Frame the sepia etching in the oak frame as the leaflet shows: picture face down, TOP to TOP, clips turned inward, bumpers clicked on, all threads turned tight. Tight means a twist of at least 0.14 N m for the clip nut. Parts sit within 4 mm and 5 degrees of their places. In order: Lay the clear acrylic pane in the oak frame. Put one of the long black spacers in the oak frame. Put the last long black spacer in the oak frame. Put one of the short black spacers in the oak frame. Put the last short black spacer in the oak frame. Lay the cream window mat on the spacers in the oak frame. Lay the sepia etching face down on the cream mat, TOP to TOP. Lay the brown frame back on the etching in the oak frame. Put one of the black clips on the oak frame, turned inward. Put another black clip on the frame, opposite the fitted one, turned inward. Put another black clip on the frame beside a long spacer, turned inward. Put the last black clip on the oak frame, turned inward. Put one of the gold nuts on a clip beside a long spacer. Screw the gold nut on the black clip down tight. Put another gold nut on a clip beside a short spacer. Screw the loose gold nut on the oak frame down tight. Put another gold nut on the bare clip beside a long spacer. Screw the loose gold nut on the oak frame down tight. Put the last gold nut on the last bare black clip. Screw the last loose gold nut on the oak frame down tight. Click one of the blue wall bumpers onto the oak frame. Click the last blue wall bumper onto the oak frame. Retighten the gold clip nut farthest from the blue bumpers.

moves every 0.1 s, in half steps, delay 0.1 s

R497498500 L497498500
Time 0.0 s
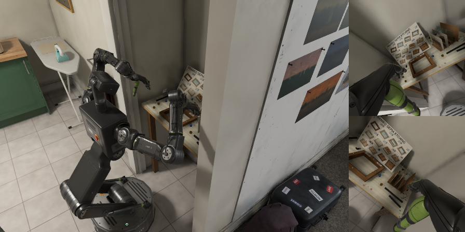C539 R518717526500600500574500568096t515488623i521606624m504606625r487607622l472604602e495714449 L446706577500600500427500432096t515512623i521394624m504394625r487393622l472396602e378665620

R497494500 L497494500
R499480502e500484500 L499482502e501482498
R499464502e500466500 L499466502e501464498
R498452503e500454500 L499452502e501454498
R496444502e500452503 L496444502e500454497
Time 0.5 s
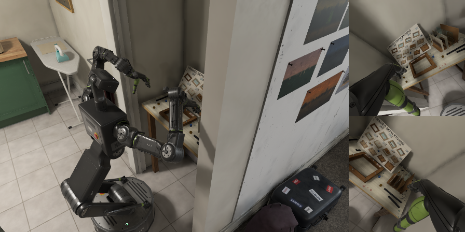C539 R518710526500600500574500568096t515488623i521606624m504606625r487607622l472604602e496707449 L446699577500600500427500432096t515512623i521394624m504394625r487393622l472396602e378659620

R497450500e502456501 L497450500e501458498
R497456500e500460500 L497456500e501458498
R497460500e500462497 L497460500e503458500
R497456500e498458499 L497456500e501456498
R497458500e500460497 L496460502e502458501
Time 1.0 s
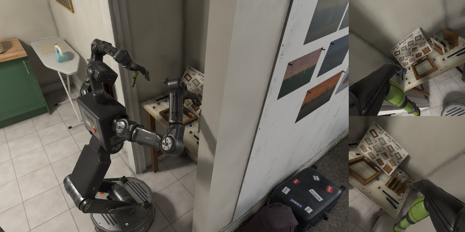C539 R518698526500600500574500568096t515488623i521606624m504606625r487607622l472604602e496696449 L446687577500600500427500432096t515512623i521394624m504394625r487393622l472396602e378648620

R497468500e498466496 L496470502e503460502
R497484500e498482496 L497484500e502476501
hold
R497498500
hold
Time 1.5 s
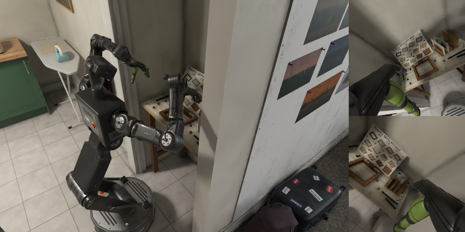C539 R518695526500600500574500568096t515488623i521606624m504606625r487607622l472604602e495691449 L446683577500600500427500432096t515512623i521394624m504394625r487393622l472396602e378643620

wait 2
Rr500499500
Ri501500500m501500500r500482501l500495503
Ri502500500r501452490l503467506
Ri502500500m502500500r502439461l507440489
Rr502458450l507444459
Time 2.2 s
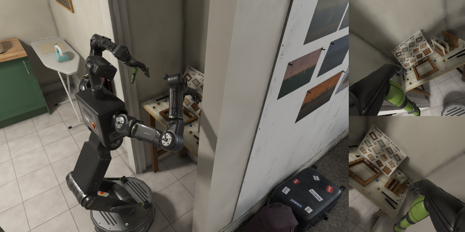C539 R518694526500600500574500568096t515488623i523605624m505606625r488569617l474581609e495691449 L446683577500600500427500432096t515512623i521394624m504394625r487393622l472396602e378643620

Rl502473455
Rr501498482l501496474
Rl500501491
R499496502500502500500t500504501i500494501m500495500r500500495l501500496 L493498502
R509496512500514500500t500512501i500485501m500488500 L466494502
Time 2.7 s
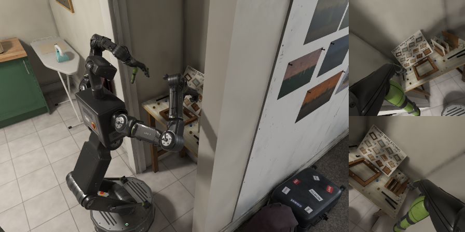C539 R518694526500600500574500567096t515488623i523605624m506606625r490540568l479539562e496691449 L446683577500600500427500432096t515512623i521394624m504394625r487393622l472396602e378643620

R521494526500528500500t500512501i500486501m500488500 L433490503
R526492535500536500500t500513500i501489500m500488500 L415486504
R528492536500538500500t500512500i501489500m500488500 L418488506
R529494534502538501500t500513500i500489500m500488500 L448492503
R529494532503536500500t500513500i500489500m500488500 L483496500
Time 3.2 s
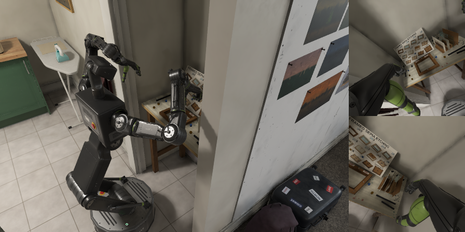C539 R524693534499600500590501544062t515508624i524584626m506586625r490540566l479539560e499683458 L429681578501600500427500432096t515512623i521394624m504394625r487393622l472396602e366643624

R533498530501536498500t500511500i500488500m500488500 L500498497
R533500530500538500500t500510500i500487500m500488500e508464543
R527500530500538500500t500509500i500494500m500488500
R524500531501538498500t500509500i500494500m500495500
R526508529501538498500t500503500m500495500
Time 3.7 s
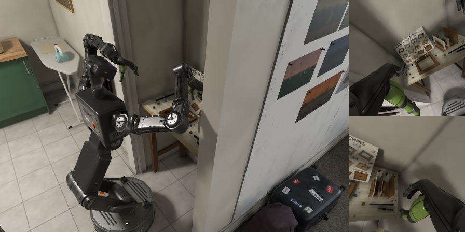C539 R533693542499600502599501511028t515524625i524568626m506567626r490540566l479539560e502675470 L429681578500600500427500432096t515512623i521394624m504394625r487393622l472396602e366643624

R530516527500536500500t500504500
R536532529500536500500t500504499i499497499m500496499l500500499
R543548532500538500500t500502500i500500499m500499500
R546562532500538500500
R544574528498538499500i500501500m500501500e515512554
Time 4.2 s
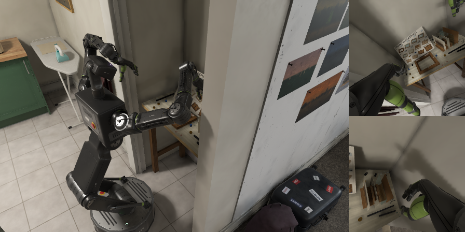C539 R544703550499600502597501476019t515530624i524563625m506563625r490540566l479539559e506675484 L429681578500600500427500432096t515512623i521394624m504394625r487393622l472396602e366643624

R542576524498536499500e513514552
R542578524498536499500
R542578524498536499500
R542578524498538499500 L496498499
R542578524498538499500
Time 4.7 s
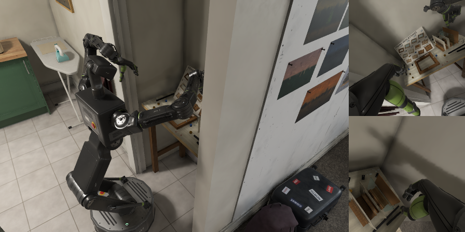C539 R557724556500600500583500445020t515529625i523564625m506564625r490540566l479539559e509681500 L428681578500600500427500432096t515512623i521394624m504394625r487393622l472396602e366642624

R539578524498536499500
R531574518501528498500e500538563
R520570513501520498500e498534546
R509542504
hold
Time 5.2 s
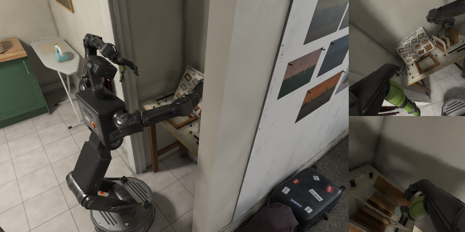C539 R566745561500600500566500425020t515529625i523564625m506564625r490540566l479539559e509691514 L428681578500600500427500432096t515512623i521394624m504394625r487393622l472396602e366643623

hold
hold
hold
hold
R496496502 L496498502
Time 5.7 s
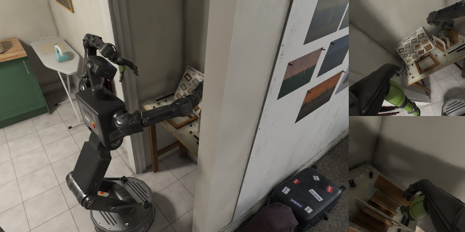C539 R566745561501600500566499425020t515529625i523564625m506564625r490540566l479539559e510691514 L428681578500600500427500432096t515512623i521394624m504394625r487393622l472396602e366643623

hold
hold
R496496499
L496498499
hold
R497504500500502500500
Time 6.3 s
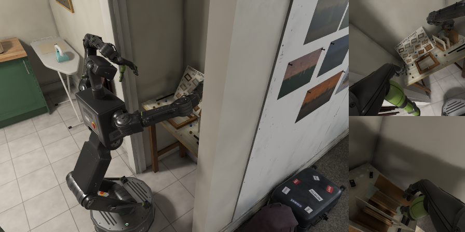C539 R566745561501600500566499425020t515529625i523564625m506564625r490540566l479539559e509690514 L428681578500600500427500432096t515512623i521394624m504394625r487393622l472396602e366643623

R496520499
R494534501
R496538499
R496528499500502500500
R497512498
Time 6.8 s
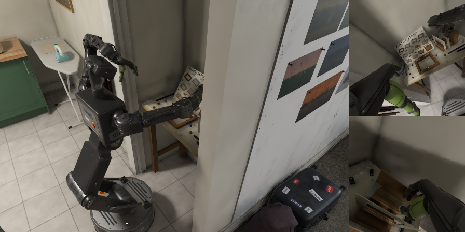C539 R565753561500600500565500424020t515529625i523564625m506564625r490540566l479539559e510695514 L428681578500600500427500432096t515512623i521394624m504394625r487393622l472396602e366643623

R496500499
R496498499t500506500i500497501m500496501
hold
Rt500506500i500495500m500495500
Rt500505500i500493500m500494500
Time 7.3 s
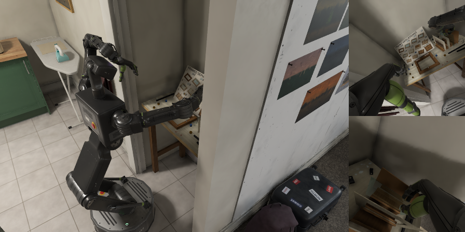C539 R565753561501600500565500424011t515535625i523561626m506560626r490540566l479539559e510695514 L428681578500600500427500432096t515512623i521394624m504394625r487393622l472396602e366643623

Rt500505500i500494500m500494500
Rt500505500i500494500m500494500
R497494500t500505499i500494499m500494499
R497476500i500497499m500497499
R497454500t501510496i499495498m500496497r500500498l500501498
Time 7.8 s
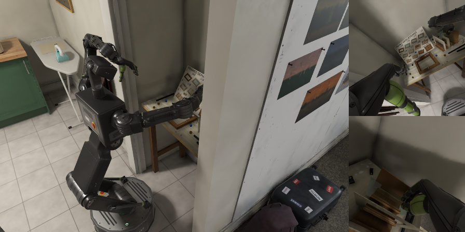C539 R565752561500600500565500424000t515539625i524553626m506553626r490540566l479539559e510694514 L428681578500600500427500432096t515512623i521394624m504394625r487393622l472396602e366643623

R496442499t502517493i498493497m499493496r500500497l501500497
R496444499t502517493m499493496r500500497l501500497
R496462499t501517494i498492497m499492496r500500497l501501497
R497484500i498491496m500492496r500500497l501500498
Rr500500497l500500498
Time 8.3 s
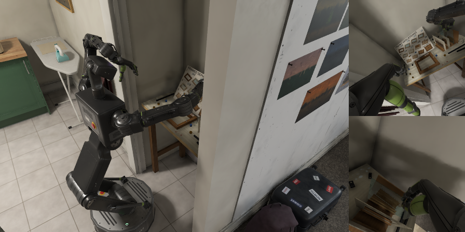C539 R565742561500600500565500424000t515541624i524553626m506553625r490540561l479540555e509690514 L428681578500600500427500432096t515512623i521394624m504394625r487393622l472396602e366643623

Rr500501497l500500498
R497492500
R497456500r500501498l500501498e494478508
R497414500e488458513
R497390500t502516493r500501498
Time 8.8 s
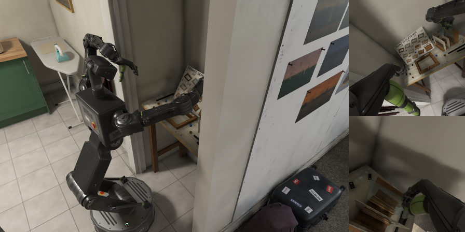C539 R565733561500600500565500424000t515541624i524553625m506553625r490541558l479540552e508685515 L428681578500600500427500432096t515512623i521394624m504394625r487393622l472396602e366642623

R494392501500498500500
R484404515500492497500i498492497l500501499
R473418530502486494500r499501499
R454440548503476490500
R439458562504470488500e488470496
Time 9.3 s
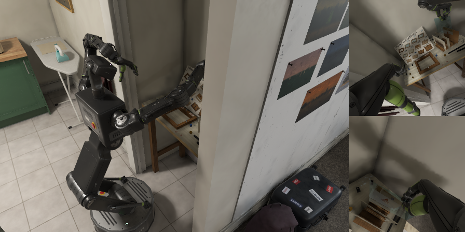C539 R560710568504600501573498431000t515541624i524553625m506553625r490542556l478542551e504675517 L428681578500600500427500432096t515512623i521394624m504394625r487393622l472396602e366642624

R433472567505466486500e490474497
R432476564505466486500e490480500
R430486563505466486500e493486500
R432498557504466488500e496492502
R432516554502464487500e499498502
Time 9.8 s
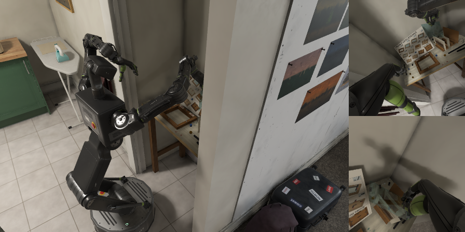C539 R543706585515598508590490457000t515541624i524553625m506553625r490542556l478542551e502670517 L428681578500600500427500432096t515512623i521394624m504394625r487393622l472396602e366642624

R432532551500464487500
R431546546497466488500
R429558542497466488500
R428566539498466489500
R431570536498466489500e501516518
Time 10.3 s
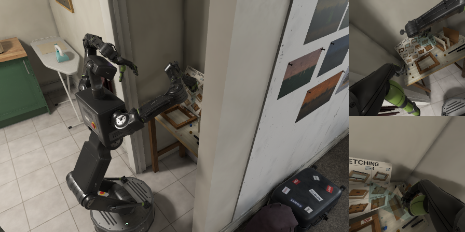C539 R525719598524596512597478488000t515541624i524553625m506553625r490542556l478542551e502674520 L428681578500600500427500432096t515512623i521394624m504394625r487393622l472396602e366643624

R431570536497464488500
R431568536498464486500
R430570537500466487500
R434570535498466489500
R444566528497472490500e492526537
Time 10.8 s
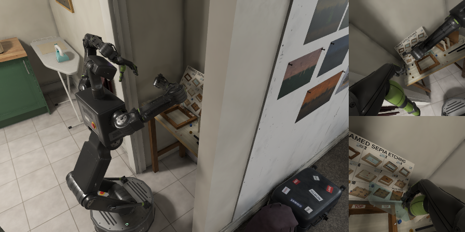C539 R507739609530593519592466520000t515541624i524553625m506553625r490542556l478542551e502680529 L428681578500600500427500432096t515512623i521394624m504394625r487393622l472396602e366643624

R458560519499480494500e493526532
R477536510500488497500e496518519
hold
R500498497
hold
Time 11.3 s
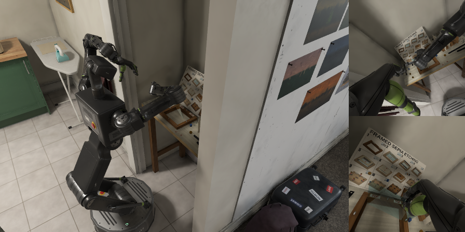C539 R501748612531593521588464530000t515541624i524553625m506553625r490542556l478542551e500684533 L428681578500600500427500432096t515512623i521394624m504394625r487393622l472396602e366643624

hold
hold
hold
R502498497
hold
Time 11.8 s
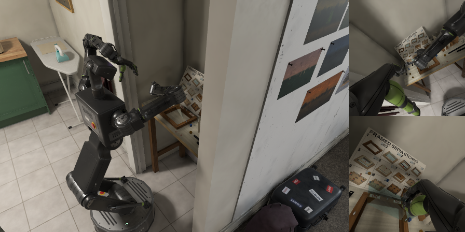C539 R502748612531593521588464530000t515541624i524553625m506553625r490542556l478542551e501684533 L428681578500600500427500432096t515512623i521394624m504394625r487393622l472396602e366643624

hold
hold
R495502496510504493500
R495506494520506487500
R495516494518504489500
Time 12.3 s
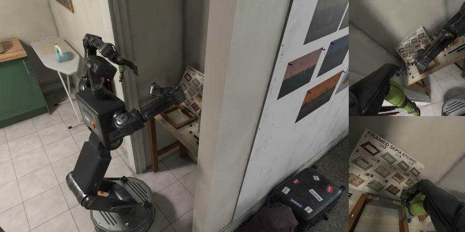C539 R502748612536590527587458525000t515541624i524553625m506553625r490542556l478542551e501685534 L428681578500600500427500432096t515512623i521394624m504394625r487393622l472396602e366643624

R495522496510502493500
R497528498
R500528500501498498500e500512507
R510518503500490500500
R522504504500482500500
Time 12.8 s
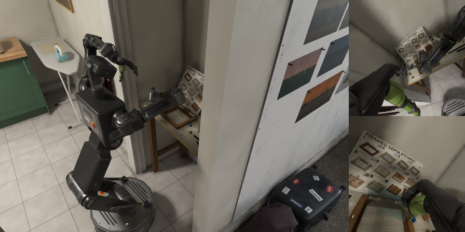C539 R502755612538587531585454525000t515541624i524553625m506553625r490542556l478542551e501690535 L428681579500600500427500432096t515512623i521394624m504394625r487393622l472396602e366643624

R528496503502478501500
R529496504503476500500
R528496506501476498500
R528496506500476500500
R528496506500476500500t503516494i497491496r500501500e513494462
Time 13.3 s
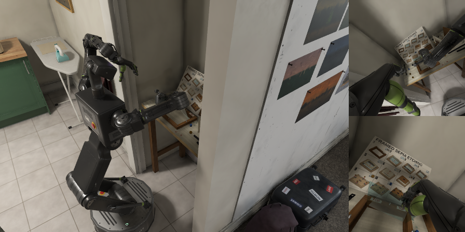C539 R510755614530587539578454543000t515541624i524553625m506553625r490542556l478542551e506689524 L428681578500600500427500432096t515512623i521394624m504394625r487393622l472396602e366643624

R527498508500478500500e509494472
R518504506500486500500
R506508502
R500506500
hold
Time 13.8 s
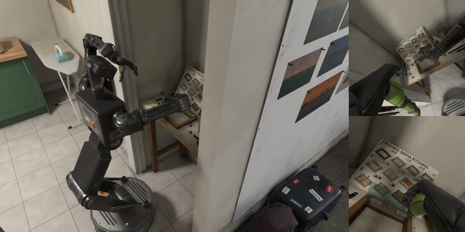C539 R514757616526587541573454551000t515541624i523553625m506553625r490543556l478542551e508689520 L428681578500600500427500432096t515512623i521394624m504394625r487393622l472396602e366642624

hold
hold
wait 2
R498500499505500496500
R498500499509498494500
R498498499509496494500
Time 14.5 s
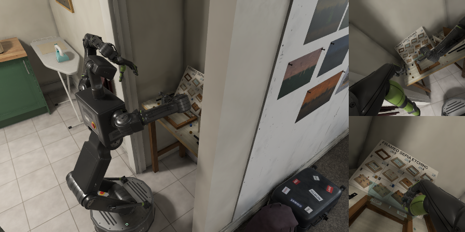C539 R514757616527585544572451550000t515541624i523553625m506553625r490543556l478542551e508691520 L428681578500600500427500432096t515512623i521394624m504394625r487393622l472396602e366642624

R498498499509496494500t502512496i499493498m499495498e506522492
Rt501504499i500498499m500498499
Rt500499500i500501500m500501500
R498498499t500497500i500503500m500503500
Rt500495500i500505500m500505500
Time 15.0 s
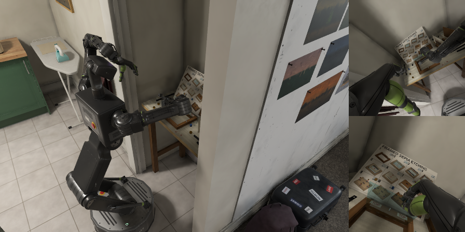C539 R514757616529583548570448549001t515539624i523555626m506555625r490543556l478542551e509693518 L428681578500600500427500432096t515512623i521394624m504394625r487393622l472396602e366643624

Rt500489500i500510500m500511500r500498503l500499504
Rt500491500i500508500m500509500r500499503l500499503
Rm500505500r500498506l501498506
Rr500500504l501499504
Rr500500504l500500503
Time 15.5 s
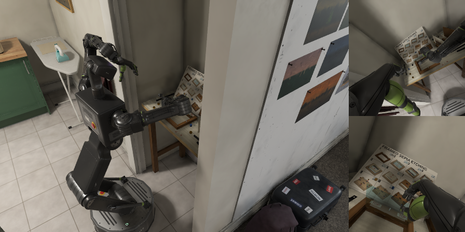C539 R514757616529583548570448549021t515529624i523564626m506564625r490541562l478539557e509693518 L428681578500600500427500432096t515512623i521394624m504394625r487393622l472396602e366643624

R497498498t500495500i500506500m500505500r500500502l500500502
R484498488493502500500t500493500i500507500m500507500r500500502
R472502481486504502500
R467510480483504502500r500499501l501500501
R469520482485504504500t500497500i500504500m500504500r500499501
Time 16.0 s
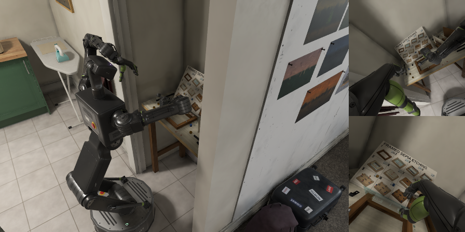C539 R510758612529587541571452552034t515522624i523571626m506571625r490541565l478539559e508692520 L428681578500600500427500432096t515512623i521394624m504394625r487393622l472396602e366642624

R475528484485504504500t500497500
R478532486485502504500t500495500i500505500m500505500r500500501
R478534489486502502500e492504524
R483536490486504502500t500496500i500504500m500504500e492504524
R486538492485504504500t500497500m500503500e492508524
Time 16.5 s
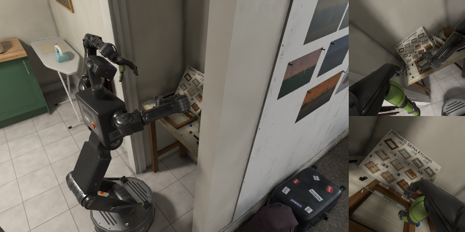C539 R504767609527592528574461555047t515515624i523577626m506577625r490540566l479539560e506693525 L428681578500600500427500432096t515512623i521394624m504394625r487393622l472396602e366643624

R488540493485504504500
R489540494489502502500t500499500
R490536493494502501500
R487522490497500500500
R484506488
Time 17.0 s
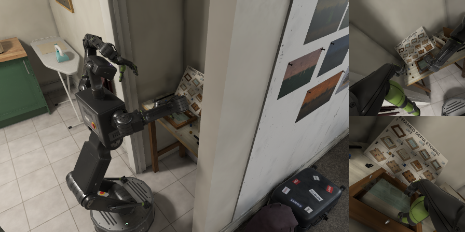C539 R501778607526595519576468556051t515513624i523579626m506579626r490541566l479539560e505698529 L428681578500600500427500432096t515512623i521394624m504394625r487393622l472396602e366643623

R482498487500500500500
R482498487e498496503
R481498486
R482498487
R490498493
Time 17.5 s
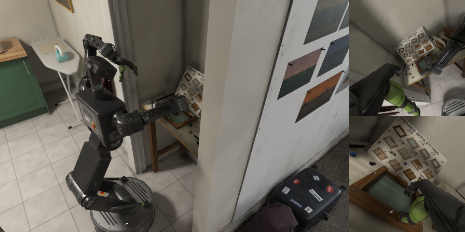C539 R497777603526595519576468557050t515514624i523579626m506579626r490541566l479539560e505697530 L428681578500600500427500432096t515512623i521394624m504394625r487393622l472396602e366643623

hold
hold
hold
R504486498
R511476498
R526482502t501500500
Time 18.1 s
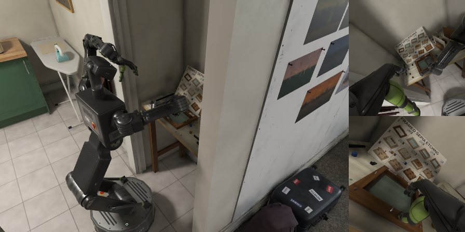C539 R497776603526595519576468556050t515514624i523579626m506579626r490541566l479539560e506696528 L428681578500600500427500432096t515512623i521394624m504394625r487393622l472396602e366643623

R536496502t500501500
R534508501e512518477
R524512498e510528483
R511516498
R503514500
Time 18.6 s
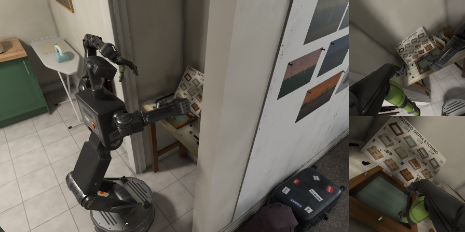C539 R505777603526595519576468557050t515514624i523579626m506579626r490541566l479539560e508700524 L428681578500600500427500432096t515512623i521394624m504394625r487393622l472396602e366642624

R500510503
R504500505
R507498508
R508496506
R505484504
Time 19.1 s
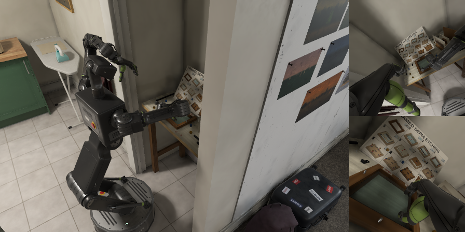C539 R507779605526595519576468556050t515514624i523579626m506579626r490541566l479539560e508701524 L428681578500600500427500432096t515512623i521394624m504394625r487393622l472396602e366642624

R503474502
R500478500
hold
hold
hold
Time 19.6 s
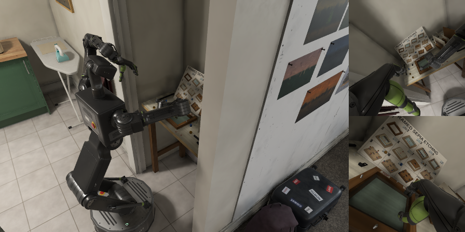C539 R507775605526595519576468557050t515514624i523579626m506579626r490541566l479539560e508699524 L428681578500600500427500432096t515512623i521394624m504394625r487393622l472396602e366642624

R501482498
R501464498e498476496
R500454500e499466492
R498458499
R498472499
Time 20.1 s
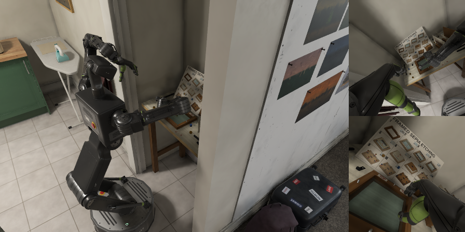C539 R508767605526595519576468556050t515514624i523579626m506579626r490541566l479539560e508693522 L428681578500600500427500432096t515512623i521394624m504394625r487393622l472396602e366642624

hold
hold
hold
hold
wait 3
R497498500e505512494
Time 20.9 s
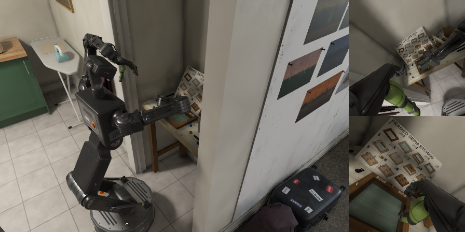C539 R508766605526595519576468556050t515514624i523579626m506579626r490541566l479539560e508693521 L428681578500600500427500432096t515512623i521394624m504394625r487393622l472396602e366642624

Re511546486
Re514562478
R500498497e513572472
Re508574476 Le500504500
Re503572480
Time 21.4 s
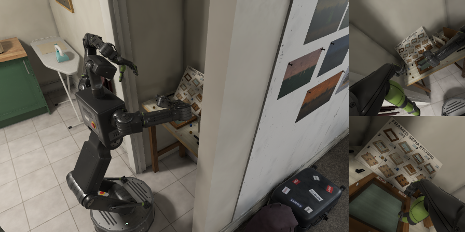C539 R508767605525595519576468556050t515514624i523579626m506579626r490541566l479539560e511709516 L428681578500600500427500432096t515512623i521394624m504394625r487393622l472396602e366643624

Re499568482
R498498499e494572485
Re490574483
R500498500e487570488
Re482568491
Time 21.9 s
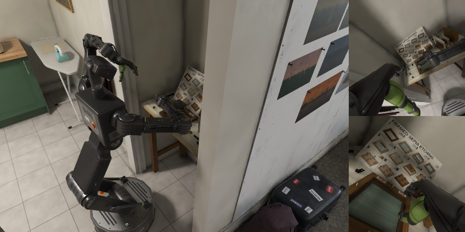C539 R508766605525595519576468556050t515514624i523579626m506579626r490541566l479539560e509727512 L428681578500600500427500432096t515512623i521394624m504394625r487393622l472396602e366643624

Re478568493
R498498499e476564495
Re484544495
hold
hold
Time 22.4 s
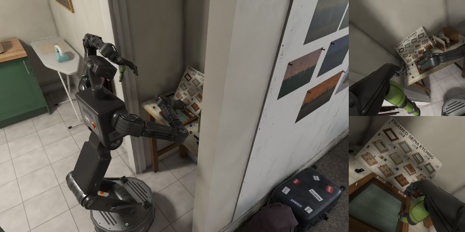C539 R508766605525595519576468557050t515514624i523579626m506579626r490541566l479539560e504740511 L428681578500600500427500432096t515512623i521394624m504394625r487393622l472396602e366643624

hold
R498504456496498492500t500507500i500493500m500493500
R499510412494498485500t500512500i500488500m500488500
R499514392492498481500t500512500i500488500m500488500
R500514393492496481500t500504500i500494500m500494500
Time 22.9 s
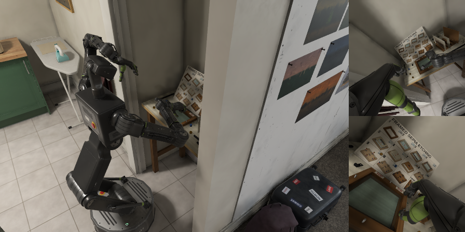C539 R508768594532593516573465558032t515523624i523570626m506570626r490541566l479539560e505740498 L428681579500600499427500432096t515512623i521394624m504394625r487393622l472396602e366643624

R506516395490496480500t500503500i500497500m500497500e503482405
R515514399489496482500i500498499m500498499
R529514407490498490500t501508498i500495498m500495498r500500498l500500498
R542512417492500501500t500502500i501500500m500499500r500499500l500499500
R559510424492504517500i500502501m500501501
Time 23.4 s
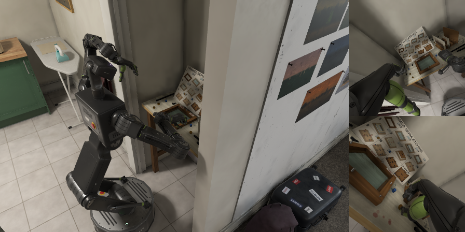C539 R513772567544589510566460564018t515530624i523563624m506563624r490540565l479539559e504733472 L428681578500600500427500432096t515512623i521394624m504394625r487393622l472396602e366643624

R571506435493506530500r500500501l500500501
R582504447494506535500i500501500
R592504451495506536500e490448457
R595504453495508536500e494456471
R592506457496508535500
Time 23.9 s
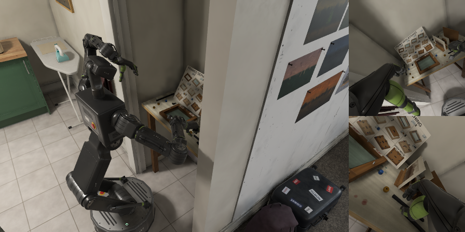C539 R534775550517598502577485562022t515529624i524565625m506565625r490540566l478539560e502719457 L428681578500600500427500432096t515512623i521394624m504394625r487393622l472396602e366643624

R568522469498504526500
R540538480499502514500
R514530491498502506500
hold
hold
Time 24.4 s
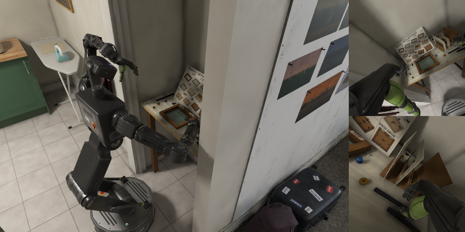C539 R547782544500600500581500559022t515529624i524565625m506565625r490540566l478539560e502719458 L428681578500600500427500432096t515512623i521394624m504394625r487393622l472396602e366643624

hold
hold
hold
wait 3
R492506504
R489516504500498500500
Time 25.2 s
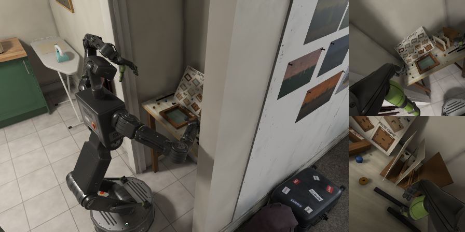C539 R547782544501600500581500559022t515529624i524565625m506565625r490540566l478539560e502719458 L428681578500600500427500432096t515512623i521394624m504394625r487393622l472396602e366643624

R490522503
R496522499
hold
R498502499
hold
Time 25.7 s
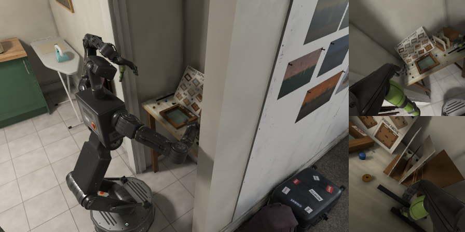C539 R546786544501600500580500560021t515529624i524565625m506565625r490540566l478539560e502721459 L428681578500600500427500432096t515512623i521394624m504394625r487393622l472396602e366643624

hold
Rt500505500i500496500m500495500
hold
Rt500506500i500495500m500494500
Rt500507500i500495500m500494500
Rt500507499i500495500m500494500
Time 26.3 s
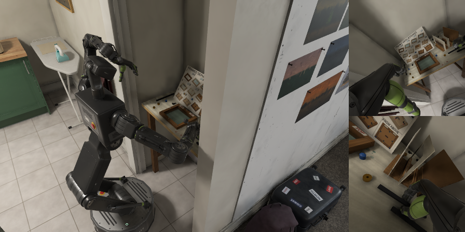C539 R546786544500600500580500560014t515531625i524560625m506559626r490540566l478539560e502720459 L428681578500600500427500432096t515512623i521394624m504394625r487393622l472396602e366643624

Rt500508499i500495500m500494500
Rt500509499i500495500m500494500
Rt500503499i500495500m500500499
Rt500507498i499499499m500497498
Rt501512496i499497498m499495497r500500499l501500499
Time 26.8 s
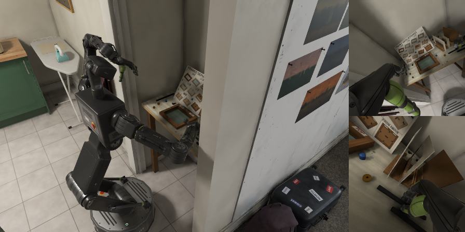C539 R546786544501600500580500560007t515533626i524554626m507555626r490540566l478539560e502720459 L428681578500600500427500432096t515512623i521394624m504394625r487393622l472396602e366643624

Rt501518495i498495498m499492497r500500497l501500497
Rt502519494i498493498m499492497
R499492502r500500497l501500497
R499470502i499493497m500492496r500500497l501500497
R499448502t501517494
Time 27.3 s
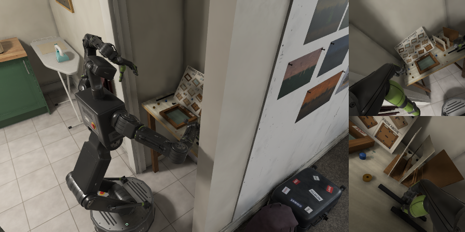C539 R546785544500600499580500560005t515535625i523555626m506554626r490540562l479539556e502720458 L428681578500600500427500432096t515512623i521394624m504394625r487393622l472396602e366643624

R498442499r500500497l500500498
R496454499
Rr500501497l500501498
hold
hold
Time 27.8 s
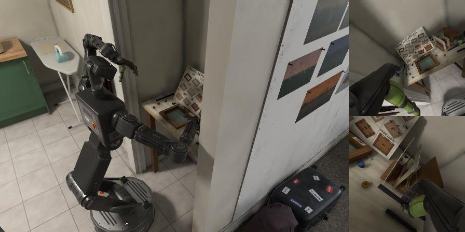C539 R546775544501600500580500559005t515535625i524555625m507554626r490540558l479540553e502717457 L428681578500600500427500432096t515512623i521394624m504394625r487393622l472396602e366643624

Rr500501499l500501499
R475496504500496500500
R433496513503490500500
R404498518503484500500r499501499l500501499
R396498519502482501500
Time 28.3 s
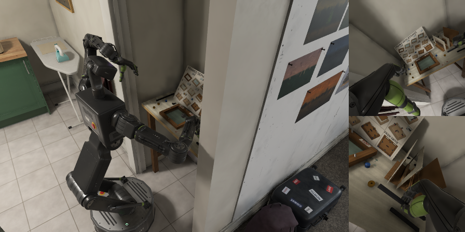C539 R537776546501600501577499563005t515535625i524555625m507554626r490541557l478541552e501717455 L428681578500600500427500432096t515512623i521394624m504394625r487393622l472396602e366643624

R393498520502482501500
R394500521503484500500
R399500525503482500500
R400498533502480501500
R407498548502480501500e520524547
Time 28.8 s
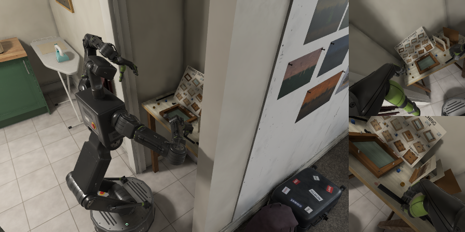C539 R510776552501600503566497575005t515535625i524555625m507554626r490542556l478542551e501720457 L428681578500600500427500432096t515512623i521394624m504394625r487393622l472396602e366643624

R419496565502480501500
R436492582500482500500
R458492593498488499500
R479492599497494500500
R496490602497496500500
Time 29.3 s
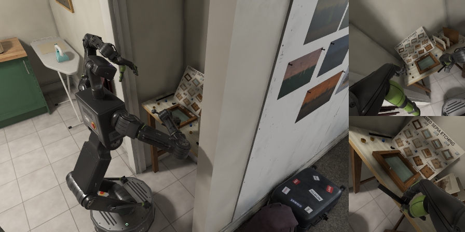C539 R493775573500600503554497584005t515535625i524555625m507554626r490542556l478542551e508730481 L428681578500600500427500432096t515512623i521394624m504394625r487393622l472396602e366642624

R508490603498496499500e509508604
R515488604498494499500e505498596
R517490600e498498593
R519490602500496500500e491498596
R517498590500496500500e487498580
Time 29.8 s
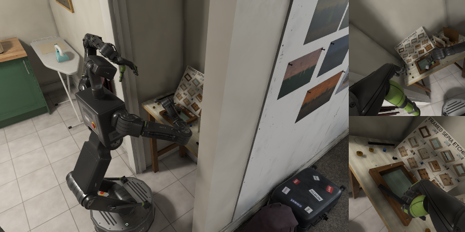C539 R497773600500600500551500586005t515535625i524555625m507554626r490542556l478542551e508730508 L428681578500600500427500432096t515512623i521394624m504394625r487393622l472396602e366642624

R515514574
R510520547501498498500
R504512518m498491495r500501499
hold
hold
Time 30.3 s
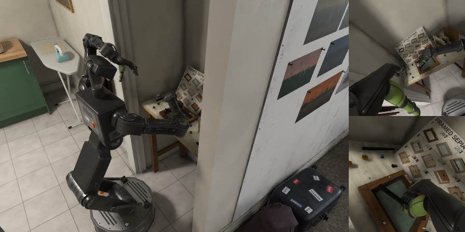C539 R500776614500600500549500587005t515535625i524555625m506554626r490542556l478542551e506731518 L428681579500600500427500432096t515512623i521394624m504394625r487393622l472396602e366642624

hold
hold
hold
hold
R500500497
hold
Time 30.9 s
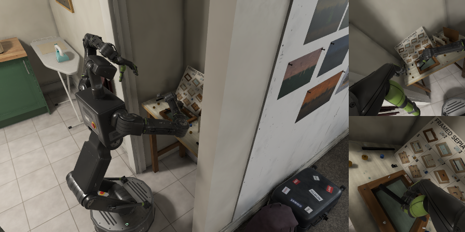C539 R500776614500600500549500587005t515534625i524555625m505554626r490543556l478542551e506731517 L428681578500600500427500432096t515512623i521394624m504394625r487393622l472396602e366642624

R498498499
hold
R498500499
R498514499500496497500
R500530500500492497500
R500536500500492500500
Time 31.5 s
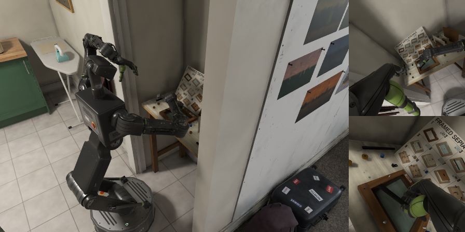C539 R500778614501600500547500588005t515534625i524555625m505554626r490543556l478542551e505733517 L428681578500600500427500432096t515512623i521394624m504394625r487393622l472396602e366642624

R498534499500500500500
R494520495500514500500
R490506493501528498500
R488498489501534498500
R487498490500534500500
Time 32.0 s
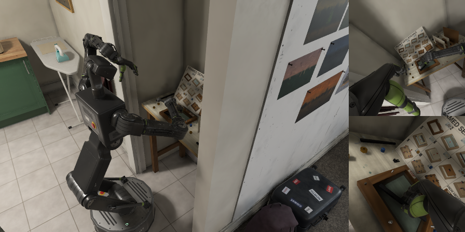C539 R499785613501600500557499582005t515534625i524555625m505554626r490543556l478542551e503737518 L428681578500600500427500432096t515512623i521394624m504394625r487393622l472396602e366642624

R487498490500534500500t500517494i498492497m500492496e492506517
R489500492500532500500t500513496i499494498m500494497
R493498492500520500500t500504499i500498499m500498499
Rt501499500i500501500m499500500
Rt501497500i500504500m500503500
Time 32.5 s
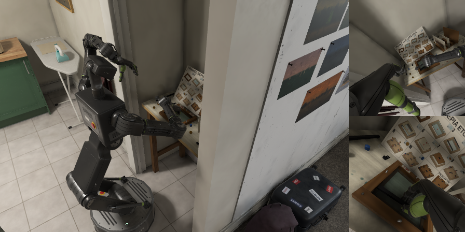C539 R497784611501600500575499566006t514533625i524555625m506555626r490543556l478542551e502739521 L428681578500600500427500432096t515512623i521394624m504394625r487393622l472396602e366642624

Rt501495500i500506500m500505500
Rt500494499i500507500m500509499r500498504l500498504
Rm501506499r500499503l500499503
Rt500500499r500499506l501498505
R500494500t500502500r500499504l500500503
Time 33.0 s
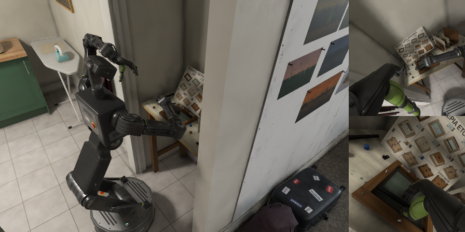C539 R497785611501600500575499566021t515527624i524563625m506563625r490541559l478540554e502739521 L428681578500600500427500432096t515512623i521394624m504394625r487393622l472396602e366642624

R503480502t500503500r500500502l500500503
R508468509r500500502l500500502
R524474521r500500502
R536492529r500500502l501500501
R529514522r500500502l501500501
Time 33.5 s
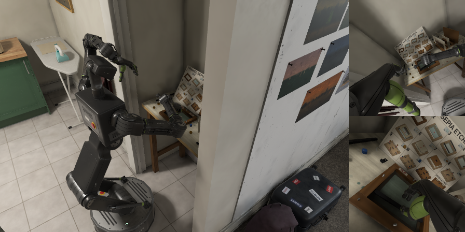C539 R501780614501600500575499566018t515530624i524563625m506564625r490541564l478540558e502736524 L428681578500600500427500432096t515512623i521394624m504394625r487393622l472396602e366642624

R513526510
R492520494
R478506483r500500501l500499501
R474498478
R474498478e504500491
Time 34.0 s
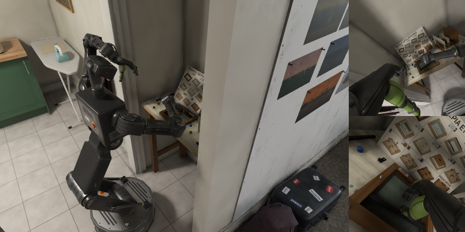C539 R501784614501600500575499566018t515530624i524563625m506564625r490541566l479539559e501739523 L428681578500600500427500432096t515512623i521394624m504394625r487393622l472396602e366642624

R474498481
R478498483
R486498489
hold
Rt500498501
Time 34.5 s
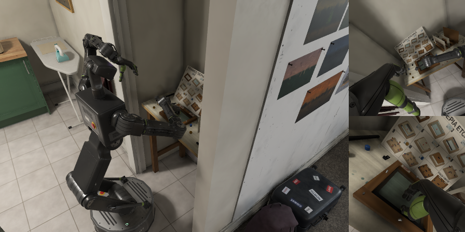C539 R496784611501600500575499566017t515532624i524563625m506564625r490541566l478539560e502739521 L428681578500600500427500432096t515512623i521394624m504394625r487393622l472396602e366643624

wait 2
Rt500497501
R500496500
R508486506t500496500
R516472512t500496500
R512452504t500499500
R500442483t500501500
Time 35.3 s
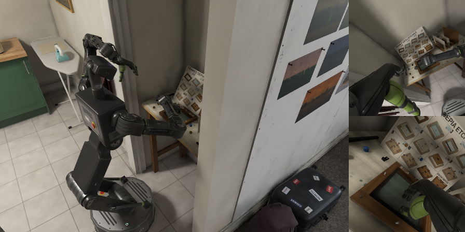C539 R498780612501600500575499566020t515528624i524563625m506564625r490541566l478539560e503736522 L428681578500600500427500432096t515512623i521394624m504394625r487393622l472396602e366643623

R484450448t500502500
R471466418500498500500e522488441
R466476402e520488433
R465478399
R464478401
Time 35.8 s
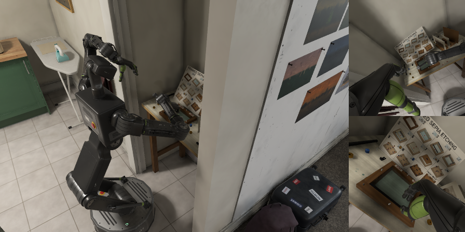C539 R492770595501600501574499567018t515530625i524563625m506564625r490541566l478539560e508733507 L428681578500600500427500432096t515512623i521394624m504394625r487393622l472396602e366642624

R463476402497498500500
R463478402
R465480409
R478488443
R491494478
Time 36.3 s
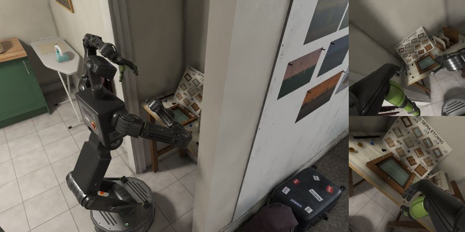C539 R484765570501600500574499567018t515530625i524563625m506564625r490541566l478539560e509731492 L428681578500600500427500432096t515512623i521394624m504394625r487393622l472396602e366643624

hold
hold
hold
hold
R496498499
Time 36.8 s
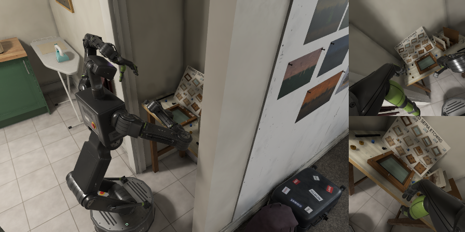C539 R483764569501600500574500567018t515530625i524563625m506564625r490541566l478539560e509731491 L428681578500600500427500432096t515512623i521394624m504394625r487393622l472396602e366643624

hold
hold
R497498500
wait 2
B500499498
B501495491
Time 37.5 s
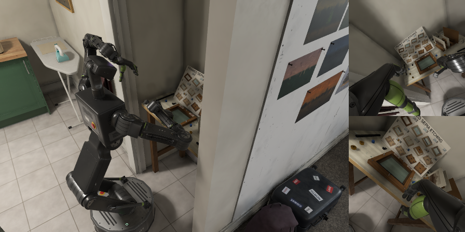C539 R483764569501600500574500567018t515530625i524563625m506564625r490541566l478539560e509731491 L428681578500600500427500432096t515512623i521394624m504394625r487393622l472396602e366643624

B501490480
B501484469
B502479459
B503475450
B502471442
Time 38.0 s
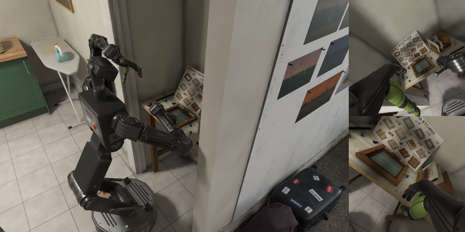C539 R492764554501600499581500559018t515530625i524563625m506564625r490541566l478539560e510731470 L438681569500600499420500440096t515512623i521394624m504394625r487393622l472396602e385642619

B502467435
B502464429
B502462425
B502460421
B503460420
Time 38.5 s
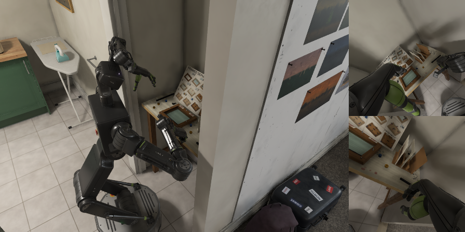C539 R508764513501600499593500536018t515530625i524563625m506564625r490541566l478539560e503731426 L460681541500600499407500463096t515512623i521394624m504394625r487393622l472396602e422642603

B503459419
B502460421
B502461424
B502464428
B502466433
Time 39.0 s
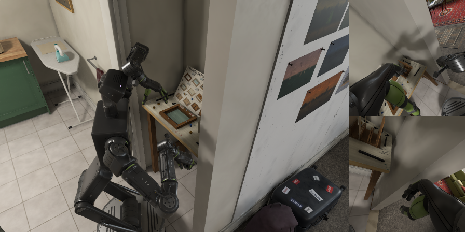C539 R512764463500600499600500508018t515530625i524563625m506564625r490541566l478539560e483731382 L474681504500600500400500491096t515512623i521394624m504394625r487393622l472396602e456642575

B502470440
B502474448
B502478457
B502483467
B501489477
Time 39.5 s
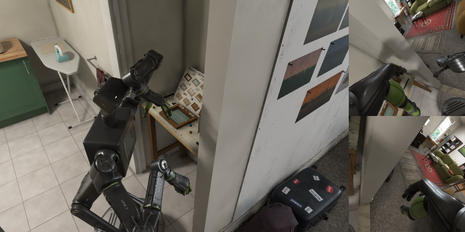C539 R507764429500600499599500488018t515530625i524563625m506564625r490541566l478539560e464731358 L477681477500600500401500511096t515512623i521394624m504394625r487393622l472396602e472643553

B501494487
hold
hold
hold
hold
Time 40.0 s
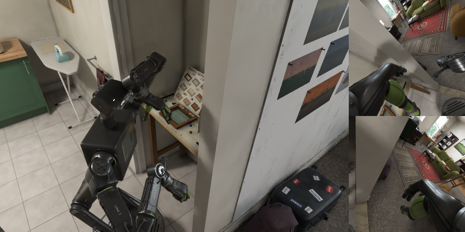C539 R505764425500600499599500485018t515530625i524563625m506564625r490541566l478539560e461731356 L478681473500600500401500514096t515512623i521394624m504394625r487393622l472396602e474643550

hold
hold
hold
hold
E502500
E517500
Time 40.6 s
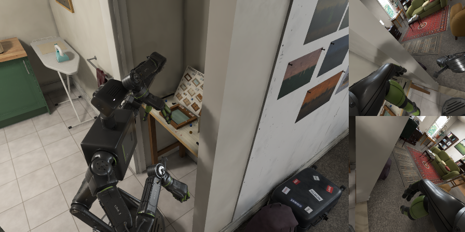C539 R505764424500600499599500485018t515530625i524563625m506564625r490541566l478539560e461731356 L478681473500600500401500514096t515512623i521394624m504394625r487393622l472396602e474643550

E545500
E579501
E610501
E630501
E636501
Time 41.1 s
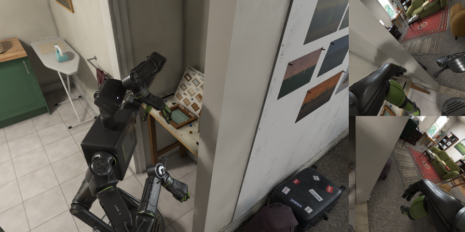C539 R505764424500600499599500485018t515530625i524563625m506564625r490541566l478539560e461731356 L478681473500600500401500514096t515512623i521394624m504394625r487393622l472396602e474643550

E628501
E606501
E571501
hold
hold
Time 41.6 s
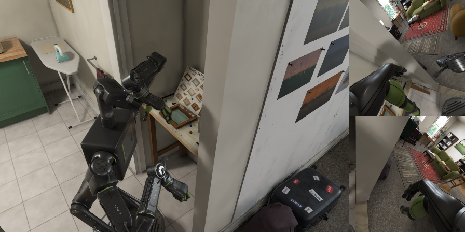C539 R505764424500600499599500485018t515530625i524563625m506564625r490541566l478539560e461731356 L478681473500600500401500514096t515512623i521394624m504394625r487393622l472396602e474643550

hold
hold
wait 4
Li501500500r500511501l500502501
Li502500500m501500500r500542494l502524507
Li502500500m502500500r502563467l506554496
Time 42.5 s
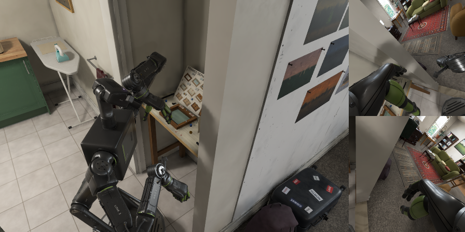C539 R505764424500600499599500485018t515530625i524563625m506564625r490541566l478539560e461731356 L478681473500600500401500514096t515512623i522395624m504394625r487401622l472398604e474643550

Lr503549448l507560468
Ll505537455
Ll501510466
hold
Lt500499500i500501500m500501500r500499495l500499494
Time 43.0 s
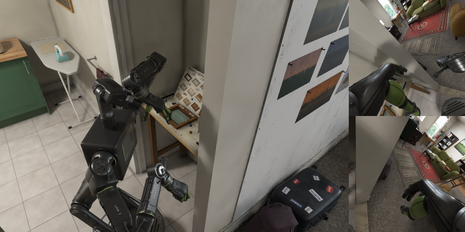C539 R505764424500600499599500485018t515530624i524563625m506564625r490541566l478539560e461731356 L478681473500600500401500514096t515512623i523394624m506394625r490460571l479462564e474643550

L502510528496498502500t500488501i500515501m500512500
L510528569492496503500t500488501r500500497
L518540599488496505500t500486501i501513500m500512500
L519542606486494507500t500487500i501511500m500512500
L518542605488494508500t500487500i500512500m500512500
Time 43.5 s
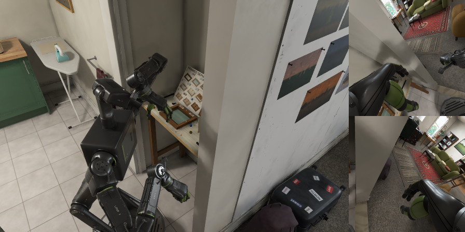C539 R505764424500600499599500485018t515530625i524563625m506564625r490541566l478539560e461731356 L481687487497600493401498512073t515497625i524411625m506408625r490460566l479461560e475656570

L516542601489494507500t500487500i500512500m500512500
L518542599489494507500t500489500i500512500m500512500e453606604
L518540599489494507500t500490500i500512500m500512500e438612594
L516542601489494507500t500491500i500505500m500512500e425618581
L518542599489494507500t500492500i500505500m500505500
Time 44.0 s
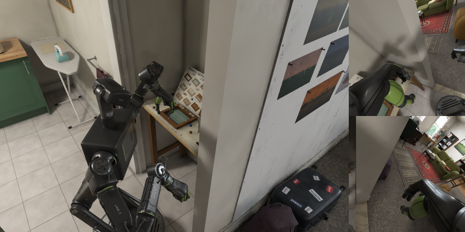C539 R505764425500600499599500485018t515530625i524563625m506564625r490541566l478539560e461731356 L486699514491598481401492507034t515479624i524431625m506428625r490460566l479461560e461685597

L518542599488496508500t500497500m500505500
L518542599489494507500i500501500m500501500
L515542600489494507500t500493498i499504499m500505498r500500499l500499499
L512542600489494507500t500499500i500501500m500501500r499500500l500499500
L511544601489494507500t501493498i500504499m500503499r500500499l500500499e415572498
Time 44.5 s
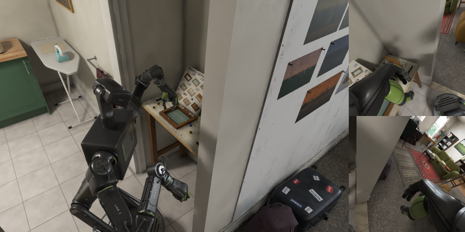C539 R505764425500600499599500485018t515530625i524563625m506564625r490541566l478539560e461731356 L490711541486594469401486503021t515471624i523435625m506435624r490460566l478461559e435712605

L508544602489494507500t501489497i499506498m500505498r500500497l501500497e428562491
L503540592493486505500t500501500i500499500m501499500r500500501l501500500e441548489
L499536581502474504500t499506502e455528488
L497532574508466507500r500500502l500500502e461522490
L496530573509464505500m500499501e464516490
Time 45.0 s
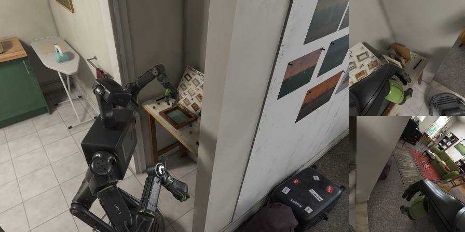C539 R505764425500600499599500485018t515530625i524563625m506564625r490541566l478539560e461731356 L492722566486591461403480489020t515470624i524436625m507435625r490460566l479461559e420723602

L493532573509462505500e457508489
L492532574509462505500e454496489
L490532573509462505500
L487532573509462505500
L488530572508462507500
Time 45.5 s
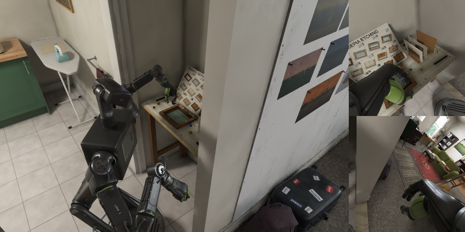C539 R505764425500600499599500485018t515530625i524563625m506564625r490541566l478539560e461731356 L490731587494593464413478455022t515472624i524435625m507435625r490460566l479461559e409724599

L487532573509462508500e478502492
L488532572510464506500e485504493
L488532572509464505500
L488532572509462505500
L487532570508462507500
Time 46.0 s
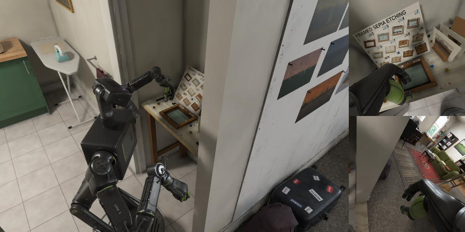C539 R505764425500600499599500485018t515530625i524563625m506564625r490541566l478539560e461731356 L487741608500595470436477427022t515472624i524435625m507435625r490460566l479461559e404724597

L488532572508462507500e497494500
L488532572509462505500e500500500
L488532572509462505500e502498501
L488532572509462505500e509492505
L490532573509464508500e515494507
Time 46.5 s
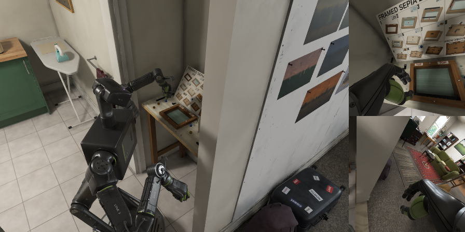C539 R505764425500600499599500485018t515530625i524563625m506564625r490541566l478539560e461731356 L484750628504597477466480408022t515472624i524435625m507435625r490460566l479461559e404723598

L491530572508464507500e521492510
L488530572509462505500
L488532572510462506500
L488532572510464506500
L491532572509464505500
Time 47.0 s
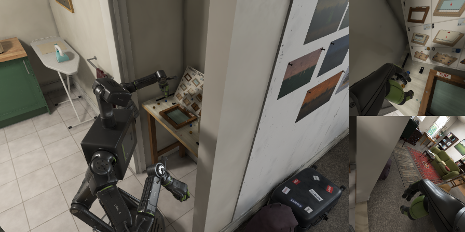C539 R505764425500600499599500485018t515530625i524563625m506564625r490541566l478539560e461731356 L481759649505599486500486401022t515472624i524435625m507435625r490460566l479461559e410720600

L491532572509462505500
L490532573508462507500
L490532573508462507500e561490512
L491532572508462507500
L493532570509464505500
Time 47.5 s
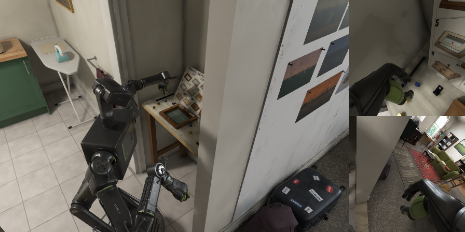C539 R505764425500600499599500485018t515530625i524563625m506564625r490541566l478539560e461731356 L479769669503600494535493407022t515472624i524435625m507435625r490460566l479461559e425716604

L492532567509464505500
L493532554507470504500
L496532536506480502500
L495534522504488501500
L498522511504494501500
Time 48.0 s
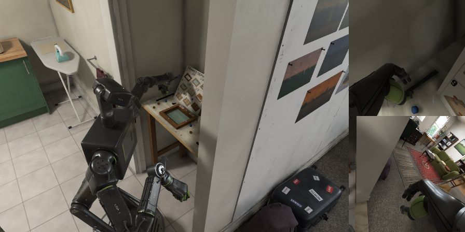C539 R505764425500600499599500485018t515530625i524563625m506564625r490541566l478539560e461731355 L477780684500600499558499418022t515472624i524435625m507435625r490460566l479461559e449709603

hold
L500498497
hold
hold
hold
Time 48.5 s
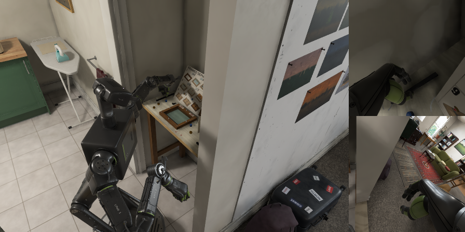C539 R505764425500600499599500485018t515530625i524563625m506564625r490541566l478539560e461731355 L476782685499600500559501419022t515472624i524435625m507435625r490460566l479461559e453709602

hold
L497508495
L495520493
L495524493497500500500
L497522495
L498512496
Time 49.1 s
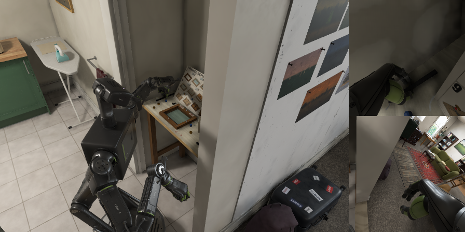C539 R505764425500600499599500485018t515530625i524563625m506564625r490541566l478539560e461731355 L476787685499600499559500420022t514472624i524435625m507435625r490460566l479461559e457711601

hold
L498510496
hold
Li500500501
L498508496
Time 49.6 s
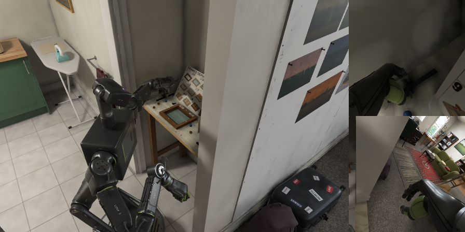C539 R505764424500600499599500485018t515530625i524563625m506564625r490541566l478539560e461731356 L476787685499600499559500420022t515472624i524435625m507435625r490460566l479461559e457711601

L498504496
L498500496t500495500i500505500m500505500
hold
Lt500495500i500506500m500505500
L501500493t500495500i500506500m500505500
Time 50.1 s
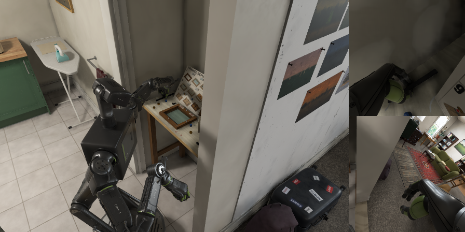C539 R505764425500600499599500485018t515530625i524563625m506564625r490541566l478539560e461731356 L475786685499600499560500420013t515468624i524439626m507440625r490460566l479461559e456711602

Lt500495500i500507500m500505500
Lt500495500i499508499m500506500
Lt500499499i499507499m500501499
Lt501493498i499505498m499503498r500500499
Lt501487496i498506497m499505497r500500497l500500497
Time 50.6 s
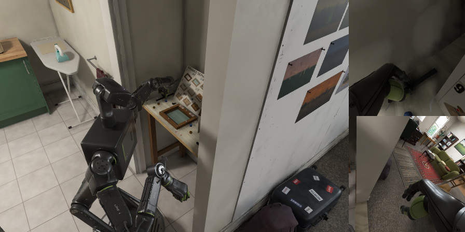C539 R505764425500600499599500485018t515530625i524563625m506564625r490541566l478539560e461731356 L475786685499600499560500420007t515466625i524444627m506443625r490460566l479461559e456711602

Lt502483495i498507497m499507497l501500497
L501498493t502485495i498508497r500500497
L500478494t502485495m500508497r500500497l501499498
L498458496i498509497r500500497l500500498
L498446496r500500497l500500498
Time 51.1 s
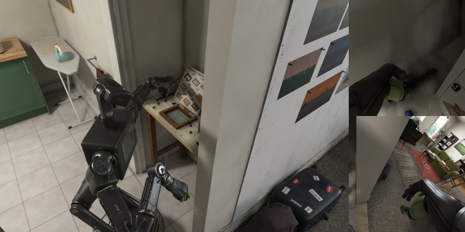C539 R505764425500600499599500485018t515530625i524563625m506564625r490541566l478539560e461731356 L476783685499600499559500419005t515464625i524444626m507444626r490460561l479460555e452709603

L498446496r500500497l500500498
L497464497
L497484497r500499498l500499498
hold
hold
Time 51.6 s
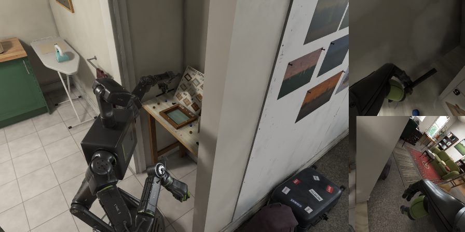C539 R505764425500600499599500485018t515530625i524563625m506564625r490541566l478539560e461731355 L476775685499600499559500419005t515464625i524444626m507444626r490460558l479459552e447709604

Lr500499499l500499499
hold
L493492486499504502500
L487480475499510502500t501485495i499508497r499499499
L481464470502514501500
L479456469503516503500
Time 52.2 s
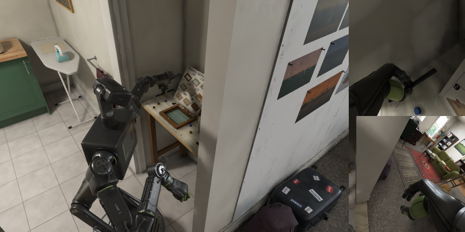C539 R505764425500600499599500485018t515530625i524563625m506564625r490541566l478539560e461731355 L475773682498600499555500417005t515464625i524444626m507444626r490458557l478458551e436713605

L480454465502518504500
L480448449499526504500
L484446433499534504500
L497460426499538504500
L518480426499538502500
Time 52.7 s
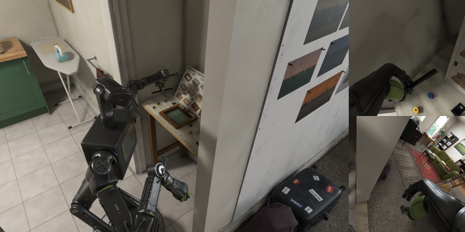C539 R505764425500600499599500485018t515530625i524563625m506564625r490541566l478539560e461731355 L471760669495600501535503406005t515464625i524444626m507444626r490458556l478458551e416718602

L540500426498540499500
L551514428498540499500
L557518428498538499500
L558520426498538499500
L558520426497538497500
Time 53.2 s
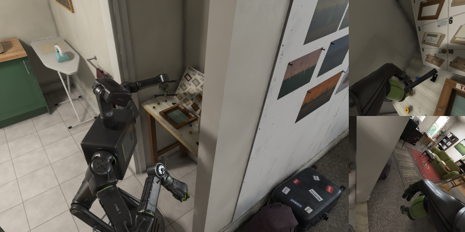C539 R505764425500600499599500485018t515530625i524563625m506564625r490541566l478539560e461731356 L483762650496600503499503400005t515464625i524444626m507444626r490458556l478458551e411720601

L557520428498540496500e503506500
L558520426500540497500e507506501
L557520428500538497500e513502503
L558518429497538497500e515498505
L556522432497536497500
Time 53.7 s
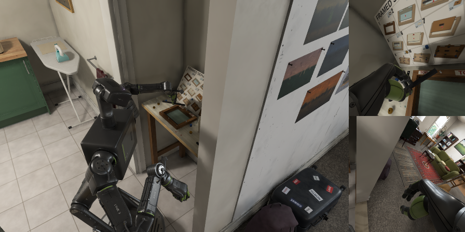C539 R505764425500600499599500485018t515530625i524563625m506564625r490541566l478539560e461731356 L498768631499600503464502407005t515464625i524444626m507444626r490458556l478458551e413720601

L547530443500530497500
L531536458500522497500
L514522478498512499500
L504506493
hold
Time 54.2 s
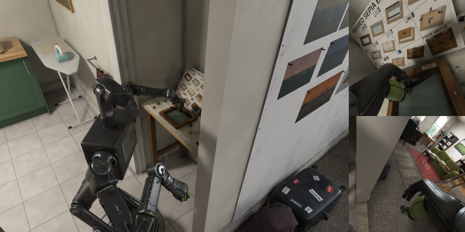C539 R505764425500600499599500485018t515530625i524563625m506564625r490541566l478539560e461731356 L507775619500600502445501416005t515464625i524444626m507444626r490458556l478458551e417719602

hold
Lt502485495m499508496r500499499
hold
L498496496
L500494494
hold
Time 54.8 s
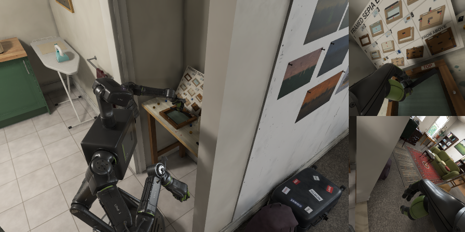C539 R505764425500600499599500485018t515530625i524563625m506564625r490541566l478539560e461731356 L507775619500600501445501416005t515464625i524444626m506444626r490457556l478458551e417719602

hold
L498498499
hold
L499508502500498500500
L499524504498496499500
L499536504498496499500
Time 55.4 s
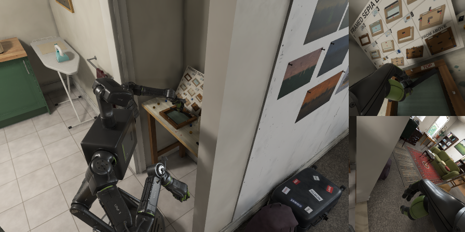C539 R505764425500600499599500485018t515530624i524563625m506564625r490541566l478539560e461731356 L508778620501600501447501415005t515464625i524444626m506444626r490457556l478458551e418718603

L499540502e507504501
L503530500500506500500e503506500
L509512502500522500500
L509500505500532500500
L509496508500534500500
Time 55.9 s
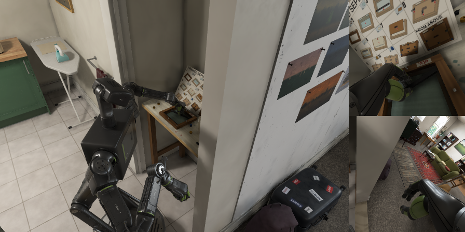C539 R505764425500600499599500485018t515530625i524563625m506564625r490541566l478539560e461731356 L509784621500600500436500423005t515464625i524444626m506444625r490457556l478458551e418718603

L509498508500534500500
L510498506500534500500
L509498505500526500500t501492498i499504499m500504498
Lt499500500i500499500m500500501
Lt500502500i500498500m500498500
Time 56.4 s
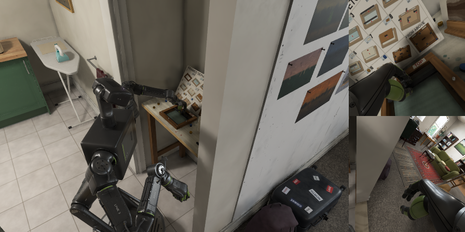C539 R505764425500600499599500485018t515530625i524563625m506564625r490541566l478539560e461731356 L511784623500600500420500440007t515465625i524444626m507444626r490457556l478458551e418717603

Lt500503500i500496500m500495500
Lt500506499i500492499m500492499r500501502l500501501
Li500494499m500491500r500503503l500502504
Lt500502500m500491501r500502506l500501503
Lt500499500i499500500r500501504l501501505
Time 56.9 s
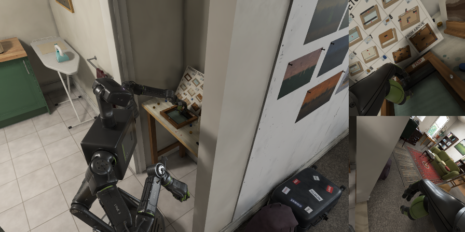C539 R505764425500600499599500485018t515530625i524563625m506564625r490541566l478539560e461731356 L511784622500600500420500440020t515471624i524436625m506437624r490460559l478460554e417717603

L495488496500502500500m500495501
L488472492r500500502l501501504
L473470482m500500501r500500502l500500502e464510490
L453482472m500503500r500500502l500500502
L453502472m500504500r500500502
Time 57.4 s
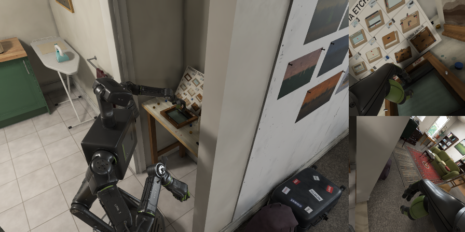C539 R505764425500600499599500485018t515530625i524563625m506564625r490541566l478539560e461731356 L506780619500600500419500441020t515470624i523437625m506434626r490460564l478461559e410718601

L467522480r500500502
L492526493
L513514509
L525502516
L527496518
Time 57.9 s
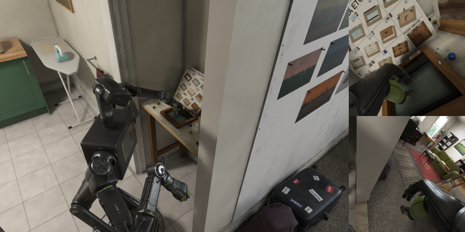C539 R505764425500600499599500485018t515530625i524563625m506564625r490541566l478539560e461731356 L505784619500600500419500441018t515470624i523437625m506437626r490460566l478461560e410718601

L523496517
L521496515
L516496512501500498500
hold
hold
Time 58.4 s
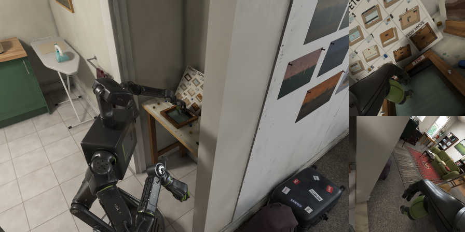C539 R505764425500600499599500485018t515530625i524563625m506564625r490541566l478539560e461731356 L510784623501600500419500441018t515470624i523437625m506437625r490460566l478461560e415717602

hold
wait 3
L498500499
hold
hold
L495498496
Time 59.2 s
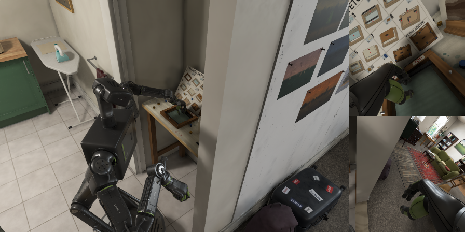C539 R505764425500600499599500485018t515530625i524563625m506564625r490541566l478539560e461731356 L509784623501600500419501441018t515470624i523437625m506437625r490460566l478461560e415717602

Le494508498
L500498500
L507498504
L510498506
L510498506
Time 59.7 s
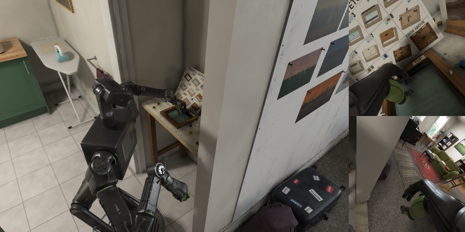C539 R505764425500600499599500485018t515530625i524563625m506564625r490541566l478539560e461731356 L510784624501600500419501441018t515470624i523437625m506437625r490460566l478461560e416718602

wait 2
L500498500m500496501
hold
Lm500495501
hold
L498496496m500494502
L489484491
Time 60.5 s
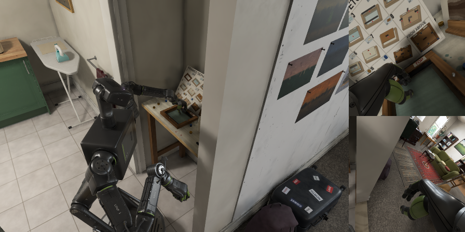C539 R505764425500600499599500485018t515530625i524563625m506564625r490541566l478539560e461731356 L511784624501600500419501441017t515470624i523437625m506438624r490460566l478461560e417717603

L480468483t500502500i500498500m501493502
L482452472496502499500m500498500
L490444460494504495500m500501499
L499460433488506490500m500503499e474512491
L506480407482510484500e475518489
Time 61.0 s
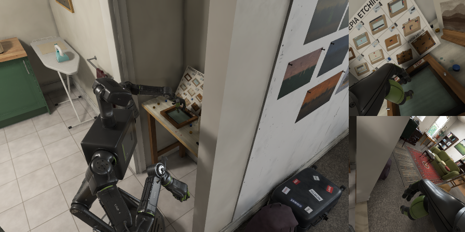C539 R505764425500600499599500485018t515530625i524563625m506564625r490541566l478539560e461731356 L508774617504600498418501442023t515472624i523435625m506433626r490460566l478461560e410718601

L509490394479512482500e478520489
L509492392479512482500e478520489
L507494393479512479500e482522487
L509494394479512479500e486524488
L515494394477512480500e497526492
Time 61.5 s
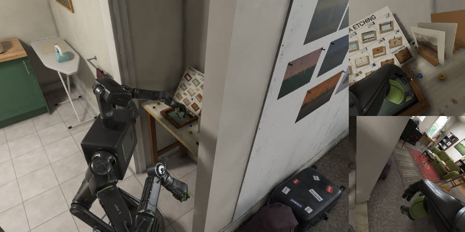C539 R505764425500600499599500485018t515530625i524563625m506564625r490541566l478539560e461731356 L511772588519595477413506451022t515472624i523435625m507435625r490460566l478461560e404724597

L522494395479512482500e511526496
L530498397486508488500e534524506
L541500400495506496500e568506522
L546500413508502507500e609474536
L548500423517498514500
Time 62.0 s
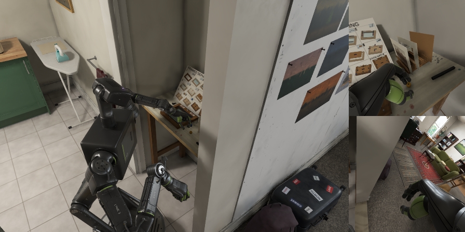C539 R505764425500600499599500485018t515530625i524563625m506564625r490541566l478539560e461731356 L519771561526590464410509457022t515472624i523435625m507435625r490460566l478461560e419726601

L548500435521494515500
L547498445520494514500
L549500449520494514500
L548502447518494516500e662398449
L558502436521494518500e659436423
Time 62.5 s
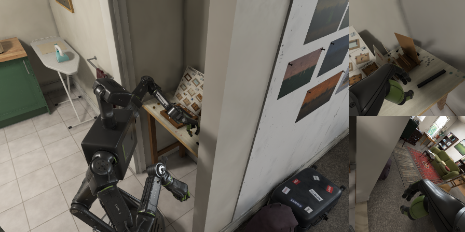C539 R505764425500600499599500485018t515530625i524563625m506564625r490541566l478539560e461731356 L531773546514597482411504454022t515472624i523435625m507435625r490460566l478461560e463699599

L567508425524494521500e653466407
L553524435520496517500e616502417
L533538455512498510500e572530443
L514532480506500505500e533526473
Le511512491
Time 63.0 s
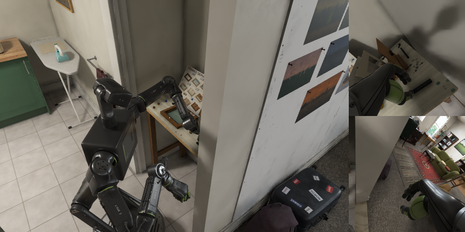C539 R506764424500600499599500485018t515530625i524563625m506564625r490541566l478539560e461731356 L544780532499600499413499451022t515472624i523435625m507435625r490460566l478461560e489699581

hold
hold
hold
hold
hold
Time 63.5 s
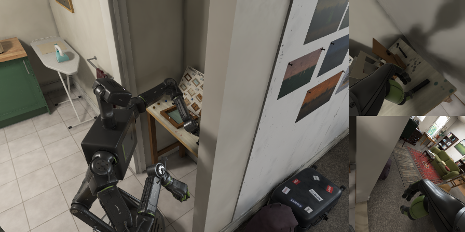C539 R505764425500600499599500485018t515530625i524563625m506564625r490541566l478539560e461731356 L544781532499600499413499451022t515472624i523435625m507435625r490460566l478461560e489699581

L499498502
hold
hold
hold
L490506497501496498500
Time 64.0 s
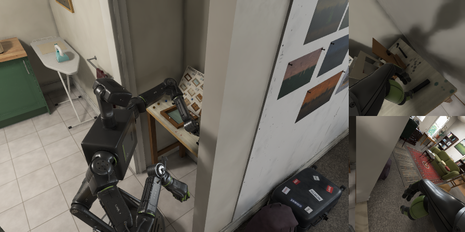C539 R505764425500600499599500485018t515530625i524563625m506564625r490541566l478539560e461731356 L545781532499600499413499451022t515472624i523435625m507435625r490460566l478461560e489699581

L483516496501492498500
L485526495
L493528499
L497518500
hold
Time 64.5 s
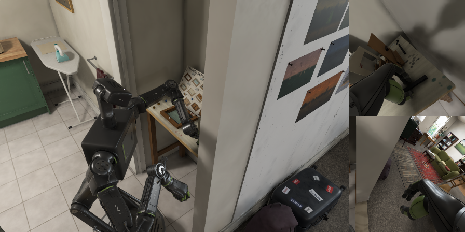C539 R505764425500600499599500485018t515530625i524563625m506564625r490541566l478539560e461731356 L542787532500600500415499448022t515472624i523435625m507435625r490460566l478461560e491702580

L497500500
hold
Lt501495500i500504500m500505500
Lt500495500
Li500504500m500505500
Lt500495500i500504500m500505500
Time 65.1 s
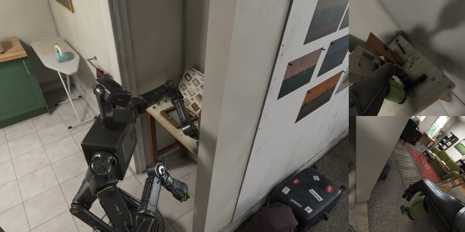C539 R505764425500600499599500485018t515530625i524563625m506564625r490541566l478539560e461731356 L542787532500600499415499448015t515469625i523439625m507440625r490460566l478461560e491702580

Lt500495500i500504500m500505500
Lt500494500i500505500m500505500
Lt500493499i500505500m500505500
Lt500497499i500505500m500501500
Lt501495499i500501500m500502499
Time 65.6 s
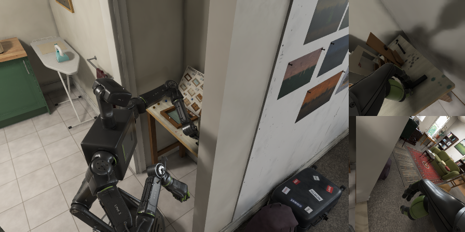C539 R505764425500600499599500485018t515530625i524563625m506564625r490541566l478539560e461731356 L542786531500600499415499448008t514467625i524445626m507445626r490460566l478461560e491702580

Lt501489497i499502499m499504498r500500499l501500499
Lt502483495i499504498m499506497r500500497l501500497
Lt502481494i499507497m499508496
L499498502t502483494r500500497l501500497
L497478500i498507497r500500497
L497458500l500500498
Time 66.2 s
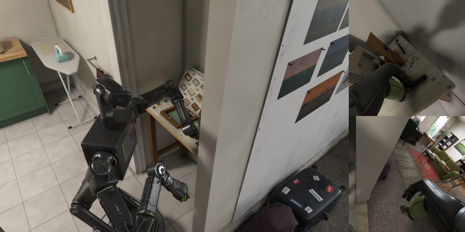C539 R505764425500600499599500485018t515530625i524563625m506564625r490541566l478539560e461731356 L542786532499600499415499448005t515465625i524444625m506445626r490460562l479461556e490702580

L497444500r500500497l500500498
L498448499
L498466499t501484495i499508497r500499497l500499498
hold
hold
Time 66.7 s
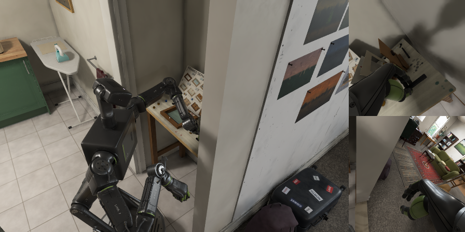C539 R505764425500600499599500485018t515530625i524563625m506564625r490541566l478539560e461731356 L542776532500600500415500448005t515465625i524444625m506445626r490460558l479460553e488699583

Lr500499499l500499498
L495496503500502500500
L472486526495514496500
L447476552492528491500r499499499l500499499
L433474563491534489500
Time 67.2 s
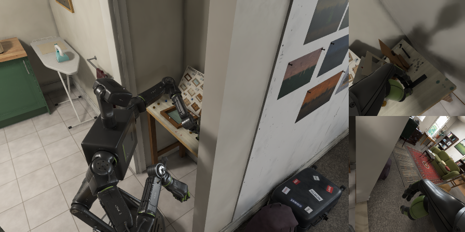C539 R506764424500600499599500485018t515530625i524563625m506564625r490541566l478539560e461731356 L539774535501600498411500454005t515465625i524444625m506445626r490459557l478459551e477700592

L431474565491536489500
L435474563491534489500
L440476564491534489500
L444480565489534491500
L449486569491536492500e351526496
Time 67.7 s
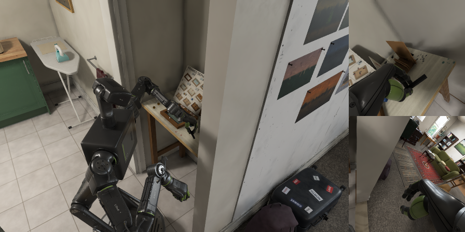C539 R505764425500600499599500485018t515530625i524563625m506564625r490541566l478539560e461731356 L523767552510599487402507484005t515465625i524444625m506445626r490458556l478458551e432713605

L455490577495536493500e383506486
L463492587501534496500e415494485
L473496590508532499500e448490490
L479504598514534502500e474498493
L488510597515534505500e498508499
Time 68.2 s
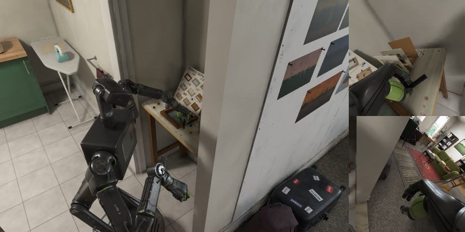C539 R505764425500600499599500485018t515530625i524563625m506564625r490541566l478539560e461731356 L513766575509598485402511514005t515465625i524444625m506445626r490458556l478458551e411713602

L495514598515532505500
L498518598516532506500
L497520595516530506500
L498528580513524503500
L499534557510518501500
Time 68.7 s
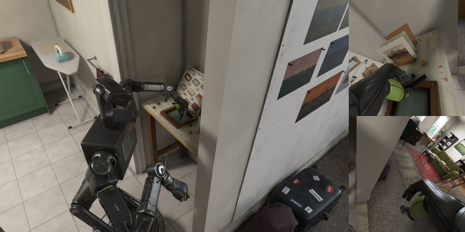C539 R505764425500600499599500485018t515530625i524563625m506564625r490541566l478539560e461731356 L511771603501600497409503542005t515465625i524444625m506445626r490458556l478458551e418714603

L500524531507510501500
hold
hold
hold
hold
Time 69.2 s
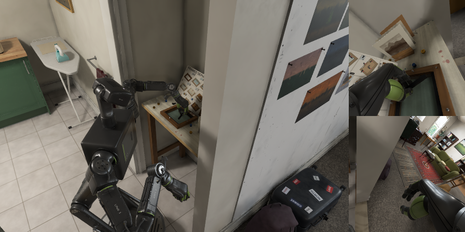C539 R505764425500600499599500485018t515530625i524563625m506564625r490541566l478539560e461731356 L511776609501600500412500548005t515465625i524444625m506445626r490458556l478458551e420714604

hold
L498498496
hold
hold
hold
L498514499
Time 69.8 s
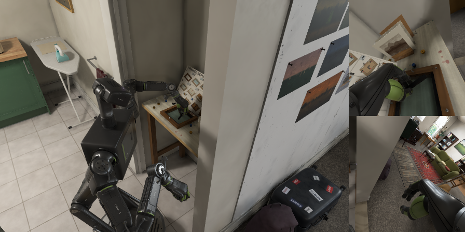C539 R505764425500600499599500485018t515530625i524563625m506564625r490541566l478539560e461731356 L511776608501600500412500547005t515465625i524444625m506445626r490458556l478458551e420714604

L498532499
L500538500
L501534498500504500500e513510500
L502520494500514500500
L503504490500526500500
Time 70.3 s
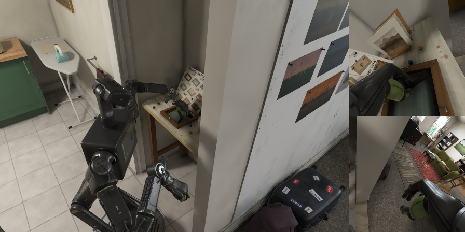C539 R505764425500600499599500485018t515530625i524563625m506564625r490541566l478539560e461731356 L512784608500600500414500551005t515465625i524444625m506445626r490458556l478458551e423715604

L505498488500532500500
L503498490500532500500
L503496490500534500500
L503498490500534500500
L505498488500532500500
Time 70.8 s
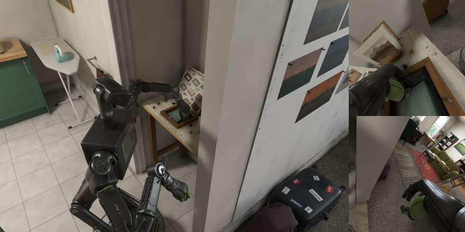C539 R505764425500600499599500485018t515530625i524563625m506564625r490541566l478539560e461731356 L513785606500600500434500575005t515465625i524444625m506445626r490458556l478458551e432714605

L503498490500530500500t500488496i498506498m500506497r500499500
L501498493500518500500t500496499i499502499m500502499
Lt500501500i500499500m500499500r500501500
Lt500503500i501497500m500496500r500501500
L498498499500500500500t500504500i501495500m500494500
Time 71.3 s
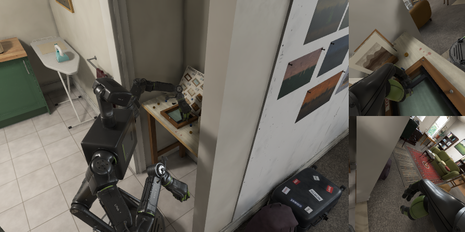C539 R505764425500600499599500485018t515530625i524563625m506564625r490541566l478539560e461731356 L514785605500600500445500583009t515467625i524443625m506445625r490458556l478458551e437712605

Lt500505499i500493500m500490500r500501504l501502504
L500498497i500495500m500489501l500501503
Lt501501499m500490501r500501507l501502505
L498494499t500499500m500492501l500501503
L495480506t500498500r500501503
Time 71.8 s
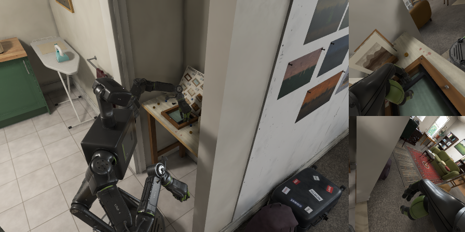C539 R505764425500600499599500485018t515530625i524563625m506564625r490541566l478539560e461731356 L514784605500600500445500583021t515471624i524436625m506434625r490460563l478460556e437712605

L488468516m500497501r500500502l500500502
L480474536m500503500r500500502
L475492550m500505500l501500502
L480512541r500500501
L489526519l500500501
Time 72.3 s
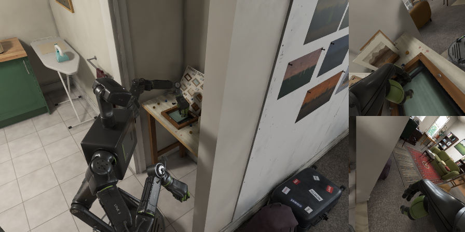C539 R505764425500600499599500485018t515530625i524563625m506564625r490541566l478539560e461731356 L510782614500600500445500583019t515470624i524436625m506436625r490460566l479461558e436713605

L504520495m500501500l500500501
L513506479
L516498472
L516496472
L518496473
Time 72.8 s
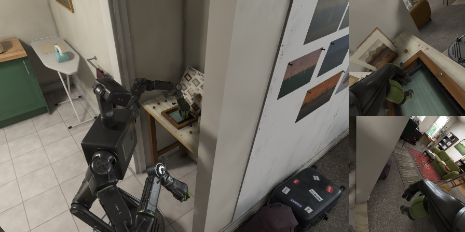C539 R505764425500600499599500485018t515530625i524563625m506564625r490541566l478539560e461731355 L513785610500600500445500583018t515470624i524436625m506437625r490460566l478461559e438712605

L515496476
L507498485
hold
hold
hold
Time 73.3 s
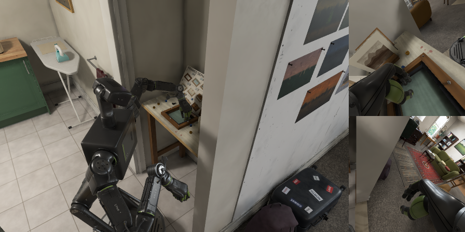C539 R505764425500600499599500485018t515530625i524563625m506564625r490541566l478539560e461731356 L515785607500600500445500583018t515470624i524436625m506437625r490460566l478461559e439711605

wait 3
L500498494
L503498490
L506496487
L506496487
hold
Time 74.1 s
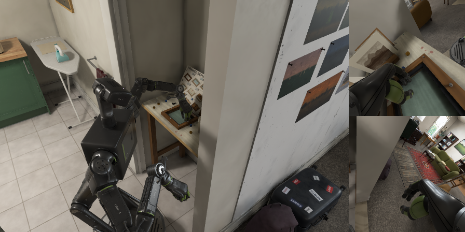C539 R505764425500600499599500485018t515530625i524563625m506564625r490541566l478539560e461731356 L516784605500600500445500583017t515470624i524436625m506439625r490460566l478461559e440711605

Lm500497501
Lm500496501
hold
Lm501495501
Lm501495502
Lm501495502
hold
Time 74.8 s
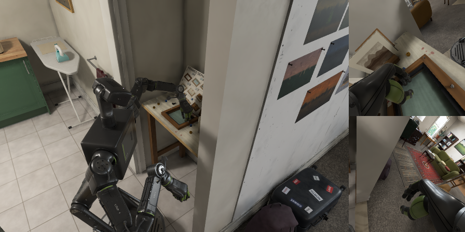C539 R505764425500600499599500485018t515530625i524563625m506564625r490541566l478539560e461731356 L516784605500600500445500583018t515470624i524436625m507438625r490460566l478461559e440711605

R496488489500494500500 L496492502m500495502
R494468471500480500500 L490480512
R492452457500468500500 L484462513
R489448451500464500500 L484444497500502500500m500502499
R489446451502464501500 L483446467500504500500m500503498
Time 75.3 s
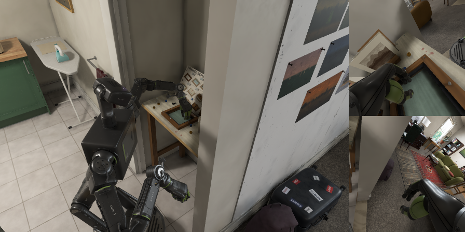C539 R504757418500600499600500501018t515530625i524563625m506564625r490541566l478539560e450723347 L514779607500600500445500583020t515470624i524436625m507433627r490460566l478461559e436712605

R491446452502464501500 L483464430500504500500m500503499
R492448454503466500500 L484482405502506501500
R491448452501466498500 L484488396500508500500
R494456461500472500500 L482488395500508500500
R497476479500484500500 L482486395500506500500
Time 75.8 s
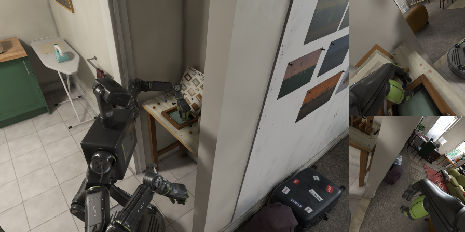C539 R502743406500600499595500532018t515530624i524563625m506564625r490541566l478539560e432713339 L510772585500600500450500586019t515470624i524436625m507436625r490460566l478461559e427713605

L485486395500506500500
L484488396500508500500
L484488396498508499500e507500501
R498500499 L481488397497506500500
L482486395499506502500
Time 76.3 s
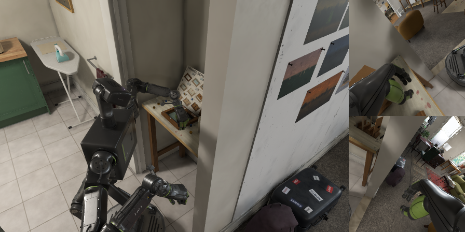C539 R502742405500600499593500537018t515530624i524563625m506564625r490541566l478539560e431713339 L506769557501600500455500589019t515470624i524436625m507436625r490460566l478461559e428712605

L482486395500508500500
L482486395498508499500
L482488395498506499500
L484488396500506500500
L484488396500508500500
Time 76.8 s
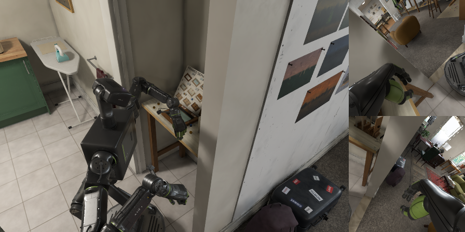C539 R502742405500600499593500537018t515530624i524563625m506564625r490541566l478539560e431713339 L501766529501600500461500592019t515470624i524436625m507436625r490460566l478461559e443708604

L485490416
L491494458497502500500
L495496490
hold
hold
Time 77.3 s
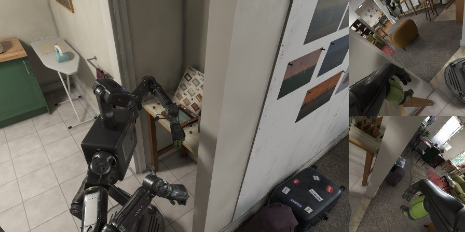C539 R502742404500600499593500537018t515530624i524563625m506564625r490541566l478539560e432713339 L499764515500600499464501593019t515470624i524436625m507436625r490460566l478461559e453706603

hold
hold
R500500497 L502500501
hold
hold
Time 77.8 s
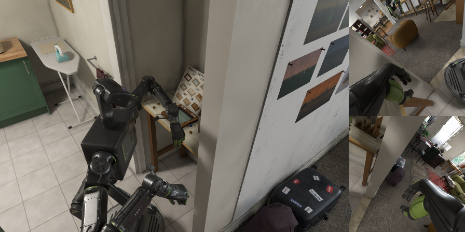C539 R502742404500600499593500537018t515530624i524563625m506564625r490541566l478539560e431713339 L499764516500600499464501593019t515470624i524436625m507436625r490460566l478461559e453706603

hold
B501503499
B505511496
B510523491
B515536485
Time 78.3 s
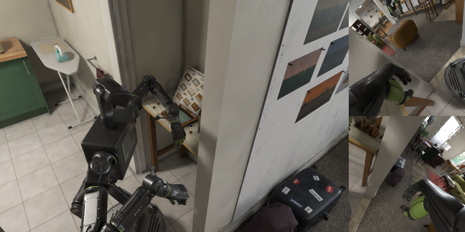C539 R503742406500600500594500535018t515530625i524563625m506564625r490541566l478539560e432713343 L501764518501600500466501594019t515470624i524436625m507436625r490460566l478461559e457706606

B520547481
B523553479
B524556479
B523554479
B522551479
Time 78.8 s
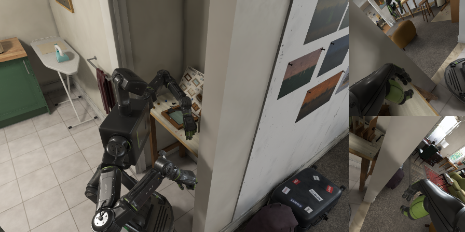C539 R515742427500600499596500528018t515530624i524563625m506564625r490541566l478539560e438713368 L522764538500600499473501596019t515470624i524436625m507436625r490460566l478461559e483706628

B518542483
B513532487
B508519492
hold
hold
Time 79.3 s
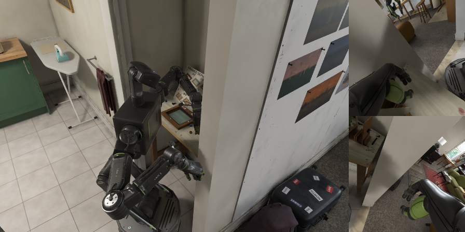C539 R521742437500600499597501524018t515530624i524563625m506564625r490541566l478539560e441712380 L533764547500600499477501597019t515470624i524436625m507436625r490460566l478461559e498706639

hold
hold
hold
hold
hold
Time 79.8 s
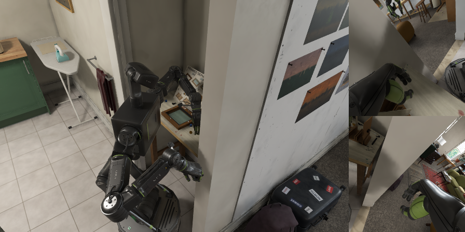C539 R521742436500600499597500524018t515530624i524563625m506564625r490541566l478539560e442713380 L532764547500600499477501597019t515470624i524436625m507436625r490460566l478461559e498706639

hold
hold
L519458493503496499500t500504500i500496500m500496500
L541420489504494498500
L552404486505494496500
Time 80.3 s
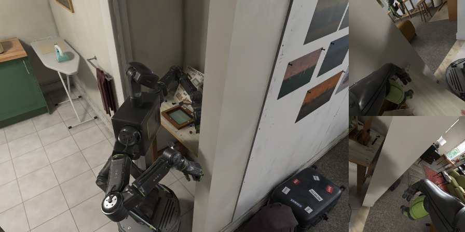C539 R521742436500600499597500524018t515530624i524563625m506564625r490541566l478539560e442713380 L537756546501600500474500597024t515473624i524433625m507433625r490460566l478461559e501705637

L555406488507492497500
L565414492506492499500
L578430498503494499500
L590456509499496504500e540476471
L601478518496498509500e537480472
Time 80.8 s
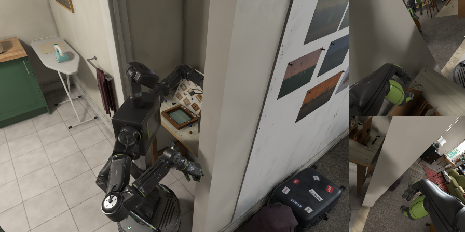C539 R521742436500600499597500524018t515530624i524563625m506564625r490541566l478539560e442712380 L556737545500600504469496595026t515474624i524432625m507432626r490460566l478461559e513698630

L606498524493500510500
L604512527493500510500
L604516527495500508500
L604516527495500508500
L604518527495500508500
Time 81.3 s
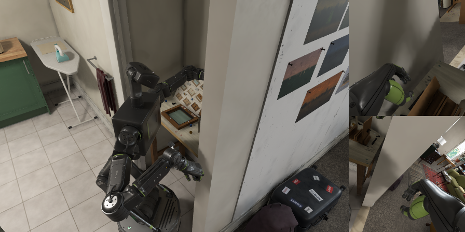C539 R521742436500600499597500524018t515530624i524563625m506564625r490541566l478539560e442712380 L585740551490599499469498595026t515474624i524432625m507432626r490460566l478461559e525698620

L600522527495500508500
L582540525496498507500
L556558520497498505500e536520449
L528572516
L508576510
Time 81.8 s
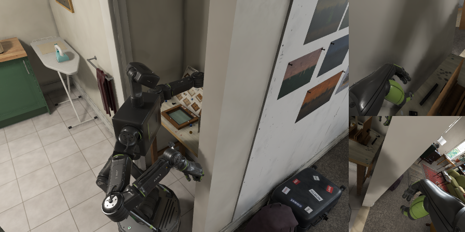C539 R521742436500600499597500524018t515530625i524563625m506564625r490541566l478539560e442713380 L604753557483598495469500595026t515474624i524432625m507432626r490460566l478461559e536703606

L496578507
L493578507
L492574509
L492566509
L491562511e498524499
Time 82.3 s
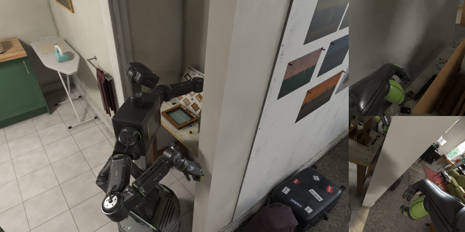C539 R521742436500600499597500524018t515530624i524563625m506564625r490541566l478539560e442713380 L603773559484599495469500595026t515474624i524432625m507432626r490460566l478461559e536713606

L491556511e499520497
L493534507
hold
hold
hold
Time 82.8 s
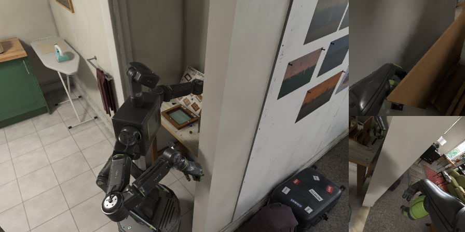C539 R521742436500600499597500524018t515530624i524563625m506564625r490541566l478539560e442712380 L602781560484599495469500595026t515474624i524432625m507432626r490460566l478461559e535716606

hold
hold
hold
L496496499
hold
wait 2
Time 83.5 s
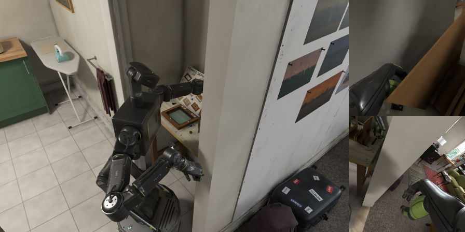C539 R521742436500600499597500524018t515530624i524563625m506564625r490541566l478539560e442712380 L601781560484599495469500595026t515474624i524432625m507432626r490460566l478461559e535715607

L500508500
L500520500
L500526500499500502500
L500522500
L498512499
hold
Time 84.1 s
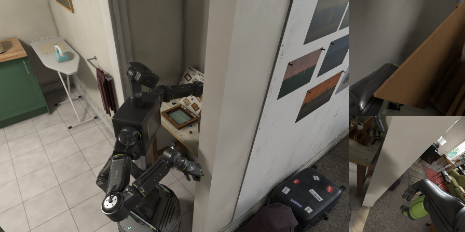C539 R521742436500600499597500524018t515530624i524563625m506564625r490541566l478539560e442712380 L602786560483598494469500595026t515474624i524432625m507433625r490460566l478461559e536719604

L497500501
Lt500495500i500504500m500505500
hold
Lt500495500i500504500m500505500
Lt500496500i500505500m500505500
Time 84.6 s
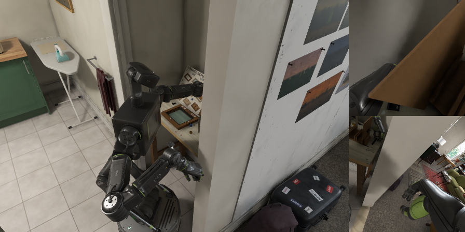C539 R521742436500600499597500524018t515530624i524563625m506564625r490541566l478539560e442712380 L602786560483598494469500595017t515469624i524436625m507437625r490460566l478461559e536719604

Lt500497500m500505500
Lt500497500i500505500m500505500
Lt500496500i500505500m500505500
Lt500501500i499500500m500504500
Lm500505501
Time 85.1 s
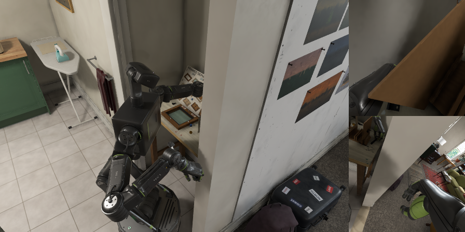C539 R521742436500600499597500524018t515530624i524563625m506564625r490541566l478539560e442712380 L602786560483598495469500595009t515466625i524441626m507444625r490460566l478461559e536719604

Lt500498499i499502499m499500500
Lt501488497i499507498m499502498r500499499l501500499
Lt502479493i499511497m499506496r500500497l501500497
L499498502t503476491i498512496m499510495
L502486497t502478492r500500497l500500497
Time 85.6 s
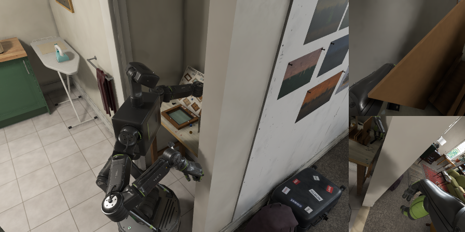C539 R521742436500600499597500524018t515530624i524563625m506564625r490541566l478539560e442712380 L602786560483598495469500595005t515464624i524443625m506445625r490460563l479461557e536719604

L503474492r500500497
L506464487m500511494l501499498
L509460487i499508497m500510495r500500497l501499498
L511458483t502486494i499509496m500512493l500499498
L508462484r500499497l500500498
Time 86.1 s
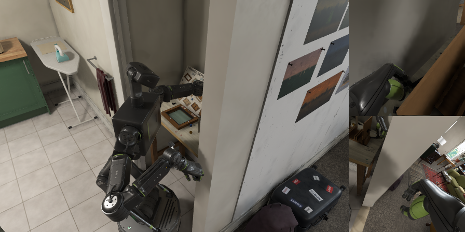C539 R521742436500600499597500524018t515530624i524563625m506564625r490541566l478539560e442712380 L604778557483598495469500595000t515457622i523446624m506445626r490460559l479459553e538715603

L505476489
L499490497m498513492l500499498
hold
Lt502488495i498507497r500499499
L497500501499500497500t502485494i498505498m501511495
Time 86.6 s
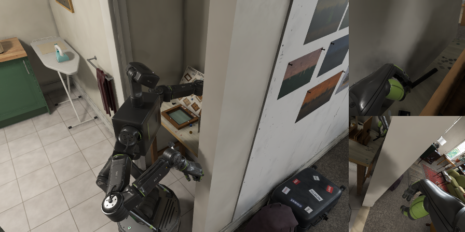C539 R521742436500600499597500524018t515530624i524563625m506564625r490541566l478539560e442712380 L605775556483598495469500595000t515457622i523449623m504445625r490459557l478458551e538714602

L499510504500504493500
L499520509503508488500r499499499
L501526510504510486500e495504504
L498526511504510483500m500511494r500499499
L499522509503506488500
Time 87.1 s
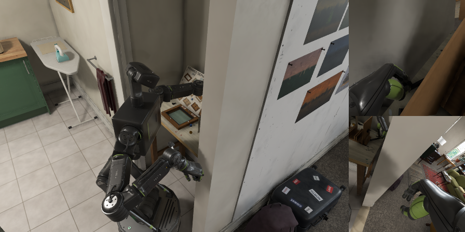C539 R521742436500600499597500524018t515530624i524563625m506564625r490541566l478539560e442712380 L606781558493600498475501597000t514456622i522449624m505445626r490458556l478458551e537715604

L498520506503504492500r500499500
L499518502
L497516501t503487494
L497508501t502494497i500501499m500505496r500501502l500501501
L497508501t501508501i501491501m501494499r500501504l501502506
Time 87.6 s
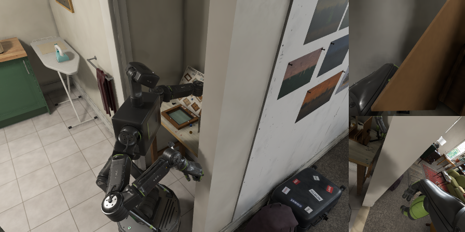C539 R521742436500600499597500524018t515530624i524563625m506564625r490541566l478539560e442712380 L606785559497600499477501597000t514456622i523448624m506445625r490457556l478459551e536717604

Lt501517502i501489501m501489500r500503507l501502505
Lt501518503i501485502m500486501r500502507l500501503
L497502501500500500500t500518502l500500502
L497498501t500508501m500496500l500500502
Lt500501500r500500502
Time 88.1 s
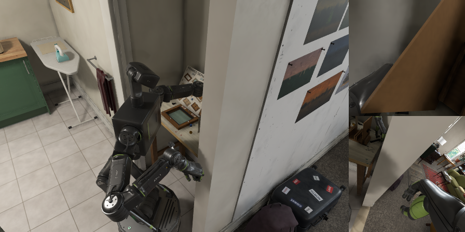C539 R521742436500600499597500524018t515530624i524563625m506564625r490541566l478539560e442712380 L606786559497600499477501597031t515477624i524432625m506432625r490460565l478461557e536718604

Lt500498500l500500502
hold
hold
L498500496t500497500i500502500m500501500
L497500491t501490498i499505499m500504499r500499498l501500499
L495502492t500496499i500503499m500502499r500500499l501500500
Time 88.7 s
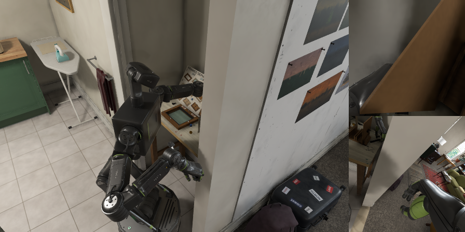C539 R521742436500600499597500524018t515530624i524563625m506564625r490541566l478539560e442712380 L606786558497600499477501597024t515472624i524434625m506433625r490460566l478461559e536718604

L497504498t501489497i499506498m500505498r500500498l500500499
Lt499500500i500501500m500501500r500500501l500500501
Lt500493499i500503500m500503500r500500498l500500499
Lt501489497i499505499m500505499r500500497l501500497
Lt500506502i500497501m500498501r500500501l500500501
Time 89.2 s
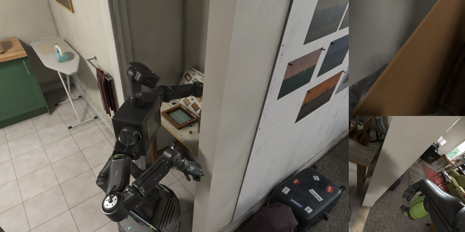C539 R521742436500600499597500524018t515530624i524563625m506564625r490541566l478539560e442712380 L606787558497600499477501597008t516462622i523439624m506438624r490460563l479461557e536718604

Lt499511503r500500502l500500502
Lt499512503i501495502m500496502l500500502
L499502502i501498501m500499501r500500501l500500501
L499504502t499506501
Li500501499
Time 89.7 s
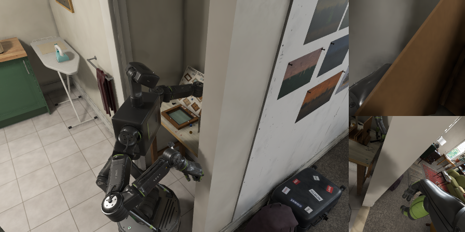C539 R521742435500600499597500524018t515530624i524563625m506564625r490541566l478539560e442712380 L606787557497600499477501597022t516471625i524434626m506435625r490460566l478461559e537719603

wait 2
Lt499505500
L498502503
L498500503t499498500i500504500m500505500
Lt500496500
Lt500495500i500504500m500505500
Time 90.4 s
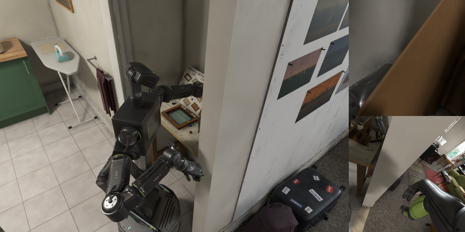C539 R521742436500600499597500524018t515530624i524563625m506564625r490541566l478539560e442712380 L606787557497600499477501597021t515473625i524437625m506437625r490460566l478461560e537718603

Lt500494500i500504500m500505500
Li500504500m500505500
Lt500494500i500505500m500505500
Lt500494500i500505500m500506500
Lt500493499i500505500m500506499
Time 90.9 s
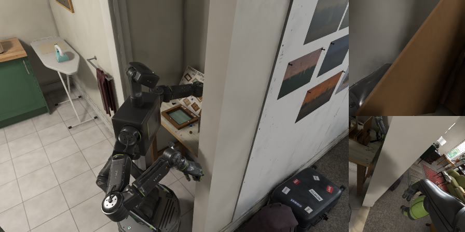C539 R521742436500600499597500524018t515530624i524563625m506564625r490541566l478539560e442712380 L606787558497600499477500597009t515468625i524444625m506445626r490460566l478461560e537718603

Lt500495499i499501500m500502499
Lt500489496i499503498m499503497r500500499l501500499
Lt501483494i498505497m499505496r500500497l501500497
Lt501483494i499506497m499507496
L497498498i499507498r500500497l501500497
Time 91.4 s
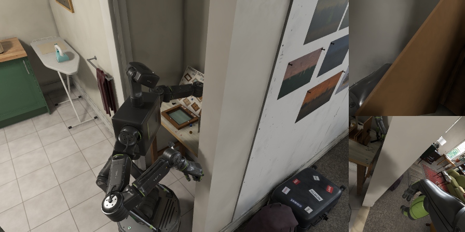C539 R521742436500600499597500524018t515530624i524563625m506564625r490541566l478539560e442712380 L606787558497600499477500597005t515465625i523444625m506445625r490460564l479461557e537718603

L500480493r500500497
L506460487r500500497l500500498
L511446483
L513444480i498507497r500500497l500500498
L509462487
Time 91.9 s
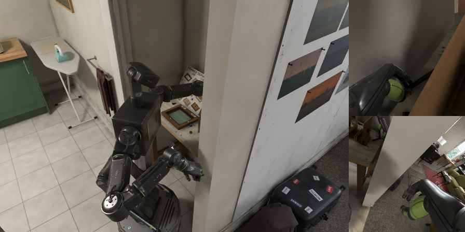C539 R521742436500600499597500524018t515530624i524563625m506564625r490541566l478539560e442712380 L608777554497600499477501597005t515465624i524445626m506445625r491460560l479461554e538715602

Lr500499498l500499498
hold
hold
Lr499499499l500499499
L497492501e501490498
L496466502
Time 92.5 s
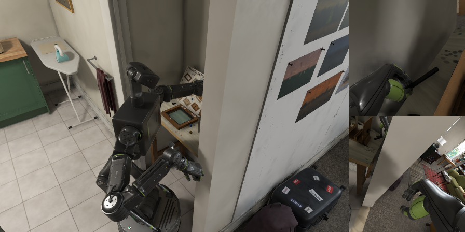C539 R521742436500600499597500524018t515530624i524563625m506564625r490541566l478539560e442712380 L609775554497600499477501597005t515465624i524445625m506445625r490459557l478459552e538713601

L495434504r500499499l500499499
L495420504
L493418503
L494420506
L495420504e497460501
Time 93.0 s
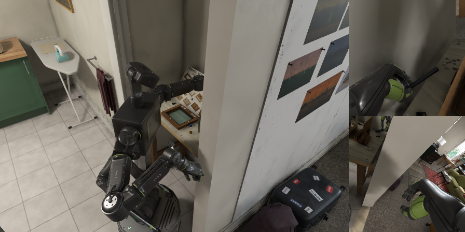C539 R521742436500600499597500524018t515530624i524563625m506564625r490541566l478539560e442712380 L608756555497600499477501597005t515465624i524445625m506445625r490458556l478458551e537705605

L495422504
L493424503
L496450502
hold
L497498501
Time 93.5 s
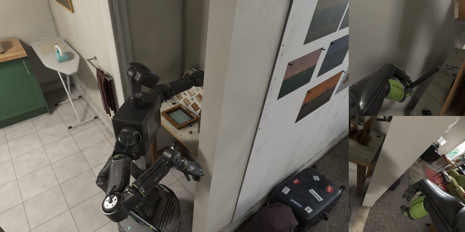C539 R521742436500600499597500524018t515530624i524563625m506564625r490541566l478539560e442713380 L608742555497600499477501597005t515465624i524445625m506445625r490458556l478458551e537698604

hold
hold
hold
Le501508498
L498498499e505522496
Le506530494
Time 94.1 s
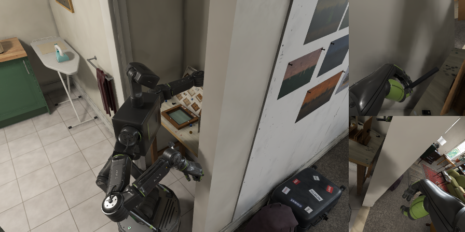C539 R521742436500600499597500524018t515530624i524563625m506564625r490541566l478539560e442712380 L608742555497600499477501597005t515465624i524445625m506445625r490458556l478458551e537700605

Le506526494
Le503528495
L496498499
Le507528490
Le507528486
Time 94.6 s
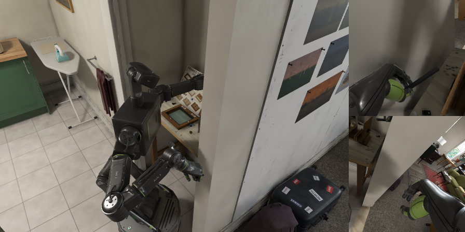C539 R521742436500600499597500524018t515530624i524563625m506564625r490541566l478539560e442713380 L608742555497600499477501597005t515465624i524445625m506445625r490458556l478458551e537706604

Le507532486
hold
L499502502502500501500
hold
hold
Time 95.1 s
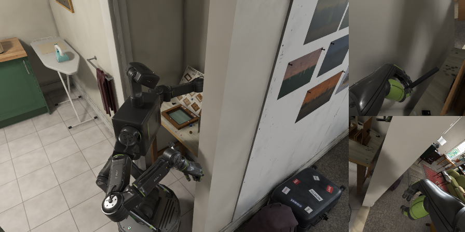C539 R521742436500600499597500524018t515530624i524563625m506564625r490541566l478539560e442713380 L608742555497600499477500597005t515465624i524445625m506445625r490458556l478458551e538710603

L466490533494502501500
L438482565491504503500
L425478582491504503500
L423478581491504503500
L424480579490504505500t501486495i498508497m500507497r500499499
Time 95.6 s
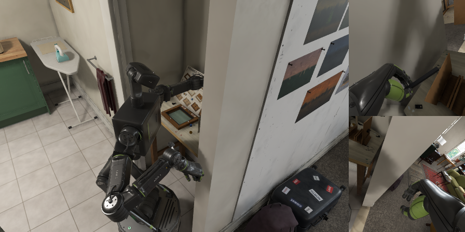C539 R521742436500600499597500524018t515530624i524563625m506564625r490541566l478539560e442713380 L596739568495600494479505598005t515465624i524445625m506445625r490458556l478458551e526711619

L426482576490504505500
L425488575490504505500
L421494573490506505500
L417502572490506505500
L416510567492504505500
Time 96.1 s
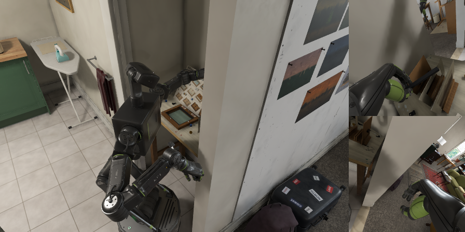C539 R521742436500600499597500524018t515530624i524563625m506564625r490541566l478539560e442713380 L576736588491599485483513598005t515465624i523445625m507445625r490457556l478458551e507710634

L415518561499504502500
L415524554503504499500
L412534550507502497500
L416540545508502498500e413464520
L416546541507502497500
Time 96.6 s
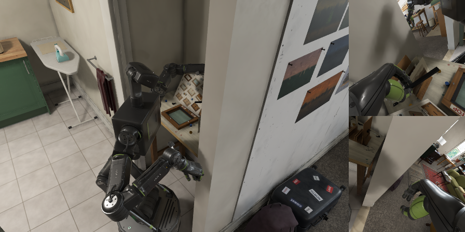C539 R521742436500600499597500524018t515530624i524563625m506564625r490541566l478539560e442713380 L553744604491599487486512598005t515465624i523445625m507445625r490457556l478458551e482700643

L417550539507502497500
L415554538508504498500
L419552536507504497500
L418552537507502497500
L419550536507502497500
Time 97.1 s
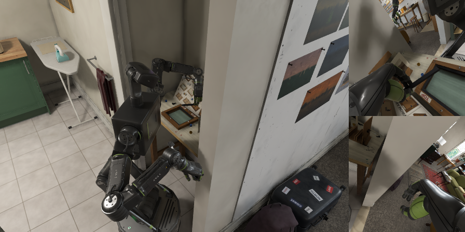C539 R521742436500600499597500524018t515530624i524563625m506564625r490541566l478539560e442713380 L531758614494600493489506599005t515465624i523445625m507445625r490457556l478458551e462692643

L418552537507502497500
L421554537507502497500
L435556529507502497500
L454556520506502499500
L477536509
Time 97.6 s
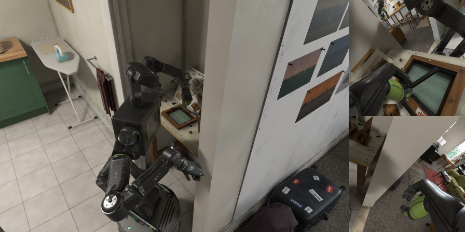C539 R520742436500600499597500524018t515530625i524563625m506564625r490541566l478539560e442712380 L511773624497600499490501600005t515465624i523445625m507445625r490457556l478458551e451690641

L493512503
hold
hold
hold
hold
L501498498
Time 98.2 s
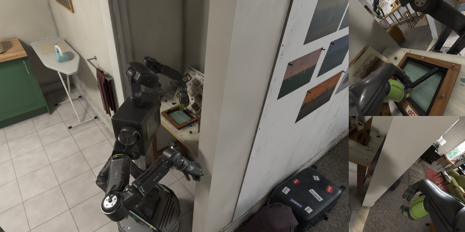C539 R521742436500600499597500524018t515530624i524563625m506564625r490541566l478539560e442712380 L510776625497600500491500600005t515465624i523445625m507445625r490457556l478458551e451690641

L504498498
hold
hold
hold
L501514498
L501530498
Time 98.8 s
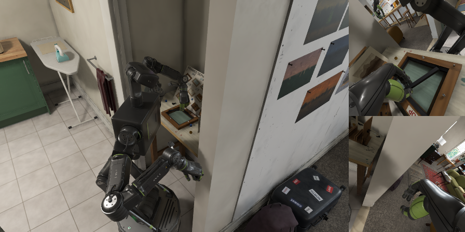C539 R521742436500600499597500524018t515530624i524563625m506564625r490541566l478539560e442712380 L510777624496600499491500600005t515465624i523445625m507445625r490457556l478458551e451691641

L501536498
L500532500500498500500
L497520505500486500500
L493506514501474498500
L491498518501468498500
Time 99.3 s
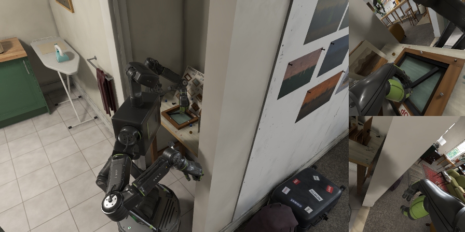C539 R521742436500600499597500524018t515530624i524563625m506564625r490541566l478539560e442712380 L510784626497600499481500598005t515465624i523445625m507445625r490457556l478458551e452692641

L491498518500468500500
L489498517500468500500
L489498517500468500500
L489498517500468500500
L489498517500470500500t501489497i499506498m499506498
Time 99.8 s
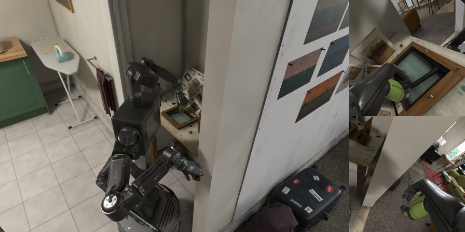C539 R521742436500600499597500524018t515530625i524563625m506564625r490541566l478539560e442712380 L507784631497600498452500588005t515465624i523445625m507445625r490457556l478458551e444691639

L493498510500480500500t500496499i500502499m500502499
Lt500501500i500499500m500499500
Lt500503500i500497500m500497500
Lt500505500i500495500m500495500
Lt500505500i500493500m500492500r500501504l500502504
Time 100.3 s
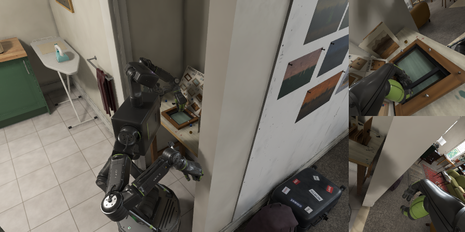C539 R521742436500600499597500524018t515530624i524563625m506564625r490541566l478539560e442712380 L506784633497600498445501583012t515469625i523442625m507442626r490457556l478458551e442691638

Lt500501500i500495500m500494500l500501503
Lr500502506l501502505
L501496498l500500503
L499482494r500500502l500500503
L497468486r500500502l500500502
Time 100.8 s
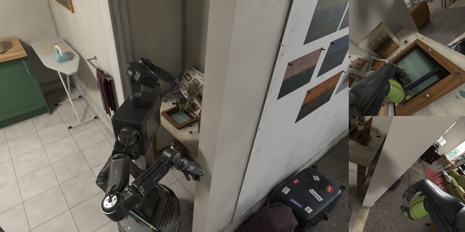C539 R521742436500600499597500524018t515530624i524563625m506564625r490541566l478539560e442713380 L506783632497600498445501584019t515470625i523437625m507436626r490459562l478460557e441690638

L495474468501500498500r500500502
L492490450502500497500r500501503l500500501e486478488
L489498443502500497500r500500502l501500501
L488502445502500497500r500500502
L492516464
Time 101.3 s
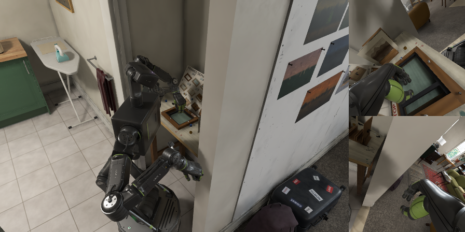C539 R521742436500600499597500524018t515530624i524563625m506564625r490541566l478539560e442713380 L503780620500600500445500583019t515470625i523437625m507436626r490460566l479460559e437685635

L497526486l500501501
L493520507
L487508520
L484500525
L481498526
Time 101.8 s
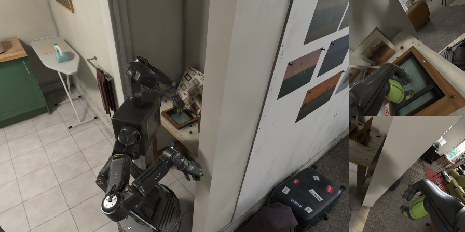C539 R521742436500600499597500524018t515530624i524563625m506564625r490541566l478539560e442713380 L501784622500600499445501584019t515470625i523437625m507436626r490460566l479461560e436687635

L482498524
L484498521
L492498512
hold
hold
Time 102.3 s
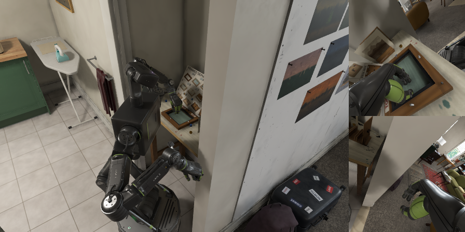C539 R521742436500600499597500524018t515530625i524563625m506564625r490541566l478539560e442713380 L498784627500600499445501584017t515469624i523437625m507436626r490460566l479461560e433688634

hold
hold
Lt500502500
L502500501
hold
Lt500503500
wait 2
L507484490
L514466478t499504501
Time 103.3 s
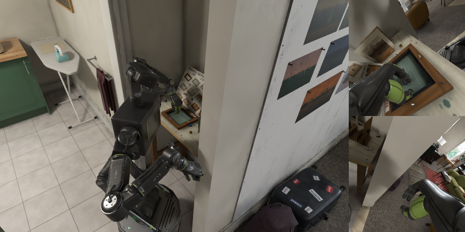C539 R521742436500600499597500524018t515530624i524563625m506564625r490541566l478539560e442713380 L498783626500600499445501584019t515470624i523437625m507436626r490460566l479461560e433687634

L518448473501502498500t500501501e498466489
L519436472t500499500e495462485
L529434452498506496500t500498500e499468487
L539438433494510494500e506478494
L546440422494512494500
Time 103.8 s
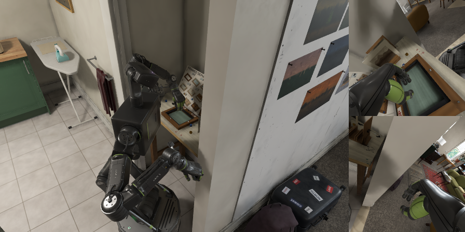C539 R520742436500600499597500524018t515530624i524563625m506564625r490541566l478539560e442713380 L505768615503600499449503586019t515470624i523437625m507436626r490460566l479461560e433679631

L549440422494512494500
L548442424493512493500e514512512
L548442424493512493500e518522516
L548442424493512493500e524530523
L548444424494510494500e537524524
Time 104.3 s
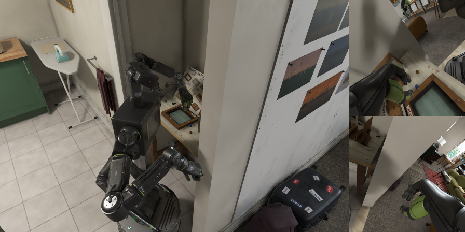C539 R521742436500600499597500524018t515530624i524563625m506564625r490541566l478539560e442713380 L518752594508599493459510591019t515470624i523437625m507436626r490460566l479461560e439681634

L550448423495510492500e554514523
L554456421495512492500e572506525
L560462420494512494500e591508526
L564470417497510498500
L568480418503508502500
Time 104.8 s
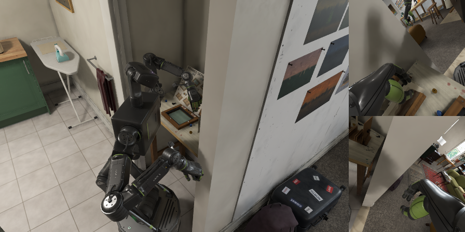C539 R521742436500600499597500524018t515530624i524563625m506564625r490541566l478539560e442712380 L533741573512599488470515594019t515470624i523437625m507436626r490460566l479461560e461684641

L570486419507506504500
L564494427507504504500
L558498437505502503500
L556500443505500503500
L559502438507502504500e634644437
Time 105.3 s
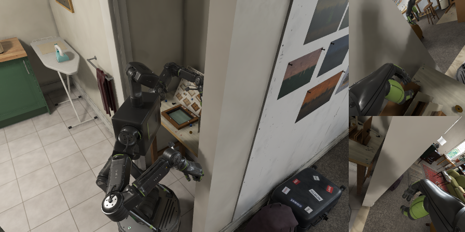C539 R521742436500600499597500524018t515530624i524563625m506564625r490541566l478539560e442712380 L550740554507600494473508596019t515470624i523437625m507436626r490460566l479461560e497709639

L566506428508502505500e631610413
L570506422508504505500e621570400
L566506424508506505500
L540504450507504504500
hold
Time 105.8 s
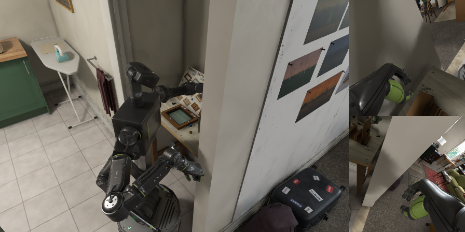C539 R521742435500600499597500524018t515530624i524563625m506564625r490541566l478539560e442712380 L567742537500600500475500597019t515470624i523437625m507436626r490460566l479461560e525727616

L496496502
hold
B499499500
B495494503
B486485508
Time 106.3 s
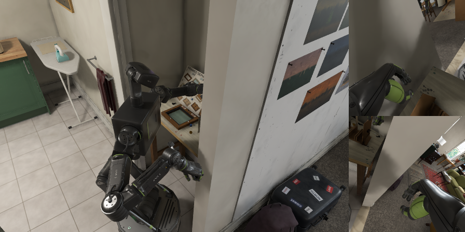C539 R521742436500600499597500524018t515530624i524563625m506564625r490541566l478539560e441712380 L566742537501600500475500597019t515470624i523437625m507436626r490460566l479461560e524727615

B476474514
B468464519
B463457522
B460455523
B461456523
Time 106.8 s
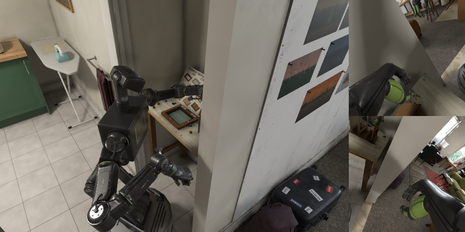C539 R503742426500600499595500531018t515530624i524563625m506564625r490541566l478539560e429712366 L541741530501600501469500595019t515470624i523437625m507436626r490460566l479461560e496727607

B465459522
B471467518
B479476513
B488486507
hold
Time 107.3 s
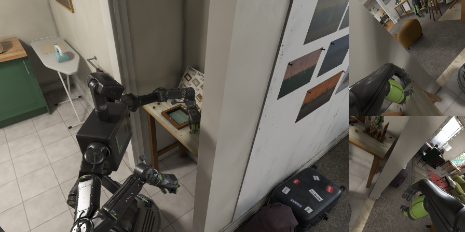C539 R491742418500600500593500537018t515530625i524563625m506564625r490541566l478539560e422713353 L523741524501600501463500593019t515470624i523437625m507436626r490460566l479461560e473727598

hold
hold
hold
hold
hold
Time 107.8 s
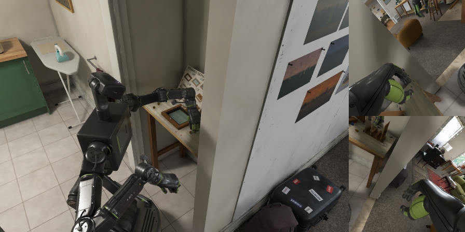C539 R492742419500600499593500537018t515530624i524563625m506564625r490541566l478539560e421712353 L524742525501600500463500593019t515470624i523437625m507436626r490460566l479461560e473727598

hold
hold
hold
hold
L521496531500492500500t500501500i501499500
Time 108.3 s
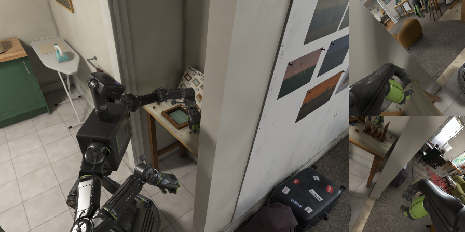C539 R492742418500600499593500536018t515530624i524563625m506564625r490541566l478539560e421712353 L524742525501600501463500593019t515470624i523437625m507436626r490460566l479461560e473727598

L543494563500486500500
L554496578498484499500
L556496577498484499500
L557496578500482500500
L556494577500482500500
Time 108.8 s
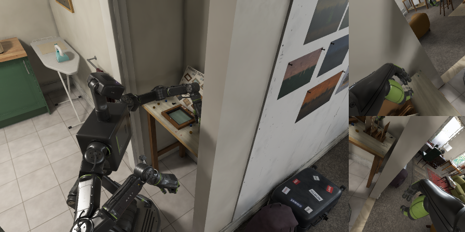C539 R492742419500600499593500536018t515530624i524563625m506564625r490541566l478539560e421712353 L538741544500600500450500586020t515471624i524436625m507436626r490460566l479461560e471725600

L554494575501482498500
L554494575500484497500
L554494575500484497500
L552496571501484498500
L541514556500486500500
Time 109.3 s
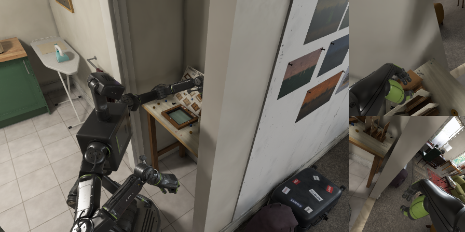C539 R492742419500600499593500537018t515530624i524563625m506564625r490541566l478539560e421712353 L554740564501600500437501578020t515471624i524436625m507436626r490460566l479461560e474722599

L527528539500490500500
L511520520
L502506504
hold
hold
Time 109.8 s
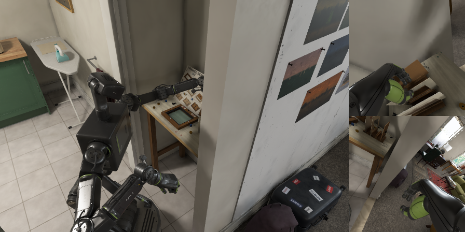C539 R492742419500600499593500537018t515530624i524563625m506564625r490541566l478539560e421712353 L558745570501600500434501575020t515471624i524436625m507436626r490460566l479461560e474723598

hold
hold
L496496499
hold
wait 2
L496512499
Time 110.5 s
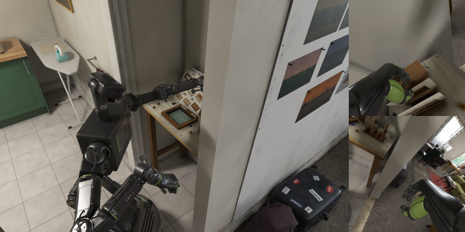C539 R492742419500600499593500536018t515530624i524563625m506564625r490541566l478539560e421712353 L557744569501600500434501575020t515471624i524436625m507436626r490460566l479461560e474723598

L496528499
L497534500
L497532500501502498500
L497520500
hold
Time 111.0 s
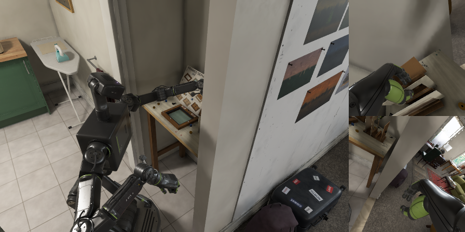C539 R492742419500600499593500537018t515530624i524563625m506564625r490541566l478539560e421712353 L557752569501600500434501575020t515471624i524436625m507436626r490460566l479461560e472726599

hold
Lt500494500i500505500m500506500
hold
Lt500495500i500505500m500506500
Lt500495500i500505500m500506500
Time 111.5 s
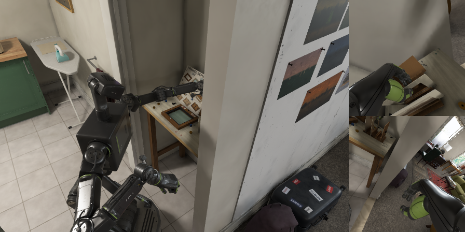C539 R492742419500600499593500537018t515530624i524563625m506564625r490541566l478539560e421712353 L557752569502600500434501575009t515465625i524441625m507442626r490460566l479461560e472726599

Lt500495500i500505500m500506500
Lt500495500i499505500m500506500
L497494500t500495500i499505500m500504499
L497476500t500496498i499501499
L497454500t501490496i499503498m499505497r500500498l500500498
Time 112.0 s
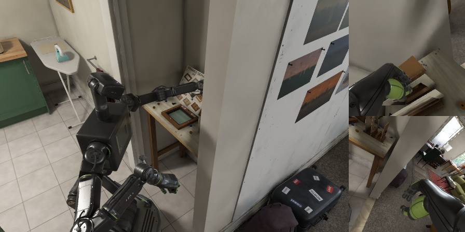C539 R492742419500600499593500537018t515530624i524563625m506564625r490541566l478539560e421712353 L557751570502600500434501575000t515461625i523447626m507447626r490460566l479461560e473726599

L497442497t502484493i499505497m499508495r500500497l501500497
L497446497t502484494i499506498m499509495
L498464499i499506498r500500497l501499497
L497486500i498507497r500500497
Lt501485494r500500497l500500498
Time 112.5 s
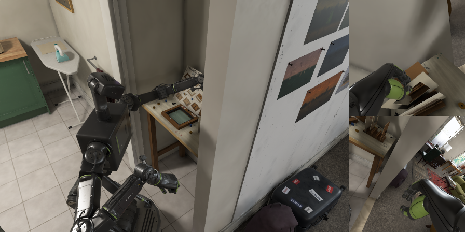C539 R492742418500600499593500537018t515530624i524563625m506564625r490541566l478539560e421712353 L557741569502600500434501575000t515459624i523447625m507448625r490460562l479460555e475722598

Lr500500497l500500498
L497490500
L498452499r500499497l500499498e511474496
L498410499
L498388499
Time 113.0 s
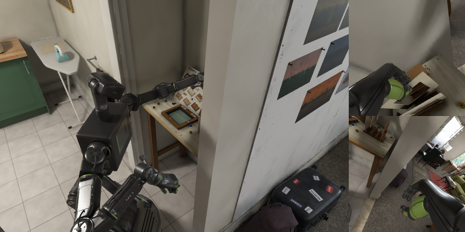C539 R492742419500600499593500536018t515530624i524563625m506564625r490541566l478539560e421712353 L557731570502600500434501575000t515459624i523447625m507448625r491459558l479460552e477717597

L494390500500498500500r499499499l500499499
L478408510500492497500
L458426522499484492500
L438452536498474487500i499506498m498509495r500499499
L423472544497468485500
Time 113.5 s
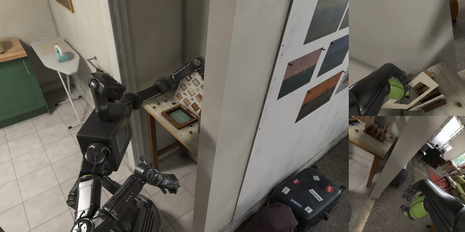C539 R492742418500600500593500537018t515530625i524563625m506564625r490541566l478539560e421712353 L550710574507600500426505567000t515459624i523447625m507448625r490458557l478459551e474710601

L416482546497466485500
L418486543497466485500
L422494541497464485500
L428502538497466485500
L431514538496468486500e326406525
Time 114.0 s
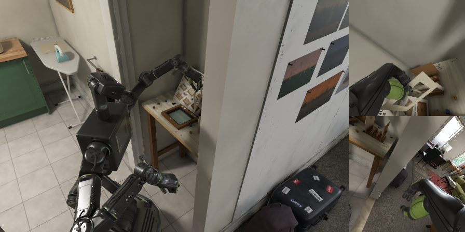C539 R492742419500600499593500537018t515530624i524563625m506564625r490541566l478539560e421712353 L529708586522598503410519540000t515459624i523446625m505448625r490458556l478459551e437703618

L432528539496466486500e340416499
L437548546495466488500e358440484
L441568550496464489500
L449580551496464489500
L455586546496466489500
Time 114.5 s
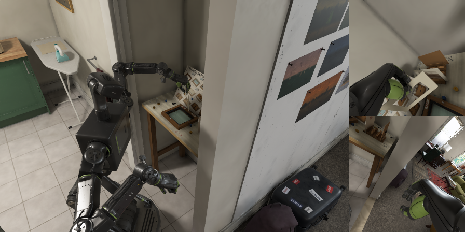C539 R492742419500600499593500536018t515530624i524563625m506564625r490541566l478539560e421712353 L513722598531595508405530510000t515459624i523446625m505448625r490458556l478459551e402686614

L458588546496468489500e443506483
L458586543495468490500e454538492
L464580535497474492500t500486494i499507497r500499499e463554497
L475570526500480494500
L488544514500488497500
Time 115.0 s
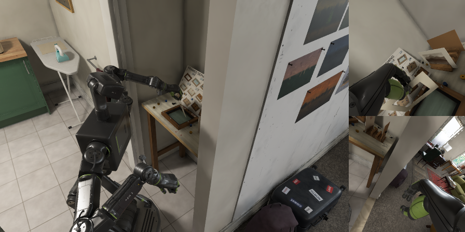C539 R492742419500600499593500537018t515530624i524563625m506564625r490541566l478539560e421713353 L504744608537592512409538485000t515459624i523447625m505448625r490457556l478459551e390695611

L496516505
hold
hold
L501498498
hold
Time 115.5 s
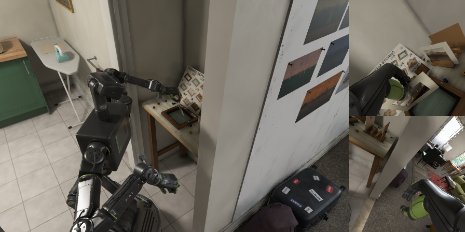C539 R492742419500600499593500536018t515530625i524563625m506564625r490541566l478539560e421713353 L503747609537592513409539483000t515459624i523447625m505449625r490457556l478459551e390697612

L501502498501500498500
L504512498502502494500
L505520497502502494500
L504524498
L507522501501496498500
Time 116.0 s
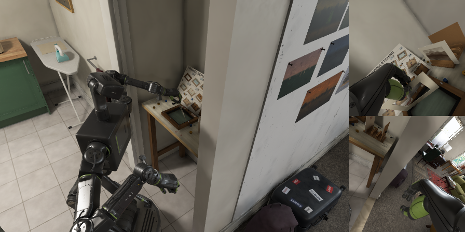C539 R492742419500600499593500537018t515530624i524563625m506564625r490541566l478539560e421713353 L504751609540591514410542484000t515459624i523447625m505449625r490457556l478459551e390702612

L516512503500488500500
L525500505500480500500
L529498506500476500500
L532498506500476500500
L530498508502476501500
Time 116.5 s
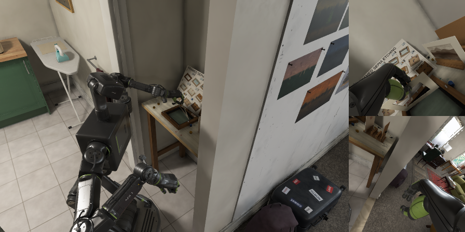C539 R492742419500600499593500536018t515530624i524563625m506564625r490541566l478539560e421713353 L510752611537591520415542469000t515459624i523447625m505449625r490457556l478459551e399708616

L528496508502476501500
L527496505501476498500
L523500504501482498500
L513504503500490500500
L506504502
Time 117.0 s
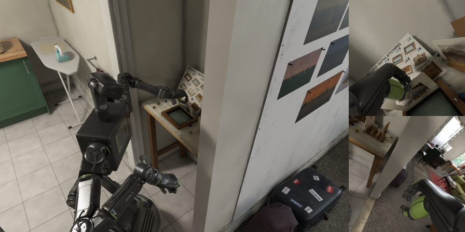C539 R492742419500600499593500536018t515530624i524563625m506564625r490541566l478539560e421713353 L517753613533591526421542455000t515459624i523447625m505449625r490457556l478459551e411709618

hold
L498500499
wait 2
Lt500492498i499504499m500505498
Lt500499500i500501500m500501500
Lt500502500i500498500m500498500
Lt500504500i500496500m500496500
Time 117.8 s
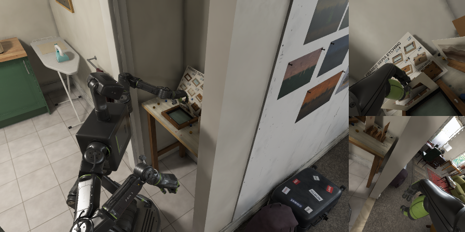C539 R492742419500600499593500536018t515530624i524563625m506564625r490541566l478539560e421713353 L517753613533591527421542455000t515461624i523447625m506448626r490457556l478459551e411709618

Lt500509500i501491500m500488500r500501502l500501502
Lt500509500i500491500m500489500r500502504
Lr500501503l500502505
Lm501498500r500501506l500501503
L492500493t501508500i500492500m501493500
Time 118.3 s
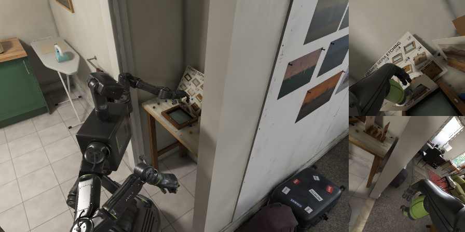C539 R492742419500600499593500536018t515530624i524563625m506564625r490541566l478539560e421713353 L517753613533591527421542454020t514470624i523437625m506436625r490459559l478460555e411709618

L479504482496498502500r500500504l501500502
L468512475493498505500t500508501i500491501m500492500r500500502
L467522477493496505500m500495500r500500502e484506497
L472530481495496503500t500506500i500494500m500494500l500500502e486508498
L475534484493496502500
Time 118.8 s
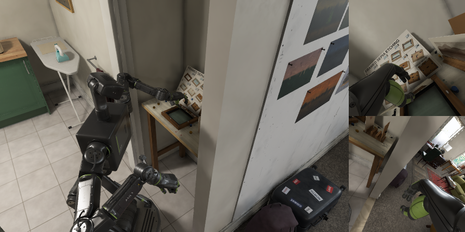C539 R492742419500600499593500536018t515530624i524563625m506564625r490541566l478539560e421712353 L510757608530593523421538451039t515480625i523426626m506426625r490459565l479461558e408710618

L479538485495498503500t500505500i500496500m500495500r500501501
L482542487495498503500t500503500m500497500
L485542490495498503500
L487544491493496505500
L488544492
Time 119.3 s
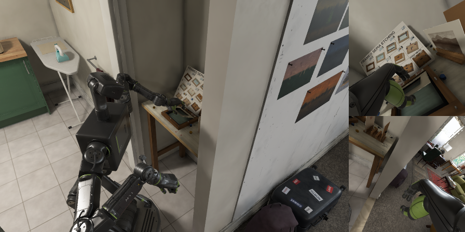C539 R492742419500600499593500537018t515530624i524563625m506564625r490541566l478539560e421712353 L505768605527594519422533447050t515486624i523421626m507421625r490460566l478461559e408709618

L490546494
L491536492
L488518490
L485502487498500499500
L482498487e485508495
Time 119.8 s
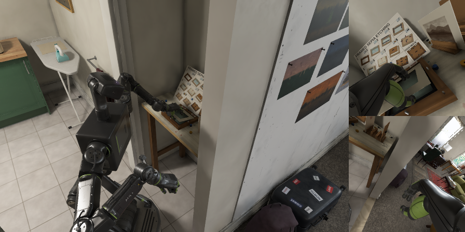C539 R492742419500600499593500536018t515530624i524563625m506564625r490541566l478539560e421712353 L502777602526595517422531446050t515486624i523421626m507421625r490460566l478461559e410709618

L481498489
L484498488
L488498490
L494498495
hold
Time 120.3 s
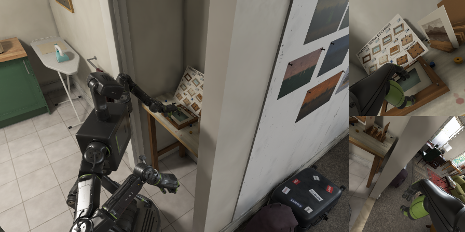C539 R492742419500600499593500536018t515530624i524563625m506564625r490541566l478539560e421712353 L498777600526595517422531446050t515486624i523421626m507421625r490460566l478461559e407710618

hold
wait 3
L501500498
hold
hold
hold
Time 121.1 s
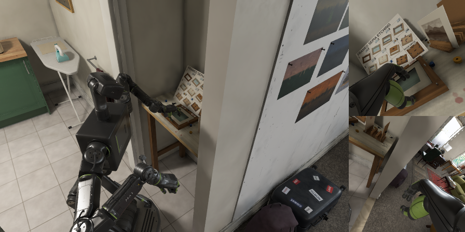C539 R492742419500600499593500537018t515530624i524563625m506564625r490541566l478539560e421712353 L498777600526595517422531446050t515486624i523421626m507421625r490460566l478461559e407710618

L498470499
L498444499t500493500i500506500m500506500
L505440497500494500500t500487500i500512500m500512500
L518448494497486497500t500488500i500513500m500512500
L533462492493476496500t500498499i500502499m500501499
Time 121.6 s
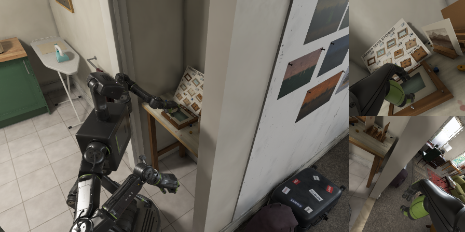C539 R492742419500600499593500536018t515530624i524563625m506564625r490541566l478539560e421712353 L500766599526595517425531442029t515475625i524432626m507431626r490460566l478461559e406709617

L543474490491468495500t501493499i500504499m500504499r500499498l500500499
L550478488492464493500t500500499i500502500m500502500r500499500l500500501
L550478488492464493500t501494499i500506499m500505499r500500499l501500500
L549478486492464493500t501489497i499507498m499506498r500500497l501500497
L546478487492464493500t500501500i500499500m499500500r500501500l501500500
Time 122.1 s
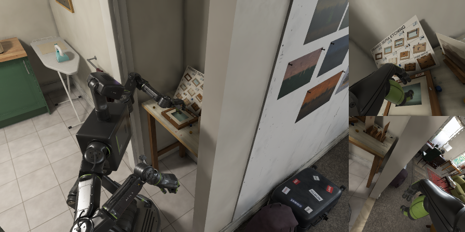C539 R492742419500600499593500536018t515530624i524563625m506564625r490541566l478539560e421712353 L513760597526595518449529419016t516468623i523438624m506436624r490460565l479461558e432708619

L546478487492464493500t500498500i500501500m500502500r499500500l500501500
L547478488492464493500t499504502i501497501m500498501r500500502l500500502
L547478488492466493500t500495500i500502500m500502500r500499499l500500499
L547478488492466493500t499503501i500497501m500498501r500500501l500500501
L546478487492464493500i500498501m500499501e574478466
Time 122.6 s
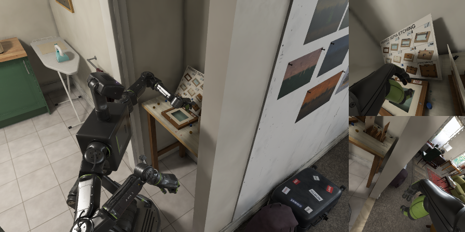C539 R492742419500600499593500536018t515530624i524563625m506564625r490541566l478539560e421712353 L526755594525595519480524405015t515467623i523437625m506437625r490460565l479461558e454704613

L546478487492464493500
L546478487491464492500
L546480487490466494500
L544478488492466493500
L544478488492466493500
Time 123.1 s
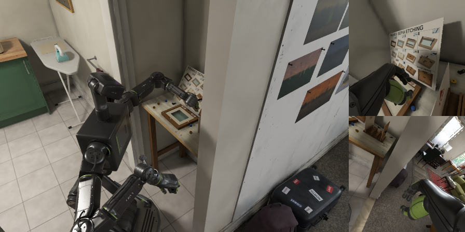C539 R492742419500600499593500537018t515530624i524563625m506564625r490541566l478539560e421712353 L539750591524595520514516402021t515471624i524435626m506435625r490460566l479461559e471700603

L546478487492464493500
L547478488492464493500
L547480488492466493500e548488447
L544480488491466492500
L546476489491464492500
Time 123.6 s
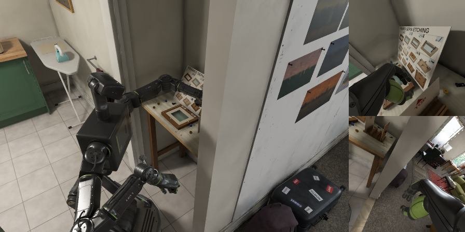C539 R492742418500600499593500536018t515530624i524563625m506564625r490541566l478539560e421712353 L552745588523595520546507412021t515471624i524435626m506435625r490460566l479461559e485698589

L543482490492466493500
L535500490494472495500
L524518494495480496500
L510516498498490496500
hold
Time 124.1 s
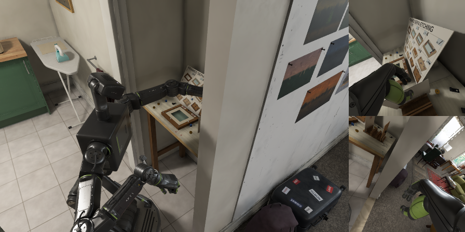C539 R492742418500600499593500536018t515530624i524563625m506564625r490541566l478539560e421712353 L561746585522595520565501424021t515471624i524435626m506435625r490460566l479461559e493700576

hold
hold
hold
hold
L490508497498500499500
L481518494497502495500
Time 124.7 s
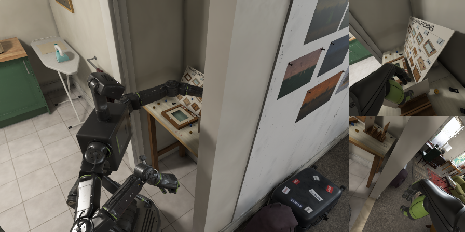C539 R492742418500600499593500536018t515530624i524563625m506564625r490541566l478539560e421712353 L560746585523595520565500424021t515471624i524435626m506435625r490460566l479461559e493700577

L483530498
L492534501
L497524500
hold
hold
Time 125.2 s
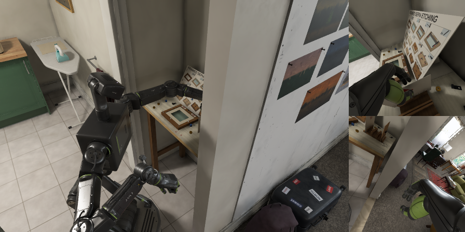C539 R492742418500600499593500536018t515530624i524563625m506564625r490541566l478539560e421712353 L558754585525595519564498423021t515471624i524435626m506435625r490460566l479461559e491703580

Lt500495500i500506500m500505500
hold
Li500506500m500505500
Lt500496501i500506500m500505500
Lt500497501i500506500m500505500
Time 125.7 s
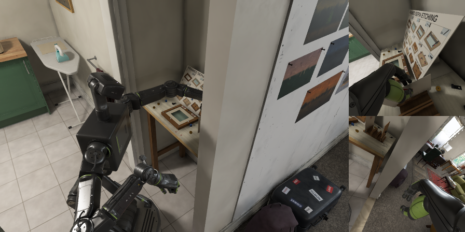C539 R492742418500600499593500537018t515530624i524563625m506564625r490541566l478539560e421712353 L558753585525595519564498424010t515466624i524442626m506441626r490460566l479461559e491703580

Lt500495500i500507500m500505500
Lt500493499m500505499
Lt500496499i500503499m500501499
Lt501492497i499505497m500503498r500500499l500500499
Lt501486495i498508497m500505498r500500497l501500497
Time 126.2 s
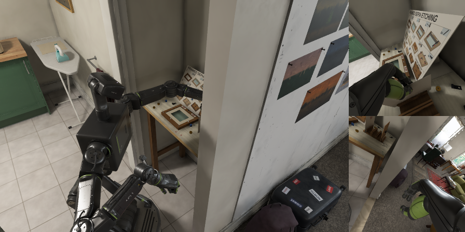C539 R492742418500600499593500536018t515530624i524563625m506564625r490541566l478539560e421712353 L558753585525595519564498424000t515462625i524449626m506447625r490460566l479461559e491703580

L497494500t502481493i498508497m500507497
L497476500i498507497m500505498r500500497l501499497
L497454500t502480493r500500497l501499497e505474494
L497444500m499505498e502470494
L497448500t502481493r500500497l500500498e500470494
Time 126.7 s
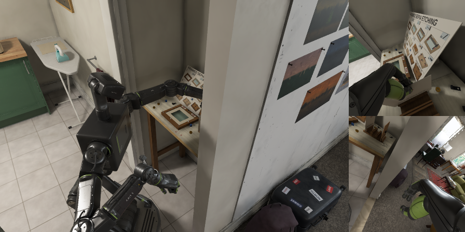C539 R492742419500600499593500537018t515530624i524563625m506564625r490541566l478539560e421712353 L558747585525595519565498424000t515461625i524450625m506449624r490460561l479460555e491699580

L497466500
Lt503481493m499507496r500499497l500500498
hold
hold
L468488528t504481493i498505498r500499499l500499499
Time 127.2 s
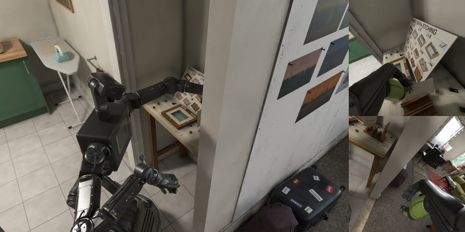C539 R492742418500600499593500536018t515530624i524563625m506564625r490541566l478539560e421712353 L558742585525595519564498424000t514461625i524451625m505448625r490459558l479460552e491696580

L442476553497500500500
L442472540487504494500e443472570
L461474506475510486500m500508496r499499499l500499499
L476472482469512484500
L481470473468512485500
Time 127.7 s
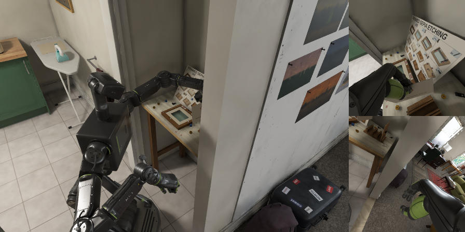C539 R492742419500600499593500536018t515530624i524563625m506564625r490541566l478539560e421712353 L548736590532595506560484422000t514461625i523451625m505448625r490458556l478459551e477692596

L481470470469512484500
L478474476469512484500
L477478483467512483500
L475482492470512485500
L472488502482520490500
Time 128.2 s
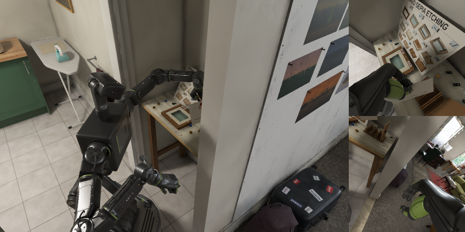C539 R492742418500600499593500537018t515530624i524563625m506564625r490541566l478539560e421712353 L543730583545586475547454425000t514461625i523451625m505448625r490458556l478458551e466694606

L470494511493528496500
L466504524502534501500
L463510537506536502500
L460516547509536502500
L458518549509536502500
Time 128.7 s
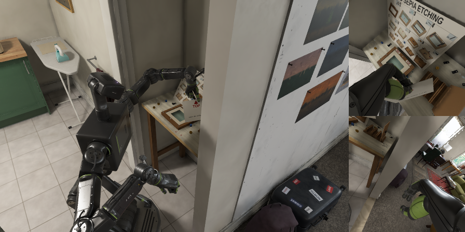C539 R492742418500600499593500536018t515530624i524563625m506564625r490541566l478539560e421712353 L535730588537584461524451416000t514461625i523451625m505448625r490458556l478458551e453699613

L457518550509536502500i499504498m500509495r500499500
L460518550509536502500
L461518548511536502500
L460516547511536502500
L458516549509536502500
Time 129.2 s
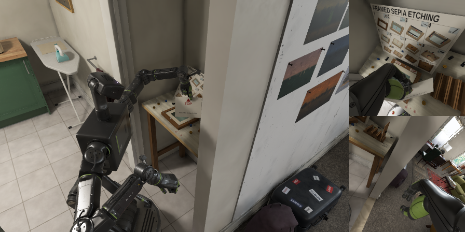C539 R492742419500600499593500536018t515530624i524563625m506564625r490541566l478539560e421712353 L524736602521589459495459409000t514461625i523451625m506449624r490457556l478458551e439704618

L458518549509536502500
L460518550509536502500
L461518546509534502500e456520502
L467524538507528501500e462522502
L475530526506520502500
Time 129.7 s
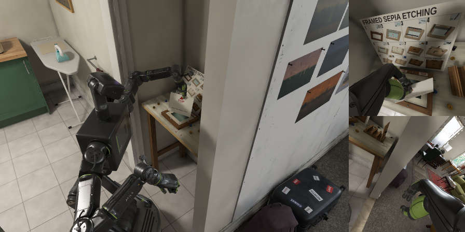C539 R492742419500600499593500537018t515530624i524563625m506564625r490541566l478539560e421713353 L513742615506592462466466412000t514461625i523451625m506449624r490457556l478458551e426710619

L487520512504512501500
L495506503
hold
hold
hold
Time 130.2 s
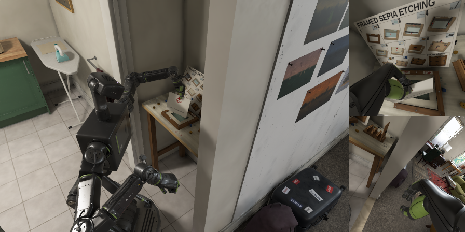C539 R492742419500600499593500536018t515530624i524563625m506564625r490541566l478539560e421713353 L510746618503593464460468414000t514461625i523451625m506449624r490457556l478458551e424711619

hold
hold
L498496496i499503499m500510494
hold
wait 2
L500510497495506493500
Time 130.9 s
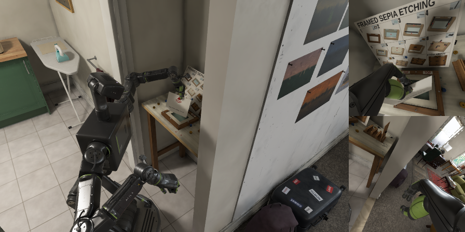C539 R492742419500600499593500537018t515530624i524563625m506564625r490541566l478539560e421713353 L510745618503593464460468414000t515461625i524450626m508449624r490457556l478458551e424711619

L501524498495510488500
L500530500496506489500
L497528497498504496500
L490516487500512500500
L485502474500524500500
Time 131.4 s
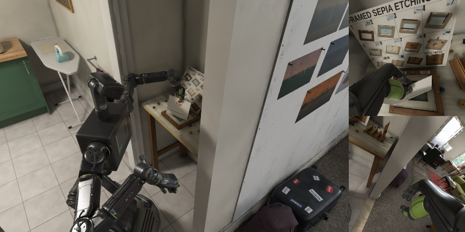C539 R492742419500600499593500536018t515530624i524563625m506564625r490541566l478539560e421713353 L510752617505592460451468419000t515461625i524450626m508449624r490457556l478458551e419712619

L480498467500530500500
L478498468500532500500
L478496468500532500500t503480492m497510494e484514497
L481498470500528500500
L489502480498518499500
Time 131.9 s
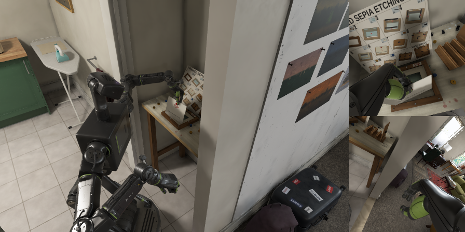C539 R492742419500600499593500537018t515530624i524563625m506564625r490541566l478539560e421712353 L504752609494592461431468436000t515461625i524449626m506449624r490457556l478458551e415714618

L492506491
hold
hold
hold
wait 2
L498500496500506500500
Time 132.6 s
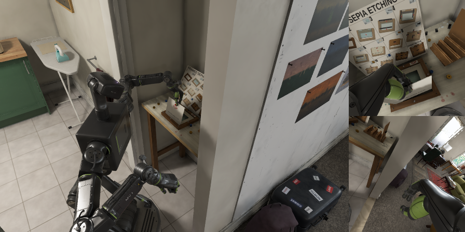C539 R492742419500600499593500537018t515530624i524563625m506564625r490541566l478539560e421712353 L503753608493591460429468438000t515461625i524450626m506449624r490457556l478458551e414715618

L497500495500510497500t503485495i499503499m499507496
Lt501495499i500501500m500502499
Lt500501500i500499500m500499500
Lt500503500i500497501m500497500
Lt500505499i500495500m500495500
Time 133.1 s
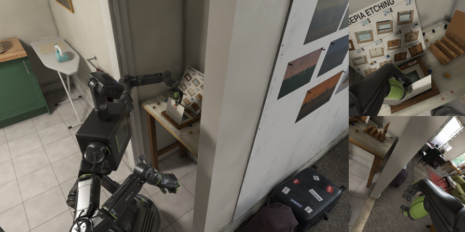C539 R492742419500600499593500536018t515530624i524563625m506564625r490541566l478539560e421712353 L503753607493592460425469441000t515463625i524448626m506448624r490457556l478458551e413715618

Lt500511499i500486499m500486500r500501502l500501504
Lt500507500i500488500m500490501r500502506l500501503
Li500492498r500501504l501502506
Ll500500503
Lr500500502l500500503
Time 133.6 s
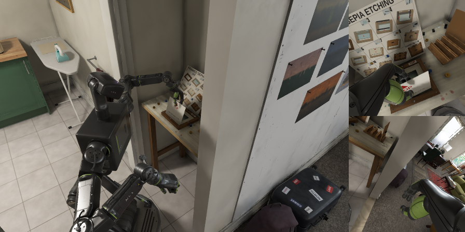C539 R492742419500600499593500536018t515530625i524563625m506564625r490541566l478539560e421712353 L503753607493592460425468441021t515471625i524436626m506436625r490459561l478460556e413715618

L503498500502502501500t500504500i500495500m500495501
L515506507507504504500t500507500i500493500m500493501r500500502
L529514515512508508500t500505500i500495500m500495500r500500502l501500501
L534522519512508508500t500506500i500494500m500494500r500500502
L531528516512508508500r500500502
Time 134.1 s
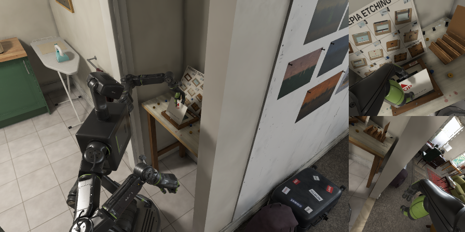C539 R492742419500600499593500536018t515530624i524563625m506564625r490541566l478539560e421712353 L507755610488593466424469443033t514477625i524429625m506430625r490459564l478460558e420712619

L524534515512506508500t501506500i500494500m500494500l500501501
L521534513510506506500r500501501
L518538510510506506500t500505500i500496500m500496500r500501501
L518538507512508508500
L513542506510508506500
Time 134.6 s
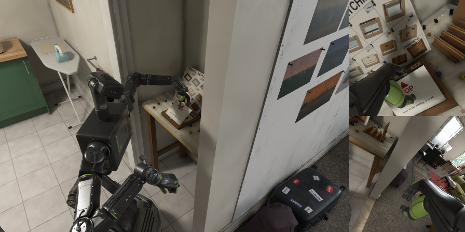C539 R492742419500600499593500537018t515530624i524563625m506564625r490541566l478539560e421712353 L513766614479595476423469444048t515484625i524422625m506422625r490460566l478461559e429709619

L512542505509506505500
L507544504
L506540505503500500500
L509524508
L513506509
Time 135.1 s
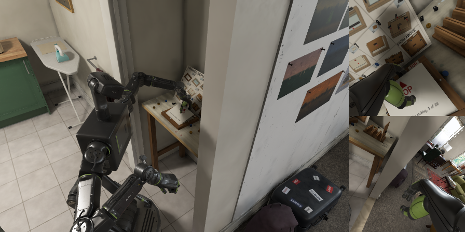C539 R492742419500600499593500536018t515530624i524563625m506564625r490541566l478539560e421712353 L516778616474595482422469446050t515486625i524420625m506421625r490460566l478461559e435708618

L516496509
L515496510
L515496510
L512498510
hold
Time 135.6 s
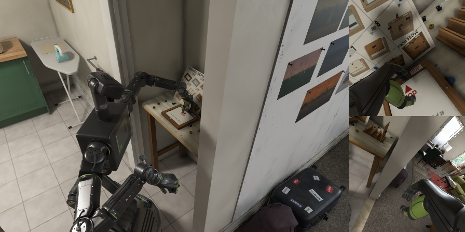C539 R492742419500600499593500536018t515530624i524563625m506564625r490541566l478539560e421712353 L521778619475595482422469446050t515486625i524421625m506421625r490460566l478461559e439707618

hold
L498496499
hold
L498492499
L498468499
L500444497500502500500t500492500i500506500m500506500
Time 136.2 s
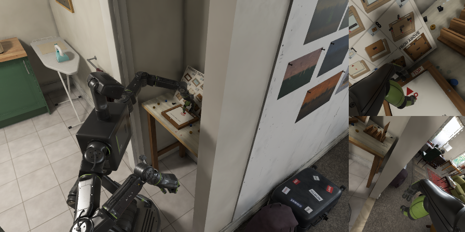C539 R492742419500600499593500536018t515530624i524563625m506564625r490541566l478539560e421712353 L521777620475595482422469446050t515486625i524421625m506421625r490460566l478461559e439707618

L509438489501508498500t500486500i500512500m500512500
L520446477504516495500t500487500i500512500m500512500
L535458462505526494500t500497499i500502499m500502499
L547468451507532492500t501492498i500504499m500504499r500500499l501500499
L551474449508536491500t500498500i500502500m500502500r500499500l501500500
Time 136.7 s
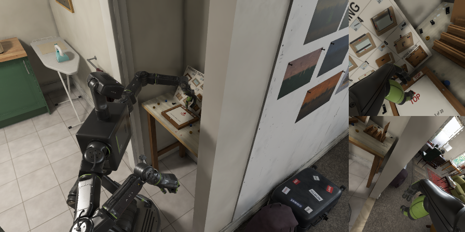C539 R492742419500600499593500536018t515530624i524563625m506564625r490541566l478539560e421712353 L527764614476596488414473457027t515473624i524431625m506432625r490460566l478461559e443705617

L549476449508536491500t501492498i499506499m500506499r500500498l501500499
L550474448506536490500t501488497i499507499m500507498r500500497l500500497
L550474448506536490500t499500500i500499500m501500500r500500501l500500501
L550474448508536491500t500498500i500501500m500501500r500499500l500499500
L547476448508536491500t499508502i501498501m500497501r500500502l500500502e537482482
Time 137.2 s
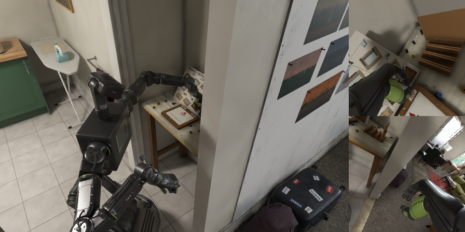C539 R492742419500600499593500537018t515530624i524563625m506564625r490541566l478539560e421712353 L542758601483598502402483487012t515464623i523437624m506438624r490460565l479461558e453703613

L547476448506536490500m500498501
L547472451508536488500
L547476451506536490500
L549476449506538490500
L549476449508538491500
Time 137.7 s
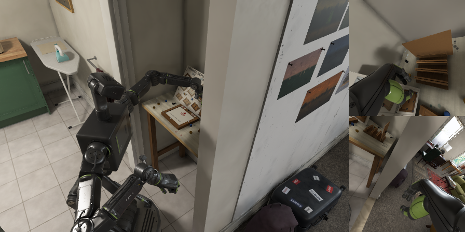C539 R492742419500600499593500536018t515530624i524563625m506564625r490541566l478539560e421713353 L556752588494599513402491519019t515470624i524436625m506436625r490460566l479461559e463699608

L549476449508536491500
L547476451506536490500
L547476451508536488500
L547476451508536488500
L547474451506536490500
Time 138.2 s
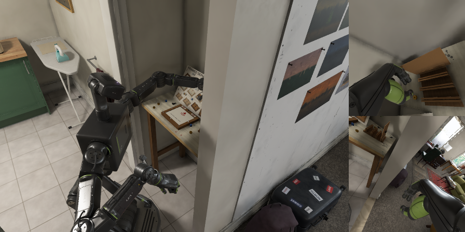C539 R492742419500600499593500536018t515530624i524563625m506564625r490541566l478539560e421713353 L570746575508598520414497551020t515470624i524436625m506436625r490460566l479461559e475698599

L546476453508536491500
L545480454508534491500e542496454
L538498462505528491500e534502461
L526514472504520493500
L512516486503512497500
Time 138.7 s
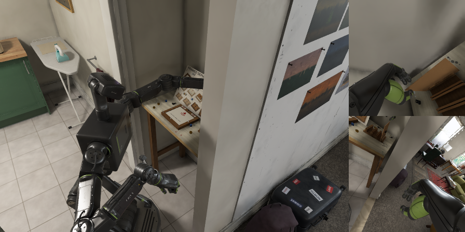C539 R492742418500600499593500536018t515530624i524563625m506564625r490541566l478539560e421713353 L583743564522595521432499574020t515470624i524436625m506436625r490460566l479461559e485699589

hold
hold
hold
hold
hold
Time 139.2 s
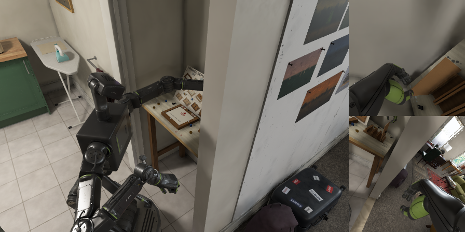C539 R492742418500600499593500536018t515530624i524563625m506564625r490541566l478539560e421712353 L584745563523595521435499576020t515470624i524436625m506436625r490460566l479461559e485699588

hold
L497498503
hold
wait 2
L497514497
L497530497
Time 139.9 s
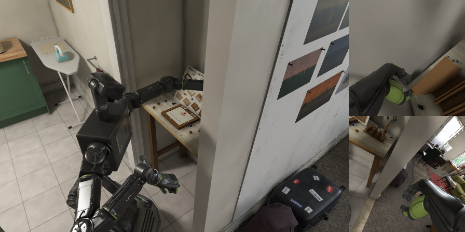C539 R492742418500600499593500536018t515530624i524563625m506564625r490541566l478539560e421713353 L584745563523595521435499576020t515470624i524436625m506436625r490460566l479461559e485700588

L497536500500498500500
L497532500
L497520500
hold
hold
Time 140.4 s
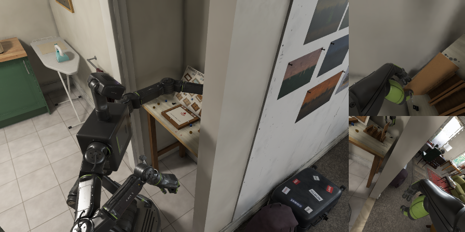C539 R492742419500600499593500537018t515530624i524563625m506564625r490541566l478539560e421713353 L584753563523595521434499575020t515470624i524436625m506436625r490460566l479461559e485703589

Lt500496500i500504500m500505500
hold
Lt500496500i500505500m500505500
Lt500496500i500505500m500505500
Li500505500m500505500
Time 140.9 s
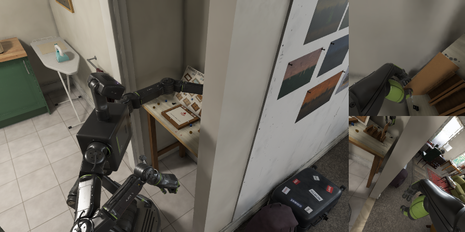C539 R492742418500600499593500537018t515530624i524563625m506564625r490541566l478539560e421713353 L584753563523595521434499575009t515465624i524442625m506442625r490460566l479461559e485703589

Lt500497500i500505500m500505500
Lt500496500i500505500m500505500
Li500505500m500504500
Lt501500500i499502500m500501500
Lt501494498i499503499m500503498r500500499
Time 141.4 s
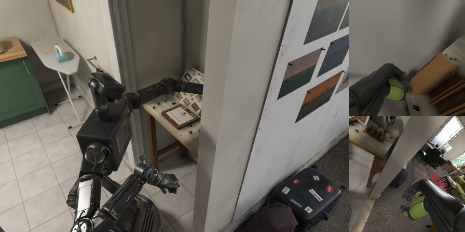C539 R492742418500600499593500536018t515530624i524563625m506564625r490541566l478539560e421713353 L583753563523595521434499575001t515463625i524448626m506447626r490460566l479461559e485703589

Lt501487495i498505497m499506496r500500497l501500497
Lt502483493i498507496m499507495
L496494499m499507496r500500497
L496474499t502484494i498508497m499508496r500500497l501500498
L497452500l501500498
L497442500r500500497l500500498
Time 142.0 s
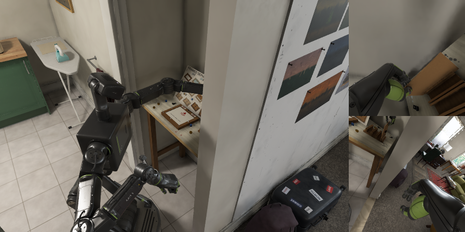C539 R492742419500600499593500537018t515530624i524563625m506564625r490541566l478539560e421713353 L583750563523595521434499576000t515461623i523448625m505448625r490460561l479461556e485701589

L498444499m500508497l500500498
L498464499r500499497l500500498
hold
L497496500t501484494l500499499
Lm500507496r499499499l500499499
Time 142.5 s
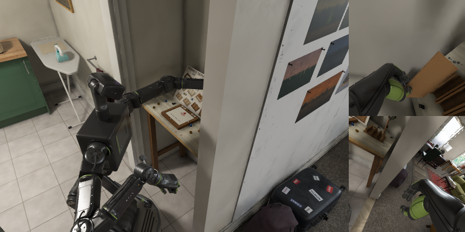C539 R492742418500600499593500536018t515530625i524563625m506564625r490541566l478539560e421713353 L583742563523595521434499575000t515461624i523448625m506448625r490459558l479461553e485698588

L490494505498498499500
L461488524497488495500e457488547
L428480544495478490500r500499499l500499499
L408476552492476488500
L405476553490474487500
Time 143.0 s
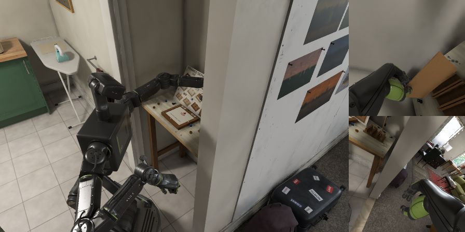C539 R492742418500600500593500537018t515530624i524563625m506564625r490541566l478539560e421712353 L574739569526594521427505568000t515461624i523448625m506448625r490458557l478459551e471697603

L410478552492474488500
L413480552492474488500
L415484553492474488500
L412486556493474489500
L411492558492472491500
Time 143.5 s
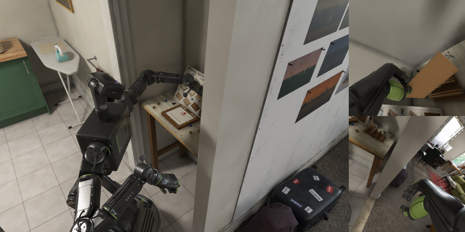C539 R492742419500600499593500536018t515530624i524563625m506564625r490541566l478539560e421712353 L550734584533592521414520548000t515461624i523448625m506448625r490458556l478459551e443704617

L414498558492472491500
L417504560497470492500e407538507
L418508562498468493500e409538501
L420512563497468495500e413540494
L421518564497468495500
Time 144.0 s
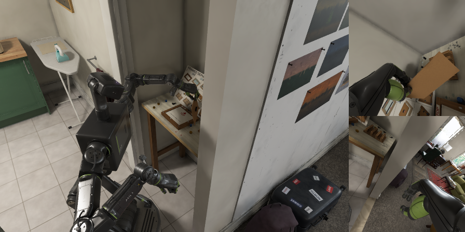C539 R492742419500600499593500537018t515530624i524563625m506564625r490541566l478539560e421712353 L528735600534590526407529521000t515461624i523448625m506448625r490458556l478459551e417714619

L423522563497468495500
L424524564497470495500
L424522564497470495500e421534472
L425524562497470495500e425538467
L440530551498474496500
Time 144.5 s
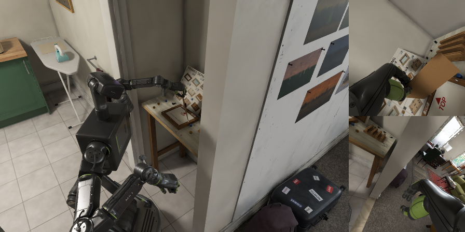C539 R492742419500600499593500536018t515530624i524563625m506564625r490541566l478539560e421712353 L507741618531589532407535493000t515461624i523448625m506448625r490458556l478459551e394723612

L459532536500482497500
L480522517500490497500
L493508505
hold
hold
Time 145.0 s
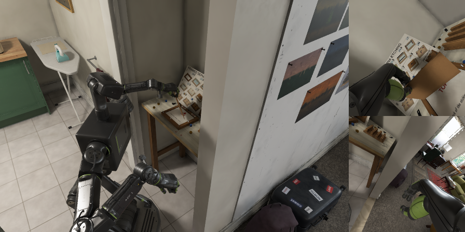C539 R492742419500600499593500536018t515530624i524563625m506564625r490541566l478539560e421712353 L499746625530589535409538482000t515461624i523448625m506448625r490458556l478459551e388726608

hold
hold
L501498498
hold
L501498498
hold
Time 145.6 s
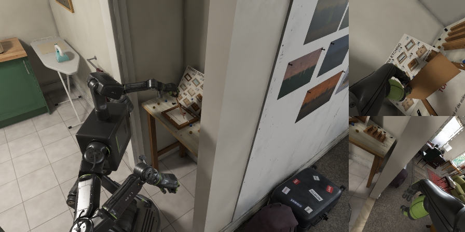C539 R492742419500600499593500537018t515530624i524563625m506564625r490541566l478539560e421712353 L500746625530589535409538482000t515461624i523448625m506448625r490458556l478459551e388726609

hold
L503506497500498494500
L504516495502496489500t500485494i499507497r500499499l500499500
L502522494501496490500
L502522494500496497500
L510514498500488500500
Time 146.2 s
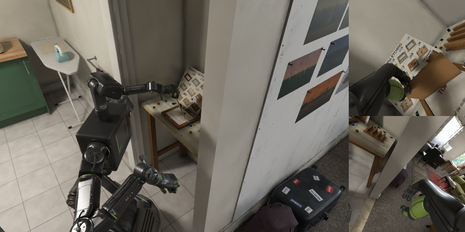C539 R492742419500600499593500537018t515530624i524563625m506564625r490541566l478539560e421712353 L500750625534587536412543480000t515461624i524448625m506448625r490457556l478458551e388730607

L520504501500476500500
L524498502500470500500e554520517
L524498502500468500500e560512520
L524498502500468500500e563498522
L521498503500470500500e560488522
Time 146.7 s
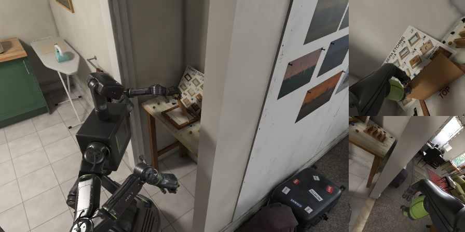C539 R492742419500600499593500536018t515530624i524563625m506564625r490541566l478539560e421713353 L505752626525587543419543460000t514461623i524448625m506448625r490457556l478458551e401733611

L514500502500482500500e539490513
L507504501
hold
hold
Lt503486495i498505498m499510495
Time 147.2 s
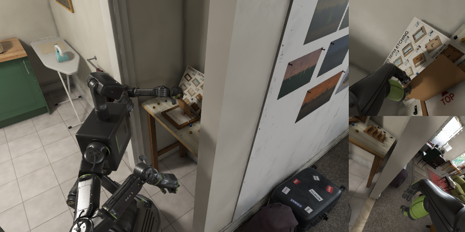C539 R492742419500600499593500537018t515530624i524563625m506564625r490541566l478539560e421712353 L507751626520587545424543451000t513460623i524449625m507447625r490457556l478458551e406732613

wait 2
L500504497
L497502497
L488504495500514500500
L481504494500526500500
L475502495499532502500
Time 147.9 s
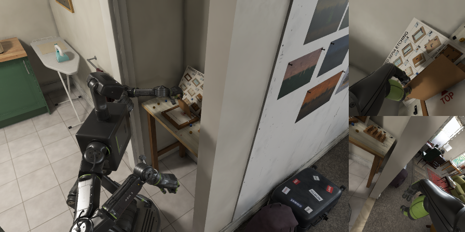C539 R492742419500600499593500536018t515530624i524563625m506564625r490541566l478539560e421712353 L506752626523587544421543456000t514461623i523448625m507447625r490457556l478458551e400733611

L475500495499532502500
L474498496500532500500
L477496496501530498500e449490480
L486486498501518498500
L496478499
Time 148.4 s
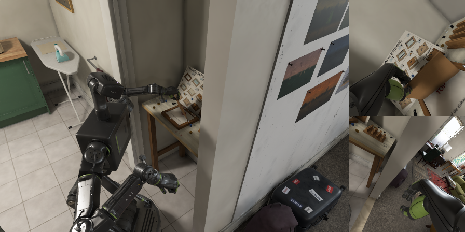C539 R492742419500600499593500536018t515530624i524563625m506564625r490541566l478539560e421713353 L500752625533587537412543479000t515461624i524448625m507448625r490457556l478458551e387731606

L501474496
L503474497
L501482498
hold
hold
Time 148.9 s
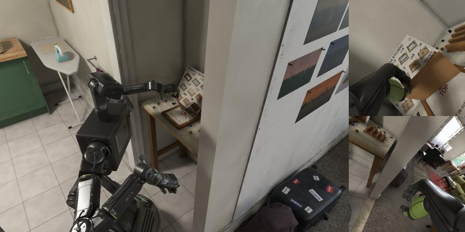C539 R492742419500600499593500536018t515530624i524563625m506564625r490541566l478539560e421712353 L500747624534587536412543480000t515461624i524448625m507448625r490457556l478458551e388729607

L497516500500504497500
L499532502
L506526502500492497500
L520508501501476498500e539534507
L526498501500470500500e554530514
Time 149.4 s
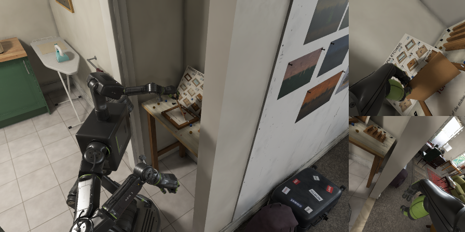C539 R492742419500600499593500537018t515530624i524563625m506564625r490541566l478539560e421712353 L501751625534586537413544477000t515461624i524448625m507448625r490457556l478458551e390733607

L526496501500468500500
L524498502500468500500
L523498501500472500500
L514500502500482500500
L506502502
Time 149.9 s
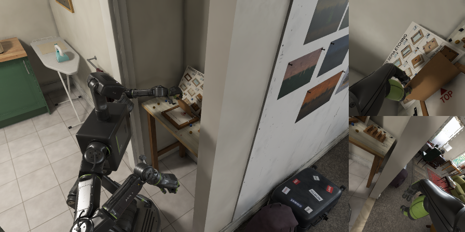C539 R492742419500600499593500536018t515530624i524563625m506564625r490541566l478539560e421712353 L507752626523586545422544455000t515461624i524448625m507448625r490457556l478458551e404734612

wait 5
Lt501489496i499505498m499506497
Lt500496499i500502499m500502499
Lt500501500i500499500m500499500
Lt500503500i500497500m500497500
Lt500505500i500495500m500495500
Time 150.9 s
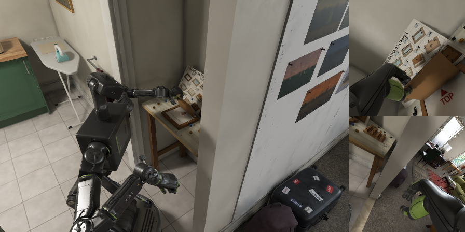C539 R492742419500600499593500536018t515530624i524563625m506564625r490541566l478539560e421712353 L507752626522586545423544454001t515462624i524446625m507447625r490457556l478458551e404734612

Lt500510500i500489500m500488500r500502504l501502503
Li500491500m500491500r500501504l500501503
Lr500502507l501502505
L497498497t500506500i500494500m500495500l500501503
L484502488493500499500t500507500i500493500m500493500r500500503
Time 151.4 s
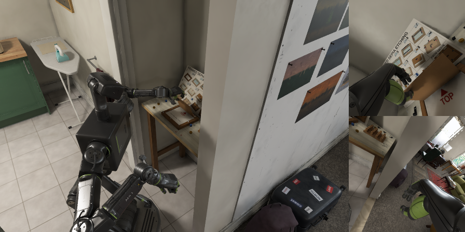C539 R492742419500600499593500536018t515530624i524563625m506564625r490541566l478539560e421712353 L507752626522586545423544454022t515473624i524435625m507436625r490459562l478460555e404734612

L470508480486502498500r500500502l500500502e470520482
L466518476483502498500t500507500i500494500m500494500r500500502e461526477
L469528478483502498500t500506500i500494500m500494500r500500502
L473534482483502498500t500506500i500495500m500494500l501500502
L478538486486502498500t500505500i500495500m500494500r500500501
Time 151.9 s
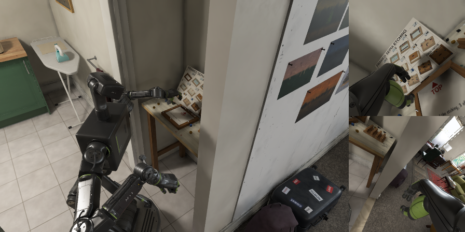C539 R492742419500600499593500537018t515530625i524563625m506564625r490541566l478539560e421712353 L500757621524591533423539449043t515483624i524425625m507425625r490459565l478460558e395739607

L481540489486504498500e466502484
L482544490483504498500e468486491
L484544494486502498500e473474498
L488546495489500498500t500500501e479476500
L491546495493500499500e487480502
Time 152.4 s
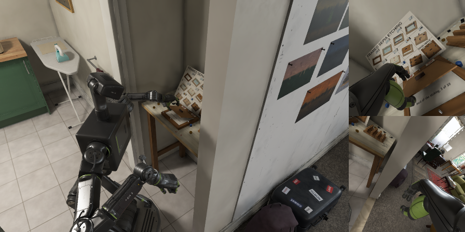C539 R492742419500600499593500536018t515530624i524563625m506564625r490541566l478539560e421713353 L495769618526594520422533446052t515488624i524421625m507420625r490459566l479460559e387736604

L492544493e492484503
L489528491t501499500e493484502
L488508490e490486499
L484498488e486482498
L484496488t500499500e486484498
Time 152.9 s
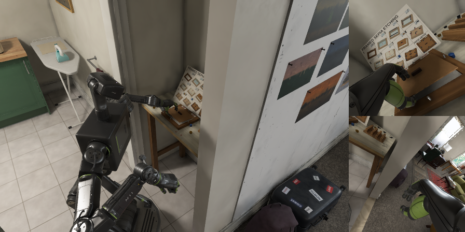C539 R492742419500600499593500537018t515530624i524563625m506564625r490541566l478539560e421712353 L492777616526595518422532446053t515488625i524421625m507420625r490459566l479460559e384731604

L485496487e487488497
L485498487t500498500e487486497
L491500492e490488499
L497500497
hold
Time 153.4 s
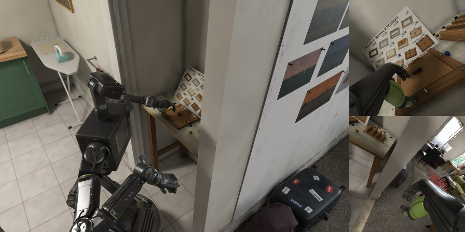C539 R492742419500600499593500537018t515530624i524563625m506564625r490541566l478539560e421713353 L489777613526595518422532446051t516487625i524421625m507420625r490459566l479460559e382729604

hold
L500478500e501476508
L500458500e503454515
L500448497
L501452496
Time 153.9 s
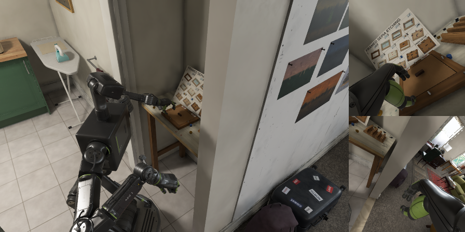C539 R492742419500600499593500537018t515530625i524563625m506564625r490541566l478539560e421712353 L489770613526595518422532446051t516486625i524421625m507420625r490459566l479460559e382722606

L501470498
L501488498
hold
hold
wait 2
B504501500
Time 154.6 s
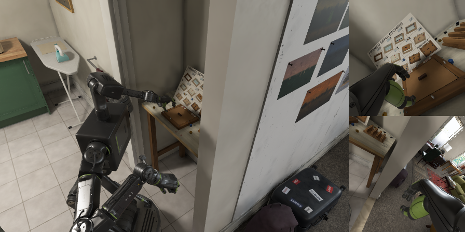C539 R492742419500600499593500536018t515530624i524563625m506564625r490541566l478539560e421712353 L489766613526595518422532446051t516486625i524421625m507420625r490459566l479460559e382720606

B515503500
B530507500
B542510499
B550512499
B550512500
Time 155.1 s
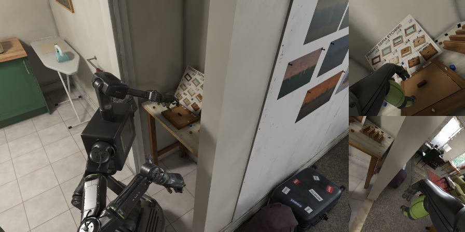C539 R505742419500600499593500536018t515530624i524563625m506564625r490541566l478539560e439713355 L503766614527595518422532446051t516486625i524421625m507420625r490459566l479461559e400720609

B543510500
B531507500
B515504500
hold
hold
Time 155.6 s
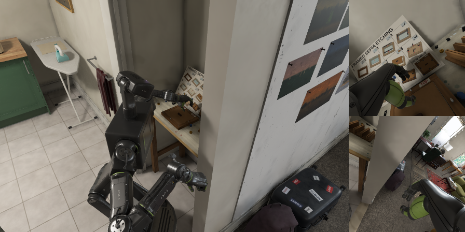C539 R524742421500600499593501536018t515530624i524563625m506564625r490541566l478539560e451712356 L521766616526595518422531446051t516486625i524421625m507420625r490459566l479460559e412720609

hold
hold
hold
hold
hold
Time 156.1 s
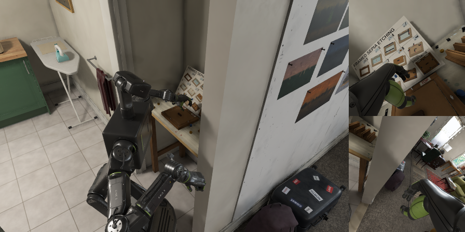C539 R523742421500600499593500536018t515530624i524563625m506564625r490541566l478539560e452712356 L520766616526595518422532446051t516486625i524421625m507420625r490459566l479460559e413720609

hold
hold
Lt499501500i499497501m499503499
Lt499508501i497489502m498516491
Lt500518500i495484501m499531474
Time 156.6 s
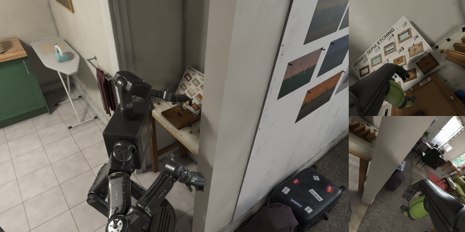C539 R522742421500600499593500536018t515530624i524563625m506564625r490541566l478539560e452712356 L520766616526595518422532446051t515487625i523419626m506423624r490459566l479460559e413720609

Lt500521499i494480498m500530458
Lt500517498i494485497m503517466
Lt500509498m501505478
hold
Lm500500495
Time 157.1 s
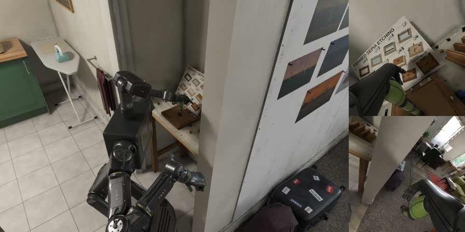C539 R522742421500600499593500536018t515530624i524563625m506564625r490541566l478539560e452712356 L520766616526595518422532446070t515511623i515396624m506457577r490459566l479460559e413720609

Lt500496501i500503501
L494500510497488500500t500489501i500512501
L485504524494474500500t500486501i500512501
L480506533493466502500t500488500i500510499
L479506534492464503500t500489500i500510500
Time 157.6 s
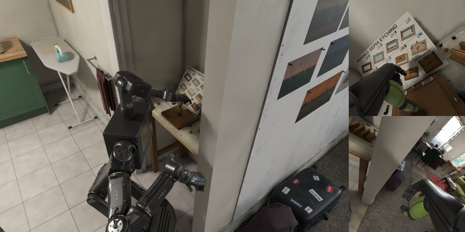C539 R523742421500600499593500536018t515530624i524563625m506564625r490541566l478539560e452712356 L518767619524595518429530436052t515499625i515409626m506456574r490459566l479460559e414722609

L479506534492464503500t500488500i500511500
L481506534492464501500t500487500i500512500e513516503
L481506534492464501500t500489500i500511500e513516503
L480504533493464502500t500491500i500512500e515514505
L479504534493464502500t500491500i500505500
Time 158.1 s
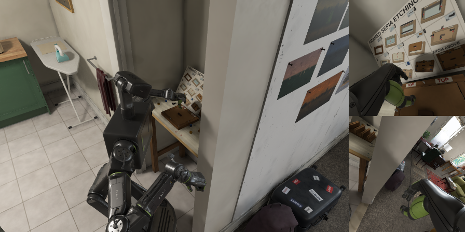C539 R523742421500600499593500536018t515530625i524563625m506564625r490541566l478539560e452712356 L512769629516597517455523414026t515482625i515426626m506456574r490459566l479460559e417725610

L480506533492464503500t500500499i500502500
L479506534492464503500t500497499i500507499r500500499
L480504533493464502500t500499500i500503500r500501500
L479506534493464502500t500496500i500504499
L480506536493464502500t500500501i500499500
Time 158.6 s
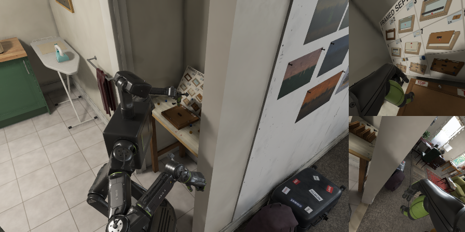C539 R523742421500600499593500536018t515530624i524563625m506564625r490541566l478539560e452712356 L506771639509599514486515402016t515476624i515434625m506456574r490460566l479460559e421727612

L480504536493464502500t500497499i500503499e520510507
L479504534492464501500t500499500i500498500r500499500e520512504
L479506534492464501500e519508506
L480506533492466503500e522502508
L479504534492466503500e523506507
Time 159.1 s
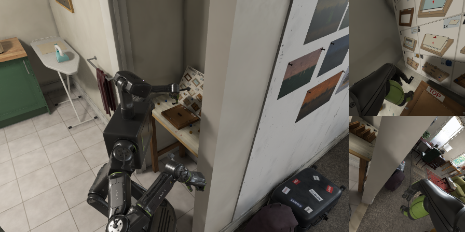C539 R523742421500600499593500536018t515530625i524563625m506564625r490541566l478539560e452713356 L500773648505600508519507402014t515474624i516433625m506456574r490460566l479460559e426729614

L479504534493464502500e523504507
L479506534493464502500e522490511
L480508533493466502500e522478514
L484522525493474502500e518484510
L489538516496482502500
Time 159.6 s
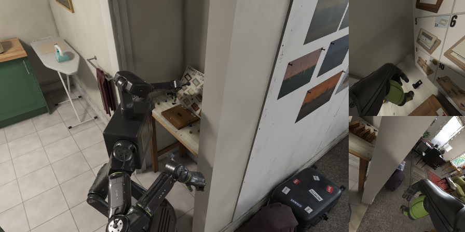C539 R523742421500600499593500536018t515530624i524563625m506564625r490541566l478539560e452712356 L494775658501600502549501413015t515474624i516433625m506456574r490460566l479460560e432726616

L495532506
hold
hold
hold
L498518496500494500500
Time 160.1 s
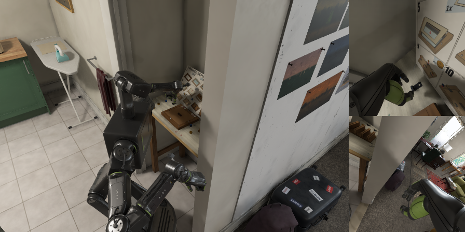C539 R523742421500600499593500536018t515530624i524563625m506564625r490541566l478539560e452712356 L493781659500600500553500416015t515474624i516433625m506456574r490460566l479460560e433727616

L498536493500490500500t500496500i500503500
L500528494
L503508497501498498500t500496500
Lt500496500i499503500
Lt501496500i500503500
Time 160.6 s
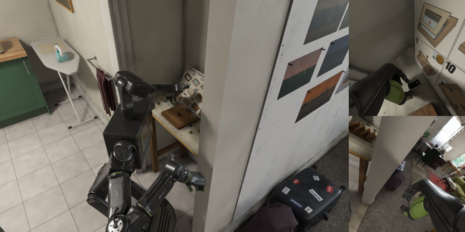C539 R523742421500600499593500536018t515530624i524563625m506564625r490541566l478539560e452712356 L493786658501600501558500418010t515470624i516435625m506456574r490460566l479460560e434727617

Lt500496500i500504500
Lt500495500i500504500
Li500504500
Lt500499500
Lt501495498i501506498
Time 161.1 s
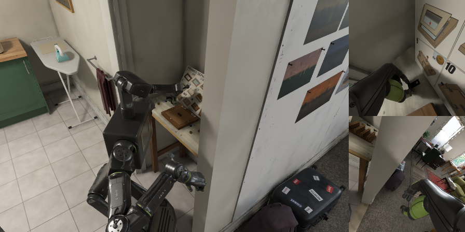C539 R523742421500600499593500536018t515530624i524563625m506564625r490541566l478539560e452712356 L493786658501600501558500418005t515466625i515437626m506456574r490460566l479460560e434727617

Lt501490496i502511496m500500497r500500497l500500498
Lt501485495i502514495
L500496497m500500497r500500497l501500497
L500478497t501487496m500500497r500500497
L500456500m500500497r500500497l501500498
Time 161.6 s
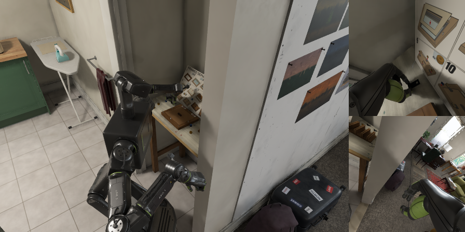C539 R523742421500600499593500536018t515530624i524563625m506564625r490541566l478539560e452712356 L493785658501600501558500418002t515465624i515439625m507456570r490460562l479460556e434727617

L498446499t502487496m500500497r500500497l500500498e498474506
L500448497e496466507
L501466496m500500497r500500497l500500498e500476506
hold
Lm500500497r500499498l500499498
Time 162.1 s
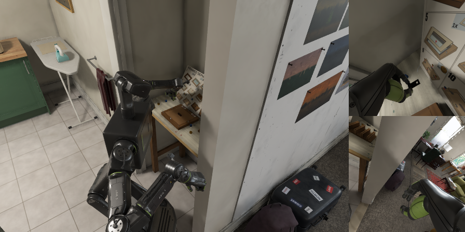C539 R523742421500600499593500536018t515530624i524563625m506564625r490541566l478539560e452712356 L493775658501600501557500418003t515465624i515439625m507456566r491460558l479460553e433722618

hold
L501498496500502500500m500499498r499499499l500499498
L510494477500516500500
L518492455500532500500m500499499r499499499l500499499
L521492444500538500500
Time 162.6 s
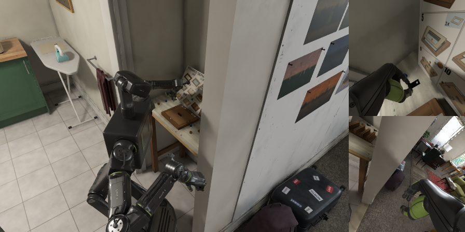C539 R523742422500600499593500536018t515530624i524563625m506564625r490541566l478539560e452712356 L495775654501600500547500412003t515465624i515439625m507455563r490459557l478459551e431721617

L523492443500538500500
L524492444500540500500r500499499
L521492444500540500500e487502494
L523492443500538500500e488504495
L524492444500538500500
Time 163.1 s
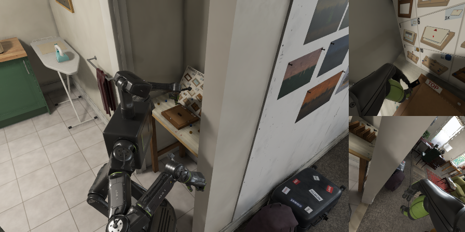C539 R523742421500600499593500536018t515530624i524563625m506564625r490541566l478539560e452712356 L501773639501600501513500401003t515465624i515439625m507455563r490457556l478458551e427721616

L523492446499538502500
L523494446499538502500
L523494446498540499500
L523492446498540499500
L521492444500538500500e496502499
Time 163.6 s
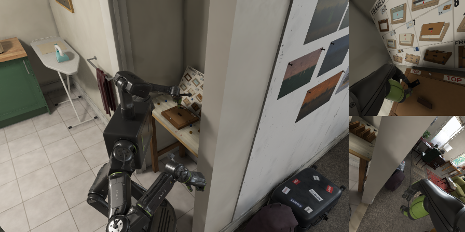C539 R523742421500600499593500536018t515530624i524563625m506564625r490541566l478539560e452712356 L507771624500600500477500403003t515465624i515439625m507455563r490457556l478458551e426719616

L524492444500538500500
L524492444500538500500
L523494446500540500500
L523494446498540499500
L523492446498538499500
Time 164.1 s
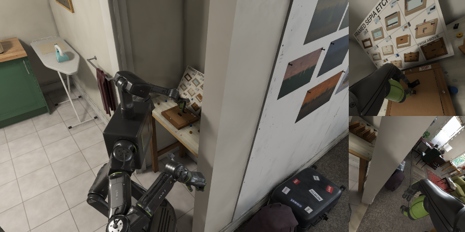C539 R523742421500600499593500536018t515530625i524563625m506564625r490541566l478539560e452712356 L513770609500600500444500417003t515465624i515439625m507455563r490457556l478458551e427717617

L521492444500538500500e513500503
L520498449500536500500
L517520462498526499500
L510538477499516502500
L505530488499508502500
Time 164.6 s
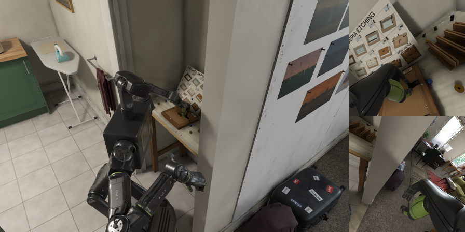C539 R523742421500600499593500536018t515530625i524563625m506564625r490541566l478539560e452712356 L518773598500600500423500436003t515465624i515439625m507455563r490457556l478458551e431716618

hold
hold
hold
L499502502500498497500
L497504503
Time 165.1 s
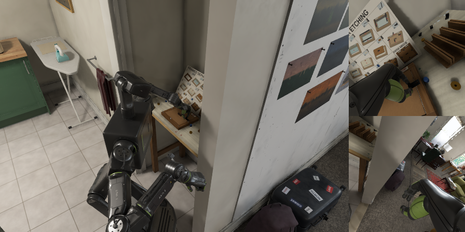C539 R523742421500600499593500536018t515530624i524563625m506564625r490541566l478539560e452712356 L518775597501600499423500436003t515465624i515439625m507455563r490457556l478458551e431716618

L499506502
L500506500
L500506500
L500504500
L500502500
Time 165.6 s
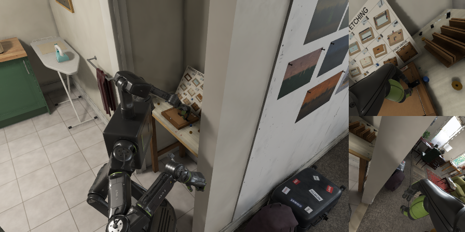C539 R523742421500600499593500536018t515530624i524563625m506564625r490541566l478539560e452712356 L517777598501600499423500436003t515465624i515439625m507455563r490457556l478458551e431716618

L501500498501500498500
hold
hold
L498506499
L498516499t501490497i502510497
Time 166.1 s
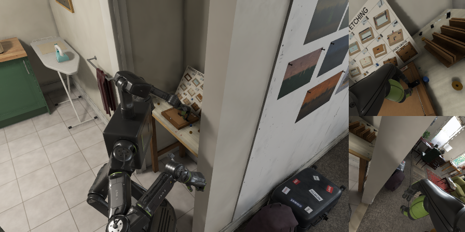C539 R523742421500600499593500536018t515530624i524563625m506564625r490541566l478539560e452712356 L518778598502600500423501436003t515465624i515439625m507455563r490457556l478458551e431716618

Lt500497499i500503499
Lt500501500i500499500
Lt500503500i500497500
Lt500505500i500496500
hold
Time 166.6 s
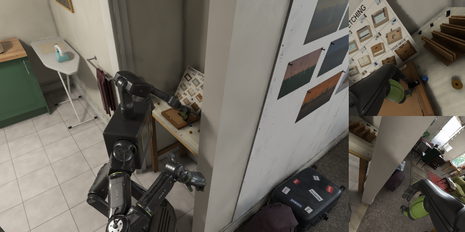C539 R523742421500600499593500536018t515530624i524563625m506564625r490541566l478539560e452712356 L517780598501600500423501436008t515468624i516436625m507455563r490457556l478458551e431716618

L500500500t500504500m500500502r500502502l500501501
Lt500503500m500501506r500502506l501502505
L500494500r500500505l500501504
L501470498m500503505r500500503l500501502e494504498
L507448495500502500500t500497500i500503500m499501506r500501505l500501505e500506497
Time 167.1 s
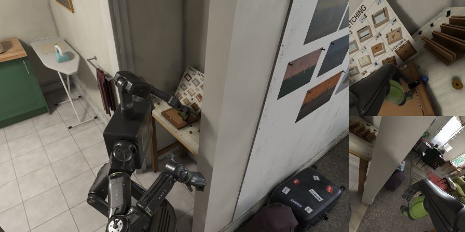C539 R523742421500600499593500536018t515530624i524563625m506564625r490541566l478539560e452712356 L518777598502600500423501436013t515473624i515434625m507457569r490459561l478460555e431716618

L536450489500508500500t500496499i500503499l501501504e535498509
L571466482502516501500t500498500i500503500r500500504l501500504e574490521
L593480474502522501500t500496499i500504499r500500501l501500501
L601486471500524500500t500500501i500500501
L604488471500524500500t500497499i500503499
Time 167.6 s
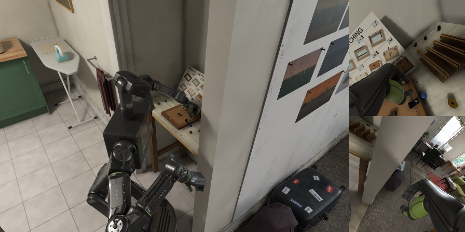C539 R523742421500600499593500536018t515530624i524563625m506564625r490541566l478539560e452712356 L536769593501600500414501448006t515468624i516438625m506457574r490460566l479461560e450713622

L601488471500524500500t500502501i499498501
L598490471498524499500i499499500
L598492471498524499500t500502501
L598496471501524498500
L601500471501524498500
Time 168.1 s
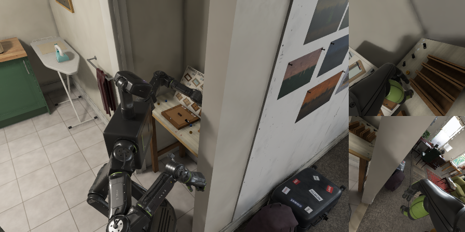C539 R523742421500600499593500536018t515530624i524563625m506564625r490541566l478539560e452712356 L563768585500600500405500469008t515470625i515437625m506457574r490460566l479461559e476705619

L601502471500524497500e588474465
L597504473500524497500
L599506474501524498500
L597512473500524500500
L600512472500524497500
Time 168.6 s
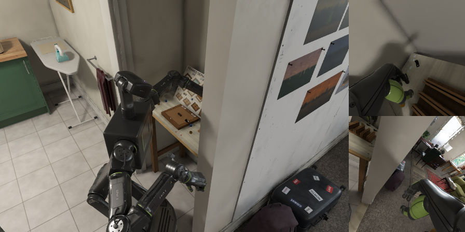C539 R523742421500600499593500536018t515530625i524563625m506564625r490541566l478539560e452712356 L591770577499600499400499491008t515470625i515437625m506457574r490460566l479461559e500701607

L599514474500524497500e581510433
L597514475501524498500e579518423
L595516476501522498500e577534416
L571534482500516497500
L543546490500510497500
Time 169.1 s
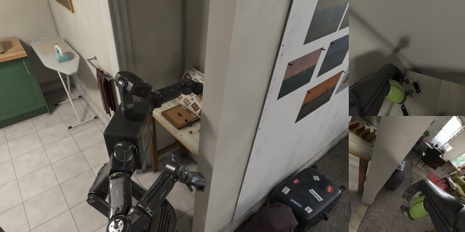C539 R523742421500600499593500536018t515530624i524563625m506564625r490541566l478539560e452712356 L616776570500600499401500511008t515470625i515437625m506457574r490460566l479461559e520708587

L517534499
L502512504
hold
hold
L497498500
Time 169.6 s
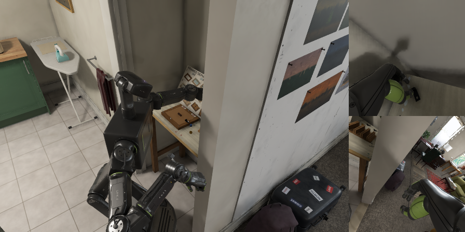C539 R523742421500600499593500536018t515530624i524563625m506564625r490541566l478539560e452712356 L619781570501600500401501513008t515470625i515437625m506457574r490460566l479461559e522712583

hold
L497498500
L494498500
hold
hold
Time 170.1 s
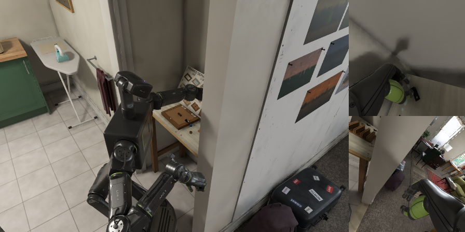C539 R523742421500600499593500536018t515530624i524563625m506564625r490541566l478539560e452712356 L618781570501600500401501513008t515470625i515437625m506457574r490460566l479461559e522712584

hold
L497508500
L497520500
L496526502
L496524502
L497514500
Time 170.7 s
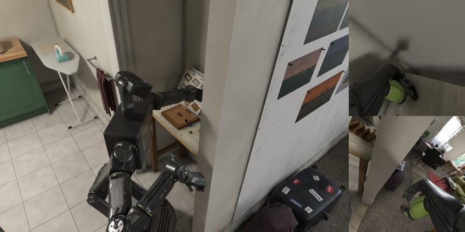C539 R523742421500600499593500536018t515530624i524563625m506564625r490541566l478539560e452712356 L618785571501600500401501513008t515470625i515437625m506457574r490460566l479461559e522715583

L496502499502500501500
L496502499
Lt500495500i500504500
hold
Lt500494500i500504500
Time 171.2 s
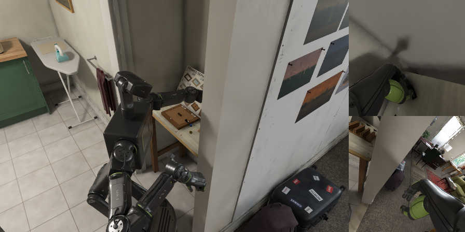C539 R523742421500600499593500536018t515530624i524563625m506564625r490541566l478539560e452712356 L618786571500600500401500512006t515468625i515438625m506457574r490460566l479461559e522715582

Lt500494500i500505500
Lt500495500
Lt500495500
Li500502499
Lt501493497i501507497l500500499
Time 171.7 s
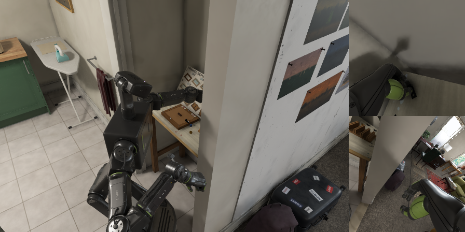C539 R523742421500600499593500536018t515530624i524563625m506564625r490541566l478539560e452712356 L618786571500600500401500512000t514462625i516442626m506457574r490460566l479461559e522715582

Lt502488495i502513495m500500497r500500497l500500498
Lt502485494i503516495l501500497
L497498500i503515495m500500497r500500497
L497480500m500500497r500500497l501499497
L497458500m500500497r500500497
L498444499m500500497r500500497l500500498
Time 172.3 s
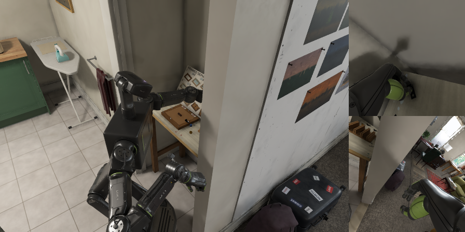C539 R523742421500600499593500536018t515530624i524563625m506564625r490541566l478539560e452712356 L618784571500600500401500513000t515461624i517444626m506456569r490460561l479460555e522713583

L497446500m500500497r500499497l500500498
L497464500e502478501
Lm501500497r500499498l500499498
hold
hold
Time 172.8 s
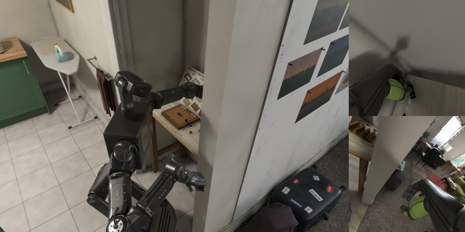C539 R523742421500600499593500536018t515530624i524563625m506564625r490541566l478539560e452712356 L618775571500600500401500513000t515461624i517444626m507456565r490459558l479460552e521709585

L457488513506502502500t503485495m500499498r500499499l500499499
L417482526513504503500
L398478536516506503500
L396480535515506505500r499499499
L399480532516506506500
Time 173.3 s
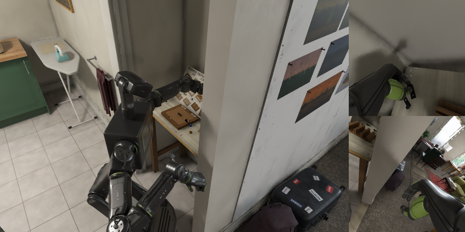C539 R523742421500600499593500536018t515530624i524563625m506564625r490541566l478539560e451712356 L602772576499600509401497516000t515461624i517444626m507455563r490458557l478459551e507701601

L399482532516506506500e429484555
L400482533516506506500
L400482533515506507500
L399482535518506507500
L399484538518506507500
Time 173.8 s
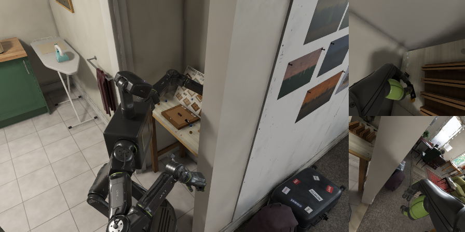C539 R523742421500600499593500536018t515530624i524563625m506564625r490541566l478539560e452712356 L576768586495597524403490520000t515461624i517444626m507455563r490458556l478459551e486701615

L401486539516506506500
L401490542515508505500
L404492544506512505500
L403494549496516505500
L403496552489520504500e378560501
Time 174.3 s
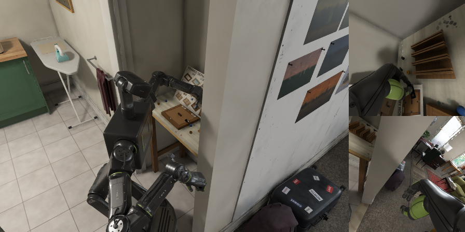C539 R523742421500600499593500536018t515530624i524563625m506564625r490541566l478539560e452712356 L550765597494594534405485527000t515461624i517444626m507455563r490458556l478459551e459711622

L405498553485524503500t504486495r500499500e377560490
L406502554483524501500e386554479
L407504557482524503500e399542474
L408506558482524503500e417534471
L411506558482524503500e433530471
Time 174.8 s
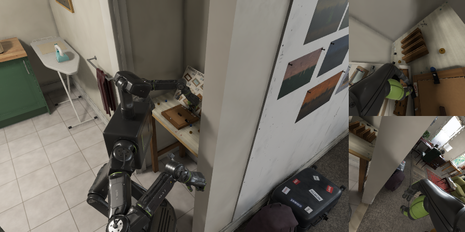C539 R523742421500600499593500536018t515530624i524563625m506564625r490541566l478539560e452712356 L525766612499598521413489548000t516461625i518444626m507455563r490457556l478459551e430724616

L412506559482524503500e448524474
L414508558482524503500e463518479
L412508559482524503500
L417512558483522501500
L439530540487516502500
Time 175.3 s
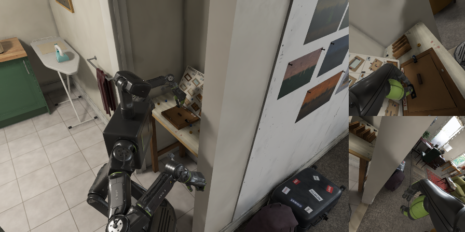C539 R523742421500600499593500536018t515530624i524563625m506564625r490541566l478539560e452712356 L502768627501600505426497567000t516461625i518444626m507455563r490457556l478459551e420729611

L465544523493510502500
L487532510
hold
hold
L500498497
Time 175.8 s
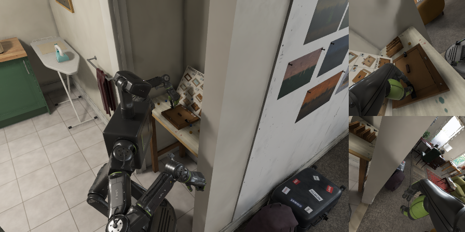C539 R523742421500600499593500536018t515530624i524563625m506564625r490541566l478539560e452712356 L495775632501600500430500572000t516461625i518444626m507455563r490457556l478459551e420730610

hold
L503500500500506500500
L506500500502512501500
L506502500502510501500
L503504500
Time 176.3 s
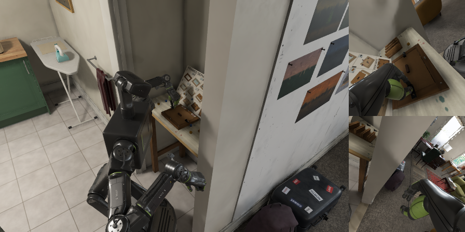C539 R522742421500600499593500536018t515530624i524563625m506564625r490541566l478539560e452712356 L495776632500600501434499575000t516461625i518444626m507455563r490457556l478459551e422729611

L501506498
L500504497
L498502499
hold
hold
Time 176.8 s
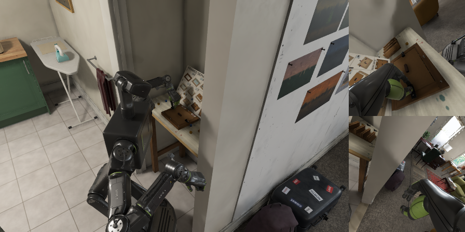C539 R523742421500600499593500536018t515530625i524563625m506564625r490541566l478539560e452712356 L495777632500600501435499576000t516461625i518444626m507455563r490457556l478459551e422730611

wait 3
L503498497
hold
L503496497
hold
hold
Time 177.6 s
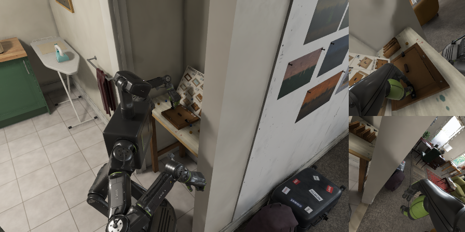C539 R523742421500600499593500536018t515530624i524563625m506564625r490541566l478539560e452712356 L496777632500600501435499576000t516461625i518444626m507455563r490457556l478459551e422730611

L501508498
L501516498t502489496i500510496
Lt501496499i500504499
L500502497t500501500i500499500
Lt500503500i501497500
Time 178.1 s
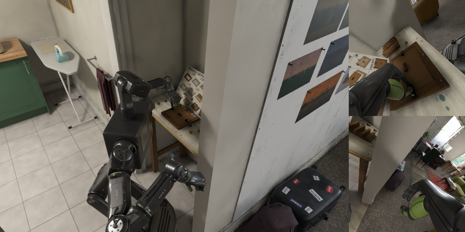C539 R523742421500600499593500536018t515530624i524563625m506564625r490541566l478539560e452712356 L496779632500600501435499576000t516462625i517443626m507455563r490457556l478459551e422730611

Lt500505500i500495500
Lt500506500i499495500m500501505r500502503l500500503
Lt500504500i499497500m500501506r500503504l500501503
Lt499502500i499500500r500502507l501503504
L501494498l501502505
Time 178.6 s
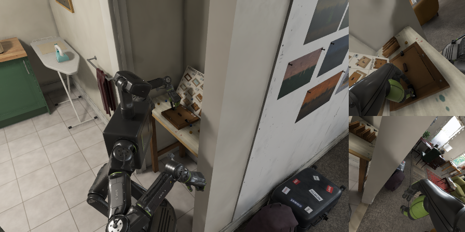C539 R523742421500600499593500536018t515530624i524563625m506564625r490541566l478539560e452712356 L496779632500600501435499576005t516467624i516437626m507457568r490460560l478459554e422730611

L501472498m499500502r500500504l500500503e500500500
L505448494t499503500i499499500r500500502l500500503
L529446478503494500500t500502500m500500502r500500502
L556458459504486501500t500501500m500500502
L574468445506484502500m500500502
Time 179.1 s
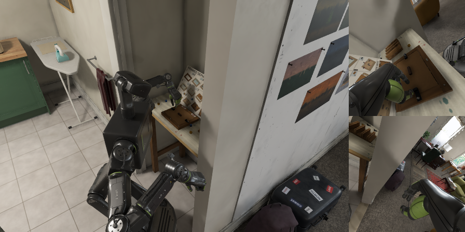C539 R522742421500600499593500536018t515530624i524563625m506564625r490541566l478539560e452712356 L500771629500600502432498574008t515470625i515437626m506457570r490460565l478461559e423728613

L580476440507482501500m500500502e530492515
L585478438506482500500m500500502e538492517
L583476437506482500500m500500502e544484519
L582476438506482500500e553476521
L582478438507480498500e558472521
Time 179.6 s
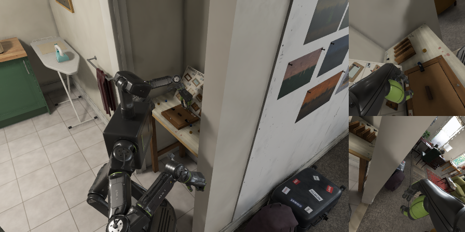C539 R523742421500600499593500536018t515530624i524563625m506564625r490541566l478539560e452712356 L522764613498600507421494561008t515470625i515437626m506457573r490460566l478461559e434723618

L580480440508480499500e565470519
L583480440507482501500
L588484444506482500500
L591490449506480500500
L592496457504476498500
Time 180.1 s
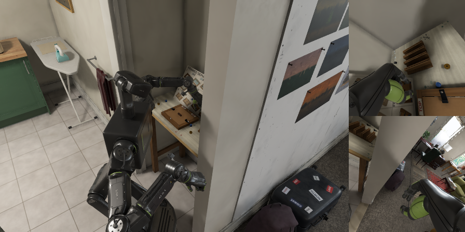C539 R523742421500600499593500536018t515530624i524563625m506564625r490541566l478539560e452712356 L544760598496599513412490547008t515470625i515437626m506457574r490460566l478461559e456712622

L592502466503474497500
L592510473498470496500
L592516481495466493500
L593522490494464492500
L593528496492464493500
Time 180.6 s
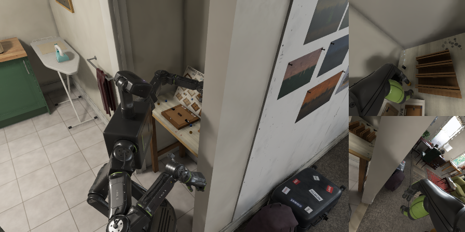C539 R523742421500600499593500536018t515530624i524563625m506564625r490541566l478539560e452712356 L570763590495599510403493522008t515470625i515437626m506457574r490460566l478461559e481703617

L594532501492464493500e583480461
L594536504494464492500e584484454
L594534507494464492500
L587538506492468494500
L566546503495476493500
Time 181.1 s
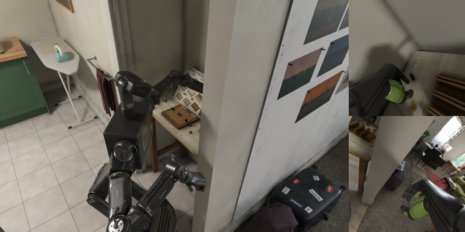C539 R523742421500600499593500536018t515530624i524563625m506564625r490541566l478539560e452712356 L595773589497600502400497491008t515470625i515437626m506457574r490460566l478461559e504701604

L536552504498484496500
L513534506
hold
hold
hold
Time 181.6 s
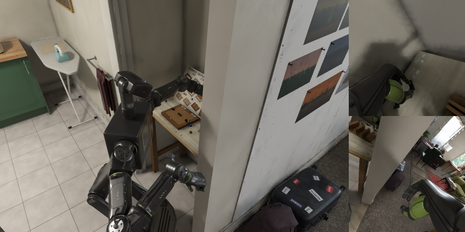C539 R523742421500600499593500536018t515530624i524563625m506564625r490541566l478539560e452712356 L603782590499600499402499481008t515470625i515437626m506457574r490460566l478461559e509705600

hold
hold
hold
L496496502
L496496502
hold
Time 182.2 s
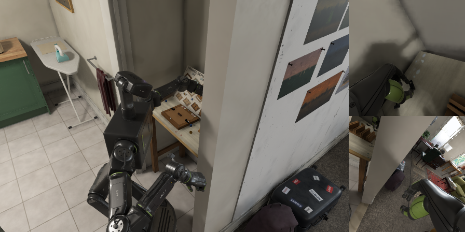C539 R523742421500600499593500536018t515530624i524563625m506564625r490541566l478539560e452712356 L602782590499600500402499481008t515470625i515437626m506457574r490460566l478461559e509705600

hold
L496518499498502499500
L492536501500504497500t500494500i501507500
L493528502
L497508500500502500500t500494500i501507500
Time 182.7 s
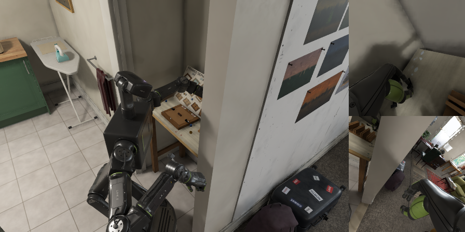C539 R523742421500600499593500536018t515530624i524563625m506564625r490541566l478539560e452712356 L602786590501600499401501483002t515466625i516441626m506457574r490460566l478461559e509707600

Lt500494499i501508499
Lt500497499i501506499
Lt501492497i502509496m500500499r500500499l501500499
Lt501487495i502513494m500500497r500500497l501500497
Lt501485495i502514494
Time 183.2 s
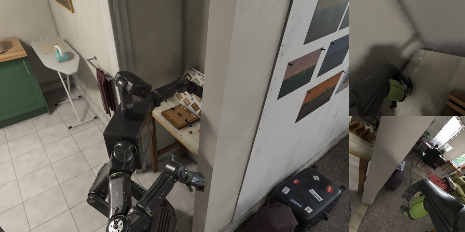C539 R523742421500600499593500536018t515530624i524563625m506564625r490541566l478539560e452712356 L602786590501600499401501483000t515464624i516446625m506457573r490460565l479461558e509707600

L494498500i502513495m500500497r500500497l501500497
L494480500t502485495m500500497r500500497
L496460499t502486495m500500497l501499498
L498446499m500500497r500500497l500500498e493474505
L497446500
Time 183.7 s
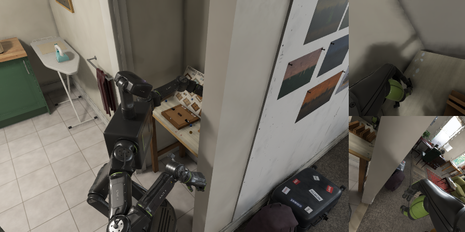C539 R523742421500600499593500536018t515530624i524563625m506564625r490541566l478539560e452712356 L602780590500600499401500484000t515463624i516445625m506457568r490460560l479461554e507704601

L497464500m500500497r500499497l500500498
hold
L498496499m500500497r500499498l500499499
hold
hold
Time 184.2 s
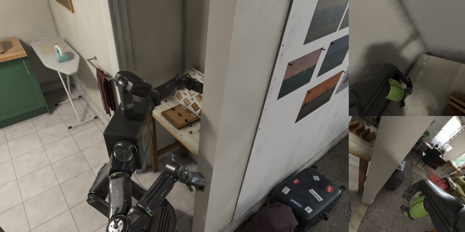C539 R523742421500600499593500536018t515530624i524563625m506564625r490541566l478539560e452712356 L602776590500600499401500484000t515463624i516445625m507456564r490459557l479460552e507702602

Lm500499499r500499499l500499499
L497496497
hold
Lr499499499l500499500
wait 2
L462474492494500510500
L429452484489500522500
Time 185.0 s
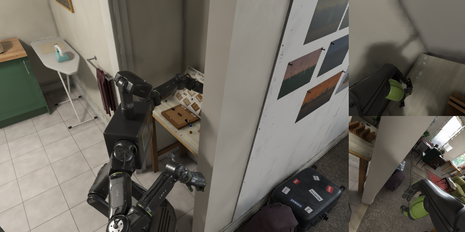C539 R523742421500600499593500536018t515530624i524563625m506564625r490541566l478539560e452712356 L599774589497600498401497484000t515463624i516445625m507455563r490458556l478458551e505701603

L412440483486502525500
L411440481485502527500
L413442481487502528500
L413444481485502530500e465486520
L412446486485502530500e463486518
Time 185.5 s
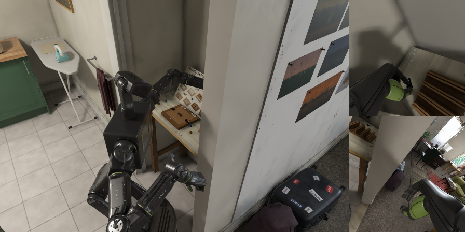C539 R523742421500600499593500536018t515530624i524563625m506564625r490541566l478539560e452712356 L576759584474596486405472486000t515463624i516445625m507455563r490458556l478458551e492698612

L409450493484502531500
L405462503483502533500
L409472514484500531500
L417482524493492518500
L424492530506484500500
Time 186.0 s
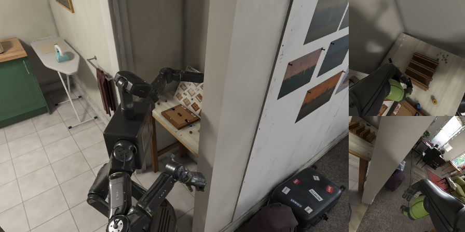C539 R523742421500600499593500536018t515530624i524563625m506564625r490541566l478539560e452712356 L552750586454585474414450489000t515463624i516445625m507455563r490458556l478458551e480700617

L430502535515480489500
L435510542519478484500
L440518549518476482500
L443526554520476480500
L446532559520476480500e406558496
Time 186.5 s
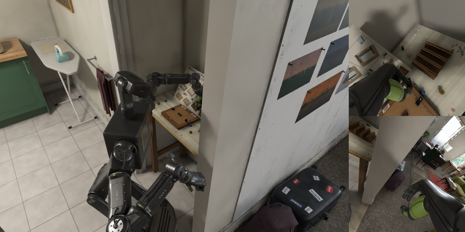C539 R523742421500600499593500536018t515530624i524563625m506564625r490541566l478539560e452712356 L536754598473594481412467464000t515463624i516445625m507455563r490458556l478458551e456714622

L448536564518476482500e411560487
L450538565518476482500e411550481
L450540565520476480500e409544474
L450540565520476480500
L452542559518478482500
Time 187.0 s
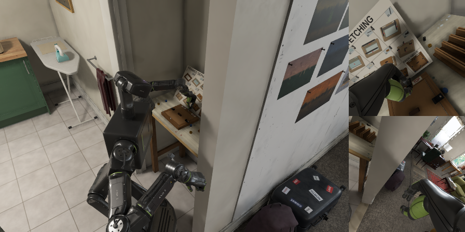C539 R523742421500600499593500536018t515530624i524563625m506564625r490541566l478539560e452712356 L524765617494600494419492442000t515463624i516445625m507455563r490458556l478458551e432727616

L468550541513484488500
L482554521508492494500e467522480
L495536509t503487496r500499500
hold
L501500498
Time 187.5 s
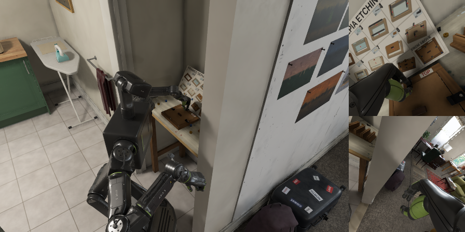C539 R523742421500600499593500536018t515530625i524563625m506564625r490541566l478539560e452712356 L519775623501600500424501435000t515463624i516445625m507455563r490457556l478458551e423731612

hold
hold
hold
L501498498
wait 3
L501502498501498498500
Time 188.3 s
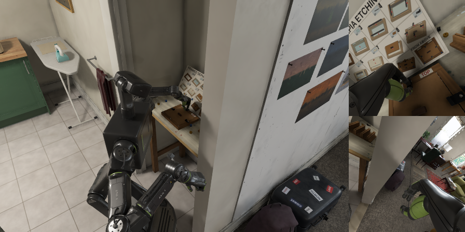C539 R523742421500600499593500536018t515530624i524563625m506564625r490541566l478539560e452712356 L519775623501600500424500436000t515463624i516445625m507455563r490457556l478458551e424731612

L503504500501496498500
L500504500
L500504500
L500506500
L501506498
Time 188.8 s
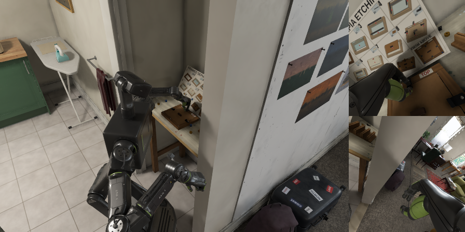C539 R523742421500600499593500536018t515530624i524563625m506564625r490541566l478539560e452712356 L520776623501600501425501434000t515463624i516445625m507455563r490457556l478458551e424732612

hold
hold
hold
L498506499
L498514499t502490497i502511496
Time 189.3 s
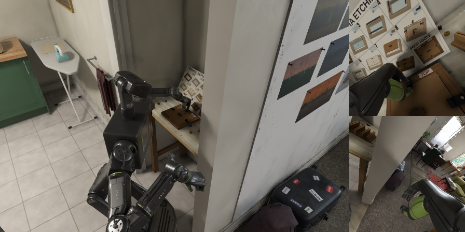C539 R523742421500600499593500536018t515530624i524563625m506564625r490541566l478539560e452712356 L520778623501600501425501434000t515463624i516445625m507455563r490457556l478458551e424732612

L498512499t501497499i501504499
Lt500501500i500499500
Lt500503500i500497500
Lt500505500i499495500
Lt500504500
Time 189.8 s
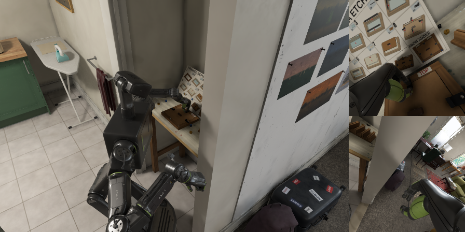C539 R523742421500600499593500536018t515530624i524563625m506564625r490541566l478539560e452712356 L519779623501600500425501434003t515466624i516442626m507455563r490457556l478458551e424732611

Lt500502500i499497500
hold
L501494498
L501470498
L507448495500498500500t500505500i500494500m500501503r500501502l500501501e510494506
L531452474500490500500i500493500m500500504r500502506l501502505e544492519
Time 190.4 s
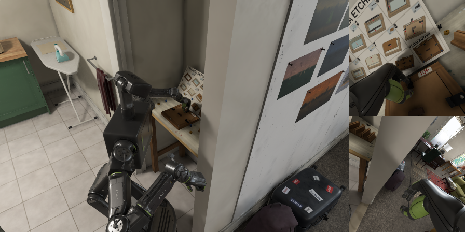C539 R523742421500600499593500536018t515530624i524563625m506564625r490541566l478539560e452712356 L520775623501600501425501434006t515468624i515439626m507455563r490457556l478458551e424731612

L560468449500482500500m500502506r500501504l500501504e584482535
L577482434499476502500t500502500m500501507r500503504l501502504e613458544
L581486433500474500500m500500505r500502504l501502503e631424541
L581488433500472500500m500499504r500501504l501501503e646398530
L581490430500472500500r500499503e655398509
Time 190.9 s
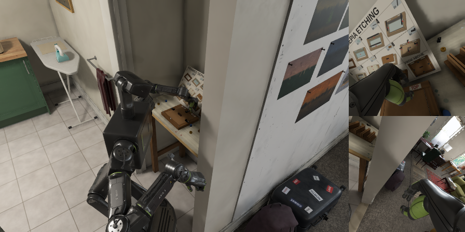C539 R523742421500600499593500536018t515530624i524563625m506564625r490541566l478539560e452712356 L536769609501600500438501421014t515473624i515432626m507457572r490461564l479462557e454716622

L582490428500474500500e655416485
L582488428500474500500l500500501e648434469
L580490429500474500500
L581490427498474499500
L581488430498474499500
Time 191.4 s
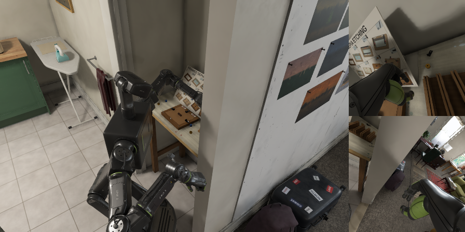C539 R523742421500600499593500536018t515530624i524563625m506564625r490541566l478539560e452712356 L558768590500600500460500408014t515474624i515432626m507456574r490460566l478461559e493699612

L578488433500474500500
L577488432500474500500
L577488432500474500500e592492405
L580490431500474500500e583494397
L573490436501476498500e571498395
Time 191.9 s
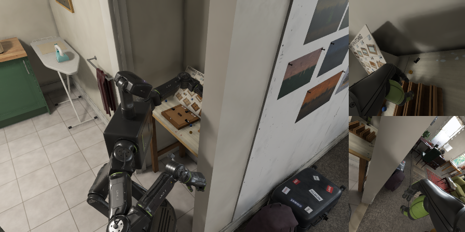C539 R523742421500600499593500536018t515530624i524563625m506564625r490541566l478539560e452712356 L580766572499600500484500401014t515474624i515432626m507456574r490460566l478461559e519696588

L545492460500486497500e542502433
Le512498476
hold
hold
L499498502500500500500
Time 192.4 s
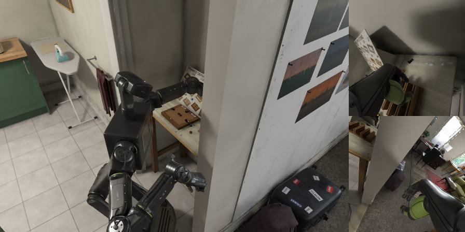C539 R523742421500600499593500536018t515530624i524563625m506564625r490541566l478539560e452713356 L588765565500600500493500400014t515474624i515432626m507456574r490460566l478461559e524696579

hold
hold
Le502484491
Le502470486
Le504466480
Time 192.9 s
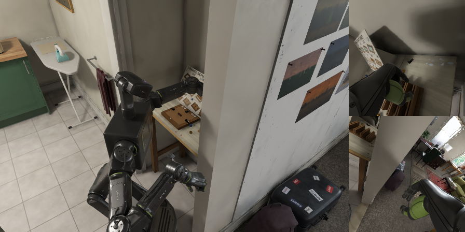C539 R523742421500600499593500536018t515530624i524563625m506564625r490541566l478539560e452712356 L589765565500600500493500400014t515474624i515432626m507456574r490460566l478461559e524692578

Le503466479
L499496502e501466477
L499496502
hold
hold
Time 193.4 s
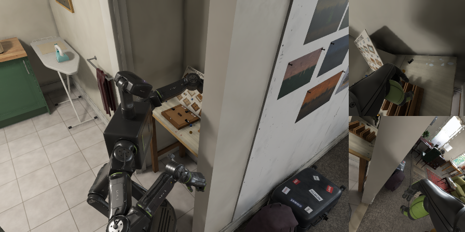C539 R523742421500600499593500536018t515530624i524563625m506564625r490541566l478539560e452712356 L589765565500600500493500400014t515474624i515432626m507456574r490460566l478461559e524686574

hold
L503510539500496500500e495528525
L507520577500494500500e488552548
L507524596500492500500e484554549
L507524596498492499500e487542536
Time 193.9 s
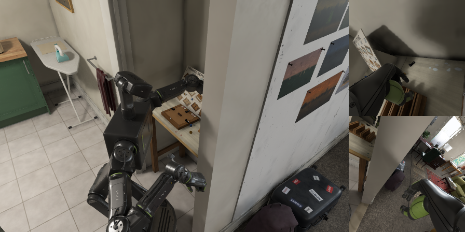C539 R523742421500600500593500536018t515530624i524563625m506564625r490541566l478539560e452712356 L590768578500600500496500400014t515474624i515432626m507456574r490460566l478461559e522694581

L509524594498490499500e491542526
L510522593501492498500
L509522592501492498500
L507526587500492500500
L505538565500494500500
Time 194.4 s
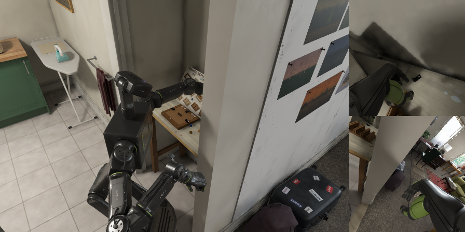C539 R523742421500600499593500536018t515530624i524563625m506564625r490541566l478539560e452712356 L593775603499600499504499400014t515474624i515432626m507456574r490460566l478461559e521704586

L503546537
L501530511
L499508502
hold
hold
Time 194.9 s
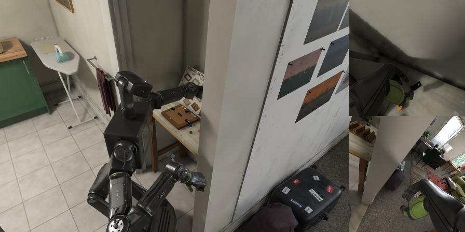C539 R523742421500600499593500536018t515530624i524563625m506564625r490541566l478539560e452712356 L594782608500600499505500400014t515474624i515432626m507456574r490460566l478461559e522709584

hold
hold
L497498500
L496498499
hold
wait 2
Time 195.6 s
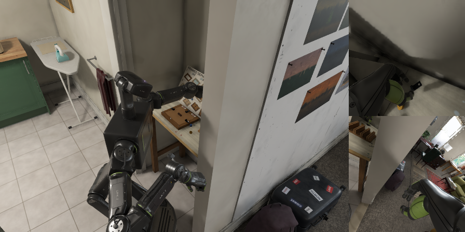C539 R523742421500600499593500536018t515530624i524563625m506564625r490541566l478539560e452712356 L593782608500600500505500400014t515474624i515432626m507456574r490460566l478461559e521709584

L497516497500496500500
L495534496501494498500t500495500i500505500
L495526496501496498500
L496506499500498500500t500495500i500506500
L496502499t500496500i501506500
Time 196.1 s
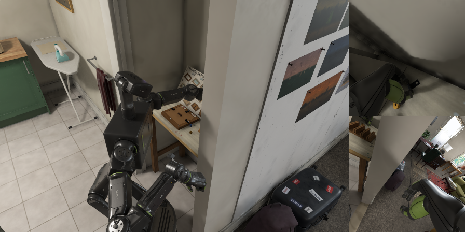C539 R523742421500600499593500536018t515530624i524563625m506564625r490541566l478539560e452712356 L593787607500600500509500400008t515469624i515436626m507456574r490460566l478461559e522712583

Lt500496500i501507500
Lt500496500i501508499
Lt500498499i500505498
Lt500493498i501510497m500500499r500500499l500499499
Lt501487496i502514495m500500497r500500497l501500497
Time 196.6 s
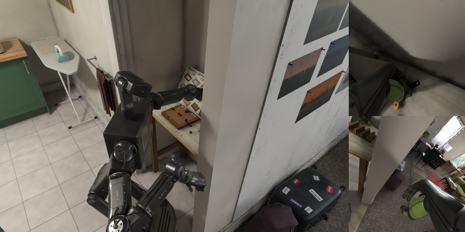C539 R523742421500600499593500536018t515530624i524563625m506564625r490541566l478539560e452712356 L593787608500600500509500400004t515467624i515440626m507456574r490460566l478461559e522712583

Lt502485495i503516494l501499497
L498498496m500500497r500500497
L498480496t501485495m500500497r500500497l501499498
L498458499i502515495m500500497l500500498
L496444502t501486495m500500497r500500497l500500498
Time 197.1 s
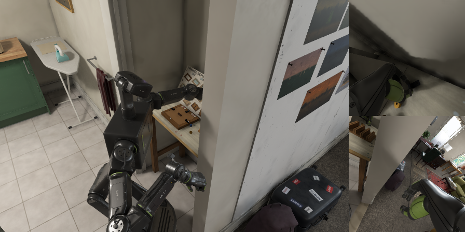C539 R523742421500600499593500536018t515530624i524563625m506564625r490541566l478539560e452712356 L593783607500600500508500400003t515466624i516441626m507456569r490460561l479460555e522709584

L494446500e497468510
L496466499m500500497r500499497l500499498e500480500
hold
Lt502485496m500500497r500499498l500499498
L500496500
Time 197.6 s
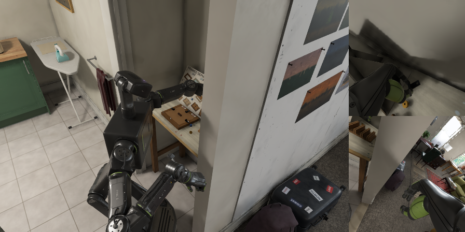C539 R523742421500600499593500536018t515530624i524563625m506564625r490541566l478539560e452712356 L593776607500600500509500400003t515466624i516441626m507456565r490459557l478459552e521705585

L494492495500498500500
L476472469503486503500t502485495m500499499r500499499l500499499
L454450443506474505500
L443438428509470508500
L439438430508468509500e502466491
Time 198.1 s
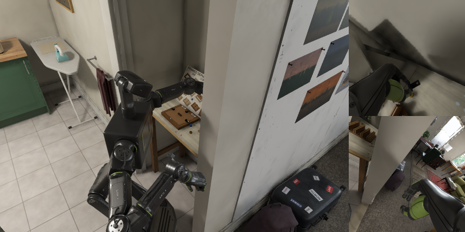C539 R523742421500600499593500536018t515530624i524563625m506564625r490541566l478539560e452712356 L585768598497600504524504403003t515466624i516441626m507455563r490458556l478458551e520700586

L434442433507466511500e503468490
L430450443508468512500e498476496
L433464461507480511500e489482509
L440478478503496508500
L452488488500516506500
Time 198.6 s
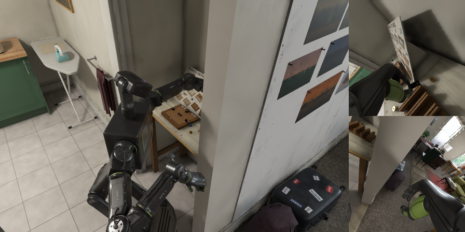C539 R523742421500600500593500536018t515530624i524563625m506564625r490541566l478539560e452712356 L568757585488599509542513410003t515466624i516441626m507455563r490458556l478458551e518693588

L463492494497530503500
L467496498496536502500
L467496501497538503500
L467498501497538503500
L468500504497538500500
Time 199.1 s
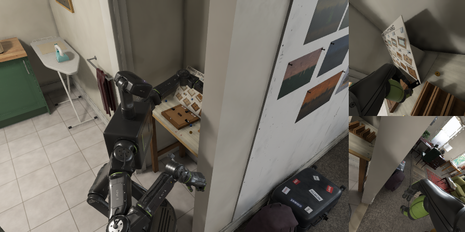C539 R523742421500600499593500536018t515530624i524563625m506564625r490541566l478539560e452712356 L560756584489599510510511401003t515466624i516441626m507455563r490458556l478458551e509692598

L466502505497538500500e459498536
L465502507496538502500
L465502507497536503500
L465504510499536502500
L464506511497538500500
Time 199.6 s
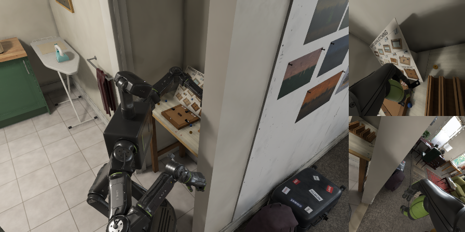C539 R523742421500600499593500536018t515530624i524563625m506564625r490541566l478539560e452713356 L551757586492599511476509403003t515466624i516441626m507455563r490458556l478458551e496693609

L463506513497538500500
L464506511497538500500
L464506511497538500500
L464506511497538500500
L464506511499538502500
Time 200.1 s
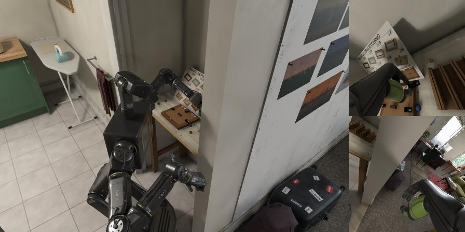C539 R523742421500600499593500536018t515530624i524563625m506564625r490541566l478539560e452713356 L542759589495599510443506418003t515466624i516441626m507455563r490458556l478458551e477703619

L464504511499538502500
L466504513497536500500
L478502507497522500500
hold
hold
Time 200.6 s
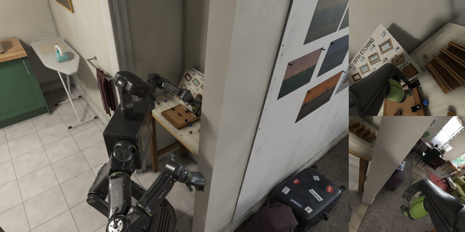C539 R522742421500600499593500536018t515530624i524563625m506564625r490541566l478539560e452713356 L535760591498599510425505434003t515466624i516441626m507455563r490458556l478458551e461712622

hold
L498498499
L494498500500502500500
L483502504500516500500
L471504509499530502500
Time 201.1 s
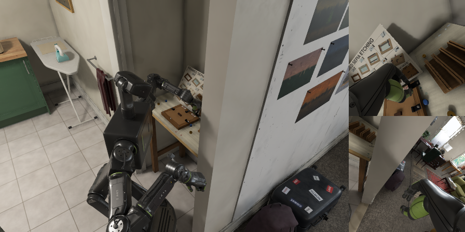C539 R523742421500600499593500536018t515530624i524563625m506564625r490541566l478539560e452713356 L535760591498599510422504438003t515466624i516441626m507455563r490458556l478458551e458714622

L463506513497538500500
L463506513497538500500
L464506511497538500500
L465506510497538500500
L467506511499538502500
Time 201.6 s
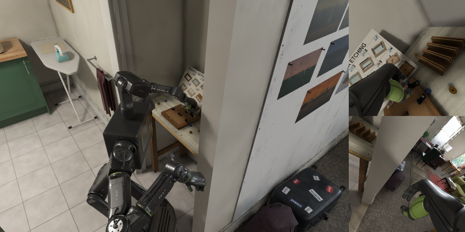C539 R523742421500600499593500536018t515530624i524563625m506564625r490541566l478539560e452713356 L525762595500600508405503468003t515466624i516441626m507455563r490458556l478458551e434723618

L466506513499538502500
L466506513496538502500
L464506511496538502500e442508472
L467506511499538502500
L467506511499538502500
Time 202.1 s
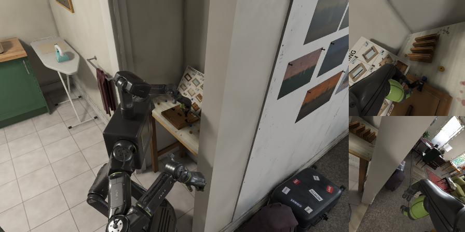C539 R523742421500600499593500536018t515530624i524563625m506564625r490541566l478539560e452712356 L516764598502600507400501502003t515466624i516441626m507455563r490458556l478458551e418725611

L467508511497540500500
L466506513497540500500e469502481
L466506513497538503500e480506486
L467506511497538503500
L467508511499538502500
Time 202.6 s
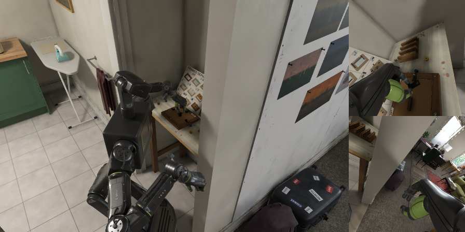C539 R522742421500600499593500536018t515530624i524563625m506564625r490541566l478539560e452712356 L507766601502600504407500537003t515466624i516441626m507455563r490458556l478458551e411725607

L467508511499538502500
L467506511497538503500
L468506512497538503500e504508501
L468508512497540500500
L472512511497538500500
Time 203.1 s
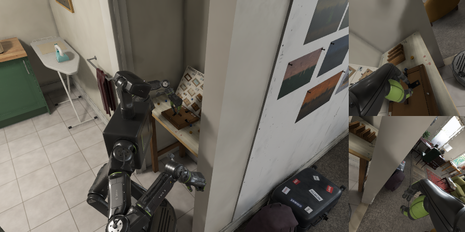C539 R522742421500600499593500536018t515530624i524563625m506564625r490541566l478539560e452713356 L498768605502600501426501567003t515466624i516441626m507455563r490458556l478458551e410726606

L479530506499526502500
L486544504500514503500
L493532502500506503500
hold
hold
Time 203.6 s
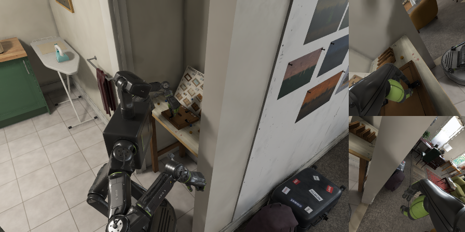C539 R523742421500600499593500536018t515530624i524563625m506564625r490541566l478539560e452712356 L494775606500600500436500576003t515466624i516441626m507455563r490458556l478458551e411727606

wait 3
L503498500t501485495r499499499
hold
hold
L501500498
hold
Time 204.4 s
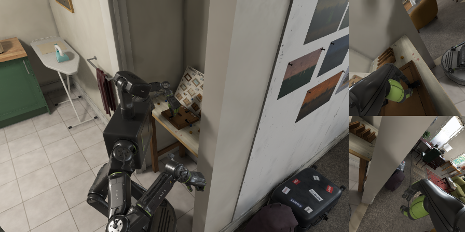C539 R523742421500600499593500536018t515530624i524563625m506564625r490541566l478539560e452712356 L495775606500600500435500576003t515466624i516440626m507455563r490457556l478458551e411727606

hold
L500500500501502498500
L500502500
L500504500
L500504500
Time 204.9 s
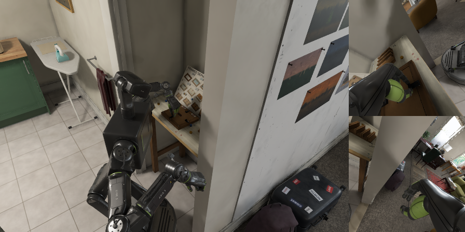C539 R522742421500600499593500536018t515530625i524563625m506564625r490541566l478539560e452712356 L495776606501600501436500577003t515466624i516440626m507455563r490457555l478458551e411727606

L501506498
L501506498
hold
hold
hold
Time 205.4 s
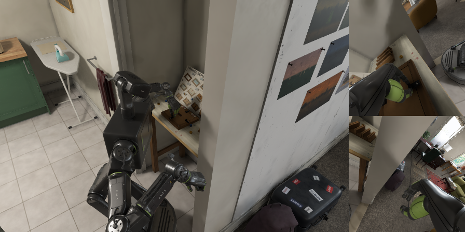C539 R522742421500600499593500536018t515530624i524563625m506564625r490541566l478539560e452712356 L495778606501600501436500577003t515466624i516440626m507455563r490457555l478458551e411727606

L501508498
L501516498t501489496i502511496
L500512500t500496499i500504499
Lt500501500i500499500
Lt500503500i500497500
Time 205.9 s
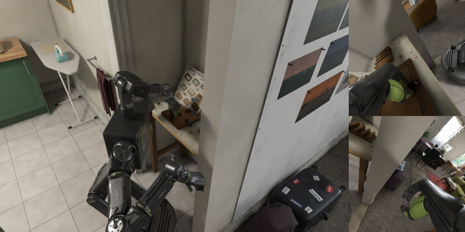C539 R523742421500600499593500536018t515530624i524563625m506564625r490541566l478539560e452712356 L495780606501600501436500577005t515467624i515440626m507455563r490457555l478458551e411728606

L501498498t500505500i499495500
Lt500507500i499493500m500502503r500502504l500502503
Lt501504500i500495500m500501504r500501503l500501503
Li500498499m499501508r500502506l501502505
Li500501499l501501503
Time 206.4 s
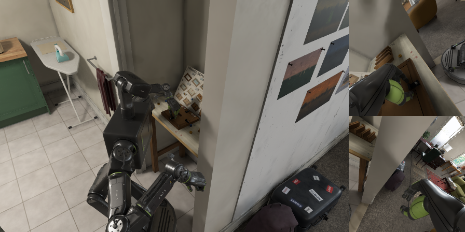C539 R522742421500600499593500536018t515530624i524563625m506564625r490541566l478539560e452712356 L495780606501600501436500577014t515474624i515432626m507456566r490459559l478459553e411728606

Li500501500m500500503l501502504
L501496498m500500502r500500502
L501482498m500500502r500500502l501501502e498502499
L500466500m500500502r500500502l500500502e500498500
L500458500m500500502r500500502
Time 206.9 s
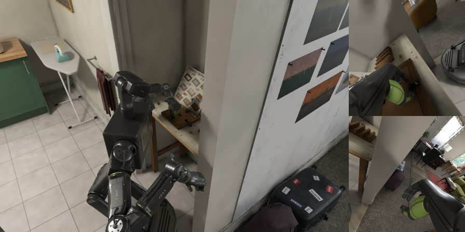C539 R522742421500600499593500536018t515530624i524563625m506564625r490541566l478539560e452712356 L495778606501600501436500577014t515474624i515433626m506457572r490460564l479462558e411728606

L500460497m500499502r500500502
L500476497
hold
hold
hold
L501498498t500504501i500494501m499500504
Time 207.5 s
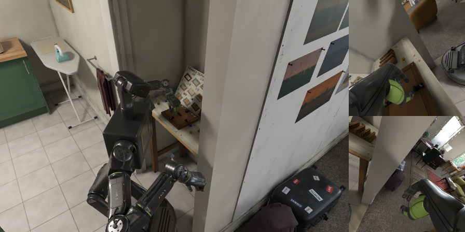C539 R522742421500600499593500536018t515530624i524563625m506564625r490541566l478539560e452712356 L494771606501600501436500577014t515474624i515433626m506456574r490460566l478461559e411726606

Lt499515502i501483502m499495522
Lt500528501i504471501m498473543
Lt500532498i505470498m498452544
Lt500524496i506480496m500451525
Lt500512497i505491497m503468506
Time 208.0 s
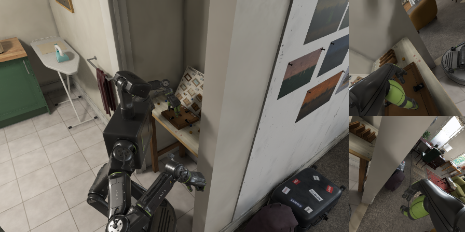C539 R522742421500600499593500536018t515530624i524563625m506564625r490541566l478539560e452712356 L495771606501600501436500577087t515508624i520399626m504412626r490460566l478461559e411726606

Lm502481500
hold
Lt500498501i501499500m501500500
L518500479500496500500t500483502i501509500m500511500
L546502447500492500500
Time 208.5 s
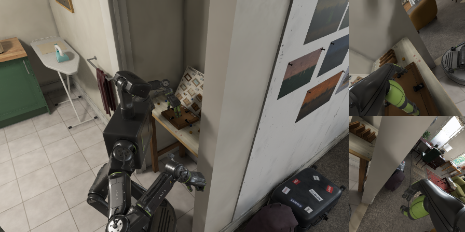C539 R522742421500600499593500536018t515530624i524563625m506564625r490541566l478539560e452712356 L496771605501600501435500576093t515508624i524401626m506400626r490460566l478461559e411726607

L564504426500490500500t500488500i500509499m500511499e534502521
L569506419500488500500i500509499m500511499e546500526
L569506419500486500500i500511500m500512500e552496529
L569504419500486500500t500498498i500512500m500512500e562490532
L566504420498488499500t500490499i500512500m500512500e572484533
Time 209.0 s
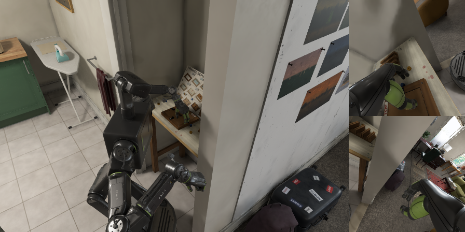C539 R523742421500600499593500536018t515530624i524563625m506564625r490541566l478539560e452712356 L513773584500600500427500569061t515495624i524419626m506418625r490460566l478461559e424725614

L566506420498488499500t500488500i500512500m500512500e583482532
L557518433500488497500t500488500i500505500m500505500e580476526
L539536454500492497500t500489500i500504500m500505500e568466519
L519536474t500499500m500502500e542470512
L506518490t501496499i499506499m500505499r500500498l501499499
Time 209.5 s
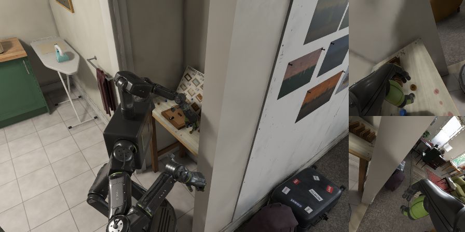C539 R523742421500600499593500536018t515530624i524563625m506564625r490541566l478539560e452712356 L526780569501600499422501563034t515479624i524430625m506430625r490460566l478461559e443717621

Lt500499500i500501500m501500500r501500500l501500500
Lt500495500i500502500m500502500r500500499
Lt500497501i500498501m500499501r500500501
Lt500497500i500501500m500502500
L500500500t500499500i500499500m500499500
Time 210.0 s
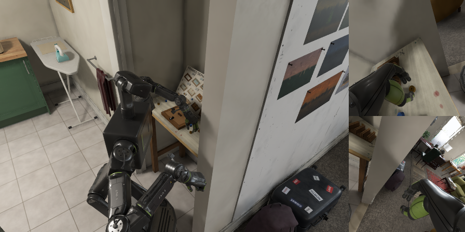C539 R523742421500600499593500536018t515530624i524563625m506564625r490541566l478539560e452712356 L526780569501600499422501563028t515475624i524432626m506432625r490460566l479461559e443717621

L500510503
L500520503502498501500
L499526502e515482505
L499522502
L499512502
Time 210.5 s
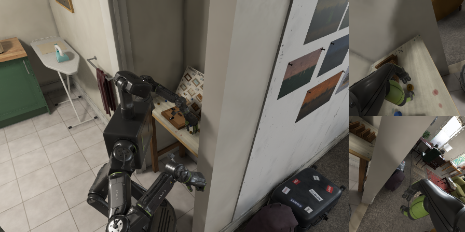C539 R523742421500600499593500536018t515530624i524563625m506564625r490541566l478539560e452712356 L526785569501600500422501562029t515475624i524432626m506431625r490460566l479461559e445715621

L500502500
hold
Lt500496500i500505500m500505500
hold
Lt500496500i500506500m500505500
Lt500496500i500506500m500505500
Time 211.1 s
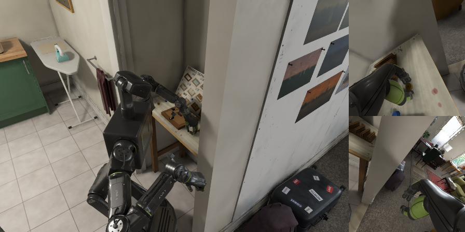C539 R523742421500600499593500536018t515530625i524563625m506564625r490541566l478539560e452712356 L526786569501600500422501562021t515471624i524436626m506435625r490460566l479461559e446715621

Li500506500m500505500
Lt499496500i500506500m500505500
Lt500499499i500502499m500501499
Lt501490497i499504498m500503498r500500499l500499499
Lt502482494i498507497m499507497r500500497l500500497
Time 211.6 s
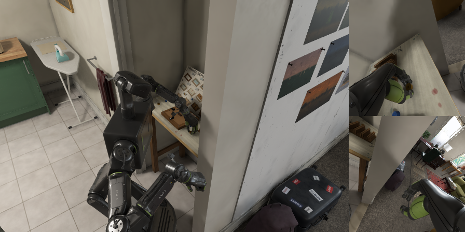C539 R523742421500600499593500536018t515530624i524563625m506564625r490541566l478539560e452712356 L526786569501600500422501562015t515470624i524441626m506440625r490460566l479461559e446715621

Lt502478492i498510496m499509496
L500494500t502480493i498511496r500500497l501500497
L500474500m500510496r500500497
L498454499l501499498
L498446499r500500497l500499498
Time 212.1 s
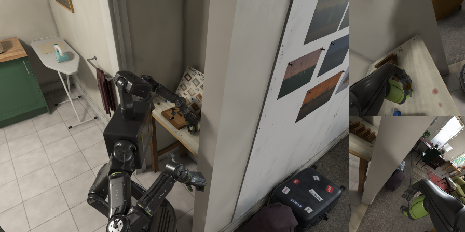C539 R523742421500600499593500536018t515530624i524563625m506564625r490541566l478539560e452712356 L526782569501600500422501562011t515467624i524441625m506440625r490460561l479461555e444715621

L498452499
L498470499r500499497l500500498
hold
Lr500499498l500499498
hold
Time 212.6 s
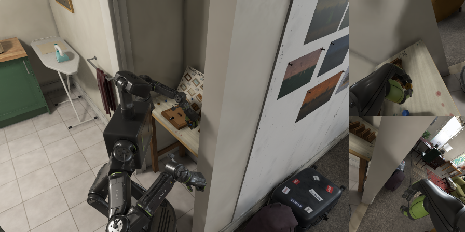C539 R523742421500600499593500536018t515530624i524563625m506564625r490541566l478539560e452712356 L526774569501600500422501562011t515467624i524442625m506441625r490459557l479460552e442715621

hold
L500498506500498500500r499499499l500499499
L500492543500490500500e474514494
L497488584500482500500
L494486603500478500500
L493486604499478502500e458510488
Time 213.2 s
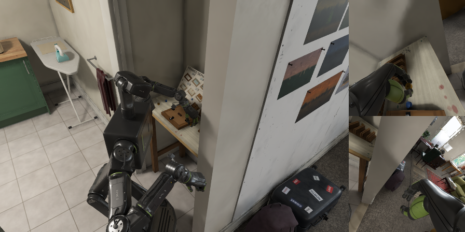C539 R523742421500600499593500536018t515530624i524563625m506564625r490541566l478539560e452712356 L525773581501600500416501555011t515467624i524442625m506441625r490458556l478458551e434717619

L496486607499478502500e469510490
L498484604500478500500e478508492
L497484602502476501500e484504494
L497486602502476501500e493506496
L495490601502478501500
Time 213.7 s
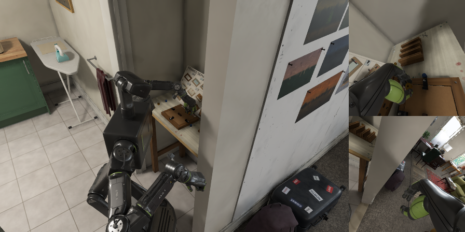C539 R523742421500600499593500536018t515530624i524563625m506564625r490541566l478539560e452712356 L524770610500600499407500536011t515467624i524442625m506441625r490458556l478458551e428719617

L496496597501478498500
L497522566501486498500
L498544530
L499536507502498501500
hold
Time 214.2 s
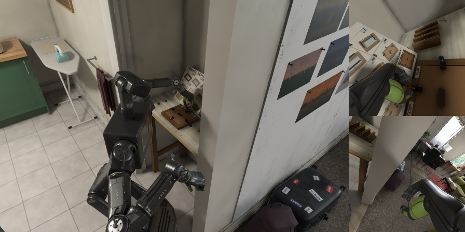C539 R523742422500600499593500536018t515530624i524563625m506564625r490541566l478539560e452712356 L523775628500600500403500524011t515467624i524442625m506441625r490458556l478458551e429720617

hold
hold
hold
hold
L501500496
L501500493501502498500
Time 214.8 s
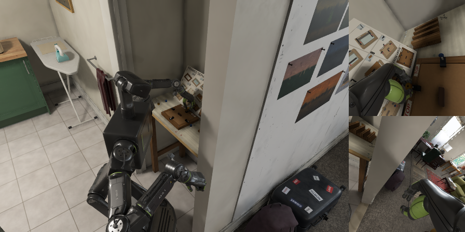C539 R523742421500600499593500536018t515530624i524563625m506564625r490541566l478539560e452712356 L524776628500600500403500523011t515467624i524442625m506441625r490458556l478458551e429720617

L500502494
L500504497
L501506498e501508498
L501506498
hold
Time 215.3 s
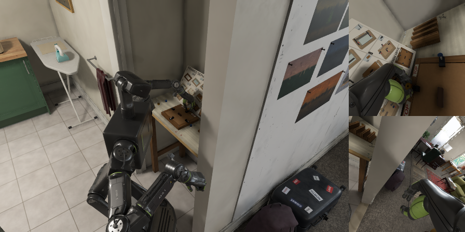C539 R523742421500600499593500536018t515530624i524563625m506564625r490541566l478539560e452712356 L524777627501600500403501524011t515467624i524442625m506441625r490458556l478458551e429721617

hold
hold
L500494500
L500486500
L500488500
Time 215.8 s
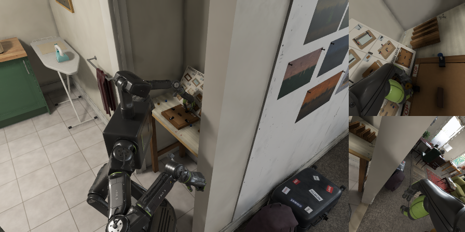C539 R523742421500600499593500536018t515530624i524563625m506564625r490541566l478539560e452712356 L524776627501600501403501524011t515467624i524442625m506441625r490458556l478458551e429721617

hold
L500496497
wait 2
L501498498
L501500498
L501502498
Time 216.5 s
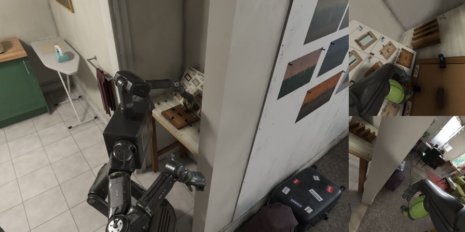C539 R523742421500600499593500536018t515530624i524563625m506564625r490541566l478539560e452712356 L524776627501600501403500524011t515467624i524442625m506441625r490458556l478458551e429720617

L501504498
L501506498
L500506497499498502500
hold
L498500499500500500500
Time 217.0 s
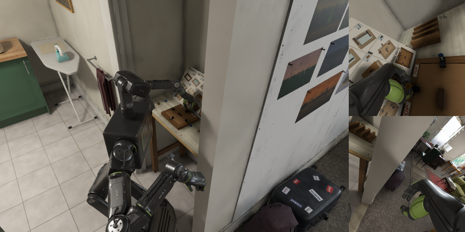C539 R523742421500600499593500536018t515530624i524563625m506564625r490541566l478539560e452712356 L524777627500600500403500523011t515467624i524442625m506441625r490458556l478458551e429720617

hold
hold
L498490499
L498482499t503481494i497511496m500509495r500499500
hold
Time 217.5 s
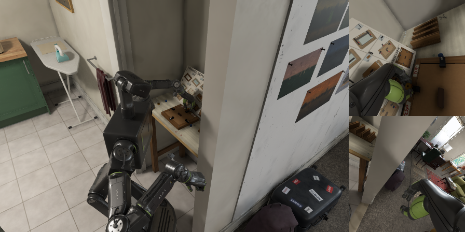C539 R523742421500600499593500536018t515530624i524563625m506564625r490541566l478539560e452712356 L524776627500600500403500524011t515467624i524442625m506441625r490458556l478458551e429720617

L501492498
hold
hold
L498502499
L498504499
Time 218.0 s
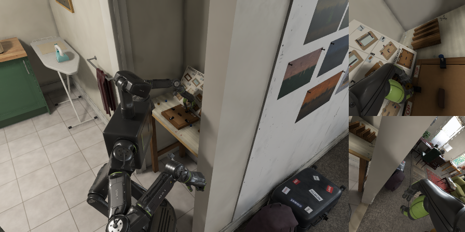C539 R523742421500600499593500536018t515530624i524563625m506564625r490541566l478539560e452712356 L524775627500600500403500524012t516468624i523441625m506442624r490457556l478458551e429720617

L498506499
L500506500501500498500
L500506500
L500506500t501480493m500507497
hold
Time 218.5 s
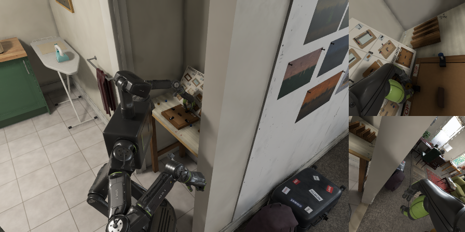C539 R523742421500600499593500536018t515530624i524563625m506564625r490541566l478539560e452712356 L524777627501600500403501524012t516468624i523441625m506441624r490457556l478458551e429720617

hold
L500498497
hold
hold
L501502498
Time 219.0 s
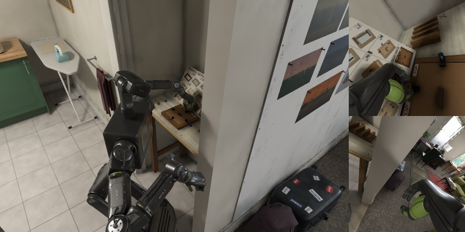C539 R523742421500600499593500536018t515530624i524563625m506564625r490541566l478539560e452712356 L524778627501600500403501524012t516468624i523441625m507441624r490457556l478458551e429720617

L501506498500506500500t500485495i499509497m499506498
L500504500500538500500t500495498i500503499m500502499e525512505
L497500500500572500500t500501500i500499500m501500500
L497498500500592500500i499500500m501500499
L496498499500596500500
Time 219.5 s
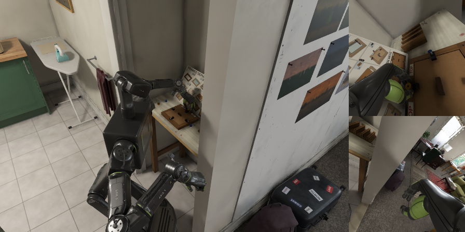C539 R523742421500600499593500536018t515530624i524563625m506564625r490541566l478539560e452712356 L524779627500600500423500563015t516469624i524439626m507439625r490457556l478458551e438721619

L494498500501596498500t500499500e586478516
L494496500503592500500t500504500i500496500m500497500
L496494502502562501500t500505500i500496499m500496500
L497494500502522501500i500496499m499496500
L496494499500468500500t500501500i500497500m499498500r500501502l500501501
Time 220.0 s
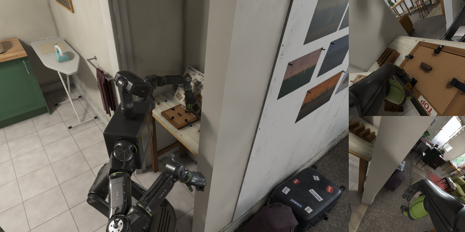C539 R523742421500600499593500536018t515530624i524563625m506564625r490541566l478539560e452712356 L523779628500600501474499597024t516474624i523435625m507435625r490457556l478458551e455716622

L493492499500422500500t500499500r500501504
L492494501500400500500l501502505e401540484
L496496499500396500500t499499500l500500504
L500498497500402500500m500502500r500500502l500500503e420512479
L500500497501406498500t499499500i501501500m501500500r500502505l501501504
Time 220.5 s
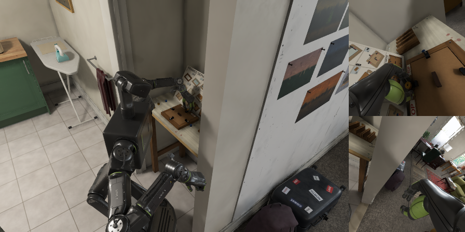C539 R522742421500600499593500536018t515530624i524563625m506564625r490541566l478539560e452712356 L522778628499600500411499546025t515473624i523433626m506433625r490458561l478460555e433722618

L500500497501432498500t500495500m500499500r500501506l501501504
L500500497500470497500i500501500m500499500r500501504
Lt500499500i500502500m500502500
Lt500496499i499504499m500504499r500500499l500500499
Lt501489496i499508498m500508498r500500497l500500497
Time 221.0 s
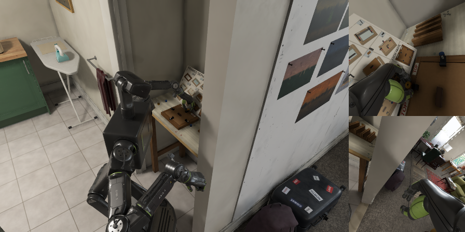C539 R523742421500600499593500536018t515530624i524563625m506564625r490541566l478539560e452712356 L522778628501600500402501518020t515468624i524435626m507433625r490460566l479461559e427721616

Lt502482493i498510496m499510496l501500497
Li499509497r500500497
Lt501485495i499510497m499509497r500500497l501499498
L498496499t501486495m500509497l501499498
L496496499r500500497l500500498
Ll500500498
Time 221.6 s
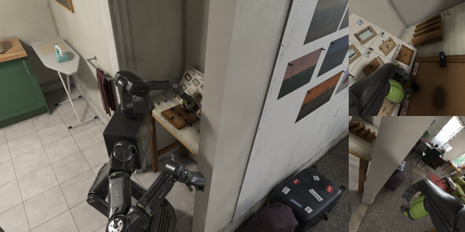C539 R523742421500600499593500536018t515530624i524563625m506564625r490541566l478539560e452712356 L522779628501600500402501518012t516464623i524438625m506436625r490460561l479460555e427721616

Lt501485495r500499497l500500498
L500496497
Lr500499498l500499498
L498496499500508500500
L497498500500538500500e520514504
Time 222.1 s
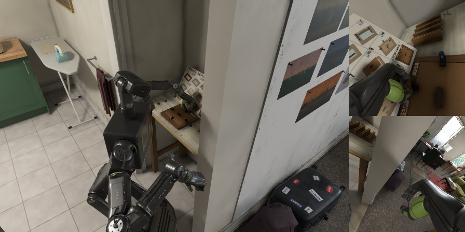C539 R523742421500600499593500536018t515530624i524563625m506564625r490541566l478539560e452712356 L522778628501600500402501519012t516464623i524438625m506436625r490459557l478459552e427721616

L496498502500570500500r500499499l500499499
L497498503500590500500
L499500504500598500500
L499498504501600498500r499498499
L497498503501596498500t500488495i498508497m500507497r499499500
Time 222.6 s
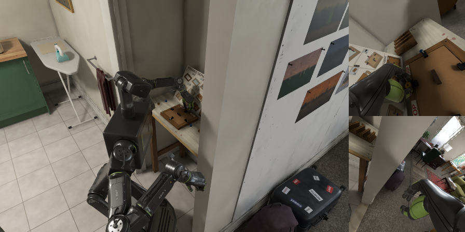C539 R523742421500600499593500536018t515530624i524563625m506564625r490541566l478539560e452712356 L521779629500600500438500578012t516463623i524438625m506436625r490458556l478458551e445720620

L499496502503568500500t500495498i499503499m500503499r500500501
L500496500502526501500t500501500i500499500m500499500r501501500
L497494497502472501500t500502500i500497500m500497500e471520497
L497492495502426501500t500502500i500498500
L497494495500402500500
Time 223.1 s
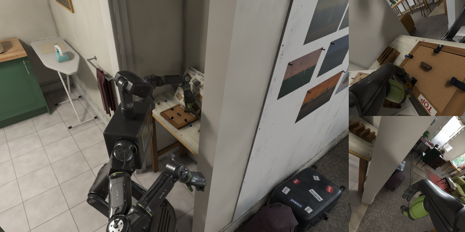C539 R523742421500600499593500536018t515530624i524563625m506564625r490541566l478539560e452712356 L521779629500600501457499590017t516466623i524435625m506434625r491458556l478458550e446720621

L495494496500396500500i500501500m500501500e403524478
L497496497500400500500m500502500
L498500496501406498500e430496480
L501502496500430497500t499503501i499500500m501500500r499502510l501503509
L500500497500466497500t500496499i499503499m500503499r499502509l501503508
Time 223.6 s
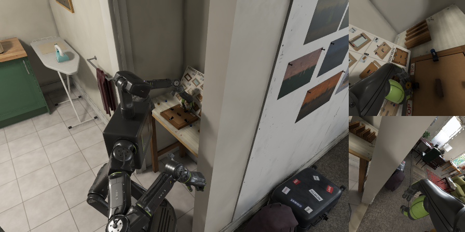C539 R523742421500600499593500536018t515530624i524563625m506564625r490541566l478539560e452712356 L521778628500600501403500523017t516467623i524435625m506434625r491458556l478458551e426721616

Lt501488497i499506499m500506498r499500504l500501504
Lt502482494i499509498m499509497r500500497l500499498
L500500500500522500500t501488496i499507498m500506498r500500497
L500500500500556500500t501488496i499508498m500507498r500500497l501499498
L502502501500582500500t500491497i499507498m500506498r500499497l501499498e555510516
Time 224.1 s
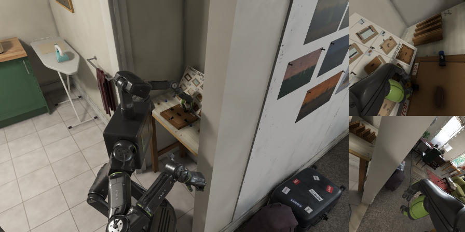C539 R523742421500600499593500536018t515530624i524563625m506564625r490541566l478539560e452712356 L521778628501600501403500526012t516463623i524437625m506436624r490460561l479460555e429722616

L502502501500596500500l500499498
L501500498500602500500t500488496i499507498m500507498r500499497l500500498
L501500498502602501500t500486495i498508497m500507497l500500498
L501500498502590501500t500490497i499505498m500505498
L500498497502554501500t500498499i500501500m500501500r500500501l500500501
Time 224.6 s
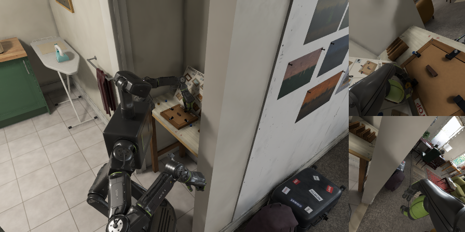C539 R523742422500600499593500536018t515530624i524563625m506564625r490541566l478539560e452712356 L521779629501600501458500591012t516464623i523438625m506437624r490459557l478459552e451717621

L500496497500506503500t500501500i500498500m500498500e508502499
L497496497500452503500t500501500i500498500m500497500e453526494
L495494496500414500500i500498500
L495494496500400500500m500501500
L497496497500400500500m500501500e407520476
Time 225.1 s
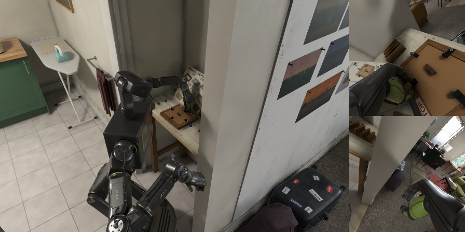C539 R523742422500600499593500536018t515530624i524563625m506564625r490541566l478539560e452712356 L521778629500600501435499576017t516467623i524435625m506434624r490459558l478459553e439721619

L498498496500402500500
L500500497501410498500t498501501i500503500m501499500r500501508l501502507
L500500497501444498500
L500500497500480497500t499501500i499500500m501500500l500501505
Lt501492498i499503499m500505499r500500499l500499499
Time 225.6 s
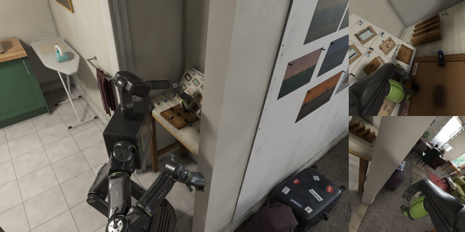C539 R522742421500600499593500536018t515530624i524563625m506564625r490541566l478539560e452713356 L521778628500600501401500516017t515467624i524436625m506433625r490460566l479461559e426720616

L500500500t502484494i499507497m499509497r500500497l501500497
Li499507498l501500497
Lt501489496m500506498r500500497l501500497
L500498500500504500500t501487496i499507499m500507498r500500497
L499500502500532500500i499508498r500500497l500500498e516514503
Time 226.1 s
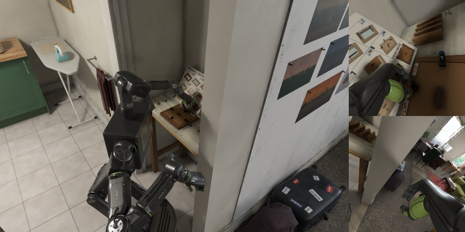C539 R523742421500600499593500536018t515530624i524563625m506564625r490541566l478539560e452713356 L521778628501600500401501516013t516464623i524437625m506436624r490460562l479461556e426721616

L497502503502566501500t500486495m500508497r500500497l500500498
L497502503500586500500t500485495i498509497m500509497l500500498
L499502502500596500500t500485494i498509497m500510496r500499497l500499498e581498522
L500502503500600500500
L500500503502600501500
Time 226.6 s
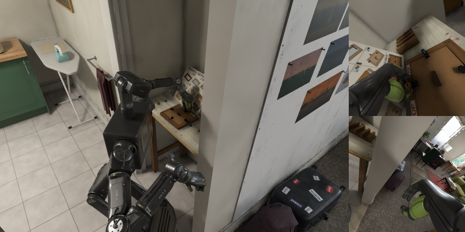C539 R523742421500600499593500536018t515530624i524563625m506564625r490541566l478539560e452712356 L521779629501600500433501574012t516463623i524438625m506436625r490459558l479460552e443721620

L499498502502576501500t500493498i499504499m500505499r499500500
L497498500502534501500t500501500i500499500m500499500r500501501l500501501
L497496497500482503500t500502500i500498500m500498500
L497494497500434503500t500502500i500498500m500498500e437530491
L497494495500404500500
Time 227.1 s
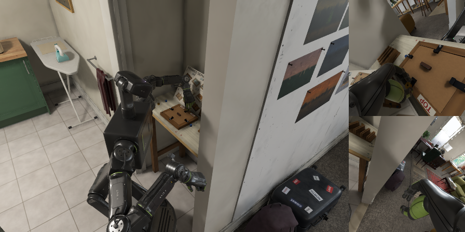C539 R523742421500600499593500536018t515530624i524563625m506564625r490541566l478539560e452712356 L521779629499600500458499591016t516466623i524435625m506434625r490460558l478461553e446720621

L498494496501398498500
L498496496500402500500i500501500e415510477
L498500496500408500500
L501500496501422498500t499503501i500499500r500500508l501500507
L501500498501456498500t499497499i499502499m500503499r500499507l501500506
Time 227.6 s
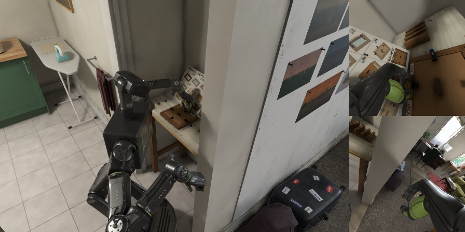C539 R523742421500600499593500536018t515530624i524563625m506564625r490541566l478539560e452712356 L520778628500600500403499525018t516466623i524434625m506432625r490460559l478461553e426721616

Lt500489497i499506499m500506498r499499502l500499502
L500500500500500500500t501481494i498510498m500510497r500500497l500500497
L498500499500512500500t501488496i499508498m500507498r500500497l501500497e501512498
L500500500500544500500t501487495i499509497m500508497r500500497l501499498
L500502500500572500500t501486495m500509497r500500497l501499498
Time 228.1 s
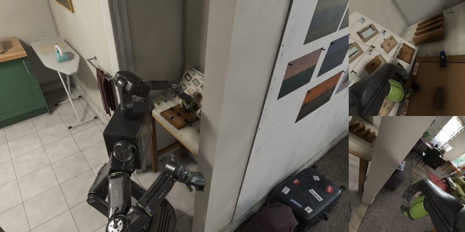C539 R523742421500600499593500536018t515530624i524563625m506564625r490541566l478539560e452712356 L521778628500600501402500520012t516463623i524436625m506435625r490460561l479461556e427722616

L500502500500590500500t501485494l500500498e564506518
L500500500500598500500r500499497l500500498
L500500500500600500500l500500498
L500500500500600500500t501487495i499507498m500508497
L500498497500570503500t500494498i499503499m500503499r500500501l500500501
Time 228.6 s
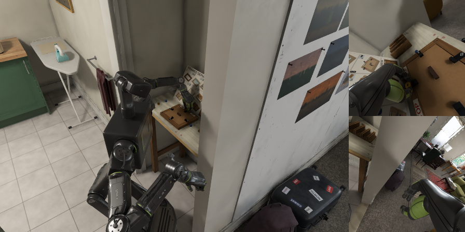C539 R523742422500600499593500536018t515530624i524563625m506564625r490541566l478539560e452712356 L521779629501600501450500587012t516463623i524437625m506435625r490459557l479460552e448718621

Lt500501500i500499500m500499500r500501501
L497496497500474503500t500501500i500498500m500498500r500501501
L494494498500426500500e427536490
L495494496500402500500
L497494497500398500500i500501500
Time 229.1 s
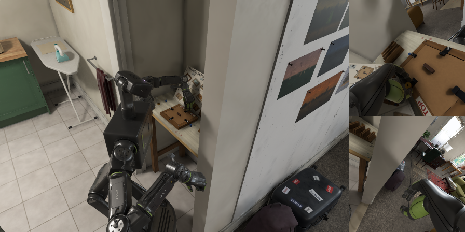C539 R523742421500600499593500536018t515530624i524563625m506564625r490541566l478539560e452712356 L521779629500600500439499580017t515465623i524435625m506433625r491460559l479460553e440721619

L498496496500400500500e417512477
L500500497501406498500i500502500
L500500497501430498500t500502501i499499500r500500507l500501506
L500500497501466498500t500496499i499502500m500504499r499500506l500501505
Lt501488496i499506498m499508497r499499501l500500501
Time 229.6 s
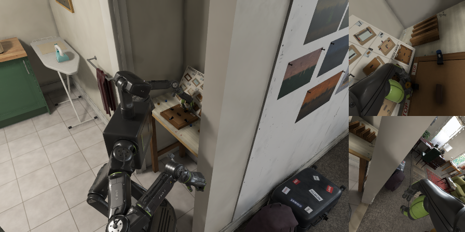C539 R523742421500600499593500536018t515530624i524563625m506564625r490541566l478539560e452712356 L520778628500600501401500515017t515466623i524435625m506432625r491460562l478461557e425721615

Lt502483494i499509498m499509497r500500497l501499497
Lr500500497
Lt501491498i499505499m500505499r500500497l501499498
Lt501490496i499506498m500506498l500499498
L500500500500520500500t501492497i499505498m500505498r500499497l500500498
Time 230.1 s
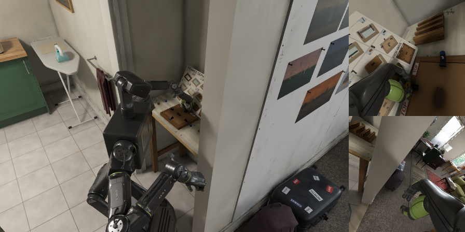C539 R523742421500600499593500536018t515530624i524563625m506564625r490541566l478539560e452712356 L520778628500600501401500514012t516462623i524437625m506434625r490460560l479460554e425721615

L499502502500552500500l500500498e530518508
L497502503500578500500t500492497r500499498l500499498
L497502503500592500500t500491497i499506498m501506498
L500500503500600500500t500489496i498507498m501507498r500499499l500499499
L500500503500600500500t500487495i498508498m500508497r500499499
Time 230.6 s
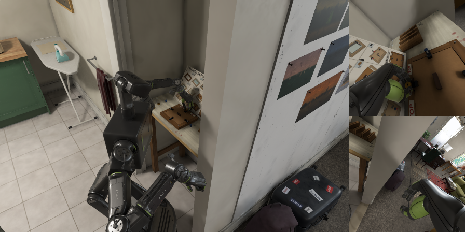C539 R523742421500600499593500536018t515530624i524563625m506564625r490541566l478539560e452712356 L520779629501600501426500567012t516462623i524437624m506434624r490459557l478458552e439721619

L502500501502594501500t500490496i499506498m500506498
L500498500502556501500t500497499i500502499m500502499
L498496499500512503500t500501500i501499500m500498500r500501501
L498496496500458503500t500501500i500499500e458524493
L498494493502416501500
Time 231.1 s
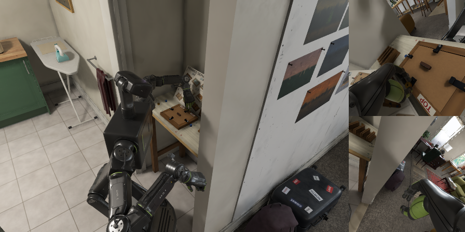C539 R523742421500600499593500536018t515530625i524563625m506564625r490541566l478539560e452712356 L521779630500600500465499594015t516464623i524435624m506433624r490459557l478458551e449718621

L497494495500398500500
L497494495500398500500m500503500
L500498494501404498500e422504478
L501500496501410498500t499503502i500499501m501499501r500501504l501502505
L500500497500438497500t499506502i500502501m501497501r500501509l501503508
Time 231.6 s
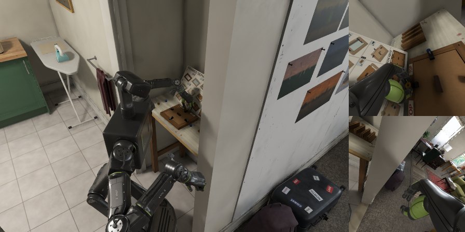C539 R522742421500600499593500536018t515530624i524563625m506564625r490541566l478539560e452712356 L521778629500600501405499531015t516465623i524435624m506434625r490459557l478458551e427721616

L500500497t500499500i499500500m500501500
Lt501489497i499505499m500508498r500499502l500500502
L500500500500502500500t502480493i499509497m499512496r500500497l500500497
L500500500500526500500l501500497e511512502
L500500500500560500500t501489496i499506498m500506498r500500497l501499498
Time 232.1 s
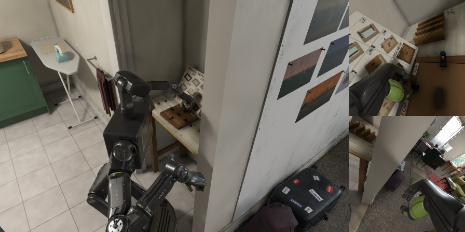C539 R523742421500600499593500536018t515530624i524563625m506564625r490541566l478539560e452712356 L521778628501600501401501516013t516464623i524436625m506436625r490460563l479461557e426721615

L502500501500582500500t501488496i498506499m500507498r500500497l501499498
L502500501500594500500t500486495i498507498m500508497l500500498e577504521
L503500500502600501500t500484494i499509498m500509497r500500497l500500498
L501500498502604501500l500500498
L501500498500588500500t500490496i499505498m500505498l500500499
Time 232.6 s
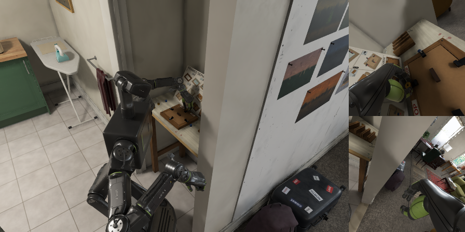C539 R523742422500600499593500536018t515530625i524563625m506564625r490541566l478539560e452712356 L521779629501600501443500582011t517463623i524437625m505437624r491460559l479460553e446720621

L500498497500548500500t500498500i499500500m500501500r500500501l500500501
L497496497502500501500t500501500i499497500m500497500
L497494497500448503500t499502500i500497500
L495494496500412503500e415538485
L495496496502398501500
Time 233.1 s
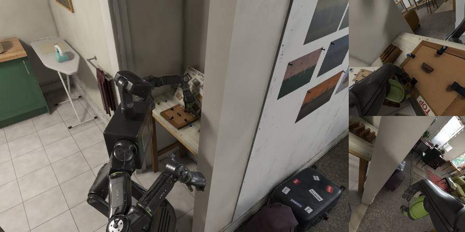C539 R523742421500600499593500536018t515530624i524563625m506564625r490541566l478539560e452712356 L521778629499600500447500585017t516467624i523434625m505435624r491460559l479460554e443721620

L497496497501398498500i500501500m500501500
L498498499501404498500i500502500m500502500
L500500497501416498500t499501501i500503501m501499501r499500507l500501506e443490483
L500500497501448498500t499500500i500499500m501500500
Lt500493498i499502499m500503499r500499503l500500502
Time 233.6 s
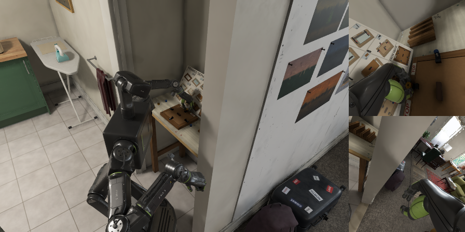C539 R523742421500600499593500536018t515530624i524563625m506564625r490541566l478539560e452712356 L521778628500600501402500517018t516467624i524435626m506433625r490460563l479461557e426721615

L500502500t501485495i499506498m500507497r500500497l501500497
L500502500500500500500t502483494i499509498m500509497r500500497l501499497
Lm500508497r500500497l501499497
Lt501484494i499509497m500509497r500500497
L500500500500506500500l500500498
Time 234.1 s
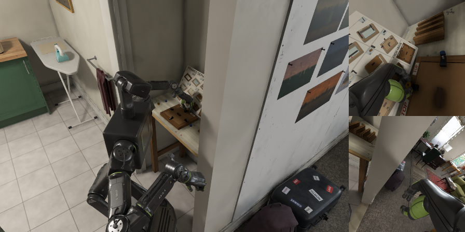C539 R523742421500600499593500536018t515530624i524563625m506564625r490541566l478539560e452712356 L521778628500600501401500514013t516463623i524436625m506435624r490460562l479460555e425721615

L499500502500534500500r500500497l500500498
L497502503500566500500l500500498
L499502504500588500500e564512518
L500502503500598500500r500499498l500499498
L500502503500602500500
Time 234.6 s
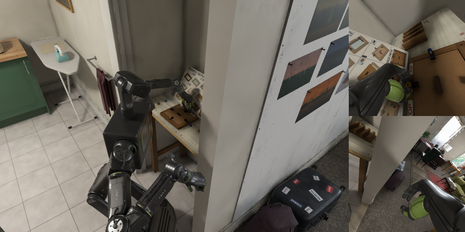C539 R523742421500600499593500536018t515530624i524563625m506564625r490541566l478539560e452712356 L521779629501600501420500560012t516463623i524436625m507435625r490460558l479460553e437722619

L500502503500602500500t500485495
L500500503502576501500t500493498i499504499m500504499
L499498502500538503500t500501500i500499500m500499500r500501501l500501501
L497496497500484503500t500502500i500498500m500498500
L497496495502434501500r500500501e430532490
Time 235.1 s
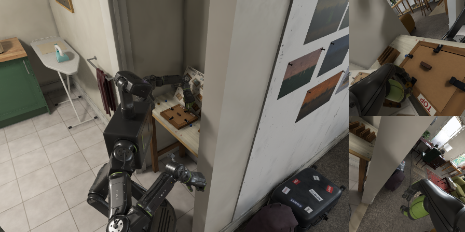C539 R523742421500600499593500536018t515530624i524563625m506564625r490541566l478539560e452712356 L521779630500600500469500595015t516464623i524434625m507434625r490460557l478459552e451717621

L495494493500406500500
L497494495500398500500i500502500
L498496496500400500500e415510477
L500498494501406498500m500501500
L501500496501422498500t499503501i499499500r500500508l501501507
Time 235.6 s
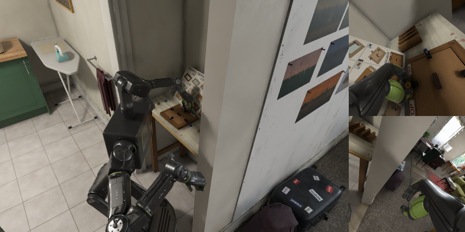C539 R522742421500600499593500536018t515530625i524563625m506564625r490541566l478539560e452712356 L520778629499600501408499539017t516465623i524435625m507432625r491460558l478460552e428722616

L500500497500456497500t500495499i499502500m499504499r500500507l501501506
Lt501487496i499506499m499508498r499499502l501500502
L500500500500500500500t501483494i499509498m499509497r500500497l501500497
L501500498500514500500r500500497
L500500500500544500500t501484494i498509497m500509497r500500497l500500498e525520505
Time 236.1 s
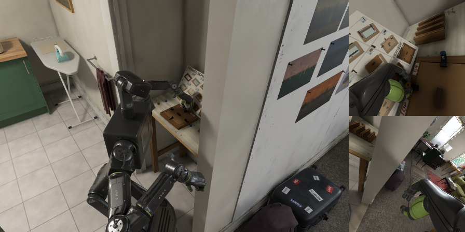C539 R523742421500600499593500536018t515530624i524563625m506564625r490541566l478539560e452712356 L521778628501600501401500514012t516462623i524436625m506435625r490460562l479461555e426720616

L500502500500572500500r500500497l500500498
L502502501500590500500l500499498
L502500501500598500500r500499497l500499498
L500500500500600500500
L501500498502600501500t501486495i499507498m500507497
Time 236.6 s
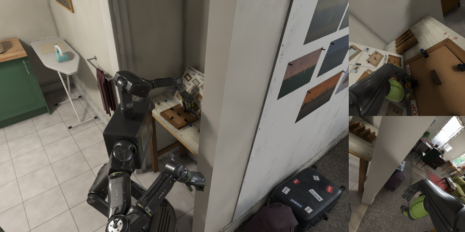C539 R523742421500600499593500536018t515530624i524563625m506564625r490541566l478539560e452712356 L521779629501600500435500576011t516463623i523437625m505436625r490459558l479460552e443720620

L501498498502570501500t500494498i500503499m500503499r500500501
Lt500501500i500499500m500499500r500501501l500500501
L495496496500472503500t500502500i500498500m500497500e476518498
L495494496500426503500m500498500
L495494496500404500500
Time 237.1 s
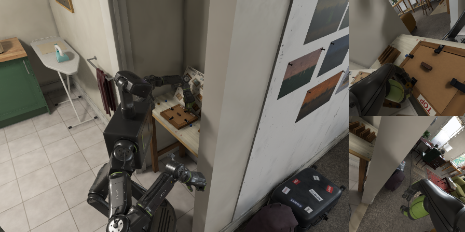C539 R523742421500600499593500536018t515530624i524563625m506564625r490541566l478539560e452712356 L521779629500600501455499589016t516466623i524435625m505434625r491460558l478460553e445720620

L495494496500398500500i500499500m500501500e406522478
L498498496500402500500m500502500
L501500496500408500500
L500500497501430498500t499502501i500503501m501499500r499500508l500501507e454488487
L500500497501466498500
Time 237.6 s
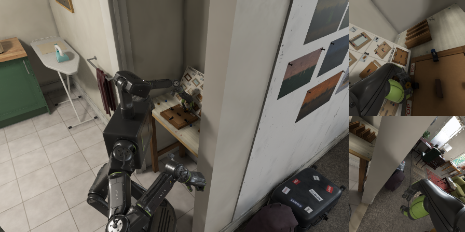C539 R523742421500600499593500536018t515530624i524563625m506564625r490541566l478539560e452712356 L521778628500600500403500522017t516466623i524434625m505434625r491460558l478460553e426721616

Lt499503501i500499500m501499500r500500506
Lt500495498i499502498m500504499r500500501l501500501
Lt501486496i499506498m500508498r500500497l501500497
Lt502481493i499509498m499510497
Lt501489496i499506498m500506498r500500497
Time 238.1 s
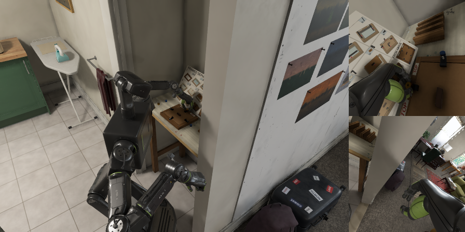C539 R523742421500600499593500536018t515530624i524563625m506564625r490541566l478539560e452712356 L521778628500600501401500514014t515464623i524436625m506436624r490460564l479461558e425721615

L498500499500516500500t501490497i499506498r500500497l501499498
L499500502500548500500l501499498
L499502502500574500500r500500497l500500498e545514512
L499502502500592500500m500506498r500499497l500500498
L499500502500600500500t500488495i499507498m500507497l500500498
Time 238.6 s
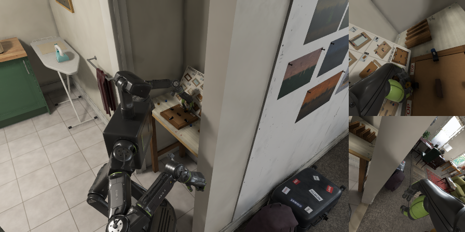C539 R523742421500600499593500536018t515530624i524563625m506564625r490541566l478539560e452712356 L521779629501600501414500551013t516463623i524436625m506436624r490460560l479460554e435722618

L499500502500602500500t500486495i499508498m500508497r500499498l500499498
L499500502500596500500t500488496i499507499m500507498
L500498500502560501500t500496499i499502500m500502500r500500501l500500501
L498496499502516501500t500501500i500498500m500499500
L495496496500462503500t500502500m500498500e458522493
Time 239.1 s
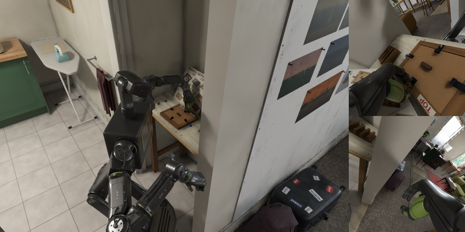C539 R523742421500600499593500536018t515530624i524563625m506564625r490541566l478539560e452712356 L521779630501600500470500595013t517464623i524436625m506436625r490459558l478460553e452716621

L497494495500420503500i500499500
L497494495500400500500i500499500m500499500
L498494496501396498500e405520476
L498496496501402498500i500503500
L501498496501410498500t499503501i500500501m500499500r500501502l500501502
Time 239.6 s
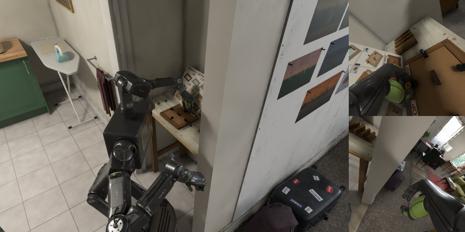C539 R522742421500600499593500536018t515530624i524563625m506564625r490541566l478539560e452712356 L520778629499600501413499549018t516466623i524434625m506433625r490459559l478460554e430722617

L501500496501434498500t499504501i500499500m500499500r500501507l501501506e459486489
L501500498500470497500t499498499i499501499m500502499r500500506l501501505
L501500498t501488496i499506498m500507498r500499501l501500501
L501500498500502500500t502481494i499510498m500510497r500500497l500500497
L501498498500524500500t501486496i499508498m500507498r500500497l501500497
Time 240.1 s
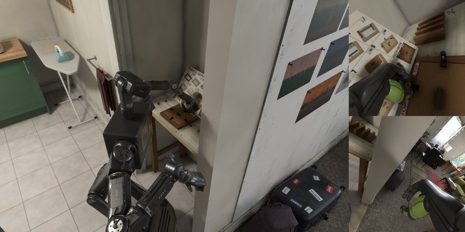C539 R523742421500600499593500536018t515530624i524563625m506564625r490541566l478539560e452713356 L521779628501600500401500513014t516464623i523436625m506435624r490460564l479461558e425720615

L500500500500556500500r500500497l501500498
L502500501500580500500t501486495i499508498m500507498r500500497l501499498e554514514
L502500501500594500500t501485495l500500498
L502500501500602500500t501483494i499509498m500508497r500500497l500500498
L500500500500602500500l500500498
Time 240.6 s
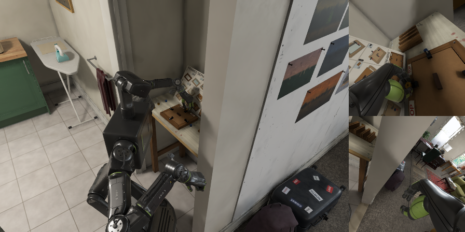C539 R523742421500600499593500536018t515530624i524563625m506564625r490541566l478539560e452712356 L521779629500600500427500569013t516464623i524437625m506436624r491460559l479461554e441721620

L501500498500590500500t501489496i499506498m500506498
L501498498502552501500t500497499i500501499m500501499r500500501l500500501
L500496497502506501500t500501500i500498500m500498500
L495494496502452501500t500502500i500497500m500497500e450526494
L495494496502414501500
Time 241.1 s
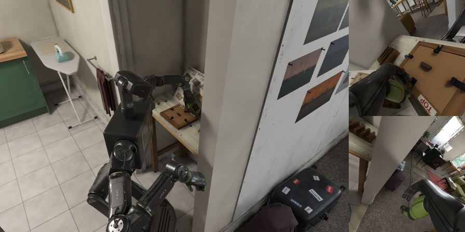C539 R523742421500600499593500536018t515530624i524563625m506564625r490541566l478539560e452712356 L521779629500600501463499593016t516466624i524436625m507434624r491460559l479460554e448718621

L495494496500400500500i499500500m499500500
L497496497500398500500i500501500m500502500e407518476
L500498497501406498500t500502500r500500501l500500501
L501500496501414498500t499501501i500498501m500498501r499500507l500501506
L500500497500442497500t500499500i499501500m499500500r499500506
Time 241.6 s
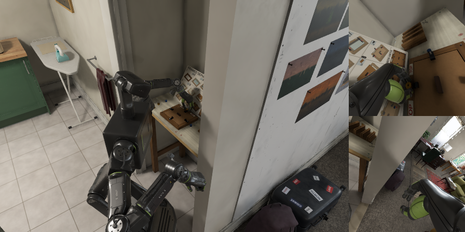C539 R522742421500600499593500536018t515530625i524563625m506564625r490541566l478539560e452712356 L521778628500600501405499531018t516468623i524435625m507434625r491460560l479461555e427721616

L500500497t500491498i499505499m499504499r500499502l500500502
Lt501483494i499509497m500509497r500500497l501499497
Lt501484494i499509497r500500497l501499497
Lt501490497i499506499m500505499r500500497l501499497
Lr500500497l501499498
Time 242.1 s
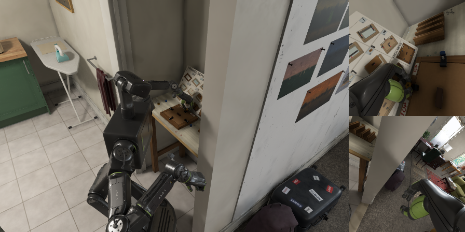C539 R523742421500600499593500536018t515530624i524563625m506564625r490541566l478539560e452712356 L521778628501600501401501514012t516463623i524437625m506436624r490460562l479460556e425720615

Li499506498m500505498l500500498
Lt501488496i499507498m500506498r500499497l500500498
L501502498
Lr500499498l500499498
Lt501487496i499507498m500506498r500499498
Lt502485495i499508498m500507498
Lt502482493i499509497m500508497r499499499l500499499
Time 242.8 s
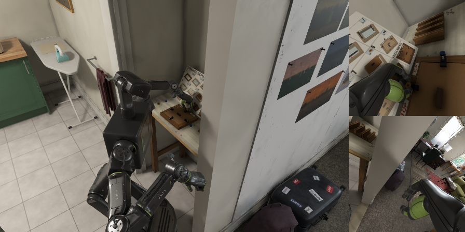C539 R522742421500600499593500536018t515530624i524563625m506564625r490541566l478539560e452712356 L521778628501600501401501514012t516464623i524437625m506437625r490458557l478459552e425720615

Lr499499499
L500502497499512502500t502484494i499508497m500507497r499498499e507510501
L498502499499544502500t502485495i498507498
L499504502500574500500
L499504502500592500500e567510518
L500504500502598501500i499508497
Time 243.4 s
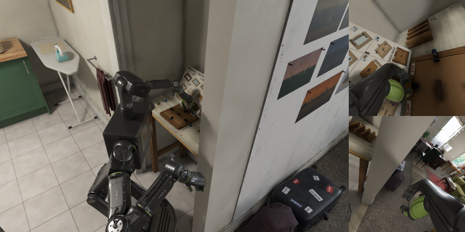C539 R522742421500600499593500536018t515530624i524563625m506564625r490541566l478539560e452712356 L521779629501600500413501549012t516463623i523437625m506437624r489457556l478458551e434723618

L500504500502602501500
L500502500500598500500t500488495i499506498m500505498
L500500500499568502500t500495499i499502500m500502500
L498498499500524503500t500501500i500499500m500499500
L497498497502468501500t500503500i500497500m500497500
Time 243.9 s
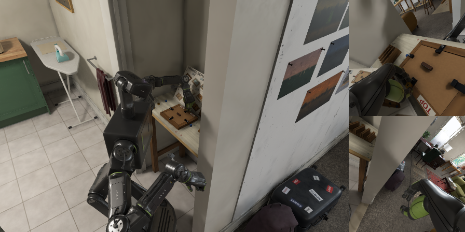C539 R523742421500600499593500536018t515530624i524563625m506564625r490541566l478539560e452712356 L521779629500600500470500595013t517464624i523436625m506436624r489457556l478458551e453716621

L495496496502422501500e418536488
L495496496500400500500
L498494496500398500500
L497496495500404500500t500502500i500501500m500502500r500501501l500500501e419504478
L500500494501410498500t500503500r500501502
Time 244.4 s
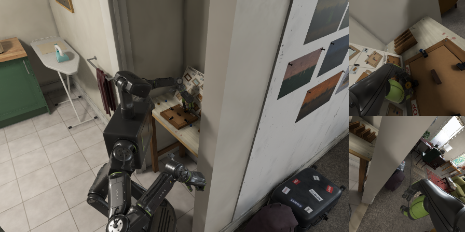C539 R522742422500600499593500536018t515530624i524563625m506564625r490541566l478539560e452712356 L521778629499600501413499550018t516467623i524434625m506434624r489457556l478458551e431722617

L501500496500432497500t499500501i500503501m500498501r501503510l501503508
L501500496t499501500i500499500m500499500
Lt500494498i500502499m500502499r500501505l501501505
Lt501486496i499507498m500508498r500499498l500499498
L500500500500520500500t502481494i499510497m500510497r500500497l501500497
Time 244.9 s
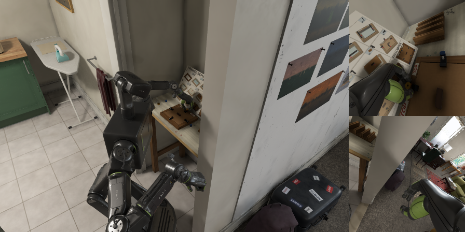C539 R523742421500600499593500536018t515530624i524563625m506564625r490541566l478539560e452712356 L521779628501600500401500514016t516466623i524435625m506435624r490460565l479461559e425720616

L500500500500552500500t501486496i499507498m500507498r500500497l501500498e529518506
L502500501500578500500t501486495i499507498r500500497l501499498
L502500501500594500500t500485494i498508497m500507497l500500498
L502500501500600500500t500487495i499507498m500506498r500500497l500500498
L501500498500602500500t499486495i499508498m500507498l500500498
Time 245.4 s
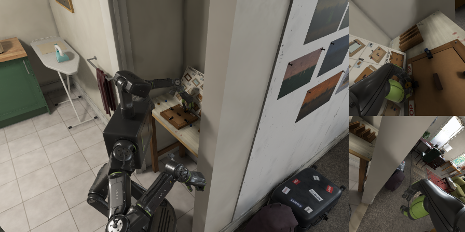C539 R523742422500600499593500536018t515530624i524563625m506564625r490541566l478539560e452712356 L521779629501600500426500568012t517463623i524437624m506437624r490460560l479460554e440721619

L501500498500592500500t499490496i499506498m500505498e593472514
L501498498502558501500t500497499i499501500m500501500r500500501l500500501
L498496499502512501500t500501500i500498500m500498500
L497494497502458501500
L495494496502416501500
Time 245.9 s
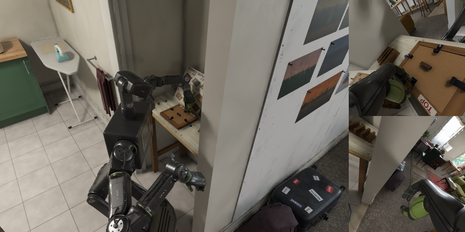C539 R523742421500600499593500536018t515530624i524563625m506564625r490541566l478539560e452712356 L521779629500600500465500594015t517466623i524436625m506436624r491460560l479460554e449718621

L495494496500398500500
L498496496500398500500e409518477
L498498496500404500500i500501500
L498500496501412498500t498503501i500500501m501498501r500500505l500501504e439492482
L501500496501440498500t498504501i500498501m501498501r500500506l500501505
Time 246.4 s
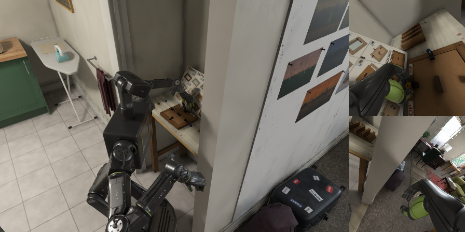C539 R522742421500600499593500536018t515530625i524563625m506564625r490541566l478539560e452712356 L521779628499600500405499532016t517466623i524436625m506435624r491460560l479460554e427721616

L501500498500474497500t499495499i499502499m500503499r499500504l500500503
Lt501485496i499507498m500508498r499499498l501499499
Lt502481493i499509497m499510496r500500497l501499497
Lt501488496i499507498m500506498r500500497
Lt501490497i499506499r500500497l500500498
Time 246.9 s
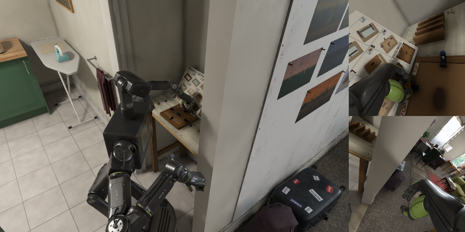C539 R523742421500600499593500536018t515530624i524563625m506564625r490541566l478539560e452712356 L521779628501600500401501514013t516464623i524437625m506436624r490460562l479460556e425720615

L501498498502502501500l500500498
L498500499502526501500r500500497l500499498
L497502500500560500500l500499498e530516508
L499502502500582500500r500499497l500499498
L499502502500594500500t500488496i499507498m500506498l500499498
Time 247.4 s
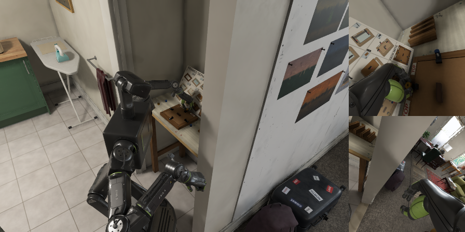C539 R523742421500600499593500536018t515530624i524563625m506564625r490541566l478539560e452712356 L521779628501600501409500541013t516464623i524436625m506436624r490460559l478459553e432722617

L500502503500600500500t501485495i499508498m500507498l500499498
L500502503500604500500t501483494i498509497m500508497r500499499
L500500503502586501500t501490496i499505498m500505498
L500498500500548503500t500499500i500501500m500501500r500500501l500500501
L498496499500500503500t500502500i500498500m500498500r500501501e503504500
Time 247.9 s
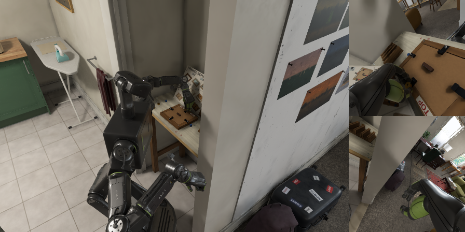C539 R523742421500600499593500536018t515530624i524563625m506564625r490541566l478539560e452712356 L521779629501600500469500595013t516464623i524436625m507436625r490458556l478458551e453716621

L497496497500448503500t500502500i500498500e448530493
L497496495502412501500
L497494495500398500500
L497494495500398500500i500501500
L498498496501406498500e422500478
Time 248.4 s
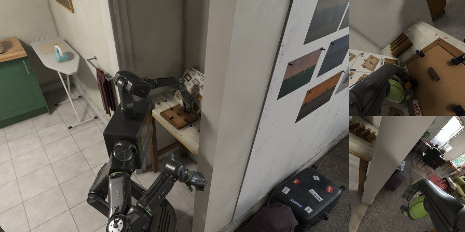C539 R523742422500600499593500536018t515530624i524563625m506564625r490541566l478539560e452712356 L521779629499600500419499559018t516467623i524434625m507434625r490459557l478458552e433722618

L500500494501414498500t499501501i500503500m500504500r500501509l501503508
L501500496500446497500i500504500m500499500
L500500497498480499500t499502501i500502500m500499500
Lt500497499m500502499r500499501l500500501
L500500500500506500500t501489496i499504498m499506498r500500497l500500498
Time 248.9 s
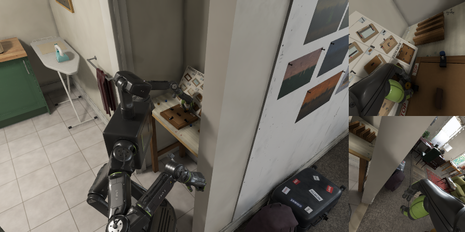C539 R523742421500600499593500536018t515530625i524563625m506564625r490541566l478539560e452712356 L521779628501600500401501513018t515468624i524437625m507433625r490460566l479461560e425720615

L500500500500534500500t502482493i498507497m499509497l501500497e516514503
L500500500500564500500t501486495r500500497
L502500501500586500500i499507498r500500497l501499497
L502500501501596498500t500487495i499508498m500508497r500500497
L502500501501600498500t500486495r500500497l500500498e590488521
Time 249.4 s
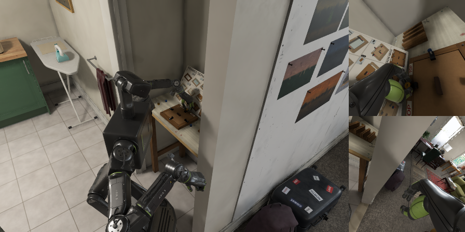C539 R523742421500600499593500536018t515530624i524563625m506564625r490541566l478539560e452712356 L521779629500600500419500559012t516464623i523438624m506436624r490460562l479460556e437721619

L502500501502602501500t500485495i499508498r500500497l500500498
L502498501502580501500t500492498i500504499m500504499r500500499l500500499
L500496500502542501500t500500499i500499500m500500501r500500502l500500501
L500494497502488501500t500501500i500498500m500498500r500500502
L497494497502438501500
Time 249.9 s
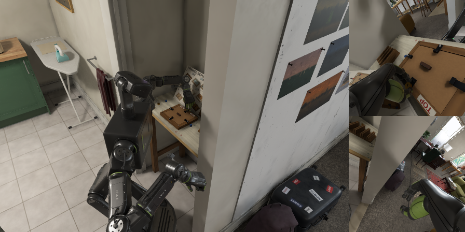C539 R523742421500600499593500536018t515530624i524563625m506564625r490541566l478539560e452713356 L521779629500600501470500595014t516465623i524437625m506435625r491460560l479460554e451717621

L497494497500408500500e406536483
L495494496500398500500
L498496496501400498500
L500498494501406498500e430498480
L501500496498422499500t499503501i500499500m501499501r499500505l500501505
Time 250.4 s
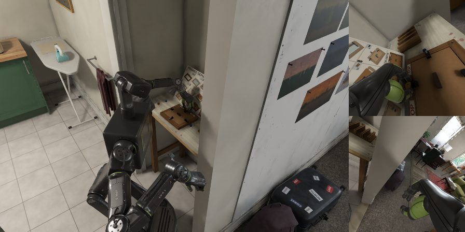C539 R522742421500600499593500536018t515530624i524563625m506564625r490541566l478539560e452713356 L521779628500600501409499541016t516466623i524435625m506433624r491460561l479460555e429721616

L500500497498454499500t500496499i499502500m500502500r499500504l500500504
L500502497t501487496i499506498m500506498r500499500l500499500
Lt502482493i499509497m500509496r500500497l501499497
Lt501490497i500505499m500505499r500500497
Li499505499r500500497l501499498
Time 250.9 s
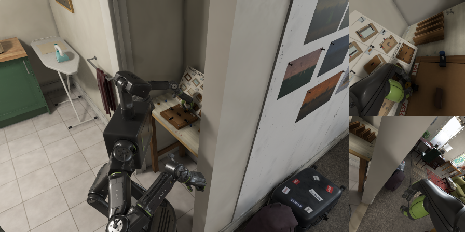C539 R523742421500600499593500536018t515530624i524563625m506564625r490541566l478539560e452712356 L521779628500600500401500514013t515463623i524437624m506435624r490460562l479460556e425720615

Ll500500498
L500500500500508500500t501487495i499507498m500506497r500499497l500500498
L499500502500538500500t501490497i499505499m500505498l500500498
L496502502500568500500t501489497i499506499r500499497l500499498e541516511
L499502502500588500500l500499498
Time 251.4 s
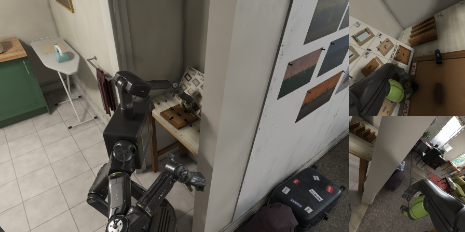C539 R523742421500600499593500536018t515530624i524563625m506564625r490541566l478539560e452712356 L520779628500600500408500539012t516463623i523437625m506435624r490459558l478459553e430722617

L500502503500598500500t501488496i499508498m500507498r500499498
L500502503500602500500t501485494i499509497m500508497l500499499
L500502503500602500500i499508497
L500500500502574501500t500494498i499503499m500503499
L500498500t500501500i500499500m500499500l500501500
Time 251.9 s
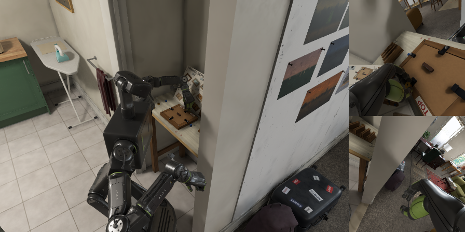C539 R523742421500600499593500536018t515530624i524563625m506564625r490541566l478539560e452712356 L521779629501600500468500595012t516463623i524437625m506435624r490458556l478458551e452717621

L497496497502478501500t500503500i500497500m500497500r500500501e479518497
L497494495500430503500
L498494493500402500500
L497496495500396500500m500501500
L498496496500402500500i500501500m500503500e415508477
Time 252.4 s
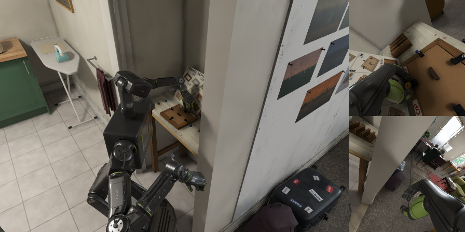C539 R523742422500600499593500536018t515530624i524563625m506564625r490541566l478539560e452712356 L521779629499600500420499560018t516466623i524434625m506433624r490458557l478459551e435722618

L500498494501408498500t500503500r500501502l501500501
L501500496501424498500t499501502i500503501m500498501r500502509l501502508
L501500496500462497500t499502501i500499501m500499501l501502508
Lt500495499i499502499m500502499r500500505l500501505
L500502500500500500500t501485495i499507497m500509497r500499498l500499499
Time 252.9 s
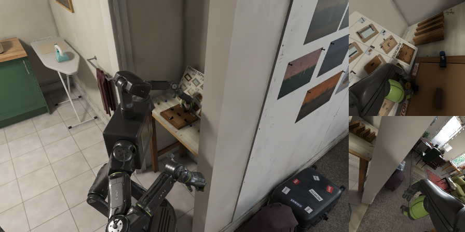C539 R523742421500600499593500536018t515530624i524563625m506564625r490541566l478539560e452712356 L521779628501600500401501514018t515467624i524436625m506434625r490460565l479461559e425720615

L500500500500514500500t502480493i499511497m500511496r500500497l501500497
L500500500500546500500r500500497l501499497e526516506
L502500501500574500500r500500497l501499498
L500500503500590500500t500484494m500509497l500500498
L502500501502598501500t500483494r500500497l500500498
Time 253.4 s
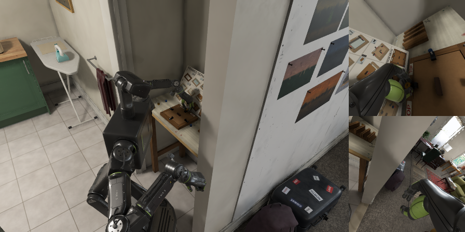C539 R522742421500600499593500536018t515530624i524563625m506564625r490541566l478539560e452712356 L521779628501600500418500557011t517464623i524439625m506436624r491460561l479460555e434722618

L502500501502602501500m500510497l500500498e598484521
L502500501500600500500t500486495i498506498m500508498
L502498501500564500500t500495498i499502499m500503499r500500501l500500501
L501496498502522501500t500501500i500499500m500499500
L500496497500468503500t500502500i500498500m500497500
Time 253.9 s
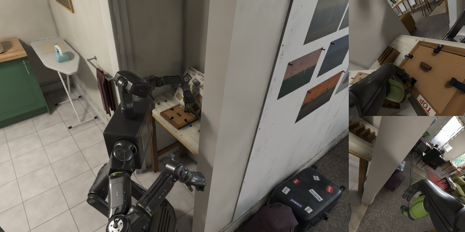C539 R523742421500600499593500536018t515530624i524563625m506564625r490541566l478539560e452712356 L521779629501600500470500595014t517466624i524437625m506436625r491460560l479460554e452717621

L497494497500424503500
L495494496500400500500i500499500
L495494496500396500500m500501500e402522476
L498498496500404500500
L500500494501410498500m500502499e435494481
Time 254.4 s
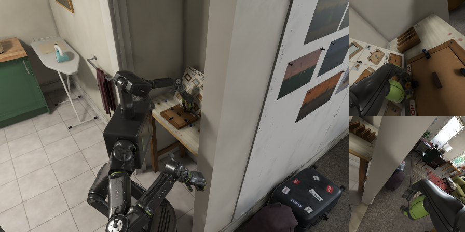C539 R522742421500600499593500536018t515530624i524563625m506564625r490541566l478539560e452712356 L521779628500600500410499543017t517466623i524436625m506434625r491460560l479460554e431722617

L500500494501432498500t498501500i499500500m500501500r499500506l500501505
L500500497t499493498i499504499m500504499r499500504l500501504
L500502500500492500500t500485495i498508498m500508497r500499500l501500500
Lt501483494i499509497m499509496r500500497
Lm499509497r500500497
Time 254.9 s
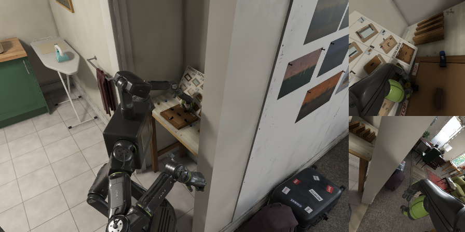C539 R523742421500600499593500536018t515530624i524563625m506564625r490541566l478539560e452712356 L521779628500600501401500514012t516463623i523438624m506435624r490460562l479460556e425720615

Lr500500497l500500498
Ll500500498
Lr500499497l500499498
Lr500499497l500499498
hold
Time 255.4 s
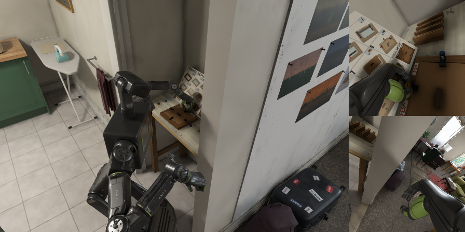C539 R523742421500600499593500536018t515530624i524563625m506564625r490541566l478539560e452712356 L521779628500600501401500514012t516463623i524438624m506435625r490459558l479459553e425720615

Lr500499498l500499498
hold
hold
Li498508498r499499499
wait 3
L499500502500536500500
L496502502500570500500e541516511
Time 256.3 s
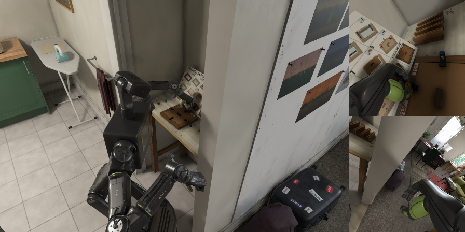C539 R523742421500600499593500536018t515530624i524563625m506564625r490541566l478539560e452712356 L521779628500600501403500524012t516463623i523438625m506435625r490458556l478458551e427721616

L497502503500588500500
L497502503500598500500
L500502503500602500500
L500502503500602500500t500486495r500499500
L500500503499578502500t500493498i500504499m500504499
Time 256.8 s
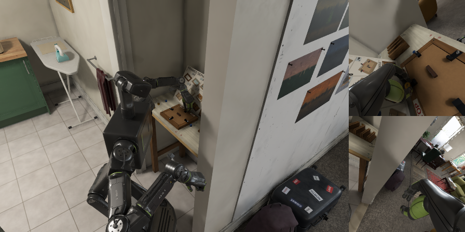C539 R523742421500600499593500536018t515530624i524563625m506564625r490541566l478539560e452712356 L521779629501600501456500590011t516463623i523438625m506436625r490457556l478458551e447718621

L500498500500538503500t500501500i500499500m500499500r500501500
L500496497502484501500t500502500i500498500m500498500r500501500e486516498
L500496497502434501500m500498500
L498494496500404500500
L497494495500398500500m500501500
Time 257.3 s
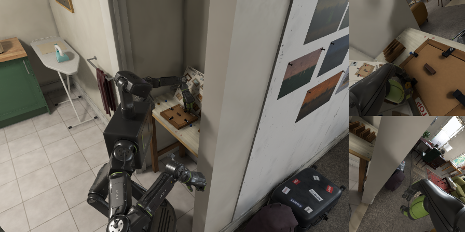C539 R523742422500600499593500536018t515530624i524563625m506564625r490541566l478539560e452712356 L521779629499600501434499575017t516466623i523435625m506433625r490458556l478458551e441721620

L500496494500402500500m500502500e415510477
L501498496500408500500
L501500496500424497500t499503501i500499500m501500500r500502510l501503509
L501500496500456497500t500495499i500503499m501503499r500502509l501502507
L500500497t501487496i499507498m500507497r500500503l500500503
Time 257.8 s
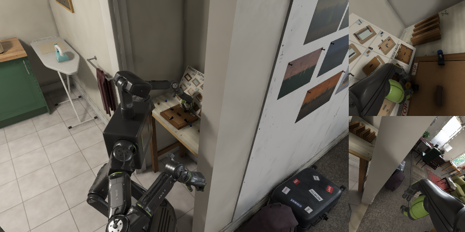C539 R523742421500600499593500536018t515530624i524563625m506564625r490541566l478539560e452712356 L521779628501600501401500514017t516466623i523435625m506434625r490460564l479461558e426720616

Lt501483494i499509498m500508497r500500497l501500497
L500500497500512500500t501487496i499506499m500506498r500500497l501500498
L500500500500544500500i499506499m500507498r500500497l501499498e526516506
L502500501500572500500t501487496i499507498r500499497l500499498
L502502501500590500500t501486495i499508497m500508497l500500498
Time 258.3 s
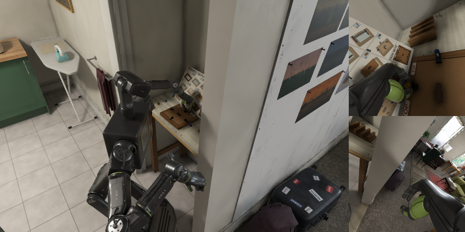C539 R522742421500600499593500536018t515530624i524563625m506564625r490541566l478539560e452712356 L521779629501600501409500541012t516464623i523437625m506436624r490459559l479460554e430722617

L502502501500598500500t501484494i499509497m500508497r500499497l500500498
L502500501500600500500i499508498l500499498
L503500500502600501500t500486495i499506498m500507498
L501498498502568501500t500494498i499503499m500503499r500500501l500500501
Lt500501500i500499500m500499500
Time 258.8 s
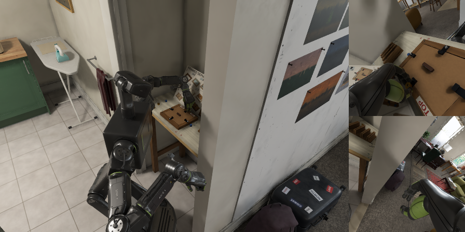C539 R523742422500600499593500536018t515530625i524563625m506564625r490541566l478539560e452712356 L521779629501600500468500595012t517464623i524438625m506437624r490459557l478459552e452716621

L497496497500474503500t499502500i500498500m500497500e474518496
L497494497500426503500m500498500
L495494496500402500500
L495496496500396500500m500502500e402524476
L498496496501402498500
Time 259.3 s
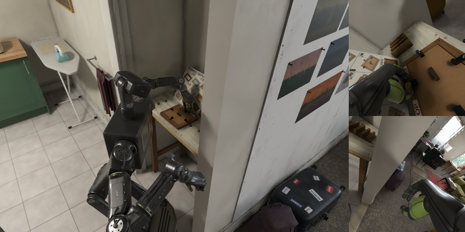C539 R523742422500600499593500536018t515530624i524563625m506564625r490541566l478539560e452712356 L521779629499600500420499559017t516467623i524435625m506434625r490459558l478459553e435722618

L500500494501410498500
L500500494501430498500t499501501i500503500m500499500r500501508l501502507
L500500497500464500500i500499500m500501500
L500502500500490500500t500492498i499503500m500505499r500500504l500500503
Lt501484494i499506498m499509497r500500497l500500498
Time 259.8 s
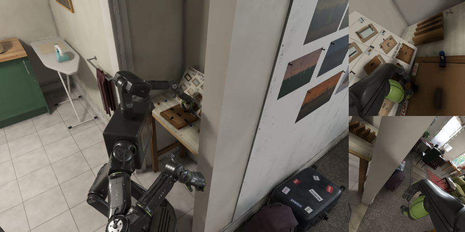C539 R523742421500600499593500536018t515530624i524563625m506564625r490541566l478539560e452712356 L521779628500600500401500514016t515466624i524436625m507435625r490460565l479461559e426719616

Lt502482493i499508497m499509496r500500497l501500497
Li499509497m499510496r500500497l501499497
Lr500500497l501499498
L500498500500516500500t500484494l500500498
L499500502500548500500r500500497l500500498e525518505
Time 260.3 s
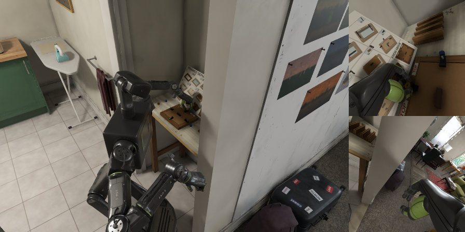C539 R523742421500600499593500536018t515530624i524563625m506564625r490541566l478539560e452712356 L521779628500600501402500519012t516464623i524438624m505437624r490460560l479460555e426720616

L497500503500574500500
L499500502500592500500r500499498l500499498
L500500503500600500500
L502500501500602500500e597482519
L502500501500594500500t499488496i499505499m501507498r500499499
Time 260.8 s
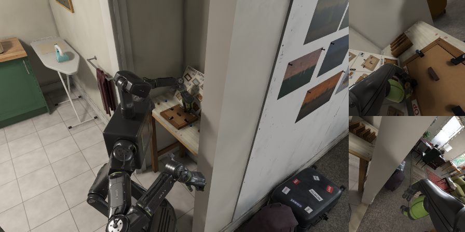C539 R523742421500600499593500536018t515530625i524563625m506564625r490541566l478539560e452712356 L521780629501600500447500585011t516464623i524439624m505437624r490459557l479459552e445720620

L502498501500560500500t500496499i500502500m500502500r499500500
L500496500502516501500t500501500i500499500m500499500r500501500
L498496496502462501500t500502500i500499500m499498500
L498494496502420501500
L498494496502400501500m500499500e405532482
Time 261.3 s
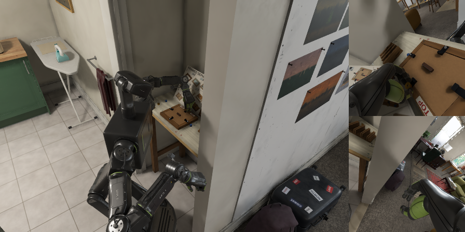C539 R523742421500600499593500536018t515530624i524563625m506564625r490541566l478539560e452712356 L521779629500600500445499583016t517467623i524436625m505435625r491460557l479459552e444720620

L498496496500396500500m500501500
L500498494501404498500i499500499
L500498494501410498500t499502500i500498500m501501500r500500503l500501502e436488482
L501500496500436497500t498501501m502504500r499500509l500502508
L500500497498472499500t499502501i500498501m501500500
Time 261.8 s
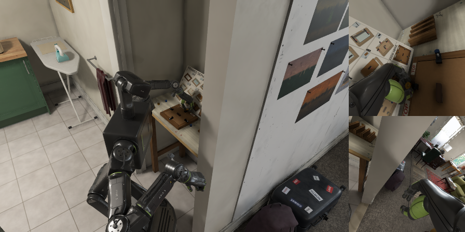C539 R523742421500600499593500536018t515530624i524563625m506564625r490541566l478539560e452712356 L521779628500600501401500517018t516468623i524435625m506435625r490460561l479461555e426720616

Lt500493499i499503500m500503499r500499503l500500503
Lt501485495i499507498m499507497r500500497l501499498
L498500499500524500500t502482493i499509497m500509496r500500497
L500500500500556500500t501491497i500503499m500506498r500500497l501499497
L502500501500580500500t500491497i499505499m500508498r500500497e554516514
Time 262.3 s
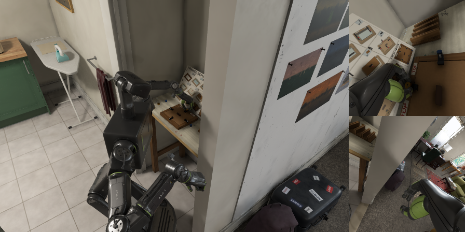C539 R523742421500600499593500536018t515530624i524563625m506564625r490541566l478539560e452712356 L521779628500600501405500533012t517464623i524437624m506436625r490460562l479460556e429721616

L502500501500592500500t499490497l500500498
L502500501500600500500t499488496i499507498m500508497r500500497l500500498
L502500501500602500500t500485494m500509496l500500498
L502500501500590500500t500490497i500504499m500506498
L500498500500554500500t500497499i500501500m500501500r500500501l500500501
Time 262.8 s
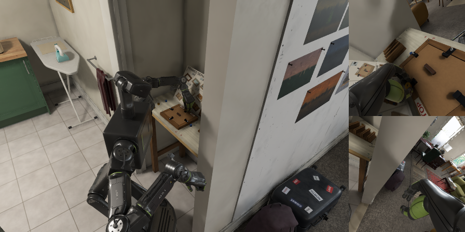C539 R523742421500600499593500536018t515530625i524563625m506564625r490541566l478539560e452712356 L521780629500600500464500593012t517464623i523438624m506437625r490460558l479460553e451717621

L500496497502506501500t500502500i500498500m500498500
L498494496502452501500t499502500i499497500m500497500e450526494
L497494497502414501500
L495494496500398500500i500501500m500499500
L497496495500398500500e409514477
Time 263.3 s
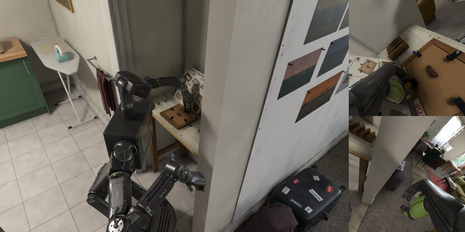C539 R523742422500600499593500536018t515530624i524563625m506564625r490541566l478539560e452713356 L521779629499600500427499568018t516467623i523435625m506434625r490460560l478460554e438721619

L498498496501406498500
L500500497501414498500t499500501i500498501m500503501r500500506l501501505e441488483
L501500496500442500500i500497501m500504501
L500500497t499501500i500499500m500501499
Lt500494498i500504499m500503498r500499500l500499500
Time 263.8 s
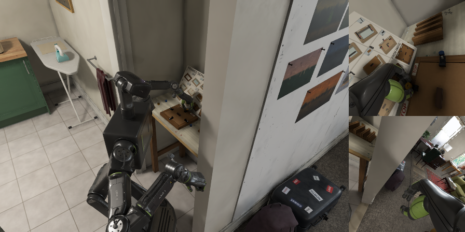C539 R523742421500600499593500536018t515530625i524563625m506564625r490541566l478539560e452713356 L521779628500600500401500514018t515467624i523434625m506435626r490460565l479461559e426720616

Lt501488496i499507498m500506497r500500497l500500497
Lt501485495i499508498m500508497
Lt501491497i499504499m500506498r500500497l501500497
L500498497501502498500t501490497i500505499m499507498r500500497l501499498
L498500499501528498500l501499498
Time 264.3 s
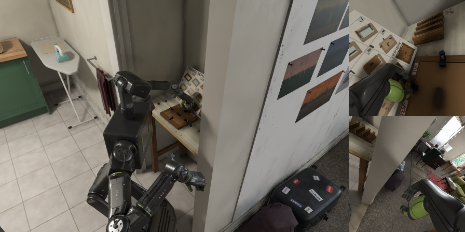C539 R523742421500600499593500536018t515530624i524563625m506564625r490541566l478539560e452713356 L521779628500600501401500515013t516464623i523437625m506435625r490460561l479460555e426720616

L497500500500562500500i499506499r500500497l500500498e535518509
L499500502499584502500
L500500503500594500500t500489496i499507498m500509497r500499497l500500498
L500500503500598500500t500486495i499507497m500509496l500499498
L502500501500602500500t500485494i499508497m500510496
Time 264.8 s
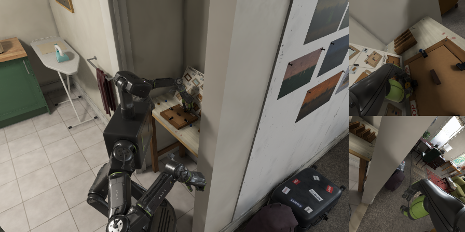C539 R523742421500600499593500536018t515530625i524563625m506564625r490541566l478539560e452713356 L520780629500600500437500577012t517464623i523438625m505436625r491459557l479460552e441720620

L502500501500584500500t500492497i499504499m500505498
L502496501500544500500t500499500i500500501m500500501r500500501l500501501
L500496500502496501500t500502500i500498500m500497500
L498494496502444501500t499503500i500498500m500497500e441530492
L498494496502410501500
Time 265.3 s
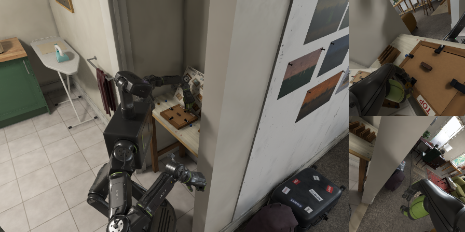C539 R523742421500600499593500536018t515530624i524563625m506564625r490541566l478539560e452712356 L521779629500600500454499589017t517466623i524436625m505434625r491459558l478460553e448719621

L498494496500396500500i500499500m500501500
L498496496501398498500e409512477
L500498494501406498500
L500500494501418498500t499500501i500504500m501504500r499501508l500501507e445486484
L500500494498450499500m501504500
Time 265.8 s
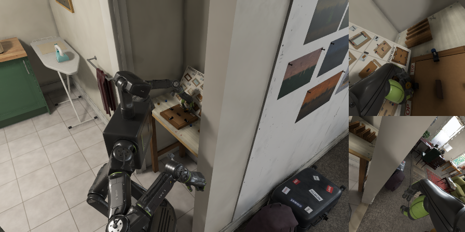C539 R522742421500600499593500536018t515530624i524563625m506564625r490541566l478539560e452712356 L521779628500600501402500521017t516467623i524436625m506435625r490460560l478461554e427720616

L500500497498482499500t499503501i500499500m501500500
L498500499500498500500t500497499i500501499m500502499r500500501l501499501
L498500499500508500500t501489496i499504498m500505497r500500497l501499498
L500500500500538500500t501482493i499509497m500509496
L500500500500568500500t501484494r500500497l501500497
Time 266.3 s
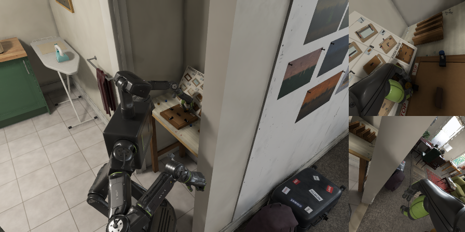C539 R523742421500600499593500536018t515530624i524563625m506564625r490541566l478539560e452712356 L521779628500600500403500524012t516464623i524438624m506437624r490460563l479461558e427720616

L502500501500586500500t500491497i499506499m500506498r500500497e562514516
L502500501500596500500t500491497l501500498
L502498501501602498500t500488496i498506498m499507497r500500497l500500498
L503500500501602498500t500486495i499507497
L503498500502576501500t500493498i500503499m500503499r500500499
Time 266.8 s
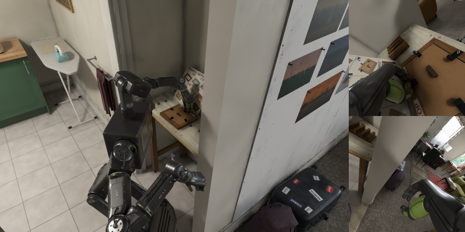C539 R523742421500600499593500536018t515530624i524563625m506564625r490541566l478539560e452712356 L521780629501600500456500590012t516465623i523438624m505438624r490460560l479461554e448718621

L501496498502536501500t500501500i500499500m501499500r500500502l500500501
L500494497502484501500t500502500i500498500m501497500r500500502
L497494497502434501500e431530491
L495494496500404500500i500499500
L495494496500396500500m500501500
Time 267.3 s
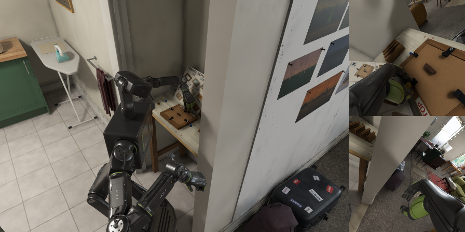C539 R523742421500600499593500536018t515530624i524563625m506564625r490541566l478539560e452713356 L521779629500600501435499576017t517467623i524436624m506435624r490460561l478461555e441721620

L498496496500402500500e415510477
L498500496500408500500
L500500497501422498500t498500501i500502501m500498501r500500505l500500504
L500500497501458498500
Lt499502500i500499500m500500501
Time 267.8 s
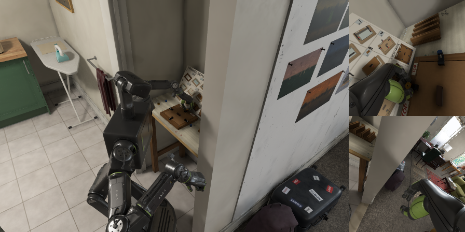C539 R523742421500600499593500536018t515530624i524563625m506564625r490541566l478539560e452712356 L521779628500600501401500515018t515467624i524436626m506433625r490460565l478461558e426719616

Lt501494498i499502499m500504499r500499499l501500499
L500500497500500500500t501492498m500505498r500500497l501500497
Li499503499m500505498r500500497
Lt500493498i500504499r500500497l501500497
L500498500500510500500t501490497i499506498m499506498r500500497
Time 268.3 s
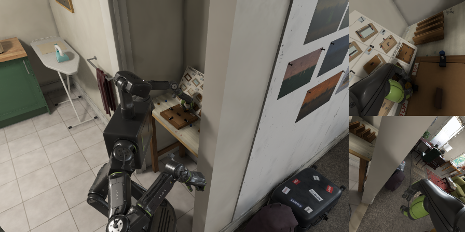C539 R523742421500600499593500536018t515530624i524563625m506564625r490541566l478539560e452712356 L521779628500600500401500514014t515465623i523437625m507435624r490460562l479461556e425719616

L500500500500542500500t501489496r500500497l500499498e520518504
L499502502500570500500i499506498m500507498r500500497l500500498
L499500502500586500500t500488496i499506498l500500498
L502500501500594500500t500487495i499507498m500508497r500499498l500499498
L502500501500596500500t500485495i499508498m500509497r500499498
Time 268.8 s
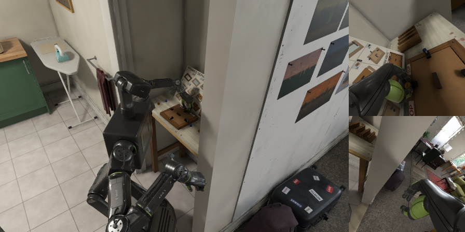C539 R523742421500600499593500536018t515530625i524563625m506564625r490541566l478539560e452712356 L520780629500600500427500569012t516464623i523438624m506436624r490460558l479460553e438721619

L502500501500594500500t500487496i499506499m500507498
L500498500500562500500t500495498i500502499m500502499r500501500l500501500
L500496497502520501500t500501500i500499500m500498500r500501501l500501501
L500496497502468501500i500498500e470520495
L498494496502426501500t499500500
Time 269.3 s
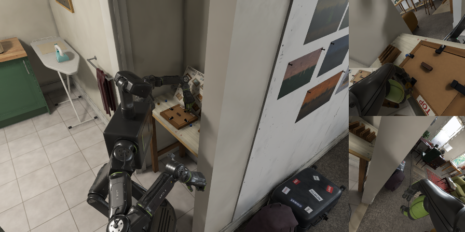C539 R523742421500600499593500536018t515530624i524563625m506564625r490541566l478539560e452712356 L521780629500600500456500590016t517467623i524436625m506435624r491461558l478460553e448718621

L498494496500406500500m500499500
L497496495500402500500m500501500
L498498496501406498500i500502499m500501500e423504479
L498500496503412500500t500501501i500499501m500499501r500500502l501500502
L501500496501436498500t499504501i500498501r499499508l501501507
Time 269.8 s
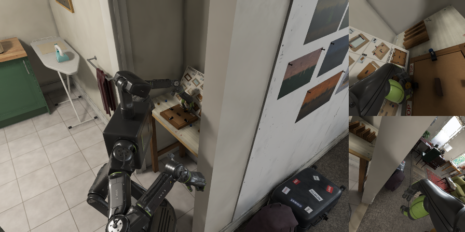C539 R522742421500600499593500536018t515530624i524563625m506564625r490541566l478539560e452713356 L520779628499600501403499525017t516467623i524436625m506434625r491461559l479460553e427720616

Lt500495499i499502500m500503499r499499506l500501505
L500500500498494499500t501485496i499508498m500509497r500499501l500500501
Lt502480493i499510497m500511496r500500497l501500497
L500500500500522500500t501489496i499505498m500506498r500500497l501499497e511512502
L500500500500556500500t500488496i499506498m500507498r500500497l501499498
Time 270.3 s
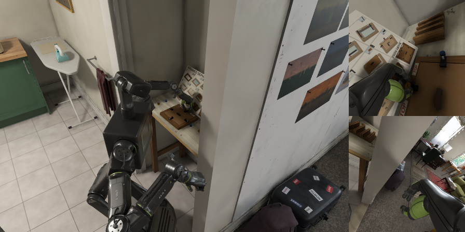C539 R523742421500600499593500536018t515530625i524563625m506564625r490541566l478539560e452712356 L520779628501600500402500519012t517464623i524437625m506436625r490460562l479461556e426720616

L502502501500582500500t499490497r500500497l500500498
L502502501500592500500t499488496l500500498e571508519
L502500501500596500500t500486495i499507498m500508497r500499497l500500498
L502500501500596500500t500483494i499507498m500508497l500499498
L502500501502584501500t500490497i499504499m500505498r500500499l500500499
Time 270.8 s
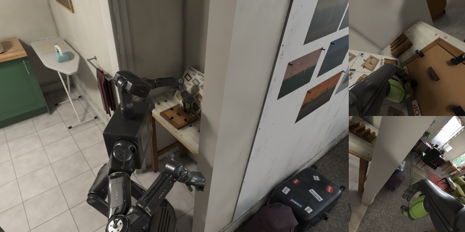C539 R523742421500600499593500536018t515530624i524563625m506564625r490541566l478539560e452712356 L521780629501600500447500585012t516465623i524438624m506437625r490459558l479460552e445720620

L503498500502546501500t500498500i500501500m500501500r500501501l500500501
L501496498502502501500t500502500i500498500m500498500
L500496497502452501500t499502500i500498500m500497500r500500501
L497494497499416502500e420530486
L495494496500404500500i500499500m499500500
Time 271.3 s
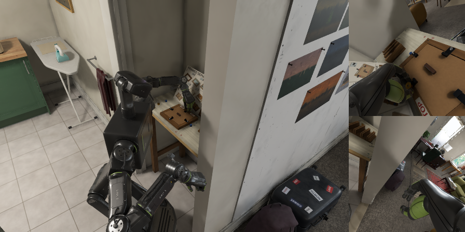C539 R523742421500600499593500536018t515530624i524563625m506564625r490541566l478539560e452712356 L521779629500600500437499578018t516468624i524436625m506434625r490460559l478460553e442720620

L497496495500404500500t500503500i500501500m500501500r500500502l500500501
L497498495500408500500i500501500l500500502e428498480
L500500494500420500500t499499500i500503500m500504500r500500507l500501506
L500500497501452498500t499499500i500499500m500501500
Lt500492498i499502499m500503498r500499502l501500502
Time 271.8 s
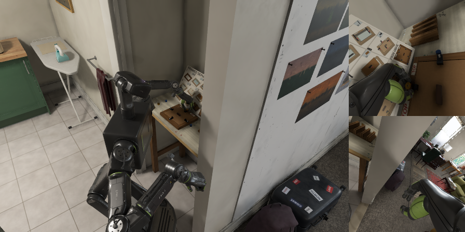C539 R523742421500600499593500536018t515530624i524563625m506564625r490541566l478539560e452713356 L521779628500600501401500517018t515468624i524437625m506435625r490460565l478461559e426719616

L500502500t501486495i499505498m500507497r500500497l501499498
Lt502482494i499508498m499509497
Lm499509497r500500497l500500498
L498498499t501485495i499507498r500500497l500500498
Lt501483494i499508498m500511496l500500498
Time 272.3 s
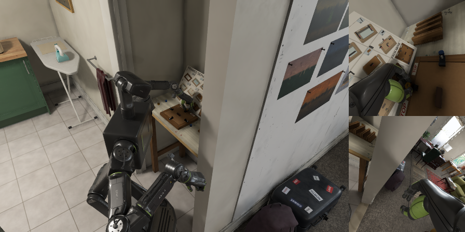C539 R523742421500600499593500536018t515530624i524563625m506564625r490541566l478539560e452713356 L521779628500600501401500516012t516463623i523438624m506436625r491460561l479460556e426719616

Lt501482493i499509497r500500497l500499498
Lt501481492i498510497m500512495l500499498
Lt501480492m500513495r500499497l500499498
L498500499500504500500
L498500499500518500500r499499498l500499498
L498502499500532500500
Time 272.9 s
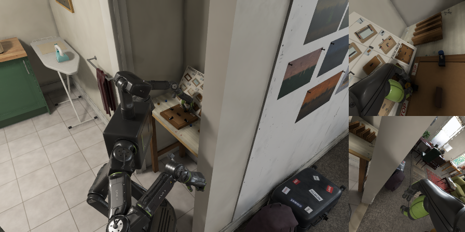C539 R523742421500600499593500536018t515530624i524563625m506564625r490541566l478539560e452713356 L521779628501600501402500519011t516463623i523438625m507436625r491459557l478459552e426720616

L498502499500538500500
L498500499500540500500m499512495r500498499
L498500499499540502500e529512506
L498500499499540502500
L500500497500542500500
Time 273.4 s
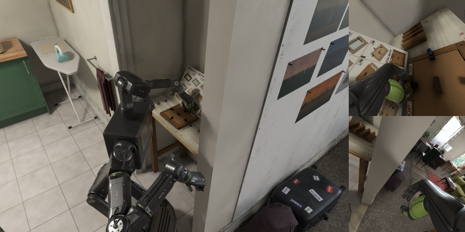C539 R523742421500600499593500536018t515530624i524563625m506564625r490541566l478539560e452712356 L520779628501600500414500551011t516463623i523439625m506436625r490457556l478458551e433722618

L500500497500540500500
L500500497502540501500
L500500497502540501500
L500500497500540500500
L500500497500540500500
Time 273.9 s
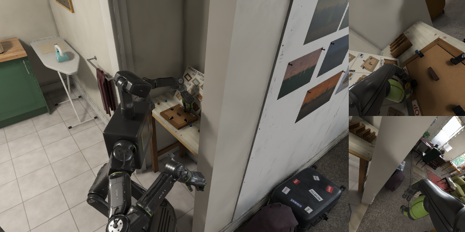C539 R523742422500600499593500536018t515530624i524563625m506564625r490541566l478539560e452712356 L521779629501600501438500579011t516464623i523439625m506437625r490457556l478458551e443720620

L500500497500540503500
L500500497500536503500
L500500497500524500500
hold
Lt498479492
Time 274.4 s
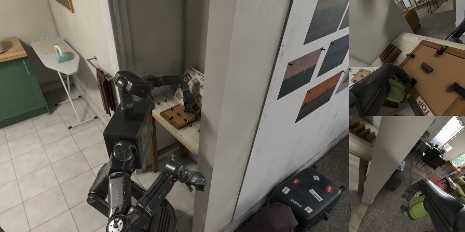C539 R523742421500600499593500536018t515530624i524563625m506564625r490541566l478539560e452712356 L521780629501600500463500593011t518464623i523439625m506438624r490457556l478458551e450717621

hold
Lt498485495i500507498m500507498
L498498496t499496498i500502499m500502499
L498498496502492501500t500501500i500499500m500499500
L498496496502458501500t500503500i499497500m500497500
L498494496500424500500e427530487
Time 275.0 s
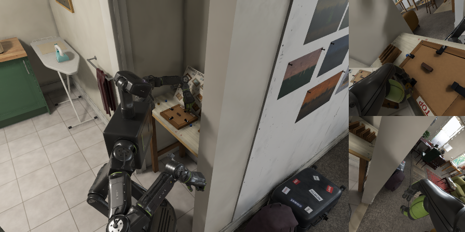C539 R523742421500600499593500536018t515530624i524563625m506564625r490541566l478539560e452712356 L521779628500600501458499591014t518467624i523438625m506437625r490457556l478458551e446718621

L497494497500410500500
L497496497500408500500i500501500
L497498497500410500500e426500479
L500500497501416498500t497498501i501502501m500499501r500503510l501503508
L501500498501446498500i501497501
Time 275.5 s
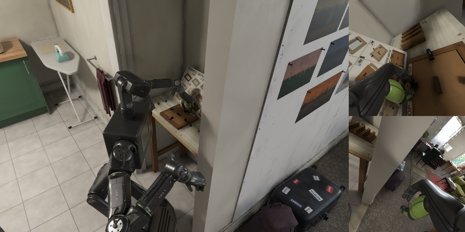C539 R523742421500600499593500536018t515530624i524563625m506564625r490541566l478539560e452712356 L520779628499600501405499531018t518468624i523436625m506434625r490457556l478458551e427720616

hold
Lt500496500l500500502
Lt500495500
Lt500497500
Lt501492497i500506499m500506498l500500499
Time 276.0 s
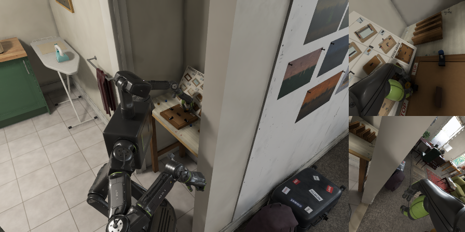C539 R523742421500600499593500536018t515530624i524563625m506564625r490541566l478539560e452712356 L520779628500600501401500516016t515464625i524433626m506433626r490460566l479461559e426719616

Lt502483493i499510497m500510496r500500497l500500497
Lt503476489i498513496m499513494l501500497
Lt502477490i498510497m499513495r500500497
L501496498500502500500t501484494i499507498m500509497r500500497l501499498
L501498498498516499500t501482493i499508498m500510497l501499498
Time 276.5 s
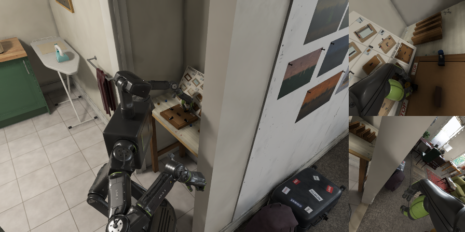C539 R523742421500600499593500536018t515530624i524563625m506564625r490541566l478539560e452712356 L520779628500600501401500517012t516462624i523437625m506434625r490460562l479461556e426719616

L501500498498532499500t501485494i499507498m500509497r500500497l500500498
L501500498500538500500r500499497l500500498
L501500498500540500500l500500498
L501500498500540500500
L500498497500540500500t498482493i499508498m500508497r500499498l500499498
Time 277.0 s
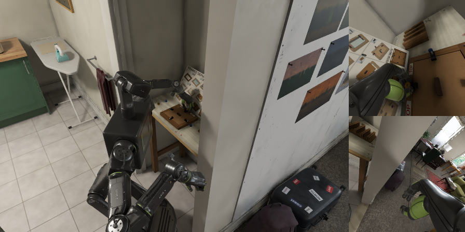C539 R523742421500600499593500536018t515530624i524563625m506564625r490541566l478539560e452712356 L520780628501600500412500548011t518462624i523437625m506436625r490459558l479460553e432721617

L501498498502540501500t497480492i499510497m500509497
L501498498502540501500t497478491m500510496e533502507
L501498498500540500500r499499499l500499499
L501498498500540500500t496479491
L503498497500540500500t495479491i498509497r499498499
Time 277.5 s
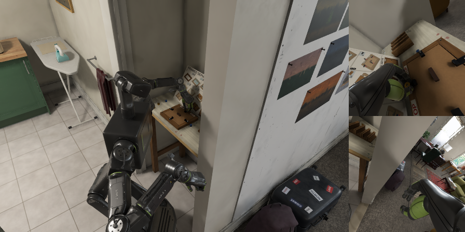C539 R523742422500600499593500536018t515530624i524563625m506564625r490541566l478539560e452712356 L521780629500600500435500576008t519461624i524439625m505436625r490458556l478458551e441721620

L503498497500540500500
L501498496500540500500
L500498497502536501500t493480491m501511496
L500498497502522501500
L498498499500508500500
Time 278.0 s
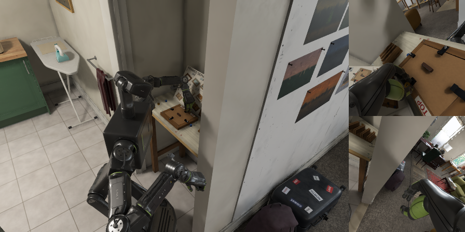C539 R523742421500600499593500536018t515530624i524563625m506564625r490541566l478539560e452712356 L521780628500600501462500592008t519460624i523439625m505436625r489457556l478458550e450717621

L498498499
Lt491480491m501512495
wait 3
L497498497t490481491
hold
hold
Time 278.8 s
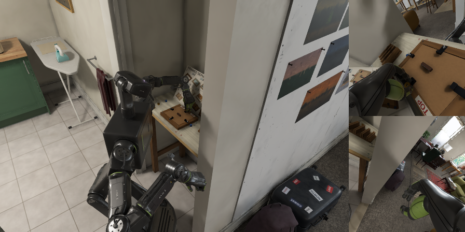C539 R523742421500600499593500536018t515530624i524563625m506564625r490541566l478539560e452712356 L521780628500600500462500593009t519460624i523439625m505436625r489457556l478458550e450717621

L497496497t493486494i499506498m501509496
L495496496502496501500t497496498i500502499m500503499
L498494493502456501500t500501500i500499500m500499500
L501494493500410500500t500503500i500496500m500497500e414530484
L501494493500392500500t500503500i500495500m500495500
L501496496500394500500t497502501i500499501m501501500r500502505l500502504e415508477
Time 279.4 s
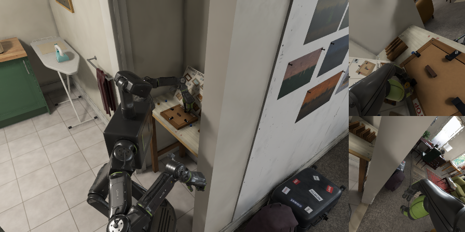C539 R523742422500600499593500536018t515530624i524563625m506564625r490541566l478539560e452713356 L521779628499600501427499568015t518464624i524436625m505433625r489457556l478458550e435721618

L500496497500428497500t497502501i500498501m502505500r501503511l501503509
L501498498500468497500t497502500
Lt499497499i500502499m501501499r500501505
Lt501485495i499509498m500506497r500500499l500499500
L498498499500500500500t502478492i499512497m499509496r500500497l501500497
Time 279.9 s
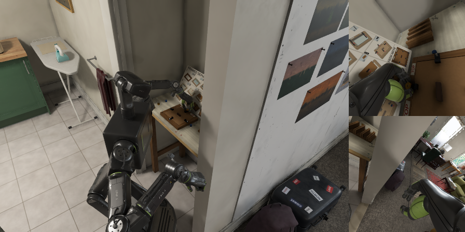C539 R523742421500600499593500536018t515530624i524563625m506564625r490541566l478539560e452712356 L521779627500600500405500532016t515466624i524435625m507434625r490460566l479461559e428721616

Lt501486495i499506498m499506497r500500497l501500497
Lt501485495i499507498m500508497r500500497l501500497
Lt502482493i498509497m500509496r500500497
L501498498500510500500t502481493m500510496r500500497l500500498
L501500498500522500500r500500497l500500498
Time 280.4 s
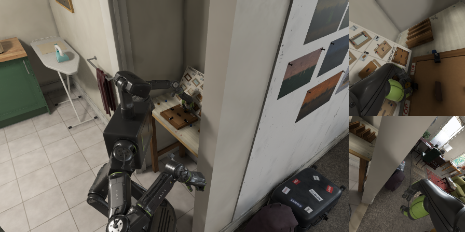C539 R523742421500600499593500536018t515530624i524563625m506564625r490541566l478539560e452712356 L521779627500600500405500532012t515463624i523437625m506435625r490460561l479461555e429721616

L501500498500530500500l500499498
L501500498500532500500t502480492i499510497r500499498l500499498
L500500497500534500500r500499498
L500500497500534500500t500477490i499511496m500510496l500499499
L500498497500524500500t500474489i498513496m500511496r499499499l500499499
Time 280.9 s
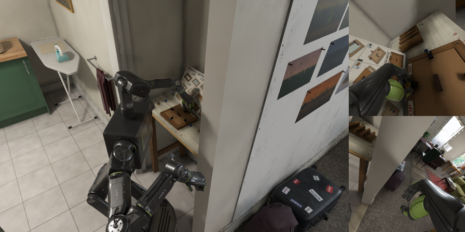C539 R523742422500600499593500536018t515530624i524563625m506564625r490541566l478539560e452712356 L521779628501600500418500557011t518463624i524437625m506436624r491459558l479460552e435722618

Lt499473487i497514495m500512495r499499499
Ll500499499
Lt498474488r500499499
Lt497474488r500498499
L500500497502510501500
L500500497502524501500
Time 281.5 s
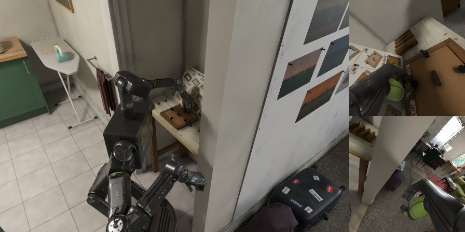C539 R523742421500600499593500536018t515530624i524563625m506564625r490541566l478539560e452712356 L521779628501600500423500564010t519462624i523437625m506436624r490457556l478458551e437721619

L500500497500532500500
L500500497500532500500
L501498498500524500500t495474488i499514495
hold
hold
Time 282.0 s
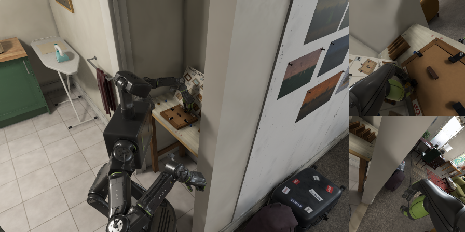C539 R523742421500600499593500536018t515530624i524563625m506564625r490541566l478539560e452712356 L521780627500600500440500580009t519462624i523438625m506437624r490457556l478458551e443720620

L501498498500514500500
L501500498500528500500
L503500500500532500500t494475488i498509497
L503498500500530500500
L501498498503520500500
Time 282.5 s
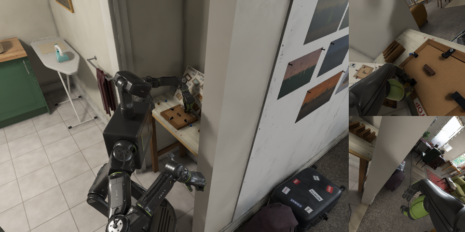C539 R523742421500600499593500536018t515530624i524563625m506564625r490541566l478539560e452712356 L521780628500600500456500590007t519460623i523441624m505436624r490457556l478458551e449718621

Lt492476488i499510496
L500498497500502500500
hold
Lt491476488i498508497
Lt497483493i498506498m500510497
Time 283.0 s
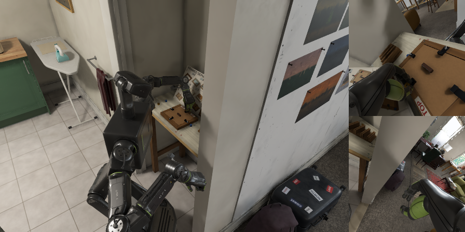C539 R523742421500600499593500536018t515530625i524563625m506564625r490541566l478539560e452712356 L521780627500600500461500592007t519460623i523441624m505436625r490457556l478458551e449717621

L497498497t497494498i500502499m500504499
L497496497500496500500t500501500i501499500m500499500
L498494496502466501500t500503500i501497500m500497500e467518495
L502494494502434501500t499504500i500496500m500496500
L502494494500416500500
L498494496500412500500m500501500e426514482
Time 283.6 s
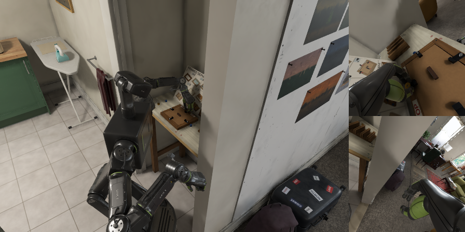C539 R523742421500600499593500536018t515530624i524563625m506564625r490541566l478539560e452712356 L522779627499600501428499569016t520466624i524437624m505432625r490457556l478458551e438721619

L497498497500412500500i500501500m501504499
L500500497501418498500t496498500i500501501m502504500r500503510l501503509
L500500497500448497500t496499501i500496502m501499501
Lt497499501
L500500500500496500500t499498499i499502500m500503499
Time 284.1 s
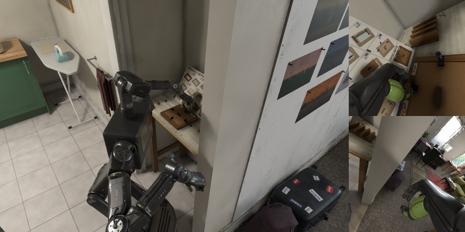C539 R522742421500600499593500536018t515530624i524563625m506564625r490541566l478539560e452712356 L521779626501600501402501520017t516465625i524434626m506433626r490460565l479461559e426720616

Lt500488495i499508498m500508497r500500498l500499498
Lr500500497l501500497
Lt500488496i499507498r500500497l501500497
Lt500486495i499507498m500508497r500500497l501500497
L500498500500502500500t501483493i498509497m500510496r500500497
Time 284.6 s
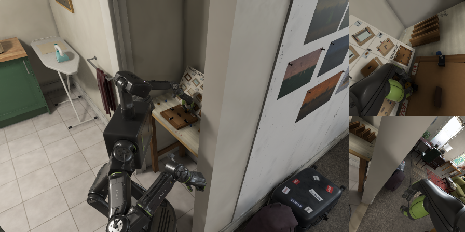C539 R523742421500600499593500536018t515530624i524563625m506564625r490541566l478539560e452712356 L521779626500600501402500520012t516463623i524437625m506435625r490460562l479461556e426719616

L500500500500514500500r500500497l500500498
L500500500500526500500t500482493i498509497r500499497l500500498
L500500500500532500500t500483493l500500498
L501500498500534500500t499483493r500499498l500499498
L501500498500534500500t498480492i499510497m499511496r500499498
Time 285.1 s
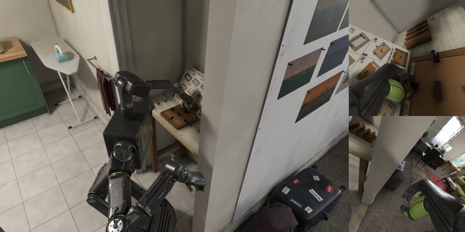C539 R523742421500600499593500536018t515530624i524563625m506564625r490541566l478539560e452712356 L521779627501600501409500541011t519462623i523438625m506436624r490459558l479460553e430721617

L500500497500530500500t497478490i499512496m499512495l500499499
L500500497500520500500t497475489i498513496m500513495r499499499l500499499
Lr499499499
Lt495476489i498511496r500499499l500499499
Lr500499499
L500498497500502500500
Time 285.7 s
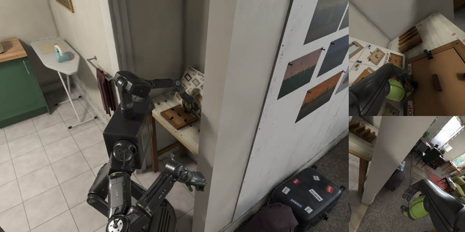C539 R523742421500600499593500536018t515530624i524563625m506564625r490541566l478539560e452712356 L521779627501600501416501554008t521461623i524439625m505436624r490457556l478458551e433721618

L501500498500514500500e511504502
L501500498502526501500t493476489
L501500498500532503500
L501500498499532502500
L501498498500520500500t492477489
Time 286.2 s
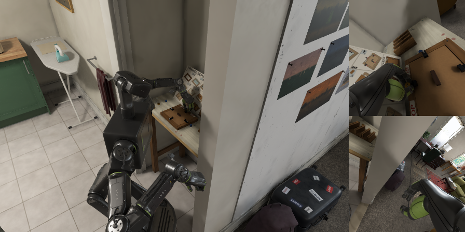C539 R523742421500600499593500536018t515530624i524563625m506564625r490541566l478539560e452712356 L521780627500600500429500570008t521461623i524439625m505437624r490457556l478458551e439721619

hold
L500500497t490477488
L500500497500502500500
hold
hold
L500498497500514500500t489477489
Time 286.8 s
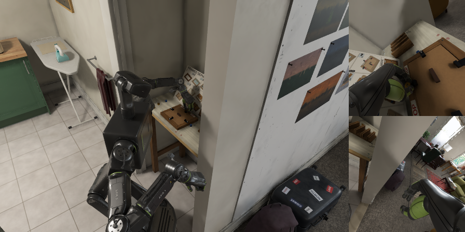C539 R523742421500600499593500536018t515530624i524563625m506564625r490541566l478539560e452712356 L521780627501600500431500572008t521461623i524439625m505437624r490457556l478458551e439721619

L500498497500528500500
L501500496502534501500
L501500496502532501500t489476488
L500498497500522500500
hold
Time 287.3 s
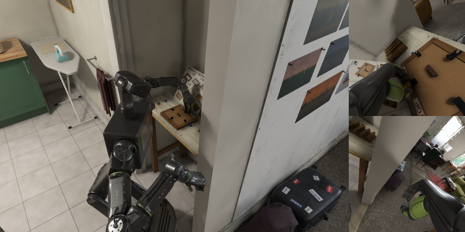C539 R523742421500600499593500536018t515530624i524563625m506564625r490541566l478539560e452712356 L522780627500600501449500586010t515462623i524438625m505437624r490457556l478458551e446719621

hold
Lt497482493i498510497m500509497
Lt498494498i499503499m500503499
Lt500501500i500499500m500499500
Lt500503500i500497500m500497500
Lt499503500i500497500m500496500
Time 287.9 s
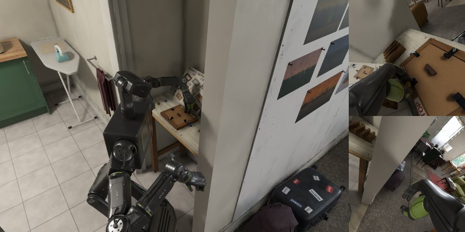C539 R523742421500600499593500536018t515530624i524563625m506564625r490541566l478539560e452712356 L522780627501600500451500587013t516464624i524436625m504436625r490457556l478458551e446718621

hold
hold
Lt500504500i500501500m501500500r500501502l500501501
L500494497t500505500m501502500r500501504l500502504
L501470498l500501503
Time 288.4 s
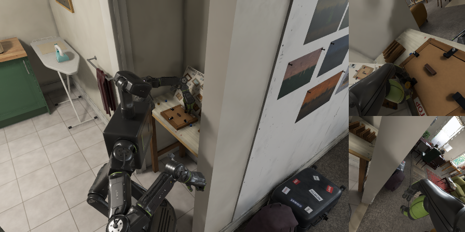C539 R523742421500600499593500536018t515530624i524563625m506564625r490541566l478539560e452712356 L522780627500600500451500587021t515469624i524434625m505433625r490458558l478459552e446718621

L503446497500498500500t500504500i499498500m501499500r500503504l501502503e496506499
L507452492500486500500r500501505l501501504e489506498
L513472488500472500500e481506497
L516488485502464501500t501501501m500499501r500499503l501500503
L520492483500462500500r500500502
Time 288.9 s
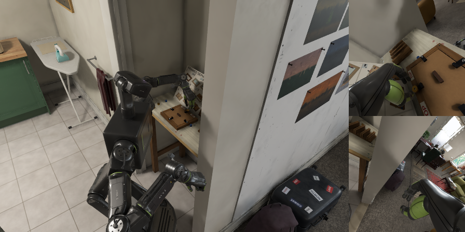C539 R523742421500600499593500536018t515530624i524563625m506564625r490541566l478539560e452713356 L524771625500600501436499577026t515473624i523432625m506432625r490459564l479461558e442720620

L521492481500460500500r500500502l500500502
L520496483500460500500
L520494483500462500500
L520494483500462500500
L521494481500460500500e487502497
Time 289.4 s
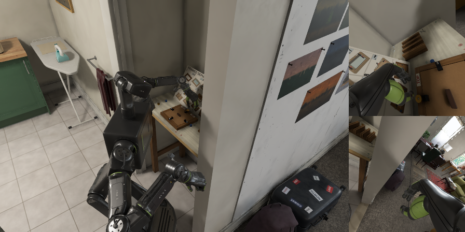C539 R523742421500600499593500536018t515530624i524563625m506564625r490541566l478539560e452713356 L530770621500600501413500549027t515474625i523432625m506432626r490459566l478461560e438719620

L520496483500460500500
L521494484501460498500
L520494483501462498500
L521492481498462499500
L521492481500460500500
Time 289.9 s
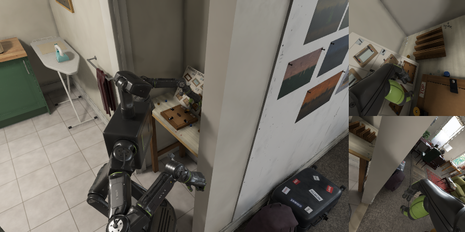C539 R523742421500600499593500536018t515530624i524563625m506564625r490541566l478539560e452712356 L536769616500600500401500516027t515474625i523432625m506432626r490459566l478461560e437717620

L523492480500460500500
L526490475500460500500e525494505
L532488472500460500500e534500506
L534486469500460500500
L536484467500460500500
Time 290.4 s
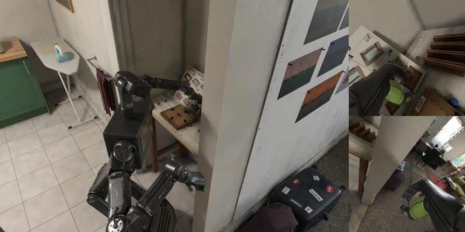C539 R523742421500600499593500536018t515530625i524563625m506564625r490541566l478539560e452712356 L544766610500600500402500479027t515474625i523432625m506432626r490459566l478461560e445715621

L534484466500460500500
L533482468500460500500
L532484469501464498500
L520488480501478498500
L507494492500492500500
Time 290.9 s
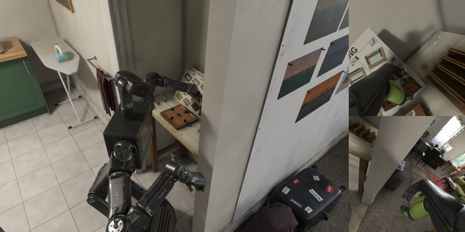C539 R523742421500600499593500536018t515530624i524563625m506564625r490541566l478539560e452712356 L552763602501600501413501450027t515474625i523432625m506432626r490459566l478461560e460710622

hold
hold
hold
hold
L512492486500484500500
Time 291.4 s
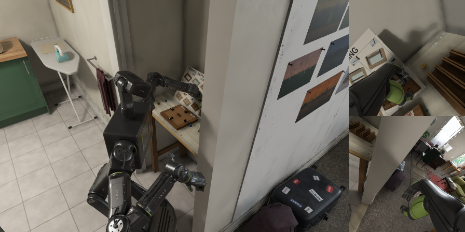C539 R523742421500600499593500536018t515530624i524563625m506564625r490541566l478539560e452712356 L552763602500600500414500450027t515474625i523432625m506432626r490459566l478461560e460710622

L526486472500468500500
L536482465500462500500
L537482466500460500500
L534482466500460500500
L533482468500460500500
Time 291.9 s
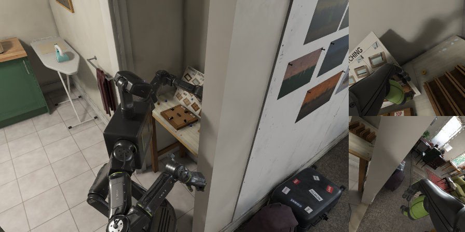C539 R523742421500600499593500536018t515530624i524563625m506564625r490541566l478539560e452712356 L561759595500600500435500424027t515474625i523432625m506432626r490459566l478461560e480703618

L530484471500462500500
L528488474500462500500e571474463
L528492479500462500500
L527494484501462498500
L525502490502462501500
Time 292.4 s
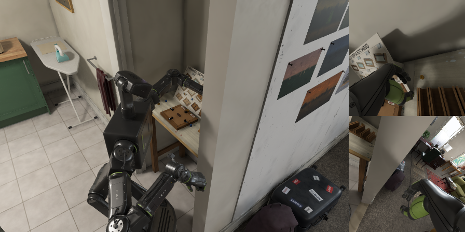C539 R523742421500600499593500536018t515530624i524563625m506564625r490541566l478539560e452712356 L569757589500600500466500406027t515474625i523432625m506432626r490459566l478461560e498698609

L521506494500460500500
L518512500500460500500
L516516506500462500500
L514520512500462500500
L513522516500462500500e530506471
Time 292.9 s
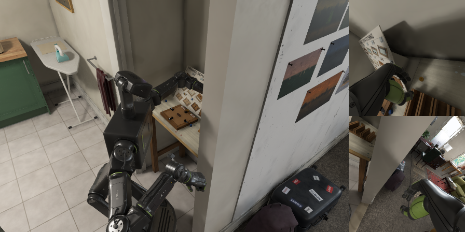C539 R523742421500600499593500536018t515530625i524563625m506564625r490541566l478539560e452712356 L575761589500600500502500400027t515474625i523432625m506432626r490459566l478461560e509699600

L512528520500460500500e528508471
L510530525501460498500
L508532525500462500500
L509532523500462500500
L509534523501462498500
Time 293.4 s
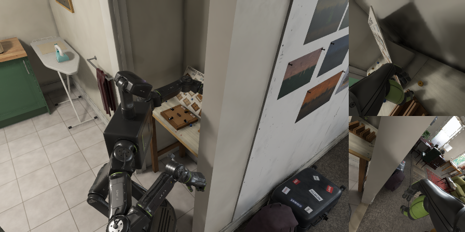C539 R523742421500600499593500536018t515530624i524563625m506564625r490541566l478539560e452712356 L578770596500600500538500408027t515474625i523432625m506432626r490459566l478461560e516703592

L507536522501464498500
L504542517500476500500
L502546510500486500500
L499532504
hold
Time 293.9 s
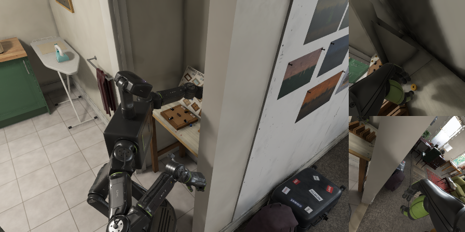C539 R523742421500600499593500536018t515530624i524563625m506564625r490541566l478539560e452712356 L579781599500600500556500417027t515474625i523432625m506432626r490459566l478461560e521711585

hold
hold
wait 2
L499496502
hold
hold
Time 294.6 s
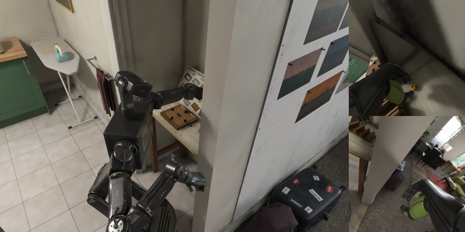C539 R523742421500600499593500536018t515530624i524563625m506564625r490541566l478539560e452712356 L579781600500600500556500417027t515474625i523432625m506432626r490459566l478461560e521711585

hold
L497508500
L497520500
L499526502
L499522502
L497512500
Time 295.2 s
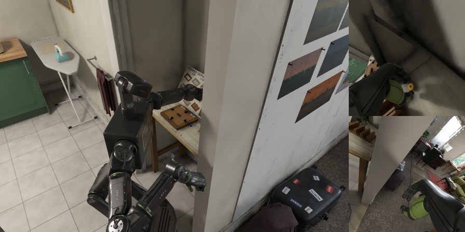C539 R523742421500600499593500536018t515530624i524563625m506564625r490541566l478539560e452712356 L580786600500600500556500417027t515474625i523432625m506432626r490459566l478461560e521714584

hold
Lt500501500
Lt500494500i500504500m500506500
hold
Li500504500m500506500
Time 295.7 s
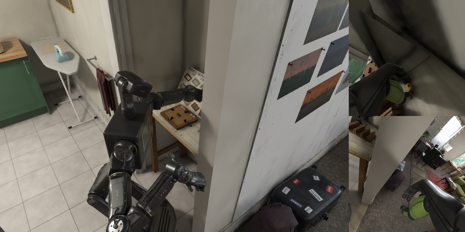C539 R523742421500600499593500536018t515530624i524563625m506564625r490541566l478539560e452712356 L579787600500600500556500417019t515470625i523435625m506436626r490459566l478461560e521714584

Lt500495500i500504500m500506500
Lt500495500i500505500m500506500
Lt500500499i500499500m500506500
Lt500494498i500502499m500503498
Lt501485495i499506498m500505496r500500497l501499498
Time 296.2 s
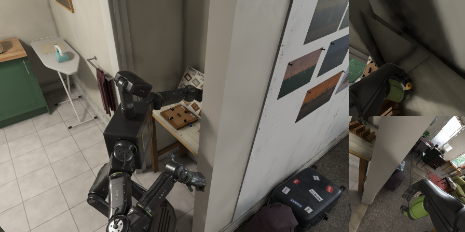C539 R523742421500600499593500536018t515530624i524563625m506564625r490541566l478539560e452712356 L579786600500600500556500417014t515469625i524437625m506442626r490459566l478461560e521714584

Lt502479493i499509497m500507495
Lt501484495i499507498m500507497r500500497l501500497
L497494500i499508498r500500497l500500498
L497476500l500500498
L497456500t501484495r500500497l500500498e499474507
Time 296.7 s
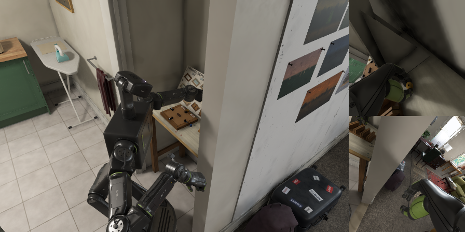C539 R523742421500600499593500536018t515530624i524563625m506564625r490541566l478539560e452712356 L579785600500600500556500417012t515466624i524438626m507441625r490459561l479460556e521713584

L498446499i498508497m499508496l501499498e495470509
L497448500i498509497r500499497l500499498e496476507
L497466500t502483494l500499498e497482503
Lr500499497l500500498
Lt502482494l500499498
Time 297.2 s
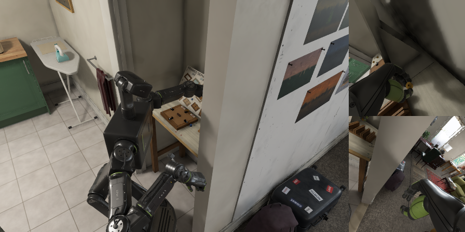C539 R523742421500600499593500536018t515530624i524563625m506564625r490541566l478539560e452712356 L579775600500600500556500417012t515466624i524438625m506442625r490459558l479459553e520707586

Lr500499498
R494498500500498500500 L495496496498502499500t502481493i498510497l500499499
R482498503500486500500 L485486477500514494500m500508496r499499499
R469498505500474500500 L472472455498526490500m500509496
R461496506501468498500 L462464443498532487500t502480492i498511496
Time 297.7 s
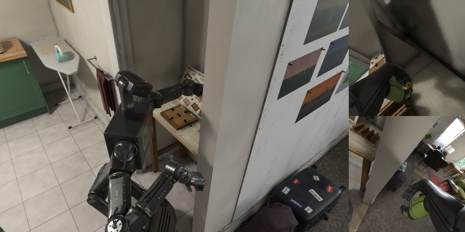C539 R520742422500600499589501545018t515530624i524563625m506564625r490541566l478539560e449711356 L577773595504600499547498412011t515466624i524437625m506442625r490457556l478458551e516705592

R458496506501466498500 L458464441499536486500
R459498505500466500500 L460470442498536487500
R461500506502466501500 L460476445498536493500
R461498506502464501500 L458482451502536501500
R461498506500466500500 L454488458504534511500
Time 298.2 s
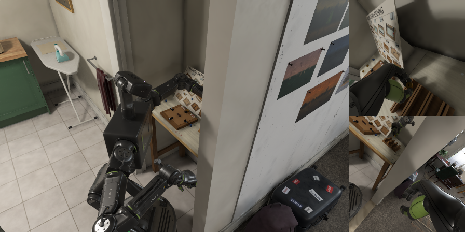C539 R509742424500600500570500571018t515530624i524563625m506564625r490541566l478539560e439708355 L566766580511599496515494401011t515466624i523438625m507442625r490457556l478458551e506701602

R473498504500478500500 L453492463505534515500e495486503
R487498502502490501500 L452496464508534515500e496486502
Re500500500 L465496476507522511500e500496500
hold
R500498500 L497498500499502502500
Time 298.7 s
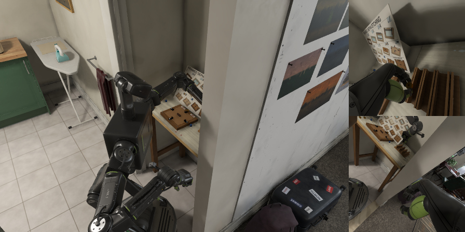C539 R506741424500600500562500578018t515530624i524563625m506564625r490541566l478539560e437707355 L557764573501600500493500400011t515466624i523438625m507442625r490457556l478458551e506699603

hold
L497498500
hold
hold
B499500502
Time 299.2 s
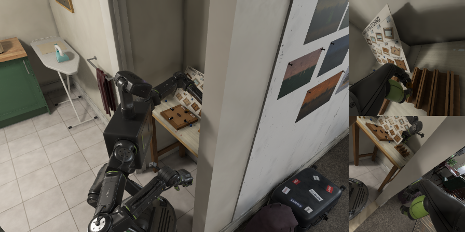C539 R506742424500600500562500578018t515530624i524563625m506564625r490541566l478539560e437707355 L557765573500600499492499400011t515466624i523438625m507442625r490457556l478458551e505699603

B496499512
B492497528
B487495544
B483493556
B480492565
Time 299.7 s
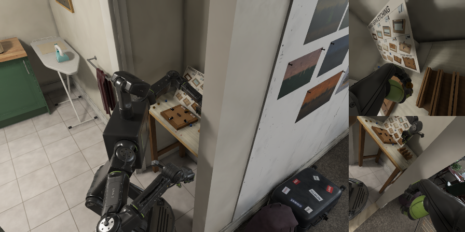C539 R508742432500600500552500585018t515530624i524563625m506564625r490541566l478539560e448707355 L541765586500600499505499400011t515466624i523438625m507442625r490457556l478458551e486699609

B479492570
B479492571
B480492566
B482493558
B486495547
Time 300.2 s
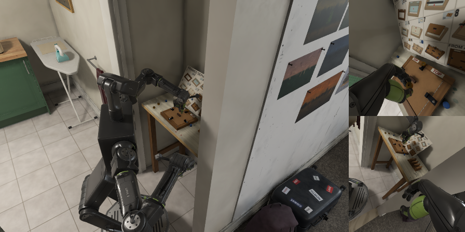C539 R509742448500600500530500595018t515530624i524563625m506564625r490541566l478539560e470707358 L502765605501600499529499404011t515466624i523438625m507442625r490457556l478458551e444699614

B491496532
B495498517
hold
hold
hold
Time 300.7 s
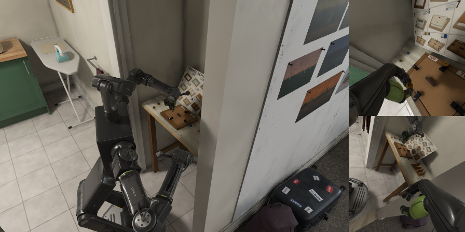C539 R509742452500600500524500597018t515530624i524563625m506564625r490541566l478539560e475707360 L493765608501600499535499406011t515466624i523438625m507442625r490457556l478458551e434699614

hold
hold
L494500520500514500500
L492502541500528500500
L492504550500534500500
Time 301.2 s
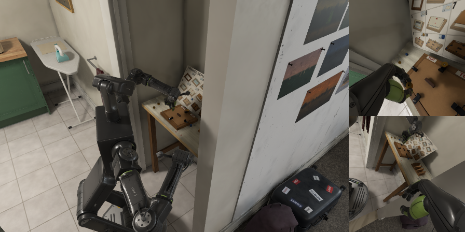C539 R509742452500600500524500597018t515530624i524563625m506564625r490541566l478539560e475707360 L492765612500600499525499403011t515466624i523438625m507442625r490457556l478458551e429700615

L492504550502534499500
L493502552502534499500
L492502550502534499500
L492502550502534499500
L493504547500532500500
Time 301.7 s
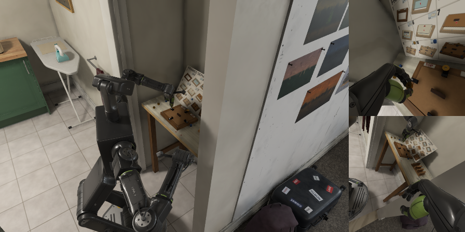C539 R509742452500600500524500597018t515530624i524563625m506564625r490541566l478539560e475707360 L491767626500600500493500400011t515466624i523438625m507442625r490457556l478458551e416702617

L493508543499532498500
L493516538501528497500
L494534525502518499500
L496546511500506500500
L496534502
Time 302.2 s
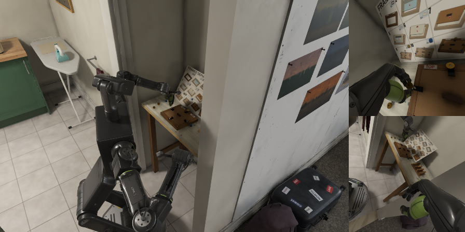C539 R509742452500600500524500597018t515530624i524563625m506564625r490541566l478539560e475707360 L490774634500600500474500404011t515466624i523438625m507442625r490457556l478458551e409705617

hold
L499498498
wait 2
L499498498
L498500496
L498504496
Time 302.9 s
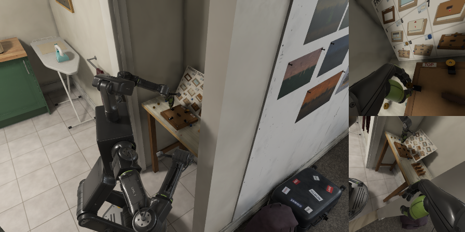C539 R509742452500600500524500597018t515530624i524563625m506564625r490541566l478539560e475707360 L490776634500600500474500403011t515466624i523438625m507442625r490457556l478458551e409705617

L497506499
L497506499
L499506498
hold
hold
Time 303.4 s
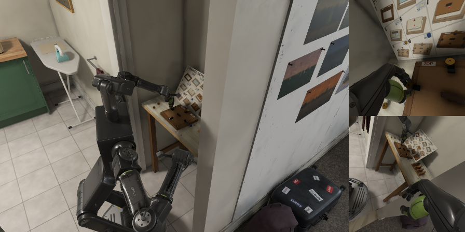C539 R509742452500600500524500597018t515530624i524563625m506564625r490541566l478539560e475707360 L490778634500600500474500403011t515466624i523438625m507442625r490457556l478458551e410706617

hold
L498492501
L497484499
hold
L499492498t502481493i499512496m499509496
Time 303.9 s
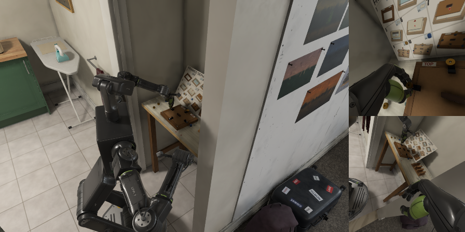C539 R509742452500600500524500597018t515530624i524563625m506564625r490541566l478539560e475707360 L490776634500600500474500403011t515466624i523438625m507442625r490457556l478458551e409705617

L499496498
hold
hold
L498500501
L498504501502502499500
L498506501
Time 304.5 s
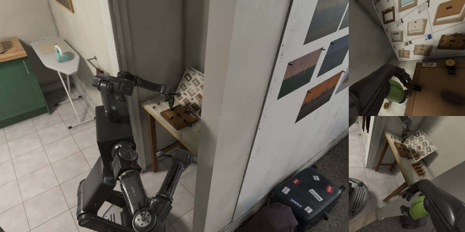C539 R509742452500600500524500597018t515530624i524563625m506564625r490541566l478539560e475707360 L490776635500600500474500403011t515466624i524438625m506442625r490457556l478458551e409705617

L499506498
L500506500e504496498
L500506500e504496498
Le501498497
hold
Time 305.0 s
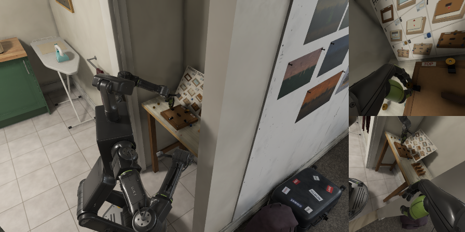C539 R509742452500600500524500597018t515530624i524563625m506564625r490541566l478539560e475707360 L490778635500600500473500404011t515466624i524438625m506442625r490457556l478458551e410705617

hold
hold
hold
L499502498
L498506496500506500500t502485495i498509497m499507497
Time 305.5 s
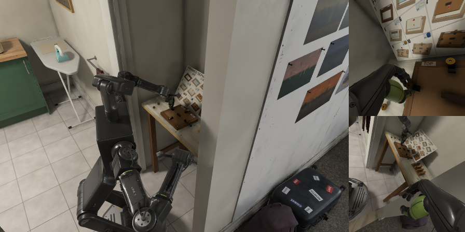C539 R509742452500600500524500597018t515530624i524563625m506564625r490541566l478539560e475707360 L490779635501600500473500404011t515466624i524438625m506442625r490457556l478458551e410705617

L497504499500540500500t501495499i499503499m500502499
L497498499500574500500t500501500i500499500m501500500
L497496499500588500500i501500500m501500500
L497498499499586498500t499499500i500501500
L499498498499578498500
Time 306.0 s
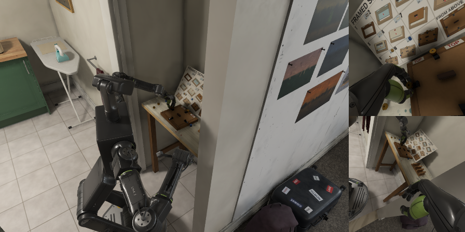C539 R508742452500600500524500597018t515530624i524563625m506564625r490541566l478539560e475707360 L489779635500600500424500436014t516468624i525436626m507441625r490457556l478458551e398707616

L501498497500568500500
L501496497500564500500t500498499i499503499
L502496499502548499500t500504499i500497499m500494500
L502494499501526497500t500505499i500496499m499492500
L498494496500494500500t500505499
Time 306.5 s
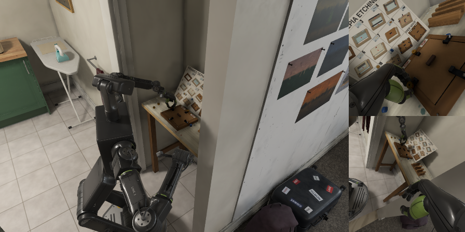C539 R509742452500600500524500597018t515530624i524563625m506564625r490541566l478539560e475707360 L490779635501600500403501477020t515470624i524434625m506437625r490457556l478458551e396707616

L496494495500464500500t500502500i500501500m500497500r500501502l500501501
L497494495500446500500t500501501i500502501r500502506l501502505
L498494496500438500500r500501504l500501503
L499496498500428500500i499500500r500500503l501502503
L501498497500418500500r500501505l501502503
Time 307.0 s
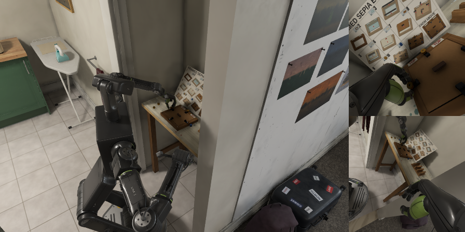C539 R509742452500600500524500597018t515530624i524563625m506564625r490541566l478539560e475707360 L489778634501600500424500435024t515473624i524434625m506434625r490459560l478460555e397707616

Re502500499 L503498497502408499500r500501505e566488509
L503500497500402500500t500498500i500501500m500502500r500500504l500500504
L504500498500426500500t500495500i500504500m500504500
hold
Li500504500m500503500
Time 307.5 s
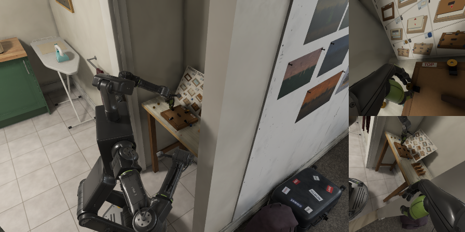C539 R509742452500600500524500597018t515530624i524563625m506564625r490541566l478539560e475707360 L490779634501600500479500402018t515470625i523437625m506437625r490460566l478461560e412705617

L496498500500502500500t500496499i500500499m500500499l501500499
L496500500500530500500t501490497i499502499m500503499r500500497l501500498
L496502502500570500500t501488496i499503499m500503498l501500497
L496500502500590500500t501487495i499505498m500505498r500500497
L496498502502588499500t500485495i499506498m500506498r500500497l501500497
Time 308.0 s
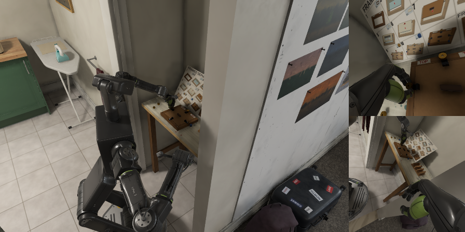C539 R509742452500600500524500597018t515530624i524563625m506564625r490541566l478539560e475707360 L490779634501600499442500419013t517467624i523438625m506439624r490460563l479461557e402706617

L496498502500582500500t500484494i499508497m500507497
L497498503500572500500r500500497l501499498
L497498503500564500500t499484494i499510497m499508497r500499497l500500498
L498498501499560498500t499486496i499508498m499506498r500500498l500500498
L498496501501542497500t500494498i499503499m500503499r500500501l500501500
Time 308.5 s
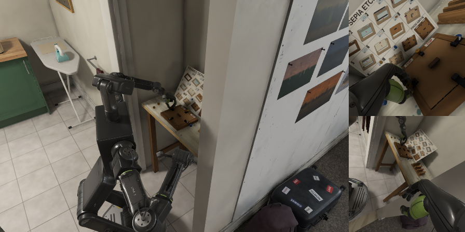C539 R509742452500600500524500597018t515530624i524563625m506564625r490541566l478539560e475707360 L490779634500600500404500470012t516466623i524438624m506440624r490459559l479461553e396707616

Lt501501500i500499500m501499500l500500502
L498496501500484500500t501502500i500498500m501498500
L497494499500456500500t500501500
L499492498500442500500l501500500
L499494498500436500500
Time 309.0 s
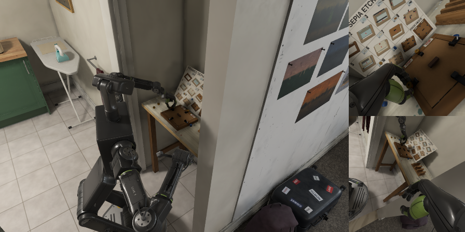C539 R509742452500600500524500597018t515530625i524563625m506564625r490541566l478539560e475707360 L489778635500600500412500453017t517468623i524435625m507438624r490460561l479461555e396707616

L501496497500424500500
L500498496501416497500
L503498497501406497500
Re502500499 L503500497500408500500t499503501i500503501m500501502r500500505l500500505e580492507
L503502497500440500500t499498500i500499500m499499501
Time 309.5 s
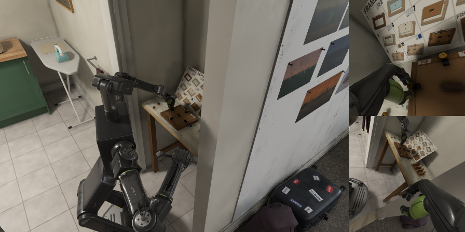C539 R509742452500600500524500597018t515530624i524563625m506564625r490541566l478539560e475707360 L490779634501600500470500405018t516469624i524436625m507438625r490460562l479461556e409706617

Lt500489497i499504499m499504499r500500502l500499501
Lt501480493i499508497m499509496r500500497l500500497
Lt502479493i499509497m500509496r500500497l501500497
Lt502482494r500500497l501500498
Lr500500497l501499498
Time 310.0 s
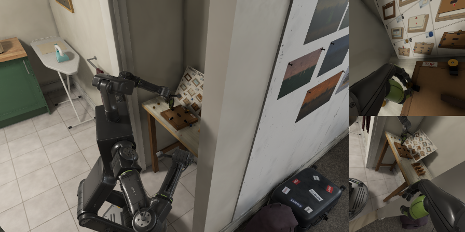C539 R509742452500600500524500597018t515530625i524563625m506564625r490541566l478539560e475707360 L490779634501600500479500402012t516466623i524437624m506441624r490460562l479461556e411706617

Ll500500498
L498498501500526500500r500500497l500500498
L498500501500568500500l500500498
L498500501500588500500
L498500501500588500500m500506498r500499498l500499498
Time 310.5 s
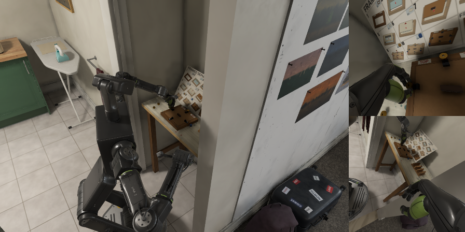C539 R509742452500600500524500597018t515530624i524563625m506564625r490541566l478539560e475707360 L490779634501600500443500418012t516466623i524437624m506441624r490460558l479460553e402706617

L498500501500582500500
L498500501500572500500
L498500501500564500500t500483494r499499499l500499499
L500500500500560500500t500485495i498508498m499505498
L500498500501544497500t500493498i499504499m500502499
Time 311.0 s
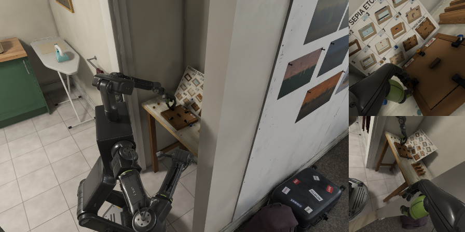C539 R509742452500600500524500597018t515530624i524563625m506564625r490541566l478539560e475707360 L490779635500600500405500469012t517465623i524436625m506441624r490458556l478459551e396707616

L500496500501520497500t500501500i500499500m500499500r501501501l500501501
L499496498500488500500t500502500i501498500m501497500
L498496496501458502500t500502500i500498500
L497494495501442502500
L497494495500436500500
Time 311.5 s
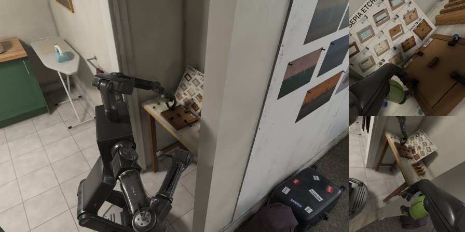C539 R509742452500600500524500597018t515530624i524563625m506564625r490541566l478539560e475707360 L490778635500600500411500454018t517468624i524434625m507437625r491459557l478460552e396707616

L500496496499426498500i500503500
L501498497502416499500
Re502500499 L503498497502408499500e566494509
L501500497500406500500t498499501i500499501m499503501r499500509l501501508
L501500497500436500500t499496499i499502500m499502500r499500508l501501507
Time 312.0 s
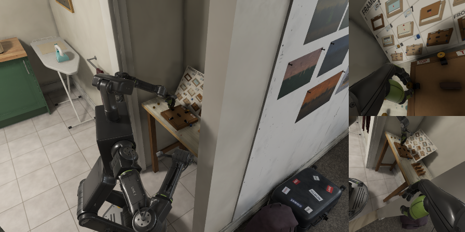C539 R509742452500600500524500597018t515530624i524563625m506564625r490541566l478539560e475707360 L490778634501600500469501405017t516468624i524435625m507438625r491460559l478460554e409706617

Lt500487496i499506498m499505498r499499503l501500503
L497500499t502485495i499508498m500506497r500500497l500500498
L497500499500506500500i499506498r500500497
L498500501500538500500t502485495i499508498m500507497r500500497l501500498
L498500501498576501500m499508497r500500497l501499498
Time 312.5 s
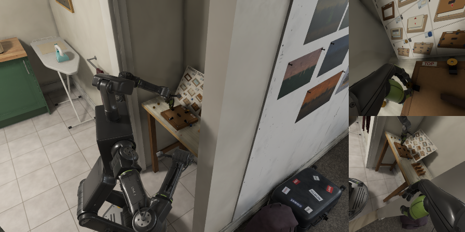C539 R509742452500600500524500597018t515530624i524563625m506564625r490541566l478539560e475707360 L490779634501600500468500405013t515466623i524437625m506439624r490459561l479461556e409706617

L496500502500590500500t502484495l501499498
L496500502500586500500t502482494i498509497r500499497l500500498
L497500499500578500500t501483494l500500498
L497500499500570500500t500486495m500506498
L498500501500564500500t500487495i499509497r500499498l500499499
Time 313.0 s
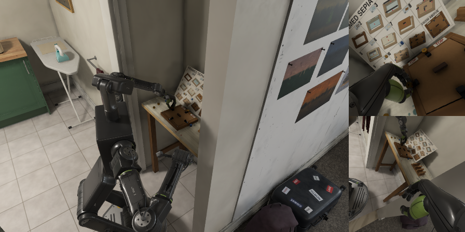C539 R509742452500600500524500597018t515530624i524563625m506564625r490541566l478539560e475707360 L490779635500600500412500453012t517465623i523436625m505440624r490459557l479460552e396707616

L498500501499556498500t500490497i500507498m500504498r500499499
L499498498499536498500t500497499i500502499m500501499r500500501
L499496498500510500500t500501500i500499500m500499500r500501501l500501501
L498496496501478502500t500503500i499497500m500497500
L498496496500454500500
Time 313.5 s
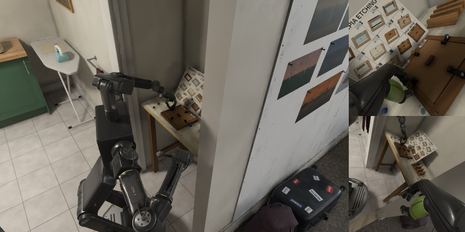C539 R509742452500600500524500597018t515530624i524563625m506564625r490541566l478539560e475707360 L490779635500600500404500471016t517467624i523434625m506438624r490459558l478460553e395707615

L498494496500442500500
L498494496500432500500i500501500
L501496497502422499500
L503496497502414499500i500502500
L503500497500404500500i500502500
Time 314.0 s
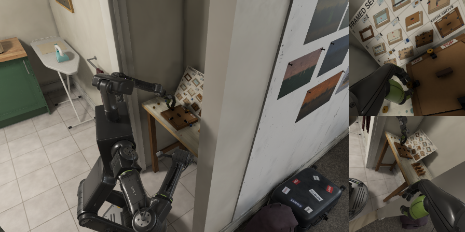C539 R509742452500600500524500597018t515530624i524563625m506564625r490541566l478539560e475707360 L490778634501600500442500419018t516468624i523434625m506436624r490459558l478460553e401707616

L503502497500412500500t499499501i501505500m501503501r500501509l501501507
L501500497500448500500
L499500498t499498500i500501500m501500500r500500506
Lt500490496i499504498m500503497r500499499l500499499
Lt501487495i499505498m499504497r500500497
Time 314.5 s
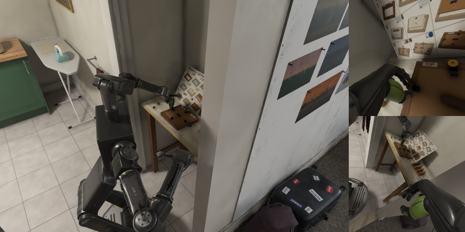C539 R509742452500600500524500597018t515530624i524563625m506564625r490541566l478539560e475707360 L490779634501600500479500402015t516467624i524437625m507438624r491460565l479461559e411708617

Lt501491497i499504499m499503499l501500497
Lt500490497i499505498m500503499r500500497l501500498
L498498501500512500500l501500498
L498500501500550500500t500489497i499507498m500505499r500500497l500500498
L498500501500582500500r499500497l500500498
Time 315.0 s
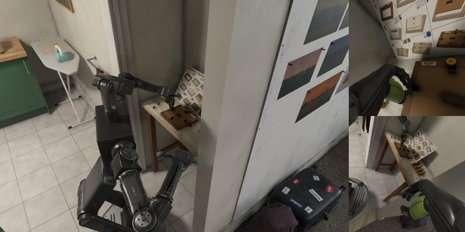C539 R509742452500600500524500597018t515530625i524563625m506564625r490541566l478539560e475707360 L490779634500600500464500407013t515466623i523438624m506439624r491460561l479460555e407708617

L496498502500590500500t501487496l500500498
L496500502500586500500t502484495i499507498m500506498r500499497l500499498
L498500501499576498500t502483494i499509497m500507497r500499498l500499498
L498500501499566498500m500506497
L499500503500562500500t501485494r500499499l500499499
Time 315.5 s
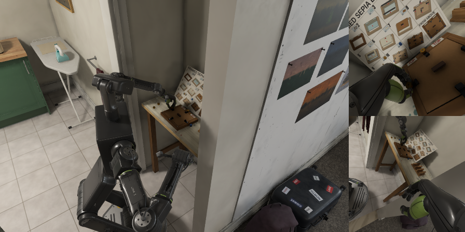C539 R509742452500600500524500597018t515530624i524563625m506564625r490541566l478539560e475707360 L490779634500600500411500455012t516465623i524438625m506439624r490459557l479459552e396707616

L499498503500552500500t500491497i499505499m500503499
L500496500501530497500t500499500i500501500m500501500r500500501l500500501
L500496500502500499500t500502500i500498500m500498500r500501501l500501501
L499496498500470500500t500502500i500497500m500497500
L498496496500450500500
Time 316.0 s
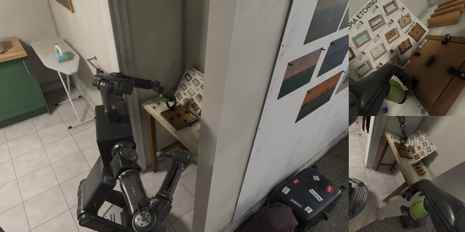C539 R509742452500600500524500597018t515530624i524563625m506564625r490541566l478539560e475707360 L490779635501600500405501469017t516468624i524435625m506438624r490459558l478460552e396707616

L497494495500442500500
L500494496500432500500
L501496497500420500500
L503498497502410499500
L503500497500402500500t500503500i499501500m500499500r500500503l500500502e572504508
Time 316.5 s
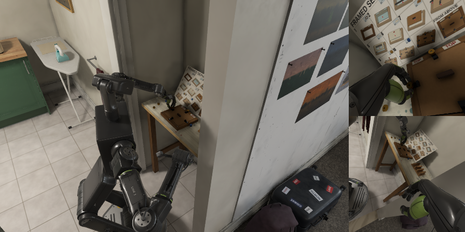C539 R509742452500600500524500597018t515530624i524563625m506564625r490541566l478539560e475707360 L490778634501600500445501417018t516468624i524434625m506436624r490460558l478460552e402708617

L502502495500418500500t499499501i499504500m500503501r500500508l501501507
L501500497500456500500
Lt499501500i500499500m500499500
Lt500496498i500501499m500500499l500500501
L497500499500522500500t501491497i499504499m500503498r500500497l500500498
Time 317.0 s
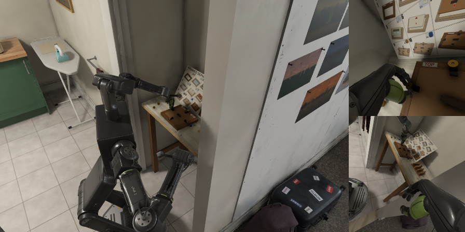C539 R509742452500600500524500597018t515530624i524563625m506564625r490541566l478539560e475706360 L490779634501600500480500402017t515468624i524436625m506437625r490460566l479461559e411708617

L497500499500560500500t502483495i499510498m500508497
L496500502500586500500l501500497
L496498502500590500500t501484495i499510497m500507498r500500497
L496498502500584500500t500483494l501499498
L498500501500574500500t500484495r500500497l500500498
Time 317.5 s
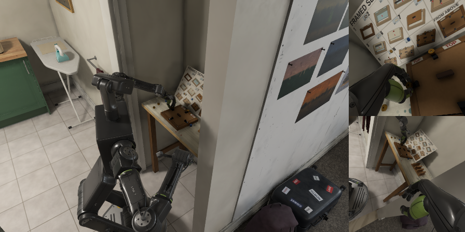C539 R508742452500600500524500597018t515530624i524563625m506564625r490541566l478539560e475706360 L490779634500600500422500437011t516465623i524437625m506439624r491460561l479460556e398707616

L498500501502564499500t500486495i498509497r499500497l500500498
L498498501499560498500t500488496i498508498m500505498l500500498
L498498501499548498500t500494498i499504499m500503499r500500499l500500499
L498496501502526499500t500500499i500501500m500501500r501500502l500500501
L497496499502494499500t500502500i500498500m500498500
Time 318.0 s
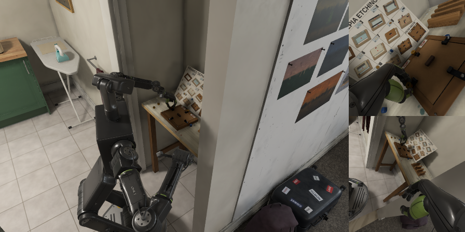C539 R509742452500600500524500597018t515530624i524563625m506564625r490541566l478539560e475706360 L490779635501600500402501478013t517466623i524437626m506439625r491460559l479460554e396706616

L498496496500464500500t499503500i500497500m500496500
L498494496500446500500
L499494498500440500500
L501494497500430500500
L503496497500420500500
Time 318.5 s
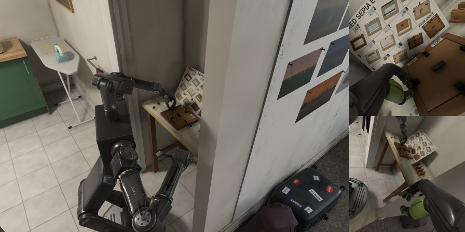C539 R509742452500600500524500597018t515530624i524563625m506564625r490541566l478539560e475706360 L489778634500600500423500436019t516469623i524433626m506435625r491460561l479460555e397707616

Re502500499 L503498497502410499500t500501500i500501500l501500501e556506507
L503502497500402500500t499502501i499502500r499500504l500501504
L503500497500424500500t499500500r499500505l500501505
L500502496500466500500t500493498i499505498m500503499r499500503l500500502
Lt500498500i500502499m500501500r500500502l500500501
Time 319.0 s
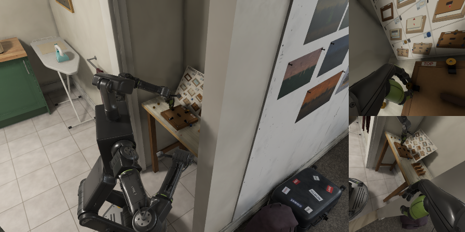C539 R509742452500600500524500597018t515530624i524563625m506564625r490541566l478539560e475707360 L490779634501600500479501402017t515468623i523436625m506436625r490460565l479461559e411709617

Lt501492498i500505499m500503499r500500499l500500499
Lt502485496i499509498m500506498r500500497l500500497
Lt502483494i498511497m500507497l501499497
Lt502483494i498511496m500507497r500500497
L500498500500526500500t502486495i499510497m500505498r500500497l501499498
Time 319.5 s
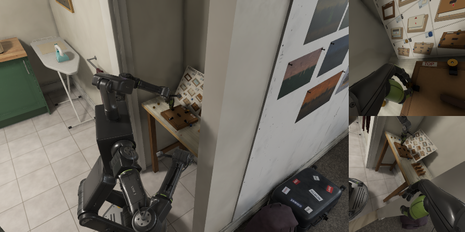C539 R509742452500600500524500597018t515530624i524563625m506564625r490541566l478539560e475706360 L490779634501600500479500402012t515465623i523437625m506439624r490460562l479460556e411709617

L498500501500568500500t502489497i499509498m500504499l500500498
L496500502500588500500i499508498r500500497l500500498
L496500502500588500500t502487496r500499497l500500498
L498500501500582500500t501486495i498510497l500499498
L498500501500572500500m500505498
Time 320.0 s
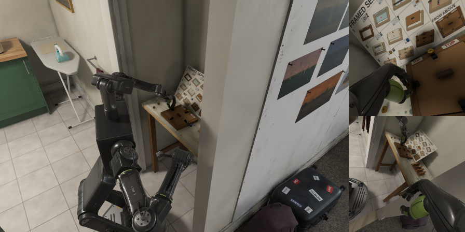C539 R508742452500600500524500597018t515530624i524563625m506564625r490541566l478539560e475706360 L490779634501600500421500439012t516466623i524437625m506439624r490459558l479460552e398707616

L498500501500564500500t501485495i498511497r500499499l500499499
L498500501500560500500t501487496i499510497
L498498501500544500500t500494499i500504499m500502500
Lt500501500i500499500m500499500r500501500l500501500
L497498497502488499500t500502500i499497500m500497500
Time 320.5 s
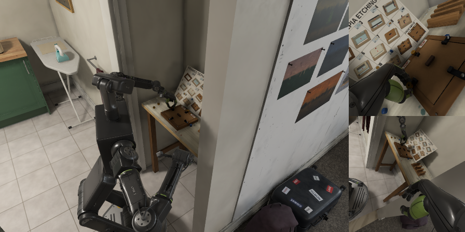C539 R509742452500600500524500597018t515530624i524563625m506564625r490541566l478539560e475706360 L490779635501600500403501478014t516466624i524437626m507439624r490459557l478459552e396706616

L498496496500460500500t500503500i499497500
L498494496500444500500t500502500m500498500
L500494496500438500500
L500496496502426499500
L501496497502416499500
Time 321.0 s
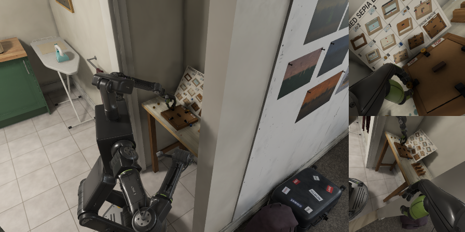C539 R509742452500600500524500597018t515530625i524563625m506564625r490541566l478539560e475706360 L490778634500600500425500434020t515469624i523433626m507435624r490460557l478460552e398707616

L503498497499408498500
L503500497499404498500t500498501i500505500m500502501r500500507l501501507e577506509
L501502497500432500500i500506500m500503501r500500509l501501508
Lt500501500i500503499m500501500
Lt500497499i500502499l500500502
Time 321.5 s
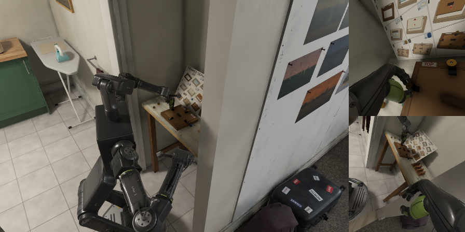C539 R509742452500600500524500597018t515530624i524563625m506564625r490541566l478539560e475707360 L491779634502600500479501402016t515468625i523438626m507437625r491460565l479461559e411708617

L497500497498504501500t500492497i500503498m499502498r500500497l500500498
L497500499500534500500t501489496i499505498m499504498
L497500499501574502500t501489496i499507498m500505498l501500497
L496498500501590502500t501488496r500500497l501499497
L496498502500588500500t500486496i499508498m500506498
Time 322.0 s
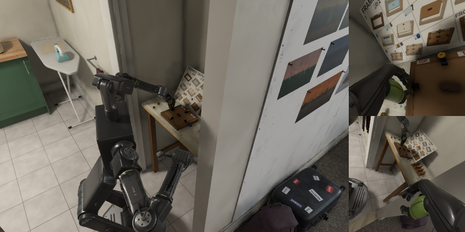C539 R509742452500600500524500597018t515530624i524563625m506564625r490541566l478539560e475707360 L490779634500600500440500420013t516465623i524438625m506437624r491460562l479461556e402707617

L496500502499580498500t500485495i498510497m500507498r499500497l500500498
L496498502499572498500t501484494m499508497r499500497l500500498
L496498502500564500500l500500498
L496498502500558500500t501487496i499508498m500506498
L498496501501540497500t500495499i500503499m501502499r500500501l500500501
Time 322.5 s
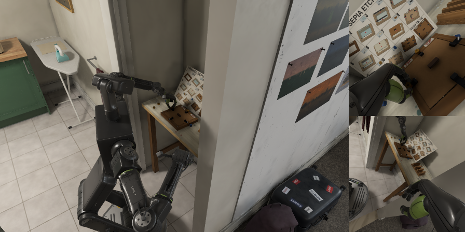C539 R509742452500600500524500597018t515530624i524563625m506564625r490541566l478539560e475707360 L490779634500600500404500471012t516465623i524438625m506438624r490460558l479460553e396706616

L498496501501514497500t500501500i500499500m501499500
L497496499500482500500t500503500i500497500m500497500
L499494498500456500500
L499494498500444500500
L500494496500436500500m500501500
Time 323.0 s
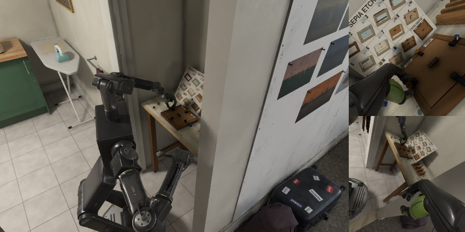C539 R509742452500600500524500597018t515530624i524563625m506564625r490541566l478539560e475707360 L490779634501600500411501454019t516468623i524434625m506435624r490460559l478460554e396706616

L500496496500424500500
L503496497501416497500i499501499
L503500497499406498500e564506510
L503502497500406500500t499499501i500504500m500503501r500500507l501501506
L502500499501440502500t499501500i500499500m500499500
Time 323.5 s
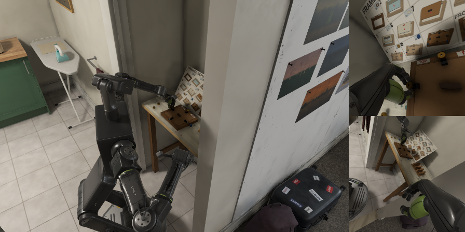C539 R509742452500600500524500597018t515530624i524563625m506564625r490541566l478539560e475707360 L490779634502600500470501405017t516468624i524435625m506436625r490460561l479461556e408708617

Lt500493498i499503499m500503499r500499503l500500503
Lt501485495i499507498m500507497r500499498l500500498
Lt502482494i499509498m500508497r500500497l501500497
L499498498500500500500r500500497l501499497
L499498498r500500497
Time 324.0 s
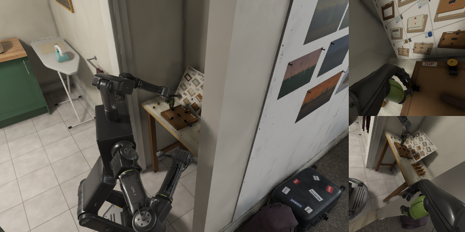C539 R509742452500600500524500597018t515530624i524563625m506564625r490541566l478539560e475707360 L490779634501600500479501402012t515465623i524437625m506439624r490460562l479461556e411709617

Lr500500497l500500498
L499498498500508500500r500500497l500500498
L498500501500542500500l500500498
L498500501500578500500i499508498r500499497l500499498
L496500502500590500500
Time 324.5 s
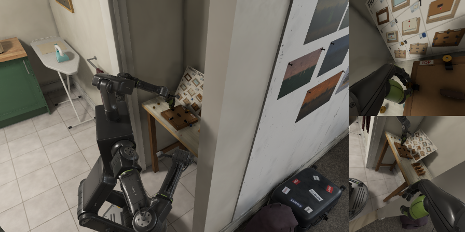C539 R509742452500600500524500597018t515530624i524563625m506564625r490541566l478539560e475707360 L490779634501600500451500413012t516465623i524437625m506439624r490459558l479460553e404708617

L496500502500586500500t501483494i498509497m499507498l500499498
L496500502500578500500i498510497r500499499
L498500501500568500500l500499499
L498500501500560500500r499498499
L498500501499554498500t500488496i499508498m500505498
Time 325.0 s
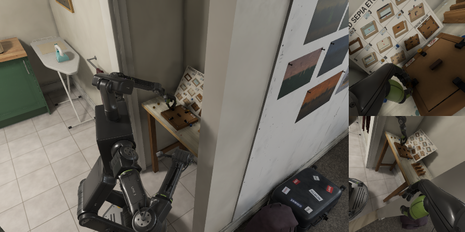C539 R509742452500600500524500597018t515530624i524563625m506564625r490541566l478539560e475707360 L490779634500600500407500463011t516464623i524437625m505440624r490458556l478458551e396707616

L498498501499536498500t500496499i500502499m500502499r500501500
L498496501500510500500t500501500i500499500m500499500l500501500
L497496499501480502500t500503500i500497500m500497500
L498496496500454500500
L498494496500442500500
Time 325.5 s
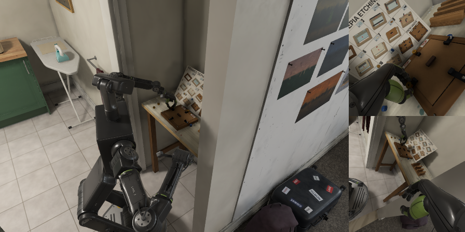C539 R509742452500600500524500597018t515530624i524563625m506564625r490541566l478539560e475707360 L490779634501600500407500462017t517467623i524434625m505437624r490459556l478459551e396706616

L501494497500434500500
L503496497502424499500
L503498497502414499500
Re502500499 L503500497500406500500t499502500i500501500m501499500r500501502l501500501e567502507
L502500495499408498500t498500501i500504500m501503501r500501510l501502509
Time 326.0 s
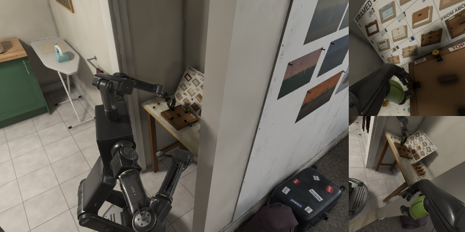C539 R509742452500600500524500597018t515530624i524563625m506564625r490541566l478539560e475707360 L490779634501600500456500410018t516468623i524434625m505436624r490459557l478459551e405708617

L503498497500444500500
Li500504500
Lt500497499i499501499m500501499r500500501l500500501
L497500497500512500500t501491497i499503499m500503498r500500497l501500498
L497502499500548500500
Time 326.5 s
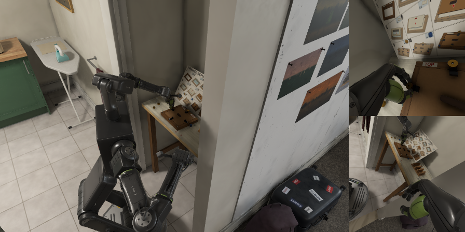C539 R509742452500600500524500597018t515530624i524563625m506564625r490541566l478539560e475707360 L491779634501600500476500403015t515467624i524437625m506438625r490460565l479461559e411708617

L496502500500580500500t501491497i499505499m500504498r500500497l501499497
L496500500500590500500t501489497i499507498m500505498r500500497
L496500500500586500500t500488496i499508498m500506498l501500497
L496500502500578500500t500486495i498510497m500507497r500500497l500500498
L496500502500566500500t500486495l500500498
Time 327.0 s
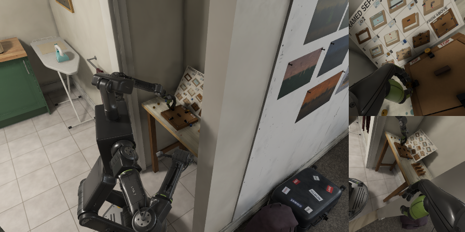C539 R509742452500600500524500597018t515530625i524563625m506564625r490541566l478539560e475707360 L490779634500600500417500445012t516465623i524437625m506439624r490460560l479461555e397706616

L498500501500560500500r500499497l500500498
L498498501500554500500t500490497i499507498m500505499r500500498
L497496499499534498500t500497499i500502499m500501499r500500501l500500501
L497496499499506498500t500501500i500499500m500499500
L497496497500476500500t500502500i500498500m500498500
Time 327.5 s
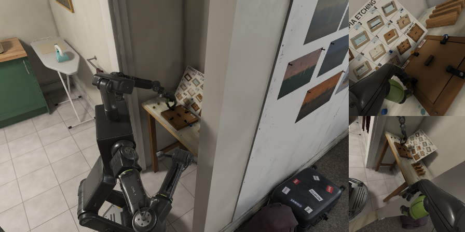C539 R509742452500600500524500597018t515530624i524563625m506564625r490541566l478539560e475707360 L490779635501600500403501477014t517466623i524435625m506438624r491460559l479461554e396706616

L498494496501452502500
L500494496500442500500
L500494496502434499500
L501496497502422499500m500501499
L503498497499414498500
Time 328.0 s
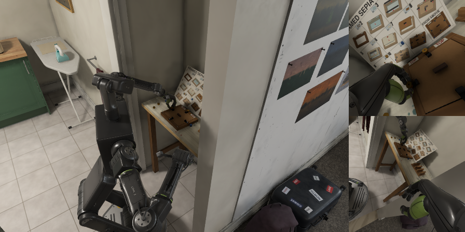C539 R509742452500600500524500597018t515530625i524563625m506564625r490541566l478539560e475707360 L490778634500600500429501429017t517467623i524434625m506436624r491460560l479460554e399707616

Re502500499 L503500497499406498500e568506508
L503500497500414500500t498500501i500505500m500502501r500500506l500501505
L504498498500448500500
Lt499502501i500502500m500500501
L497500497t501493498i499502499m500502499r499500500l500499500
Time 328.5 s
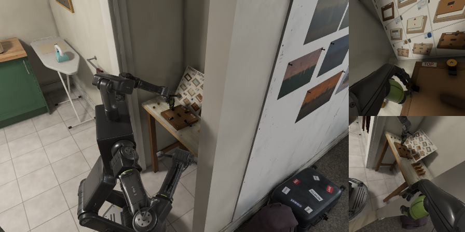C539 R509742452500600500524500597018t515530624i524563625m506564625r490541566l478539560e475707360 L491779634502600500479500402017t515469624i524437625m506437625r491460565l478461559e411708617

Lt502487495i499504498m500504497r500500497l501499497
Lt501491497i499503498m500503498r500500497
Lt501491497i499505498m500505498r500500497l501499497
L499498498500512500500t501490497i499506498r500500497l500500498
L498500501500550500500l500500498
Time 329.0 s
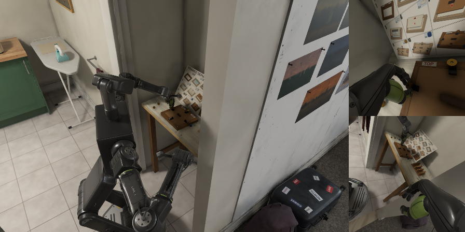C539 R509742452500600500524500597018t515530624i524563625m506564625r490541566l478539560e475707360 L491779634501600500475500403014t515466623i523437624m507437624r490460561l479460555e410708617

L498500501500582500500r500500497l500500498
L496498502502590499500t501489497l500499498
L496500500500584500500t500487496i499507498m499505498r500499497l500499498
L497500499500576500500t500485495i499509498m499506498l500499498
L498500501500566500500t500484494i499510497m499507497
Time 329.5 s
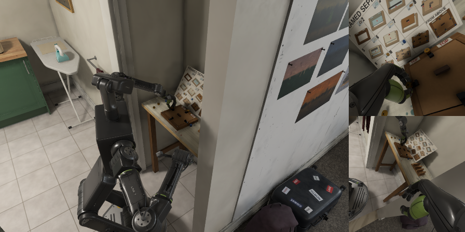C539 R509742452500600500524500597018t515530625i524563625m506564625r490541566l478539560e475707360 L490779634500600500416500446013t515465623i523437625m506438624r490459557l478459552e397706616

L498500501499560498500r499499499l500499499
L498498501499552498500t500490496i499507498m500505498
L498496501502530499500t500498500i500501500m500501500r500500501
L497496499502504499500t500502500i500498500m500498500r501501501l500501501
L497496497500474500500i500498500
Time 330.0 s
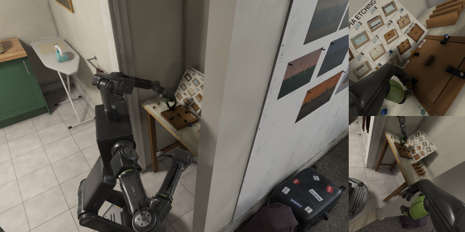C539 R509742452500600500524500597018t515530624i524563625m506564625r490541566l478539560e475707360 L490779635501600500403501476015t515467624i524436625m505438624r490459557l478459551e396706616

L498496496500452500500
L500494496500442500500
L500494496500432500500
L501496497500420500500
L504496498500412500500
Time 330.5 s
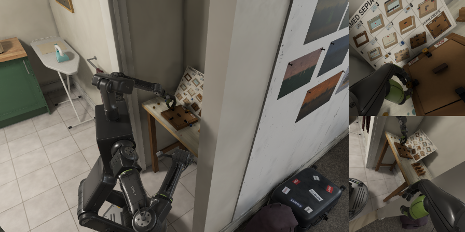C539 R509742452500600500524500597018t515530624i524563625m506564625r490541566l478539560e475707360 L490779634501600500430500428017t515467623i524434625m505436624r491459557l478459552e399707616

L503500497500404500500i499501500
Re502500499 L503500497502414499500t500500501i500499500m501502501r499500509l501502508e573502506
L501502497500452500500t500504501
Lt500501500i500501500m501499500l501501505
Lt501492498i500505499m500502499r500500499l500499499
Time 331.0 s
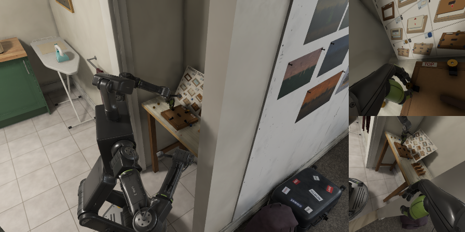C539 R509742452500600500524500597018t515530624i524563625m506564625r490541566l478539560e475707360 L491779634501600500479500402019t515469624i524434625m506437625r490460566l479461559e411708617

L498498496500518500500t502484495i499508498m500505497r500500497l501500497
L497500499500556500500t502484495i499507498m499506497l501500497
L498500501500584500500t501491497i499504499m500504498r500500497l501500497
L496498502500590500500t500490497i499506499m500505499r500500497
L496498502500584500500t500487496i499507499m500506499l500500498
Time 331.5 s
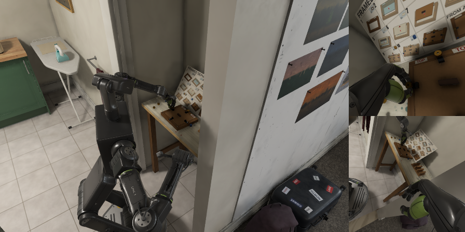C539 R509742452500600500524500597018t515530624i524563625m506564625r490541566l478539560e475707360 L490779634500600500433500425013t516465623i523436625m506437624r490460561l479461555e401707616

L496500502500574500500t500485495i499508498m500507498r500500497l500500498
L498500501499564498500i499509497m500508497l500500498
L498500501499560498500t501483494i499510497m500509497r500499497l500499498
L498498501502550499500t501490497i499506498m500505498r500500499l500500499
L497496499502528499500t500498500i499500500m500501500r500500501l500500501
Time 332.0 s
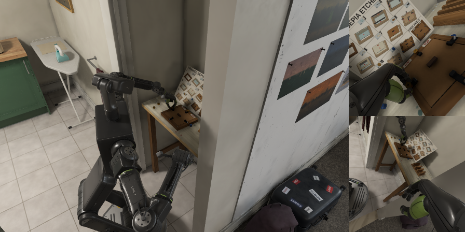C539 R509742452500600500524500597018t515530624i524563625m506564625r490541566l478539560e475707360 L490779635501600500403501474012t515465623i524437625m506438624r490459558l479460552e396706616

L497496499500500500500t500502500i500498500m500498500
L497496497500470500500i500497500m500498500
L498494496500450500500
L501494497500442500500t500501500
L501494497500432500500
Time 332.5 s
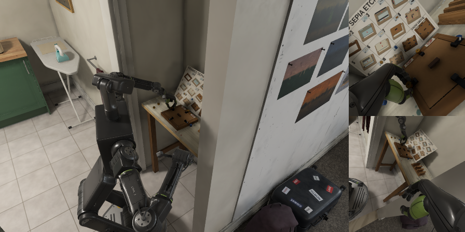C539 R509742452500600500524500597018t515530624i524563625m506564625r490541566l478539560e475707360 L490779634501600500413500450018t515467623i524433625m506435625r490460559l479460553e396706616

L503496497500420500500
L503498497502412499500i500501500
L503500497502404499500i500502500
L503500497500418500500t500500501i500504500m500504500r500500507l500501506e571502507
L503500497500458500500
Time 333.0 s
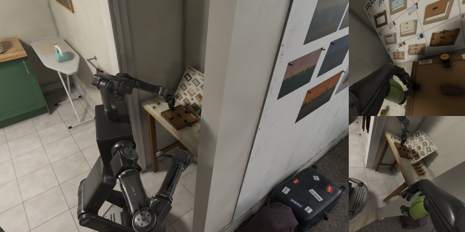C539 R509742452500600500524500597018t515530624i524563625m506564625r490541566l478539560e475707360 L491779634501600500473500404017t515467624i524435625m506436625r490460561l479461555e410708617

L499498498i499500500m500499500
L497500497498498501500t501491497i499502499m500502498r500499499l501499500
Lt501490497i499503499r500500497l501499497
Li500504499m500503499
Lt501491497i500505499m500504499r500500497l501500497
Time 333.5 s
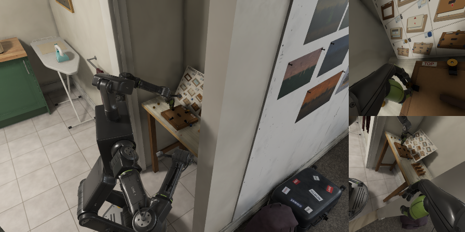C539 R509742452500600500524500597018t515530624i524563625m506564625r490541566l478539560e475707360 L491779634501600500479500402014t515465623i523436625m506438624r490460563l479461557e412708617

L497498499500520500500t501490496i499506498r500500497
L498500501500560500500t501488496i499507498m500506498r500500497l500500498
L498500501500586500500i499508498r500500497l500500498
L496498502502588499500t501486496m500506498l500500498
L496500502500584500500t501484495i499509498r500499497l500499498
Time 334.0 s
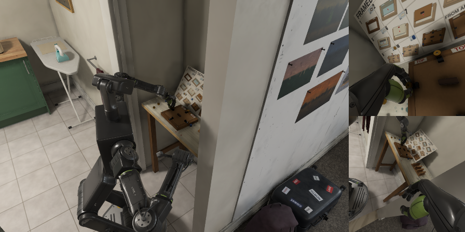C539 R508742452500600500524500597018t515530624i524563625m506564625r490541566l478539560e475707360 L490779634501600500432500426012t516465623i524437625m506439624r491460559l479461553e400707616

L496500502500574500500t501483494i498510497m499507497
L498500501499564498500m499508497r499499498l500499499
L498500501500558500500t501484494r499499499l500499499
L498498501502548499500t500491497i499505499m500504499
L498498501502526499500t500499500i500501500m501500500r501500500l500500501
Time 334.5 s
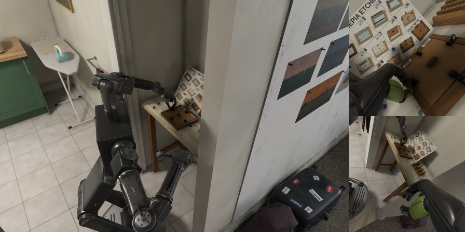C539 R509742452500600500524500597018t515530624i524563625m506564625r490541566l478539560e475707360 L490779635501600500403501475012t517465623i523436625m505440624r490458556l478459551e396707616

L497496499500498500500t499502500i501498500m501497500r501501501l500501501
L498496496500468500500t499503500i500497500m500496500
L498496496500448500500
L500494496500440500500m500499500
L502494495500430500500m500501500
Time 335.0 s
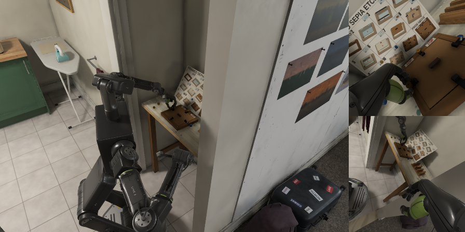C539 R509742452500600500524500597018t515530624i524563625m506564625r490541566l478539560e475707360 L490779634501600500414501449019t516468624i523433625m506436624r491459557l478460552e396707616

L503496497500420500500i500501500
L503498497500410500500i500502500
L503500497500402500500e577504509
L503502497500420500500t499499501i500505500m501503501r499501509l501501507
L501500497500460500500t499500500i500502499m501499500
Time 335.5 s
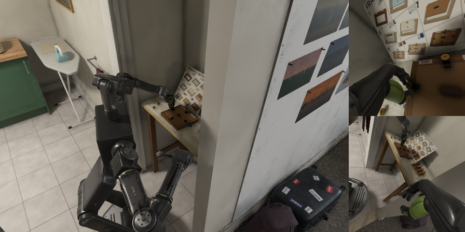C539 R509742452500600500524500597018t515530624i524563625m506564625r490541566l478539560e475707360 L491779634502600500475500403017t516468624i523435626m506437625r491460560l478460554e410708617

Lt500493498i500504499m500502499r499500505l501500504
Lt501485495i499506498m499506497r500499498l500499498
L497500499501524502500t501488496m500506498r500500497
L498500501501564502500i499507498m500506498r500500497
L496500500500588500500r500500497l500499498
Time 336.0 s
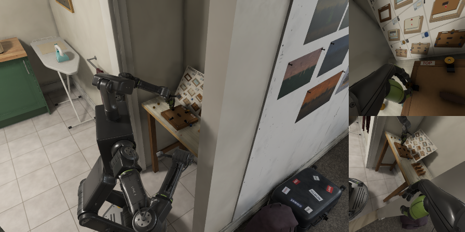C539 R509742452500600500524500597018t515530624i524563625m506564625r490541566l478539560e475707360 L491779634500600500459500409013t516465623i523437625m506438624r490460562l479460556e407708617

L496498500499588498500t500487496i499508498l501499498
L496500500500584500500t500485495i499509497m500506498r500500497l501499498
L496500502500572500500t500484494i498511496m500507497r500499497l500500498
L496500502500564500500l500500498
L496500502499560498500i498510497r500499498l500500498
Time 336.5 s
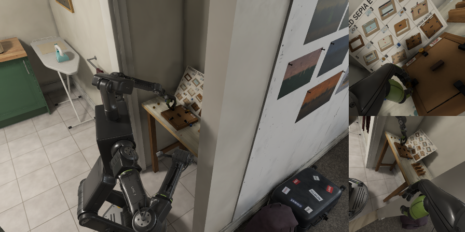C539 R509742452500600500524500597018t515530624i524563625m506564625r490541566l478539560e475707360 L490779634500600500409500459012t517464623i524437625m506439624r490459558l479459553e396706616

L498498501499546498500t499492498i499505499m500504499r500500499l500500499
L498496501500522500500t500501500i501500500m500500501r500501501l500500501
L497496499500494500500t500502500i500498500m500498500
L498496496500464500500t500502500
L498494496500446500500
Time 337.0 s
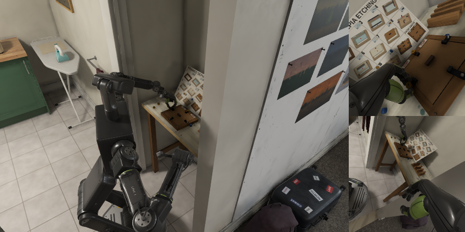C539 R509742452500600500524500597018t515530624i524563625m506564625r490541566l478539560e475707360 L490779634501600500406501467017t517467623i524434625m506436624r490460559l478459553e396706616

L500494496500440500500
L502494495500430500500
L503496497500420500500
Re502500499 L503498497501410497500e556504507
L503500497499402498500t498502501m500499501r500500502l501501502
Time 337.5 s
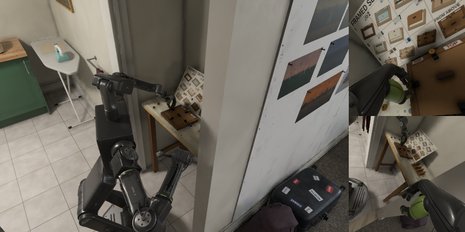C539 R509742452500600500524500597018t515530624i524563625m506564625r490541566l478539560e475707360 L490779634501600500447500415017t517467623i524434625m506436624r490460559l478459553e403707617

L503500497500424500500t498500501i500499500m500503501r500500508l501502507
L501502497501464502500t498501501m500501501r500500507
Lt500493498i499504499m500503499r500499503l500501503
Lt501486495i499508498m500505497r500500498l500500498
Lt501490497i499505499m500504498r500500497
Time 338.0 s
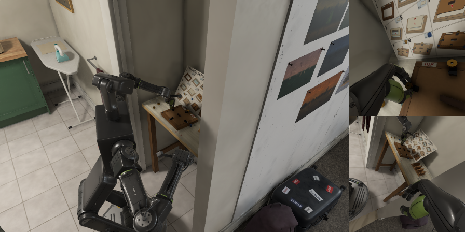C539 R509742452500600500524500597018t515530624i524563625m506564625r490541566l478539560e475707360 L491779634501600500479501402014t516466624i523437624m506437625r490460565l479461559e412708617

Lt500494498r500500497l501500497
Lt500492497i499504499m500505498r500500497l501499497
L497498499500526500500t500490497r500500497
L497500499500568500500t500489497i500505499m500506498r500500497l500500498
L496500500500588500500r500500497l500500498
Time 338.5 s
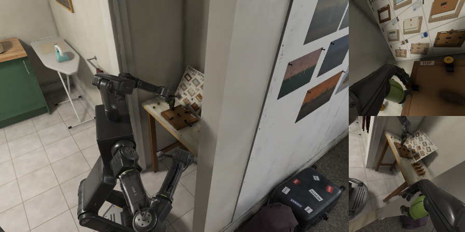C539 R509742452500600500524500597018t515530624i524563625m506564625r490541566l478539560e475707360 L491779634501600500457500410014t516466623i523437624m506437624r491460560l479460554e406708617

L496498502500588500500t500488496i500505499m500506498l500500498
L496500502500582500500t501486495i499507498m499508497r500499498l500499498
L496500502500572500500t501484495i499508498m499509497
L496500502500562500500t501483494r499499499l500499499
L496500502499558498500i499509498
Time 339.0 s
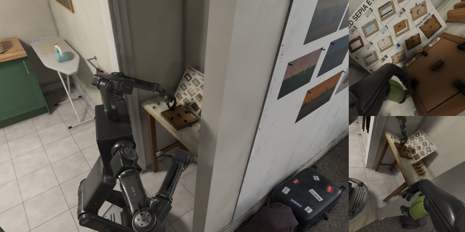C539 R509742452500600500524500597018t515530624i524563625m506564625r490541566l478539560e475707360 L490779634500600500408500460013t516465624i524437625m506438625r490459557l479459552e396706616

L498498501499544498500t500492498i499504499m500504499
L498496501t500501500i500499500m500500499r501500500
L497496499500490500500t500502500i500497500m500498500
L498496496500462500500t500502500m500498500
L498496496500446500500
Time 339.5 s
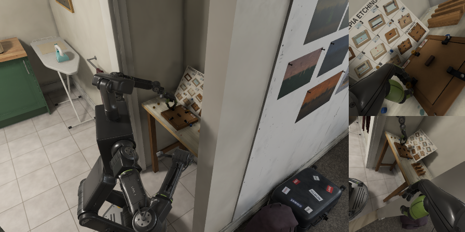C539 R509742452500600500524500597018t515530624i524563625m506564625r490541566l478539560e475707360 L490779634501600500406501467018t517467624i524434625m506435625r491459557l479459551e396706616

L501494497500438500500
L501494497500428500500i500501500
L503496497500418500500
L503500497500408500500i499502499
Re502500499 L505502496499402498500t499500500i499503500m501502500r499501505l500502504e580502507
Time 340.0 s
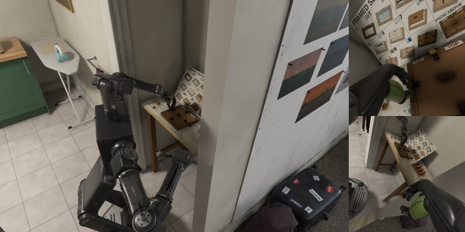C539 R509742452500600500524500597018t515530624i524563625m506564625r490541566l478539560e475707360 L490779634501600500449500414018t516468624i524435625m506435625r491459557l479459551e404708617

L503500497500428500500t499499500i500501500m501501500r499501509l500502508
L502498499501468502500t500491497i499504499m500504498r499500506l500501506
Lt501483495i499507498m499508497r500499500l500499500
L497498497500502500500t501487496i499506498r500500497l501499497
L496498500500532500500t501489497m500506498r500500497
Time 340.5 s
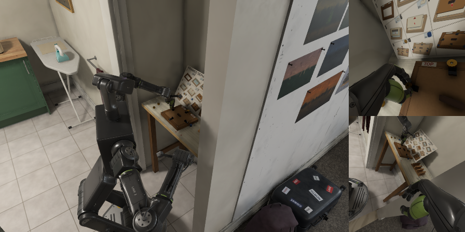C539 R509742452500600500524500597018t515530624i524563625m506564625r490541566l478539560e475707360 L491779634501600500479501402012t516464623i523437625m506437625r490460562l478460556e412708617

L496500502500572500500r500500497l501499498
L496500502500590500500t500489496l500499498
L495500503500588500500t500486495i499506498m500506498r500499497l500500498
L496500502500582500500t500484494i499507498m500507497l500500498
L496500502500572500500t500484494i499509498m500508497r500499498l500499498
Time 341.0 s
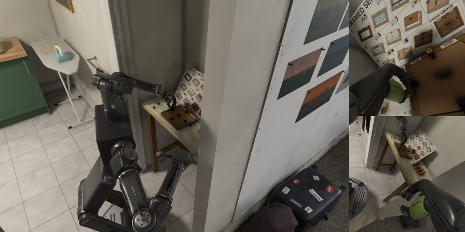C539 R508742452500600500524500597018t515530624i524563625m506564625r490541566l478539560e475707360 L490779634500600500420500440012t517464623i523437624m506437624r490459558l479459553e398706616

L496500502499564498500r500499498
L496500502499558498500t499486495i499508498m500507498
L498498501502540499500t500494498i499503499m500503499r499500500
L498496501502518499500t500501500i500499500m500499500r500501501l500501501
L498496501500488500500t500502500i500497500m500498500
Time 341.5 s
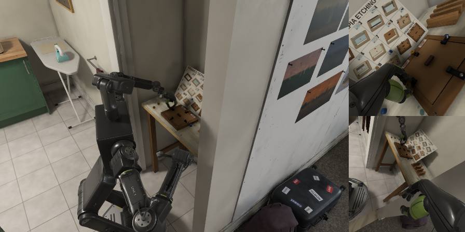C539 R509742452500600500524500597018t515530624i524563625m506564625r490541566l478539560e475707360 L490779634501600501402501478014t517465623i524437625m506436625r490459557l478459552e396706616

L499496498498460501500t500502500
L499494498500446500500
L501494497500440500500
L503496497499426498500m500501500
L503496497501418497500i499501499
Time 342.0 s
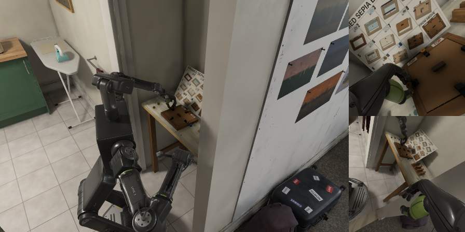C539 R509742452500600500524500597018t515530625i524563625m506564625r490541566l478539560e475707360 L490779634501600499425500434018t517467623i524434625m506435625r490459558l478459552e398707616

L503498497502408499500i500501500
Re502500499 L505502496500404500500t498500501i500502501m500502501r500501507l501502506e580504507
L505502496500432500500m500503501r500501509l501502507
L502498499500472500500t499501500i499500500m501500500r500500507
L497500497t501492498i499503499m500503498r500499501l500499501
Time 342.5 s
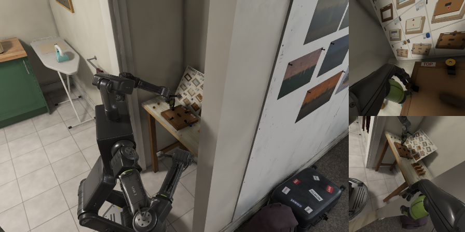C539 R509742452500600500524500597018t515530624i524563625m506564625r490541566l478539560e475707360 L491779634502600500478501402017t515468624i523436626m506437626r490460566l479461559e411708617

Lt501489496i500504498m500504497r500500497l501500497
Lt501493498i500503499m499503499l501500497
Lt501492498i500505499m500505499r500500497l501500497
L499498498501504502500t501489497i499506498m500507498r500500497l500500498
L498498501501534502500t501488496i499507498l500500498
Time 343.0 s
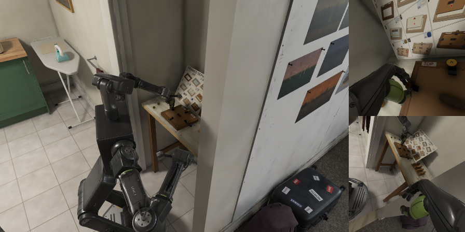C539 R509742452500600500524500597018t515530624i524563625m506564625r490541566l478539560e475707360 L491779634501600500477501403014t515466624i524437625m506438625r491460562l479461555e412708617

L498500501500572500500r500500497l500500498
L497500499500590500500l500499498
L496500500500588500500t501486496m500506498r499499497l500499498
L496500500500580500500t501485495i499507498m499507497
L497500499499568498500t500483494i499509497m499508496l500499499
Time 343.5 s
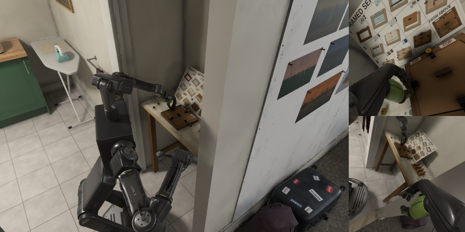C539 R508742452500600500524500597018t515530624i524563625m506564625r490541566l478539560e475707360 L490779634500600500419500442012t517465623i524437625m506438625r490459558l479460552e398706616

L498500501499562498500t499485495m500508497r500499499l500499499
L498498501500558500500t499488496i499507498m500506498
L498498501502540499500t500495498i499502499m500503499
L497496499t500501500i500499500m500499500r500501501l500501501
L497496499500484500500t500502500i500497500m500497500
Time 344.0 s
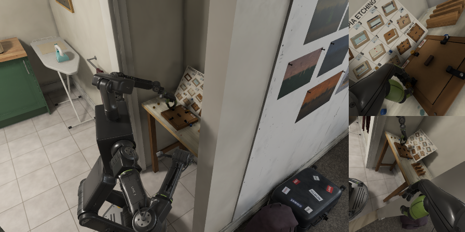C539 R509742452500600500524500597018t515530624i524563625m506564625r490541566l478539560e475707360 L490779634501600500402501478013t518465623i524437625m505438625r490459557l478459552e396706616

L499494498501458502500t499502500i500498500m500497500
L501494497500444500500
L501494497500436500500t500501500
L501496497500426500500
L503496497500416500500
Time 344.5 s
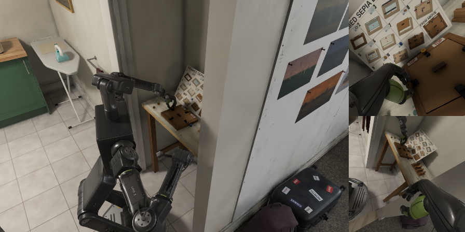C539 R509742452500600500524500597018t515530624i524563625m506564625r490541566l478539560e475707360 L490779634500600500426500433018t517468623i524434625m505435625r490460558l478460552e399707616

Re502500499 L505498496499408498500t499503500i500501500r500500502l501500502e563504508
L503502497500404500500t498500501i499503501m501504501r500500508l501501507
L503500497502434499500t498499501
L498502496501474502500t499500500m501501500
Lt500494498i500503499m500503498r500500501
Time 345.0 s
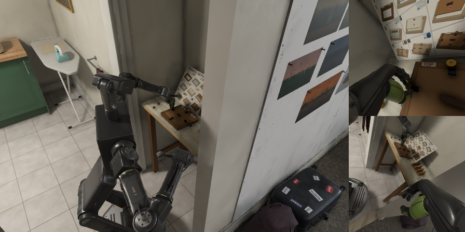C539 R509742452500600500524500597018t515530624i524563625m506564625r490541566l478539560e475707360 L491779634502600501479501402017t515469624i523437626m506437626r490460565l479461559e412708617

L497500497498506501500t501488496i499505498m500506497r500500497l500500498
L497500499500540500500t500489497
L496500500500578500500t500489497i499506498r500500497l501500497
L496500500500590500500t500488496m499506498r500500497l501499497
L496500500500586500500t501486495i499508497m499507497
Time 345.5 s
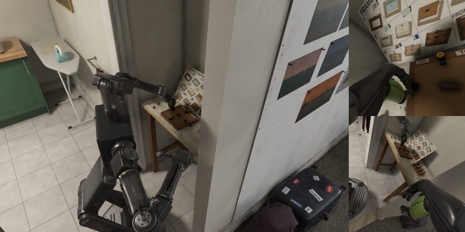C539 R509742452500600500524500597018t515530624i524563625m506564625r490541566l478539560e475707360 L491779634501600500438500421013t516466623i523437625m506438625r490460562l479461556e402707617

L494500501500578500500t501485495i499509497m500508497r500500497l500500498
L496500502500570500500t500485495r500499497l500500498
L496498502500562500500i498510497m500508497l500500498
L496498502499556498500t499488496i498508498m500506498
L498496501501536497500t499495499i499503499m500503499r500501500l500500501
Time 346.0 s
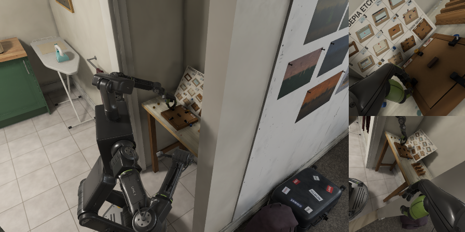C539 R509742452500600500524500597018t515530624i524563625m506564625r490541566l478539560e475707360 L490779634501600500404500472012t517465623i523437625m506439625r490459558l479460553e396706616

Lt500501500i500499500m500499500r500501501
L497496499500482500500t500503500i500497500m500497500
L499494498498456501500r500500501
L501494497500444500500
L500494496500436500500
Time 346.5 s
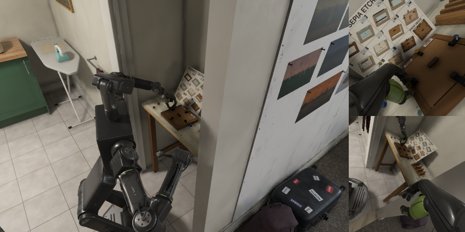C539 R509742452500600500524500597018t515530624i524563625m506564625r490541566l478539560e475707360 L490779634501600500411501454018t518468623i524434625m506436625r491460559l479460554e396706616

L502496495500426500500t499501500i500501500m500499500r500500501l500500501
L503496497500416500500t499502500r500500502l500500502
Re502500499 L503500497500406500500e565504507
L503502497500406500500t498498501i500505500m500504500r499500506l501501505
L504500498502440499500t498498501i500501500
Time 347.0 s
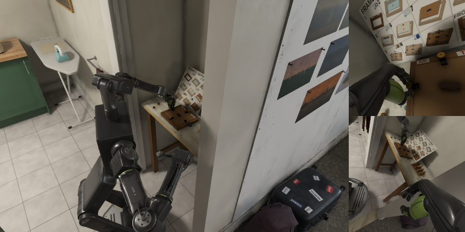C539 R509742452500600500524500597018t515530624i524563625m506564625r490541566l478539560e475707360 L491779634501600500469500405019t516469624i524436625m506436625r490460563l479461557e409708617

Lt499500501m500501501
Lt500497499i500502499m500501499r500499500l500499500
Lt501492497i499505498m500503498r500500497l500500497
Lt500494498i499504499m500503498l501500497
Lt500493498i499504499m500504499r500500497l501500497
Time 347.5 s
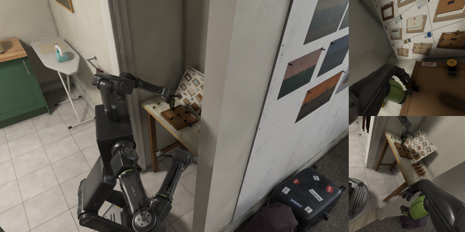C539 R509742452500600500524500597018t515530624i524563625m506564625r490541566l478539560e475707360 L491779634501600500478501402015t516467624i523438625m506437624r490460564l479461557e412708617

Lt500491497i499505499m500504498r500500497l501499497
Lt501490496i499506498m500505498
Lr500500497l500500498
Lt500488496i500507498m500507498r500499497l500500498
Lt500488497l500500498
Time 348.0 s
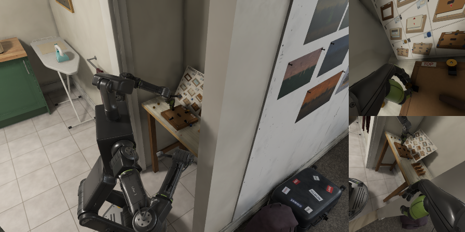C539 R509742452500600500524500597018t515530624i524563625m506564625r490541566l478539560e475707360 L491780634501600500478501402013t516466623i523438625m506438624r490460559l479460554e412708617

Lr500499498l500499498
Lr500499498
hold
hold
Lt500489497m499506498r500499499l500499499
hold
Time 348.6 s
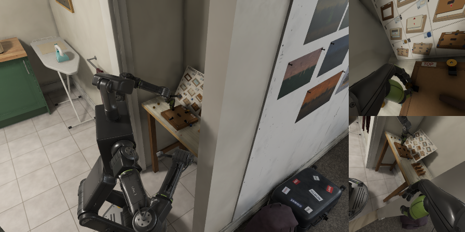C539 R509742452500600500524500597018t515530625i524563625m506564625r490541566l478539560e475707360 L491779634501600500478501402013t516466624i524439625m506438625r490459557l478459552e412708617

hold
Lt500491497i499505499m500505498r499499500
Lt500492497i499504499
Lt499493498m500504498
hold
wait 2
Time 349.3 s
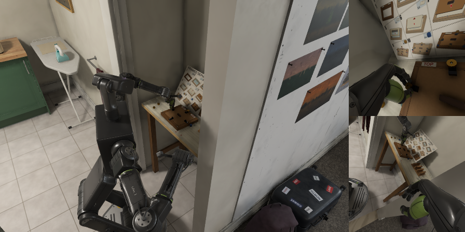C539 R509742452500600500524500597018t515530624i524563625m506564625r490541566l478539560e475707360 L491779634501600500478501402014t515467624i524439625m506438625r490457556l478458551e412708617

Lt500490497i499506498m500505498
Lm500506498
hold
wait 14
L497500499500542500500
L497500499500582500500
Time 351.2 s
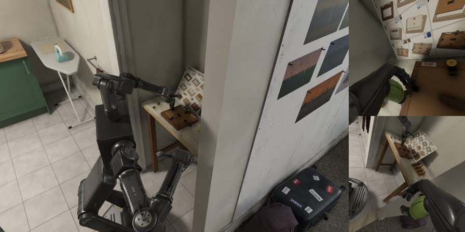C539 R509742452500600500524500597018t515530625i524563625m506564625r490541566l478539560e475707360 L491780634501600500467500405013t515467624i524440625m506438625r490457556l478458551e409708617

L496498500500594500500t501490497
L496500500500588500500t501488496i499506498m500506498
L496500500500578500500t501487496i498508498m500507498
L496500502500568500500t500486496
L496500502500560500500t500487496m500508497
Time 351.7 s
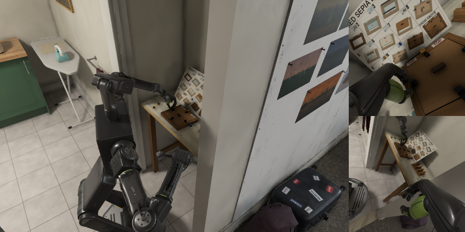C539 R509742452500600500524500597018t515530624i524563625m506564625r490541566l478539560e475707360 L491779634500600500411500454012t516466624i523440625m506438625r490457556l478458551e397706616

L495500503501554497500t500490497i499506498m500505498
L496498502501534497500t500496499i500502499m500502499
L496496502500510500500t500501500i500499500m500499500
L496496500500480500500t500503500i500497500m500497500
L497496499500454500500m500497500
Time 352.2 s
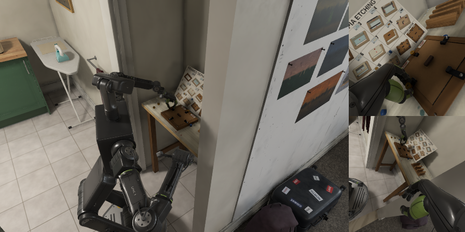C539 R509742452500600500524500597018t515530624i524563625m506564625r490541566l478539560e475707360 L490779634501600500404501472017t516468624i524437625m506436625r490457556l478458551e396706616

L499494498500442500500
L501494497500436500500
L501496497500424500500
L503498497500414500500
L503500497500404500500e569504510
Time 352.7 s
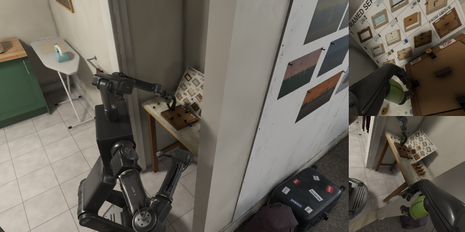C539 R509742452500600500524500597018t515530624i524563625m506564625r490541566l478539560e475707360 L490779634501600500440500420020t516470624i524435625m506434625r490457556l478458551e402707617

L503500497500408500500t499498500i500499500m500505500r501503510l501503509
L504498498502444499500t500495499i499502499m500502499r501503509l501503508
Lt500488497i499506499m500505498r500501505l501501504
Lt501482494i499510497m500508496r500499498l501499498
L497500497498510501500t501489497i500505499m500506498r500500497
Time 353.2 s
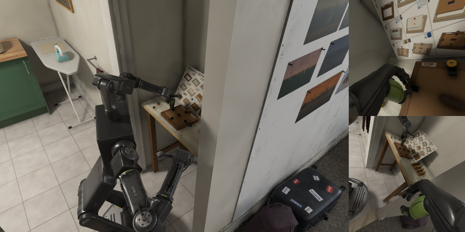C539 R509742452500600500524500597018t515530624i524563625m506564625r490541566l478539560e475707360 L491779634501600501479501402013t516465623i523438625m506437625r490460563l479461557e412708617

L496500500498548501500t501489497i499505499m500507498r500500497l500500498
L496500500500582500500r500500497l500500498
L494500501502590499500t500488496l500500498
L494500501500586500500t499486495i499507498m500507497r500499497l500499498
L496502502500576500500m500508497l500499498
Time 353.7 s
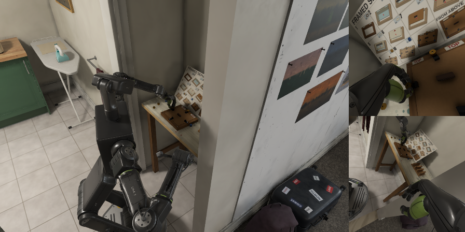C539 R508742452500600500524500597018t515530624i524563625m506564625r490541566l478539560e475707360 L491779634500600500425500434012t517465623i523438625m506437625r490459559l479460554e399707616

L496502502500566500500i499508497r499499498l500499498
L496500502500562500500m500507497r499499498
L496500502499554498500t499491497i499505498m500505498r500499499
L497498503499534498500t500497499i500501500m500502500r501500500
L498496501500506500500t500501500i500498500m500499500r501501501l500500501
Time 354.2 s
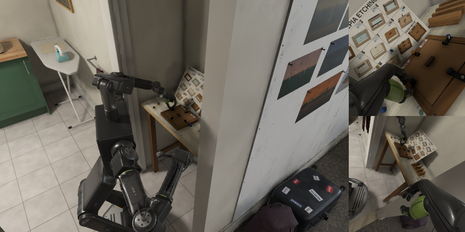C539 R509742452500600500524500597018t515530624i524563625m506564625r490541566l478539560e475707360 L490779634501600500403501478013t517465624i524438625m506437625r490458557l478459552e396706616

L499496498500476500500t500503500i500497500m500497500
L499496498500452500500
L501494497500442500500
L503494497500434500500m500501500
L503496497500424500500
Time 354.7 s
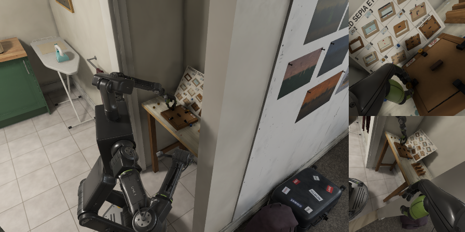C539 R509742452500600500524500597018t515530625i524563625m506564625r490541566l478539560e475707360 L490779634500600500419500441019t517468624i524435625m506434625r491459558l478459553e397707616

L503498497501414497500
Re502500499 L505500496499406498500t499502500m500499500r499500503l500500502e570502508
L503502497500412500500t498499501i500503501m500504501r499501508l501502507
L503498497501448502500m500499501
L498502496t499500500i500501500m501500500
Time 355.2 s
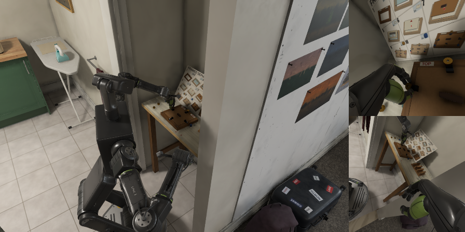C539 R509742452500600500524500597018t515530624i524563625m506564625r490541566l478539560e475707360 L491779634501600500478501403017t515468624i524437626m506436626r490460565l479461558e411708617

Lt500497499i500501499m500502499
Lt500494498i500502499m500505498r500500497l500500497
Ll501500497
Lt500494498r500500497
L499498498500512500500t501491497i499504499m500506498r500500497l501499497
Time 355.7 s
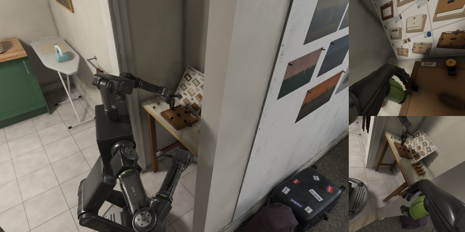C539 R509742452500600500524500597018t515530624i524563625m506564625r490541566l478539560e475707360 L491780634501600500478500402014t515466623i524438625m506436625r490460563l479461557e412708617

L499498498500550500500t501490496i499505498
L499498498500584500500t501490497r500500497l500500498
L496498500500592500500t501489497i499505499m500508498r500499497l500500498
L496498500499586498500t501488497i499505499l500500498
L497498499499576498500t501486496i499507498m500509497r500499498l500499498
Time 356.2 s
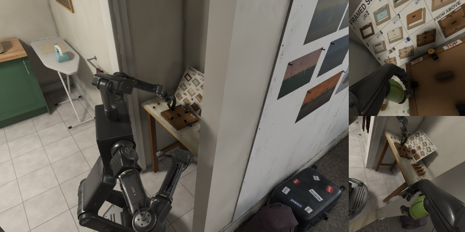C539 R508742452500600500524500597018t515530624i524563625m506564625r490541566l478539560e475707360 L491780634500600500423500436012t516465623i524439625m506437625r490460558l479460553e399707616

L497500499502566499500t500485495r500499498
L497500499502560499500t500486495l500499499
L497498499500550500500t500492497i499504499m500505498
L499496498500528500500t500499500i500501500m500501500r500500501
L499496498500502500500t500502500i500498500m500498500l500501501
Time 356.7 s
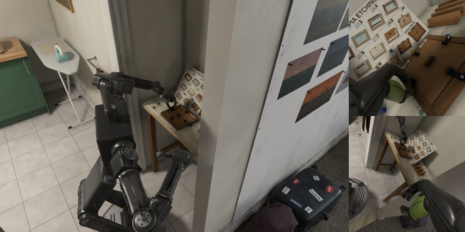C539 R509742452500600500524500597018t515530624i524563625m506564625r490541566l478539560e475707360 L490779634501600500403501478013t517466624i524439625m506437625r490459557l478459551e396706616

L499496498500470500500t500503500i500496500m500496500
L499494498500450500500
L499494498500442500500
L499494498500432500500m500501500
L501496497502420499500t500501500i500501500m500501500r500501501
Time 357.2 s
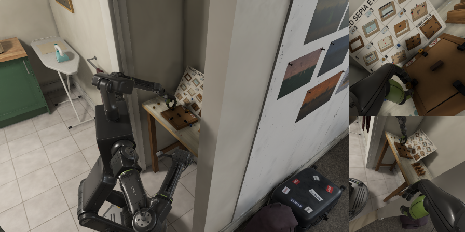C539 R509742452500600500524500597018t515530624i524563625m506564625r490541566l478539560e475707360 L490779634500600499421500439020t516469624i524435625m506433625r490459558l478460552e398706616

L504498498502410499500e553506509
L503500497500402500500t500501500l501500501
L503500497500418500500t499501500i500499500m500501499r500500508l501501507
L501502497500456500500t499495499i499503500m500504499r500500506l501501506
Lt500487496i499506498m500507497r499499502l500500502
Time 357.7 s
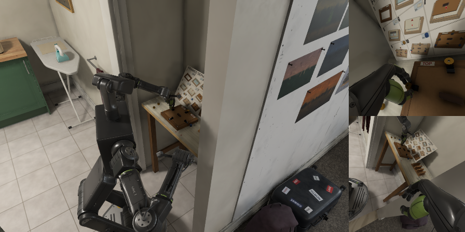C539 R509742452500600500524500597018t515530624i524563625m506564625r490541566l478539560e475707360 L491779634502600500478501402018t516469623i524436625m506435625r491460564l479461558e411709617

Lt501481494i499509497m499509497r500500497l500500497
L497498497500520500500r500500497
L496500500500560500500i499508498m500509497r500500497l501499498
L495500503501586502500r500500497l501499498
L495500503501590502500m500510496l501499498
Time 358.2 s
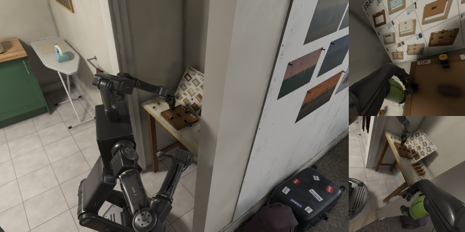C539 R509742452500600500524500597018t515530624i524563625m506564625r490541566l478539560e475707360 L491779634501600500445500416011t517465623i524440624m506437624r490460560l479460554e403708617

L495500503500584500500t499484494r500499497l500500498
L495500503499576498500
L495500503500564500500i498507498l500499499
L495500504500560500500
L497498503499548498500t499491497i499504499m500506498
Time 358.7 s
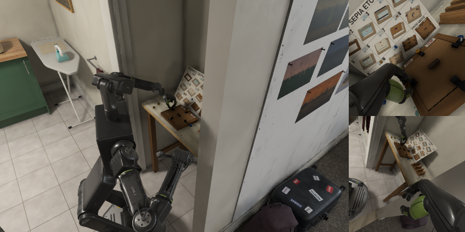C539 R509742452500600500524500597018t515530625i524563625m506564625r490541566l478539560e475707360 L490779634500600500405500467011t517464623i524440625m506437624r490459557l479459552e396706616

L497496503501526497500t500499500i500501500m500501500l500501500
L498496501502498499500t500502500i500498500m500498500
L498496501500468500500t500502500m500498500
L499496498500448500500
L501494497500440500500
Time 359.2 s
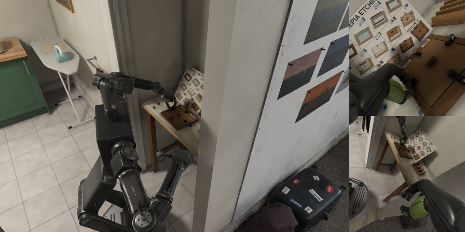C539 R509742452500600500524500597018t515530624i524563625m506564625r490541566l478539560e475707360 L490779634501600500409501459017t517467623i524436625m506435625r490459557l478460552e396706616

L501496497500430500500
L501496497500420500500e536502507
L503498497499410498500
L503500497499404498500i500501499e572506508
L500504496500422500500t498502501i500499500m501500500r500501509l500501508
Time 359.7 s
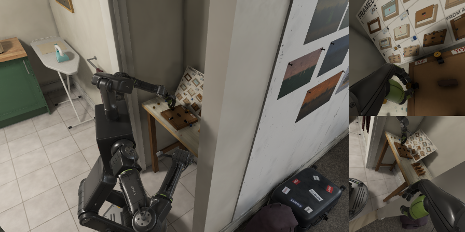C539 R509742452500600500524500597018t515530624i524563625m506564625r490541566l478539560e475707360 L491779634502600499462500407017t517467623i524437625m506435625r490459557l478460552e407707617

L499500498501462502500t499495499i499503500m501503499r500501507l500501506
Lt500487496i499506499m500507498r499500503l500499502
Lt501482494i499509498m499509497r500500497l501499497
L497498497500500500500t500488496i499506498m499507497r500500497
Lt500487496i499507498m500509497r500500497l501499498
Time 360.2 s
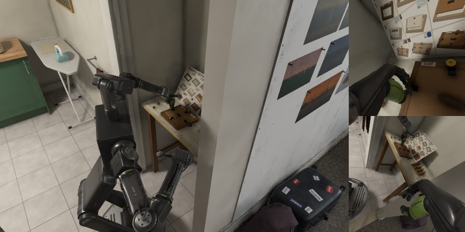C539 R509742452500600500524500597018t515530625i524563625m506564625r490541566l478539560e475707360 L491779634501600500478500402012t516464623i524439625m506436625r490460561l479460555e412708617

L499498498i499508498r500500497l500499498
L499498498500508500500t501486495l500500498
L499500498500542500500t501485495m499510497r500499498l500500498
L498500496500578500500r500499498l500499498
L497500497500592500500t501484494
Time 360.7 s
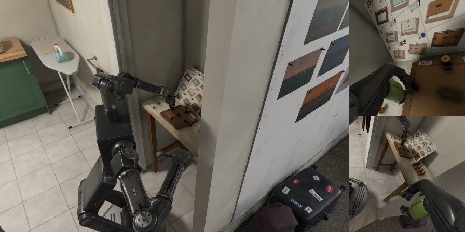C539 R509742452500600500524500597018t515530625i524563625m506564625r490541566l478539560e475707360 L491779634501600500451500413011t517464623i524440625m505437625r490459558l479459552e405707617

L495500498500590500500t500486495m500508497r499499499
L496500500500580500500t499487496
L496500502499568498500t499489496i498506498m501507497r500499499
L496500502499560498500t498489496i498505498r500498499
L496500502499554498500t499492498i499503499m501505499r500499499
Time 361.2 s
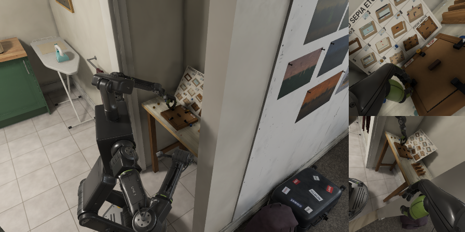C539 R509742452500600500524500597018t515530625i524563625m506564625r490541566l478539560e475707360 L490779633501600500407500464011t517464623i523440625m506437625r490458556l478459551e396706616

L499498503502534499500t500498500i500501500m500501500r500501500
L498496501502508499500t500501500i501499500m499499500
L500496500500476500500t500503500i500497500m499497500
L500496500498452501500m499497500
L501496502500442500500m500498500
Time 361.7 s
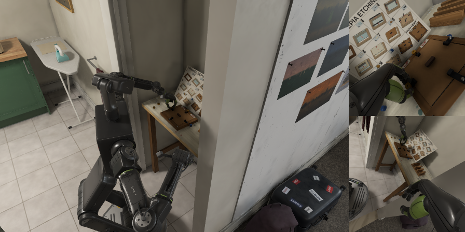C539 R509742452500600500524500597018t515530625i524563625m506564625r490541566l478539560e475707360 L490779634500600500408500461017t518467624i524437625m505434625r490458556l478459551e396706616

L500496500500434500500m500501500
L501496497499422498500
L503496497501412497500e548502509
L504498498502404499500
L504500498500412500500t498501500m501502500r500501510l501502508
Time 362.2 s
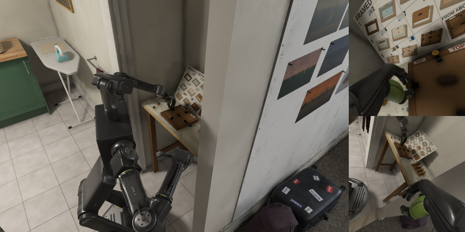C539 R509742452500600500524500597018t515530624i524563625m506564625r490541566l478539560e475707360 L490779634502600500457501410018t517468624i524436625m505435625r490458556l478459551e406707617

L501502497500448500500t498494498i499503499m501503499r500501509l501502507
L499500498t499486495i499507498m501507497r500500503l500501503
Lt501482494i499509498m500508497r500500497l500500498
L497498499498514501500t501489497i500504499m500505498r500500497
L498500501498552501500m500506498r500500497l501499498
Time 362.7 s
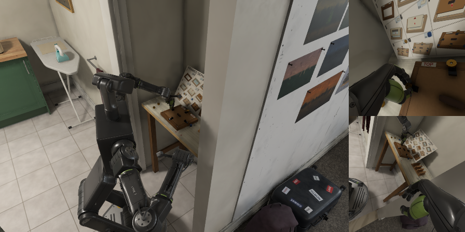C539 R509742452500600500524500597018t515530624i524563625m506564625r490541566l478539560e475707360 L491779634501600500475500403012t516465623i524439625m506437625r490460561l479461556e411708617

L496500502500582500500r500500497l501499498
L496500500502588499500t500488496i499504499l500499498
L496500500500586500500t499486495i499505498m500506497r500499497l500500498
L496500502500576500500t499484494i499507498m500507497l500500498
L497500503500566500500m500508497l500499498
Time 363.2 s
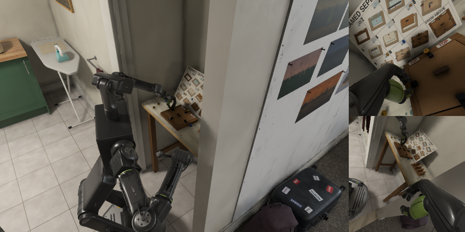C539 R508742452500600500524500597018t515530624i524563625m506564625r490541566l478539560e475707360 L490780634500600500416500446012t518465623i524439624m506437624r490459557l479460552e398706616

L497500503500560500500t499484494r499499499
L497498503499552498500t499489496i499505498m500505498
L499496503501530497500t500498499i500501499m500501499r500500501l500501501
L499496503501504497500t500502500i500499500m500499500r501501501
L499496498500474500500i500498500m500498500
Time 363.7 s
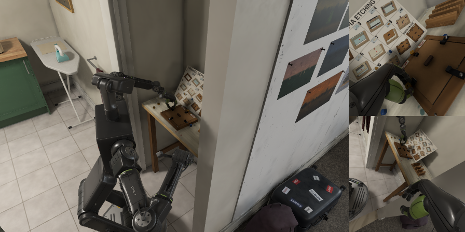C539 R509742452500600500524500597018t515530624i524563625m506564625r490541566l478539560e475707360 L490779635501600500403501477014t519466623i524438624m507437624r490459557l478459552e396706616

L499494498498450501500
L501494497500442500500
L500496496500434500500
L502496495500422500500m500501500
Re502500499 L503498497499412498500e550504508
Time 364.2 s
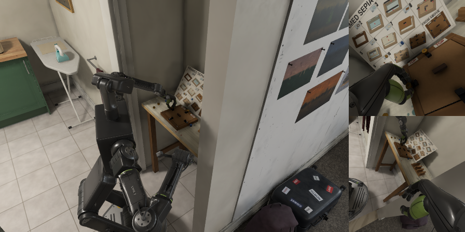C539 R509742452500600500524500597018t515530625i524563625m506564625r490541566l478539560e475707360 L490779634500600500430500429017t518467623i524436624m507435624r491459558l478460552e400707616

L504500498501404497500i499501500
L502500499502414499500t497500502i500502501m500498501r499501509l501501508
L501502497501452502500t497500501
Lt498501500i500498500m499500500
L497498497498498501500t500491497i499504498m499507498r500499500l500500499
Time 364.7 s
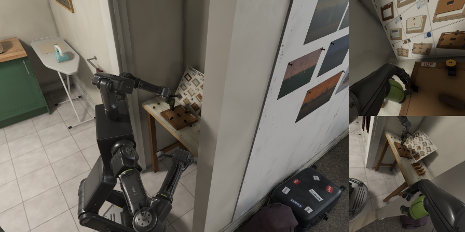C539 R509742452500600500524500597018t515530624i524563625m506564625r490541566l478539560e475707360 L491779634501600501478501402017t515468624i524438625m506434625r490460566l479461560e412708617

Lt501485495i499507498m500510497r500500497
Lt501487496
L499498498r500500497l501499497
Lt501488496r500500497
Lr500500497l501499498
Lr500500497l500500498
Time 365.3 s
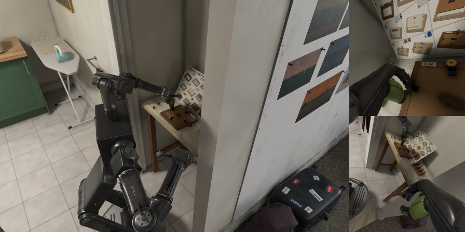C539 R509742452500600500524500597018t515530625i524563625m506564625r490541566l478539560e475707360 L491779634501600500479500402012t515465623i524439625m506437625r490460561l479460555e412708617

L501498497
Lt501489496m499506498r500499497l500500498
hold
hold
L499500498500540500500r500499499l500499499
L499500498500580500500
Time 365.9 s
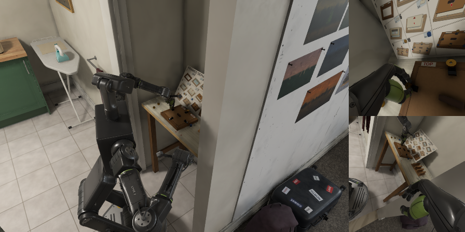C539 R509742452500600500524500597018t515530624i524563625m506564625r490541566l478539560e475707360 L491780634501600500476500403012t515465623i524439625m505437625r490459558l479460552e409708617

L497500497502596499500t501486496i499506498m501507498r500499499l500499499
L496500500502592499500t501484495i498507498m500508497r499499499l500499499
L496500500500580500500
L496500502500568500500t501486495m500508497r500499499
L496500502500562500500t500489496i499507498m501507498
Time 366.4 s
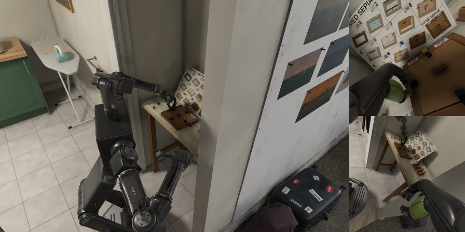C539 R508742452500600500524500597018t515530624i524563625m506564625r490541566l478539560e475707360 L491779633501600500414501450011t516464623i523439625m505437625r490458556l478458551e397706616

L498500501499544498500t500494498i500503499m500503499
L498498501499520498500t499500500i500499500m499500500r500501500
L497496499500490500500t500502500i500497500m499497500
L497496499501462502500t500503500i500497500m500496500
L498496501501446502500
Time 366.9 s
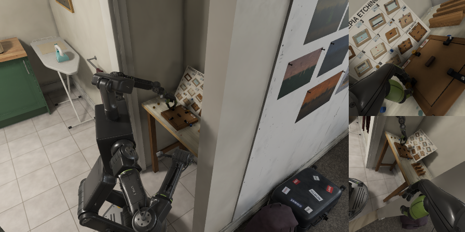C539 R509742452500600500524500597018t515530624i524563625m506564625r490541566l478539560e475707360 L490779634501600500406501466016t516466624i524436625m505435625r490458556l478458551e396706616

L500494500500436500500m501500500
L501494497502424499500i499500500m500502500
L501498497502418499500
Re502500499 L503500497499410498500e565504507
L503500497499414498500t498499501i500505500m501504500r500501510l501503509
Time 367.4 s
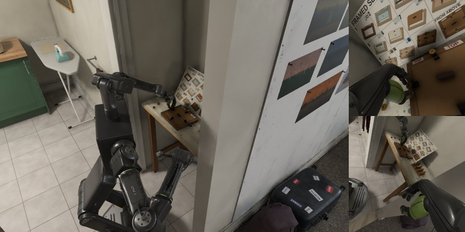C539 R509742452500600500524500597018t515530624i524563625m506564625r490541566l478539560e475707360 L490779634501600500447501415018t516468624i523434625m505435625r490458556l478458551e405707617

L504498498500446500500t499497499i500503499m501502499l501503508
Lt500489497i500506498m501505498r500500505l501501504
L497500497t502482494i499508497m500507497r500500497l500500498
Lt502482494m500508497r500500497
Lt502483494i498509498m500508497r500500497l501500498
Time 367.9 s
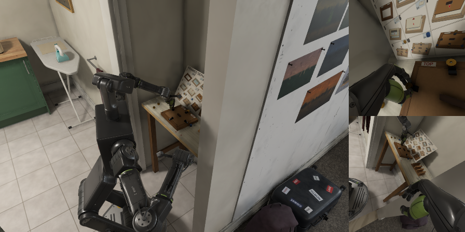C539 R509742452500600500524500597018t515530624i524563625m506564625r490541566l478539560e475707360 L491779634501600500476500403013t515465623i524438625m506438624r490460562l479461556e411708617

Lt502483494i498510497m500509497r500500497l501499498
Ll501499498
Lr500499497l500500498
Lt503480492i498511496m499510496l500500498
Lt503479492r499499498
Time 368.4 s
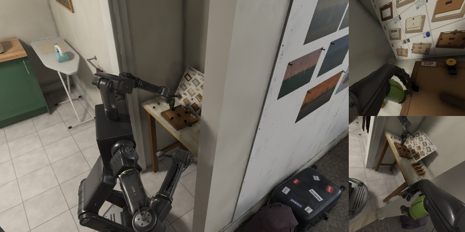C539 R509742452500600500524500597018t515530624i524563625m506564625r490541566l478539560e475707360 L491779634501600500476500403012t515465623i524438625m506438624r491459558l479460553e411708617

Lr499499498l500499499
Ll500499499
L499500498500510500500
L501502497500526500500
L501500497500538500500
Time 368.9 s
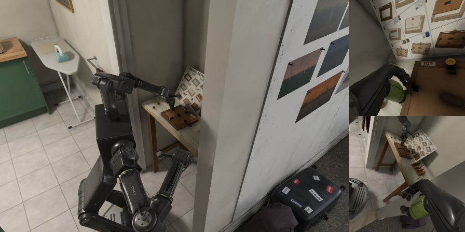C539 R509742452500600500524500597018t515530624i524563625m506564625r490541566l478539560e475707360 L491780634501600500471500404011t516465623i523438625m505439624r490458556l478459551e409707617

L501500497500540500500
L499500498500540500500t500480492r500499499l500499499
L499500498500540500500
L500500500500540500500
L500500500500540500500
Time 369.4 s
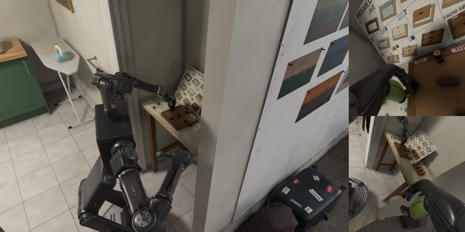C539 R509742452500600500524500597018t515530624i524563625m506564625r490541566l478539560e475707360 L491780633501600500439500421011t517464623i523438625m505439624r490457556l478458551e402706617

L498500501502540499500
L497500499501540497500t498480492
L497500499499542498500
L498500501500540500500
L498500501500540500500
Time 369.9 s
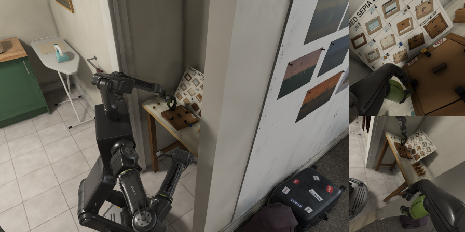C539 R509742452500600500524500597018t515530624i524563625m506564625r490541566l478539560e475707360 L491779633502600500414501449011t516464623i523438625m505439624r490457555l478458551e397706616

L500500500500540500500
L500500500500530500500
hold
hold
Lt498481492
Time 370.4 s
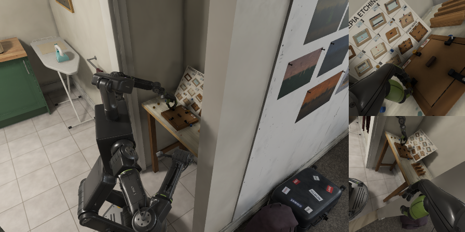C539 R508742452500600500524500597018t515530624i524563625m506564625r490541566l478539560e475707360 L491779634502600500404502471011t516465623i523438625m505439624r490457555l478458551e397706616

L501498497501502502500t499491497i499505499m500504499
L501496497501498502500t500501500i500499500m500499500
L501496497500476500500t500502500i500498500m500498500
L500496496500452500500t500502500i500497500m500497500
L500494496500438500500
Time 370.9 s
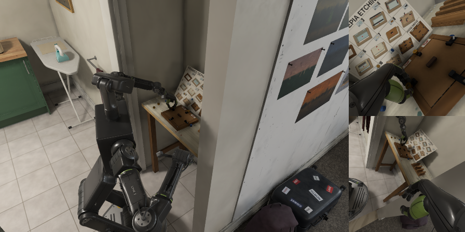C539 R509742452500600500524500597018t515530624i524563625m506564625r490541566l478539560e475707360 L491779633501600500408501460016t516467624i523436625m505437625r490457555l478458551e397706616

L503494497500426500500
L501496497500412500500i500502500
L501500497502408499500
L502500499502412499500t499498501i500504500m501499500r500503511l501503509
L501500497500444500500i500504501
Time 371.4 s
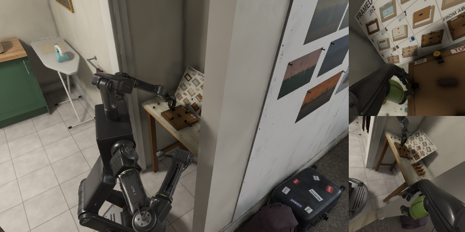C539 R509742452500600500524500597018t515530624i524563625m506564625r490541566l478539560e475707360 L492779633501600500459501409017t516468624i523436625m505435625r490458556l478458551e409709617

Lt499502500i500504500r500501508
Lt500493498i500502499m500504499r500499501l500500501
Lt501485495i499505497m500508498r500500497l500500498
Lt501489497i499505498m500506498r500500497l501500497
Lt501488496i499507498m500507498r500500497
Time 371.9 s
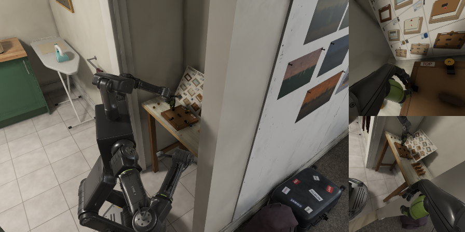C539 R509742452500600500524500597018t515530624i524563625m506564625r490541566l478539560e475707360 L492779633501600500475501403013t516465624i524439625m506436625r490460564l479461558e411709617

Lt501486495i499508498m500508497r500500497l501499497
L497498499500502500500t500485495m500509497
L497500499500516500500r500500497l500500498
L496502500500530500500r500499497l500500498
L496500500500538500500t500484494l500500498
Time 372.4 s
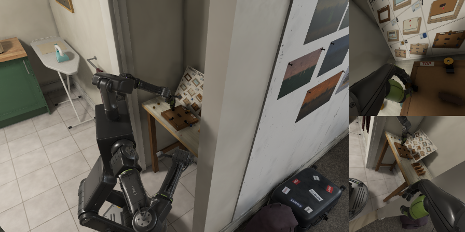C539 R509742452500600500524500597018t515530624i524563625m506564625r490541566l478539560e475707360 L492779633501600500467501406011t516465624i524441625m506436625r490460560l479460554e409709617

L496500502500540500500t500481493i498508497m499510496r500499498l500499498
L498500501500540500500t500479492i498509497m499511496r500499498
L498500501500540500500t500478491i498510496m499511495l500499499
L496500502500540500500r499499499l500499499
L496500502500540500500i498509497r499499499
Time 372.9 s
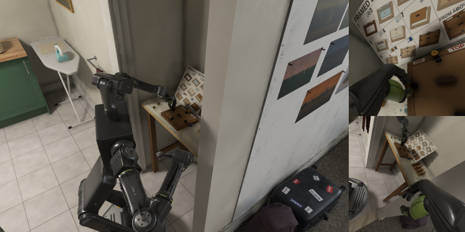C539 R509742452500600500524500597018t515530624i524563625m506564625r490541566l478539560e475707360 L492779633501600500436500423010t517464623i523441624m505437624r490458557l478459551e402707616

L497500503499540498500
L499500503499540498500
L499500503502540499500t497479491r500499500
L499500503502540499500
L499500503500540500500
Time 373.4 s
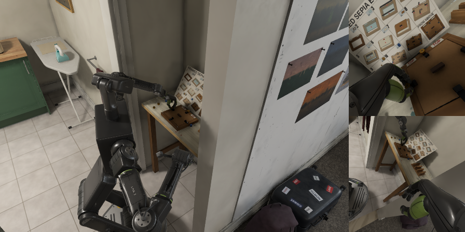C539 R508742452500600500524500597018t515530624i524563625m506564625r490541566l478539560e475707360 L491779633501600500412501452010t518464623i523441625m505437624r490457556l478459551e397706616

L499500503500538500500
L502500504500524500500t495479491
hold
hold
L502500499501502497500
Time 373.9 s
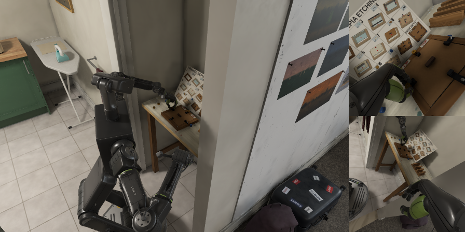C539 R508742452500600500524500597018t515530624i524563625m506564625r490541566l478539560e475707360 L491779633501600500404501471010t518464623i523440625m505438624r490457556l478459551e397706616

hold
hold
L502498499t496484494i499508497m501508497
L503496497501498502500t499495498i500503499m500503499
L503496497499476503500t500501500i500499500m500499500
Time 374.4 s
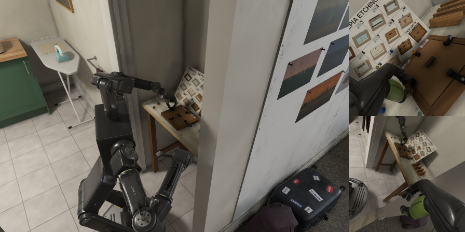C539 R508742452500600500524500597018t515530624i524563625m506564625r490541566l478539560e475707360 L491779633502600501404502471011t517464624i523440625m505437624r490457556l478459551e397706616

L501496497498452501500t500503500i500497500m500497500
L499494498499440498500t500503500i499496500m500496500
L500494500502434499500t500502500m500498500
L500498500500418500500
L502500499499406498500t498499501i501503500m502502501r500502508l501502506
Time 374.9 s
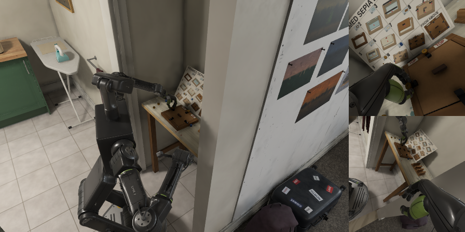C539 R509742452500600500524500597018t515530624i524563625m506564625r490541566l478539560e475707360 L491779633501600500428501430019t517468624i523436625m505434624r490457556l478459551e401707616

L501500497501430497500t498497501i501504500m502503501r500503510l501502509
L501498497i501504500m501504500
Lt499495500i500505500m500499500
Lt501493497i499503499m500503498
Lt502483494i498506498m500508497r500500497l500500497
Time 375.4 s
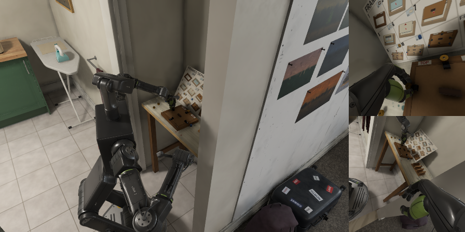C539 R509742452500600500524500597018t515530624i524563625m506564625r490541566l478539560e475707360 L492779633502600501461501408014t515466625i524440626m506435625r490460566l479461560e407709617

Lt502480492i498508496m500511496
Lt502484494i499508497m499509497r500500497l501500497
Lt502484494r500500497l501499498
L499498498500512500500l501499498
L497500499500528500500r500500497l500500498
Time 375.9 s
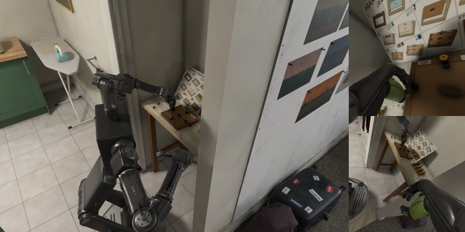C539 R509742452500600500524500597018t515530624i524563625m506564625r490541566l478539560e475707360 L492779633502600501460501408011t515464624i524440625m505436625r490460562l479460556e407709617

L497500499500538500500r500499497l500500498
L497500499500540500500
L497500499500540500500t499484494r500499497l500499498
L499500498500540500500t498482494i498510497m501509497l500499498
L499500498500540500500t498480492i498511496m501510496r500499498
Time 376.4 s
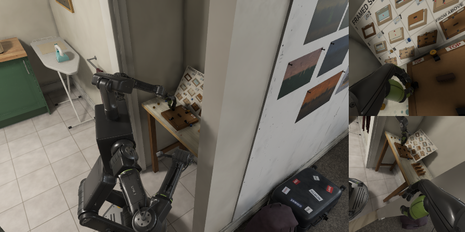C539 R509742452500600500524500597018t515530624i524563625m506564625r490541566l478539560e475707360 L492779633502600500431501428011t518464624i524439625m505437625r490459558l478459553e400707616

L498500501500538500500t498478491i498512496m500511496l500499499
L498498501500538500500r500498499
L498498501500538500500t496479491
L498498501500526500500
L498498501502512499500
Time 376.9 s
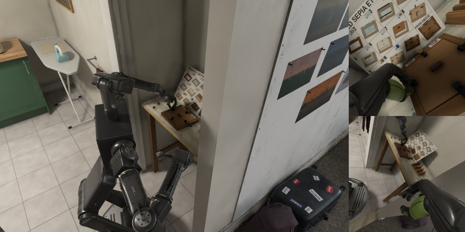C539 R509742452500600500524500597018t515530624i524563625m506564625r490541566l478539560e475707360 L491779633501600500410501455007t520462623i524442624m505438625r490457556l478458551e397706616

Lt493480491
L500498500500500500500
hold
Lt494484493i498508497m500509496
L501498497500502500500t497493498i499503499m500504499
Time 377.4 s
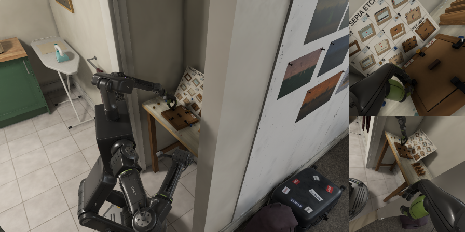C539 R509742452500600500524500597018t515530624i524563625m506564625r490541566l478539560e475707360 L492779633502600500409502458008t520462623i524442625m504438625r490457556l478458551e397706616

L501496497500500500500t500501500i500499500m500499500
L501496497498478501500t500503500i500497500m500497500
L499494498498450501500t500504500i500496500m500495500
L499494498500430500500
L499496498500416500500i500498500e543508507
L501500497500412500500t494498501i500498501m502504501r500503510l501503508
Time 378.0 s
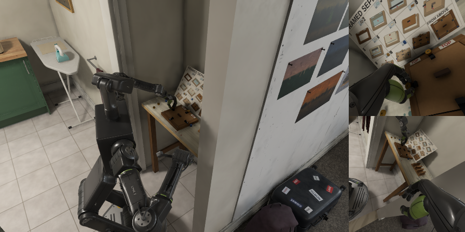C539 R509742452500600500524500597018t515530624i524563625m506564625r490541566l478539560e475707360 L492779633501600499439500421017t521467624i524437625m504433625r490457556l478458551e402708617

L502498499502440499500t494498501
Lt496497500m501502500
Lt499496498i499503499m500504498
Lt501484494i499509497m500509496r500499498l500500499
Lt503474489i498514495m499514494r500500497l500500497
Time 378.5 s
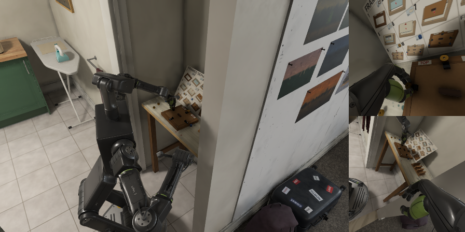C539 R509742452500600500524500597018t515530624i524563625m506564625r490541566l478539560e475706360 L492779633501600500462501408013t516465624i524438625m506435625r490460565l479461559e408709617

Lt503474489m499514494r500500497l501500497
Lt502481493i498507498m500511496r500500497l501499497
L497498499500502500500r500500497
L497500499500512500500r500500497l500500498
L497500499500526500500i499508497r500500497l500500498
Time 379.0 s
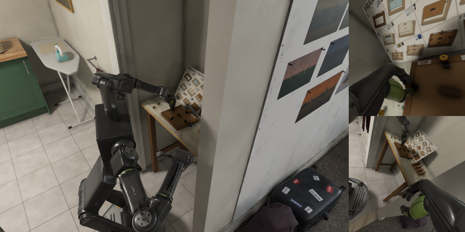C539 R509742452500600500524500597018t515530624i524563625m506564625r490541566l478539560e475706360 L492779633501600500458501409012t517464624i523439625m506436625r490460560l479460555e407709617

L497500499500532500500
L499500498500532500500r500499498l500499498
L499500498500532500500
L499500498500532500500t499478491i499510497m500511495r499499498
L501500497500520500500t499475489i498511496m499513494r499499499l500499499
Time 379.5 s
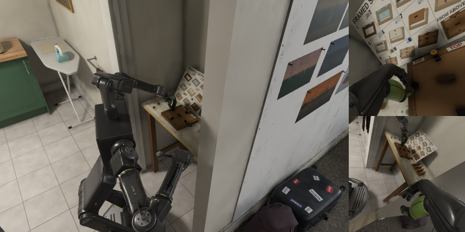C539 R509742452500600500524500597018t515530624i524563625m506564625r490541566l478539560e475706360 L492779633501600500433501425011t520463624i524439624m506437625r490459557l479459552e401707616

Lt499473488i498513496m499514494
Lr500498499l500499499
Lt498474488
L499500498499502498500
L499500498500514500500
L499500498500526500500
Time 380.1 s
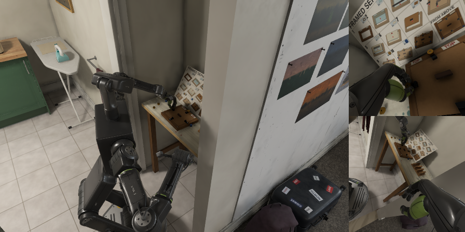C539 R509742452500600500524500597018t515530624i524563625m506564625r490541566l478539560e475706360 L492779633501600500428501431009t520462623i524439625m505437625r490457556l478458551e400707616

L500500500500532500500
L498500501500530500500t497475488i498510496
L498498501500518500500
L500498500500506500500
Lt495480491i498507497m501513495
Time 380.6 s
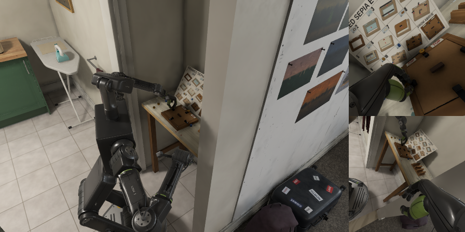C539 R509742452500600500524500597018t515530625i524563625m506564625r490541566l478539560e475706360 L492779633501600500416501446007t520461623i523441624m504437625r490457556l478458551e398706616

Lt495478490i498508497m501514494
L500498500500502500500t495476489i498509497
L498500501500514500500i499509496
L498500501500526500500t494476488
L498500501500532500500
L499498503500532500500
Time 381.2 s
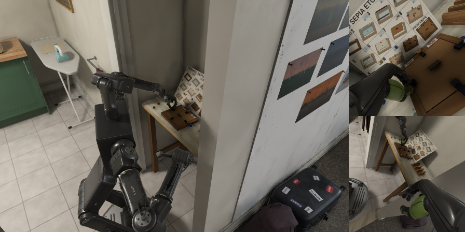C539 R509742452500600500524500597018t515530624i524563625m506564625r490541566l478539560e475706360 L491780633501600500408501460006t520460623i524442623m505437625r490457556l478458551e397706616

L501498502500520500500t493477489i498508497m501515493
hold
L499498498500502500500
Lt491477489
hold
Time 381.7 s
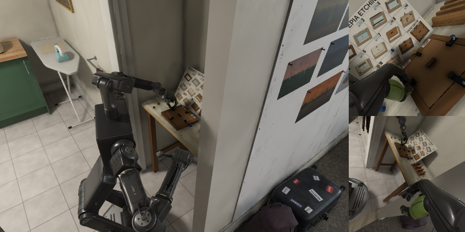C539 R509742452500600500524500597018t515530624i524563625m506564625r490541566l478539560e475706360 L492780633501600501405501468006t521460623i523442624m506437625r490457556l478458551e397706616

Lt496484493i499506498m500512495
L501498497t497494498i500502500m500504499
L501496497500498500500t500501500i500499500m500499500
L501494497500476500500t500503500i500497500m500497500
L500494500498452501500t499503500i500496500m500496500
L500494500500436500500
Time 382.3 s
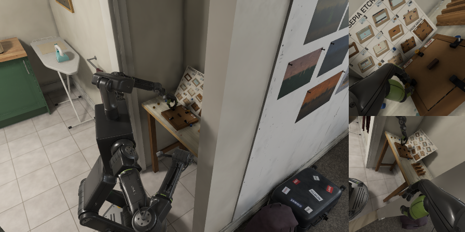C539 R509742452500600500524500597018t515530624i524563625m506564625r490541566l478539560e475706360 L492779633501600500412501452013t521464623i524438624m505434625r490457556l478458551e398706616

L500496500500424500500i500498500m500499500
L502498499499414498500m500502500e545510508
L502500499499410498500
L502498499502420499500t495504501i500501501m501505500r500503510l501503509
L499500498501454502500m501505500
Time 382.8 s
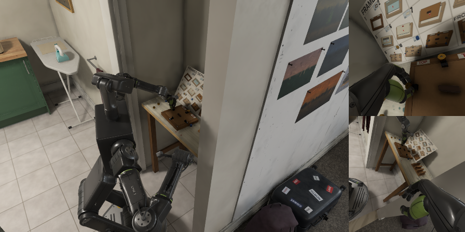C539 R509742452500600500524500597018t515530624i524563625m506564625r490541566l478539560e475707360 L492779634502600500467501406015t519466623i524436624m506435625r490458558l478459553e409709617

Li500502501m501505500
Li500504500m500500499
L497500497500500500500i500505500
Lt500494498i499503499m500505498
Lt501482494i498508497m500511496r500499498l500500498
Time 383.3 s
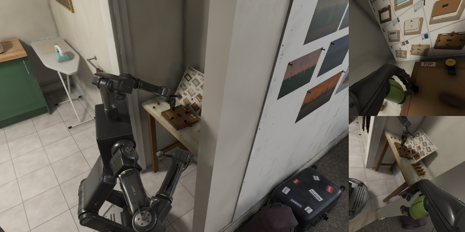C539 R509742452500600500524500597018t515530624i524563625m506564625r490541566l478539560e475707360 L492779634502600501474501404015t516468624i524439626m506437625r490460566l479461560e411710617

L498498496t503472489i498513495m499516494r500500497l501500497
Lt503472488i498514494m499516493r500500497
Lt502475489i498513495r500500497l501499497
L497498497500504500500t500482493i498508497m500513495r500500497
L497500499500516500500t500484494i498507498r500500497l500500498
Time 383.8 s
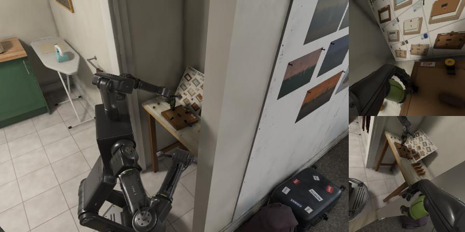C539 R509742452500600500524500597018t515530624i524563625m506564625r490541566l478539560e475707360 L492779634501600501473501404010t517464623i524441624m506438625r490460561l479460555e411710617

L497500499500528500500r500500497l500500498
L497500499500532500500t499480492i498508497m499513494l500500498
L499500498500534500500t498477491i498510496m499514494r500499497l500499498
L499500498500534500500t498475489i498512495m499515493l500499498
L499500498500530500500t497475489
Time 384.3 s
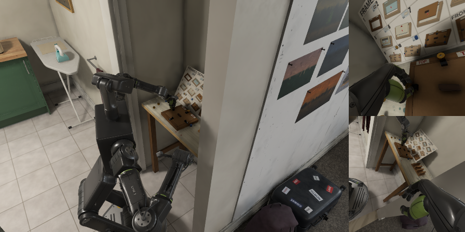C539 R509742452500600500524500597018t515530625i524563625m506564625r490541566l478539560e475707360 L492779634501600501447501415009t520464623i524441624m505439625r490459557l479460552e405708617

Lr500499499l500499499
L499500498499506498500t494476489
hold
Lt493476489r499498499
L499500498500504500500
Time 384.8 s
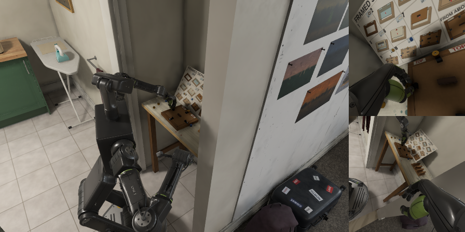C539 R509742452500600500524500597018t515530624i524563625m506564625r490541566l478539560e475707360 L492779634502600500441501419008t521464623i524441624m505440625r490458556l478459551e403708617

L500500500500516500500
L500500500500528500500t492476489m500515493
L499500498500534500500
L500498500500530500500
L500498500500518500500t490476489i498510496
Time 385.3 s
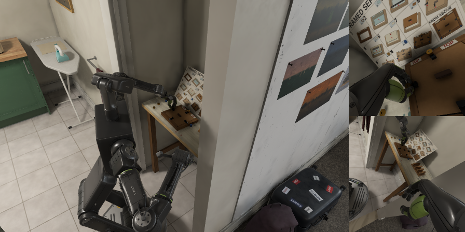C539 R509742452500600500524500597018t515530625i524563625m506564625r490541566l478539560e475707360 L492779634501600500425501434008t521463623i524442624m504440624r490457556l478459551e400707616

hold
hold
L500500500500514500500t489476489
L500500500500528500500
L499500498500534500500
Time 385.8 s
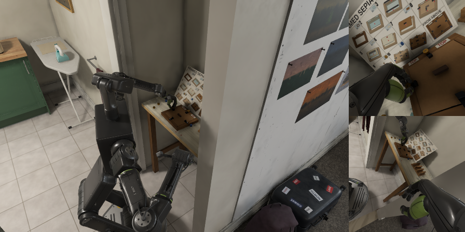C539 R509742452500600500524500597018t515530624i524563625m506564625r490541566l478539560e475707360 L492779634501600500418501443009t516464623i524440625m504441624r490457556l478459551e399707616

L501500497500532500500
L502500499500520500500
hold
hold
hold
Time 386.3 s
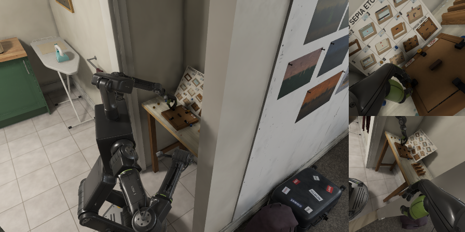C539 R508742452500600500524500597018t515530625i524563625m506564625r490541566l478539560e475707360 L492779634501600500410501456009t516465623i524440625m504441624r490457556l478459551e398706616

Lt495487495i499506498m501507497
Lt500499500i500501500m500501500
Lt500502500i500498500m500498500
Lt500503500i500496500m500496500
Lt499503500i500496500m500495500
hold
Li500501500
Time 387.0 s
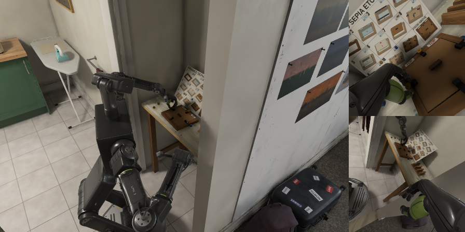C539 R509742452500600500524500597018t515530624i524563625m506564625r490541566l478539560e475707360 L492780634501600500410501456018t516469624i524435625m504436625r490457556l478459551e398706616

Lt499502500i499500500m501499500r500501502l501502502
L497482499t499502500r500502506l501502505
L496456500t499502500m502499500r500501504l501502505
L476450505500502500500t499504501i500496501m501496501r500503504
L441470514500506500500m501496501r500502504l500500502
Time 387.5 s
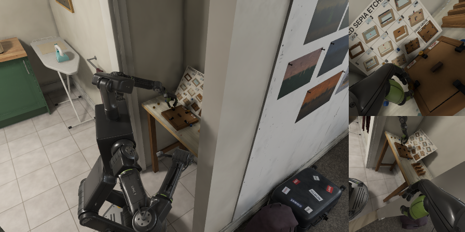C539 R509742452500600500524500597018t515530624i524563625m506564625r490541566l478539560e475707360 L490773634501600500410501457023t515472624i523434625m506434625r490459561l479461556e395705615

L412490523500506500500t500503500i500497500l500500502
L400504526500506500500e422484474
L394510529500508500500r500500502l500500502e422490470
L396510528500508500500e432488467
L414520524500506500500r500499501
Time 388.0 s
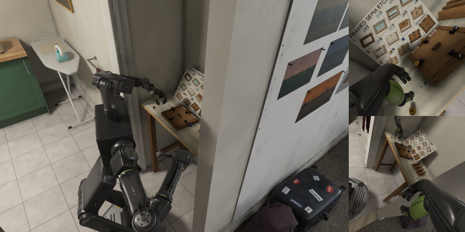C539 R508742452500600500524500597018t515530625i524563625m506564625r490541566l478539560e475707360 L465774642502600501407502463029t515475624i523431625m506431625r490461565l478461559e375700608

L439540515
L467538509500504500500
L486520504
hold
hold
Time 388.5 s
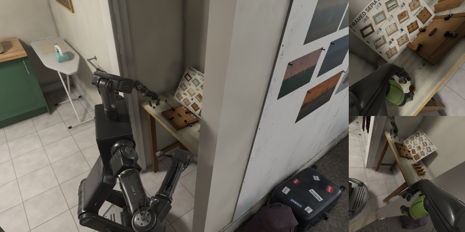C539 R508742452500600500524500597018t515530624i524563625m506564625r490541566l478539560e475707360 L456781645502600501406502465029t515475624i523431625m506431625r490460566l478461559e372700606

L501498497
hold
Re505518502 L501502497e495514498
L499518498498498501500
L497532497
L497524497
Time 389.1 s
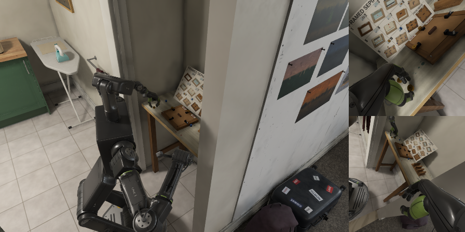C539 R508742452500600500524500597018t515530625i524563625m506564625r490541566l478539560e476709360 L455784644501600500407501464029t515475624i523431625m506431625r490460566l478461559e373702607

L499510498501500502500
hold
Lt500496500i500504500m500505500
hold
Lt500496500i500504500m500506500
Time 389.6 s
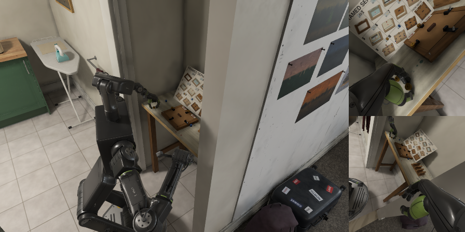C539 R508742452500600500524500597018t515530624i524563625m506564625r490541566l478539560e476709360 L455786644500600500407500464023t515472624i524434625m506435626r490460566l478461559e373702607

Lt500496500i500504500m500506500
Li500504500m500506500
Lt500496500i500504500m500506499
Lt500501500i500505500m500500499
Li500505500
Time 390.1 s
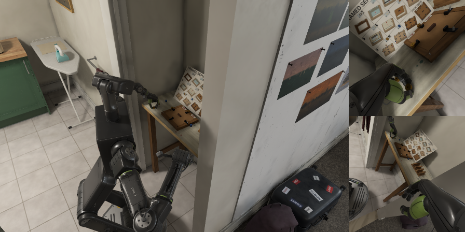C539 R508742452500600500524500597018t515530624i524563625m506564625r490541566l478539560e476709360 L455786644500600500407500464015t516470625i524440625m506440626r490460566l478461559e373702607

Li500505500
Li500505500
Lt500494499i500501499m500502499
Lt501488497i499503498m500505498r500500498l501499498
L499494498t501488497r500500497
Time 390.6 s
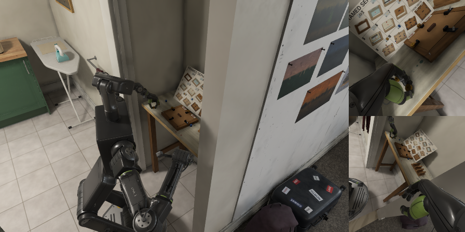C539 R508742452500600500524500597018t515530624i524563625m506564625r490541566l478539560e476709360 L455786644500600500407500464013t515469624i524443625m506439625r490460565l478461559e373702607

L500476500t501489497i499504498r500500497l501499497
L502456499t501488497i499506498m500506498r500500497
L501446497t501486496i499507498m500507497r500500497l500500498
L501448497r500500497l500500498
L499468498t501486496m499508497r500500497l500500498
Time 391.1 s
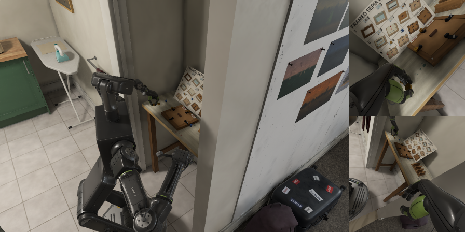C539 R508742452500600500524500597018t515530624i524563625m506564625r490541566l478539560e476709360 L455776644500600500407500464012t516468624i524444625m507440625r490460560l479460555e370700605

Lr500499497l500499498
L502496499
Lr500499498l500499498
L505498496500502500500
L516494477500516500500
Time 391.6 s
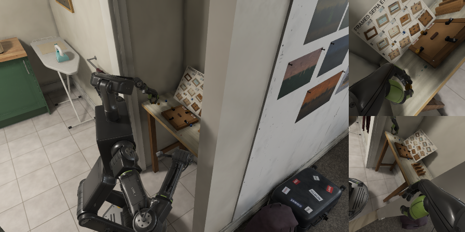C539 R508742452500600500524500597018t515530625i524563625m506564625r490541566l478539560e476709360 L455775644500600500407500464012t516468624i524444625m506440625r490459557l478459552e370700605

L532490459500530500500r500499499l500500499
L539490451500536500500
L538490449500536500500
L537488447500536500500
L537488447500536500500
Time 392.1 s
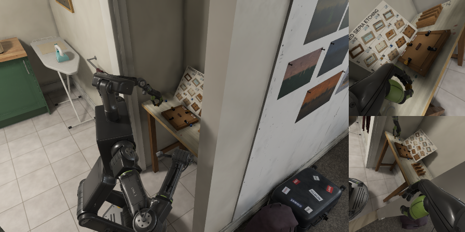C539 R508742452500600500524500597018t515530624i524563625m506564625r490541566l478539560e476709360 L465772632500600500400500495012t516468624i524444625m506440625r490458556l478459551e374702607

L540490448500536500500
L540490448500536500500
L538488449499536498500
L538488449499536498500
L538490449500536500500
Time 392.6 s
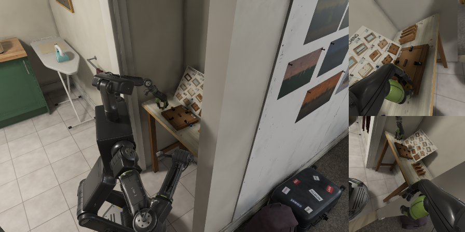C539 R509742452500600500524500597018t515530624i524563625m506564625r490541566l478539560e476709360 L475770618501600500404501528012t516468624i524444625m506440625r490458556l478459551e382704611

L538490449500536500500
L536488450498536501500
L536490450498536501500
L535494451500536500500
L531502457500534500500
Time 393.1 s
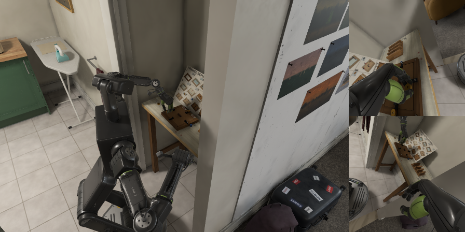C539 R509742452500600500524500597018t515530624i524563625m506564625r490541566l478539560e476709360 L485768605500600500419500558012t516468624i524444625m506440625r490458556l478459551e394706615

L521526468500522500500
L511546482
L503536492
hold
Li498507497r499499500
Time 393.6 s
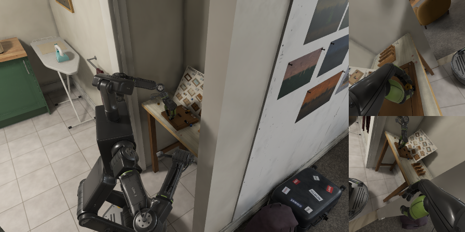C539 R509742452500600500524500597018t515530624i524563625m506564625r490541566l478539560e476709360 L488776601500600500425500566012t516468624i524444625m506440625r490458556l478459551e400708616

hold
hold
hold
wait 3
L497500499
L497502497
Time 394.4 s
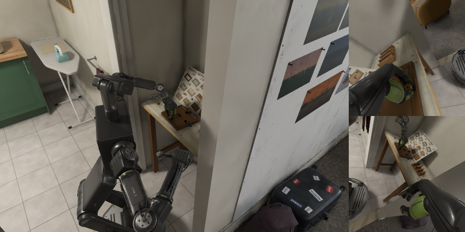C539 R509742452500600500524500597018t515530624i524563625m506564625r490541566l478539560e476709360 L488775601500600500425500566012t515468624i524444625m506440625r490457556l478459551e400708616

L497506497
L499506498
L499506498
L499506498
hold
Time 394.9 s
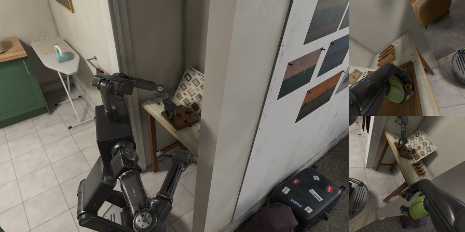C539 R509742452500600500524500597018t515530624i524563625m506564625r490541566l478539560e476709360 L488778601500600500425500566012t515468624i524444625m506440625r490457556l478459551e400708616

hold
hold
L497502499
L497506499502506499500t501489497i499505498m500506497
L496504502502538499500t500496499i500502499m500502499
L495500504500574500500t500501500i500499500m500499500e558508506
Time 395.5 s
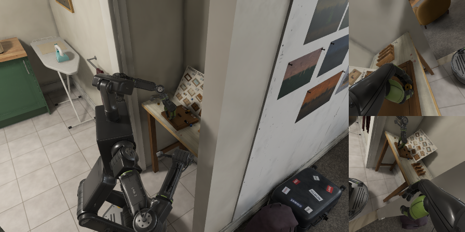C539 R509742452500600500524500597018t515530624i524563625m506564625r490541566l478539560e476709360 L488779601501600500428500569012t515468624i524444625m506440625r490457556l478459551e403709617

L496498506500592500500i499500500
L498496505500594500500i499501500m500501500
L496498506500594500500e582508495
L496498506500588500500t499505500i500498499m500496500
L497496503502558499500i500497499m500495500
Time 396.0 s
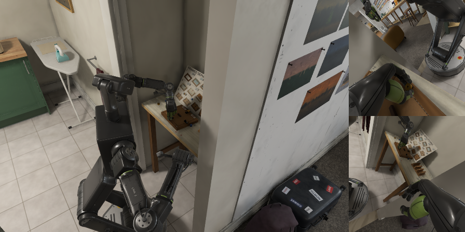C539 R509742452500600500524500597018t515530625i524563625m506564625r490541566l478539560e476709360 L487779602501600500503500600016t516470624i524441626m506438626r490457556l478459551e423711616

L498496501503514501500t500503500i500497499m500495499
L499494503501462502500t500499500m500498500
L501494502500422500500i500497500r500500503l500501501
L498494501500402500500t500499500i500497500m500501500
L497494499499398498500l500500501
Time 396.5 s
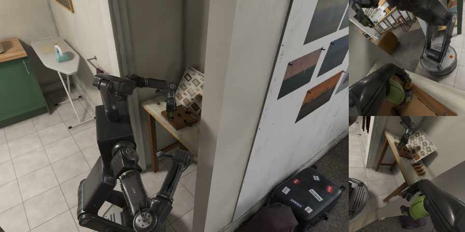C539 R509742452500600500524500597018t515530625i524563625m506564625r490541566l478539560e475709360 L487778603500600501482499598024t515473624i524435625m506433625r490457558l478459551e414710617

L497500499499398498500r500501501l501500501
L499502498499406498500t500495500i500503501m500504500r500503507l501502508
L498500496499442498500i500498500
Li500498500m500504500
Lt500497499i499502499m500501499l501499501
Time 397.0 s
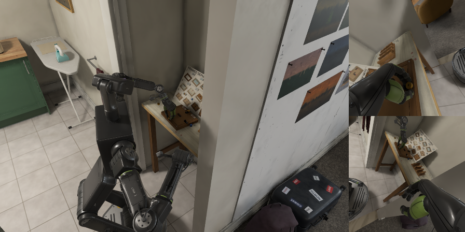C539 R508742452500600500524500597018t515530624i524563625m506564625r490541566l478539560e476709360 L487778603501600500421500561019t516469624i524434625m506436625r490460565l478461559e399708616

L500500500500500500500t501491497i499507499m500504498r500499498l501499498
Lt501485495i499510498m500507497r500500497
Lt500490497i499506499m500505498l501500497
L499498498500508500500t501489497i499507499m500506498r500500497
L499500503500542500500i499507498r500500497l501500498
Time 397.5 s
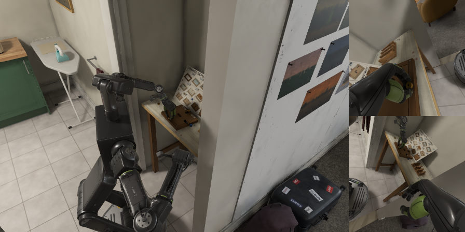C539 R509742452500600500524500597018t515530624i524563625m506564625r490541566l478539560e476709360 L487778603501600500421501562013t515465623i523436625m506438625r490460563l479461557e399708616

L500502504500578500500t501488496i499508498m500507498r500500497l500500498e566508509
L501502506500596500500t501487496i499509498r500499497l500500498
L501500506502602499500i499510497m500507497l500500498
L500500504502602499500t500486495i499511496r500499497l500499498
L498500505503596501500t500490497i499508498m500505498r500500498
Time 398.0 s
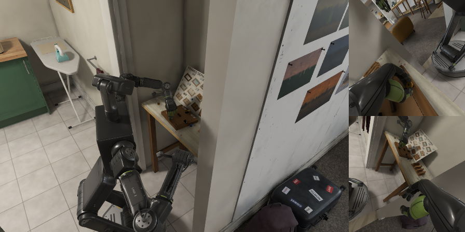C539 R509742452500600500524500597018t515530624i524563625m506564625r490541566l478539560e476709360 L488779604501600500485501599012t517464624i524436626m506439625r490459559l479460554e420711617

L497498503501562502500t500497499i499502500m500502500r500500501l500500501
L496496502501518502500t500501500i500498500m500499500
L494496501503462501500t500503500i500497500m500497500e468492506
L493496499503420501500t500503500i500497500m500497500
L492494497500402500500
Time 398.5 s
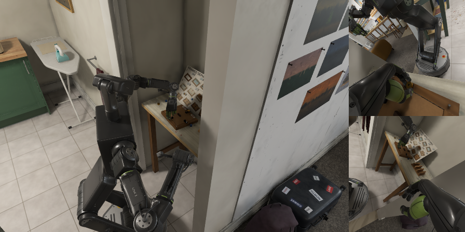C539 R509742452500600500524500597018t515530624i524563625m506564625r490541566l478539560e476709360 L487779604500600501502499600018t517467624i524433626m506435625r490459559l478460554e419711617

L495496498499398498500t500501500i500499500
L497498497499398498500i500501500m500500499
L498500496499404498500t498499501i500507500m500501500r500501507l501501506
L500498496499438498500m499500500
Lt499500500i500502499m500501500r500500505
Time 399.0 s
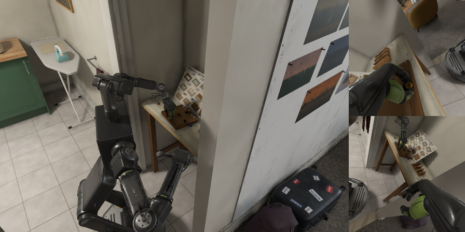C539 R509742452500600500524500597018t515530625i524563625m506564625r490541566l478539560e476709360 L486779604500600501424500565018t516468624i524435626m506434625r490460563l479461557e399708616

Lt501494498i499503498m500504499r500499500l500499499
L500500500499508498500t501490496i499504498m500506498r500500497l501500497
L500500500500542500500t501492498m500504499r500500497l501500497
L500500500500578500500t500493498i499505499m500504499r500500497l501500497e566508509
L501500502500596500500t500491497i499506498m500505498r500500497
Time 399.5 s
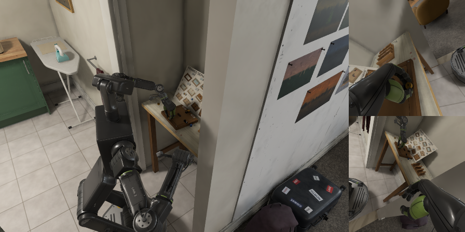C539 R508742452500600500524500597018t515530624i524563625m506564625r490541566l478539560e476709360 L487779604501600501436500577014t516466624i523437625m506437625r490460563l479461557e405709617

L501500502500600500500t500489496i499507498m500506498r500500497l500500498
L500500500500600500500t500487496i499508498m500507498r500500497l500500498
L500498500500594500500t500489497i499506498m500505498
L500498500503560501500t500497499i500502499m500502499r500500501l501500500
L497496499503516501500t500501500i500498500m500499500l500500502e514494498
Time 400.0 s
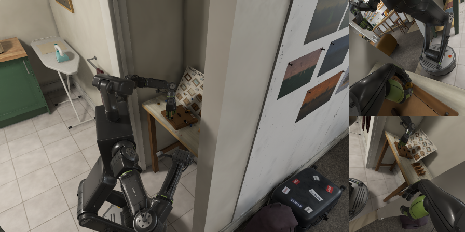C539 R509742452500600500524500597018t515530624i524563625m506564625r490541566l478539560e476709360 L487779604501600499518501598013t516465624i523438625m506437625r490460559l479461554e426712616

L497494499503462501500t500502500i500498500m500498500
L496494500501420502500i500498500m500498500l500500501
L496494500500402500500
L497496497499400498500
L498498496499400498500
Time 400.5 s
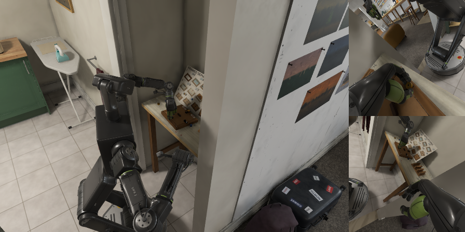C539 R508742452500600500524500597018t515530624i524563625m506564625r490541566l478539560e475708360 L487778604500600501465499594018t516467624i524434625m506434625r490460561l479461555e409709617

L498500496499406498500t499500501i500504501m500504501r500500505l500500504
L498500496499440498500
Li500504500m500504500
Lt500497499i500501499m500501499
Lt500499500i500502499m500503499
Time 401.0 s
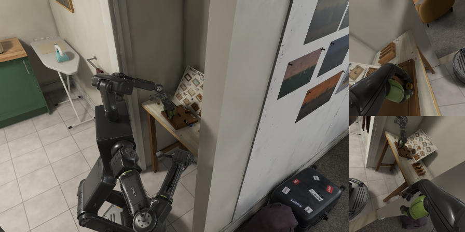C539 R509742452500600500524500597018t515530624i524563625m506564625r490541566l478539560e476709360 L487778603501600500422500563016t515468625i524438626m506437626r490460566l479461559e399708616

hold
Li500501500m500502499
L498500501500506500500t500494498i499502499m500503498r500500499l500500499
L499500503500540500500t501491497i499504499m500504498r500500497l500500497
L500502504500578500500t500495498i499503499m500503499l501500497
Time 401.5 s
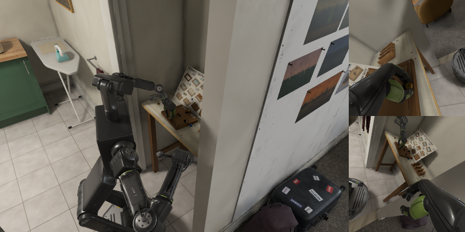C539 R509742452500600500524500597018t515530624i524563625m506564625r490541566l478539560e476709360 L487779604501600500430500572014t516465624i524437625m506437625r490460565l478461558e401708616

L500500504500598500500t500495499i499504499m500504499r500500497e587512506
L500500504500602500500t499493498i499506498m500505498r500500497l501499498
L498500505502602499500t500490497i499507498m500507498l500500498
L498500505502596499500t500492497i499505498m500505498e586506491
L497498503503560501500t500498500i500501500m500502500r500500501l500500501
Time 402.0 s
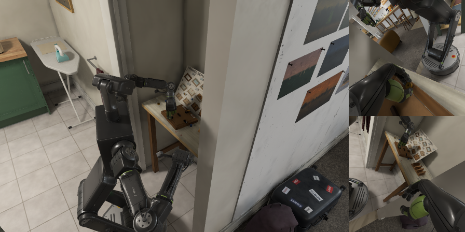C539 R509742452500600500524500597018t515530624i524563625m506564625r490541566l478539560e476709360 L487779605501600499514500599013t516465624i524438625m506437625r491460561l479460555e424711616

L497496503501516502500t500502500i500498500m500499500
L496494500501464502500t500504500i500497500m500496500
L496494500501422502500i500497500
L495494498500402500500
L497496497499398498500t500502500m500500499
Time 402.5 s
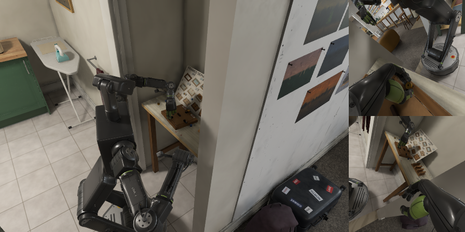C539 R509742452500600500524500597018t515530624i524563625m506564625r490541566l478539560e475709360 L486778605500600500477500597021t516469624i524434625m506433625r491460562l479460556e414710617

L498498496499396498500t500502500i500501500m500501500r500500501l500500501
L500500496499404498500t499498501i500505500m500505500r499500504l500501504
L500500496499438498500m500499500
Lt499500500i499501500m500500499
Lt500494498i499502499m500502499r500499499l500500499
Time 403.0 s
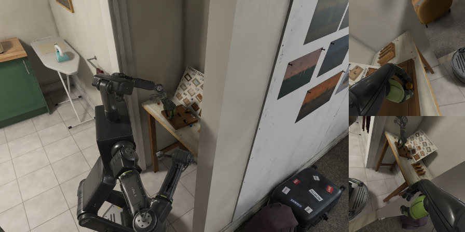C539 R508742452500600500524500597018t515530624i524563625m506564625r490541566l478539560e476709360 L486778604500600500423500563018t515468625i524436626m506434625r490460566l479461560e399708616

L500500500500508500500t501488496i499505498m499507498r500500497l501500497
L500500500500542500500t501488496i499506498
L500500500500580500500t501492497m500503499r500500497l501499497
L500500500500596500500t501491497i499506498m500504499r500500497e582506506
L500500500500600500500t500493497m500503499l501500498
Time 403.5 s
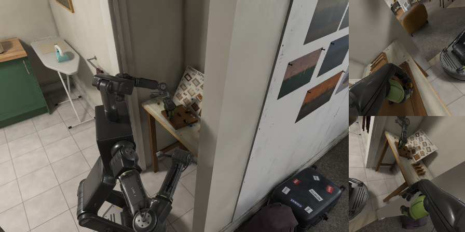C539 R509742452500600500524500597018t515530625i524563625m506564625r490541566l478539560e476709360 L486779605501600500461500592013t516465623i523437625m506438624r490460562l479460556e410710617

L500498500502600499500t500490496i499506498m500504498r500500497l500500498
L500498500502592499500t500494498i499504499m500502499
L500496500501558502500t500498500i500501500m500501500r500499500l500499500
L497494499501516502500t500501500i500499500m500499500r500500502l500500501
L497494499502464499500t500502500i500498500m500498500
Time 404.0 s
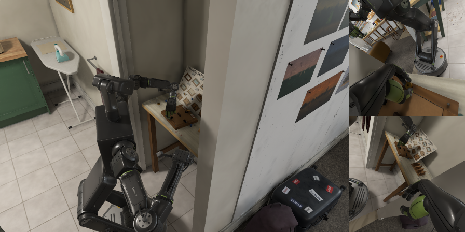C539 R509742452500600500524500597018t515530624i524563625m506564625r490541566l478539560e476709360 L487779605500600500522500598014t516466623i524436625m505437624r490460560l479460554e426711616

L496494500500420500500t500501500i500499500
L495494498500402500500l501500501
L497496497500398500500
L498498496499398498500i500501500
L498500496499404498500t499500501i500504500m501498501r500500505l500501504
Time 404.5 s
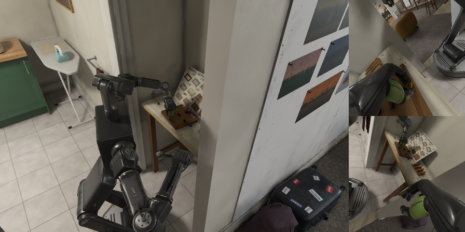C539 R509742452500600500524500597018t515530625i524563625m506564625r490541566l478539560e476709360 L486778605500600501442499581017t516467623i524435625m505435624r490460561l479460555e405709617

L499498498499442498500t499503501i500499500
L499500498t500495499i499503499m500502500r500499502l500500502
Lt501487496i499506498m500507498r500500498l500499498
Lt501483494i499509498m500509497r500500497l501500497
Lt501490497i499505499m500504499r500500497l501499497
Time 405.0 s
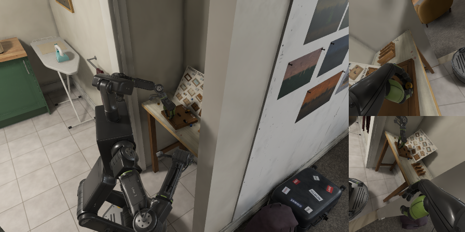C539 R509742452500600500524500597018t515530624i524563625m506564625r490541566l478539560e476709360 L486779604500600500423500564014t516465623i524437625m506437624r490460563l479461557e399708616

Lt501489496i499507498m500504498r500500497
L500498500500506500500t501489497r500500497l500500498
L501500502500540500500m500505498r500500497l500500498
L500500504500578500500t501488496l500500498e566506509
L500500504500598500500t500487496i499508498r500499497l500499498
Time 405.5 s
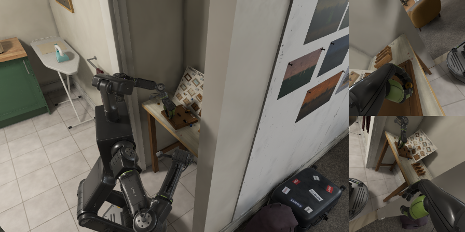C539 R508742452500600500524500597018t515530624i524563625m506564625r490541566l478539560e476709360 L486779605500600500445500583013t516465623i524437625m506437624r490460559l479460553e405709617

L500500504502602499500t500485495i498509497m500507498l500499498
L501500502500602500500t500484494i498511496
L499500503500594500500t500488496i498508498m500506498
L499498503501560502500t500496499i500503500m500502499
L496496502503518501500t500501500i500499500m500499500r500500501l500500501
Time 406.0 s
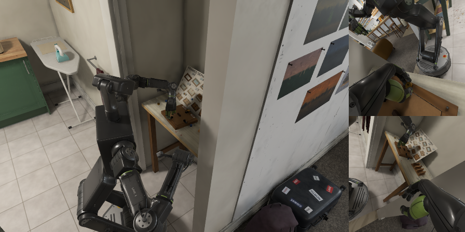C539 R509742452500600500524500597018t515530624i524563625m506564625r490541566l478539560e476709360 L487779606501600499523501597013t517464623i524436626m506436625r490459557l478459552e426712616

L495496498503464501500t500503500i500498500m500498500e472490506
L494494496501420502500
L495494498500402500500
L497496497499398498500
L498498496499396498500i500501500m500500499
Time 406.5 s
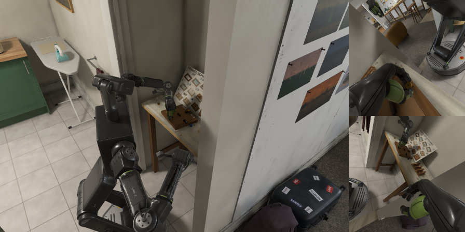C539 R508742452500600500524500597018t515530624i524563625m506564625r490541566l478539560e476709360 L486778605500600501460499592018t516467623i524434626m506433625r491459558l478459552e409710617

L498500496499404498500t499501501i500505500m500499500r500501508l501502507
L500500496499440498500t499499500i499503499m500502500
Lt500491497i499506498m500505499r499500503l500501503
L500500500t501485494i498507497m500508497r500500497l500500497
L500498500500508500500t500492498i499504499m500503499r500500497l501500497
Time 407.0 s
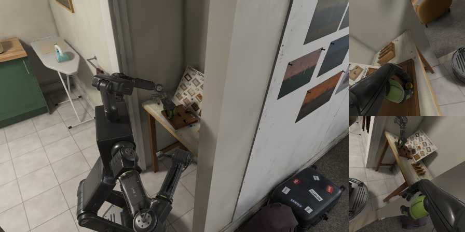C539 R509742452500600500524500597018t515530624i524563625m506564625r490541566l478539560e476709360 L486779605501600500424500565013t516465623i524437625m506436624r490460563l479461557e399708616

L500498500500542500500t500492498i499505499m500503499r500500497l501499498
L501500502500578500500t500490497i499506498m500504498r500500497l501499498
L501500502500596500500t500489496i499507498m500505498l500500498e587508506
L501500502500600500500t500487496i499508498m500506498r500499497l500500498
L500500500500600500500t501485495i499508498m499507498l500500498
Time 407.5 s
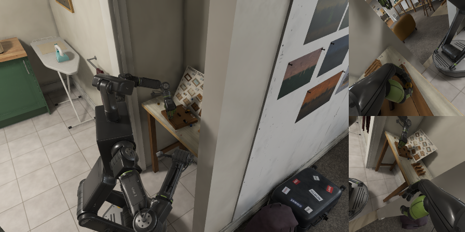C539 R509742452500600500524500597018t515530624i524563625m506564625r490541566l478539560e476709360 L486779605501600500480500598013t516464623i524437625m506436624r491460559l479460553e415710617

L500500500500592500500t500489496i499507498m499506498
L500498500501560502500t500496498i500502499m500502499r500501501l500500501
L499496498503516501500t500501500i500498500m501498500
L497494499503464501500t500501500i500498500m501498500
L496492500500422500500t500501500e432484510
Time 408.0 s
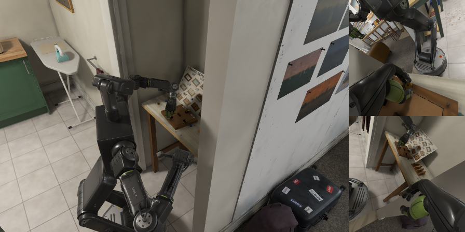C539 R509742452500600500524500597018t515530624i524563625m506564625r490541566l478539560e476709360 L487779605501600500513500599016t516466623i524436625m507434624r491460559l479460554e423711616

L495494498500402500500
L497496497500400500500
L498500496500398500500
L498502496499404498500t499501501i500504500m500503501r499499507l500501506
L498500496499440498500i500499500
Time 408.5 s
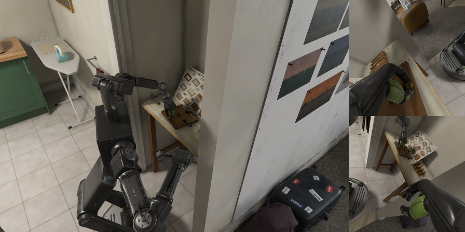C539 R509742452500600500524500597018t515530624i524563625m506564625r490541566l478539560e476709360 L486779605500600501431499572017t516467623i524436625m507435625r490460561l479461555e401708616

Lm500504501
L500500500t500498499i500502499m500501499
Lt501492498i499506499m499504498r500500498l501499498
Lm499503498r500500497
Lt500493498l501499497
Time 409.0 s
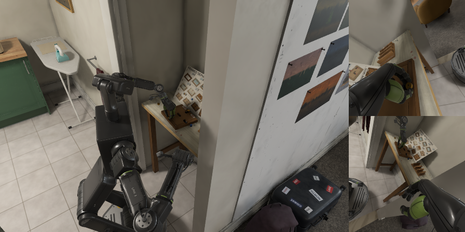C539 R509742452500600500524500597018t515530624i524563625m506564625r490541566l478539560e476709360 L486779605500600500424500565014t516466623i524437625m506437625r490460564l479460558e399708616

L497498499499508498500t500490497i499506499m500504499r500500497
L501500502500542500500i499506498m500505498r500500497l500500498
L502502504500578500500t501489497i499508498m500506498l500500498
L502502504500596500500t501488496m500507497r500499497l500500498
L501500502502598499500t501486495i499509497l500499498e593508501
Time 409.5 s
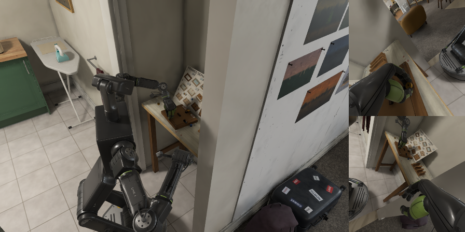C539 R509742452500600500524500597018t515530624i524563625m506564625r490541566l478539560e476709360 L486779605501600500463500593012t516464623i524437625m506437624r490459560l478460554e410710617

L501502502502600499500t500485494i498511496m500508497r500499497l500499498
L501500502500594500500t500488496i499508498m500506498
L498498501501560502500t500496499i499502500m500502500r500500501l500501500
L498498501503516501500t500501500i500499500m500499500l500501501
L496496500503464501500t500503500i500497500m500497500
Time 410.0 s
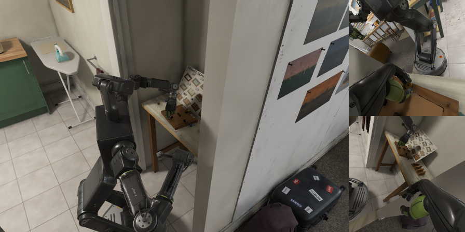C539 R509742452500600500524500597018t515530624i524563625m506564625r490541566l478539560e476709360 L487779605501600500524500597014t516465623i524436626m506436625r490459559l478460553e426711616

L495494498501422502500
L495494498500402500500
L497496497499396498500m500501500
L498498496499396498500t500502500r500501501l501500501
L498500496499406498500t499500501i500505500m500499500r500501507l501501506
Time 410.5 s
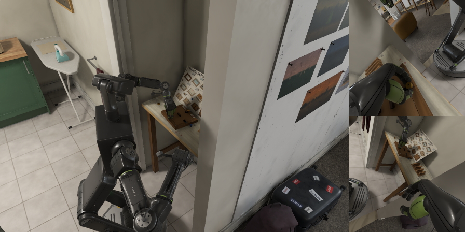C539 R509742452500600500524500597018t515530624i524563625m506564625r490541566l478539560e476709360 L486779605500600501443500582018t516468623i524434625m506435625r490459560l478460554e405709617

L500500496499442498500t500498500i499503500m500501500r500501506l501501505
Lt501490497i499506498m500505498r500500502l500500502
L500500500t502483494i498508497m500509497r500500497l501500497
L500500500500508500500t501489496i499505498m500505498
L500500500500542500500t501489497i499506498r500500497l501499498
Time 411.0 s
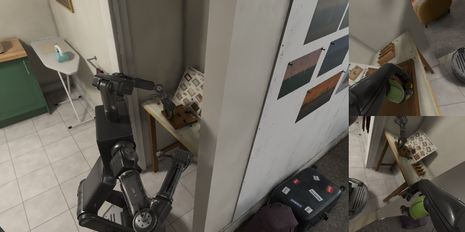C539 R509742452500600500524500597018t515530624i524563625m506564625r490541566l478539560e476709360 L486779605500600500426500567013t515465623i523437625m506438624r490460562l479461556e399708616

L501500502500578500500r500500497l500500498e566506509
L501500502500596500500l500500498
L501500502502600499500t500488496i499507498m500505499r500499497l500500498
L500500500500600500500t499487495i499509497m500506498l500499498
L500500500501594502500t499489496i499507498m500505498r500500499
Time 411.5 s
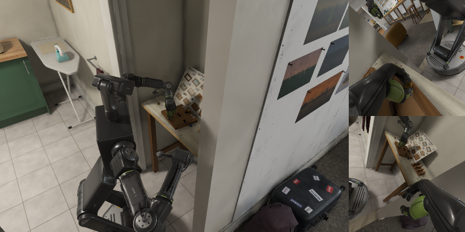C539 R509742452500600500524500597018t515530624i524563625m506564625r490541566l478539560e476709360 L486779605501600500499500600012t516464623i524437625m506438624r490459558l479460553e420711617

L497498499501560502500t500496499i499502499m500502499r500501501l500500501
L497496499503516501500t500501500i500498500m500499500
L496494500503464501500t500502500i500498500m500498500e469490505
L495494498500422500500m500498500
L495494498500402500500
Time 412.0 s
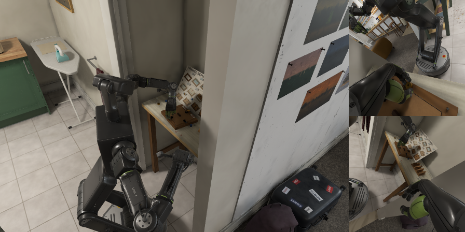C539 R509742452500600500524500597018t515530624i524563625m506564625r490541566l478539560e476709360 L486779605500600501496499600017t516467623i524435625m506435624r490460559l478460554e419710617

L497496497500400500500
L499498498499398498500i500501500
L501500497499406498500t499501501i500503501m501498501r500500507l501501506
L498500496499440498500t499504501i500499500m501498501
L498500496499478498500t500495499i499502499m500502500r500499504l500500503
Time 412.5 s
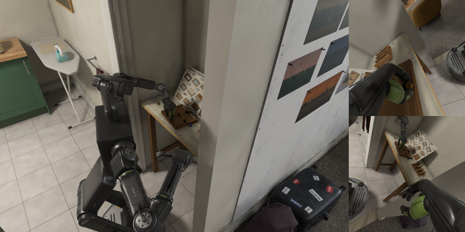C539 R508742452500600500524500597018t515530624i524563625m506564625r490541566l478539560e476709360 L486778605500600500426500567019t516468624i524436625m506433625r490461565l479461558e400708616

Lt501486496i499506498m500508498r500499498l500499498
Lt501481494i499509498m500510497r500500497
Lt501486496i499507499m500506498r500500497l501500497
Li499507498r500500497l501500498
L500498500500508500500r500500497l500500498
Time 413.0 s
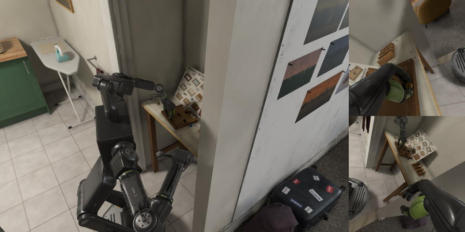C539 R509742452500600500524500597018t515530624i524563625m506564625r490541566l478539560e476709360 L486779605501600500424500565013t516465624i524437625m506437624r490460562l479460556e399708616

L501500502500542500500r500500497l500500498
L500502504500578500500t500486495r500500497l500500498e568506508
L502502504500596500500
L502500504502600499500t501484494i498509497m500507497r499499498l500499498
L501502502500600500500m500508497
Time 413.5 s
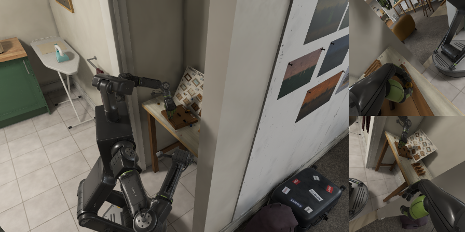C539 R509742452500600500524500597018t515530624i524563625m506564625r490541566l478539560e476709360 L486779605501600500480500598013t516464623i524437625m506436625r490460558l479460553e415710617

L501500502501594502500t501487496i499508498m500507498r500499499
L501498502501560502500t500496499i500503499m500502499r501500500l500501501
L498498501503518501500t500501500i500499500m500499500r501501501
L496496500502464499500t500503500i500497500m500497500r500501501e468488506
L495494498500420500500m500498500
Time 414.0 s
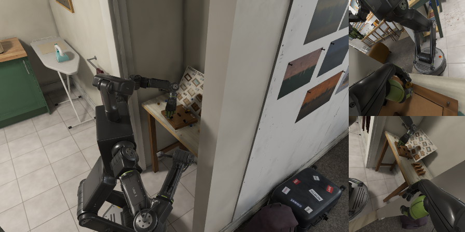C539 R509742452500600500524500597018t515530624i524563625m506564625r490541566l478539560e476709360 L487779605501600500514500599017t516466624i524435625m507434625r491460558l478460553e424711616

L495494498500400500500
L497496497500398500500i500501500
L498498496500396500500
L500500496499404498500t499500501i499504500m500504500r499500508l501501507
L500500496499440498500i499504500
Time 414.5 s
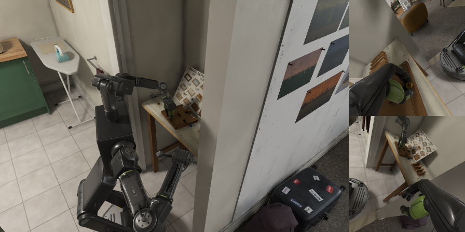C539 R509742452500600500524500597018t515530624i524563625m506564625r490541566l478539560e476709360 L486779605500600501431499572018t516468624i524435625m507434625r490460560l479461555e401708616

L498500496499478498500i500504500m500504500
Lt500497499i500501500m500501500
L500500500500508500500t501489496i499504498m499504498r500499498l500499498
L498500501500542500500t501483494i498507497m499507497r500500497l501500497
L498500501500578500500t501485495l501500497
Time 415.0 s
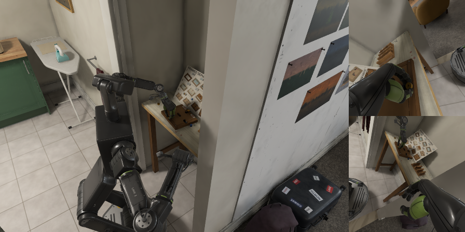C539 R509742452500600500524500597018t515530624i524563625m506564625r490541566l478539560e476709360 L486779605500600500433500574013t516465623i523438625m506437625r490460564l479461558e402708617

L501500502500596500500t501485495i499509498m500508497r500500497l501500497e584508505
L501500502500600500500t501485494i499509497r500500497
L500498500500600500500t501483494i499510497m500509497l500500498
L499498498500592500500t500488496i499508498m500507498r500500498
L497498499503560501500t500496499i499502500m500502499r500500501l501500500
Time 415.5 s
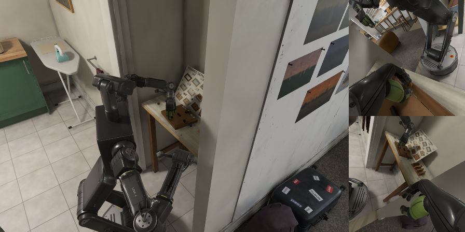C539 R509742452500600500524500597018t515530624i524563625m506564625r490541566l478539560e476709360 L487779605501600499516501599012t516465623i524438625m506438625r490460560l479461555e424711616

L497496499503516501500t500501500i500498500m500499500l500500501
L496494500500462500500t500502500i500496500m500497500e469492505
L496494500500422500500
L497494499500404500500
L498496496500398500500i500501500
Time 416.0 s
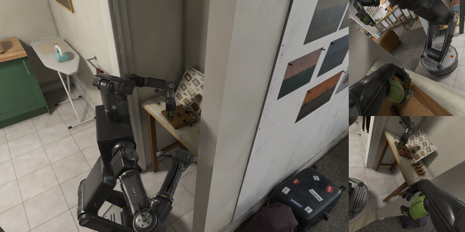C539 R509742452500600500524500597018t515530624i524563625m506564625r490541566l478539560e475708360 L486779605500600501479500598018t515467624i524434625m506434625r490460561l479461555e415710617

L498498496500396500500i500501500m500501500
L500500496499404498500t500500501i500504500m501504500r500500505l500500504
L500500496498442496500i500504500
L499498498499478498500t500501500i499500500m500499500
Lt501493498i499502499m500502499r500499499l501500500
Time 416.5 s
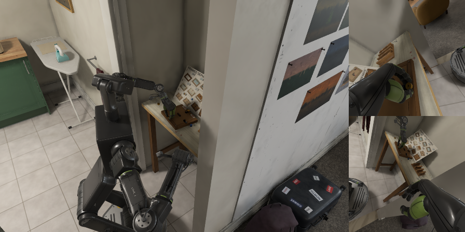C539 R508742452500600500524500597018t515530624i524563625m506564625r490541566l478539560e476709360 L486779604500600500425500566016t515468624i524437625m506437625r490460566l478461559e399708616

Lt501486495i499505498m500505497r500500497l501500497
Lt501491497i499504498m500504498
Lt501490497i499505499m500504499r500500497
L499498498499508498500t501489497i499506499m499504499r500500497l501500497
L500498500500542500500i499507498m499505498r500500497
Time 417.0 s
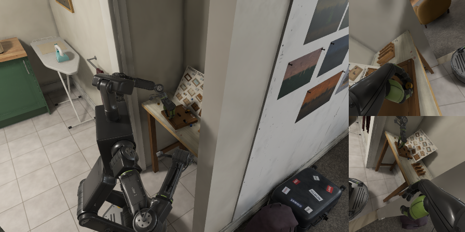C539 R509742452500600500524500597018t515530624i524563625m506564625r490541566l478539560e476709360 L486779605501600500426501567013t515465623i524437625m506437625r490460562l479461556e400708616

L501500502502578499500t501487496i499508498m500506498r500500497
L501500502500594500500t501489497r500499497l500500498e587508506
L501500502500600500500t500487496i499509498m500506498
L501500502502600499500t500486495m500507497r500499498l500499498
L500500500502592499500t500490497i499507498m500505498l500499499
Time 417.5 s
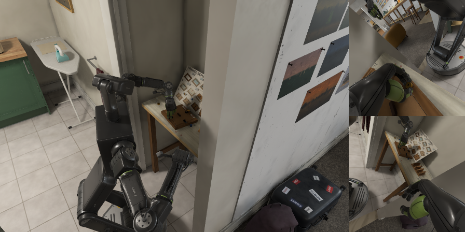C539 R509742452500600500524500597018t515530624i524563625m506564625r490541566l478539560e476709360 L487779605501600500499500600012t516464624i524437626m506438625r490460558l479461552e420710617

L498498501501560502500t500497499i499502499m500502499r500500501l500500501
L498498501502516504500t500501500i500499500m500499500
L496496500503462501500t500503500i500497500m500497500
L495494498502422499500t500503500i500497500m500497500e430488510
L495494498500404500500t500502500
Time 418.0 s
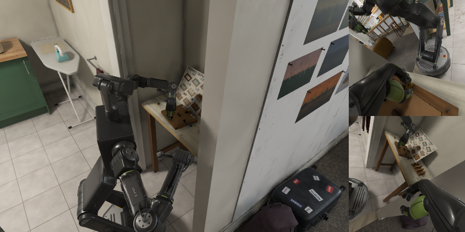C539 R509742452500600500524500597018t515530624i524563625m506564625r490541566l478539560e476709360 L486779605500600501497499600018t516467624i524434626m506435625r491460559l479461553e419710617

L497496497497398499500i499500500
L498500496499398498500t500502500i500501500r500500501l500500501
L500500496499404498500t499499501i500506500m500504501r500500507l500500506
L500498496499438498500
Lm500504500
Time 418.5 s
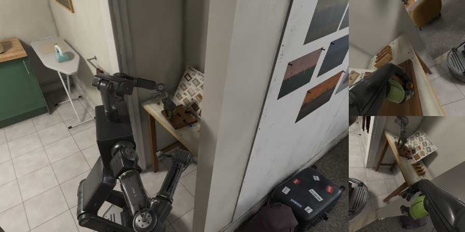C539 R508742452500600500524500597018t515530624i524563625m506564625r490541566l478539560e476709360 L486779605500600500425500566017t516468625i524437626m506437626r491460565l479461558e400708616

Lt500497499i499502499m500501499
L499500498500508500500t500493497i499504498m500502498r499500497l500500498
L500500500500542500500t500495498i499502499m500500499
L501500502500578500500t500492498i499505499m500503499r500500497l501500497
L500500500500596500500t501489497i499508498m500505498r500500497e584508505
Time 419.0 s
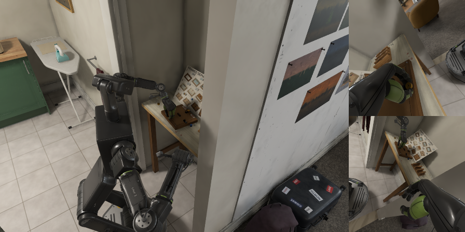C539 R508742452500600500524500597018t515530624i524563625m506564625r490541566l478539560e476709360 L486779605500600500446500584014t516466624i524437626m506437625r490460563l479461557e406709617

L500500500500600500500t501483495i498512497m500508498l501499498
L500498500500602500500r500500497l500499498
L498498501500594500500t500491497i499507498m500504499
L498498501503560501500t500497499i500502499m500501499r500500501l500501500
L497496499503516501500t500501500i500499500m500498500l500500501
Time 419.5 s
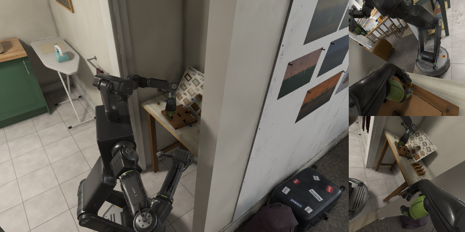C539 R509742452500600500524500597018t515530624i524563625m506564625r490541566l478539560e476709360 L487779605501600500524500597013t516466624i524438626m506438625r490460560l479460554e426712616

L497494499500462500500t500503500i500496500m500496500l500500501e469488505
L496494500500422500500t499503500
L496494500500402500500
L498496496500398500500
L500498496499396498500
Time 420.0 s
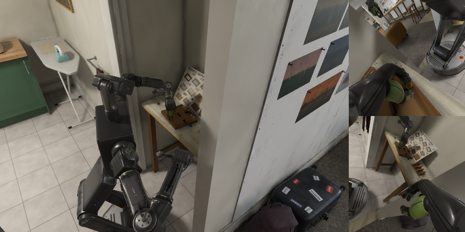C539 R508742452500600500524500597018t515530624i524563625m506564625r490541566l478539560e476709360 L486779605500600501461499592021t516469624i524434626m506434625r490460561l478460555e410709617

L500500496499404498500t499498500i500506500m500505500r500500505l501501504
L498498496499440498500
L498498496t500499500i499502499m501500500
L500500500t501494499i499503499m500501499r500499500
L500500500499500498500t501488497i499504498m500504498r500500497l500500498
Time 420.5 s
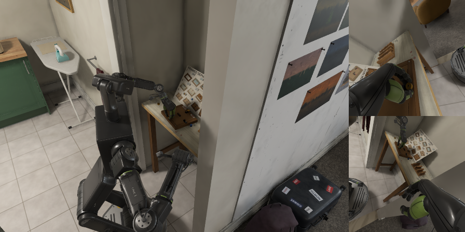C539 R509742452500600500524500597018t515530624i524563625m506564625r490541566l478539560e476709360 L486779605500600500425500566016t515468624i524437625m506437625r490460566l479461559e399708616

Lt502484495i499507498m500507498
Lt501486496m500505498r500500497l501500497
L501498497500506500500t501488496r500500497
L500500500500540500500r500500497l501499498
L501500502500578500500t501489496r500500497l500500498
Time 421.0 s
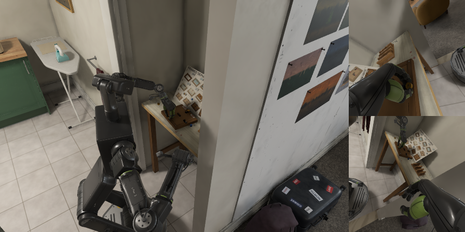C539 R508742452500600500524500597018t515530624i524563625m506564625r490541566l478539560e476709360 L486779605501600500433501574013t515466624i524438625m506438625r490460561l479461555e402708617

L501500502500596500500t500490497r500500497l500500498e584508505
L501500502502600499500l500500498
L501500502502600499500t500489497r500499498l500499498
L501500502503594501500t500491498i499506499m500504499
L500498500501560502500t500497499i500502499m500501499r500500501l500500501
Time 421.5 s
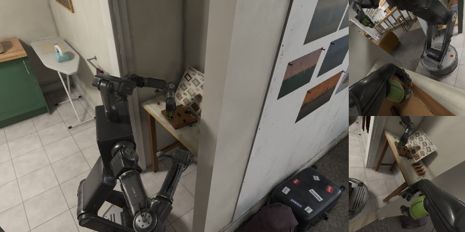C539 R509742452500600500524500597018t515530624i524563625m506564625r490541566l478539560e476709360 L487779605501600500516500599014t515466624i524437626m506438625r491459558l479460552e424711616

L498496501501516502500t500501500i500499500m500499500
L496496500503462501500t500503500i500497500m500497500e472490506
L495494498503420501500t500503500
L495494498500400500500
L497496497499398498500m500499500
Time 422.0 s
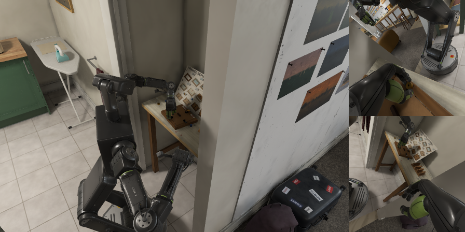C539 R509742452500600500524500597018t515530624i524563625m506564625r490541566l478539560e475709360 L486779605500600501478499598020t515469624i524434626m506434625r491460559l479460554e415710617

L498500496499398498500t500502500m500501500r500500502l500500502
L498500496499406498500t500498500i500505499m500504500r499500507l500501506
L498500496499440498500
L499498498499478498500t500499500i500502500m500499500r500500504
Lt500494498i499502499m500502499r500499500l501500500
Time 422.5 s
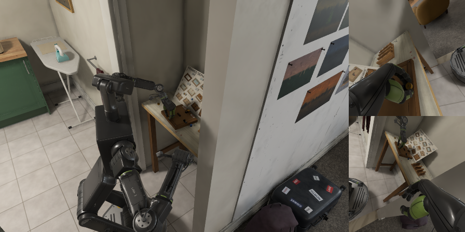C539 R508742452500600500524500597018t515530624i524563625m506564625r490541566l478539560e476709360 L486779605501600500425500566017t515468624i524438625m506436625r490460566l478461559e399708616

L500498500500508500500t501488496i499505498m500505497r500500497l501500497
L500500500500542500500t500491497i499504498m500504498
L500500500500578500500t500492498i499504499m500504499r500500497
L500500500500596500500t500490497i499506498m499505498r500500497l501499497e584508505
L500500500500600500500t500488496i499507498m499506498
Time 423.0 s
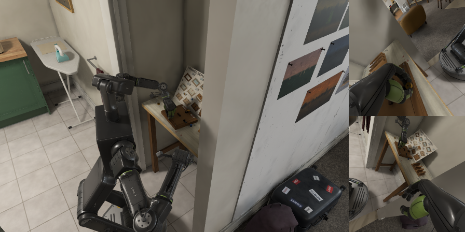C539 R509742452500600500524500597018t515530624i524563625m506564625r490541566l478539560e476709360 L486779605501600500463500593013t516466623i523438625m506437624r490460562l479461556e411709617

L500498500502600499500t501486495i499508498m500507497r500500497
L500498500500594500500t500489496i499506498m500505498l500500499
L500498500501558502500t500497499i500502499m500502499r500500501l500501500
L497496499503516501500t500501500i500499500m500499500l500500501
L497494499502464499500t500502500i500498500m500498500e472490506
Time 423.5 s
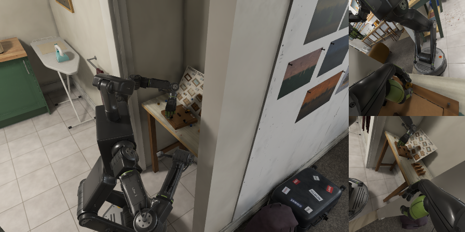C539 R509742452500600500524500597018t515530624i524563625m506564625r490541566l478539560e476709360 L487779605501600500524500597015t516466623i524437625m506436624r490460560l479461554e426711616

L496492500500422500500
L496494500500402500500
L497496497500398500500
L500498496500398500500
L500500496499406498500t499500501i500503501m500503501r500500505l500501505
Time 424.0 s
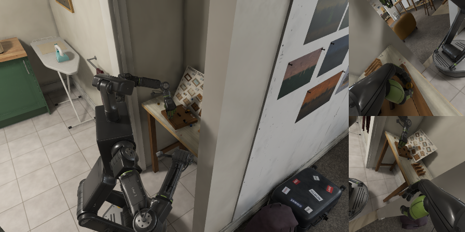C539 R509742452500600500524500597018t515530624i524563625m506564625r490541566l478539560e476709360 L486779605499600501444499583017t516467623i524436625m506435624r490460561l479460555e405709617

L498500496498440496500
L499500498i500503500m500504501
Lt500496499i499502499m500501499l500499500
Lt501490497i499504498m500503498r500500497l501500497
Lt501489497l501500497
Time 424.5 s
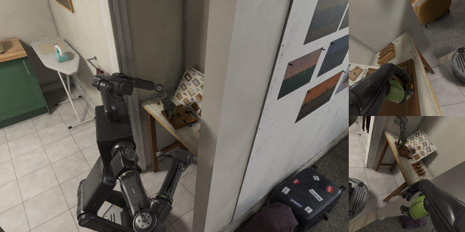C539 R509742452500600500524500597018t515530624i524563625m506564625r490541566l478539560e476709360 L486779605501600500425501566014t515467624i524438625m506438625r490460565l479461559e399708616

Lt501489496i499505498m500503498r500500497l501499497
L499498498500506500500t502488496i499506498m500504498r500500497l501499497
L500500500500540500500r500500497
L501500502500578500500m500505499r500500497l500500498e565506507
L501500502500598500500t501489497i499507499r500500497l500500498
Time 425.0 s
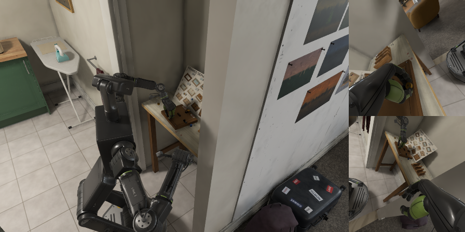C539 R508742452500600500524500597018t515530624i524563625m506564625r490541566l478539560e476709360 L486779605501600500446501584012t516465623i524438625m506438624r490460560l479460554e406709617

L500500500502602499500t500487496i499508498m500506498l500500498
L500500500503600501500t500486495i498510497m500507497r500499498l500499498e590508494
L500500500503592501500t500489496i498507498m500505498
L498498501501560502500t500496499i499502500m500502500r500500501l500500501
L497498499501516502500t500501500i500499500m500499500
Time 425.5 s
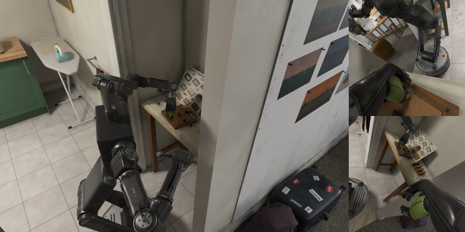C539 R509742452500600500524500597018t515530624i524563625m506564625r490541566l478539560e476709360 L487779605501600499524500597012t516465623i524437625m506438625r491459558l479459552e426711616

L496496500503462501500t500503500i501497500m500497500
L496494500500422500500m500497500
L496494500500402500500i500498500m500498500
L497496497500398500500
L498498496499398498500
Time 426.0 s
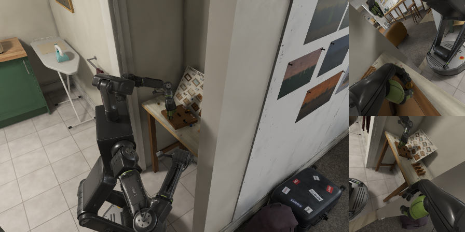C539 R508742452500600500524500597018t515530625i524563625m506564625r490541566l478539560e475709360 L486779605500600501461499592019t516468623i524434625m506434625r491460559l479460553e410710617

L500500496499404498500t499499501i500505500m501499500r499500507l500501506
L498500496499438498500t499498500i499503500m500502500
Lt500490497i499506498m500506498r500499503l500500503
Lt501484495i498508497m500509497r500500497l501500497
L502500499500508500500t501489496i499506498m500505498r500500497l501499497
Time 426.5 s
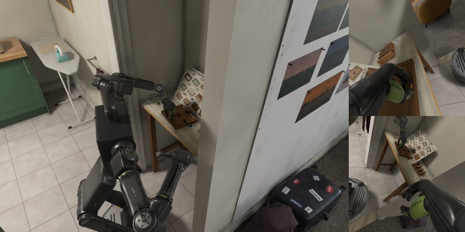C539 R509742452500600500524500597018t515530624i524563625m506564625r490541566l478539560e476709360 L486779605500600500424500565014t515466623i524438625m506437624r490459563l479461557e399708616

L500500500500542500500t501489496i499506498m500505498r500500497l501499498
L500500500500578500500r500500497l500499498e566504509
L502500499500596500500t501490497i499507498l500500498
L503498501500600500500t501488497r500499497l500500498
L500500500500602500500t500486496i499508498m500506498l500499498
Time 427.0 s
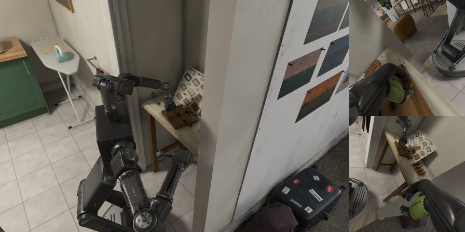C539 R509742452500600500524500597018t515530624i524563625m506564625r490541566l478539560e476709360 L486779605501600500481500598013t517465623i524437625m506438624r490460559l479460553e416710617

L499498498502594499500t500489496i499506498m500504498r500500499l500500499
L497498499503558501500t500497498i499502499m500502499r500501501
L497496499501516502500t500502500i500499500m500499500l500501501
L496494500501464502500t500502500i500498500m500498500e471490504
L496494500500420500500
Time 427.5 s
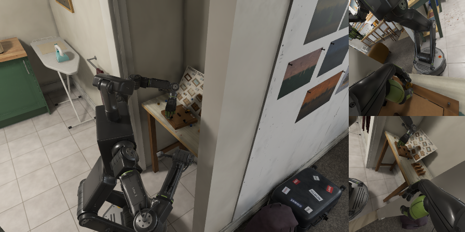C539 R509742452500600500524500597018t515530624i524563625m506564625r490541566l478539560e475709360 L486779605500600500514500599016t517467623i524436625m506437624r490460559l478460553e424710616

L497494497500402500500
L497496497500398500500
L498498496500398500500
L499500498499404498500t498500501i500503500m500498501r500500507l501501506
L499500498499440498500
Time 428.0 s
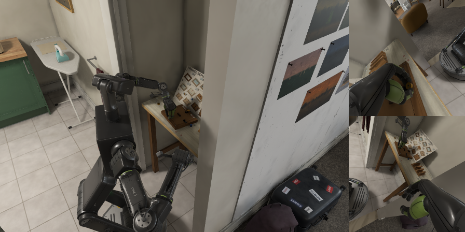C539 R509742452500600500524500597018t515530624i524563625m506564625r490541566l478539560e476709360 L486779605500600500431499573018t516468623i524436625m506435624r490460561l479461555e402708617

Lt499504501i500504500
Lt500496499i499501500m500503500r500499501
Lt501490497i499503499m500505498r500500497l500500498
Lt501488496i499504498m500506498l501500497
L499498498t500494498i499503499m500502499r500500497
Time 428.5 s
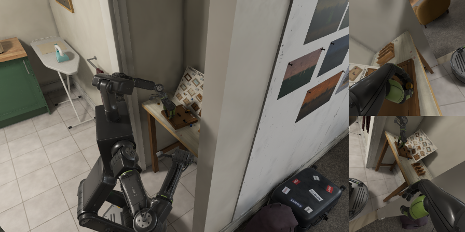C539 R509742452500600500524500597018t515530624i524563625m506564625r490541566l478539560e476709360 L486779605500600500425500566014t516466623i524437625m506437624r490460563l479461557e399708616

L499498498499506498500t500492497i499504498m500503499r500500497l501499497
L500500500500540500500t500490497i499506498m500504499r500500497
L501500502502578499500r500500497l500500498
L501500502500596500500r500500497l500500498e584510505
L501500502500600500500t501488496i499508498m500505498l500500498
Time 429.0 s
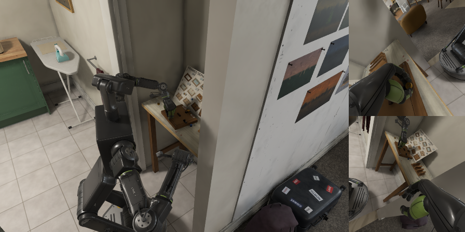C539 R509742452500600500524500597018t515530625i524563625m506564625r490541566l478539560e476709360 L486779605501600500463500593014t516466623i523437625m506437624r491460559l479460554e411709617

L501500502502600499500t501486496i499509498m500506498r499499498l500499498
L500500500502594499500t501489497i499507498m500505498e586504491
L500498500501562502500t500497499i499502499m500502499r500500501l500500501
L498496501502516504500t500501500i500499500m500499500
L496496500501462502500t499502500i500499500m500498500
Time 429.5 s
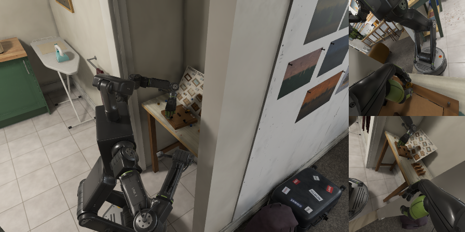C539 R509742452500600500524500597018t515530624i524563625m506564625r490541566l478539560e476709360 L487779605500600500524500597015t516466623i523436625m506437624r490460558l479460553e427710616

L495494498502422499500m500499500
L495494498500402500500
L497494497500398500500
L498498496500396500500i500501500
L500500496499404498500t500502501i500499500m500499501r500500507l500501506
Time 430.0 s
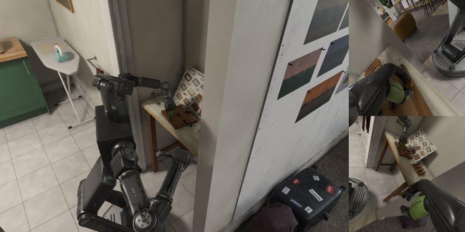C539 R509742452500600500524500597018t515530624i524563625m506564625r490541566l478539560e476709360 L486779605499600501444499583017t515467623i524435625m506435624r490460559l479460553e405709617

L500500496498440496500t500497500i500502500m500501500
Lt501488496i499506498m500505498r499499502l500500502
Lt502480493i499510497m499510496r500500497l501499497
L500498500500508500500r500500497l501499497
L500500500500542500500r500500497l501499498
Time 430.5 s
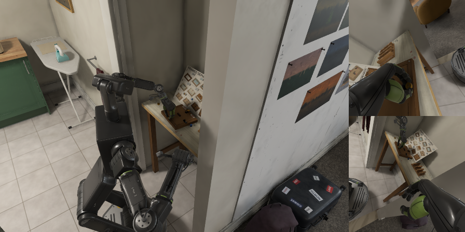C539 R509742452500600500524500597018t515530624i524563625m506564625r490541566l478539560e476709360 L486779605501600500426500567012t516465623i524438624m506437624r490460562l479460556e399708616

L502500499500578500500r500500497l500500498e568504508
L502500499500598500500t501484494l500500498
L502500499500600500500r500499497l500500498
L500500500500600500500
L499498498503592501500t500488496i499506498m500506498r500500499
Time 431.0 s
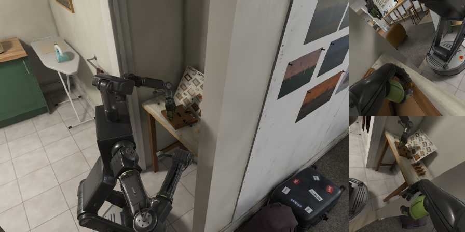C539 R509742452500600500524500597018t515530624i524563625m506564625r490541566l478539560e476709360 L486779605501600499499501600012t516464623i524438624m505437624r490459558l479460553e420710617

L499498498503560501500t500496499i500502500m500502500r500501501e558500493
L497496499501518502500t500501500i500499500m500499500l500500501
L496494500501464502500t500502500i500498500m500498500
L496494500500422500500
L496494500500402500500
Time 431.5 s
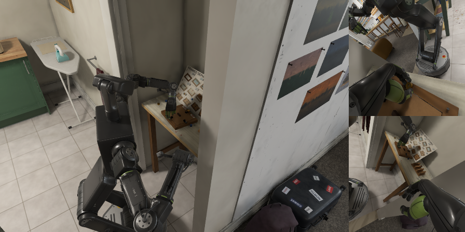C539 R509742452500600500524500597018t515530625i524563625m506564625r490541566l478539560e476709360 L486779605500600500497500600017t516467623i524436625m505435624r490460559l478460553e420710617

L497496497500398500500
L498500496500398500500
L498502496499404498500t499500501i500498501m501503501r500500507l500501506
L501500497499440498500t499501500i499499500m501500500
L499498498t500492498i499504499m500503499r500499503l500500503
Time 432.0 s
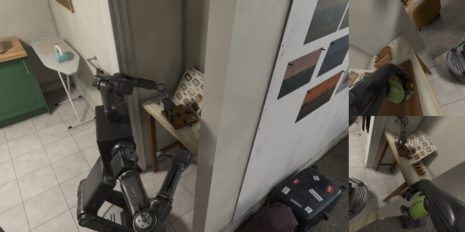C539 R508742452500600500524500597018t515530624i524563625m506564625r490541566l478539560e476709360 L486779605500600500426500567017t515467624i524434625m506436625r491460564l478461558e400708616

Lt501483495i499509498m500507497r500499498l501499498
Lt501490497i500505499m500504499
Lt501490497i499505499m500504499r499500497l501499498
Lt501489496r499500497l500500498
L499500498500506500500t501488496i499506498m500506498l500500498
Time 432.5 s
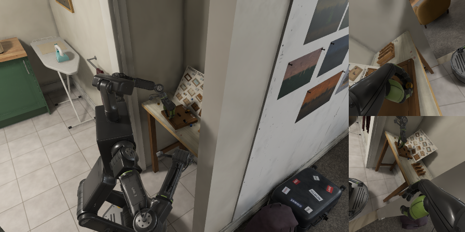C539 R509742452500600500524500597018t515530624i524563625m506564625r490541566l478539560e476709360 L486779605500600500425500566013t515465623i524437625m506437624r490459561l479460556e399708616

L500500500500540500500t501487496i499507498r500499497l500500498
L499502503502578499500l500499498e568506508
L501502502502596499500r500499497l500499498
L501500502500600500500t501485495i499508498m499507497l500499498
L501500502500600500500t501483494i498510498m499508497r500499498l500499498
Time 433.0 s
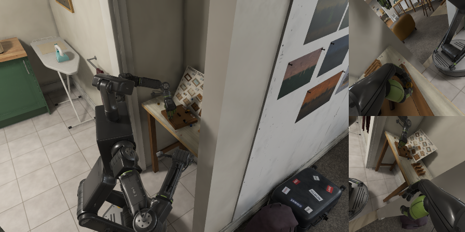C539 R509742452500600500524500597018t515530624i524563625m506564625r490541566l478539560e476709360 L486779605501600500481500598012t516464623i524437625m506437624r490458557l478459552e415710617

L500500500501594502500t501487496i499507498m500506498r500499499l500500499e585504489
L500500500501560502500t500496499i500502499m501502499r500500501l500500501
L499498498503518501500t500502500i500499500m501499500
L495496498503462501500t499503500i500497500m500497500
L495494498500420500500
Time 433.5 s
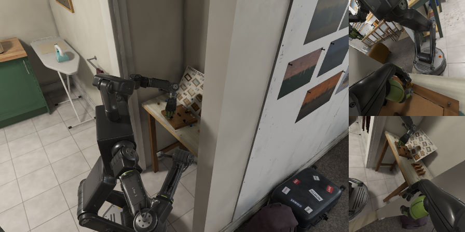C539 R509742452500600500524500597018t515530624i524563625m506564625r490541566l478539560e475709360 L487779605500600501514499599016t516467624i524435625m506436624r490458558l478458552e424710616

L495494498500402500500
L497496497500398500500i500501500m500501500
L498498496499396498500i500502500
L498500496499404498500t499500501i500504501m500503501r500502509l501503507
L498500496499438498500m500503501
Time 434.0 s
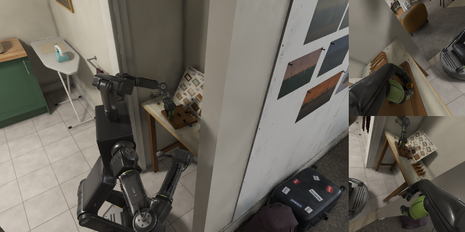C539 R509742452500600500524500597018t515530624i524563625m506564625r490541566l478539560e476709360 L486779605500600501431500573017t515468624i524436625m506436625r490459560l478459554e401708616

Lt500499500i499501500m500500499r500501506
Lt501490497i499503498m500503498r500499499l501500500
L499500498500508500500t502485494i499506497m500505497r500500497l501500497
L500500500500542500500t502486495r500500497
L500500500500580500500t502485494i499508497m500507497r500500497l501500497e568508508
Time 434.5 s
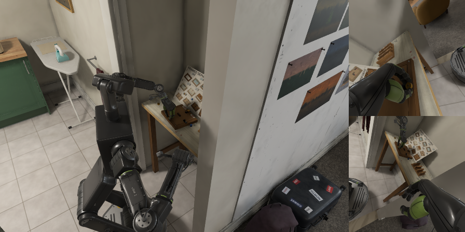C539 R509742452500600500524500597018t515530624i524563625m506564625r490541566l478539560e476709360 L486779605500600500433500574013t515465623i524437625m506437624r490460563l479461557e402708617

L502500499500598500500t502485494i498509497r500500497
L502498499500600500500t501484494i498509497m500508497r500500497l500500498
L499498498500600500500r500500497l500500498e592506495
L499498498502592499500t500488496i499507498m500506498
L497496499503560501500t500496499i500502500m500502500r500500501l501500500
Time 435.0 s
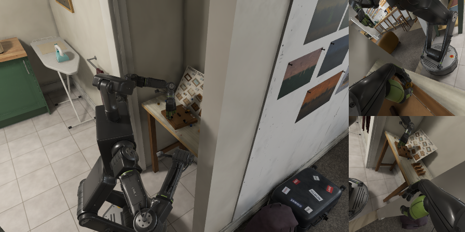C539 R509742452500600500524500597018t515530624i524563625m506564625r490541566l478539560e476709360 L486780605501600500516500599012t516465623i524437625m506438624r490460559l479461553e424710616

L497496499501516502500t500501500i500499500m500499500l500500502
L497494499500464500500t500501500i500498500m500498500
L496494500500422500500l500500501
L495494498500402500500
L497496497500398500500i500501500
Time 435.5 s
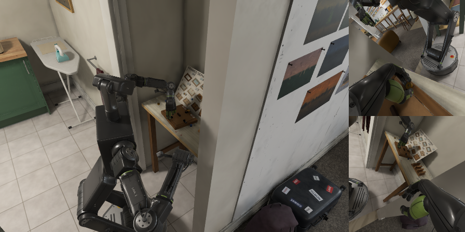C539 R509742452500600500524500597018t515530624i524563625m506564625r490541566l478539560e475709360 L486779605500600500479500598017t516467623i524435625m506435624r490460561l479461555e415710617

L499498498500396500500m500501499
L501500497499404498500t499500501i500503501m500498501r500500505l500500504
L500500496499440498500t499503501i500499500
Lt500495499i499502499m500502500
Lt501486496i499506498m500507498r499499498l500499498
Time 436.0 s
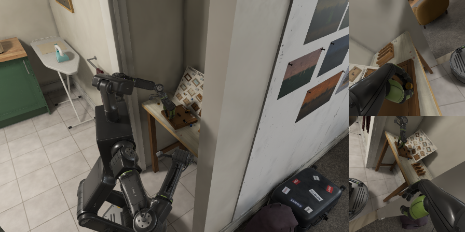C539 R508742452500600500524500597018t515530624i524563625m506564625r490541566l478539560e476709360 L486779604500600500425500566018t515468624i524436625m506434625r491460565l479461559e400708616

L500498500501500497500t502480493i499509498m500509497r500500497l501500497
Lr500500497l501499497
Lt501481493i498509497m499508497r500500497l501499498
L502498499500506500500r500500497l500500498
L501500502500540500500r500500497l500500498
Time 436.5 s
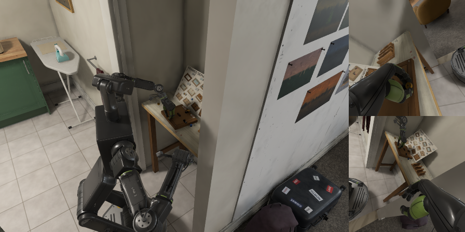C539 R508742452500600500524500597018t515530625i524563625m506564625r490541566l478539560e476709360 L486779605501600500426501567013t516465624i523438625m506438624r490460561l479460555e399708616

L502500504500578500500r500499497l500500498e568506508
L502500504500598500500
L503500503502602499500t500483494r500499498l500499498
L503500501502600499500e592504495
L502500499501594502500t500487496i499508498m500506498
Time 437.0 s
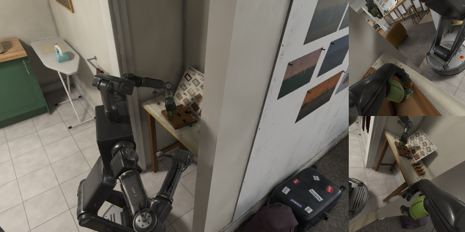C539 R509742452500600500524500597018t515530624i524563625m506564625r490541566l478539560e476709360 L486780605502600500499500600013t516465624i523437625m506438624r491459557l479459552e420710617

L500498500501562502500t500496499i500503500m500502500l500500501
L500496500501518502500t500501500i500499500m500499500r500500501l500501501
L497494499500464500500t500502500i500497500m500497500
L495494498500422500500
L494494496500404500500
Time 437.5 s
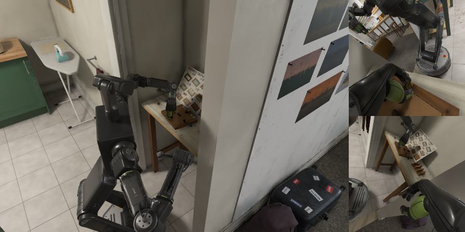C539 R509742452500600500524500597018t515530624i524563625m506564625r490541566l478539560e476709360 L486779605500600500496500600018t516468624i523434625m506435625r491459558l478460553e420710617

L494496496500400500500t500502500i500501500m500501500r500500501l501500501
L497498497500400500500t499504500i500501500m501500500r500502503l501501502
L498502496499404498500t499499501i500505500m501503501r499501508l500501507
L500500496499440498500m501503501l500501506
L498500496t499498500i500501500m500501500
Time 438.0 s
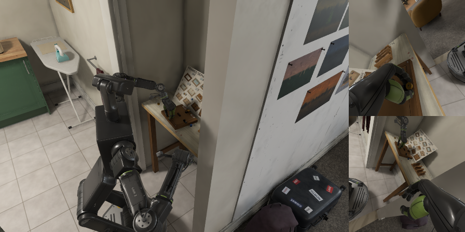C539 R508742452500600500524500597018t515530624i524563625m506564625r490541566l478539560e476709360 L486779605500600500425500566017t516469625i523438625m507437626r490460565l478461559e400708616

Lt500492497i500503499m500503498r500499499l500499499
L497500499500508500500t500498499i500501500m500503499r500500501l501500500
L498500501500542500500m500501500r500500501
L500502500500578500500t500494498i500503499m499504499r501500500e565506507
L500502500500596500500t500487496i499507497m499506497r500500497l500500498
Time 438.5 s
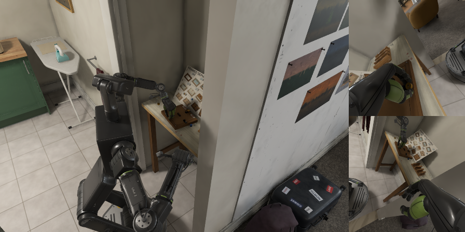C539 R508742452500600500524500597018t515530624i524563625m506564625r490541566l478539560e476709360 L486779605501600500447500585015t516467624i524438625m506437625r490460566l479461559e406709617

L501498502502600499500t500485495i499508497m500507497
L503498501500600500500m500507497r500500497l501500497e594506494
L502498499500594500500t500489497i499505499m500506498
L502496499502560499500t500496499i499502499m500502499r500500501l500500501
L499496498503516501500t500501500i500499500m500499500
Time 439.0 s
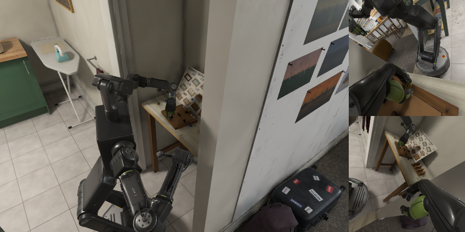C539 R509742452500600500524500597018t515530625i524563625m506564625r490541566l478539560e476709360 L486780605501600499524500597013t517466624i524439625m506438625r490460563l479461556e426710616

L497494499501462502500t500503500i500497500m500497500
L497492499500422500500
L497492499500402500500
L497496497500398500500t499502500
L497500497500398500500t499502500i500499500r500500501l500500501
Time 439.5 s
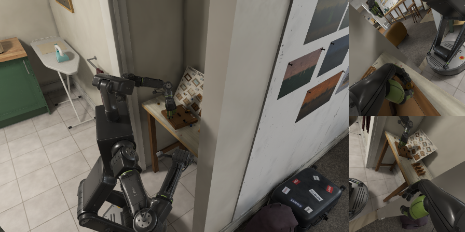C539 R508742452500600500524500597018t515530624i524563625m506564625r490541566l478539560e475709360 L486779605500600501461500592019t516469624i524436625m506435625r490460564l479461558e410709617

L498502496499406498500t499498500i500504500m500504500r500500502l500500502
L498500496499440498500
L498498496499478498500t499501500i500499500m500499500
Lt500497499i499500499m500501499l500500499
Lt501490497i499503499m500504498r500500497l501500497
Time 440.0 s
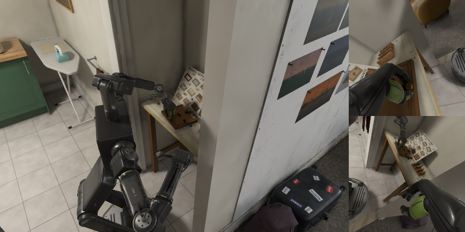C539 R509742452500600500524500597018t515530624i524563625m506564625r490541566l478539560e476709360 L486779604501600500425500566018t515469624i524437625m506436625r490460566l478461560e399708616

Lt501488497i499506499m500506498
Lt501489497m500506498r500500497l501499497
L499498498500506500500t501489497i499506498m500507498r500500497l501499497
L500500500500540500500t501488497r500500497
L498502501502578499500t501487496i499506498m500507497r500500497l500500498e566506509
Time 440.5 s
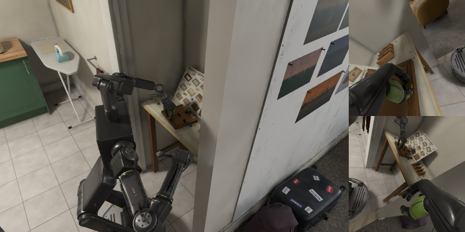C539 R508742452500600500524500597018t515530624i524563625m506564625r490541566l478539560e476709360 L486779605501600500433500575013t516466623i523439625m506437625r490460561l479460555e402708617

L501502502502596499500t500487496m499507497r500500497l500500498
L501500502500602500500t500485495i499507498m499508497l500500498
L500502500500602500500t500484494i499508498r500499498l500499498
L500500500501594502500t500487496i499506498m500506498e588504490
L499498498501560502500t500496499i500502499m500502499r500500501l500500501
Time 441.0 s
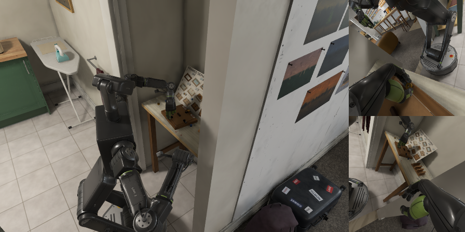C539 R509742452500600500524500597018t515530624i524563625m506564625r490541566l478539560e476709360 L486779605501600499516500599012t516465623i523439625m505438625r490460557l479459552e424710616

L499498498503516501500t500501500i500499500m500499500
L497496499503462501500t500503500i500497500m500497500
L497494499500422500500
L497494499500402500500
L497496499500398500500m500501500
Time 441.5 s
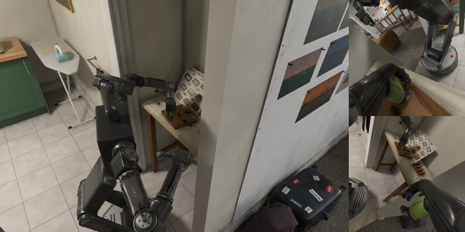C539 R509742452500600500524500597018t515530624i524563625m506564625r490541566l478539560e476709360 L486779605500600501478499598018t516469624i523436625m506435625r491460559l479460553e415710617

L499498498499398498500m500501500
L498500496499404498500t499499501i500503501m501504501r500500507l500501507
L498500496499440498500
Lt499500500i500499500m500499500
Lt500493498i500502499m500502498r499499500l501500500
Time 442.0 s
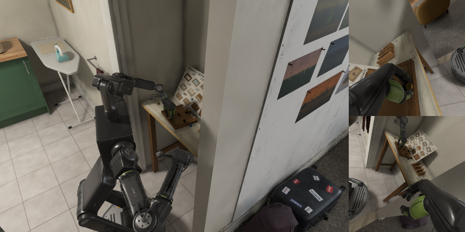C539 R508742452500600500524500597018t515530624i524563625m506564625r490541566l478539560e476709360 L486779605500600500424500565017t515469625i523437626m506437626r491460566l478461560e399708616

L500502500500510500500t501486495i499505498m500505497r500500497l501500497
L500500500500544500500t501484494i499507497m500507497r500500497
L500500500500578500500t501484494i499508497m499507497r500500497l501500497e568504508
L500500500500594500500t501484494i499509497m499509496r500500497l501500497
L502498499502600499500m500509497r500500497
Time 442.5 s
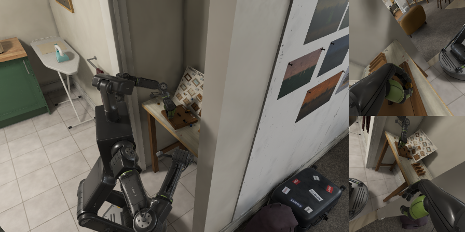C539 R509742452500600500524500597018t515530624i524563625m506564625r490541566l478539560e476709360 L486780605500600500463500593012t516464623i524438624m505438624r490460561l479461556e411709617

L501500497502602499500r500500497l500500498
L499498498500592500500t500488496i499506498m500506498e586504491
L497498499501560502500t500496499i499502500m500502499r500500501l500500501
L497496499503518501500t500501500i500498500m500498500
L497494499503464501500t499501500i500498500m500497500
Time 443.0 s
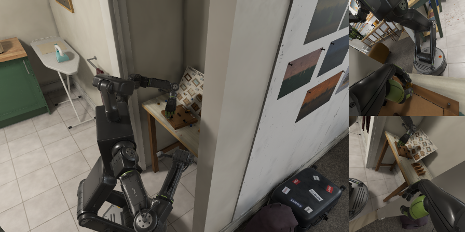C539 R509742452500600500524500597018t515530625i524563625m506564625r490541566l478539560e476709360 L486779605501600500525500597014t517466624i524437625m506438624r491460560l479461555e427710616

L496494500500424500500
L495494498499406498500
L497496497499402498500
L498498496500400500500
L501500497500410500500t499500501i500503501m501498501r499500506l500500505
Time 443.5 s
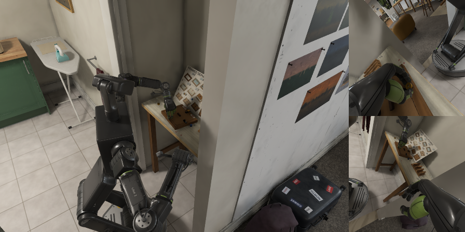C539 R508742452500600500524500597018t515530625i524563625m506564625r490541566l478539560e476709360 L486779605500600501447499585017t516467623i524436625m506435625r491460561l479461555e406709617

L501500497499442498500
Lt500502500i500499500m500499500l500500503
L500500500499498498500t501493498i499501499m500504499r500499500
Lt502489496i499503498m500506498r500500497l501500497
L499498498t501492498i499503499m500504499
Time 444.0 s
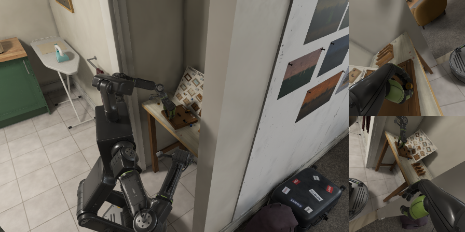C539 R509742452500600500524500597018t515530624i524563625m506564625r490541566l478539560e476709360 L486779605501600500427500569015t515466624i524437625m506437624r490460565l479461559e400708616

Lt501492498i499505499m500503499r500500497
Lt501489496i499507498m500505498r500500497l501500497
Lt502485495i499508498m500506498
Lt502484495r500500497l500500498
Lr500499497l500500498
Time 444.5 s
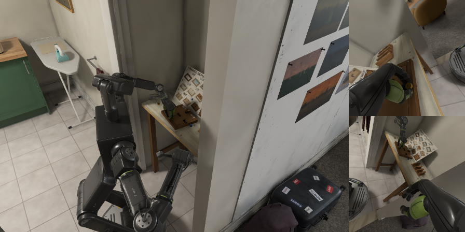C539 R509742452500600500524500597018t515530624i524563625m506564625r490541566l478539560e476709360 L486779605501600500428500569013t515466623i523438625m507438624r490461560l479461555e400708616

L499498498500502500500l500500498
L500498500500516500500t503482494i499509497m499507497r500499498l500499498
L500500500500530500500t503481493i499510497m499508497r500499498
L500500500500538500500i498511497m499509497l500499499e533500505
L500500500500538500500t502479492i498512496m500509496r500499499l500499499
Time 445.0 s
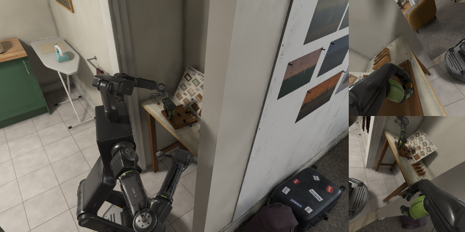C539 R509742452500600500524500597018t515530624i524563625m506564625r490541566l478539560e476709360 L486779605501600500442501581011t516464623i524438625m505438624r490459557l478460552e404709617

L500500500500538500500t501478491m500509496r500499499l500499499
L499500498500538500500r499499499l500499499
L499500498503540501500r499499499
L499500498503538501500
L499500498500538500500e542498500
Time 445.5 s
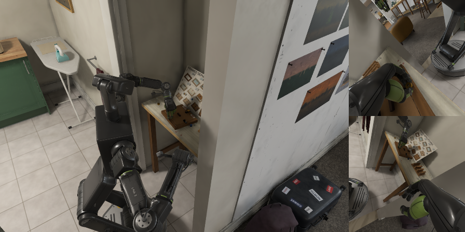C539 R509742452500600500524500597018t515530624i524563625m506564625r490541566l478539560e476709360 L486780605501600500474500596011t517464623i524439625m505439624r490458556l478458551e414710617

L499500498500538500500t499479491r500499500
L500498500501540502500
L500498500501540502500
L501500497502538499500
L501500497502536499500
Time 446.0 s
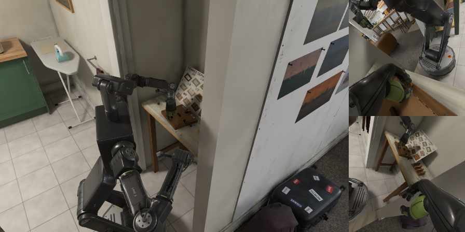C539 R509742452500600500524500597018t515530624i524563625m506564625r490541566l478539560e476709360 L486780605501600500510500600011t516464623i524439625m505438624r490457556l478458551e423710616

L499498498500522500500
hold
hold
hold
Lt499489496i498506498m500505498
L499496498502496499500t500499500i500500501m500501500
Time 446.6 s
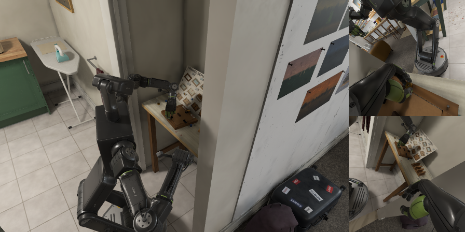C539 R509742452500600500524500597018t515530624i524563625m506564625r490541566l478539560e476709360 L486780605500600500519500598011t516464623i524438625m505438624r490457556l478458551e426710616

L497494497500464500500t500502500i500498500m500498500
L497494497500428500500t500503500i500497500m500496500
L497494497500410500500
L497496497500406500500
L497498497499406498500m500502500
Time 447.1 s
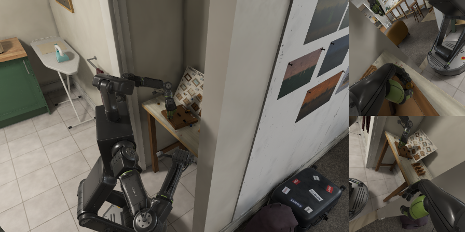C539 R509742452500600500524500597018t515530624i524563625m506564625r490541566l478539560e476709360 L486779605500600501459499591019t516468624i524435625m505434624r490457556l478458551e410709617

L497500497499414498500t499498501i499505500m501503501r500503510l501503509
L497498497499446498500m501503501
L499498498t499497501i500506500m501504501
Lt501496499i500503499m500502499
L500500500500500500500t502486495i499507497m500506497r500499498l500499498
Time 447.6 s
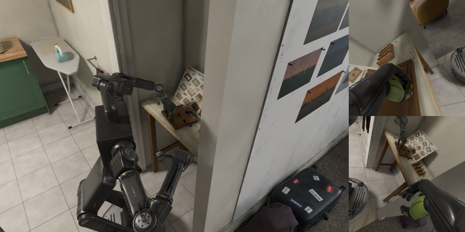C539 R509742452500600500524500597018t515530624i524563625m506564625r490541566l478539560e476709360 L486779604501600500426501567015t515468625i524438626m506438626r490460566l479462560e400708616

Lt503477491i498510496m499509495r500500497l501500497
Lt503476490i497512496m499510495r500500497l501499497
Lt502484494i498508497m500507497r500500497l501499497
L499498498500502500500r500500497
L499500498500516500500t502486495r500500497l500500498
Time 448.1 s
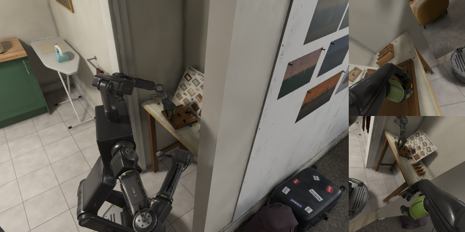C539 R509742452500600500524500597018t515530624i524563625m506564625r490541566l478539560e476709360 L486779605501600500426501568012t515465624i524438625m506438624r490460561l479460555e400708616

L500502500500532500500r500499497l500500498
L499500498500538500500
L499500498500540500500t500484494i498509497r500499497l500499498e536498506
L499500498500540500500t500481493i498511497m500507497
L499500498503540501500t500479491i498512496m500508496r500499498
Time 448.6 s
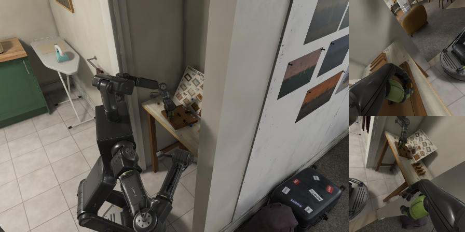C539 R509742452500600500524500597018t515530624i524563625m506564625r490541566l478539560e476709360 L486779605501600500453501588012t517465624i524438625m506439624r490459557l478459552e408708617

L499500498501540502500t500478491m500509496l500499499
L498500501500540500500r500499499
L499500498500540500500
L499500498503540501500
L499500498503540501500
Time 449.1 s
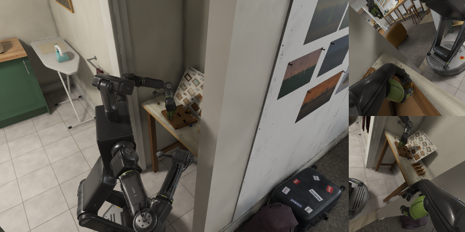C539 R509742452500600500524500597018t515530624i524563625m506564625r490541566l478539560e476709360 L486779605501600500488500599011t516465624i524439625m506439624r490458556l478458551e418710617

L497500499500540500500
L497500499500540500500
L499500498503536501500
L497500499503522501500e521494497
L497500499
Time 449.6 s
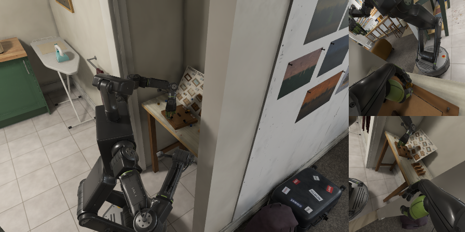C539 R509742452500600500524500597018t515530624i524563625m506564625r490541566l478539560e476709360 L487780605501600500519500598011t516465624i524439625m506439624r490458556l478458551e426710616

L497500499500502500500
hold
hold
Lt499483494i498509497m500507497
L499498498500494500500t500494498i499503499m500502499
L497496499500462500500t500501500i500499500m500499500
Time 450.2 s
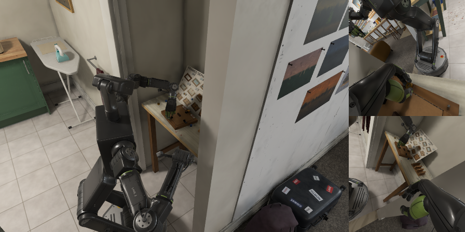C539 R509742452500600500524500597018t515530624i524563625m506564625r490541566l478539560e476709360 L487780605501600500520500598012t516465624i524438625m506439624r490458556l478458551e426710616

L497494497500428500500t500503500i500497500m500497500
L495494498500410500500t500503500i500497500m500496500
L497494497500406500500
L497498497500404500500t500502500m500499500
L499500498499412498500t499496500i500505500m500503501r500502510l501503509
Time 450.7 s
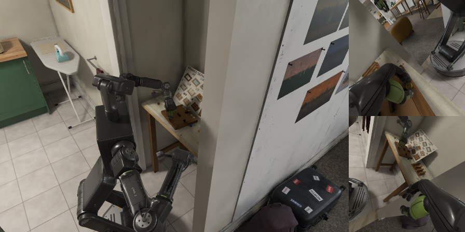C539 R508742452500600500524500597018t515530624i524563625m506564625r490541566l478539560e476709360 L486779605500600500452500588020t516469624i524435625m506434624r490458556l478458551e406708617

L499498498499444498500t499496500
Li500505500m500504501
Li499502499m500502499
Lt502488496i498506498m500505497r500500499l500499498
Lt503478492i498510496m500509495r500500497l501500497
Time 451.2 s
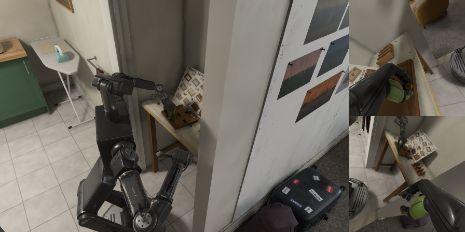C539 R509742452500600500524500597018t515530624i524563625m506564625r490541566l478539560e476709360 L486779604500600500426500567015t515468624i524438625m506437625r490460566l479461560e400708616

Lt503476490i498512495m500510495l501500497
Li498513496m499511496r500500497l501500497
L500496500502502499500i498512496r500500497
L500498500502516499500r500500497l500500498
L502500499500530500500m500512495r500500497l500500498
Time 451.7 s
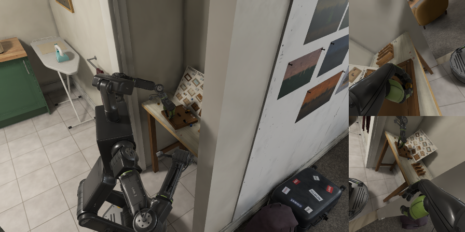C539 R509742452500600500524500597018t515530624i524563625m506564625r490541566l478539560e476709360 L486779604501600500427500569011t516464623i524439625m505437625r490460561l479461555e400708616

L502500499500538500500
L501500497500540500500t502479492m500511495r500499497l500499498
L499500498500540500500e537498505
L499500498500540500500t499481492i497511496m500508496
L499500498501540502500t499478491i497512496m501509496r499499499l500499499
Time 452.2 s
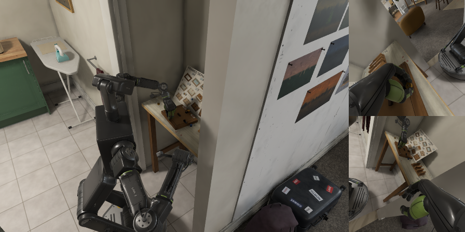C539 R509742452500600500524500597018t515530624i524563625m506564625r490541566l478539560e476709360 L486779605501600500455501590010t518465623i524439625m505439624r490459557l479460552e410708617

L499500498501540502500t498482493i498510496m501507497
L499500498500540500500t498480492i498512496m501508497r499499499l500499499
L497500499500540500500t498479491m500509496r500499499l500499499
L497500497503540501500
L497500497503540501500
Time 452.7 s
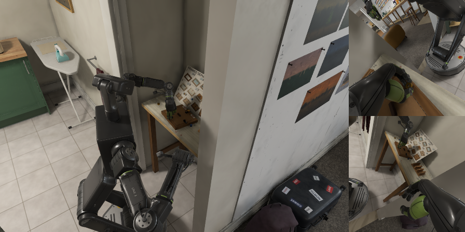C539 R509742452500600500524500597018t515530624i524563625m506564625r490541566l478539560e476709360 L487780605501600500491501600011t518465623i524439625m506439624r490458556l478458551e419710617

L499500498500540500500
L498500496500536500500
L497500497501524502500t496479491r500499500
hold
hold
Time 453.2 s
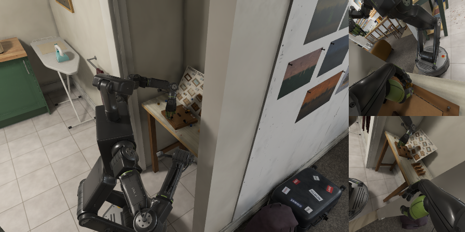C539 R509742452500600500524500597018t515530624i524563625m506564625r490541566l478539560e476709360 L487780605501600500520500598010t518465623i524439625m505440624r490457556l478458551e426711616

L497498499t496484494i498509497m500506498
L497496499502492499500t499494498i499503499m500502499
L497494499502452499500t500501500i500499500m500499500e457490507
L497494497500408500500t500503500i500497500m500497500
L495496498500384500500t500503500i500497500m500497500
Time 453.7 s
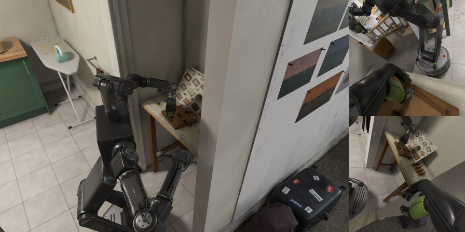C539 R509742452500600500524500597018t515530624i524563625m506564625r490541566l478539560e476709360 L486779605500600501496499600014t518467624i524437625m505438625r490457556l478458551e417709617

L497498499499386498500t498498500i500503499m501501500r500503510l501503509
L497498499499428498500t498488497i499508498m501506498r500503508l501502507
L499496498t500479493i498512497m501511496r500501503l501501503
L502498499499496498500t501481493i498510497r500500497l501500498
L502498499t501486495i499507498m500508497l501500498
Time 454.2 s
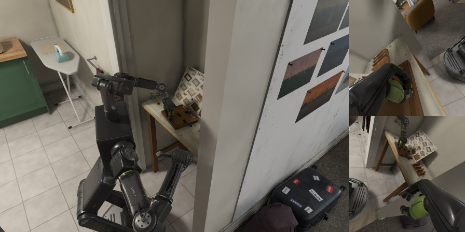C539 R508742452500600500524500597018t515530624i524563625m506564625r490541566l478539560e476709360 L486779604500600500437500578012t516465623i523440625m506437625r490459562l479461557e403708617

Lr500500497l500500498
L500498500500502500500t502483494i499508497m499509496l500500498
L500500500500516500500r500499497l500499498
L500500500500532500500t501486495i498507498m500508497l500499498
L500500500500538500500r500499498l500499498
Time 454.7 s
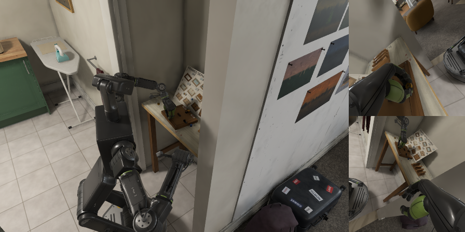C539 R509742452500600500524500597018t515530624i524563625m506564625r490541566l478539560e476709360 L486779605501600500443501582011t517465623i524440625m505438625r490459558l479460553e406709617

L499500498500540500500e537498503
L499500498502540499500t499485495i499509497r499499499l500499499
L500500500502540499500t498482493i499510496m500508496
L499500498501540502500t498480492i498511496m500509496r500499499
L499500498501540502500t497479491r500499499
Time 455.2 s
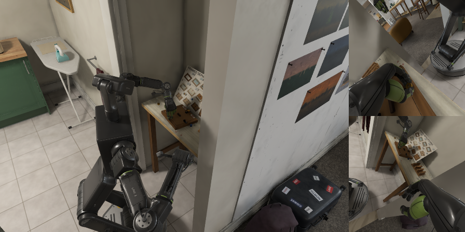C539 R509742452500600500524500597018t515530624i524563625m506564625r490541566l478539560e476709360 L486779605501600500476500597011t520464623i524439625m506439624r490458556l478459551e416709617

L499500498500540500500t496480492i498512496
L499500498500536500500t494480492
L499500498500524500500
hold
Lt492481492
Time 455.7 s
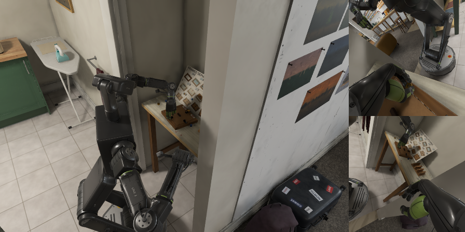C539 R509742452500600500524500597018t515530624i524563625m506564625r490541566l478539560e476709360 L487780605501600499505500600009t522463623i524439625m506440624r490457556l478458551e422710616

hold
Lt496486495i499509497m500506498
L499498498t497495498i500503499m500502499
L497496499503494501500t500501500i500499500m500499500
L497494499501460502500t500503500i499496500m500497500
L497494499500420500500t500503500m500497500
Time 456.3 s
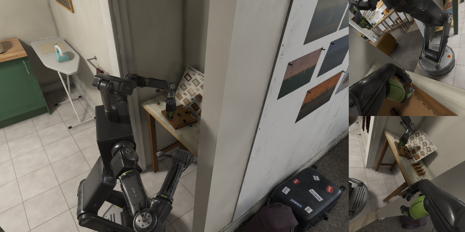C539 R509742452500600500524500597018t515530624i524563625m506564625r490541566l478539560e476709360 L486779605500600500493500600013t523465623i524437625m505438624r490457556l478458551e419710617

L497496497499402498500m500498500
L495498498499404498500t492499501i500504500m501503501r500503510l501502509
L497498499499440498500i500503500m501503501
L499498498499478498500i500504500m501498500r500501508
Lt499497499i500502500m500503499l500500501
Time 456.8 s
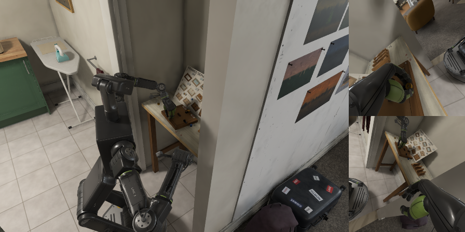C539 R508742452500600500524500597018t515530624i524563625m506564625r490541566l478539560e476709360 L486779604501600500436501577015t516467624i524438625m506436626r490460565l479461560e403708617

Lt502484495i499506498m499509497r500499498l500500498
L500498500t503479492i498509497m499512496r500500497
Lt503480492r500500497l501500497
Lt503480492i498510497m500511496r500500497
L499498498500502500500t504478491i498512496m500512495r500500497l501499498
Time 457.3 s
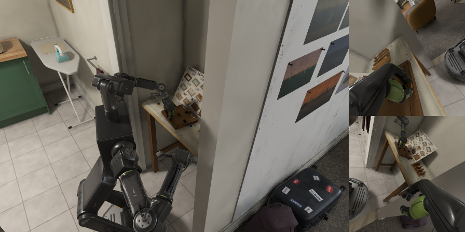C539 R509742452500600500524500597018t515530625i524563625m506564625r490541566l478539560e476709360 L486779604501600500436501577011t516465623i523439625m506438625r490460562l479461556e403708617

L501500497500512500500t504475489i498513495m500514494r500500497l500500498
L502502499500524500500t505472487i498514494m500515493r500500497l500500498
L499502498500532500500t504475489i498513495m500513494l500500498e533500505
L499502498500534500500t503472487i497514494m499514493r500499497l500499498
L499500498501534502500l500499498
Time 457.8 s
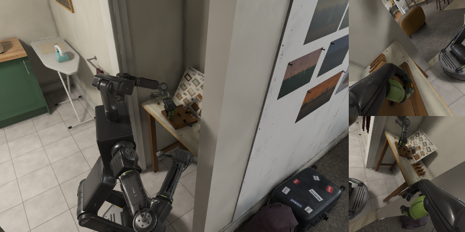C539 R509742452500600500524500597018t515530624i524563625m506564625r490541566l478539560e476709360 L486779605501600499454501589010t520465624i524440625m506439625r490459558l479460553e408708617

L497500499501532502500m500513494l500499498
L497500499502520499500t500473488r500499499
L497500497t498476490i498514495m500511495l500499499
Lt497473488i498516494m500511495r499499499
Lr499499499
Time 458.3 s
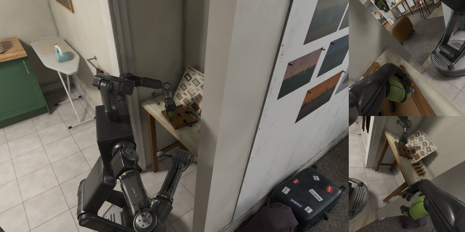C539 R509742452500600500524500597018t515530624i524563625m506564625r490541566l478539560e476709360 L487779605501600500468500595010t522464623i524439625m505440624r490458556l478458551e412709617

L497500497501502502500t497473488
L497500497501514502500t496473488r500499500
L497500499501526502500
L497500499500532500500
L497500497500532500500
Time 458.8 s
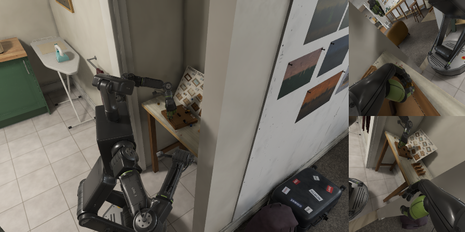C539 R509742452500600500524500597018t515530624i524563625m506564625r490541566l478539560e476709360 L487779605501600500482500598009t522464623i525439625m506440625r490457556l478458551e416710617

L497500497501520502500
L497500499501508502500t494473488
hold
Lt492473488
L497500499500502500500
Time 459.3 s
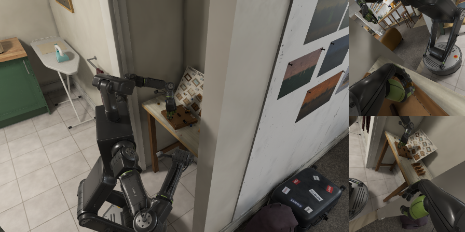C539 R509742452500600500524500597018t515530625i524563625m506564625r490541566l478539560e476709360 L487779605501600500491500600009t523464623i525439625m506441624r490457556l478458551e419710617

L497500499500514500500
L497500499500526500500
L497500499501532502500e531496496
L497500499501532502500t491473488m500509496
L497500499500522500500
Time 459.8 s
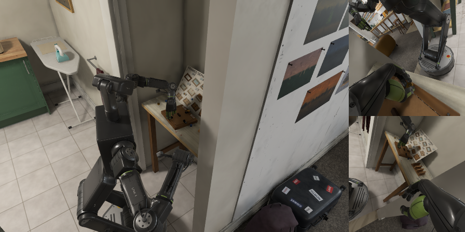C539 R509742452500600500524500597018t515530624i524563625m506564625r490541566l478539560e476709360 L487780605500600500512500599009t523464623i525439625m506441624r490457556l478458551e424710616

hold
Lt489473488
hold
Lt497481492i497512496m500507497
L497498499t497493498i499504499m500502499
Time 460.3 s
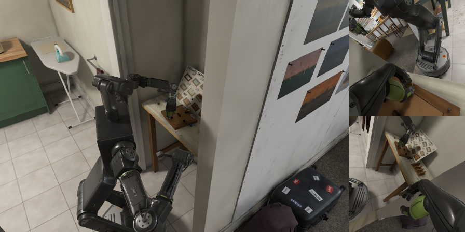C539 R509742452500600500524500597018t515530624i524563625m506564625r490541566l478539560e476709360 L487780605501600499515501599009t523464624i524438625m505441624r490457556l478458551e425710616

L497498499503496501500t500501500i500499500m500499500
L496496500503466501500t499503500i501497500m500497500
L493494499500432500500t499504500i501496500m500496500
L493494499499414498500
L495494498499410498500t500502500i500499500m500498500
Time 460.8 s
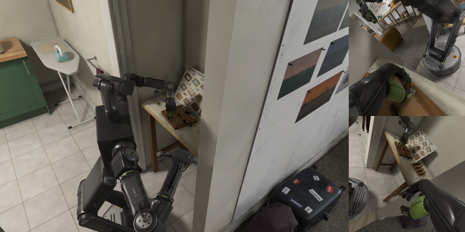C539 R509742452500600500524500597018t515530624i524563625m506564625r490541566l478539560e476709360 L486779605500600501475499597018t523468624i525434625m505436625r490457556l478458551e413709617

L497498499499408498500
L499500498499416498500t492497501i499505500m501504501r500503510l501503509
L499498498499446498500t492497501m501504501
L499496498499480498500t494497500i499505500m501499500
Lt498500500i500505500
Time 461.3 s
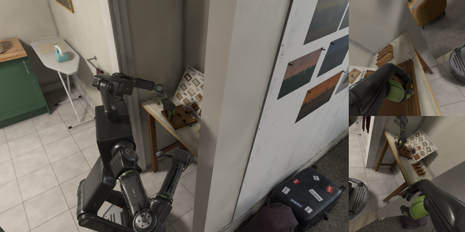C539 R509742452500600500524500597018t515530625i524563625m506564625r490541566l478539560e476709360 L486779604501600500426500568015t516467625i524438626m506437626r490460565l479461559e399708616

Li500503500
Lt500487496i499505498m500508498r500500499l500500499
Lt501478492i498509496m499513496r500500497l500500497
Lt501484495i498506498m499508498l501500497
Lt501483494i498507498m500509497r500500497l501499497
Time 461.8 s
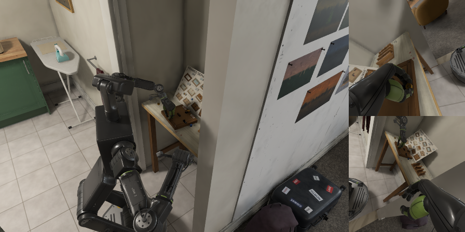C539 R509742452500600500524500597018t515530624i524563625m506564625r490541566l478539560e476709360 L485779604501600500426501568012t516466624i524440625m506438625r490460563l479461557e399708616

Lt501480493i498509497m500510496r500500497l501499497
L499498498500502500500t501478491i499510496m500511495
L499500498500514500500r500500497l500500498
L500502500500526500500t502477491m499512495l500500498
L500502500500532500500t501477491i498510496r500499497l500500498
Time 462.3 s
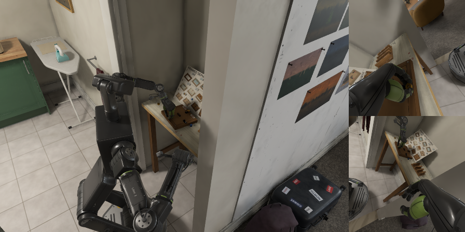C539 R509742452500600500524500597018t515530624i524563625m506564625r490541566l478539560e476709360 L486779604501600500433501574011t517465624i524440625m506438625r490460559l479460554e401708616

L499500498500532500500t500475490i497511496m499512495l500499498
L500500500500532500500t500473488i497512495m500513494e531496505
L502500499501532502500t500471487i497513495m500514493r500499499l500499499
L502500499501520502500t499472487l500499499
Lr500499499
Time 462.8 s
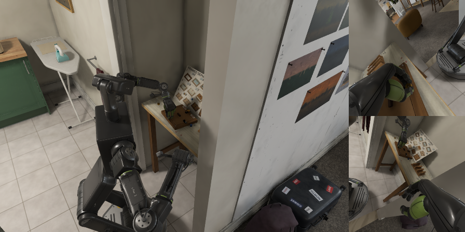C539 R509742452500600500524500597018t515530624i524563625m506564625r490541566l478539560e476709360 L486779605500600500455500589009t520464624i523441625m505439624r490459557l478459551e408708617

Lt496473487r500499499
hold
L501500497500502500500
L501500497502514499500t495473488r499499500
L501500497502526499500
L501500497500532500500
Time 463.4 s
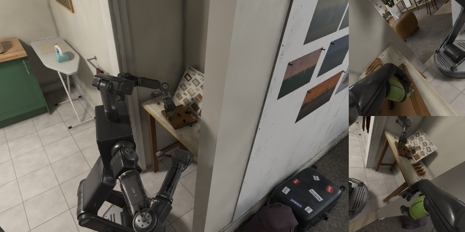C539 R508742452500600500524500597018t515530624i524563625m506564625r490541566l478539560e476709360 L486779605501600500463500593008t521463624i523441625m505440624r490457556l478458551e411708617

L501500497500532500500t493473488
L501500497500522500500t491474488
hold
Lt488474487
hold
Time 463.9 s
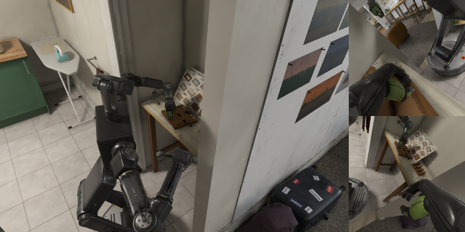C539 R509742452500600500524500597018t515530624i524563625m506564625r490541566l478539560e476709360 L486780605501600500478501597007t523463624i523440625m504441624r490457556l478458551e415709617

L498500496501504502500
L498500496501514502500t486474487
L500500496500526500500
L500500496500534500500
L500500496501534502500
L500500496501522502500
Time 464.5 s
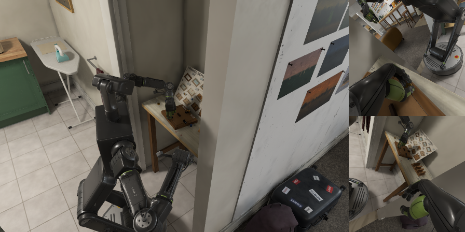C539 R509742452500600500524500597018t515530624i524563625m506564625r490541566l478539560e476709360 L486780605501600500496500600007t523463623i523440625m504441624r490457556l478458551e420710617

hold
L498500496
hold
Lt491479491i499511496m501510495
Lt495493498i500504499m501503499
Lt500501500i500499500m500499500
Lt499503500i499496500m500496500
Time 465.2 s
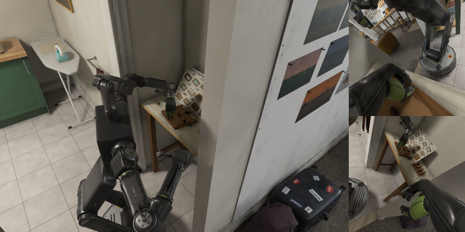C539 R509742452500600500524500597018t515530624i524563625m506564625r490541566l478539560e476709360 L486780605501600500502500600008t524463624i524440625m504441624r490457556l478458551e421710617

Lt499505500i500495500m499494500
Li500496500
Li500499500m500499500
Lt499501500m500501500
L497492499t496503500i500499500m501500501r500501502l500501503
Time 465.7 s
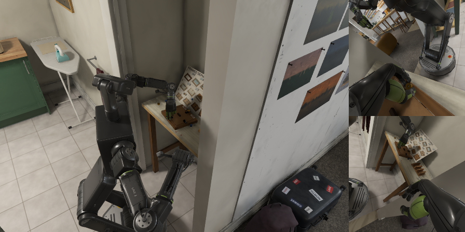C539 R509742452500600500524500597018t515530624i524563625m506564625r490541566l478539560e476709360 L486780604500600500502500600018t523469624i523436625m504436624r490457556l478458551e421710617

L498468501t494503500m502499501r500502506
L497446503502498499500t494505501i500496501m502495501r500501505l501502506
L493454510500486500500i500497500
L489476518500472500500t498503500m501497500r500500502l500500503
L488492526500464500500i500499500r500500502l500500502
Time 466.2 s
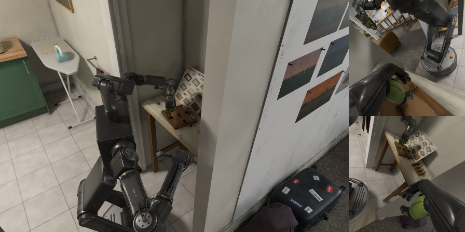C539 R509742452500600500524500597018t515530624i524563625m506564625r490541566l478539560e476709360 L485771607500600500492500600028t516474625i523432625m506432625r490459562l478460557e416708617

L486498526500462500500t499501500r500500502
L486500526500462500500r500500502
L486500526500462500500l501500501
L486498526499462498500
L486498526499462498500r500501501
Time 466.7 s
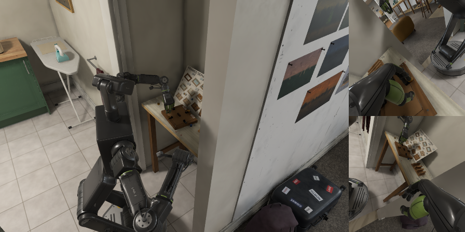C539 R509742452500600500524500597018t515530624i524563625m506564625r490541566l478539560e476709360 L482772614500600500458500591029t515475624i524431626m506431625r490459565l479461559e406707617

L487500528500460500500
L487500528500460500500r500501501
L486500526500462500500
L488500526502462499500
L488500526502462499500
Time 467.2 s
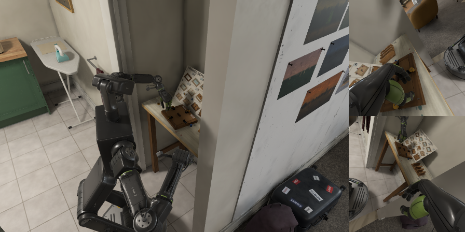C539 R509742452500600500524500597018t515530624i524563625m506564625r490541566l478539560e476709360 L479772622500600500428500570029t515475625i524431626m506431625r490460566l479461559e396707616

L486500526500462500500
L487500528500462500500
L488500527500462500500
L488500526500462500500
L486500526500462500500
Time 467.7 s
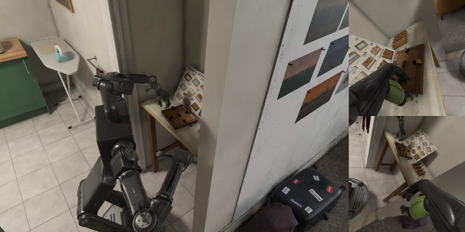C539 R509742452500600500524500597018t515530624i524563625m506564625r490541566l478539560e476709360 L475773630500600500408500540029t515475625i524431626m506431625r490460566l479461559e388706614

L487500528500462500500e473502490
Re499498503 L488500527500462500500e474502492
L488498526502462499500e476500491
L488498527502460499500e479496492
L487504524500462500500
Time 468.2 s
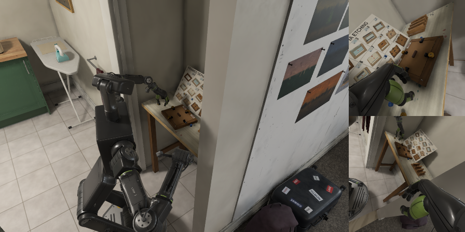C539 R509742452500600500524500597018t515530624i524563625m506564625r490541566l478539560e476709360 L472773637501600500400501505029t515475625i524431626m506431625r490460566l479461559e382705611

L488500526500462500500
L488498527500462500500
L488500527500460500500
L488500527500460500500
L488500526500462500500
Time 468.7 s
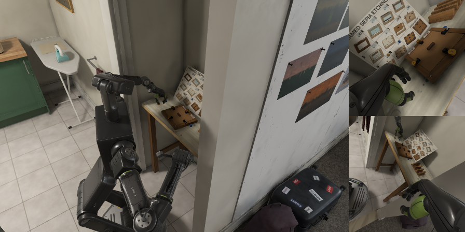C539 R508742452500600500524500597018t515530624i524563625m506564625r490541566l478539560e476709360 L469774645501600500405501469029t515475625i524431626m506431625r490460566l479461559e379704610

L488500526500462500500
L487500528500462500500
L488500527500462500500
L488500527500460500500
L489500525501460502500
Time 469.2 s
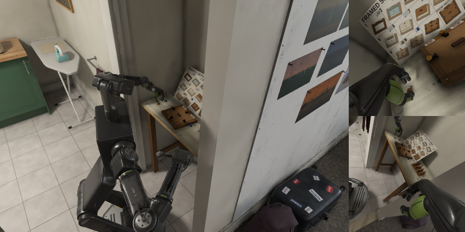C539 R508742452500600500524500597018t515530625i524563625m506564625r490541566l478539560e476709360 L466774652501600499421501439029t515475625i524431626m506431625r490460566l479461559e379703610

L489504523501462502500
L491522518500472500500
L494538511500484500500
L498528505500492500500
hold
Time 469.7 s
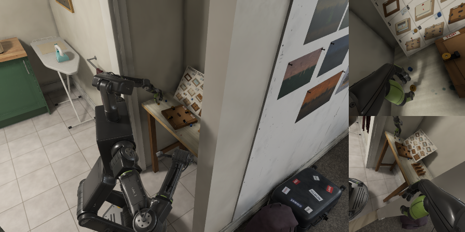C539 R509742452500600500524500597018t515530624i524563625m506564625r490541566l478539560e476709360 L464780657501600499436500423029t515475625i524431626m506431625r490460566l479461559e382704611

L499498498
hold
L499498498
L499508498
L501518497503500501500
L501524497
L500522496
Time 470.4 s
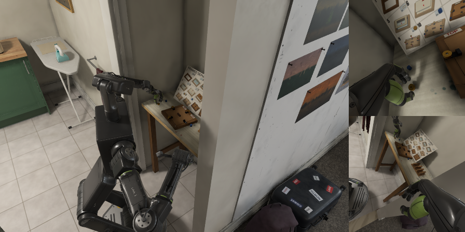C539 R508742452500600500524500597018t515530624i524563625m506564625r490541566l478539560e476709360 L464783657500600500437500423029t515475625i524431626m506431625r490460566l479461559e383704612

L499512498
L499502498
hold
Lt500495500i500505500m500505500
hold
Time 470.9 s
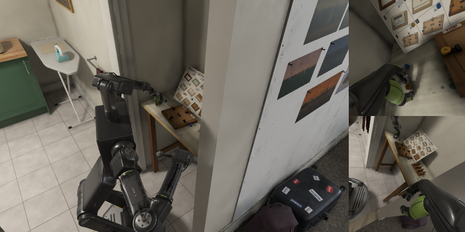C539 R508742452500600500524500597018t515530624i524563625m506564625r490541566l478539560e476709360 L464786657500600500437501423029t515475625i524431626m506432625r490460566l479461559e384704612

Lt500495500i500506500m500505500
Lt499495500i500506500m500505500
Li500506500m500505500
Lm500505500
Lt501495498i500503499m500501499
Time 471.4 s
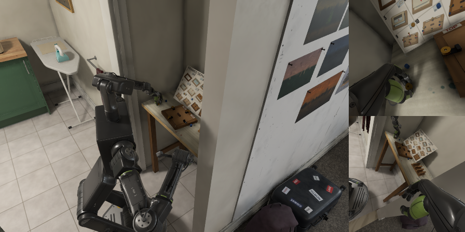C539 R509742452500600500524500597018t515530624i524563625m506564625r490541566l478539560e476709360 L464786657500600500437501423015t515469625i524440626m506439626r490460566l479461559e384704612

Lt502486495i499506497m500504497r500499498l500500498
Lt502478492i498509496m499508495r500500497
Li498510497m499510496r500500497l501500497
L499494498i498510496r500500497
L499476498i498511496r500500497l501499498
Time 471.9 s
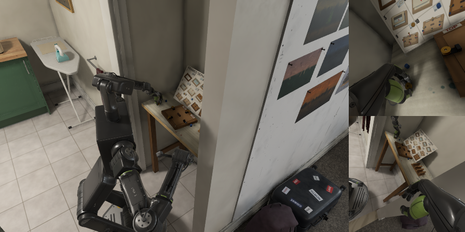C539 R509742452500600500524500597018t515530624i524563625m506564625r490541566l478539560e476709360 L464786657500600500437500423011t515466624i524440626m505440625r490460563l479461557e384704612

L499456498r500500497l500500498
L501444497r500500497l500500498e480500494
L501446497e484504494
L499466498r500499497l500499498
hold
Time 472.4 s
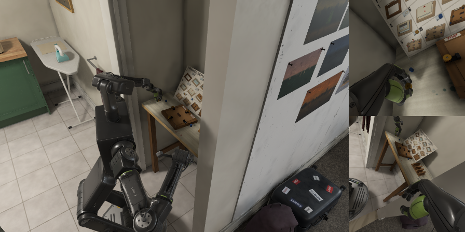C539 R508742452500600500524500597018t515530624i524563625m506564625r490541566l478539560e476709360 L464775657501600501437501422011t515466624i524441625m505440625r490460559l479460554e380704610

hold
Lr500499499l500499499
hold
hold
L527494468500502500500r500499499l500500499
L554490435
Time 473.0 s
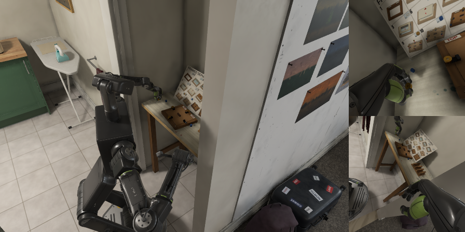C539 R508742452500600500524500597018t515530624i524563625m506564625r490541566l478539560e476709360 L465775655501600500436501423011t515466624i524441625m505440625r490458556l478458551e380704611

L566488419500504500500
L564490420500504500500
L563490422500504500500
L561488423500504500500
L560490424498504501500
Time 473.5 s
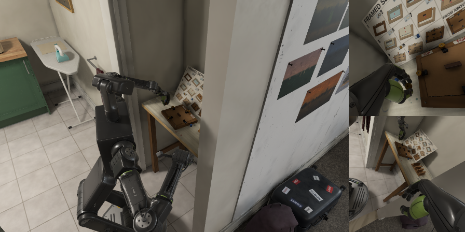C539 R509742452500600500524500597018t515530624i524563625m506564625r490541566l478539560e476709360 L482772634501600500434501425011t515466624i524441625m505440625r490458556l478459551e391706614

L562490420498504501500
L563490422500504500500
L561490423500504500500
L562488420500504500500e576506507
L561488423500504500500e579500503
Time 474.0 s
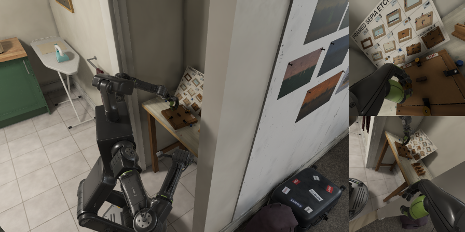C539 R509742452500600500524500597018t515530624i524563625m506564625r490541566l478539560e476709360 L499770613500600500431500428011t515466624i524441625m505440625r490458556l478459551e409709617

L561488423500504500500e581504498
L561490423500504500500e587504493
L560496424500504500500
L556502430500504500500
L537526452
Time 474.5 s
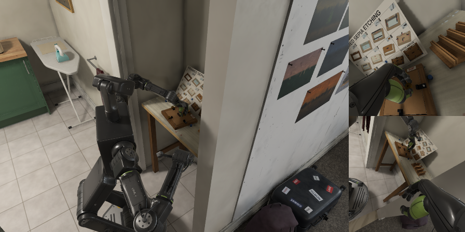C539 R509742452500600500524500597018t515530624i524563625m506564625r490541566l478539560e476709360 L516769593500600500428500430011t515466624i524441625m505440625r490458556l478459551e432710615

L517546479
L503534497
L498510501
hold
hold
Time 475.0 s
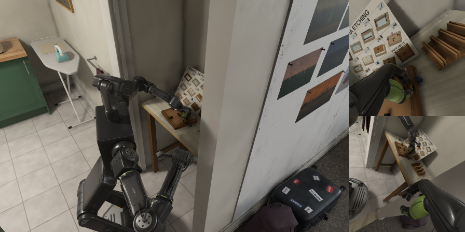C539 R509742452500600500524500597018t515530624i524563625m506564625r490541566l478539560e476709360 L518776590500600499428500430011t515466624i524441625m505440625r490458556l478459551e436713613

L497500499499500498500
L496502500
L494504501
L496504502
L498506501
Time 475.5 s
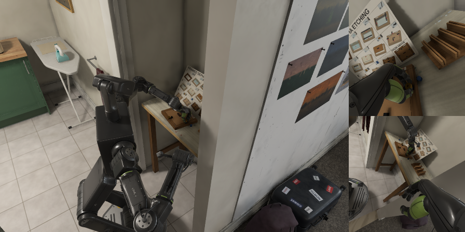C539 R509742452500600500524500597018t515530624i524563625m506564625r490541566l478539560e476709360 L517777590501600499428500430011t515466624i524441625m505440625r490458556l478459551e435713614

L500506500
hold
hold
L497498499
hold
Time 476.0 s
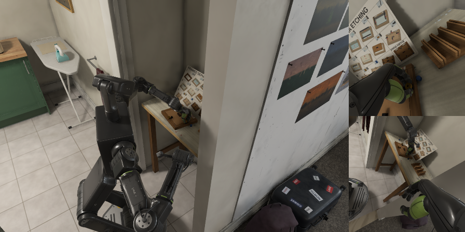C539 R509742452500600500524500597018t515530624i524563625m506564625r490541566l478539560e476709360 L518778590501600499428500430011t515466624i524441625m505440625r490458556l478459551e435714613

hold
hold
Lt500481493m501509495r499499500
hold
hold
L497502499
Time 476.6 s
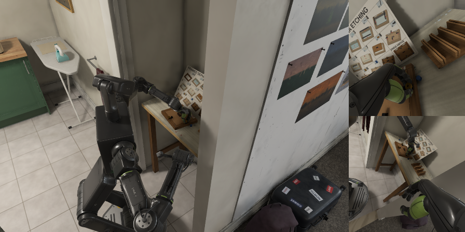C539 R509742452500600500524500597018t515530624i524563625m506564625r490541566l478539560e476709360 L518778590501600499428500430011t514466624i524441625m507439624r489457556l478459551e435714613

L497506499500506500500t501486495i498508497m499507497
L497504499500540500500t501495499i499503499m500503499
L496500500500574500500t501500500i500501500m500501500e449482515
L496498500500590500500t500499500i500501500
L495498498500590500500i500501500
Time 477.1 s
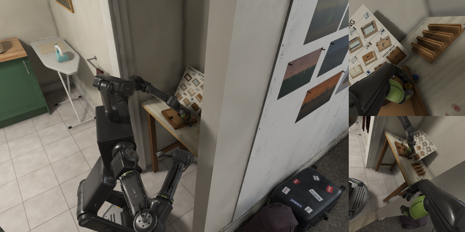C539 R509742452500600500524500597018t515530625i524563625m506564625r490541566l478539560e476709360 L517779590500600499405500468014t515468624i524440626m507438625r489457556l478459551e427712616

L495498498499580498500e476482505
L497498499499570498500
L497498499499562498500t500503499i500497499m500497499
L499496498499540498500t500504499i499496499m500495499
L497494499i499496499
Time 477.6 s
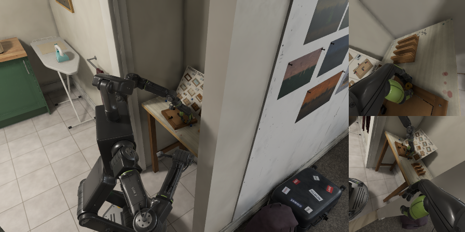C539 R509742452500600500524500597018t515530624i524563625m506564625r490541566l478539560e475708360 L517779590501600499403501526019t514470624i524437625m507436624r489457556l478459551e424709616

L496494500500482500500t500502500i500497500r500501502l500500501
L496496500501454502500t500501501m500500501r500502503l501501504e496510500
L496496500500440500500r501503504l501501503e493528499
L497496499500426500500t501500501r500501506l501502505e505540496
L498496501500412500500t501500500r500500504l500500503e523540492
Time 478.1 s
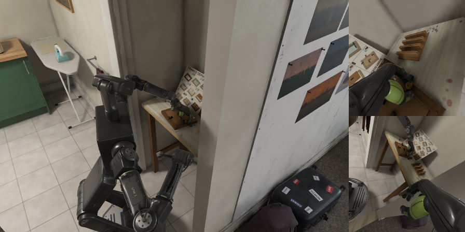C539 R509742452500600500524500597018t515530624i524563625m506564625r490541566l478539560e476709360 L516778590500600499401500486023t514472624i524434625m507434625r490460561l478460555e423714616

L502498499502404499500r500500504l500500503
L501500497502400499500t500498500m499501500r500500503l501501503
L501500497500426500500t500495500i499503500m499505500
L499500498500466500500
Li500504500m500503500
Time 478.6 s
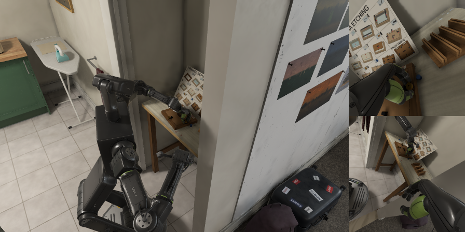C539 R509742452500600500524500597018t515530624i524563625m506564625r490541566l478539560e476709360 L517779590501600499432500426017t515469624i524436625m506438625r490460566l479461559e434720613

Li500499500m501500500
Lt501492498i500502500m500502499r500500499l500499499
Lt501487496i499505499m500505498r500500497l500500497
Lt501489496i499505498l501500497
L500500500500526500500t501489497i499506498m500506498r500500497l501500497
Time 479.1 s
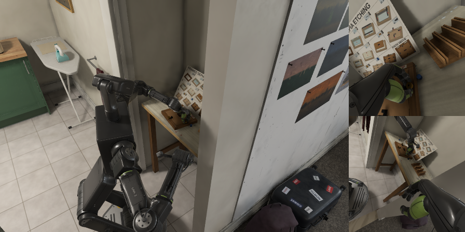C539 R509742452500600500524500597018t515530624i524563625m506564625r490541566l478539560e476709360 L517779590501600499432500426013t515466624i524437625m506439625r490460563l479461557e434720613

L499500503500566500500r500500497
L497500503500588500500l500500498
L499500503499590498500t501488496r500500497l500500498e451472514
L498500501500584500500i499506498l500499498
L498500501500576500500r500499497l500499498
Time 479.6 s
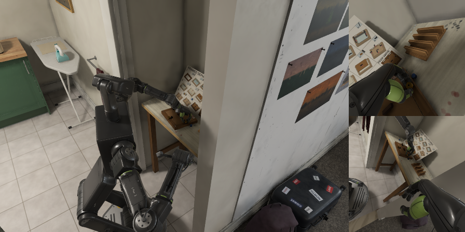C539 R509742452500600500524500597018t515530624i524563625m506564625r490541566l478539560e476709360 L517779591500600500401500488012t516466624i524437625m507440625r490460559l479461553e423715616

L501500502499570498500t500490497l500499498
L501498502499560498500t500494498i499504499m500503499r500500499l500500499
L500496500499536498500t500498500i500501500m500501500r500501501l500500501
L497496499500504500500t500501500i500498500m500498500
L497496497500470500500t499503500i500496500m500496500
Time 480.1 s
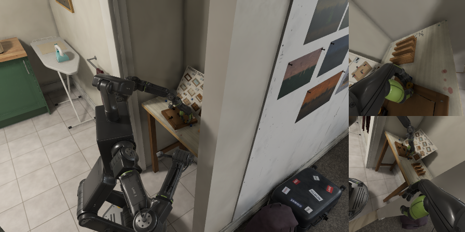C539 R509742452500600500524500597018t515530624i524563625m506564625r490541566l478539560e476709360 L517779591501600500404501527015t516467624i524436625m507440625r490460558l478460553e422714616

L494496496500446500500e493512499
L493494494500434500500i500499500e494532496
L496496495500420500500t500501500i500502500m500498500r500500501l500501501e511546490
L498498496500408500500
L499500498500402500500t500501500
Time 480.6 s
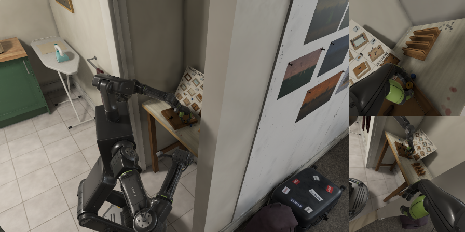C539 R509742452500600500524500597018t515530624i524563625m506564625r490541566l478539560e476708360 L516778590501600499407500463021t515470624i524434625m507435625r490460559l478461554e424722615

L499500498500406500500t500497500i500499500m500504500r500500507l501500506
L498502496500438500500t500495499i500501500m500502500r500500506l501500505
Lt501488497i499505499m499505498r500499502l501500502
L497500499501498502500t501484495i499509498m499507497r500500497l500500497
L498498501501510502500t500492498i500504499m500504499r500500497l501500497
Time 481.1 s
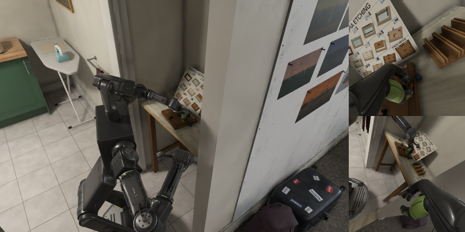C539 R509742452500600500524500597018t515530625i524563625m506564625r490541566l478539560e475708360 L517779590501600499432500426014t516465623i523436625m506438624r490460563l479461557e432727611

L498500501501542502500t501491497i499505498m500504498r500500497l501500498
L498500501500578500500t501490496m500504498r500500497l501499498
L496500502500594500500t501488496m500505498l500500498
L497500503499596498500t500486495i499507498m500506498r500500497l500500498e456468514
L498500501499586498500t500485495i499510498m500507498l500500498
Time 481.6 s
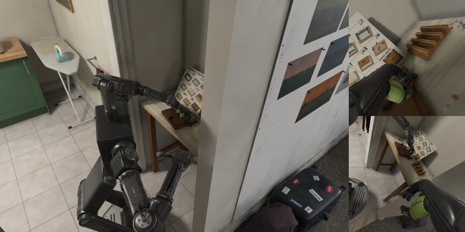C539 R509742452500600500524500597018t515530624i524563625m506564625r490541566l478539560e476708360 L516779591500600500402500482013t517464623i523435625m506438624r491460559l479461554e422721615

L500500500499578498500r499499498l500499498
L500498500499566498500t500489496i499507498m500505498r500499499
L500496500499540498500t500497499i500502499m500501499r500500501l500500501
L499496498500510500500t500501500i500498500m500498500
L497496497501472502500i500498500
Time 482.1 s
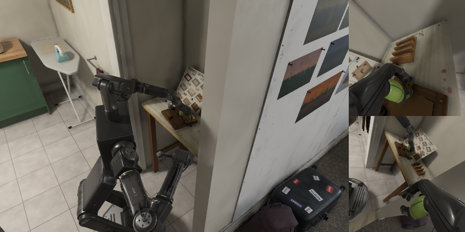C539 R509742452500600500524500597018t515530624i524563625m506564625r490541566l478539560e476709360 L517779591501600500404501527015t517466623i523435625m506438624r491460559l479460553e421719615

L496494495501442502500e495516498
L496494495500426500500e498538492
L498496496500414500500
L499498498502406499500m500502499
L499500498502402499500
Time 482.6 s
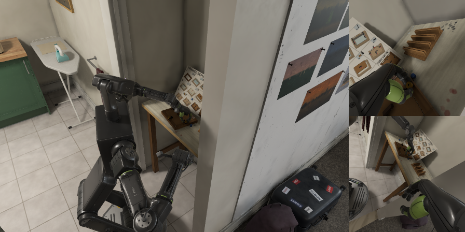C539 R509742452500600500524500597018t515530624i524563625m506564625r490541566l478539560e476708360 L516778591500600499408500461016t516466623i523433625m506436624r491460559l479460553e424727613

L498500496502410499500t499504501i501503500m500503501r500500507l500501507
L499500498500450500500m500498501
Li500503501l500500505
L496500500501498502500i500504500
Lt500495499i499501499m500504499l500500499
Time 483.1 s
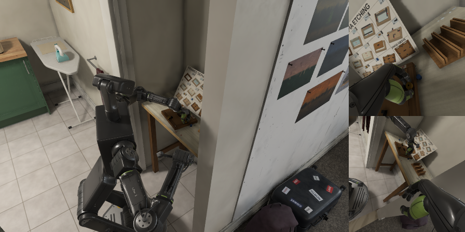C539 R509742452500600500524500597018t515530625i524563625m506564625r490541566l478539560e475708360 L517778590501600499432500427019t515470624i524436626m506435625r491460566l479461560e431732610

L497500499t501487497i499505498m500508498r500500498l500500497
Lt502480493i498509497m500511496r500500497l501500497
L498498501500512500500t501487496i499507498m500507498l501499497
L497500503500550500500t501489496r500500497l501499497
L497500503500584500500r500500497
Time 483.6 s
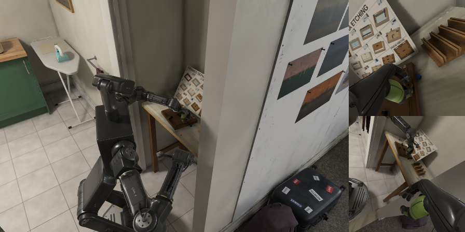C539 R509742452500600500524500597018t515530624i524563625m506564625r490541566l478539560e475708360 L517779590501600500421500438013t516465623i524437625m506439624r491460562l479460556e428730611

L497500503500598500500t501487496i499507498l500500498
L499500503499596498500t500486495i499509497m500507497r499500497l500500498e464458517
L499498503499588498500t501483494i498510497m499508497l500500498
L499498503499576498500r500499497l500499498
L499498503499558498500t500492498i499505499m500504499r500500499l500500499
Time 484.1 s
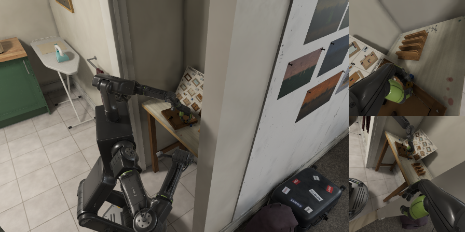C539 R509742452500600500524500597018t515530624i524563625m506564625r490541566l478539560e476709360 L517779591500600500401500516011t516465623i524436625m505441624r490460558l479460552e420722615

L498496501499530498500t500501500i501500500m501499500r500500502l500500501
L497494499500492500500t500503500i501498500m501496500r500500502
L496494495500456500500e492516497
L497494493500432500500e496538491
L497496495500416500500m500499500e510552484
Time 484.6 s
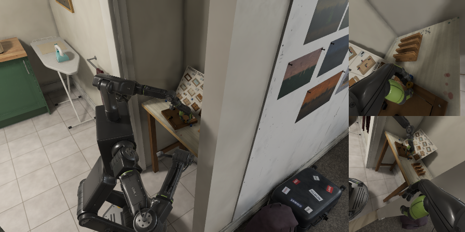C539 R509742452500600500524500597018t515530624i524563625m506564625r490541566l478539560e476709360 L516778591501600500400501501018t516468623i525434625m506436625r490460559l478460553e419726614

L498496496500404500500
L501498497502400499500
L501500497502400499500t499500501i499500500m500499501r500500507l500501506
L499500498500432500500t499500500i499502500m500501500r500500506
L499500498t500492498i499505499m500505499r500499503l501500503
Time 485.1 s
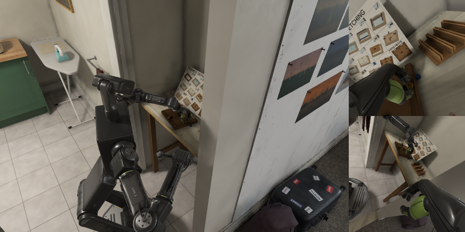C539 R509742452500600500524500597018t515530624i524563625m506564625r490541566l478539560e476709360 L517778590502600499430500428018t515468624i524434625m506435625r490460565l478461558e430737608

Lt500500501i500502500m500502500r500500501l501500502
L497498499501504502500t500502501i500499500m500499500
L498500501501534502500t500494498i499503499m500502499r499500500l500501500
L498502501500572500500t501485495i499508498m499507497r500500497l500500497
L496500502499592498500t502482493i499510497m499509496
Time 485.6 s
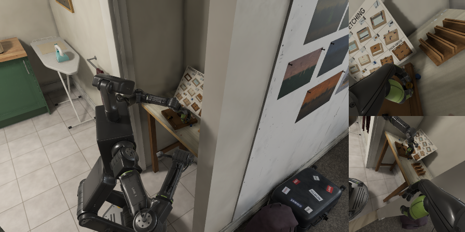C539 R509742452500600500524500597018t515530624i524563625m506564625r490541566l478539560e476709360 L517779590500600500415500447013t516466623i524436625m506438624r490460564l479461558e426735610

L497498503499596498500m500508497r500500497l501500497e452452524
L499498503501590497500t501484494i498510497m500508497r500500497l501499498
L499498503501582497500l501499498
L499496503499572498500t500489496i499507498m500505498l500500499
L498494501499542498500t500497499i500502500m500501500r500500501l500501501
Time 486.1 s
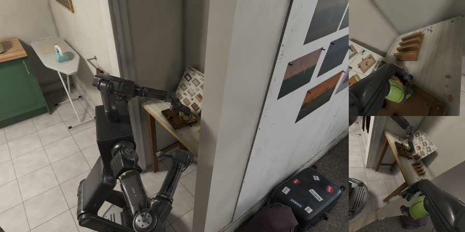C539 R509742452500600500524500597018t515530624i524563625m506564625r490541566l478539560e476709360 L517779591501600500402501522012t516464623i524437625m506439624r490460560l479460555e419727614

L500494500500508500500t500501500i500499500m500499500
L497494497500466500500t500502500i500498500m500498500e496516495
L496494495500434500500e494540487
L496494495500412500500
L498496496500402500500e529550478
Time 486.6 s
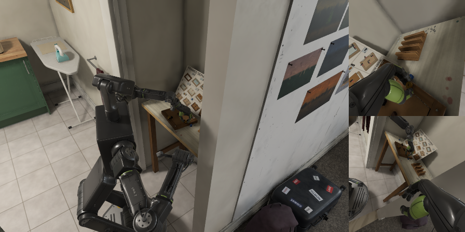C539 R509742452500600500524500597018t515530624i524563625m506564625r490541566l478539560e475708360 L516778591501600500401501487017t516467623i525434625m506436625r490460562l479461556e419733612

L501498497500398500500m500501499
L499502498500400500500t499502501i499502500m501499500r500500504l500500504
L499500498500428500500t499500501i499504500m501498501
Lt499502501i499500500m500498501
Lt500493498i499503499m500503499r499499500l500500499
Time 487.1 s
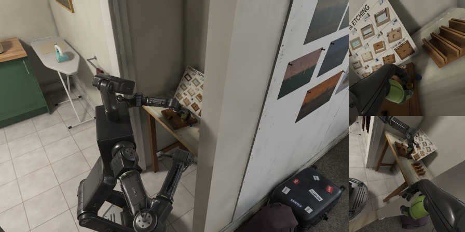C539 R509742452500600500524500597018t515530624i524563625m506564625r490541566l478539560e476709360 L517778590502600499432501427018t515468624i524435625m507435625r491460565l479461560e430743605

Lt501486495i499506498m499507497r500500497l500500497
L497500499t502483494i499509498m500509497r500500497l501500497
Lt501491497i499507498m500503499r500500497l501499497
Lt501491497i499508498m500503499r500500497
L498500501500528500500r500500497l500500498
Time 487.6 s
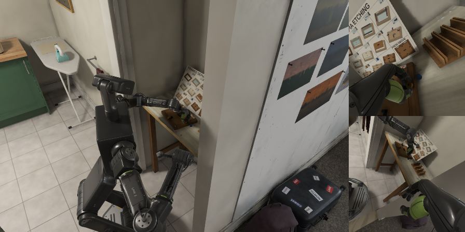C539 R509742452500600500524500597018t515530624i524563625m506564625r490541566l478539560e476709360 L517779590501600500432501427013t515465623i524436625m506439624r490460561l479460555e430743605

L497500503500570500500r500500497l500500498
L495500504500594500500t501489497l500500498
L497500503500598500500t501487496i499508498m500504499r500499497l500499498
L498500505499594498500t501485495i498510497m500505499l500499498e471452522
L500500504499590498500t501485494m500506498
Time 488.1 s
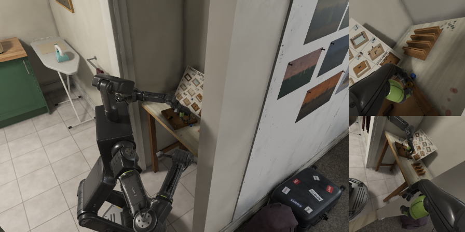C539 R509742452500600500524500597018t515530624i524563625m506564625r490541566l478539560e476709360 L517779591500600500400500495012t516464623i524436625m506439624r490459557l479459552e419733612

L500498504499574498500t501491497i499507498m500503499
L499496503499540498500t500499500i500501500m500500499r500500501l500500501
L498496501500500500500t500502500i500498500m500498500
L497496497500456500500t499502500i500498500m500497500e493528490
L496494495500426500500e500550480
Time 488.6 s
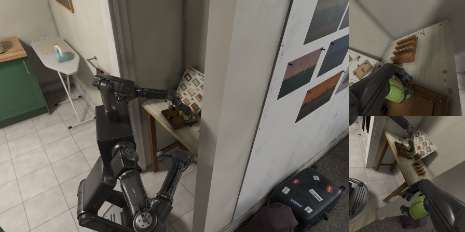C539 R509742452500600500524500597018t515530624i524563625m506564625r490541566l478539560e476709360 L517778592501600500401501514016t516466623i524433625m506437624r491459558l478459553e419733612

L497496495500408500500m500499500
L500496496500400500500i500501500m500501500
L500498496502398499500
L500500496502404499500t499500501i500505500m500502501r500501508l501502507
L500500496500438500500i500505500m500502501
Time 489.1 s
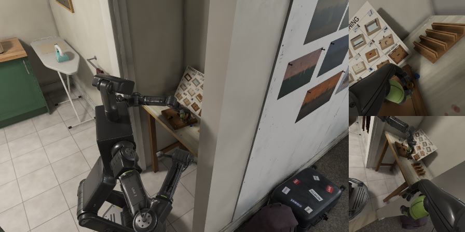C539 R509742452500600500524500597018t515530624i524563625m506564625r490541566l478539560e476709360 L517778591502600500425501433016t515467624i524435625m506437624r491460560l479460554e428746604

L498500496t500502501i500501500m500498501
L497500499t501493498i499502499m500501499r499499501l500499500
L497500499500508500500t502486495i499506497m500505497r500500497l500500498
L498500501500542500500t501490496i499505498m500504498r500500497l501500497
L497500503502578499500t501490497i499506499m500504499r500500497l501500497
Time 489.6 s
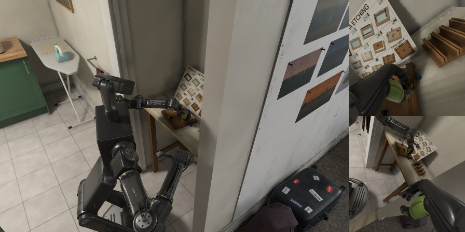C539 R509742452500600500524500597018t515530624i524563625m506564625r490541566l478539560e476709360 L517779591501600500423501436013t515465623i524436625m506438624r490460563l479461557e428746604

L497500503502596499500i499506499r500500497
L499500503500600500500t501488496i499508498m500504499r500500497l500500498
L499500503500594500500t501486495i499509497m500505498r500500497l500500498
L499498503499588498500e494464516
L498496501499564498500t500494498i499504499m500502499r500499500
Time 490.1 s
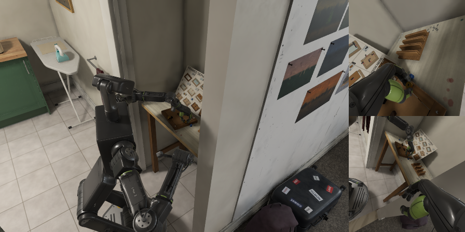C539 R509742452500600500524500597018t515530624i524563625m506564625r490541566l478539560e476709360 L517779591501600501401501516012t516465623i524436625m506439624r490460559l479461554e419735611

Lt500501500i500499500m500499500r500500502l500500501
L497496497498480501500t500503500i500497500m500497500e497518493
L497494497498438501500e496544482
L496494495500414500500
L498496496500404500500i500501500
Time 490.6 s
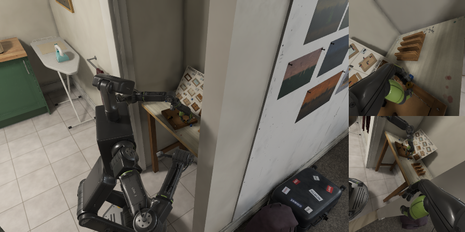C539 R509742452500600500524500597018t515530624i524563625m506564625r490541566l478539560e476709360 L516778591501600500400501490019t516468623i524433625m506435624r491460561l479461555e419740609

L500498496500400500500
L500500496501396502500
L501500497503420501500t499500501i500499500m500503501r499500505l500500505
L499500498502462499500
Lt500501500i500501500m500499500
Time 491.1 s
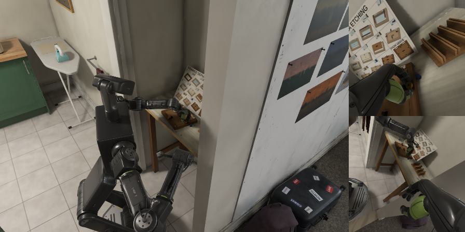C539 R509742452500600500524500597018t515530624i524563625m506564625r490541566l478539560e476709360 L517778591502600500432501427018t515468624i524433625m506437625r490460565l479461559e430750601

Lt501493498i499506499m500502499r500499499l500500499
Lt501491497m500503498r500500497l501500497
Lt500493498i499505499
Li499505499r500500497l501499497
L498498501500522500500t501491497i499507498m499504498r500500497e484484514
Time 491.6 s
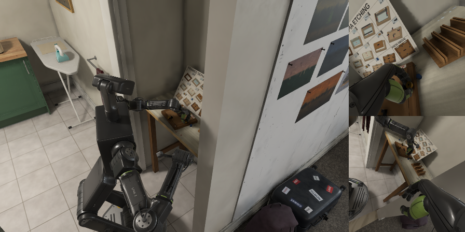C539 R509742452500600500524500597018t515530624i524563625m506564625r490541566l478539560e476709360 L517779591501600500432501427014t515466623i523436625m506437624r490460562l479460556e430750601

L497500503500560500500t501489497l500500498
L497500503500590500500m500504499r500499497l500500498
L497498503500600500500t501488496i499507498l500500498
L498498505499598498500t501487496i499509498m500505499r500499497l500499498
L500498504499592498500t501485495i499511497m500506498l500499498e484456523
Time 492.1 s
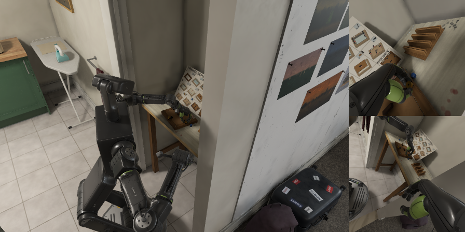C539 R509742452500600500524500597018t515530624i524563625m506564625r490541566l478539560e476709360 L516779591500600500400500492013t515464623i523435625m506438624r490459558l478460553e419739609

L500498504499578498500t501490496i499507498m500504498l500500499
L501496502499544498500t500498499i500502499m500500499r500500501l500501501
L499496498499504498500t500502500i499498500m500497500
L497494495500456500500t500502500m500496501e495534485
L497494493500420500500t500501500e501554473
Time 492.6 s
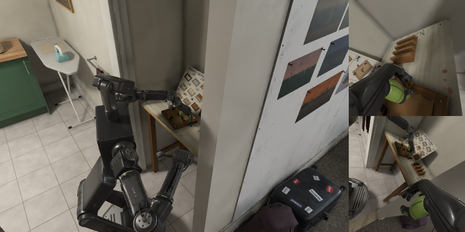C539 R509742452500600500524500597018t515530624i524563625m506564625r490541566l478539560e476709360 L517778592501600500401501514017t515467623i523433625m506437624r490459558l478460553e419738610

L497496495500404500500e515552471
L498496496500398500500
L499498498500396500500m500501500
L501500497502406499500t500500501i501505500m500503501r500501508l501501507e564536462
L501500497503442501500t500503501
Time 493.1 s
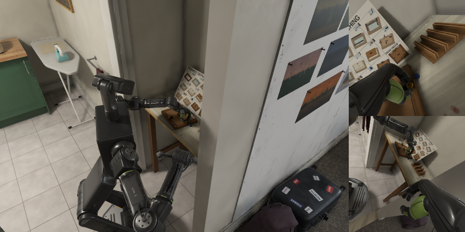C539 R509742452500600500524500597018t515530624i524563625m506564625r490541566l478539560e476709360 L517778591502600499426501433017t515467623i523434625m506436625r490460560l478461555e428750601

Lt500503501i500505500m500503501
L496500500500498500500t500494499i499502499m500502499r500499500l500499500
L496500500500512500500t501486496i499505498m500505497r500500497l501500497
L496500502500546500500t502482494i499508497m500507496r500500497l501500497
L497500503500580500500t501489496i499507498m500505497r500500497l501500497
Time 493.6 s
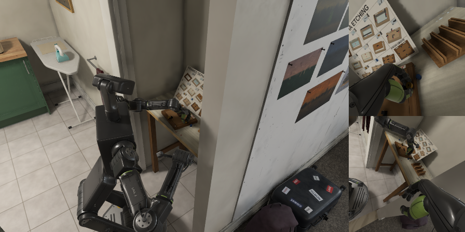C539 R509742452500600500524500597018t515530624i524563625m506564625r490541566l478539560e475708360 L517779591501600500422501437012t516465623i524437625m506439624r490460563l479461557e427749602

L497500503500596500500t500492497i499505498m500503498r500500497l501500497
L497500503500600500500t500490496i499507498m500504498r500500497
L499498503499596498500t500486495i499508497m500506498r500500497l500500498e476452529
L499498503499586498500t500487496l500500498
L499496503499558498500t500495498i499503499m500502499r500499500l500500499
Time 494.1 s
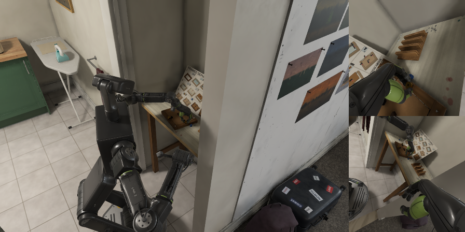C539 R509742452500600500524500597018t515530624i524563625m506564625r490541566l478539560e476709360 L517779591501600500402501517012t516465623i524437625m506439624r490460559l479461554e419738610

Lt500501500i500499500m500499500r500500502l500500501
L497494499500478500500t500502500i500497500m500498500
L497492497500438500500i500498500m500498500
L497494497500414500500t500501500e505524487
L498496496500404500500
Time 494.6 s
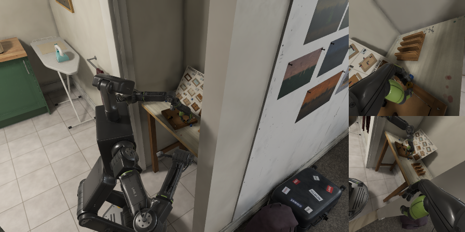C539 R509742452500600500524500597018t515530624i524563625m506564625r490541566l478539560e476709360 L516778591501600500400501490017t516467623i524433625m506436624r491460561l479461555e419740609

L500498496500400500500
L500500496500398500500i500501500
L500500496502420499500t499500501i500503500m500503501r499500505l500500505
L498502496502462499500
Li499504501
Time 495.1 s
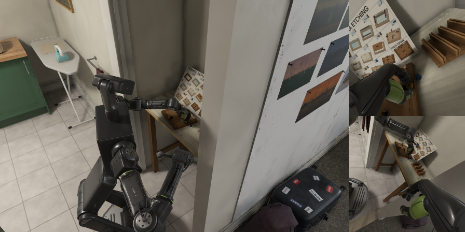C539 R509742452500600500524500597018t515530624i524563625m506564625r490541566l478539560e476709360 L517778591502600500432502427016t515468624i524436625m506438625r490460565l479461558e430750601

Lt500501500i499499500m500501500
Lt501493498i499503499m500504498r500499499l500500499
Lt501486495i499507497m500507496r500500497l501500497
Lt501485495m500508497
L498498501500522500500t501489497m500506498r500500497l501499497
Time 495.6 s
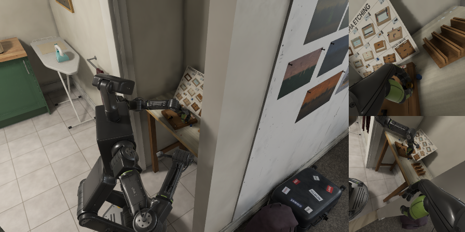C539 R509742452500600500524500597018t515530624i524563625m506564625r490541566l478539560e475708360 L517779591502600500432501427012t515465623i524436625m506439624r490460563l479461557e430750601

L499500503500562500500r500500497
L497500503500590500500l500500498
L497500503500598500500t501487496r500499497l500500498
L499500503500596500500t501487495i499508498m499506497l500499498
L499500503499594498500t500486495m499507497r500499497l500499498e487456524
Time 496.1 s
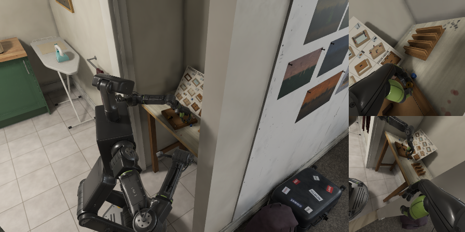C539 R509742452500600500524500597018t515530624i524563625m506564625r490541566l478539560e476708360 L517779591501600501400501492012t516465623i524436625m506440624r490459559l478460554e419740609

L499498503499578498500t500490497i499506499m500505499r500500499
L499496503499544498500t500498500i500501500m501501500r500500501l500501501
L500496500500506500500t500502500i500499500m501498500
L497496497500460500500t499503500i500497500m500497500r500500501e496510495
L496494495500426500500
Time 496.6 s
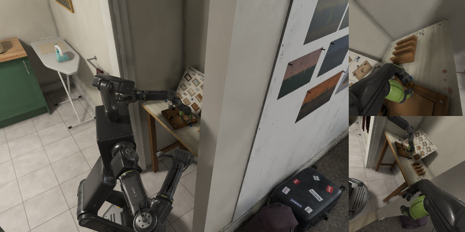C539 R509742452500600500524500597018t515530624i524563625m506564625r490541566l478539560e476709360 L517779592501600500401501515016t516467624i524434625m506438625r490459559l478460554e419737610

L496494495500410500500
L498496496500402500500i500503500
L500498496500398500500m500500499
L500500496500404500500t499499501i500504500m500503500r500501507l501501506
L500500496500436500500t499499500i499501500m500501500r500500506
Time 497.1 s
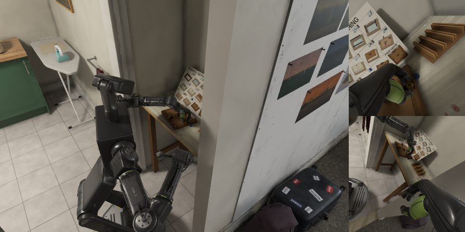C539 R509742452500600500524500597018t515530624i524563625m506564625r490541566l478539560e476709360 L517778591502600499425501434017t516468624i524435625m506437625r490460561l478461555e428747603

L499500498t500493498i499503499m500503499r500500503l501500503
Lt502485495i499507498m500507497r500500497l501499498
L496500500501506502500t502488496i499506498m500506497r500500497
L498500501501538502500t501488496i499506498m500507498r500500497l501500497
L499502503500576500500i499507498r500500497
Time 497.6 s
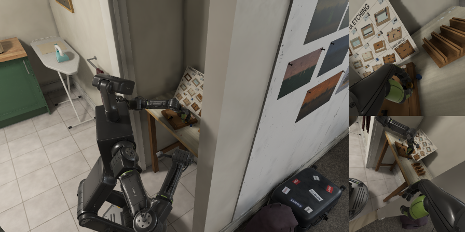C539 R509742452500600500524500597018t515530624i524563625m506564625r490541566l478539560e476709360 L517779591501600500424501435013t516465623i523437625m506439624r490460562l479461556e428747603

L497500503499596498500t501488496l500500498
L496500502499600498500t501485495i499508498m499506498r500500497l500500498
L498500501500594500500t501484494i499509497m499508497l500500498e474454525
L499500503500588500500
L499498503499566498500t500493498i499505499m500503499
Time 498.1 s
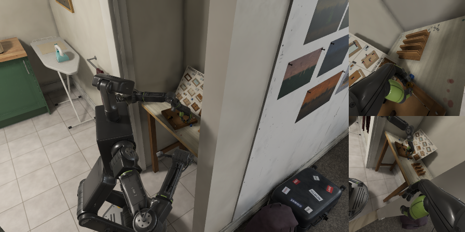C539 R509742452500600500524500597018t515530624i524563625m506564625r490541566l478539560e476709360 L517779591501600501401500515012t516465623i524437625m506440624r490460559l479461553e419736610

L498498501499532498500t500501500i500499500m501499500r500500501l500500501
L497496497500484500500t500502500i500497500m501497500e497514495
L496496495501440502500t499502500m500497500e496532486
L496494495500412500500
L498494496500402500500
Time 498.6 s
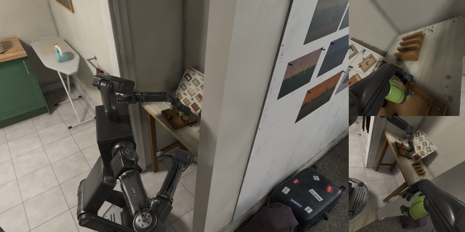C539 R509742452500600500524500597018t515530624i524563625m506564625r490541566l478539560e476709360 L517778591501600500400501491018t516468623i524434625m506436625r490460559l479461554e419741609

L500498496500398500500i500501500
L501500497500396500500i500502500
L501500497502418499500t499499501i500504501m500503501r500500507l500500506
L499500498502460499500i500504501
L497498499500490500500t499501500i499500500m500499500
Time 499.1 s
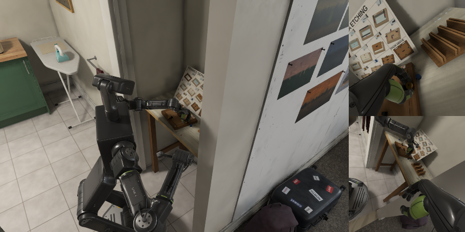C539 R509742452500600500524500597018t515530625i524563625m506564625r490541566l478539560e476709360 L517778591501600500431501427016t515468624i524436626m506437626r490460565l479461559e430750601

Lt500494498i499502498m500502498r500499500l501500500
Lt501488496i499505498m500505497r500500497l501500497
Lt501493498i499504499m500504499
Lt501491497i499506498m500505498r500500497l501500497
L498498501500522500500t501490497m500506498r500500497l500500498
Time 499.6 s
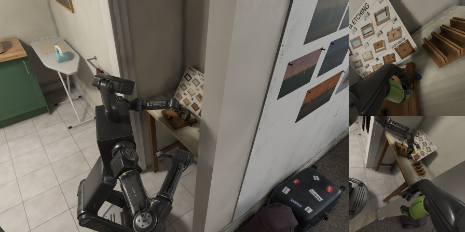C539 R509742452500600500524500597018t515530624i524563625m506564625r490541566l478539560e476709360 L517779590501600500432501427014t515466623i523436625m506437625r491460563l479461557e431750601

L497500503500562500500t501489497i499507498m500507498r500500497l500500498
L497500503502590499500m500506498r500500497l500500498
L496500502499598498500t501487496i499507498r500500497l500499498
L499500503499596498500t500486495i499509497m500506497l500499498
L499500503499594498500t500485494i499510497r499499498l500499498
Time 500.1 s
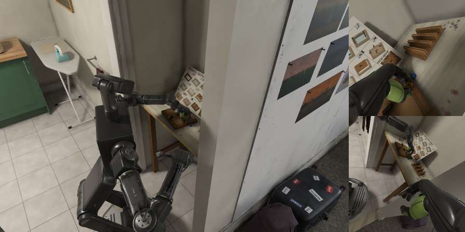C539 R509742452500600500524500597018t515530625i524563625m506564625r490541566l478539560e476709360 L517779591501600500400501492012t516465623i524436625m506439624r491460559l479460553e419741609

L499498503499578498500t500490496i499507498m500504498r500499499e500472513
L498496501499544498500t500498500i500501500m500501500r500500501l500500501
L497494499500506500500t500502500i500498500m500498500
L497494497500460500500t500503500i500497500m500497500e496510495
L496494495500426500500t500502500
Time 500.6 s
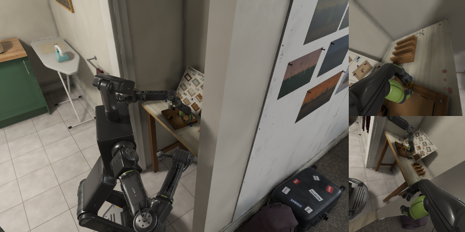C539 R509742452500600500524500597018t515530625i524563625m506564625r490541566l478539560e476709360 L517778592501600501401501516017t516467623i524434625m506437624r491460559l479460553e419738610

L497496495500408500500
L500498496500400500500
L500500496500398500500
L500500496500402500500t499499501i500504500m500503501r500500507l500501506
L500500496500436500500
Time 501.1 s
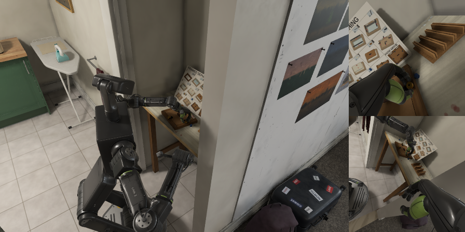C539 R509742452500600500524500597018t515530624i524563625m506564625r490541566l478539560e476709360 L517778591501600500425501434018t516468624i524434625m506437625r491460561l479460555e428748603

L499500498i500505500
Lt500497499i500501500m500501499
L496500500501506502500t500491497i499503499m500504498r499499498l501500498
L497502499501538502500t500490497r500500497
L498502501500576500500t500492497r500500497l501500497
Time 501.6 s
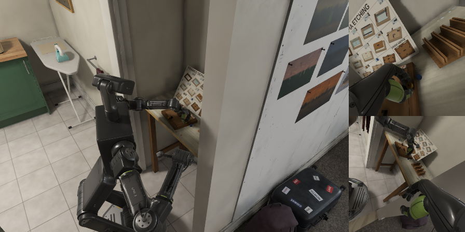C539 R509742452500600500524500597018t515530625i524563625m506564625r490541566l478539560e475709360 L517779590501600500425501434014t516466624i524437625m506438625r490460564l479461558e428748602

L497500503500596500500t500491497i499505498m500506498r500500497
L497500503499600498500t501488496i499506498m500507497r500500497l500500498
L499500503499596498500t501485496i499508498m500508497r500500497l500500498e471452529
L500500504499590498500t501484495i499509498m500509497
L499498503499564498500t500492498i499504499m500504499r500500499
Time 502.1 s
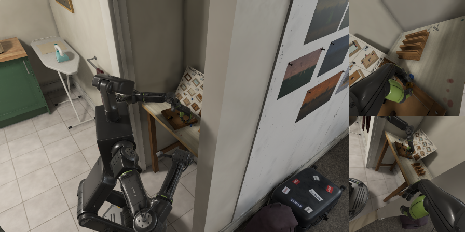C539 R509742452500600500524500597018t515530624i524563625m506564625r490541566l478539560e476709360 L517779591501600500401501515012t516465624i524437625m506439625r490460560l479460554e419737610

L499496503499530498500t500501500i500499500m500499500r500500502l500500501
L498496501500486500500t500503500i500497500m500497500
L497494499500446500500r500500501e491512495
L497494497500418500500
L497496495500406500500
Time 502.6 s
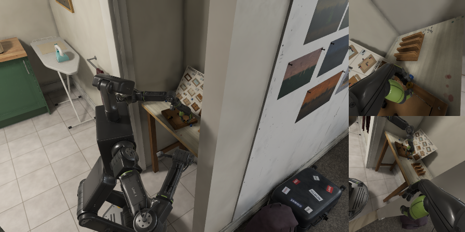C539 R509742452500600500524500597018t515530624i524563625m506564625r490541566l478539560e476709360 L517778591501600500400501494018t516468624i524434625m506436625r491460561l479460555e419739609

L500498496500400500500
L500500496500400500500t499501500m500499500
L500500496500414500500t499499500i500504500m500503500r499500505l500501504
L498500496500454500500
Li500504500
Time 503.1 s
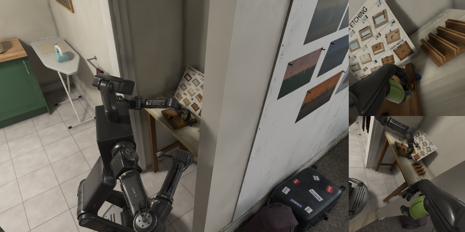C539 R509742452500600500524500597018t515530624i524563625m506564625r490541566l478539560e476709360 L517778591502600499431501427016t515468624i524436625m506438625r490460565l478461559e430749602

L497500499501498502500t500495499i499502499m500502499r500499500
Lt501487496i498505498m500505497r500500497l501499498
L497498499t502482494i498508497m499508496
Lt501486495m499506497r500500497l501499497
L498498501500516500500t501489497m500505498r500500497
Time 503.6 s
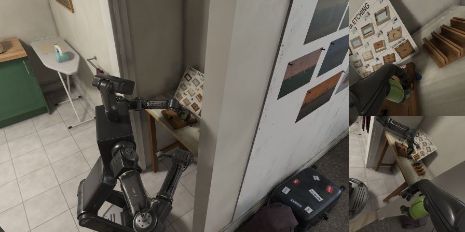C539 R509742452500600500524500597018t515530624i524563625m506564625r490541566l478539560e476709360 L517779590501600500432501427012t515465623i523436625m506439624r490460563l479460557e431749601

L499500503500554500500i499507498r500500497l501500498
L497500503500586500500r500500497l500500498
L497500503502598499500t501488496l500500498
L499500503499598498500t500487495i499507498m500505498r500499497l500499498
L499500503499592498500t500486495i499508498l500499498e480454524
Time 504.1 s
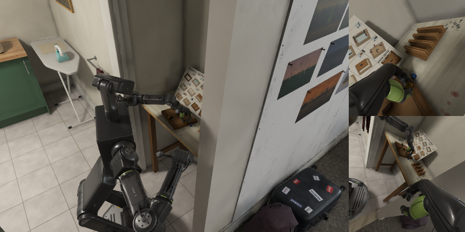C539 R509742452500600500524500597018t515530624i524563625m506564625r490541566l478539560e476709360 L517779591500600500401500489012t516465624i524437625m506439624r490460559l478460554e420740609

L501498502499584498500t500489496i499506498
L501496502499552498500t500497499i500502499m500501499r500500501l500501500
L500496500499514498500t500501500i500499500m500499500l500501501
L497494499500466500500t500503500i500497500m500496500r500501501e494528487
L497494497500426500500m500497500e498550477
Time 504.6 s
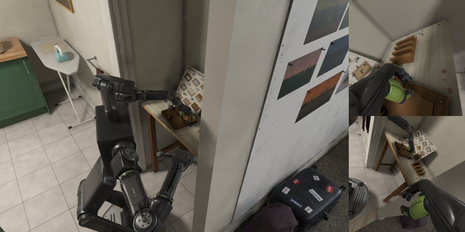C539 R509742452500600500524500597018t515530624i524563625m506564625r490541566l478539560e476709360 L517778591501600500402501518016t517467624i524435625m506438624r490460559l478460553e419738610

L496496495500404500500
L497496495500398500500t499502500i500501500r500500502l501500502
L498498496500396500500t499503501m500499501l501500503
L500500496500402500500t498499501i500503501m500502502r500499507l501501506e565542459
L498502496500434500500i500503500m500503501
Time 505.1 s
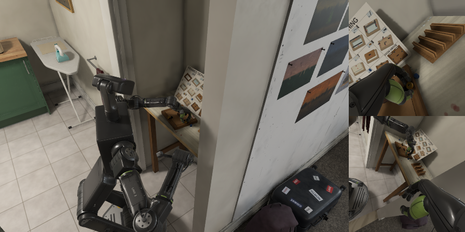C539 R509742452500600500524500597018t515530624i524563625m506564625r490541566l478539560e476709360 L517778591501600499424501435020t516470624i524435625m506436625r490460562l479461557e428750602

Lt500497500i500501500m500501500
Lt501492498i499503499m500503498r500500499l500499499
L497500499501506502500t501487495i499506498m500506497r500500497l500500497
L498500501500538500500t501486495i499508498m500507497l501500497
L499500503500576500500t501486495i499509497m500507497r500500497l501500497
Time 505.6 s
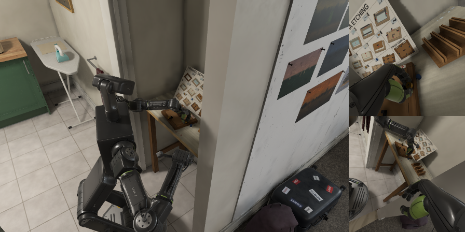C539 R509742452500600500524500597018t515530625i524563625m506564625r490541566l478539560e476709360 L517779590501600500424501435013t515465623i524437625m506438624r490460563l479461557e428750602

L497500503502594499500t502484494i498509497m499507497r500500497e442448542
L497500503500598500500i498509497r500500497l500500498
L499498503499594498500t501483494r500500497l500500498
L500498504499592498500t500485495e491462519
L499496503499566498500t500493498i499505499m500503499r500500499
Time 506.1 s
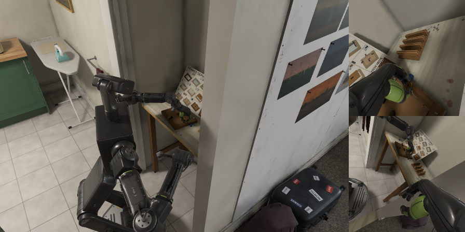C539 R509742452500600500524500597018t515530624i524563625m506564625r490541566l478539560e476709360 L517779591500600501401500515011t517464623i524436625m505440624r490460559l479461554e419738610

L501494502499530498500t500501500i500499500m500499500r500500502l500500501
L498494501500486500500t499502500i500498500m500497500
L497494497500444500500i500498500r500500501e493514494
L496494495500418500500
L497496495500406500500
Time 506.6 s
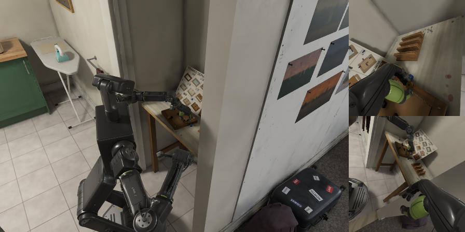C539 R509742452500600500524500597018t515530624i524563625m506564625r490541566l478539560e476709360 L517778591501600500400501494017t516467623i524433625m505436624r491460561l479461555e419739609

L500498496500400500500
L500500496500400500500i500501500
L500500496502414499500t499501501i500505500m501502501r499500505l500500505
L498500496502452499500
Lt499502501i500502500m501500501
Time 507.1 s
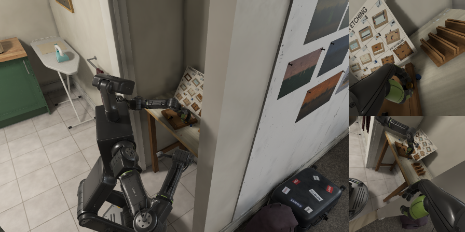C539 R509742452500600500524500597018t515530624i524563625m506564625r490541566l478539560e476709360 L517778591502600500431502427016t515468624i524436626m506437625r490460565l479461559e430749601

L497502499t500495498i499502499m500501499
Lt501487496i499506498m500505498r500499498l501500497
L497500499t502483494i499508497m500507497r500500497
Lt502483494i499509497m500508497
L498500501500514500500t502490497i499506498m500504498r500500497l501500498
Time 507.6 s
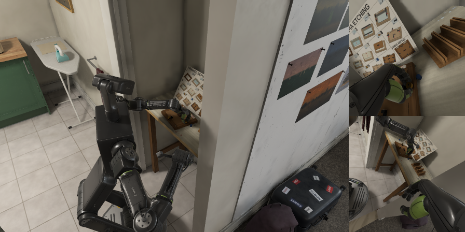C539 R509742452500600500524500597018t515530624i524563625m506564625r490541566l478539560e476709360 L517779590501600500432501427013t515465623i524437625m507438625r490460563l479461557e430750601

L498500501500552500500l501500498
L498500501500586500500r500500497l500500498
L499500503500598500500t501487496i499507498m499505498r500499497l500500498
L499500503500598500500t501485495i499508498l500500498
L499500503499592498500t502483494i498509497m500506498r500499497l500499498e480456524
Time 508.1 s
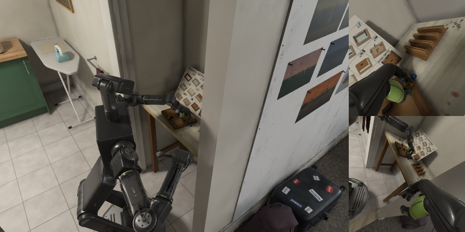C539 R509742452500600500524500597018t515530624i524563625m506564625r490541566l478539560e476709360 L517779591500600501401501489012t515465623i524436625m506439624r490459559l479461553e420740609

L499498503499582498500t501488496i499507498m500505498r500500498
L498496501499552498500t500496499i500503500m500501500r500500501l500500501
L500496500500516500500t500501500i500499500m500499500
L497496499500468500500t500503500i500498500m500497500
L497494497500430500500e492518493
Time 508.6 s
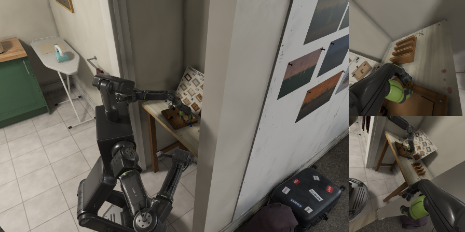C539 R509742452500600500524500597018t515530624i524563625m506564625r490541566l478539560e476709360 L517779591501600500402501518016t516467624i524435625m506437624r490459559l478460554e419736611

L496494495500410500500
L498496496500404500500
L501498497500398500500i500501500
L501500497500398500500t499500501i499500500m501500501r500501505l501501504
L501500497502428499500t499499501m501503501r500501507l501501506
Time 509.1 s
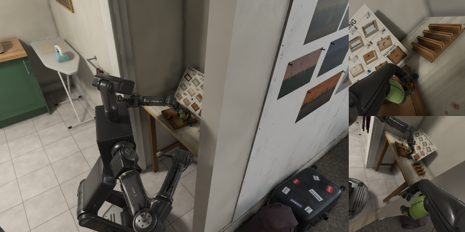C539 R509742452500600500524500597018t515530624i524563625m506564625r490541566l478539560e476709360 L517778591501600499423501436018t515468624i524434625m506435624r490460560l479461555e428747604

L499500498502468499500i500499500m500503501
Li500501500m499500500
L496498500501502502500t501491497i500505499m499503498r500499499l500499499
L496500502501532502500t501490497r500500497l501500497
L499500503500570500500t501493497r500500497l501500497
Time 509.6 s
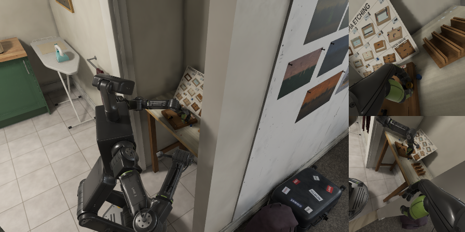C539 R509742452500600500524500597018t515530624i524563625m506564625r490541566l478539560e476709360 L517779590501600500426501432014t515465624i524436625m506437625r490460564l479461558e429748603

L497500503500594500500t500492497i499504499m500503499r500500497l501500497
L499500503500600500500t500489496i499505498m500504498r500500497
L499498503499596498500t500488496i499507498m500505498r500500497l500500498e469452528
L499498503499592498500t501486495i499508498m500506498r500500497l500500498
L501496502499574498500t500492498i499504499m500503499r500500499l500500499
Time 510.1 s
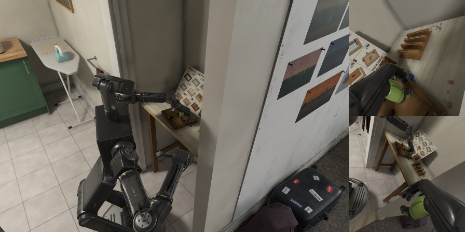C539 R509742452500600500524500597018t515530624i524563625m506564625r490541566l478539560e476709360 L517779591500600501401500512013t516465623i523436625m505438624r490460560l479461554e419737610

L500494500499538498500t500499500i500501500m501500500r500500501l500500501e504488505
L499494498499494498500t500502500i500498500m500498500e499504498
L498494496500448500500m500498500e495536485
L496494495500416500500r500500501e503550477
L496494495500400500500i500501500
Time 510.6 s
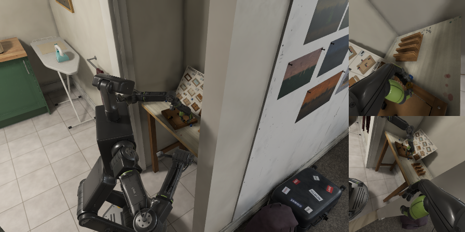C539 R509742452500600500524500597018t515530625i524563625m506564625r490541566l478539560e476709360 L517778591501600500400501495017t516467623i523434625m506436624r490460561l479461555e419741608

L498496496500396500500i500502500
L501500497500398500500i500503500
L499500498502414499500t499503501i500499500m501498501r500500505l500500504e558534464
L499500498502452499500t500496500i500502500m501501500r499500504
Lt501488496i499506498m500506498r499499500l500499501
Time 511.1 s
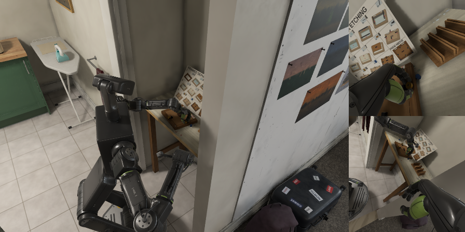C539 R509742452500600500524500597018t515530624i524563625m506564625r490541566l478539560e476709360 L517778590502600500432501427018t515468624i524435625m506434625r490460565l479461558e430751600

Lt502481493i499510497m499510496r500500497l501500497
Lr500500497l501499497
Li499509497r500500497l501499498
Lm500507498r500500497l500499498
Ll500500498
Lr500499497l500500498
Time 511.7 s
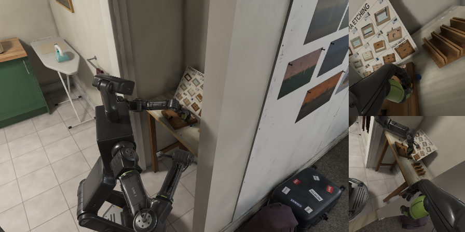C539 R509742452500600500524500597018t515530624i524563625m506564625r490541566l478539560e476709360 L517779590501600500432501427011t516464623i524437624m505438624r490460560l479460554e431751600

hold
L499496503t501484494r500499498l500499498
hold
Lr500499498
hold
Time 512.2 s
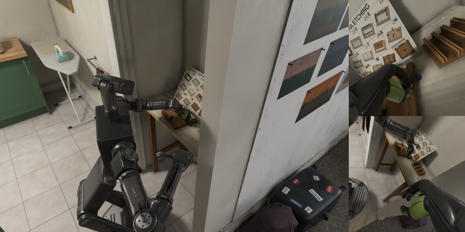C539 R509742452500600500524500597018t515530624i524563625m506564625r490541566l478539560e476709360 L517779590501600500432501427011t516464623i524437624m505438624r490458556l478459551e431751600

hold
L496498502500542500500t500484494r499498499
L497500503500582500500
L495500504500598500500
L495498504500600500500
L497498503499594498500e473452528
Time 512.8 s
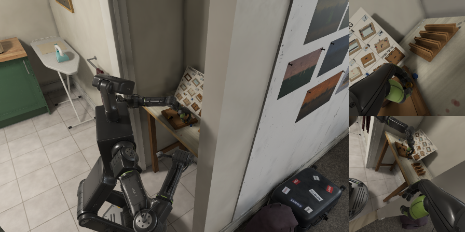C539 R509742452500600500524500597018t515530624i524563625m506564625r490541566l478539560e476709360 L517779591501600501403501474011t516463623i524437624m505438624r490457556l478459551e420742608

L499498503499588498500t500486495i498508498
L498496501499562498500t500494498i499504499m500503499
L498496501499528498500t500501500i500499500m500499500
L497494499500482500500t500502500i500498500m500497500
L497492497498440501500i500498500m500498500
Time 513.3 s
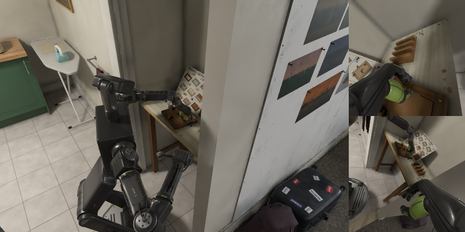C539 R509742452500600500524500597018t515530624i524563625m506564625r490541566l478539560e476709360 L517779592501600501403501526014t516465623i524435625m505437625r490457556l478459551e419737610

L498494496498416501500
L500498496500406500500e525540477
L500500496500400500500
L500500496500396500500i500501500m500501500
L500500496502418499500t499501502i500503501m501503501r501503511l501502508
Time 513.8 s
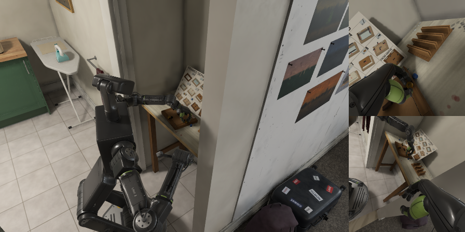C539 R509742452500600500524500597018t515530624i524563625m506564625r490541566l478539560e476709360 L517778591501600500415501448017t516466623i524434625m505435625r490457556l478459551e427747604

L498500496502456499500i499499501
L497502499t499500500i499501500m501500500r500502508
L496502500499502503500t501492497i499504498m500503498r499500500l500500501
L497500499499522503500r500500497l500500497
L498500501500558500500t501495498i500503499
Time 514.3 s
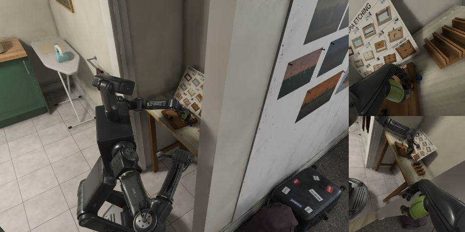C539 R509742452500600500524500597018t515530625i524563625m506564625r490541566l478539560e476709360 L517778591501600500431501427014t515465624i523435625m506437625r490460565l479461559e430749602

L496500502500588500500t500492498i499505499m500504499r500500497
L496500502500600500500t500490497i499506499m500504499r500500497l501499498
L498500501499600498500t500488496i499508498m500505498l501499498
L498500501499592498500t500487495i499509497m500506497r500500497l501499498e480454524
L498498501499580498500t500490496i499507498m500505498r500500498l500500499
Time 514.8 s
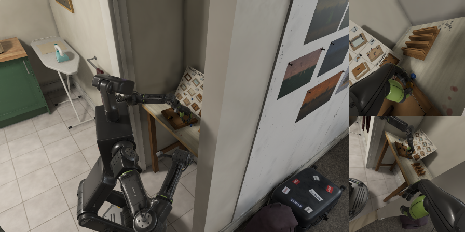C539 R509742452500600500524500597018t515530624i524563625m506564625r490541566l478539560e476709360 L517779591501600501400501499012t516464623i524435625m506438624r490460561l479460554e419738610

L498496501499548498500t500497499i500501500m500501500r500500501l500500501
L499496498499510498500t500502500i500498500m500498500
L497494497500464500500t500502500i500497500m500497500e496510495
L497494497498430501500
L498494496500412500500t500501500
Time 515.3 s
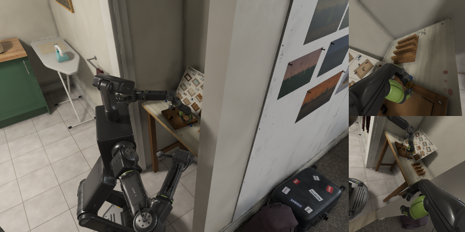C539 R509742452500600500524500597018t515530624i524563625m506564625r490541566l478539560e476709360 L517778591501600500400501510017t516466623i524433625m506435624r490460561l479460555e419738610

L500496496500402500500i500502500
L500498496500398500500
L500500496500400500500t499501501m500502501r500500505l500501505
L499500498502432499500i500499500m500503501
L499500498m500504501l500501503
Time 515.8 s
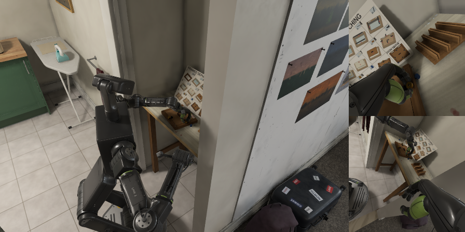C539 R509742452500600500524500597018t515530624i524563625m506564625r490541566l478539560e476709360 L517778590502600499428501431018t515467624i524434625m506436625r490460564l479461558e430748602

L497500499501494502500t500498499i500502500m500501499
Lt501492497i499506499m500503498r500500498l500500498
Li499505499r500500497l501500497
hold
Lt501492498i499504499m500505498r500500497l501499497
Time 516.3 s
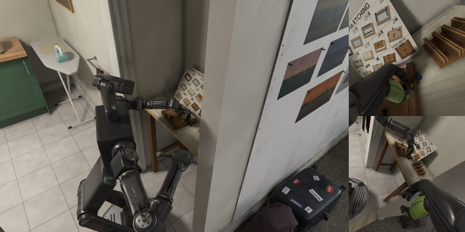C539 R509742452500600500524500597018t515530624i524563625m506564625r490541566l478539560e476709360 L517779591501600500432501426014t515465623i523435625m506436625r490460564l479461557e431749602

Lt501490497i499506498r500500497
Lr500500497l500500498
Lt502489497i500507499m499507498r500500497l500500498
Ll500500498
Lt502488496i499507498m499507497r500499497l500499498
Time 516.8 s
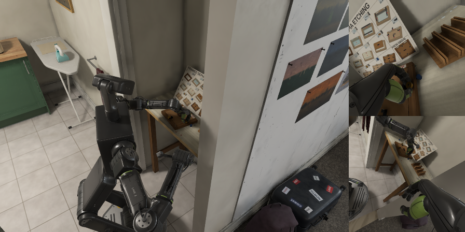C539 R509742452500600500524500597018t515530624i524563625m506564625r490541566l478539560e476709360 L517779591501600500432501426013t515465623i524436625m506437625r491460559l479460554e431749602

Lt502487496i499508498m500507497l500499498
hold
L497498499500516500500t502489497i499507498m500506498r499499499l500499499
L498500501500554500500
L496502502500586500500t502490497m500505498r499498499
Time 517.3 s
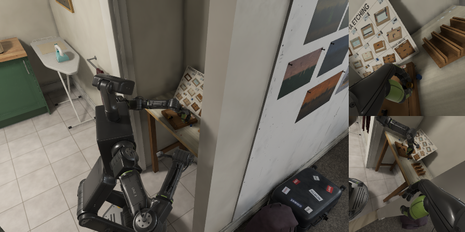C539 R509742452500600500524500597018t515530624i524563625m506564625r490541566l478539560e476709360 L517779591501600500426501433013t515465623i524436625m506438625r490459557l478459551e427747604

L496500502500598500500
L496500502499596498500t501489496
L498500501499592498500t500488496i499508498m500505498e478456523
L498500501499582498500t500490497i499506499m500504499
L498498501499552498500t500497499i500502499m500502499
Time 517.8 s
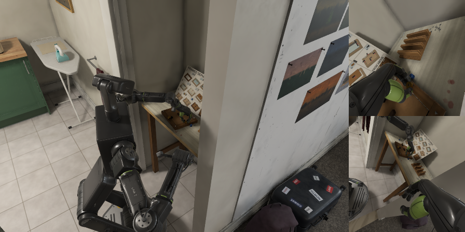C539 R509742452500600500524500597018t515530624i524563625m506564625r490541566l478539560e476709360 L517779591501600501401501513012t516464623i524436625m506438625r490457556l478458551e419736611

L497496499500514500500t500501500i500499500m500499500
L498496496501466502500t500503500i500497500m500497500e499528487
L497494495500426500500t500503500e500550476
L497494495500404500500
L499496498500398500500i500501500
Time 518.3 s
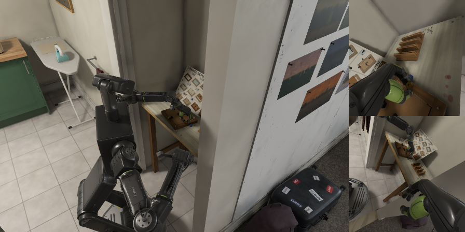C539 R509742452500600500524500597018t515530624i524563625m506564625r490541566l478539560e475708360 L517778591501600500400501492019t515468624i524433625m506435625r490457556l478458551e420743607

L499498498500398500500
L501500497502402499500t500499501i500505500m500504500r500502510l501503509e565542459
L502500499502434499500t500501501i500503500m500502500
Lt500497499i499502499r500501507l500501506
Lt501490497i499504498m500504498r500500499l500499499
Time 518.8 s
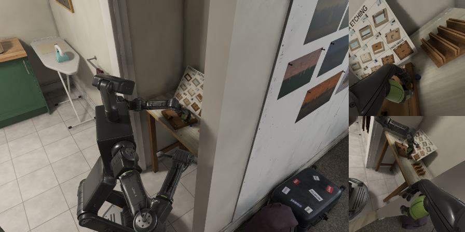C539 R509742452500600500524500597018t515530624i524563625m506564625r490541566l478539560e476709360 L517779590501600500433501426017t515468624i524436626m506436625r490460565l479461559e431751600

L496498500502506499500t501484495i499507498m500507497r500500497
L496498502502538499500t500490497i499506499m500505498r500500497l501499497
L497500503500576500500t500489496i499507498m500507497r500500497
L497500503500594500500t500488496i499508498l501499498
L497498503500598500500t501486495i499509497m500508497r500500497l500500498
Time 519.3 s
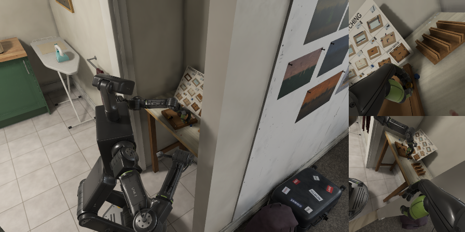C539 R509742452500600500524500597018t515530624i524563625m506564625r490541566l478539560e475709360 L517779591501600500410501456013t516465623i524437625m506437624r490459561l479460556e422745606

L497498503499596498500t501484494i498509497m500508497l500500498e470452529
L499498503499590498500e490456522
L499496503499566498500t500493498i499504499m500504499
L498494501499530498500t500501500i501500500m500499500r500500501l500500501
L497494499500486500500t500502500i501498500m500497500
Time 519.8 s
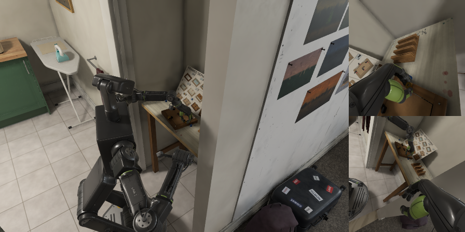C539 R509742452500600500524500597018t515530624i524563625m506564625r490541566l478539560e476709360 L517779591501600500404501527013t516465623i524437625m506437625r490460559l479460554e420737610

R497498499 L497494499500444500500t500502500i500498500e496514495
L497494497500418500500
L497496495500406500500m500501500
L501496497500400500500
L501500497500400500500
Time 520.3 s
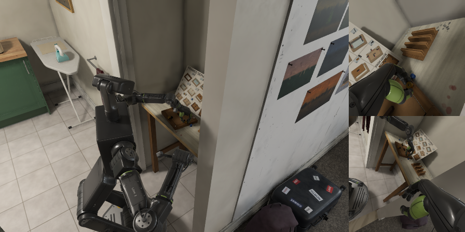C539 R509742452500600500524500597018t515530624i524563625m506564625r490541566l478539560e476709360 L517778591501600500406501466018t516467623i524434625m506435625r490460560l478460555e423744606

L499500498500416500500t499500501i499505500m500499501r500500506l501501505
L498500496500454500500t499502501i499500500m500499501
L497502499t500495499i499502499m500502499r500500503l500501503
Lt501487496i499506498m500507497r500499498l500500498
Lt502481493i499510497m500509496r500500497
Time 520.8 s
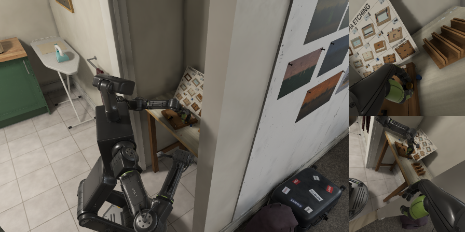C539 R509742452500600500524500597018t515530624i524563625m506564625r490541566l478539560e476709360 L517778591502600500432501426015t515466624i524436625m506436624r490460565l479461559e431749601

Lt501488496i499507498m500505498r500500497l501499497
Lt501490497i499508498m500504499r500500497l501499498
L498500501500514500500l501499498
L498500501500552500500r500500497l500500498
L496502502500586500500t501488496m499505499l500500498
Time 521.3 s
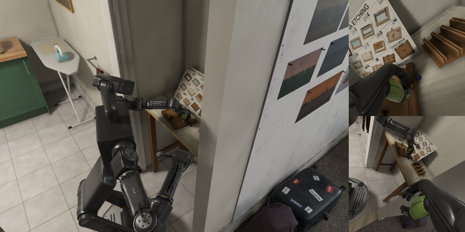C539 R509742452500600500524500597018t515530624i524563625m506564625r490541566l478539560e476709360 L517779591501600500426501433012t516465623i524437625m506438624r490459560l479460555e427747604

L495502503500600500500t501486495i498508498m499505498r500499497l500500498
L497500503499598498500t501485494i498509497m500506497l500499498
L499500503499592498500i498510497m500506498r500499498e480452524
L499500503499582498500t500489496i499507498m500504499
L499498503499552498500t500496499i500502500m500501500r500500501
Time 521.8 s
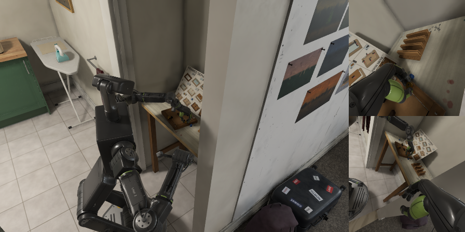C539 R509742452500600500524500597018t515530624i524563625m506564625r490541566l478539560e476709360 L517779591501600500401501512011t517464623i524437625m506439624r490458557l478459552e419736611

L498496501500516500500t500501500i500499500m500499500l500501501
L499496498500470500500t499503500i500497500m500497500e497512495
L498494496500432500500t499502500
L497494495500410500500
L498496496500402500500i500501500
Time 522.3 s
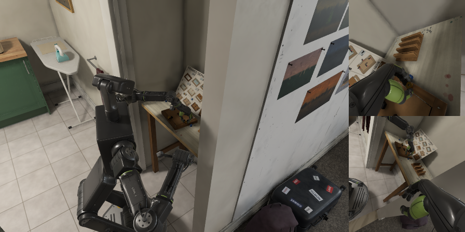C539 R509742452500600500524500597018t515530624i524563625m506564625r490541566l478539560e476709360 L517778591501600500400501495017t516467623i524434625m506436624r490458558l478460553e420739609

L500500496500398500500t500502500r500501501l501500501
L500500496500398500500t499501501i500502500m501500501r500501506l501501506
L500500496502428499500t499500501i499505500m501503501r500501508l501501507
L499500498502470499500
Lt500498499i499501499m500500499r500500502l500500501
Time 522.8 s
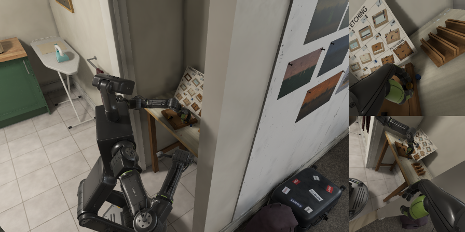C539 R509742452500600500524500597018t515530624i524563625m506564625r490541566l478539560e476709360 L517779590502600500432501427017t515468624i524436626m506437625r490460565l479461559e430748602

L496500500501502502500t501491497i499503498m500503498r500500498l500500498
L497500499501532502500t501485495i499507498m499506497r500500497
L498500501500570500500t501484495i499509498m499508497r500500497l501500497
L497500503500592500500t501485494i499509497r500500497
L497500503500600500500t501483494i499510497m500508497r500500497l501499497
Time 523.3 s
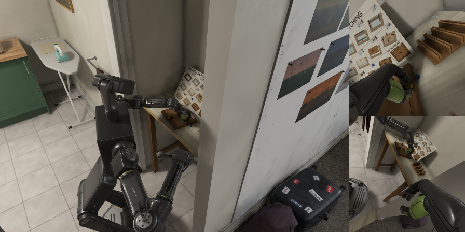C539 R509742452500600500524500597018t515530625i524563625m506564625r490541566l478539560e476708360 L517779590501600500412501452012t516465623i524437625m505438624r491460563l479461557e423743607

L497498503499596498500t500484494r500500497
L499498503499590498500i498510497r500500497l500500498e487462519
L499496503499572498500t500491497i499506498m500504498r500500499
L499496503499538498500t500499500i499500500m500501500r500500501l500500501
L499494498500496500500t500502500i500498500m500498500e501508497
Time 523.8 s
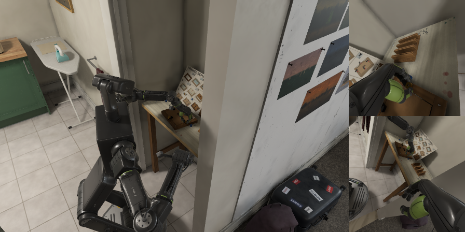C539 R509742452500600500524500597018t515530624i524563625m506564625r490541566l478539560e476709360 L517779591501600500403501526012t517465623i524437625m505439624r491460559l479461554e419735611

L498494496500448500500t499502500i500498500m500497500e497538484
L498494496500416500500r500500501
L498494496500402500500e521548473
L498496496500398500500
L500500496500398500500i500501500
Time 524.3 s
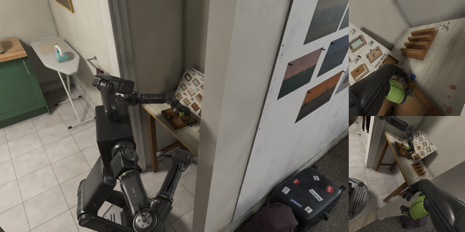C539 R509742452500600500524500597018t515530624i524563625m506564625r490541566l478539560e476709360 L517778591501600500405501468017t517467623i524435625m505435624r491460561l479460555e423746605

L501500497502412499500t498500501i499504500m501498501r499500505l500501505e560532463
L499500498502454499500t499499500i499501500m501500500l500501504
Lt500492498i499504499m500504499r499499501l500500501
Lt501484494i499507497m500508497r500500497l500500498
Lt501489496i499506498m500505498r500500497l501500497
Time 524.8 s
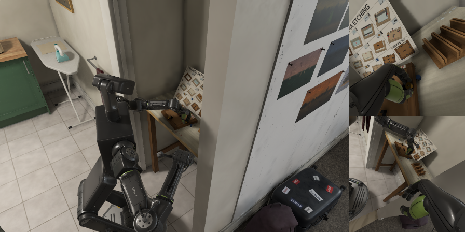C539 R509742452500600500524500597018t515530624i524563625m506564625r490541566l478539560e476708360 L517779590502600500432501427015t516466623i524436625m506436624r490460564l479461558e431750600

Lt500489496i499507498m500506498r500500497l501499497
Lt501487496i499509498m500507498r500500497
L498500501500514500500l500499498
L496500502500552500500r500499497l500500498
L496502500500584500500t501485495l500500498
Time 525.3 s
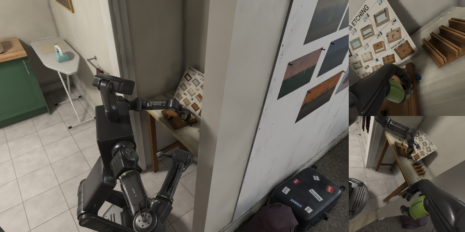C539 R509742452500600500524500597018t515530625i524563625m506564625r490541566l478539560e476709360 L517779590501600500425501433013t516465623i524438625m506437624r490460560l479460554e427748603

L496502502500598500500t500483494i498508497m499507497r500499498l500499498
L496500502500600500500r500499498
L496500502499594498500t500484494l500499499e479456525
L499500503499584498500t500488496i499507498m500505498
L499498503499554498500t500496499i500502500m500502500r500500501e504480509
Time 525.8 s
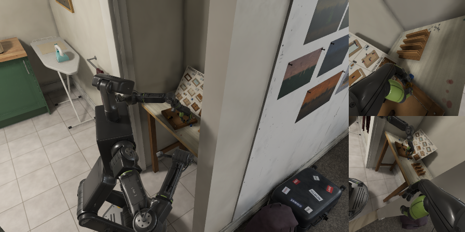C539 R509742452500600500524500597018t515530624i524563625m506564625r490541566l478539560e476709360 L516779591501600501401501513012t517464623i524437625m505438624r490458557l478459552e419738610

L500496500497514499500t500501500i500499500m500499500l500501501
L499496498498468501500t499503500i500498500m500497500e497508497
L499494498500432500500
L499494498500410500500
L498496496500402500500m500501500
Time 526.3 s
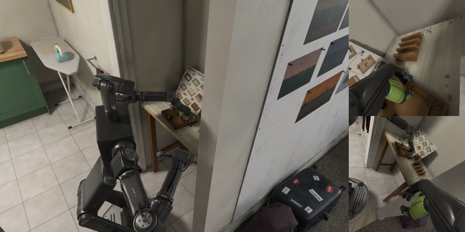C539 R509742452500600500524500597018t515530624i524563625m506564625r490541566l478539560e476709360 L517778591501600500400501495018t517467623i524435625m505435624r490459558l478460552e420740609

L500498496500398500500
L501500497500400500500t499501501i499502500m501500501r500501506l501501505
L501500497502428499500t499500501i499500500m501503501r500501508l501501507
L498500496503468501500
L497500499501494502500t500496499i500502499m500501499
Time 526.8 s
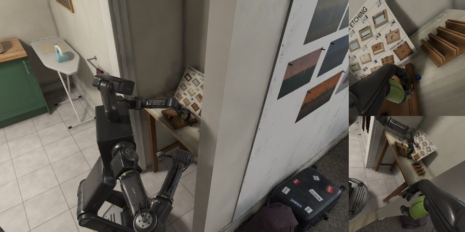C539 R509742452500600500524500597018t515530625i524563625m506564625r490541566l478539560e476709360 L517778590502600500432501427017t516468624i523435625m506436625r490460564l479461558e431749602

L496500500500504500500t500489497i500506499m500504498r500500498l500500499
L496500502500532500500t500490497r500500497l501500497
L498500501501570502500r500500497
L497502503500594500500t501490496i499506498m500505498r500500497l501499497
L497502503500600500500t501488496i499507498m500506498r500500497
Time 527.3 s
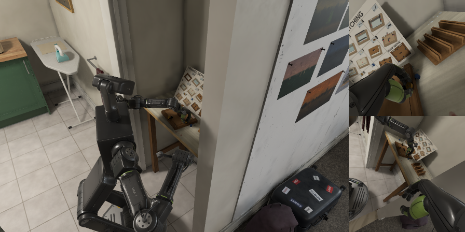C539 R509742452500600500524500597018t515530624i524563625m506564625r490541566l478539560e476709360 L517779590501600501412501453014t516466624i524437625m506437625r490460562l479461556e423744607

L497500503500596500500t501486496i498508498r500500497l500500498
L499500503499592498500t500484494i498509497m500507497r500500497l500500498e487460519
L499498503499572498500t500491497i499505498m500504498r500500499l500500499
L499496503499538498500t500499500i501501500m500499500r500500501l500500501
L499496498500496500500t500502500i501498500m500497500e500512496
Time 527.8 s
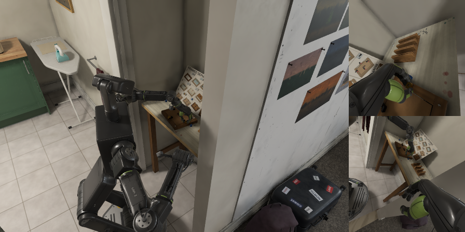C539 R509742452500600500524500597018t515530624i524563625m506564625r490541566l478539560e476709360 L517779591501600501404501526013t517466624i524436625m506438624r491460559l479460553e420736611

L498494496498450501500t499502500i500498500e496532486
L496494495498418501500
L498494496500404500500i499500500e518542476
L501498497502402499500i500501500m500501500
L500500496502402499500
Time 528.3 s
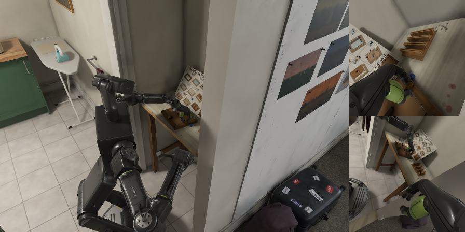C539 R509742452500600500524500597018t515530624i524563625m506564625r490541566l478539560e476709360 L517778591501600500405501470018t516468624i524435625m506435624r490460560l479460555e423745606

L498500496500416500500t499499501i500504500m500503501r500500506l500501505
L499500498500454500500
Lt499499500i499500500m500499500
Lt500491497i499503499m500503498r499499499l500499499
Lt501484494i499506498m499506497r500500497l501500497
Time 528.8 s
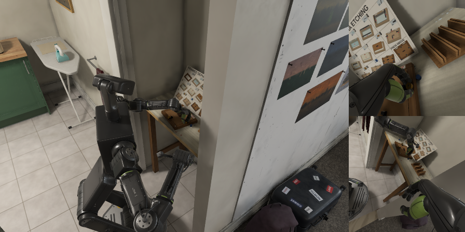C539 R509742452500600500524500597018t515530624i524563625m506564625r490541566l478539560e476709360 L517778590502600500430501429016t516467624i524437625m506436625r490460566l479461559e430751600

Lt501487495r500500497l501499497
Lt500489497i499507498m500507498r500500497l501499497
Lt500487496i499509498m500508498r500500497
Lm500508497r500500497l500500498
Lt501485495m500508497r500500497l500500498
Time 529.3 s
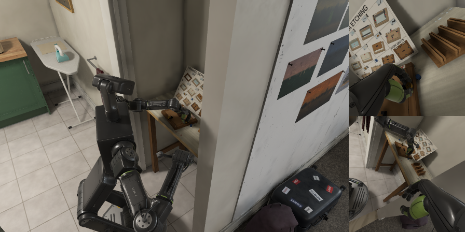C539 R509742452500600500524500597018t515530624i524563625m506564625r490541566l478539560e476709360 L517779590501600500430501429013t516465624i524438625m506437625r490460561l479460555e430751600

Ll500500498
L497500499500506500500r500499497l500499498
L497500499500522500500
L497500499500534500500
L497500499500538500500t500482494i498509497m499509497r499499499l500499499
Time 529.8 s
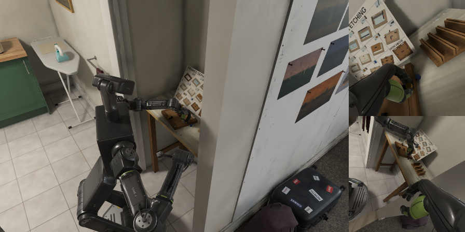C539 R509742452500600500524500597018t515530624i524563625m506564625r490541566l478539560e476709360 L517779590501600500422501437013t516465624i524438625m507437625r490459557l479459552e427749602

L496500500500538500500t501480492i498510496m499510496
L496500500500538500500t501478491i498512496m499511495r499499499
L496500500500538500500m500512495r500499499
L497500499499538498500
L497500499499540498500
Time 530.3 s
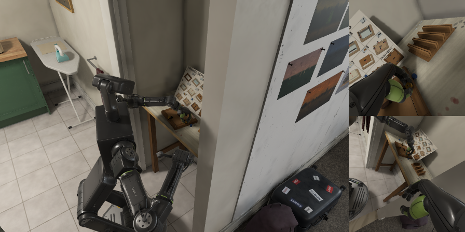C539 R509742452500600500524500597018t515530625i524563625m506564625r490541566l478539560e476709360 L517779590501600501405501468012t516465624i524439625m506437625r490458556l478458551e421745606

L497500499500540500500
L498500501500538500500
L498500501500538500500
L498500501500538500500
L498500501500538500500
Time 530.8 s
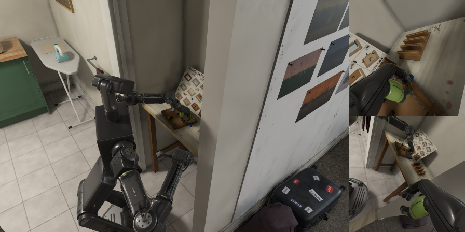C539 R509742452500600500524500597018t515530624i524563625m506564625r490541566l478539560e476709360 L517779590501600501400501504012t516465624i524439625m507438625r490457556l478458551e419740609

L498500501500532500500
L498500501500518500500
hold
hold
L498498501500500500500t501481493i498509497m499510496
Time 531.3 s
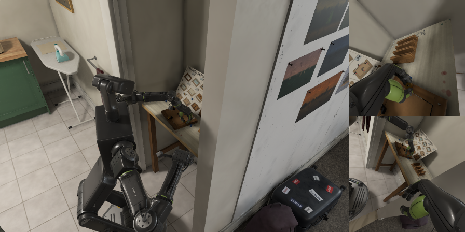C539 R509742452500600500524500597018t515530625i524563625m506564625r490541566l478539560e476709360 L517779591501600500402501522012t516465624i524439625m507438625r490457556l478458551e419739609

L497496499500494500500t500492498i499504499m500504499
L497494499500462500500t500501500i500499500m500499500
L497494499500428500500t500503500i500497500m500497500
L497494499500412500500t501503500i500496500m500497500
L499496498500408500500
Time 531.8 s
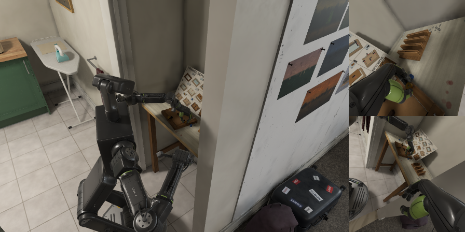C539 R509742452500600500524500597018t515530625i524563625m506564625r490541566l478539560e476709360 L516778590501600500402501479018t515468624i524435625m507434625r490457556l478458551e420742608

L499500498500406500500m500500499
L501500497500412500500t499496500i500505500m500505500r500502510l501503509
L501498497500444500500
Li500505500
Li499502499m499502499
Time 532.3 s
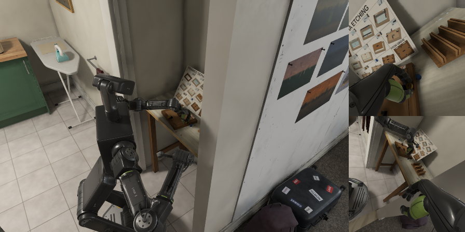C539 R509742452500600500524500597018t515530624i524563625m506564625r490541566l478539560e476709360 L517778590502600500431501428015t515467625i524438626m507437626r490459565l479461560e430751601

Lt502487496i499506498m499506497r500500499l500500498
Lt503479492i498510496m499510495r500500497
Lt502484494i498509497m500508497l501500497
Lt502484494i498510497m500508497r500500497l501499497
L498498501500502500500r500500497
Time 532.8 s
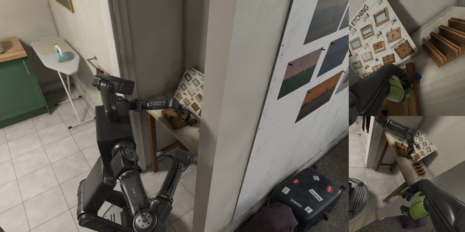C539 R509742452500600500524500597018t515530624i524563625m506564625r490541566l478539560e476709360 L517778590501600500430501428012t515465624i524438625m506438625r490459562l479461556e430751600

L498500501500516500500t501485495l500500498
L498502501502532499500r500500497l500500498
L497502499501538497500
L497502499499540498500t502481493i498510497m500509497r500499497l500499498
L498500501498540501500t502479492i498511496m500510496l500499498
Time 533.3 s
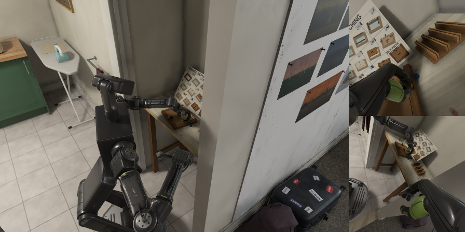C539 R509742452500600500524500597018t515530625i524563625m506564625r490541566l478539560e476709360 L517779590502600501414502448012t515465624i524439625m506438625r490459558l479460553e425747604

L498500501500540500500t502477490i498513495m500511495r500499498e476474520
L498502501500540500500r500499499l500499499
L498500501500540500500i498512496l500499499
L497500499500540500500r499499499
L497500499500540500500
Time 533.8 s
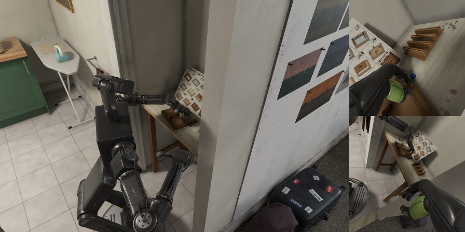C539 R509742452500600500524500597018t515530624i524563625m506564625r490541566l478539560e476709360 L517779590501600501401501483011t515465623i524439625m506438625r490458556l478458551e420742608

L498500501500540500500
L500500500500540500500
L499500498500540500500
L499500498500538500500
L499500498500524500500
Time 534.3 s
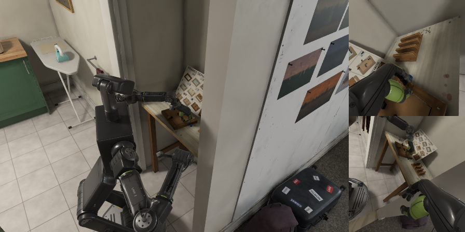C539 R509742452500600500524500597018t515530624i524563625m506564625r490541566l478539560e476709360 L517779591501600501402501519011t515465623i524439625m506438625r490458556l478458551e419738610

hold
hold
L497498499t501483494i498509497m499508497
L497498499498496501500t500494498i499503499m500503499
L497496499498466501500t500501500i500499500m500499500
L498494496500432500500t500503500i500497500m501497500
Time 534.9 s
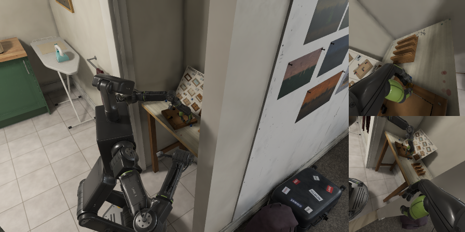C539 R509742452500600500524500597018t515530624i524563625m506564625r490541566l478539560e476709360 L516779591501600500402501518013t515465624i524438625m506438625r489458556l478458551e419738610

L498494496502412499500t500504500i500496500m500496500
L499496498502406499500
L499498498500406500500i500499500m500499500
L499500498500410500500t500497501i499505500m500504500r501502510l501503509
L499500498502440499500
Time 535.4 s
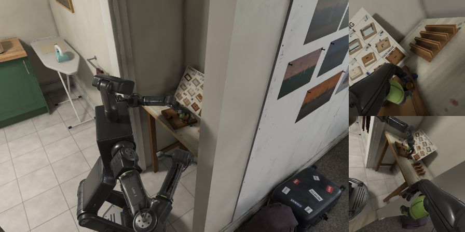C539 R509742452500600500524500597018t515530624i524563625m506564625r490541566l478539560e476709360 L516778590501600500418501442021t515469624i524434625m506434625r490458556l478459551e428748603

Li500503500m500505500
Lt500495500i500499500m500499500
Lt500495498i499504499m500502499l500499500
Lt501486495i498509497m500507497r500500498l500499498
L498498501t502479491i498515495m499512495r500500497l501500497
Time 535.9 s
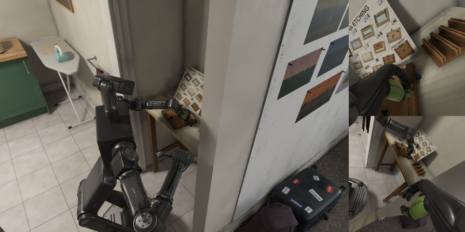C539 R509742452500600500524500597018t515530624i524563625m506564625r490541566l478539560e476709360 L517778590502600501430502428014t515465624i524437626m506436625r491460566l479461560e430749601

Lt503477491i498515495m499513495l501500497
Lr499500497
Lm500511495r499500497l500500497
L498498501t502483494i498510497m500508497r500500497
L498500501500514500500t502484494i498509497m500507497r500499497l500500498
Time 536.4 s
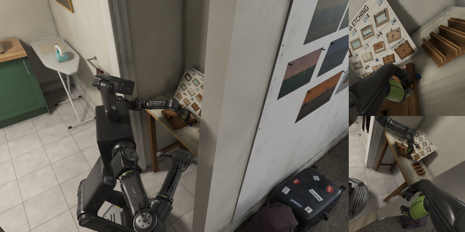C539 R509742452500600500524500597018t515530624i524563625m506564625r490541566l478539560e476709360 L517778590501600501430501428011t515464624i524439625m506438625r490460561l479461555e430749601

L498502501500530500500r500499497l500499498
L498502501500538500500l500499498
L498500501500540500500t501483494i498510497r500499498l500499498
L498500501499540498500t500480492i497512496m500508497r500499498
L497500499497540499500t499478491i497513495m500509496l500499499
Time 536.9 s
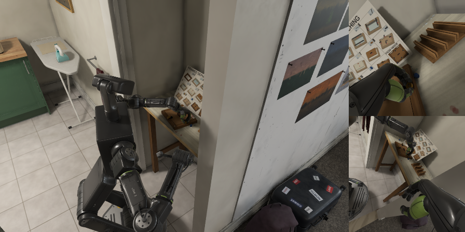C539 R509742452500600500524500597018t515530624i524563625m506564625r490541566l478539560e476709360 L516779590501600501413501451011t518465624i524438626m506439625r490458557l478459552e423745606

L497500499500540500500t499477490i497514495r500499499l500499499
L499500498500540500500
L499500498500540500500t498477491
L499500498500542500500
L499500498500540500500
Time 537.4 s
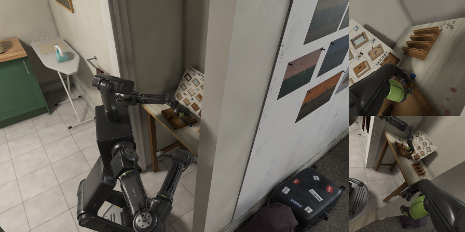C539 R509742452500600500524500597018t515530624i524563625m506564625r490541566l478539560e476709360 L516779591501600501401501486011t518464624i523438626m505439624r490457556l478458551e419740609

L499500498498540501500t496477490
L499500498498540501500
L499500498500538500500
L499500498499526498500
Lt493477491
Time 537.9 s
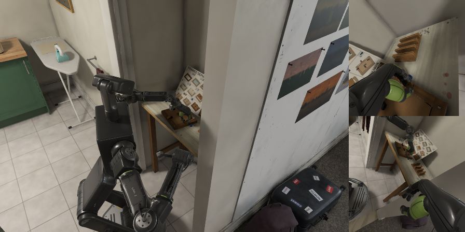C539 R509742452500600500524500597018t515530624i524563625m506564625r490541566l478539560e476709360 L516779591501600500402501520010t520464624i523438626m505440624r490457556l478458551e419738610

hold
hold
L499498498501502502500t495487495i499509497m501504498
L499496498501498502500t500499500i500501500m500501500
L498494496500468500500t500502500i500498500m500498500
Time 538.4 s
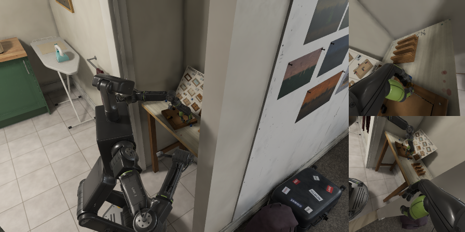C539 R509742452500600500524500597018t515530625i524563625m506564625r490541566l478539560e476709360 L516779591501600500403501522011t520465624i523437626m505440624r490457556l478458551e419738610

L497494495500438500500t499504500i500496500m500496500
L497494495500424500500i500496500m500495500
L498494496500418500500m500497500
L499498498502416499500t500501500i500499500
L499500498502422499500t495495500i501507500m501503501r500502510l501503509
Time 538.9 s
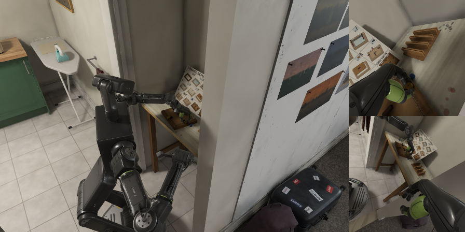C539 R509742452500600500524500597018t515530624i524563625m506564625r490541566l478539560e476709360 L516778590501600500406501465020t520469624i523433626m505435625r490457556l478458551e423744606

L500498500502450499500t495496500
Lt497496500i500507499m501499500
L496498502500496500500t499499499i499503499m500501499
Lt501487496i499507498m500507498r500500499l500499499
Lt502477491i498512496m499512496r500500497l501500497
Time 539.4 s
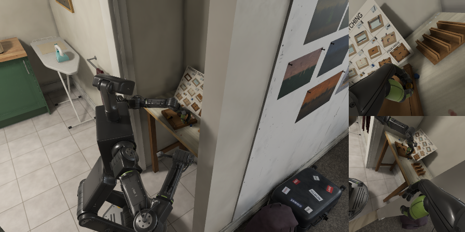C539 R509742452500600500524500597018t515530624i524563625m506564625r490541566l478539560e476709360 L517778590501600500421501439015t516466624i524438626m506436625r490459566l479461560e427747604

Lt503471487i497516494m499514494l501500497
Lt503471486i497516493m499514493r500500497l501500497
L498498501500502500500t502472487i497517493m500515493r500500497
L498500501500514500500l500500498
L497500503500526500500i496516494r500500497l500500498
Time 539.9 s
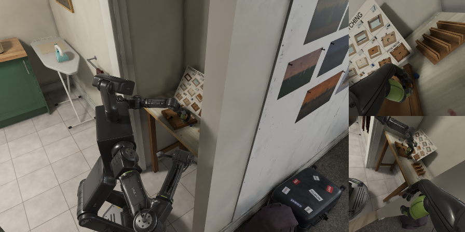C539 R509742452500600500524500597018t515530624i524563625m506564625r490541566l478539560e476709360 L517779590501600500420501440010t517464624i525440625m506437625r490460561l479461555e426747604

L497500503502532499500
L497500503502532499500r500499497l500499498
L496500502500532500500
L496500502499532498500
L498500501499520498500t497473487m500513494r499499498l500499499
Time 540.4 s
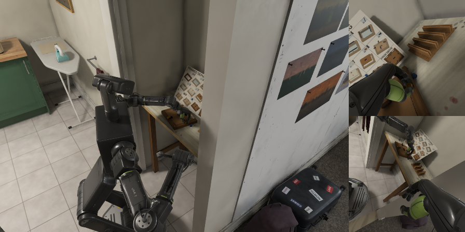C539 R509742452500600500524500597018t515530625i524563625m506564625r490541566l478539560e476709360 L516779590501600501406501466009t520463624i524439626m506439625r491459558l479460553e421743607

L498500501
hold
Lt494473487m500512494r500499499l500499499
L498500501500504500500
L498500501500514500500
L498500501500526500500t493474488
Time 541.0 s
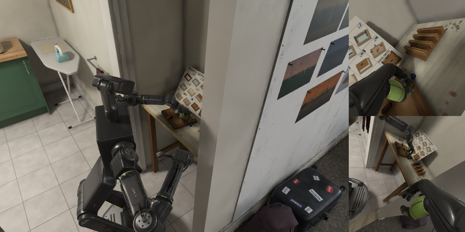C539 R509742452500600500524500597018t515530624i524563625m506564625r490541566l478539560e476709360 L516779590502600500404502473009t521463623i524439626m505439625r490457556l478458551e420742608

L498500501500532500500
L500500500500532500500
L500500500500520500500t490475488
L500500500
hold
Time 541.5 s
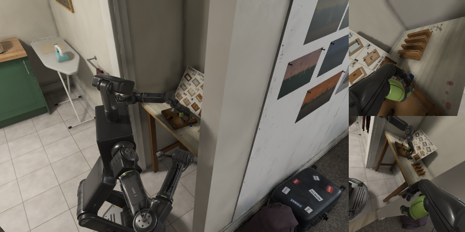C539 R509742452500600500524500597018t515530624i524563625m506564625r490541566l478539560e476709360 L516779590501600501400501494008t523462623i523439626m505440624r490457556l478458551e419739609

Lt487475488
L500500500500504500500
L500500500500516500500
L500500500498528501500t486475487
L500500500498534501500e499484507
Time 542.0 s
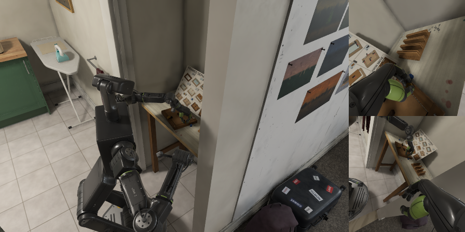C539 R509742452500600500524500597018t515530624i524563625m506564625r490541566l478539560e476709360 L516779590501600501400501501008t523462623i523439626m504440624r490457556l478458551e419738610

L500500500499532498500t485475487m501512494
L500500500499522498500
hold
hold
Lt493475489m501512494
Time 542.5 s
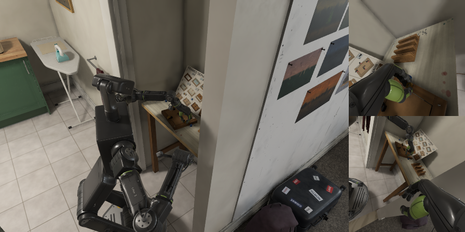C539 R509742452500600500524500597018t515530624i524563625m506564625r490541566l478539560e476709360 L516779591501600500402501519010t514463623i524438626m505440625r490457556l478458551e418736611

Lt497481493i498514495m501509496
L499500498500502500500t498493498i500505499m500503499
L499498498500496500500t500501500i500499500m500499500
L499496498500466500500t500502499i499497500m500496500
L498496496500432500500t499504499i499496499m500494500
L497496495500414500500
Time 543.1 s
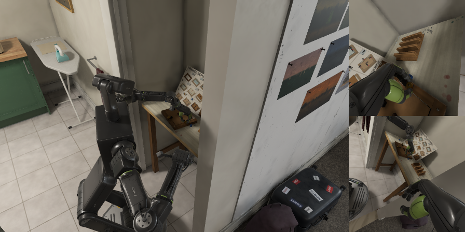C539 R509742452500600500524500597018t515530624i524563625m506564625r490541566l478539560e476709360 L516779590501600500400501495017t514467623i524434626m505436625r490457556l478458551e419738610

L500496496500410500500i500498500m500499500
L501496497500410500500t500502501r500502502l500501501
L502498499500414500500t501499502i500506500m502504501r500502510l501503509
L499498498502446499500r500502510
L497500499503480501500t501497500i500507499m501505500
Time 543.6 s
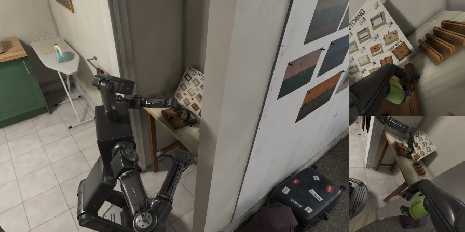C539 R509742452500600500524500597018t515530624i524563625m506564625r490541566l478539560e476709360 L517778590502600500429501430017t514468624i524437626m506437626r490460564l479461558e429747603

Lt501495500i500502499m500500499
hold
Lt501491497i499506498m500507497r500500499l500499499
Lt502483493i498512496m499513495r500500497l500500497
Lt502481492i498514496m499513495l501500497
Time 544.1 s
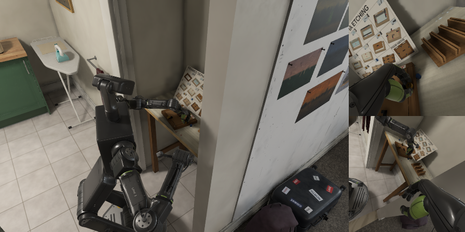C539 R509742452500600500524500597018t515530624i524563625m506564625r490541566l478539560e476709360 L517779590501600500430501429011t515465624i524439625m506439625r490460564l479461558e430748603

Lt502480492r500500497l501499497
Lt502479492r500500497l501499497
L497498499500502500500m500512495r500500497
L498498501500514500500t503478491i497513495r500500497l500500498
L498500501499526498500r500499497l500500498
L497500499499532498500t502477490l500500498
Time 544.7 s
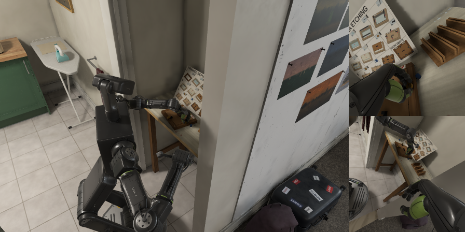C539 R509742452500600500524500597018t515530624i524563625m506564625r490541566l478539560e476709360 L517779590501600500425501433011t516465624i524439625m506440625r490460559l479460554e428747604

L497500499500534500500t501476490i497514495r500499498l500499498
L497500499500534500500
L499500498500530500500t499474488i497517493m500512494r499499499
L499500498500518500500t498473488r499499499l500499499
L499500498499508498500t497473488m500511495
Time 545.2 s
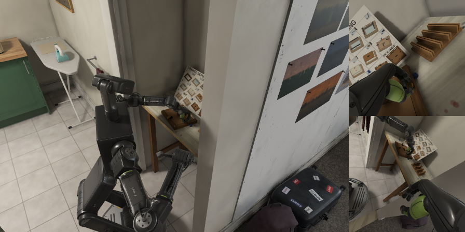C539 R509742452500600500524500597018t515530625i524563625m506564625r490541566l478539560e476709360 L516779590501600501410501457010t519465624i525438625m506441624r490459557l479459551e423743607

Lt496473488r500499499
hold
L498500496498502501500
L498500496498514501500t495473488r500499500
L499500498500526500500
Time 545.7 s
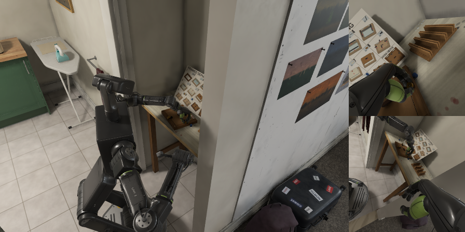C539 R509742452500600500524500597018t515530624i524563625m506564625r490541566l478539560e476709360 L516779590501600500408501462010t520465624i525439625m506442624r490457556l478458551e422742607

L499500498500532500500t494473488m500510496
L499500498500532500500
L499498498500522500500t491473487m500508496
hold
hold
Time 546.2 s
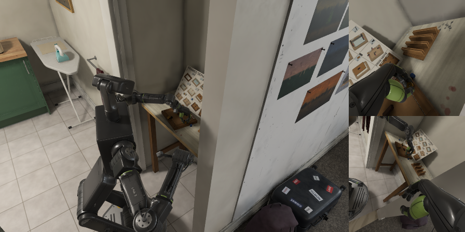C539 R509742452500600500524500597018t515530625i524563625m506564625r490541566l478539560e476709360 L516779590501600500402501481009t522464624i525438625m505443624r490457556l478458551e419740609

L499500498500514500500t489473487
L499500498500528500500
L499500498500534500500t487474487m501508496
L499500498499532498500
L499500498499522498500
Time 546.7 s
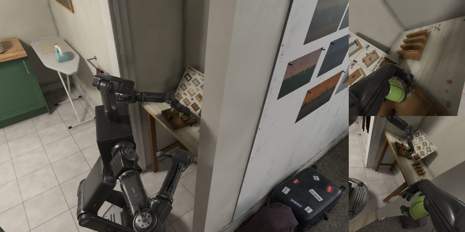C539 R509742452500600500524500597018t515530624i524563625m506564625r490541566l478539560e476709360 L516779590502600501400502502009t522464623i525437625m505443624r490457556l478458551e418737610

hold
L499498498t488473487i496519493m501507497
Lt498476490i496520493
hold
Lt498482493i497515495m500504498
Lt499495498i499504499m500501500
Lt500501500i499498500m500499500
Lt499503500i500496500m500497500
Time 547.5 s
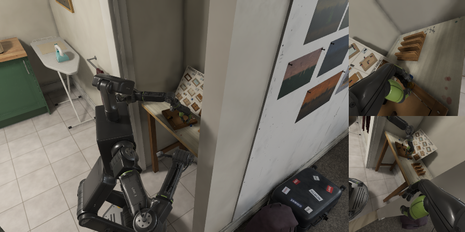C539 R509742452500600500524500597018t515530624i524563625m506564625r490541566l478539560e476709360 L516779590502600500400502505010t511464623i525436626m506443624r490457556l478458551e418737610

Lt499504499i500495499m500495499
hold
Li500500499m500497500
Lt499502500i500501500
L498492501
L498470501
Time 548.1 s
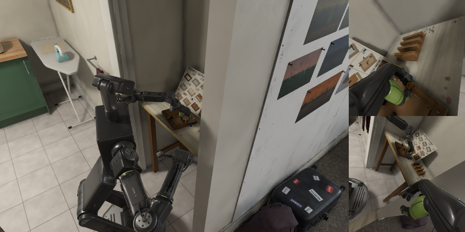C539 R509742452500600500524500597018t515530624i524563625m506564625r490541566l478539560e476709360 L516779590502600500400502506018t510468622i525433625m506438624r490457556l478458551e418737610

L495452504501498502500t501503501i500499500m500496500r500501502l500501502
L488456517500490500500t503504501i499500500m500495501r500503504l500501503
L481468531500480500500t504504501r500502506l501503504
L474482545500470500500t503502501m500498501r500500504l501501505
L473492552498466501500t502501501r500500503
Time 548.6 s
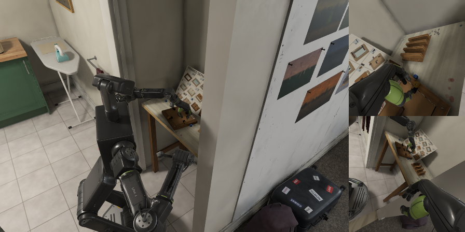C539 R509742452500600500524500597018t515530624i524563625m506564625r490541566l478539560e476709360 L514770595501600501400501495024t513473623i524433625m506434625r490460561l479461555e415732613

L474496554498466501500t501501501r500500502l500500503
L473494552500466500500r500500502
L473494552502466499500r500500502l500500502
L475500547500468500500r500500502
L482520533500478500500
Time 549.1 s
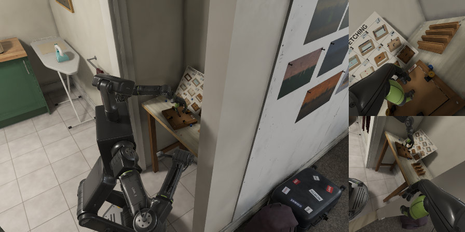C539 R509742452500600500524500597018t515530624i524563625m506564625r490541566l478539560e476709360 L507769609501600500407501465026t515474624i524433625m506433625r490459565l478461559e408727614

L489536518501488502500
L495526504
hold
L499498498
hold
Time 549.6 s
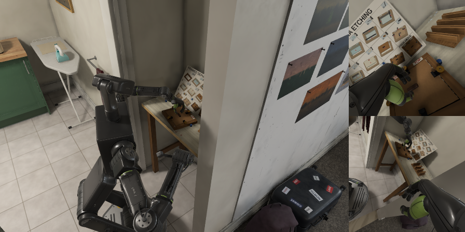C539 R509742452500600500524500597018t515530624i524563625m506564625r490541566l478539560e476709360 L505775613501600500410501457026t515474624i524433625m506433625r490459566l478461559e407728614

L497500499
L499510498
L499520498
L499524498
L499520498e498498501
L499512498e498498501
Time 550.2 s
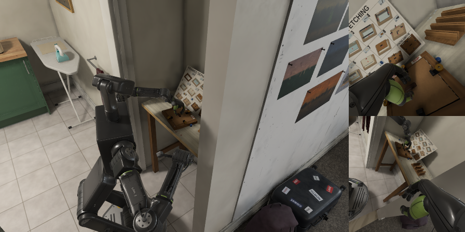C539 R509742452500600500524500597018t515530625i524563625m506564625r490541566l478539560e476709360 L505779613500600500410500457026t515474624i524433625m506433625r490459566l478461559e407729613

hold
hold
Lt500495500i500504500m500504500
hold
Lt500495500i500504500m500504500
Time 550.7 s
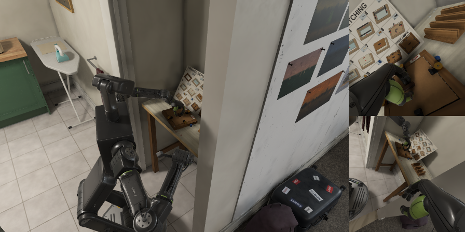C539 R509742452500600500524500597018t515530624i524563625m506564625r490541566l478539560e476709360 L506780613501600500410501457022t515472624i524435625m506435625r490459566l478461559e407729613

Lt500495500i500504500m500504500
Lt500495500i500504500m500504500
Lt500495500i500504500m500505500
Lt500495500i500505500m501500500
Lt500499500i499500500m500501500
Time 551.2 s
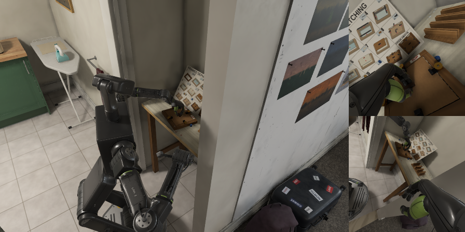C539 R509742452500600500524500597018t515530625i524563625m506564625r490541566l478539560e476709360 L506780613501600500410501457010t515465625i524440625m506441626r490459566l478461559e407729613

Lt501489496i499504498m500505497r500500499l501500499
Lt502480492i498509496m499510495r500500497l501500497
L496498502t503475489i498512495m499512494
L490498511499492498500r500500497l500500497
L484496523501482497500i498512496m499512495r500500497
L481496526502476499500l500500498
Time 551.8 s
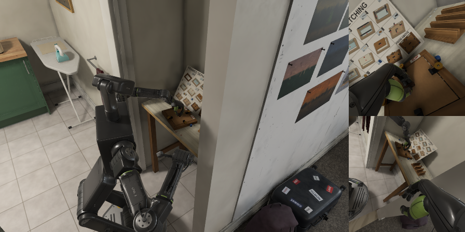C539 R509742452500600500524500597018t515530624i524563625m506564625r490541566l478539560e476709360 L505780614501600500411501454007t515463624i524441625m506441625r490459562l479460556e406728614

L485498520500478500500m499513494r500500497l501499498
L492498510500486500500
Lr500499497l500499498
hold
hold
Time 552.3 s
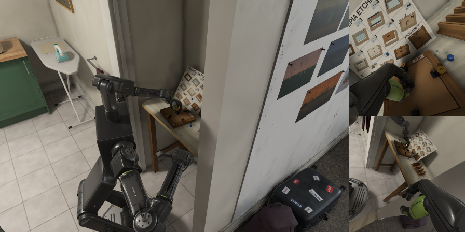C539 R509742452500600500524500597018t515530624i524563625m506564625r490541566l478539560e476709360 L502780618501600500418501443007t514463624i524442625m506440625r490459558l479459553e405728614

Lt503483494i499507497m499510496l500500499
Lt501495498i500502499m500503499l501500500
Lt500501500i500499500m500499500r500500501l500500501
Lt500503500i500497500m500497500l500500501
L497498499t500506500i500495500m500495500
Lt501510500i500491500m500491500r500501504l500500502
Lt501508500i500494500m500495500r500501504l500500503
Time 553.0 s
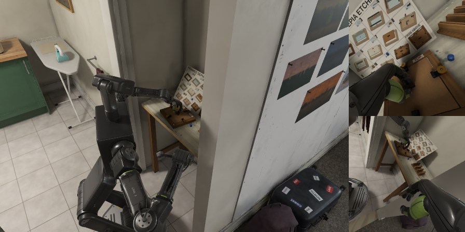C539 R509742452500600500524500597018t515530624i524563625m506564625r490541566l478539560e476709360 L502780618501600501418501443017t514468624i524438625m506436625r490459558l478459553e405728614

Lt501504500r500500504l501502505
L499492498m500501500r499499503
L498466496r500500502l500501503
L504446489500502500500t501498500i500499500r500501503
L528458465500508500500t501494499i499501500m500502499r500501501
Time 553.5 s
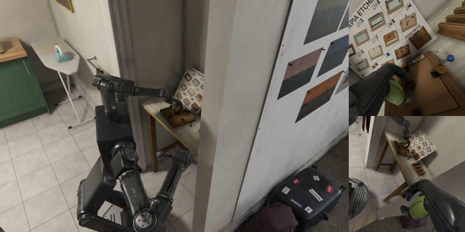C539 R509742452500600500524500597018t515530624i524563625m506564625r490541566l478539560e476709360 L502776617501600501418501443027t515474624i524433625m506432625r490459564l479461559e406726614

L552482436500516500500t501500500i500499500m500501499r500500501
L566498423499518503500t500497499i500501500m500503499
L569502420499518503500t500502501i500500501m500499501r500500501
L570504417500520500500m500499501
L565510421500518500500
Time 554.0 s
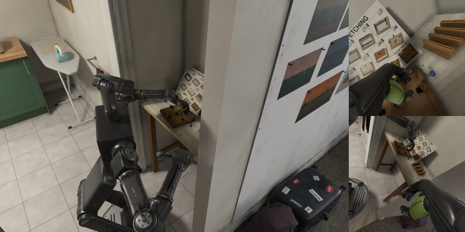C539 R509742452500600500524500597018t515530624i524563625m506564625r490541566l478539560e476709360 L518773600500600500410500455023t515472624i524433626m506434625r490460566l478461559e425739609

L547528441500514500500t500501500
L528538465501508497500
L510528484499504498500
hold
hold
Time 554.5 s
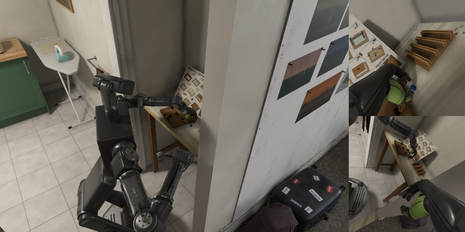C539 R509742452500600500524500597018t515530624i524563625m506564625r490541566l478539560e476709360 L527780589500600500407500464025t515473624i524433626m506433625r490460566l478461559e432745604

hold
L500518500502500499500
L500536500t500495500i500507500m500505500
L500530500
L498508501t500495500i500507499m500505500
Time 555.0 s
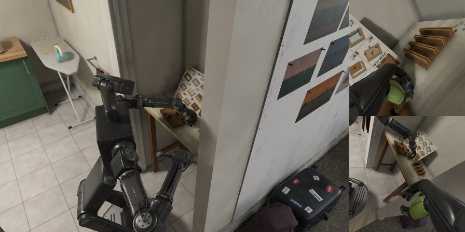C539 R509742452500600500524500597018t515530624i524563625m506564625r490541566l478539560e476709360 L527785589500600500407500464020t515471624i524437626m506436626r490460566l478461559e432746603

Lt500496500i500507499m500505500
Lt500496500i500506500m500505500
Lt500501500i500499500m500506500
Lt500497499i499502499m500502499
Lt501490497i499505498m500503498r500500498l501500499
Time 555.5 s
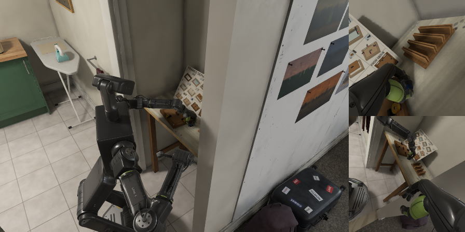C539 R509742452500600500524500597018t515530624i524563625m506564625r490541566l478539560e476709360 L527785589501600500407501464012t515469625i524442626m506442626r490460566l478461559e431746603

Lt501485496i499507498m500504497r500500497l501500497
Lt501487496i499506498r500500497
L497494499r500500497l501500497
L497476499t501489497r500500497
L500456500m499506498r500500497l500500498
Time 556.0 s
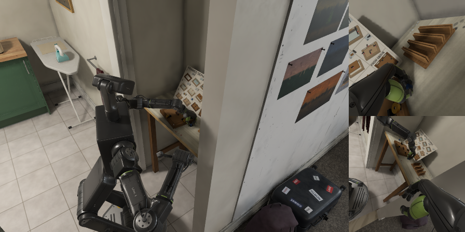C539 R509742452500600500524500597018t515530624i524563625m506564625r490541566l478539560e476709360 L527784589501600500407501464009t515466624i524443625m506442625r490460562l479461556e432746603

L498446501e508478512
L497448499t501488497r500500497l500500498e508476512
L497466499
Lt501488496i499507498r500499498l500499498
Lm500506497
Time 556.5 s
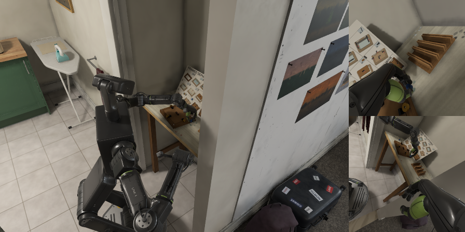C539 R509742452500600500524500597018t515530624i524563625m506564625r490541566l478539560e476709360 L527774589501600500407501464009t515466625i524443625m506442626r491460558l479461553e433742605

Lt501487496r499499499l500499499
L491498500499498498500t501488496r499499499l500499499
L457492498499486498500
L420484493500474500500
L401480491500468500500t501487496i498507497r500498499l500499499
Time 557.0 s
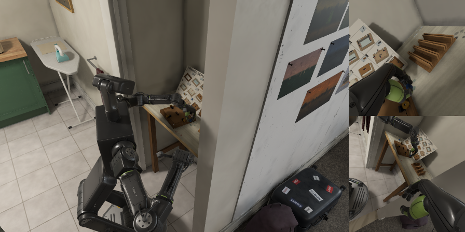C539 R509742452500600500524500597018t515530624i524563625m506564625r490541566l478539560e476709360 L522773588501600500409501458008t515466624i524444626m506442625r490459557l478459551e427741607

L396482491500466500500t501486496i498508497m500507497
L401488491500466500500t501485495m500508496
L413496492499468503500
L443522496499480503500
L477546497
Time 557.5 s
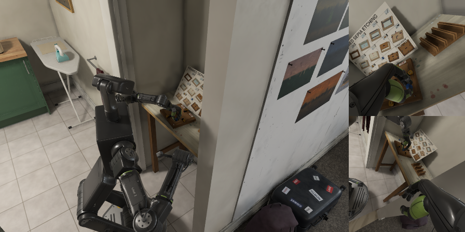C539 R509742452500600500524500597018t515530624i524563625m506564625r490541566l478539560e476709360 L497770586502600500425501433008t515466624i524444625m506442625r490457556l478458550e413737610

L493536499
L497512499
hold
hold
L499498498500498500500
L501500497
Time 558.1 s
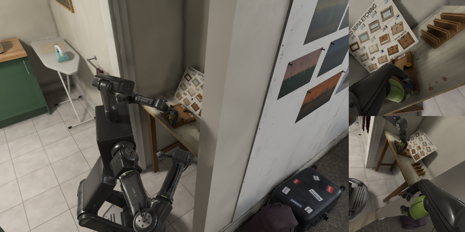C539 R509742452500600500524500597018t515530624i524563625m506564625r490541566l478539560e476709360 L495777586501600500426501433008t515466624i524444625m506442625r490457556l478458550e412739610

L500504500
L500508500
L497510499
L497508499
hold
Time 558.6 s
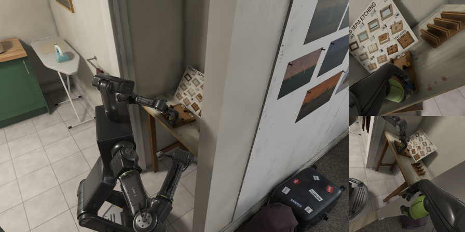C539 R509742452500600500524500597018t515530624i524563625m506564625r490541566l478539560e476709360 L496779585501600500427501432008t515466624i524444625m506442625r490457556l478458550e412740609

hold
hold
L498506501t502477491i497512495m500511495l501500501
L498512501t503471487i496515493m499514493
L497518499
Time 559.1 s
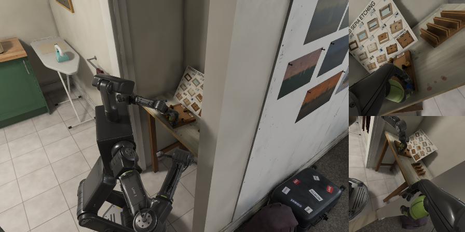C539 R509742452500600500524500597018t515530624i524563625m506564625r490541566l478539560e476709360 L496779585502600500427501432007t515466624i524445625m506442625r490457556l478458551e412740609

L498522501t504471487
L498522501
hold
hold
L498508501t503474489i497511495m501512494
L500498500t503477491i498510496m501510495
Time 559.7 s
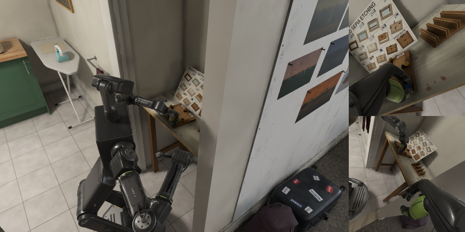C539 R508742451500600500524500597018t515530624i524563625m506564625r490541566l478539560e476709360 L496780585503600500427502432006t515465624i524445625m505443625r490457556l478458551e412740609

L500498500t503479492i498510496m501510495
Lt502480493i498509497m500510496
Lt502481493m499509496
Lm499509496
Lt502482494i498509497
L499496498t502483494
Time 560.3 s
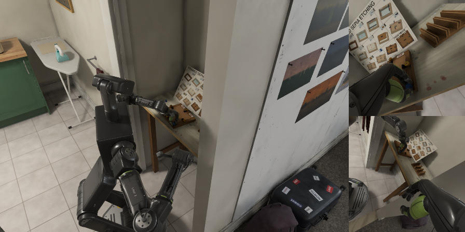C539 R509742452500600500524500597018t515530624i524563625m506564625r490541566l478539560e476709360 L496779585501600500427501432008t515466624i524444625m506442625r490457556l478458551e412740609

L499492498i498508497
Lm500509496
hold
Lt502484494
hold
L500494500
L500492500
L499490498
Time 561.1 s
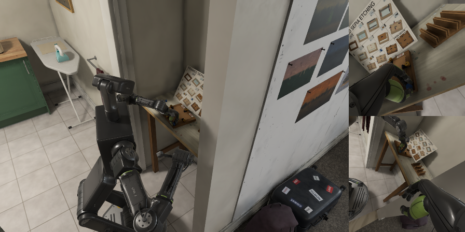C539 R509742452500600500524500597018t515530624i524563625m506564625r490541566l478539560e476709360 L496779585501600500427501432008t515466624i524444625m506442625r490457556l478458551e412740609

hold
L497494499
hold
hold
L497502499
L497508499t501488496i499506497m500507497
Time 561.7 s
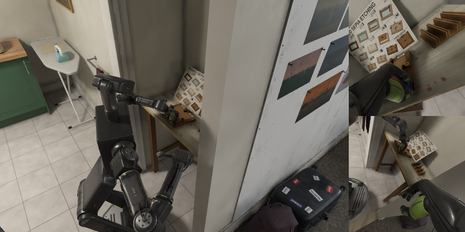C539 R509742452500600500524500597018t515530625i524563625m506564625r490541566l478539560e476709360 L496779585501600500427501432008t515466624i524444625m506442625r490457556l478458551e412740609

L497506499t500496499i500502499m500502499
Lt500501500i500499500m500499500
Lt500503500i500496500m500496500
Lt500504500i500495500m500495500
hold
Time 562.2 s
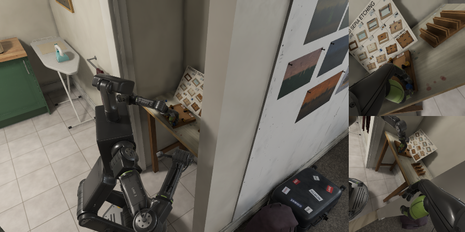C539 R509742452500600500524500597018t515530624i524563625m506564625r490541566l478539560e476709360 L496779585501600500427501432015t515469624i524441625m506438625r490457556l478458551e412741609

Lt500501500i499495500r500501501l500501501
Lr500500503l500500503
L500494500i500498500r500501504l500502505
L500470500l500501503
L497448508500498500500t500503500i500497500m500497500r500503504l501502504e510476511
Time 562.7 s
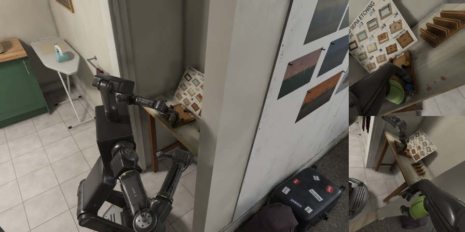C539 R509742452500600500524500597018t515530624i524563625m506564625r490541566l478539560e476709360 L496777585501600500427501432019t515471624i524436625m506436625r490458560l478460555e413740609

L488456541500490500500i500497500r500502504
L481478577500482500500l501501503
L477494599500476500500r500500502l500500502
L477500603500476500500r500500502
L476502606500476500500
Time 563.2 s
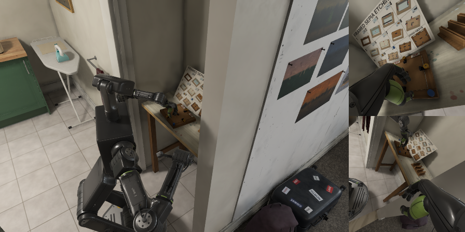C539 R509742452500600500524500597018t515530624i524563625m506564625r490541566l478539560e476709360 L492772605501600500438500421025t515473624i524433625m506433625r490460565l479461559e405728614

L476502606500476500500
L475500604500476500500
L475502604500476500500
L478502605502476499500
L478502605502474499500
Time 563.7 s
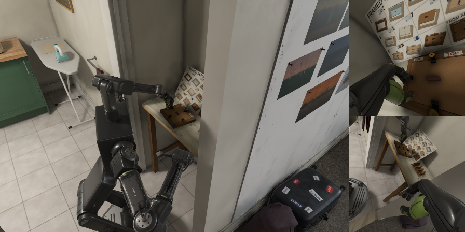C539 R509742452500600500524500597018t515530624i524563625m506564625r490541566l478539560e476709360 L486773633501600500457500410025t515473624i524433625m506433625r490460566l479461559e398718615

L477502603500474500500
L477502603500476500500
L477500603502476499500
L477504599503476501500
L482524576503482501500
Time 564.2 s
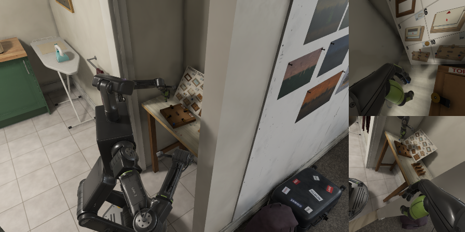C539 R509742452500600500524500597018t515530624i524563625m506564625r490541566l478539560e476709360 L480774662501600500479500402025t515473624i524433625m506433625r490460566l479461559e401721615

L488540550503488501500
L494530520
L499508503502498499500
hold
hold
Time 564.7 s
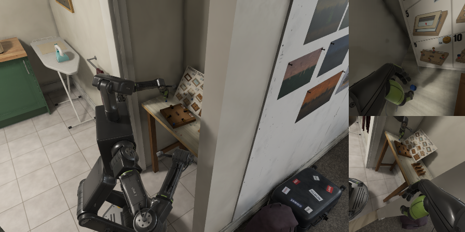C539 R509742452500600500524500597018t515530624i524563625m506564625r490541566l478539560e476709360 L479780669501600500485500401025t515473624i524433625m506433625r490460566l479461559e404726614

L499498498
hold
L499508498
L501528497500502500500e506506499
L502532499t500496500i500504500m500505500
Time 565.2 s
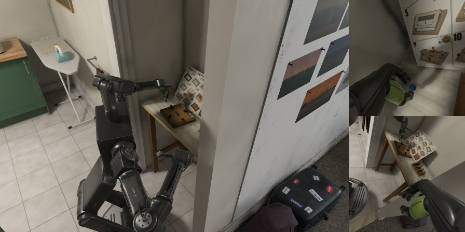C539 R509742452500600500524500597018t515530624i524563625m506564625r490541566l478539560e476709360 L479783668501600500484500401025t515473624i524433625m506433625r490460566l479461559e404727614

L500516500
Lt500496500i500504500m500505500
Lt500496500i500504500m500505500
Li500504500m500505500
Lt500496500i500505500m500505500
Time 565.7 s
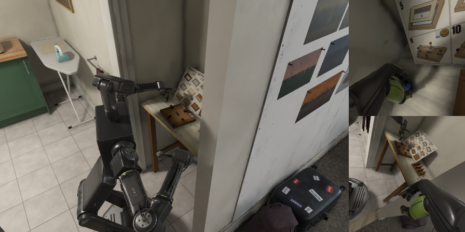C539 R509742452500600500524500597018t515530625i524563625m506564625r490541566l478539560e476709360 L479785669501600500484500401013t515468624i524439625m506441626r490460566l479461559e404727614

Lt500501500i500505500m500501499
Lt500499500i500501500m500502499
Lt501493498i499502499m500504498
Lt501487496i499503498m500506498r500500497l501500497
L499486498i499504498
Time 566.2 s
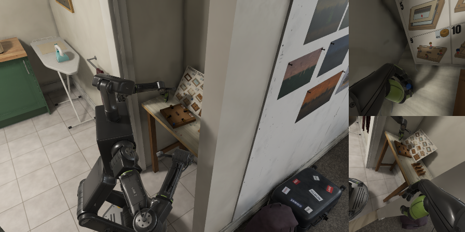C539 R509742452500600500524500597018t515530624i524563625m506564625r490541566l478539560e476709360 L479785669501600500484500401010t515467624i524441625m506443625r490460565l479461559e404727614

L499464498i499505498r500500497
L499448498r500500497l501500498
L499444498i499506498m500506497l501500498
L499456498t501489497r500500497l500500498
L497476499r500500497l500500498
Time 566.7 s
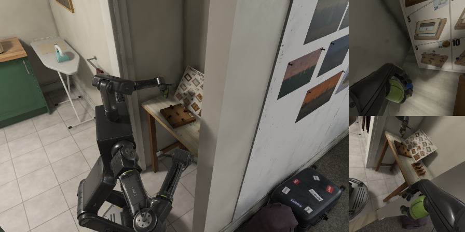C539 R509742452500600500524500597018t515530624i524563625m506564625r490541566l478539560e476709360 L479775669501600501484501401009t515466624i524441625m507443625r490460560l479461555e403723615

Ll500500498
Lt500488496r500499498l500499498
Li499506498
L496496478501502502500t501487496m499506497l500499499
L488488441501506502500i499507498m499507497r500499499l500499499
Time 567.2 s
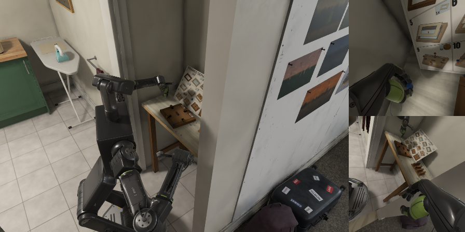C539 R509742452500600500524500597018t515530624i524563625m506564625r490541566l478539560e476709360 L479774667500600501483501401009t515466624i524441625m506443625r490460558l479460552e402722615

L483482415500508500500t501487496
L481482407500510500500t501486496r499499499l500499499
L482484405498510501500t501485495r499499499
L483484406498510501500r499498499
L484488408498510501500i498507497
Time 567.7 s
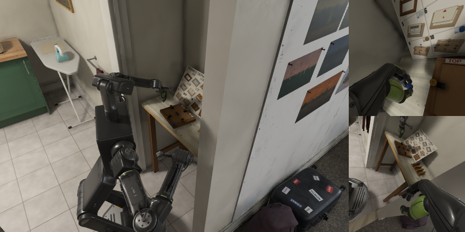C539 R509742452500600500524500597018t515530624i524563625m506564625r490541566l478539560e476709360 L474771643500600501475501403009t515466624i524442625m506443625r490458556l478458551e393703615

L483496411498510501500
L488514431498508501500
L493536466
L498540490
L499522498
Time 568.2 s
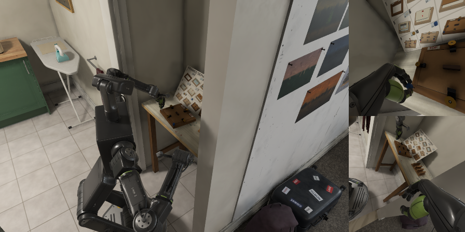C539 R509742452500600500524500597018t515530624i524563625m506564625r490541566l478539560e476709360 L472776629499600500470500405009t515466624i524441625m506443625r490457556l478458551e393700615

hold
hold
hold
hold
L501498502501500497500
L501500502
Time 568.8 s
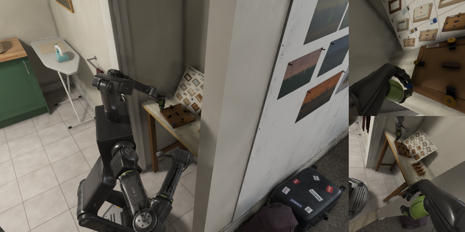C539 R509742452500600500524500597018t515530624i524563625m506564625r490541566l478539560e476709360 L472777629500600500470500405009t515466624i524441625m506443625r490457556l478458551e393700615

L500504500499498498500
L500506500
L500508500
L499508498
hold
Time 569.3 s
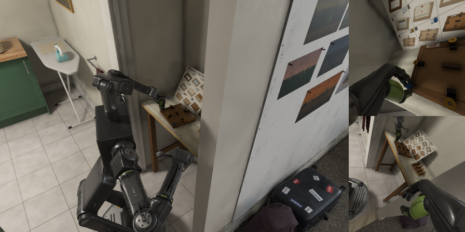C539 R509742452500600500524500597018t515530624i524563625m506564625r490541566l478539560e476709360 L472779630501600499471500404008t515466624i524441625m506443625r490457556l478458551e393702615

hold
L499498498
L499494498
L499488498
L499484498
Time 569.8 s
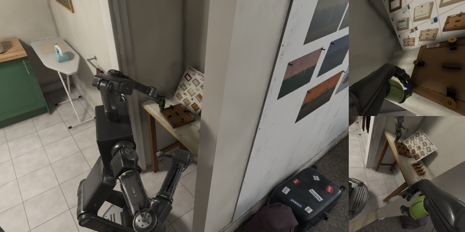C539 R509742452500600500524500597018t515530624i524563625m506564625r490541566l478539560e476709360 L472778629501600499471499404008t515466624i524441625m506443625r490457556l478458551e393701615

hold
hold
hold
L498500501t500486495
L498504501502502499500
L498506501
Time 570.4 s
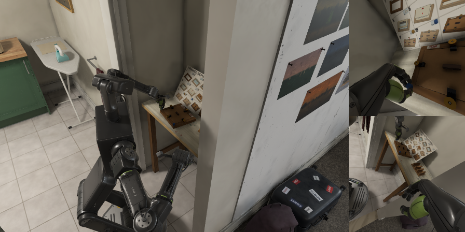C539 R509742452500600500524500597018t515530624i524563625m506564625r490541566l478539560e476709360 L472777630501600500470500405009t515466624i524441625m506443625r490457556l478458551e393700615

L500508500
L502508499
L499508498
hold
hold
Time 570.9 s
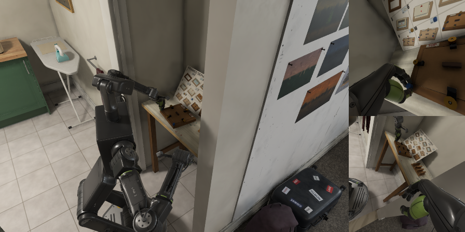C539 R509742452500600500524500597018t515530624i524563625m506564625r490541566l478539560e476709360 L472779630501600500470500405009t515466624i524441625m506443625r490457556l478458551e393701615

hold
L500506500t502478492i498512496m500511495
L499512498t503472488i497515494m499513493
L499516498t503471487
L498522496
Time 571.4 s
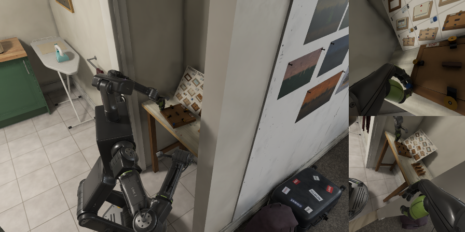C539 R508742451500600500524500597018t515530624i524563625m506564625r490541566l478539560e476709360 L472780630502600501470501405007t515465624i524442625m505444624r490457556l478458551e393702615

hold
hold
hold
L500508500t503476490i498513495m501510496
L500498500t502479492i498512496m501509497
L500498500t502481493i498511496m501508497
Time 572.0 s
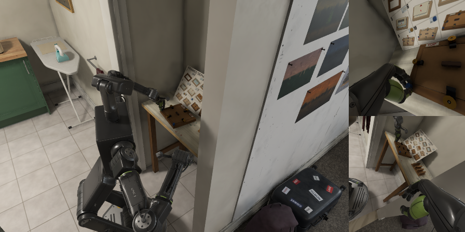C539 R508742452500600500524500597018t515530624i524563625m506564625r490541566l478539560e476709360 L472780629501600500470501405007t514465623i524442625m505444625r490457556l478458551e393702615

Lt501482493i498510496
Lt502482494
Lt501483494i498509497m500507497
L499498498i498508497
L499496498t501483494
L500492500
L500490500t501484495
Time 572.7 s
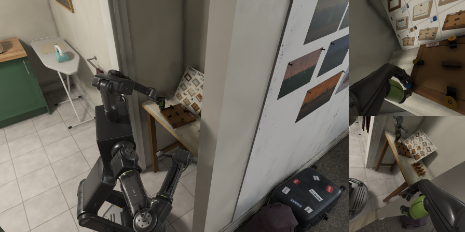C539 R509742452500600500524500597018t515530624i524563625m506564625r490541566l478539560e476709360 L472780630501600500470500405008t515466624i524442625m506444625r490457556l478458551e393702615

L502488499
hold
L499492498
hold
hold
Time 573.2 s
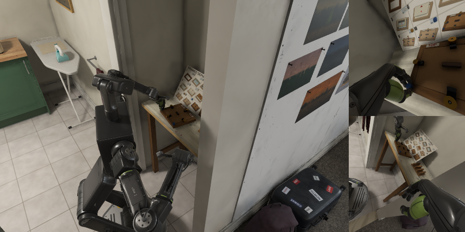C539 R509742452500600500524500597018t515530624i524563625m506564625r490541566l478539560e476709360 L472779630501600500470500405008t515466624i524442625m506444625r490457556l478458551e393701615

L499500498
L499506498t501488496i498507498m500505498
Lt500496499i499502499m500502499
L499500498t500501500i500499500m500499500
Lt500503500i500497500m500497500
Lt500504500i500496500m500495500
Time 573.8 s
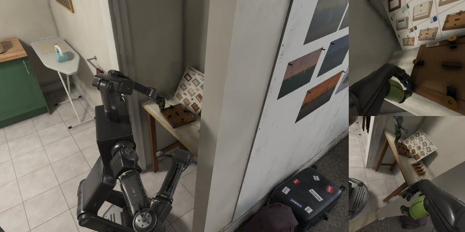C539 R509742452500600500524500597018t515530624i524563625m506564625r490541566l478539560e476709360 L472780630501600500470501405011t515468624i524441625m506443626r490457556l478458551e393702615

Lm500496500
Lt500501500m500497500
Lm500497500r500501502l500501501
L499494498r500502506l501502505
L499470498i500499500r500501505l500501504
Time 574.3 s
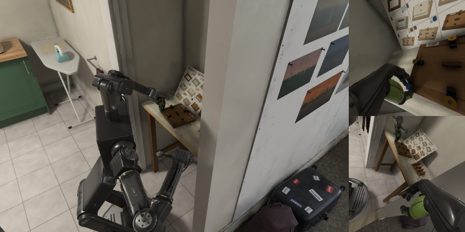C539 R509742452500600500524500597018t515530624i524563625m506564625r490541566l478539560e476709360 L472780630501600500470500405019t515470624i524437625m506437625r490458557l478459552e393702615

L500442500m501500500l501502504
L500420500r501502503l501501504
L499406498501500502500r501502504l501501504
L499398498r500501503l500500502
L499402498l500500501
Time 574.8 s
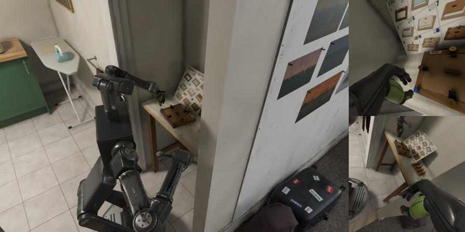C539 R509742452500600500524500597018t515530624i524563625m506564625r490541566l478539560e476709360 L472762630501600501470501405019t515470624i524436625m507436625r491461564l479461559e390689613

L499436498r500499501
L499478498r500499501
hold
hold
hold
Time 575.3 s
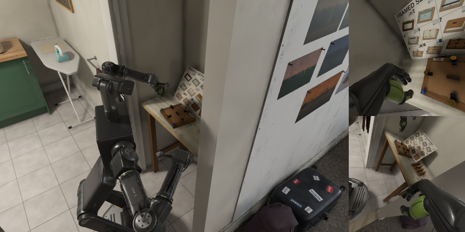C539 R509742452500600500524500597018t515530624i524563625m506564625r490541566l478539560e476709360 L472752630500600501470501405019t515470624i524436625m507436625r490460566l479461559e389685611

hold
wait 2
L509510509498502510500
L519520522498506521500e530610528
L515530528495506527500e538676524
L511536528493506528500e558688506
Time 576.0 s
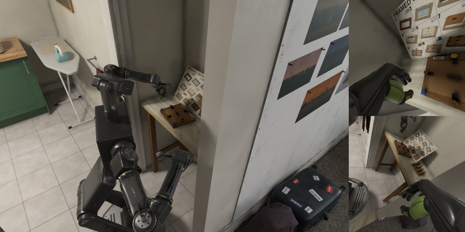C539 R509742452500600500524500597018t515530624i524563625m506564625r490541566l478539560e476709360 L474754633491600500467497406019t515470624i524436625m507436625r490460566l479461559e395706615

L514536526494506529500e573638495
L520536524494508534500
L523536527494510536500
L524540528494510536500
L521542532494510536500
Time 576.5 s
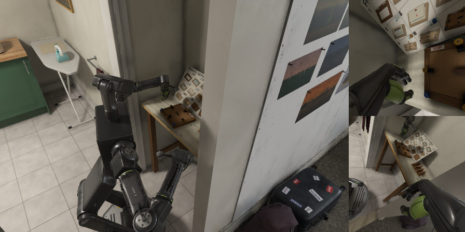C539 R509742452500600500524500597018t515530624i524563625m506564625r490541566l478539560e476709360 L478765641462592495465480408019t515470624i524436625m507436625r490460566l479461559e415730613

L521542532493510536500
L521540532494508536500
L515528522497506526500
L504510509501504511500
hold
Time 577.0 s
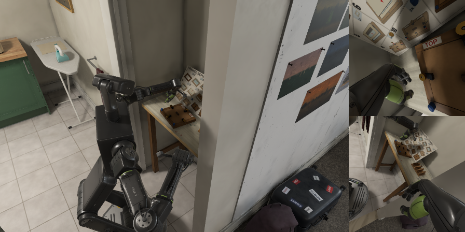C539 R509742452500600500524500597018t515530624i524563625m506564625r490541566l478539560e476709360 L482774648436577493467464412019t515470624i524436625m507436625r490460566l479461559e432733609

hold
hold
hold
L536486483497492488500t500504500i500496500m500496500
L573474466492484477500
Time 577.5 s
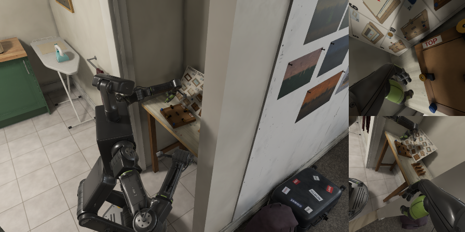C539 R509742452500600500524500597018t515530624i524563625m506564625r490541566l478539560e476709360 L482774648437577493467465412020t515470624i524436625m507436625r490460566l479461559e433734609

L589470459492482473500
L586472458493482475500
L575476461498484472500
L561484465504488472500
L546490470511490471500
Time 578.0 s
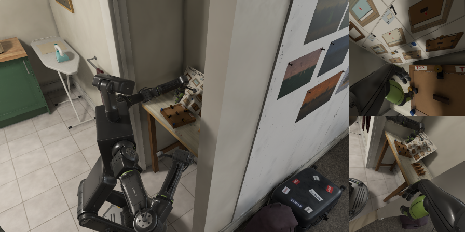C539 R509742452500600500524500597018t515530624i524563625m506564625r490541566l478539560e476709360 L505768638460590481473469409027t514474624i524432625m507432626r490460566l479461559e446734604

L536494472516490468500
L532496474519490469500
L532498474519492469500
L531500472519492469500
L528506474518492472500
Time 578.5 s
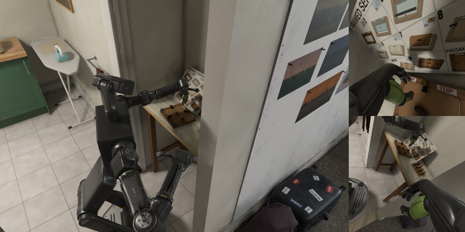C539 R509742452500600500524500597018t515530624i524563625m506564625r490541566l478539560e476709360 L517767631489599493474490404027t514474624i524432625m507432626r490460566l479461559e443741602

L520526482513494481500e486522493
L510542489505496491500
L502532495501498497500
hold
hold
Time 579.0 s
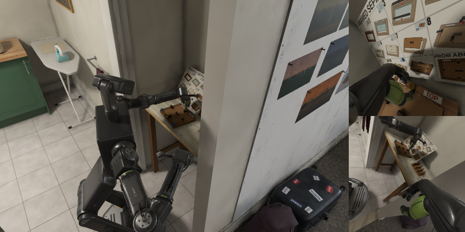C539 R509742452500600500524500597018t515530624i524563625m506564625r490541566l478539560e476709360 L521774627501600500478501403027t514474624i524432625m507432626r490460566l479461559e441745600

hold
hold
L498498501
L496496502
hold
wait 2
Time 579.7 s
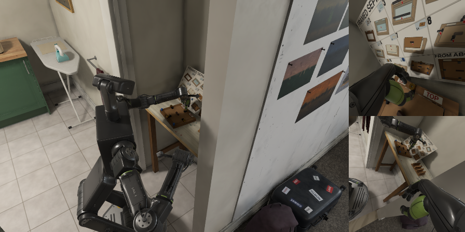C539 R509742452500600500524500597018t515530624i524563625m506564625r490541566l478539560e476709360 L521774628501600500477501403027t514474624i524432625m507432626r490460566l479461559e440745601

L498508501499502498500
L498518501
L498522501
L499520498502500499500
L499512498
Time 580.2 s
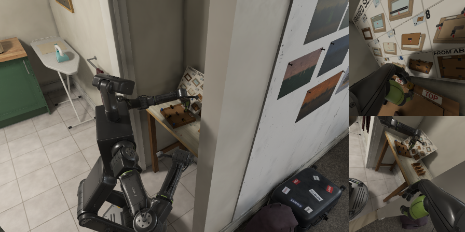C539 R509742452500600500524500597018t515530624i524563625m506564625r490541566l478539560e476709360 L521778628501600500477501403027t514474624i524432625m507432626r490460566l479461559e439746600

hold
hold
Lt501494500i500505500m500506500
hold
Lt500495500i500505500m500505500
Lt500499500i499500500m500502499
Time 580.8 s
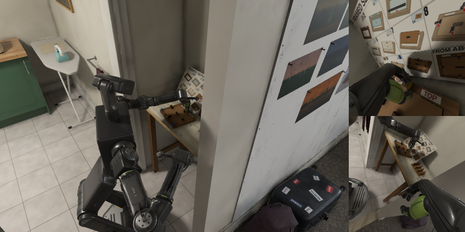C539 R509742452500600500524500597018t515530624i524563625m506564625r490541566l478539560e476709360 L521779628502600501477501403017t515468624i524437625m507437626r490460566l479461559e439747600

Lt500494498i499503499m499504498r500500499l500499499
Lt501487496i499506498m499507497r500500497l501500497
Lt501486495i499507498m499508497l501500497
Li499507498m500507497r500500497l501499497
Lt501486495i499509497m500508496r500500497l501499497
Lt501486495r500500497
Li498509497m500508497r500500497l500500498
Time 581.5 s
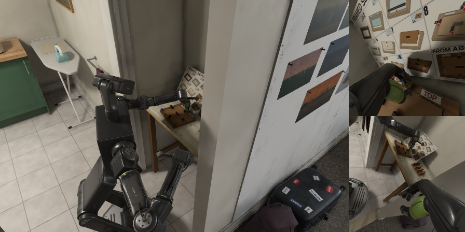C539 R509742452500600500524500597018t515530624i524563625m506564625r490541566l478539560e476709360 L521779628502600501477501403012t515465623i524438625m506439624r490460561l479460555e439747600

Lt501485495r500499497l500500498
hold
Lt502482493i498510497m500510496r499499498l500499498
Lt503475489i498514495m499513494
L497496499499500503500t503474489r500499499
L497498499i498515495m499513494l500499499
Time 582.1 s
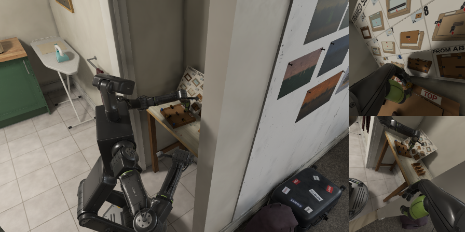C539 R509742452500600500524500597018t515530624i524563625m506564625r490541566l478539560e475709360 L521779628501600501477501403011t516465623i524438625m506440625r490459557l479459551e439747600

L498498501500498500500i497515495m500513494r500499499
L498498501500486500500r499499499
L497498499500474500500t502474488
L499498498500468500500
L499498498500468500500
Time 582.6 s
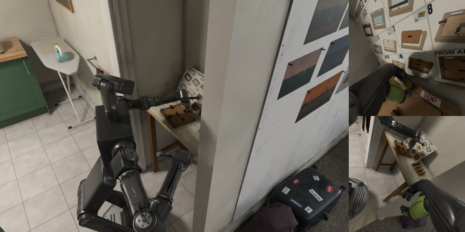C539 R509742452500600500524500597018t515530625i524563625m506564625r490541566l478539560e475709360 L521779628501600501489501401010t514465623i524439625m505440625r490457556l478458551e444747598

L499498498500468500500
L497498499500466500500t507474489
L497500497500466500500
L497500497498468501500
L498500496498468501500
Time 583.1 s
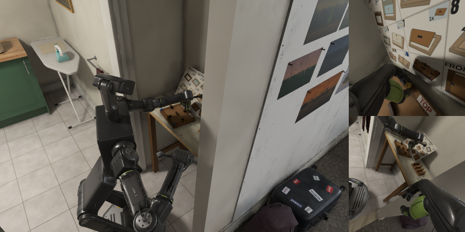C539 R509742452500600500524500597018t515530624i524563625m506564625r490541566l478539560e475709360 L522779628501600501519501402010t510464623i524440625m506439625r490457556l478458551e452746593

L498500496500468500500t512474489m500516493
L498500496500480500500
hold
Lt515474489m498517492
hold
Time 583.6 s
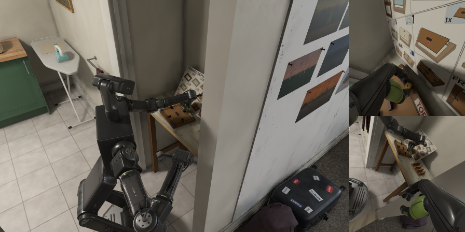C539 R509742452500600500524500597018t515530624i524563625m506564625r490541566l478539560e475709360 L521779628501600501536500407010t508464623i524440625m507438625r490457556l478458551e456745591

L499500498498498501500
L499498498500484500500t516474488m500516492
L504498498502472499500i497515494m501511495
L504498498500466500500
L502498499500466500500i496518493m500509496
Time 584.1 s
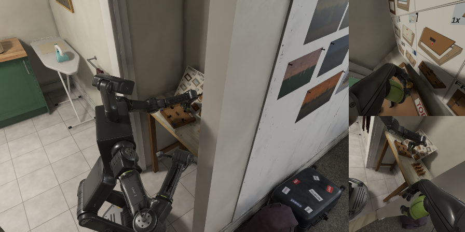C539 R509742452500600500524500597018t515530624i524563625m506564625r490541566l478539560e476709360 L521779628500600501548501412008t512463623i525438625m506443624r490457556l478458551e461743588

L502498499499466498500
L502498499499470498500
L499498498500480500500
Lt514475488i496519492
L500498500
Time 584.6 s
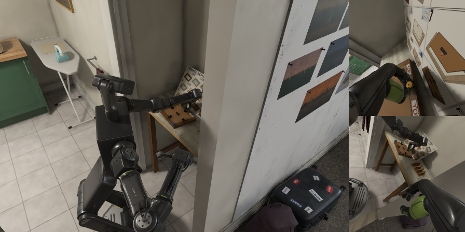C539 R509742452500600500524500597018t515530624i524563625m506564625r490541566l478539560e476709360 L522779628500600501568501427008t513463623i525437626m506444624r490457556l478458551e467739585

hold
Lt510481493i496515495m499506497
L501496502t503493498i498505498m500502499
L499494503499502498500t500501500i500499500m500499500
L497492503499528498500t500503500i501497500m501497500
L495490504500560500500t501505500i500495500m500495500e442530538
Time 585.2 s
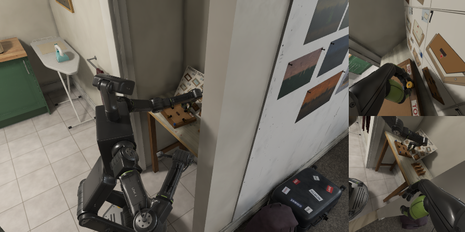C539 R509742452500600500524500597018t515530624i524563625m506564625r490541566l478539560e475709360 L522779628501600501562500422012t513466623i525435626m506442624r490457556l478458551e464741586

L494492505500576500500t502506501m500493501r500500503l500502504e427530547
L495496503500578500500t502505501i499500500m500492501r500501504l500501503e425524543
L496500500500580500500m500496501r500502507l501502506
L497502499500574500500t501497501i499506500m500504501r500502507l501501506
L496502500499546498500i499506500m500505500
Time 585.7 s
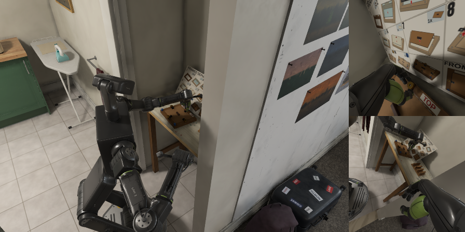C539 R509742452500600500524500597018t515530624i524563625m506564625r490541566l478539560e475709360 L521778628500600501496501400022t515471624i524434626m506435626r490460563l479461557e445747597

L498500501499518498500t500495500i499501500m500506500
Lt499494500m500506500
L497500499500500500500t499495500i500500499m500505500
L497500499500500500500t499500500m500506500
L497500499500498500500m500507499
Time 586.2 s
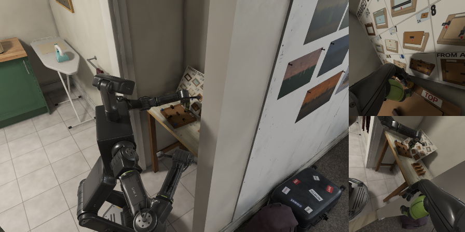C539 R509742452500600500524500597018t515530624i524563625m506564625r490541566l478539560e476709360 L521778628501600501487501401013t516466625i524434625m506442626r490460566l479461559e442747598

L497500499500480500500m500508499
L497500499500460500500t499492498i499503500m500504498
L499500498500452500500t500482494i499507498m499506496r500499498l500500498
L499500498500452500500t503473490i498511497m499509494r500500497
L500498500500452500500t505473489i498512496m499511494l501500497
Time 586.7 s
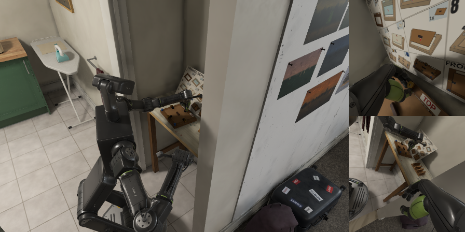C539 R509742452500600500524500597018t515530624i524563625m506564625r490541566l478539560e476709360 L521779628501600501519500402005t513462624i524435625m506449624r490459564l478461558e451747593

L499496503500452500500t506476490i498514495m500506497r500500497
L498498505500452500500t507478491m499506497r500500497l501499498
L497498503500452500500t508478491l501499498
L498498501500452500500m499507497r500499497l500500498
L496500502500456500500t508476490i498511497l500500498
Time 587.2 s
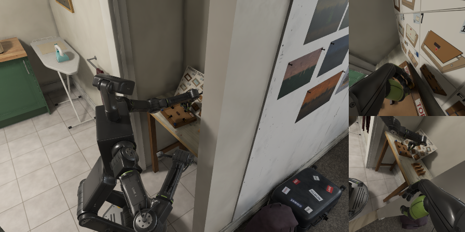C539 R509742452500600500524500597018t515530624i524563625m506564625r490541566l478539560e476709360 L521779629501600500559500420002t509461623i524438625m505451623r490460560l479460554e463741587

L496500500502472499500r500499497l500500498
hold
L497502499500498500500i498511496m500508496r500499498l500499498
hold
Lr500499499
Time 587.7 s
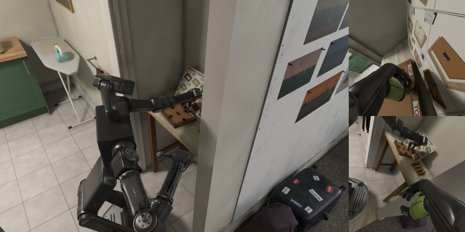C539 R509742452500600500524500597018t515530625i524563625m506564625r490541566l478539560e475709360 L521779629501600501569500428001t509461623i524438625m506451623r490458557l478459551e466739585

L498502501r500499499l500499499
Lm499507497l500499500
L499500503500500500500t507486495i499507498m499501499r500501502l500501501
Lt506501500i499500500m500491502r500502506l501501503
L502498504t506511501i500496500m500486502r500503507l501502507
L503498503t506512501m501482503r500501507l501502507
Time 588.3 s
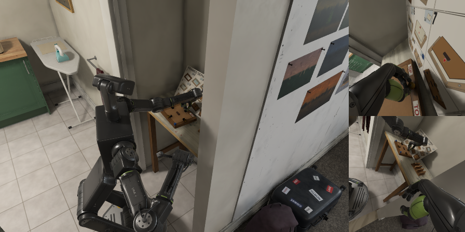C539 R509742452500600500524500597018t515530624i524563625m506564625r490541566l478539560e476709360 L521779629500600501570500428010t511465624i524436625m506445623r490460561l479460554e467738585

L503498503500502500500t505510500i500497500m500484502l500501504
L503498501t502504500i500499500m499493501r500500502l500500502
Lt499500500m499500500r500500501
Lt499499500m500503500
hold
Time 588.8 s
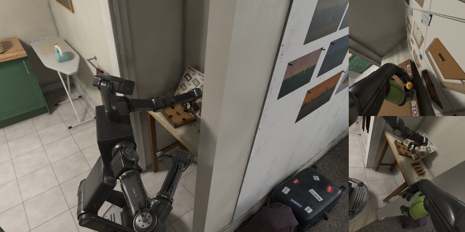C539 R509742452500600500524500597018t515530624i524563625m506564625r490541566l478539560e475709360 L522779629500600501569500428025t515473624i524434625m506433625r490460566l479461559e468737584

Lt500499500
L498498501499508498500
L498498501499538498500e462524527
L496498502500568500500
L494498501500582500500
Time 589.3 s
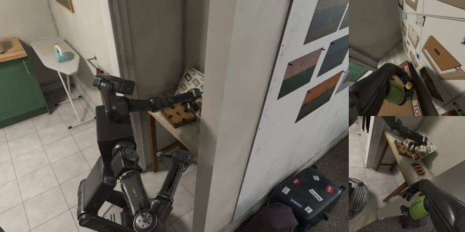C539 R509742452500600500524500597018t515530624i524563625m506564625r490541566l478539560e475709360 L523778629500600501547501412024t515472624i524434625m506434625r490460566l479461559e460742589

L494498501500584500500
L496500500500584500500
L497502499499576498500
L497502499499554498500
L497500499498532496500
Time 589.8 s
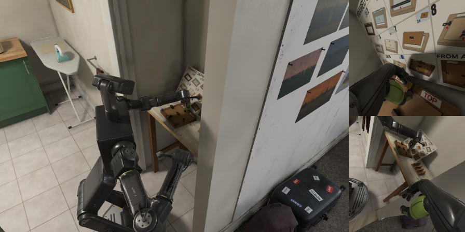C539 R509742452500600500524500597018t515530624i524563625m506564625r490541566l478539560e476709360 L522779629501600501480501402024t516473624i524434625m506434625r490460566l479461559e442747599

L498500501499522498500
L498498501499518498500
L496498502500510500500t499500500e489494510
L496498502500500500500
L498498501500486500500t498500500
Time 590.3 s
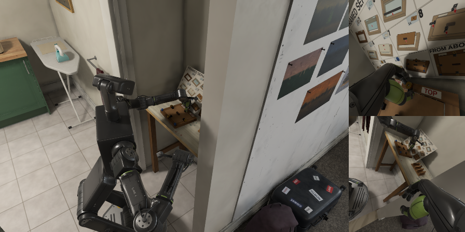C539 R509742452500600500524500597018t515530624i524563625m506564625r490541566l478539560e476709360 L522779629501600500468501405024t517473624i524434625m506434625r490460566l479461559e438746601

L497496499500470500500t497499500
L499496498500444500500
L500496500500422500500
L501496497500414500500
L501496497500412500500t501500500
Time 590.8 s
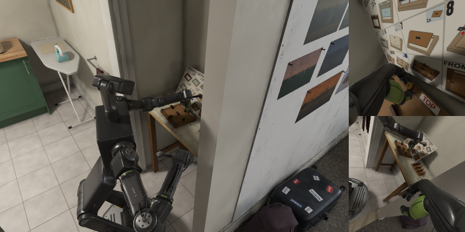C539 R509742452500600500524500597018t515530624i524563625m506564625r490541566l478539560e476709360 L522779629502600500522500403023t514472624i524434625m506434625r490460566l479461559e452746593

L501500497500414500500
L501500497498422501500
L499500498500454500500
L497498499501484502500
hold
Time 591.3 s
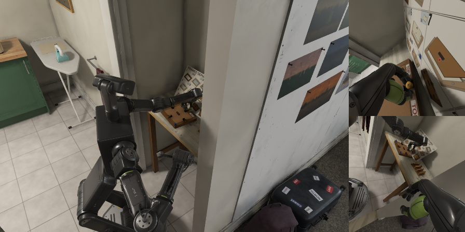C539 R509742452500600500524500597018t515530624i524563625m506564625r490541566l478539560e475709360 L522779629501600500569499427023t515472624i524434625m506434625r490460566l479461559e467738585

hold
L496496502499534498500e464522523
L496492502501568497500
L492494502502584499500
L494498501500584500500
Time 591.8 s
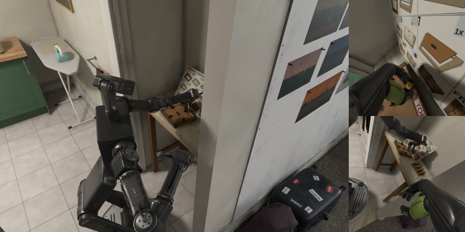C539 R509742452500600500524500597018t515530624i524563625m506564625r490541566l478539560e475709360 L522778629502600501535500406023t515472624i524434625m506434625r490460566l479461559e456745591

L496502500500584500500
L497502499502576499500e428506540
L497500499502546499500
L498498501499516498500
hold
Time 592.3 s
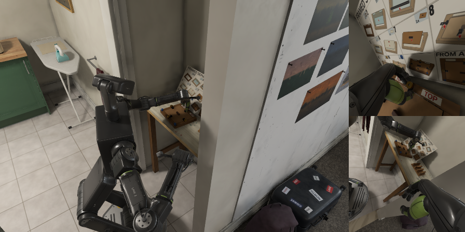C539 R509742452500600500524500597018t515530624i524563625m506564625r490541566l478539560e476709360 L522779629501600501483501401024t516472624i524434625m506434625r490460566l479461559e442747599

hold
L497498499t499500500
hold
L500498500500498500500
L502500499501494502500
L502500499501492502500t500495500i500503500m500504500
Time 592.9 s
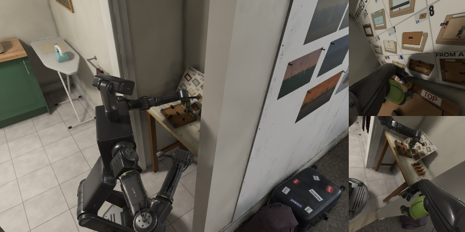C539 R509742452500600500524500597018t515530624i524563625m506564625r490541566l478539560e476709360 L522779629501600501485501401024t515472624i524434625m506434625r490460566l479461559e442747598

L502498499500494500500
Li500504500m500504500
Lt500499500i500499500m500501500
L497498499500498500500t501489496i499504499m500505498r500499499l500500499
Lt502477491i498509497m499510495r500500497l501500497
L499498498500500500500t503471487i498513495m499514493
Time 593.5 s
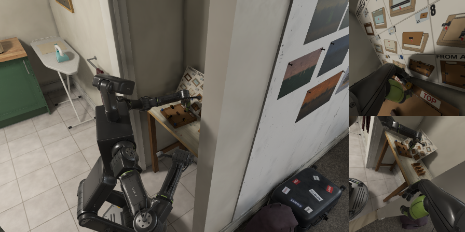C539 R509742452500600500524500597018t515530624i524563625m506564625r490541566l478539560e476709360 L522779629501600501489501401014t515466624i523437625m506437625r490460565l478461559e444747598

Lt503474488r500500497l501499497
Lt501481493i499510497m500511496r500500497
Lt500483494i499508498m500510496r500500497l500500498
L497498499500492500500r500500497l500500498
L497498499500478500500l500500498
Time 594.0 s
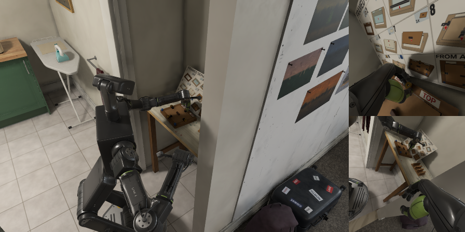C539 R509742452500600500524500597018t515530624i524563625m506564625r490541566l478539560e476709360 L522779629501600501489501401013t516465624i524438625m506438625r490460560l479460555e444747597

L499498498500470500500r500499497l500499498
L499500498500468500500
L499500498500468500500
L499500498498466501500t503481492i498508497m500511495r499499499l500499499
L499500498498466501500t504478491i498510496m499513494
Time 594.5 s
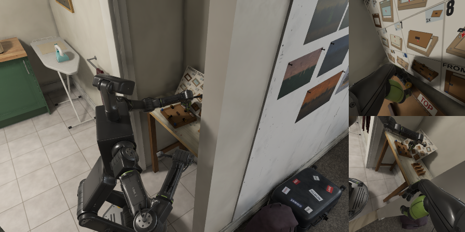C539 R509742452500600500524500597018t515530624i524563625m506564625r490541566l478539560e476709360 L523779629501600501517501401012t513465623i524438625m506438625r491459557l479459552e453746593

L497500499500468500500t506476490i498511496m499514494r499499499l500499499
L497498497500476500500t507475489i498512496m499515493r500498499
L497498497500488500500
hold
hold
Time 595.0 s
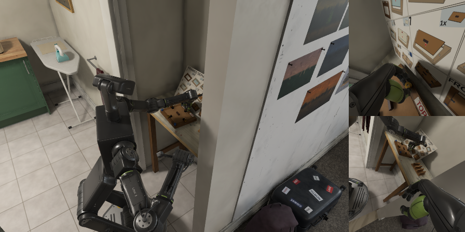C539 R509742452500600500524500597018t515530624i524563625m506564625r490541566l478539560e475709360 L523780629501600501537500407010t511463623i524439624m505438625r490457556l478458551e457745590

L496498502500484500500
L496498502500468500500t509476489
L498498501500462500500
L498498501500462500500t511476489m500515493
L498498501500462500500
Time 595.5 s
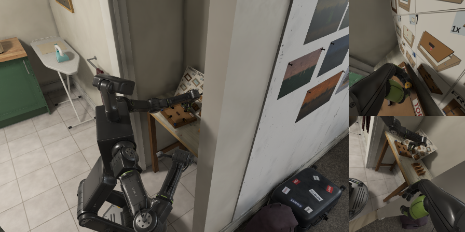C539 R509742452500600500524500597018t515530624i524563625m506564625r490541566l478539560e475709360 L523780629501600501556500417010t512463623i524439624m505438625r490457556l478458551e464741586

L498498501500464500500
L498498501500478500500t508478491i497511496m500512495
Lt506484494i497509497m500509496
Lt505482493i497510496
Lt505479491i497512495m500511495
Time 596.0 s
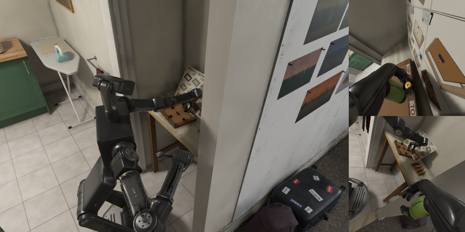C539 R509742452500600500524500597018t515530624i524563625m506564625r490541566l478539560e476709360 L523780629501600501572500430011t516464623i524438625m506439624r490457556l478458551e469736583

L498498501t503483494i498510497m500509497
L498496501t501494498i500503499m500503499
L498494501500504500500t500501500i500499500m500499500
L496492502500530500500t500503500i500497500m500497500
L494492501500560500500t500503500i500497500m500497499e438544537
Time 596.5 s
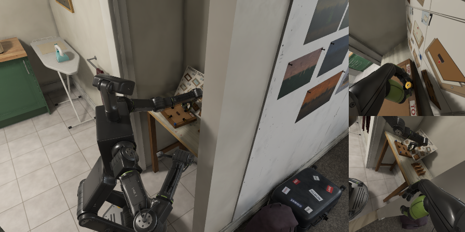C539 R509742452500600500524500597018t515530624i524563625m506564625r490541566l478539560e476709360 L523779629501600501565500424015t516466624i524436625m505437625r490457556l478458551e467739585

L491494500500576500500t500502500e423542547
L493498499500582500500i500501500
L496500500499584498500m500501500
L497502499499580498500t500503500i500501500m500500501r500502504l501502502
L497502499500562500500l501502503
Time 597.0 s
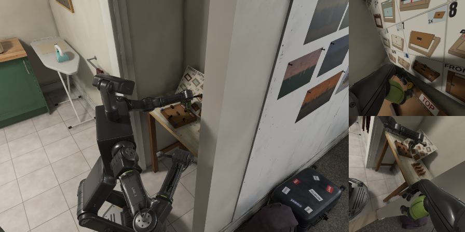C539 R509742452500600500524500597018t515530624i524563625m506564625r490541566l478539560e475709360 L522779629501600501496501400019t516469624i524435625m505436624r490458557l478458551e446747597

L497502499498540501500r500501504
L497500499497526499500
L497498499499522498500l500500501
L497498499500516500500t499501501
L496498500500508500500
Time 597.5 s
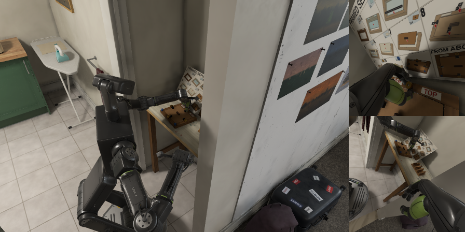C539 R509742452500600500524500597018t515530624i524563625m506564625r490541566l478539560e476709360 L522779629501600500469501405021t517471624i524434625m505435625r490459561l479460555e439747600

L498498501500494500500
L498496501500478500500t498500500i499501500
L497496499500454500500t497500500
L499494498500430500500e565492470
L501496497500414500500i500501500
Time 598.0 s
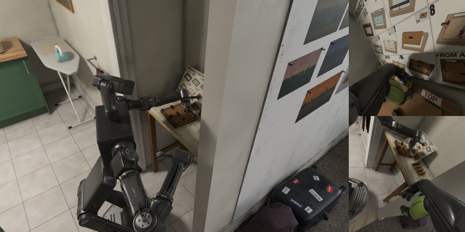C539 R509742452500600500524500597018t515530624i524563625m506564625r490541566l478539560e476709360 L522779629501600500500500400022t515471624i523434625m505435625r490459561l478460555e447747596

L501496497500410500500t501500500
L501498497501412502500
L502500499501416502500
L499500498500442500500
L497498497500476500500
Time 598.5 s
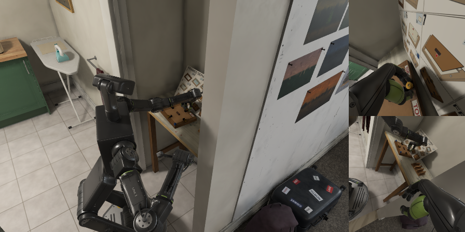C539 R509742452500600500524500597018t515530624i524563625m506564625r490541566l478539560e475709360 L523779629501600500568499427022t516471624i524435625m505435625r490459561l478460555e467738585

hold
Li500501500
Lt500502500i500499500m500498500
L498498501500526500500i500498500m501497500r500500502l500500502
L497494503500560500500t500502500i500498500r500501503l501501503
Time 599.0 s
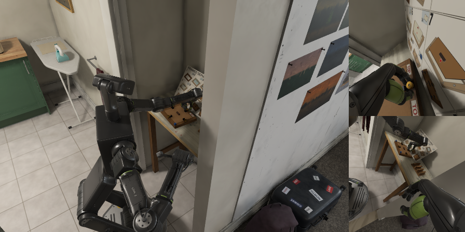C539 R509742452500600500524500597018t515530624i524563625m506564625r490541566l478539560e475709360 L523779629501600500564500423024t515473624i524433625m506434625r490459561l478460555e466739585

L495496503500580500500r500502503e424542546
L494496501502584499500r500501503l500501502
L496500500500582500500l500500502
L497502499499580498500
L497502499499564498500r500500501
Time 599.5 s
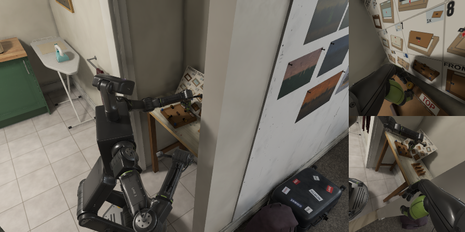C539 R509742452500600500524500597018t515530624i524563625m506564625r490541566l478539560e476709360 L522779629500600501494501400026t515474624i524432625m506432625r490460565l479461559e445747597

L497500499500542500500
L498500501500526500500
L498500501499516498500t499501500
hold
hold
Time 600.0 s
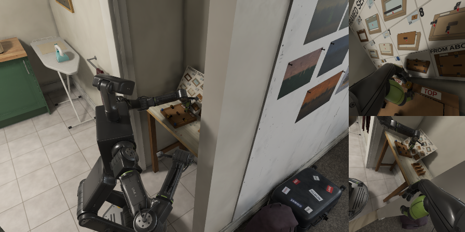C539 R509742452500600500524500597018t515530624i524563625m506564625r490541566l478539560e476709360 L522779629501600501470501405027t516474624i524432625m506432625r490460566l479461559e439748600

hold
Lt498500500
hold
hold
L496498502t498499500
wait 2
L498496501500490500500
L498494501502474499500e523494492
L500494500500450500500t498498499
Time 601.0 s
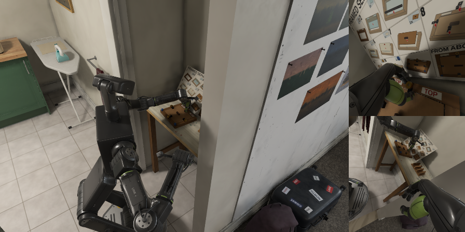C539 R509742452500600500524500597018t515530624i524563625m506564625r490541566l478539560e476709360 L522779629501600500476501403028t515475625i524432625m506432625r490460566l479461559e441747599

L502494499500428500500
L503496497500416500500
L503496497500412500500t501500500
L501500497501414502500
L499500498501420502500t501501500
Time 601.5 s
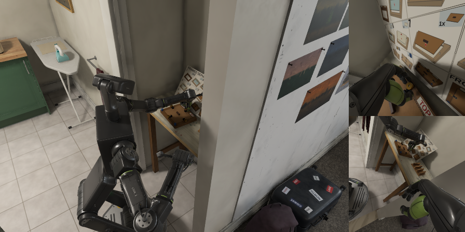C539 R509742452500600500524500597018t515530624i524563625m506564625r490541566l478539560e476708360 L522779629501600501544500410026t514473624i524432625m506432625r490460566l479461559e462742588

L499500498500450500500
L497498499500482500500
hold
hold
L498496501500536500500
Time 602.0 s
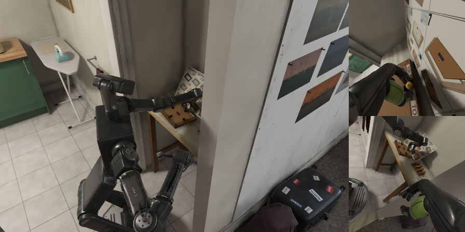C539 R509742452500600500524500597018t515530624i524563625m506564625r490541566l478539560e475708360 L522779629501600501569500428027t515474624i524432625m506432625r490460566l479461559e468737584

L498494501500570500500e433544540
L496496500500584500500
L495496498500586500500
L495500498500582500500
L496502500500576500500
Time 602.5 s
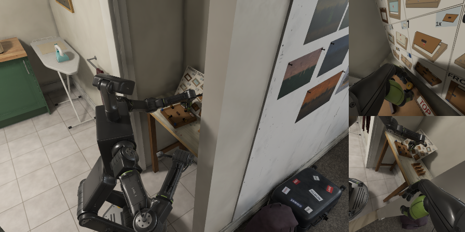C539 R509742452500600500524500597018t515530624i524563625m506564625r490541566l478539560e475708360 L522778629500600501511501401027t515474624i524432625m506432625r490460566l479461559e448747595

L498502501499560498500
L498502501499542498500e458496524
L497500499499528498500
L497498499499520498500
L498498501500512500500t500500501
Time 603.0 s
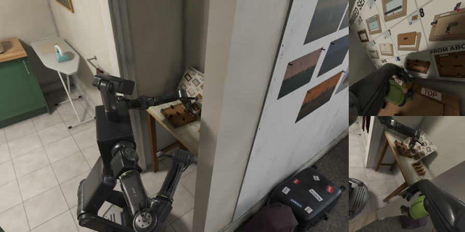C539 R509742452500600500524500597018t515530624i524563625m506564625r490541566l478539560e476709360 L522779629501600501467501406027t515475624i524432625m506432625r490460566l479461559e438747600

L498498501500508500500
hold
L496500502t499499500
hold
Lt498498499
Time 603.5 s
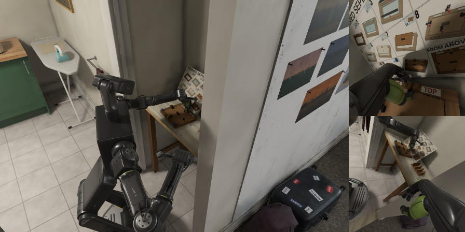C539 R509742452500600500524500597018t515530624i524563625m506564625r490541566l478539560e476709360 L522779629501600501462501407028t516475625i524432625m506432625r490460566l479461559e437747601

L498498501500498500500
L498498501500486500500
L498496501500472500500i500501500
L500496500500468500500t499493499i500503500m500502500r500500499
L499498498500472500500t501487497i499506498m500505498r500500497l500500498
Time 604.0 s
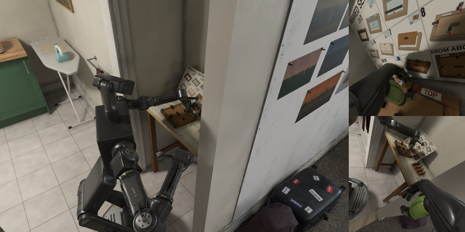C539 R509742452500600500524500597018t515530624i524563625m506564625r490541566l478539560e476709360 L522779629501600501478501402026t515473624i524434625m506433625r490460566l479461559e441747599

L499498498500484500500t502481495i499509498m499509497
L497498499500494500500t502479493i499511497m499511496r500500497l501500497
L497498499500498500500t501488496i499507498m500506498r500500497
L498498501500498500500i499508498m500505499r500500497l501499498
Lt500488496r500500497l500500498
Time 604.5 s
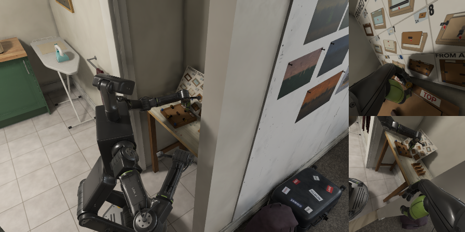C539 R509742452500600500524500597018t515530624i524563625m506564625r490541566l478539560e475709360 L522779629501600501486501401013t516465623i524437625m506437624r490460561l479460556e443747597

L497498499500496500500t500486496m500506498r500500497l500500498
L497498499500480500500t501485495i498509497m500507497l500500498
L500500500500462500500t501484495r500499498l500499498
L500500500500452500500i498510497m500508497l500499498
L499498498500450500500
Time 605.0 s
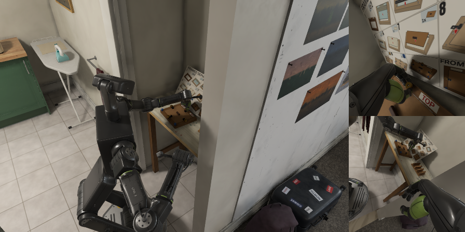C539 R509742452500600500524500597018t515530624i524563625m506564625r490541566l478539560e476709360 L523779629501600501511501401012t514465623i524438625m506438624r490459558l479460552e450747594

L497500499500450500500t504483494r499499499l500499499
L497500499500448500500
L497500499498448501500t505482494i498510497m499509497r500499499l500499499
L497500499498450501500t504483494r500498499
L498500501500450500500t504484494i498510497m500508497
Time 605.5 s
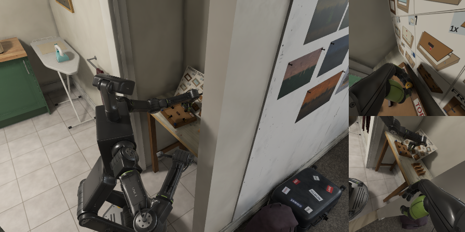C539 R509742452500600500524500597018t515530624i524563625m506564625r490541566l478539560e475709360 L523779629501600500555500416011t515464623i524438625m506439624r490458556l478458551e463742587

L498502501500452500500t503486495i498509497m500506498
L497502499500470500500t503487495
L497500499500490500500t503488496i498508497m500505498
Lt503489496
hold
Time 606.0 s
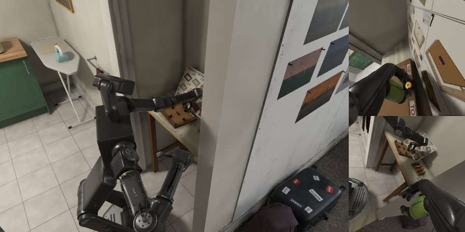C539 R509742452500600500524500597018t515530624i524563625m506564625r490541566l478539560e475709360 L523779629501600501573500431012t515465623i524438625m506439624r490457556l478458551e470736583

Lt502491497i499506498m500504499
L498498501t501497499i500502500m500501500
L496496502500506500500t500501500i500499500m500499500
L496494502500532500500t500503500i500497500m500497500
L494492501500560500500t500504500i500496500m500496500e438546537
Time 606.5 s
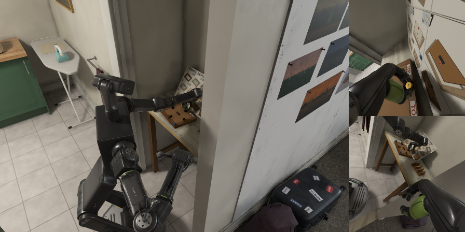C539 R509742452500600500524500597018t515530624i524563625m506564625r490541566l478539560e475709360 L523779629501600501566500425016t515468623i524436625m506437625r490457556l478458551e467738584

L494494501502576499500e423544547
L493498499500582500500t500503500r500501501l500501501
L496500500499584498500t500503500m500499500r500500503
L497502499499584498500t500503501i499499500m500498500r500501504l501502505
L497502499500568500500r500502507l501501504
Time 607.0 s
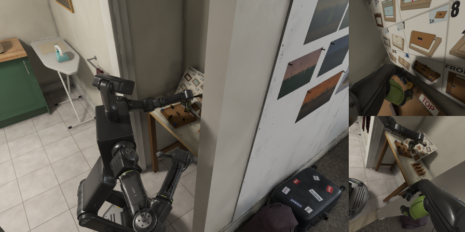C539 R509742452500600500524500597018t515530624i524563625m506564625r490541566l478539560e475709360 L522779629501600501497501400024t515473624i524433625m506433625r490458559l478460553e446747596

L498500501500544500500l501502504
L498500501499526498500t500501500r500501504l501501503
L498498501499518498500r500500502
L498498501499510498500l500500502
Lr500500501
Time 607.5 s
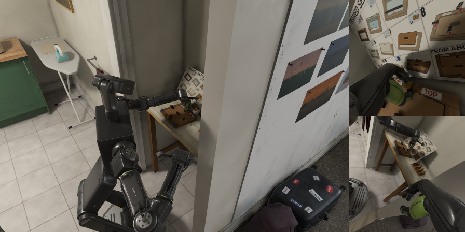C539 R509742452500600500524500597018t515530624i524563625m506564625r490541566l478539560e476709360 L522779629501600501470501404027t515474624i523433625m506432625r490460565l479461558e439748599

L497498499500500500500
hold
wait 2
L500496500500488500500
L500494500500474500500
L499494498500450500500
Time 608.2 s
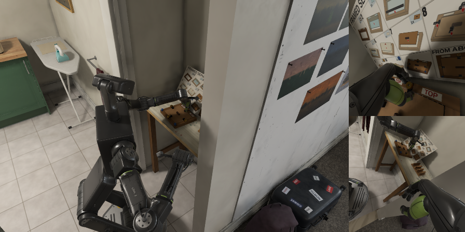C539 R509742452500600500524500597018t515530624i524563625m506564625r490541566l478539560e476709360 L522779629501600501479501402027t515475624i523433625m506432625r490460566l479461559e441748598

L499494498500428500500
L501496497500414500500l500500501e581480460
L502496499500412500500
L500498500500412500500
L499500498499420503500
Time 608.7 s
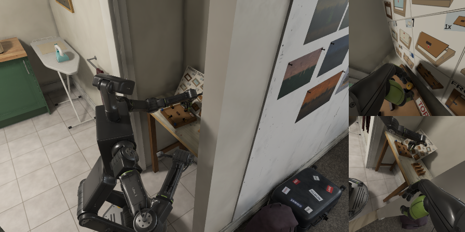C539 R509742452500600500524500597018t515530624i524563625m506564625r490541566l478539560e476709360 L523779629502600500551499414027t515474624i523433625m506432625r490460566l478461560e461742588

L499500498501450502500
hold
L496498502500498500500
hold
hold
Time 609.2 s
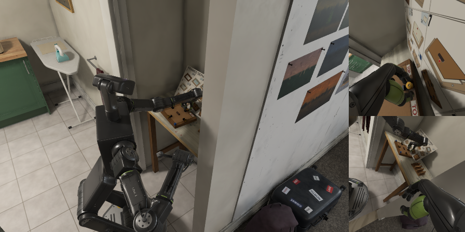C539 R509742452500600500524500597018t515530624i524563625m506564625r490541566l478539560e475708360 L523779629501600501569500428027t515474624i523433625m506432625r490460566l478461560e468737584

L497500499
hold
L496500500500496500500
L496500500500488500500
L495500498500484500500
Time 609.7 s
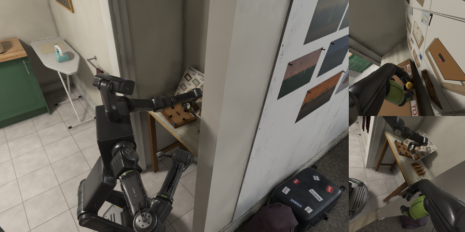C539 R509742452500600500524500597018t515530624i524563625m506564625r490541566l478539560e475708360 L522779629501600501572500431027t515474624i523433625m506432625r490460566l478461560e469736584

L496500495502484499500
L496498495502486499500
hold
hold
Lm500500501
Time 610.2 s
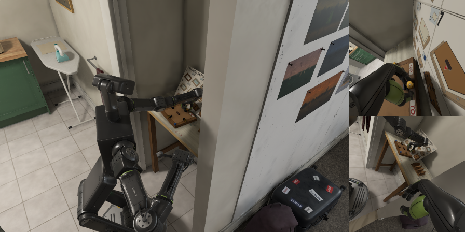C539 R509742452500600500524500597018t515530624i524563625m506564625r490541566l478539560e475708360 L522779629501600501578500437027t515474624i523433625m506432625r490460566l478461560e471734582

hold
L499498503500508500500
L500498504498520501500
L500496504498538501500
L499494503499562498500
L496494502499578498500
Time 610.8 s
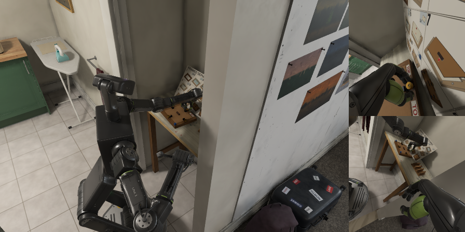C539 R509742452500600500524500597018t515530624i524563625m506564625r490541566l478539560e475708360 L523779629501600500557500418027t515474624i523433625m506432626r490460566l478461560e464741586

L496496500500586500500e418538547
L497498499500580500500
L497502499500570500500
L497502499499554498500
L497502499499538498500
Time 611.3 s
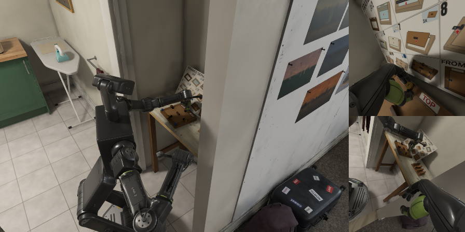C539 R509742452500600500524500597018t515530624i524563625m506564625r490541566l478539560e475709360 L522779629500600501493501400027t515474624i523433625m506432626r490460566l478461560e445748596

L498500501499520498500
L498500501499508498500
hold
hold
hold
L497496499500506500500
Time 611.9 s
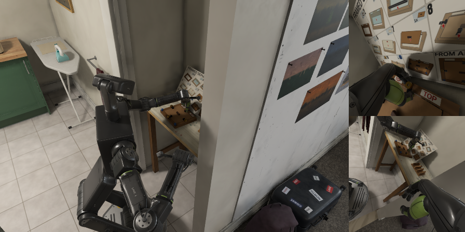C539 R509742452500600500524500597018t515530624i524563625m506564625r490541566l478539560e476709360 L522780629501600500483500401027t515474624i523433625m506432626r490460566l478461560e442748597

L497496499500512500500
L498498501500512500500
L498498501500510500500
L498498501500506500500
hold
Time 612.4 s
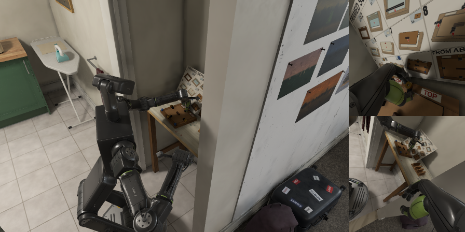C539 R509742452500600500524500597018t515530624i524563625m506564625r490541566l478539560e476709360 L522779629501600500475500403028t515475624i523433625m506432626r490460566l478461560e440748599

hold
L497498499
hold
L497494499502488499500
L498492496502474499500
L500494496500452500500
L501494497500430500500e567488469
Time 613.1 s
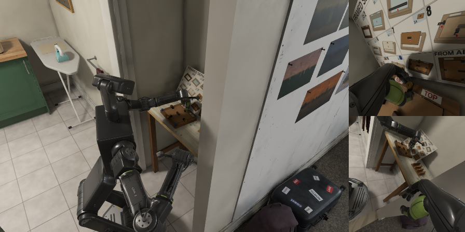C539 R509742452500600500524500597018t515530624i524563625m506564625r490541566l478539560e476709360 L522779629501600501488501401028t515475624i523433625m506432626r490460566l478461560e445748596

L501496497500420500500
L502496499500416500500
L500500500498418501500
L499500498501426502500
L497500499501454502500
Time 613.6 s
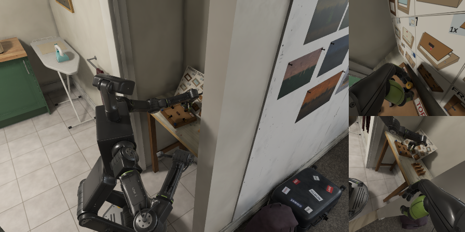C539 R509742452500600500524500597018t515530624i524563625m506564625r490541566l478539560e476709360 L523779629501600500558499419028t515475624i523433625m506432626r490460566l478461560e466740585

L497498499
hold
hold
L497500503500498500500
L497502503500494500500t500496500i500504500m500506499
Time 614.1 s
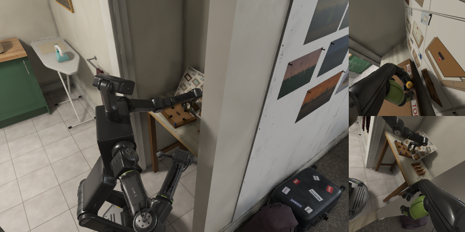C539 R509742452500600500524500597018t515530624i524563625m506564625r490541566l478539560e475709360 L522779629501600501569500427028t515475624i523432625m506432626r490460566l478461560e468738584

hold
L498498501t500496500i500505500m500505500
Lt500496500i500504500m500503500
Li501500500
Lt500497499i500502499m500501499
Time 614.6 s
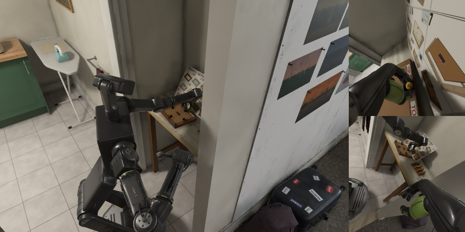C539 R509742452500600500524500597018t515530624i524563625m506564625r490541566l478539560e475709360 L522779630501600501570500429017t515469624i524437626m506439625r490460566l478461560e469737584

Lt501491497i499505498m500504498r500500497l501499498
hold
L497498499500506500500t501492497i499505498m500504498r500500497l501499497
L497498499500536500500t501490497i499506498m500505498r500500497
L496498500500568500500i499507498l500500498
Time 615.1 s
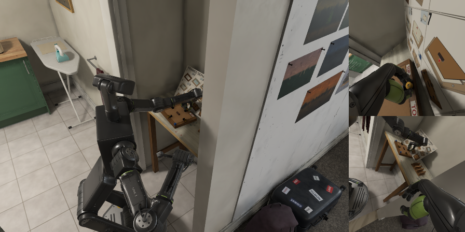C539 R509742452500600500524500597018t515530625i524563625m506564625r490541566l478539560e475709360 L523779629501600501563500422013t516467623i524437625m506440624r490460562l479460556e466740585

L496498500502584499500t500489497m500505498r500500497l500500498e416544548
L496498500499586498500i499508498l500500498
L496498500499588498500t500486496m500506498r500499497l500499498
L496498500500582500500t500489496i499507498m500505498r500500498
L497496499500552500500t500496499i499502499m500501499r500500501l500500501
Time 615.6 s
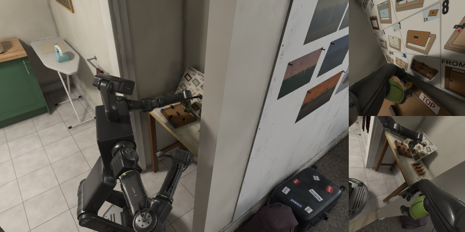C539 R509742452500600500524500597018t515530624i524563625m506564625r490541566l478539560e475709360 L522779629501600501489501401012t516466623i524437625m506441624r490459558l479459553e444748597

L499496498497514499500t500501500i500499500m500498500
L500494500497464499500t499503500i500498500m500497500
L502492499500424500500
L502494499500408500500
L502496499500404500500m500498500
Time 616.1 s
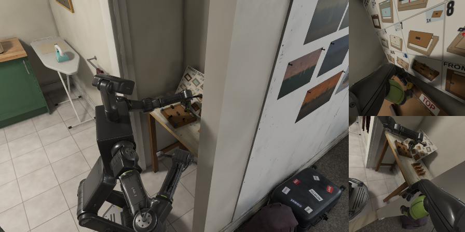C539 R509742452500600500524500597018t515530624i524563625m506564625r490541566l478539560e476709360 L522779629501600500525500403018t516470623i524435625m506438624r490460560l478460555e454746591

L499498498501412502500t500501500m500498500r500500502l500500501
L499500498501422502500m500498501l501501502
L498500501500440500500t499501501r500500506l501501505
L497500499500470500500t500495499i499503499m500502499r500500504l500501503
Lt499497500i500504500m500504500r500500503l500500502
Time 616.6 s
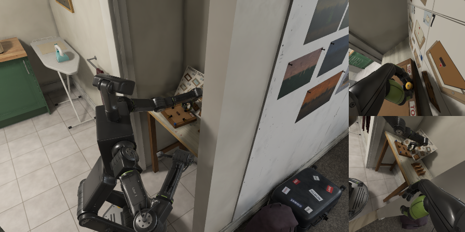C539 R509742452500600500524500597018t515530624i524563625m506564625r490541566l478539560e475709360 L523779629501600500576499434019t516469624i524435625m506436625r490460565l479461559e471734582

Lt500496500i500502500m500502500
Lt501490498i499505499m500504499r500500498l500499498
Lt501488496i499505498m500504498r500500497l501500497
Lt501487496i499508498m500506498l501500497
Lt501485495i499509498m500507498r500500497l501499498
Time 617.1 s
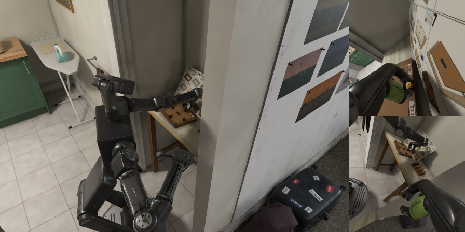C539 R509742452500600500524500597018t515530624i524563625m506564625r490541566l478539560e475709360 L523779629501600500575500434013t516466623i524437625m506439624r491460563l479461556e471735582

Ll500500498
Lt501485495i498509497m499507497r499500497l500500498
Lr499500497l500500498
L498500501500506500500
L498500501502520499500m500506498r500499497l500499498
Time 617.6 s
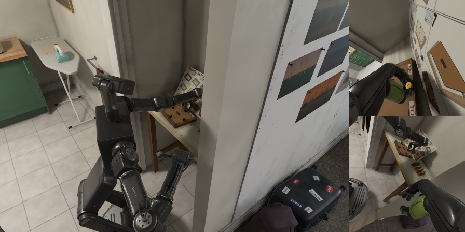C539 R509742452500600500524500597018t515530624i524563625m506564625r490541566l478539560e475709360 L523779629501600500574500433012t516466624i524438625m506440624r490460559l479460553e471735582

L496498502502530499500
L496498502500534500500t501482493i499510497m500507497l500499498e466526522
L496500502500534500500t501483494i499509497m500506497r500499499
L496498502500536500500l500499499
L496498502500536500500t501481493i498510497m500507497r500498499
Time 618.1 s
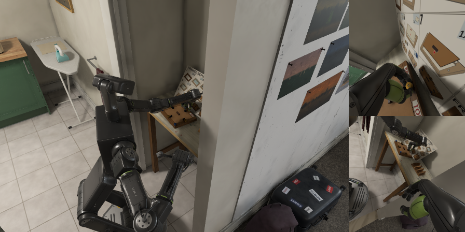C539 R509742452500600500524500597018t515530624i524563625m506564625r490541566l478539560e475709360 L523779629501600501551501414011t517466624i524438625m506441624r490459556l478459551e462743587

L496498502500534500500t500478492i498512496m500508497
L496498502500534500500t500477491
L495498504499534498500
L495498504499534498500
L496498502500536500500
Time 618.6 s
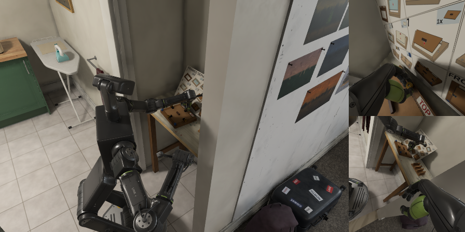C539 R509742452500600500524500597018t515530624i524563625m506564625r490541566l478539560e475709360 L522779629501600501521501402011t518466624i524438625m506442624r490457556l478458551e453747592

L496498502500536500500
L496498502500534500500
L496498502500534500500t497478491
L498498501500536500500
L498498501499528498500
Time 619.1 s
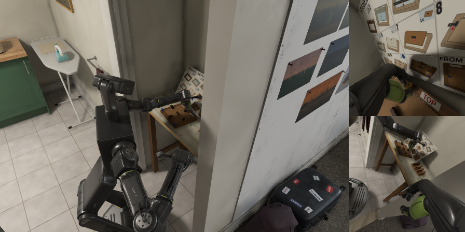C539 R509742452500600500524500597018t515530624i524563625m506564625r490541566l478539560e476709360 L522779629500600501489501401011t519465624i524438625m506442624r490457556l478458551e444748596

L498498501499514498500
hold
L498498501500502500500t495478491
hold
hold
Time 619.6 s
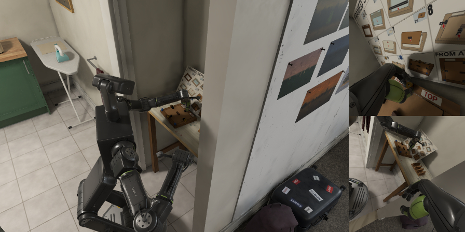C539 R509742452500600500524500597018t515530624i524563625m506564625r490541566l478539560e476709360 L522779629501600501483501402011t519465624i524438625m506442624r490457556l478458551e442748597

L498498501500502500500t497487496i499507498m500504499
L498496501500496500500t500499500i500501500m500501500
L500496500500464500500t500502500i500498500m500498500e534492487
L501494497500430500500t500503500i500496500m500496500
L503494497500412500500t499503500i500496500m500496500
L503496497500408500500i500498500
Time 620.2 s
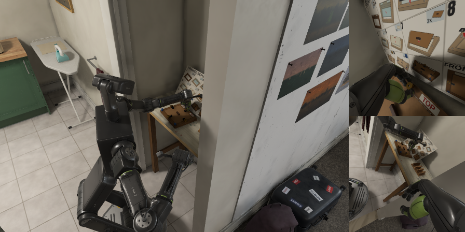C539 R509742452500600500524500597018t515530624i524563625m506564625r490541566l478539560e476709360 L522779629501600501525500403018t519469624i524434626m505438625r490457556l478458551e454746592

L501498497500414500500t499502500m500497500r500501504l500501503
L500500500500422500500t498501500
L497500499500440500500t497495500i499506500m501504501r500502509l501503508
Lt497496500m501504501
L497498499500494500500t498496500i500506500m501505500
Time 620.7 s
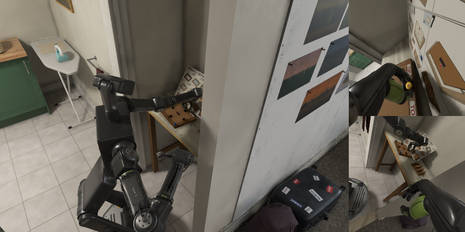C539 R509742452500600500524500597018t515530624i524563625m506564625r490541566l478539560e475709360 L523779630501600501575500434016t516468624i524437626m506438626r490460564l479461558e471735583

Lt499496500i500501499m500499499
Lt501491497i499505498m500505497l500499500
Lt502482494i498510497m499510496r500500497l500499498
Lt503476490i497515495m499514494l501500497
Lr500500497l501499497
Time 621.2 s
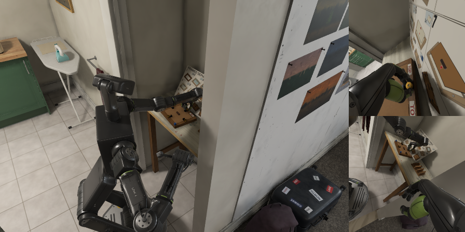C539 R509742452500600500524500597018t515530624i524563625m506564625r490541566l478539560e475709360 L523779630501600501575500434011t516465624i524438626m506440625r490459563l479461557e471735582

Lr500500497l501499498
L497498499m500512495r500500497l500500498
L497498499500508500500r500500497l500500498
L497500499500524500500
L497502499500536500500t501477491r500499497l500499498
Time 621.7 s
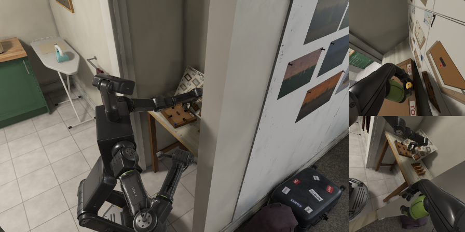C539 R509742452500600500524500597018t515530624i524563625m506564625r490541566l478539560e475709360 L523779629501600501570500428011t517465624i524438626m506440625r490460559l479460554e469737583

L497502499500540500500
L497502499500540500500
L500502500500540500500t498477490i498515495m499510496r499499498l500499498e463520524
L500502500500540500500
L499502498499542498500t495477490m500508496r499499499
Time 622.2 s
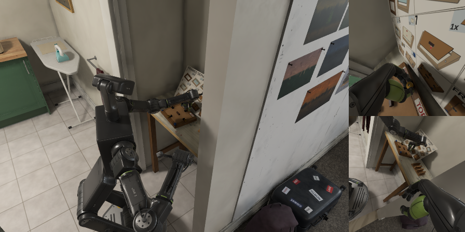C539 R509742452500600500524500597018t515530624i524563625m506564625r490541566l478539560e476709360 L522779629501600501539501408010t520465624i524437626m505443624r490458556l478458551e458745589

L499502498497542499500
L498502501498542501500i497517494m500504498r500499500
L500502500500540500500
L499502498499540498500
L497502499497542499500i498519493m500502499
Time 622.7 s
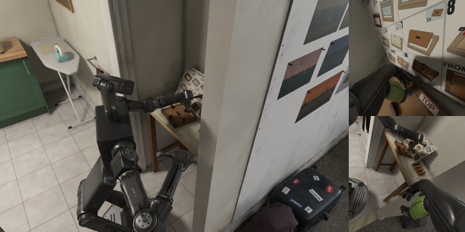C539 R509742452500600500524500597018t515530624i524563625m506564625r490541566l478539560e476709360 L522779629501600501504501400008t517464623i523436626m506446623r490457556l478458551e448748594

L498502501498542501500
L499502498500532500500
L499502498499516498500
hold
hold
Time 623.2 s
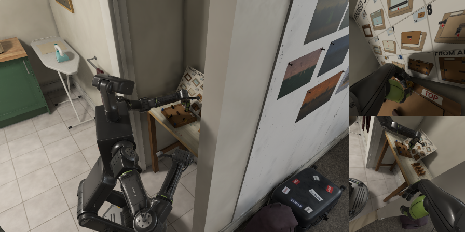C539 R509742452500600500524500597018t515530624i524563625m506564625r490541566l478539560e476709360 L522779629501600501482501402008t517464623i524435626m506446623r490457556l478458551e442749597

L500498500t497484494i498515495m500501500
L498496501498494501500t499494498i499505499m500501500
L503494501498454501500t500501500i500499500m500499500
L509494500500410500500t500503500i500497500m500497500
L510496498500396500500t500504500i500494500m500495500e604464448
L505496497500404500500i500496500m500496500
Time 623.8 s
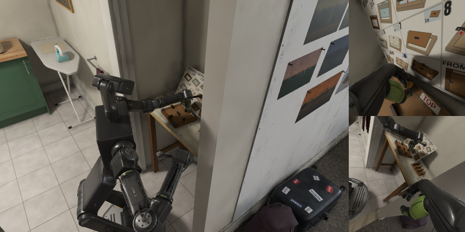C539 R509742452500600500524500597018t515530624i524563625m506564625r490541566l478539560e476709360 L523779629501600500525500403014t517467624i524433626m505443624r490457556l478458551e457745590

L500496500501424502500t498502500i500508499m501502501r500503510l501503509
L497498499501460502500i500509499m501497501
Lt498501501i500508499r500501508
Lt499497500i499503499m500502500
Lt501485496i498508497m499509497r500499498l500499498
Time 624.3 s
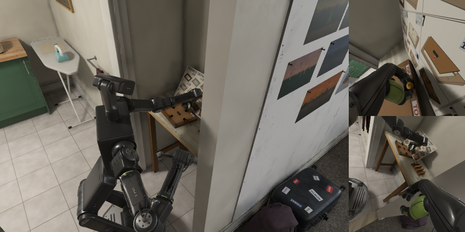C539 R509742452500600500524500597018t515530624i524563625m506564625r490541566l478539560e475709360 L523779629501600500564500423018t515470624i524437626m506438625r490460566l479461560e467738584

Lt503474490i498514495m499514494r500500497l501500497
Lt502479492i498513495m500509495r500500497l501500497
Lt502482494i498513496m500507497r500500497l501500497
L497496499r500500497
Lr500500497l500500498
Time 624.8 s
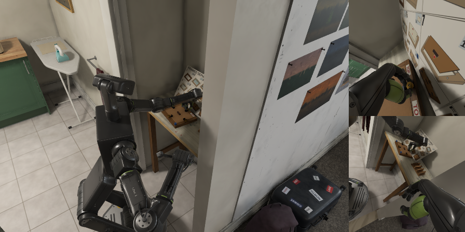C539 R509742452500600500524500597018t515530624i524563625m506564625r490541566l478539560e475709360 L524779629501600500564500423011t515466624i524437625m506443624r490460562l479461556e467738584

L497498499500506500500r500500497l500500498
L497500499502518499500
L496500500502530499500r500499497l500499498
L496500500500534500500
L496500502500534500500t500480492i498514495
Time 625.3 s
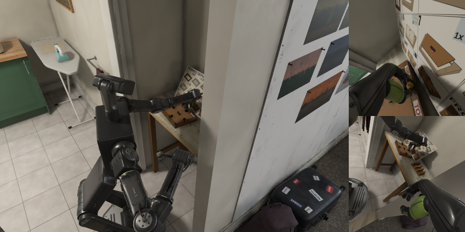C539 R509742452500600500524500597018t515530624i524563625m506564625r490541566l478539560e475709360 L523779629501600501551501414011t517467624i524437626m506444624r490459558l479460552e462743587

L498500501500532500500t500477491i498515495m500507497r500499499l500499499
L497500499500526500500t499480492i498514495m500505498
L498500501500514500500t499481493r499499499l500499499
Lt500483493m500503498r499499499l500499499
Lt502482493m500503498
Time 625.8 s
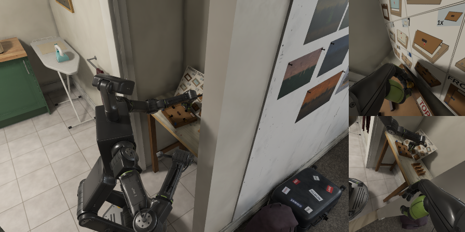C539 R509742452500600500524500597018t515530625i524563625m506564625r490541566l478539560e476709360 L523779629501600501532501405008t514465623i524438625m506447623r490458556l478459551e457746590

Lt503479492i497516495m499504498r500499500
L500498500499506498500t504475489i497518493m499507497
L498498501499518498500
L498498501500530500500t504474489i497520492m500508497
L497498499500532500500t504474489i496521492m500505498
L497500499498526501500
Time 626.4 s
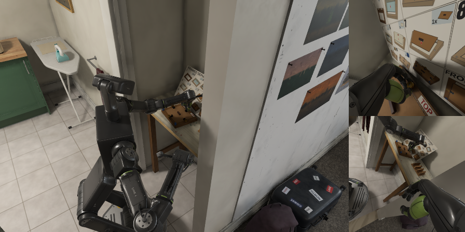C539 R509742452500600500524500597018t515530624i524563625m506564625r490541566l478539560e476709360 L523779629501600501517501401005t515464623i525438626m506450622r490457556l478458551e452747592

L497500499498514501500
Lm500501499
L498500501500502500500
hold
hold
L498500501499514498500
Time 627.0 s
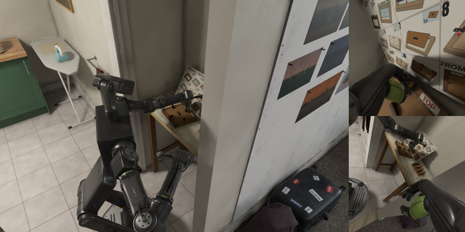C539 R509742452500600500524500597018t515530624i524563625m506564625r490541566l478539560e476709360 L523779629501600501508501400005t516464623i523436626m506450622r490457556l478458551e450748593

L498498501499528498500i497523490m500501500
L496498502500534500500e468498521
L498500501500530500500
L497500499500520500500t500474488m500499501
L499498498
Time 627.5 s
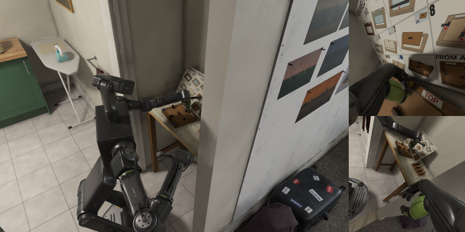C539 R509742452500600500524500597018t515530624i524563625m506564625r490541566l478539560e476709360 L523779629501600501486501401006t518464623i523436626m506451622r490457556l478458551e444748597

hold
Lt498475489i498523491m500507495
Lt498481492i498518494m500505496
L498498501t499493498i499506499m500501500
L498496501499496498500t500501500i499499500m500495503
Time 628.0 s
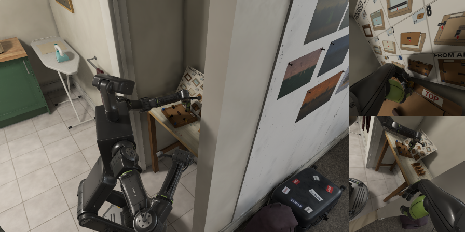C539 R509742452500600500524500597018t515530624i524563625m506564625r490541566l478539560e476709360 L523779629501600501484501401004t518464623i524436626m506454620r490457556l478458551e444748597

L504494500498466501500t500503500i499497500m500493503
L511494499498432501500t500505500i499495499m500491502
L512494497500416500500t498506500i500495499m500485502r500502503l500502504
L505496497502414499500i501500500m500482503r500503504l500501503
L502498499500418500500t498503501i501503500m500483503r500502506l501502505
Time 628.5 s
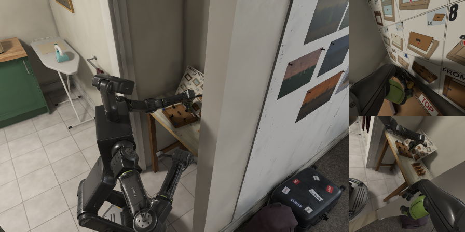C539 R509742452500600500524500597018t515530624i524563625m506564625r490541566l478539560e476709360 L524779629501600500532500405021t517471624i523430625m506441623r490458558l478460553e460744588

L501498502500426500500m500492502l501501503
L498498501501444502500t499495501i500506500m500503501r500500506l501501505
L495498498501472502500t499494500i500506500m500505500r500500504
Lt499494500i500506500m500506500
Lt500495499i500501499m500501499l500500501
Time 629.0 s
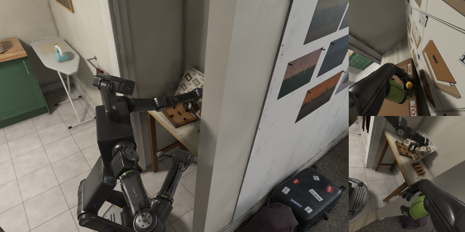C539 R509742452500600500524500597018t515530624i524563625m506564625r490541566l478539560e475708360 L525779629501600500573500432019t515468625i524436626m506433626r490460566l479461559e472733581

L497498499500500500500i500504499m500503499
Lt501485495i499510497m500508497r500500498l500500499
Lt502478492i498514496m500511496r500500497l501500497
Lr500500497
Lt503480492i497514495m500504498r500500497l501499497
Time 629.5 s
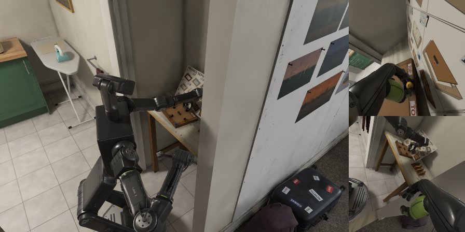C539 R509742452500600500524500597018t515530624i524563625m506564625r490541566l478539560e475709360 L525779629501600501573500432011t515465624i524437626m506440623r490460564l479461557e473733581

Lm499502499r500500497
L497498499500506500500r500500497l500500498
L496500500500518500500i498515495r500500497l500500498
L496500500499530498500t504478491i498517494m500504499l500499498
L496500500499534498500t503480492i497516494m500502499r500499497l500499498
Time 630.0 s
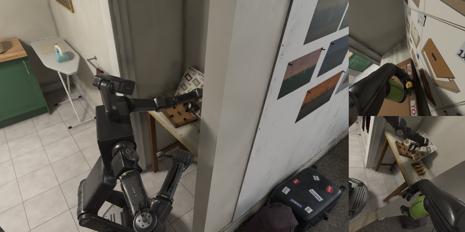C539 R509742452500600500524500597018t515530624i524563625m506564625r490541566l478539560e475708360 L525779629501600501567500425011t515465624i524437626m506441623r490460559l479460554e469738583

L496500500500534500500t503477490i496518493m500503499l500499498
L497500499500532500500t502474488i496520492m500504498e470520521
L497500499500526500500t501473487i497521492r500499499l500499499
L496500500500514500500i497522492
Lt500474488r500499499
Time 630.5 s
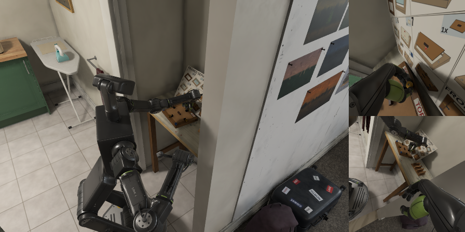C539 R509742452500600500524500597018t515530624i524563625m506564625r490541566l478539560e475709360 L525780629501600501544501410010t518463623i524436626m506441623r490459557l478459551e462743587

hold
hold
L496498502499514498500
L496498502499526498500t498474488i497522491m500503499r499499499
L496498500500532500500
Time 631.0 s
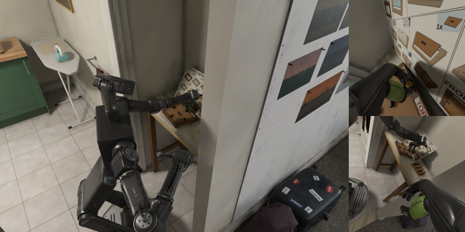C539 R509742452500600500524500597018t515530625i524563625m506564625r490541566l478539560e475709360 L525779629501600501535501406010t519463623i524436626m506442623r490458556l478458551e459745589

L496498502500530500500
L496498502500520500500
hold
L498498501t496474488m501501500
hold
L498498501497504499500
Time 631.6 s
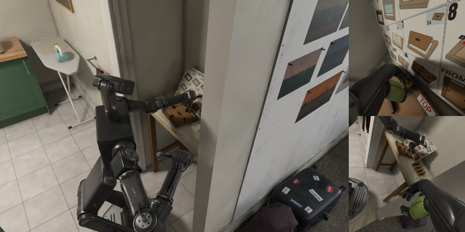C539 R509742452500600500524500597018t515530624i524563625m506564625r490541566l478539560e475709360 L524779629501600501521501402010t519463623i524435626m506442623r490457556l478458551e455746591

L498498501499514498500
L498498501500526500500t503475489i496525491m500502500
L498498501500532500500
L500498500499532498500
L500498500499522498500i495525490m500499501
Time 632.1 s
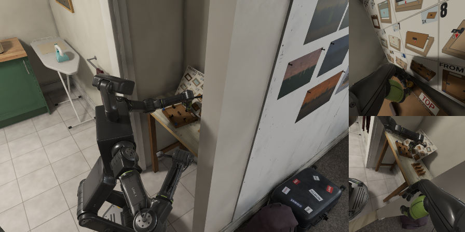C539 R509742452500600500524500597018t515530624i524563625m506564625r490541566l478539560e476709360 L524779629501600501503501400007t513462623i525436627m506445623r490457556l478458551e449748594

hold
hold
Lt502480492i496520493
L502496499500496500500t501493498i499507498m500499500
L505494502500472500500t500501500i501499500
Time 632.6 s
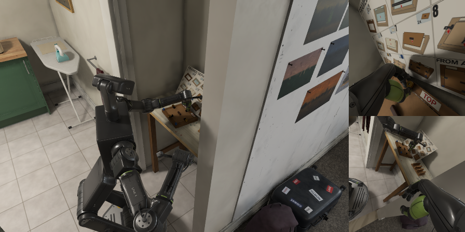C539 R509742452500600500524500597018t515530624i524563625m506564625r490541566l478539560e476709360 L524779629501600501497501400008t513463623i524435627m506445623r490457556l478458551e449748594

L508494503500448500500t500503500i501497500m500496500
L507494501500438500500t500504500i500495500m500494501
L504494500500436500500t501509500i499495499m500489501r500501504l501502502
L500496500500438500500t501508501i499498499m501488502r500501503l501503503
L498500501500444500500i499501499m501490501r500502506l500502505
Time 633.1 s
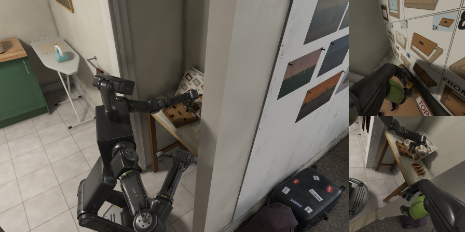C539 R509742452500600500524500597018t515530624i524563625m506564625r490541566l478539560e476709360 L526779629501600500544500410023t514471624i524430626m506436624r490458558l478460552e465741585

L497500499500466500500t501502501m500498501r500501504l500501504
Lm500502500
Li500501500r500500502l501500502
Lr500500502l501500502
Lr500500502
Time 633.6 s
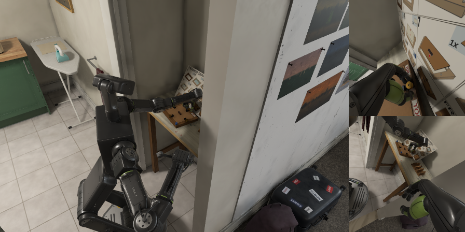C539 R509742452500600500524500597018t515530624i524563625m506564625r490541566l478539560e475709360 L526779630501600500561500421027t515474625i524432625m506432625r490459564l479461558e469738583

L499498503r500500502l500500502
L499498503502498499500t500494500i500505500m500505500r500500502
hold
L498498501500498500500t500494500i500505500m500505500
Lt500497499m500501500
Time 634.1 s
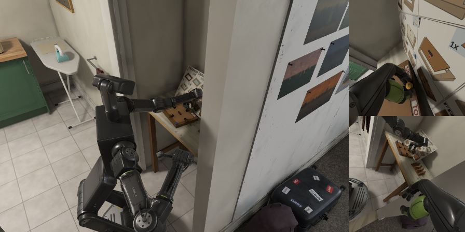C539 R509742452500600500524500597018t515530624i524563625m506564625r490541566l478539560e475709360 L526779630501600501562500422017t515469625i524436626m506437625r490459566l478461560e469737583

Lt501491497i499505498m500503498r500500498l501499498
L495498498t501492497r500500497
L490498498500498500500t501495498i499503499m500501499l501500497
L486496498500496500500t501493498i499505499m500502500r500500497l501500497
L483496497500496500500t501488496i499507498m500504499r500500497
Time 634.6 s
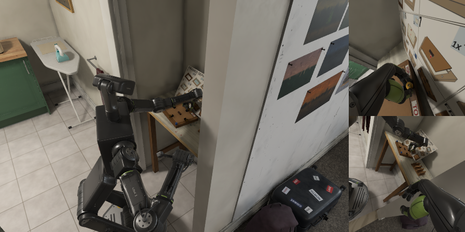C539 R509742452500600500524500597018t515530624i524563625m506564625r490541566l478539560e475709360 L525779630501600501563500422014t516467624i524437625m506439624r490459563l479461557e468738583

L485496496500496500500t501484495i499509497m499506498r500500497l500500498
L486496498500496500500t501487496i499508497m499504498r500500497l500500498
L490496498m500504498l500500498
Lt501489497i498508498r500499497l500499498
Ll500499498
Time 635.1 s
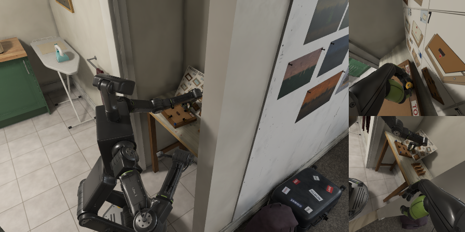C539 R509742452500600500524500597018t515530624i524563625m506564625r490541566l478539560e475709360 L523779629501600501565500424012t515466624i524437625m506440624r490459558l479460553e467740584

Li499507498m500503499r500499498
Lt501490497r500499499l500499499
Lt500492497i499506498m500502499r500499499
Lt500493498r500499499l500499499
L499496498i499505499r500499499
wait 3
L499496498500498500500t500496499i499503499m500501499
L501496497500496500500t500499500i500499500m500501500
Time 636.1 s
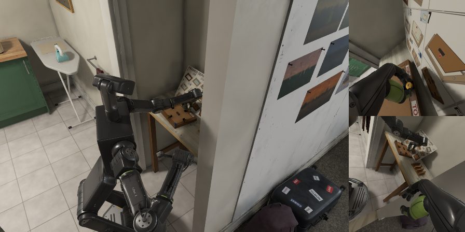C539 R509742452500600500524500597018t515530624i524563625m506564625r490541566l478539560e475709360 L523779629501600501565500424013t515466624i524437626m506439624r490457556l478458551e467739584

L499498498500494500500t500502500i500498500m500498500
L500498500500492500500t501498499i499503499m500499500r500503510l501503509
Lt501489497i498508498m500504499r500502508l501502507
Lt502486496i498509497m500506498r500500503l501500502
Lt502485495i499510497m499507497r500500497l501499498
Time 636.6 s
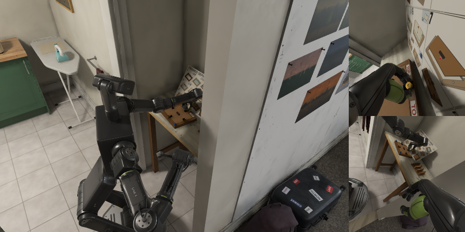C539 R509742452500600500524500597018t515530624i524563625m506564625r490541566l478539560e475709360 L523779629500600501569501428013t515465623i524436625m506438625r490460563l479461557e469738583

Lt502483494i499511497m499509497r500500497
Lt503481493i498512496m500509496r500500497l500500498
L496498502499502498500l500500498
L496498500500512500500r500499497l500500498
L496498500502524499500l500499498e474520516
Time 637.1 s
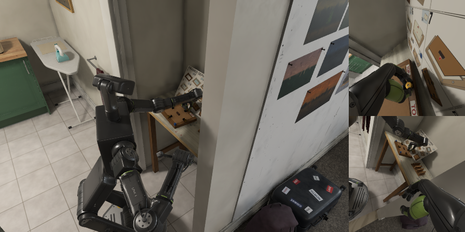C539 R509742452500600500524500597018t515530624i524563625m506564625r490541566l478539560e475709360 L523779629501600501568500426011t515465624i524438625m506439624r490459559l479460553e468739583

L496498502502530499500t502481493
L496498502500532500500i498511497m499508497r499499498l500499499
L498498501500532500500t500481493l500499499
L498498501500530500500t500478491i498513496m500508496r499499499
L496498502500520500500t499476490i498515495m500510496
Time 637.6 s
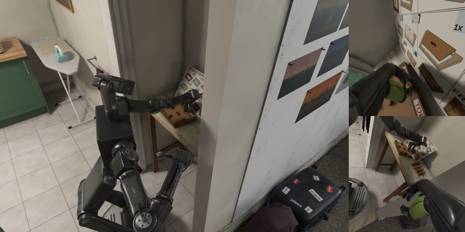C539 R509742452500600500524500597018t515530624i524563625m506564625r490541566l478539560e475708360 L523779629501600502545501411011t518464624i524437626m505440624r490458556l478458551e459745588

Lt499473488i497516494m500511495
Lt498474488
Lt497474488
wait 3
L496500502
Lt496474488
hold
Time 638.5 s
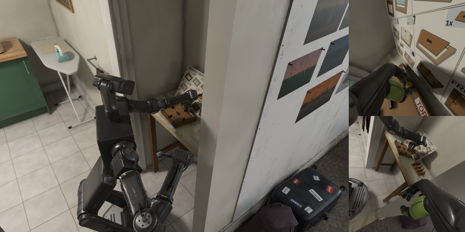C539 R509742452500600500524500597018t515530624i524563625m506564625r490541566l478539560e475708360 L523779629501600502540501408010t518464624i523437626m505441624r490458556l478458551e458745588

hold
L496500502500516500500t495474488
L496502500498532501500
L496502500498536501500
L497502499500532500500t493474488m501509495
L497502499499520498500
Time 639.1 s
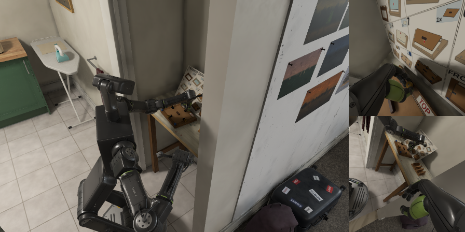C539 R509742452500600500524500597018t515530624i524563625m506564625r490541566l478539560e475708360 L522779629501600501521501402009t520463624i523436626m505442624r490457556l478458551e452748591

L497502499499510498500t490475488i498518494
hold
L500502500
L500502500498504501500t489474488m500508496
L500500500498516501500t500476489i497519493m500507497
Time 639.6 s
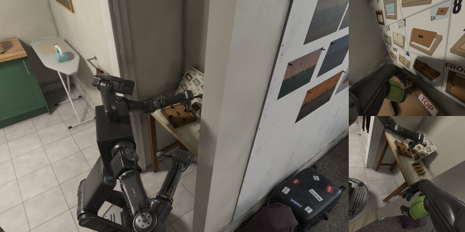C539 R509742452500600500524500597018t515530625i524563625m506564625r490541566l478539560e476709360 L522779629501600501514501401007t510462622i524437626m506443623r490457556l478458551e451748592

L499500498500528500500
L499500498499534498500t502476489m500507497e467502520
L501500497499532498500
L501500497500522500500
Lt499474488i497521492m500504498
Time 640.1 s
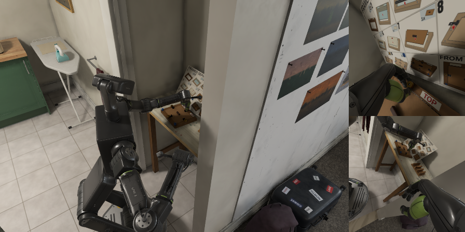C539 R509742452500600500524500597018t515530624i524563625m506564625r490541566l478539560e476709360 L522779629501600501492501400007t513463623i524436626m506445623r490457556l478458551e445748596

hold
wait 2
Lt499475489i495518494m500503499
L499498498t499488495i497510497m500501499
L499496498t500501500i501500500m500500499
L499496498500500500500t500503500i502498500m500498500
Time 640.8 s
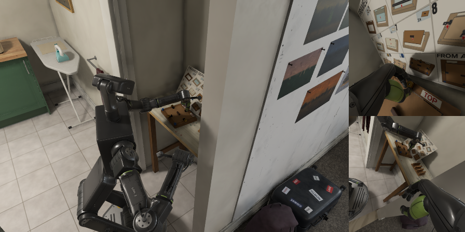C539 R509742452500600500524500597018t515530624i524563625m506564625r490541566l478539560e476709360 L522779629501600501490501401008t514463623i524435626m506445623r490457556l478458551e445748596

L500496500500494500500t499504500i501496499m500496500
L504494500500470500500t499510500i500493499m500489501r500501502l500501502
L507492501499442498500t499512501i498495500m500487502r500501504l501502503
L507494501500430500500t500509501i498500500m500489502r501503505l501502505
L505498502500430500500t501503501m500496502r500501506l500501504
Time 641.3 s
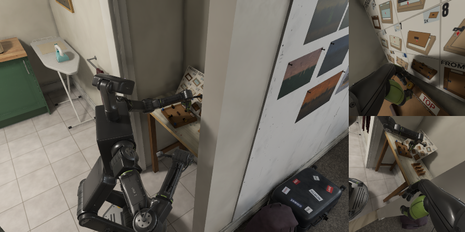C539 R509742452500600500524500597018t515530624i524563625m506564625r490541566l478539560e475708360 L523779629502600501519500402029t514474624i525428626m506433624r490459559l478460554e456746590

L503500501500432500500m500500501l500500503
L501500502500438500500t501499500r500499503l500500502
L499500503500462500500i500501500r500500502
Lr500500502l500500501
Ll501500501
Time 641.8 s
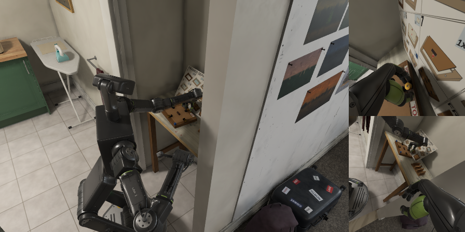C539 R509742452500600500524500597018t515530624i524563625m506564625r490541566l478539560e475708360 L525779630501600501563500423030t515475624i524431625m506431625r490460565l478460558e468738583

hold
Lt500496500i500505500m500505500l501501501
L499498498
L498496496501502502500t500496500i500506500m500505500
Lt500496500i500506500m500505500
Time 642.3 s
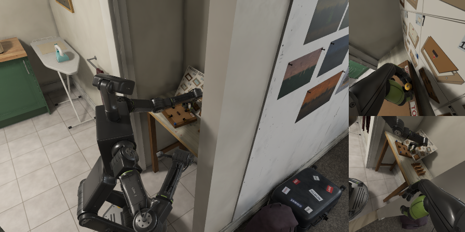C539 R509742452500600500524500597018t515530624i524563625m506564625r490541566l478539560e475708360 L525779630501600501563500422022t515472624i524436625m506435626r490460566l479461559e468738583

L497498499t500496500i500506500m500501500
Lt500496500m500500499
Lt500496500i499500499
Lt500501500i499502499m500501499
Lt501490497i498508498m500507498r500500499l500499499
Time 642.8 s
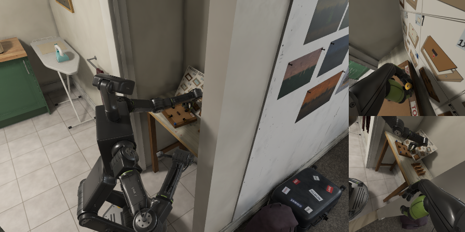C539 R509742452500600500524500597018t515530624i524563625m506564625r490541566l478539560e475708360 L524779630500600501562501422015t515468624i524439626m506436625r490460566l479461559e468738583

Lt502479492i498515495m500512495r500500497l500500498
Lt503471487i497518493m499515493l501500497
Lt502479492i498512496m499511496r500500497l501500497
Lt502481493m500509497r500500497
Lr500500497l500500498
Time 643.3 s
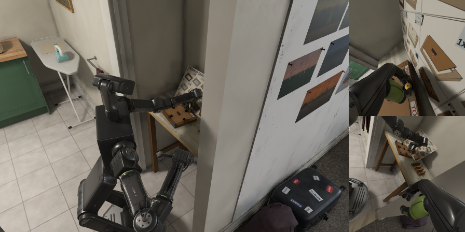C539 R509742452500600500524500597018t515530624i524563625m506564625r490541566l478539560e475708360 L525779630500600501562501422011t515466624i525442626m506438625r490460562l479461556e468738583

L496498502500502500500t503481493r500500497l500500498
L496498500500512500500
L496498500500524500500r500499497l500499498
L496498500500530500500
L496498500500532500500e466520522
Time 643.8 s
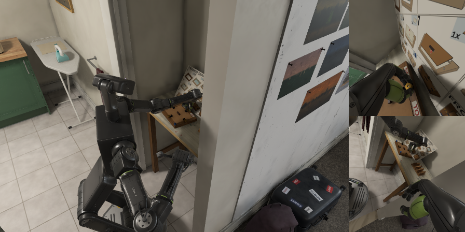C539 R509742452500600500524500597018t515530624i524563625m506564625r490541566l478539560e475708360 L524779629500600501550501414011t517466624i525442626m506439625r490459558l479460553e464742585

L496498500500532500500t500479492i497512495m499509496r500499498l500499499
L496498500500530500500t499476490i496514494m499510495
L496498500499520498500t499473488i496515493m500510495r500499499l500499499
Lt498472487i496517493m500510495r499498499
hold
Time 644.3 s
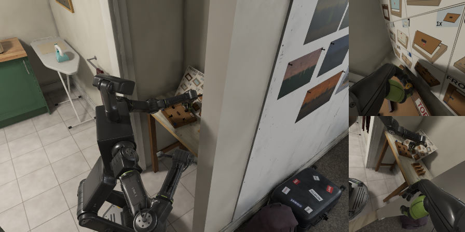C539 R509742452500600500524500597018t515530624i524563625m506564625r490541566l478539560e475709360 L524779629501600501531501405010t519466624i524441626m506440624r490458556l478459551e457745590

hold
L497500499500516500500
L496500500498532501500t496473488
L496500500498536501500
L496500500500532500500
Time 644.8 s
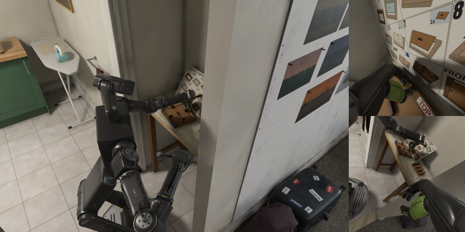C539 R509742452500600500524500597018t515530624i524563625m506564625r490541566l478539560e475709360 L524779629501600501514501401010t520465624i524441626m505441624r490457556l478458551e453747592

L496500500500520500500t494474488
hold
Lt494475489i497514494m501512495
L496500500
L496500500500502500500
L496500500500514500500t493475488i497513494
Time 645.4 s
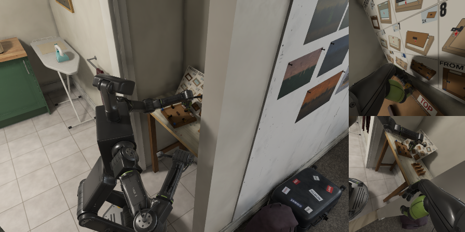C539 R509742452500600500524500597018t515530624i524563625m506564625r490541566l478539560e476709360 L524779629501600501505501400008t519464623i524444625m506439625r490457556l478458551e450748593

L496500500500526500500
L495500498500530500500t492475488
L494500501500530500500
L496498500498520501500
Lt489475489
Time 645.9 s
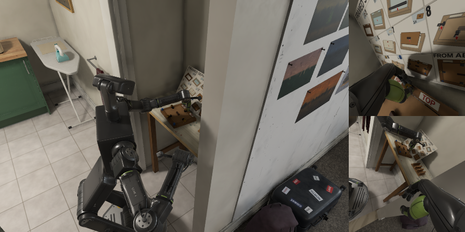C539 R509742452500600500524500597018t515530624i524563625m506564625r490541566l478539560e475709360 L523779629500600501482501402001t515461622i522451622m507438625r490457556l478458551e444749596

Lt495480491i499508497m498516492
hold
Lt509485493i499506498m499511495
Lt509487495i500502500m500510496
L496496502499500498500t507499500i501493502m500503498r500501502l501501502
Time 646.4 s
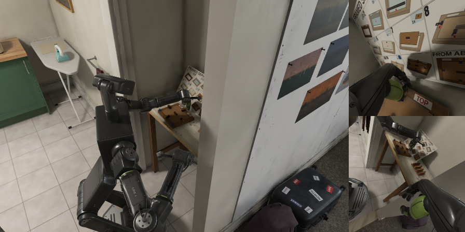C539 R509742452500600500524500597018t515530624i524563625m506564625r490541566l478539560e476709360 L523779629500600501482501402000t511451619i521456621m506443624r490457556l478458551e444749596

L494494501499492498500t504516505i502486504m500493501r500502506l500501503
L487494500499470498500t503524505i502478504m500489501r500502509l501502507
L482494499500448500500i502480504m500490501l500501504
L478496501500438500500t501512502i501488501m500493501r500501505e537492481
L482496499500436500500i500496500r500500502l500500502e544488480
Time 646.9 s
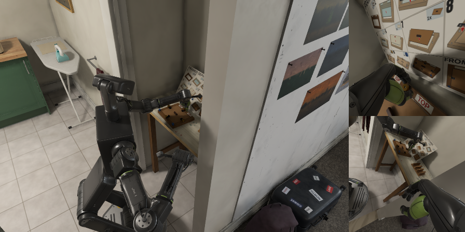C539 R509742452500600500524500597018t515530624i524563625m506564625r490541566l478539560e476709360 L520778629502600500514500401027t514474624i524433625m506430625r490460565l478460557e449748594

L489498501501438502500r500500501e552484474
L497500499501438502500m500501500e559476470
L499500498500440500500l501500501
L499502498500450500500e554478464
L499502498500474500500m500501500
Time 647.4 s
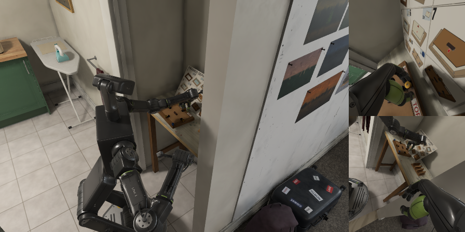C539 R509742452500600500524500597018t515530624i524563625m506564625r490541566l478539560e476709360 L519779630501600501564499423029t515475624i523432625m506430625r490460566l479461559e463743586

L499500498500492500500
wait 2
Lm500502499
hold
L499498498
hold
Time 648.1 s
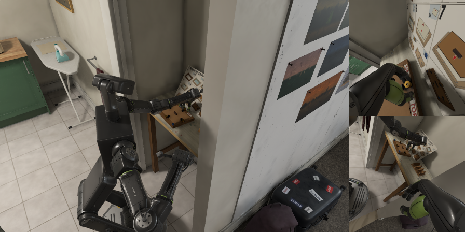C539 R509742452500600500524500597018t515530624i524563625m506564625r490541566l478539560e475708360 L519779629501600501567500425029t515475624i524431625m506430625r490460566l479461559e464742585

L499498498
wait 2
L496496502t501497499e507508486
L491496504500498500500t501492498i500503499m500504499r500500498l500500499e510516478
L491498504t502484496i499507499m500507498r500500497l500500497e508510483
L493498503501498502500t501484496i499507499m500507498
L496498502501498502500t502481493i499510497m499509496r500500497l501499497
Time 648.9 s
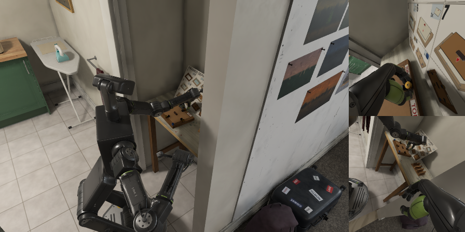C539 R509742452500600500524500597018t515530624i524563625m506564625r490541566l478539560e475708360 L518779630501600500567500426015t516465622i523435625m506435624r490460564l479461557e465744582

Lt501487495i499507497m499506497r500500497
L496498500502498499500t501486496i499508498m500507498l501499498
Lr500500497l500500498
Lt502485495i499509498m500508498l500500498
Lt503481493i499510497m499509497r500499497l500500498
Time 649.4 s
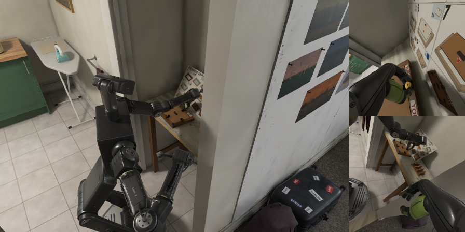C539 R509742452500600500524500597018t515530624i524563625m506564625r490541566l478539560e475708360 L518779630501600501568500427013t515464623i523436625m506436624r490460560l479460554e465745581

L496500502t503478490i498512496m499510495r500499497l500499498
L496500502500502500500t503477489m500511495
L494500501500512500500t503475489i498514496m500513495r500499498l500499499
L494500501500524500500
L494500501500530500500m500512495r500499499
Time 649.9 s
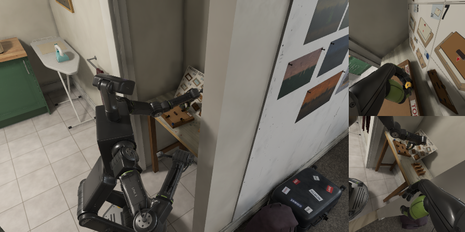C539 R509742452500600500524500597018t515530625i524563625m506564625r490541566l478539560e475708360 L518779630501600502564501423011t516463623i524437625m506438624r490458556l478458551e463747582

L494500501500532500500
L494500501500532500500
L495500503500532500500
L496500502498520501500
L496500502500508500500t497475489i497514495m500509496r500499500
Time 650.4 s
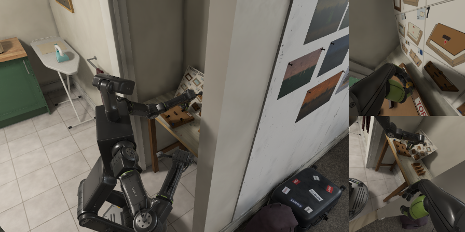C539 R509742452500600500524500597018t515530624i524563625m506564625r490541566l478539560e475708360 L517779630501600502540501408010t521463623i524437625m506440624r490458556l478458551e456752585

hold
Lt495475488
L496500502500502500500
L496500502497510499500
L497500503497520499500
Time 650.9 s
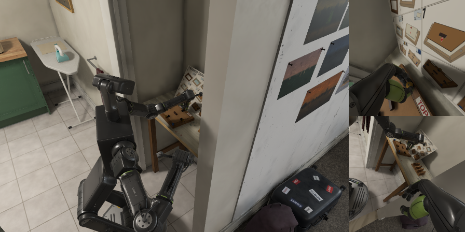C539 R509742452500600500524500597018t515530624i524563625m506564625r490541566l478539560e475708360 L517779630501600501536501407010t521463623i524437625m506440624r490457556l478458551e455752585

L495500504500524500500t494476489i498515494m500508496
L495500503500524500500
L496500502500516500500t492476489
hold
hold
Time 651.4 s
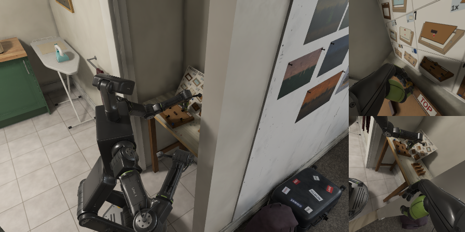C539 R509742452500600500524500597018t515530624i524563625m506564625r490541566l478539560e475708360 L517779630500600501522501402009t522463623i524436625m505441624r490457556l478458551e451754587

Lt495488496i499508498m501503499
Lt500501500i500501500m500501500
Lt500502500i500498500m500498500
Lt499504500i500496500m500496500
L498500501i500496500m500495500
Li500498500
Li500501500m500499500
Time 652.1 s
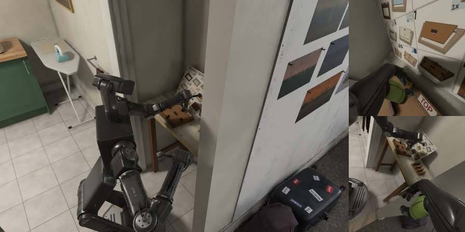C539 R509742452500600500524500597018t515530624i524563625m506564625r490541566l478539560e476708360 L517779630500600501521501402019t522467623i524432625m505436624r490457556l478458551e451754587

Li500502500
L498482501
L496456502t498503501m500499501r500501502l500501501
L496428502t497504501m500498501r500500503l500500503
L498412501t496505501i500499500m501498501r500501504l501502505
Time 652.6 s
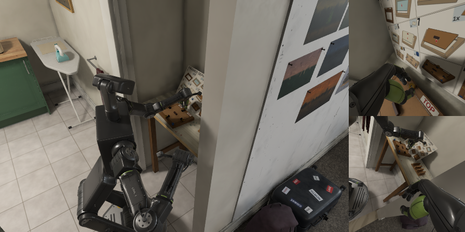C539 R509742452500600500524500597018t515530624i524563625m506564625r490541566l478539560e475708360 L516771630501600501521501402021t520470624i524434625m505435625r490458558l478459553e452751588

L502402499501500497500t496504500m501498500l500501503e555484466
L500400500t497503500m501498500r500501502l501502503e581492427
L498422496499500503500t498502500r500502504l501501503e571486434
L497458497e539486469
Lr500501503l500500502
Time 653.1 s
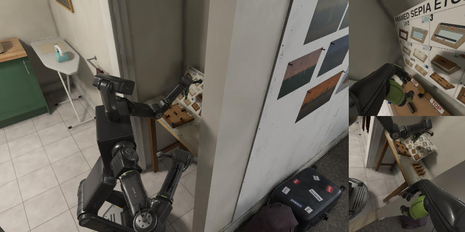C539 R509742451500600500524500597018t515530624i524563625m506564625r490541566l478539560e476709360 L517750630501600501522501402027t516474624i524433625m506432625r490460564l479461558e466747578

Lt499500500r500500502
Ll500500501
hold
hold
hold
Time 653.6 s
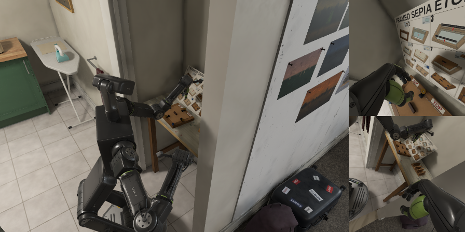C539 R509742452500600500524500597018t515530624i524563625m506564625r490541566l478539560e476709360 L516750631500600502522501402027t515474624i524433625m506432625r490460566l479461559e466747578

hold
hold
hold
hold
hold
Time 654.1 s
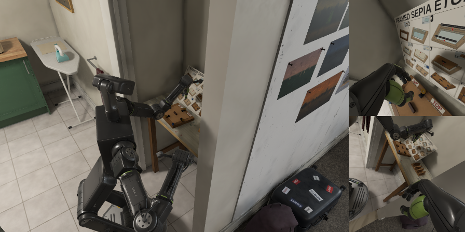C539 R509742452500600500524500597018t515530624i524563625m506564625r490541566l478539560e476709360 L516750630500600502522501402027t515474624i524433625m506432625r490460566l479461559e466747578

hold
hold
hold
hold
hold
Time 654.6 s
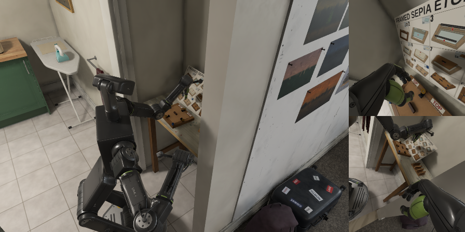C539 R509742452500600500524500597018t515530624i524563625m506564625r490541566l478539560e476709360 L516750630500600502522501402027t515474624i524433625m506432625r490460566l479461559e466747578

done
